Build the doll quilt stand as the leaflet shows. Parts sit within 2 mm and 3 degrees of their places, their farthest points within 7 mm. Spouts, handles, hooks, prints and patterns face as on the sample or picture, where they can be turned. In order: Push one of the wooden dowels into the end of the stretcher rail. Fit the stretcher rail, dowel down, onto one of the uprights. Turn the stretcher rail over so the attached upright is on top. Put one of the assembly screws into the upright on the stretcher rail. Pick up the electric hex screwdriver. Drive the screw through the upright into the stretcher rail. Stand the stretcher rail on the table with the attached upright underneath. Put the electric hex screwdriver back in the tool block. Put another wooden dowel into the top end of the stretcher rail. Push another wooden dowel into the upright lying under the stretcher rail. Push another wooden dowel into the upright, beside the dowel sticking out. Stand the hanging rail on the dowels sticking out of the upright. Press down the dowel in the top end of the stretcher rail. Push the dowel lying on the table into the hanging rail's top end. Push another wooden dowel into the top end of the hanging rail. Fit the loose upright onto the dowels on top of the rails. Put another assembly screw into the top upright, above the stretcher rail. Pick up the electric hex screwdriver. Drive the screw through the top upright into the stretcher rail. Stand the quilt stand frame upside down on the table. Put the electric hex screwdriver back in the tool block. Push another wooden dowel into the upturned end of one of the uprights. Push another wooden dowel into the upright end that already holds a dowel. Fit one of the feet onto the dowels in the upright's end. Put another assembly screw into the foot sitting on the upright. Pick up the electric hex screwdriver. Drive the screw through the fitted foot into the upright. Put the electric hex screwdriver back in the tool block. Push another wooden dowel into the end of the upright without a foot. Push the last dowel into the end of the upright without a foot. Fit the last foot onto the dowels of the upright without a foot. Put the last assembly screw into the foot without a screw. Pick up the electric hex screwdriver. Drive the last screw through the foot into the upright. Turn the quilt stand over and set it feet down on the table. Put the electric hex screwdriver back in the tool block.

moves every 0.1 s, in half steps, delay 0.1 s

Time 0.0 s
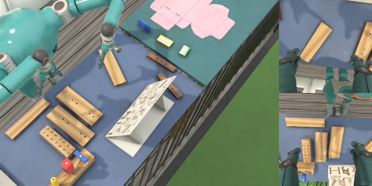C561 R413871463499600500555501584126t500425646i512574647m488574647e362827412 L485888519500600499446500416126t500575645i512426647m488426647e494841593

hold
R500496500 L500494500
R498484501e513504494 L500482500e505506496
R498468501e521500490 L500468500499500498500e508502494
R500458500499500498500e518488493 L500456500e503488495
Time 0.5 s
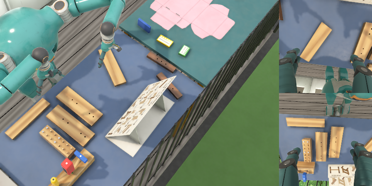C561 R413867464499600500555501584126t500425646i512574647m488574647e364827411 L485884519501600499446500416126t500575645i512426647m488426647e495841592

R498448501e516480497 L498446501e501478492
R498446501e513476500 L498446501e498472494
R500458500500500500500e506474500 L500458500499500498500e497472497
R500460500e501470502 L500460500e496468498
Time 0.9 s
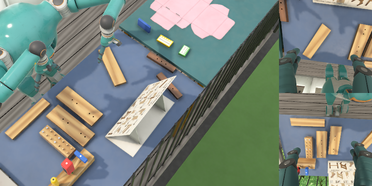C561 R413857464500600499555501584126t500425646i512574647m488574647e367822411 L485872519501600498446499416126t500575645i512426647m488426647e495836591

R498456501e498464504 L500456500e492462499
R498458501499500498500e497466505 L500456500e490462498
R498466501e498472504 L498464501e492468499
R500466500e497470505 L498466501e490468501
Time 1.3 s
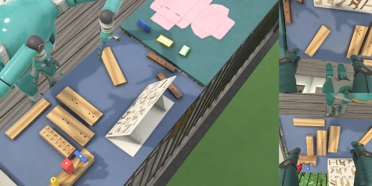C561 R412847464501600498554501584126t500425646i512574647m488574647e367815412 L484863519501600498446499416126t500575645i512426647m488426647e493828591

R500464500e492468506 L500464500e487466500
R500464500e494470508 L500464500e484466500
R502466499501500502500e491472511 L499468498e480464501
R503478497e488478510 L502482499e479468502
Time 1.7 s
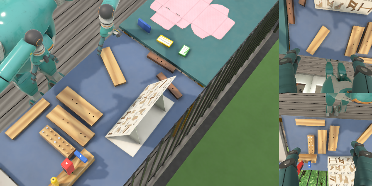C561 R412839464501600499554501584126t500425646i512574647m488574647e365808414 L484855519502600498446499416126t500575645i512426647m488426647e489820591

R505494496501500502500e497498505 L503498497501500502500e486488499
R503506497503500503500e507514499 L503510497503500503500e498508494
R503506497 Le503512495
hold
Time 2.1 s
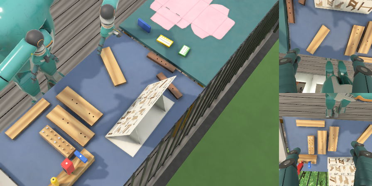C561 R413839463498600500554501584126t500425646i512574647m488574647e365809414 L485856519499600500446500416126t500575645i512426647m488426647e488820591

hold
hold
B501501499
B503506497
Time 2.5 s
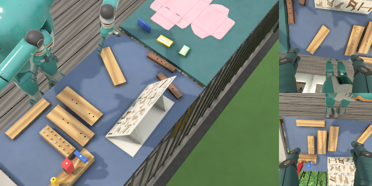C561 R413839463499600500555500584126t500425646i512574647m488574647e365809414 L485855519500600500446500416126t500575645i512426647m488426647e488819591

B507513494
B511521490
B515526488
B517530486
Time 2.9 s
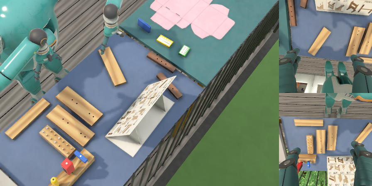C561 R419839467499600500557500582126t500425646i512574647m488574647e370809419 L492855520500600500444500417126t500575645i512426647m488426647e497819592

L503500500 B518532485
B518532484
B517531485
B515527487
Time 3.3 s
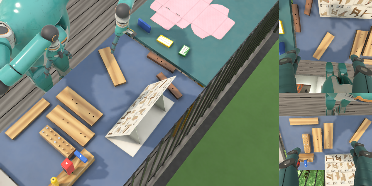C561 R430839472499600500561501580126t500425646i512574647m488574647e378809426 L506855522500600499440500420126t500575645i512426647m488426647e514819593

B513522489
B510516492
B505509495
hold
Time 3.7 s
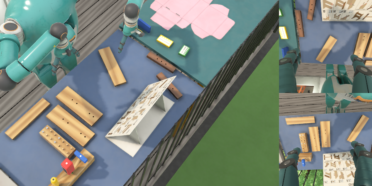C561 R436839474499600500563501578126t500425646i512574647m488574647e383809430 L513855522500600499438500422126t500575645i512426647m488426647e523819593

hold
hold
hold
hold
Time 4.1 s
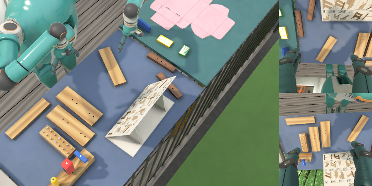C561 R435839474499600500563500578126t500425646i512574647m488574647e383809430 L512855522500600499438500422126t500575645i512426647m488426647e523819593

hold
hold
L496522496503502500500t500497500i500503500m500503500e500498497
L491548492506506503500t500489500i500511500m500511500e500502492
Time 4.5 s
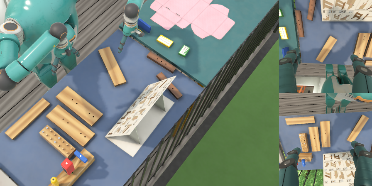C561 R435839474499600500563500578126t500425646i512574647m488574647e383809430 L512857522500600500437500422126t500575646i512427647m488427647e523819593

L487574487509508506500t500488500i500512500m500512500e501520482
L483590483511510505500t500489500i500511500m500511500
L481604482513512507500t500492500i500511500m500511500
L480610481513512507500t500494500i500510500m500510500
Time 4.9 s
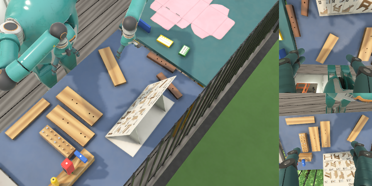C561 R436839474499600500563501578126t500425646i512574647m488574647e383808430 L509876518496600509431504427102t500561646i512441647m488441647e523827587

R500500500 L480610481513512507500t500495500i500504500m500504500
L478612482511514508500t500494500i500504500m500504500
L480604483511512508500t500501500i500503500m500503500
L483592483510510507500t500489501i500513500m500513500
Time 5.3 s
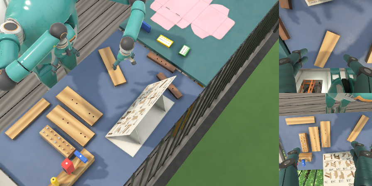C561 R436839474499600500563501578126t500425646i512574647m488574647e383809430 L504901515491598520424506435090t500555646i512448647m488448647e521840577

L487570487507508504500t500498500i500501500m500501500
L491548492503506503500t500488500i500508500m500508500
L496524496501502501500t500502499i500495500m500495500
L499508499
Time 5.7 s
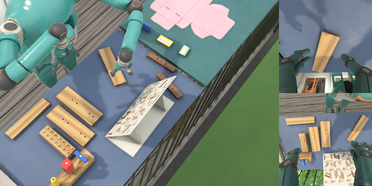C561 R436839474499600500563501578126t500425646i512574647m488574647e383808430 L502912513490597524421507438076t500547646i512454647m488454647e518846573

hold
hold
L499500504500490497500
L497500506500476494500
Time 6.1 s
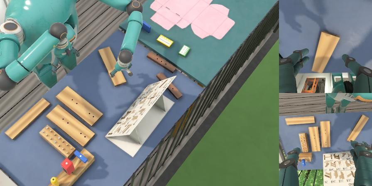C561 R436839474499600500563500578126t500425646i512574647m488574647e383809430 L502912513490597524423508436086t500552646i512449647m488449647e519847573

L496500510500460489500
L493502513501450487500
L493504516501444487500
L492504514501442484500
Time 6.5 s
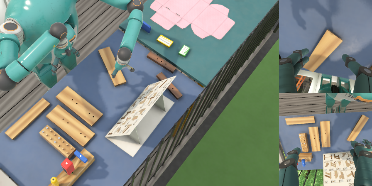C561 R436839474499600500563500578126t500425646i512574647m488574647e383809430 L501913516490597520451513414086t500552646i512449647m488449647e520847577

L493504516501440484500
L493504516500440486500
L492502514498440487500
L492502514500438489500
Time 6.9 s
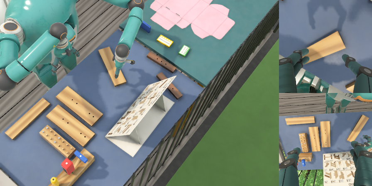C561 R436839474499600500563500578126t500425646i512574647m488574647e383809430 L499914519493598516496516401086t500552646i512449647m488449647e521847582

L492504517500438489500
L492504517500438489500
L492504514500440489500
L492504514498440490500
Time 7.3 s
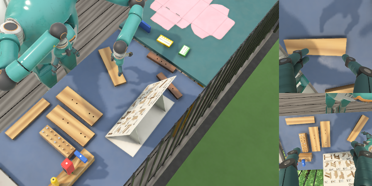C561 R436839474499600500563500578126t500425646i512574647m488574647e383809430 L497915522495599513542514410086t500552646i512449647m488449647e522848586

L493504516498438490500e503498520
L493504516500438492500
L492504514498438493500
L492504514497440492500
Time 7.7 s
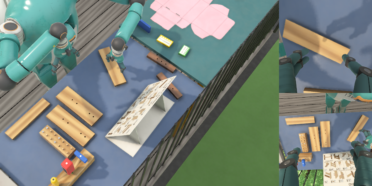C561 R436839474499600500563500578126t500425646i512574647m488574647e383808430 L496915525496600509579509439086t500552646i512449647m488449647e522849590

L493504516497438492500
L493504516497438494500
L492504517497438494500
L492504514497440494500
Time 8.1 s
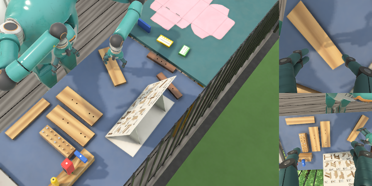C561 R436839474499600500563500578126t500425646i512574647m488574647e383809430 L494916529498600505598503481086t500552646i512449647m488449647e522850595

L493504516496440496500
L493504516496440496500
L492510514497442497500
L493516513496450499500e497510517
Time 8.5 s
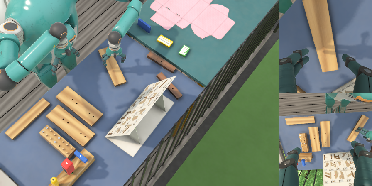C561 R436839474499600500563500578126t500425646i512574647m488574647e383808430 L492918532500600501596500526086t500552646i512449647m488449647e522853600

L496530507497470500500
L499538501500488500500
L500526500
L500508500
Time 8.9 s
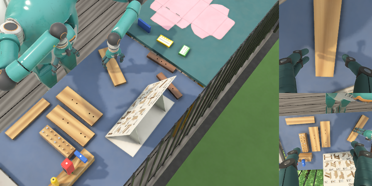C561 R436839474499600500563501578126t500425646i512574647m488574647e383809430 L492924533500600501592500540086t500552646i512449647m488449647e521857601

hold
hold
L499520499
L499540499499500499500
L499542499
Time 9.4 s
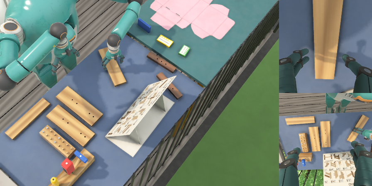C561 R436839474499600500563500578126t500425646i512574647m488574647e383809430 L492928533500600500592500540086t500552646i512449647m488449647e520859601

L500536500
L500532500
L500526500
L500514500
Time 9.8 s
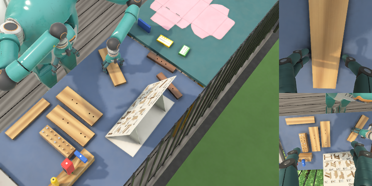C561 R436839474499600500563501578126t500425646i512574647m488574647e383809430 L491935533500600500592500540086t500552646i512449647m488449647e519863601

hold
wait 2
Lt500493500i500504500m500504500
hold
hold
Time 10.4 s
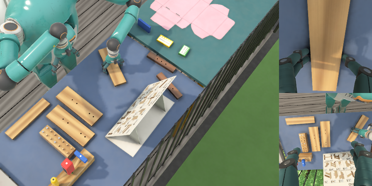C561 R436839474499600500563501578126t500425646i512574647m488574647e383809430 L492936533500600500592500540079t500548646i512451647m488451647e519863601

Lt500498500i500504500m500504500
Lt500504500i500504500m500504500
Li500504500m500504500
Li500504500m500504500
Li500504500m500504500
Li500504500m500504500
L500500500i500499500m500505500
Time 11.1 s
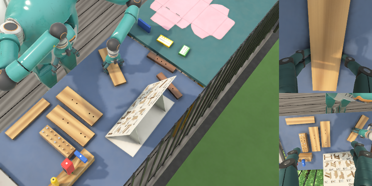C561 R436839474499600500563501578126t500425646i512574647m488574647e383809430 L491936533500600500592500540075t500550646i512457647m488458647e519863601

Lm500505500
Lm500500499
Lt500484499i500511499m500509499
Lt500470495i500522496m500520496
Lt500460491i500530494m500529494
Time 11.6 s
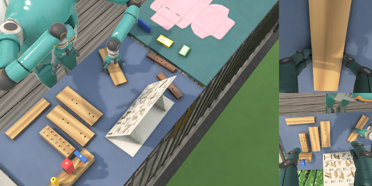C561 R436839474499600500563501578126t500425646i512574647m488574647e383809430 L491936533501600500592500540070t500548646i512460647m488460647e519863601

Li500528494m500530493
Lt500461490i500530493m500532492
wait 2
R496518487500498500500t500508500i500492500m500492500e479500496 L500478500
R488540472500494500500t500512500i500488500m500488500e453500494 L499456499499502501500
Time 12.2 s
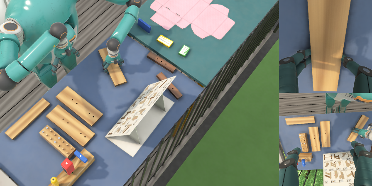C561 R436839474499600500562500578126t500425646i512573647m488573647e381809430 L491936533500600500592500540068t500546645i512460647m488460646e519863601

R479562455500492500500t500511500i500489500m500489500e432504493 L491440492489510509500
R475576442499490499500t500509499i500490499m500490499e425518491 L483432483479518516500
R472588437499488499500t500507500i500489500m500489500e425532491 L477436481472524520500
R472594434500486500500t500506500i500489500m500489500e428536494 L476440476466526520500
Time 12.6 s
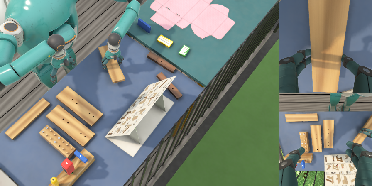C561 R431854463499600500557501582102t500439646i512559647m488559647e366812428 L489923530492599489595511530068t500545645i512460647m488460646e520856607

R472594434500486500500t500506500i500488500m500488500 L474446475464528520500
R471594433499488499500t500507500i500489500m500489500 L474450475462528519500
R471592433499488499500t500507500i500489500m500489500 L474454475461526518500
R471592433499486499500t500508500i500488500m500488500 L474456475459526516500e491496538
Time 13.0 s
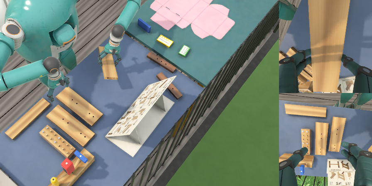C561 R425875449499600500549500587081t500447646i512545647m488545647e352819428 L483911524473590466595530504068t500546645i512460647m488460646e520854617

R472594434499486499500t500508500i500488500m500488500 L473460474458524515500e489502534
R472594434499488499500t500509500i500488500m500488500 L473462474456524513500e488514530
R471594433500488500500t500509500i500488500m500488500 L473468476455522512500e486526529
R471590435499488501500t500509500i500488500m500488500 L474468475453520511500
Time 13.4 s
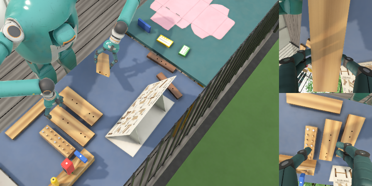C561 R418895434500600501540499592058t500456646i512532647m488532647e345824429 L476902518456572446590537475068t500546645i512460647m488460646e517857623

R474588441497488500500t500512500i500487500m500487500 L473470474452518509500
R478582451499490499500t500512500i500493500m500493500 L473474474451516508500
R487566471499494499500t500512500i500494500m500494500 L473478474452514506500
R494548489t500513500i500496500m500496500 L473480474452512506500
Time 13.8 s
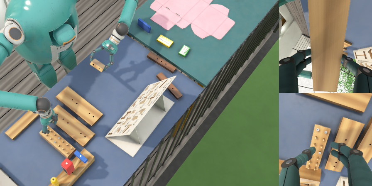C561 R413914422500600500532500595033t500469646i512520647m488520647e344830429 L470896512444546431583529452068t500546645i512460647m488461646e512869626

R499526499t500504499i500498499m500498499 L473482474449510506500
R501508501500500500500t500509497i500491497m500491497 L473486474449508504500
Rt500504500i500499500m500499500 L474490475452504504500
Rt500509498i500495499m500495499 L477496478456502502500
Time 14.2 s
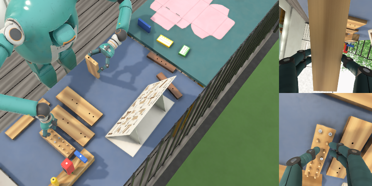C561 R413919422500600500531500595017t500479644i512514645m488514645e344831429 L464891506437516424578511438068t500545645i512460647m488460646e499889625

Rt500518493i500488495m500488495 L484510485469502500500
Rt500501501i500502501m500502501 L491522492483500500500
L496518496
hold
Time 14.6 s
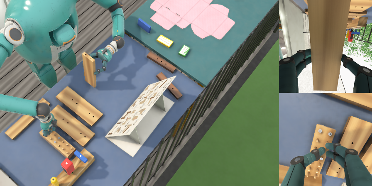C561 R413919422500600500531500595003t500490643i512509644m488509644e344831429 L461894503437500422578500437068t500545645i512460647m488460646e489899622

hold
hold
Ri500501500m500501500 L499512501
L496522501497502500500
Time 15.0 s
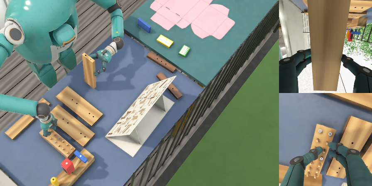C561 R413919422500600500531500595015t500483646i512515647m488515647e344831429 L461894502437500422578500437068t500545645i512460647m488460646e489899622

L496522501
L499518501
L500514500
L500510500
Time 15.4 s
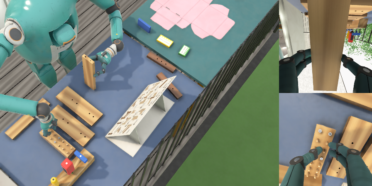C561 R413919422500600500531500595015t500483646i512516647m488516647e344831429 L460899503436499423577499436068t500545645i512460647m488460646e486901622

L500506500
hold
hold
hold
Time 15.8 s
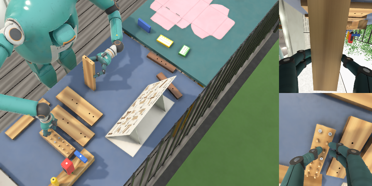C561 R413919422500600500531500595015t500483646i512516647m488516647e344831429 L460900503436499423577499436068t500545645i512460647m488460646e486901622

L500500500
L500502500
L500502500
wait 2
R500510503
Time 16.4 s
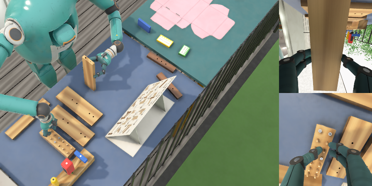C561 R413919422500600500531500595015t500483646i512516647m488516647e344831429 L460901503436499423577499436068t500545645i512460647m488460646e486901622

R500518506
R500520506500498500500
R500518503
R500516500
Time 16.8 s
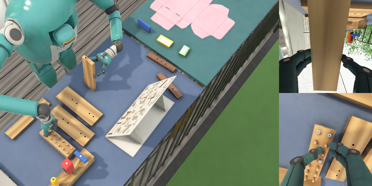C561 R413923423500600500530500595015t500483646i512516647m488516647e345834428 L460901503436499423577499436068t500545645i512460647m488460646e486901622

R500514500
R500508500
hold
hold
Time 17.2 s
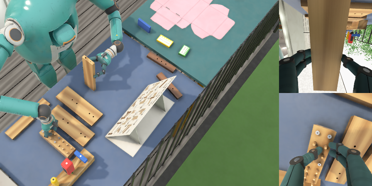C561 R413925423500600500530500595015t500483646i512516647m488516647e345835428 L460901503436499423577499436068t500545645i512460647m488460646e486901622

Rt500505500i500495500m500495500
hold
Rt500506500i500495500m500495500
Rt500506500i500495500m500494500
Rt500505500i500495500m500495500
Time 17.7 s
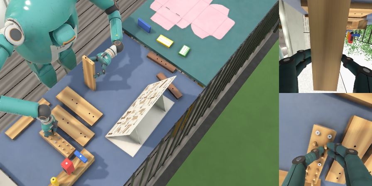C561 R413925423500600500530500595004t500489646i512511647m488511647e345835428 L460901503436499423577499436068t500545645i512460647m488460646e486901622

Rt500506500i500495500m500494500
Rt500502499i500498499m500499499
Rt500503498i500497498m500499499
hold
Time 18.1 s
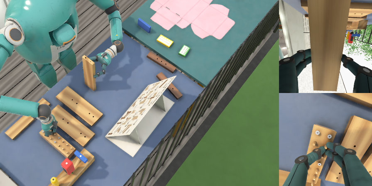C561 R413925423500600500530500595000t500491646i512510647m488507646e345834428 L460901503436499423577499436068t500545645i512460647m488460646e486901622

Rt500505498i500495498m500498499
Rt500504499
hold
hold
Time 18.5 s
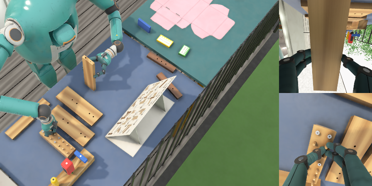C561 R413925423500600500530500595000t500492646i512510647m488505645e345835428 L460901503436499423577499436068t500545645i512460647m488460646e486901622

R500490500
R500480500
R501472499
R500470500
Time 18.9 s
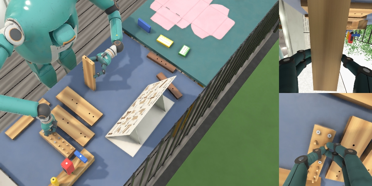C561 R413921422500600500531500595000t500493646i512510647m488505645e345833429 L460901503436499423577499436068t500545645i512460647m488460646e486901622

R500464500
R500464500
R500478500
hold
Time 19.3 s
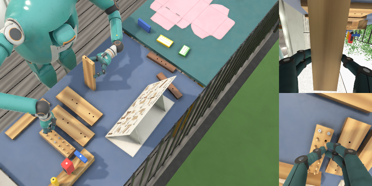C561 R412914423500600500531500595000t500493646i512510647m488505645e343829429 L460901503436499423577499436068t500545645i512460647m488460646e486901622

hold
R500500500
R501498504
R510486518
R519472535
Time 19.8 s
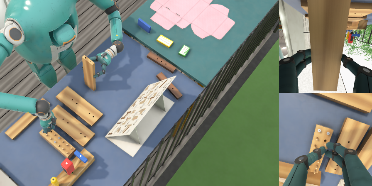C561 R413913424500600500530500595000t500493646i512510647m488505645e344829429 L460901503436499423577499436068t500545645i512460647m488460646e486901622

R532456556500498500500
R542444574
R547436584501498501500
R548432588501498501500
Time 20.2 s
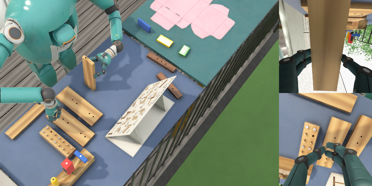C561 R422901439500600500529500596000t500493646i512510647m488505645e350829427 L460901503436499423577499436068t500545645i512460647m488460646e486901622

R550432590501496499500
R548432588e572492492
R548432588501498501500e586488494
R548434588501498501500e592488497
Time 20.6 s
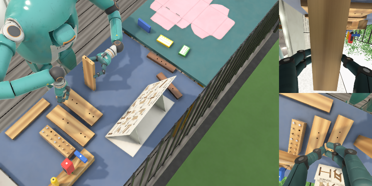C561 R432886458500600500527500596000t500493646i512510647m488505645e366827425 L460901503436499423577499436068t500545645i512460647m488460646e486901622

R548434591e602484504
R547432590501496501500
R550430590
R548432588501498499500
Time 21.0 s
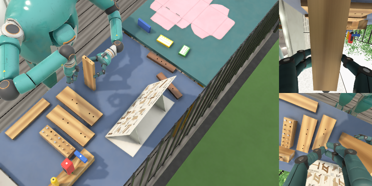C561 R443871478500600500525500597000t500493646i512510647m488505645e389823428 L460901503436499423577499436068t500545645i512460647m488460646e486901622

R547432590501498499500
R547434590501496501500
R545442586
R541456576501498499500
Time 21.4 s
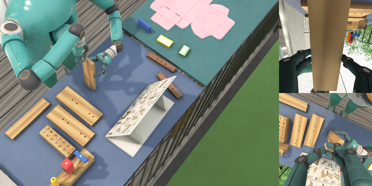C561 R453857497499600500523500597000t500493646i512510647m488505645e411814439 L460901503436499423577499436068t500545645i512460647m488460646e486901622

R526494545501498499500
R510526518
R501526501
hold
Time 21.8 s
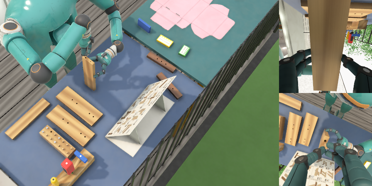C561 R457859503500600500522500597000t500493646i512510647m488505645e417815443 L460901503436499423577499436068t500545645i512460647m488460646e486901622

hold
hold
R499506499
R496512499e494500497
R496514499
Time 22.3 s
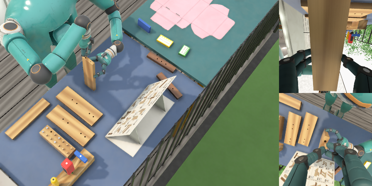C561 R457860503500600500522500597000t500493646i512510647m488505645e416815442 L460901503436499423577499436068t500545645i512460647m488460646e486901622

R497512497
R499508499
hold
hold
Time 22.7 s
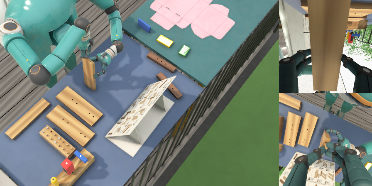C561 R456862503500600500522500597000t500493646i512510647m488505645e415816442 L460901503436499423577499436068t500545645i512460647m488460646e486901622

R501502501
R500504503
R499506501
R500508500
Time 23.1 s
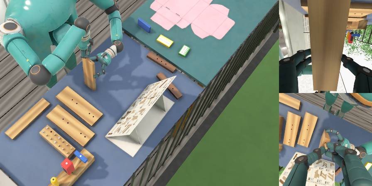C561 R456862503500600500522500597000t500493646i512510647m488505645e416816442 L460901503436499423577499436068t500545645i512460647m488460646e486901622

R500508500
R500508500
R500506500
hold
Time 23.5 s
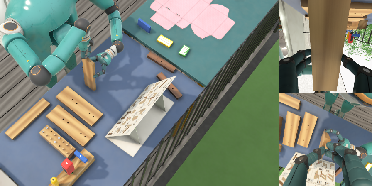C561 R456864503500600500522500597000t500492646i512510647m488505645e416817442 L460901503436499423577499436068t500545645i512460647m488460646e486901622

hold
Rt500501499i500497499
Rt500499500i500499500
Rt500498500i500502500m500502500
Rt500497500i500503500m500503500
Rt500496500i500505500m500505500
Rt500492500i500507500m500508501
Ri500504500m500508501
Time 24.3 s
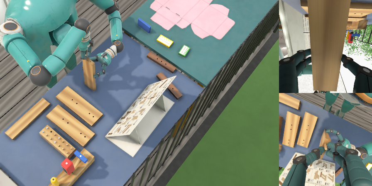C561 R456864503500600500522500597008t500487646i512515647m488509645e416817442 L460901503436499423577499436068t500545645i512460647m488460646e486901622

Rt500496500
hold
hold
Ri500499500
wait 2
R500486500t500492500i500508500m500509501
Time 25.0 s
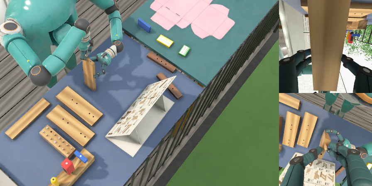C561 R456864503500600500522500597015t500483646i512516647m488515646e416817442 L460901503436499423577499436068t500545645i512460647m488460646e486901622

R499472504t500485500i500515500m500516501
R500474523m500515500
R503484540
R505492538
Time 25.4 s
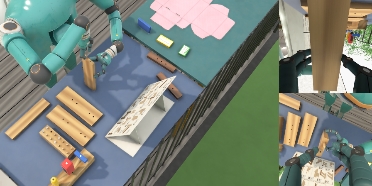C561 R456859507500600500522500597042t500470646i512528647m488529647e419814445 L460901503436499423577499436068t500545645i512460647m488460646e486901622

R502498530m500501500
R500500517
hold
hold
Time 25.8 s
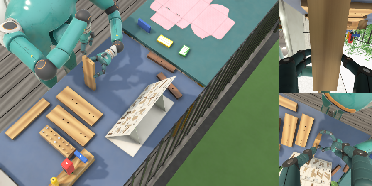C561 R457859512500600500522500597046t500468646i512531647m488531647e422813447 L460901503436499423577499436068t500545645i512460647m488460646e486901622

R500508500
R500516500
R500520500
R501520499
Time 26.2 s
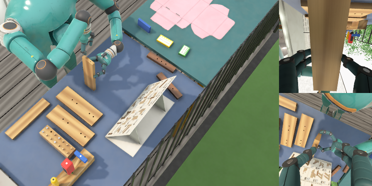C561 R457861512500600500522500597045t500468646i512531647m488531647e422814447 L460901503436499423577499436068t500545645i512460647m488460646e486901622

R501522499
R500526500t500499500
R501526501t500498500
R503528503
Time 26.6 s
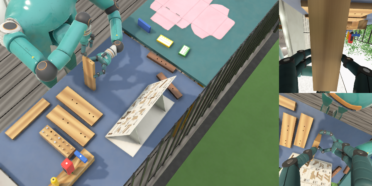C561 R457864512500600500522500597044t500469645i512531647m488531647e422816447 L460901503436499423577499436068t500545645i512460647m488460646e486901622

R503530503
R503534503t500497502
R501534501t500496503
Rt500496504
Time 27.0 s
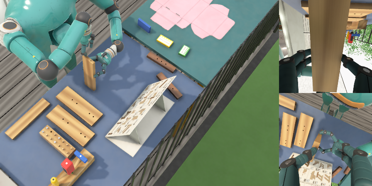C561 R457865513500600497523503597044t500470643i512531647m488531647e423816448 L460901503436499423577499436068t500545645i512460647m488460646e485901622

Rt500496504
Rt500495505
R501530499t500493505i500502500m500502500
R501510499
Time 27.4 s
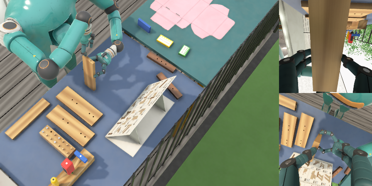C561 R457865513500600496523504597045t500469644i512531647m488531647e424815449 L460901503436499423577499436068t500545645i512460647m488460646e485901622

R503482497t500493504
R503442497
R497406494t500500499 L500496500
R482416464501510499500t500503498e454448481 L500482503
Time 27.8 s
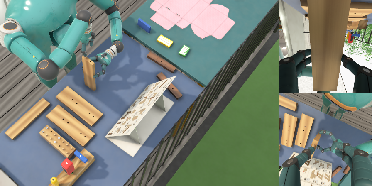C561 R457856513500600499522501597054t500462648i512532647m488532647e422810449 L460901503436499423577499436068t500545645i512460647m488460646e486901622

R469446428500520500500t500504498e419448457 L499464501
R459474402501526501500t500503498e397470442 L500454494506502508500
R453490390501528501500t500501499e392498439 L498456484514502520500
R453496388500528500500e393512447 L495468473525504529500
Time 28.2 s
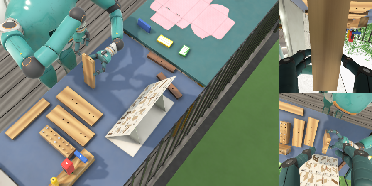C561 R450845496500600500537500593049t500466646i512532647m488533647e402804438 L460893502436499423577504436068t500545645i512460647m488460646e491897621

R453494388500530500500e388512455 L491480463532504539500
R454496395499528501500 L485490461535504542500
R459494404499526501500 L482494461536504543500
R469496426499520501500 L481498465537502545500
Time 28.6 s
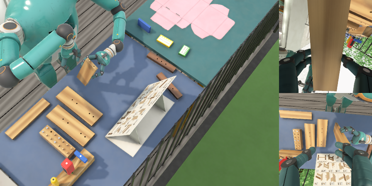C561 R439844472500600500556500583050t500466646i512532647m488533647e379806430 L458889494434498425568541439068t500545645i512460647m488460646e497894612

R479498449500514500500 L478500468537502542500
R488500475 L478502471537502542500
L478502471537502542500
R500502500499500501500 L478504473537502542500
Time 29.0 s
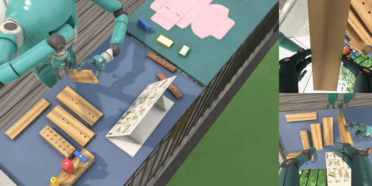C561 R435843463501600501563499577050t500466646i512532647m488533647e372807429 L453889487434498425548576455068t500545645i512460647m488460646e501891604

L480504475537502542500
L480506478539500543500
L478504479537500542500
L480506481537502542500
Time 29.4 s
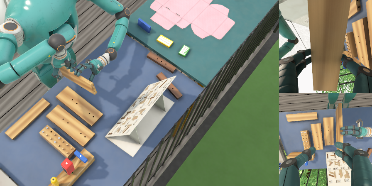C561 R435844463500600500563500577050t500466646i512532647m488533647e373807429 L448890481434498425519596480068t500545645i512460647m488460646e504888598

L481506482539502543500
L484506485537500542500
L486506486537500542500e501498482
L486506486537500542500e501498482
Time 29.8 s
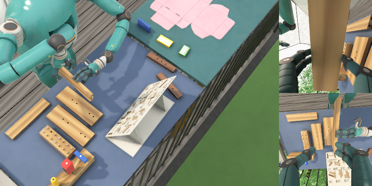C561 R435844463500600500563500577050t500466646i512532647m488533647e373807429 L444891477434498425487599508068t500545645i512460647m488460646e505887593

L486506489537502542500
L487504490537502542500
L489506492537500542500
L490506493536500543500
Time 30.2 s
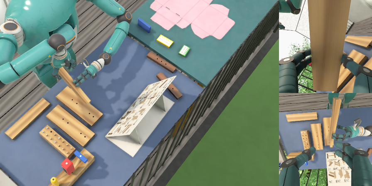C561 R435844463500600500563500577050t500466646i512532647m488533647e373807429 L441893475434498424457583536068t500545645i512460647m488460646e506885589

L491506494536500543500
L493506496537500542500
L494504497537500542500
L496506499536500540500
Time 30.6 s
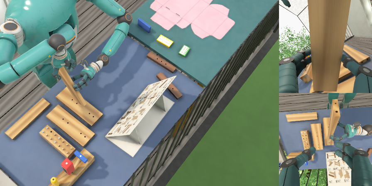C561 R435844463500600500563500577050t500466646i512532647m488533647e373807429 L440894474435498424434552555068t500545645i512460647m488460646e506883586

L496506499535500542500
L497504500533500540500
L497506503530500535500
L499516501522500524500
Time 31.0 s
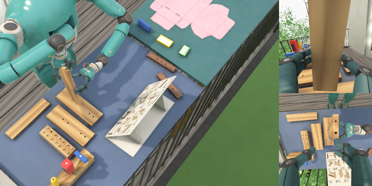C561 R435844463500600500563500577050t500466646i512532647m488533647e373807429 L439895474436498423424513563068t500545645i512460647m488460646e507882586

L500524500513500515500
L500518500
hold
hold
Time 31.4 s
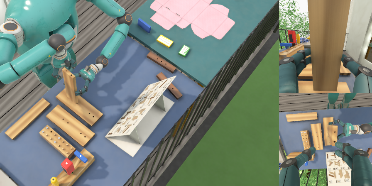C561 R435844463500600500563500577050t500466646i512532647m488533647e373807429 L439899474436499423423500564068t500545645i512460647m488460646e506884586

hold
L506512500500498497500
L510522501501496496500
L507518501
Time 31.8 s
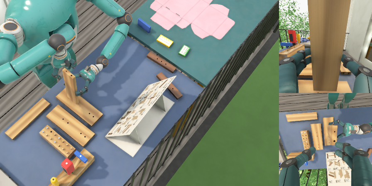C561 R435844463500600500563500577050t500466646i512532647m488533647e373807429 L440902474437500422422502563068t500545645i512460647m488460646e506884586

L503506500500498500500
hold
hold
hold
hold
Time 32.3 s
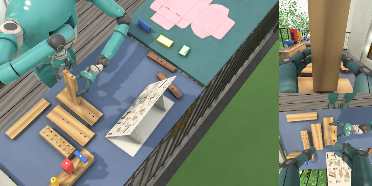C561 R435844463500600500563500577050t500466646i512532647m488533647e373807429 L440903474438500421422502562068t500545645i512460647m488460646e505885587

L500502500
L500508500497500500500
L499508501
L500506500
L500504500
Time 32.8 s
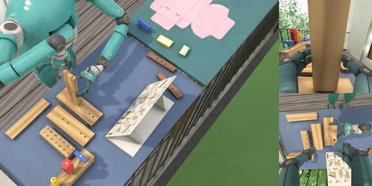C561 R435844463500600500563500577050t500466646i512532647m488533647e373807429 L440904474438499422422502562068t500545645i512460647m488460646e504887587

L500506500
hold
hold
hold
R501520501
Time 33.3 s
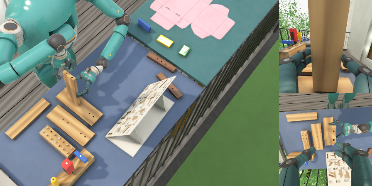C561 R435844463500600500563500577050t500466646i512532647m488533647e373807429 L440905474438499422422502562068t500545645i512460647m488460646e504887587

R503542500
R503558500
R503562500e491518494
R501552501
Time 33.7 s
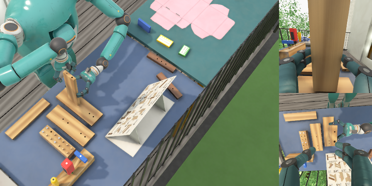C561 R436853463500600500563500577050t500466646i512532647m488533647e372811428 L440905474438499422422502562068t500545645i512460647m488460646e504887587

R501536501
R500524500
R500518500
R500514500
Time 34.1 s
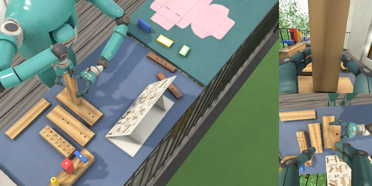C561 R436861463500600500563500577050t500466646i512532647m488533647e371813427 L440905474438499422422502562068t500545645i512460647m488460646e504887587

R500516500i500501500
R500518500 L500502500
R499522499 L500504500
R499524499i500503501m500502501
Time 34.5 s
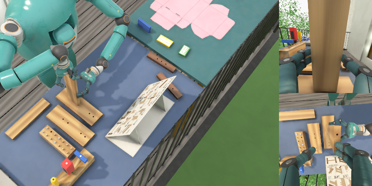C561 R436862464501600501563499577048t500466646i512531646m488531646e371814427 L440906474438500422422502562068t500545645i512460647m488460646e503887587

R500528497m500503501 Lt500462492m500533491
R499528496m500504502
Ri500505503
Ri500506503m500506503
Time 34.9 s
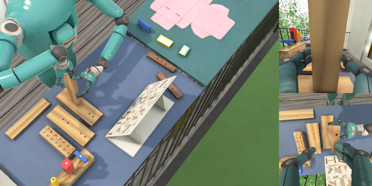C561 R436863464502600502563497578047t500466646i512530644m488530645e370815427 L440906474438499422422502562068t500545645i512460647m488460646e503887587

Ri500507504
R499524496m500507504 L501502499t500471495i500523495m500525494
R499512496i500507504 Lt500490499i500508499m500509499
R499498496i500508504 L501500499t500501500i500499500m500499500
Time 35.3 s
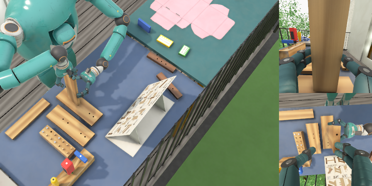C561 R436863464502600502563497578049t500466646i512532646m488532646e370814427 L440906474438499422422502562069t500546645i512459647m488460646e503888587

R501484499m500506503 Lt500502500i500498500m500498500
R501470501 Lt500503500i500497500m500497500
R500460503i500499499m500499499 L501498501t500503500i500496500m500496500
R500460500i500496498m500496498 Lt500511500i500487500m500487500
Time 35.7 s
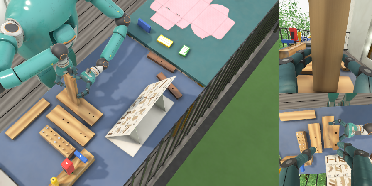C561 R436857464500600500563500577055t500466646i512538649m488537649e372812428 L440906474438499422422503562076t500550645i512456647m488457646e503887587

R499462499i500495498m500496498
R500462500 Lt500505500
R500466500 L500502500t500499500
R500472500 Li500499500
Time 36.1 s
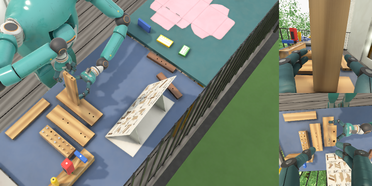C561 R436849464500600500563500577050t500466646i512534647m488533647e373809429 L440906474438499422422502562095t500558645i512445647m488446646e503887587

R500484500
hold
hold
R500500500
R500500500 L499504499
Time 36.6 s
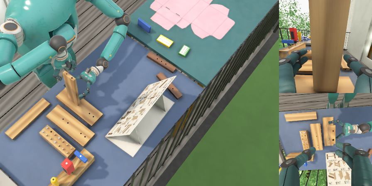C561 R436846464500600500563500577050t500466646i512533647m488533647e373808429 L440906474438499422422502562093t500556645i512445647m488445646e503887587

L493518490
L484536482
L477552472503498500500
L471556464e454536467
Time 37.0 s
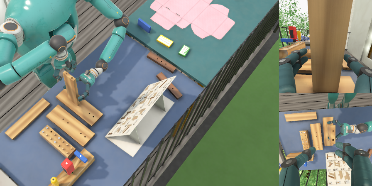C561 R436846464500600500563500577050t500466646i512533647m488533647e373808429 L438912471438499421421502562093t500556645i512445647m488445646e499891583

L471540464e458528465
L475518468e471514469
L487504482
hold
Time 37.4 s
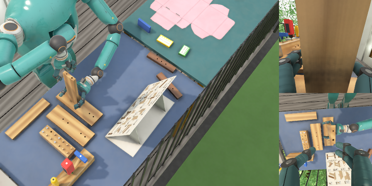C561 R436846464500600500563500577050t500466646i512533647m488533647e373808429 L432919464439500421421502561093t500556645i512445647m488445646e492895577

hold
hold
Rt500498500i500502500m500502500
Rt500488503i500511502m500512502
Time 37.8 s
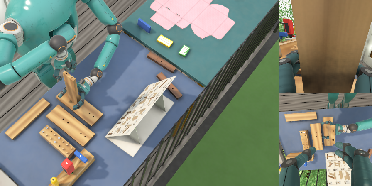C561 R436846464500600500563500577051t500466646i512534647m488534647e373808429 L432919464439500421421502561093t500556645i512445647m488445646e492895577

Rt500474503i500523502m500523502
Rt500468501i500534500m500534500
Rt500472498i500531498m500530498
Rt500484497m500520497
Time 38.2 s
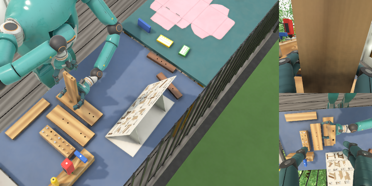C561 R436846464500600500563500577114t500434648i512565649m488565649e373808429 L432919464439500421421502561093t500556645i512445647m488445646e492895577

Rt500491497
hold
Rt500497499
hold
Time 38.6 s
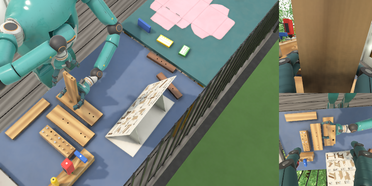C561 R436846464500600500563500577126t500426645i512574647m488574647e373808429 L432919464439500421421502561093t500556645i512445647m488445646e492895577

R496512493500496500500t500511500i500492500m500492500 Lt500495500i500505500m500506500
R487532485500486500500t500513500i500488500m500488500
R477556472500474500500t500511500m500489500e456520494 Li500505500
R468576458500464500500t500508499i500490499m500490499 Lt500497500i500505500m500506500
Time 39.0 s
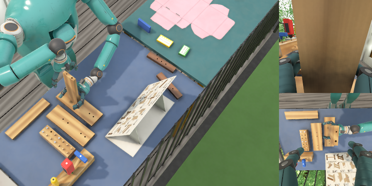C561 R433853460500600500555500584109t500437646i512563647m488563647e368811428 L432919464439500421421502561084t500552645i512449647m488450646e492895577

R461592451499458499500t500506500i500490500m500489500 Li500505500m500506500
R458600448499454499500t500506500i500490500m500489500 Lt500498500i500505500
R457602447500452500500t500506500i500489500m500488500 Lt500497500i500505500m500505500
R457602447499452501500t500506499i500489499m500488497 Lt500496500i500505500m500505500
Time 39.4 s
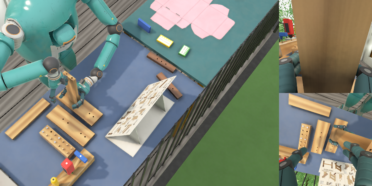C561 R424874449500600501524499597090t500444646i512552647m488551647e353818428 L432919464439500421421502561077t500549645i512455647m488456646e492895577

R457604447497452500500t500507500i500489495m500488493 Lt500496500i500505500m500505500
R458602448499452499500t500507500i500488490m500487487 Lt500496500i500505500m500505500
R457602447499452499500t500508498i500487485m500488487 Lt500496500i500505500m500505500
R458604446497452500500t500509494i500489488m500489490e473512507 Lt500495500i500505500m500505500
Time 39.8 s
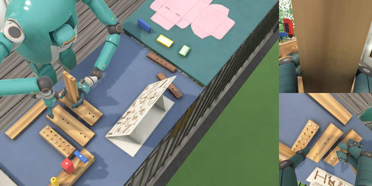C561 R414898438500600500487500599064t500453645i512535638m488533635e342823430 L432919464439500421421502561066t500545645i512460647m488462646e492895577

R461600451499456501500t500509491i500490493m500490495 Lt500495500i500505500m500505500
R465596458500460500500t500510488i500490497m500491498 Lt500495500i500505500m500505500
R477586472500474500500t500511489i500488499m500488500 Lt500495500i500505500m500505500
R490564487499488499500t500510493i500488500m500490500 Lt500495500i500505500m500505500
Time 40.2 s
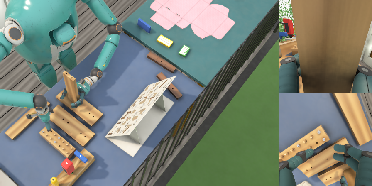C561 R407918429500600501460499592039t500466633i512523630m488522630e340828430 L432919464439500421421502561055t500539645i512466647m488467646e492895577

R499538499t500507497i500495500m500495500 Lt500500501i500505500m500505500
R501514501t500506499i500496500m500497500 Lt500502500i500505500m500505500
Rt500505500i500498500m500498500 Lt500502500i500505500m500505500
R500500500t500508500 Li500505500m500505500
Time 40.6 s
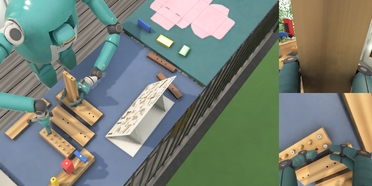C561 R407923429500600500459500591025t500474630i512516631m488516631e341830430 L432919464439500421421502561050t500539645i512471647m488473646e492895577

Rm500499500 Li500505500m500505500
Rt500506500 Li500505500m500505500
Rt500505500 Li500505500m500505500
Rt500502498i500497499m500498499 Li500505500m500505500
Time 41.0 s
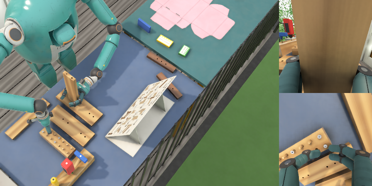C561 R407924429500600500459500591016t500482630i512515631m488515631e341830430 L432919464439500421421502561044t500539645i512477647m488478646e492895577

Rt500501500i500499500m500500501 Li500505500m500505500
Rt500501500i500501500m500501500 Li500505500m500499500
Ri500501500m500501500 Lt500489499i500506498m500506498
Lt500474494i500515494m500515494
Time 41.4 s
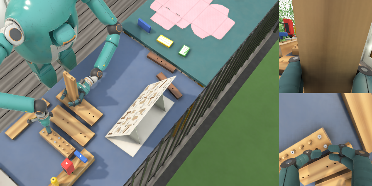C561 R407923429500600500459500591015t500483629i512515630m488515631e341830430 L432919464439500421421502561039t500538645i512482646m488481646e492895577

Lt500464488i500522490m500525489
Li500521490m500522490
Lt500478493i500517493m500517493
Lt500482495i500513496m500514496
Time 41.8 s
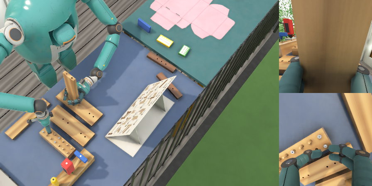C561 R407923429500600500459500591014t500483630i512515630m488515630e341830430 L432919464439500421421502561016t500524641i512490641m488491641e492895577

Lt500482495m500513496
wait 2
L499482499
L500462500
L499444499499502499500
L499440499497502494500
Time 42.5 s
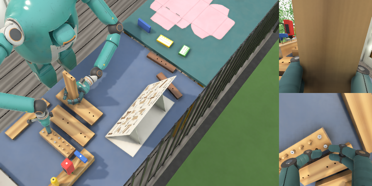C561 R407923429500600500459500591014t500483630i512515630m488515630e341830430 L432914464439500421421502561016t500524641i512490641m488491641e495892577

L499448499487500482500
L500460497477500469500
L501468496473500462500
L501468496471500461500
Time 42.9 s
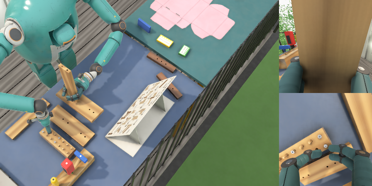C561 R407923429500600500459500591014t500483630i512515630m488515630e341830430 L432904463439500421423521560016t500524641i512490641m488491641e498889576

L500470497473500462500
L501472496471500461500
L501472496471500461500
L501474496471500461500
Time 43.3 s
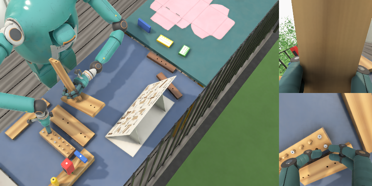C561 R407923429500600500459500591014t500483630i512515630m488515630e341830430 L433898462439500421434555551016t500524641i512490641m488491641e500887576

L500474497471500461500
L500476497473500462500
L501476496473500462500
L501476496473500462500
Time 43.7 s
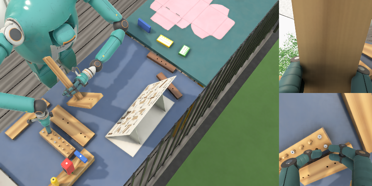C561 R407923429500600500459500591014t500483630i512515630m488515630e341830430 L433892461439500421454581536016t500524641i512490641m488491641e501885574

L501478496471500461500
L501480496471500461500
L501480496473500462500
L501480496472500459500t500480494i500512497m500512497
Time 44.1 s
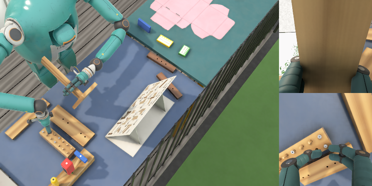C561 R407923429500600500459500591014t500483630i512515630m488515630e341830430 L433888460439500421480597515016t500524641i512491641m488491641e502882573

L501482496472500459500
L501484496473500462500
L501484496473500462500
L500484497473500462500i500513496m500514495
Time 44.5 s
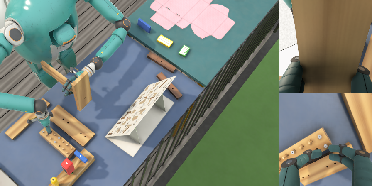C561 R407924429500600500459500591014t500483630i512515630m488515630e341830430 L433884459439500421509599494016t500524641i512490642m488490642e504880572

L501486496473500462500
L501486496471500461500
L501486496473502462500
L501488496473502462500
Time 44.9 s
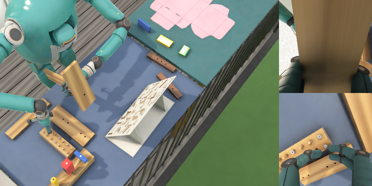C561 R407924429500600500459500591014t500483630i512515630m488515630e341830430 L433881458439500421536589472016t500524641i512490642m488491641e504878571

L501490496473500462500e496510499
L501490496473500462500e494512500
L501492496471500461500e500500497
L503488494470500462500e501492496
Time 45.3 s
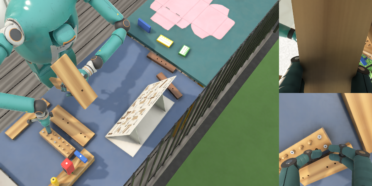C561 R407924429500600500459500591014t500483630i512515630m488515630e341830430 L434879457438500421559567454016t500524641i512490642m488491641e503881571

L503494494473500462500e500496497
L501496496473500462500e500500497
L501496496473500462500e497502497
L503496494473500462500e497504497
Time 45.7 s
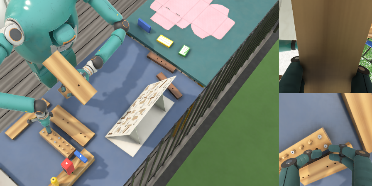C561 R407924429500600500459500591014t500483630i512515630m488515630e341830430 L434878456438500421573536442016t500524641i512490642m488491641e501883571

L503494494473500465500e496504499
L501502496477500469500e494506500
L501512499486500478500m500513497e487516504
L501524499493500487500e482524507
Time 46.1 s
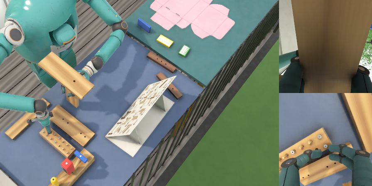C561 R407923429500600500459500591014t500483630i512515630m488515630e341830430 L434878455438500421579504438016t500524641i512490642m488491641e498887571

L501518499e490514504
Lm500515495e501498501
Le507492498
Le507492498
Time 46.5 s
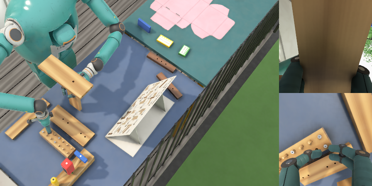C561 R407923429500600500459500591014t500483630i512515630m488515630e341830430 L434881455438500421579500438017t500524641i512490642m488490642e495890572

Le507492498
Le507492498
Le507492498
L500502500e506496500
L500512503e493508504
L500522503500502500500e480522509
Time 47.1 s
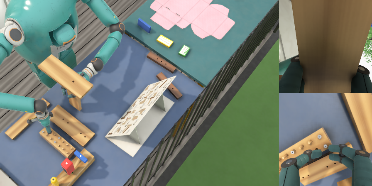C561 R407924429500600500459500591014t500483630i512515630m488515630e341830430 L434882455438500421579500438016t500524641i512490642m488490642e494891572

L499520501e480520506
L499518501e489510503
L500514500e496504501
L501510499e497502500
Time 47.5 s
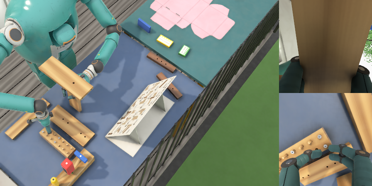C561 R407923429500600500459500591014t500483630i512515630m488515630e341830430 L434887456438499422578500438016t500524641i512490642m488490642e490895574

L500506500e501500499
L500500500e507494498
Le507492498
Le507492498
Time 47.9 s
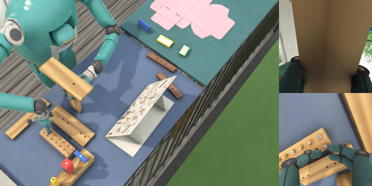C561 R407924429500600500459500591014t500483630i512515630m488515630e341830430 L434888456438499422578500438016t500524641i512490642m488490642e489896574

Le507494498
Le507496498
Le507494498
L500502500e504496499
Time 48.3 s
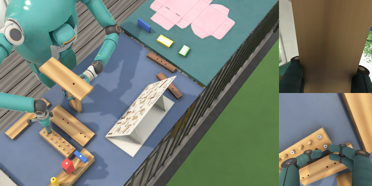C561 R407924429500600500459500591014t500483630i512515630m488515630e341830430 L434888456438499422578500438016t500524641i512490642m488490642e489896574

Le503498500
L501504501e503498500
Le503498500
Le501498499
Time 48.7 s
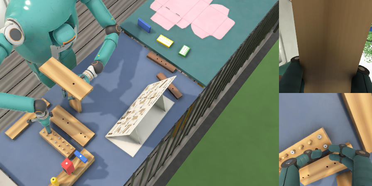C561 R407923429500600500459500591014t500483630i512515630m488515630e341830430 L434888456438500422578500438016t500524641i512490642m488490642e490896574

L501502499e500500500
Le499502499
Le497502500
Le499502501
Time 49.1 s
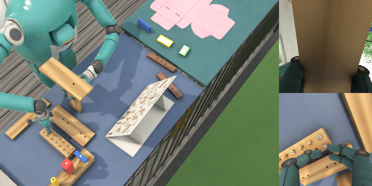C561 R407924429500600500459500591014t500483630i512515630m488515630e341830430 L434888456438500422578500438016t500524641i512490642m488490642e490895574

Le497502500
R501502499 Le497504500
R501510499 Le497502500
R503520500499500501500 Le497502500
R503520500 Le497504500
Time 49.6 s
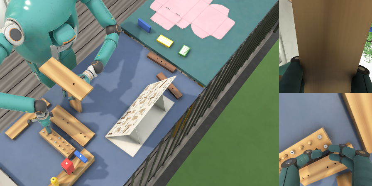C561 R407925429500600500459500591014t500483630i512515630m488515630e342832429 L434888456438500422578500438016t500524641i512490642m488490642e490895574

R500518500 Le496504501
L500502500e497502500
Le496502501
Le496504501
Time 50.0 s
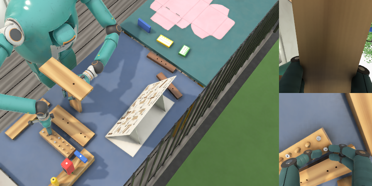C561 R407928429500600500459500591014t500483630i512515630m488515630e343833429 L434888456438500422578500438016t500524641i512490642m488490642e490895574

Le496504501
Le497504500
Le497504500
Le496504501
R501502499 Le496504501
R500506500501502499500 Le496504501
R500508500 Le496504501
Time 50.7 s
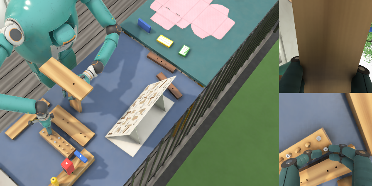C561 R407928429500600500459500591014t500483630i512515630m488515630e343834429 L434888456438500422578500438016t500524641i512490642m488490642e490895574

R499506499 Le496502501
Le496504501
Le496504501
Le497504500
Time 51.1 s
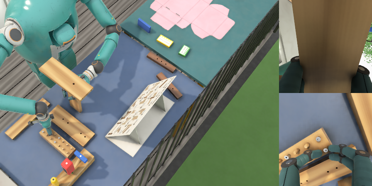C561 R407929429500600500460500592014t500484629i512515630m488515630e343834429 L434888456438500422578500438016t500524641i512490642m488490642e490895574

Ri500501501 Le497504500
Le496504501
Le496502501
Le496504501
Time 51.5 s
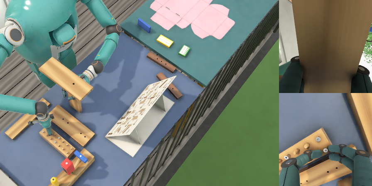C561 R407929429500600500460500592014t500484629i512515630m488515630e343834429 L434888456438500422578500438016t500524641i512490642m488490642e490895574

Le496504501
Rt500500501i500501502 Le496504501
Le496502501
Rt500504500i500497501m500496500 Le496504501
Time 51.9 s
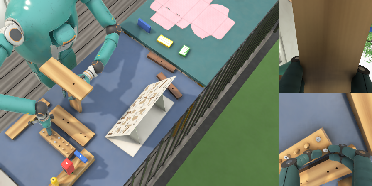C561 R407929429500600500460500592014t500484629i512515630m488515630e342834429 L434888456438500422578500438016t500524641i512490642m488490642e490895574

R500504500t500505500i500495500m500495500 Le497504500
Le497504500
Rt500504500i500495500m500495500 Le497502500
Ri500496500m500495500 Le496502501
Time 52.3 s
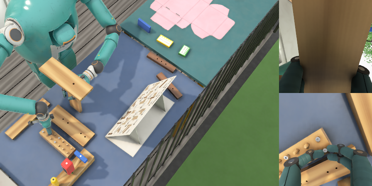C561 R407929429500600500460500592005t500488629i512510630m488511631e343834429 L434888456438500422578500438016t500524641i512490642m488490642e490895574

Rt500498501i500501501m500495500 Le496504501
Rt500497500m500494499 Le496504501
Rt500500499i500499500m500499499 Le497504500
Le497502500
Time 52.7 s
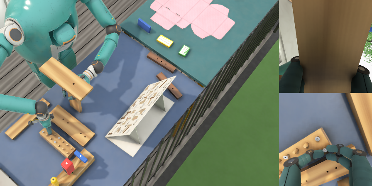C561 R407929429500600500460500592004t500487629i512510630m488508632e343834429 L434888456438500422578500438016t500524641i512490642m488490642e490895574

Rt500502500 Le497504500
Le496504501
Le496504501
Li500512497m500515494e496502501
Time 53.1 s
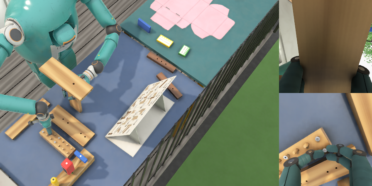C561 R407929429500600500460500592004t500488629i512510630m488509631e343834429 L434888456438500422578500438016t500524641i512490642m488490642e490895574

Le496502501
Le497504500
Le497504500
Li500513495m500513496e497504500
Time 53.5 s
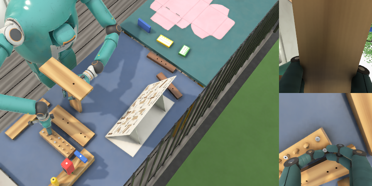C561 R407929429500600500460500592004t500489629i512510630m488509631e343834429 L434888456438500422578500438016t500524641i512489643m488491641e490895574

Le496502501
Le496504501
Le496504501
Li500511498e496504501
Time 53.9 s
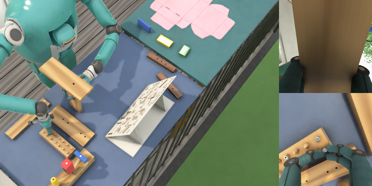C561 R407929429500600500460500592004t500489629i512510630m488509631e343834429 L434888456438500422578500438016t500524641i512491641m488491641e490895574

Le496502501
R500496497 Le496502501
R500486497 Li500513496e497504500
R501480499 Le497504500
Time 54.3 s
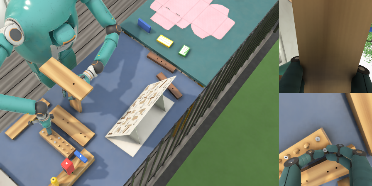C561 R407928428500600500460500592004t500488629i512510631m488509631e342833429 L434888456438500422578500438016t500524641i512489643m488491641e490895574

R500478500m500499499 Le496504501
R500476500 Le496504501
R500478500 Le496504501
R501480499 Le496504501
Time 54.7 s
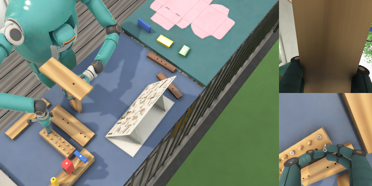C561 R407923429500600500460500592003t500488629i512510631m488508630e341830430 L434888456438500422578500438016t500524641i512489642m488491641e490895574

R501478499 Le496502501
R501476501 Le496504501
R500472500 Le496504501
R500470500 Le497504500
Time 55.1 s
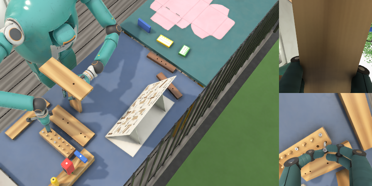C561 R407917429500600500460500592003t500488629i512510631m488508630e340827431 L434888456438500422578500438016t500524641i512490642m488491641e490895574

R500468500 Le497502500
R500478500 Le496502501
Le496504501
Le496504501
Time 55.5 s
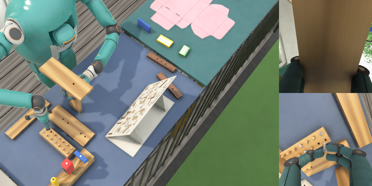C561 R407913429500600500460500592003t500488629i512510631m488508630e339825431 L434888456438500422578500438016t500524641i512489642m488491641e490895574

Le497504500
Le496502501
Li500514495m500512497e496504501
R501498499 Le496504501
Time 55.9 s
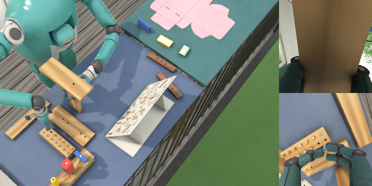C561 R407913429500600500460500592003t500488629i512510631m488508630e339825431 L434888456438501422578500438016t500524641i512490642m488491641e490895574

R506484503 Le497504500
R510464507 Li500512496m500514495e497502500
R516444515500498500500 Le496504501
R523424519 Le496504501
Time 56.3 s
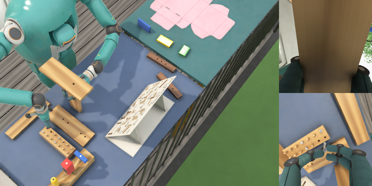C561 R409905430500600500459500591003t500488629i512510631m488508630e339822432 L434888456438500422578500438016t500524641i512490641m488491642e490895574

R526414522 Le496504501
R529408525 Le496502501
R532410528501498501500 Le496504501
R534410528 Le497504500
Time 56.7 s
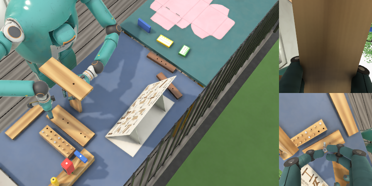C561 R415886436500600500459500591003t500488629i512510631m488508630e342818431 L434888456438500422578500438016t500524641i512490641m488491641e490895574

R534412528 Le497504500
R537412531500498500500 Le497502500
R540416533 Le496502501
R543418536 Le496504501
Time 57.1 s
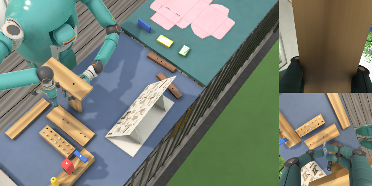C561 R424866442500600500457500591003t500488629i512510631m488508630e351816429 L434888456438500422578500438016t500524641i512490641m488491641e490895574

R547420540503498500500 Le496504501
R550428543 Le497504500
R556436549500498500500 Lm500513497e497502500
R563448553500496500500 Le496504501
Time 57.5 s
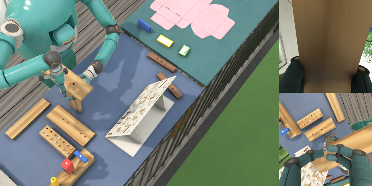C561 R435850452500600500456500590003t500488629i512510631m488508630e368812428 L434888456438500422578500438016t500524641i512490641m488491641e490895574

R562474551 Le496504501
R556504546 Li500511497m500514495e496504501
R536524529 Le497502500
R514534511500498500500 Le497502500
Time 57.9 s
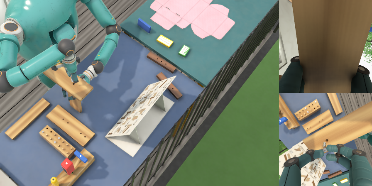C561 R446849461500600500455500589003t500488629i512510631m488508630e383812429 L434888456438500422578500438016t500524641i512490642m488490642e490895574

R500528500 Le496504501
Le496504501
Le496504501
Le496504501
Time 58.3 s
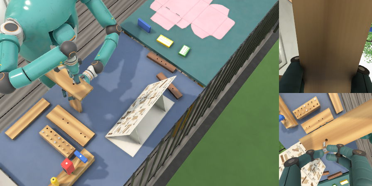C561 R446852462500600500454500589003t500488629i512510631m488508630e382813429 L434888456438500422578500438016t500524641i512490642m488491642e490895574

Le496504501
Le496502501
Le497502500
R497506503 Le497504500
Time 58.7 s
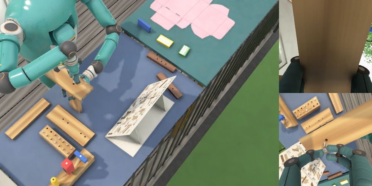C561 R446852462500600500454500589003t500488629i512510631m488508630e382813429 L434888456438500422578500438016t500524641i512490642m488491642e490895574

R494512506 Le497504500
R494512506 Le496504501
R497512503 Le496504501
Le496504501
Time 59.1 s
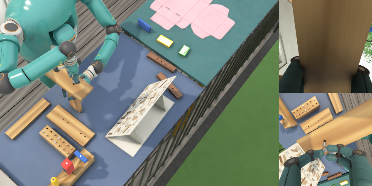C561 R445855463500600500454500589003t500488629i512510631m488508630e382814428 L434888456438500422578500438016t500524641i512490642m488491642e490895574

R499504499 Le496504501
Le496504501
R500500500 Le496504501
Le496502501
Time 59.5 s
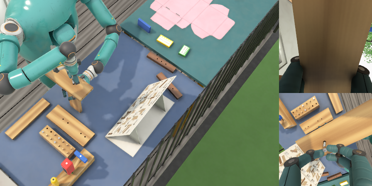C561 R445855463500600500454500589003t500488629i512510631m488508630e381814428 L434888456438500422578500438016t500524641i512490642m488491642e490895574

Le496502501
Le496504501
R500504500 Le497504500
R500504500 Le497504500
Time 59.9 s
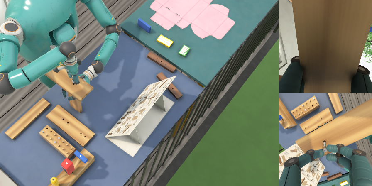C561 R445855463500600500454500589003t500488629i512510631m488508630e381814428 L434888456438500422578500438016t500524641i512490642m488491642e490895574

R501506499 Le496504501
R501508499 Le496504501
R500506500 Le496504501
Le496504501
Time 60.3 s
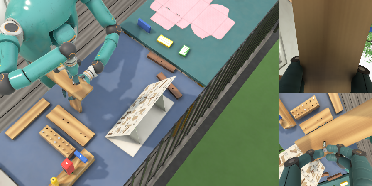C561 R445857463500600500454500589003t500488629i512510631m488508630e381815428 L434888456438500422578500438016t500524641i512490642m488491642e490895574

Le496504501
Le496504501
Le496502501
Le496502501
R501502499 Le496504501
R501508499 Le497504500
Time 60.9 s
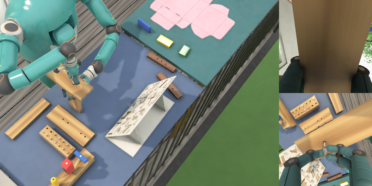C561 R445856463500600500454500589003t500488629i512510631m488508630e381815428 L434888456438500422578500438016t500524641i512490642m488491642e490895574

R500514500 Le497504500
R500518500 Le496504501
R499518499 Le496504501
R499512499 Le496504501
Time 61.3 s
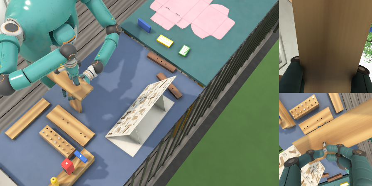C561 R445859463500600500454500589003t500488629i512510631m488508630e381817428 L434888456438501422578500438016t500524641i512490642m488491642e490895574

Le496504501
Ri500498498 Le496504501
Le496504501
Ri500498499 Le496504501
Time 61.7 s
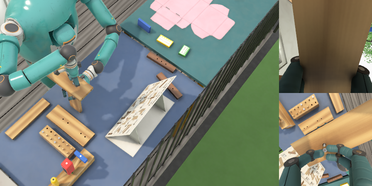C561 R445861463500600500454500589003t500488629i512510630m488508630e381817428 L434888456438500422578500438016t500524641i512490642m488491642e490895574

Le496502501
Le496502501
Rt500497504i500503504m500505505 Le496504501
Rt500480515i500521515m500522516 Le497504500
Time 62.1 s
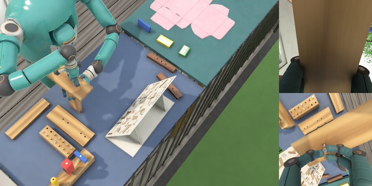C561 R445861463500600500454500589004t500488630i512510631m488509631e381817428 L434888456438500422578500438016t500524641i512490642m488491642e490895574

Rt500458518i500541519m500547519 Le497504500
Rt500443512i500552513m500554513 Le496504501
Rt500455502i500546502m500542502 Le496504501
Rt500474497 Le496504501
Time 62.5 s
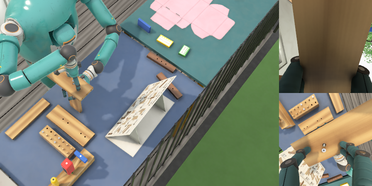C561 R445860463500600500454500589109t500435648i512561650m488561650e381817428 L434888456438501422578500438016t500524641i512490642m488491642e490895574

Rt500490497m500513497 Le496504501
Le496504501
Rt500498499 Le496504501
Rt500503501i500498500m500498500 Le496502501
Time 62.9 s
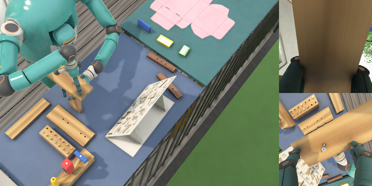C561 R445860463500600500454500589126t500425645i512573647m488574647e381817428 L434888456438500422578500438016t500524641i512490642m488491642e490895574

R501484499t500513500i500489500m500488500 Le497502500
R501462499500502500500i500488500 Le496504501
R498446479497508497500t500510499i500489499m500490499 Le496504501
R492440451496518493500t500507499i500490499m500490499 Le496504501
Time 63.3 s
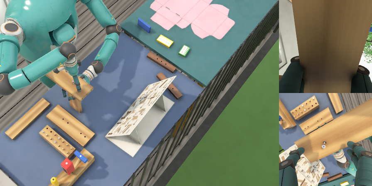C561 R445853461501600499457501590106t500438646i512561647m488562647e380813428 L434888456438500422578500438016t500524641i512490642m488491642e490895574

R489450422494528489500t500505500i500489500m500489500 Lt500479493m500513496e496504501
R487464401491536486500t500505500i500488500m500488500 Le496504501
R486478391491540483500t500506500i500488500m500488500 Le497504500
R485490388493542482500t500507500i500495500m500495500 Le497504500
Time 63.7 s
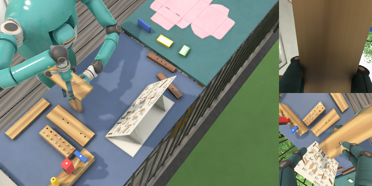C561 R442845441510599492482509598087t500444646i512548647m488549647e368811428 L434888456438500422578500438016t500523640i512490642m488491642e490895574

R485504388493542482500t500508500i500495500m500495500 Le496504501
R486516391493540482500t500509500m500497500 Le496504501
R487528393494538480500t500499500i500497500 Le494504500
R487538393497538480500t500510500i500488499m500488499 Le496504501
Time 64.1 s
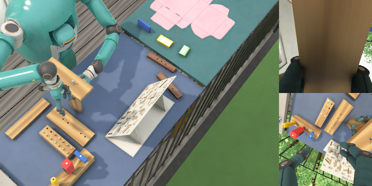C561 R439848417521596483514514598074t500453646i512543647m488544647e356813429 L434888456438500422578500438016t500523640i512490642m488491642e490895574

R486548397498536479500t500503500i500499500m500499500 Le496504501
R487556404498534479500i500502500 Le496504501
R489562408498532479500 Le496502501
R489568411500530480500 Le496504501
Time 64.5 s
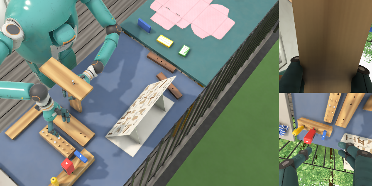C561 R436859395530592476541510591069t500456646i512542646m488542647e348816430 L434888456438501422578500438016t500523640i512490642m488491642e490895574

R489574414500530480500 Le494504500
R490578418501528482500 Le496504501
R495576428501522484500 Le496504501
R502576443501516487500 Le496504501
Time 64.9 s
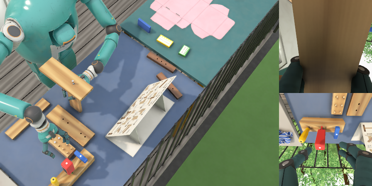C561 R434876377537588470560502580070t500456646i512543646m488543647e347822429 L434888456438501422578500438016t500523640i512490642m488491642e490895574

R508562460500510492500 Le497504500
R514546477 Le496504501
R511524491 Le496504501
R506506497 Le496504501
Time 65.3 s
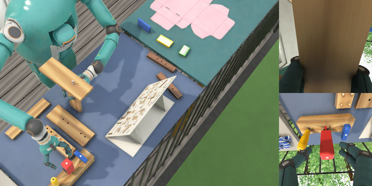C561 R437886371539587469563500578070t500456646i512543646m488543647e351827427 L434888456438501422578500438016t500523640i512490642m488491642e490895574

Le494504500
R500500500 Le496504501
Le496504501
Le496504501
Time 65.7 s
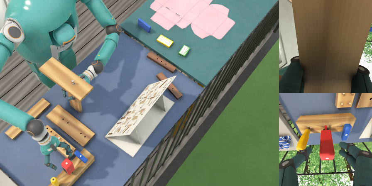C561 R437886371539587469563500578070t500456646i512543646m488543647e351828427 L434888456438500422578500438016t500523640i512490642m488491642e490895574

Rt500502500i500497500m500497500 Le496502501
R507512498t500505500i500495500m500495500 Le496504501
R515528496 Le496504501
R518536493t500506500i500495500m500495500 Le497504500
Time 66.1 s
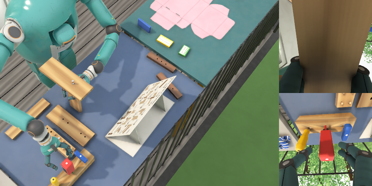C561 R438889370539587469563500578063t500459646i512539646m488539647e353829427 L434888456438500422578500438016t500523640i512490642m488490642e490895574

R515532490t500501500i500499500m500499500 Le497502500
R514532491 Le496504501
R513528490499502499500t500499500 Le496504501
R511526491 Le496504501
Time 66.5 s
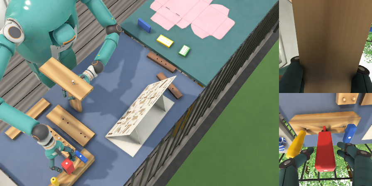C561 R441896368539587468563500577060t500461646i512538646m488538647e357833426 L434888456438500422578500438016t500523640i512490642m488491642e490895574

R510522493500500500500 Le496504501
R506514494 Le496504501
R503506497 Le496504501
Le496504501
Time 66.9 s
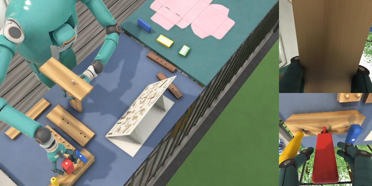C561 R443899367539587468563500577060t500461646i512538646m488538647e359835426 L434888456438501422578500438016t500523640i512490642m488491642e490895574

Le496504501
Le496504501
Le496502501
Rt500503500i500498500m500497500 Le496504501
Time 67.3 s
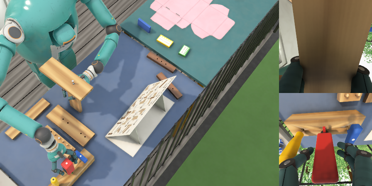C561 R443899367539586468563500577060t500461646i512538646m488538647e359835426 L434888456438500422578500438016t500523640i512490642m488491642e490895574

Rt500505500i500495500m500495500 Le496504501
Rt500505500 Le497504500
Rt500505500i500495500m500495500 Le497502500
Rt500505500i500495500m500495500 Le496504501
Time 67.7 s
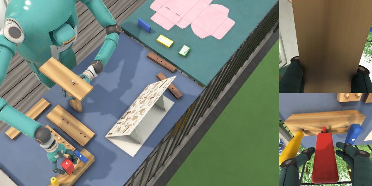C561 R443899367539587468563500577051t500466646i512534646m488533647e359835426 L434888456438500422578500438016t500523640i512490642m488490642e490895574

Rt500505500i500495500m500495500 Le496504501
Rt500506500i500495500m500495500 Le496504501
Rt500506500i500495500m500495500 Le496502501
Rt500506500i500495500m500495500 Le496504501
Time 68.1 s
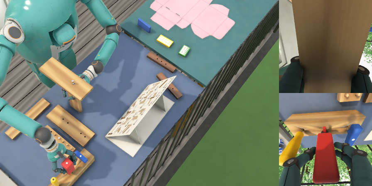C561 R443899367539587468563500577040t500471646i512528647m488528647e359835426 L434888456438500422578500438016t500523640i512490642m488491642e490895574

Rt500501500i500499500m500499500 Le496504501
Rt500512496i500492498m500491498 Le497504500
Rt500525490i500482494m500481494 Le497502500
Rt500536483i500473490m500472490 Le497504500
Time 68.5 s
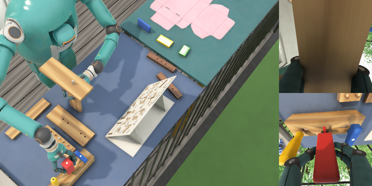C561 R443899367539587468563500577037t500473645i512527646m488527647e359835426 L434888456438500422578500438016t500523640i512490642m488490642e490895574

Ri500473490 Le496504501
Ri500473490m500472490 Le496504501
Le496504501
Ri500472490 Le496504501
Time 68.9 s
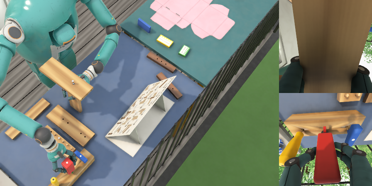C561 R443899367539587468563500577035t500475645i512527646m488527647e359835426 L434888456438501422578500438016t500523640i512490642m488490642e490895574

Le496504501
Le496504501
R500498500 Le496504501
R500482500 Le496504501
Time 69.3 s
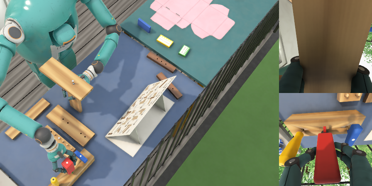C561 R443899367539587468563500577035t500475645i512527646m488527647e359835426 L434888456438500422578500438016t500523640i512490642m488490642e490895574

R500462500 Le496502501
R501448499 Le496502501
R500444500 Le494504500
R500444500 Le494504500
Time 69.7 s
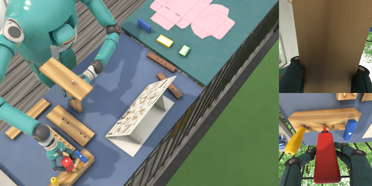C561 R443889367539587468564500577035t500475645i512527646m488527647e358831426 L434888456438500422578500438016t500523640i512490642m488490642e490895574

R499442501 Le496504501
R490440510500496500500 Le496504501
R478434523501490501500 Le497504500
R467420540501484501500 Le496504501
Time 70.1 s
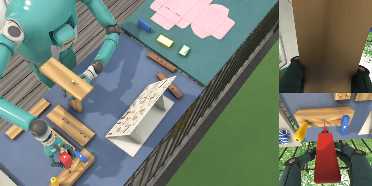C561 R440876369540587470561500579035t500475645i512527646m488527647e354825427 L434888456438500422578500438016t500523640i512490642m488490642e490895574

R460416556501478501500 Le496504501
R466410567501478501500 Le496504501
R471414575501478501500 Le496504501
R482416582501478501500 Le496504501
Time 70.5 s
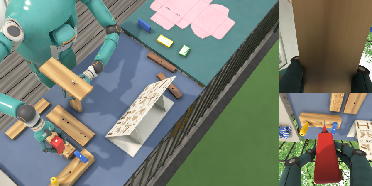C561 R433857384543587477547500588035t500475645i512527646m488527647e342816432 L434888456438500422578500438016t500523640i512490642m488490642e490895574

R489420586501480501500 Le496502501
R496424591501480499500 Le497502500
R500426592501480499500 Le497504500
R504430596503482500500 Lt500481494m500514495e496504501
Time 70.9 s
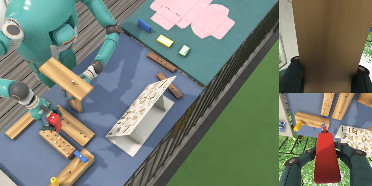C561 R431840404546587484533500594035t500475645i512527646m488527647e337810435 L434888456438500422578500438016t500523640i512490642m488490642e490895574

R509432597503484500500 Le496504501
R513434599501482499500 Le496504501
R517438597501482499500 Le497504500
R520438600501484499500 Le497502500
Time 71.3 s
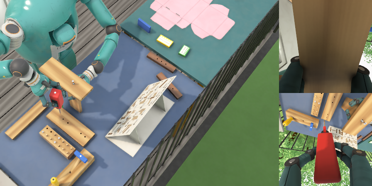C561 R434826426548587490521499598035t500475645i512527646m488527647e339807435 L434888456438500422578500438015t500523640i512490642m488491641e490895574

R523442600501486499500 Le496504501
R524444601501486499500 Le496504501
R527446601501486499500 Le496504501
R527456596501486499500 Le496502501
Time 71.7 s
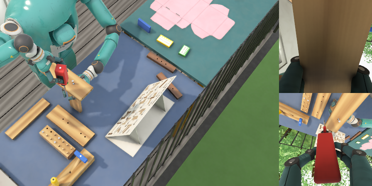C561 R439814448550587496511499599035t500475645i512527646m488527647e350804433 L434888456438500422578500438015t500523640i512490642m488491641e490895574

R525468589501488499500 Le496504501
R517496561501492499500 Le496504501
R507526524 Le496504501
R501526501 Le496504501
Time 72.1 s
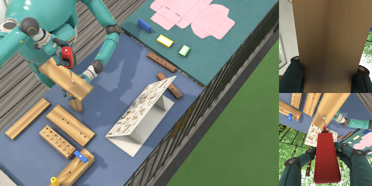C561 R443813462550586499505499600035t500475645i512527646m488527647e358802432 L434888456438500422578500438015t500523640i512490642m488491641e490895574

R499510499 Le496504501
Le496504501
Le496504501
Le496504501
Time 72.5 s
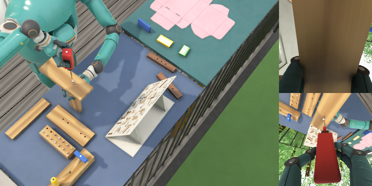C561 R443814462550586499505498600035t500475645i512527646m488527647e357803432 L434888456438500422578500438015t500523640i512490642m488491641e490895574

Le496504501
R500500497 Le496504501
R501506496499500499500t500533485m500471489 Le496504501
R500514494 Le496504501
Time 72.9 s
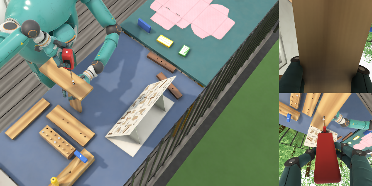C561 R443815461551586499505499600035t500475645i512527646m488527647e357803432 L434888456438500422578500438015t500523640i512490642m488491641e490895574

R498512493500500497500 Le496504501
R499504496 Le496504501
R499498499500500500500 Le496504501
Le496504501
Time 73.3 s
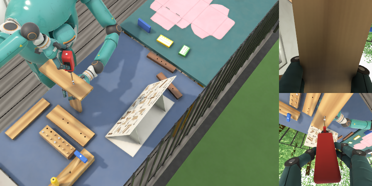C561 R442817460552586499505499600035t500474645i512527646m488527646e355804432 L434888456438501422578500438015t500523640i512490642m488491641e490895574

Le496504501
Le496504501
Le496504501
R500502503 Le496504501
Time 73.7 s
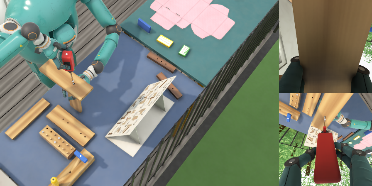C561 R443817460552586499505499600035t500474645i512527646m488527646e355804432 L434888456438501422578500438015t500523640i512490642m488491641e490895574

R499506504 Le496504501
R499508504 Le496504501
R499508501 Li500512497m500513497e496504501
R500508500 Le496504501
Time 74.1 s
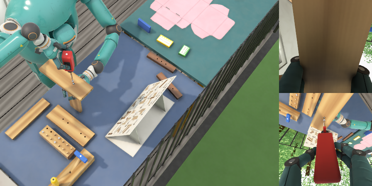C561 R442818461552586499505499600035t500474645i512527646m488527646e354804432 L434888456438501422578500438016t500523640i512490642m488491641e490895574

R500508500 Le496504501
R500508500 Li500513496m500514495e496504501
R499508499 Le496504501
R499508499 Le496504501
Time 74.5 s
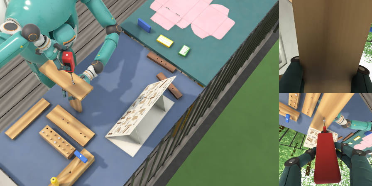C561 R442820461552585499505499600035t500474645i512527646m488527646e353805432 L434888456438501422578500438016t500523640i512490642m488490642e490895574

R501508499 Le497504500
R501510499 Le497502500
Le497502500
Le496504501
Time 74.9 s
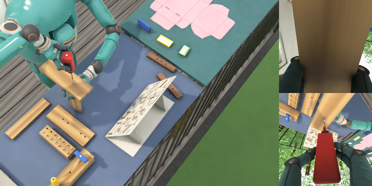C561 R442820461552585499504499600035t500474645i512527646m488527646e353805432 L434888456437501422578500437016t500523640i512490642m488491641e490895574

R501510499 L501502499500500503500e496504501
R501510499 Le497504500
L503502497e497504500
R500510497 Le496504501
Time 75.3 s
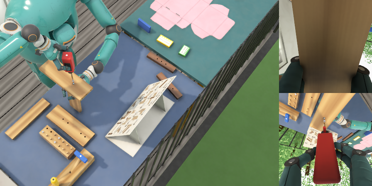C561 R442820461552585499504499600035t500474645i512526646m488527646e353805432 L434888456437500422578500437016t500523640i512490642m488491641e490895573

R500510497 Le497502503
R501512499
hold
hold
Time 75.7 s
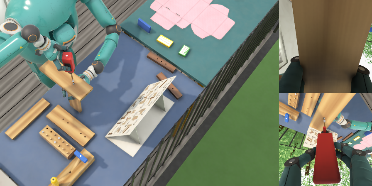C561 R442821461552585499504499600035t500474645i512526646m488527646e352805432 L434888456437500422578500437016t500523640i512490642m488491641e490895573

hold
hold
hold
hold
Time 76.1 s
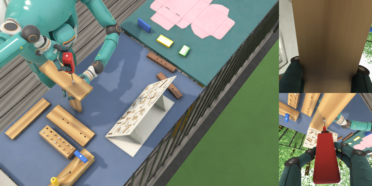C561 R442821461552585499503499600035t500474645i512526646m488527646e352805432 L434888456437500423577500437016t500523640i512490642m488491641e490895573

hold
hold
hold
R499508499
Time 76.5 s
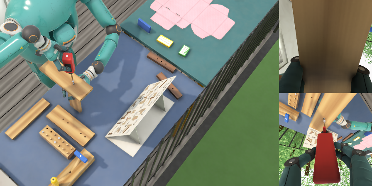C561 R442821461552585499503499600035t500474645i512526646m488527646e352805432 L434888456437500423577500437016t500523640i512490642m488491641e490895573

R499510499
R501510499
R501512499
R501512499
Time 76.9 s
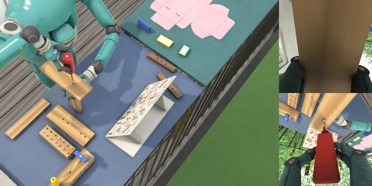C561 R442822461552585499503499600035t500474645i512526646m488527646e352805432 L434888456436500423577500436016t500523640i512490642m488491641e490895573

R501512499
R501514499
hold
hold
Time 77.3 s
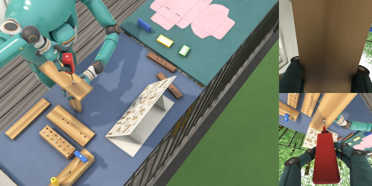C561 R442822461552585499503499600035t500474645i512526646m488527646e352805432 L433888456436500423577500436016t500523640i512490642m488491641e490895573

R501514499
hold
R500514497
hold
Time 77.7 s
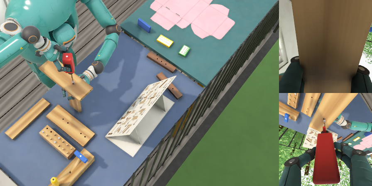C561 R442823461553585499503499600035t500474645i512526646m488527646e351805432 L433888456436500423577500436016t500523640i512490642m488491641e490895573

R501514499
R503516497
hold
hold
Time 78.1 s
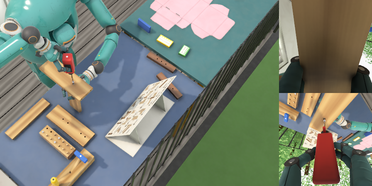C561 R442823461553585499503499600035t500474645i512526646m488527646e351806432 L433888456436500423577500436016t500523640i512490642m488491641e490895573

R501516499 Li500514495m500513496
R501516499
hold
R500516497
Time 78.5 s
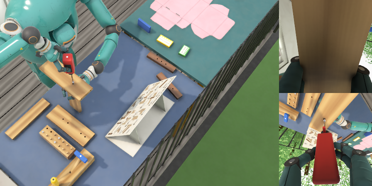C561 R442823461553585500503499600035t500474645i512526646m488527646e351806432 L433888456436500423577500436015t500523640i512490641m488491642e490896573

R500516497
hold
R501516499
R501516499
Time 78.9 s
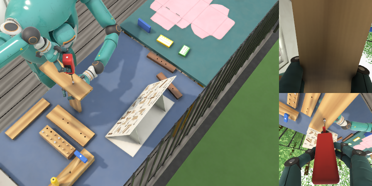C561 R442824461553585500502499600035t500474645i512526645m488527646e351806432 L433888456436500423577500436015t500523640i512490641m488491642e490896573

R500516497
R500518497 Li500512496
hold
Ri500475491
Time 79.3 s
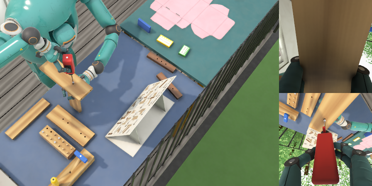C561 R442824461553585500502499600035t500474645i512525645m488527646e351806432 L433888456436500423577500436015t500523640i512491641m488491642e489896573

hold
hold
hold
hold
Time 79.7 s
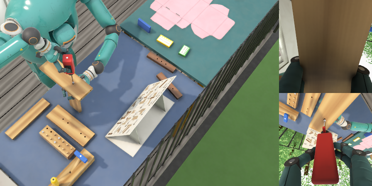C561 R442824461553585500502499600035t500473645i512525645m488526646e351806432 L433888456436500423577500436015t500523640i512491641m488491642e490896573

hold
hold
hold
R501512499
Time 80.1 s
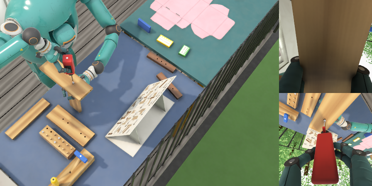C561 R442825461552585500502499600035t500473645i512525645m488526646e351806432 L433888456436500423577500436015t500523640i512491641m488491642e490896573

R501512499
R501512499
R500514497
hold
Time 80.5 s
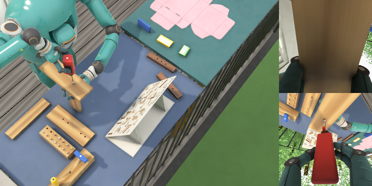C561 R442825461553585500502499600035t500473645i512525645m488526646e351806432 L433888456436500423577500436015t500523640i512491641m488491642e489896573

R501514499 Li500511497
R501514499
hold
R500514497
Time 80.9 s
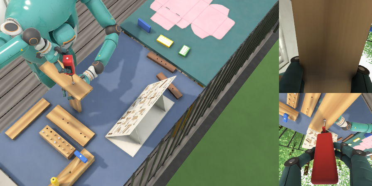C561 R442825461553585500502499600035t500473645i512525645m488526646e350806432 L433888456436500424576500436016t500523640i512490641m488491642e489896573

hold
R501514499
R501514499t500535484i500476493
hold
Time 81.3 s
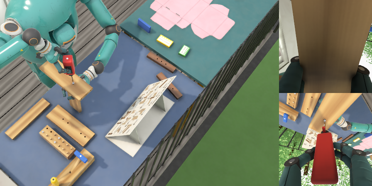C561 R442826461553585500501499600035t500473646i512525645m488526646e350806432 L433888456435500424576500435016t500523640i512490641m488491642e489896573

R500516497
hold
hold
hold
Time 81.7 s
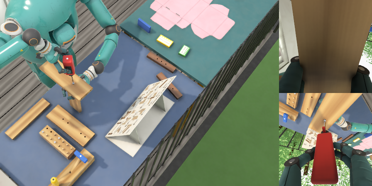C561 R442826461553585500501499600035t500473646i512525645m488526646e350806432 L433888456435500424576500435016t500523640i512490641m488491642e489896573

hold
hold
hold
R501514499
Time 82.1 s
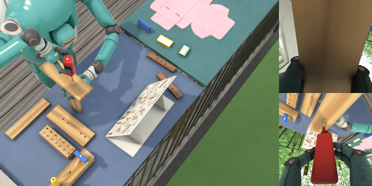C561 R442826461552585500501499600035t500473646i512525645m488526646e350807432 L433888456435500424576500435016t500523640i512490641m488491642e489896573

hold
R500514497
R500514497
R500514497
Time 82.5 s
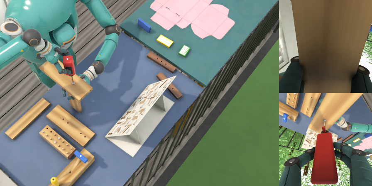C561 R442827461553585500501499600035t500473646i512525645m488526646e350807432 L433888456435500424576500435016t500523640i512490641m488491642e489896573

hold
R501514499
R501516499
hold
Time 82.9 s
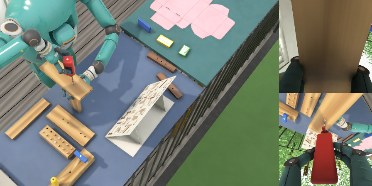C561 R442827461553585500501499600035t500473646i512525645m488526646e350807432 L433888456435500424576500435016t500523640i512490641m488491642e489896573

R500514497
hold
hold
hold
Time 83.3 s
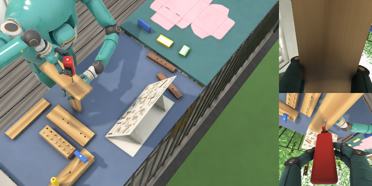C561 R442827461553585500501499600035t500472646i512524645m488526645e350807432 L433888457435500424576500435016t500524641i512490641m488491642e489896573

Rt500536483i500479494m500473491
hold
R500514497
hold
hold
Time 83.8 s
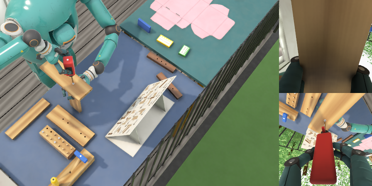C561 R442827461553585500500500600035t500472646i512524645m488526645e350807432 L433888457434500425575500434016t500524641i512490641m488491642e489896573

R501506499
R501500499503508503500
R501500496501494501500
R499500496501482501500e490500502
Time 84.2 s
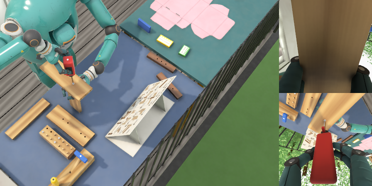C561 R443827461552586502498500600035t500472646i512524645m488526645e350807432 L433888456434500425575500434016t500524641i512490641m488491642e489896573

R500498497503490500500 Le503500506
R500496500503500500500t500536482i500477492 Le501500504
R500490500 Le503500503
R500486500
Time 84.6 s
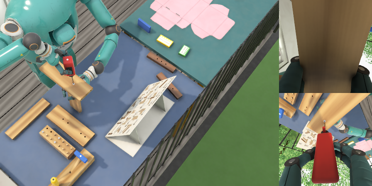C561 R442827461551586507488499599035t500473646i512525646m488526646e349807432 L434888456436500423577500436016t500524641i512490641m488491642e490896573

R501478499
R500470500
R499466501
R499480501t500534484i500474491
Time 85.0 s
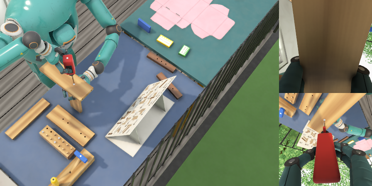C561 R442822461552585507490499599035t500474645i512527646m488527646e351806432 L434888456437500422578500437016t500523640i512490641m488490642e490895573

R500490500
hold
hold
hold
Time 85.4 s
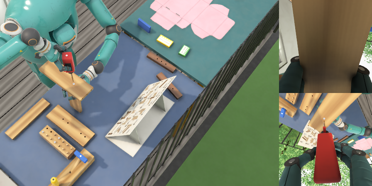C561 R442820461551586507490498599035t500474645i512527646m488527646e352806432 L434888456437500422578500437016t500523640i512490641m488490642e490895573

hold
R500502497
hold
hold
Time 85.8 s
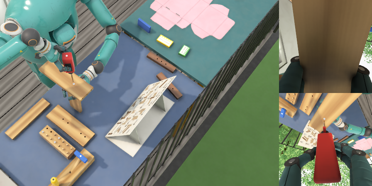C561 R442821461551586507490498600035t500474645i512527646m488527646e352806432 L434888456438500422578500438016t500523640i512490642m488491641e490895573

Li500511498m500514495
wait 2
R500494477500506500500 Li500513496m500513496
R501488453500512503500
R500484425500518503500
R500484405500522503500 L500500500
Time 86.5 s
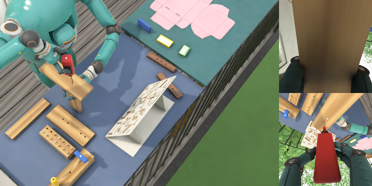C561 R442819454551586504496498600035t500474645i512527646m488527646e351806432 L434888456438500422578500438016t500523640i512489643m488491641e490895573

R500492391501526504500e496498499 L500486500
R501500387501528504500 L501468501e520480494
R500510388499528501500 L504452501503502506500e531468491
R500524388499530501500 L511456505509502508500e534464494
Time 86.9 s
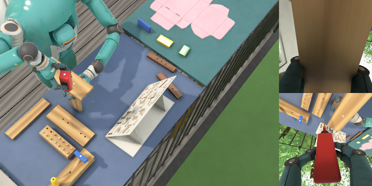C561 R443818429548587495516497599035t500474645i512527646m488527646e351807431 L434884456437500422578501437016t500523640i512489642m488491641e494892573

R500538394499528501500 L528472511517504520500e530474507
R501550398499526501500 L545486513526506528500e524484515
R501560401499526501500 L553494518532506533500e523486519
R501564407499524499500 L553494518534506533500e523484522
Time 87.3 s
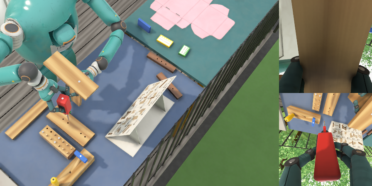C561 R442828406545588485536498593035t500474645i512527647m488527646e352811430 L442879458435500424574523437016t500523640i512489642m488491641e499888576

R500572414499522499500 L551496519534506533500e523482519
R500580417499522499500t500533484i500473490m500471489 L548500522534506533500e524482521
R500586422499520499500 L547502523533504532500e523480522
R500586428497518497500 L544504523534504531500e523480522
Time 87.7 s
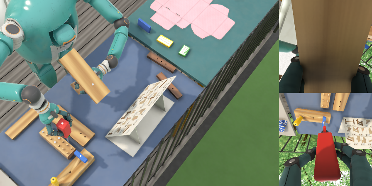C561 R442845386542588477551498586035t500474645i512527647m488527646e353816428 L453879463432502427561557444016t500523640i512489642m488491641e503885580

R500590431497518497500 L543506525536504532500e522480521
R500596436499516499500 L541508526536504532500e522480521
R501590448499514499500 L540508528537504531500e520478522
R501586462499510499500 L537510528537504531500e519480521
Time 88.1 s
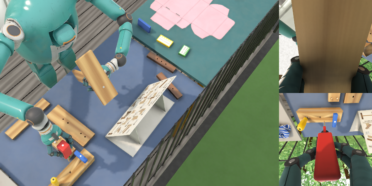C561 R442865371540587471561498579035t500474645i512527647m488527646e356824427 L462881468429503429542582461016t500523640i512489642m488491641e508881585

R501568479499506499500 L534514531537504531500i500514495e517482522
R500548494 L532516531536502529500e516482524
R500520503 L529514531536502529500e514480522
R500506503 L527516532536502529500e514482522
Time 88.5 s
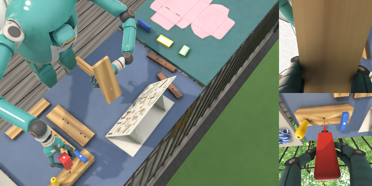C561 R442879366539586469565498576035t500474645i512527647m488527646e357828426 L470884475427504432519597486016t500523640i512490642m488491641e511878591

L526518536536502529500e513482524
L523518536537502531500i500512496e512484525
L520516536537502531500e510484524
L518522539537502528500e509486525
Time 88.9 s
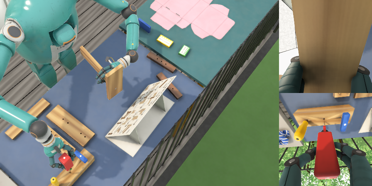C561 R443879367539586469564498576035t500474645i512527647m488527646e357828426 L476888483425505434495599513015t500523640i512490641m488491641e513875596

L515520539537502528500e509486525
L512520542536502529500e507486527
L509522542536502529500e507486527
L506520542536502529500e506486528
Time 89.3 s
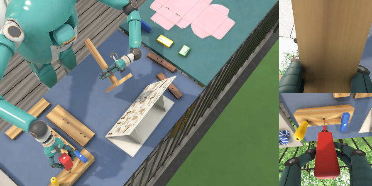C561 R443879367539586469564498576035t500474645i512527647m488527646e357828426 L479894492423505436472588540015t500523640i512491641m488491641e514873602

L504522545537502528500e505488530
L501522548536500526500e505486532
L497520550534500528500e502486533
L492520551536502529500e502488533
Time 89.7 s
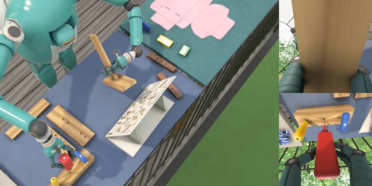C561 R443879367539586469564498576035t500474645i512527647m488527646e357828426 L479899502422504438455565561015t500523640i512491641m488491641e514871609

R499498501 L491520552536502529500e502488533
L488520553536502529500
L484516554534502528500
L481516557534502528500
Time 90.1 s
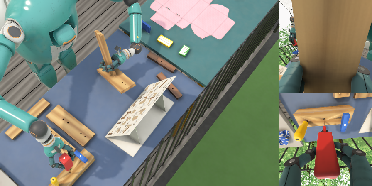C561 R443879367539586469564498576035t500474645i512527647m488527646e357828426 L477903513421502439443534575015t500523640i512490641m488491641e514869617

L478516557534502528500
L478516551530502524500
L485524533519500515500
L492530514509500506500
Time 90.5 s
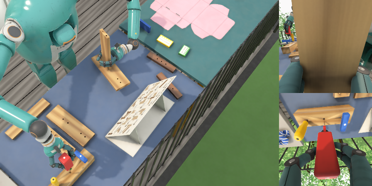C561 R443879367539586469564498576035t500474645i512527647m488527646e357828426 L473908525420499440440503580015t500523640i512490641m488491641e513868623

L496520504
hold
hold
L500498500
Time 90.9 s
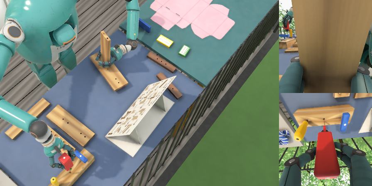C561 R443879367539586469564498576035t500474645i512527647m488527646e357828426 L472911526420499440440500580015t500523640i512490641m488491641e513869623

L500498500501500499500
hold
R499496501t500533485i500472489
hold
R499494501
hold
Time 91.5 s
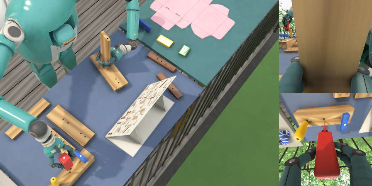C561 R442879367539586469564498576035t500474645i512527646m488527646e357828426 L472911526420499440440500580015t500523640i512490641m488491641e513869623

hold
R499498501
R499502501501500501500 L500502500
R497506503504498504500 L500510500
R499510504504498504500 L500516500i500511497
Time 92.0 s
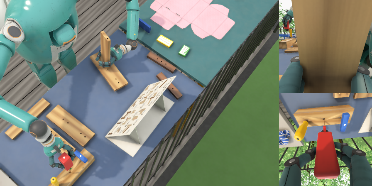C561 R442879367539587470564498577035t500474645i512527646m488527646e358828426 L472912526420499440440500580015t500523640i512490641m488491641e512870622

R499510501 L500518500
R499512501 L500516500
R499510501 L499516501
R499510501 L499512501
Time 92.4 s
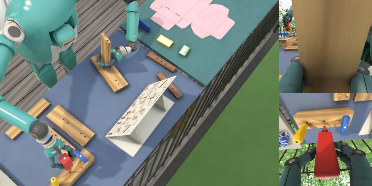C561 R442882367538588471564498577035t500474645i512527646m488527646e358829426 L472916526420499440440500580015t500523640i512490642m488491641e511872621

R500512500
R500508500
L500498500
R499498501
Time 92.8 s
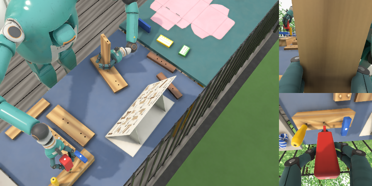C561 R442885367538588471564498577035t500474645i512527646m488527646e358830426 L472918526420499440440500580015t500523640i512490642m488491641e511873621

hold
hold
R500512500 L500500500
R500528500 L500502500
R499538501 L500504500
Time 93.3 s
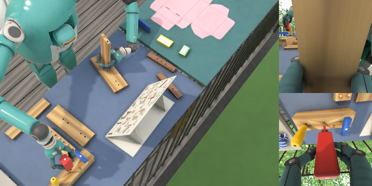C561 R442887367538588471564498577035t500474645i512527646m488527646e359832426 L472918526420499440440500580015t500523640i512490642m488491641e511873620

R499536501 L500504500
R499534501
R500528500
R500516500
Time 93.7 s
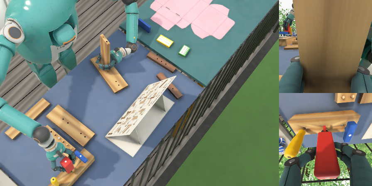C561 R442895367538588471564498577035t500474645i512527646m488527646e359835426 L472919526420500440440501580015t500523640i512490642m488491641e511874620

hold
hold
R499496501
L501500501
L501504501
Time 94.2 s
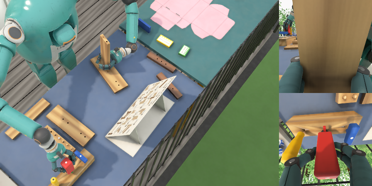C561 R442897367538588471564498577035t500474645i512527646m488527646e359835426 L472919526420500440440501580015t500523640i512490642m488491641e511873620

L500506500
hold
hold
R500500500t500517495i500485496m500485496 L501504501500500503500t500490497i500506498m500507498
Rt500499500i500499500m500499500 L501502501t500501500i500501500m500501500
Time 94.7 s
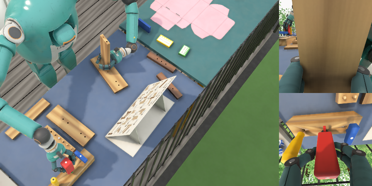C561 R442897367538588471564498577035t500474645i512527647m488527646e359836426 L472919526420500440440501580016t500523640i512490642m488491641e511873620

Rt500499500i500501500m500501500 Lt500501500i500499500m500499500
Rt500498500i500503500m500503500 L500502503t500501500i500498500m500498500
Rt500498500i500504500m500504500 Lt500501500i500497500m500497500
Rt500492500i500508500m500508500 Lt500507502i500486502m500486502
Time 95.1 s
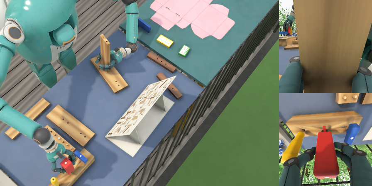C561 R442897367538588471564498577041t500471645i512529647m488529647e359836426 L472919526420500440440501580023t500528641i512487642m488487642e511874620

Rt500486500i500513500m500513500 Lt500520504i500470504m500470504
Ri500511500m500510500 Lt500532503i500456502m500456502
Lt500533502i500462502m500461502
hold
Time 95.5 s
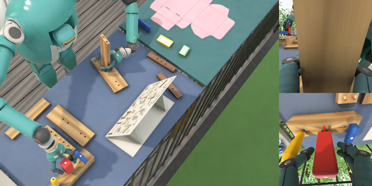C561 R442897367538588471564498577064t500459646i512541647m488540647e359835426 L472919526420499440440500580080t500552645i512454646m488454646e511874620

Lt500508500i500490500m500490500
Rm500501500 Lt500499500
Lt500503500i500493500m500494500
Lt500507501i500488500m500489500
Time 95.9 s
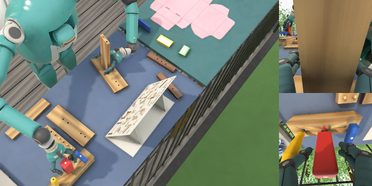C561 R442897367538588471564498577067t500457645i512542647m488541647e359835426 L472919526420499440440500580110t500565645i512437647m488437646e511874620

Li500489500m500489500
Lt500507500
hold
hold
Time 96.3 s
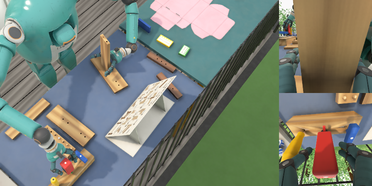C561 R442897367538588471564498577067t500457645i512542647m488542647e359835426 L472919526420499440440500580126t500575646i512426646m488426646e511874620

hold
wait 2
R492478506t500506500i500494500m500494500 L520500514
R480454514t500512500i500488500m500488500 L543500530
R471426525t500512500i500488500m500488500 L562500546
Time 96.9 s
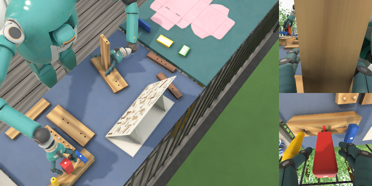C561 R441894368538588471564498577063t500460646i512540647m488539647e356833426 L475919528420499440440500580126t500576645i512426646m488426646e511872622

R465422536501496504500t500512500i500488500m500488500 L569502553
R471460564507486518500t500512500i500487500m500488500e475462509 L559500546
R482514594513476535500t500512500i500487500m500488500e500480503 L543500533
R489554598516472538500t500503499i500497499m500497499 L523500517
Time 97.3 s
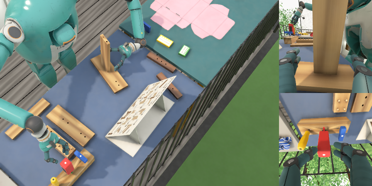C561 R434883380531592476558501581033t500475646i512525647m488525647e350825428 L488919538420499440440500580126t500576645i512426646m488426646e512869624

R492574589518472534500t500514495i500489496m500489496 L507500504
R491586581516474529500t500503500i500498500m500497500 L500500500
R493592574516476527500t500513496i500489497m500490498
R493592562514480522500t500498503i500501502m500501502
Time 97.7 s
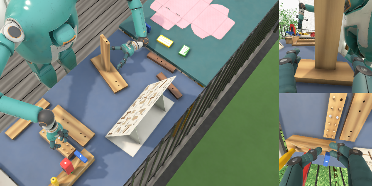C561 R431900399510599492540503592015t500484644i512517645m488517645e356831426 L490919540420499440440500580126t500576645i512426646m488426646e512869624

R494590550512486517500t500504499i500497499m500497499
R498572528507492510500t500513494i500489496m500489496
R499552510t500497501i500501501m500501501
R500528503
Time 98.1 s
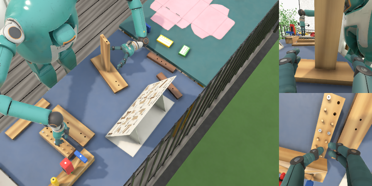C561 R430917408500600500531500595000t500493641i512510644m488510644e360839426 L490919540420499440440500580126t500576645i512426646m488426646e512869624

hold
R501498499500500500500
hold
R500502500
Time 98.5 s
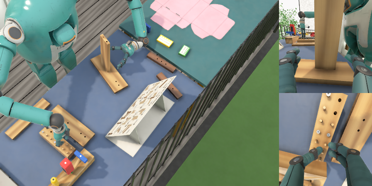C561 R430919408500600500531500595015t500483645i512515646m488515646e361839426 L490919540420499440440500580126t500576645i512426646m488426646e512869624

R500510497500498500500
R500518497
R501518499
R501516499
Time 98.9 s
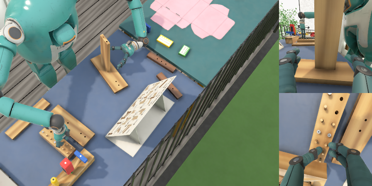C561 R430922408500600500530500595015t500483645i512515646m488516646e361841426 L490919540420499440440500580126t500576645i512426646m488426646e512869624

R500514500e506500500
R500514500
hold
hold
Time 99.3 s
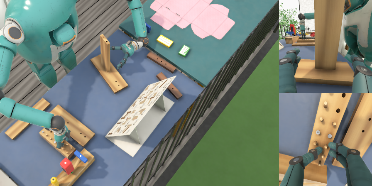C561 R430925408500600500530500595015t500483645i512515646m488516646e362842426 L490919540420499440440500580126t500576645i512426646m488426646e512869624

hold
Rt500503500i500496500m500496500
Rt500504500i500495500m500495500
Rt500504500
Rt500504500i500495500m500495500
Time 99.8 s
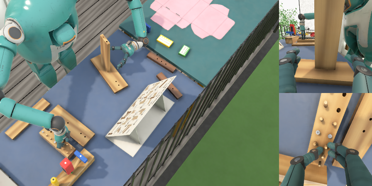C561 R430925408500600500530500595008t500487645i512512647m488512647e362842426 L490919540420499440440500580126t500576645i512426646m488426646e512869624

Rt500504500i500495500m500495500
Rt500504500i500495500m500495500
Rt500504500i500499500m500495500
Rt500502499i500498499m500499499
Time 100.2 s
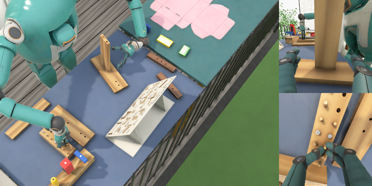C561 R430925408500600500530500595001t500490646i512509647m488507647e362841426 L490919540420499440440500580126t500576645i512426646m488426646e512869624

Ri500497498m500500499
Rt500503499i500494498m500498499
hold
hold
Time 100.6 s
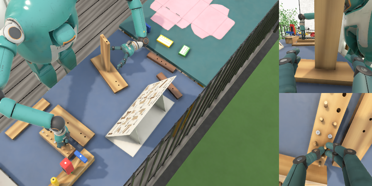C561 R430925408500600500530500595000t500490645i512508647m488505646e362841426 L490919540420499440440500580126t500576645i512426646m488426646e512869624

hold
hold
R500490500
R500480500
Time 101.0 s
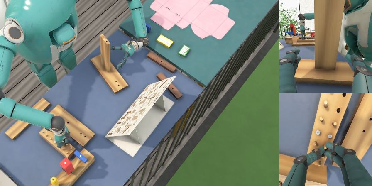C561 R430924408500600500530500595000t500490646i512508647m488504646e362841426 L490919540420499440440500580126t500576645i512426646m488426646e512869624

R500472500
R500470500
R501464501
R500464500
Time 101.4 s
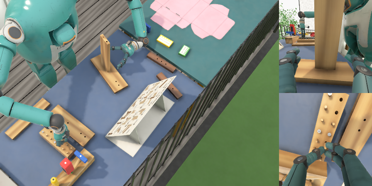C561 R430917408500600500530500595000t500490646i512508647m488504646e361838426 L490919540420499440440500580126t500576645i512426646m488426646e512869624

R500476500
hold
R500500500
hold
R501500501
R509500514500512500500
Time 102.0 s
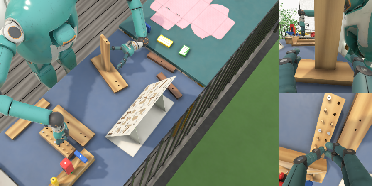C561 R430914408500600500530500595000t500490646i512508647m488504646e360837426 L490919540420499440440500580126t500576645i512426646m488426646e512869624

R517500531500524500500
R532500556500538500500
R547500578501550499500
R557502591501554499500e548512499
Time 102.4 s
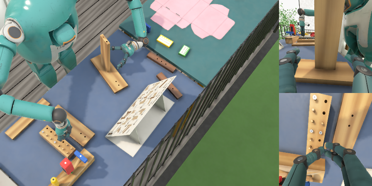C561 R435914417500600500550500586000t500490646i512508647m488504646e365838425 L490919540420499440440500580126t500576645i512426646m488426646e512869624

R562502599501552501500e561514500
R567502601501548501500
R567502601503542500500
R567500601501540499500
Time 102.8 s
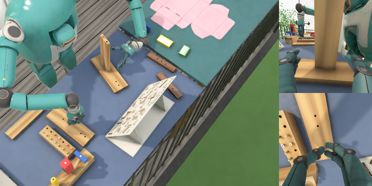C561 R449915439500600500579500562000t500490646i512508647m488504646e380843426 L490919540420499440440500580126t500576645i512426646m488426646e512869624

R567502598500538500500
R568504599500536500500
R569502598500532500500e592518534
R568502599500532500500e593514542
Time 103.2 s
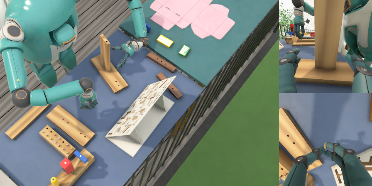C561 R464915460500600500592500538000t500490646i512508647m488504646e399848432 L490919540420499440440500580126t500576645i512426646m488426646e512869624

R568502599500530500500e590516551
R568502597501528499500e587516557
R568506597503528500500e586516564
R569504598501528499500
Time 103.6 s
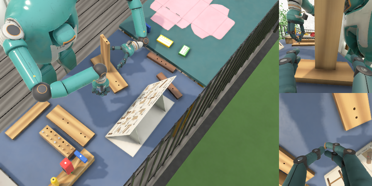C561 R480916482500600500599500517000t500490646i512508647m488504646e419852445 L490919540420499440440500580126t500576645i512426646m488426646e512869624

R568502597500526500500
R562510591500522500500
R554520577500518500500
R532532545501512499500
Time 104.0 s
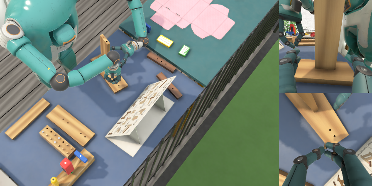C561 R494917502499600500600501498000t500490646i512508647m488504646e434854463 L490919540420499440440500580126t500576645i512426646m488426646e512869625

R512538517
R501526501
hold
hold
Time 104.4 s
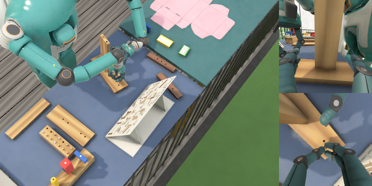C561 R497924506500600500600500495000t500490646i512508647m488504646e435857466 L490919540420499440440500580126t500576645i512426646m488426646e512869625

hold
R496506501
R492512503
R493516502
R496514501
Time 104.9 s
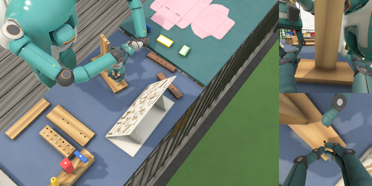C561 R496925507500600500600500495000t500490646i512508647m488504646e434859465 L490919540420499440440500580126t500576645i512426646m488426646e512869625

hold
hold
hold
R497502500
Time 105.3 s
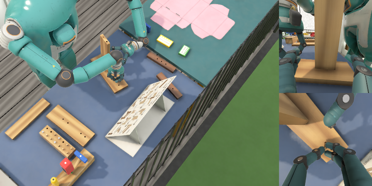C561 R496927507500600500600500495000t500490646i512508647m488504646e434859466 L490919540420499440440500580126t500576645i512426646m488426646e512869625

R496502501
hold
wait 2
R500502497
hold
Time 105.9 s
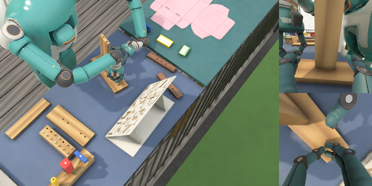C561 R495927507500600500600500495000t500490646i512508647m488504646e434859465 L490919540420499440440500580126t500576645i512426646m488426646e512869625

R499506499
R500508500
R500508500
R500510500
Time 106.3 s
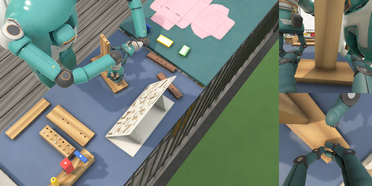C561 R495928507500600501600500495000t500491646i512508647m488504646e434860465 L490919540420499440440500580126t500576645i512426646m488426646e512869625

hold
hold
hold
Rt500502499i500498499
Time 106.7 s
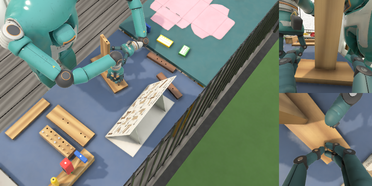C561 R495929507500600501600500495000t500491645i512508647m488504646e434860466 L490919540420499440440500580126t500576645i512426646m488426646e512869625

Rt500501500i500499500
Rt500498500i500502500m500502500
Rt500497500i500503500m500503500
Rt500495500i500504500m500505500
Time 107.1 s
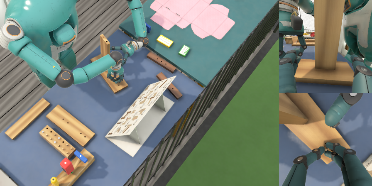C561 R495929507500600501600500495001t500489646i512510647m488505645e434861466 L490919540420499440440500580126t500576645i512426646m488426646e512869625

Rt500493500i500507500m500509501
Rt500495500m500509501
hold
hold
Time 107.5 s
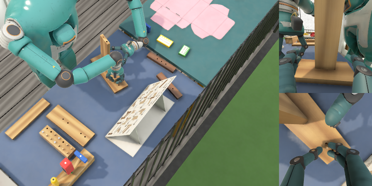C561 R495929507500600500600500495014t500483646i512516647m488514646e434861466 L490919540420499440440500580126t500576645i512426646m488426646e512869625

Rm500502500
hold
hold
hold
R500484500t500492500i500508499m500508500
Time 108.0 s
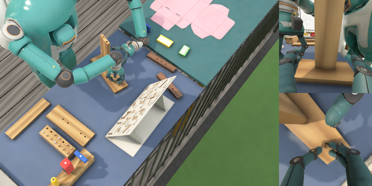C561 R495929507500600500600500495016t500483645i512516647m488516646e434860466 L490919540420499440440500580126t500576645i512426646m488426646e512869625

R504470501t500485500i500514499m500515500
R523474502t500486500
R540486505i500509500
R541494506
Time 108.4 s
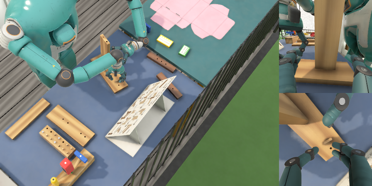C561 R498924507500600501600500495041t500470646i512528646m488528646e436858468 L490919540420499440440500580126t500576645i512426646m488426646e512869625

R531496505m500502500
R517498503
hold
hold
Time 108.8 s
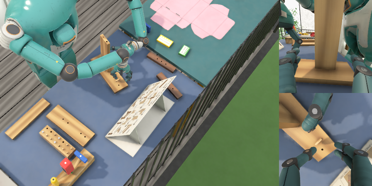C561 R504924508500600500600500495045t500468646i512531646m488531646e439857473 L490919540420499440440500580126t500576645i512426646m488426646e512869625

hold
R500510500
R500518500e501502504
R500520500
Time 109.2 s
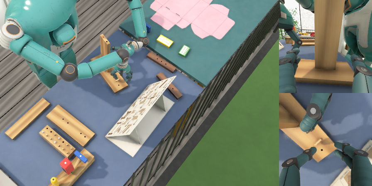C561 R504926508500600500600500495045t500468646i512531646m488531646e439857473 L490919540420499440440500580126t500576645i512426646m488426646e512869625

R500518500
R500522500
R504520499
R504520499
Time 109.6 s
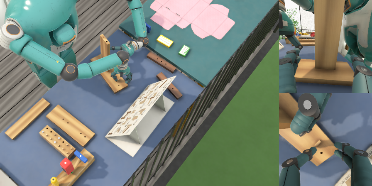C561 R504930508500600500600500495045t500468646i512531646m488531646e439859474 L490919540420499440440500580126t500576645i512426646m488426646e512869624

R504518501
hold
R503510500
R503510500499500499500t500503500
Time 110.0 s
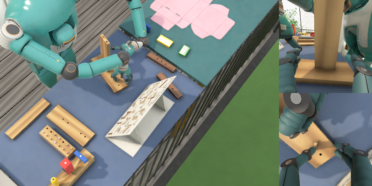C561 R505931508499600501600501495047t500466645i512531646m488531646e439859476 L490919540420499440440500580126t500576645i512426646m488426646e512869624

hold
hold
R503504500t500504500
R503500500
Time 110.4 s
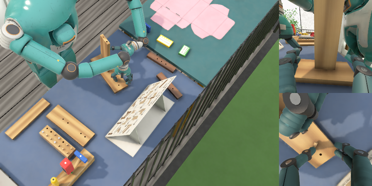C561 R505931508499600500600501495047t500466645i512531646m488531646e440859476 L490919540420499440440500580126t500576645i512426646m488426646e512869624

R503496500
R501494499t500504500
R501492499
R500490500
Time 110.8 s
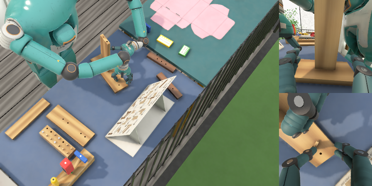C561 R505930508500600500600500495044t500470645i512531646m488531646e439859475 L490919540420499440440500580126t500576645i512426646m488426646e512869625

R500488500t500499500
R500488500t500498500
R500488500
R500484500
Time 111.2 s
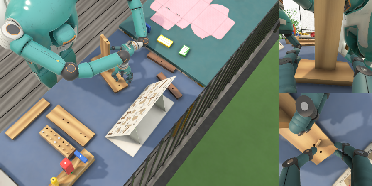C561 R505927508500600500600500495045t500469645i512531646m488531646e439858474 L490919540420499440440500580126t500576645i512426646m488426646e512869625

R500478500t500499500
R500474500
R500474500
R500478500
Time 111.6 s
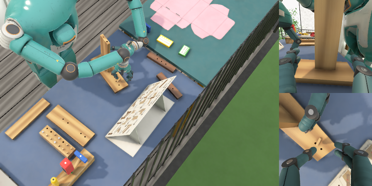C561 R505922508500600500600500495045t500468645i512531646m488531646e440855473 L490919540420499440440500580126t500576645i512426646m488426646e512869625

R500486500
R500496500
hold
hold
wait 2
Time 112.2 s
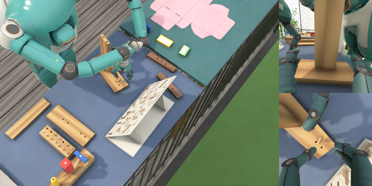C561 R505920508500600500600500495045t500468645i512531646m488531646e440854473 L490919540420499440440500580126t500576645i512426646m488426646e512869625

Rt500493502i500507502m500506502
Rt500480505i500520504m500520504
Rt500468503i500534502m500530502
Rt500465498i500534498m500536498
Rt500476496i500526496
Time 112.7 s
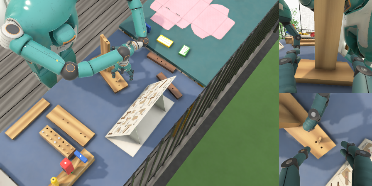C561 R505920508500600500600500495103t500439649i512560650m488559650e440854473 L490919540420499440440500580126t500576645i512426646m488426646e512869625

Rt500486496m500515497
hold
hold
hold
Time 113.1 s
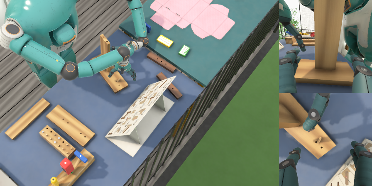C561 R505920508500600500600500495126t500426645i512574647m488573647e440854473 L490919540420499440440500580126t500576645i512426646m488426646e512869625

R490504510t500505500i500496500m500496500
R481508523t500513500i500488500m500489500
R478520526500498500500i500488500m500489500
R481530523t500510500i500489500m500490500e496512501
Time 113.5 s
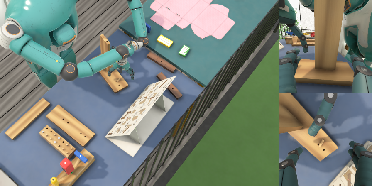C561 R502922512500600500600500495111t500436646i512564647m488564647e439856472 L490919540420499440440500580126t500576645i512426646m488426646e512869625

R490532513t500507500i500489500m500490500
R497528506t500505500i500489500m500490500
R499518501t500505500i500489500m500490500
Rt500506500i500489499m500490500
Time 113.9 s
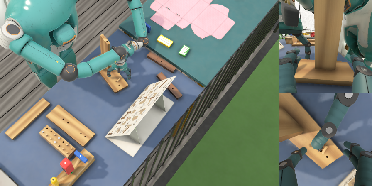C561 R500928514500600500600500496092t500443646i512551647m488553647e438859474 L490919540420499440440500580126t500576645i512426646m488426646e512869624

Rt500507500i500488494m500490497
R501500499t500508500i500488490m500489493
Rt500508499i500487485m500488487
Rt500508496i500489489m500488486
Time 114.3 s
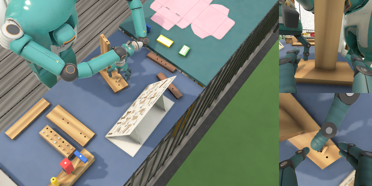C561 R500928513500600500600500496068t500452646i512535637m488538641e438859474 L490919540420499440440500580126t500576645i512426646m488426646e512869624

Rt500509493i500490493m500489490
Rt500509490i500490498m500490495
Rt500512487i500488499m500490498
Rt500510490i500489500m500488500
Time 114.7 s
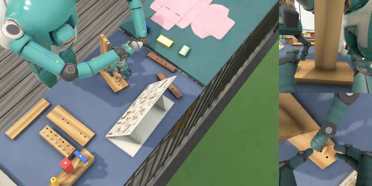C561 R500928513500600500600500496043t500464635i512523631m488525631e438859474 L490919540420499440440500580126t500576645i512426646m488426646e512869624

Rt500508494i500495500m500495500
Rt500506498i500497500m500495500
Rt500505500m500496500
Rt500506500
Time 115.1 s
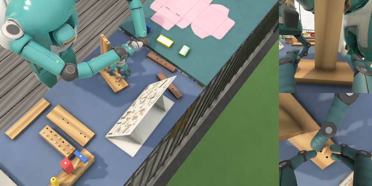C561 R500928513500600500600500496027t500473629i512517631m488518631e438859474 L490919540420499440440500580126t500576645i512426646m488426646e512869624

Rt500507500i500499500m500498500
Rt500506500
Rt500505500
Rt500501500i500499500m500499500
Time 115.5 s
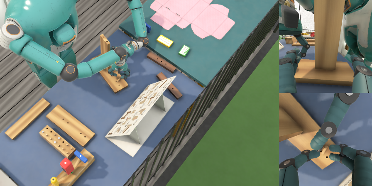C561 R500928513500600500600500496018t500481630i512516631m488516631e438859474 L490919540420499440440500580126t500576645i512426646m488426646e512869624

Rt500504498i500496498m500496498
Rt500501500i500499500m500499500
Rt500502500i500501500m500501500
Ri500502501
R500510500500504500500
R501522501500508500500
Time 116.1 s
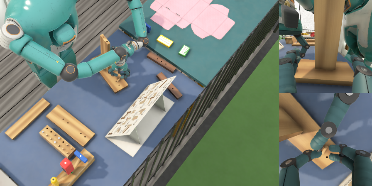C561 R500929513500600500600500494016t500483629i512516630m488516630e438859474 L490919540420499440440500580126t500576645i512426646m488426646e512869624

R503524503500506500500
R501518501
R500514500
R500514500
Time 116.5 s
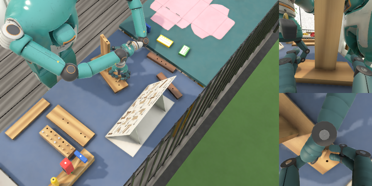C561 R501933514500600500600500492016t500483629i512516630m488516630e438861475 L490919540420499440440500580126t500576645i512426646m488426646e512869624

R500512500
R500512500
R500508500
hold
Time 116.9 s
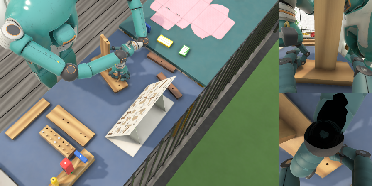C561 R501936514500600500600500492016t500483629i512516630m488516630e438863476 L490919540420499440440500580126t500576645i512426646m488426646e512869624

hold
Rt500503500i500498500m500498500
Rt500505500i500495500m500495500
hold
Rt500504500i500495500m500495500
Rt500503500i500495500m500495500
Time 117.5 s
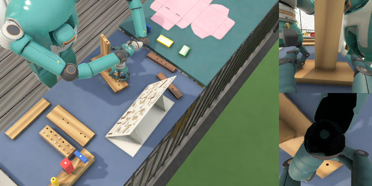C561 R501936514500600500600500492007t500487629i512512631m488512631e438863476 L490919540420499440440500580126t500576645i512426646m488426646e512869624

Rt500503500i500495500m500495500
Rt500503500i500495500m500495500
Rt500504500i500496500m500495500
Rt500500499i500500499m500499499
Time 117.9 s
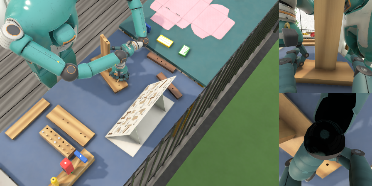C561 R501936514500600500600500492000t500490630i512506631m488507631e438863476 L490919540420499440440500580126t500576645i512426646m488426646e512869624

Rt500502498i500499499m500498498
hold
Rt500504498i500498499m500497498
hold
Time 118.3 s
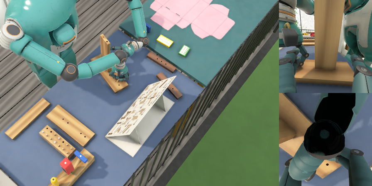C561 R501936514500600500600500492000t500490629i512505630m488507631e438863476 L490919540420499440440500580126t500576645i512426646m488426646e512869624

hold
R500492500t500502499
R500486500
R500482500
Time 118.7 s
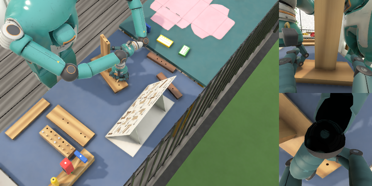C561 R501934514500600500600500492000t500491629i512504629m488507631e438862476 L490919540420499440440500580126t500576645i512426646m488426646e512869624

R500484500
R500484500
R500484500
R500482500
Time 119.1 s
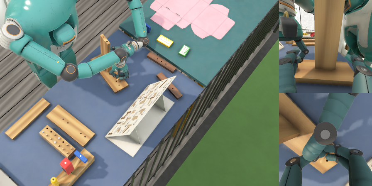C561 R501931514500600500600500492000t500491629i512504629m488507631e438860475 L490919540420499440440500580126t500576645i512426646m488426646e512869624

R500484500
R500490500
hold
hold
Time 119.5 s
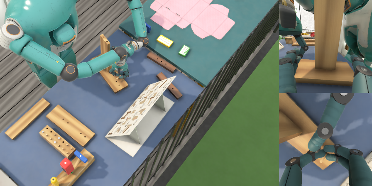C561 R501928514500600500600500492000t500491629i512504629m488507631e438859474 L490919540420499440440500580126t500576645i512426646m488426646e512869624

hold
R503480497507498498500
R506456494516496498500
R507432490524494495500
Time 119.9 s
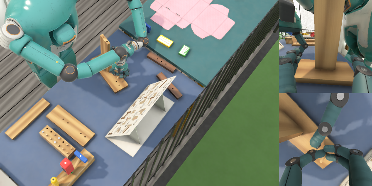C561 R501923513501600505600499493000t500491629i512504629m488507631e438858471 L490919540420499440440500580126t500576645i512426646m488426646e512869624

R508418491528492494500e485474455
R508412491531490494500e484474456
R507410493532488492500e481480462
R504414493534490491500
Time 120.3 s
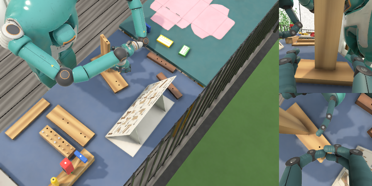C561 R503905512505596528600495500000t500491629i512504629m488507631e434853462 L490919540420499440440500580126t500576645i512426646m488426646e512869625

R501416496534490491500
R497422497534490491500
R497424500534490491500
R494428503532490490500
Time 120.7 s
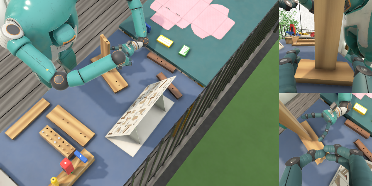C561 R503886512508585552599487505000t500491629i512504629m488507631e430852456 L490919540420499440440500580126t500576645i512426646m488426646e512869624

R492432506534492488500
R489434506534492488500
R487438507532492487500
R483442512532492487500
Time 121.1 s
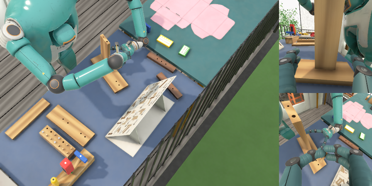C561 R501871514512568572597476507000t500491629i512504629m488507631e426855453 L490919540420499440440500580126t500576645i512426646m488426646e512869624

R480446514532494487500e480522489
R479448516532494487500
R478450517534494485500
R475456520534494485500
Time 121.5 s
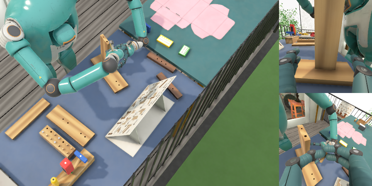C561 R496859518514547587593465504000t500491629i512504629m488507631e421862452 L490919540420499440440500580126t500576645i512426646m488426646e512869624

R472460523532496487500
R468462525532496484500
R466466526532496484500
R464470529532498484500
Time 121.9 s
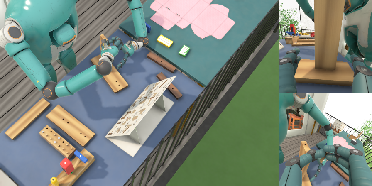C561 R489850524515523596589454497000t500491629i512504629m488507631e417872453 L490919540420499440440500580126t500576645i512426646m488426646e512869624

R462476530531498485500
R468498527527498487500
R476522522521500490500
R486536512513500496500
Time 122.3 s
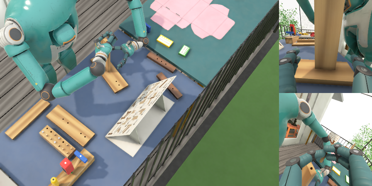C561 R482848530516502599584447487000t500491629i512504629m488507631e410886459 L490919540420499440440500580126t500576645i512426646m488426646e512869624

R496538504
R500524500
hold
R500502500
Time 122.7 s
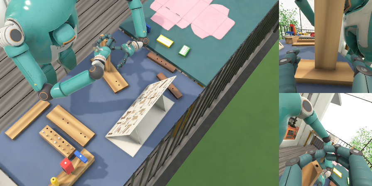C561 R482854530516500599584447487000t500491629i512504629m488507631e408889461 L490919540420499440440500580126t500576645i512426646m488426646e512869624

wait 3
R500508500
R499514501
R497516503
R499514501
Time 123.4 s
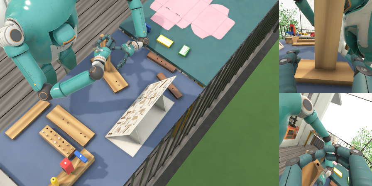C561 R481856531516500599584447487000t500491629i512504629m488507631e407890462 L490919540420499440440500580126t500576645i512426646m488426646e512869624

hold
R501502501
hold
R500500500
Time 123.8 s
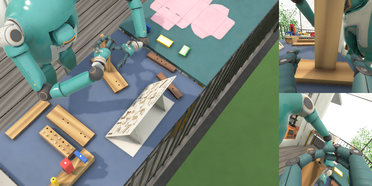C561 R481857531516500599584447487000t500491629i512504629m488507631e406891462 L490919540420499440440500580126t500576645i512426646m488426646e512869624

hold
R499502499
R500506500
R500508500
R500508500
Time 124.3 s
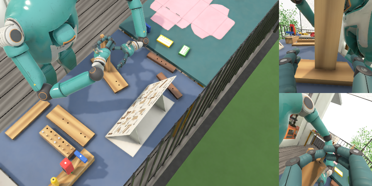C561 R481858531516500599584447487000t500491629i512504629m488507631e406891462 L490919540420499440440500580126t500576645i512426646m488426646e512869624

R500506500
R499506501
hold
R500504500m500495498
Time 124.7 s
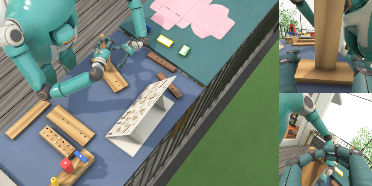C561 R481859531516500599584447487000t500491629i512504629m488508631e406892463 L490919540420499440440500580126t500576645i512426646m488426646e512869624

hold
hold
R499498501
R500496503
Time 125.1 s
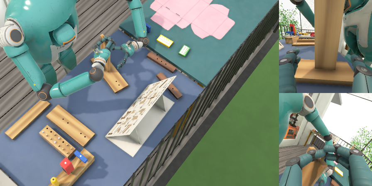C561 R481859531516500599584447487000t500491629i512504629m488507631e406892463 L490919540420499440440500580126t500576645i512426646m488426646e512869624

R500496503
hold
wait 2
R501500499
hold
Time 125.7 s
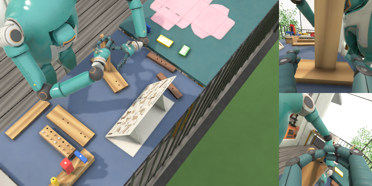C561 R481858531516500599584447487000t500491629i512504629m488507631e406892463 L490919540420499440440500580126t500576645i512426646m488426646e512869624

R503502500
hold
R500504500
R500506500
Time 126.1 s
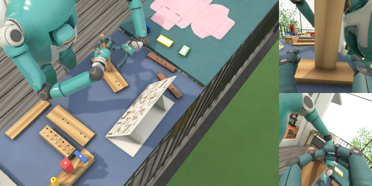C561 R482859531516500599584447487000t500491629i512504629m488507631e406892463 L490919540420499440440500580126t500576645i512426646m488426646e512869624

R500508500
R500506500
hold
hold
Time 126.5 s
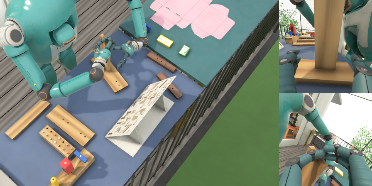C561 R481860531516500599584447487000t500491629i512504629m488507631e406892463 L490919540420499440440500580126t500576645i512426646m488426646e512869624

hold
R500504500
R500508500
hold
hold
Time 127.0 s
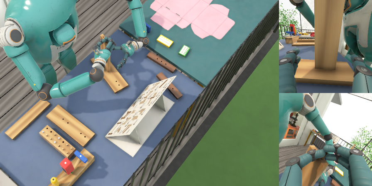C561 R481861531516500599584447487000t500491629i512504629m488507631e405892463 L490919540420499440440500580126t500576645i512426646m488426646e512869624

hold
Rt500501499m500498499
Rt500501500m500499500
Rt500498500i500502500m500502500
Rt500497500i500503500m500503500
Rt500495500i500505500m500504500
Rt500492500i500510501m500508500
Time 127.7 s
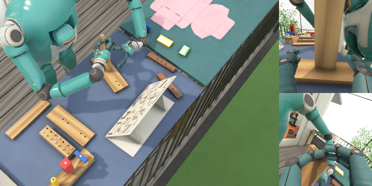C561 R481861531516500599584447487003t500488629i512506629m488510631e405892463 L490919540420499440440500580126t500576645i512426646m488426646e512869624

Rt500493500i500511501m500508500
Rt500495500
Ri500505501
hold
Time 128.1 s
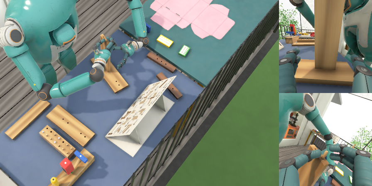C561 R481861531516500599584447487019t500481629i512517630m488518631e405892463 L490919540420499440440500580126t500576645i512426646m488426646e512869624

hold
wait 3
R500488500
R500472500
R500462500e512480484
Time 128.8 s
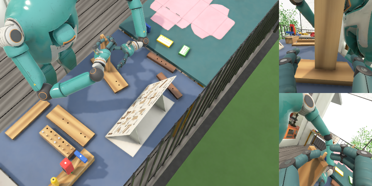C561 R481858531516500599584447487019t500481629i512517631m488518631e406891463 L490919540420499440440500580126t500576645i512426646m488426646e512869624

R500458500
R500464500
R500472500
R500486500
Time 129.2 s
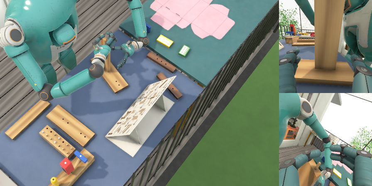C561 R481850531516500599584447487019t500481629i512517631m488518631e409887460 L490919540420499440440500580126t500576645i512426646m488426646e512869624

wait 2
R500500500i500501500
Rt500493506i500507506m500507505
Rt500478515i500524515m500524515
Rt500461518i500543517m500543517
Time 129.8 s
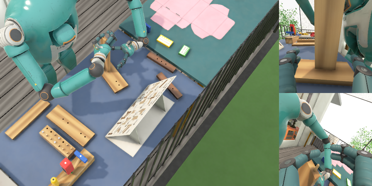C561 R481850531516500599584447487034t500474636i512525637m488525637e409887460 L490919540420499440440500580126t500576645i512426646m488426646e512869624

Rt500453511i500548510m500548510
Rt500467503
Rt500480497i500518498m500518498
Rm500506498
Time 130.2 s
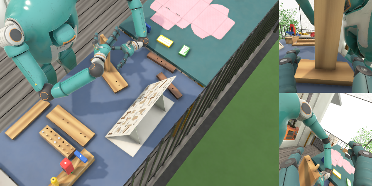C561 R481850531516500599584447487126t500429647i512572648m488572648e409887460 L490919540420499440440500580126t500576645i512426646m488426646e512869624

Ri500502499
R497500497499500499500t500503499i500496499m500496499
R487506482491498497500t500512500i500488500m500489500
R474512464483498495500t500512500i500489500m500488500
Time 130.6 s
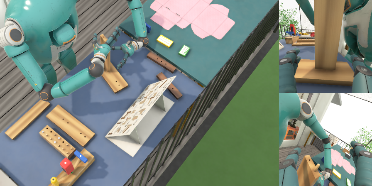C561 R480850530515502599583446489121t500430646i512569647m488569647e408887459 L490919540420499440440500580126t500576645i512426646m488426646e512869624

R458520440474496489500t500511500i500489500m500489500
R446526423467496488500t500507500i500489500m500489500
R441532415462494488500t500505500i500489500m500489500
R439534410460492486500t500504500i500489500m500489500
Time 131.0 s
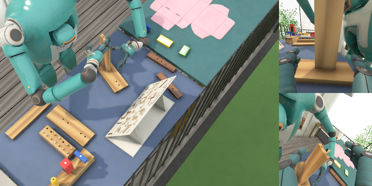C561 R469857514513525596578438505095t500442646i512555647m488554647e399881447 L490919540420499440440500580126t500576645i512426646m488426646e512869624

R441536412460490486500t500506500i500489500m500489500
R441538412459490485500t500507500i500489500m500489500
R442540410460490486500t500508500i500489500m500489500
R442544410460488486500t500509500i500489500m500488500
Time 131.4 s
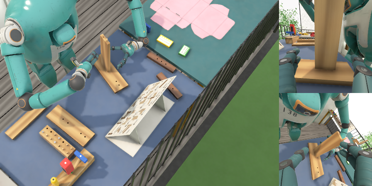C561 R456866493511551585570435530076t500449646i512542647m488542647e386875438 L490919540420499440440500580126t500576645i512426646m488426646e512869625

R445546410460486486500t500509500i500488500m500488500
R448546410459486488500t500509500i500488500m500488500e434456467
R449548412460486489500t500508500i500487500m500488500e429444467
R449550412460484489500t500511499i500487499m500487499e426438473
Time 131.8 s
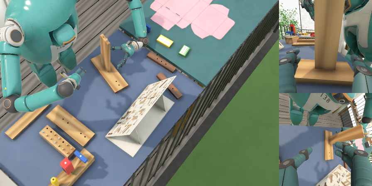C561 R444876473509573568559441555052t500459646i512528647m488528647e371866431 L490919540420499440440500580126t500576645i512426646m488426646e512869625

R449552412459484491500t500512499i500488499m500488499e432450484
R452554412460484492500t500512500i500494500m500494500e440470492
R455558412462482494500t500512500i500495500m500495500
R456558413462480494500t500512500
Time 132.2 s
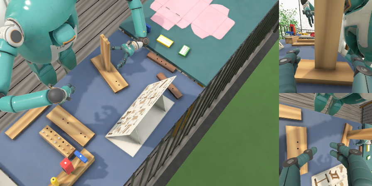C561 R433889453507589545547457577028t500473646i512518647m488518647e358859429 L490919540420499440440500580126t500576645i512426646m488426646e512870625

R458558412460480495500t500503499i500496499m500496499 L501498499
R459560413463480498500t500513495i500488496m500488496
R462562413463480501500t500502500i500498500m500499500
R465564413465480502500t500513496i500492497m500493497
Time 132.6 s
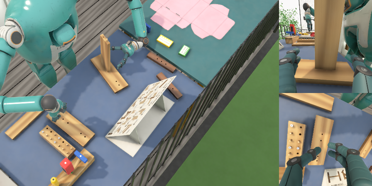C561 R424902433504598520533480592009t500484643i512510645m488510644e348856430 L490919540420499440440500580126t500576645i512426646m488426646e512869624

R468564418468480505500t500498502i500506502m500506502
R473560433473482505500t500498502
R485552458483488503500
R494544483
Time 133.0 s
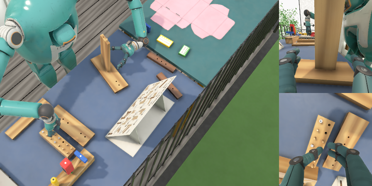C561 R418916418500600501521499598014t500483645i512515646m488515646e345857431 L490919540420499440440500580126t500576645i512426646m488426646e512869624

R500526497497500500500
hold
hold
hold
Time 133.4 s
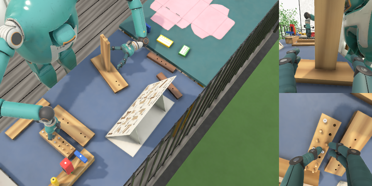C561 R418919418500600500520500598016t500483646i512516647m488516646e345859432 L490919540420499440440500580126t500576645i512426646m488426646e512869624

R501510501500498500500
R503520503
R503522503
R501516501499500501500
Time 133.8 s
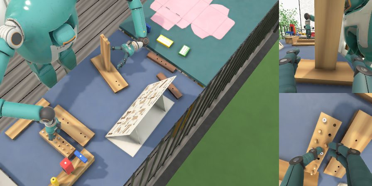C561 R419922418500600500520500598016t500483646i512516647m488516646e346860432 L490919540420499440440500580126t500576645i512426646m488426646e512869624

R500514500
R500512500
R500508500
hold
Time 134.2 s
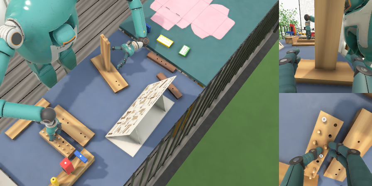C561 R419925418500600500520500598016t500483646i512516647m488516646e346861432 L490919540420499440440500580126t500576645i512426646m488426646e512869624

hold
Rt500505500i500496500m500496500
Ri500495500
Rt500505500m500495500
Rt500505500i500495500m500495500
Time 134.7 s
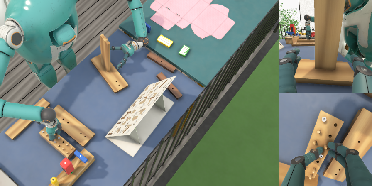C561 R419925418500600499520501598008t500487646i512512647m488512646e346861432 L490919540420499440440500580126t500576645i512426646m488426646e512869624

Rt500505500i500495500m500495500
Rt500505500i500495500m500495500
Rt500501500i500499500m500495500
R500502500t500502499i500498499m500499500
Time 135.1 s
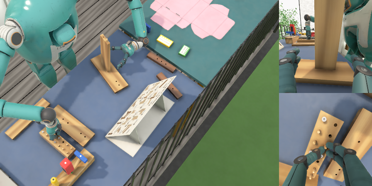C561 R419924418500600499520501598001t500490646i512509647m488507647e346861432 L490919540420499440440500580126t500576645i512426646m488426646e512869624

Rt500504498i500496498m500499499
hold
Rt500505498m500499499
Rt500504499
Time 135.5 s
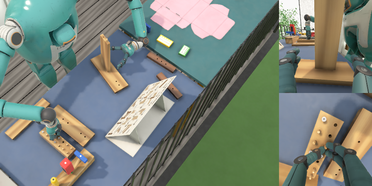C561 R419925418500600500520501598000t500491645i512509647m488506646e346862432 L490919540420499440440500580126t500576645i512426646m488426646e512869624

hold
R500498500
R500490500
R500480500
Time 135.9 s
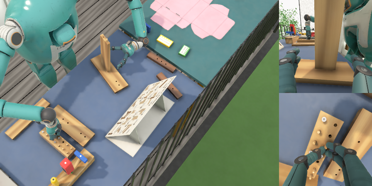C561 R419924418500600500520501598000t500492646i512510647m488506646e346861432 L490919540420499440440500580126t500576645i512426646m488426646e512869624

R500472500
R500468500
R501464499
R501464499
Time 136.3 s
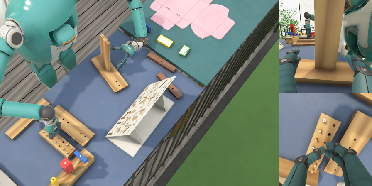C561 R419917418500600499520501598000t500492646i512510647m488506646e346858431 L490919540420499440440500580126t500576645i512426646m488426646e512869624

R500478500
hold
hold
R503500503
R516498515503508500500
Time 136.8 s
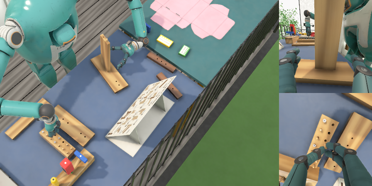C561 R419914418500600499520501598000t500492646i512510647m488506646e346857431 L490919540420499440440500580126t500576645i512426646m488426646e512869624

R533496532506516500500
R552496553508526500500
R568496568508534500500
R578496578508540500500
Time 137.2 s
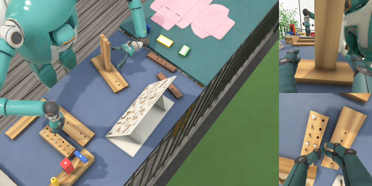C561 R428913427500600504534496594000t500492646i512510647m488506646e356862431 L490919540420499440440500580126t500576645i512426646m488426646e512869624

R579498582509542503500
R582502585509544503500e585522507
R579506585509544503500e582514510
R578508586506546503500
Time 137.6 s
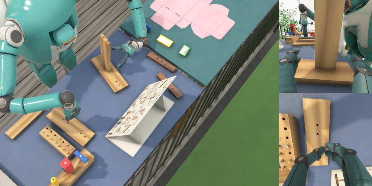C561 R445913445501600509562492578000t500492646i512510647m488506646e374868432 L490919540420499440440500580126t500576645i512426646m488426646e512869624

R576510588504546504500
R576512588504546504500e587512525
R576512588501544504500e585506530
R574512588499542504500e587514542
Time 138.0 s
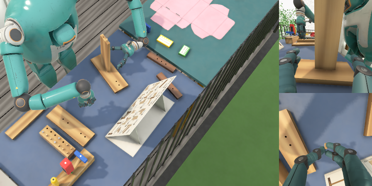C561 R462916464501599512585493552000t500492646i512510647m488506646e394872439 L490919540420499440440500580126t500576645i512426646m488426646e512869624

R572512592499542504500
R571510594497542506500
R571506594496540504500
R569500592492536503500
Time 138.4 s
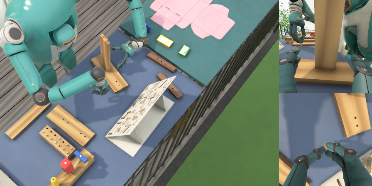C561 R479918485500600509597497523000t500492646i512510647m488506646e413875452 L490919540420499440440500580126t500576645i512426646m488426646e512869624

R567500595492534503500
R562502588490530502500
R551510574490524502500
R532522545494514500500
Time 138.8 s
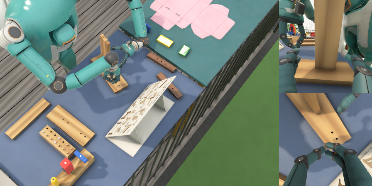C561 R493918504500600502600500499000t500492646i512510647m488506646e430873470 L490919540420499440440500580126t500576645i512426646m488426646e512869624

R510534515
R500526500
hold
hold
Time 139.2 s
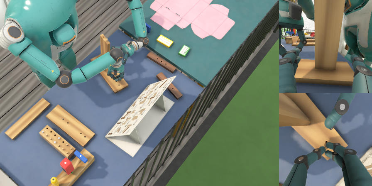C561 R496924508500600500600500495000t500492646i512510647m488506646e431874473 L490919539420499440440500580126t500576645i512426646m488426646e512869624

hold
R503506500
R503512500
R503512500
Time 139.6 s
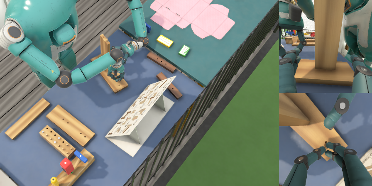C561 R496925508500600500600500495000t500492646i512510647m488506646e430874473 L490919540420499440440500580126t500576645i512426646m488426646e512869624

R503510500
R501506501
hold
hold
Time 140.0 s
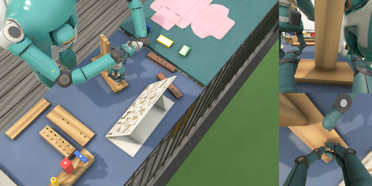C561 R496926508500600500600500495000t500492646i512510647m488506646e431875474 L490919540420499440440500580126t500576645i512426646m488426646e512869624

R500502497
R500506497
R499508499
R500508500
R500508500
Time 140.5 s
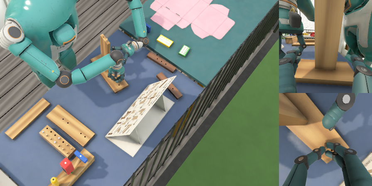C561 R496928508500600500600500495000t500492646i512510647m488506646e430875474 L490919540420499440440500580126t500576645i512426646m488426646e512869624

R500508500
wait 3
Rt500502499i500498499
Rt500501500i500500501
Rt500498500i500502500m500502500
Rt500497500i500503500m500503500
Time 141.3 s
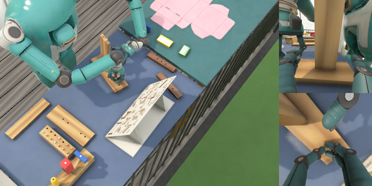C561 R496929508500600500600500495000t500491646i512510647m488506645e430876474 L490919540420499440440500580126t500576645i512426646m488426646e512869624

Rt500496499i500504499m500505500
Rt500492500i500507500m500508501
Ri500504500
Rt500496500m500505501
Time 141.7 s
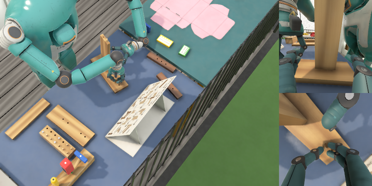C561 R496929508500600500600500495013t500484646i512516647m488513646e430876474 L490919540420499440440500580126t500576645i512426646m488426646e512869624

hold
Rm500502500
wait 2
R500486500t500492500i500508500m500509500
R506472500t500485500i500515500m500515500
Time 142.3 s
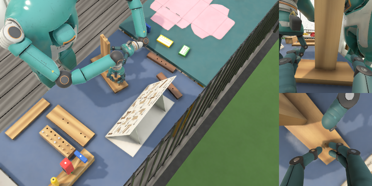C561 R496928508500600500600500495018t500482646i512517647m488517646e430875474 L490919540420499440440500580126t500576645i512426646m488426646e512869624

R521474501m500514500
R534484505
R537492505
R530498504
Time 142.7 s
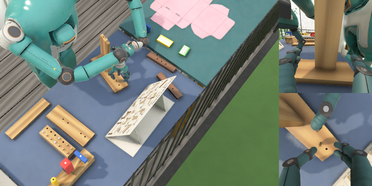C561 R502924508500600500600500495045t500469646i512531647m488530646e435871478 L490919540420499440440500580126t500576645i512426646m488426646e512869624

R517500503
hold
hold
hold
R500508500
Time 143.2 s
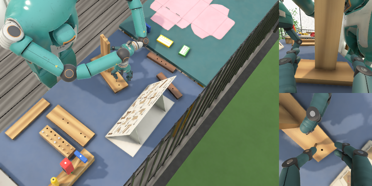C561 R505924509500600500600500495045t500468646i512531647m488531646e436869479 L490919540420499440440500580126t500576645i512426646m488426646e512869624

R500516500
R500520500
R500520500
R503522500
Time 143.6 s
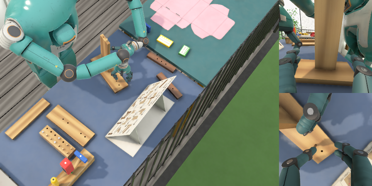C561 R505926509500600500600500495046t500468645i512531647m488531646e436871480 L490919540420499440440500580126t500576645i512426646m488426646e512869624

R504524499
R506526500
R506532500
hold
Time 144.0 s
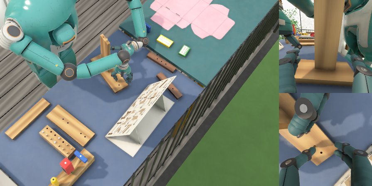C561 R505928509498600500600502495048t500466644i512531647m488531646e437870482 L490919540420499440440500580126t500576645i512426646m488426646e512869624

Rt500503502
hold
Rt500504502
Rt500505502
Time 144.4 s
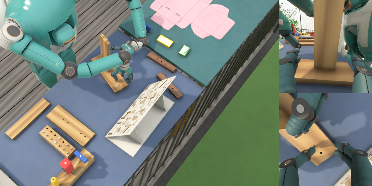C561 R505928509497600500600503495048t500466644i512531647m488531646e437869483 L489919540420499440440500580126t500576645i512426646m488426646e512870624

R504530499
R504532499t500505502
Rt500506502
hold
Rt500507502
Rt500507502
R503530497t500502501i500495500m500496500
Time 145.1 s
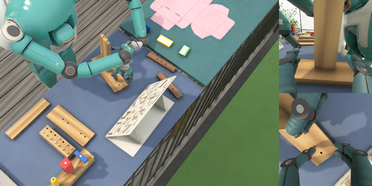C561 R505928509496600500600504496048t500466646i512531647m488531646e438869483 L489919540420499440440500580126t500576645i512426646m488426646e512870624

R501510499t500501500i500487500m500488500
R497486494t500499500
R484460476500494492500t500499500i500492500m500489500
R467444454500484494500t500510498i500496498m500497499
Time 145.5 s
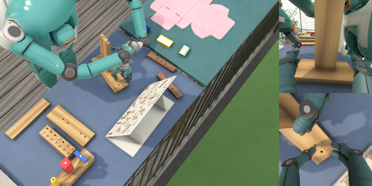C561 R504924507499600500600501497036t500466646i512520647m488520647e436870478 L490919540420499440440500580126t500576645i512426646m488426646e512869625

R449462429500474497500t500512498i500497498m500498499e456496416
R441486409500468500500t500506500i500497500m500498500
R435496398500464500500t500509501
R435494398500462500500t500508498i500494498m500493498
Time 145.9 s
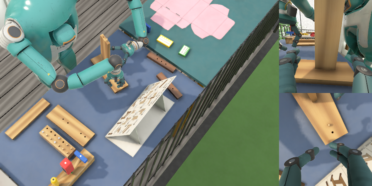C561 R491918488501600500598500520024t500476645i512517646m488517646e423870458 L490919540420499440440500580126t500576645i512426646m488426646e512869625

R435496401500464500500t500522491i500483493m500483493
R436496402500464500500t500503501i500500501m500500501
R436496399501464501500t500505499i500497500m500497500
R435496398500464503500t500493505i500509504m500509504
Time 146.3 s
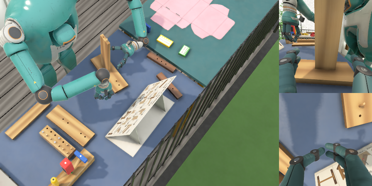C561 R477917466501600500588499547006t500487643i512510645m488511645e406868443 L490919540420499440440500580126t500576645i512426646m488426646e512869625

R436496399499464501500
R436494399500464500500
R435496401500464500500t500498501
R435496401500462500500
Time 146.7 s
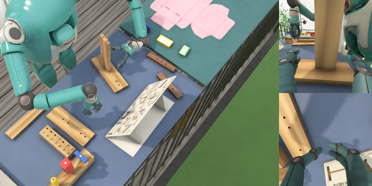C561 R462915444501600500573499569015t500484645i512515647m488516647e388863433 L490919540420499440440500580126t500576645i512426646m488426646e512869624

R435496398499462501500
R435496398499464501500
R433494399500464500500
R435496401500464500500
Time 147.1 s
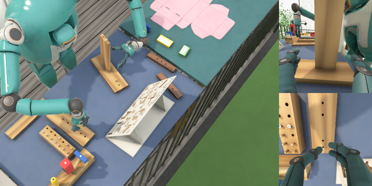C561 R448914421500600500551500586015t500483645i512516647m488516647e374857428 L490919540420499440440500580126t500576645i512426646m488426646e512869624

R439500408499464499500
R446506420499468501500
R467522448499480501500
R485534478
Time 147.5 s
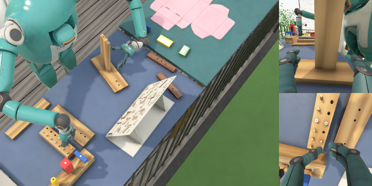C561 R437916404500600500531500595015t500483645i512516647m488516647e366854427 L490919540420499440440500580126t500576645i512426646m488426646e512869624

R496526496
R500508500
hold
hold
R501512499
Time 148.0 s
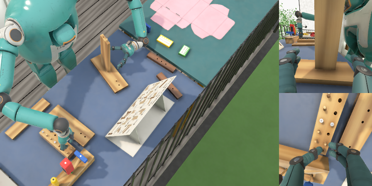C561 R436919404500600500530500595015t500483645i512516647m488516647e366855428 L490919540420499440440500580126t500576645i512426646m488426646e512869624

R501520499500498500500
R500522500
R500518500
R500516500
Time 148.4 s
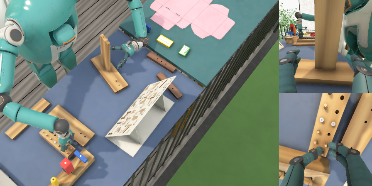C561 R436922403500600500529500596015t500483645i512516647m488516647e366857428 L490919540420499440440500580126t500576645i512426646m488426646e512869624

R500514500
Re501496499
hold
R500502500t500499500
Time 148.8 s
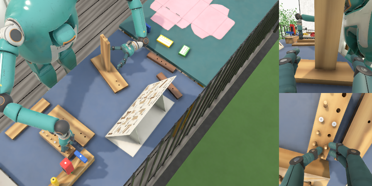C561 R436925403500600500529500596015t500484645i512516647m488516647e367857428 L490919540420499440440500580126t500576645i512426646m488426646e512869624

hold
Rt500504500i500496500m500496500
Ri500495500m500495500
Rm500495500
Rt500505500i500495500m500495500
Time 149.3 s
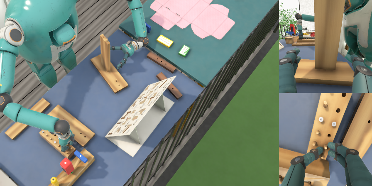C561 R436925403500600500529500596008t500487645i512512647m488512647e367857428 L490919540420499440440500580126t500576645i512426646m488426646e512869624

Ri500495500m500495500
Rt500505500i500499500m500495500
Rt500505500i500501500m500495500
Rt500502499i500497499m500499499
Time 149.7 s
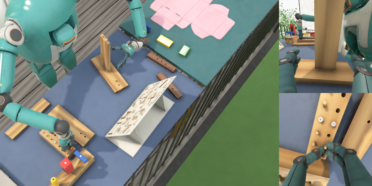C561 R436924403500600500530500596001t500491646i512511647m488507647e367857428 L490919540420499440440500580126t500576645i512426646m488426646e512869624

Ri500496499m500499499
Rt500502499i500493499m500498499
Rt500503499i500494499
Ri500495499
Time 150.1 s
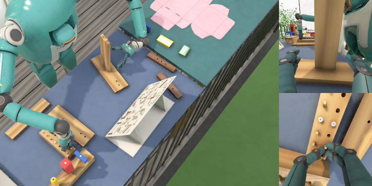C561 R437924404500600500529500596000t500491645i512509647m488505646e367857428 L490919540420499440440500580126t500576645i512426646m488426646e512869624

hold
hold
hold
hold
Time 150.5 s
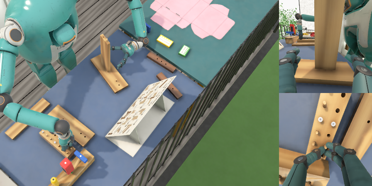C561 R437924404500600500530500596000t500491645i512509647m488504646e367857428 L490919540420499440440500580126t500576645i512426646m488426646e512869624

R500492497
R500482497
R501472499
R501468501
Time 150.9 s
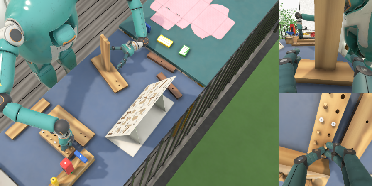C561 R436921403500600500530500596000t500491645i512509647m488504646e366856428 L490919540420499440440500580126t500576645i512426646m488426646e512869624

R501464501
R500464500
R499478499
R500494500
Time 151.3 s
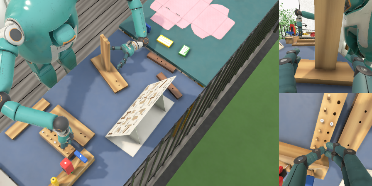C561 R436914403500600500530500596000t500491645i512509647m488504646e366853427 L490919540420499440440500580126t500576645i512426646m488426646e512869624

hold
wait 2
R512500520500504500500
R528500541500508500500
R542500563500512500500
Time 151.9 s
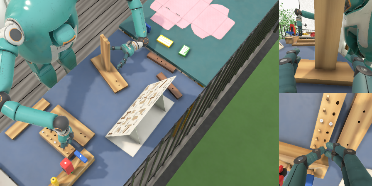C561 R438914406500600500532500595000t500491645i512509647m488504646e367853427 L490919540420499440440500580126t500576645i512426646m488426646e512869624

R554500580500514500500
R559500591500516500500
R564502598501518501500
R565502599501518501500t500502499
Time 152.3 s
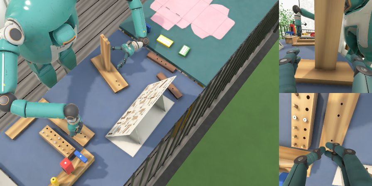C561 R450914424500600500542500591000t500493645i512506646m488504646e378858429 L490919540420499440440500580126t500576645i512426646m488426646e512869624

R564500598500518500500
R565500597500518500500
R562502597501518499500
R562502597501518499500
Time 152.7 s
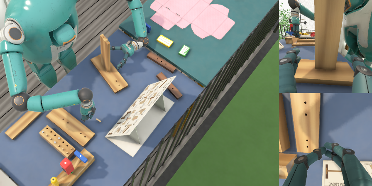C561 R465914446500600500554500584000t500494644i512505646m488504646e393863434 L490919540420499440440500580126t500576645i512426646m488426646e512869624

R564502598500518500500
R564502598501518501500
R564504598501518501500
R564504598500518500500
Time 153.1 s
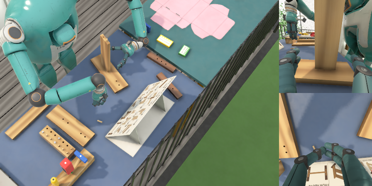C561 R479915467499600500565500576000t500494644i512505646m488504646e411866445 L490919540420499440440500580126t500576645i512426646m488426646e512869624

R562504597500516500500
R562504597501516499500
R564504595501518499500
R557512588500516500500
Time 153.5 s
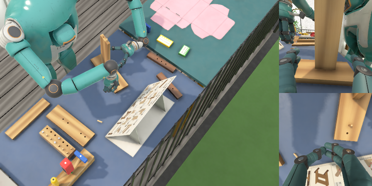C561 R493916489500600500575500567000t500494644i512505646m488504646e427867461 L490919540420499440440500580126t500576645i512426646m488426646e512869624

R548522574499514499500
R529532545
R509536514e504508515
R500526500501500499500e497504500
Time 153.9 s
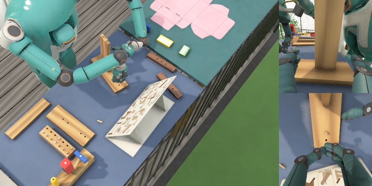C561 R501921502500600499580501560000t500494644i512505646m488504646e434867471 L490919540420499440440500580126t500576645i512426646m488426646e512869624

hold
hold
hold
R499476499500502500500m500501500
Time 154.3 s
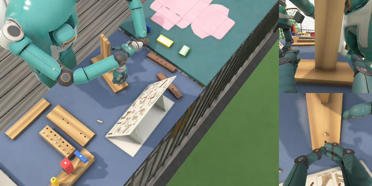C561 R501924502500600500580500560000t500494644i512505646m488504646e433867471 L490919540420499440440500580126t500576645i512426646m488426646e512869624

R494454489500506500500t500496500i500504500m500505500
R479458455500526500500t500491501i500509501m500510501
R462478419501548501500t500490501i500510501m500511501
R449492400501558501500
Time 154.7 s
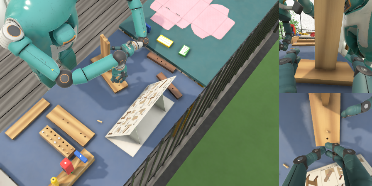C561 R498916495500600500588500548004t500488645i512510646m488510646e429867463 L490919540420499440440500580126t500576645i512426646m488426646e512869624

R442496396500562500500i500504500m500504500
R438498401499562501500e428510433
R435498403499562501500e427494432
R429496406500564500500e421496438
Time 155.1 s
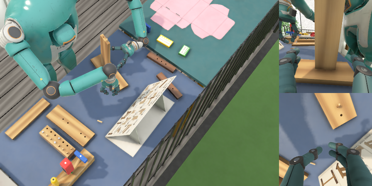C561 R485915473500600500600500503015t500483645i512515647m488516646e413869448 L490919540420499440440500580126t500576645i512426646m488426646e512869624

R425496411501564501500e416488441
R419498416501562501500e413486446
R415498418500564500500
R411498422501564501500
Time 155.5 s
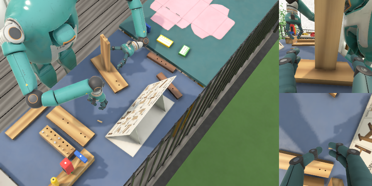C561 R468914453501600500590499456015t500483645i512516647m488516646e393867436 L490919540420499440440500580126t500576645i512426646m488426646e512869624

R407496424501564501500
R403498428499562501500
R399498432499562501500
R394498437501562501500
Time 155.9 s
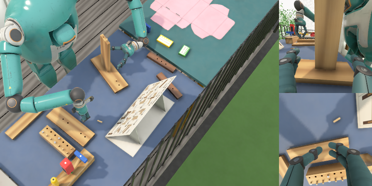C561 R446914437500600500559499419015t500483645i512516647m488516646e370866432 L490919540420499440440500580126t500576645i512426646m488426646e512869624

R393498441501560501500
R390498444500560500500e391466503
R389498448500560500500e391458509
R393500455500556500500
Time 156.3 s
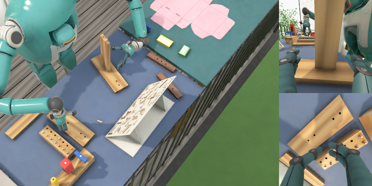C561 R422913424501600500515500401015t500483645i512516647m488516646e345860432 L490919540420499440440500580126t500576645i512426646m488426646e512869624

R406506462501548501500
R440520475499530501500
R472534489499512501500
R493526499
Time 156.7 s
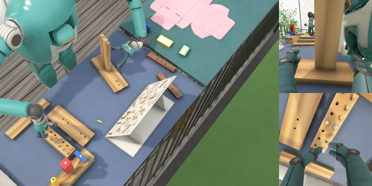C561 R406916418500600500486500401015t500483645i512516647m488516646e333856436 L490919540420499440440500580126t500576645i512426646m488426646e512869624

R500510500
R500502500500500500500
R500500500
R500502500
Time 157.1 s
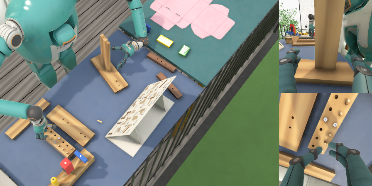C561 R405919417500600500485500401015t500483645i512516647m488516646e333856436 L490919540420499440440500580126t500576645i512426646m488426646e512869624

R501510501
R503518503
R503520500
R501518499
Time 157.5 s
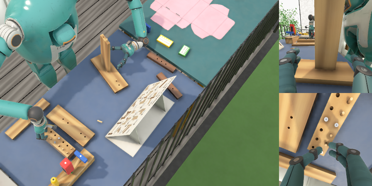C561 R405922418500600500485500401015t500483645i512516647m488516646e333858436 L490919540420499440440500580126t500576645i512426646m488426646e512869624

R501516501
R500514500
R500508500
hold
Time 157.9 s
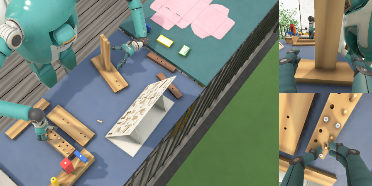C561 R406925418500600500485500401015t500483645i512516647m488516646e333860436 L490919540420499440440500580126t500576645i512426646m488426646e512869624

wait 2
Rt500505500i500495500m500495500
hold
Ri500495500
Rt500505500i500494500m500495500
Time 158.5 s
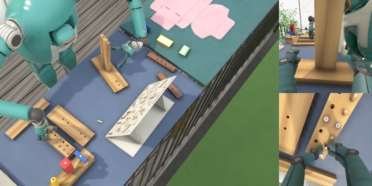C561 R406925418500600500485500401008t500487645i512512647m488512647e333860436 L490919540420499440440500580126t500576645i512426646m488426646e512869624

Rt500505500i500494500m500495500
Rt500505500i500494500m500495500
R500502500t500499500i500499499m500495500
Rt500503498i500496498m500499499
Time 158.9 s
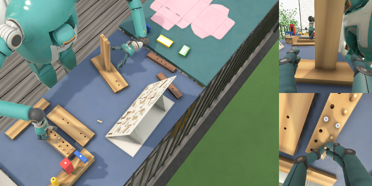C561 R406924418500600500485500401000t500491646i512509648m488507647e333860436 L490919540420499440440500580126t500576645i512426646m488426646e512869624

Rm500500499
Rt500505498i500495498m500500499
Rt500504499
hold
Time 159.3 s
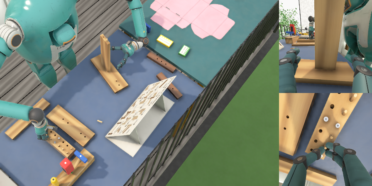C561 R406925418500600500485500401000t500491645i512509647m488506646e333860436 L490919540420499440440500580126t500576645i512426646m488426646e512869624

hold
hold
R500490500
R500480500
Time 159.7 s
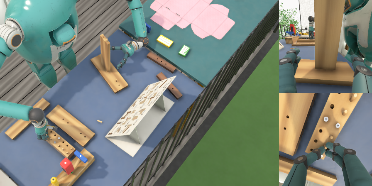C561 R406924418500600500485500401000t500491645i512509647m488506646e333859436 L490919540420499440440500580126t500576645i512426646m488426646e512869624

R501472499
R500468500
R500464500
R500464500
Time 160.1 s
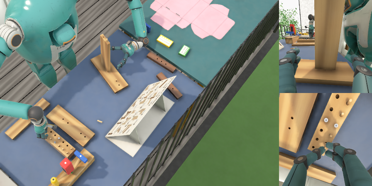C561 R406918418500600500485500401000t500491645i512509647m488506646e333856436 L490919540420499440440500580126t500576645i512426646m488426646e512869624

R500478500501500501500
hold
hold
hold
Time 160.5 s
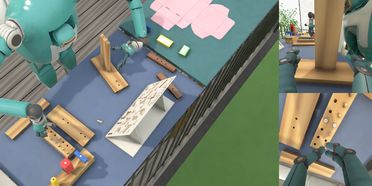C561 R406914418499600500485500401000t500491645i512509647m488506646e333854435 L490919540420499440440500580126t500576645i512426646m488426646e512869624

R519500518
R537500539
R558500558501502499500
R576500574
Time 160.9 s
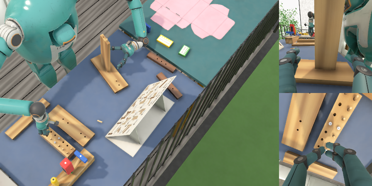C561 R411914423500600500485500401000t500491645i512509647m488506646e339859434 L490919540420499440440500580126t500576645i512426646m488426646e512869624

R585502582
R588502585
R592502586501500499500e599528496
R593504585501502499500e605518498
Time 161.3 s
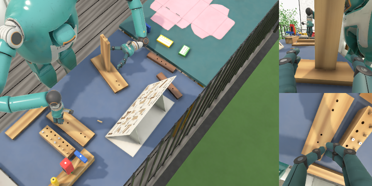C561 R430915442500600501484501401000t500491645i512509647m488506646e359868433 L490919540420499440440500580126t500576645i512426646m488426646e512869624

R593504582e608506501
R592506583e610508510
R592504581501502499500e611498515
R593506582e611496524
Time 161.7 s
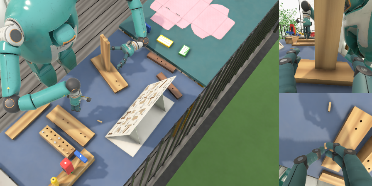C561 R450916460500600501483501401000t500491645i512509647m488506646e384869434 L490919540420499440440500580126t500576645i512426646m488426646e512869624

R593502582500502500500
R592504583500504500500
R590504582
R592502581499502499500
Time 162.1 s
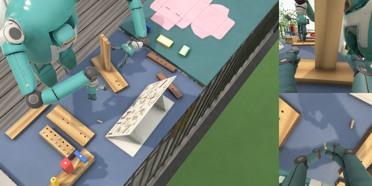C561 R471917478500600501481501402000t500491645i512509647m488506646e408870445 L490919540420499440440500580126t500576645i512426646m488426646e512869624

R590500582500504500500
R590500582500504500500
R585506579e579480579
R572514570499502499500e563480573
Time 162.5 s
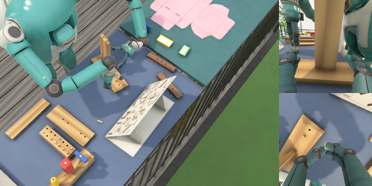C561 R491917496500600500479500402000t500491645i512509647m488506646e428867463 L490919540420499440440500580126t500576645i512426646m488426646e512869624

R543528542
R517538514
R503528500
hold
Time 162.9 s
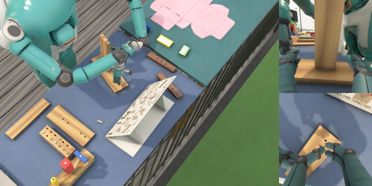C561 R499923503500600500478500402000t500491645i512509647m488506646e433868470 L490919540420499440440500580126t500576645i512426646m488426646e512869624

hold
hold
R500506500
R501512499
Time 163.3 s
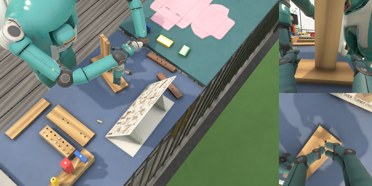C561 R499924503500600500478500402000t500491645i512509647m488506646e433868470 L490919540420499440440500580126t500576645i512426646m488426646e512869624

R500516500
R500512500
R500506500
hold
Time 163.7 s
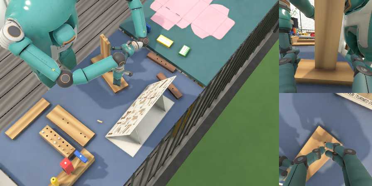C561 R499926503500600500478500402000t500491645i512509647m488506646e432869471 L490919540420499440440500580126t500576645i512426646m488426646e512869624

hold
R500504503
R500506503
R500508500
R500508500
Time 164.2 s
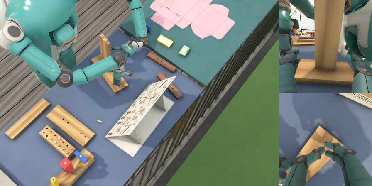C561 R499928503500600500478500402000t500491645i512509647m488506646e432870471 L490919540420499440440500580126t500576645i512426646m488426646e512869624

R500508500
R500508500
hold
hold
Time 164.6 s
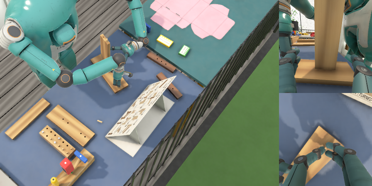C561 R499929503500600500478500402000t500491645i512509647m488506646e432870471 L490919540420499440440500580126t500576645i512426646m488426646e512869624

hold
Rt500502499i500498499
Rt500499500i500499500
Rt500498500i500501500m500502500
Rt500497500i500503500m500503500
Rt500496500i500504500m500505500
Rt500494500i500507500m500507501
Ri500505500m500507501
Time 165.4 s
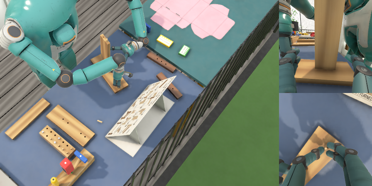C561 R499929503500600500478500402008t500487645i512513647m488510646e432870471 L490919540420499440440500580126t500576645i512426646m488426646e512869624

Rt500496500
hold
Ri500500499
Rm500501500
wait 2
R500486500t500492500i500508500m500509500
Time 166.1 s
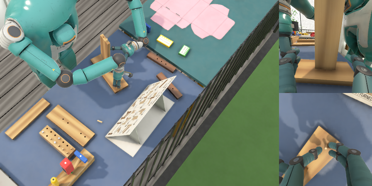C561 R499929503500600500478500402016t500483645i512516646m488516647e432870471 L490919540420499440440500580126t500576645i512426646m488426646e512869624

R499472496t500485500i500515500m500515500
R498474479
R498484462
R498492459
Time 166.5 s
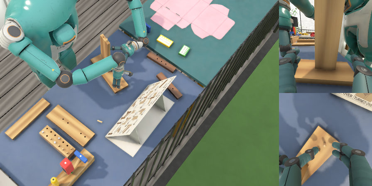C561 R499924500500600500478500402041t500470646i512529646m488528647e431869468 L490919540420499440440500580126t500576645i512426646m488426646e512869624

R498496470
R498500484
hold
hold
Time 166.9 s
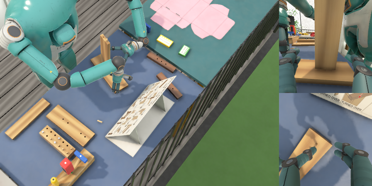C561 R499924495500600500478500402045t500468645i512531646m488531647e430868466 L490919540420499440440500580126t500576645i512426646m488426646e512869624

R500508500
R500518500
R500522500
R500520500
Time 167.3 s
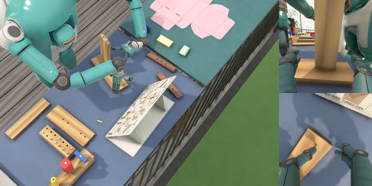C561 R499926495500600500478500402046t500468645i512531646m488531647e430869467 L490919540420499440440500580126t500576645i512426646m488426646e512869624

R500522497
R499524496
R498526493499502501500
R497530492
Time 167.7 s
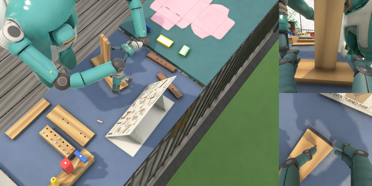C561 R499928495501600501478502402045t500469644i512531646m488531647e429870467 L490919540420499440440500580126t500576645i512426646m488426646e512869624

R497530489t500499502
R497530489
hold
Rt500499503
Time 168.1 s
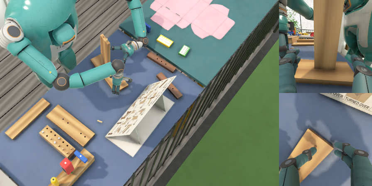C561 R499929495502600503478503402045t500468644i512531646m488531647e429871467 L489919540420499440440500580126t500576645i512426646m488426646e512870624

hold
hold
R497532492
Rt500498503
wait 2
R497510492t500487503i500509500m500509500
R494486492t500480502i500513500m500513500e504484493
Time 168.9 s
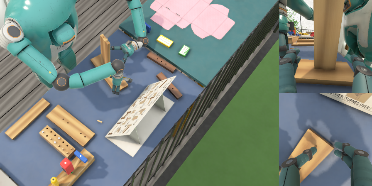C561 R499928495502600504478504402045t500468645i512531646m488531647e429871466 L490919540420499440440500580126t500576645i512426646m488426646e512870624

R477462486493496502500t500480501m500512500
R454444475494490500500t500486499i500507500
R426462456497486500500t500500498
R406486442499482501500t500505498
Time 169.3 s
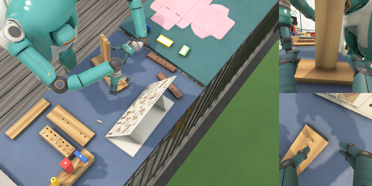C561 R492920491501600500482500402078t500448647i512543646m488543647e422869456 L490919540420499440440500580126t500576645i512426646m488426646e512869625

R397498434500480503500t500506499
R396498435501478501500e401498429
R397498439500478500500t500502500e399492435
R396498441499478501500e396488444
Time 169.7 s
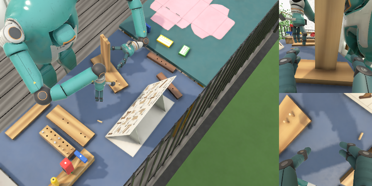C561 R469919477501600500498500400072t500454645i512544646m488543647e400869440 L490919539420499440440500580126t500576645i512426646m488426646e512869624

R393500441500478503500
R394498442501476501500
R392500442501476501500
R392498445499476501500
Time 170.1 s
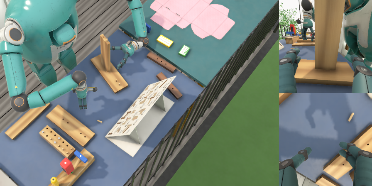C561 R445918464501600500516500401072t500455645i512544646m488543647e374864431 L490919540420499440440500580126t500576645i512426646m488426646e512869624

R395498448499474501500
R390500449500472500500
R389500451500470500500e377418503
R386500454499470501500
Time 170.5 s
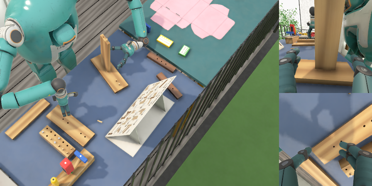C561 R421918453501600500536500407072t500455645i512544646m488543647e347850429 L490919540420499440440500580126t500576645i512426646m488426646e512869624

R386500459499468501500
R383500462499466501500
R382498469500464503500
R382500475501460501500
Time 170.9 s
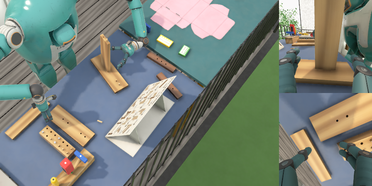C561 R396917444500600500557499418072t500455645i512544646m488543647e327824437 L490919540420499440440500580126t500576645i512426646m488426646e512869624

R391506483500460500500
R405514492499464501500
R441528495500478500500
R479538499500492500500
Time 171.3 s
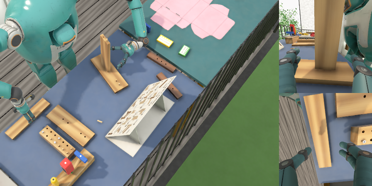C561 R373919441500600500577500437072t500455645i512544646m488543647e325805445 L490919540420499440440500580126t500576645i512426646m488426646e512869624

R496528499
hold
hold
hold
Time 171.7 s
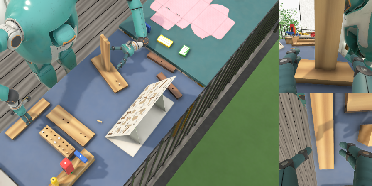C561 R372924441500600500578500438072t500455645i512544646m488543647e325808443 L490919539420499440440500580126t500576645i512426646m488426646e512869624

R503520503
R503540506500498500500
R501544504
R501538501
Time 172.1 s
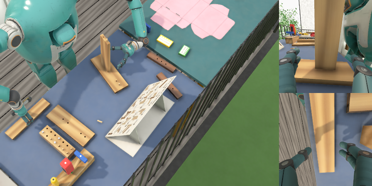C561 R373929442500600500579500439072t500455645i512544646m488543647e324816441 L490919540420499440440500580126t500576645i512426646m488426646e512869624

R499532501
R500526500
R500516500
hold
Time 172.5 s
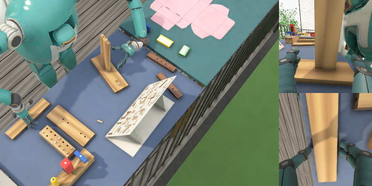C561 R373936442500600500579500439072t500455645i512544646m488543647e323822440 L490919540420499440440500580126t500576645i512426646m488426646e512869624

hold
Rt500504500i500496500m500496500
Rt500505500i500495500m500495500
Rt500505500i500495500
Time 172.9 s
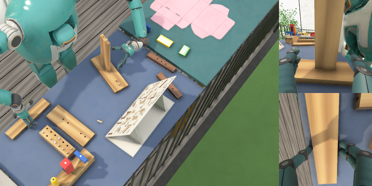C561 R373936442500600500579500439067t500457645i512541646m488541647e323822440 L490919540420499440440500580126t500576645i512426646m488426646e512869624

Rt500505500i500495500m500495500
Rt500505500i500495500m500495500
Rt500505500i500495500m500495500
Rt500505500i500495500m500495500
Rt500507499m500495499
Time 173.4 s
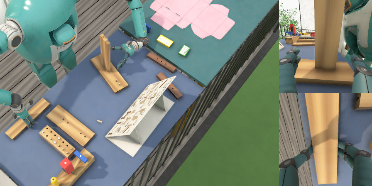C561 R373936442500600500579500439055t500463645i512536647m488536647e323822440 L490919540420499440440500580126t500576645i512426646m488426646e512869624

Rt500521495i500485497m500485497
Rt500533489i500475494m500475494
Rt500536487i500472492m500472492
Rt500536487i500471492m500470492
Ri500470492
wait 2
R501476501 L503486494497500489500t500491500i500509500m500509500
R506454503 L505468489497500475500t500488500i500512500m500513500
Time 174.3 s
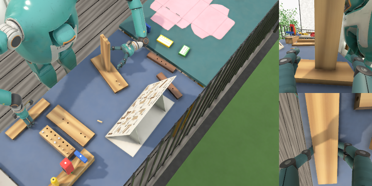C561 R373934442500600500579500439053t500465645i512535646m488535646e323820440 L490918539420501440440503580126t500574646i512428647m488428647e512868625

R533446509501502499500 L511448483495502462500t500488500i500512500m500512500
R561448520504502499500 L511438480492506451500t500491500i500511500m500511500
R584450526506502497500 L511428474491510444500t500493500i500511500m500512500
R594456532507502496500 L512426473492512442500t500494500i500511500m500512500
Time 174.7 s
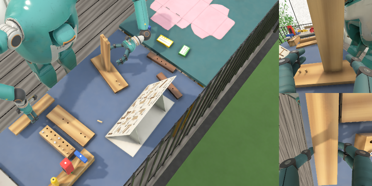C561 R385923446501600502578500438053t500465645i512535646m488535646e325819439 L493905535422526443449527582099t500560646i512443647m488444647e516852629

R598460534508502494500e529568473 L512424473493514441500t500494500i500511500m500512500
R598462537508504494500e542570468 L512424473495518442500t500493500i500511500m500512500
R597462538511504491500 L512424473496522443500t500493500i500511500m500512500
R595464539513504490500 L514424471498526445500t500492500i500512500m500512500
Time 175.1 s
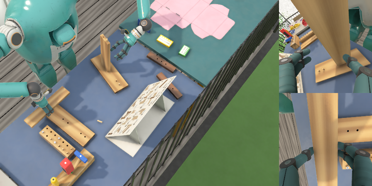C561 R406914454506599508577501436053t500465645i512535646m488535646e333834433 L496889529434556450477548585078t500552646i512456647m488458647e519834627

R595470542515506487500 L512426473499528446500t500491500i500511500m500505500
R594470544518506484500 L512426473501530448500t500491500i500505500m500505500
R593472548522506480500 L512426473502534449500t500491500i500504500m500503500
R593478551526508476500 L511426472505536452500t500491500
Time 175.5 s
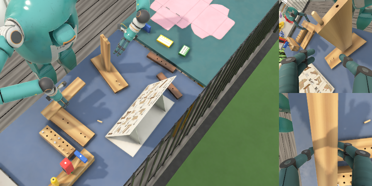C561 R427908464517596521574501433053t500465645i512535646m488535646e346847429 L499873523452580464517549586060t500542646i512465647m488465647e521822618

R590482551529510470500 L511426472508536452500t500497499i500505499m500504499
R587484554532510467500 L511428472511538455500t500486497i500513497m500513497
R586486555536510463500 L511426472512540456500t500497500i500502500m500502500
R586488555538510461500 L511428472515540459500t500486498i500507499m500507499
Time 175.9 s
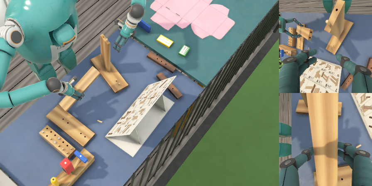C561 R447904477541582541569501428053t500465645i512535646m488535646e353859430 L502857517475595482556530578040t500531644i512474645m488473645e521811602

R586488555538510458500 L511432472516540463500t500503501i500493501m500494501
R587490554537510456500 L508440474518538467500
R589488552535510456500 L507454482515528476500m500494501
R589486552532510456500 L504468487510518484500
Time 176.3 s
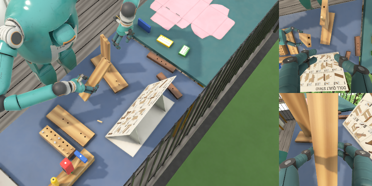C561 R468901489565551556565501424053t500465645i512535646m488535646e358878438 L504844512496600498579504561047t500533645i512468646m488469646e517802586

R591486552530510457500 L503484494506510491500
R591484549529510459500
R588482544526508461500
R581486540522508466500
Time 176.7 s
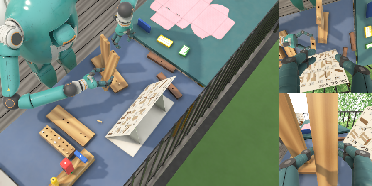C561 R488896500579515559560500420053t500465645i512535646m488535646e369896453 L505842511500600501582500558049t500534645i512467646m488468646e516800583

R556504529515506476500
R531518516508504486500
R511516505504502493500
hold
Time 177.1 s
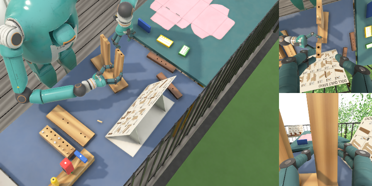C561 R497897505582500558558499418053t500465645i512535646m488535646e375905465 L505842511500600500582500558049t500534645i512467646m488468646e516800583

R500500500
hold
R499500501
R499506507503500497500
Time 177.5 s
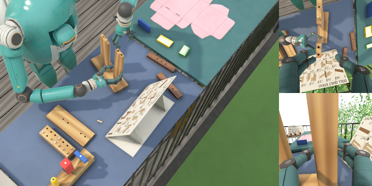C561 R497898505582500558558499418053t500465645i512535646m488535646e375905465 L505842511500600500582500558049t500534645i512467646m488468646e516800583

R497512511506500494500
R499510510506500494500
R500502503
hold
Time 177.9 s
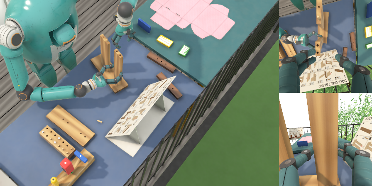C561 R497899506582496558558500418053t500465645i512535646m488535646e375908471 L505842511500600500582500558049t500534645i512467646m488468646e516800583

hold
R500504500
R500508500
R500510500501500501500
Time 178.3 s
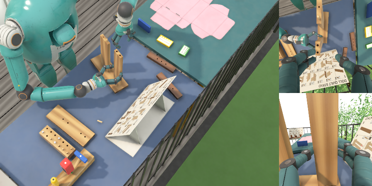C561 R497900506582496558558499418053t500465645i512535646m488535646e374909471 L505842511500600500582500558049t500534645i512467646m488468646e516800583

R500508500
R500508500
R500506500
R500504500
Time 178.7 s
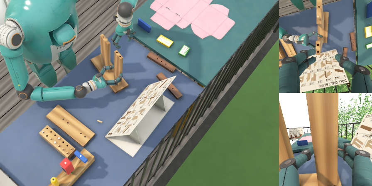C561 R497902506582496557558500418053t500465645i512535646m488535646e374909472 L505842511500600500582500558049t500534645i512467646m488468646e516800583

R499506501
hold
hold
hold
L501522499
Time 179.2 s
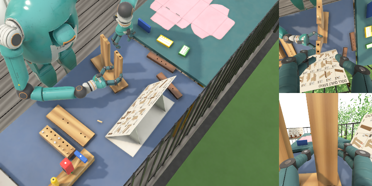C561 R497902506582496557557500418053t500465645i512535646m488535646e374909473 L505842511500600500582500558049t500534645i512467646m488468646e516800583

L504546499499500499500
L504562499
L504564499
L503550500
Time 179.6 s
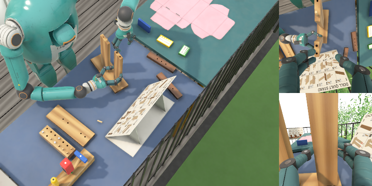C561 R497902506582496557557500418053t500465645i512535646m488535646e374909473 L506852511500600500582500558049t500534645i512467646m488468646e518806584

L500530500
L500518500
L500516500
L500516500
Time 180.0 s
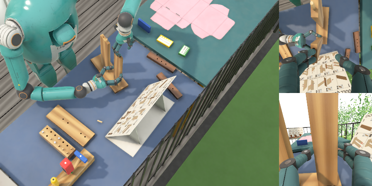C561 R497903506582496557557500418053t500465645i512535646m488535646e374909473 L506859510500600500582500558049t500534645i512467646m488468646e519808584

L501520501
R499502501 L501524501i500499501m500498501
R499506501 L500528503
R499508501 L500530503
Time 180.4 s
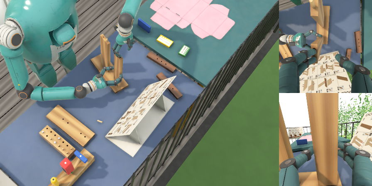C561 R497904506582496557557500418053t500465645i512535646m488535647e374910474 L506860510500600498582501558048t500534645i512468645m488468646e519809585

R499508501 L501532501i500498502m500497502
R499506501 L501534501
L503536503m500496502
R500502500 L503538503i500497503
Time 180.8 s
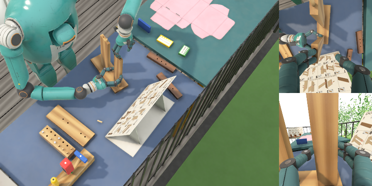C561 R497906506582496557557500418053t500465645i512536647m488536647e374910475 L505862510499600497582503558047t500534645i512469645m488470645e520810585

Li500496503m500494503
L504536504i500495504m500493503
Li500494504m500492504
Rt500527492i500477494m500477494 L504534504m500491504
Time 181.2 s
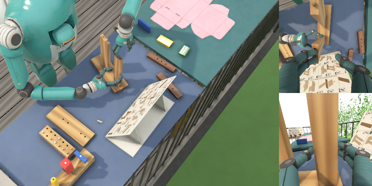C561 R497906506582495557557500418053t500465645i512536647m488536647e374910475 L505862510498600496582504557047t500534645i512469645m488470645e520811585

Rt500509498i500492499m500492499 L504522504i500493504e497496492
R500502500t500499500i500501500m500501500 L503508503m500491503
Rt500498500i500502500m500502500 L501494501i500494503m500491503
R500502500t500497500i500503500m500503500 L497482500
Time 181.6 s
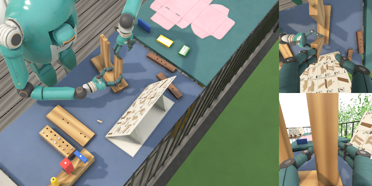C561 R497906506582495557557500418057t500464645i512537647m488538647e374910475 L506861511498600498582503558050t500534645i512466648m488466648e519809585

Rt500496500i500503500m500503500 L497468500
Rt500489500i500509500m500509500 L499460499i500502498m500503498
Rt500491500i500507500m500507500 L500466500i500504498m500506498
L500474500i500504498m500506498
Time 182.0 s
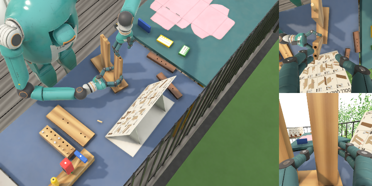C561 R496906506582496558558500418069t500457645i512543647m488543647e374910475 L506855510500600499582500558054t500534645i512464648m488462648e518805584

Rt500498500 L501486501
Lm500502499
hold
hold
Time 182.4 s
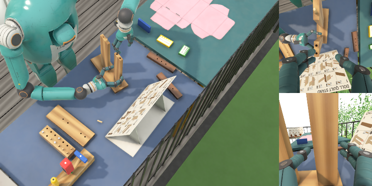C561 R497906506582496558558500418076t500453645i512546647m488546647e374910475 L506852511500600500582500558050t500534645i512467647m488467646e518804584

hold
hold
R500504500 L501504499
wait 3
R480502486 L500478500t500497500i500503500m500502500
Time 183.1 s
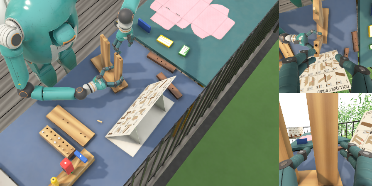C561 R497906506582496558558500418076t500453645i512546647m488546647e374910475 L506852511500600500582500558050t500534645i512467647m488467646e518804584

R461504471499500501500 L493458504500502500500t500491498i500508498m500507499
R454506453495500514500e454478444 L461466520500510500500t500496499i500503499m500503499
R457506441491500527500e457452406 L426486539500520500500t500501500i500499500m500500501
R471506435486500540500e478422382 L406500551501526501500t500504501i500497501m500498501
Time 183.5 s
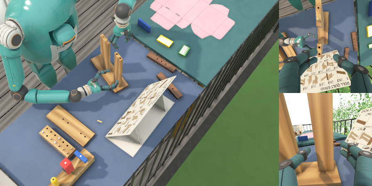C561 R488908497582507557557503418076t500453645i512546647m488546647e365905464 L498846515501600500586500551041t500529644i512471646m488471646e517801586

R483508434482500550500e504398375 L399504555501530501500
R490510432480504555500e521392392 L403510554501530501500
R492510431480506558500 L414512548501524501500
R493510432480508555500 L445522531501516501500
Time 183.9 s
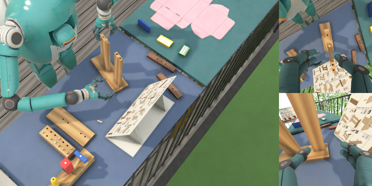C561 R484911482572546551552512416076t500453645i512546647m488546647e368883441 L477847526501600500595499532045t500532645i512469647m488469647e516799589

R493512432478510557500 L476532513
R492514434477510556500 L494524503
R493512432475512554500
R493512435474514553500
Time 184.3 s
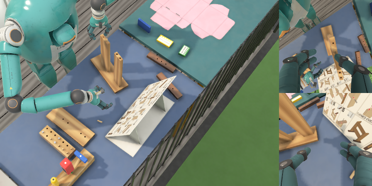C561 R482914465549580534538515409076t500453645i512546647m488546647e380868433 L473851528500600500596500529045t500532645i512469647m488469647e517800589

R493512438475514551500
R493514438473514551500
R493518438471514550500
R493524444474514544500
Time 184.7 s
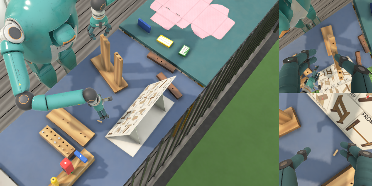C561 R480918450517598512523508403076t500453645i512546647m488546647e396858434 L473851528500600500596500529045t500532645i512469647m488469647e517800589

R494532455477512536500
R497538475485506521500
R500540492
R500526500
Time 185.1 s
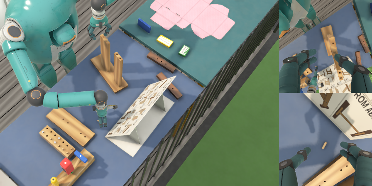C561 R479926443500600500517500401076t500453645i512546647m488546647e405859438 L474851528500600500596500529045t500532645i512469647m488469647e517800589

hold
hold
R500502500
hold
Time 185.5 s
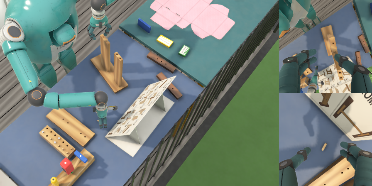C561 R479927444500600500517500401076t500453645i512546647m488546647e405859438 L473851528500600500596500529045t500532645i512469647m488469647e517800589

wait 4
Rt500499501i500502500m500501500
Rt500492502i500508501m500508501
Rt500483503i500517502m500517502
Rt500479501i500520501m500520501
Rt500482499i500520499m500520499
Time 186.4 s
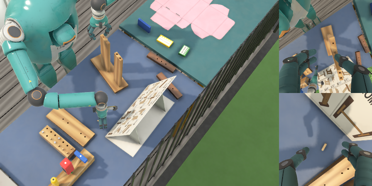C561 R479927444500600500517500401099t500441648i512558648m488558648e405859438 L474851528500600500596500529045t500532645i512469647m488469647e517800589

Rt500489498i500513498m500513498
Rt500493498
hold
hold
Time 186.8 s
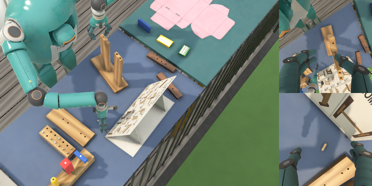C561 R479927444500600500517500401126t500426646i512574647m488573647e405859438 L474851528500600500596500529045t500532645i512469647m488469647e517800589

R499514501t500511500i500492500m500492500 L501508499
R499526501t500513500i500488500m500488500 L503514494
R496530501500498500500i500489500m500489500 L506512491
R499524501t500508499i500490499m500490499 L507506490
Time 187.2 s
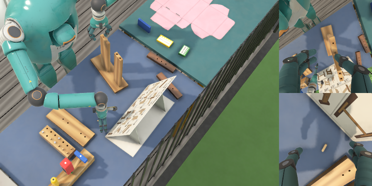C561 R478930444500600500517500401111t500436646i512564647m488564647e405861439 L474853527500600500596500529045t500532645i512469647m488469647e517801588

R499516501t500506500i500489500m500489500 L504502493
Rt500506500i500489500m500489500
Rt500506500i500488500m500488500
Rt500507500i500489498m500489498
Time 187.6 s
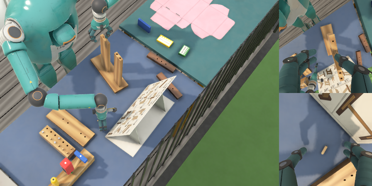C561 R478933444500600500518500402092t500443646i512552647m488552647e405862439 L475854526500600500596500529045t500532645i512469647m488469647e517802587

Rt500507500i500488493m500488493
Rt500508500i500488487m500488487
R500498500t500508498i500488486m500488486
Rt500509494i500489490m500489490
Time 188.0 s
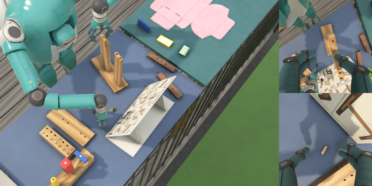C561 R478933444500600500518500402067t500452646i512536638m488536638e405862439 L475854526500600500596500529045t500532645i512469647m488469647e517802587

Rt500509491i500489495m500489495
Rt500510488i500490499m500490499
Rt500511489i500488500m500488500
Rt500509492i500495500m500495500
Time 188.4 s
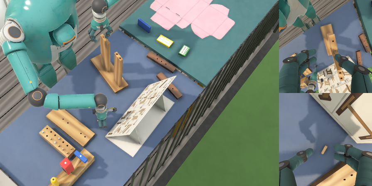C561 R478933444500600500518500402042t500464635i512524631m488523631e405862439 L475854526500600500596500529045t500532645i512469647m488469647e517802587

Rt500507497i500495500m500495500
Rt500506499i500497500m500497500
Rt500505500
Rt500508500
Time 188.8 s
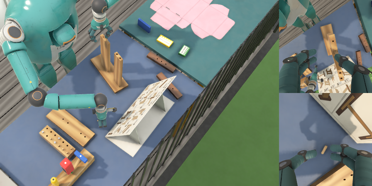C561 R478933444500600500518500402027t500474630i512517631m488517631e405862439 L475854526500600500596500529045t500532645i512469647m488469647e517802587

hold
Rt500506500
Rt500500499i500499500 L500506500
Rt500503498i500496498m500496498 L500514500
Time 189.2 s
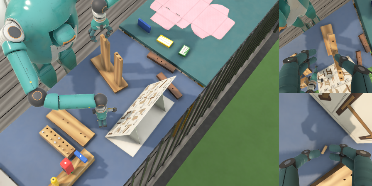C561 R478933444500600500518500402018t500481630i512516631m488516631e405862439 L475854526500600500596500529045t500532645i512469647m488469647e517802587

Rt500499500i500499500m500499500 L500520500
Rt500504499i500497499m500497499 L500520500
Rt500502501i500502501m500502501 L501520501
L501524501
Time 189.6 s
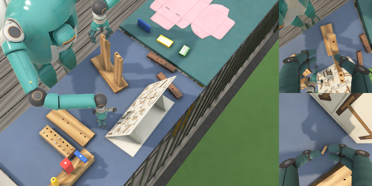C561 R478933444500600500518500402015t500482629i512514630m488514630e405862439 L475857526501600500596499529045t500532645i512469647m488469647e518803587

Rt500500501 L500526500
Ri500501500m500501500 L496528499t500501501
L496528499e504508499
Re503494497 L494534500t500501502
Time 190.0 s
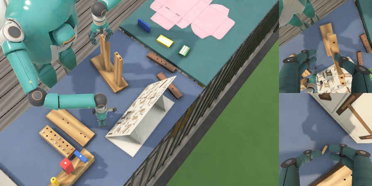C561 R478933444500600500518500402016t500483629i512516631m488516631e405862439 L475859526502600500595498530046t500532644i512469647m488469647e518803586

L496536499
R504500499 L504500499500500503500t500501503i500499500m500498500
Lt500500503
hold
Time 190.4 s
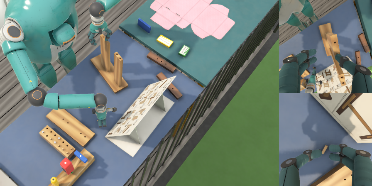C561 R478934444500600500518500402016t500483630i512516631m488516631e405862439 L475859526505600501595495530048t500534646i512469647m488469647e517803585

Lt500500499
Lt500500499
R500506500 L500498500
R500516500 L501482501500500503500
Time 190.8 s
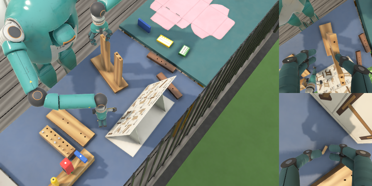C561 R478933444500600500518500402016t500483630i512516631m488516631e405862439 L475860526503600500595497530048t500534646i512468647m488468647e518803586

R500524500501502501500 L503468503499502504500
R500522500 L503466503499502504500
R500516500 L501474501499500504500
R500512500 L500486500500500503500
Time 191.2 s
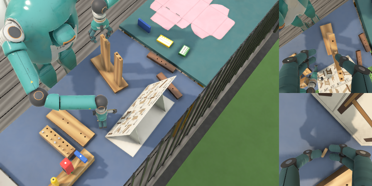C561 R478937444500600501517501401016t500483630i512516631m488516631e406864441 L475853526500600499596500529048t500533646i512468647m488468647e517801589

R500512500 L500496500
R500512500
R500510500
R500506500
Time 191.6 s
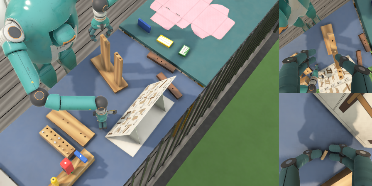C561 R478940444500600501517501401016t500483630i512516631m488516631e406865441 L475852526499600499596501529048t500533646i512468647m488468647e517801589

hold
hold
Rt500505500i500495500m500495500
hold
Rt500505500i500495500m500495500
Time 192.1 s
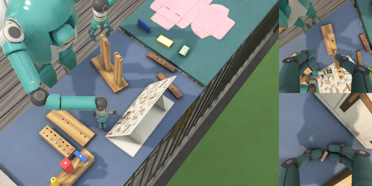C561 R478940444500600501517501401010t500486630i512513631m488513631e406865441 L475852526499600499596501529048t500533646i512468647m488468647e517801589

Rt500504500i500495500m500495500
Rt500503500i500495500m500495500
Rt500503500i500495500m500495500
Rt500504500i500495500m500495500
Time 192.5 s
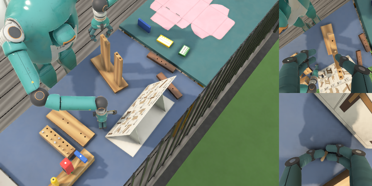C561 R478940444500600501517501401001t500490630i512508631m488508631e406865441 L475852526499600499596501529048t500533646i512468647m488468647e517801589

Rt500500499i500500499m500499499
Rt500501498i500499499m500498498
Rt500502497
Rt500503498i500498499m500497498
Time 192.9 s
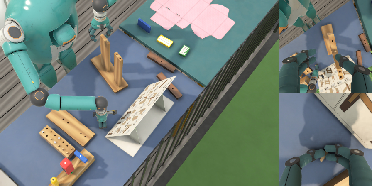C561 R478940444500600501517501401000t500490629i512506630m488507631e406865441 L475852526499600499596501529048t500533646i512468647m488468647e517801589

hold
hold
R500494500
R500486500
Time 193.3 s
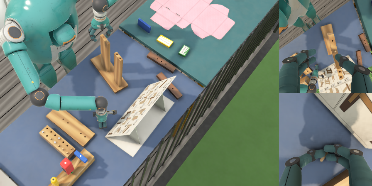C561 R478940444500600501517501401000t500491629i512504629m488507630e406865441 L475852526499600499596501529048t500533646i512468647m488468647e517801589

R500482500
R500482500
R500482500
R500482500
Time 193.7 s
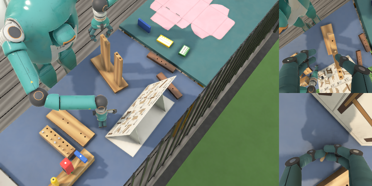C561 R478936444500600501517501401000t500491629i512504629m488507630e405863440 L475852526499600499596501529048t500533646i512468647m488468647e517801589

R500484500
R500484500
R500490500
hold
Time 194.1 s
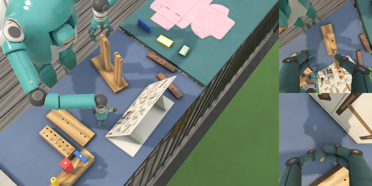C561 R478932444500600501517501401000t500491629i512504629m488507630e405862439 L475852526499600499596501529048t500533646i512468647m488468647e517801589

hold
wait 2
R509480506501496493500
R516456512503492486500
R524432518507490479500
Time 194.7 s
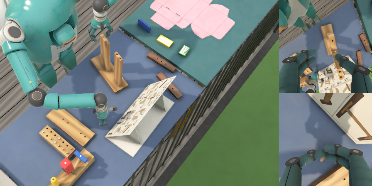C561 R480928445505600502520501402000t500491629i512504629m488507630e403860438 L475852526499600499596501529048t500533646i512468647m488468647e517801589

R531418522509488473500
R533410526509484470500
R532408531509484467500
R529410533508484466500
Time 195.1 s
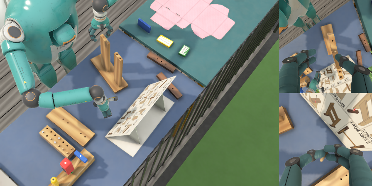C561 R487909451526596510531502405000t500491629i512504629m488507630e399856434 L475852526499600499596501529048t500533646i512468647m488468647e517801589

R527414538508484466500
R525418538505486466500
R523422539505486466500e480490489
R522426541504486465500
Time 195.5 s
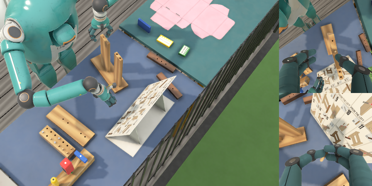C561 R494890460548586518541496409000t500491629i512504629m488507630e394854432 L475852526499600499596501529048t500533646i512468647m488468647e517801589

R519428544504486465500
R515432545504486465500
R512436548502488463500
R511440549502490463500
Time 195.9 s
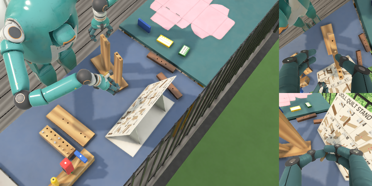C561 R498875471567569526548486413000t500491629i512504629m488507630e391855431 L475852526499600499596501529048t500533646i512468647m488468647e517801589

R509442551501490465500
R507446554499490463500
R504450557498490462500
R501454559499492463500
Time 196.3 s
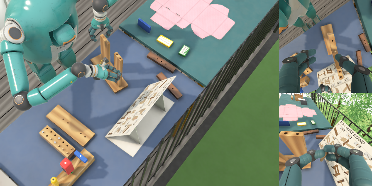C561 R499862483582548531549472417000t500491629i512504629m488507630e390860432 L475852526499600499596501529048t500533646i512468647m488468647e517801589

R500456561499494463500
R497460564498494462500
R495464565495496462500
R494468567497496463500
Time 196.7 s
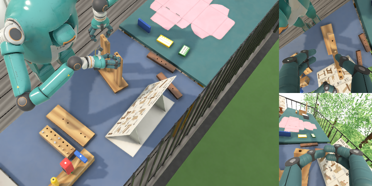C561 R499852497591524535542457420000t500491629i512504629m488507630e392870437 L475852526499600499596501529048t500533646i512468647m488468647e517801589

R491474567497498463500
R491494558498498467500
R491518547500500475500
R495534526498500484500
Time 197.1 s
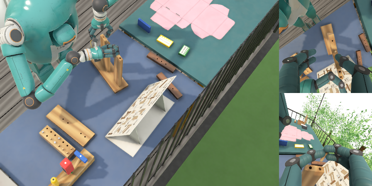C561 R497850510593503536532447421000t500491629i512504629m488507630e393886448 L475852526499600499596501529048t500533646i512468647m488468647e517801589

R497540509
R500526500
R500510500
hold
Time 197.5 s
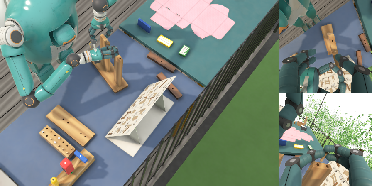C561 R497855511593500536530446422000t500491629i512504629m488507630e389890451 L475852526499600499596501529048t500533646i512468647m488468647e517801589

hold
R503508500e497498497
R503516500t500502500m500496498
R503516500
R501514501
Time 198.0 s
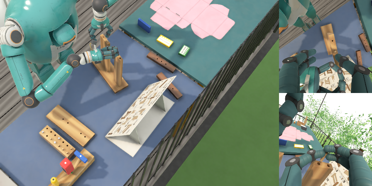C561 R497858511593500536531446422000t500491629i512504629m488507630e388891451 L475852526499600499596501529048t500533646i512468647m488468647e517801589

hold
R500504500
hold
hold
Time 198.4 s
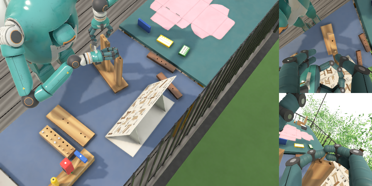C561 R497859511593500536531446422000t500491630i512504629m488507631e388891452 L475852526499600499596501529048t500533646i512468647m488468647e517801589

R500502500
R499504501
R499506501
R500508500
R501508499
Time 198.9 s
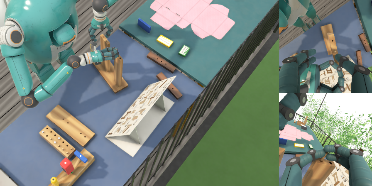C561 R497860511593500536530446422000t500491630i512504629m488508631e387892452 L475852526499600499596501529048t500533646i512468647m488468647e517801589

R501508499
hold
hold
hold
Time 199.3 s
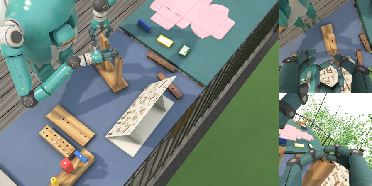C561 R497860511593500536531446422000t500492629i512504629m488508631e387892452 L475852526499600499596501529048t500533646i512468647m488468647e517801589

R499502499
R497500500
R499498499
R500498500
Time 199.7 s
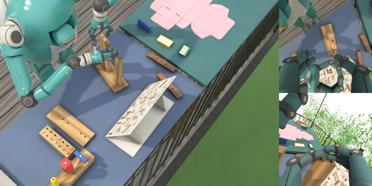C561 R497860511593501536531446422000t500491630i512504629m488508631e387892452 L475852526499600499596501529048t500533646i512468647m488468647e517801589

hold
hold
R497500500
hold
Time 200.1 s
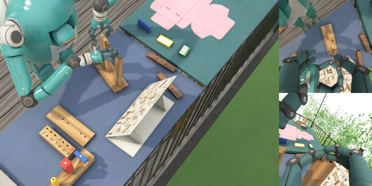C561 R497860511593501536531446422000t500491630i512504629m488507631e387892452 L475852526499600499596501529048t500533646i512468647m488468647e517801589

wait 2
R500502500
R500504500
R500506500
R500506500
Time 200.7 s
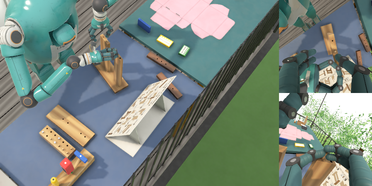C561 R496860511593500536531446422000t500491630i512504629m488507631e386892452 L475852526499600499596501529048t500533646i512468647m488468647e517801589

R500506500
R500506500
hold
R499504499
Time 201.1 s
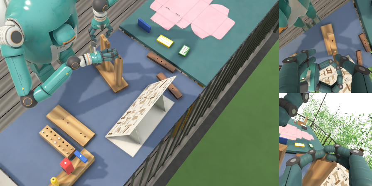C561 R497861511593500536531446422000t500491630i512504629m488508631e386893452 L475852526499600499596501529048t500533646i512468647m488468647e517801589

hold
hold
Rt500501499m500496498
Rm500499499
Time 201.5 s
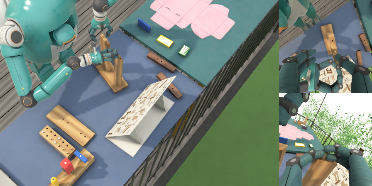C561 R497861511593500536531446422000t500491630i512504629m488508631e386893452 L475852526499600499596501529048t500533646i512468647m488468647e517801589

Rt500499500i500501500m500501500
Rt500498500i500503500m500502500
Rt500496500i500504500m500504500
Rt500495500i500505500m500505500
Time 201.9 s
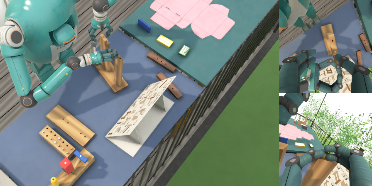C561 R496862511593501536531446422001t500489630i512506629m488510631e386893452 L475852526499600499596501529048t500533646i512468647m488468647e517801589

Rt500493500i500509501m500507500
hold
Ri500506501
hold
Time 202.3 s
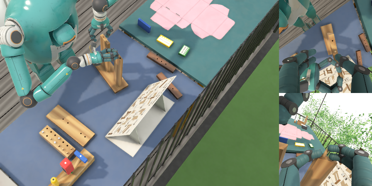C561 R496862511593501536531446422016t500483630i512515630m488516631e386893452 L475852526499600499596501529048t500533646i512468647m488468647e517801589

hold
Rm500500499
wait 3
R500486500
R500472500
R499462501
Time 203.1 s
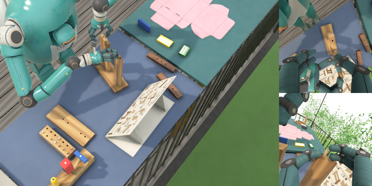C561 R496860511593500536530446422016t500482630i512516630m488516630e387892451 L475852526499600499596501529048t500533646i512468647m488468647e517801589

R499458501
R500462500
R500472500
R500486500
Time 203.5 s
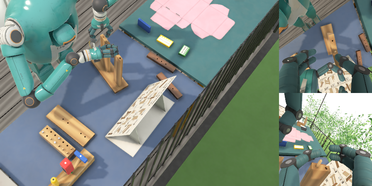C561 R496852511593501536531446422016t500482630i512516630m488516630e391888450 L475852526499600499596501529048t500533646i512468647m488468647e517801589

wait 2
Ri500501501m500500501
Rt500494506i500507506m500506506
Rt500478515i500525516m500524516
Rt500458517i500539517m500539517
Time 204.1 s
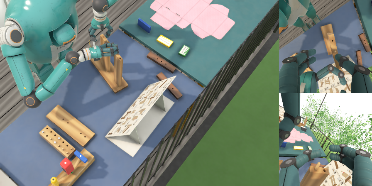C561 R496850511593501536531446422023t500479633i512519634m488519634e392888450 L475852526499600499596501529048t500533646i512468647m488468647e517801589

Rt500452510i500546510m500546510
Rt500464502
Rt500480497i500520498m500520498
Rt500492498i500511498m500511498
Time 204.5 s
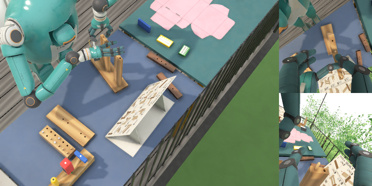C561 R496850511593501536531446422119t500430647i512566648m488566648e392888450 L475852526499600499596501529048t500533646i512468647m488468647e517801589

Ri500506499
R499500496501500501500t500504499i500497499m500497499e498490490 Lt500499500i500501500m500501500
R486496480504500510500t500512500i500488500m500488500e488476475 Lt500496499i500503499m500504499
R470494462510500521500t500512500e472462459 L500500500500502500500t500499500i500501500m500501500
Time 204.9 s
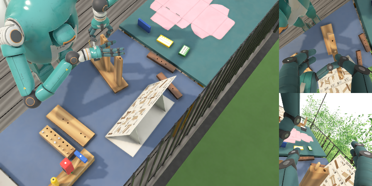C561 R496851510593502536531447421125t500428646i512570647m488570647e391886447 L475852526499600499596501529048t500533646i512468647m488468647e517801589

R451496441516502532500t500511500i500489500m500489500e451442441 L504498499500512500500
R437500425519504541500t500508500i500489500m500489500e431426433 L508498497500522500500
R429508415521508545500i500489500m500489500e414420439 L514498494500536500500
R429516412522512546500t500505500i500489500m500489500e404418452 L518496493500548500500
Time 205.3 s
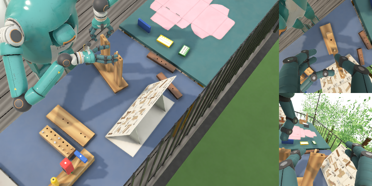C561 R484851496591522535540467415097t500442646i512556647m488556647e376871434 L476852526499600499599501517046t500532646i512469647m488469647e518802589

R429526412522516546500t500506500i500489500m500489500e402424466 L521496493500554500500
R431532413521518545500t500507500i500489500m500489500e406430479 L521496493500558500500
R434540416518520542500t500508500i500489500m500489500 L521498493500558500500
R434544416516522544500t500509500i500488500m500488500 L522496491499560499500
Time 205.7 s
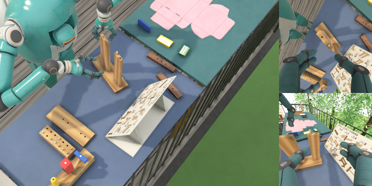C561 R468858476583547529535494407077t500448646i512543647m488543647e355856429 L481851524499600500597501475046t500532646i512469647m488469647e519806588

R435548418515522542500t500509500i500488500m500488500 L522496491499560499500
R435552418513524541500t500509500i500488500m500488500 L522496491500560500500
R437556422512526539500t500508500i500488500m500488500 L521496493500558500500
R438560423512528539500t500511500i500487500m500487500 L521496493500558500500
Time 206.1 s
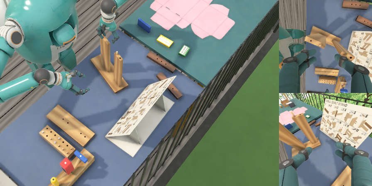C561 R454869458570569521516513402053t500459646i512529647m488529647e341845430 L486850522499600500576501435046t500532646i512469647m488469647e520809588

R438562423509530539500t500512500i500488500m500488500 L521496493500558500500e499496501
R438564426508530538500t500513500i500494500m500494500 L522498491500558500500e497486506
R437566427506530540500t500513499i500496499m500496499 L522496491499560499500e499494501
R438570429505530538500t500507499 L521496493499560499500
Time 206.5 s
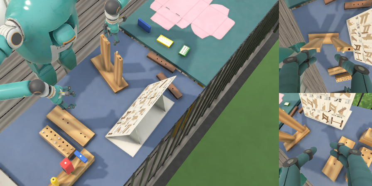C561 R439883441551585513489522403028t500473646i512518647m488518647e335839432 L491850521499600500541500409046t500532646i512469647m488469647e520808588

R439570430502532538500t500508497i500492497m500492497 L521494493500560500500e499498501
R438572435501534540500t500503500i500499500m500499500 L521498493500558500500e497490503
R440572436501534540500t500504501 L520496491497554500500e499494501
R438576440499532538500t500502501 L518502493500548500500
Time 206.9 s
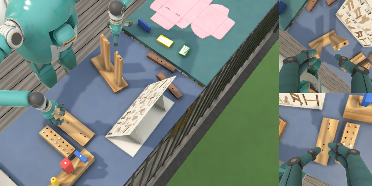C561 R425899426526596505459516410016t500480645i512514646m488514646e336841432 L496849519499600500498500400046t500532646i512469647m488469647e520808588

R443572444496530535500t500507498i500495499m500495499 L513514496500532500500
R450570454496526533500t500501500i500501500m500501500 L504530499500514500500
R470560474497516520500 L500522500
R489548489497506509500i500503501m500503501 L500508500500502500500
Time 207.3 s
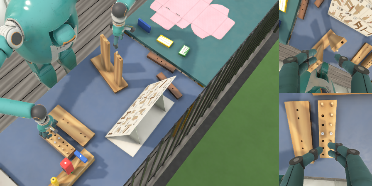C561 R412915414502600501439502421012t500484645i512514646m488514646e340847431 L498852518499600500478500403046t500532646i512469647m488469647e520811588

R497528497 L500500500
hold
R500500500
hold
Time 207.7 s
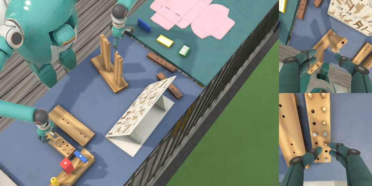C561 R412920414500600500438500421016t500483645i512516647m488516647e340849431 L498853518499600500477500403046t500532646i512469647m488469647e520811588

hold
L504508493
L508514489
L507510493
hold
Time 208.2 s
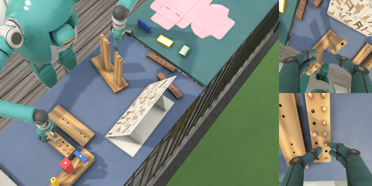C561 R412920414500600500438500421016t500483645i512516647m488516647e340849431 L499854517499600500477500403046t500532646i512469647m488469647e521812587

hold
hold
hold
L500510500
L500518500
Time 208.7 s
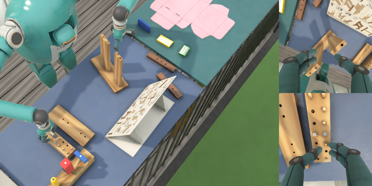C561 R412920414500600500438500421016t500483645i512516647m488516647e340849431 L499855517499600500477500403046t500532646i512469647m488469647e521812587

L500520500
L500520500
L500524500
L500526503
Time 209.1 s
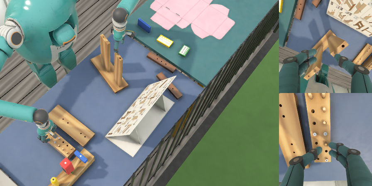C561 R412920414500600500438500421016t500483645i512516647m488516647e340849431 L499859516499600499477499403045t500531645i512469647m488469647e521814587

L501526504
L500528506
L502532507
L502538510
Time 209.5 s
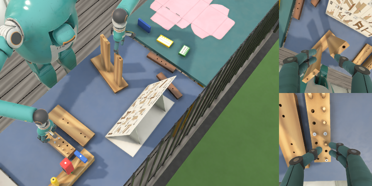C561 R411920414500600500438500421016t500483645i512516647m488516647e340849431 L499860516499600496477496403045t500531644i512469647m488469647e522815589

Lt500502502
Lt500502503
hold
L502536507511500500500t500502504
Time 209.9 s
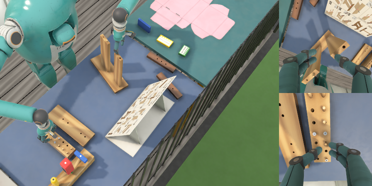C561 R411920414500600500438500421016t500483645i512516647m488516647e340849431 L499861517499600495477495403045t500532644i512469647m488469647e522816590

R504494499 L502532507
R504482499 L502512507t500502504
R504472499500502500500 L503492508511500500500
R504478499 L505476524499494504500
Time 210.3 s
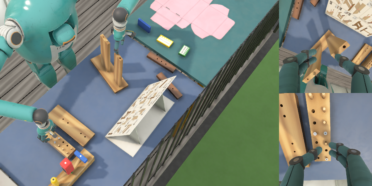C561 R412917414500600500438500422016t500483645i512516647m488516647e340848431 L499859517499600497477497403047t500534647i512469647m488469647e522815590

L508468547485488510500
R500506503 L511486575472482515500t500499499
R499520501 L514514592464478520500t500499498
R499520501500500500500 L516526596462478525500t500499498e447506699
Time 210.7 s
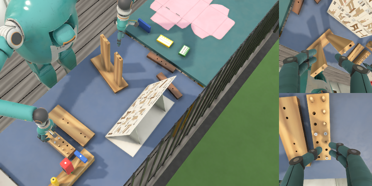C561 R412918414500600500437500422016t500483645i512516647m488516647e340848431 L501857531490597476491475404046t500533647i512469647m488469647e520816618

L514528595462480527500e415482688
R500502500 L513526593464482529500e387458666
L514528592464482529500
L517524586466482526500
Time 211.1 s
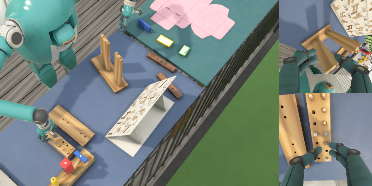C561 R412918414500600500437500422016t500483645i512516647m488516647e340848431 L504863552476582448513449415046t500532646i512469647m488469647e497808654

L515520568473484522500
L512512542482490516500
L506506520
L503502506499500501500
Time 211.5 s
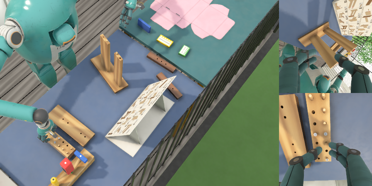C561 R412919414500600500437500422016t500483645i512516647m488516647e340849431 L506865562472571435526440424046t500532646i512469647m488469647e484801660

L500500500
hold
R500504500
R499514499
R497522500
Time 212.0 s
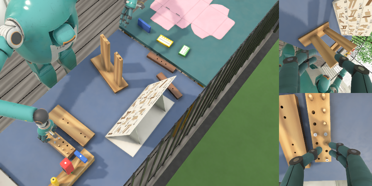C561 R412920414500600500438500422016t500483645i512516647m488516647e340849431 L507865562472571435526440424046t500532646i512469647m488469647e484801660

R497520500
R500518500
R500516500
R500514500
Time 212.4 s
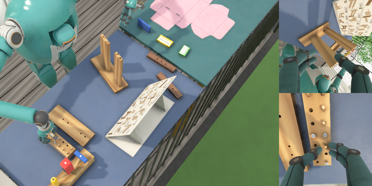C561 R412924414500600500438500422016t500483645i512516647m488516647e341851431 L506865562472571435526440424046t500532646i512469647m488469647e484801660

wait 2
Rt500502500i500498500m500498500
Rt500505500i500495500m500495500
Ri500495500
Rt500505500i500495500m500495500
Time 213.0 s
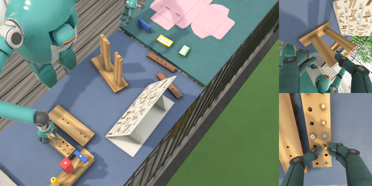C561 R412925413500600500438500422011t500486645i512514647m488514647e341852431 L506865562472571435526440424046t500532646i512469647m488469647e484801660

Rt500505500i500495500m500495500
Rt500505500i500495500m500495500
Rt500505500i500495500m500495500
Rt500501500i500499500m500497500
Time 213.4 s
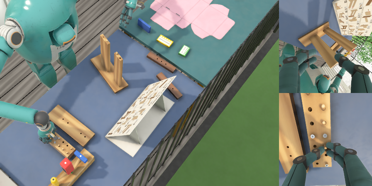C561 R412925413500600500437500422001t500490646i512510647m488508647e341852431 L506865562472571435526440424046t500532646i512469647m488469647e484801660

Rt500503498i500496498m500499499
hold
Rt500505498i500494498m500498499
hold
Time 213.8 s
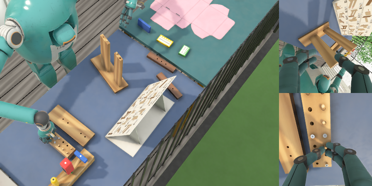C561 R412925413500600500437500422000t500491645i512509647m488506646e341852431 L506865562472571435526440424046t500532646i512469647m488469647e484801660

hold
hold
hold
hold
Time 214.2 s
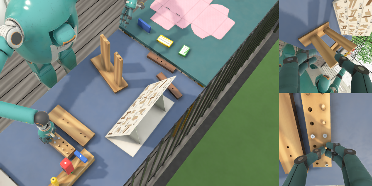C561 R412925413500600500437500422000t500492645i512509647m488504646e341852431 L506865562472571435526440424046t500532646i512469647m488469647e484801660

hold
R500492500
R500482500
R500472500
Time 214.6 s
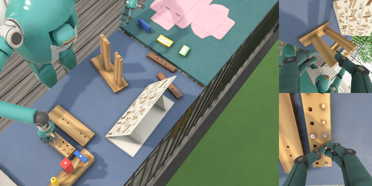C561 R412923414500600500437500422000t500492645i512509647m488504646e341851431 L506865562472571435526440424046t500532646i512469647m488469647e484801660

R500468500
R500464500
R500464500
R500478500
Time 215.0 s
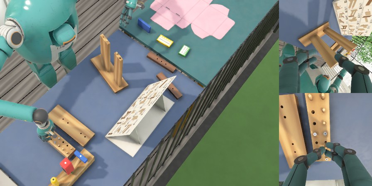C561 R412916414500600500437500422000t500492645i512509647m488504646e340847431 L506865562472571435526440424046t500532646i512469647m488469647e484801660

hold
hold
R509488514506496494500
R519472532513494490500
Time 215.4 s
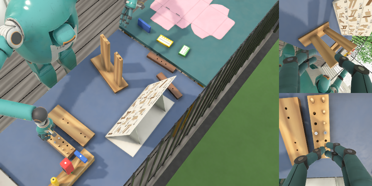C561 R412914414501600501438501422000t500492645i512509647m488504646e339846431 L506865562472571435526440424046t500532646i512469647m488469647e484801660

R529456550518494484500
R539446566522492480500e494482500
R546438573524490478500
R552434576522490480500
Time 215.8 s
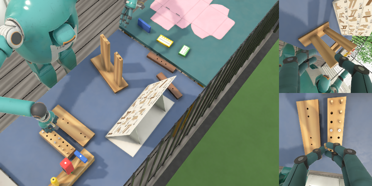C561 R419904426513598515444520420000t500492645i512509647m488504646e339843431 L506865562472571435526440424046t500532646i512469647m488469647e484801660

R556434577520492486500
R559434577515494487500
R562436574513494490500
R563436573508496494500
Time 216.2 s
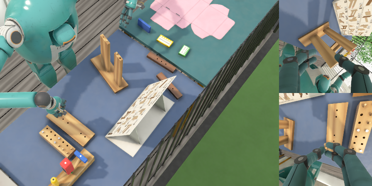C561 R432889444522593528451536420000t500492645i512509647m488504646e347845429 L506865562472571435526440424046t500532646i512469647m488469647e484801660

R566438572504496496500
R569440572
R573442574500498500500
R575444572497500503500
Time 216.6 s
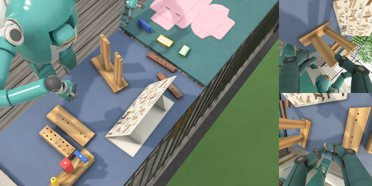C561 R447876459524592531454539420000t500492645i512509647m488504646e367845426 L506865562472571435526440424046t500532646i512469647m488469647e484801660

R578444572493500504500
R578446572492500506500
R579450574489502509500t500503499
R580454572487502510500e627440542
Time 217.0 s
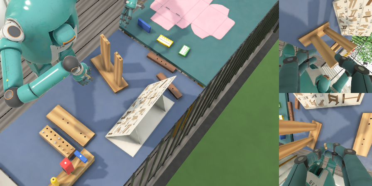C561 R464864475520595526453532418000t500492645i512509647m488504646e396838430 L506865562472571435526440424046t500532646i512469647m488469647e484801660

R583456572486502512500e615414553
R585458571485502513500e609404569
R586458572482502513500e602402587
R585464571482504513500e598416603
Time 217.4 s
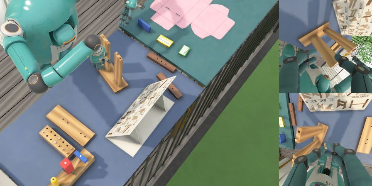C561 R482854491510598514449517416000t500492646i512509647m488504646e421819445 L506865562472571435525440424046t500532646i512469647m488469647e484801660

R582474568482504513500e585424613
R572490558483504512500e571448611
R543510533489502506500
R517530511
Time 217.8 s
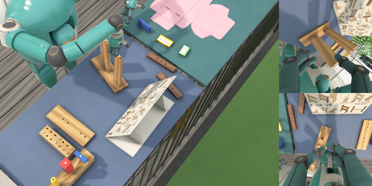C561 R499850504500600501446501416000t500492646i512509647m488504646e436808467 L507865562472571435526440424046t500532646i512469647m488469647e484801660

R503526497
hold
hold
R500498503
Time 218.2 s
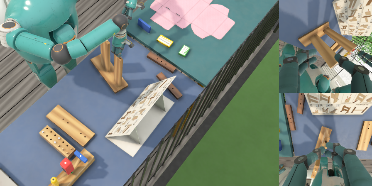C561 R499854504500600500446500416000t500492646i512509647m488504646e436810466 L506865562472571435526440424046t500532646i512469647m488469647e484801660

hold
R500500500
R499504499
R496510496
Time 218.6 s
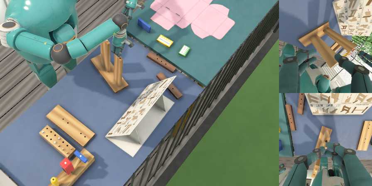C561 R499854504501600500446500416000t500492646i512509647m488504646e436810466 L506865562472571435526440424046t500532646i512469647m488469647e484801660

R496514493
R497516494
R499514499
hold
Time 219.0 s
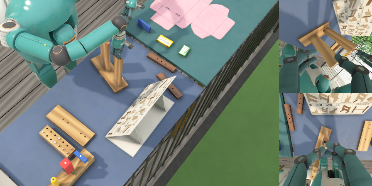C561 R499857503501600500445500416000t500492646i512509647m488504646e436812464 L506865562472571435526440424046t500532646i512469647m488469647e484801660

hold
hold
R503496500
R506494500
R506496500
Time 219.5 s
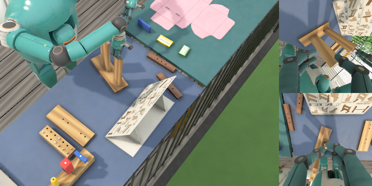C561 R499857503501600500446500416000t500492646i512509647m488504646e436811465 L506865562472571435526440424046t500532646i512469647m488469647e484801660

hold
hold
hold
R497502500
R494504503
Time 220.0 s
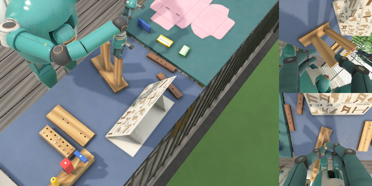C561 R499857503501600500446500416000t500492646i512509647m488504646e436811465 L506865562472571435526440424046t500532646i512469647m488469647e484801660

hold
hold
hold
R500502500
R501504499
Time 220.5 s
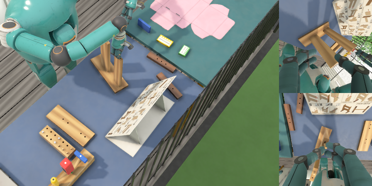C561 R499857503501600500445500416000t500492646i512509647m488504646e436812465 L506865562472571435526440424046t500532646i512469647m488469647e484801660

R501506499
R500508500
R499510501
R500510500
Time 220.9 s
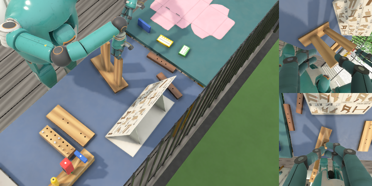C561 R499858503501600500446500416000t500492646i512509647m488504646e436812465 L506865562472571435526440424046t500532646i512469647m488469647e484801660

R500508500
hold
hold
R501498499
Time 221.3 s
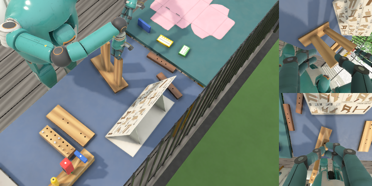C561 R499859503501600500445500416000t500492645i512509647m488504646e436813465 L506865562472571435526440424046t500532646i512469647m488469647e484801660

R504492499
hold
hold
R500498500
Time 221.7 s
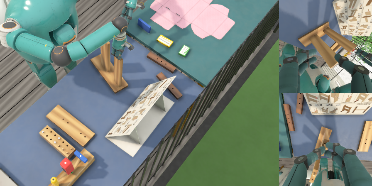C561 R499858503501600500446500416000t500492646i512509647m488504646e436812465 L507865562472571435526440424046t500532646i512469647m488469647e484801660

hold
hold
R501502499
R501504499
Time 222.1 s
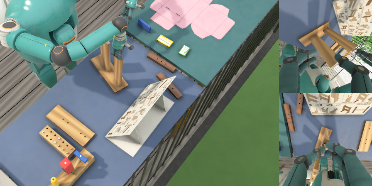C561 R500858503501600500446500416000t500492646i512509647m488504646e436812465 L506865562472571435526440424046t500532646i512469647m488469647e484801660

R501506499
R500506500
R500506500
R500508500
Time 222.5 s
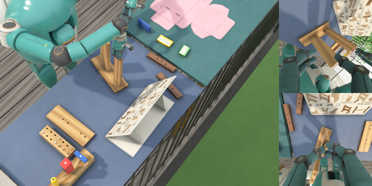C561 R500859503501600500446500416000t500492646i512509647m488504646e436813465 L506865562472571435526440424046t500532646i512469647m488469647e484801660

R500508500
R500508497
hold
hold
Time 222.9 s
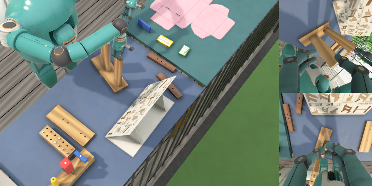C561 R500860503501600500446500416000t500491646i512508647m488504646e436813465 L506865562472571435526440424046t500532646i512469647m488469647e484801660

hold
Rt500502499i500498499
Rt500501500i500499500
Rt500499500i500502500m500502500
Rt500497500i500503500m500503500
Rt500496500i500505500m500505500
R500500500t500493500i500508500m500509501
Rt500493499i500506500m500508501
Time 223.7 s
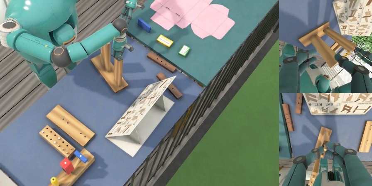C561 R500860503501600500446500416005t500487646i512511647m488508645e436814465 L506865562472571435526440424046t500532646i512469647m488469647e484801660

Rt500496499m500507501
Rt500499499
Rt500501500
hold
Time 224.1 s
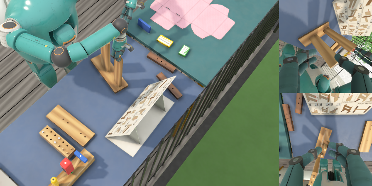C561 R500860503501600500446500416016t500482645i512516647m488516647e436814465 L506865562472571435526440424046t500532646i512469647m488469647e484801660

hold
R500484500t500492500i500508500m500509500
R499470496t500485500i500515500m500515500
R490470482
R482478466
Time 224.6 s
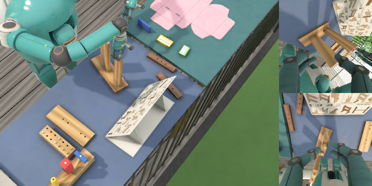C561 R499856502501600500446500416034t500473646i512525647m488525647e435811464 L507865562472571435526440424046t500532646i512469647m488469647e484801660

R482488464
R487496471
R493500485
hold
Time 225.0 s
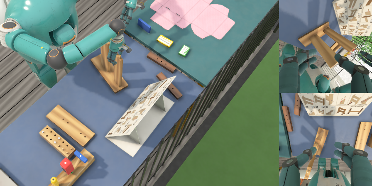C561 R496854495501600500446501416046t500468646i512531647m488531647e432811459 L506865562472571435526440424046t500532646i512469647m488469647e484801660

hold
hold
R501508499
R500516500e499502499
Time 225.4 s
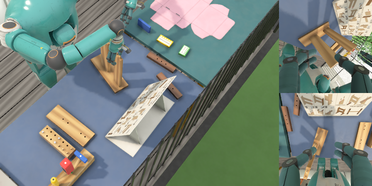C561 R496855495501600500446500416046t500468646i512531647m488531647e432811459 L506865562472571435526440424046t500532646i512469647m488469647e484801660

R500520500e500504497
R500520500e500506497
R500524500
R501524499
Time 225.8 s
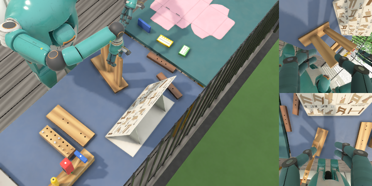C561 R496858495501600500446501416045t500469645i512531647m488531647e432812459 L506865562472571435525440424046t500532646i512469647m488469647e484801660

R500528497
R499528496
R497530494
R496534493
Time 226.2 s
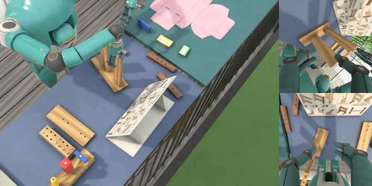C561 R496860495503600502446503416045t500468644i512531647m488531647e431814457 L506865562472571435526440424046t500532646i512469647m488469647e484801660

R497534492t500499502
hold
hold
Rt500500503
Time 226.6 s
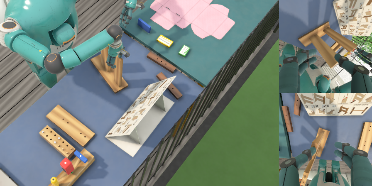C561 R496860495504600503446505416047t500467644i512531647m488531647e430814456 L506866562472571435526440424046t500532646i512469647m488469647e485801660

R499528496t500495503i500505500m500505500
R500508497t500484503i500513500m500514500
R497486497t500473501i500521500m500522500
R480464486t500465498i500526500m500526500
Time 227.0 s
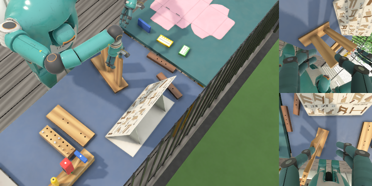C561 R495859494501600502445503416070t500455647i512542647m488542647e431814457 L506866562472571435526440424046t500532646i512469647m488469647e484801660

R457448467494502503500t500476497i500520499m500520499e463454475
R433472443496504501500t500492498m500512499e436460449
R417506428499504501500t500502500e418490429
R411530422501504501500e408512425
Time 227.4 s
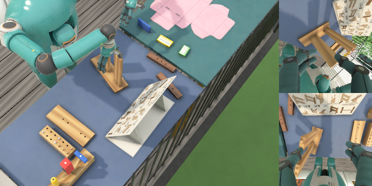C561 R482854483501600499444500417109t500435645i512561647m488561647e418807446 L506865562472571435525440424046t500532646i512469647m488469647e484801660

R414548425501504501500e407524432
R420558431
R423568433499502501500
R427574435499504501500
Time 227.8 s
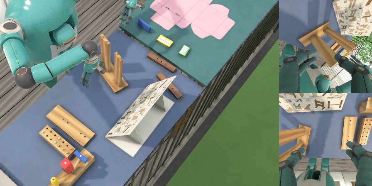C561 R463866467501600500442500419108t500436645i512561646m488562646e397814433 L506865562472571435526440424046t500532646i512469647m488469647e484801660

R433580437
R434586442500502500500
R437588444500502500500
R440592447500502500500
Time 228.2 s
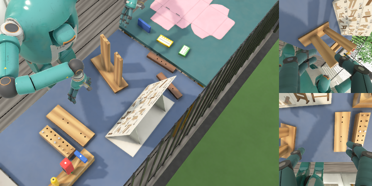C561 R448884455501600500440500420108t500436645i512561646m488562646e379822427 L506865562472571435526440424046t500532646i512469647m488469647e484801660

R443598450500502500500
R444598451500502500500
R447600454499502501500
R454596458499502501500
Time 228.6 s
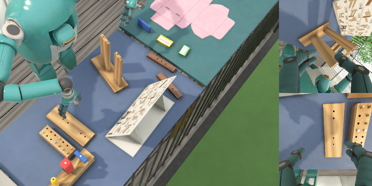C561 R436906444500600500439500421108t500436645i512561646m488562646e366830425 L506865562472571435526440424046t500532646i512469647m488469647e484801660

R463590467500502500500
R478574482
R493554493
R500528500
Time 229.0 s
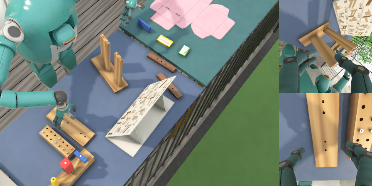C561 R430922439500600500439500421108t500437645i512561646m488562646e362836425 L506865562472571435526440424046t500532646i512469647m488469647e484801660

hold
R500500500
hold
R500504500
R499520501
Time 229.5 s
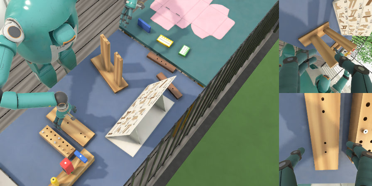C561 R430923439500600500438500421108t500437645i512561646m488562646e363837425 L506865562472571435526440424046t500532646i512469647m488469647e484801660

R497540503500502500500
R497544503
R499540501e511516500
R497534500
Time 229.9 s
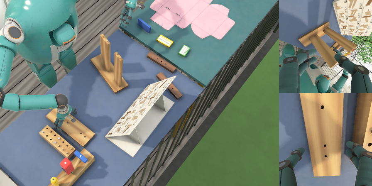C561 R430932440500600500438500422108t500437645i512561646m488562646e364841426 L506865562472571435526440424046t500532646i512469647m488469647e484801660

R500526500
R500514500
hold
hold
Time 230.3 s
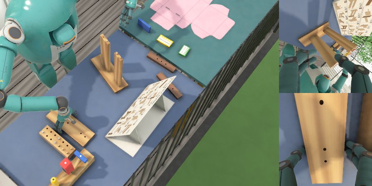C561 R430936440500600500438500422108t500437645i512561646m488562646e365843426 L506865562472571435526440424046t500532646i512469647m488469647e484801660

Rt500507500i500495500m500495500
Rt500508500
Ri500495500m500495500
Rt500502500i500495500m500494500
Rt500496500i500494500m500494500
Ri500494500m500494500
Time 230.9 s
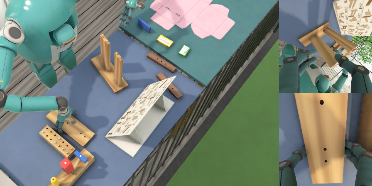C561 R430936440500600500438500422095t500442645i512554646m488554646e365843426 L506865562472571435526440424046t500532646i512469647m488469647e484801660

Ri500494500m500499500
Ri500494500
Rt500509501m500494501
Rt500525500i500484500m500483500
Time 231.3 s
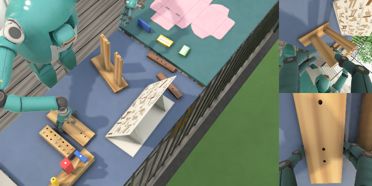C561 R430936440500600500438500422094t500440645i512550646m488552646e365843426 L506865562472571435526440424046t500532646i512469647m488469647e484801660

Rt500539497i500474498m500472498
Rt500541496i500469497m500470497
R500500500t500542495i500466496m500468496
hold
Rt500542494
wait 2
R500478500 L501486484494510497500t500504500i500496500m500496500
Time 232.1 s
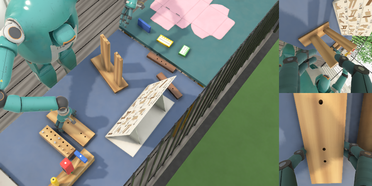C561 R430936440500600500438500422089t500444645i512550646m488550647e365843426 L506865562472571435526440424046t500532646i512469647m488469647e484801660

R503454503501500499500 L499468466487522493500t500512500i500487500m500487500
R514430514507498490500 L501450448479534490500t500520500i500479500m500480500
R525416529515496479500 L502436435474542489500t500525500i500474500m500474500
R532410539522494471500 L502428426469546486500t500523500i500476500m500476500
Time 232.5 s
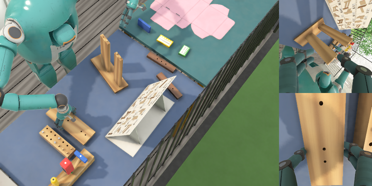C561 R432925442506600504439507421089t500444645i512550647m488550647e360837425 L506857553463565433507431428074t500546646i512455647m488455647e494807655

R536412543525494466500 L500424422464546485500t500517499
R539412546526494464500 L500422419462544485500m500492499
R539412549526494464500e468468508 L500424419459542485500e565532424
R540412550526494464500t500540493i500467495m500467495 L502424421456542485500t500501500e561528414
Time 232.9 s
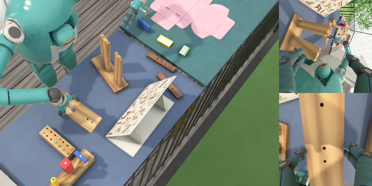C561 R441905452530593523447536423050t500466645i512533646m488535646e352829427 L506840536446552434477415452114t500566645i512435647m488435647e509815641

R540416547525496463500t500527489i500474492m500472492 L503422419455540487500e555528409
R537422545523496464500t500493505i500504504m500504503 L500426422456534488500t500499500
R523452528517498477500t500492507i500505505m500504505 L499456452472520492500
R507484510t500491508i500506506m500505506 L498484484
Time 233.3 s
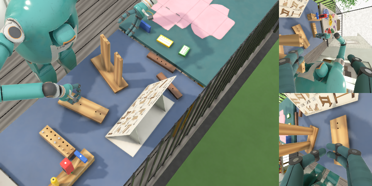C561 R450887463551577539462561430007t500488640i512513643m488513643e348827428 L506823519432537437459409490114t500566645i512435647m488435647e519820623

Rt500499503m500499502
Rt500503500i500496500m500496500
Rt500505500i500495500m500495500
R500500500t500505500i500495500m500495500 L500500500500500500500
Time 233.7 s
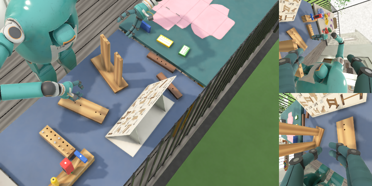C561 R450886463552575540463562431014t500484645i512515647m488515647e348827428 L506823519432537436459409492113t500566645i512435647m488435647e519821623

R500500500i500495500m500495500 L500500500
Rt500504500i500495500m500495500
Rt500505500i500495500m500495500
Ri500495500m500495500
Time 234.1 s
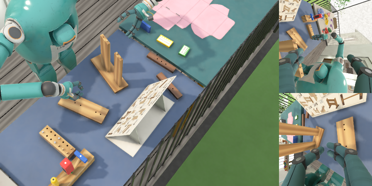C561 R450886463552575540463562431003t500489645i512509647m488510647e348827428 L506823519432537436459409492113t500566645i512435647m488435647e519821623

R500504500499500501500t500494500i500506500m500506500
R499518504492498509500t500484500i500516500m500516500
R494538509482496519500t500476500i500524500m500524500
R493560513472492529500t500473500i500528500m500527500
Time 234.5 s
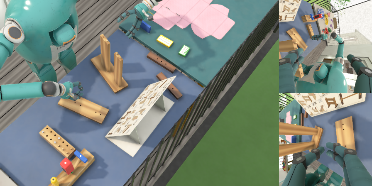C561 R449889464548579537461557428017t500482646i512516647m488516647e351828427 L506823519432537436459409492113t500566645i512435647m488435647e519821623

R492576514464490537500t500472500i500529500m500528500
R493584516461490543500t500472500i500529500m500529500
R492586517461490543500t500476499i500525499m500526499
R492586514465490539500t500484499i500517499m500517499
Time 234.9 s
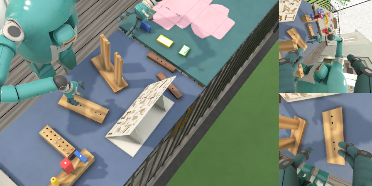C561 R447907466520597516456524414084t500449646i512550648m488549648e373836425 L506823519432537436459409492113t500566645i512435647m488435647e519821623

R492580511472490534500
R496566507483494520500t500497500e560530513
R497548503i500501500
R497524500
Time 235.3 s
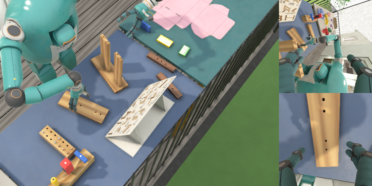C561 R445923468500600499459499409107t500437645i512562647m488561647e387843428 L506823519432537436459409492113t500566645i512435647m488435647e519820623

R499508501
hold
hold
hold
R500502500
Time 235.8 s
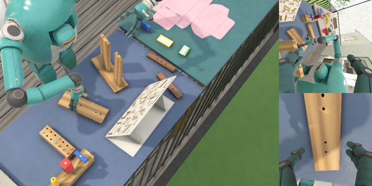C561 R445925468500600500459500409108t500437645i512562647m488561647e387844428 L506823519432537436459409492113t500566645i512435647m488435647e519820623

R500518497
R501536496
R500540497
R500534497
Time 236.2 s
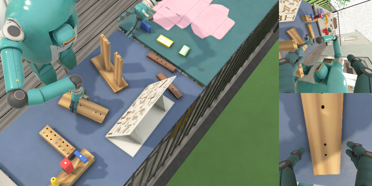C561 R445931467500600500459500409108t500437645i512562647m488561647e387847428 L506823519432537436459409492113t500566645i512435647m488435647e519821623

R501530499
R500526500
R499516501
hold
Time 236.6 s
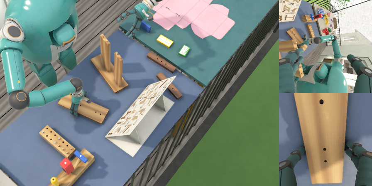C561 R445936467500600500459500409108t500437645i512562647m488561647e387851429 L506823519432537436459409492113t500566645i512435647m488435647e519820623

hold
Rt500505500i500496500m500496500
Rt500506500i500495500m500495500
Ri500495500m500495500
Ri500495500m500495500
Rt500502500i500495500m500495500
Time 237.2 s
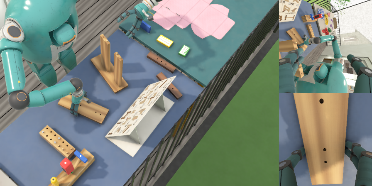C561 R445936467500600500459500409098t500442645i512557647m488557646e387851429 L506823519432537436459409492113t500566645i512435647m488435647e519820623

Rt500497500i500495500m500495500
Ri500495500m500494500
Ri500495500m500499500
Rt500509501i500495501m500494501
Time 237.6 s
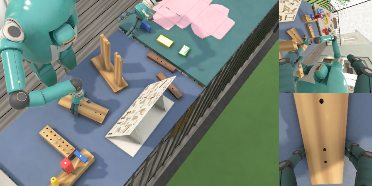C561 R445936467500600500459500409095t500440645i512552646m488552646e387851429 L506823519432537436459409492113t500566645i512435647m488435647e519820623

R500500500t500525500i500484500m500484500
Rt500539496i500474498m500472498
Rt500540495i500469497m500469497
Rt500540494i500467496m500467496
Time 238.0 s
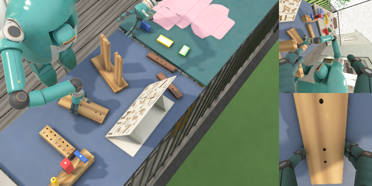C561 R445936467500600500459500409089t500445646i512551647m488551646e387851429 L506823519432537436459409492113t500566645i512435647m488435647e519820623

Ri500466496
hold
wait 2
R500482500
R500466500
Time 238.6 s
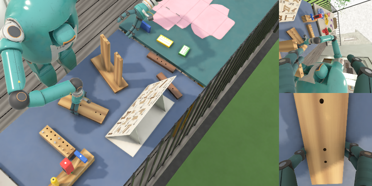C561 R445935467500600500459500409089t500445645i512551647m488551646e387850429 L506823519432537436459409492113t500566645i512435647m488435647e519821623

R501460499
R500464500
R501476501 L500500500
Re503490497
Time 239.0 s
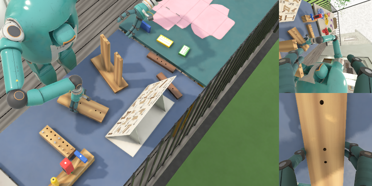C561 R445928467500600500459500409089t500445645i512551647m488551646e386846428 L506823519432537436459409492113t500566645i512435647m488435647e519820623

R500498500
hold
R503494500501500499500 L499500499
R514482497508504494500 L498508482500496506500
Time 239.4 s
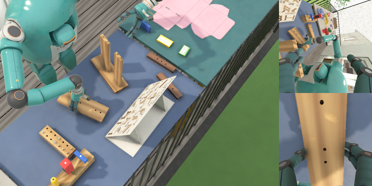C561 R445928467500600500459500409089t500445645i512551647m488551646e387846428 L506823518432537436459409492113t500566645i512435647m488435647e519821623

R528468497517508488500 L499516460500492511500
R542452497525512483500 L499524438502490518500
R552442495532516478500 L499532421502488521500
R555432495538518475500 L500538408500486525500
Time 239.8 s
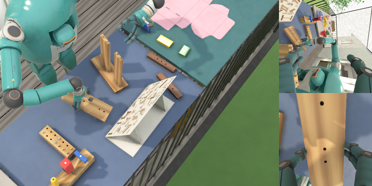C561 R454918467513598518452522415048t500468644i512533646m488533646e381843426 L505827506433529432471405488113t500566645i512435647m488435647e522826615

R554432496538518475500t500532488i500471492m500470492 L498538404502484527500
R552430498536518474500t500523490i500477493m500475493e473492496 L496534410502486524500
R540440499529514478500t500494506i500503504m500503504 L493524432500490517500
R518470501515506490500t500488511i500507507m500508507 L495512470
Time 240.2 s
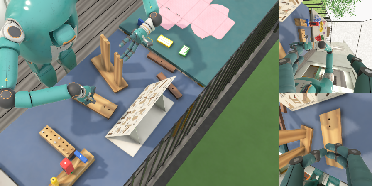C561 R466903467533586539448551431000t500496636i512507640m488506640e375841426 L505834487435518426489402486113t500566645i512435647m488435647e524834602

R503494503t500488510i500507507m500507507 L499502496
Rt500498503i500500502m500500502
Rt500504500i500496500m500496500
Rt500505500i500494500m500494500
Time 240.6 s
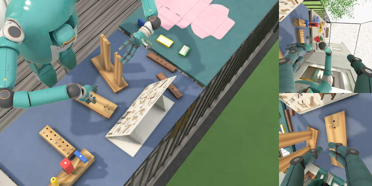C561 R466903468534585541449553432011t500485645i512514647m488514647e375842426 L504835486436518426490402486113t500566645i512435647m488435647e524834602

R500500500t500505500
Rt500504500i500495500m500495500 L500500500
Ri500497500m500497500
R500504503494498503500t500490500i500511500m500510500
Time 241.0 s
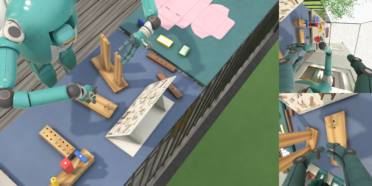C561 R466903467533585540449552432001t500490645i512508647m488508647e375842426 L504835486436518426489402486113t500566645i512435647m488435647e524834602

R499512507487498507500t500481500i500520500m500520500
R497524517480496514500t500474500i500527500m500527500
R496534524471492522500t500472500i500529500m500529500
R498540525464490526500t500472500i500529500m500529500
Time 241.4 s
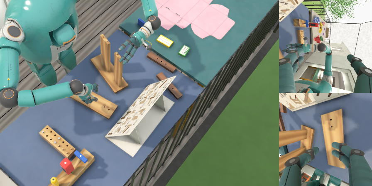C561 R465908470523593528447536423050t500466646i512533647m488533647e384841427 L504835486436518426489402486113t500566645i512435647m488435647e524834602

R496544527461490529500t500472500i500529500m500529500
R496546524464490526500t500480499i500521499m500521499
R497548520471492522500t500488499
R499546513480496514500
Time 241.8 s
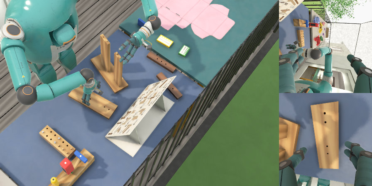C561 R464918474503600503449504414105t500439645i512560647m488560647e402842432 L504835486436518426489402486113t500566645i512435647m488435647e524834602

R499542507t500498500
R499528501
hold
hold
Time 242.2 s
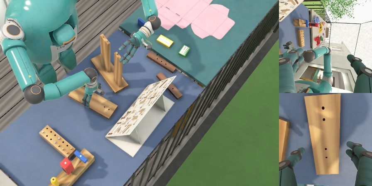C561 R464924475500600500449500414108t500437645i512562647m488562646e405846434 L504835486436518426489402486113t500566645i512435647m488435647e524834602

hold
hold
R497520500501498501500
R494540500e500516503
R496544499
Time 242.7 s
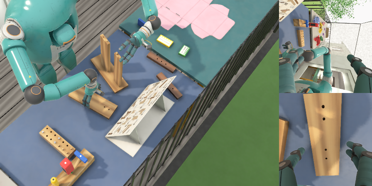C561 R463928475500600500450500413108t500437645i512562647m488562646e405848435 L504835486436518426489402486113t500566645i512435647m488435647e524834602

R499538499
R499534499
R500526500
R500516500
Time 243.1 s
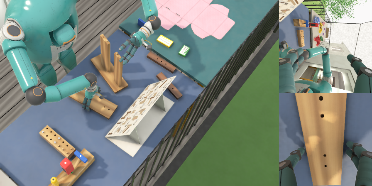C561 R463936475500600500450500413108t500437645i512562647m488562646e405852436 L504835486436518426489402486113t500566645i512435647m488435647e524834602

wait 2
Rt500506500i500496500m500495500
Rt500507500i500495500
Ri500495500m500494500
Ri500495500m500494500
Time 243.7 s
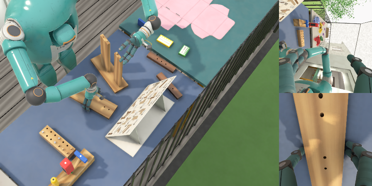C561 R463936475500600500450500413100t500441645i512559646m488558646e405852436 L504835486436518426489402486113t500566645i512435647m488435647e524834602

Rt500497500i500494500m500494500
Ri500494500m500494500
Ri500494500m500494500
Ri500494500m500499500
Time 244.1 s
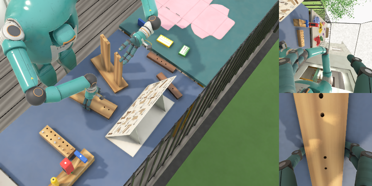C561 R463936475500600500450500413096t500439645i512553646m488552646e405852436 L504835486436518426489402486113t500566645i512435647m488435647e524834602

Ri500494500
Rt500502500i500499500m500499500
Rt500518501i500489501m500488501
Rt500533499i500478499m500477499
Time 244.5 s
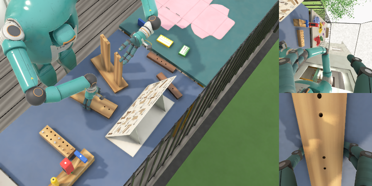C561 R463936475500600500450500413092t500441645i512550646m488551646e405852436 L504835486436518426489402486113t500566645i512435647m488435647e524834602

Rt500543495i500468496m500468496
Ri500468496
R500500500t500541494i500466495m500467495
hold
Rm500467496
R500498500
R500482500
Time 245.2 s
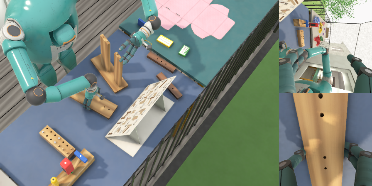C561 R463936475500600500450500413089t500444645i512550646m488550646e405852436 L504835486436518426489402486113t500566645i512435647m488435647e524834602

R500464500
R501452499
R501450501
R500454500e500470494
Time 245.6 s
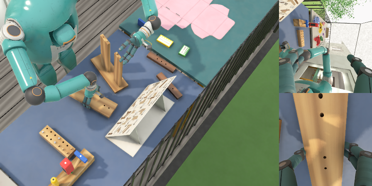C561 R463929475500600500450500413089t500444645i512550646m488550646e404847434 L504835486436518426489402486113t500566645i512435647m488435647e524834602

R500462500e500474494
R500476500e500484497
R500492500
hold
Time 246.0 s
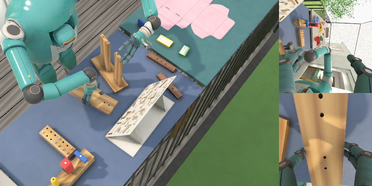C561 R463922475500600500450500413089t500444645i512550646m488550646e404844434 L504835486436518426489402486113t500566645i512435647m488435647e524834602

hold
hold
hold
R503476500497494494500
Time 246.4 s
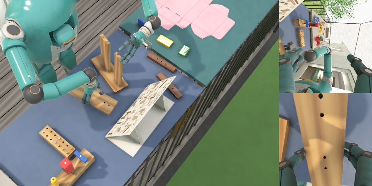C561 R463923475500600500450500413089t500444645i512550646m488550646e404844434 L504835486436518426489402486113t500566645i512435647m488435647e524834602

R506454497494490489500
R508432494491484483500
R507420496491480480500
R510412496491476478500e471446486
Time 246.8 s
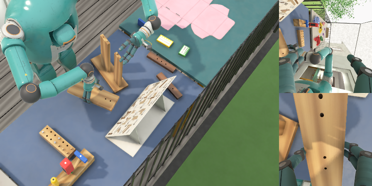C561 R465909474512599495460500408089t500444645i512550646m488550646e400836431 L504835486436518426489402486113t500566645i512435647m488435647e524834602

R510414493491476475500e467448488
R510416493493476473500e462456488
R508418494493476473500e456462488
R510420493494474472500e449466489
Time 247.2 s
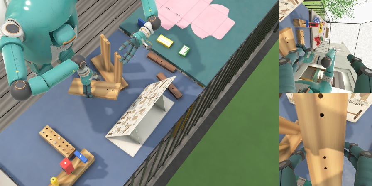C561 R467891472532594493479500402089t500444645i512550646m488550646e392826429 L504835486436518426490402486113t500566645i512435647m488435647e524834602

R510422493495474473500e448468491
R508428491497476472500e446474492
R508428491497476472500e442478494
R508430491500474472500e438482495
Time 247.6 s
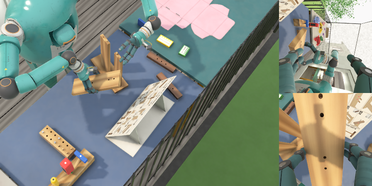C561 R470875471552585499498500400089t500444645i512550646m488550646e380821427 L504835486436518426490402486113t500566645i512435647m488435647e524834602

R508432491502474472500e442486500
R508438491504476473500e443492498
R510436490502476472500e448490502
R510438490504476473500
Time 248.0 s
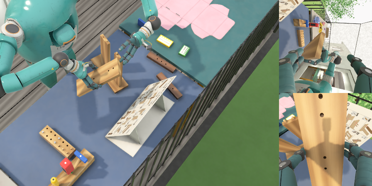C561 R472860469568572512517500402089t500444645i512550646m488550646e367818426 L504835486436518426489402486113t500566645i512435647m488435647e524834602

R508440491507474473500
R508444491509474473500
R510444490509476473500 L500500500499500499500
R510444490509476473500 L499492499493502493500
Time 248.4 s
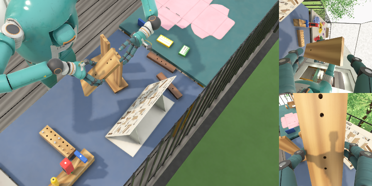C561 R475847468577556530536501407089t500444645i512550646m488550646e359819427 L504835486436518425489402486113t500566645i512435647m488435647e524834602

R511446491509474473500 L496484499484504485500
R513448490511474474500 L493478499473504476500
R511450491514474474500 L491472497466506469500
R511450491515474476500 L490466496460506464500
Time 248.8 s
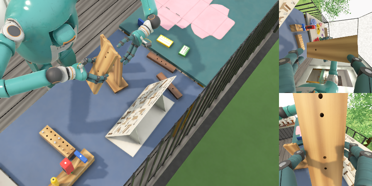C561 R478835467579537550553500415089t500444645i512550646m488550646e359827426 L503830486436515425472404505113t500566645i512435647m488435647e524836601

R511452491517476477500 L490464496458506462500
R511454491518476478500 L491464497458506460500
R511456491518474478500e551570502 L491464497458504460500
R511458494518476478500e561572506 L489464497458504462500
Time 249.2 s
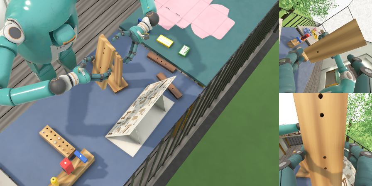C561 R480824465572517568569500427089t500444645i512550646m488550646e368840425 L501822485437510423446423534113t500566645i512435647m488435647e524838600

R511464494518478481500e562566510 L490462496457504461500
R508472494515482487500e553548512 L490466496458502460500e500506489
R506478497511488491500e538528509 L489462497458502460500e498502490
R503488500506494494500 L489462497458502460500
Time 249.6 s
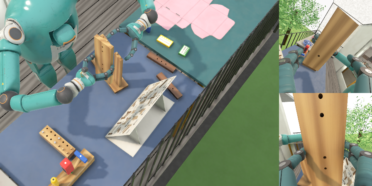C561 R482817464563501578578500437089t500444645i512550646m488550646e379851428 L499813484437505422428458555113t500566645i512435647m488435647e524840597

L490466496460500461500
L486468492463500464500
L483472486468500469500
L480482478480500481500
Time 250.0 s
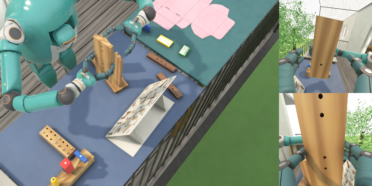C561 R482817464562500579579500438089t500444645i512550646m488550646e380852428 L496806482438501422422495562113t500566645i512435647m488435647e523842593

L478494473
L484498482
L494500494500500500500
hold
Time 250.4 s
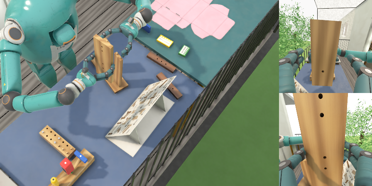C561 R482817464562500578578500438089t500444645i512550646m488550646e380852428 L493805478438500422422500562113t500566645i512435647m488435647e523842589

hold
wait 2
L493500487
L485498472499498499500
L480496464
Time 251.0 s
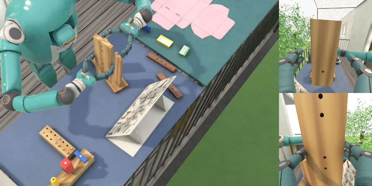C561 R482817464562500578578500438089t500444645i512550646m488550646e380852428 L492806476438500422422500562113t500566645i512435647m488435647e523841587

L478498462499498499500
L480500469
L483498478
L486500480e498490487
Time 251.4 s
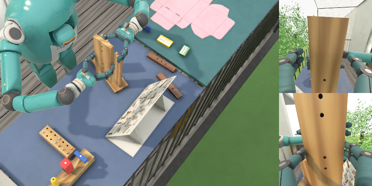C561 R482817464562500578578500438089t500444645i512550646m488550646e380852428 L487805469439500421421501561113t500566645i512435647m488435647e522840581

L487500485
L491498492
L497500497
hold
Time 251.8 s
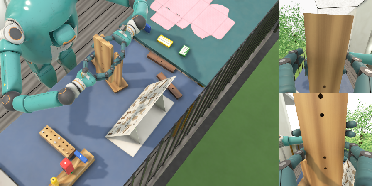C561 R482817464562500578578500438089t500444645i512550646m488550646e380852428 L485805466439500421421501561113t500566645i512435647m488435647e522839579

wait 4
L500498503
hold
hold
hold
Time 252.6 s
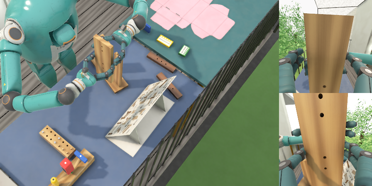C561 R482817464562500578578500438089t500444645i512550646m488550646e380852428 L485805466439500421421501561113t500566645i512435647m488435647e522839579

Lt500495500i500504499m500505500
hold
L500500500m500505500
Lt500498500i500505500m500505500
Lt500498500i500506500m500505500
Lt500498500i500506500m500505500
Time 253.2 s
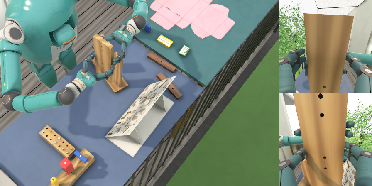C561 R482817464562500578578500438089t500444645i512550646m488550646e380852428 L485805466439500421421501561101t500560645i512442646m488442646e522839579

Lt500497500i500506500m500505500
Lt500497500i500506500m500505500
Lt500497500i500506500m500506500
Lt500501500i500501500m500506500
Lt500494501i500506501
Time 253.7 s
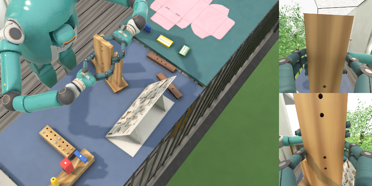C561 R482817464562500579579499438089t500444645i512550646m488550646e380852428 L485805466439500421421501561093t500559645i512448646m488448646e522839579

Lt500478500i500517500m500515500
R500498500 Lt500463497i500527498m500526499
Lt500460495i500531497m500530498
Lt500459494i500533496m500532496
Lt500459494
Li500533496m500532496
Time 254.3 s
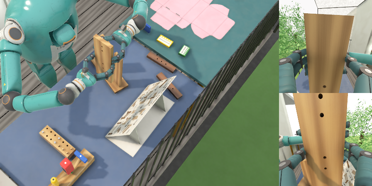C561 R482817464562500578578500438089t500444645i512550646m488550646e380852428 L485805466439500421421501561089t500555645i512449646m488449646e522839579

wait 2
Rt500521500i500482499m500483499
Rt500499500i500500501m500500501
Rt500499500i500501500m500501500
Rt500498500i500503500m500503500
Rt500497500i500503500m500503500
Rt500494500i500507500m500507500
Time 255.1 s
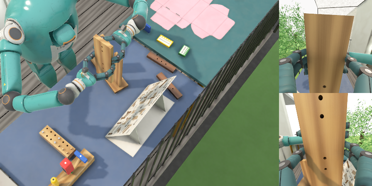C561 R482817464562500578578500438096t500441645i512553647m488553646e380852428 L485805466439500421421501561089t500555645i512449646m488449646e522839579

Ri500509500m500509500
Rt500498500i500506500m500506500
R500502500
Rt500501500
hold
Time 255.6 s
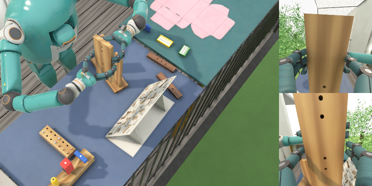C561 R482817464562500578578500438106t500437645i512561647m488561647e380852428 L485805466439500421421501561089t500555645i512449646m488449646e522839579

Rt500501501
hold
Rt500501500
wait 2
R499514501e501516504
R499530501e503534508
R500538500e500536508
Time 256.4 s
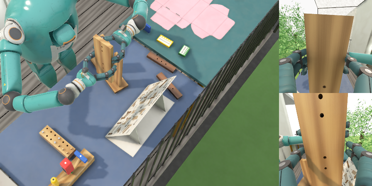C561 R482819464562500579579500438105t500438645i512561647m488561647e380856429 L485805466439500421421502561089t500555645i512449646m488449646e522839579

R500538500
R499534501500500500500
R499530501
R500518500
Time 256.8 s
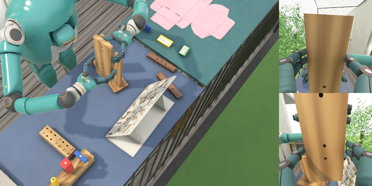C561 R482827464562500579579500438105t500438645i512561647m488561647e379861430 L485805466439500421421501561089t500555645i512449646m488449646e522839579

hold
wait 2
Rt500505500i500495500m500495500
hold
Rm500495500
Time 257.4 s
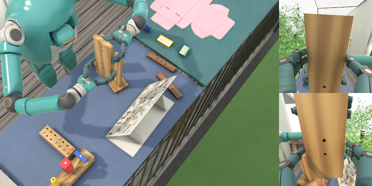C561 R482829464562500579579500438101t500440645i512559647m488559647e379861430 L485805466439500421421501561089t500555645i512449646m488449646e522839579

Rt500503500i500495500m500495500
Ri500495500m500495500
Rt500498500i500495500m500495500
Rt500499500i500499500m500499500
Rt500514501i500490500m500490500
Rt500530500i500479500m500479500
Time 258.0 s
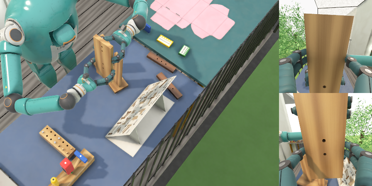C561 R482829464562500579579500438094t500441645i512553647m488553646e379861430 L485805466439500421421501561089t500555645i512449646m488449646e522839579

Rt500540496i500470498m500469498
Ri500470498
Rt500541493i500468496m500467496
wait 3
Lt500479500i500517500m500517500
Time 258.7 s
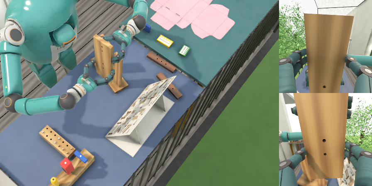C561 R482829464562500579579500438089t500445645i512551647m488551647e379861430 L485805466439500421421501561089t500555645i512449646m488449646e522839579

Lt500500499i500500501m500500501
Lt500501500i500499500m500499500
Lt500503500i500498500m500498500
Lt500503501i500497500m500497500
Lt500506500i500493500m500493500
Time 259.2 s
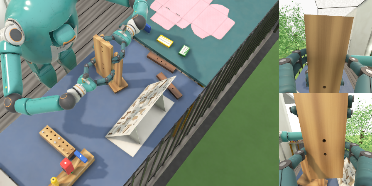C561 R482829464562500579579500438089t500445645i512551647m488551647e379861430 L485805466439500421421501561095t500559645i512446647m488446647e522839579

Li500491500m500491500
Lt500503500i500494500m500494500
Lt500500501
hold
Lt500499500
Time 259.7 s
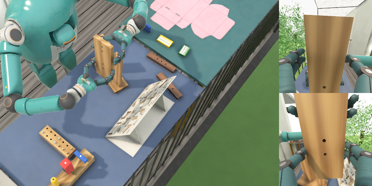C561 R482829464562500579579500438089t500445645i512551647m488551646e379861430 L485805466439500421421501561106t500562646i512439647m488439647e522839579

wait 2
L500514500
L499528499
L499536499
L499536501
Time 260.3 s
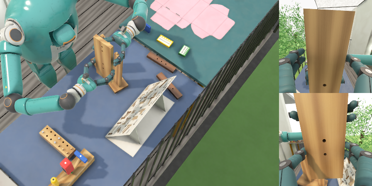C561 R482829464562500579579500438089t500445645i512551647m488551646e379861430 L485809466439500421421501561106t500562645i512439647m488439647e521843580

L499534501
L500526500
L500516500
hold
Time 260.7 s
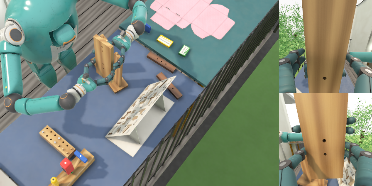C561 R482829464562500579579500438089t500445645i512551647m488551646e379861430 L485816466439500421421501561106t500562645i512439647m488439647e521847581

hold
Lt500496500i500503500m500504500
Lt500495500i500504500
Li500504500m500504500
Lt500497500i500504500m500505500
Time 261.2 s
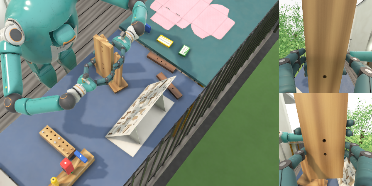C561 R482829464562500579579500438089t500445645i512551647m488551646e379861430 L485816466439500421421501561098t500558645i512442647m488443647e521847581

Lt500498500i500504500
Lt500498500i500504500m500505500
Lt500497500i500504500m500505500
Lt500502500i500505500m500501500
Li500500499m500499500
Lt500486501i500509501m500510501
Lt500470499i500521500m500522500
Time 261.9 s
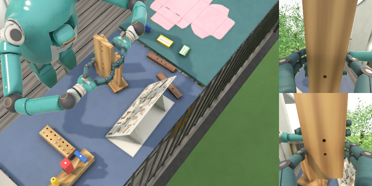C561 R482829464562500579579500438089t500445645i512551647m488551646e379861430 L485816466439500421421501561093t500557646i512447646m488447647e521847581

Lt500459495i500531498m500531497
Lm500531497
L500500500t500460494i500532497m500532497
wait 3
Rt500530498i500475499m500475499
Rt500510500i500492500m500491500
Rt500499500i500501500m500501500
Rt500498500i500502500m500502500
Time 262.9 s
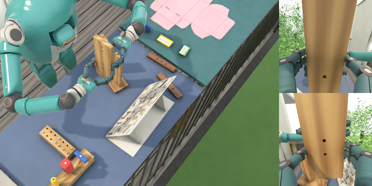C561 R482829464562500578578500438090t500444645i512552647m488552647e379861430 L485816466439500421421501561088t500554646i512448647m488448647e521847581

Rt500497500i500503500m500503500
Rt500497500i500504500m500504500
Rt500489500i500512500m500512500
Rt500492500i500510500m500510500
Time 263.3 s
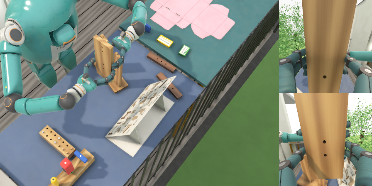C561 R482828464562500579579500438098t500441645i512556647m488556647e379861430 L485816466439500421421501561089t500554646i512448647m488448647e521847581

Rt500495500i500506500m500506500
hold
Rt500501500
hold
hold
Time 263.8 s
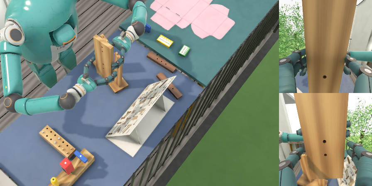C561 R482829464562500579579500438112t500435645i512564647m488564647e379861430 L485816466439500421421501561089t500554646i512448647m488448647e521847581

hold
R487500485t500509500i500492500m500492500 L507498515501498499500
R474504469t500512500i500488500m500488500 L515496531506494494500
R470520474503496497500t500511500i500489500m500488500 L510494535515486490500
R474542489508492494500t500507500i500489500m500488500e492544517 L499492535522478486500
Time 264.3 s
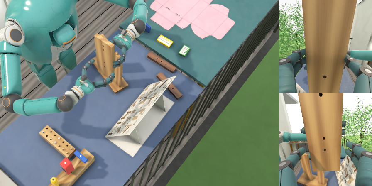C561 R478829460562499579579500438095t500443645i512556647m488556647e376863430 L487816470442505419419502558089t500554646i512448647m488448647e523841588

R490570516513486493500t500504500i500488500m500488500e513574535 L495492537527474484500
R506590542514482488500t500504500i500488500m500488500e528586546 L496494538528474485500
R516596555515482487500t500506500i500488500m500488500 L499498538529474487500
R516596558517482488500t500508500i500488500m500488500 L498498540531474488500
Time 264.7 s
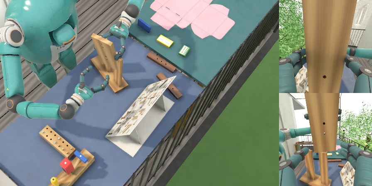C561 R477846465552487584585499447076t500449645i512543647m488542647e380880439 L487815478460527413409501542089t500554646i512448647m488448647e523817601

R515596559517482488500t500509500i500488500m500488500 L496498541532474490500e472406534
R515594556515482490500t500509500i500488500m500488500 L496504538531474491500e474424524
R514588552513484490500t500510500i500488500m500488500 L496504538531472491500
R512578548513486490500t500512500i500488500m500488500 L498508540532472495500
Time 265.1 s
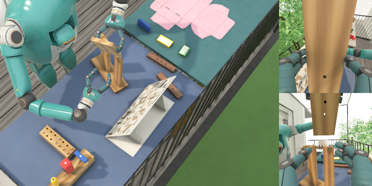C561 R480866478538472588591498459053t500459645i512529647m488529647e388893452 L487816487480550416403501523088t500554646i512448647m488448647e517800607

R509560537510488493500t500512500i500489500m500489500 L498508540531474497500
R506540525504492496500t500512500i500494500m500495500 L496514538531474497500
R504520513501496499500t500512500i500495500m500496500 L494516538533474498500
Rt500512500 L496518538534474499500
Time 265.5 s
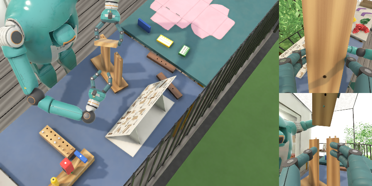C561 R481877485530465589594495466028t500473645i512518647m488518647e394896458 L486820496498569428400500503089t500554646i512448647m488448647e513792606

R500500500500500500500t500507498i500492498m500492498 L499522538534474502500
Rt500502500i500499500m500499500 L498524537533474504500
Rt500506498i500495498m500495498 L496528538531474505500
Rt500515495i500491496m500490496 L496530538533474507500
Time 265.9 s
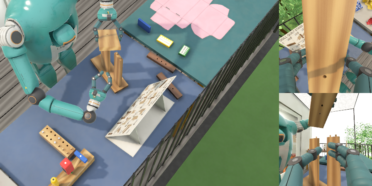C561 R482877485530464589594495466015t500481645i512513646m488514646e394896458 L486825504509585448402500483089t500554646i512448647m488448647e511787602

Rt500501500i500501500m500501500 L499534538533474509500
Rt500496502i500505502m500505502 L499536538531474511500e494490483
L499540538530474512500e496494485
L499542538530474512500e500500486
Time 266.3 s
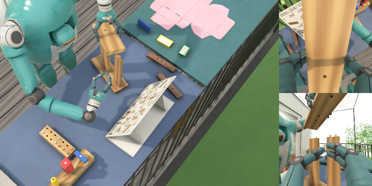C561 R482877485530465589594495466011t500485644i512513646m488513646e394895459 L486834514510595472407499463089t500554646i512448647m488448647e509785598

L501548540530474515500e505508486
Ri500501500 L501548537527474515500
L500554528521480512500
L499558521514486508500
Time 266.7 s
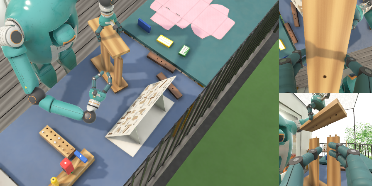C561 R482878485530465589594495466016t500483645i512516647m488516647e394895459 L486845522503600494416499445089t500554646i512448647m488448647e511788595

L499552510507494504500
L500540503
L500522500
hold
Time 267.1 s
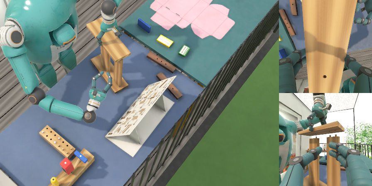C561 R482877485530465589594495466016t500483645i512516647m488516647e394895459 L486856524500600499419500442089t500554646i512448647m488448647e513792594

hold
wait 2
E502498
E518481
E546452
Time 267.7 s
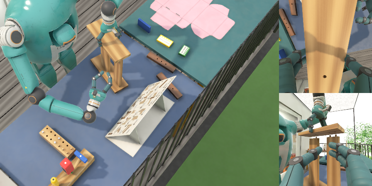C561 R482877485530465589594495466016t500483645i512516647m488516647e394895459 L486856524500600499419500442089t500554646i512448647m488448647e513792594

E576420
E596400
E597399
E578419
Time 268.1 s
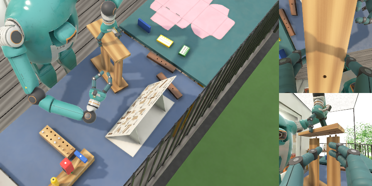C561 R482877485530465589594495466016t500483645i512516647m488516647e394895459 L486856524500600499419500442089t500554646i512448647m488448647e513792594

L498498501 E547451
hold
hold
hold
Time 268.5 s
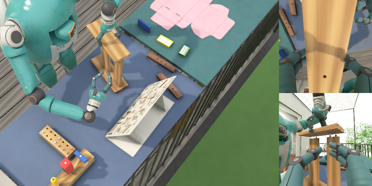C561 R482877485530465589594495466016t500483645i512516647m488516647e394895459 L486856524500600499419500442089t500554646i512448647m488448647e513792594

hold
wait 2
L504504499
L508510498501500498500
L506508498
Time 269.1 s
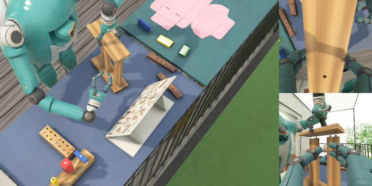C561 R482877485530465589594495466016t500483645i512516647m488516647e394895459 L486857524501600499419500442089t500554646i512448647m488448647e514792594

L500502500502500499500
hold
L500498500
hold
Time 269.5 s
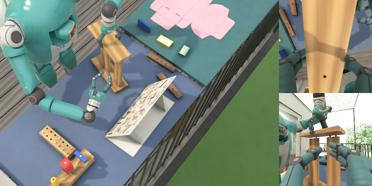C561 R482877485530465589594495466016t500483645i512516647m488516647e394895459 L487858524501600500419501442089t500554646i512448647m488448647e514792593

L500502500500502500500
L500506500
L500506500
L500504500
L500504500
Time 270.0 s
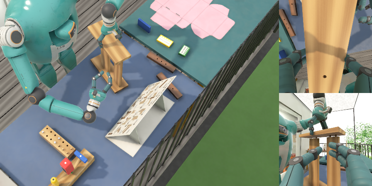C561 R482877485530465589594495466016t500483645i512516647m488516647e394895459 L487859524501600500418501443089t500554646i512448647m488448647e514793593

L498504501
L500502500
hold
hold
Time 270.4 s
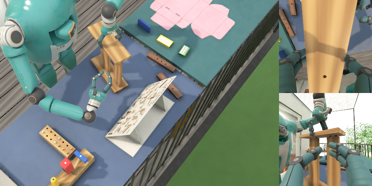C561 R481877485530465589594495466016t500483645i512516647m488516647e394895459 L487860524501600500418501443089t500554646i512448647m488448647e514793593

Lt500479500i500516500m500517500
Lt500501500i500500501m500500501
L500498500t500502500i500499500m500499500
Lt500502500i500497500m500497500
L500500500t500503500i500497500m500497500
Lt500505500i500495500m500494500
Lt500504500m500496500
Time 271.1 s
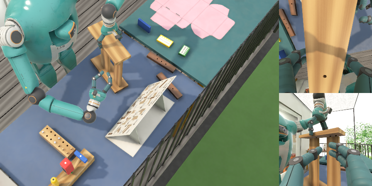C561 R482877485530464589594495466016t500483645i512516647m488516647e394895459 L487860524501600500418501443096t500558646i512444647m488444647e514793593

Lt500501500i500498500m500499500
L500498500
L500488500e495488503
L500478500t500499500
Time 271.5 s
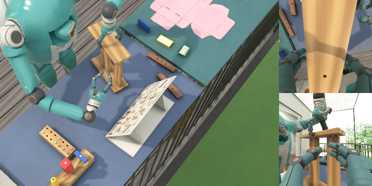C561 R482877485530465589594495466016t500483645i512516647m488516647e394896458 L487859524501600500418501443101t500560646i512442647m488442647e514792593

L500474500
L500476500
L500488500
L500496500
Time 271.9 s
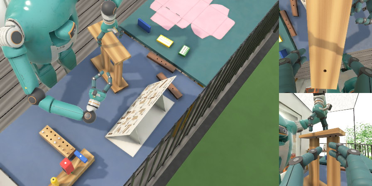C561 R482877485530465589594495466016t500483645i512516647m488516647e394896458 L487854524501600500418501443100t500559645i512442647m488442647e513790594

hold
hold
L503500489t500496500i500503500m500503500
L508498475t500488500i500511500m500510500
L509498471m500510500
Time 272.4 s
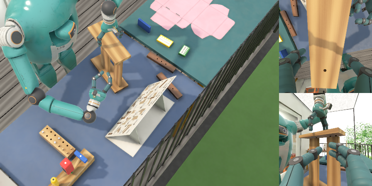C561 R481877485530465589594495466016t500483645i512516647m488516647e394896458 L487854522501600500418501443097t500558645i512443647m488443647e513791592

L509498471t500491500i500511500m500510500
L509498471t500495500i500511500m500511500
L509498471t500496500i500511500m500511500
L511498472501500502500t500495500i500512500m500511500
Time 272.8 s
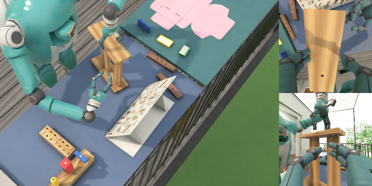C561 R482877485530465589594495466016t500483645i512516647m488516647e394896458 L489853516501600500418501443073t500547646i512457647m488456647e512791586

L511498470t500493500i500505500m500505500
L509498471t500492500i500505500m500505500
L509498471t500499500i500501500m500501500
L509498471t500492499i500510498m500509498
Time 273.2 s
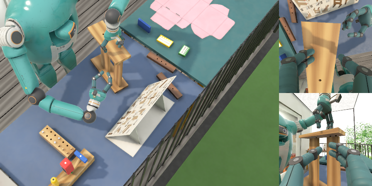C561 R482877485530465589594495466016t500483645i512516647m488516647e394896458 L491853509500600501418501443057t500539646i512465647m488464647e512792580

L509498471t500497500i500502500m500502500
L509498473t500490499i500507499m500507499e493498479
L509498473t500498500i500497500m500498500e491496480
L509498471498500501500i500498500
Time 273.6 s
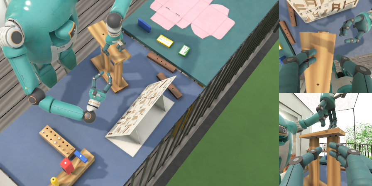C561 R482877485530465589594495466016t500483645i512516647m488516647e394896458 L494853503500600501418501443046t500533645i512470646m488469646e510792575

L509500471
L509500473
L508496475
L504498484
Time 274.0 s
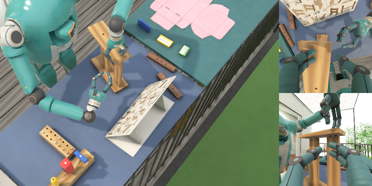C561 R482877485530464589594495466016t500483645i512516647m488516647e394896459 L496852497500600500418500443049t500533645i512468646m488467646e509793570

hold
hold
hold
L500512500
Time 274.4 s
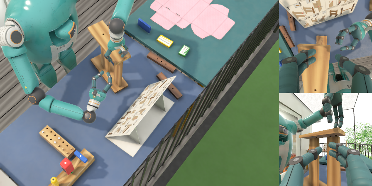C561 R482877485530465589594495466016t500483645i512516647m488516647e394896459 L496852496500600500418500443049t500534645i512468646m488467646e509794570

L500522500
L498526501
L498522499
L496522499
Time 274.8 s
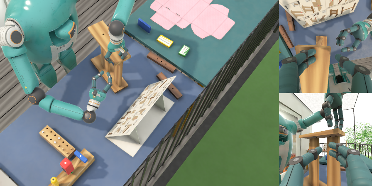C561 R482877485530465589594495466016t500483645i512516647m488516647e394895459 L496856496500600500418500443049t500534645i512467646m488467646e509795569

L493528498
L493530496i500500501m500501501
L493534496
L495536497m500503502
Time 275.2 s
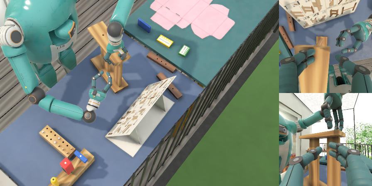C561 R481877485530465589594495466016t500483645i512516647m488516647e394895459 L495857495503600500418502443052t500534645i512465645m488464645e509795568

R501502498 L501502498500500500500t500502500i500501502m500502502
hold
Lm500503501
Lm500502501
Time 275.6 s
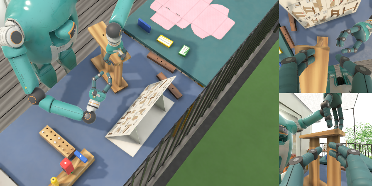C561 R481878485530464589594495466016t500483645i512516647m488516647e394896459 L495857495504600501418504443053t500535645i512465647m488465647e509795567

hold
L502504499
L502502499
Lm500502500
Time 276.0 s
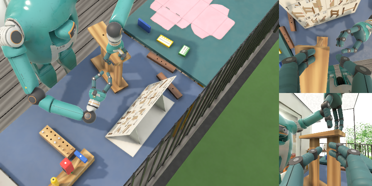C561 R481878485530465589594495466016t500483645i512516647m488516647e394896459 L495857495503600501418503443052t500535645i512466647m488466647e509795568

L502498501499500504500
L503494505498500507500i500500499
L499486513498500507500
L491476521m500499499
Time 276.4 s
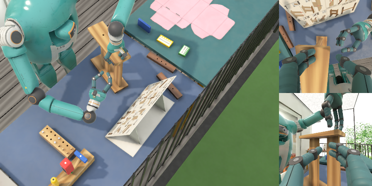C561 R482878485530465589594495466016t500483645i512516647m488516647e394896459 L496855496500600500418499443051t500535645i512466647m488467647e510795570

R500500500 L473480540i500499500
L455494565
L445502583m500499500e507482560
L442504587e504480561
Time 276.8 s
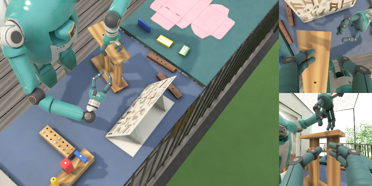C561 R482878485530465589594495466016t500483645i512516647m488516647e394895459 L487853509500600499418499443052t500535645i512466647m488466646e511792580

L449506575e501484551
L460510560
L473512538
L488522516
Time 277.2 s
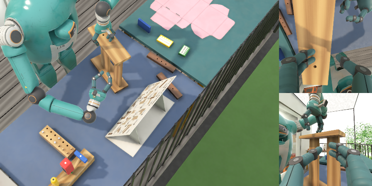C561 R481878485530465589594495466016t500483645i512516647m488516647e394895459 L478855522500600499418499443052t500535645i512466647m488466647e512789590

L496526501
L497524495
L494528493
L494538493
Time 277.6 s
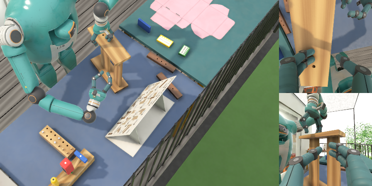C561 R481877485530465589594495466016t500483645i512516647m488516647e394895459 L477857522501600500418501442054t500535645i512464646m488464645e512790588

L502500499501500502500t500501500m500501501
Li500502502m500502502
L504500499i500502501
hold
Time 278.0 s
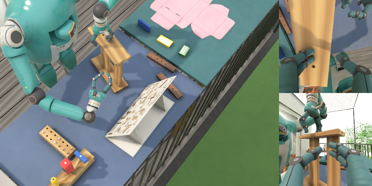C561 R482878485530464589594495466016t500483645i512516647m488516647e394895459 L477857522501600500418501442054t500536645i512464647m488464647e512790587

hold
L502486499
L502470501499502502500
L502464501
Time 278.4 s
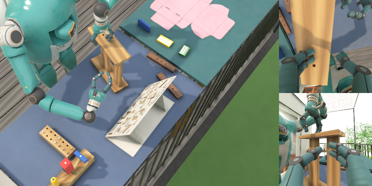C561 R482878485530465589594495466016t500483645i512516647m488516647e394895459 L477854522500600500418500443054t500536645i512465647m488465647e512789589

L502468501
R500500500 L502482499
hold
L500500500
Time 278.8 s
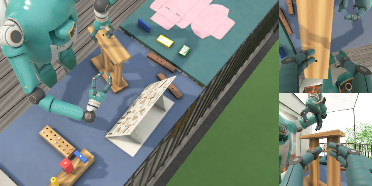C561 R482877485530465589594495466016t500483645i512516647m488516647e394895459 L477849523500600499418499443054t500536645i512465647m488465647e511788590

hold
L500500500
Rt500492503i500508502m500508502
Rt500474506i500527505m500527505
Rt500456504i500541503m500541503
Rt500452498i500549498m500549498
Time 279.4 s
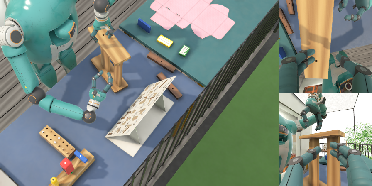C561 R482877485530465589594495466045t500468650i512531651m488530651e394895459 L477849523500600499418499443054t500536645i512465647m488465647e511788590

Rt500465494i500536495m500536495
Rt500480494
hold
hold
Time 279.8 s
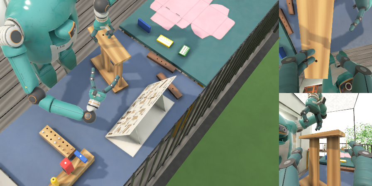C561 R482877485530465589594495466126t500426646i512572647m488572647e394895459 L477849523500600499418499443054t500536645i512465647m488465647e511788590

Rt500499500
R497502497498500501500t500505500i500496500m500496500 L503500503501500502500t500504501i500496500m500496500
R487508483488500503500t500513501i500488500m500488500 L517498516501496512500t500513501i500487500m500488500
R472516466475500507500t500512500 L535496532504492524500t500521500i500479500m500480500e516522554
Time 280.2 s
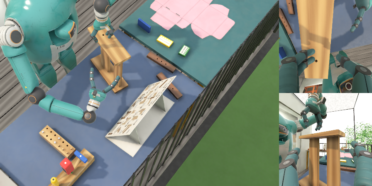C561 R481878484530466589594495466126t500427646i512571647m488571647e393894457 L478849523498600500418498443057t500538646i512464647m488463647e512789593

R457522447462500512500t500510499i500490499m500490499 L554496548505486536500i500482500m500482500e518532576
R445530432450500515500t500507499i500490499m500490499 L565498558505480544500t500511499e517542589
R439532423444500517500t500506500i500489500m500489500 L570504560506474548500i500495499
R436536420442500517500t500506500i500488500m500488500 L566514555507470550500
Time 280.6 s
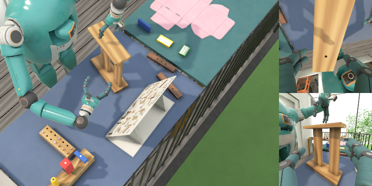C561 R471884472532499595595493468099t500440645i512556646m488556646e382885444 L490848534470595501429478433095t500557645i512444647m488444647e515798610

R435538418441500518500t500506500i500487498m500488498 L558522547506466548500
R436538420439498518500t500508500i500488494m500488494 L550528541508462546500
R436536422439498520500t500508500i500487488m500487488 L539534531509460543500
R436536422441498520500t500509499i500488486m500487486e450436468 L531542525509458541500
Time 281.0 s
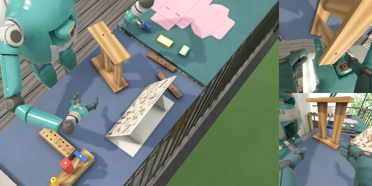C561 R456894453529545585596492472076t500448645i512541643m488541643e371872434 L501853544438578492462462416097t500558645i512443646m488443647e516808622

R434538422441498518500t500509496i500489490m500489490 L521550517509456541500
R437538424441498518500t500509492i500490495m500490495 L513554511509456541500
R437540424441498520500t500510488i500490498m500491498 L505562505509458541500
R437540424441498520500t500512487i500487499m500487499 L498568501509460541500e500532516
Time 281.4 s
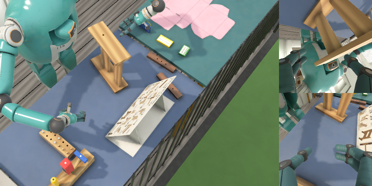C561 R442903435519581556597494476050t500460640i512527631m488527631e360860430 L505864547422557473504462408097t500558645i512443646m488443647e516816628

R437540424441498520500t500510491 L491572496509462543500
R439540425441498520500t500508496i500495500m500495500 L483578492508464546500
R444550434447498518500t500506499i500497500m500497500 L474590488507468550500
R455554446456500514500t500505500i500498500m500498500 L467592484507474552500
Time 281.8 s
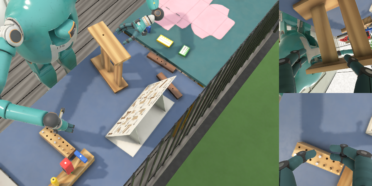C561 R428913418505599516598498479028t500472629i512517630m488517631e352854429 L502881546417531453541476412097t500558645i512443646m488443647e518827629

R473554468475500509500t500508500 L460592480507482550500e514586465
R491546490 L457584478503490545500e510588458
R499528498498500501500t500506500 L461556477501494529500e504564468
Rt500505500 L466526480501498512500
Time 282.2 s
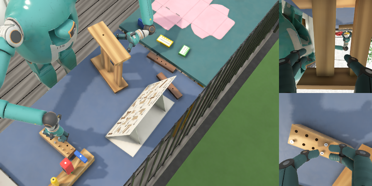C561 R422924412500600501598500480018t500479629i512515630m488515630e351857430 L493899541417503444556497417097t500558645i512443646m488443647e520845621

Rt500501499i500498499m500498499 L479506489501500504500
Rt500505497i500495498m500495498
Rt500502499i500499499m500499499
Rt500501501i500502501m500502501 L502500499
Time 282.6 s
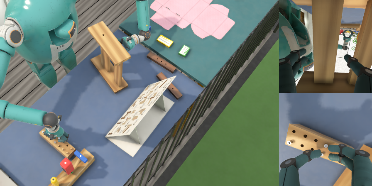C561 R422924412500600500598500480012t500484628i512512629m488512629e351856430 L489901539417500444556499417097t500558645i512443646m488443647e520846620

hold
Ri500502501m500502501 L500500500
R501506502
R502514501
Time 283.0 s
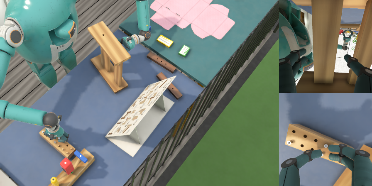C561 R423924412500600500598500480014t500484629i512515630m488515630e351857430 L490901539417500444556499417097t500558645i512443646m488443647e520846620

R502520501
R501518502
R500512500
R500506500
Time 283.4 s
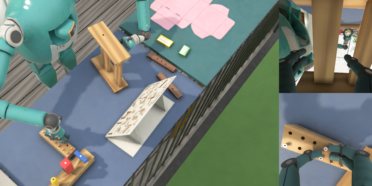C561 R423928412500600500598500480014t500484630i512515630m488515630e351859431 L490901539417501444556499417097t500558645i512443646m488443647e520846620

hold
hold
hold
R501504498
R501508498
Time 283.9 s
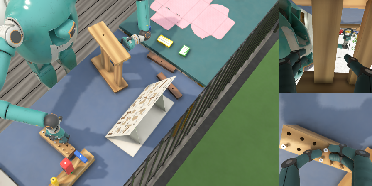C561 R423928412500600500598500480014t500484630i512515630m488515630e351859431 L490901539417501444556499417097t500558645i512443646m488443647e520846620

hold
hold
R500504500
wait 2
Rt500505500i500495500m500495500
R500504500
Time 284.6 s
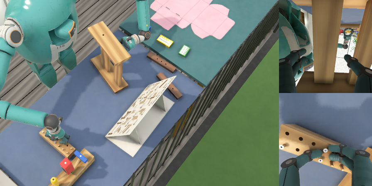C561 R423929412500600500598500480013t500484629i512514630m488514630e352859431 L490901539417501444556499417097t500558645i512443646m488443647e520846620

hold
Rt500503501i500496501m500496501
Rt500498501i500500501m500496501
Ri500501500m500495500
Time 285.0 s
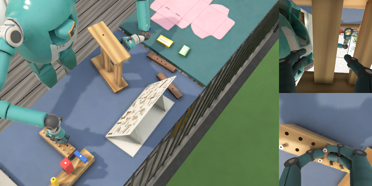C561 R423929412501600500598499480004t500488629i512510631m488509631e352859431 L490901539417501444556499417097t500558645i512443646m488443647e520846620

R498506501501500502500t500499500i500499500m500500499
Rt500501500i500498500m500501500
hold
Ri500499500
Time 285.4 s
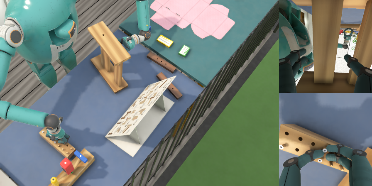C561 R423929412500600500598500480004t500488629i512510630m488508630e352859431 L490901539417501444556499417097t500558645i512443646m488443647e520846620

hold
hold
R498496501
R498486501
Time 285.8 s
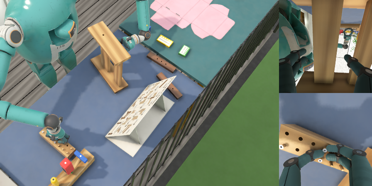C561 R423929412500600500598500480004t500488629i512510630m488508630e352859431 L490901539417501444556499417097t500558645i512443646m488443647e520846620

R499478498t500501500
R500476500m500499500
R500478500
R500480500i500498500
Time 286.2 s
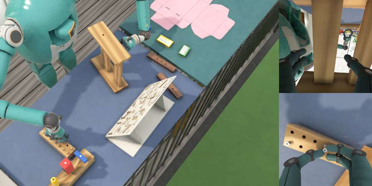C561 R423924412500600500598500480003t500488629i512510631m488508630e351857430 L490901539417501444556499417097t500558645i512443646m488443647e520846620

R500480500
R500478500
R500474500t500502499i500498499
R500470500
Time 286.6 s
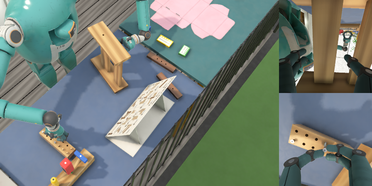C561 R423919412500600500598500480003t500488629i512510631m488507630e351854430 L490901539417501444556499417097t500558645i512443646m488443647e520846620

R500468500
R500468500
R500480500
hold
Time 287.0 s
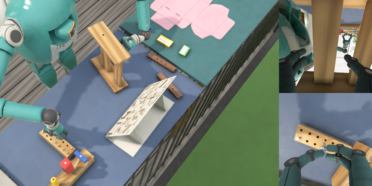C561 R423913412500600500598500480002t500489629i512510631m488507630e351852429 L490901539417501444556499417097t500558645i512443646m488443647e520846620

hold
R499482513504500499500 L485502491
R497462530510502497500 L469504485
R498442546512504497500 L460506480498502501500
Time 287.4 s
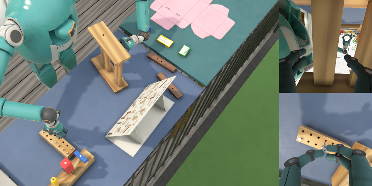C561 R423909415501600503598500479002t500489629i512510631m488507630e349850429 L486901537417500444556499417097t500558645i512443646m488443647e520846620

R499432560514506498500 L457506476
R504426569512506499500 L459502476
R509426574510504499500 L465500478
R512430579508504500500 L467500478
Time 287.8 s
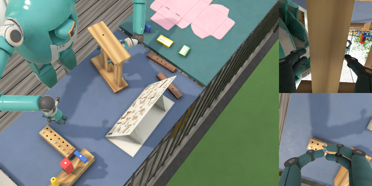C561 R423893430502599511597501475002t500489629i512510631m488507630e348844428 L478902532417500444556498417097t500558645i512443646m488443647e520849617

R517434582506506500500 L467500478
R522438583e535484491 L472500480e505502486
R526440584504504501500e543482489 L476500486
R529442586e555472490 L485500491
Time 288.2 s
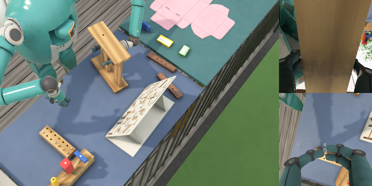C561 R428879448502599514596502472002t500489629i512510631m488507630e356841427 L471902528417500444556499417097t500558645i512443646m488443647e520850615

R531444587502504499500e562468492
R535448588500504500500e573462495
R537450587501504502500e584460499
R542452588501504502500e590454505
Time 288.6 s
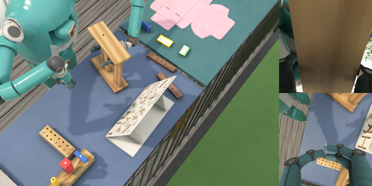C561 R435867467502599513595502469002t500489629i512510631m488507630e372832425 L470902528417500444556498417097t500558645i512443646m488443647e520850615

R544456590498504501500e599458514
R546454589e601460523
R546460587498504501500e597448531 L500502500
R548462589496504501500e597444541
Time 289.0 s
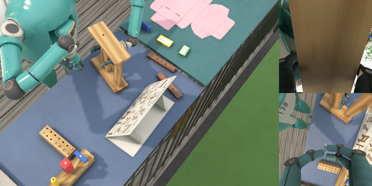C561 R445857487502599511594502466002t500489629i512510631m488507630e394822430 L470902527417500444556498417097t500558645i512443646m488443647e520850614

R551464586496504501500e598456551
R554464587496502501500e596460560
R554468587496502501500
R556468587496502501500
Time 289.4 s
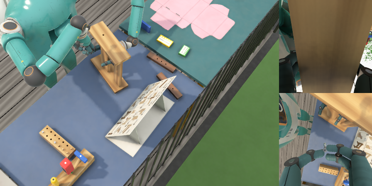C561 R457850506501600507593502464002t500489629i512510631m488507630e415812443 L471902527417500444556498417097t500558645i512443646m488443647e520850614

R558468586496504501500
R557472584496504499500e559444584
R559476584496502499500e550442588
R558484578494502500500
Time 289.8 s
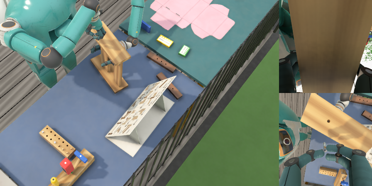C561 R470843524500600503592501462002t500489629i512510631m488507630e430801462 L470902528417500444556498417097t500558645i512443646m488443647e520850614

R551496569
R531518541498502499500
R512532513
R502524499
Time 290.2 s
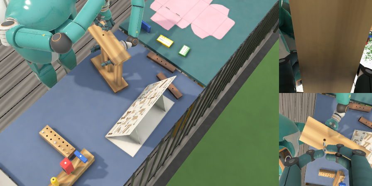C561 R478846534500600500592500460002t500489629i512510631m488507630e437801473 L471902528417500444556498417097t500558645i512443646m488443647e521850614

hold
hold
hold
hold
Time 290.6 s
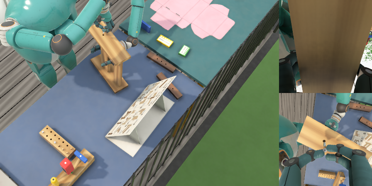C561 R478847534500600500592500461002t500489629i512510631m488507630e437802473 L471902528417500444556498417097t500558645i512443646m488443647e520850614

R498506501
R498512501
R498514501
R498512501
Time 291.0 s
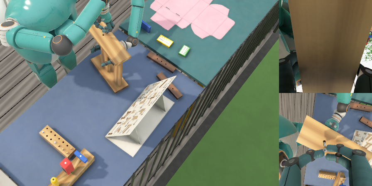C561 R477849534500600500592500461002t500489629i512510631m488507630e437803473 L471902527417500444556498417097t500558645i512443646m488443647e520850614

R500508500
hold
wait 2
R499502498
R499504498
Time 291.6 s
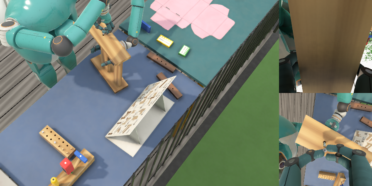C561 R477850534500600500592500461002t500489629i512510631m488507630e437803472 L471902527417500444556498417097t500558645i512443646m488443647e520850614

R499506498
R500508500
hold
R500502500
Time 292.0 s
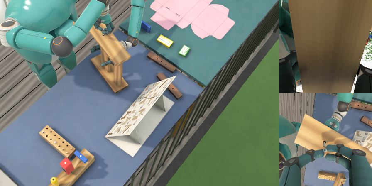C561 R477852534500600500592500461002t500489629i512510631m488507630e437804472 L471902527417500444556498417097t500558645i512443646m488443647e520850614

hold
hold
R500508500
R500514500
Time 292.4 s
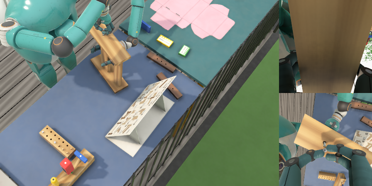C561 R477852534500600500592500461002t500489629i512510631m488507630e437805472 L471902527417500444556498417097t500558645i512443646m488443647e520850614

R500518500
R500516500
R500510500
R500504500
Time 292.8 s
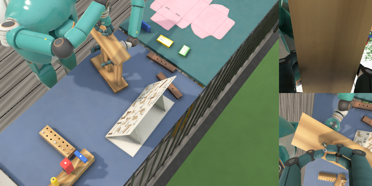C561 R477856534500600500592500461002t500489629i512510631m488507630e438806471 L471902527417500444556498417097t500558645i512443646m488443647e521850614

hold
hold
Rt500500501
Rt500496504i500503503m500507506
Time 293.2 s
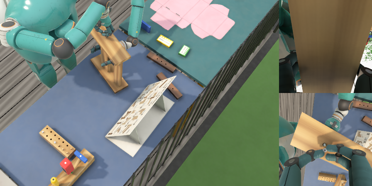C561 R477856534500600500592500461002t500489629i512510631m488507630e438806471 L471902527417500444556498417097t500558645i512443646m488443647e520850614

Rt500477516i500525516m500528517
Rt500451518i500540519m500545518
Rt500447512i500553512m500552512
Rt500459502i500540502m500539502
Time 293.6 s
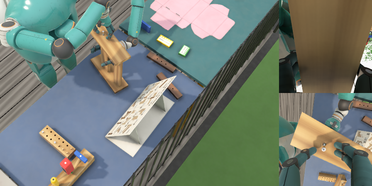C561 R477856534500600500592500461082t500448649i512546650m488547650e438806471 L471902527417500444556498417097t500558645i512443646m488443647e520850614

Rt500478497
Rt500490497i500514496m500513496
Ri500508498m500508498
Rt500497499i500505499
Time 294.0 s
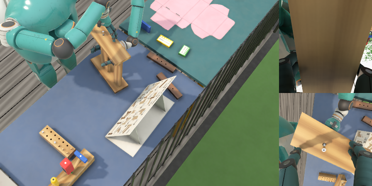C561 R477856534500600500592500461126t500426646i512572647m488572647e438806471 L471902527417500444556498417097t500558645i512443646m488443647e520850614

hold
Rt500499500
Rt500501500
hold
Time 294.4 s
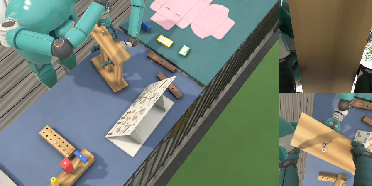C561 R477856534500600500592500461126t500424645i512574647m488574647e438806471 L471902527417500444556498417097t500558645i512443646m488443647e520850614

R500486500t500509500i500491500m500491500 Lt500491500i500505500m500504499
R500464500t500512500i500488500m500488500
R495458481499494498500t500512500i500489500 Lt500493500i500505500m500504500
R485474444497486497500t500509499i500490499m500490499 Lt500499500i500506500m500506500
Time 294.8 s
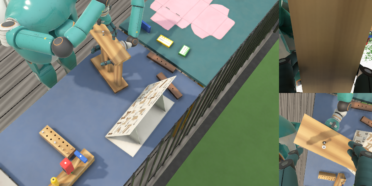C561 R477850532501600500593499462110t500436646i512563647m488563647e436804471 L471902528417500444556498417085t500550645i512447646m488447646e520850614

R476494409495480495500t500507500i500490500m500490500 Li500506500m500506500
R472512392492476494500t500506500i500489500m500489500e443508418 Li500506500
R468522386490474492500t500506500i500489500m500489500 Lt500498500i500506500m500505500
R468524384490474492500t500506500i500489500m500489500 Lt500497500i500505500m500506500
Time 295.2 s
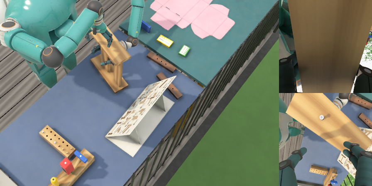C561 R471851510506600495598493479090t500444646i512551647m488551647e424805453 L471902527417500444556498417079t500550645i512454646m488453646e520850614

R468524384490474494500t500507500i500496500m500496500 Lt500496500i500505500
R470524384490474494500t500508500i500496500m500496500 Lt500496500i500505500m500505500
R470524384488474495500t500508500i500497500m500497500 Li500505500m500505500
R468524384488474495500t500505500i500492499m500492499 Lt500497500i500505500m500505500
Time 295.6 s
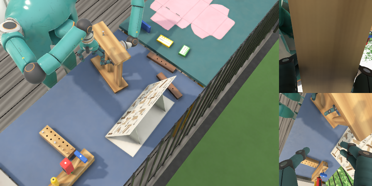C561 R464857484513599490599487500075t500452646i512545647m488545647e406812437 L471902527417500444556498417069t500546645i512459646m488459646e520850614

R469524388488474495500t500499500i500498500m500498500 Lt500495500i500505500m500505500
R470524386488474495500t500502500e401516462 Lt500495500i500505500m500505500
R470522386486476495500t500510500i500494500m500494500e402510472 Lt500495500i500505500m500505500
R468524384486476495500t500502500i500501500m500501500 Lt500499500i500505500m500505500
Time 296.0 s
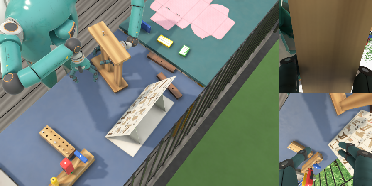C561 R457862459519597485597485520068t500456646i512541647m488541647e384816428 L471902527417500444556499417059t500541645i512465646m488465646e521850614

R468524384486474495500i500502500 Lt500501500i500505500m500505500
R468524384485474498500 Li500505500m500505500
R470522384485474498500 Li500505500m500505500
R470524384485474498500 Li500505500m500505500
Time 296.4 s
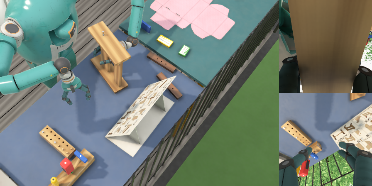C561 R450867434525595480590485540069t500456646i512542647m488542647e364819427 L471902527417500444556498417054t500542645i512470646m488470646e520850614

R468524384485476498500 Li500505500m500505500
R468524386485476498500 Li500505500m500505500
R468524384483474498500e453494510 Li500505500m500505500
R468524386483476498500 Li500505500m500505500
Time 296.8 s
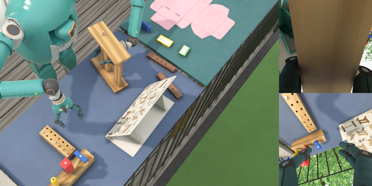C561 R443873408530592475581489558070t500456646i512543647m488542647e351820428 L471902528417500444556498417049t500542645i512476646m488476646e520850614

R468522386483476498500 Li500499500m500505500
R468526386483476498500 Lt500492500i500504499m500503499
R472528392484478500500 Lt500478496i500513496m500512496
R478532400484480500500 Lt500466491i500524491m500520492
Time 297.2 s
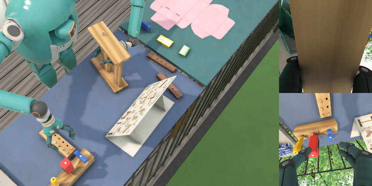C561 R437878383536588470569496572070t500456646i512543647m488542647e347822429 L471902528417500444556498417038t500535645i512480646m488481645e520850615

R491536426487486499500 Lt500475493i500520493
R505540457 Lt500479494i500520493m500520493
R512532484 Li500517495m500516495
R507514496 Lt500482495m500515496
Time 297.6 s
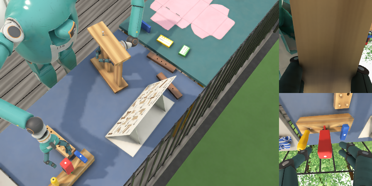C561 R437886372539587468564500577070t500456646i512543647m488542647e350827428 L471902528417500444556499417016t500524641i512490641m488491641e520850614

R502502499 Lt500481494
hold
Lt500479494i500517495m500516495
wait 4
R505514497t500505500i500495500m500496500
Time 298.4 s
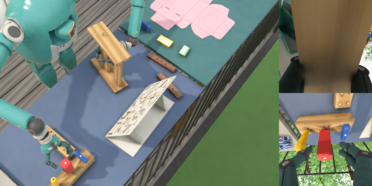C561 R437886372538586468564500576070t500456646i512543647m488542647e350827428 L470902527417500444556499417016t500523641i512490642m488490642e520850614

R510528491
R513536488501502502500t500501500i500499500m500499500 Lt500479493i500518493m500516494
R513534486t500509499i500493499m500493499
R512530489t500501500i500499500m500499500
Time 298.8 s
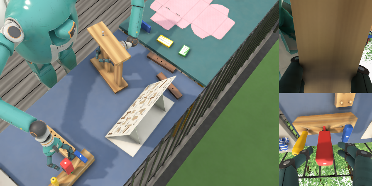C561 R439892370538587468565500576063t500459646i512539647m488540647e355831426 L470902527417500444556499417015t500523640i512490642m488491641e520850614

R510526491t500509499i500493499m500493499 Lt500479494i500516495m500516495
R510522491t500498500i500502500m500501500
R509520494
R505512497
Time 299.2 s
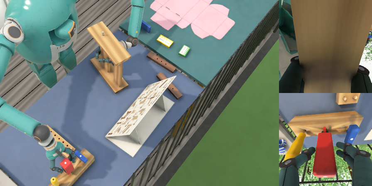C561 R442898368538587468565500576054t500464645i512536646m488536646e358834426 L471902527417500444556499417015t500523640i512490641m488491642e520850614

hold
Rt500499500
R500500500
hold
Rt500504500i500496500m500496500
Rt500505500i500495500m500495500
hold
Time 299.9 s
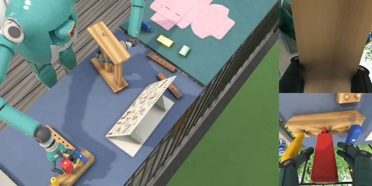C561 R442899367538587467565500576056t500463645i512537646m488536646e358835426 L471902527417500444556499417015t500523640i512490642m488491642e520850614

Rt500505500i500495500m500495500
Rt500505500i500495500m500495500
Rt500505500i500495500
Rt500505500i500495500m500496500
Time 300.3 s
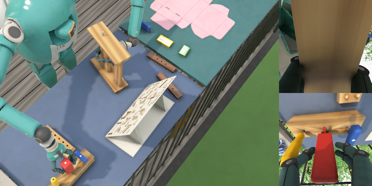C561 R442899367538587467565500576045t500469645i512531646m488530646e358835426 L471902527417500444556499417015t500523640i512490642m488491642e520850614

Rt500505500i500495500m500496500
Rt500505500i500495500m500496500
Rt500505498i500496499
Rt500519493i500486496m500486496
Rt500531487i500477492m500477492
Rt500534484i500473490m500473490
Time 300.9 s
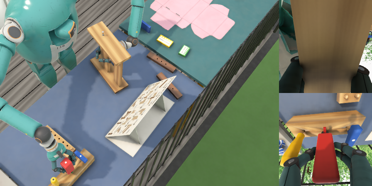C561 R442899367538587468565500576036t500474645i512527646m488527646e358835426 L471902527417500444556499417015t500523640i512490642m488491642e520850614

Ri500473490
Rm500473490
Ri500472490
hold
R500496500
R500478500
R500458500e496476501
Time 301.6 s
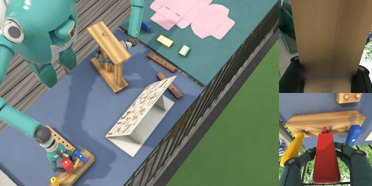C561 R442898367537587468565500576035t500474644i512527646m488527646e358834426 L471902527417500444556499417015t500523640i512490642m488491642e520850614

R500442500
R498442501
R500444500
R499444504500498500500
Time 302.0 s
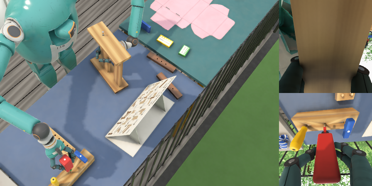C561 R442886367538587467565500576035t500474644i512527646m488527646e357829426 L471902527417500444556499417015t500523640i512490642m488491642e520850614

R498442525501488504500
R497440550501474510500
R499440577500462516500
R499436591501456518500
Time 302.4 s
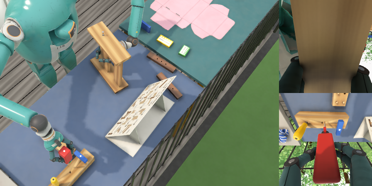C561 R442873378537589474550504586035t500474644i512527646m488527646e354823427 L471902527417500444556499417015t500523640i512490642m488491642e520850614

R501438599503454518500
R506438602504452515500
R509440605504452514500e503470505
R511440607503454512500
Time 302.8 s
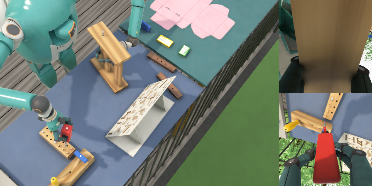C561 R442860400532594488517507598035t500474644i512527646m488527646e353817428 L471902527417500444556499417015t500523640i512490642m488491642e520850614

R513444604504456509500
R518448607506454509500
R519448605506458507500
R520448607505458505500
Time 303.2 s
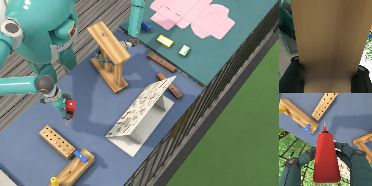C561 R446848423528596501483504599035t500474644i512527646m488527646e358813428 L471902527417500444556499417015t500523640i512490642m488491642e520850614

R521448606505458503500
R524450607507460502500e552480501
R526452607507462502500
R525452605506462500500
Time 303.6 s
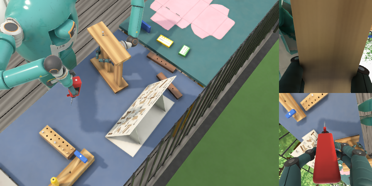C561 R451838447524596513454499589035t500474644i512527646m488527646e369810428 L470902527417500444556499417015t500523640i512490642m488491642e520850614

R526452607506462500500
R528454606506464500500
R530454606508466498500e571476519
R530456606507466496500e570476523
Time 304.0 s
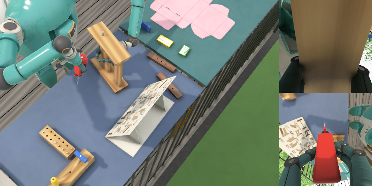C561 R457828471519595523431496573035t500474644i512527646m488527646e385806431 L471902527417500444556499417015t500523640i512490642m488491642e520850614

R529458604507466496500e573480526
R532458605509466496500e577480534
R534458607509468496500e577480540
R534458607509470494500e574478547
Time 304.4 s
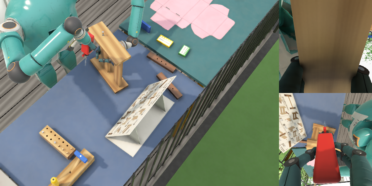C561 R464818494514593533415494552035t500474644i512527646m488527646e402801439 L471902527417500444556498417015t500523640i512490642m488491642e520850614

R534462605509470494500e573480551
R536460604508470492500e571480558
R536462606508470492500e569480565
R536462604508472492500e561478569
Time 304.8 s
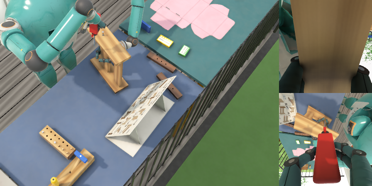C561 R471810518511590541405497531035t500474644i512527646m488527646e418796452 L471902527417500444556498417015t500523640i512490642m488491642e520850614

R534472599509474494500e556488566
R530486585509478494500e546496556
R519510551505488495500t500532486m500472490
R506528517501496498500
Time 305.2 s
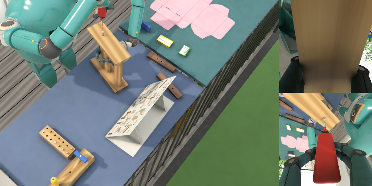C561 R478808536507588547401500516035t500474644i512527646m488527646e428795464 L471902528417500444556498417015t500523640i512490642m488491642e520850614

R500524500
hold
hold
hold
R496502493
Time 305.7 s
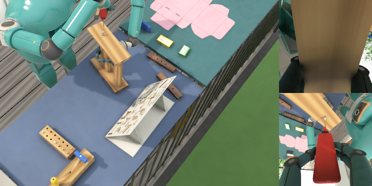C561 R478811536507588547401500515035t500474645i512527646m488527646e428797463 L471902528417500444556498417015t500523640i512490642m488491642e520850614

R495504489502500499500
R495506489
R496506493
hold
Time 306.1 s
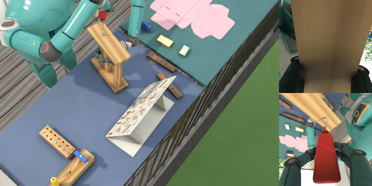C561 R477812534507587548401500515035t500474645i512527646m488527646e427799460 L471902527417500444556499417015t500523640i512490642m488491642e520850614

R500500500
hold
hold
R498502499
R498506499
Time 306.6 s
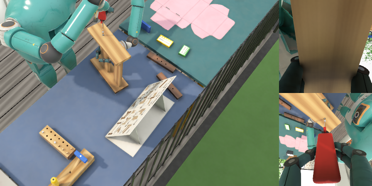C561 R477813534507587548401500515035t500474645i512527646m488527646e427799460 L471902527417500444556499417015t500523640i512490642m488491642e520850614

R499508498
R500508500
R500506500
R500508500
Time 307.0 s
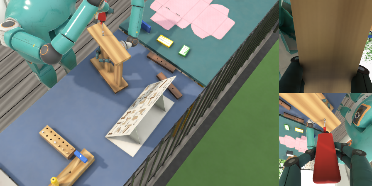C561 R477815534507587548401500515035t500474644i512527646m488527646e427800459 L471902527417500444556498417015t500523640i512490642m488491642e520850614

R500512500
R500514500
R502514499
R502512499
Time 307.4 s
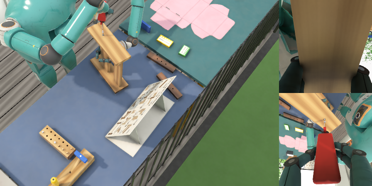C561 R476815534508587549401500515035t500474644i512527646m488527646e427801459 L471902528417500444556499417015t500523640i512490642m488491642e520850614

hold
R500512500
hold
R502512499
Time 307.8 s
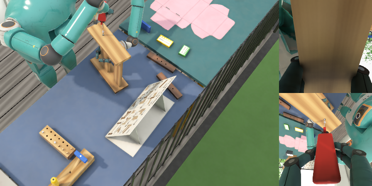C561 R476816534507587549401500514035t500474644i512527646m488527646e427801459 L470902528417500444556498417015t500523640i512490642m488491642e520850614

R502514499
hold
hold
R502514499
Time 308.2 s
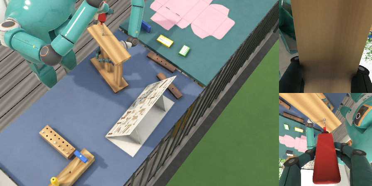C561 R476816534507587549401500514035t500474644i512527646m488527646e427802459 L470902528417500444556498417015t500523640i512490642m488491642e520850614

hold
R502514499
hold
hold
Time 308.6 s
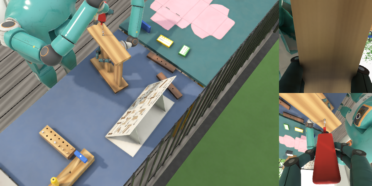C561 R477816534507587549401500514035t500474644i512527646m488527646e427802458 L470902528417500444556498417015t500523640i512490642m488491642e520850614

hold
hold
hold
R500512500
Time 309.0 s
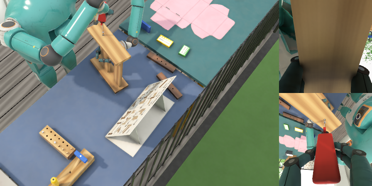C561 R477816534507587549401500514035t500474645i512527646m488527646e427802458 L470902528417500444556498417015t500523640i512490642m488491642e520850614

R500514500
R502514499
R502516499
hold
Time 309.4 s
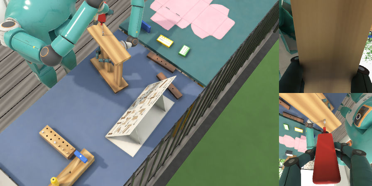C561 R476817534507587549401501514035t500474644i512526646m488527646e427802458 L470902528417500444556498417015t500523640i512490642m488491642e520850614

R502516499
hold
R502518499
hold
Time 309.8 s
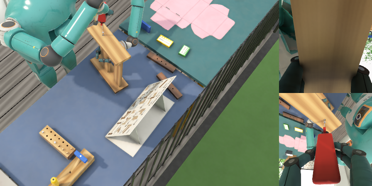C561 R476817534507587549401501514035t500474644i512526646m488527646e427803458 L470902528417500444556499417015t500523640i512490642m488491642e520850614

hold
R502518501
R502518501
hold
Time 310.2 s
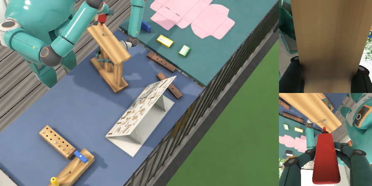C561 R476817534508587549401501514035t500474645i512526646m488527646e427803458 L470902528417500444556498417015t500523640i512490642m488491642e520850614

R502520499
hold
R502520499t500533485i500474491m500473491
hold
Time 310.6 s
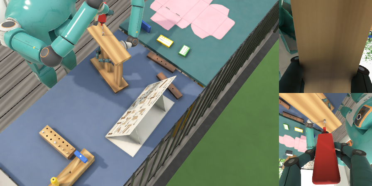C561 R476817534508587549401501514035t500474645i512526646m488527646e427803458 L470902528417500444556498417015t500523640i512490642m488491642e520850614

R502520501
R502522501
hold
R502522499
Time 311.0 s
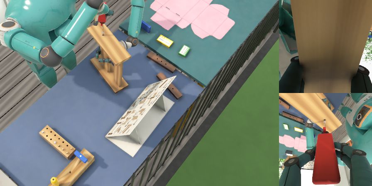C561 R476818534508587549401501514035t500474644i512526646m488527646e427803458 L470902528417500444556498417015t500523640i512490642m488491642e520850614

hold
R502522499
hold
R502522499
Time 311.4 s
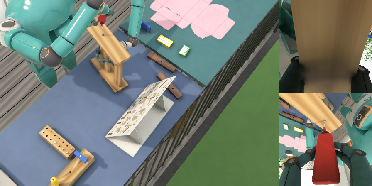C561 R476818534507587549401501513035t500474644i512526646m488527646e427803458 L470902528417500444556498417015t500523640i512490642m488491642e520850614

hold
R502522501
R502522501e497502497
R502522499
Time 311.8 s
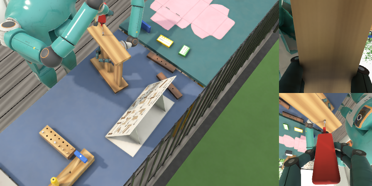C561 R476818534508587549401501513035t500474644i512526646m488527646e427803458 L470902528417500444556498417015t500523640i512490642m488491642e520850614

R502524499
hold
R504524499
hold
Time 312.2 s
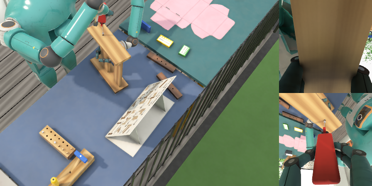C561 R476819534508587549401501513035t500474644i512526646m488527646e427803457 L470902528417500444556499417015t500523640i512490642m488491642e520850614

R502524499
R502526499
hold
hold
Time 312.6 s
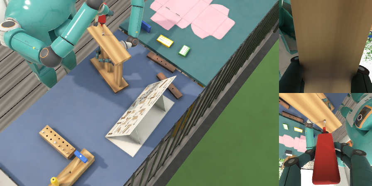C561 R476819534508587550401501513035t500474644i512526646m488527646e427803457 L470902528417500444556498417015t500523640i512490642m488491642e520850614

hold
hold
hold
hold
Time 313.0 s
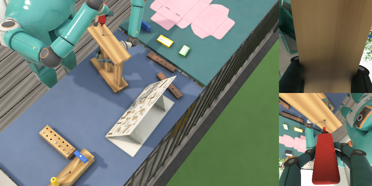C561 R476819534507587549401501513035t500474645i512526646m488527646e427804457 L470902528417500444556498417015t500523640i512490642m488491642e520850614

hold
hold
R504522499
hold
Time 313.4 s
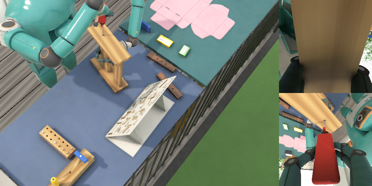C561 R476820534507587549401501513035t500474645i512526646m488527646e427804457 L470902528417500444556498417015t500523640i512490642m488491642e520850614

R502522499
hold
hold
hold
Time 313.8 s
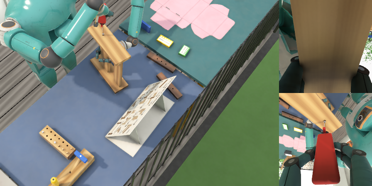C561 R476820534507587549401501513035t500474645i512526646m488527646e427804457 L470902528417500444556498417015t500523640i512490642m488491642e520850614

R504520499
R502520499
R502520499
hold
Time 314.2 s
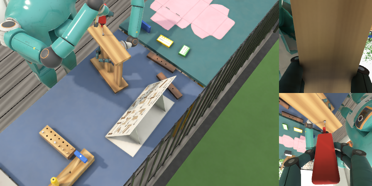C561 R476820534507587549401501512035t500474645i512526646m488527646e427804457 L470902528417500444556498417015t500523640i512490642m488491642e520850614

hold
hold
R502518499
R502518499
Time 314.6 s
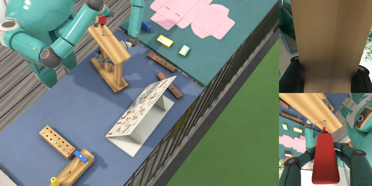C561 R476821534507587549401501512035t500474645i512526646m488527646e427804457 L470902528417500445555499417015t500523640i512490642m488491642e520850614

hold
R501518498
hold
hold
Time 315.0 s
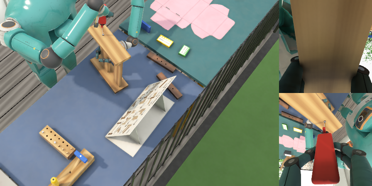C561 R476821534507587549401501512035t500474645i512526646m488527646e427805457 L470902528417500445555498417015t500523640i512490642m488491642e520850614

R502516499
hold
R502516499
R502516499
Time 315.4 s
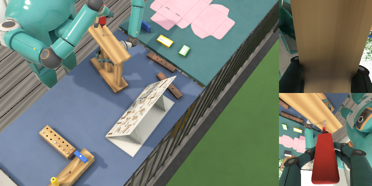C561 R476822534507587549401501512035t500474645i512526646m488527646e427805457 L470902528417500445555499417015t500523640i512490642m488491642e520850614

hold
hold
R502516499
hold
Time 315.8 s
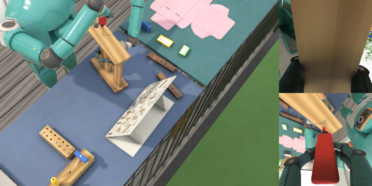C561 R476822534507587549401501512035t500474645i512525645m488527646e427805457 L470902528417500445555499417015t500523640i512490642m488491642e520850614

hold
hold
hold
hold
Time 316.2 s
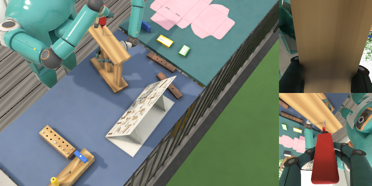C561 R476822534507587549401501511035t500474645i512525645m488527646e427805457 L470902528417500445555499417015t500523640i512490642m488491642e520850614

hold
hold
hold
hold
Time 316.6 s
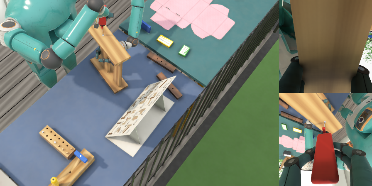C561 R476823534506587549401501511035t500473645i512525645m488527646e428805457 L470902528416500445555498416015t500523641i512490642m488491642e520850614

R502514499
R502516499
Rt500535483i500477492
R503516497 Li500515495m500517494
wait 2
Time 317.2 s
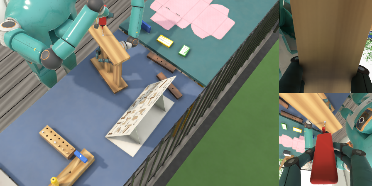C561 R476823534507587549401502510035t500473645i512524645m488527645e428806457 L470902528416500446554498416015t500523641i512490641m488491641e520850614

R502510499
R502502499497508505500
R504502499499494502500
R504502499499482502500 Lm500515495
R502500499499488502500
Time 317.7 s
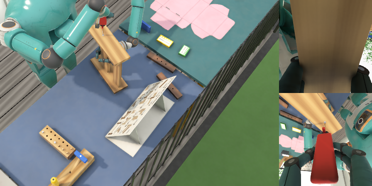C561 R477823534503587549400501503035t500473645i512525646m488526646e430806459 L470902528416500446554498416015t500523641i512490641m488491641e521850614

R500496500 Li500516495m500516494
R500492500i500474491m500474491
R500488500
R500478500
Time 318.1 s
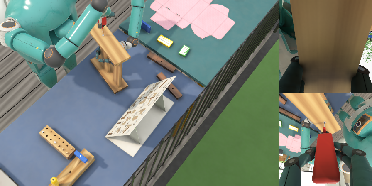C561 R477822534500588548400500500035t500474645i512526646m488527646e430806460 L470902527416500445555499416015t500523641i512490642m488491641e521850614

R499472498
R499478498e497482505
R500480500e497484505
Re499492502
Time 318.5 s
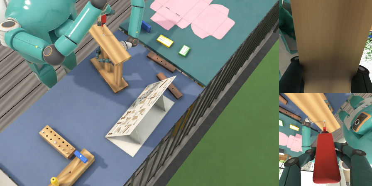C561 R477817534500588548400500501035t500474645i512527646m488527646e430802461 L471902527417500445555499417015t500523641i512490642m488491641e521850614

R500496500
hold
Lt500478493i500517495m500515496
R500496500 L500498500
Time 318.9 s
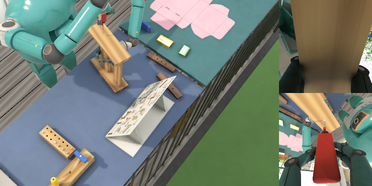C561 R477816534500588548400500501035t500474645i512527646m488527646e430802461 L471902527417500444556498417015t500523641i512490642m488491641e521850614

R500482500 L500482500
R500468500 L500466500
R498454501 L498454501
R498448501 L498452501
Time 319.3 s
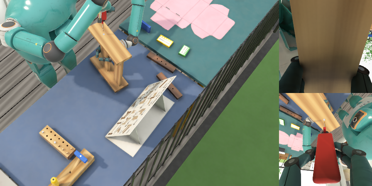C561 R477810534501588548400500501035t500474645i512527646m488527646e430799464 L471897528417499444556500417015t500523640i512490642m488491642e521847616

R498454501 L498468501
R498466501e495476514
R499482498
hold
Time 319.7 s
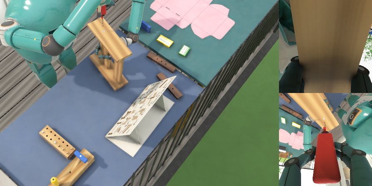C561 R477803534501588548400500501035t500474645i512527646m488527646e429794467 L471893528417498444556500417015t500523640i512490642m488491642e521845617

L500496500498500492500
hold
L498496501498500492500
L498498501
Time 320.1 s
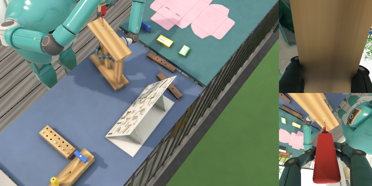C561 R477803534501588548400500501035t500474645i512527646m488527646e429794467 L471893528417499444556499417015t500523640i512490642m488491642e521845618

hold
hold
L499498498
R498500501t500533484i500473490
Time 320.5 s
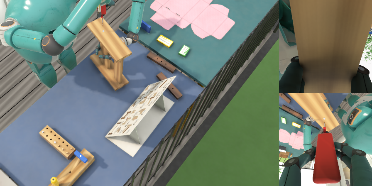C561 R477803534501588548400500501035t500474645i512527646m488527646e429794467 L471893527417499444556499417015t500523640i512490642m488491642e521845617

hold
L498498501498500492500
hold
hold
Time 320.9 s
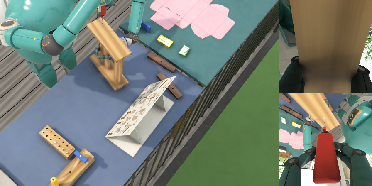C561 R477803534501588548400500501035t500474645i512527646m488527646e429794466 L471893527417500444556498417015t500523640i512490642m488491642e521845617

hold
R494498477497508503500
R487498450493518506500
R481498420492528508500
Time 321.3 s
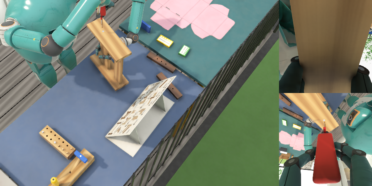C561 R476803529502589546400498507035t500474645i512527646m488527646e427794463 L471893527417500444556498417015t500523640i512490642m488491642e521845617

R478500400488538509500e450488449 L499494496501500496500
R476504391486542510500e440490445 L502484483507494496500t500479494i500517494m500517494
R473506387486544510500e439496448 L504470466514486496500
R474512385488544509500e439502450 L502458446521478501500
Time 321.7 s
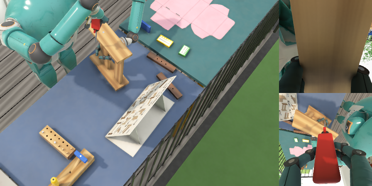C561 R471804505508593536408493538035t500474645i512527646m488527646e415793451 L471891523420503440560504420015t500523640i512490642m488491642e521843617

R474514385487546507500e428492455 L500448428527472507500
R474522383487546507500e423490458 L496450420528468513500
R473520387489544505500e426496463 L493450419525468518500
R475526387491546504500e433508466 L492456421523466523500i500518494m500516494
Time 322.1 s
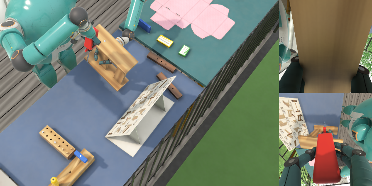C561 R465809479514596524427493568035t500474645i512527646m488527646e399792442 L471881506435507425574528438015t500523641i512490642m488491642e522839614

R477530388490546503500e436514469 L493458425521466525500
R476534391490544501500e439516472 L493466432517470527500
R476538391492544500500e440520474 L490474437516470529500
R476540393493544498500 L487480443514472531500
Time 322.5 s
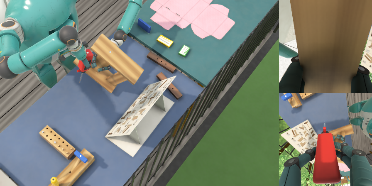C561 R460817454519597512454498589035t500474644i512527646m488527646e385796435 L470874490452505412575553462015t500524641i512491642m488492641e521852610

R476542393493544496500 L488484447513472534500
R477546394493544496500 L492488453509472535500
R475548397495542495500 L498494459507472535500
R475552397494542493500e449524488 L501498463508472537500i500517494m500514496
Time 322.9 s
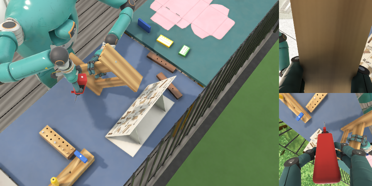C561 R455828431525597501486503599035t500474644i512527646m488527646e373802431 L468873479469500405562576481015t500524641i512491642m488492641e504887606

R477556396494542493500e454522491 L500504467506472540500
R478556400496540491500e463528491 L497508472504474540500
R479558402497540490500e465530493 L497512474502474541500
R477560403497540488500e467526494 L498516478502474541500
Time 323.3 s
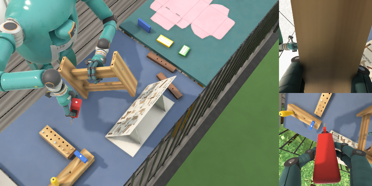C561 R451841408529595489517506598035t500474644i512527646m488527646e364808429 L468875472489496401536593492015t500524641i512491641m488491642e476909598

R477566403497538488500e472526495 L498526484502476541500
R477564405497538488500e478524495 L497524488500480539500
R480566406496538486500e482524496 L497526490499482535500
R480574408498536486500 L497536495502486524500
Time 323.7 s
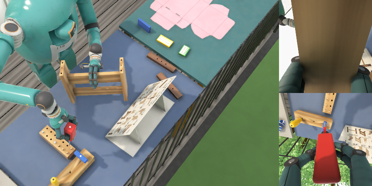C561 R446856386533592479545505589035t500474644i512527646m488527646e359814428 L468882469506494400507600495015t500524641i512491641m488491642e450916594

R481568410498534486500 L498530499503494510500
R482574424499530488500 L498520501505498503500
R488574439499526488500 L500504500504500501500
R493562465 L498494501504500501500
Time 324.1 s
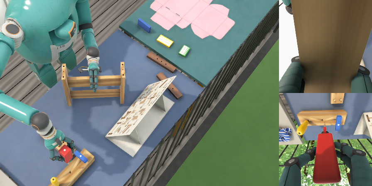C561 R442873368536589470565500576035t500474644i512527646m488527646e359821427 L468887469510495401502600495015t500524641i512492641m488491642e446917595

R497546490499504498500 L498496501505500503500
R501522504t500533485i500472489 Lt500477493i500515495m500515494
hold
L499494502504500501500
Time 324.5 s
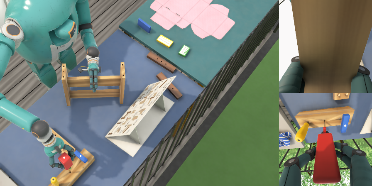C561 R442879367536588469566499575035t500474645i512527646m488527646e359824426 L468887468510496401500600496015t500524640i512491641m488492641e445917595

hold
hold
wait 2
Lm500513496
R501496502
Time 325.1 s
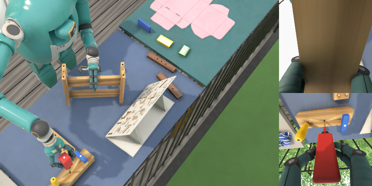C561 R442879367536588469566499575035t500474645i512527646m488527646e359824426 L468887469510496401500600496015t500524640i512491641m488492641e445917594

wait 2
R499496502
hold
R496502501 L501498502
R496514501498500499500 L501506502
R496522501 L498514501
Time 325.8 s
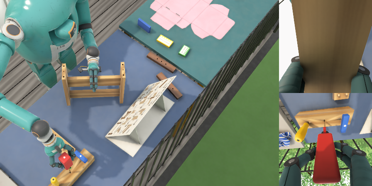C561 R442881367536588469566499575035t500474645i512527646m488527646e359824426 L468888469510496401500600496015t500524640i512491641m488492641e445917595

R496520501 L498514501
R499516502 L498512501
R501514502 L498514501
R499510502 L500510500
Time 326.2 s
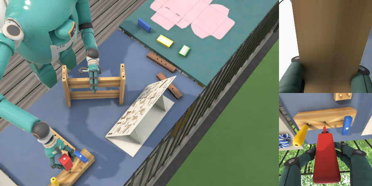C561 R442885367536588469566500575035t500474645i512527646m488527646e359826426 L468892469510496401500600496015t500524640i512491641m488492641e446917597

hold
hold
hold
hold
R501512502e504498499 L498498501
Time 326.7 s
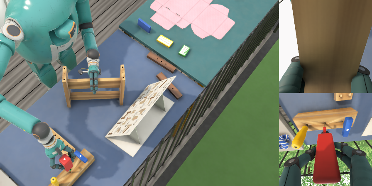C561 R442886367536588469566500575035t500474645i512527646m488527646e359826426 L468893469510496401500600496015t500524640i512491641m488492641e446917597

R500528500 L498500501
R500536500 L498502501
R498538501 L501500502
R499534502
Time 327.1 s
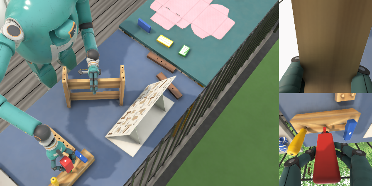C561 R442894367536588469566499575035t500474645i512527646m488527646e360829426 L468894469510496401500600496015t500524640i512491641m488492641e446917597

R499528502
R499514502
hold
hold
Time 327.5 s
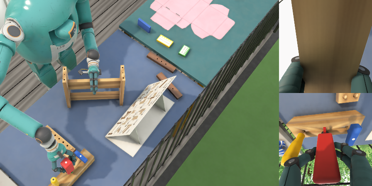C561 R442898367536588469566499575035t500474645i512527646m488527646e360831426 L468894469510496401500600496015t500524640i512491641m488492641e446917597

R498496501
hold
L498500501
L498504501
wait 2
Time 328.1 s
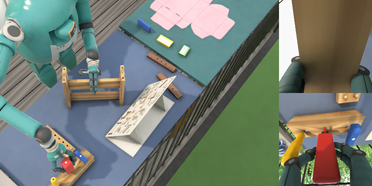C561 R442898367536588469566499575035t500474645i512527646m488527646e360831426 L468895469510496401501600496015t500524640i512492641m488492641e446917597

hold
hold
L500500500
L500504500
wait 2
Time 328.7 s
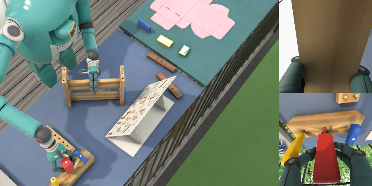C561 R442898367536588469566499575035t500474645i512527646m488527646e360830426 L468895469510497401501600497015t500524640i512491641m488492641e446917597

R500498500t500525490i500478492m500480494 L501504502499500502500t500483496i500511497m500511497
R500498500t500509498i500492498m500493499 L501502502t500494499i500504499m500504499
Rt500499500i500501500m500501500 Lt500501500i500499500m500499500
Rt500498500i500502500m500502500 Lt500502500i500499500m500499500
Rt500497500i500503500m500503500 Lt500502500i500498500m500498500
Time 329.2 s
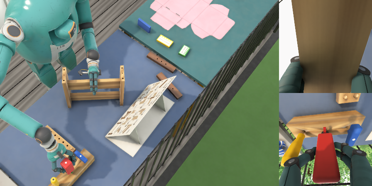C561 R442899367536588469566499575039t500472645i512528647m488529647e360831426 L468895469510497401501600497021t500527641i512488642m488488642e446917597

Rt500497500i500504500m500504500 Lt500502500i500498500m500498500
Rt500487500i500511500m500511500 Lt500513503i500478503m500478503
Rt500487500i500512500m500511500 Lt500526504i500463503m500463503
Lt500537502i500452500m500452500
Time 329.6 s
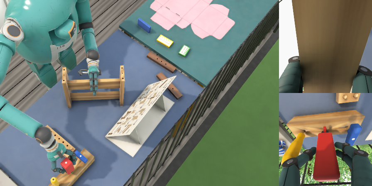C561 R442898367536588469566499575053t500465645i512535647m488535647e360831426 L468896469510497401500600497040t500535643i512477644m488477644e446917598

Rt500495500 L500496500t500530501i500464500m500464500
Rm500502500 Lt500514500i500482500m500482500
Lt500502501i500496501
Lt500496501m500501501
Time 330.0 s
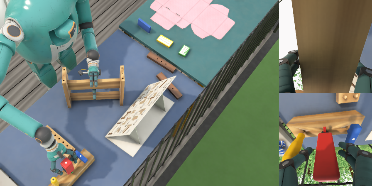C561 R442898367536588469566500575067t500457645i512542647m488541647e360831426 L468895469510496401500600496112t500566645i512437646m488437646e446917598

R499500498 L501496498
Lt500498500
hold
hold
R494480508t500509500i500492500m500492500 L497500519
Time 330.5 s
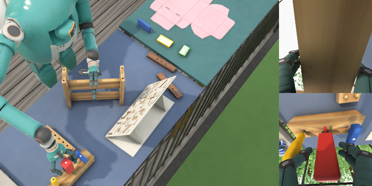C561 R442898367536588469566500575067t500457645i512542647m488541647e360831426 L468895468510496401500600496107t500563646i512438646m488438646e447917597

R483458515t500512500i500488500m500488500 L495500543
R473434522t500512500i500488500m500488500 L493500568
R469426531501498502500t500512500i500488500m500488500 L491502583
R472446542501484512500t500512500i500488500m500488500 L492504587
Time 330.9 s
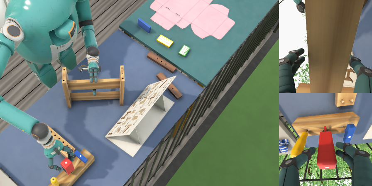C561 R437888371536588468566500575045t500468645i512531647m488531647e352824428 L467895480510497401500600497107t500563646i512438646m488438646e445917611

R477482554503468526500t500512500i500488500m500488500 L492504581
R482512558504458532500t500503499i500497499m500497499 L494502564
R484532558507454533500t500513496i500489497m500489497e515498496 L497500542
R484552558509454533500t500502500i500498500m500498500e519504495 L497500521
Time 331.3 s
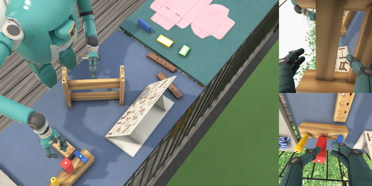C561 R432886383526594478545509589024t500479645i512521646m488520646e351821428 L466896496510496401500600496107t500563646i512438646m488438646e445914626

R486566557510452530500t500513496i500490497m500490497
R486578557511452528500t500498502i500500501m500500501
R486588555513454526500t500506498i500495499m500495499
R487588547514460521500t500514494i500488496m500488496
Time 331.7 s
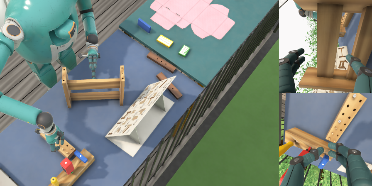C561 R428901396509599492508507599010t500487643i512514645m488514645e356827426 L465896497510496401500600496107t500563646i512438646m488438646e445914627

R491580536512470515500t500496502i500502502m500502502
R495564522506484509500i500505502m500505502
R500546506
R500524500
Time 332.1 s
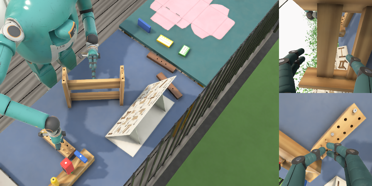C561 R426917403500600500489500599010t500486645i512514646m488514646e361833426 L465896497510496401500600496107t500563646i512438646m488438646e445914627

hold
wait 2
R500500500
L500502500
L500504500
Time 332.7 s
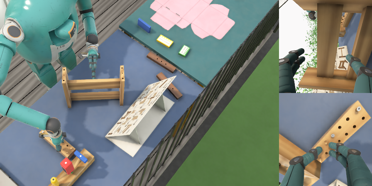C561 R426919403500600500489500599016t500483646i512516646m488516646e361834426 L465896497510496401500600496107t500563646i512438646m488438646e445914627

hold
hold
hold
R498508501
R496518501
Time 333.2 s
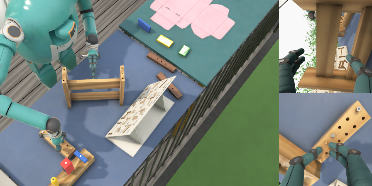C561 R426920403500600500489500599016t500483646i512516646m488516646e361834426 L465896497510496401500600496107t500563646i512438646m488438646e445914627

R496520499
R498516499
R500516500
R501514502e504500501
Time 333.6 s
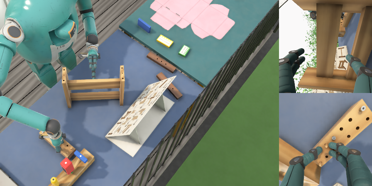C561 R426924403500600500489500599016t500483646i512516646m488516646e361836426 L465896497510496401500600496107t500563646i512438646m488438646e445914627

R501508502
R500502500
hold
hold
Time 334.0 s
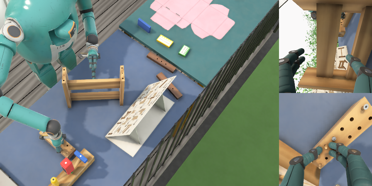C561 R426925403500600500489500599015t500483645i512516646m488516646e362836426 L465896497510496401500600496107t500563646i512438646m488438646e445913627

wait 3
R500502500
hold
hold
Rt500505500i500496500m500496500
hold
Rt500505500i500496500m500496500
Ri500496500m500495500
Rt500499500i500496500
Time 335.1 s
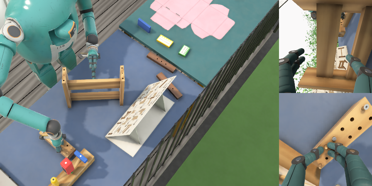C561 R426925403500600500489500599007t500488646i512512646m488512646e362836426 L465897497510496401500600496107t500563646i512438646m488438646e445913627

Ri500496500m500495500
Ri500496500m500495500
Ri500495500m500495500
hold
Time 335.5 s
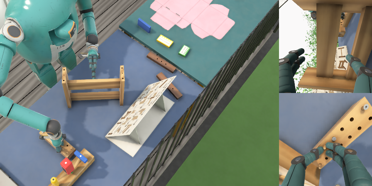C561 R426925403500600500489500599003t500487645i512508647m488506647e362836426 L465896497510496401500600496107t500563646i512438646m488438646e445913627

Rt500503499i500499499m500499499
Ri500499499
Rt500505499i500498499m500499499
Rt500503499
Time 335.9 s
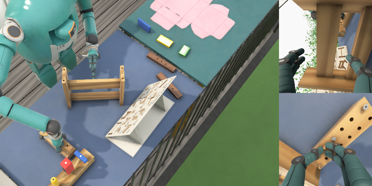C561 R426925403500600500489500599001t500488645i512508646m488505646e362836426 L465897497510496401500600496107t500563646i512438646m488438646e445913627

hold
hold
R500490500
R500480500
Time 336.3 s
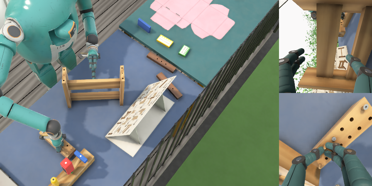C561 R425924403500600500489500599000t500489645i512508647m488504645e361836426 L465897497510496401500600496107t500563646i512438646m488438646e445913627

R499472498
R500468500
R502464499
R500464500
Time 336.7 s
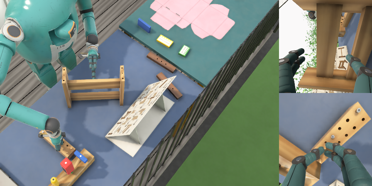C561 R426917403500600500489500599000t500489645i512508647m488504645e360832426 L465896497510496401500600496107t500563646i512438646m488438646e445913627

R500478500
hold
R500500500
Rt500501500i500496498
R501496502
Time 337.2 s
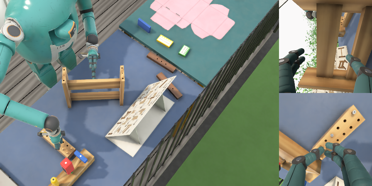C561 R426914403500600500489500599000t500489645i512508647m488504645e359831426 L465897497510496401500600496107t500563646i512438646m488438646e445913627

R501480512
R502460524500502500500
R502436539500506500500
R503418553500508500500
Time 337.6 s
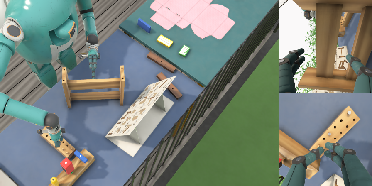C561 R426908407500600500490500600000t500488645i512507646m488504645e357827426 L465896497510496401500600496107t500563646i512438646m488438646e445913627

R504406563502508499500
R503404567502508499500e484456508
R504406569500508500500e490456509
R505408573501508502500
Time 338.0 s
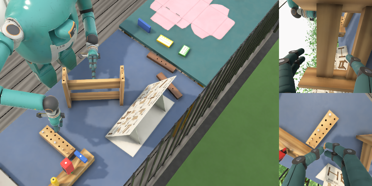C561 R427888420501600500497500600000t500488645i512507646m488504645e353818428 L465897497510496401500600496107t500563646i512438646m488438646e445914627

R506410577502510501500
R507416583502510501500
R506420587502510499500
R507426591502512499500
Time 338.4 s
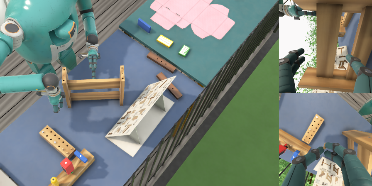C561 R428868438500600499504501600000t500488645i512507646m488504645e354812429 L465896497510496401500600496107t500563646i512438646m488438646e445914627

R507434599502512501500
R507442606502512501500e544470503
R508456610502514499500e549466506
R508470611502514499500e562468509
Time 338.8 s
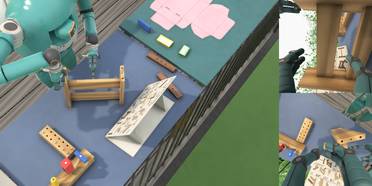C561 R429854460500600499513500599000t500488645i512507646m488504645e363805430 L465896497510496401500600496107t500563646i512438646m488438646e445913627

R509494605502512501500
R507514591502512501500
R503530553
R500538516
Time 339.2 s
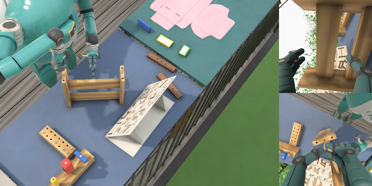C561 R431854481500600499522501598000t500488645i512507646m488504645e376802431 L465897497510496401500600496107t500563646i512438646m488438646e445913627

R500526500
hold
hold
hold
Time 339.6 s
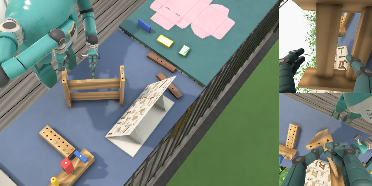C561 R431858482500600500522500597000t500488645i512507646m488504645e377804431 L465896497510496401500600496107t500563646i512438646m488438646e445913627

R500500500
R501502502t500502499i500498499
R496508509
R493512514
R496508509
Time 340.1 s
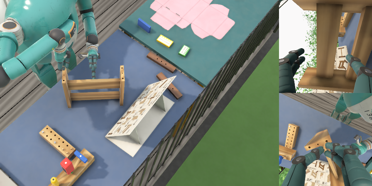C561 R430860483500600500522500597000t500489645i512508646m488504645e377804431 L465896497510496401500600496107t500563646i512438646m488438646e445913627

hold
hold
R498508501
R499514502
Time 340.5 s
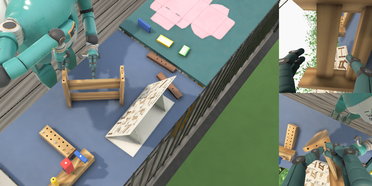C561 R430861484500600500522500597000t500489645i512508646m488504645e378804431 L465896497510496401500600496107t500563646i512438646m488438646e445913627

R501514502
R500510500
R500508500
R500508500
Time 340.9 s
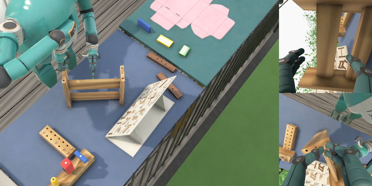C561 R430863484500600500522500597000t500489645i512508646m488504645e378806430 L465896497510496401500600496107t500563646i512438646m488438646e445913627

hold
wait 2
R500502500
R500504500
hold
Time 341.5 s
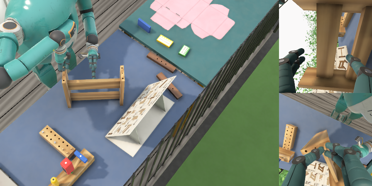C561 R430864484500600500522500597000t500489645i512508646m488504645e378806430 L465896497510496401500600496107t500563646i512438646m488438646e445913627

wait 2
Rt500501500i500498500
Rt500501500i500499500
Rt500498500i500502500m500502500
Rt500497500i500503500m500503500
R500502500t500495500i500505500m500505500
Rt500495500i500506500m500509500
Rt500497500i500505500m500509501
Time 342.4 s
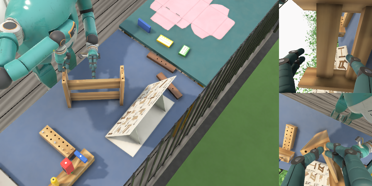C561 R430865484500600500522500597006t500485645i512511646m488507645e379806430 L465897497510496401500600496107t500563646i512438646m488438646e445913627

Ri500504500
Rm500504501
hold
hold
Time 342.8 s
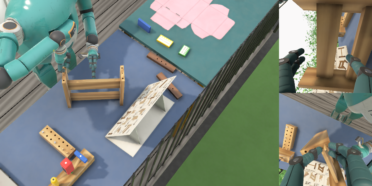C561 R430864484500600500522500597015t500483645i512516646m488515646e379806430 L465896497510496401500600496107t500563646i512438646m488438646e445913627

R500484500t500491500i500509500m500510500
R501470502t500485500i500515500m500516500
R501472520
R501482537t500491500e530478513
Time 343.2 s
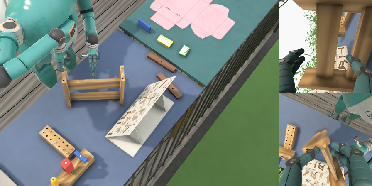C561 R430860486500600500522500597038t500471645i512527646m488527646e380804431 L465896497510496401500600496107t500563646i512438646m488438646e445913627

R502490539e532482512
R502496532e527488509
R501500518
hold
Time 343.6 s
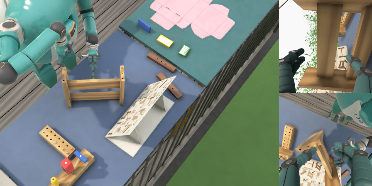C561 R431859493500600500522500597046t500468645i512531646m488531646e385801433 L465896497510496401500600496107t500563646i512438646m488438646e445913627

hold
hold
R500508500
R502516499
R499520498
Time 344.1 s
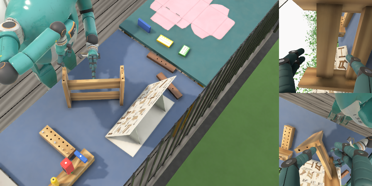C561 R430860493500600500522500597046t500468645i512531646m488531646e386802433 L465896497510496401500600496107t500563646i512438646m488438646e445913627

R499520498
R500522500t500500501
R501524502t500499501
R501526504
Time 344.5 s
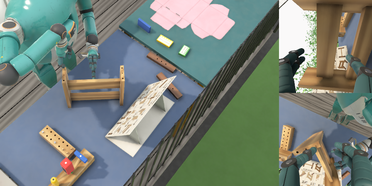C561 R430863492500600499522501597045t500468645i512531646m488531646e387803433 L465896497510496401500600496107t500563646i512438646m488438646e445913627

R501528504t500499501
R502528506
R502534506t500500502
R501534504
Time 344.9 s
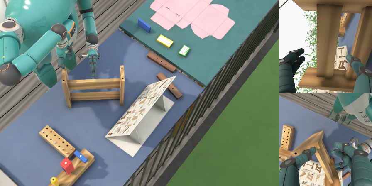C561 R431865493500600497523503597047t500466644i512531646m488531646e389803433 L465897497510496401500600496107t500563646i512438646m488438646e445913627

R501500498502500499500t500500503i500502500m500502500 L501500498
hold
R501502498
Rt500500499
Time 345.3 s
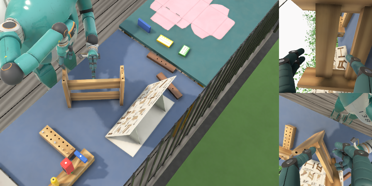C561 R431865493500600495523505597049t500466647i512532646m488532646e390803433 L465897497510496401500600496107t500563646i512438646m488438646e445914627

L500500500
R500494500t500509499i500494500m500494500
R498472499506500500500t500501499i500488500m500488500
R498456484508498500500
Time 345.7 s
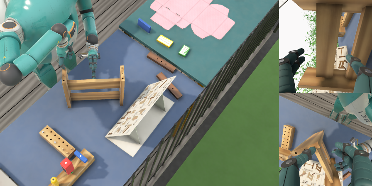C561 R431863493500600497523503597044t500469646i512530646m488530646e387803433 L465897497510496401500600496107t500563646i512438646m488438646e445914627

R499454451506494500500t500496500i500488500m500488500
R499462418502492501500t500509499i500498499m500498499
R499478395500490500500t500501500i500499500m500499500
R502494388500488500500t500508500i500497500m500497500e428516492
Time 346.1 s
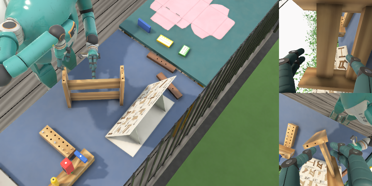C561 R431854480500600501518499598031t500471645i512519646m488519646e372804430 L465897497510496401500600496107t500563646i512438646m488438646e445913627

R503506385498488501500t500510501e439516495
R501518386498488499500t500508500i500499500m500499500e448520497
R500534390498488501500t500515495i500488496m500488496e460524496
R501544394498490501500t500504500i500499500m500499500
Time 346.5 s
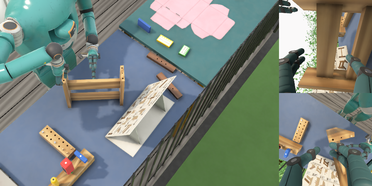C561 R431857455500600502510498600020t500480645i512517646m488517646e360809429 L465897497510496401500600496107t500563646i512438646m488438646e445913627

R503554400498490499500t500510497i500493498m500493498
R502564404498490499500t500496502i500504502m500504502
R501572409498490501500t500497502
R503576417500490500500
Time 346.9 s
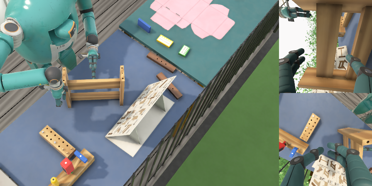C561 R431869433500600502502498600009t500486644i512513645m488513645e357815428 L465897497510496401500600496107t500563646i512438646m488438646e445913627

R502584421499492498500
R501588425498492499500e509528494
R502592429498492501500
R504592435498494499500
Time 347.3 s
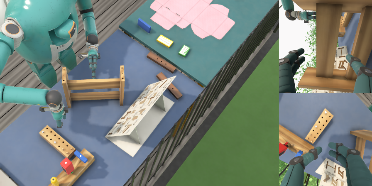C561 R431888416500600502495498600015t500483646i512515646m488516646e359822427 L465897497510496401500600496107t500563646i512438646m488438646e445913627

R500594438498494499500
R499596442500494500500
R501592450500494500500
R501580465
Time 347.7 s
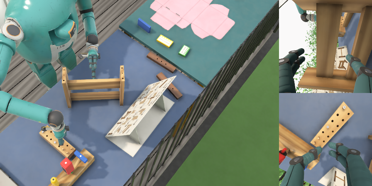C561 R431909402500600502490498600015t500483646i512515646m488516646e365833425 L465897497510496401500600496107t500563646i512438646m488438646e445913627

R499560482
R499540496e508512500
R500520500
hold
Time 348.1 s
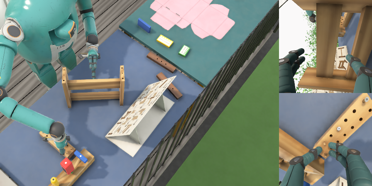C561 R431921399500600502489498599015t500483646i512515646m488516646e367837425 L465897497510496401500600496107t500563646i512438646m488438646e445913627

hold
hold
R499508498498500499500
R501518496496498499500
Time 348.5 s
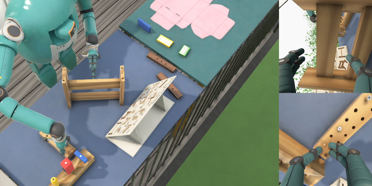C561 R432921398500600501490499599015t500483646i512515646m488516646e367837425 L465897497510496401500600496107t500563646i512438646m488438646e445913627

R499520496
R499516498
R500510500
hold
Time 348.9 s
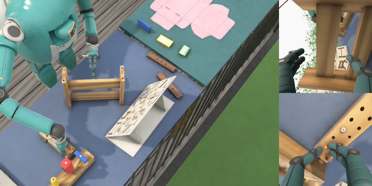C561 R431925398500600500489500599015t500483646i512515646m488516646e368839425 L465897497510496401500600496107t500563646i512438646m488438646e445913627

hold
Rt500505499i500496500m500496500
Rt500506499
Rt500506500i500495500m500495500
Rt500505500i500495500m500495500
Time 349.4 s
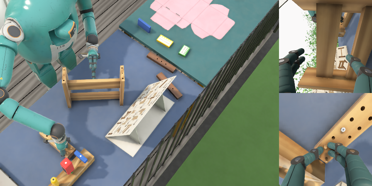C561 R432925398500600500489500599007t500488645i512512646m488512646e368839425 L465897497510496401500600496107t500563646i512438646m488438646e445913627

Rt500504500i500495500m500495500
Rt500505500i500495500m500495500
Rt500499500i500500499m500495500
Rt500502499i500498499m500499499
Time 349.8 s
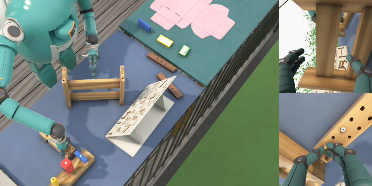C561 R432925398500600500489500599000t500491646i512510647m488507647e368839425 L465897497510496401500600496107t500563646i512438646m488438646e445913627

Rt500503498i500497498m500500499
Rt500504498i500496499m500500499
hold
Rt500503499
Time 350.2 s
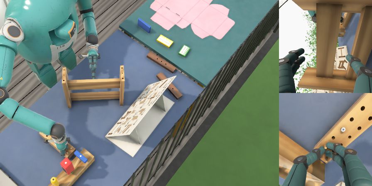C561 R432925398500600500489500599000t500491645i512510647m488506646e368839425 L465897497510496401500600496107t500563646i512438646m488438646e445913627

Ri500496499
R500498500
R500490500
R500480500
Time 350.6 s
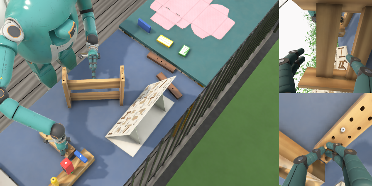C561 R431924398500600500489500599000t500491645i512510647m488506646e367838425 L465897497510496401500600496107t500563646i512438646m488438646e445913627

R500472500
R500470500
R500466500
R500464500
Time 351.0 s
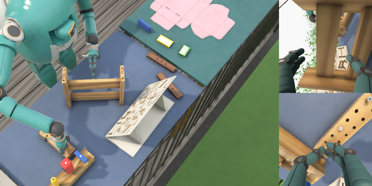C561 R431917398500600500489500599000t500492645i512510647m488506646e366835425 L465897497510496401500600496107t500563646i512438646m488438646e445913627

R500476500
R500492500
hold
hold
R500482515500498500500
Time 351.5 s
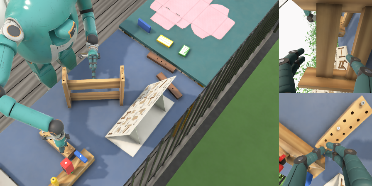C561 R432914398500600500489500599000t500492645i512510647m488506646e365834425 L465897497510496401500600496107t500563646i512438646m488438646e445913627

R500462531500496500500
R501438549500494500500
R500422564500490500500
R498414573500490500500e477452506
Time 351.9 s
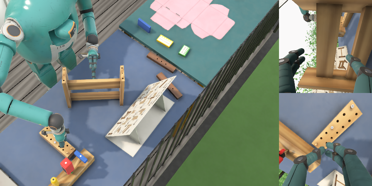C561 R432904406501600499485501599000t500492645i512510647m488506646e361827426 L465897497510496401500600496107t500563646i512438646m488438646e445913627

R500412579501490502500
R498414581502488501500
R499416583502486501500
R500418587502486499500
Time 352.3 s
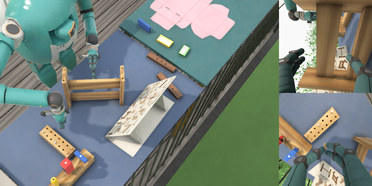C561 R431885424500600499476501597000t500492645i512510647m488506646e357819427 L465897497510496401500600496107t500563646i512438646m488438646e445913627

R500420589502488499500
R499422591501488502500
R500426595501486502500i500495498
R501432597502486499500e526468506
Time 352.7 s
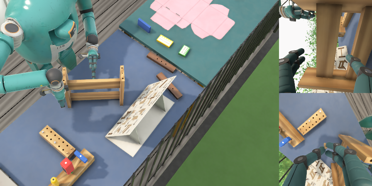C561 R431867444500600499467501594000t500492645i512510647m488506646e359813428 L465897497510496401500600496107t500563646i512438646m488438646e445913627

R499436599502486499500e533466506
R499450598502486501500e543472505
R499472585502486501500e542482503
R501502551
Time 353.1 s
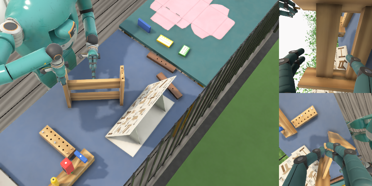C561 R431855465500600499457501590000t500492645i512509647m488506646e367806430 L465897497510496401500600496107t500563646i512438646m488438646e445913627

R503530518
R501526502
R499508498
hold
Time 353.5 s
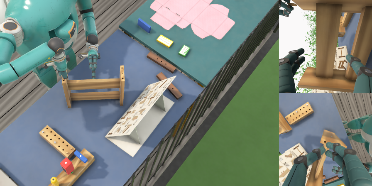C561 R431858469500600500455500589000t500492645i512509647m488506646e369808429 L465897497510496401500600496107t500563646i512438646m488438646e445913627

hold
R502508499
R502514499
R500514500
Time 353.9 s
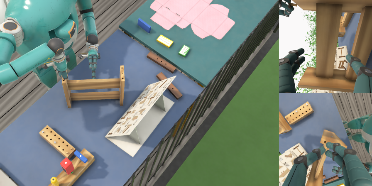C561 R431860469500600500455500589000t500492645i512509647m488506646e369808429 L465897497510496401500600496107t500563646i512438646m488438646e445913627

R500512500
hold
hold
hold
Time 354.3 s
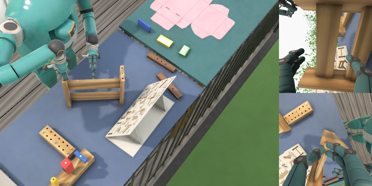C561 R431862469500600500455500589000t500492645i512509647m488506646e369809429 L465897497510496401500600496107t500563646i512438646m488438646e445913627

R500502500
hold
R500506500
R502508499
R500508500
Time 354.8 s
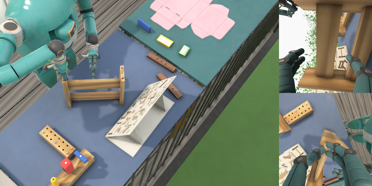C561 R431862469500600500455500589000t500492645i512509647m488506646e369810429 L465897497510496401500600496107t500563646i512438646m488438646e445913627

R499508498
hold
hold
hold
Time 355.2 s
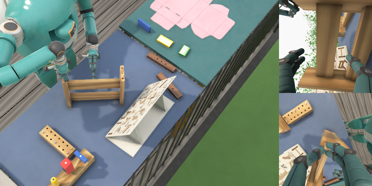C561 R431864469500600500455500589000t500491645i512509647m488506646e369810428 L465897497510496401500600496107t500563646i512438646m488438646e445913627

Rt500501500i500498499
Rt500501500i500500501
Rt500498500i500502500m500502500
Rt500497500i500503500m500503500
Rt500496499i500504499m500505500
Rt500494500i500506500m500507501
Rm500507501
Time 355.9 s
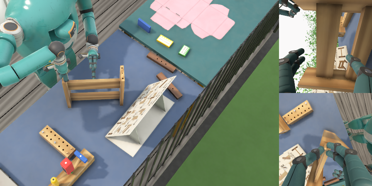C561 R431864469500600500455500589006t500488645i512512647m488509646e369810428 L465897497510496401500600496107t500563646i512438646m488438646e445913627

Ri500503500
hold
hold
Rm500501500
hold
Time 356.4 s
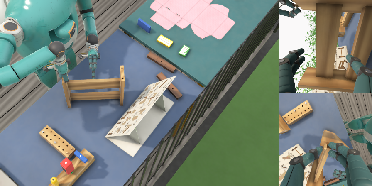C561 R431864469500600500455500589015t500483646i512516647m488516647e369810428 L465897497510496401500600496107t500563646i512438646m488438646e445913627

hold
R501486502t500492500i500508500m500508500
R497472505t500485500i500515500m500515500
R488474518t500486500
R478484528
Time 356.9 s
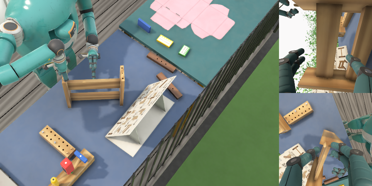C561 R430859471500600500455500589038t500472646i512527647m488527647e369808429 L465897497510496401500600496107t500563646i512438646m488438646e445913627

R477494529
R481498523
R491500513
R497500505
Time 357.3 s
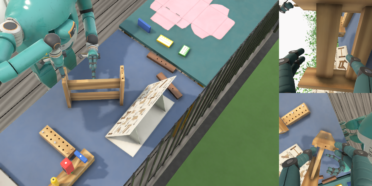C561 R426859476500600500455500589045t500468646i512531647m488531647e368807429 L465897497510496401500600496107t500563646i512438646m488438646e445913627

hold
hold
R500508500
R500516500
R502520499
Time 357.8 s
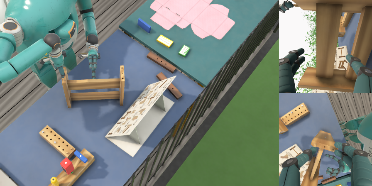C561 R426860476500600500455500589045t500468646i512531647m488531647e368808429 L465897497510496401500600496107t500563646i512438646m488438646e445913627

R502520499
R500522500e500502500
R500524500t500499500
R499524502
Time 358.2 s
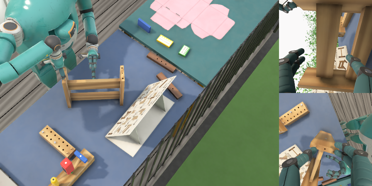C561 R426864476501600499455501589045t500469645i512531647m488531647e368808429 L465897497510496401500600496107t500563646i512438646m488438646e445913627

R499526504t500498501
R497528505
R498532507503498503500
R497534505
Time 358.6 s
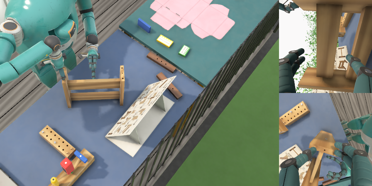C561 R426865476503600496455505589046t500467644i512531647m488531647e369808429 L465897497510496401500600496107t500563646i512438646m488438646e445913627

hold
Rt500500503
hold
L506498498502500499500t500497500i500505500m500505500
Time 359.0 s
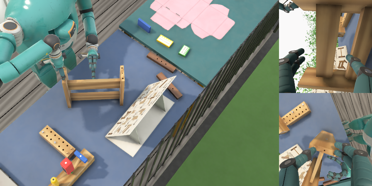C561 R426865476503600495455506589046t500467644i512531647m488531647e369808429 L465897497510496401500600496107t500563646i512438646m488438646e445913627

Rt500500504 L520500507510500497500t500489500i500513500m500513500
L540504519519500493500
L565510528528502489500t500491500i500513500m500512500
Rt500500503 L584512536538504486500t500495500i500513500m500512500
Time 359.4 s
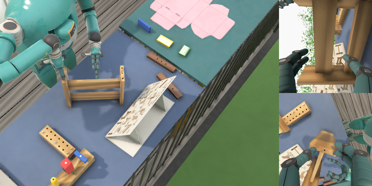C561 R426865476504600494455507589046t500467646i512531647m488531647e369808429 L473899502509509401505599510085t500553646i512451646m488450646e452911630

L594514542544504486500t500496500i500513500m500512500
L598516545548506485500t500494500i500512500m500512500
L600516544548508485500t500492500i500512500m500512500e625428521
L602518542548508485500t500491500i500512500m500512500
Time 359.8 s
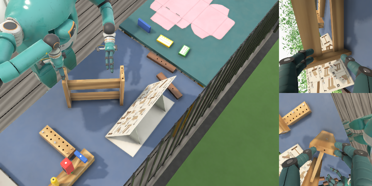C561 R426865476504600494455507589046t500468646i512531647m488531647e369808429 L495903512508542410517589543064t500546646i512465646m488464646e479899636

L602518542548510485500t500491500i500512500m500512500
Rt500501502 L602518544548512487500t500489500i500512500m500512500
L603516545548514487500t500488500i500512500m500512500
L602516544547516490500t500488500i500511500m500512500
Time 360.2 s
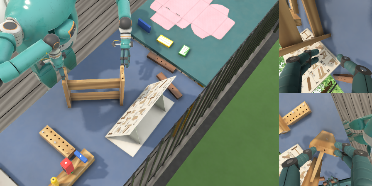C561 R426865476504600494455507589046t500468646i512531647m488531647e369808429 L517907523506571430530566569038t500534646i512479647m488478647e500878637

L602518542547516492500t500487500i500505500m500505500e556438469
L604520543547518492500t500487500i500505500m500505500
L604520543548518494500t500487500m500503500
Rt500501501 L604518541547518496500t500493497i500508498m500508498
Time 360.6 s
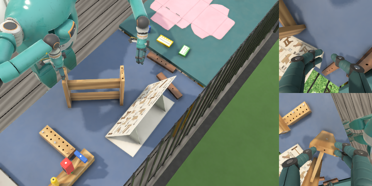C561 R426865476504600494455507589046t500468646i512531647m488531647e369808429 L539912534503591458543536583016t500519646i512486647m488485647e512866628

L601520540547520498500t500497500i500501500m500502500
L601524540545520499500t500492497i500506498m500506498
L593528538541518498500t500483493i500511495m500511495
L576536532535514499500t500499500i500499500m500501500
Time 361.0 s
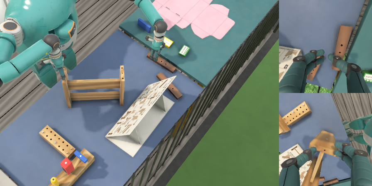C561 R426865476504600494455507589046t500468645i512531647m488531647e369808429 L560917544499599490556509583000t500509643i512493645m488492645e518860612

L543542516520508499500t500505503i500494502m500495502
L516542504i500492503
L504528499t500504502
L501510498502500499500
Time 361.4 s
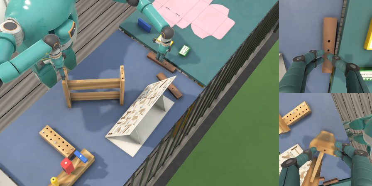C561 R426865476504600494455507589046t500468645i512531647m488531647e369808429 L566924547499600499559501581008t500514645i512488646m488488646e519861605

Rt500501502 L501504498
hold
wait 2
L503502495
Rt500501503
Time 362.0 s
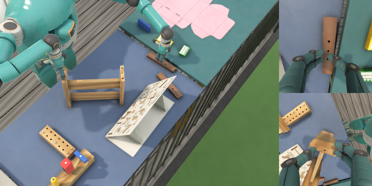C561 R426865476504600494455507589046t500468645i512531647m488531647e369808429 L566924547499600500559501581009t500514646i512487646m488488646e519861604

hold
L501502498
hold
hold
L505518503
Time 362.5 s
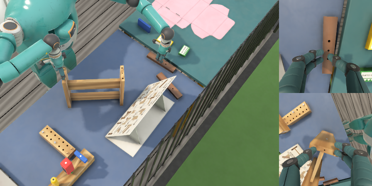C561 R426865476504600494455507589046t500468646i512531647m488531647e369808429 L566924547499600500559501581009t500514646i512487646m488488646e519861604

L506534509
Rt500501501 L507536511
L506528507
L504518501
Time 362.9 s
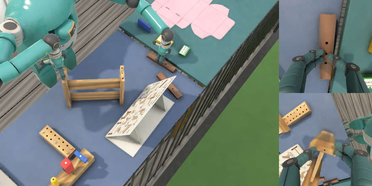C561 R426865476504600494455507589046t500468646i512531647m488531647e369808429 L567931549499600500559501581009t500514646i512487646m488488646e518864604

L502514499
L501512498
hold
Lt500502501
hold
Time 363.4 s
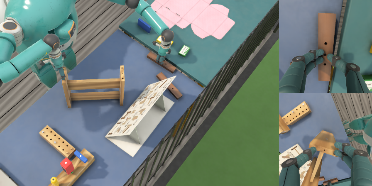C561 R426865476504600494455507589046t500467646i512531647m488531647e369808429 L567931549500600500559500581008t500513645i512487646m488487646e518864604

L499512496m500499500
L493512489
L487512481i500499501
L481512476t500502502
L481512476
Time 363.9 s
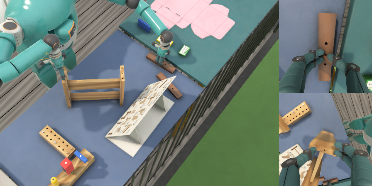C561 R426865476504600494455507589046t500468645i512531647m488531647e369808429 L565931546500600500559500581009t500514645i512488646m488487646e518864603

Rt500502502 L481512476
L482512480t500502501
L488512487
Li500499500
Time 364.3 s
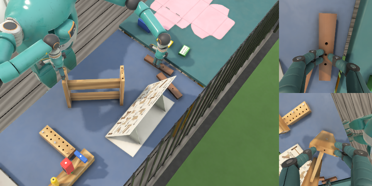C561 R426865476504600494455507589046t500468646i512531647m488531647e369808429 L562931543500600500559500581010t500515646i512487647m488487646e517865602

hold
hold
L499490496
L499470498i500500499
L503454497t500499500i500501500
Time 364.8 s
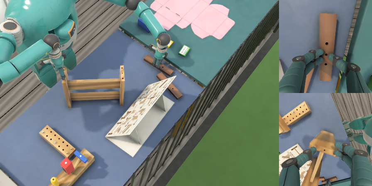C561 R426865476504600494455507589046t500468646i512531647m488531647e369808429 L561929542500600500559500581012t500516646i512486647m488487646e518864603

L499458498
L499478498t500498499
L502494499t500499499
Rt500502501
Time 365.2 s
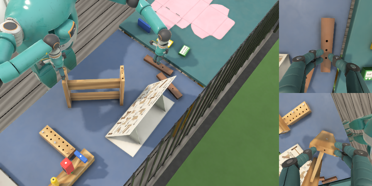C561 R426865476504600494455507589046t500468646i512531647m488531647e369808429 L561922542500600500559501581010t500514646i512487647m488487646e519861604

hold
R499530502 L500502500t500504500i500496500m500496500
R499510502 L489494507t500513500i500487500m500488500
R500484500 L477488516t500520500i500479500m500480500
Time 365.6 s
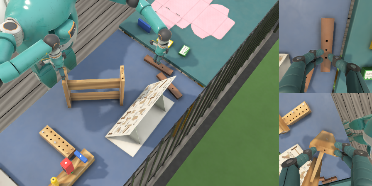C561 R426865476503600495455506589046t500468646i512531647m488531647e369808429 L561922543499600500559501581013t500516645i512486647m488485646e519861605

R501450498 L471492522t500517500
R501422496t500500499 L471504524
R499430498t500499499 L482524517500500500500
R502452499 L493534504
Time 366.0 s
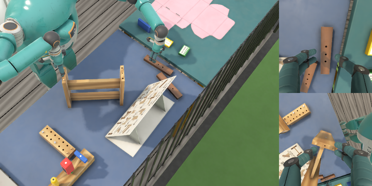C561 R426852476501600499455502589044t500469646i512531647m488531647e368804430 L556920547500600499559500581050t500534646i512467647m488467646e518862612

R502478499e500484506 L498526499
Rt500499500e499494502
hold
hold
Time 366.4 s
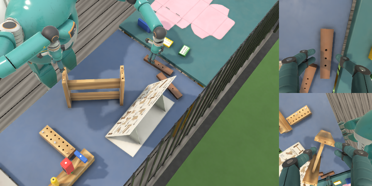C561 R426847476501600499455501589045t500468646i512531647m488531647e368802431 L555924547500600499559500581051t500535646i512466647m488466646e517863612

hold
hold
R502504499 L499506502
R502506499 L497506505
hold
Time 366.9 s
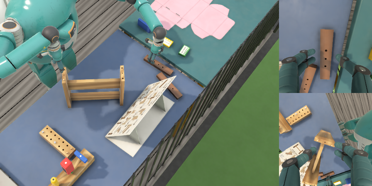C561 R426848476500600499455501589046t500468646i512531647m488531647e368802431 L555924548500600499559500581051t500535646i512466647m488466646e517863613

hold
R501502498
hold
L500514500
L500532500502498499500
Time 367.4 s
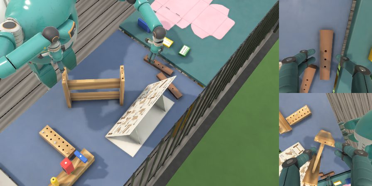C561 R427848476500600499455501589046t500468646i512531647m488531647e368802431 L555924548500600499559500581051t500535646i512466647m488466646e517863612

L500544500
L499542498
L500536500
L500532500
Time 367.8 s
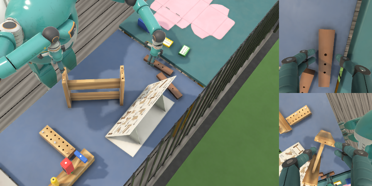C561 R427848476500600499455501589046t500468646i512531647m488531647e368802431 L555933547500600500558500581051t500535646i512466647m488466646e516867611

L500522500
L498510501
hold
hold
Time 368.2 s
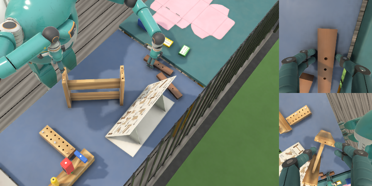C561 R427848476500600499455501589046t500468646i512531647m488531647e368802431 L555936548500600500558500581051t500535646i512466647m488466646e515868610

L500504500t500496500i500504500m500504500
Lt500495500i500505500m500505500
Lt500495500
Lt500495500i500505500m500505500
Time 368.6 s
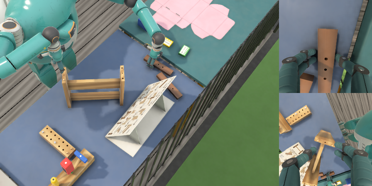C561 R426848475500600499455501589046t500468646i512531647m488531647e368802431 L555936547500600500558500581045t500531646i512468647m488470646e515868610

Lt500495500i500505500m500505500
Lt500495500i500505500m500505500
Lt500495500i500505500m500505500
Lt500499500i500505500m500499500
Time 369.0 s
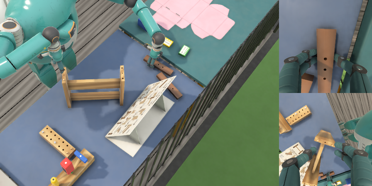C561 R427848476500600499455501589046t500468646i512531647m488531647e368802431 L555936548500600500558500581037t500528646i512472647m488473647e515868610

Li500505500m500499500
Lt500492498i500505499m500506499
Lt500478492i500515495m500517495
Lt500467485i500524491m500526491
Lt500465483i500527490m500528490
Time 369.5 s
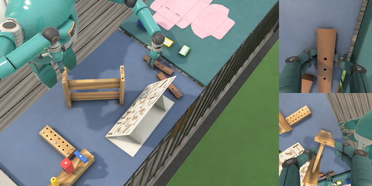C561 R427848475500600499455501589046t500468646i512531647m488531647e368803431 L555936547500600500558500581034t500526645i512474646m488474647e515868610

Lm500528490
hold
Lt500467484i500527490
hold
R500500500502500499500t500496500i500504500m500504500 L501498502
R502498493504506493500t500494500i500506500m500506500 L501480502
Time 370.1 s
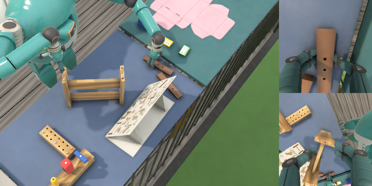C561 R427848476500600500455501589046t500468646i512531647m488531647e368803431 L555936547500600500558500581033t500525645i512474646m488474646e515868610

R504498484511514485500 L498456499499502502500
R506496476517524477500 L487434491494506510500
R511494470522530472500 L475420484490508517500
R518494473527532468500 L465416478484512525500
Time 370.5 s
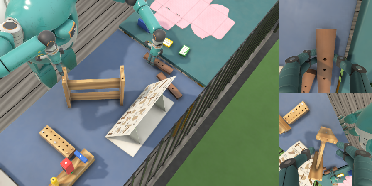C561 R428847472514599508467497594056t500463646i512536647m488536647e354805431 L553926546495600497560505579033t500525645i512474646m488474647e517863612

R523496477533534469500 L459418478480514528500
R529494484535534468500 L457418476479514530500e507478502
R532494489536532470500 L458418474477514531500e508480498
R538496496540532471500 L458418474477514531500
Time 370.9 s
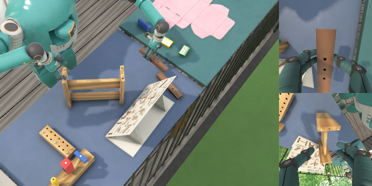C561 R435846468541588524489478597057t500462646i512537647m488536647e338807436 L544907541474595484564530571033t500525645i512474646m488475647e519859612

R546496502542530472500 L454422473475514531500
R551494512543526474500 L453422471473512530500
R556496518547526473500 L451424471473512530500
R562498523547524475500 L451424471471514530500
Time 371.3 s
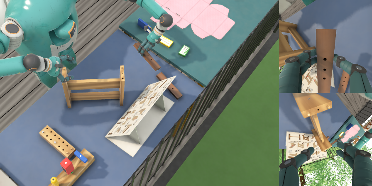C561 R446844470563567538502449586057t500462646i512537647m488536647e335809437 L533889534451582470561557556033t500525645i512474646m488475647e519858611

R568498530550520477500e530518482 L451424469469512531500
R574496539552516476500 L451428469467510531500
R578496546552516478500 L447430470465512532500
R583498551553512480500 L446432469465510532500
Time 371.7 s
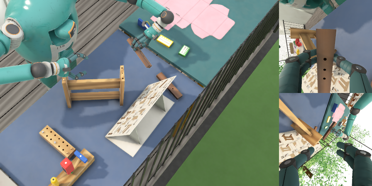C561 R461843478579538548502420560057t500462646i512537647m488536647e345815431 L521872527431559458549581533033t500525645i512474646m488475647e518862607

R587496556552508478500 L444432467462508530500
R585498556545506482500 L444436467461506531500
R576498553536504487500 L444440467461506531500e480542480
R559498543520502491500 L444444467462504530500
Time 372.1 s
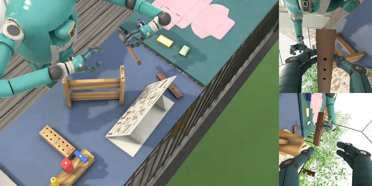C561 R480842490585509551493404528057t500462646i512537647m488536647e367829425 L508857519418528450529595505033t500525645i512474646m488475647e514871603

R540500525507502496500 L449450470466502528500
R520500511 L459462476473502522500
R505500503 L473474484479500516500
R500502500 L485488491490500509500
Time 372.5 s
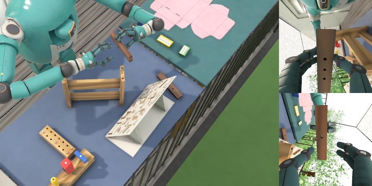C561 R488842494586503551491403522057t500462646i512537647m488536647e375830426 L498846513414501448511598482033t500525645i512474646m488475647e509880599

L495498497
hold
hold
L500500500498500501500
hold
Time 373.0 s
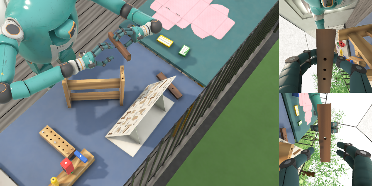C561 R488842495586503551491403522057t500462646i512537647m488536647e375830426 L497845513414497448509597479033t500525645i512474646m488475647e509880598

R498496501 L500500500500500500500
hold
hold
hold
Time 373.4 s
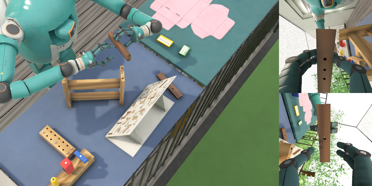C561 R487841495586503551491403522057t500462646i512537647m488536647e374829426 L497845513414497448509597479033t500525645i512474646m488475647e509880598

R518502512502500501500 Lt500467485m500528489
R535504524505500503500e549498506
R540504527505500503500
R537504521
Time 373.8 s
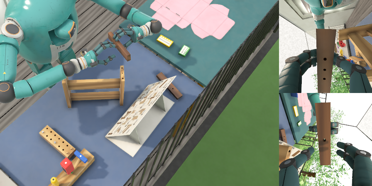C561 R492842498586503551492402519057t500462646i512537647m488536647e382829427 L497845513414497448509597479033t500525645i512474646m488475646e509881598

R530502519
R522502515
R512500507
hold
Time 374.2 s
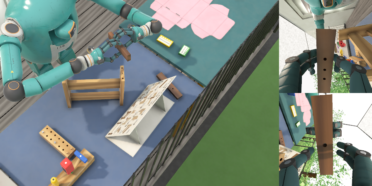C561 R498843501586503551492402519057t500462646i512537647m488536647e389828428 L497845513414497448509597479033t500525645i512474646m488475646e509880598

R500500500 L500500500
hold
Rt500504500i500496500m500496500
Rt500505500i500495500m500495500
Rt500505500i500495500m500495500
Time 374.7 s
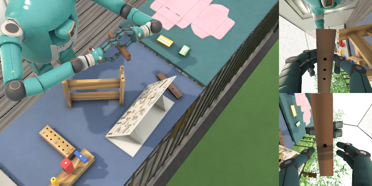C561 R498843501586503551492402519052t500465646i512534647m488534647e389828428 L497845513414497448509597479033t500525645i512474646m488475646e509880598

Rt500505500i500495500m500495500
Rt500505500i500495500m500495500
Rt500505500i500495500m500495500
Rt500506500i500495500m500495500
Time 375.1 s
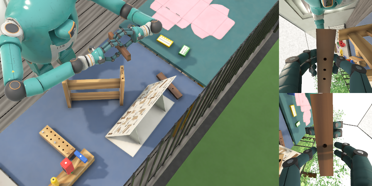C561 R498843502586503551492402519041t500470646i512529647m488529647e389828428 L497845513414497448509597479033t500525645i512474646m488475646e509881598

Rt500506500i500495500m500495500
Rt500500499i500495500m500495500
Rt500507498i500495499m500495499
Rt500521493i500486496m500485496
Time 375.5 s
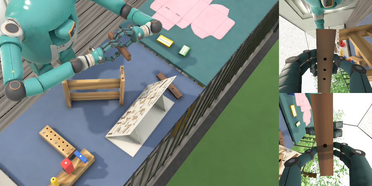C561 R498843501586503551492402519037t500471646i512525647m488525647e389828428 L497845513414497448509597479033t500525645i512474646m488475646e509881598

Rt500533485i500477491m500477491
Rt500536483i500474490m500474490
Ri500473489m500473489
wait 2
Lt500483494i500514496m500515495
Lt500501500i500501500m500501500
Lt500501500i500499500m500499500
Lt500502500i500497500m500497500
Lt500503500i500496500m500496500
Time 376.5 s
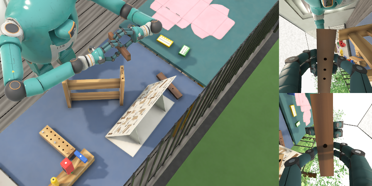C561 R498843501586503551492402519033t500474645i512525646m488525646e389828428 L497845513414496449509597479038t500528645i512472647m488472647e509881598

Lt500508500i500492500m500492500
Lt500509500m500492500
Lm500494500
hold
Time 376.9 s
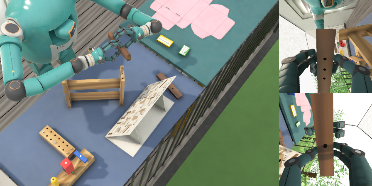C561 R498843502586503551492402519033t500474645i512525646m488525646e389828428 L497845513414497448509597479053t500536645i512465647m488465647e509881598

Lm500499500
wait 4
L499498498
L499496498
hold
hold
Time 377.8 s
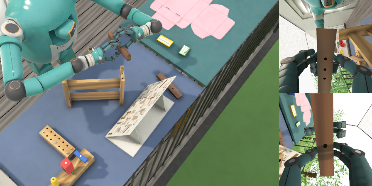C561 R498843501586503551492402519033t500474645i512525646m488525646e389828428 L497845513414497448509597479055t500537645i512464647m488464647e509880598

hold
R482494488501498504500 L520502513t500507500i500493500m500493500
R464486474499496511500 L537504523498500499500
R451472461496492526500 L523510517487500489500
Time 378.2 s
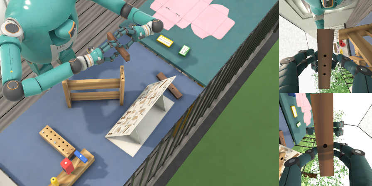C561 R495841499585507552496402519033t500474645i512525646m488525646e384825427 L501845515414496448509597478064t500541645i512460647m488460647e510879599

R440460454496488538500e422412504 L494516502473500476500i500497500
R428460453493492545500e414418512 L462524483462500466500e485522491
R421470452490498548500e418428517 L436530469455500462500e475532484
R415476458488502549500e424432524 L424528462453502461500e469536477
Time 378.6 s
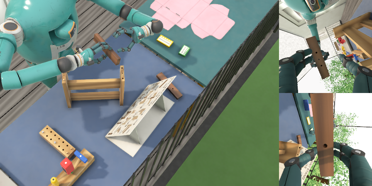C561 R479834489576535555526407524033t500474645i512525646m488525646e366807429 L494850512414502448530583454069t500544645i512458647m488458647e506884596

R412486465486506549500 L424530462453502461500
R416496470485510547500 L426530463453502461500
R421502473483512546500 L428528463453504461500
R422510477483516546500 L426528461453506461500
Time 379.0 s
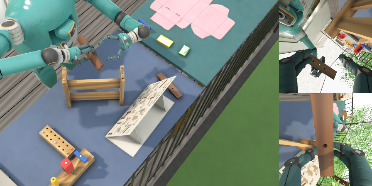C561 R460833481561565545558425531033t500474645i512525646m488525646e353798435 L477857504415510448549549428069t500544645i512457647m488457647e499892590

R427516480483518544500 L426528463454506460500
R431522483481518544500 L429528465457508462500
R438526485481520544500 L438524469460508467500
R445532487482522542500 L452520475469506475500
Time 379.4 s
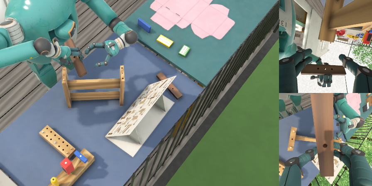C561 R444838477541587526583452528033t500474645i512525646m488525646e350794437 L462863496416517449553508415069t500544645i512457647m488457647e492897583

R452538490482522542500e527474507 L467514484479504483500
R457542493480522542500e537470507 L483506492489502490500
R464544495480522540500
R470554495483522538500
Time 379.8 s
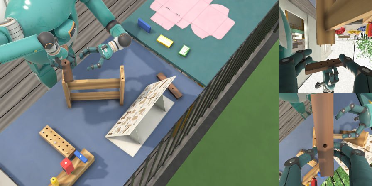C561 R433847474515599508597484517033t500474645i512525646m488525646e357789438 L457865494416519449551495414069t500544645i512457647m488457647e490898582

R477558498485518531500
R487554499490512519500
R496544499496504507500
R498524501
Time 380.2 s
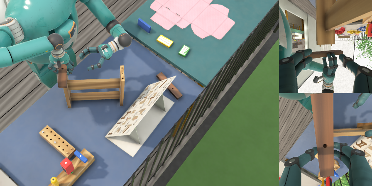C561 R430859473499600499600501509033t500474645i512525646m488525646e366788438 L458865494416518449551495414069t500544645i512457647m488457647e490898582

R500506500500500500500
hold
hold
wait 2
E493501
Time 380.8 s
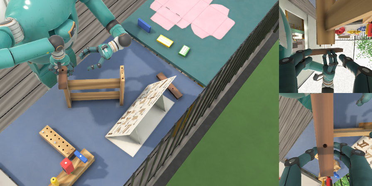C561 R430860473499600499600501509033t500474645i512525646m488525646e366788437 L458865494416518449551495414069t500544645i512457647m488457647e490898582

E472504
E442507
E409512
E381515
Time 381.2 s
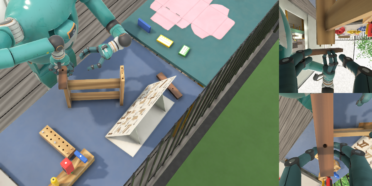C561 R430860473499600499600501509033t500474645i512525646m488525646e366788437 L458865494416518449551495414069t500544645i512457647m488457647e490898582

E362518
E353519
E356518
E371517
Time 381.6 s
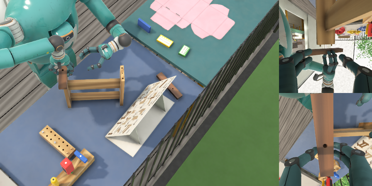C561 R430860473499600499600501509033t500474645i512525646m488525646e366788437 L458865494416518449551495414069t500544645i512457647m488457647e490898582

E395514
E428509
hold
hold
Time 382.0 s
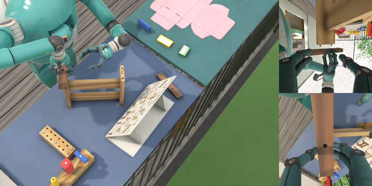C561 R430860473499600499600501509033t500474645i512525646m488525646e366788437 L458865494416518449551495414069t500544645i512457647m488457647e490898582

hold
hold
hold
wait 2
R500510498502502500500t500534484m500472488
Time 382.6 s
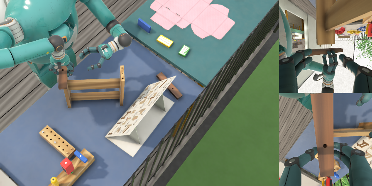C561 R430860473499600499600501509033t500474645i512525646m488525646e366788437 L458865494416518449551495414069t500544645i512457647m488457647e490898582

R500520496504502500500
R500514498
hold
hold
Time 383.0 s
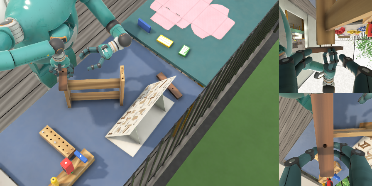C561 R430863473499600501600501508033t500474645i512525646m488525646e367790437 L458865494416518449551495414069t500544645i512457647m488457647e490898582

R500500500
hold
R500502500502500502500e504494504
R500506500
R502508500
R500506500
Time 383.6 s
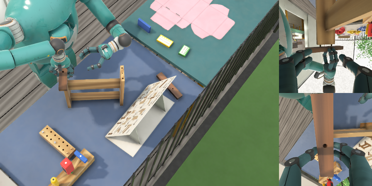C561 R430864473498600502600502508033t500474645i512525646m488525646e367789437 L458865494416518449551495414069t500544645i512457647m488457647e490898582

R500504500
R500506500
hold
L500502500
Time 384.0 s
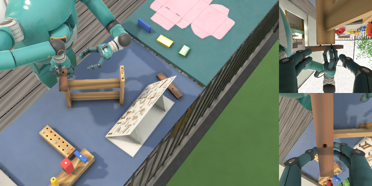C561 R430865473498600502600502508033t500474645i512525646m488525646e367790437 L458865494416519449551495414069t500544645i512457647m488457647e490898582

hold
L500500500
hold
Rt500518494i500486496m500485496
Rt500501500i500499500m500499500
Rt500499500i500501500m500501500
Rt500498500i500503500m500503500
Rt500497500i500503500m500503500
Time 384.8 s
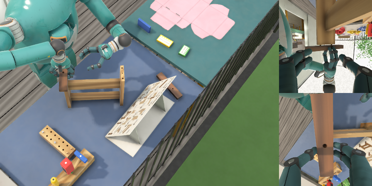C561 R430865473498600502600502508038t500472645i512527647m488527647e367790437 L458865494416518449551495414069t500544645i512457647m488457647e490898582

R500500500t500494500i500506500m500506500
Rt500494500
Rt500496500
Rt500499500
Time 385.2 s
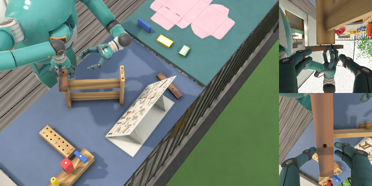C561 R430865473498600502600502508049t500466645i512532647m488532647e367790437 L458865494416518449551495414069t500544645i512457647m488457647e490898582

Re502508496
Re501522486
Re502534482 Le500500500
Re502536482
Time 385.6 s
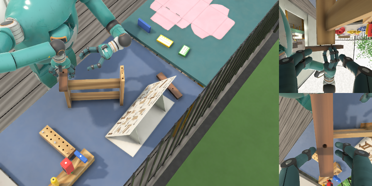C561 R430865473498600502600502508049t500466645i512532646m488533647e368794434 L458865494416518449551495414069t500544645i512457647m488457647e490898582

Re504534484
Re506540482
Re506538484
Re507540485
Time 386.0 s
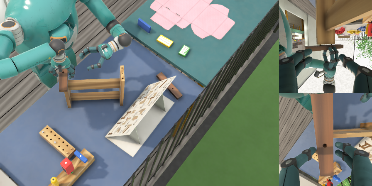C561 R430865473498600501600502508049t500466645i512532646m488533647e369802431 L458865494416519449551495414069t500544645i512457647m488457647e490898582

R500500500e507538487
Re507540487
R498486500502500500500
R498464502502498500500
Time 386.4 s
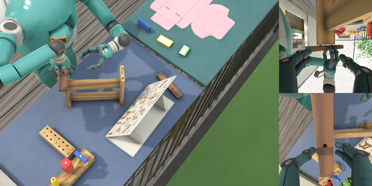C561 R430864473498600502600502508049t500466645i512532646m488533647e370809429 L458865494416518449551495414069t500544645i512457647m488457647e490898582

R493464509498486500500
R486484519498474500500
R482496522498466498500
R480500522498464498500
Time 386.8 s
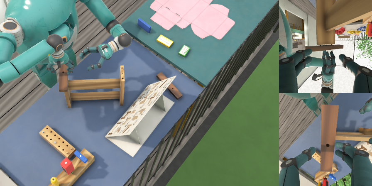C561 R427859476499600501597501525049t500466645i512532646m488533647e370807429 L458865494416518449551495414069t500544645i512457647m488457647e490898582

R478500522500462498500
R480500522500462500500
R482500520498468500500
R486502517498474500500
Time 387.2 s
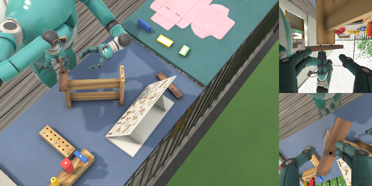C561 R423859481500600500587500550049t500466645i512532646m488533647e370807429 L458865494416518449551495414069t500544645i512457647m488457647e490898582

R491510511500484500500
R496520504502494500500
R496524500
R494526495500500500500
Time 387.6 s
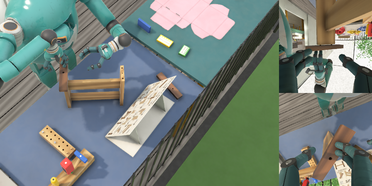C561 R422861482501600500582499557049t500466645i512532646m488533646e369808429 L458865494416518449551495414069t500544645i512457647m488457647e490898582

R492530495498498502500e513550487
R491534493498500504500i500501501e532606477
R491536491499502506500e532602483
Ri500500503m500501502e521556492
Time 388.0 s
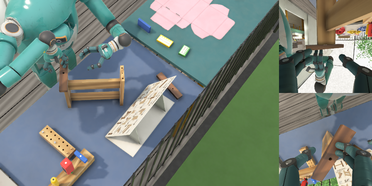C561 R421863482504600502582495557050t500466645i512533644m488533645e371822426 L458865494416518449551495414069t500544645i512457647m488457647e489898582

Rm500500503
Ri500500504
Rm500500504
R494524495i500499504
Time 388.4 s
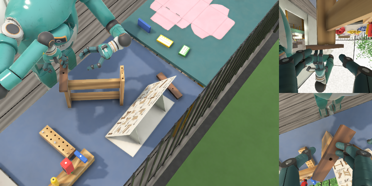C561 R421863482505600502582494557050t500466645i512534645m488533645e371823426 L457865494416518449551495414069t500544645i512457647m488457647e489898582

R498512498i500499504
R500500500i500499504
R502488502m500500502
R503480490
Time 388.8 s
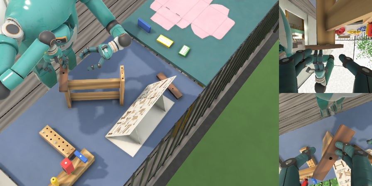C561 R421861482502600501582498557050t500466645i512533649m488534648e375822426 L458865494416518449551495414069t500544645i512457647m488457647e490898582

R503476470i500500499m500499499e480482502
R503486444i500500497e446478501
R505500424m500500498e436488502
R507510426
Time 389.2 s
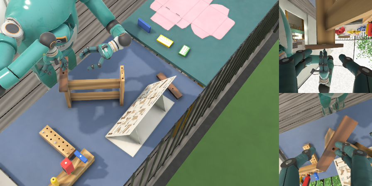C561 R422858471500600500582500557049t500466645i512532647m488532647e366819427 L457865494416519449551495414069t500544645i512457647m488457647e490898582

R505510444
R503516468
R501522488
R498524498
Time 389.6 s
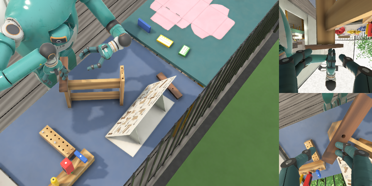C561 R423861463500600500582500557050t500466645i512533647m488533647e361821427 L458865494416519449551495414069t500544645i512457647m488457647e490898582

R494522497
R492528495
R491534493
R491536493i500500502
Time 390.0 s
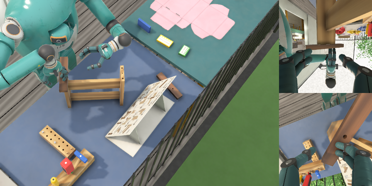C561 R423862463503600501582497557050t500466645i512534645m488534645e357821427 L457865494416518449551495414069t500544645i512457647m488457647e489898582

Rm500499502
Ri500499503
R500502496500500500500t500498500i500500504m500500503 L500500496
Rm500501503 L500500496
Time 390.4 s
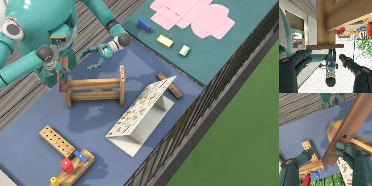C561 R423862463505600503582494557051t500466645i512534646m488534646e355821427 L457865494416518449551495414069t500544645i512457647m488457647e489898582

Ri500501502
hold
Rm500500499
R502498500497500506500
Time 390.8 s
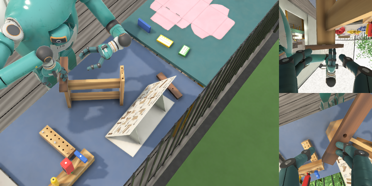C561 R423862463506600503582494557053t500464645i512534647m488535647e355820427 L457865494416518449551495414069t500544645i512457647m488457647e490898582

R502482502495500508500
R504468504495502510500i500500499
R503462506495502510500
R504472504e524476504
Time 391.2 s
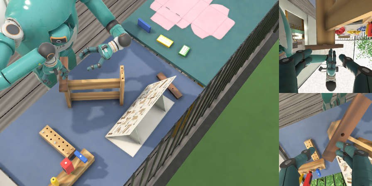C561 R423856463499600499583501556053t500464645i512535647m488535647e362819427 L458865494416519449551495414069t500544645i512457647m488457647e490898582

R502486502498500502500
hold
hold
hold
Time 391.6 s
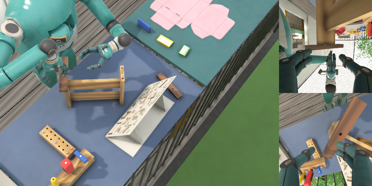C561 R424854463499600498583502556053t500464645i512535647m488535647e363816427 L457865494416519449551495414069t500544645i512457647m488457647e489898582

hold
hold
R500502500
hold
R502502500
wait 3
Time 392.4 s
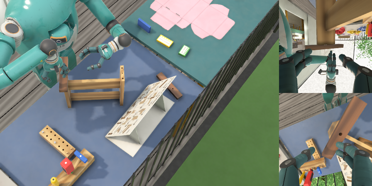C561 R424854463499600498583502556053t500464645i512535647m488535647e363816427 L457865494416519449551495414069t500544645i512457647m488457647e489898582

Rt500495502i500505501m500505501
Rt500484504i500517503m500517503
Rt500473503i500528502m500526502
Rt500469499i500529499m500533499
Ri500524497m500525497
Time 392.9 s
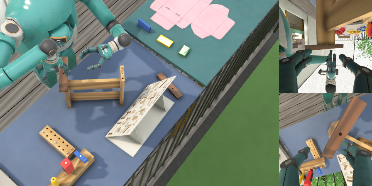C561 R424854463499600498583502556102t500440649i512559650m488559649e363816427 L457865494416518449551495414069t500544645i512457647m488457647e489898582

Rt500486497i500515497
Rt500493498
hold
R498500498t500502500i500497500m500497500 Lt500503500i500497500m500497500
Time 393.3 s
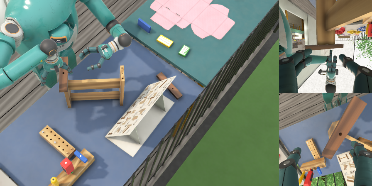C561 R424854463499600498583502556126t500426646i512574647m488573647e363816427 L457865494416518449551495414069t500544645i512457647m488457647e489898582

R492492483500502500500t500512500i500488500m500488500 L494508497499492492500t500511500i500488500m500488500
R481484464500506500500 L486516497496484482500t500514500i500486500m500486500
R468488439500510500500t500510499i500490499m500489499 L480524496493476471500
R457502420500512500500t500507499i500490499m500489499 L479530492490470461500t500506500
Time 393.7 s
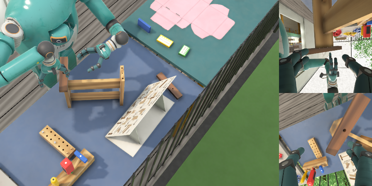C561 R420852456499600499585502553106t500438646i512562647m488561647e355815429 L455868493425527439559485421093t500556645i512445647m488445647e489899586

R454532413500512500500t500505500i500489500m500489500 L485532491487470451500
R458560418498512500500t500505500i500488500m500488500 L493532491485474446500
R465582428498512502500t500506500i500488499m500487497 L503532492485478446500e496506518
R470594439498510502500t500507500i500488495m500488494 L511534491483480444500e492508517
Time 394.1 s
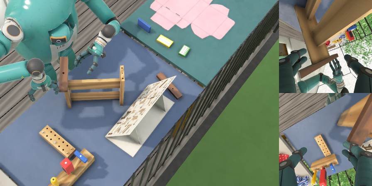C561 R411864438498600499589502545086t500444646i512548646m488547646e338815434 L454876490453543423561453437097t500558645i512443647m488443647e488900591

R473602447498508500500t500508499i500488489m500487487 L519536494479482442500e489512527
R476604456498506498500t500509499i500487485m500488486 L524534496477486444500e486514539
R478606460500506500500t500509496i500489489m500489490 L526536500473486445500e477520554
R480606462500506500500t500509493i500489494m500490496 L526538502469488447500e463524569
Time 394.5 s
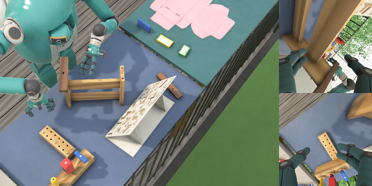C561 R405887428498600499592502540059t500454644i512531632m488531632e333817435 L459883489482542411540421454097t500558645i512443647m488443647e485904599

R481612466498504500500t500510489i500490498m500490499 L527544509467486451500e460522587
R483608468498504500500t500512487i500488499m500488500 L525544514460486454500e465508597
R484606474500504500500t500511491i500489500m500493500 L516548522458486460500e450508600
R490596481t500508495i500495500m500495500 L508542521457488468500e426516581
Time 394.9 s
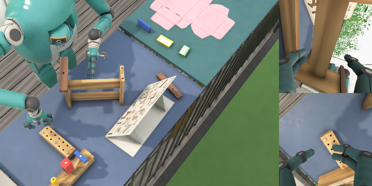C561 R401911421498600499593502537033t500469631i512519631m488519631e334825433 L465893492503518402512402482097t500558645i512443647m488443647e476907619

R493576489498502500500t500506499i500496500m500496500 L502532504468492479500e428522539
R496554496t500505500 L500520484481496490500
R500526498t500509500 L502508482490498495500
Rt500507500
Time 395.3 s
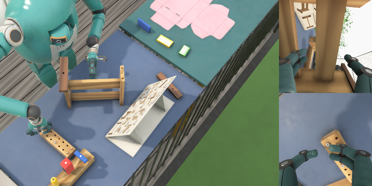C561 R400923419498600499593502536022t500476630i512516631m488515631e336832432 L465898491508501400501400499097t500558645i512443647m488443647e465910623

R500500500t500506500
Rt500505500
Rt500502498i500497499m500498499
Rt500502500i500499500m500500499
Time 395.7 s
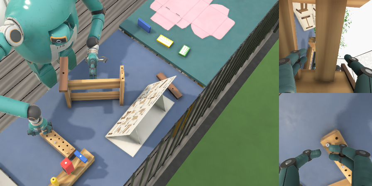C561 R400923419498600499593503536014t500483629i512514630m488514631e336832432 L465898491508501400501400499097t500558645i512443647m488443647e464911623

Rt500501500m500501500 L502498500
Ri500501500m500501500
hold
Ri500501500
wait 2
R504508504502500498500
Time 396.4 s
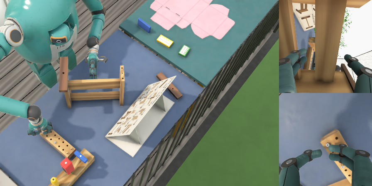C561 R400923419498600499593503536014t500484630i512515630m488515630e336832432 L465898491508501400501400499097t500558645i512443647m488443647e465910623

R505516507502500496500
R504518504502500496500
R502514502
R502514502
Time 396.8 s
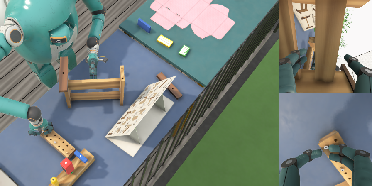C561 R401926420500600500593500536014t500484630i512515630m488515630e336834432 L465898491508501400501400499097t500558645i512443647m488443647e465910623

R500512500
R500508500
hold
hold
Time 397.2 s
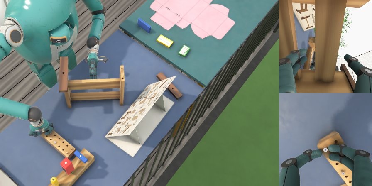C561 R401928420500600500593500536014t500484630i512515630m488515630e336835432 L465898491508501400501400499097t500558645i512443647m488443647e465910623

hold
hold
hold
R498498498
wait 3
R502504500
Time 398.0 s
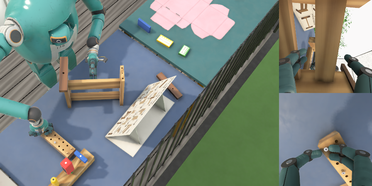C561 R401928420500600500593500536014t500484630i512515630m488515630e336835432 L465898491508501400501400499097t500558645i512443647m488443647e465910623

R502506502
R500506502
R500506500500498500500
hold
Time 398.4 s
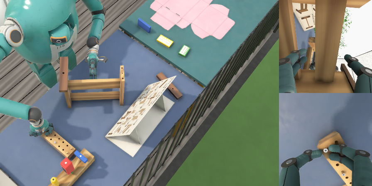C561 R401929420500600500593500536014t500484629i512515630m488515630e337835432 L465898491508501400501400499097t500558645i512443647m488443647e465910623

hold
Rt500504500i500496500m500496500
Rt500505500
Ri500496500m500495500
Rt500503500i500496500m500496500
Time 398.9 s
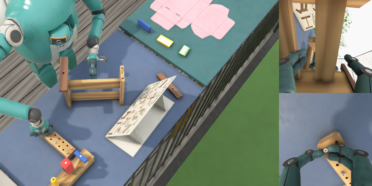C561 R401929420500600500593500537006t500488629i512512630m488512630e337835432 L465898491508501400501400499097t500558645i512443647m488443647e465910623

Rt500503501i500496501m500496501
Rt500498501i500501501m500496501
Ri500501500m500495500
Rt500500499i500499499m500500499
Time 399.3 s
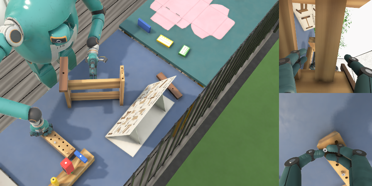C561 R401929420500600500593500537004t500488629i512511631m488507631e337835432 L465898491508501400501400499097t500558645i512443647m488443647e465910623

hold
Rt500502500i500498500m500502500
hold
hold
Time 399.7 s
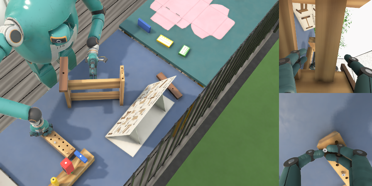C561 R401929420500600500593500537003t500489629i512510630m488508630e337835432 L465898491508501400501400499097t500558645i512443647m488443647e465910623

R500494502
R500486502
R500478500
R500476498
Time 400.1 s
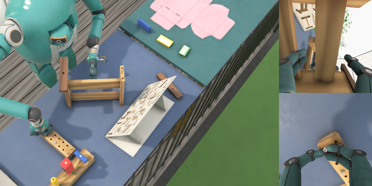C561 R401927420500600500593500537003t500489629i512511631m488508630e336834432 L465898491508501400501400499097t500558645i512443647m488443647e465910623

R500476500
R502478500
R500478500
R500478500
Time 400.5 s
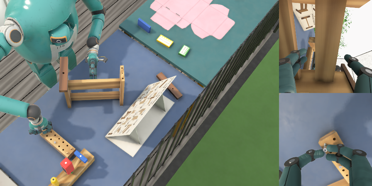C561 R401922420500600500593500537003t500489629i512510631m488508630e335831432 L465898491508501400501400499097t500558645i512443647m488443647e465910623

R500474500
R500472500
R500468500
R500468500
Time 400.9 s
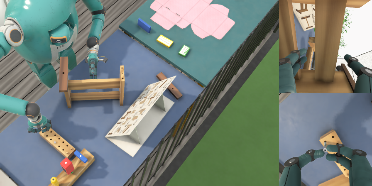C561 R401915420500600500593500537003t500489629i512510631m488508630e334827433 L465898491508501400501400499097t500558645i512443647m488443647e465910623

R500480500
hold
hold
R503480506 L508502483500498500500
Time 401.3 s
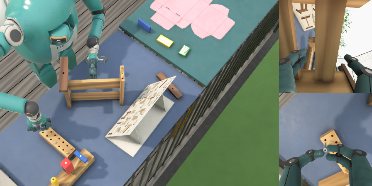C561 R401913420500600500593500537003t500489629i512510631m488508630e334826433 L465898491508501400501400499097t500558645i512443647m488443647e465910623

R509454515 L513502467
R514430523500502500500 L514500457
R515414532 L511502453
R519406536 L508502455
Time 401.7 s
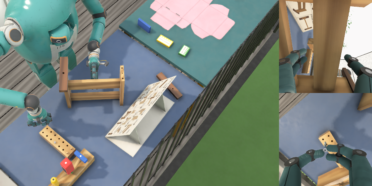C561 R404898425500600500593500536003t500489629i512510631m488508630e332820435 L468898482509501400501400500097t500558645i512443647m488443647e467912614

R520404540500502500500 L506502458
R522404544 L504500460
R522406546502502500500e516482498 L504500462
R525408549e525488492 L503502464
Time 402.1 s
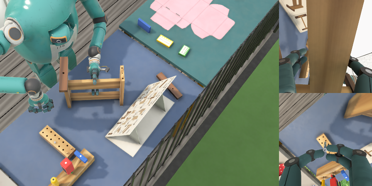C561 R408877435500600499594500535003t500489629i512510631m488508630e334815435 L469898473509501400501400500097t500558645i512443647m488443647e468912605

R527410553502502500500e534494485 L503500470
R531416559 L502502484
R532418563502502500500
R536428570502504500500i500497499m500499500
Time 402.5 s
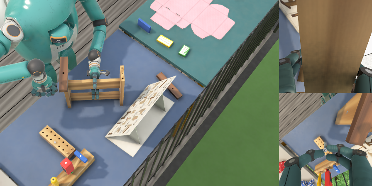C561 R415858447500600500594500533003t500489629i512510631m488508630e344815431 L469898469509501400501400499097t500558645i512443647m488443647e468912601

R539436576
R544448583500502500500
R546462585502504500500e595472495
R544482585502504500500e586468502
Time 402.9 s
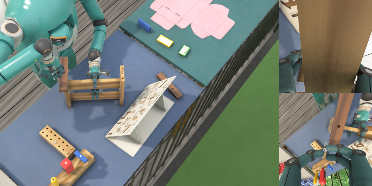C561 R424846465500600500595500531002t500489630i512510631m488507630e364812428 L469898469509501400501400499097t500558645i512443647m488443647e469912601

R537502574502504500500
R522524542
R507536513
R500526500
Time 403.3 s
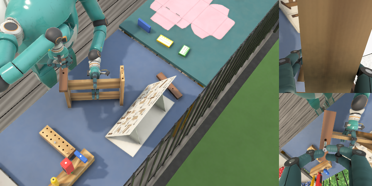C561 R430850475500600500596500529002t500489630i512510631m488507630e375812428 L470898469509501400501400499097t500558645i512443647m488443647e469912601

hold
L500500500
hold
hold
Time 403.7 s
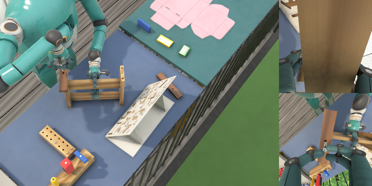C561 R430851475500600500596500529002t500489630i512510631m488507630e375812428 L470898469509501400501400499097t500558645i512443647m488443647e469912601

R500508496
R502514496
R502514496
R502512498 L500500500500498500500
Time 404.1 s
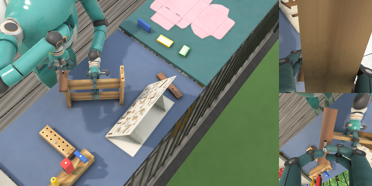C561 R430854474500600501596500529002t500489630i512510631m488507630e374813428 L469898469509501400501400499097t500558645i512443647m488443647e469912601

hold
hold
R500500500
hold
hold
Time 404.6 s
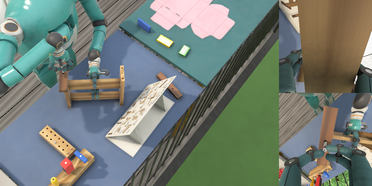C561 R430855474500600500596500529002t500489630i512510631m488507630e374814428 L469898469509501400501400499097t500558645i512443647m488443647e468912601

R500502500
R500506500
R500508500
R500508500
hold
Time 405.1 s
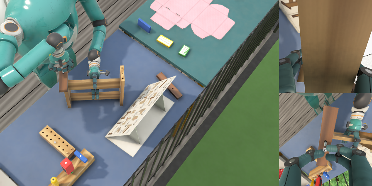C561 R430856474500600501596500529002t500489630i512510631m488507630e374815428 L469898469509501400501400499097t500558645i512443647m488443647e468912601

hold
hold
R500506500
R500512500
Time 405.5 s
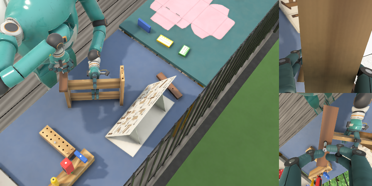C561 R430857474500600500596500529002t500489630i512510631m488507630e374815428 L469898469509501400501400499097t500558645i512443647m488443647e468912601

R500514500
R500514500
R500514500
R500512500
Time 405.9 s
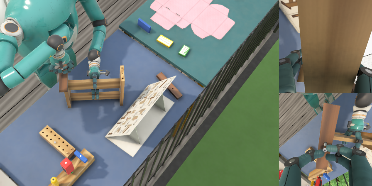C561 R430860474500600500596500529002t500489630i512510631m488507630e374816427 L469898469509501400501400499097t500558645i512443647m488443647e468912601

R500506500
R500502500
hold
hold
Rt500498502i500500501m500503502
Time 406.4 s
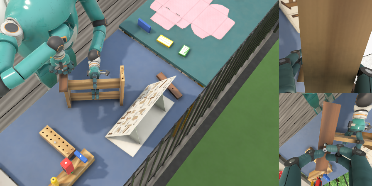C561 R430861474500600501596500529002t500489630i512510631m488507630e374817427 L469898469509501400501400499097t500558645i512443647m488443647e468912601

Rt500486511i500514511m500516512
Rt500465518i500536519m500541519
Rt500447515i500553515m500554515
Rt500450505i500550505m500551505
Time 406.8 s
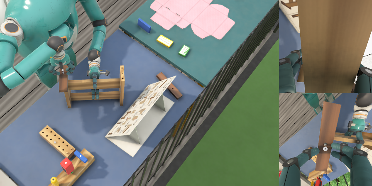C561 R430861474500600501596500529065t500458648i512541649m488541649e374817427 L469898469509501400501400499097t500558645i512443647m488443647e468912601

Rt500470499
Ri500516497m500516497
Rt500495498
Rt500497499i500503499
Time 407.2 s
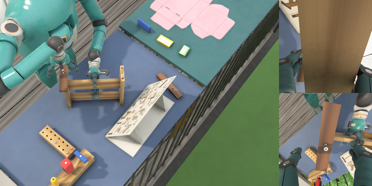C561 R430861474500600501596500529126t500428646i512573647m488573647e374817427 L469898469509501400501400499097t500558645i512443647m488443647e468912601

hold
hold
Rt500499500
R500498500t500504500i500497500m500497500 Lt500495500i500503500m500503500
R500480500t500512500i500488500m500488500 Lt500493500i500505500m500505500
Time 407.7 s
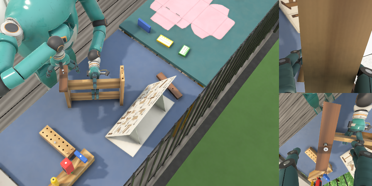C561 R430861474500600501596500529126t500426646i512573647m488573647e374817427 L469898469509501400501400499096t500557645i512444647m488444647e468912601

R500460498498500500500i500488500 Lt500494500
R501456472496496496500t500510499i500489499m500490499 Li500505500m500505500
R500464438493490493500t500507499i500489499m500490499 Li500505500m500505500
R501482410491486491500t500506500i500489500m500489500 Li500505500m500505500
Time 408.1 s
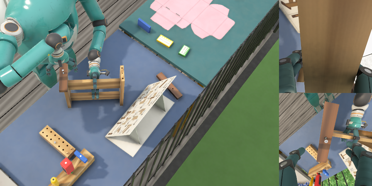C561 R430852468503600498595498533102t500439645i512558646m488559647e370814428 L470898469509501400501400499085t500552645i512450647m488450647e468912601

R502500394489482489500t500505500i500488500m500488500 Lt500498500i500505500m500505500
R505512386485482489500t500506500i500488500m500488500 Lt500497500i500505500m500505500
R505516388485482489500t500507500i500495500m500496500e437502508 Lt500496500i500505500m500505500
R503520388485482489500t500508500i500495500m500495500 Lt500496500i500505500m500505500
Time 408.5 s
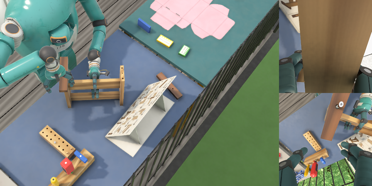C561 R431854443512599490589494545082t500446645i512545646m488546647e355815428 L469898469509501400501400499077t500549645i512455647m488455647e468912601

R503522388483482488500t500509500m500497500 Lt500496500i500505500m500505500
R503528390485482491500t500500501i500496500m500496500 Lt500497500i500505500m500505500
R504530392485484491500t500511500i500488499m500487499 Lt500496500i500505500m500505500
R504536392483484490500t500503500i500500501m500499500 Lt500502500i500505500m500505500
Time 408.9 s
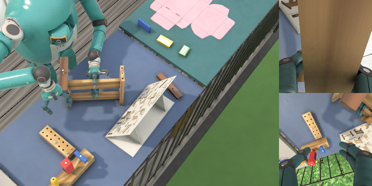C561 R432859419521596482582493557071t500452646i512541646m488541647e347817430 L469898469509501400501400499067t500545645i512461647m488461647e468912601

R504540392483484490500i500502500 Li500505500m500505500
R504542394483484490500 Lt500503500i500505500m500505500
R504544396483484490500 Li500505500m500505500
R504548400483484492500 Li500505500m500505500
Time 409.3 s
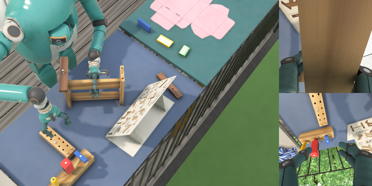C561 R433868395530592474573495568069t500456646i512542646m488542647e344821430 L469898469509501400501400499064t500548645i512466647m488466647e468912601

R505552402483486492500 Li500505500m500505500
R508556412487488493500 Li500505500m500505500
R511558427488490495500e519530492 Li500505500m500505500
R515552451492494497500e523524492 Li500505500m500505500
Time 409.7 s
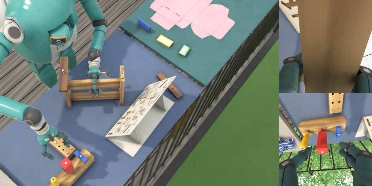C561 R434880375537587468566499575070t500456646i512543646m488542647e347828429 L469898469509501400501400499059t500548645i512472647m488472647e468912601

R518538478 Li500505500m500505500
R513520493 Li500505500m500505500
R506510499 Li500505500m500505500
Li500505500m500505500
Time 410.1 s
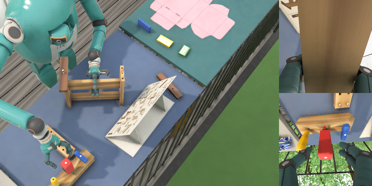C561 R437886372538587467565500576070t500456646i512543646m488542647e350831428 L469898469509501400501400499053t500548645i512477647m488477647e468912601

Li500505500m500505500
R500500502 Li500505500m500505500
Li500505500m500505500
Li500505500m500505500
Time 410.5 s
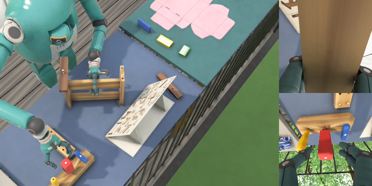C561 R437886372538587467565500576070t500456646i512543646m488542647e350831428 L469898469509501400501400499048t500548645i512483647m488483647e468912601

Rt500501500i500498500m500498500 Li500505500m500505500
R504510496t500505500i500496500m500496500 Li500505500m500501500
R511524491 Lt500497500i500501499m500502499
R515534489t500502500i500498500m500499500 Lt500482499i500510496m500511496
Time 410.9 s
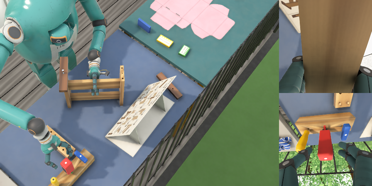C561 R438888371538587467566500576064t500459646i512540646m488540647e351832427 L469898469509501400501400499044t500548645i512487647m488486647e468912601

R513534487t500510498i500491499m500491499 Lt500468494i500518491m500521490
R513532489t500503500i500498500m500498500 Lt500464491i500523488m500525488
R511528489t500500501 Lt500473493m500520490
R509526491t500496501i500503501 Li500516493m500516493
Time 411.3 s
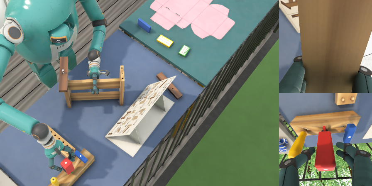C561 R441895368538587467565500576055t500463645i512536646m488536647e356837427 L469898469509501400501400499018t500532642i512497640m488496641e468912601

R509524493m500502500 Li500513495
R507516495 Lt500478495i500512496m500514495
hold
hold
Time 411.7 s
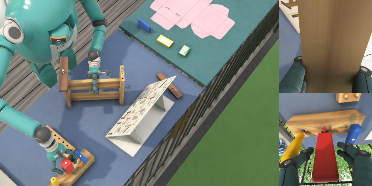C561 R442898367538587467565500576060t500461646i512538647m488538647e358839426 L469898469509501400501400499019t500532642i512496641m488495641e468912601

Rt500502500i500498500m500498500
Rt500505500i500495500m500495500
hold
Rt500505500i500495500m500495500
Rt500505500i500495500m500495500
Rt500506500i500494500m500495500
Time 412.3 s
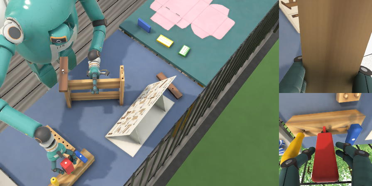C561 R442898367538586467565500576050t500466646i512533647m488533647e358839426 L469898469509501400501400499019t500532642i512496641m488495641e468912601

Rt500506500i500494500m500495500
Rt500506500i500494500m500495500
Rt500506500i500494500m500495500
Rt500503499i500497499m500498500
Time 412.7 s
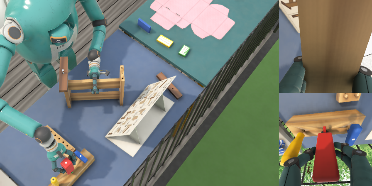C561 R442898367538587467565500576038t500472646i512527647m488527647e358839426 L469898469509501400501400499019t500532642i512496641m488495641e468912601

Rt500517494i500487496m500488497
Rt500529488i500478492m500479493
Rt500536483i500472489m500473490
Rt500534483
Rt500534483i500471489m500473490
Rt500534484 Lt500478494i500512496m500514495
Rm500472490
hold
R500484500
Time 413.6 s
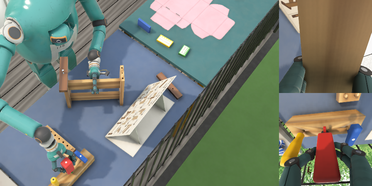C561 R442899367538587467565500576035t500474645i512527647m488527646e358839426 L469898469510501400501400499018t500531642i512495642m488495642e468912601

R500464500
R500448500
R500444502
R500440500
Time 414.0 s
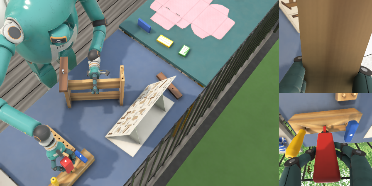C561 R442891367538587467566500576035t500474645i512527647m488527646e357835426 L469898469510501400501400499018t500531642i512495642m488495642e468912601

R500442500
R499440514500498500500
R497432532500496500500
R493420548500492502500
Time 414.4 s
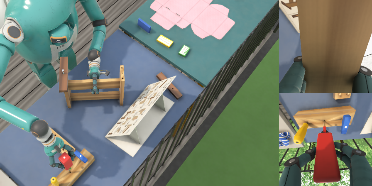C561 R442878369538586468565500576035t500474645i512527647m488527646e355830427 L469898469509501400501400499018t500531642i512495642m488495642e468912601

R492412564502488502500
R493408574502486502500e471454511
R493408578502486502500e475454512
R492412580502486500500
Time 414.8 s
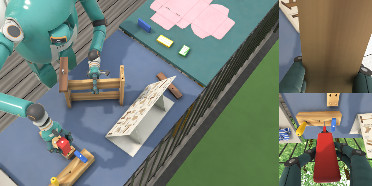C561 R440859383540587471558500582035t500474645i512527647m488527646e349820429 L469898469509501400501400499018t500531642i512495642m488495642e468912601

R492414582502484500500
R490414583502484500500
R490416587502484502500
R491422590502484502500
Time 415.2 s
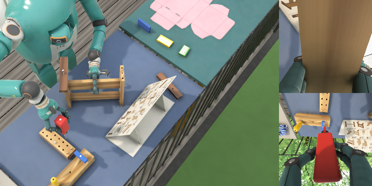C561 R438841402542588477548500587035t500474645i512527647m488527646e345814431 L469898469509501400501400499018t500531642i512495642m488495642e468912601

R491424594502484500500
R491428596502482500500
R491430598502482500500 Lt500478494m500513495
R490438602502480500500
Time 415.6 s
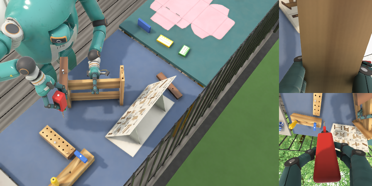C561 R436825422544588482537500593035t500474645i512527647m488527646e346809432 L469898469509501400501400499018t500531642i512495642m488495642e468912601

R490444606500480498500e512476503
R490448608500480498500e516476502
R490456609502480498500e524478500
R489466613502480500500e530482497
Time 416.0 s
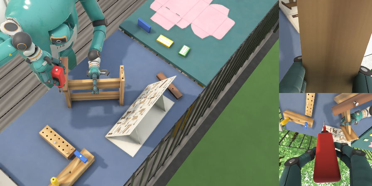C561 R434813445547588489523500597035t500474645i512527647m488527646e349804433 L469898469509501400501400499018t500531642i512495642m488495642e468912601

R489470613502480498500e534478499
R490486608502480498500e530480501
R490502600502480498500
R493520570502486498500
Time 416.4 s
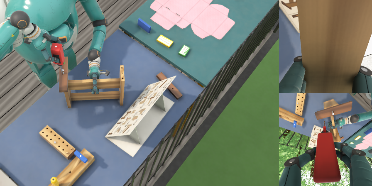C561 R431809469549587496509500600035t500474645i512527647m488527646e356800433 L469898469509501400501400499018t500531642i512495642m488495642e468912601

R497534530
R499528506
hold
hold
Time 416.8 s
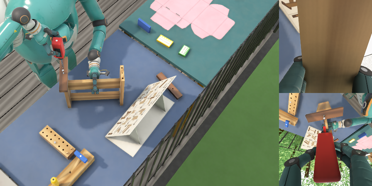C561 R431815476550587499505499600035t500474645i512527647m488527646e355802433 L469898469509501400501400499018t500531642i512495642m488495642e468912601

hold
hold
R494508499
R488514501
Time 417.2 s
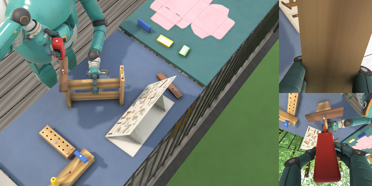C561 R430815476549587499504499600035t500474645i512527647m488527646e354802433 L469898469509501400501400499018t500531642i512495642m488495642e468912601

R490510501
hold
hold
Li500512496m500512496
hold
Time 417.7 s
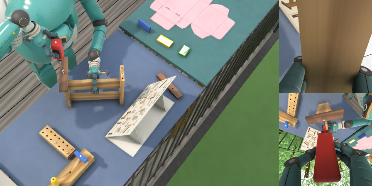C561 R429817476549587499504499600035t500474645i512527647m488527646e352802433 L469898469509501400501400499018t500530642i512495642m488495642e468912601

R500502500
R502508500
R500510500
R500508500
R500508500
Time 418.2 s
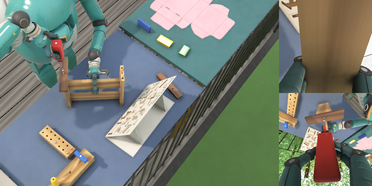C561 R429819476549587499504498600035t500474645i512527647m488527646e351803433 L469898469509501400501400499018t500530642i512495642m488494642e468912601

R500510500
R500512500t500533485m500471489
hold
R500508500
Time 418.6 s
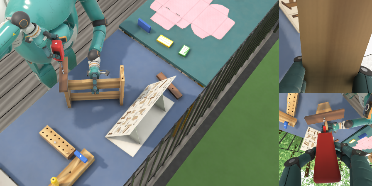C561 R430820476550587499504499600035t500474645i512526647m488527646e350803433 L469898469509501400501400499018t500530642i512495642m488494642e468912601

hold
hold
R500508500
R500508500
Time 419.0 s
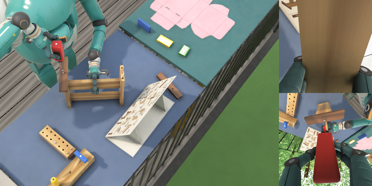C561 R429820476550587499504498600035t500474645i512526646m488527646e350804433 L469898469509501400501400499018t500530642i512495642m488494642e468912601

hold
R500508498
hold
R500508500
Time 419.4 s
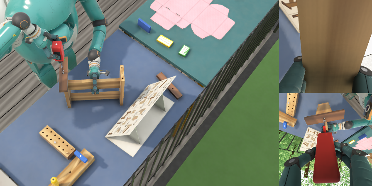C561 R429821476550587500503498600035t500474645i512526646m488527646e350804433 L469898469509501400501400499018t500530642i512495642m488494642e468912601

hold
hold
hold
hold
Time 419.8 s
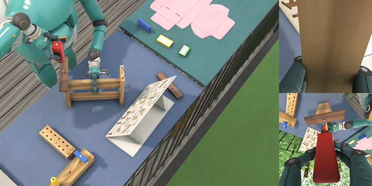C561 R429821476550587500503499600035t500474645i512526646m488527646e350804433 L469898469509501400501400499018t500530642i512495642m488494642e468912601

hold
hold
hold
hold
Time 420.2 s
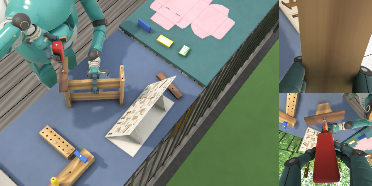C561 R429821476550587500503499600035t500474645i512526646m488527646e350804433 L469898469509501400501400499018t500530642i512495642m488494642e468912601

hold
hold
hold
hold
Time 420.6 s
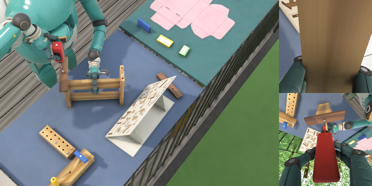C561 R429822476549587500503499600035t500474645i512526646m488527646e350804433 L469898469509501400501400499018t500530642i512495642m488494642e468912601

hold
hold
hold
hold
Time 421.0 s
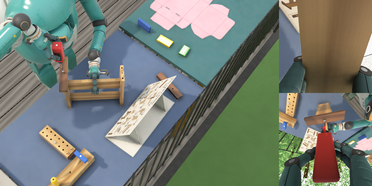C561 R429822476549587500503499600035t500474645i512526646m488527646e350804433 L469898469510501400501400499018t500530642i512495642m488494642e468912601

hold
hold
hold
R498496500498506500500
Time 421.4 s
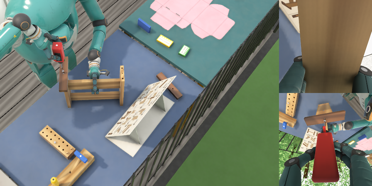C561 R430822476549587500503498600035t500474645i512526646m488527646e349804433 L469898469509501400501400499018t500530642i512495642m488494642e468912601

hold
hold
Lt500478493m500512497
hold
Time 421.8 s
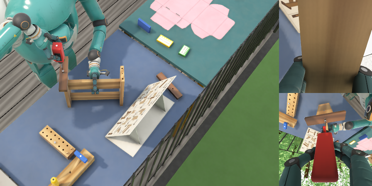C561 R429822476549587499504499600035t500473645i512525646m488526646e350804433 L469898469509501400501400499018t500530642i512495642m488494642e468912601

hold
Li500512496m500514495
hold
hold
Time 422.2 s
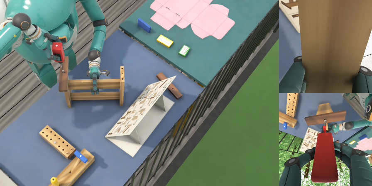C561 R429822476549587499504499600035t500473645i512525646m488526646e350804433 L469898469509502400501400499018t500530641i512494643m488493643e469912601

R498498500
R500502500
R500506500
R498508500
R498510500
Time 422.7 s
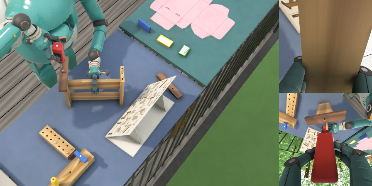C561 R430822476550587499504499600035t500473645i512525646m488526646e349804433 L469898469509502400501400499018t500530641i512494643m488494643e469912600

hold
R498510498500502502500i500473490m500473489
R498512498
hold
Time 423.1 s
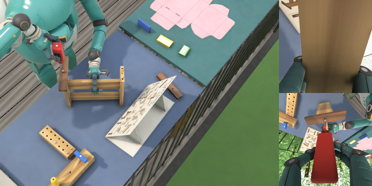C561 R429822476550586499504498600035t500473645i512525646m488526646e348804433 L469898469509502400501400498018t500530641i512494643m488494643e469912600

R500512500
R500514500
hold
hold
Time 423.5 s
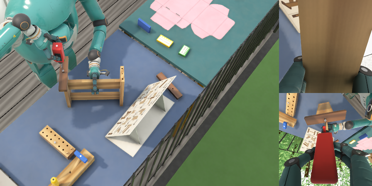C561 R430823476550586499504499600035t500473645i512525645m488526645e349804433 L469898469509502400501400498018t500530641i512494643m488494643e469912600

R498516500
Ri500475491m500473490
R500516500
hold
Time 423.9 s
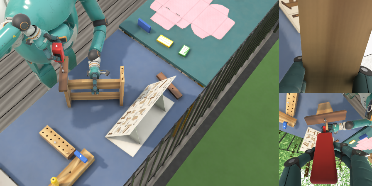C561 R429823476551586499504499600035t500473645i512525645m488526645e348804433 L469898469509502400501400498018t500530641i512494643m488494643e469912600

R500518500
hold
R498520498t500536483i500474491m500474492
hold
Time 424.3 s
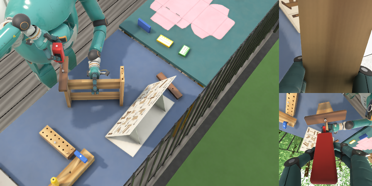C561 R430823476551586499504499600035t500473645i512525645m488526645e348804433 L469898469509502400501400498018t500530641i512494643m488494643e469912600

hold
hold
Lt500479494i500513495m500515494
hold
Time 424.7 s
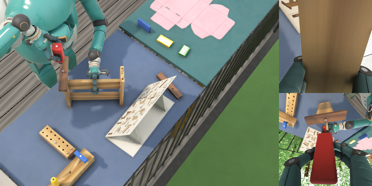C561 R429823476551586499504499600035t500473645i512525645m488526645e348805433 L469898469509502400501400498018t500530641i512494643m488494643e469912600

R500518500
hold
hold
hold
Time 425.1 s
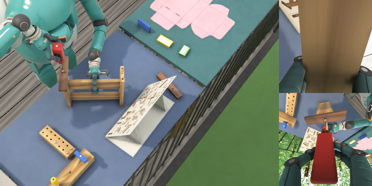C561 R430823476551586499504499600035t500473645i512525645m488526645e348805433 L469898469509502400501400498018t500530641i512495642m488494642e469912600

R498520498 Lm500513496
hold
R498520500
hold
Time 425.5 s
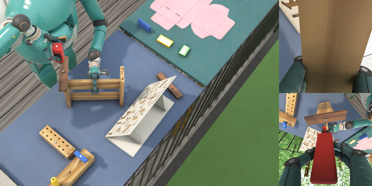C561 R429823476551586499504499600035t500473645i512525645m488526645e348805433 L469898469509502400501400498018t500530641i512495642m488494643e469912600

R500522500 Lm500515494
hold
hold
hold
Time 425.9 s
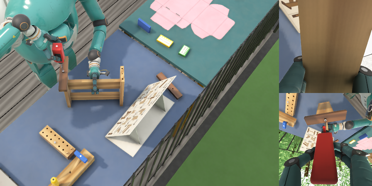C561 R430823476551586499504499600035t500473645i512525645m488526645e348805433 L469898469509502400501400498018t500530641i512495642m488494642e469912600

Lm500513496
R498522500
R498524500
hold
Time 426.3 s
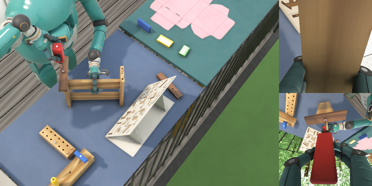C561 R429823476551586499504499600035t500473645i512525645m488526645e347805433 L469898469509502400501400498018t500530641i512495642m488494643e469912600

Lm500515494
R500524498
hold
hold
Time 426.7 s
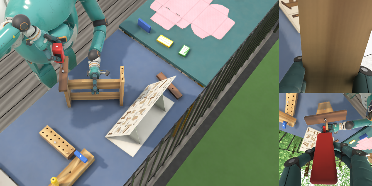C561 R430824476551586499503499600035t500473645i512525645m488526645e347805433 L469898469509502400501400498018t500530641i512495642m488494642e469912600

R500524500
Lm500513496
R498526498
hold
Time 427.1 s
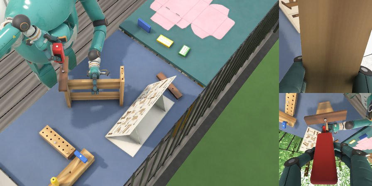C561 R430824476551586499503499600035t500473645i512525645m488526645e347805433 L469898469509502400501400498018t500530641i512495642m488494643e469912600

hold
R500526500 Lm500515494
hold
hold
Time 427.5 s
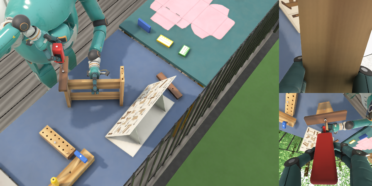C561 R430824476551586499503499600035t500473645i512525645m488526645e347805433 L469898469509502400501400498018t500530641i512495642m488494643e469912600

hold
hold
hold
Lm500513496
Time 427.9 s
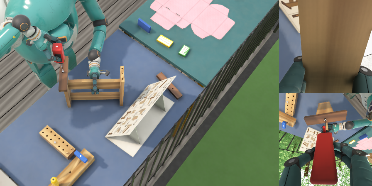C561 R430824476551586499503499600035t500473645i512525645m488526645e347805433 L469898469509502400501400498018t500530641i512495642m488494642e469912600

hold
hold
hold
Lm500515494
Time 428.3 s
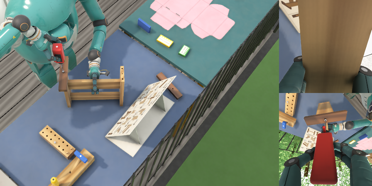C561 R430824476551586499503499600035t500473645i512525645m488526645e347805433 L469898469509502400501400498018t500530641i512495642m488494643e469912600

hold
hold
hold
hold
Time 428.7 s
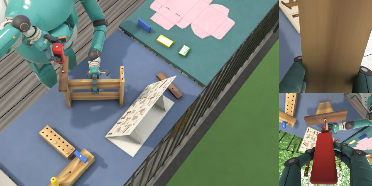C561 R430824476551586499503499600035t500473645i512525645m488526645e347805433 L469898469509502400501400498018t500530641i512495642m488494642e469912600

hold
hold
Lt500479495m500513496
hold
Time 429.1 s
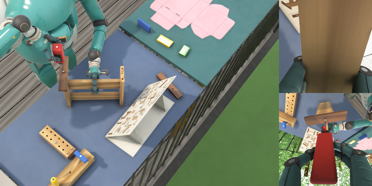C561 R430824476551586499503499600035t500473645i512525645m488526645e347805433 L469898469509502400501400498018t500530641i512495642m488494642e469912600

hold
hold
Lm500515494
hold
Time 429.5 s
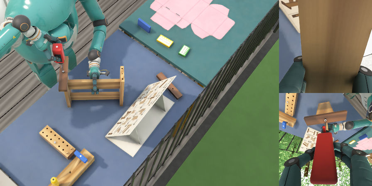C561 R430824476551586499503499600035t500473645i512525645m488526645e347805433 L469898469509501400501400499019t500530641i512495642m488494643e469912600

hold
hold
Lm500513495
hold
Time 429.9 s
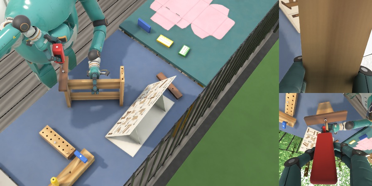C561 R430824476551586499503499600035t500473645i512525645m488526645e347805433 L469898469509501400501400499018t500530641i512495642m488494642e469912600

hold
hold
hold
hold
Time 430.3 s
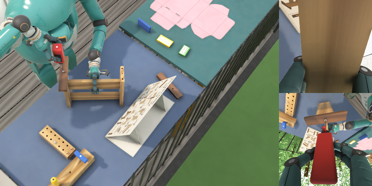C561 R429824476551586499503499600035t500473645i512525645m488526645e347805433 L469898469509501400501400499018t500530641i512495642m488495642e469912600

hold
hold
hold
hold
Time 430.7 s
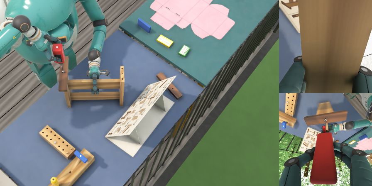C561 R430825476551586499503499600035t500473645i512525645m488526645e347805433 L469898469509501400501400499018t500530641i512495642m488495642e469912600

hold
hold
hold
hold
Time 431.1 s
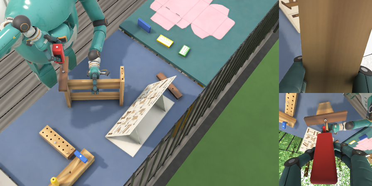C561 R429825476551586499503499600035t500473645i512525645m488526645e347805433 L469898469509501400501400499018t500530641i512495642m488495642e469912600

Lt500478494m500512496
hold
hold
hold
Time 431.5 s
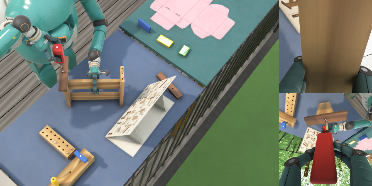C561 R430825476551586499503499600035t500473645i512525645m488526645e347805433 L469898469509501400501400499018t500530641i512495642m488494642e469912601

hold
hold
hold
hold
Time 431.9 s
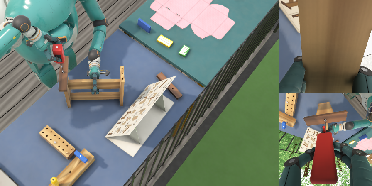C561 R430825476551586499503499600035t500473645i512525645m488526645e347805433 L469898469509501400501400499018t500530641i512495642m488494642e469912600

hold
hold
R498518500
hold
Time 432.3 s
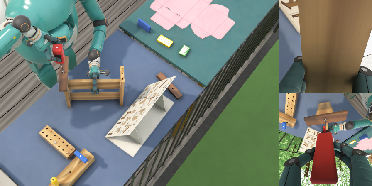C561 R430825476551586499504499600035t500473645i512525645m488526645e347805433 L469898469509501400501400499018t500530641i512495642m488494642e469912600

hold
hold
hold
hold
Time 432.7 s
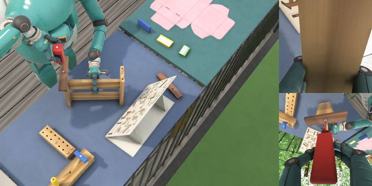C561 R429825476551586499503499600035t500473645i512525645m488526645e347805433 L469898469509501400501400499018t500530641i512495642m488494642e469912600

hold
hold
hold
hold
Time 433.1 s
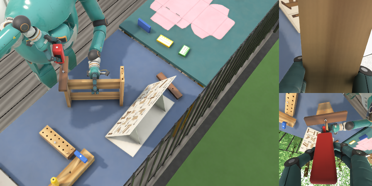C561 R429825476551586499503499600035t500473645i512525645m488526645e347805433 L469898469509501400501400499018t500530641i512495642m488494642e469912600

hold
R500520500
hold
hold
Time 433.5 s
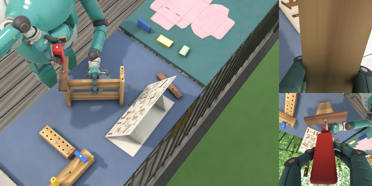C561 R430825476551586499503499600035t500473645i512525645m488526645e347805433 L469898469509501400501400499018t500530641i512495642m488494642e469912600

hold
hold
hold
hold
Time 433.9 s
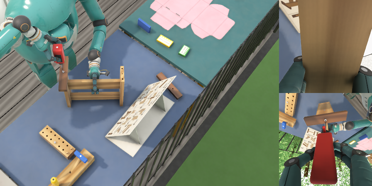C561 R430825476551586499503499600035t500473645i512525645m488526645e347805433 L469898469509501400501400499018t500530641i512495642m488494642e469912600

hold
hold
hold
hold
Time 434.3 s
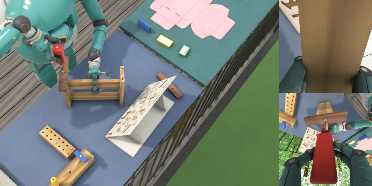C561 R430825476551586499503499600035t500473645i512525645m488526645e347805433 L469898469509501400501400499018t500530641i512495642m488494642e469912600

R498518498
hold
hold
hold
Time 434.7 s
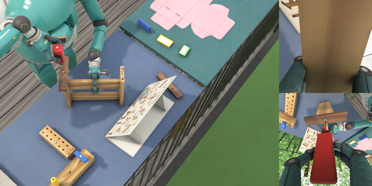C561 R430825476551586499503499600035t500473645i512525645m488526645e347805433 L469898469509501400501400499018t500530641i512495642m488494642e469912600

hold
hold
hold
hold
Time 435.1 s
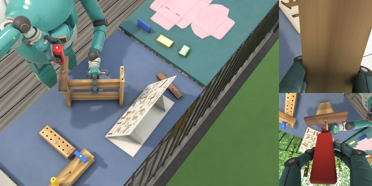C561 R429825476551586500503499600035t500473645i512525645m488526645e347805433 L469898469509501400501400499018t500530641i512495642m488494642e469912600

R500518500
hold
Li500513495m500512497
hold
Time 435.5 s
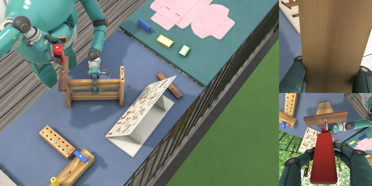C561 R430825476551586500503499600035t500473645i512525645m488526645e347805433 L469898469509501400501400499018t500530641i512495642m488494643e469912600

R498518498
Lm500514495
hold
hold
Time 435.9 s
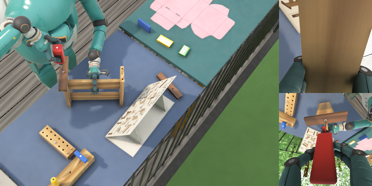C561 R429826476551586500503499600035t500473645i512525645m488526645e347805433 L469898469509501400501400499019t500530641i512495642m488493643e469912600

hold
R500518498
hold
hold
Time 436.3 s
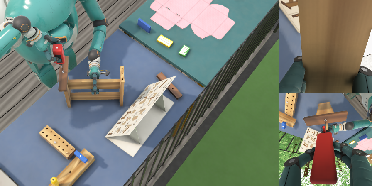C561 R430826476551586499503499600035t500473645i512525645m488526645e347805433 L469898469509501400501400499019t500530641i512495642m488493643e469912600

hold
hold
hold
hold
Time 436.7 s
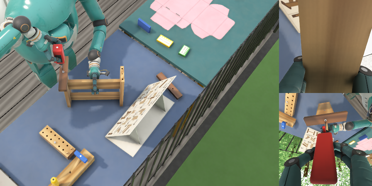C561 R430826476551586500502499600035t500473645i512525645m488526645e347805433 L469898469509501400501400499019t500530641i512495642m488493643e469912600

hold
R498518498
hold
hold
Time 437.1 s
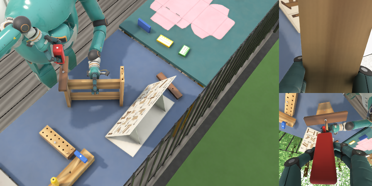C561 R430826476551586500502499600035t500473645i512525645m488526645e347805433 L469898469509501400501400499019t500530641i512495642m488493643e469912600

hold
hold
hold
hold
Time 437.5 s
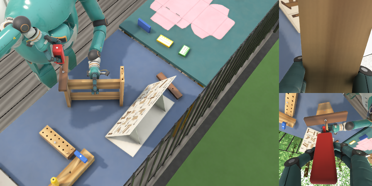C561 R429826476551586499503499600035t500473645i512525645m488526645e346805433 L469898469509501400501400499019t500530641i512495642m488493643e469912600

hold
hold
hold
hold
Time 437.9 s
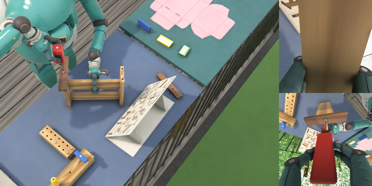C561 R429826476551586500502499600035t500473645i512525645m488526645e346805433 L469898469509501400501400499019t500530641i512495642m488493643e469912600

hold
hold
Li500512496m500515494
hold
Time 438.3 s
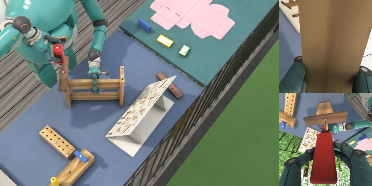C561 R430826476551586500502499600035t500473645i512525645m488526645e347805433 L469898469509501400501400499019t500530641i512495642m488494643e469912600

hold
hold
Li500513495m500513495
hold
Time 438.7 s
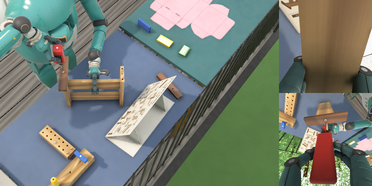C561 R430826476551586500502499600035t500473645i512525645m488526645e346805433 L469898469509501400501400499018t500530641i512494643m488494642e469912600

hold
hold
hold
hold
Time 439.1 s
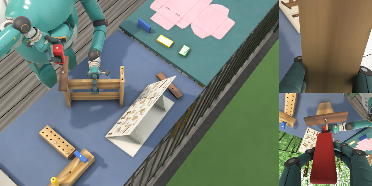C561 R430826476551586499503499600035t500473645i512525645m488526645e347805433 L469898469509501400501400499018t500530641i512495643m488495642e469912600

hold
hold
hold
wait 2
Lm500512497
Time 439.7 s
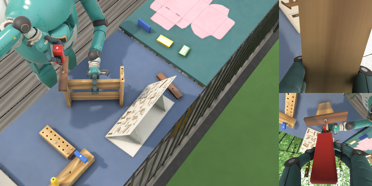C561 R430826476551586499504499600035t500473645i512525645m488526645e347805433 L469898469509501400501400499018t500530641i512495643m488495642e469912600

hold
hold
R498510500 Lm500514495
R498504500
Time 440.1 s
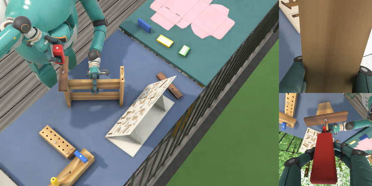C561 R429826476550586499504499600035t500473645i512525645m488526645e347805433 L469898469509501400501400499019t500530641i512495643m488493644e469912600

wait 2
R500508500
R500510500
hold
R498510498
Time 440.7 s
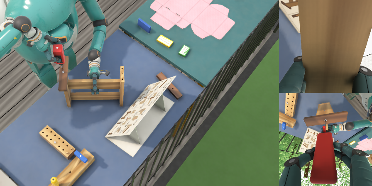C561 R430826476550586499503499600035t500473645i512525645m488526645e347805433 L469898469509501400501400499019t500530641i512495643m488494643e469912600

hold
hold
R498512500
R498514500
hold
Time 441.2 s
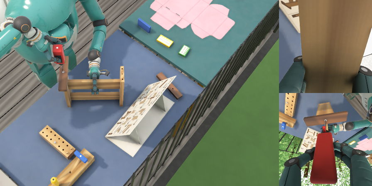C561 R430826476551586499503499600035t500473645i512525645m488526645e347805433 L469898469509501400501400499019t500530641i512495643m488494643e469912600

R500516498
hold
R498516500
R498518500
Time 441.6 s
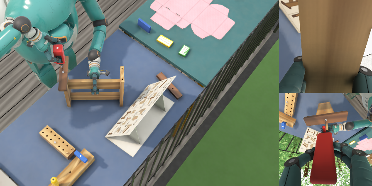C561 R430826476551586500503499600035t500473645i512525645m488526645e347805433 L469898469509501400501400499019t500530641i512495643m488494643e469912600

hold
hold
hold
hold
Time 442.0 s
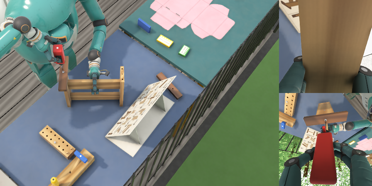C561 R430826476551586500502499600035t500473645i512525645m488526645e347806433 L469898469509501400501400499019t500530641i512495643m488494643e469912600

hold
Li500512496m500515494
hold
hold
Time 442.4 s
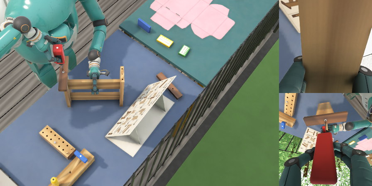C561 R430826476551586500502499600035t500473645i512525645m488526645e347806433 L469898469509501400501400499018t500530641i512494643m488494643e469912600

hold
Li500513495m500513495
hold
hold
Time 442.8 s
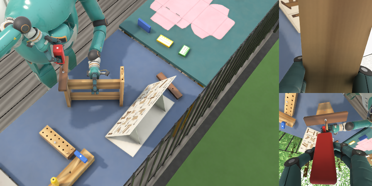C561 R430826476551586500502499600035t500473645i512525645m488526645e347806433 L469898469509501400501400499018t500530641i512494643m488495642e469912600

hold
hold
hold
hold
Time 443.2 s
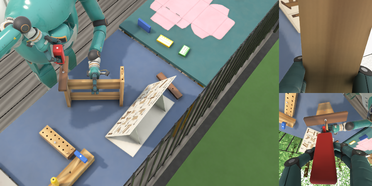C561 R430826476551586499503499600035t500473645i512525645m488526645e347805433 L469898469509501400501400499018t500530641i512494643m488495642e469912600

hold
hold
hold
hold
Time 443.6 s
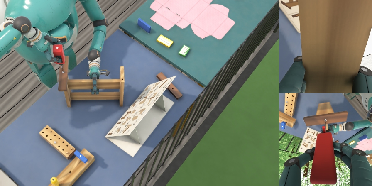C561 R430826476551586500502499600035t500473645i512525645m488526645e347806433 L469898469509501400501400499018t500530641i512494643m488495642e469912600

hold
Lm500512496
hold
hold
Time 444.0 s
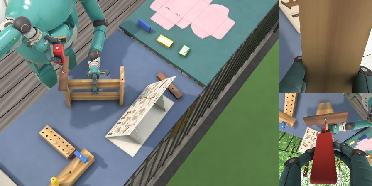C561 R430826476551586500502499600035t500473645i512525645m488526645e347806433 L469898469509501400501400499018t500530641i512494643m488494642e469912600

hold
hold
hold
hold
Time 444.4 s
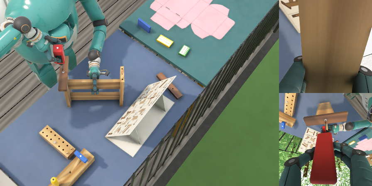C561 R430826476551586500502499600035t500473645i512525645m488526645e347806433 L469898469509501400501400499018t500530641i512494643m488494642e469912600

hold
hold
hold
hold
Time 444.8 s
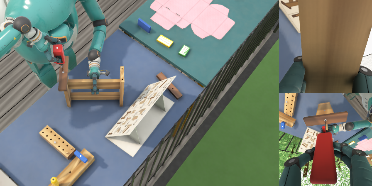C561 R430827476551586500502499600035t500473645i512524645m488526645e347806433 L469898469509501400501400499018t500530641i512494643m488494642e469912600

hold
hold
hold
hold
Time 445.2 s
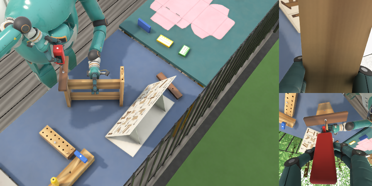C561 R430827476551586500503499600035t500473645i512525645m488526645e347806433 L469898469509501400501400499018t500530641i512494643m488494642e469912600

hold
hold
hold
hold
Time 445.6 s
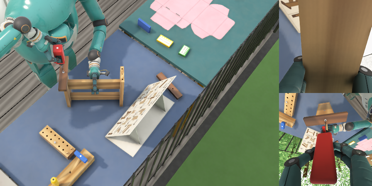C561 R430827476551586500502499600035t500473646i512524645m488526645e347806433 L469898469509501400501400499018t500530641i512494643m488494642e469912600

hold
hold
hold
hold
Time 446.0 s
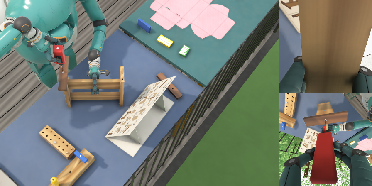C561 R430827476550586499504499600035t500473645i512525645m488526646e347806433 L469898469509501400501400499018t500530641i512494643m488494642e469912600

R498510498
hold
hold
R498512500
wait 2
R498506498
R498502498
R498500498
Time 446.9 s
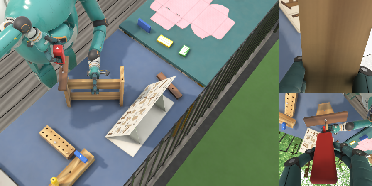C561 R430827476550587499504499600035t500473645i512525645m488526646e347806433 L469898469509501400501400499018t500530641i512494643m488494642e469912600

hold
hold
R500502500
R500504500 Li500514495m500512497
R498506498
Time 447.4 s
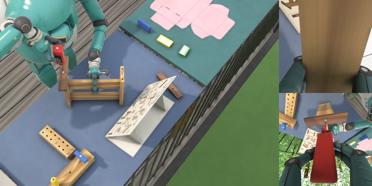C561 R430827476550587499504499600035t500473645i512525645m488526646e348805433 L469898469509501400501400499018t500530641i512494643m488494642e468912601

R498506498
Lm500514495
R500508498
hold
hold
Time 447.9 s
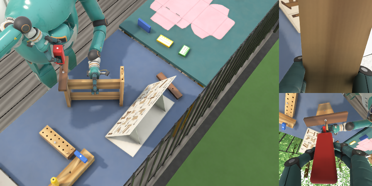C561 R430827476550587499504499600035t500473645i512525645m488526646e347806433 L469898469509501400501400499019t500530641i512494643m488493643e468912600

R498510500
R498512500e492498503
R498514498
R498516498
hold
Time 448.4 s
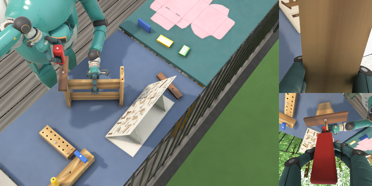C561 R430827476551586499504499600035t500473645i512525645m488526646e346805434 L469898469509501400501400499019t500530641i512494643m488494643e469912600

hold
hold
R498508500
R498500500
R498498498500500502500
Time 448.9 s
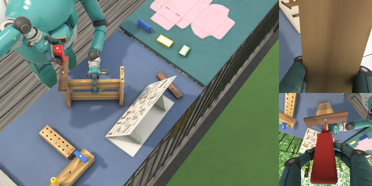C561 R430827476550587499503499600035t500473645i512525645m488527646e347805433 L469898469509502400501400499019t500530641i512494643m488494643e469912600

R498498498500500500500
R498496498500504500500
R498494496
R498490496
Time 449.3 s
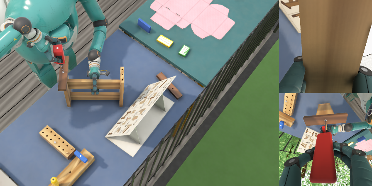C561 R430826476550587502499498600036t500473646i512524645m488527646e346805433 L469898468509502400501400499019t500530641i512494643m488494643e469912600

R498484498
R498476498
R498470496
R496466496
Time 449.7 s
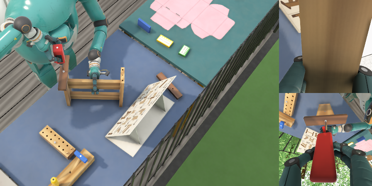C561 R430825476549587502499498600036t500473646i512525646m488527646e348805433 L469897468509502400501400498019t500530641i512494643m488494643e470911600

R496466498
R498472498
hold
hold
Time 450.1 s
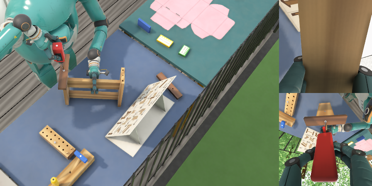C561 R430822476549587502500498600036t500474646i512525646m488527646e350804433 L469896468509503400503400497019t500531641i512494643m488495643e470911600

Lm500510497
R498496502 Lm500514495
R500498498 Lt500484496i500510496m500511496
R508494481500504502500 L500502500t500495499i500504499m500504499
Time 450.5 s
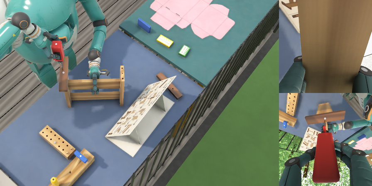C561 R429820476550587500502499600035t500474645i512526646m488527646e350804433 L470898469509502400501400499019t500530641i512494643m488493643e469912601

R514486459500506502500 L500504502t500501500i500499500m500499500
R522478434500510502500 Lt500501500i500498500m500498500
R528474414500512502500 Lt500501500i500497500m500497500
R534474401500516502500 Lt500501500i500496500m500497500
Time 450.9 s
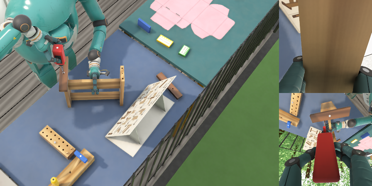C561 R433816464548588497508499600035t500474645i512526646m488527646e352805432 L470898469509501400501400499026t500535641i512492643m488491644e469912601

R534478395498518500500e515504495 Lt500512502i500475502m500475502
R530484392498518500500e512502497 Lt500521503i500460503m500465503
R529488390500518502500 Lt500533502i500457502m500456501
R527500390500520502500 L500502500t500538498i500465501m500464500
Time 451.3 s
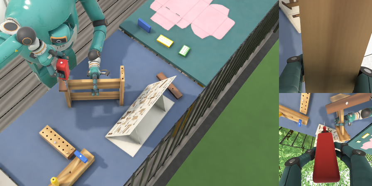C561 R440812441547588491521499598035t500474645i512526646m488527646e356806431 L469899469509501400501400499067t500550644i512465646m488466647e468912601

R525510388498522500500 Lt500519500m500478500
R521520389496522500500 Lt500503501
R516530393498520500500 Lt500494502m500498500
R512542397498520500500 Lt500494501i500499500
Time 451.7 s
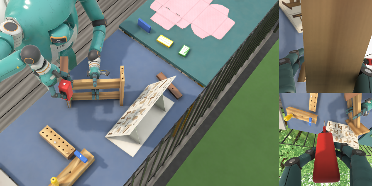C561 R445816417544589484536499593035t500474645i512526646m488527646e360809429 L469899469509501400501400499119t500574645i512438647m488438647e467912601

R509552402498520498500
R505564408498520498500
R500570414496520498500e492522495
R498578419496518498500e490524495 Lt500501500
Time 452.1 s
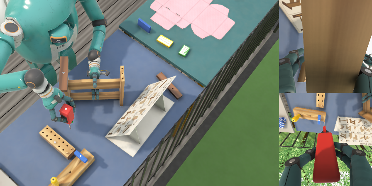C561 R447829395541588477549500587035t500474645i512526646m488527646e360814428 L469899469509501400501400499115t500570645i512438647m488439647e467912601

R493584425498518498500e490528495
R492590433498516498500e490530495
R490590439498516498500t500534484i500471489m500472490
R487596443498516498500
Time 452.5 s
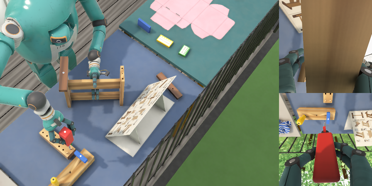C561 R445848379539587471560500580035t500474645i512526646m488527646e359821427 L469899469509501400501400499116t500571645i512438647m488439647e468912601

R487596449498514498500 Lt500500501
R488596459498510500500
R491586471498508500500 Lt500499501
R495566485
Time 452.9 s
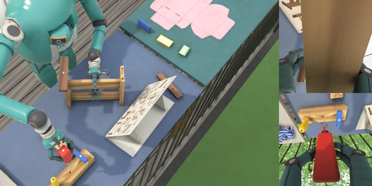C561 R442870368537587466567501574035t500474645i512526646m488527646e358829426 L469899469509501400501400499117t500572645i512438647m488439647e468912601

R498548496
R500522500
Lt500498501
hold
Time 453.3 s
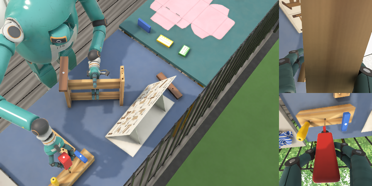C561 R442878367536587466568501573035t500474645i512526646m488527646e357832426 L469899469509501400501400499116t500572646i512438647m488439647e468912601

hold
hold
Lt500499500
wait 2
R500510500502500500500
R500520500
R500522502502500500500
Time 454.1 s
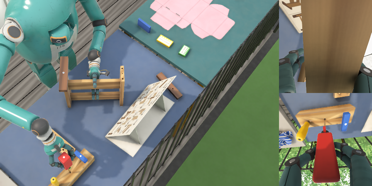C561 R442880367536587466568500573035t500474645i512526646m488527646e358833426 L469899469509501400501400499115t500571646i512438647m488439647e468912601

R500516502
R502512500
R502512500
R500512500
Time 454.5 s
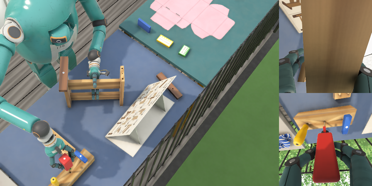C561 R442884367536587467568500573035t500474645i512526646m488527646e358834426 L469899469509501400501400499115t500571646i512438647m488439647e468912601

R498510500
R498504500
R500500500 Lt500499501
hold
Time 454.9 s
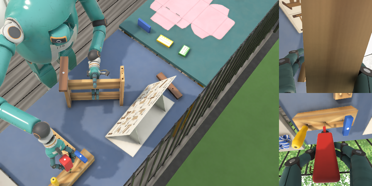C561 R442886367536587467568500573035t500474645i512526646m488527646e358835426 L469899469509501400501400499116t500571646i512438647m488439647e468912601

hold
R500512500
R500528500
R498540500e500508500
R500538500 Lt500499500
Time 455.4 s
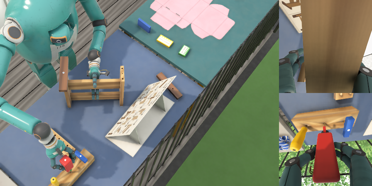C561 R442890367536587467568500573035t500474645i512526646m488527646e358837426 L469899469509501400501400499116t500571646i512438647m488439647e468912601

R500534500
R500530502
R500516500 Lt500499500
R500502500 Lt500500501
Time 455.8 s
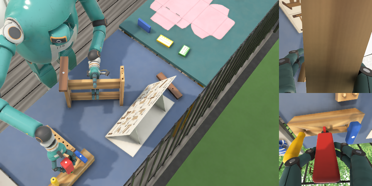C561 R442898367536587467568500573035t500474645i512526646m488527646e359839426 L469899469509501400501400499115t500571646i512438647m488439647e468912601

Lt500500501
Lt500499500
Lt500499500
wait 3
R500498500t500518494i500485496m500485496
Rt500500501i500499500m500499500
Rt500499500i500501500m500501500
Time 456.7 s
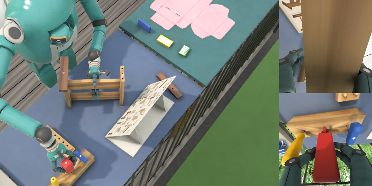C561 R442898367536587467568500573036t500474645i512527647m488527647e359839426 L469899469509501400501400499116t500572646i512438647m488439647e468912601

Rt500498500i500503500m500503500
Rt500498499i500504500m500504500
Rt500492499i500508500m500508500
Rt500485500i500513500m500513500
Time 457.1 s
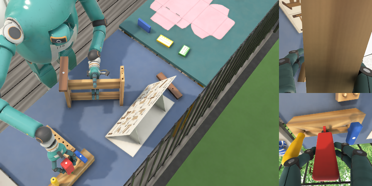C561 R442898367537587467568500573043t500470646i512530647m488531647e359839426 L469899469509501400501400499116t500572646i512438647m488439647e468912601

Rt500488500i500511500m500510500
hold
hold
hold
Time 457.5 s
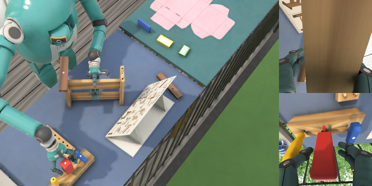C561 R442898367536587467568500573067t500457646i512542647m488542647e359839426 L469899469509501400501400499116t500572646i512438647m488439647e468912601

hold
hold
hold
R500500500
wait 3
R491480507t500508500i500492500m500492500 L498500518
R480454516t500512500i500488500m500488500 L496500542
R471426527t500512500i500488500m500488500 L494496566t500499500
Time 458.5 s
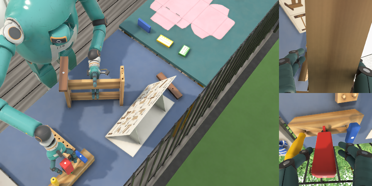C561 R440893369536587467568500573056t500463646i512536647m488536647e355836426 L469899473510501400501400499116t500571646i512438647m488439647e467912605

R466418539504504500500t500512500i500488500m500488500 L492496582t500497500
R474444558518518502500t500512500i500487500m500487500 L492498588t500495500
R491484577532532505500t500513500i500487500m500487500 L492500582t500494500
R510532585535542511500t500504499i500496499m500496499 L494500562t500495500e482488567
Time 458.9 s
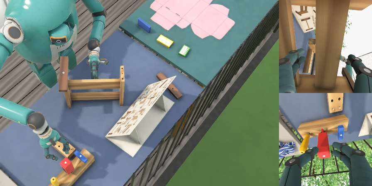C561 R435882382531591473577492563027t500478646i512522647m488522647e349829428 L467899492510501400501400499111t500567646i512438647m488439647e465910624

R524568583535546517500t500515494i500488496m500488496 L496498542e486490545
R526592565534548519500t500504499i500496499m500496499 L498500520e494494524
R522604546532548521500t500515495i500488497m500488497 L499500506e497498508
R516608526528544521500t500496503i500501502m500501502
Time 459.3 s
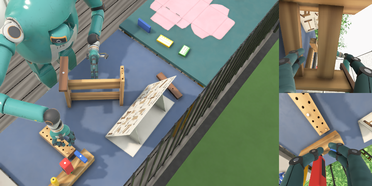C561 R439900396510599490595493529009t500487643i512514645m488514645e362838426 L467898498509501400501400499108t500564646i512438647m488439647e463909630

R511602509522536518500t500505499i500496499m500496499
R506580503513522511500t500492503i500505502m500505502
R502552500506508505500t500495502
R498528500
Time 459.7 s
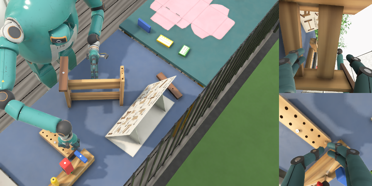C561 R440918398500600500599500511012t500485644i512514646m488514646e373848427 L467898498509501400501400499108t500563646i512438647m488439647e463909630

hold
hold
hold
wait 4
R502510498e502498500
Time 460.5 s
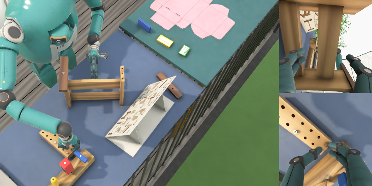C561 R440919398500600500599500511015t500483645i512516646m488516646e373848427 L467898498509501400501400499108t500563646i512438647m488439647e463909630

R502518496500502500500
R502520496
R500518498 L500500500
R500516500
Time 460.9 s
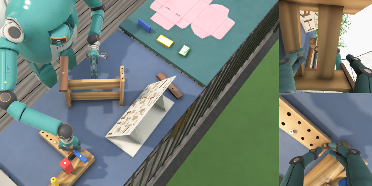C561 R441923397500600500599500510015t500483646i512516646m488516646e374849427 L467898498509501400501400499108t500563646i512438647m488439647e463909630

R500512500
R500508500
hold
hold
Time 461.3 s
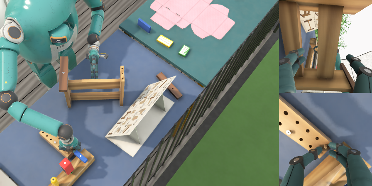C561 R441925397500600500599500510015t500483645i512516646m488516646e375850428 L467899498509501400501400499108t500563646i512438647m488439647e463909630

Rt500505500i500495500m500495500
L500500500
Rt500505500i500495500
Rt500505500i500495500m500495500
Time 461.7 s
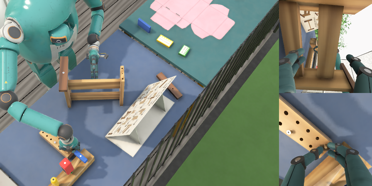C561 R441925397500600500599500510008t500487646i512512647m488512647e375850428 L467899498509501400501400499108t500563646i512438647m488439647e463909630

Rt500505500i500495500m500495500
Rt500505500i500495500m500495500
Rt500501500i500499500m500495500
Rt500503498i500497498m500499499
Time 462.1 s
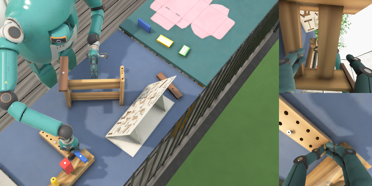C561 R441924397500600500599500510001t500490646i512509647m488506647e375850427 L467899498509501400501400499108t500563646i512438647m488439647e463909630

Rm500500499
Rt500505498i500495498m500499499
Rt500504499
Ri500496499
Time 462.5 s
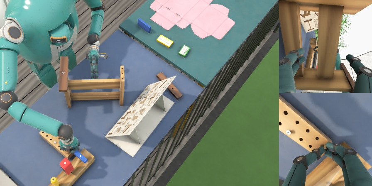C561 R441925397500600500599500510000t500491645i512509647m488505646e375850428 L467899498509501400501400499108t500563646i512438647m488439647e463909630

hold
R500496500
R500486500
R500476500
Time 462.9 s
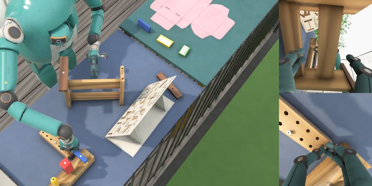C561 R441923397500600500599500511000t500492645i512509647m488505646e374850427 L467899498509501400501400499108t500563646i512438647m488439647e463909630

R500470500
R500466500
R500462500
R500470500
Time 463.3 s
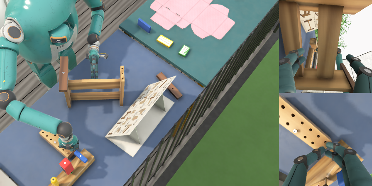C561 R441916397500600500599500510000t500492645i512509647m488505646e373846427 L467898498509501400501400499108t500563646i512438647m488439647e463909630

R500486500
hold
hold
R511484515
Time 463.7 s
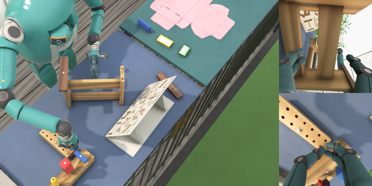C561 R441914397500600500599500510000t500492645i512509647m488505646e373846427 L467899498509501400501400499108t500563646i512438647m488439647e463909630

R523466534
R537448554500502500500
R546438569500504500500
R553428579500504500500e530470501
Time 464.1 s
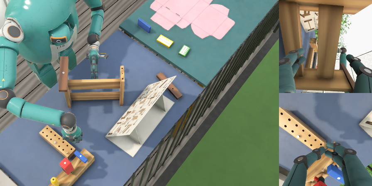C561 R448904408500600500600500509000t500492645i512509647m488505645e376842426 L467898498509501400501400499108t500563646i512438647m488439647e463909630

R554428584500504500500e540470502
R556430586502504500500e548476507
R556434586502504500500e555478509
R558432586502504500500
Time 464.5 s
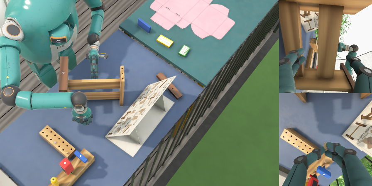C561 R460888427501600500600499506000t500492645i512509647m488505646e386836428 L467898498509501400501400500108t500563646i512438647m488439647e463909630

R558438590502504500500
R560436590500504500500t500502499i500494498
R560438590500506500500
R561442592e575462535
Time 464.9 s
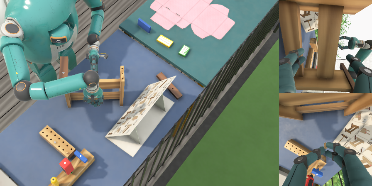C561 R473874447500600500600500502000t500491645i512509647m488505646e402831433 L467899498510501400501400499108t500563646i512438647m488439647e463909630

R561444594502504500500e574448541
R559448592502504500500e574454549
R561452594500504500500e575464557
R563454596500504500500e574452567
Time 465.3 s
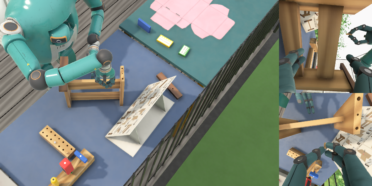C561 R487862467500600500600500499000t500491645i512509647m488505646e418821444 L467898498510501400501400499108t500563646i512438647m488439647e463909630

R563460596502506500500e567452573
R559466592
R552482581500504500500
R533510549
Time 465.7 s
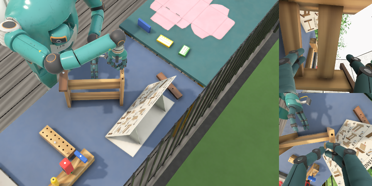C561 R500855487500600500600500495000t500491645i512509647m488505646e433813460 L467899498510501400501400499108t500563646i512438647m488439647e463909630

R514532519
R504528502
hold
hold
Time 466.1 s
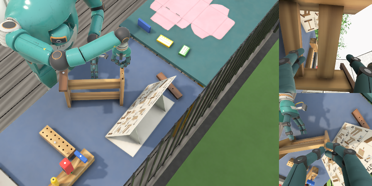C561 R502860490500600500600500495000t500491645i512509647m488505646e434816462 L467899497509501400501400499108t500563646i512438647m488439647e463909630

hold
R505500494
R509498489
R507498491
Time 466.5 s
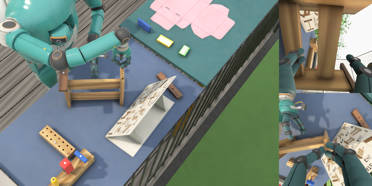C561 R503860489500600500600500495000t500491645i512509647m488505646e435816462 L467899498509501400501400499108t500563646i512438647m488439647e463909630

hold
hold
R502506502
R504512502
R502510500
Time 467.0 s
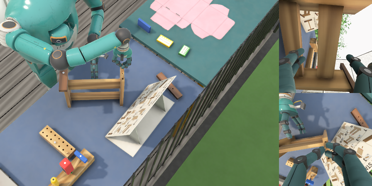C561 R503860488500600500600500495000t500491645i512509647m488505646e435817463 L467899498509501400501400499108t500563646i512438647m488439647e463909630

hold
R500500500
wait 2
R500502500
R498504498
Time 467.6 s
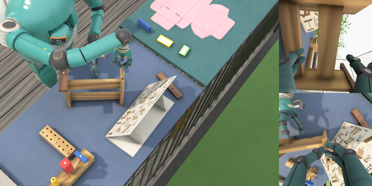C561 R504861488500600500600500495000t500491645i512509647m488505646e435817463 L467899498509501400501400499108t500563646i512438647m488439647e463909630

R498508498
R500508500
R502508500
R500508500
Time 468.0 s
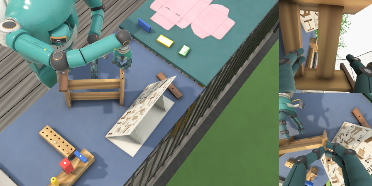C561 R504863488500600500600500495000t500491645i512509647m488505646e435818462 L467899498509501400501400499108t500563646i512438647m488439647e463909630

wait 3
Rt500501500i500497499
Rt500501500i500499500
Rt500498500i500502500m500502500
Rt500497500i500503500m500503500
Rt500496500i500504500m500505500
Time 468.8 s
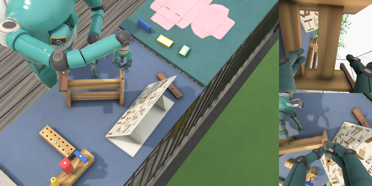C561 R503863488500600500600500495002t500489645i512510647m488506645e435818462 L467899498509501400501400499108t500563646i512438647m488439647e463909630

Rt500493500i500507500m500508501
Rt500495500i500505500m500508501
hold
Rm500504500
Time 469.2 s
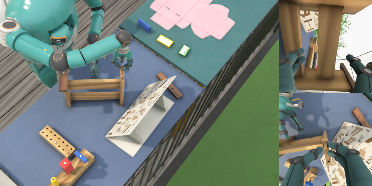C561 R503864488500600500600500495014t500484645i512516647m488514646e435818462 L467899498509501400501400499108t500563646i512438647m488439647e463909630

Rm500502500
hold
hold
R502486500t500492500i500508499m500508500
R506474501t500485500i500515499m500515500
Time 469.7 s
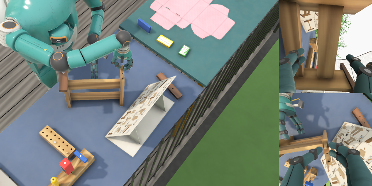C561 R504862488500600500600500495018t500482645i512517647m488517646e435818462 L467899498509501400501400499108t500563646i512438647m488439647e463909630

R520474504t500486500m500514500
R536484505i500509500
R538494506
R530498505
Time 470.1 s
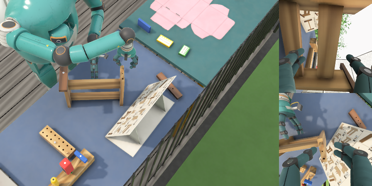C561 R510858489500600500600500495045t500468646i512530646m488530646e439815470 L467899498509501400501400499108t500563646i512438647m488439647e463909630

R516500502
hold
hold
R500508500
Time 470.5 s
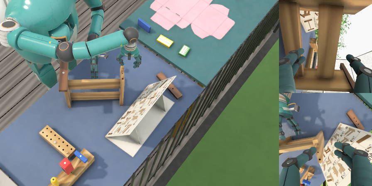C561 R512858489500600500600500495045t500468646i512531646m488531646e441815473 L467899498509501400501400499108t500563646i512438647m488439647e463909630

R500516500
R500520500
R500520500
R500524500
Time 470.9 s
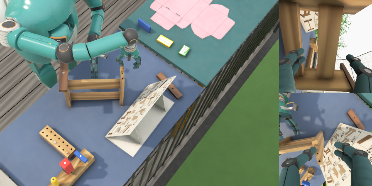C561 R512861489500600500600500495045t500468645i512531646m488531646e441817472 L467898498509501400501400499108t500563646i512438647m488439647e463909630

R502526500
R504528500
R506528499
R508530499
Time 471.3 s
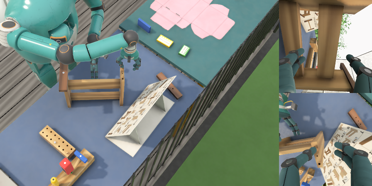C561 R512865489499600500600501495046t500468645i512531646m488531646e441819472 L466899498509501400501400499108t500563646i512438647m488439647e463909630

R508532499t500500501
R508532499
R508532499t500501502
hold
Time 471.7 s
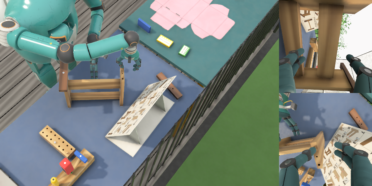C561 R512865489498600500600502495046t500467644i512531646m488531646e442819474 L466899498509501400501400499108t500563646i512438647m488439647e463909630

Rt500501503
R508528499t500498502i500496500m500496500e494508481
R506508499i500488500m500488500e492496481
R500484496499502494500t500498501e488488479
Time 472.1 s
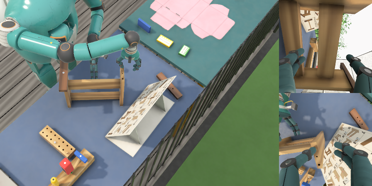C561 R512865489497600500600503495043t500467645i512527646m488527646e442818474 L466899498509501400501400499108t500563646i512438647m488439647e463909630

R484460476499512492500i500489500m500489500
R464444452497524494500t500509499i500497499m500497499
R445468428496534496500t500512498i500498499m500498499
R432502415498542496500t500502500i500498500m500498500
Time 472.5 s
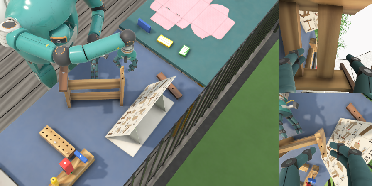C561 R505856480501600498598498479029t500472645i512518646m488518646e434814462 L467898498509500400501400500108t500563646i512438647m488439647e463909630

R426526411500542498500t500506501e423514404
R422534414498538498500t500504500i500499500m500499500e418514416
R419540420498536500500t500518495i500489496m500489496e417520426
R423544424500534500500t500502500i500499500m500499500e418524436
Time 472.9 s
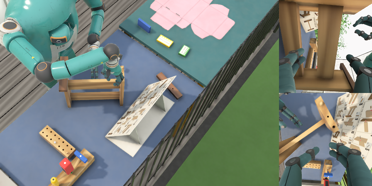C561 R488863461503600496587495450018t500479644i512515645m488515645e416817442 L467898498509501400501400500108t500563646i512438647m488439647e463909630

R425554423502532500500t500502501i500501501m500501501e417528444
R427554421502528500500t500499501i500501501m500501501e416526452
R425556421502526500500t500514494i500490496m500490496e415524460
R427560423502526500500t500502500i500499500m500499500
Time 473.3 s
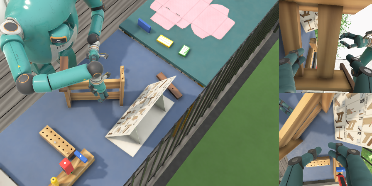C561 R471875444502600497573496432011t500484643i512512645m488512645e397823431 L467899498509501400501400499108t500563646i512438647m488439647e463909630

R433558421500526500500t500509497i500494498m500494498
R433564419502524500500t500494504i500507503m500507503
R436562417502522500500
R438562418502522502500
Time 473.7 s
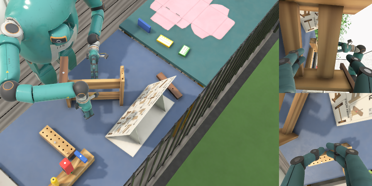C561 R456888426502600498559497420010t500486644i512513646m488513646e380829427 L467898498509501400501400499108t500563646i512438647m488439647e463909630

R440564416502522502500
R442566416502520500500e456516496
R444564414502518500500
R448564415502518500500
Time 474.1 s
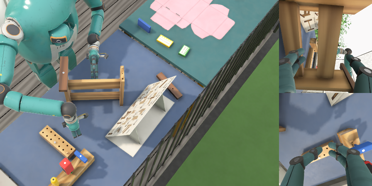C561 R443902408501600499546499411015t500483645i512515647m488515647e371833426 L467898498509501400501400499108t500563646i512438647m488439647e463909630

R453564421500518500500
R460562432500514502500
R476554458500508502500
R492546483
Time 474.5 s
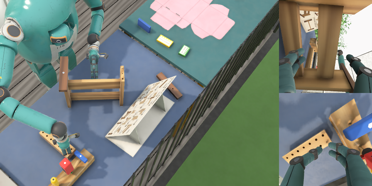C561 R435915393500600500537500407015t500483645i512515647m488515647e370839426 L467899498509501400501400499108t500563646i512438647m488439647e463909630

R498526498
R500508500
R500500500
hold
hold
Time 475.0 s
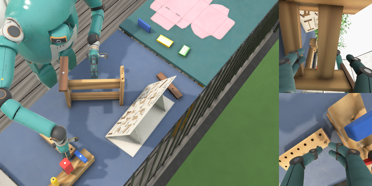C561 R434919393500600500537500407015t500483645i512515647m488515647e370841426 L467899498509501400501400499108t500563646i512438647m488439647e463909630

hold
R500510500
R500520500
R500522502502500500500
R500520502
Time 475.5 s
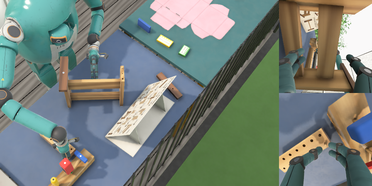C561 R434922393500600500536500407015t500483645i512515647m488515647e371843426 L467899498509501400501400499108t500563646i512438647m488439647e463909630

R502516502
R500514500
hold
hold
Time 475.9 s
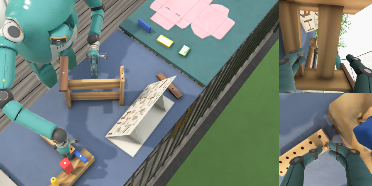C561 R434925393500600501537500407015t500483645i512515647m488515647e371844426 L467898498509501400501400499108t500563646i512438647m488439647e463909630

R500502500
Rt500499500
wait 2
Rt500504500i500495500m500495500
hold
Rt500505500i500495500m500495500
Rt500505500i500495500m500495500
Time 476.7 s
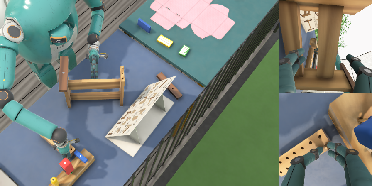C561 R434925393500600501537500407007t500487645i512511647m488511647e372845426 L467899498509501400501400499108t500563646i512438647m488439647e463909630

Rt500505500i500495500m500495500
Rt500505500i500495500m500494500
Rt500501500i500499500m500498499
Rt500502499i500497499m500497498
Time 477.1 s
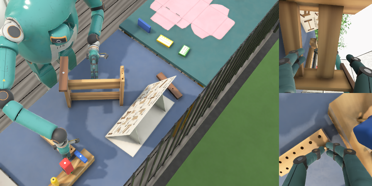C561 R434925393500600500537500407002t500490646i512509647m488509648e371844426 L467899498509501400501400499108t500563646i512438647m488439647e463909630

Rt500502498
Rt500504498i500496498m500495498
hold
hold
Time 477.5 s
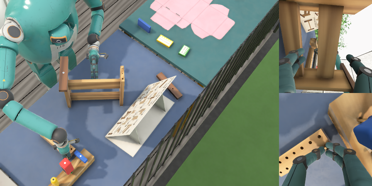C561 R434925393500600500537500407000t500491645i512508647m488505646e371844426 L467899498509501400501400499108t500563646i512438647m488439647e463909630

R500490500
R500480500
R500472498e496478498
R500468500
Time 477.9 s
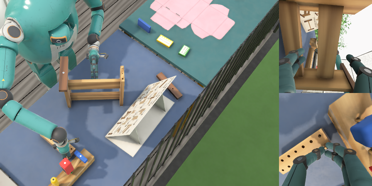C561 R434921393500600501536500407000t500491645i512509647m488504645e371842426 L467899498509501400501400499108t500563646i512438647m488439647e463909630

R500464500
R500464500
R500478500
hold
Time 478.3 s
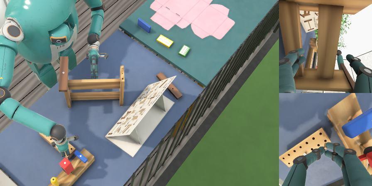C561 R434914393500600500536500407000t500491645i512509647m488504645e370839426 L467898498509501400501400499108t500563646i512438647m488439647e463909630

hold
hold
R505482515
R509460533
R515436550500498500500
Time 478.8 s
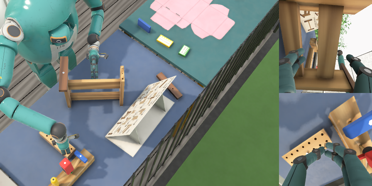C561 R435910396500600500537500407000t500491645i512509647m488504645e368836426 L467899498509501400501400499108t500563646i512438647m488439647e463909630

R524422565502496498500
R536414570
R547418571504496500500
R564424570e548472503
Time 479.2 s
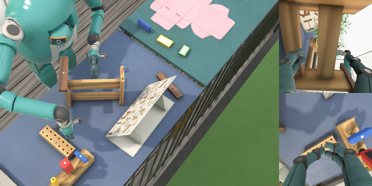C561 R443892411501600501539501408000t500491645i512509647m488504645e370829426 L467899498509501400501400499108t500563646i512438647m488439647e463909630

R574432569502496500500e564474506
R582436568502496500500
R586442569502496500500
R588452569
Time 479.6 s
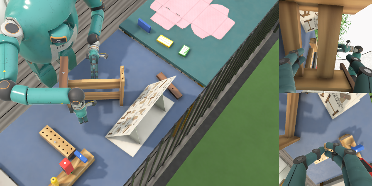C561 R460878426501600503542502409000t500491645i512509647m488504645e386825428 L467899498510501400501400499108t500563646i512438647m488439647e463909630

R590454571500496500500
R587454575
R583454578498498500500e586472542
R581454582
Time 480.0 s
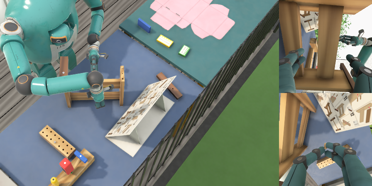C561 R480868443500600502544502410000t500491645i512509647m488504645e406821436 L467899498510501400501400499108t500563646i512438647m488439647e463909630

R576454586498498500500
R570452587t500502499i500495498
R566452591498498500500
R560458588
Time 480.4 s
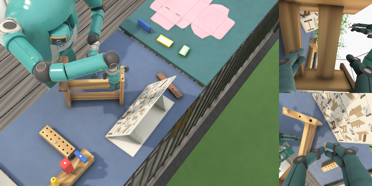C561 R496857462500600501545500411000t500491645i512509647m488504645e424815450 L467899498510501400501400499108t500563646i512438647m488439647e463909630

R551472577
R531502549
R512530519e509508509
R502528500
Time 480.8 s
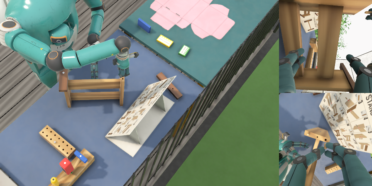C561 R503857473500600500545500411000t500491645i512509647m488504645e432814459 L467899498509501400501400499108t500563646i512438647m488439647e463909630

hold
R500502500500498500500
hold
hold
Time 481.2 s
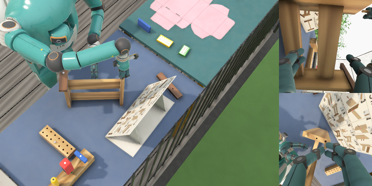C561 R503858473500600500546500411000t500491645i512509647m488504645e431814459 L467899498509501400501400499108t500563646i512438647m488439647e463909630

R500506498
R502514498
R502516500
R502514500
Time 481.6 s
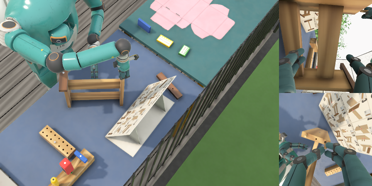C561 R503860473500600500546500411000t500491645i512509647m488504645e432815458 L467899498509501400501400499108t500563646i512438647m488439647e463909630

R500508500
hold
hold
R502502500
R502504500
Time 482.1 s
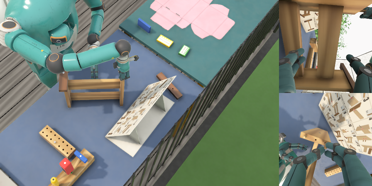C561 R503861473500600500546500411000t500491645i512509647m488504645e432816458 L467899498509501400501400499108t500563646i512438647m488439647e463908630

R500506502
R500508502
R500508500
R500508500
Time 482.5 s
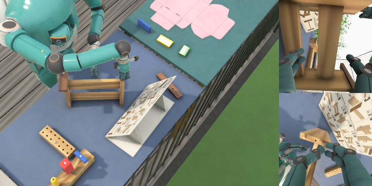C561 R504863473500600500546500411000t500491645i512509647m488504645e432817458 L467899498509501400501400499108t500563646i512438647m488439647e463909630

hold
hold
hold
hold
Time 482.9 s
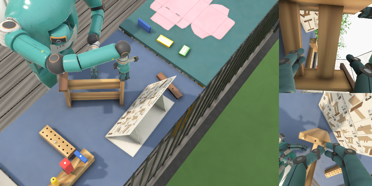C561 R504863473500600500546500411000t500490645i512508647m488504645e432817458 L467899498509501400501400499108t500563646i512438647m488439647e463908630

R500502500t500502500i500496499
Rt500501500i500499500
Rt500499500i500501500m500501500
Rt500498500i500502500m500503500
Rt500496500i500503500m500504500
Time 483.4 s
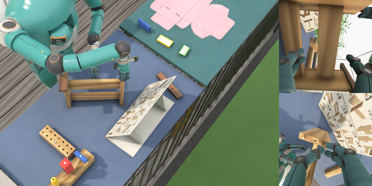C561 R504863473500600500546500411001t500489645i512510647m488505645e431817458 L467899498509501400501400499108t500563646i512438647m488439647e463909630

Rt500495500i500505500m500505500
Rt500494500i500506500m500508501
Rt500497500m500508501
Rt500498500
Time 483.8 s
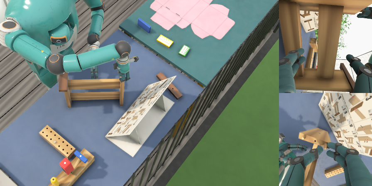C561 R504864473500600500546500411013t500484645i512515647m488512646e432817458 L467899498509501400501400499108t500563646i512438647m488439647e463909630

hold
hold
hold
R500486498t500492500i500508500m500509500
R502472496t500485500i500515500m500516500
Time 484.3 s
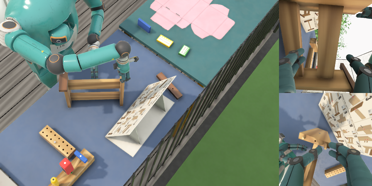C561 R504863473500600500546500411016t500483645i512516647m488516646e432817458 L467899498509501400501400499108t500563646i512438647m488439647e463909630

R512472483m500514500
R523484472
R523494470
R516498475
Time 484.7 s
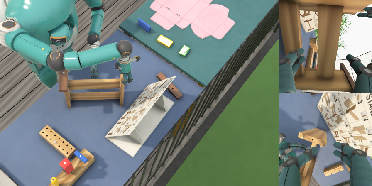C561 R507858469500600500546500411044t500469645i512530647m488530646e434815462 L467899498509501400501400499108t500563646i512438647m488439647e463909630

R509500485
hold
hold
hold
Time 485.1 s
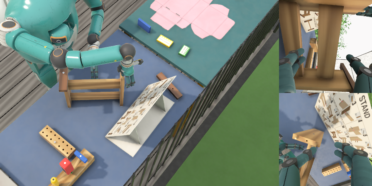C561 R509858466500600500546500411045t500468645i512531647m488531646e435815464 L467899498509501400501400499108t500563646i512438647m488439647e463909630

R500508500
R500516500
R500520500
R500520500
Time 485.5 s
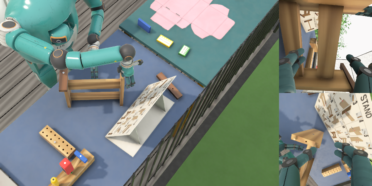C561 R509861466501600500546500411045t500468645i512531647m488531646e435816463 L467898498509501400501400499108t500563646i512438647m488439647e463908630

R500522500
R500524498
R502526496t500499501
R502528496
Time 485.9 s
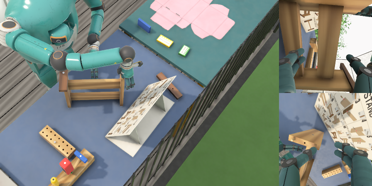C561 R509864466500600501546500411045t500468645i512531647m488531646e435818462 L467899498509501400501400499108t500563646i512438647m488439647e463908630

R503530494t500499501
R505536492
hold
hold
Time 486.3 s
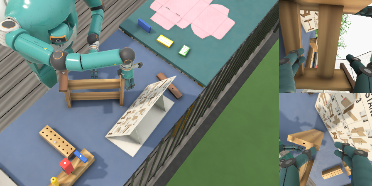C561 R509864466500600503546502411046t500468644i512531647m488531646e435818463 L466899498509501400501400499108t500563646i512438647m488439647e463908630

Rt500499502
Rt500499503
R503530494 L506498499500502500500t500497500i500504500m500504500
R502510496 L522504506504508498500t500489500i500512500m500512500
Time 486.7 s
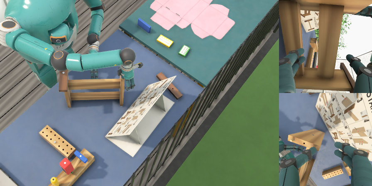C561 R509864466500600504546503411045t500468644i512531647m488531646e436819463 L466899498509501400501400499107t500563646i512438647m488439647e463908630

R502486498t500499503 L543510514508514497500m500512500
R500450500 L566514524513522493500t500491500i500512500m500512500
R498418504e498448518 L583520536519530490500t500494500i500512500m500512500
R498426504t500500499e502452524 L593524541522532484500t500495500i500512500m500512500
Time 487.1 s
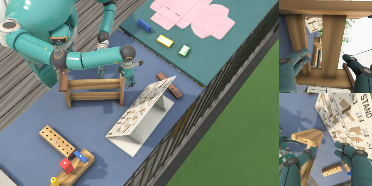C561 R509854466500600501546500411046t500467647i512531647m488531646e436813465 L479902503493511401495401490081t500552646i512453647m488454647e491890636

R498452502e504470520 L602528542524532480500t500494500i500512500m500512500
R500478498t500500498 L609528541524532476500t500493500i500505500m500505500
L611526539525532472500t500491500i500505500m500505500
R500502500 L607524536527528468500t500491500i500504500
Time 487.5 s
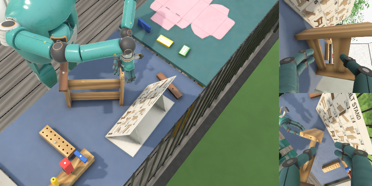C561 R508847466501600500546500411046t500468646i512531647m488531646e436808468 L502909512474531409474406476064t500544646i512462647m488463647e513856632

L607520532528526462500t500491500
L604520526530524459500t500493499i500508499m500508499e531414447
L603520520532520457500t500497500i500501500m500501500e526424440
L603518512536516455500t500499500
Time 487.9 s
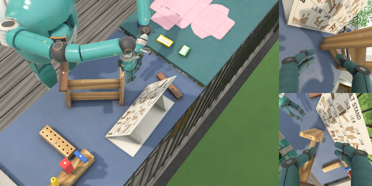C561 R508848467500600500546500411046t500467645i512531647m488531646e436809467 L526913519472558423443426465049t500535646i512469646m488469646e520836622

L602514502538510455500
L601512494540506458500
L598512487542502460500
L598510479546498462500
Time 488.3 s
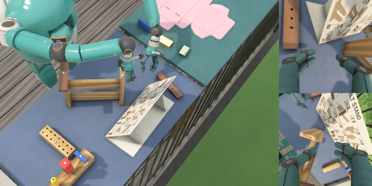C561 R508847467501600500546500411046t500467645i512531647m488531646e436808468 L549916519492584446422461451052t500535646i512466647m488466647e523824603

L597510471547492466500
L588514466545490472500
L573522467538490478500e480538390
L540534480523492488500e486552434
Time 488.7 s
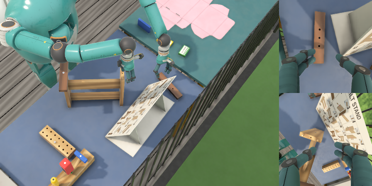C561 R508847466501600500546500411046t500467645i512531647m488531646e436809468 L570918514514596476421496439052t500535646i512466647m488466647e520824577

L511542493508496497500
L498530498
hold
hold
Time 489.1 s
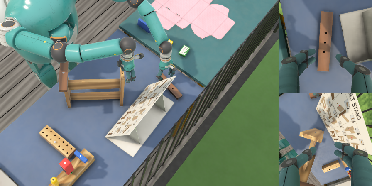C561 R508847467501600500546500411046t500467645i512531647m488531646e436808468 L571924513516597480422500437052t500535646i512466647m488466647e519829573

hold
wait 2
L498502500
hold
L500502500
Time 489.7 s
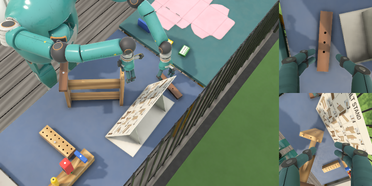C561 R508847467501600500546500411046t500467645i512531647m488531646e436809468 L571924513516597480422500437052t500535646i512466647m488466647e519829573

hold
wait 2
L504518502500504498500
L510534505500506498500
L508540505
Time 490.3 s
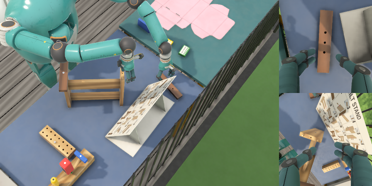C561 R508848467501600500546500411046t500467645i512531647m488531646e436809468 L572928514516597480421500439052t500535646i512466647m488466647e519833572

L504534502
L500528500
L500524500
L500516500
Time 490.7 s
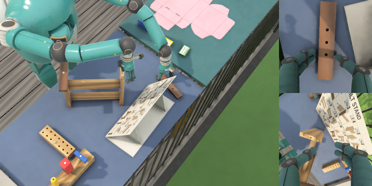C561 R508847467501600500546500411046t500467645i512531647m488531646e436808468 L572934514516597480420500439052t500535646i512466647m488466647e518839571

hold
hold
Lt500495500i500504500m500504500
Li500505500m500505500
Lt500494500i500505500
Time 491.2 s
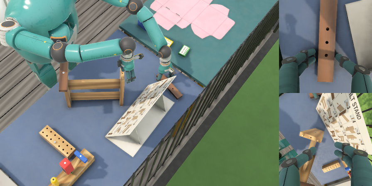C561 R508848467501600500546500411046t500467645i512531647m488531646e436809468 L573935514516597480420501439047t500532646i512469647m488468646e518840571

Lt500494500i500505500
Lt500494500i500505500m500505501
Lt500494500i500505500
Lt500499500i500501500m500505500
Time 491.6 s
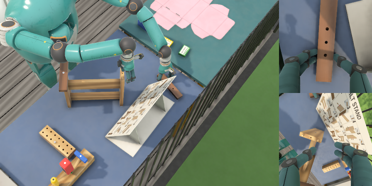C561 R508848467500600500546500411046t500467645i512531647m488531646e436809468 L573935514516597480420501439038t500527646i512473647m488470647e518839571

Lm500506499
Lt500500499
Lm500505500
Lt500485495i500511497m500509498
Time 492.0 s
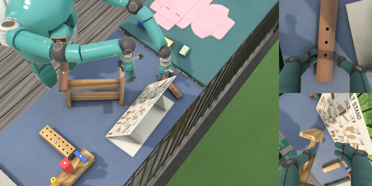C561 R508848467500600500546500411046t500467645i512531647m488531646e436809468 L573935514516597480420501440038t500528646i512473647m488472646e518840571

Lt500472489i500520493m500518494
Lt500464482i500528489m500526490
Lt500466483m500527490
Lt500467484
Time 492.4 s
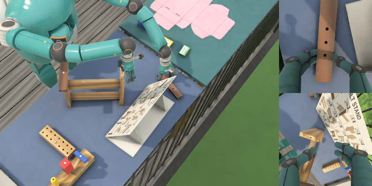C561 R508848467500600500546500411046t500467645i512531647m488531646e436809468 L573935514516597480420501440033t500524645i512474646m488473646e518840571

hold
hold
R491492505509496495500t500494500i500506500m500506500 L500480500
R481482512517490488500 L498456502498498502500
R468470519524486478500 L493432511489490507500t500470487i500526491m500524492
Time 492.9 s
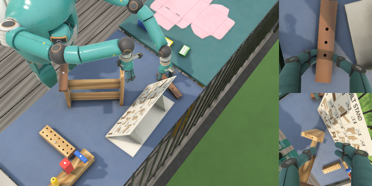C561 R507846468505600506549503413053t500464645i512535647m488534646e432809462 L572931514516597479421500439033t500524645i512474646m488473646e519835573

R459464528531482471500t500498500m500503500 L484424525482482516500t500476490i500521493m500520494
R453460532535478467500 L479424530476476524500t500473489i500523492m500522493
R449458533537478465500 L473426532473472530500t500470487i500526491m500524492
R449458533538478461500e418540430 L469428531475470532500t500467484i500528489m500527490e504456585
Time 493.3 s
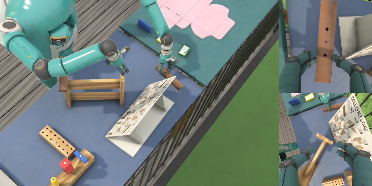C561 R497837476525591532563510423057t500462645i512537647m488537646e416815443 L568914520505594465434477428033t500524645i512474646m488473646e522823590

R449458533536478459500 L467426529475472532500e501462578
R449458533534480457500 L465426527477474534500
R450458535534482457500 L463428525476474536500
R450460535532482455500 L462430520478474538500
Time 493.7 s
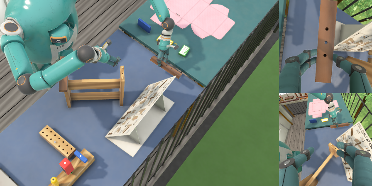C561 R486828484544568558576505436058t500462645i512537647m488537646e399826432 L559898525491585448460449424033t500524645i512474646m488473646e521815607

R453462534530484455500 L460430516480476538500
R461466534528488458500 L457428512482478540500
R470474537524492464500 L455428512484478543500
R493492535514494479500 L455432510486480543500e484484543
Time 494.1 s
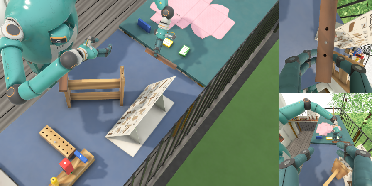C561 R478820493555539574582492443058t500462645i512537647m488537646e388840428 L550882528478572434492432428033t500524645i512474646m488473646e518812620

R513506531 L451430507486482543500e482482540
R514510519502500498500 L447430503486484545500
L446430499488486545500
R500502500 L442430496490488545500
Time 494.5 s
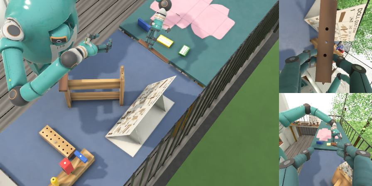C561 R480820497556535575582490443058t500462645i512537647m488537646e390842429 L538866529466555424525428436033t500524645i512474646m488473646e514809629

L440430494489488547500
L439432490491490547500
L437432488493494548500
L435432486493496548500
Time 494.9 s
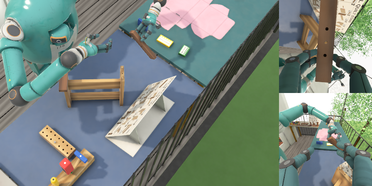C561 R480820497556535575582490443058t500462645i512537647m488537646e390842429 L524850526456536418555438444033t500524645i512474646m488473646e511808635

L435434484493496548500
L434436480494498546500e495490508
L434436480496500544500
L432436477496502544500
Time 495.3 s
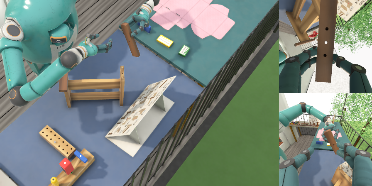C561 R480820497556535575582490443058t500462645i512537647m488537646e390842429 L509835522448515416574459447033t500524645i512474646m488473646e509807637

L434442476496504544500
L434444474496506540500
L440448474499506536500
L452458479499506530500
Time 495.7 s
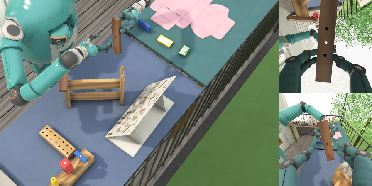C561 R480820497556535575582490443058t500462645i512537647m488537646e390842429 L494822516444497418582483445033t500524645i512474646m488473646e510806635

L465472487498504520500
L482486494499502510500
hold
L500500500
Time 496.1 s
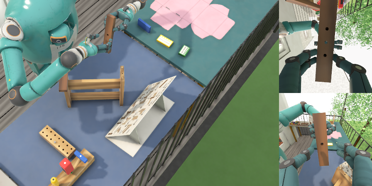C561 R480820497556535575582490443058t500462645i512537647m488537646e390842429 L490818515443491419582490443033t500524645i512474646m488473646e511806634

Lt500468485
hold
hold
L500498500
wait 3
R503506514500498500500
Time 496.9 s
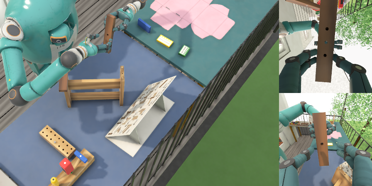C561 R480820497556535575582490443058t500462645i512537647m488537646e390842429 L490818514443491419582490443033t500524645i512474646m488473646e511806634

R507512529498498500500
R511516535 L502500500
R513514535498500498500
R513512529
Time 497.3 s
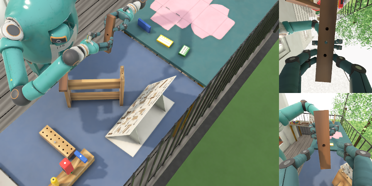C561 R481823503555536575582490444058t500462645i512537647m488537646e393843430 L490818515443491419582490443033t500524645i512474646m488473646e511806634

R512508521
R512510517
R511508515
R507504509
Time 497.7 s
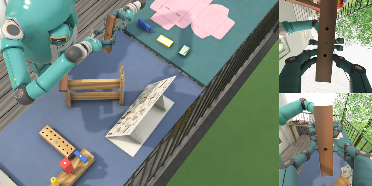C561 R484825508555535575582489444058t500462645i512537647m488537646e397843432 L490818514443491419582490443033t500524645i512474646m488473646e511806634

hold
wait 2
Rt500505500i500495500m500495500
hold
Rt500505500i500495500m500495500
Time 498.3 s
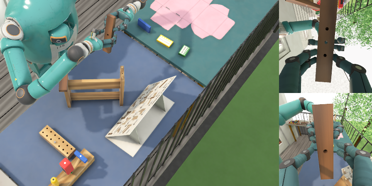C561 R485826509556535575582489444054t500464645i512535647m488535646e397843432 L490818514443491419582490443033t500524645i512474646m488473646e511806634

Rt500505500i500494500m500495500
Rt500505500i500494500m500495500
Rt500505500i500494500m500495500
Rt500505500i500494500m500495500
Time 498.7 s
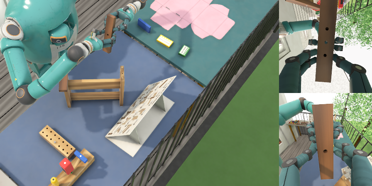C561 R485826508556535575582489444042t500470645i512528647m488529646e397843432 L490818514443491419582490443033t500524645i512474646m488473646e511806634

Rt500505500i500494500m500495500
Rt500499500i500499499m500495500
Rt500506498i500494498m500496499
Rt500520493i500484495m500486496
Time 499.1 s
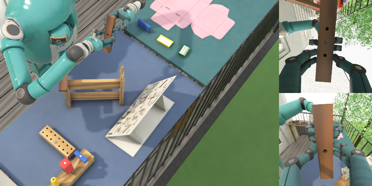C561 R485826508556535575582489444036t500472645i512525647m488525647e397843432 L490818515443491419582490443033t500524645i512474646m488473646e511806634

Rt500532486i500475491m500478492
Rt500535484i500473489m500475490
Ri500472489m500474490
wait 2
Lt500483495i500515496m500514496
Lt500499500i500501500m500501500
Lt500501500i500499500m500499500
Lt500502500i500497500m500497500
Lt500503500i500497500m500497500
Lt500509500i500492500m500492500
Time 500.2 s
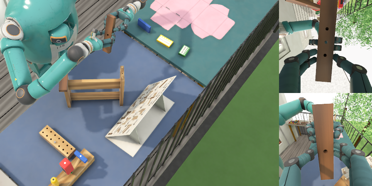C561 R485826508556535575582489444033t500474645i512525646m488525646e397843432 L490818514443491419582490443039t500527645i512471647m488470646e511806634

Lt500510500
Li500495500m500495500
hold
hold
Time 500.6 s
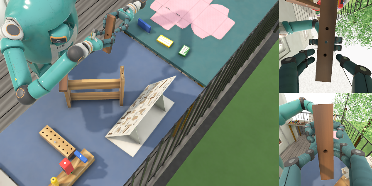C561 R485826508556535575582489444033t500474645i512525646m488525646e397843432 L490818514443491419582490443055t500537645i512465647m488464646e511806634

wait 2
R492494483498498502500 L510502517t500507500i500492500m500493500
R483490464494496503500 L525506533
R483494442485488507500 L541522536502500500500
R491500427475480512500 L552540527504502496500e502502504
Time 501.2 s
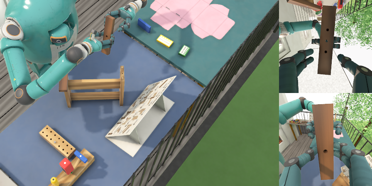C561 R482825503553539575584488447033t500474645i512525646m488525646e395841431 L493819519443491419582490443066t500542645i512459647m488459646e509807638

R499506424467476513500 L556562501509504495500i500499500e514502477
R503510428463476512500 L556578477513504493500
R508516436461476512500 L555588467515504493500
R513516445461476510500 L555586467515502491500
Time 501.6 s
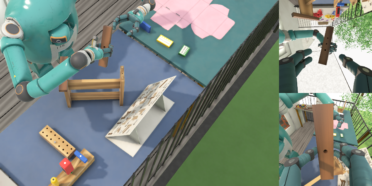C561 R482827486535562570593486466033t500474645i512525646m488525646e402831433 L506834518440499420580491441069t500544645i512457647m488458646e514810629

R520524456461478510500 L555588469515502491500
R525528466459480510500 L555586469515502493500e527524432
R530534477457482510500 L551580471515502493500e522524434
R535538487457484508500 L545570474513502493500e516524441
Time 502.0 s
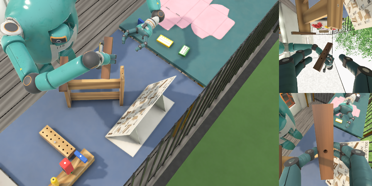C561 R486833477519583553598486487033t500474645i512525646m488525646e413822439 L518854511439512422578494438069t500544645i512457647m488457646e520815614

R540542500457486508500 L534554481509500495500
R545546510457488510500 L523536486506500497500
R550554521455490512500 L513520493
R554556527457492512500
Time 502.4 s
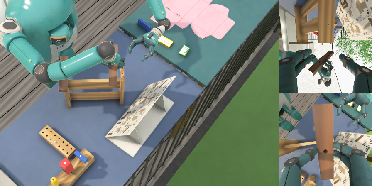C561 R495843476507597525600492501033t500474645i512525646m488525646e425816451 L525864508438519424577495437069t500544645i512457647m488457646e522819606

R547558531463494511500
R538558528471496507500
R522552518484498504500
R508540505
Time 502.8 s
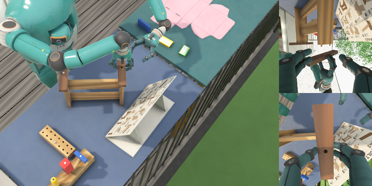C561 R504856481499600500600501507033t500474645i512525646m488525646e435817463 L525864508439519423577495437069t500544645i512457647m488457646e522819607

R500522500
R500506500500500498500
R500498500
hold
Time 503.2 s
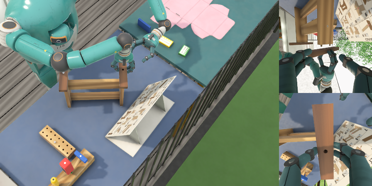C561 R505860482500600499600500507033t500474645i512525646m488525646e435819462 L525864507439519423577495437069t500544645i512457647m488457646e522819607

E502500
E517497
E546492
E580486
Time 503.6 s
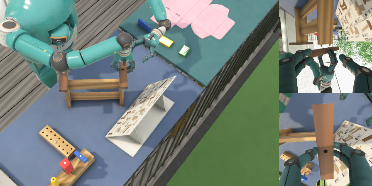C561 R505860481500600499600500507033t500474645i512525646m488525646e435819462 L525864507439519423577495437069t500544645i512457647m488457646e522819607

E609480
E626477
E627477
E613480
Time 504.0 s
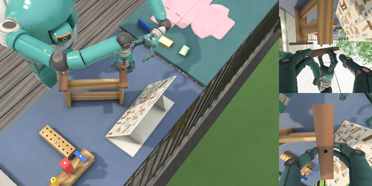C561 R505860482500600499600500507033t500474645i512525646m488525646e435819462 L525864507439519423577495437069t500544645i512457647m488457646e522819607

E585485
hold
hold
Rt500533485m500473489
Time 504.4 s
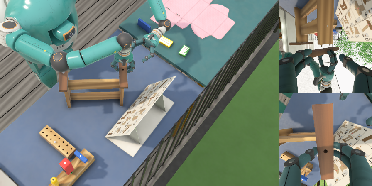C561 R505860482500600499600500507033t500474645i512525646m488525646e435819462 L525864508439519423577495437069t500544645i512457647m488457646e522819607

hold
hold
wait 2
R499508503
R498514504501500497500e494502487
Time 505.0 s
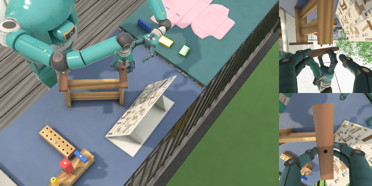C561 R505860482500600499600500507033t500474645i512525646m488525646e435819462 L525864507439519423577495437069t500544645i512457647m488457646e522819607

R497510502
hold
L500498500
hold
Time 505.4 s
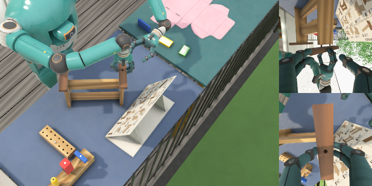C561 R504862482501600499600499507033t500474645i512525646m488525646e434819460 L525864507439519423577495437069t500544645i512457647m488457646e522819607

R501502502
R500504500
R500508500499498498500
R500508500
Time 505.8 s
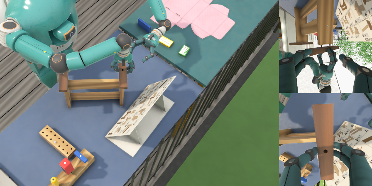C561 R504862482501600499600499507033t500474645i512525646m488525646e434820460 L525864508439519423577495437069t500544645i512457647m488457646e522819607

R500506500
R500506500
R500506500
hold
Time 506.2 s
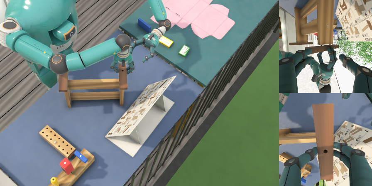C561 R504864482502600499600498507033t500474645i512525646m488525646e434820460 L525864508439519423577495437069t500544645i512457647m488457646e522819607

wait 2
Rt500517494i500485496m500486496
Rt500501500i500499500m500499500
R500500500t500499500i500501500m500501500
Rt500498500i500503500m500503500
Rt500497500i500503500m500503500
Rt500495500i500506500m500506500
Rt500494500
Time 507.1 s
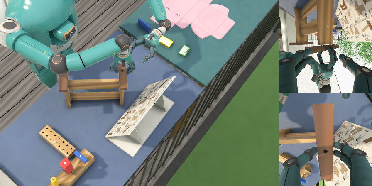C561 R504864482502600499600499507040t500470645i512528647m488528646e434820460 L525864507439519423577495437069t500544645i512457647m488457646e522819607

Rt500496500
R500498500
R500480500
R496464505
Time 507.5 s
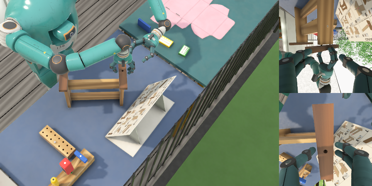C561 R504863482501600499600499508049t500466645i512532647m488532646e434820460 L525864507439519423577495437069t500544645i512457647m488457646e522819607

R475470524501500502500
R458486544e484486484
R461502542501500502500e483484483
R472508529e489490488
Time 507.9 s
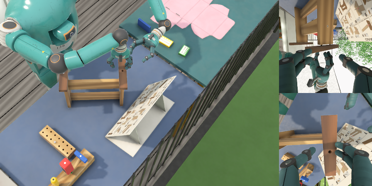C561 R498858489501600499600499508049t500466645i512533647m488533646e432816458 L525864508439519423577495437069t500544645i512457647m488457646e522819607

R484518516
R493520505501500502500
R494524499
R493528500
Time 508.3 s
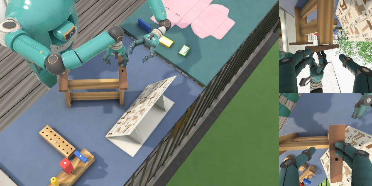C561 R495861491501600500600499507050t500466645i512533646m488533646e430817456 L525864508439519423577495437069t500544645i512457647m488457646e522819607

R492532498
R490536500501500504500
R492536498m500498501
Ri500497502m500497502
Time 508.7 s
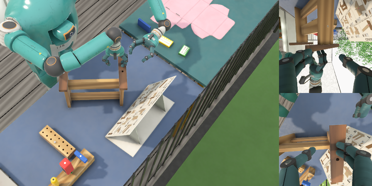C561 R494862491505600500600495507053t500466645i512536645m488536645e429818454 L524865508439519423577495437069t500544645i512457647m488457646e522819607

Ri500496502m500496503
Ri500495502m500495503
R494532499i500495502
R497522499i500495502m500495502
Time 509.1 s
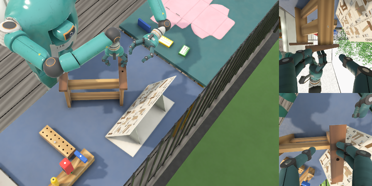C561 R495862491506600500600494507052t500466645i512535646m488535646e429818454 L524865508439519423577495437069t500544645i512457647m488457646e522820607

R503510501i500494502m500494502
R504496499i500494501
R503486498
R503478483i500498499m500497500
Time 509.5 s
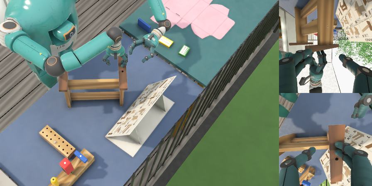C561 R495861491502600500600498507048t500466645i512531648m488531648e431817456 L525865507439519423577495437069t500544645i512457647m488457646e522819607

R503476462i500502499m500501499
R504490436i500503499m500503499
R505502423m500503499 L500504500500500500500
R505510431
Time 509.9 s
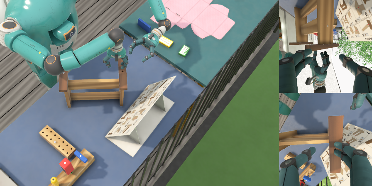C561 R496857481500600500600500507048t500466645i512531647m488531647e428816454 L525864508439519423577495437069t500544645i512457647m488457646e522819607

R503514452i500501500
R500520476
R500524493
R497524499e497506495
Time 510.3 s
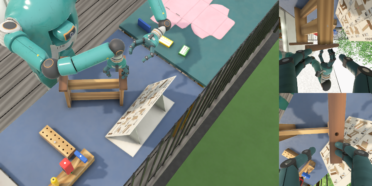C561 R496860472500600500600500507049t500466645i512532647m488533647e427818451 L525864508439519423577495437069t500544645i512457647m488457646e522819607

R496524501
R491530501
R490536500
R493536500
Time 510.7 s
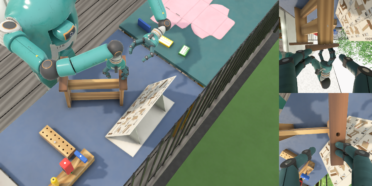C561 R496862472503600500600497507051t500466645i512534646m488534646e425818450 L524864508439519423577495437069t500544645i512457647m488457646e522819607

hold
hold
R493534500
Rm500498502
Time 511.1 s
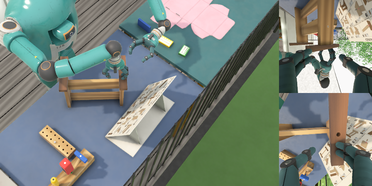C561 R496862472505600500600495507051t500466645i512534646m488534645e424819449 L524865508439519423577495437069t500544645i512457647m488457646e522820607

R494532499i500498502
R496518501m500497502
R498502501i500497502
R503482501m500496502
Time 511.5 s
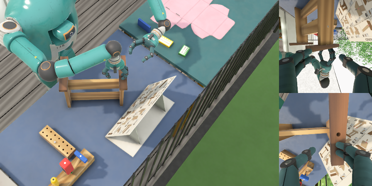C561 R496862472504600500600496507052t500466645i512535647m488535647e425818450 L524865508439519423577495437069t500544645i512457647m488457646e522820607

R504462502
R504454502i500499500m500499500
R503468501i500501499m500501499
R503486501
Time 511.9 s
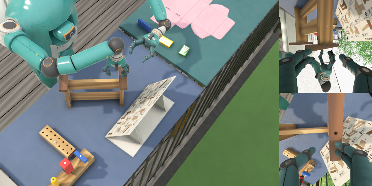C561 R496854472500600500600500507048t500466645i512532648m488531648e427814453 L525864508439519423577494437069t500544645i512457647m488457646e522819607

hold
hold
hold
hold
hold
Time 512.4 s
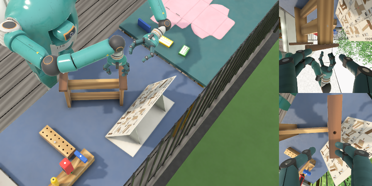C561 R497853472500600500600500507050t500466645i512533647m488533647e427814453 L525864508439519423577495437069t500544645i512457647m488457646e522819607

R500504500
R500506500
hold
hold
hold
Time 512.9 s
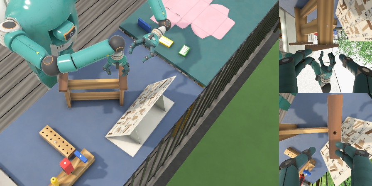C561 R497854472500600500600500507050t500466645i512533647m488533647e427814453 L525864508439519423577495437069t500544645i512457647m488457646e522819607

Rt500498501i500502500m500502500
Rt500488504i500512503m500512503
Rt500473504i500526503m500523503
Rt500468501i500535500m500534500
Rt500472497m500531497
Rt500484497i500518497
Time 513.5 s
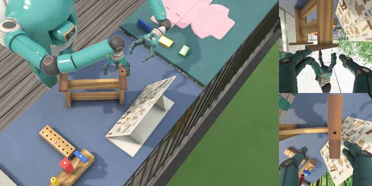C561 R497854472500600500600500507114t500434648i512565649m488565649e427814453 L525864508439519423577495437069t500544645i512457647m488457646e522819607

Rt500491498i500509498
Rt500496499
hold
R492504491500502500500t500508500i500492500m500492500 L500502500501498504500t500508500i500492500m500492500
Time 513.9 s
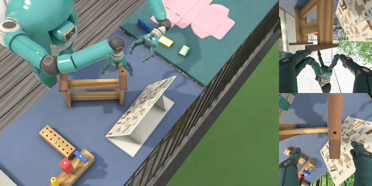C561 R497854472500600500600500507126t500426646i512574647m488574647e427814453 L525864508439519423577495437069t500544645i512457647m488457646e522819607

R475512478500506500500t500511500i500488500m500488500 L501506502500492514500t500514500i500486500m500486500
R453522460500514500500t500511499e452510453 L496514508504486527500m500487500
R434532444500518500500t500508499i500490499m500490499e432514437 L484524516506482537500
R423538434500520500500t500506499i500490499m500490499 L468532520506478544500
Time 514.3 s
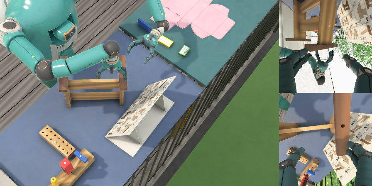C561 R487858464500600500600499498106t500438646i512561647m488561647e417816444 L523867509443510418582511444095t500557645i512444647m488444647e522822611

R417548429501524502500t500506500i500489500m500489500 L451544524510478549500
R417548429500524500500t500506500i500488500m500488500 L441544524511478551500e493522539
R418552431500522500500t500507500i500488497m500487497 L433550522512478552500
R417556429501522502500t500508500i500488494m500488494 L427552517515480553500
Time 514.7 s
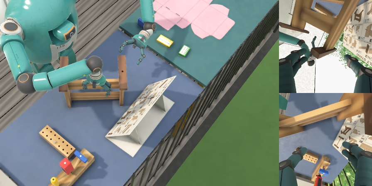C561 R469869449501600500598499481084t500445646i512547646m488547646e397822431 L511877514457497410579547461097t500558645i512443647m488444646e520828620

R418560431501522502500t500508500i500487487m500487487 L424550509515480553500
R422560433500522500500t500508499i500488487m500488487 L420546500514480551500
R423564434500522500500t500509495i500489490m500490490e412512486 L417544492514480551500e499554498
R423566434500520500500t500509491i500490495m500490495 L419538481512480552500e500562486
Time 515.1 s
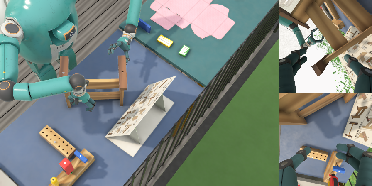C561 R451882434500600500593500464058t500455644i512531632m488530632e377827426 L494887514474493404558578479097t500558645i512443647m488444646e520839623

R423568434498520501500t500510488i500491499m500491499 L419534471512478552500e497574475
R424572436499520503500t500511488i500487500m500488500 L420528458512478552500e495584462
R425572438500520500500t500510492m500490500 L425522448511478551500e492590442
R427576436500520500500t500508496i500494500m500494500 L429520440510476549500e486592427
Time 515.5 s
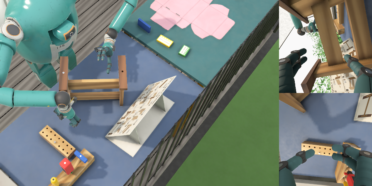C561 R434898420500600500587500450033t500469631i512518631m488519631e360830426 L476893505493495400525597493097t500558645i512443647m488444646e519857614

R428574438500520500500t500506499i500497499m500496499 L436512435509478545500e478586416
R434576444500518500500t500505500 L452508438506482533500e478564423
R444580454500516500500t500508500m500499500 L477506450503490518500
R463570467497510499500i500499500 L494500467
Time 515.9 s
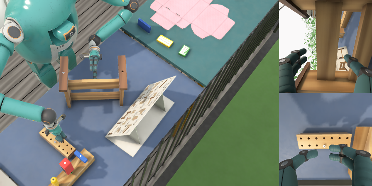C561 R419915408500600501579500439022t500476630i512516630m488515630e351833427 L466895492507499400501600499097t500558645i512443647m488444646e514871598

R484560487498504501500t500506500 L500500486501500502500
R497538499t500505500
R501518502t500503499i500497499m500497499
Rt500502500i500499500m500499500
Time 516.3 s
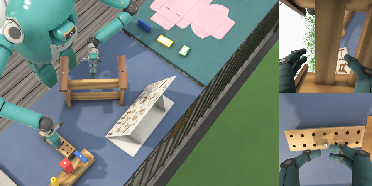C561 R417924406500600500578500437015t500483630i512515630m488515631e352837427 L466895490507499400500600499097t500558645i512443647m488444646e514871597

Rt500503498i500497499m500497499
Rt500501500i500501500m500501500
hold
R500498500
R500496500
hold
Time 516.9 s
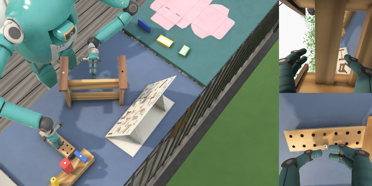C561 R417924406500600500578500437013t500484629i512514630m488515630e352837427 L466895490507499400500600499097t500558645i512443647m488444646e514871597

hold
hold
R500510500
R500520500
R498524501502500499500
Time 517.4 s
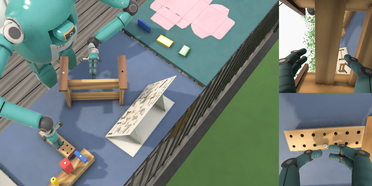C561 R417925406500600500578500437013t500484629i512515630m488515630e352838427 L466895490507499400500600499097t500558645i512443647m488444646e514871597

R500520500
hold
R500502500
hold
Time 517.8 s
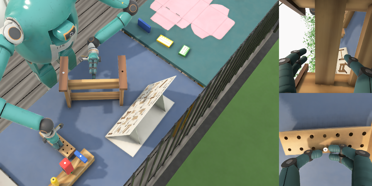C561 R417928407500600501578500437013t500484629i512515630m488515630e352839427 L466895490507499400500600499097t500558645i512443647m488444646e514871597

hold
R500504500
R500506500498498501500
R500506500
R501506502
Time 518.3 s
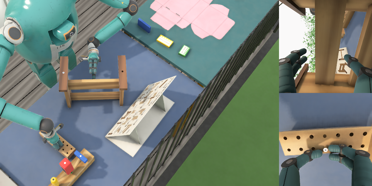C561 R417929407500600500578500438013t500484629i512515630m488515630e353840427 L466895490507499400500600499097t500558645i512443647m488444646e514871597

hold
hold
Rt500504501i500496501m500496501
hold
Ri500496500m500495500
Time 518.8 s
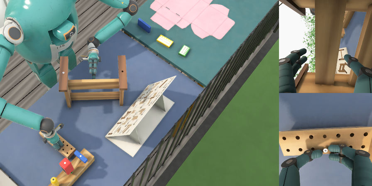C561 R417929407500600500578500438010t500486629i512513630m488513631e353840427 L466895490507499400500600499097t500558645i512443647m488444646e514871597

R498504501t500504500i500495500m500495500
Ri500495500m500495500
Rt500498500i500501500m500495500
Rt500499500i500499500m500500499
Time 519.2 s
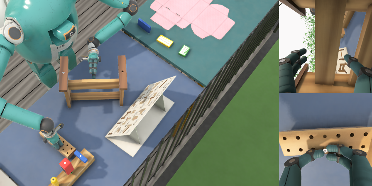C561 R417929407500600500578500438002t500489630i512510631m488508631e353840427 L466895490507499400500600499097t500558645i512443647m488444646e514871597

R497504499500500500500t500500499i500499499m500501499
Rm500501500
hold
Rt500501500i500499500
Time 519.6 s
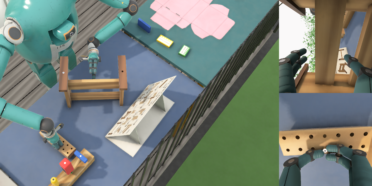C561 R417929407500600500579500438003t500488629i512510630m488507630e353840427 L466895490507499400500600499097t500558645i512443647m488444646e514871597

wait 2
R499494498
R499484498
R499478498
R500478500
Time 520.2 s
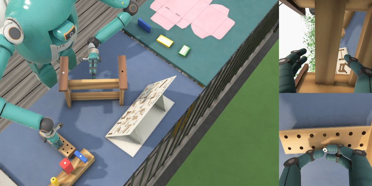C561 R417927407500600500578500438003t500488629i512510631m488507630e352838427 L466895490507499400500600499097t500558645i512443647m488444646e514871597

R501478502
R500478500
R500478500i500498499
R500478500
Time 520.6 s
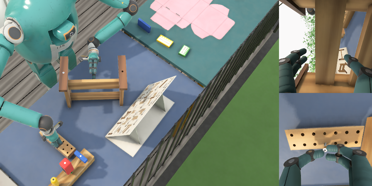C561 R417922407500600500578500438003t500488629i512510631m488507630e351836427 L466895490507499400500600499097t500558645i512443647m488444646e514871597

R500476500
R500470500
R500466500
R500468500
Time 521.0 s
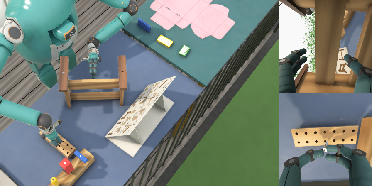C561 R417915407500600500578500438003t500488629i512510631m488507630e349833428 L466895490507499400500600499097t500558645i512443647m488444646e514871597

R500482500
hold
hold
hold
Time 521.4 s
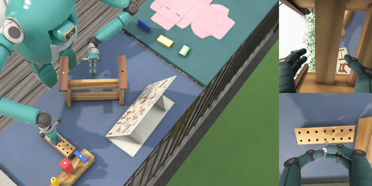C561 R417913407500600500578500438003t500488629i512510631m488507630e349832428 L466895490507499400500600499097t500558645i512443647m488444646e514871597

hold
R514486513 L505498479500502500500
R529468524e515486497 L508498458500506500500
R543452538500502500500 L506498449
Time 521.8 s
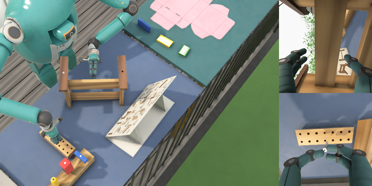C561 R420909409500600500578500438003t500488629i512510631m488507630e351831427 L467895486505499400500600499097t500558645i512443647m488444646e514870594

R555442547 L503500449500502500500
R561436553 L503498452
R562434554500502500500 L501500453
R563436556 L502500457
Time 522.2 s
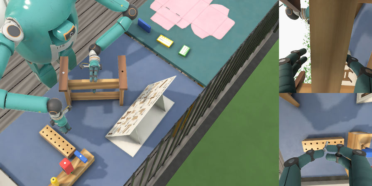C561 R433896420500600499577499437003t500488629i512510631m488507630e359829426 L467895475504499400500600499097t500558645i512443647m488444646e513870585

R564438558503502501500 L504500463
R567438558 L502500479
R566438556500502500500e570482503
R565440559500502500500e572478506
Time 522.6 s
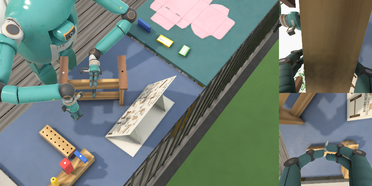C561 R447882433500600500577500436003t500488629i512510630m488507630e373826426 L468895470504499400500600499097t500558645i512443647m488444646e512870581

R565442559
R568444560502502499500 L500500500
R570444559
R569446561500502500500
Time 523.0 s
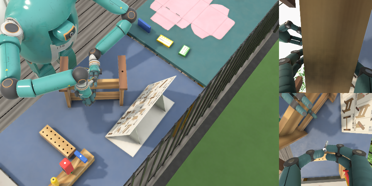C561 R462869446500600500576500435003t500488629i512510630m488507630e391822429 L468894470504499400500600499097t500558645i512443647m488444646e512870581

R568450560
R571450563500502500500
R571452563
R572454562502502499500e578468553
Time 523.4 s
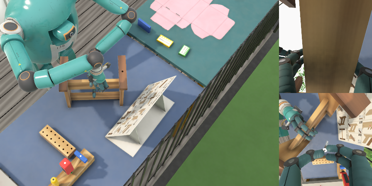C561 R478858459500600500575500434003t500488629i512510630m488507630e409817438 L468894470504499400500600499097t500558645i512443647m488444646e512871581

R573456564
R573458566500502500500
R573464566
R569472561500502500500
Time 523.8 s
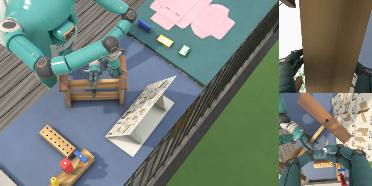C561 R494849473500600500574500432003t500488629i512510630m488507630e426811453 L468895470504499400500600499097t500558645i512443647m488444646e512870581

R561486553
R539512531499502498500
R515530511
R503526501
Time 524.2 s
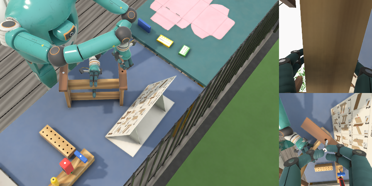C561 R503850481500600500573500432003t500488629i512510630m488507630e434811463 L468895470504499400500600499097t500558645i512443647m488444646e512870581

hold
hold
hold
R499502498502500506500
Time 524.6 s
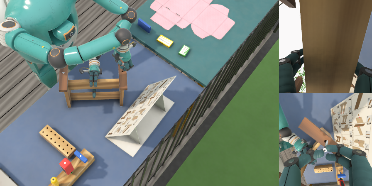C561 R503851481500600500573500432003t500488629i512510630m488507630e434812462 L468894470504499400500600499097t500558645i512443647m488444646e512870581

R498504497505500514500
R499506498507500517500
R500506500506500520500
R499506498504500517500
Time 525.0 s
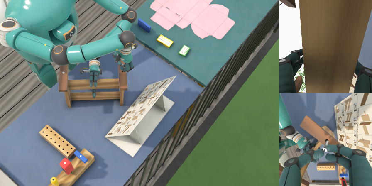C561 R503852481488599504572512432003t500488629i512510630m488507630e438812469 L468895470504499400500600499097t500558645i512443647m488444646e512870581

R499504498504500512500
R499502498
hold
hold
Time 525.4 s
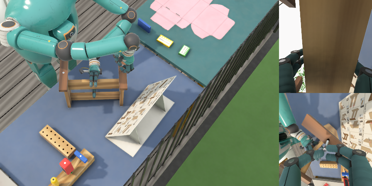C561 R502853480483598506571517432003t500488629i512510630m488507630e440813473 L468894470504499400500600499097t500558645i512443647m488444646e512870581

R500508500
R500514500
R502514499
R502508499
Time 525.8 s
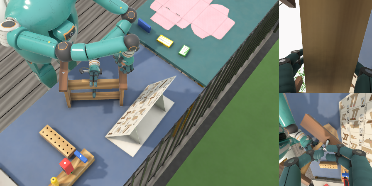C561 R503855480483598506571517432003t500488629i512510630m488507630e440814472 L468895470504499400500600499097t500558645i512443647m488444646e512870581

R500504500
hold
hold
R500506500
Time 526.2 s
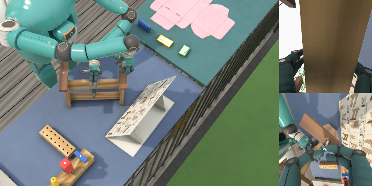C561 R503856480483598506571516432003t500488629i512510630m488507630e440814472 L468894470504499400500600499097t500558645i512443647m488444646e512870581

R500512500
R500514500
R500512500
R500514500
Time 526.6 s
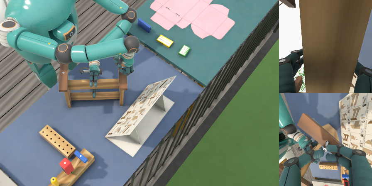C561 R503858480483598506571517432003t500488629i512510630m488507630e440816471 L468894470504499400500600499097t500558645i512443647m488444646e512870581

R500514500
hold
hold
hold
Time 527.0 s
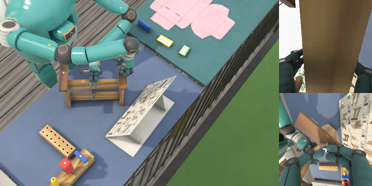C561 R503860480483598506571517432003t500488629i512510630m488507630e440817470 L468894470504499400500600499097t500558645i512443647m488444646e512870581

Ri500499500
Rt500501500i500499500
Rt500498500i500502500m500502500
Rt500497500i500503500m500503500
Rt500495500i500505500m500505500
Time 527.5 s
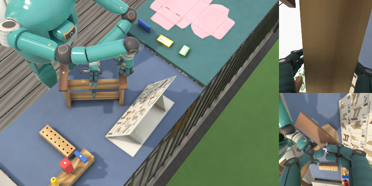C561 R503860480483598506571517432004t500488629i512511631m488508630e440817470 L468894470504499400500600499097t500558645i512443647m488444646e512870581

Rt500495500i500506500m500508500
Rm500507500
hold
hold
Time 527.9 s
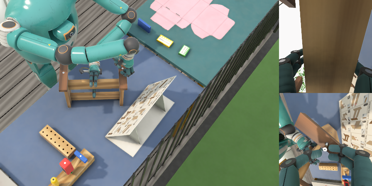C561 R503860480483598506571517432016t500483629i512516631m488515630e440817470 L468894470504499400500600499097t500558645i512443647m488444646e512870581

hold
hold
hold
R500480500
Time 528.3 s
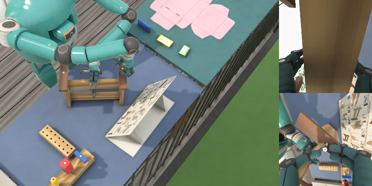C561 R503860480483598506571517432018t500482629i512517631m488517630e440817470 L468894470504499400500600499097t500558645i512443647m488444646e512870581

R500462500
R500456500
R500462500
R500478500
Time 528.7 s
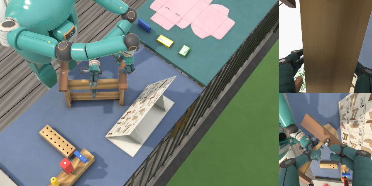C561 R503852480483598506571516432018t500482629i512517631m488517630e440812474 L468894470504499400500600499097t500558645i512443647m488444646e512870581

hold
R500500500
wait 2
Rt500493507i500507506m500507506
Rt500477516i500524516m500524516
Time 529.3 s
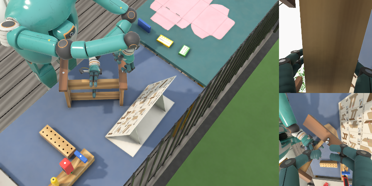C561 R503851480483598506571516432020t500481631i512518632m488518632e440812474 L468894470504499400500600499097t500558645i512443647m488444646e512870581

R500500500501500502500t500458517i500544517m500544517
Rt500453510i500549509m500549509
Rt500465502m500535501
Rt500480498i500518498m500518498
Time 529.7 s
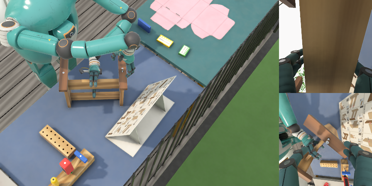C561 R503851481482598506571517432118t500433648i512568648m488567648e441812475 L468894470504499400500600499097t500558645i512443647m488444646e512870581

Rt500492498
hold
R499502496499498498500t500504500i500496500m500496500e494492492 Lt500493500i500504500m500505500
R491504480497492492500t500512500i500488500m500488500e478490457
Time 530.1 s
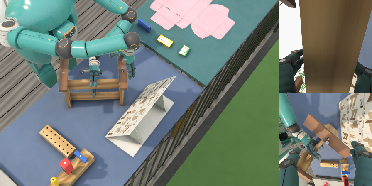C561 R503851480482598506572517432126t500426646i512573647m488573647e440811474 L468895470504499400500600499095t500557645i512444647m488444646e512870581

R477506460496486488500e456490426 Li500504500m500505500
R462512439495480482500t500510499i500490499m500490499e436496401 Lt500498500i500505500m500506500
R452516421491472477500t500507499i500490499m500490499e416502390 Li500505500m500506500
R446520411487466475500t500506500i500490500m500489500 Li500505500m500506500
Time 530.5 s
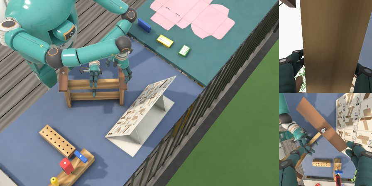C561 R495854467495600499583503444102t500440646i512559647m488558647e426810454 L468895470504499400500600499083t500551645i512450647m488451646e512870582

R442518409485462474500t500505500i500489500m500488500 Lt500498500i500505500m500506500
R438520407483458475500t500506500i500488500m500488500 Lt500497500i500505500m500505500
R435520404482456478500t500507500m500495500 Lt500496500i500505500m500505500
R437522405479458480500t500508500i500495500m500495500 Lt500496500i500505500m500505500
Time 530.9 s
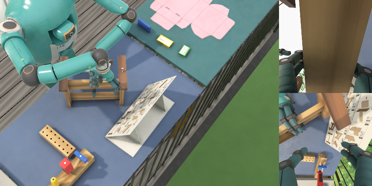C561 R482858446516598488595481473082t500446646i512546647m488546647e402814435 L468894470504499400500600499075t500549645i512455647m488457646e512870582

R435522406477458484500t500508500i500497500 Lt500496500i500505500m500505500
R433522408475456488500t500499500i500497500m500497500 Lt500496500i500505500m500505500
R433524408474456491500t500510500i500488499m500488499 Lt500496500i500505500m500505500
R435526406474458494500t500503500i500499500m500499500 Lt500495500i500505500m500505500
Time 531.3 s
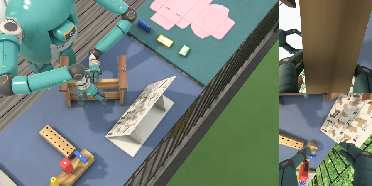C561 R468863426531593479595470509072t500452646i512541647m488541646e377818427 L468894470504499400500600499065t500544645i512461647m488463646e512870582

R435526406473458499500t500504499i500502500 Lt500495500i500505500m500505500
R436526408475460503500 Lt500500501i500505500m500505500
R436528408475462505500m500503500e422494508 Lt500501500i500505500m500505500
R437530405476462507500 Li500505500m500505500
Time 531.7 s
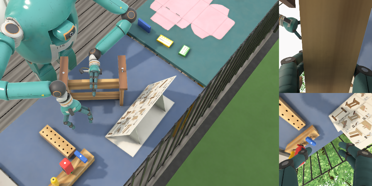C561 R454869405538588472587476543069t500456645i512542647m488542647e357819427 L468895470504499400500600499058t500543646i512466647m488468646e512870582

R438530407477464509500 Li500505500m500505500
R439532406478466513500 Li500505500m500505500
R443534408480468514500 Li500505500m500505500
R452538414482472513500 Li500505500m500505500
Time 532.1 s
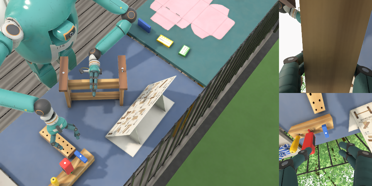C561 R441876384539587469574491567070t500456645i512542647m488543646e349820429 L468894470504499400500600499053t500543645i512471647m488474646e512870582

R465542425486478512500 Li500505500m500505500
R487542450493488507500 Li500505500m500505500
R505540472497496502500 Li500505500m500505500
R509524489 L500500500i500505500m500505500
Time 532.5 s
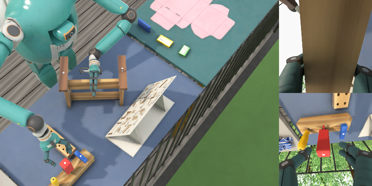C561 R437885372538587468566499575070t500456645i512542647m488543646e351825428 L468895470504499400500600499047t500543645i512477647m488479646e512870581

R503508498498500501500 Li500505500m500505500
Li500505500m500505500
Li500505500m500505500
Li500505500m500505500
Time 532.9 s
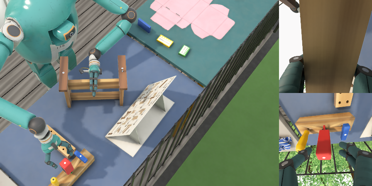C561 R437886372537587467566500575070t500456645i512542647m488543646e351825428 L468894470504499400500600499042t500543645i512483647m488485647e512870581

R503502501t500504500i500497500m500497500 Li500505500m500499500
R504514495 Li500506500m500499500
R505528489500502500500t500515499i500488499m500488499 Lt500494500i500503499m500504499
R508534487t500503500i500498500m500498500 Lt500480497i500513494m500515494
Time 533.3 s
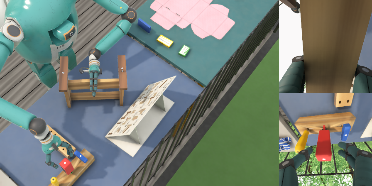C561 R438889371537587467567500575061t500461645i512539646m488539646e353827427 L468894470504499400500600499040t500543645i512486647m488485647e512870581

R511534488500502500500t500515498i500488499m500488499 Lt500467492i500522489m500524489
R512530489t500495501i500503501m500503501 Lt500465489i500524487m500524488
R510526490 Lt500470491i500520490m500520491
R510522493i500506500e513510498 Lt500474493i500517493m500517493
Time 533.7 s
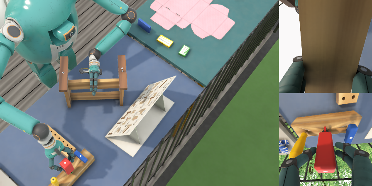C561 R440896368537587467567500574054t500464645i512535647m488536647e357831426 L468894469504498400500600498019t500531642i512494641m488494642e512871581

R507520493e513506498 Li500515495m500516494
R507512495t500499500
hold
hold
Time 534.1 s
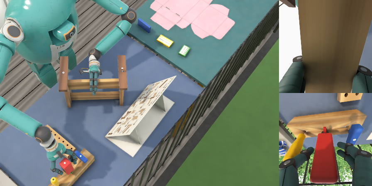C561 R442899367537587466567500574060t500461646i512538646m488538647e359832426 L468894469504498400500600498020t500531642i512493642m488494642e512871581

hold
Rt500505500i500495501m500495500
hold
Rt500505500i500495500m500495500
Rt500505500i500495500m500494500
Rt500505500i500494500m500494500
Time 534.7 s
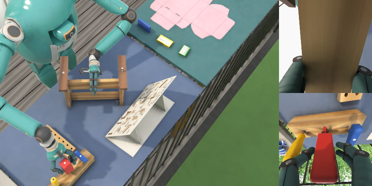C561 R441899367537587466567500574051t500466646i512534647m488534647e359832426 L468894469504498400500600498020t500531642i512493642m488494642e512871581

Rt500505500i500495500m500494500
Rt500505500i500495500m500494500
Rt500506500i500494500m500494500
Rt500501500i500494500m500499500
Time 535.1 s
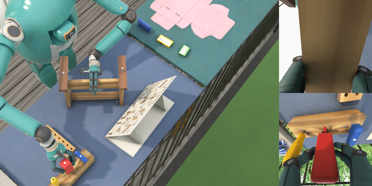C561 R441899367537587466567500574039t500471646i512528647m488527647e359832426 L468894469504498400500600498020t500531642i512493642m488494642e512871581

Rt500506498i500496499m500495498
Rt500520493i500487496m500485495
Rt500532486i500477491m500475491
Rt500536483i500473489m500472489
hold
hold
Rt500534484 Lt500475493m500516495
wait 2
R498496501
Lm500518493
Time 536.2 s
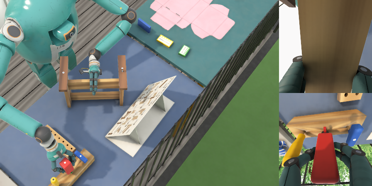C561 R442899367537587467567500574035t500473645i512526646m488526646e359832426 L468894469504498400500600498020t500531642i512493642m488493643e512871581

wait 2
R498476501
R498454501
R501440502499500498500
R499442503
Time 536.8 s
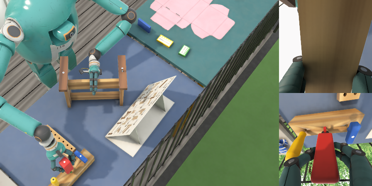C561 R441893367537587466567500574035t500473645i512526646m488526646e357829426 L468894469504498400501600498020t500531642i512493642m488493643e512871581

R499440503
R501438504500498500500
R507428517501488504500
R513414532500478507500
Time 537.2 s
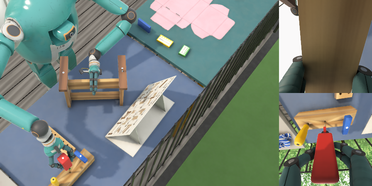C561 R441880368537587467566500575035t500473645i512526646m488526646e357824427 L468894469504498400500600498020t500530642i512493642m488493643e512871581

R518402546501470509500e508462504
R521398558502466510500e515460504
R527398567502462510500e522464504
R533402572503460508500
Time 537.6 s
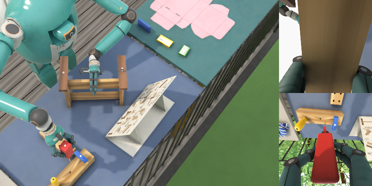C561 R446858379538590477547503588035t500473645i512526646m488526646e359816428 L468894469504498400501600498020t500531642i512493642m488493643e512871581

R535408575502462506500
R539414580502462506500 Li500515495
R542420585503462505500
R546424587502462503500
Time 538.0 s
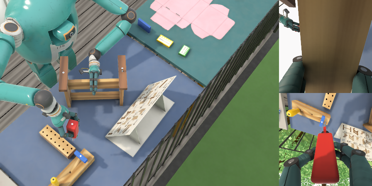C561 R454839396538592490518503598035t500473645i512526646m488526646e368810428 L468894469504498400500600498020t500530642i512493643m488493643e512871581

R548430591502462503500e554468511
R552436596504464502500
R555444596503466501500
R556450598502466499500
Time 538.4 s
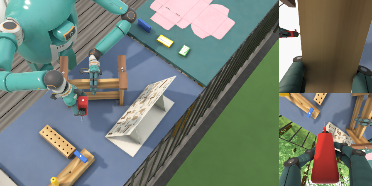C561 R465824416537593502490501600035t500473645i512526646m488526646e381804431 L468894469504498400501600498021t500530642i512492643m488493643e512871581

R557454599501466497500
R558458598502466496500e563476524
R561462601503466498500e563476532
R561468601502470496500e567480534
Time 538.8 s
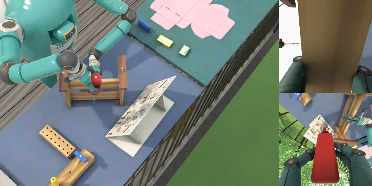C561 R478815438537592513465501594035t500473645i512526646m488526646e395800437 L468894469504498400500600498021t500530642i512492643m488493643e512871581

R562470603502470496500e566484539
R562476603502470496500e567486544
R563480605503472493500e571490546
R564482602503474493500e565490552
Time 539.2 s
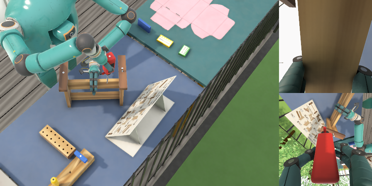C561 R492809461535591523444501583035t500473645i512526646m488526646e410797446 L468894469504498400500600498021t500530642i512492643m488493643e512871581

R559492595503474493500e560492551
R552502586503478493500e551498545
R533522550502488496500
R511534519
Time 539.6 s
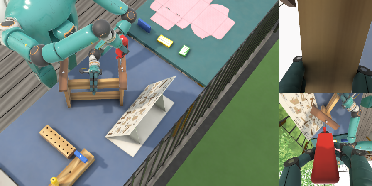C561 R504809481534589531430502572035t500473645i512526646m488526646e421797455 L468894469504498400500600498021t500530642i512492643m488493643e512871581

R501526502
R499506498500500500500
hold
hold
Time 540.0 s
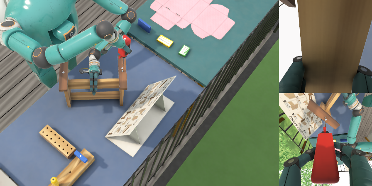C561 R505814482534589531430502571035t500473645i512526646m488526646e421799454 L468894469504498400501600498020t500530642i512492643m488493643e512871581

hold
hold
R499500498
hold
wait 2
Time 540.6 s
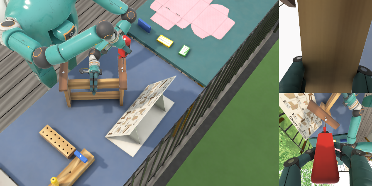C561 R505814482534589531430502571035t500473645i512526646m488526646e421799453 L468894469504498400500600498020t500530642i512492643m488493643e512871581

R496504501
R493510500501500497500
R493512500
R496508501
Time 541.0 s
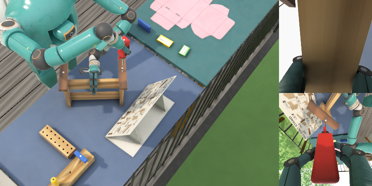C561 R504816482535588532430502571035t500473645i512526646m488526646e419801451 L468894469504498400500600498020t500530642i512492643m488493643e512871581

R498504501
R498500501
hold
hold
Rt500533485i500472489
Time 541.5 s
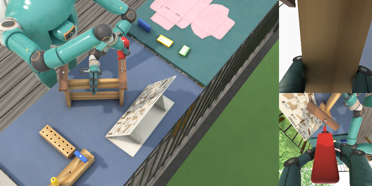C561 R503817482535588532430502571035t500473645i512526646m488526646e419801450 L468894469504498400500600498020t500530642i512492643m488493643e512871581

hold
R498500501
R499504503
R499506503
R500506500
R500506500
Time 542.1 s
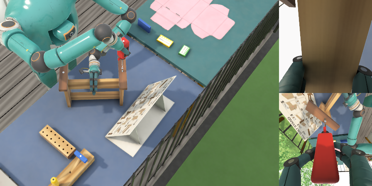C561 R503818482535588532430502571035t500473645i512526646m488526646e419802450 L468894469504498400500600498020t500530642i512492643m488493643e512871581

R498508501
R498508501
R500512500
R502514499
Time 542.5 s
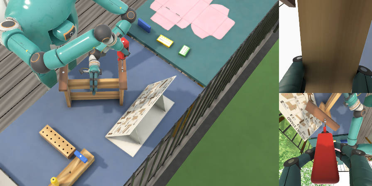C561 R503819483536588532430503571035t500473645i512526646m488526646e418803449 L468894469504498400501600498020t500530642i512492643m488493643e512871582

hold
R502510499
hold
R500510500
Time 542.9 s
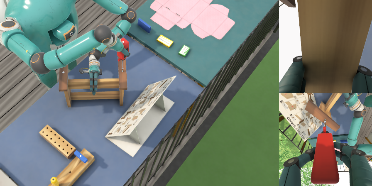C561 R503820482535588532429503571035t500473645i512525646m488526646e418804449 L468894470504498400500600498020t500530642i512492643m488493643e512871582

R500510500
hold
R502510499
hold
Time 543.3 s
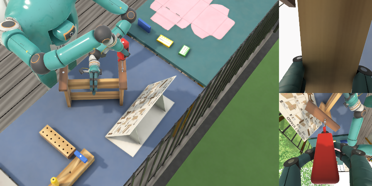C561 R503820482535588532429503570035t500473645i512525646m488526646e418804449 L468894470504498400500600498020t500530642i512492643m488493643e512871582

R500510500
R500510500
hold
hold
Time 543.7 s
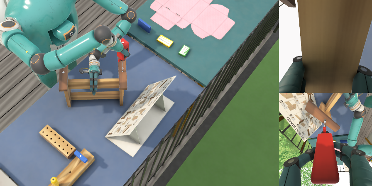C561 R503821482535588532429503570035t500473645i512525646m488526646e418804449 L468894470504498400500600498020t500530642i512492643m488493643e512871582

hold
hold
hold
hold
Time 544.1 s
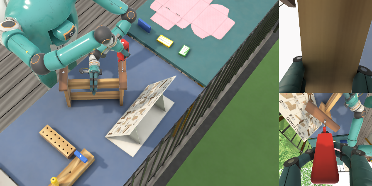C561 R503821482535588532429503570035t500473645i512525646m488526646e418804449 L468894470504498400500600498020t500530642i512492643m488493643e512871582

hold
hold
hold
hold
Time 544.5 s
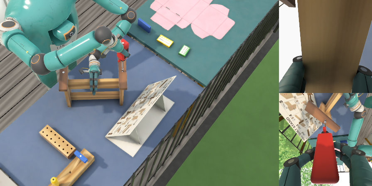C561 R503821482535588532429503570035t500473645i512525646m488526646e418804449 L468894470504498400501600498020t500530642i512492643m488493643e512871582

hold
hold
hold
hold
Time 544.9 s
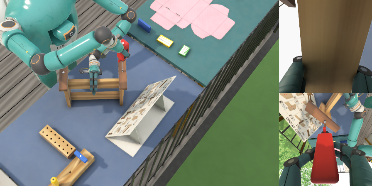C561 R503822482535588532429503570035t500473645i512525646m488526646e418805449 L468894470504498400500600498020t500530642i512492643m488493643e512871582

R500504500
R500508500
R500510500 Lt500475492i500515495m500517493
R502512499
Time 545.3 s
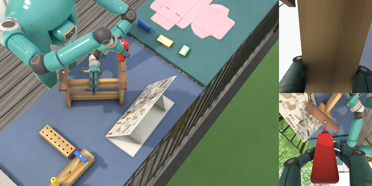C561 R503822482535588532429503570035t500473645i512525646m488526646e418805448 L468894470504498400501600498020t500530642i512492643m488493643e512871582

R502512499
R502514499
hold
hold
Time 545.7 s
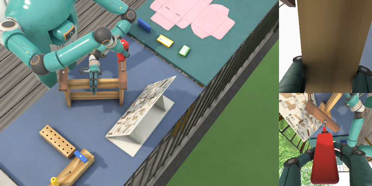C561 R503822483535588532429503570035t500473645i512525646m488526646e418805448 L468894470504497400501600497019t500529641i512492643m488493642e512871582

R501514497
hold
R502516499
Li500516494m500516494
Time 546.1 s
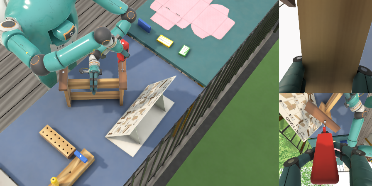C561 R503822483536588532428503570035t500473645i512525646m488526646e418805448 L468894470504497400501600497019t500529641i512492643m488493642e512871582

R502516499
hold
R501516497
R501518497
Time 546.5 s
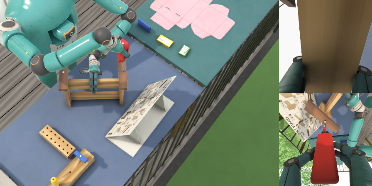C561 R503823483536588532428503570035t500473645i512525646m488526646e418806448 L468894470504497400501600497019t500529641i512492643m488493642e512871582

hold
R503518498
hold
R502518499
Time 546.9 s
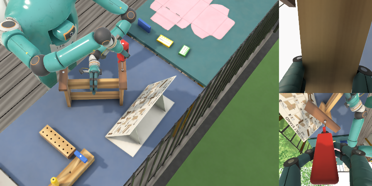C561 R503823483536588532428503570035t500473645i512525646m488526646e418806448 L468894470504497400501600497019t500529641i512492643m488493642e512871582

hold
R501520497
hold
hold
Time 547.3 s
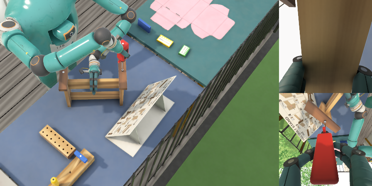C561 R503823483536588532428504570035t500473645i512525646m488526646e418806447 L468894470504497400501600497019t500529641i512492643m488493642e512871582

hold
hold
R503518498
hold
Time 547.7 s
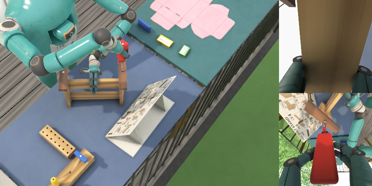C561 R503824483536588532428504569035t500473645i512525646m488526646e418806447 L468894470504497400501600497019t500529641i512492643m488493642e512871582

hold
Re495500496
R502516499
R502516499
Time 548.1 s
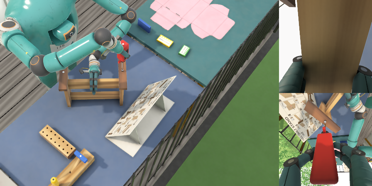C561 R503824482535588532428503569035t500473645i512525646m488526646e418806447 L468894470504497400501600497019t500529641i512492643m488493642e512871582

R502518499
hold
hold
hold
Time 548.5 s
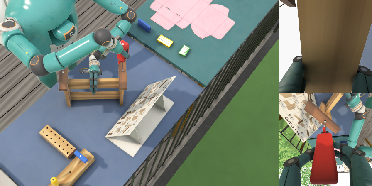C561 R503824483535588532428504569035t500473645i512525646m488526646e418806447 L468894470504497400501600497019t500529641i512492643m488493642e512871582

R502518499 Li500517493m500515495
hold
hold
R502518496
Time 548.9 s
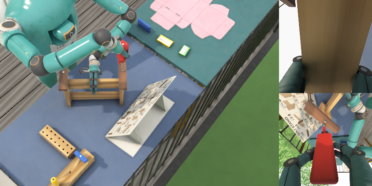C561 R503825483535588532428504569035t500473645i512525646m488526646e417806447 L468894470504497400500600497019t500529641i512493642m488493643e512871582

Li500515495m500517494
hold
hold
R502518499
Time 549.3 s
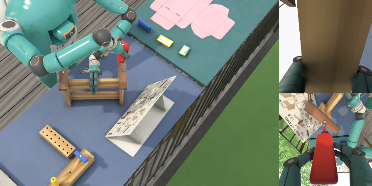C561 R503825483535588532428504569035t500473645i512524646m488526646e417806447 L468894470504497400500600497019t500529641i512492643m488492643e512871582

hold
hold
R502518496
hold
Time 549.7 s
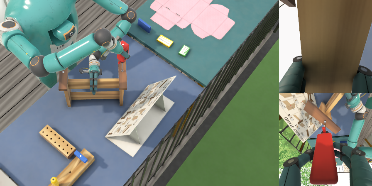C561 R503825483535588532428504569035t500473645i512524646m488526646e417806447 L468894470504497400500600497019t500529641i512492643m488492643e512871582

hold
R502518499
hold
hold
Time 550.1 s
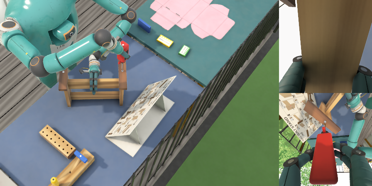C561 R503826483535588532428504569035t500472645i512524645m488526646e417807447 L468894470504497400501600497019t500529641i512492643m488492643e512871582

hold
hold
hold
Ri500475490m500473491
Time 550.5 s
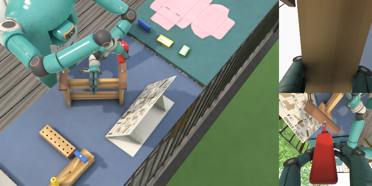C561 R503826483535588532427504569035t500472645i512524645m488526646e417807447 L468894470504497400500600497019t500529641i512492643m488492643e512871582

hold
R501514497
R501514497
R501514497
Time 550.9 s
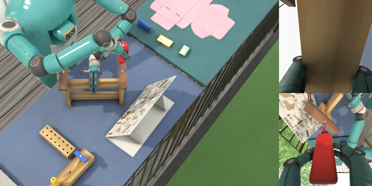C561 R503826483535588532427504569035t500472645i512524645m488526646e417807447 L468894470504497400500600497019t500529641i512492643m488492643e512871582

R502516499
hold
hold
R501516497
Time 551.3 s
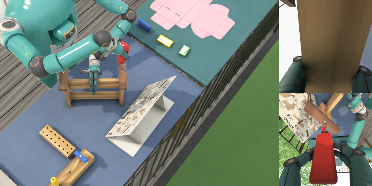C561 R503827483535588533427504569035t500472645i512524645m488526646e417807446 L468894470504497400500600497019t500529641i512492643m488492643e512871582

hold
hold
hold
hold
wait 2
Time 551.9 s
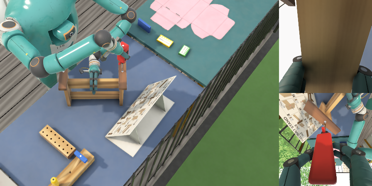C561 R503827483535588533427504568035t500472645i512523645m488525646e417807446 L468894470504497400500600497019t500529641i512492643m488492643e512871582

R502508499
R502502499502508503500 Lt500477494i500516494m500518493
R502502496502494503500
R502502496502482503500
R501498497502488503500
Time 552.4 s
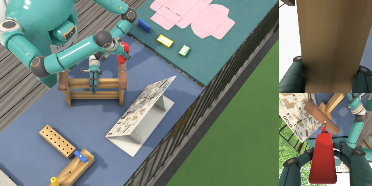C561 R503826482532588535422503563035t500472645i512524645m488525646e419808448 L468894470504497400500600497019t500529641i512493643m488493643e512871582

R500496500501498502500
R500492500
R500486500
R498480501
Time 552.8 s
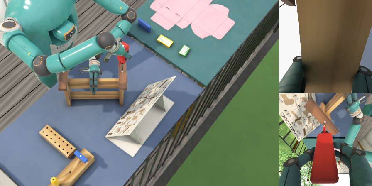C561 R503826482530588537420503560035t500472645i512525646m488525646e420807449 L468894470504497400500600497019t500529641i512493643m488493643e512871582

R498478501
R500480500
R500482500
R499488498
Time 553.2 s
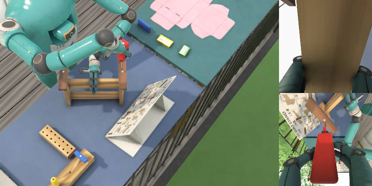C561 R503821482530588537420502560035t500472645i512525646m488525646e421805450 L468894470504497400500600497019t500529641i512493643m488493643e512871582

hold
R502500499
hold
hold
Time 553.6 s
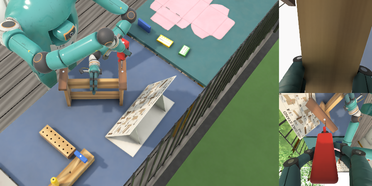C561 R503820482530588537420502560035t500472645i512525646m488525646e421804451 L468894470504497400500600497019t500529641i512493643m488493643e512871582

hold
hold
hold
R500502500
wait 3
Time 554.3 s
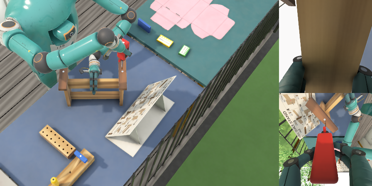C561 R503820482530588537420502560035t500472645i512525646m488525646e421805451 L468894470504497400500600497019t500529641i512493643m488493643e512871582

R488494479499508503500
R475488454497518507500e473486482
R463484429496528508500e457480474
R451484412495536511500e449484469 L500498500
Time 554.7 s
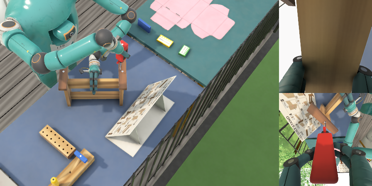C561 R500819476531589533426501567035t500472645i512525646m488525646e416802447 L468894470504497400500600497019t500529641i512493643m488493643e512871582

R446484401495542511500e442486469 L500484500
R444492395494544509500e441490468 L499466498
R443498396496544508500e439494469 L499446496502504496500
R442506399496544508500e439500472 L496438491498508490500
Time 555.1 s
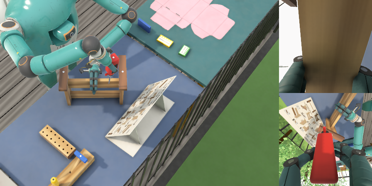C561 R488817453533592519451499587035t500472645i512525646m488525646e403800440 L468891470504498400500600498019t500530641i512494642m488494642e514868581

R444512398496544505500e436502474 L495434482491514480500
R444524395495544503500 L492438474486520469500
R444530398495544503500 L493440469481520462500
R446536401496544501500 L494446470483520461500i500513495m500515494
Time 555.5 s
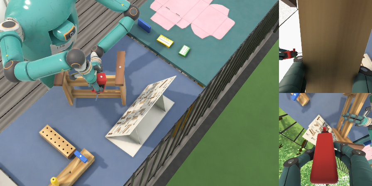C561 R476821430534594505483501599035t500472645i512525646m488525646e389802434 L466878465491488401518597486019t500530641i512494642m488494642e516861579

R448542404496542498500 L493446473481520459500e509460482
R448548407496540498500 L497448475480516458500e508458480
R449556409496540498500 L498452477480514458500e505460479
R451560412497538495500 L501454480479512456500e502458479
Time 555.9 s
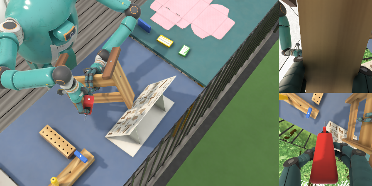C561 R464831408534594491515504599035t500472645i512525646m488525646e377807430 L465867459472478407543584467019t500530641i512494642m488494642e517854574

R452566414497538495500 L502456482476510456500e501456477
R453570418497536495500 L501462484476508456500e500456476
R455576422497534492500 L501468487479506456500e500458478
R456578423497534492500 L504468488476502456500e499462481
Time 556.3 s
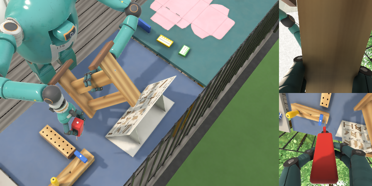C561 R454847389534592479542505590035t500472645i512525646m488525646e366814428 L464859456457472414563559450018t500530641i512494642m488494642e516846569

R459580426497532492500 L502472489478500454500e497466482
R461586430497530492500 L502480492478500454500e499470484
R466584441495524493500 L501482494477500453500e498474487
R472582453497520495500 L501488497477498453500e498480490
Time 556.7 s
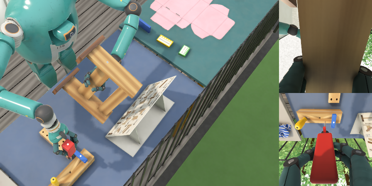C561 R445866372533589469563503578035t500472645i512525646m488525646e361820427 L465855453448471420576526441018t500530641i512494643m488494642e516841566

R483564475498512497500 L500490500476496456500e498482494
R494550495499504498500 L498496501475494454500e498488494
R499526503 L498502504475492454500e501492497
R499504503 L496506505475492454500
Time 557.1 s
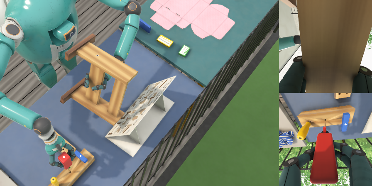C561 R442879367533588466568503573035t500472645i512525646m488525646e360824426 L465854453441474423581488442018t500529641i512494643m488494643e516840565

L494512509478492454500e502500503
L492516510478490454500e503504505
L491522511477490453500e503508505
L488528511477490453500e503514508
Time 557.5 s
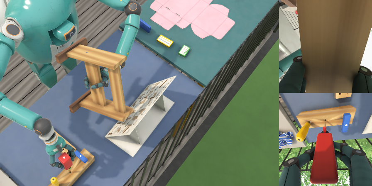C561 R443879367533588466568503573035t500472645i512525646m488525646e360824426 L464859455439479424575452454018t500529641i512493643m488494643e516843567

L486532512478490454500i500515494m500517493e502518510
L484538516480490453500e502524513
L481544518480488450500e500530517
L479548519480488450500m500516494e498536518
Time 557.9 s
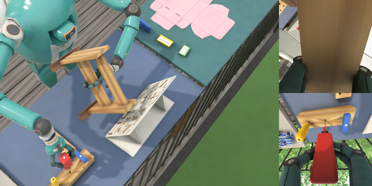C561 R443879367533588466568503573035t500472645i512525646m488525646e360824426 L461868458439485422557423470018t500529641i512493643m488493642e516851571

L475552520481490452500e496544519
L470564521484490453500e492556523
L469566522486490451500e485562525
L467568523486490451500e477572530
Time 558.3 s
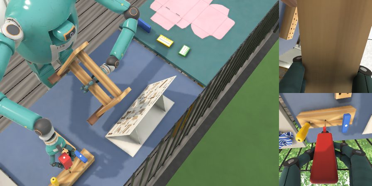C561 R443880367533588466568503573035t500472645i512525646m488525646e360824426 L456883462442493419529405487018t500528641i512493643m488493643e514864577

L466574524487490453500e466584536
L469572522489492459500e461582535
L480554514495494475500e470554521
L492540506502498489500e482528505
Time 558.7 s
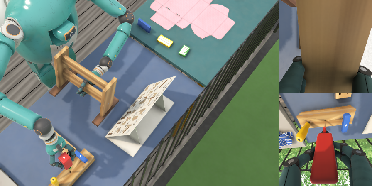C561 R443879367533588466568503573035t500472645i512525646m488525646e360824426 L449900466447501415499400499018t500528641i512493643m488492643e505882584

L498516501e493506497
Le504494495
L498492501e507488493
Le507490493
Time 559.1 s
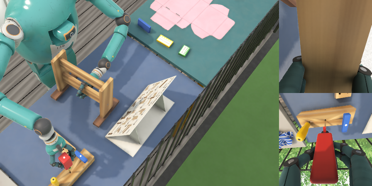C561 R443879367533588466568503573035t500472645i512525646m488525646e360824426 L449904466448502415498400499018t500528641i512492643m488492643e504885585

Le507488493
Le507490493
Le507490495
R498494504 Le505490494
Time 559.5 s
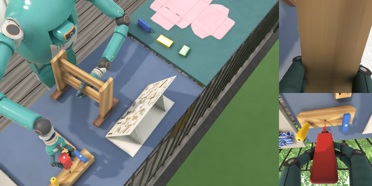C561 R443880367533588466568503573035t500472645i512525646m488525646e360824426 L449904466448502415498400499018t500528641i512492643m488492643e504884585

Le505490494
Le505492494
Le507492495
Le508490494
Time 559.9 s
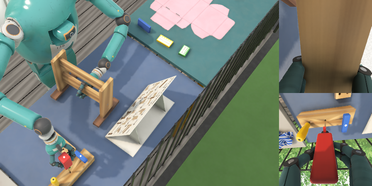C561 R442879367533588466568503573035t500472645i512525646m488525646e360824426 L448904467448502415498400499018t500528641i512492643m488492643e504885585

hold
hold
hold
hold
R498498501 L500496500
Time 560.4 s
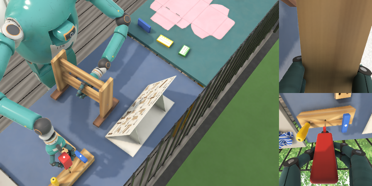C561 R442879367533588466568503573035t500472645i512525646m488525646e360824426 L448904467448502415498400499018t500528641i512492643m488492643e504884585

R500510500499500498500 L500502500
R500522500498502497500 L498508501i500516494m500518492
R501522502 L498514501
R498514501 L498512501
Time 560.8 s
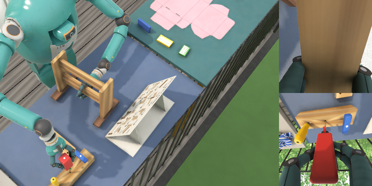C561 R443883367534587465569503573035t500472645i512525646m488525646e359826426 L448907466447502415498400499018t500528641i512492643m488493642e503886585

R498514501 L501512502
R498514501 L499510503
R499506503t500535484i500474490 L498504501
Lm500516494
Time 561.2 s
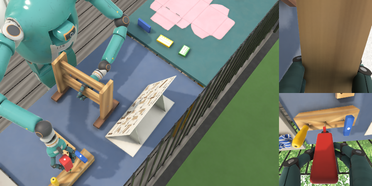C561 R443886367534587465569503573035t500472645i512525646m488525646e359827426 L448910467447502415498400499018t500528641i512492643m488493642e502887585

hold
hold
hold
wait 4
R498512501
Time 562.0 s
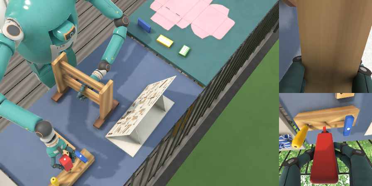C561 R443886367534587465569503573035t500473645i512525646m488525646e359827426 L449910466448502415498400499018t500528641i512492643m488493642e502887585

R498528501 L498498501
R498538501 L498502501
R500536500 L500502500
R498532501 Li500517494m500518494
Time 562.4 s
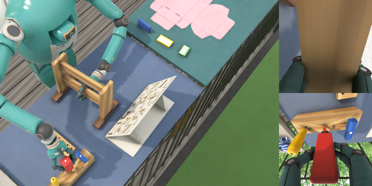C561 R443894367534587465569503573035t500473645i512525646m488525646e360830426 L449911466448502415498400499018t500528641i512492643m488493642e501887584

R499526503
R499514503
hold
hold
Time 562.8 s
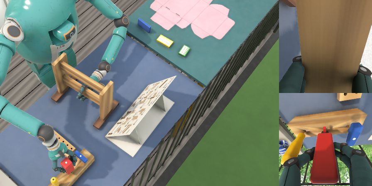C561 R443898367534587465569503573035t500473645i512525646m488525646e360832426 L449911466447503415498400498018t500528641i512492643m488492643e502887584

R498496501
hold
L498498501
L498502501
Lt500479495i500518493m500519492
hold
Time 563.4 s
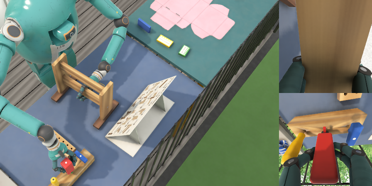C561 R443898367534587465569503573035t500473645i512525646m488525646e360832426 L448911466447503415498400498018t500528641i512492643m488492643e502887584

hold
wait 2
L499500503
L499504503
hold
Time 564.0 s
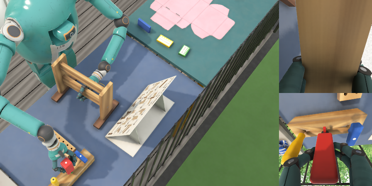C561 R443898367534587465569502573035t500473645i512525646m488525646e360832426 L448912466448504415497400497018t500529641i512493643m488493642e502887584

hold
R500498500t500527490i500480494m500480494 L501506502494500502500t500483496i500512496m500513496
Rt500510498i500493499m500493499 L501504502t500494499i500504499m500504499
Rt500499500i500501500m500501500 Lt500501500i500499500m500499500
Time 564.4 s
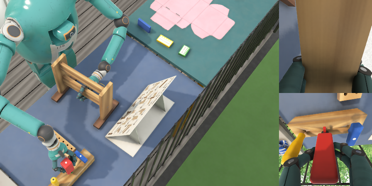C561 R443899367534587465569503573036t500473645i512525646m488526646e360832426 L448912466447503415498400498019t500530642i512493643m488493642e501887584

R500496500t500498500i500502500m500502500 Lt500501500i500498500m500498500
Rt500497499i500503499m500503499 Lt500501500i500497500m500497500
Rt500496500i500503500m500503500 Lt500501500i500497500m500497500
Rt500488500i500512500m500512500 Lt500512502i500475502m500475502
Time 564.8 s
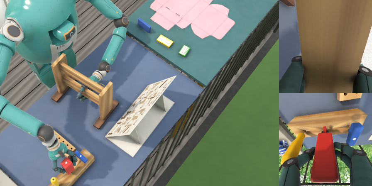C561 R443898367534587465569503573042t500469645i512528646m488528646e360832426 L448912466447503415498400498028t500534642i512489643m488490643e501887584

Ri500513500m500513500 L501504502t500523503i500460502m500464503
Rt500491500 Lt500536501i500456502m500456502
Lt500537497i500466501m500465501
Lt500521498i500482500m500479500
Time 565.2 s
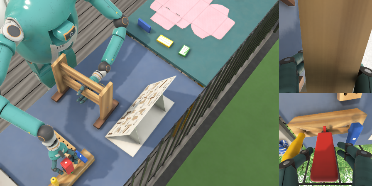C561 R443898367534587465569503573065t500458645i512540646m488540647e360832426 L448912467447502415498400499094t500563645i512450647m488452647e501888584

Lt500504500m500491500
Lt500492502
L502500499t500490502
Lt500490501
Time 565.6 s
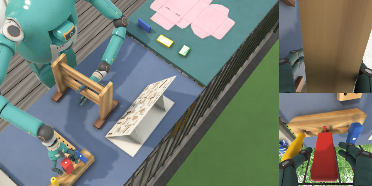C561 R443898367534587465569503573067t500457645i512541646m488542646e360832426 L448912467447502415498400499116t500572645i512439647m488438647e500888584

hold
hold
R493478507 L512496521
R484456516 L527494542
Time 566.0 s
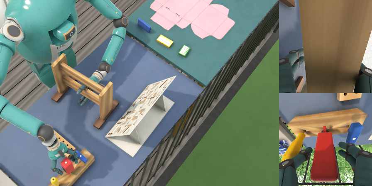C561 R442898368534587465569503573067t500457645i512541646m488542646e359831426 L449912467447502415498400499108t500564645i512439647m488438647e501888586

R475430527 L541494566
R468414534 L549498585
R463402538 L559498595e529464592
R461400539 L561498599e526458589
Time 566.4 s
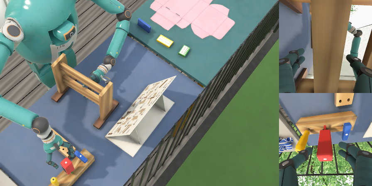C561 R436882374534587464569503573067t500457645i512541646m488542646e349822429 L458912483448502415498400499108t500563645i512439647m488438647e507882603

R461404539 L559498595e520456586
R466416536 L549498585e511460572
R474434525 L540498565e506468554
R484454516 L528498544e504478534
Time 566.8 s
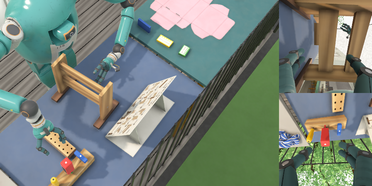C561 R428862382534587464569503572067t500457645i512541646m488542646e340814433 L471911503448502415498400499108t500563645i512438647m488438647e510874619

R493480507 L513502522e503490518
Le501498504
R500498500 L502498499
hold
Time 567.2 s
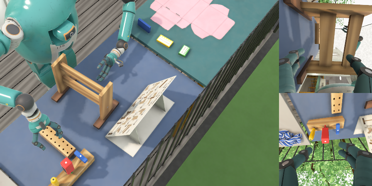C561 R427858383534587465569503572067t500457645i512541646m488542646e339813434 L473911507447502415498400499108t500563645i512438647m488438647e510872621

hold
hold
hold
hold
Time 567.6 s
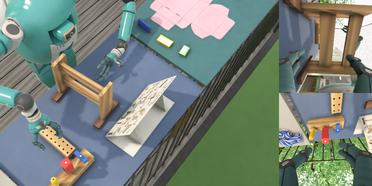C561 R427858383534587465569503573067t500457645i512541646m488542646e339813434 L473911507447502415498400499108t500563645i512438647m488438647e510872621

hold
hold
hold
hold
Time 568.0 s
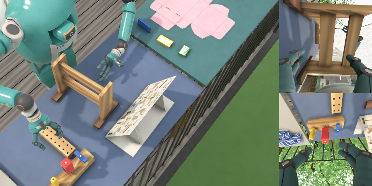C561 R427858383534587465569503573067t500457645i512541646m488542646e339813434 L473911507447502415498400499108t500563645i512438647m488438647e510872621

done
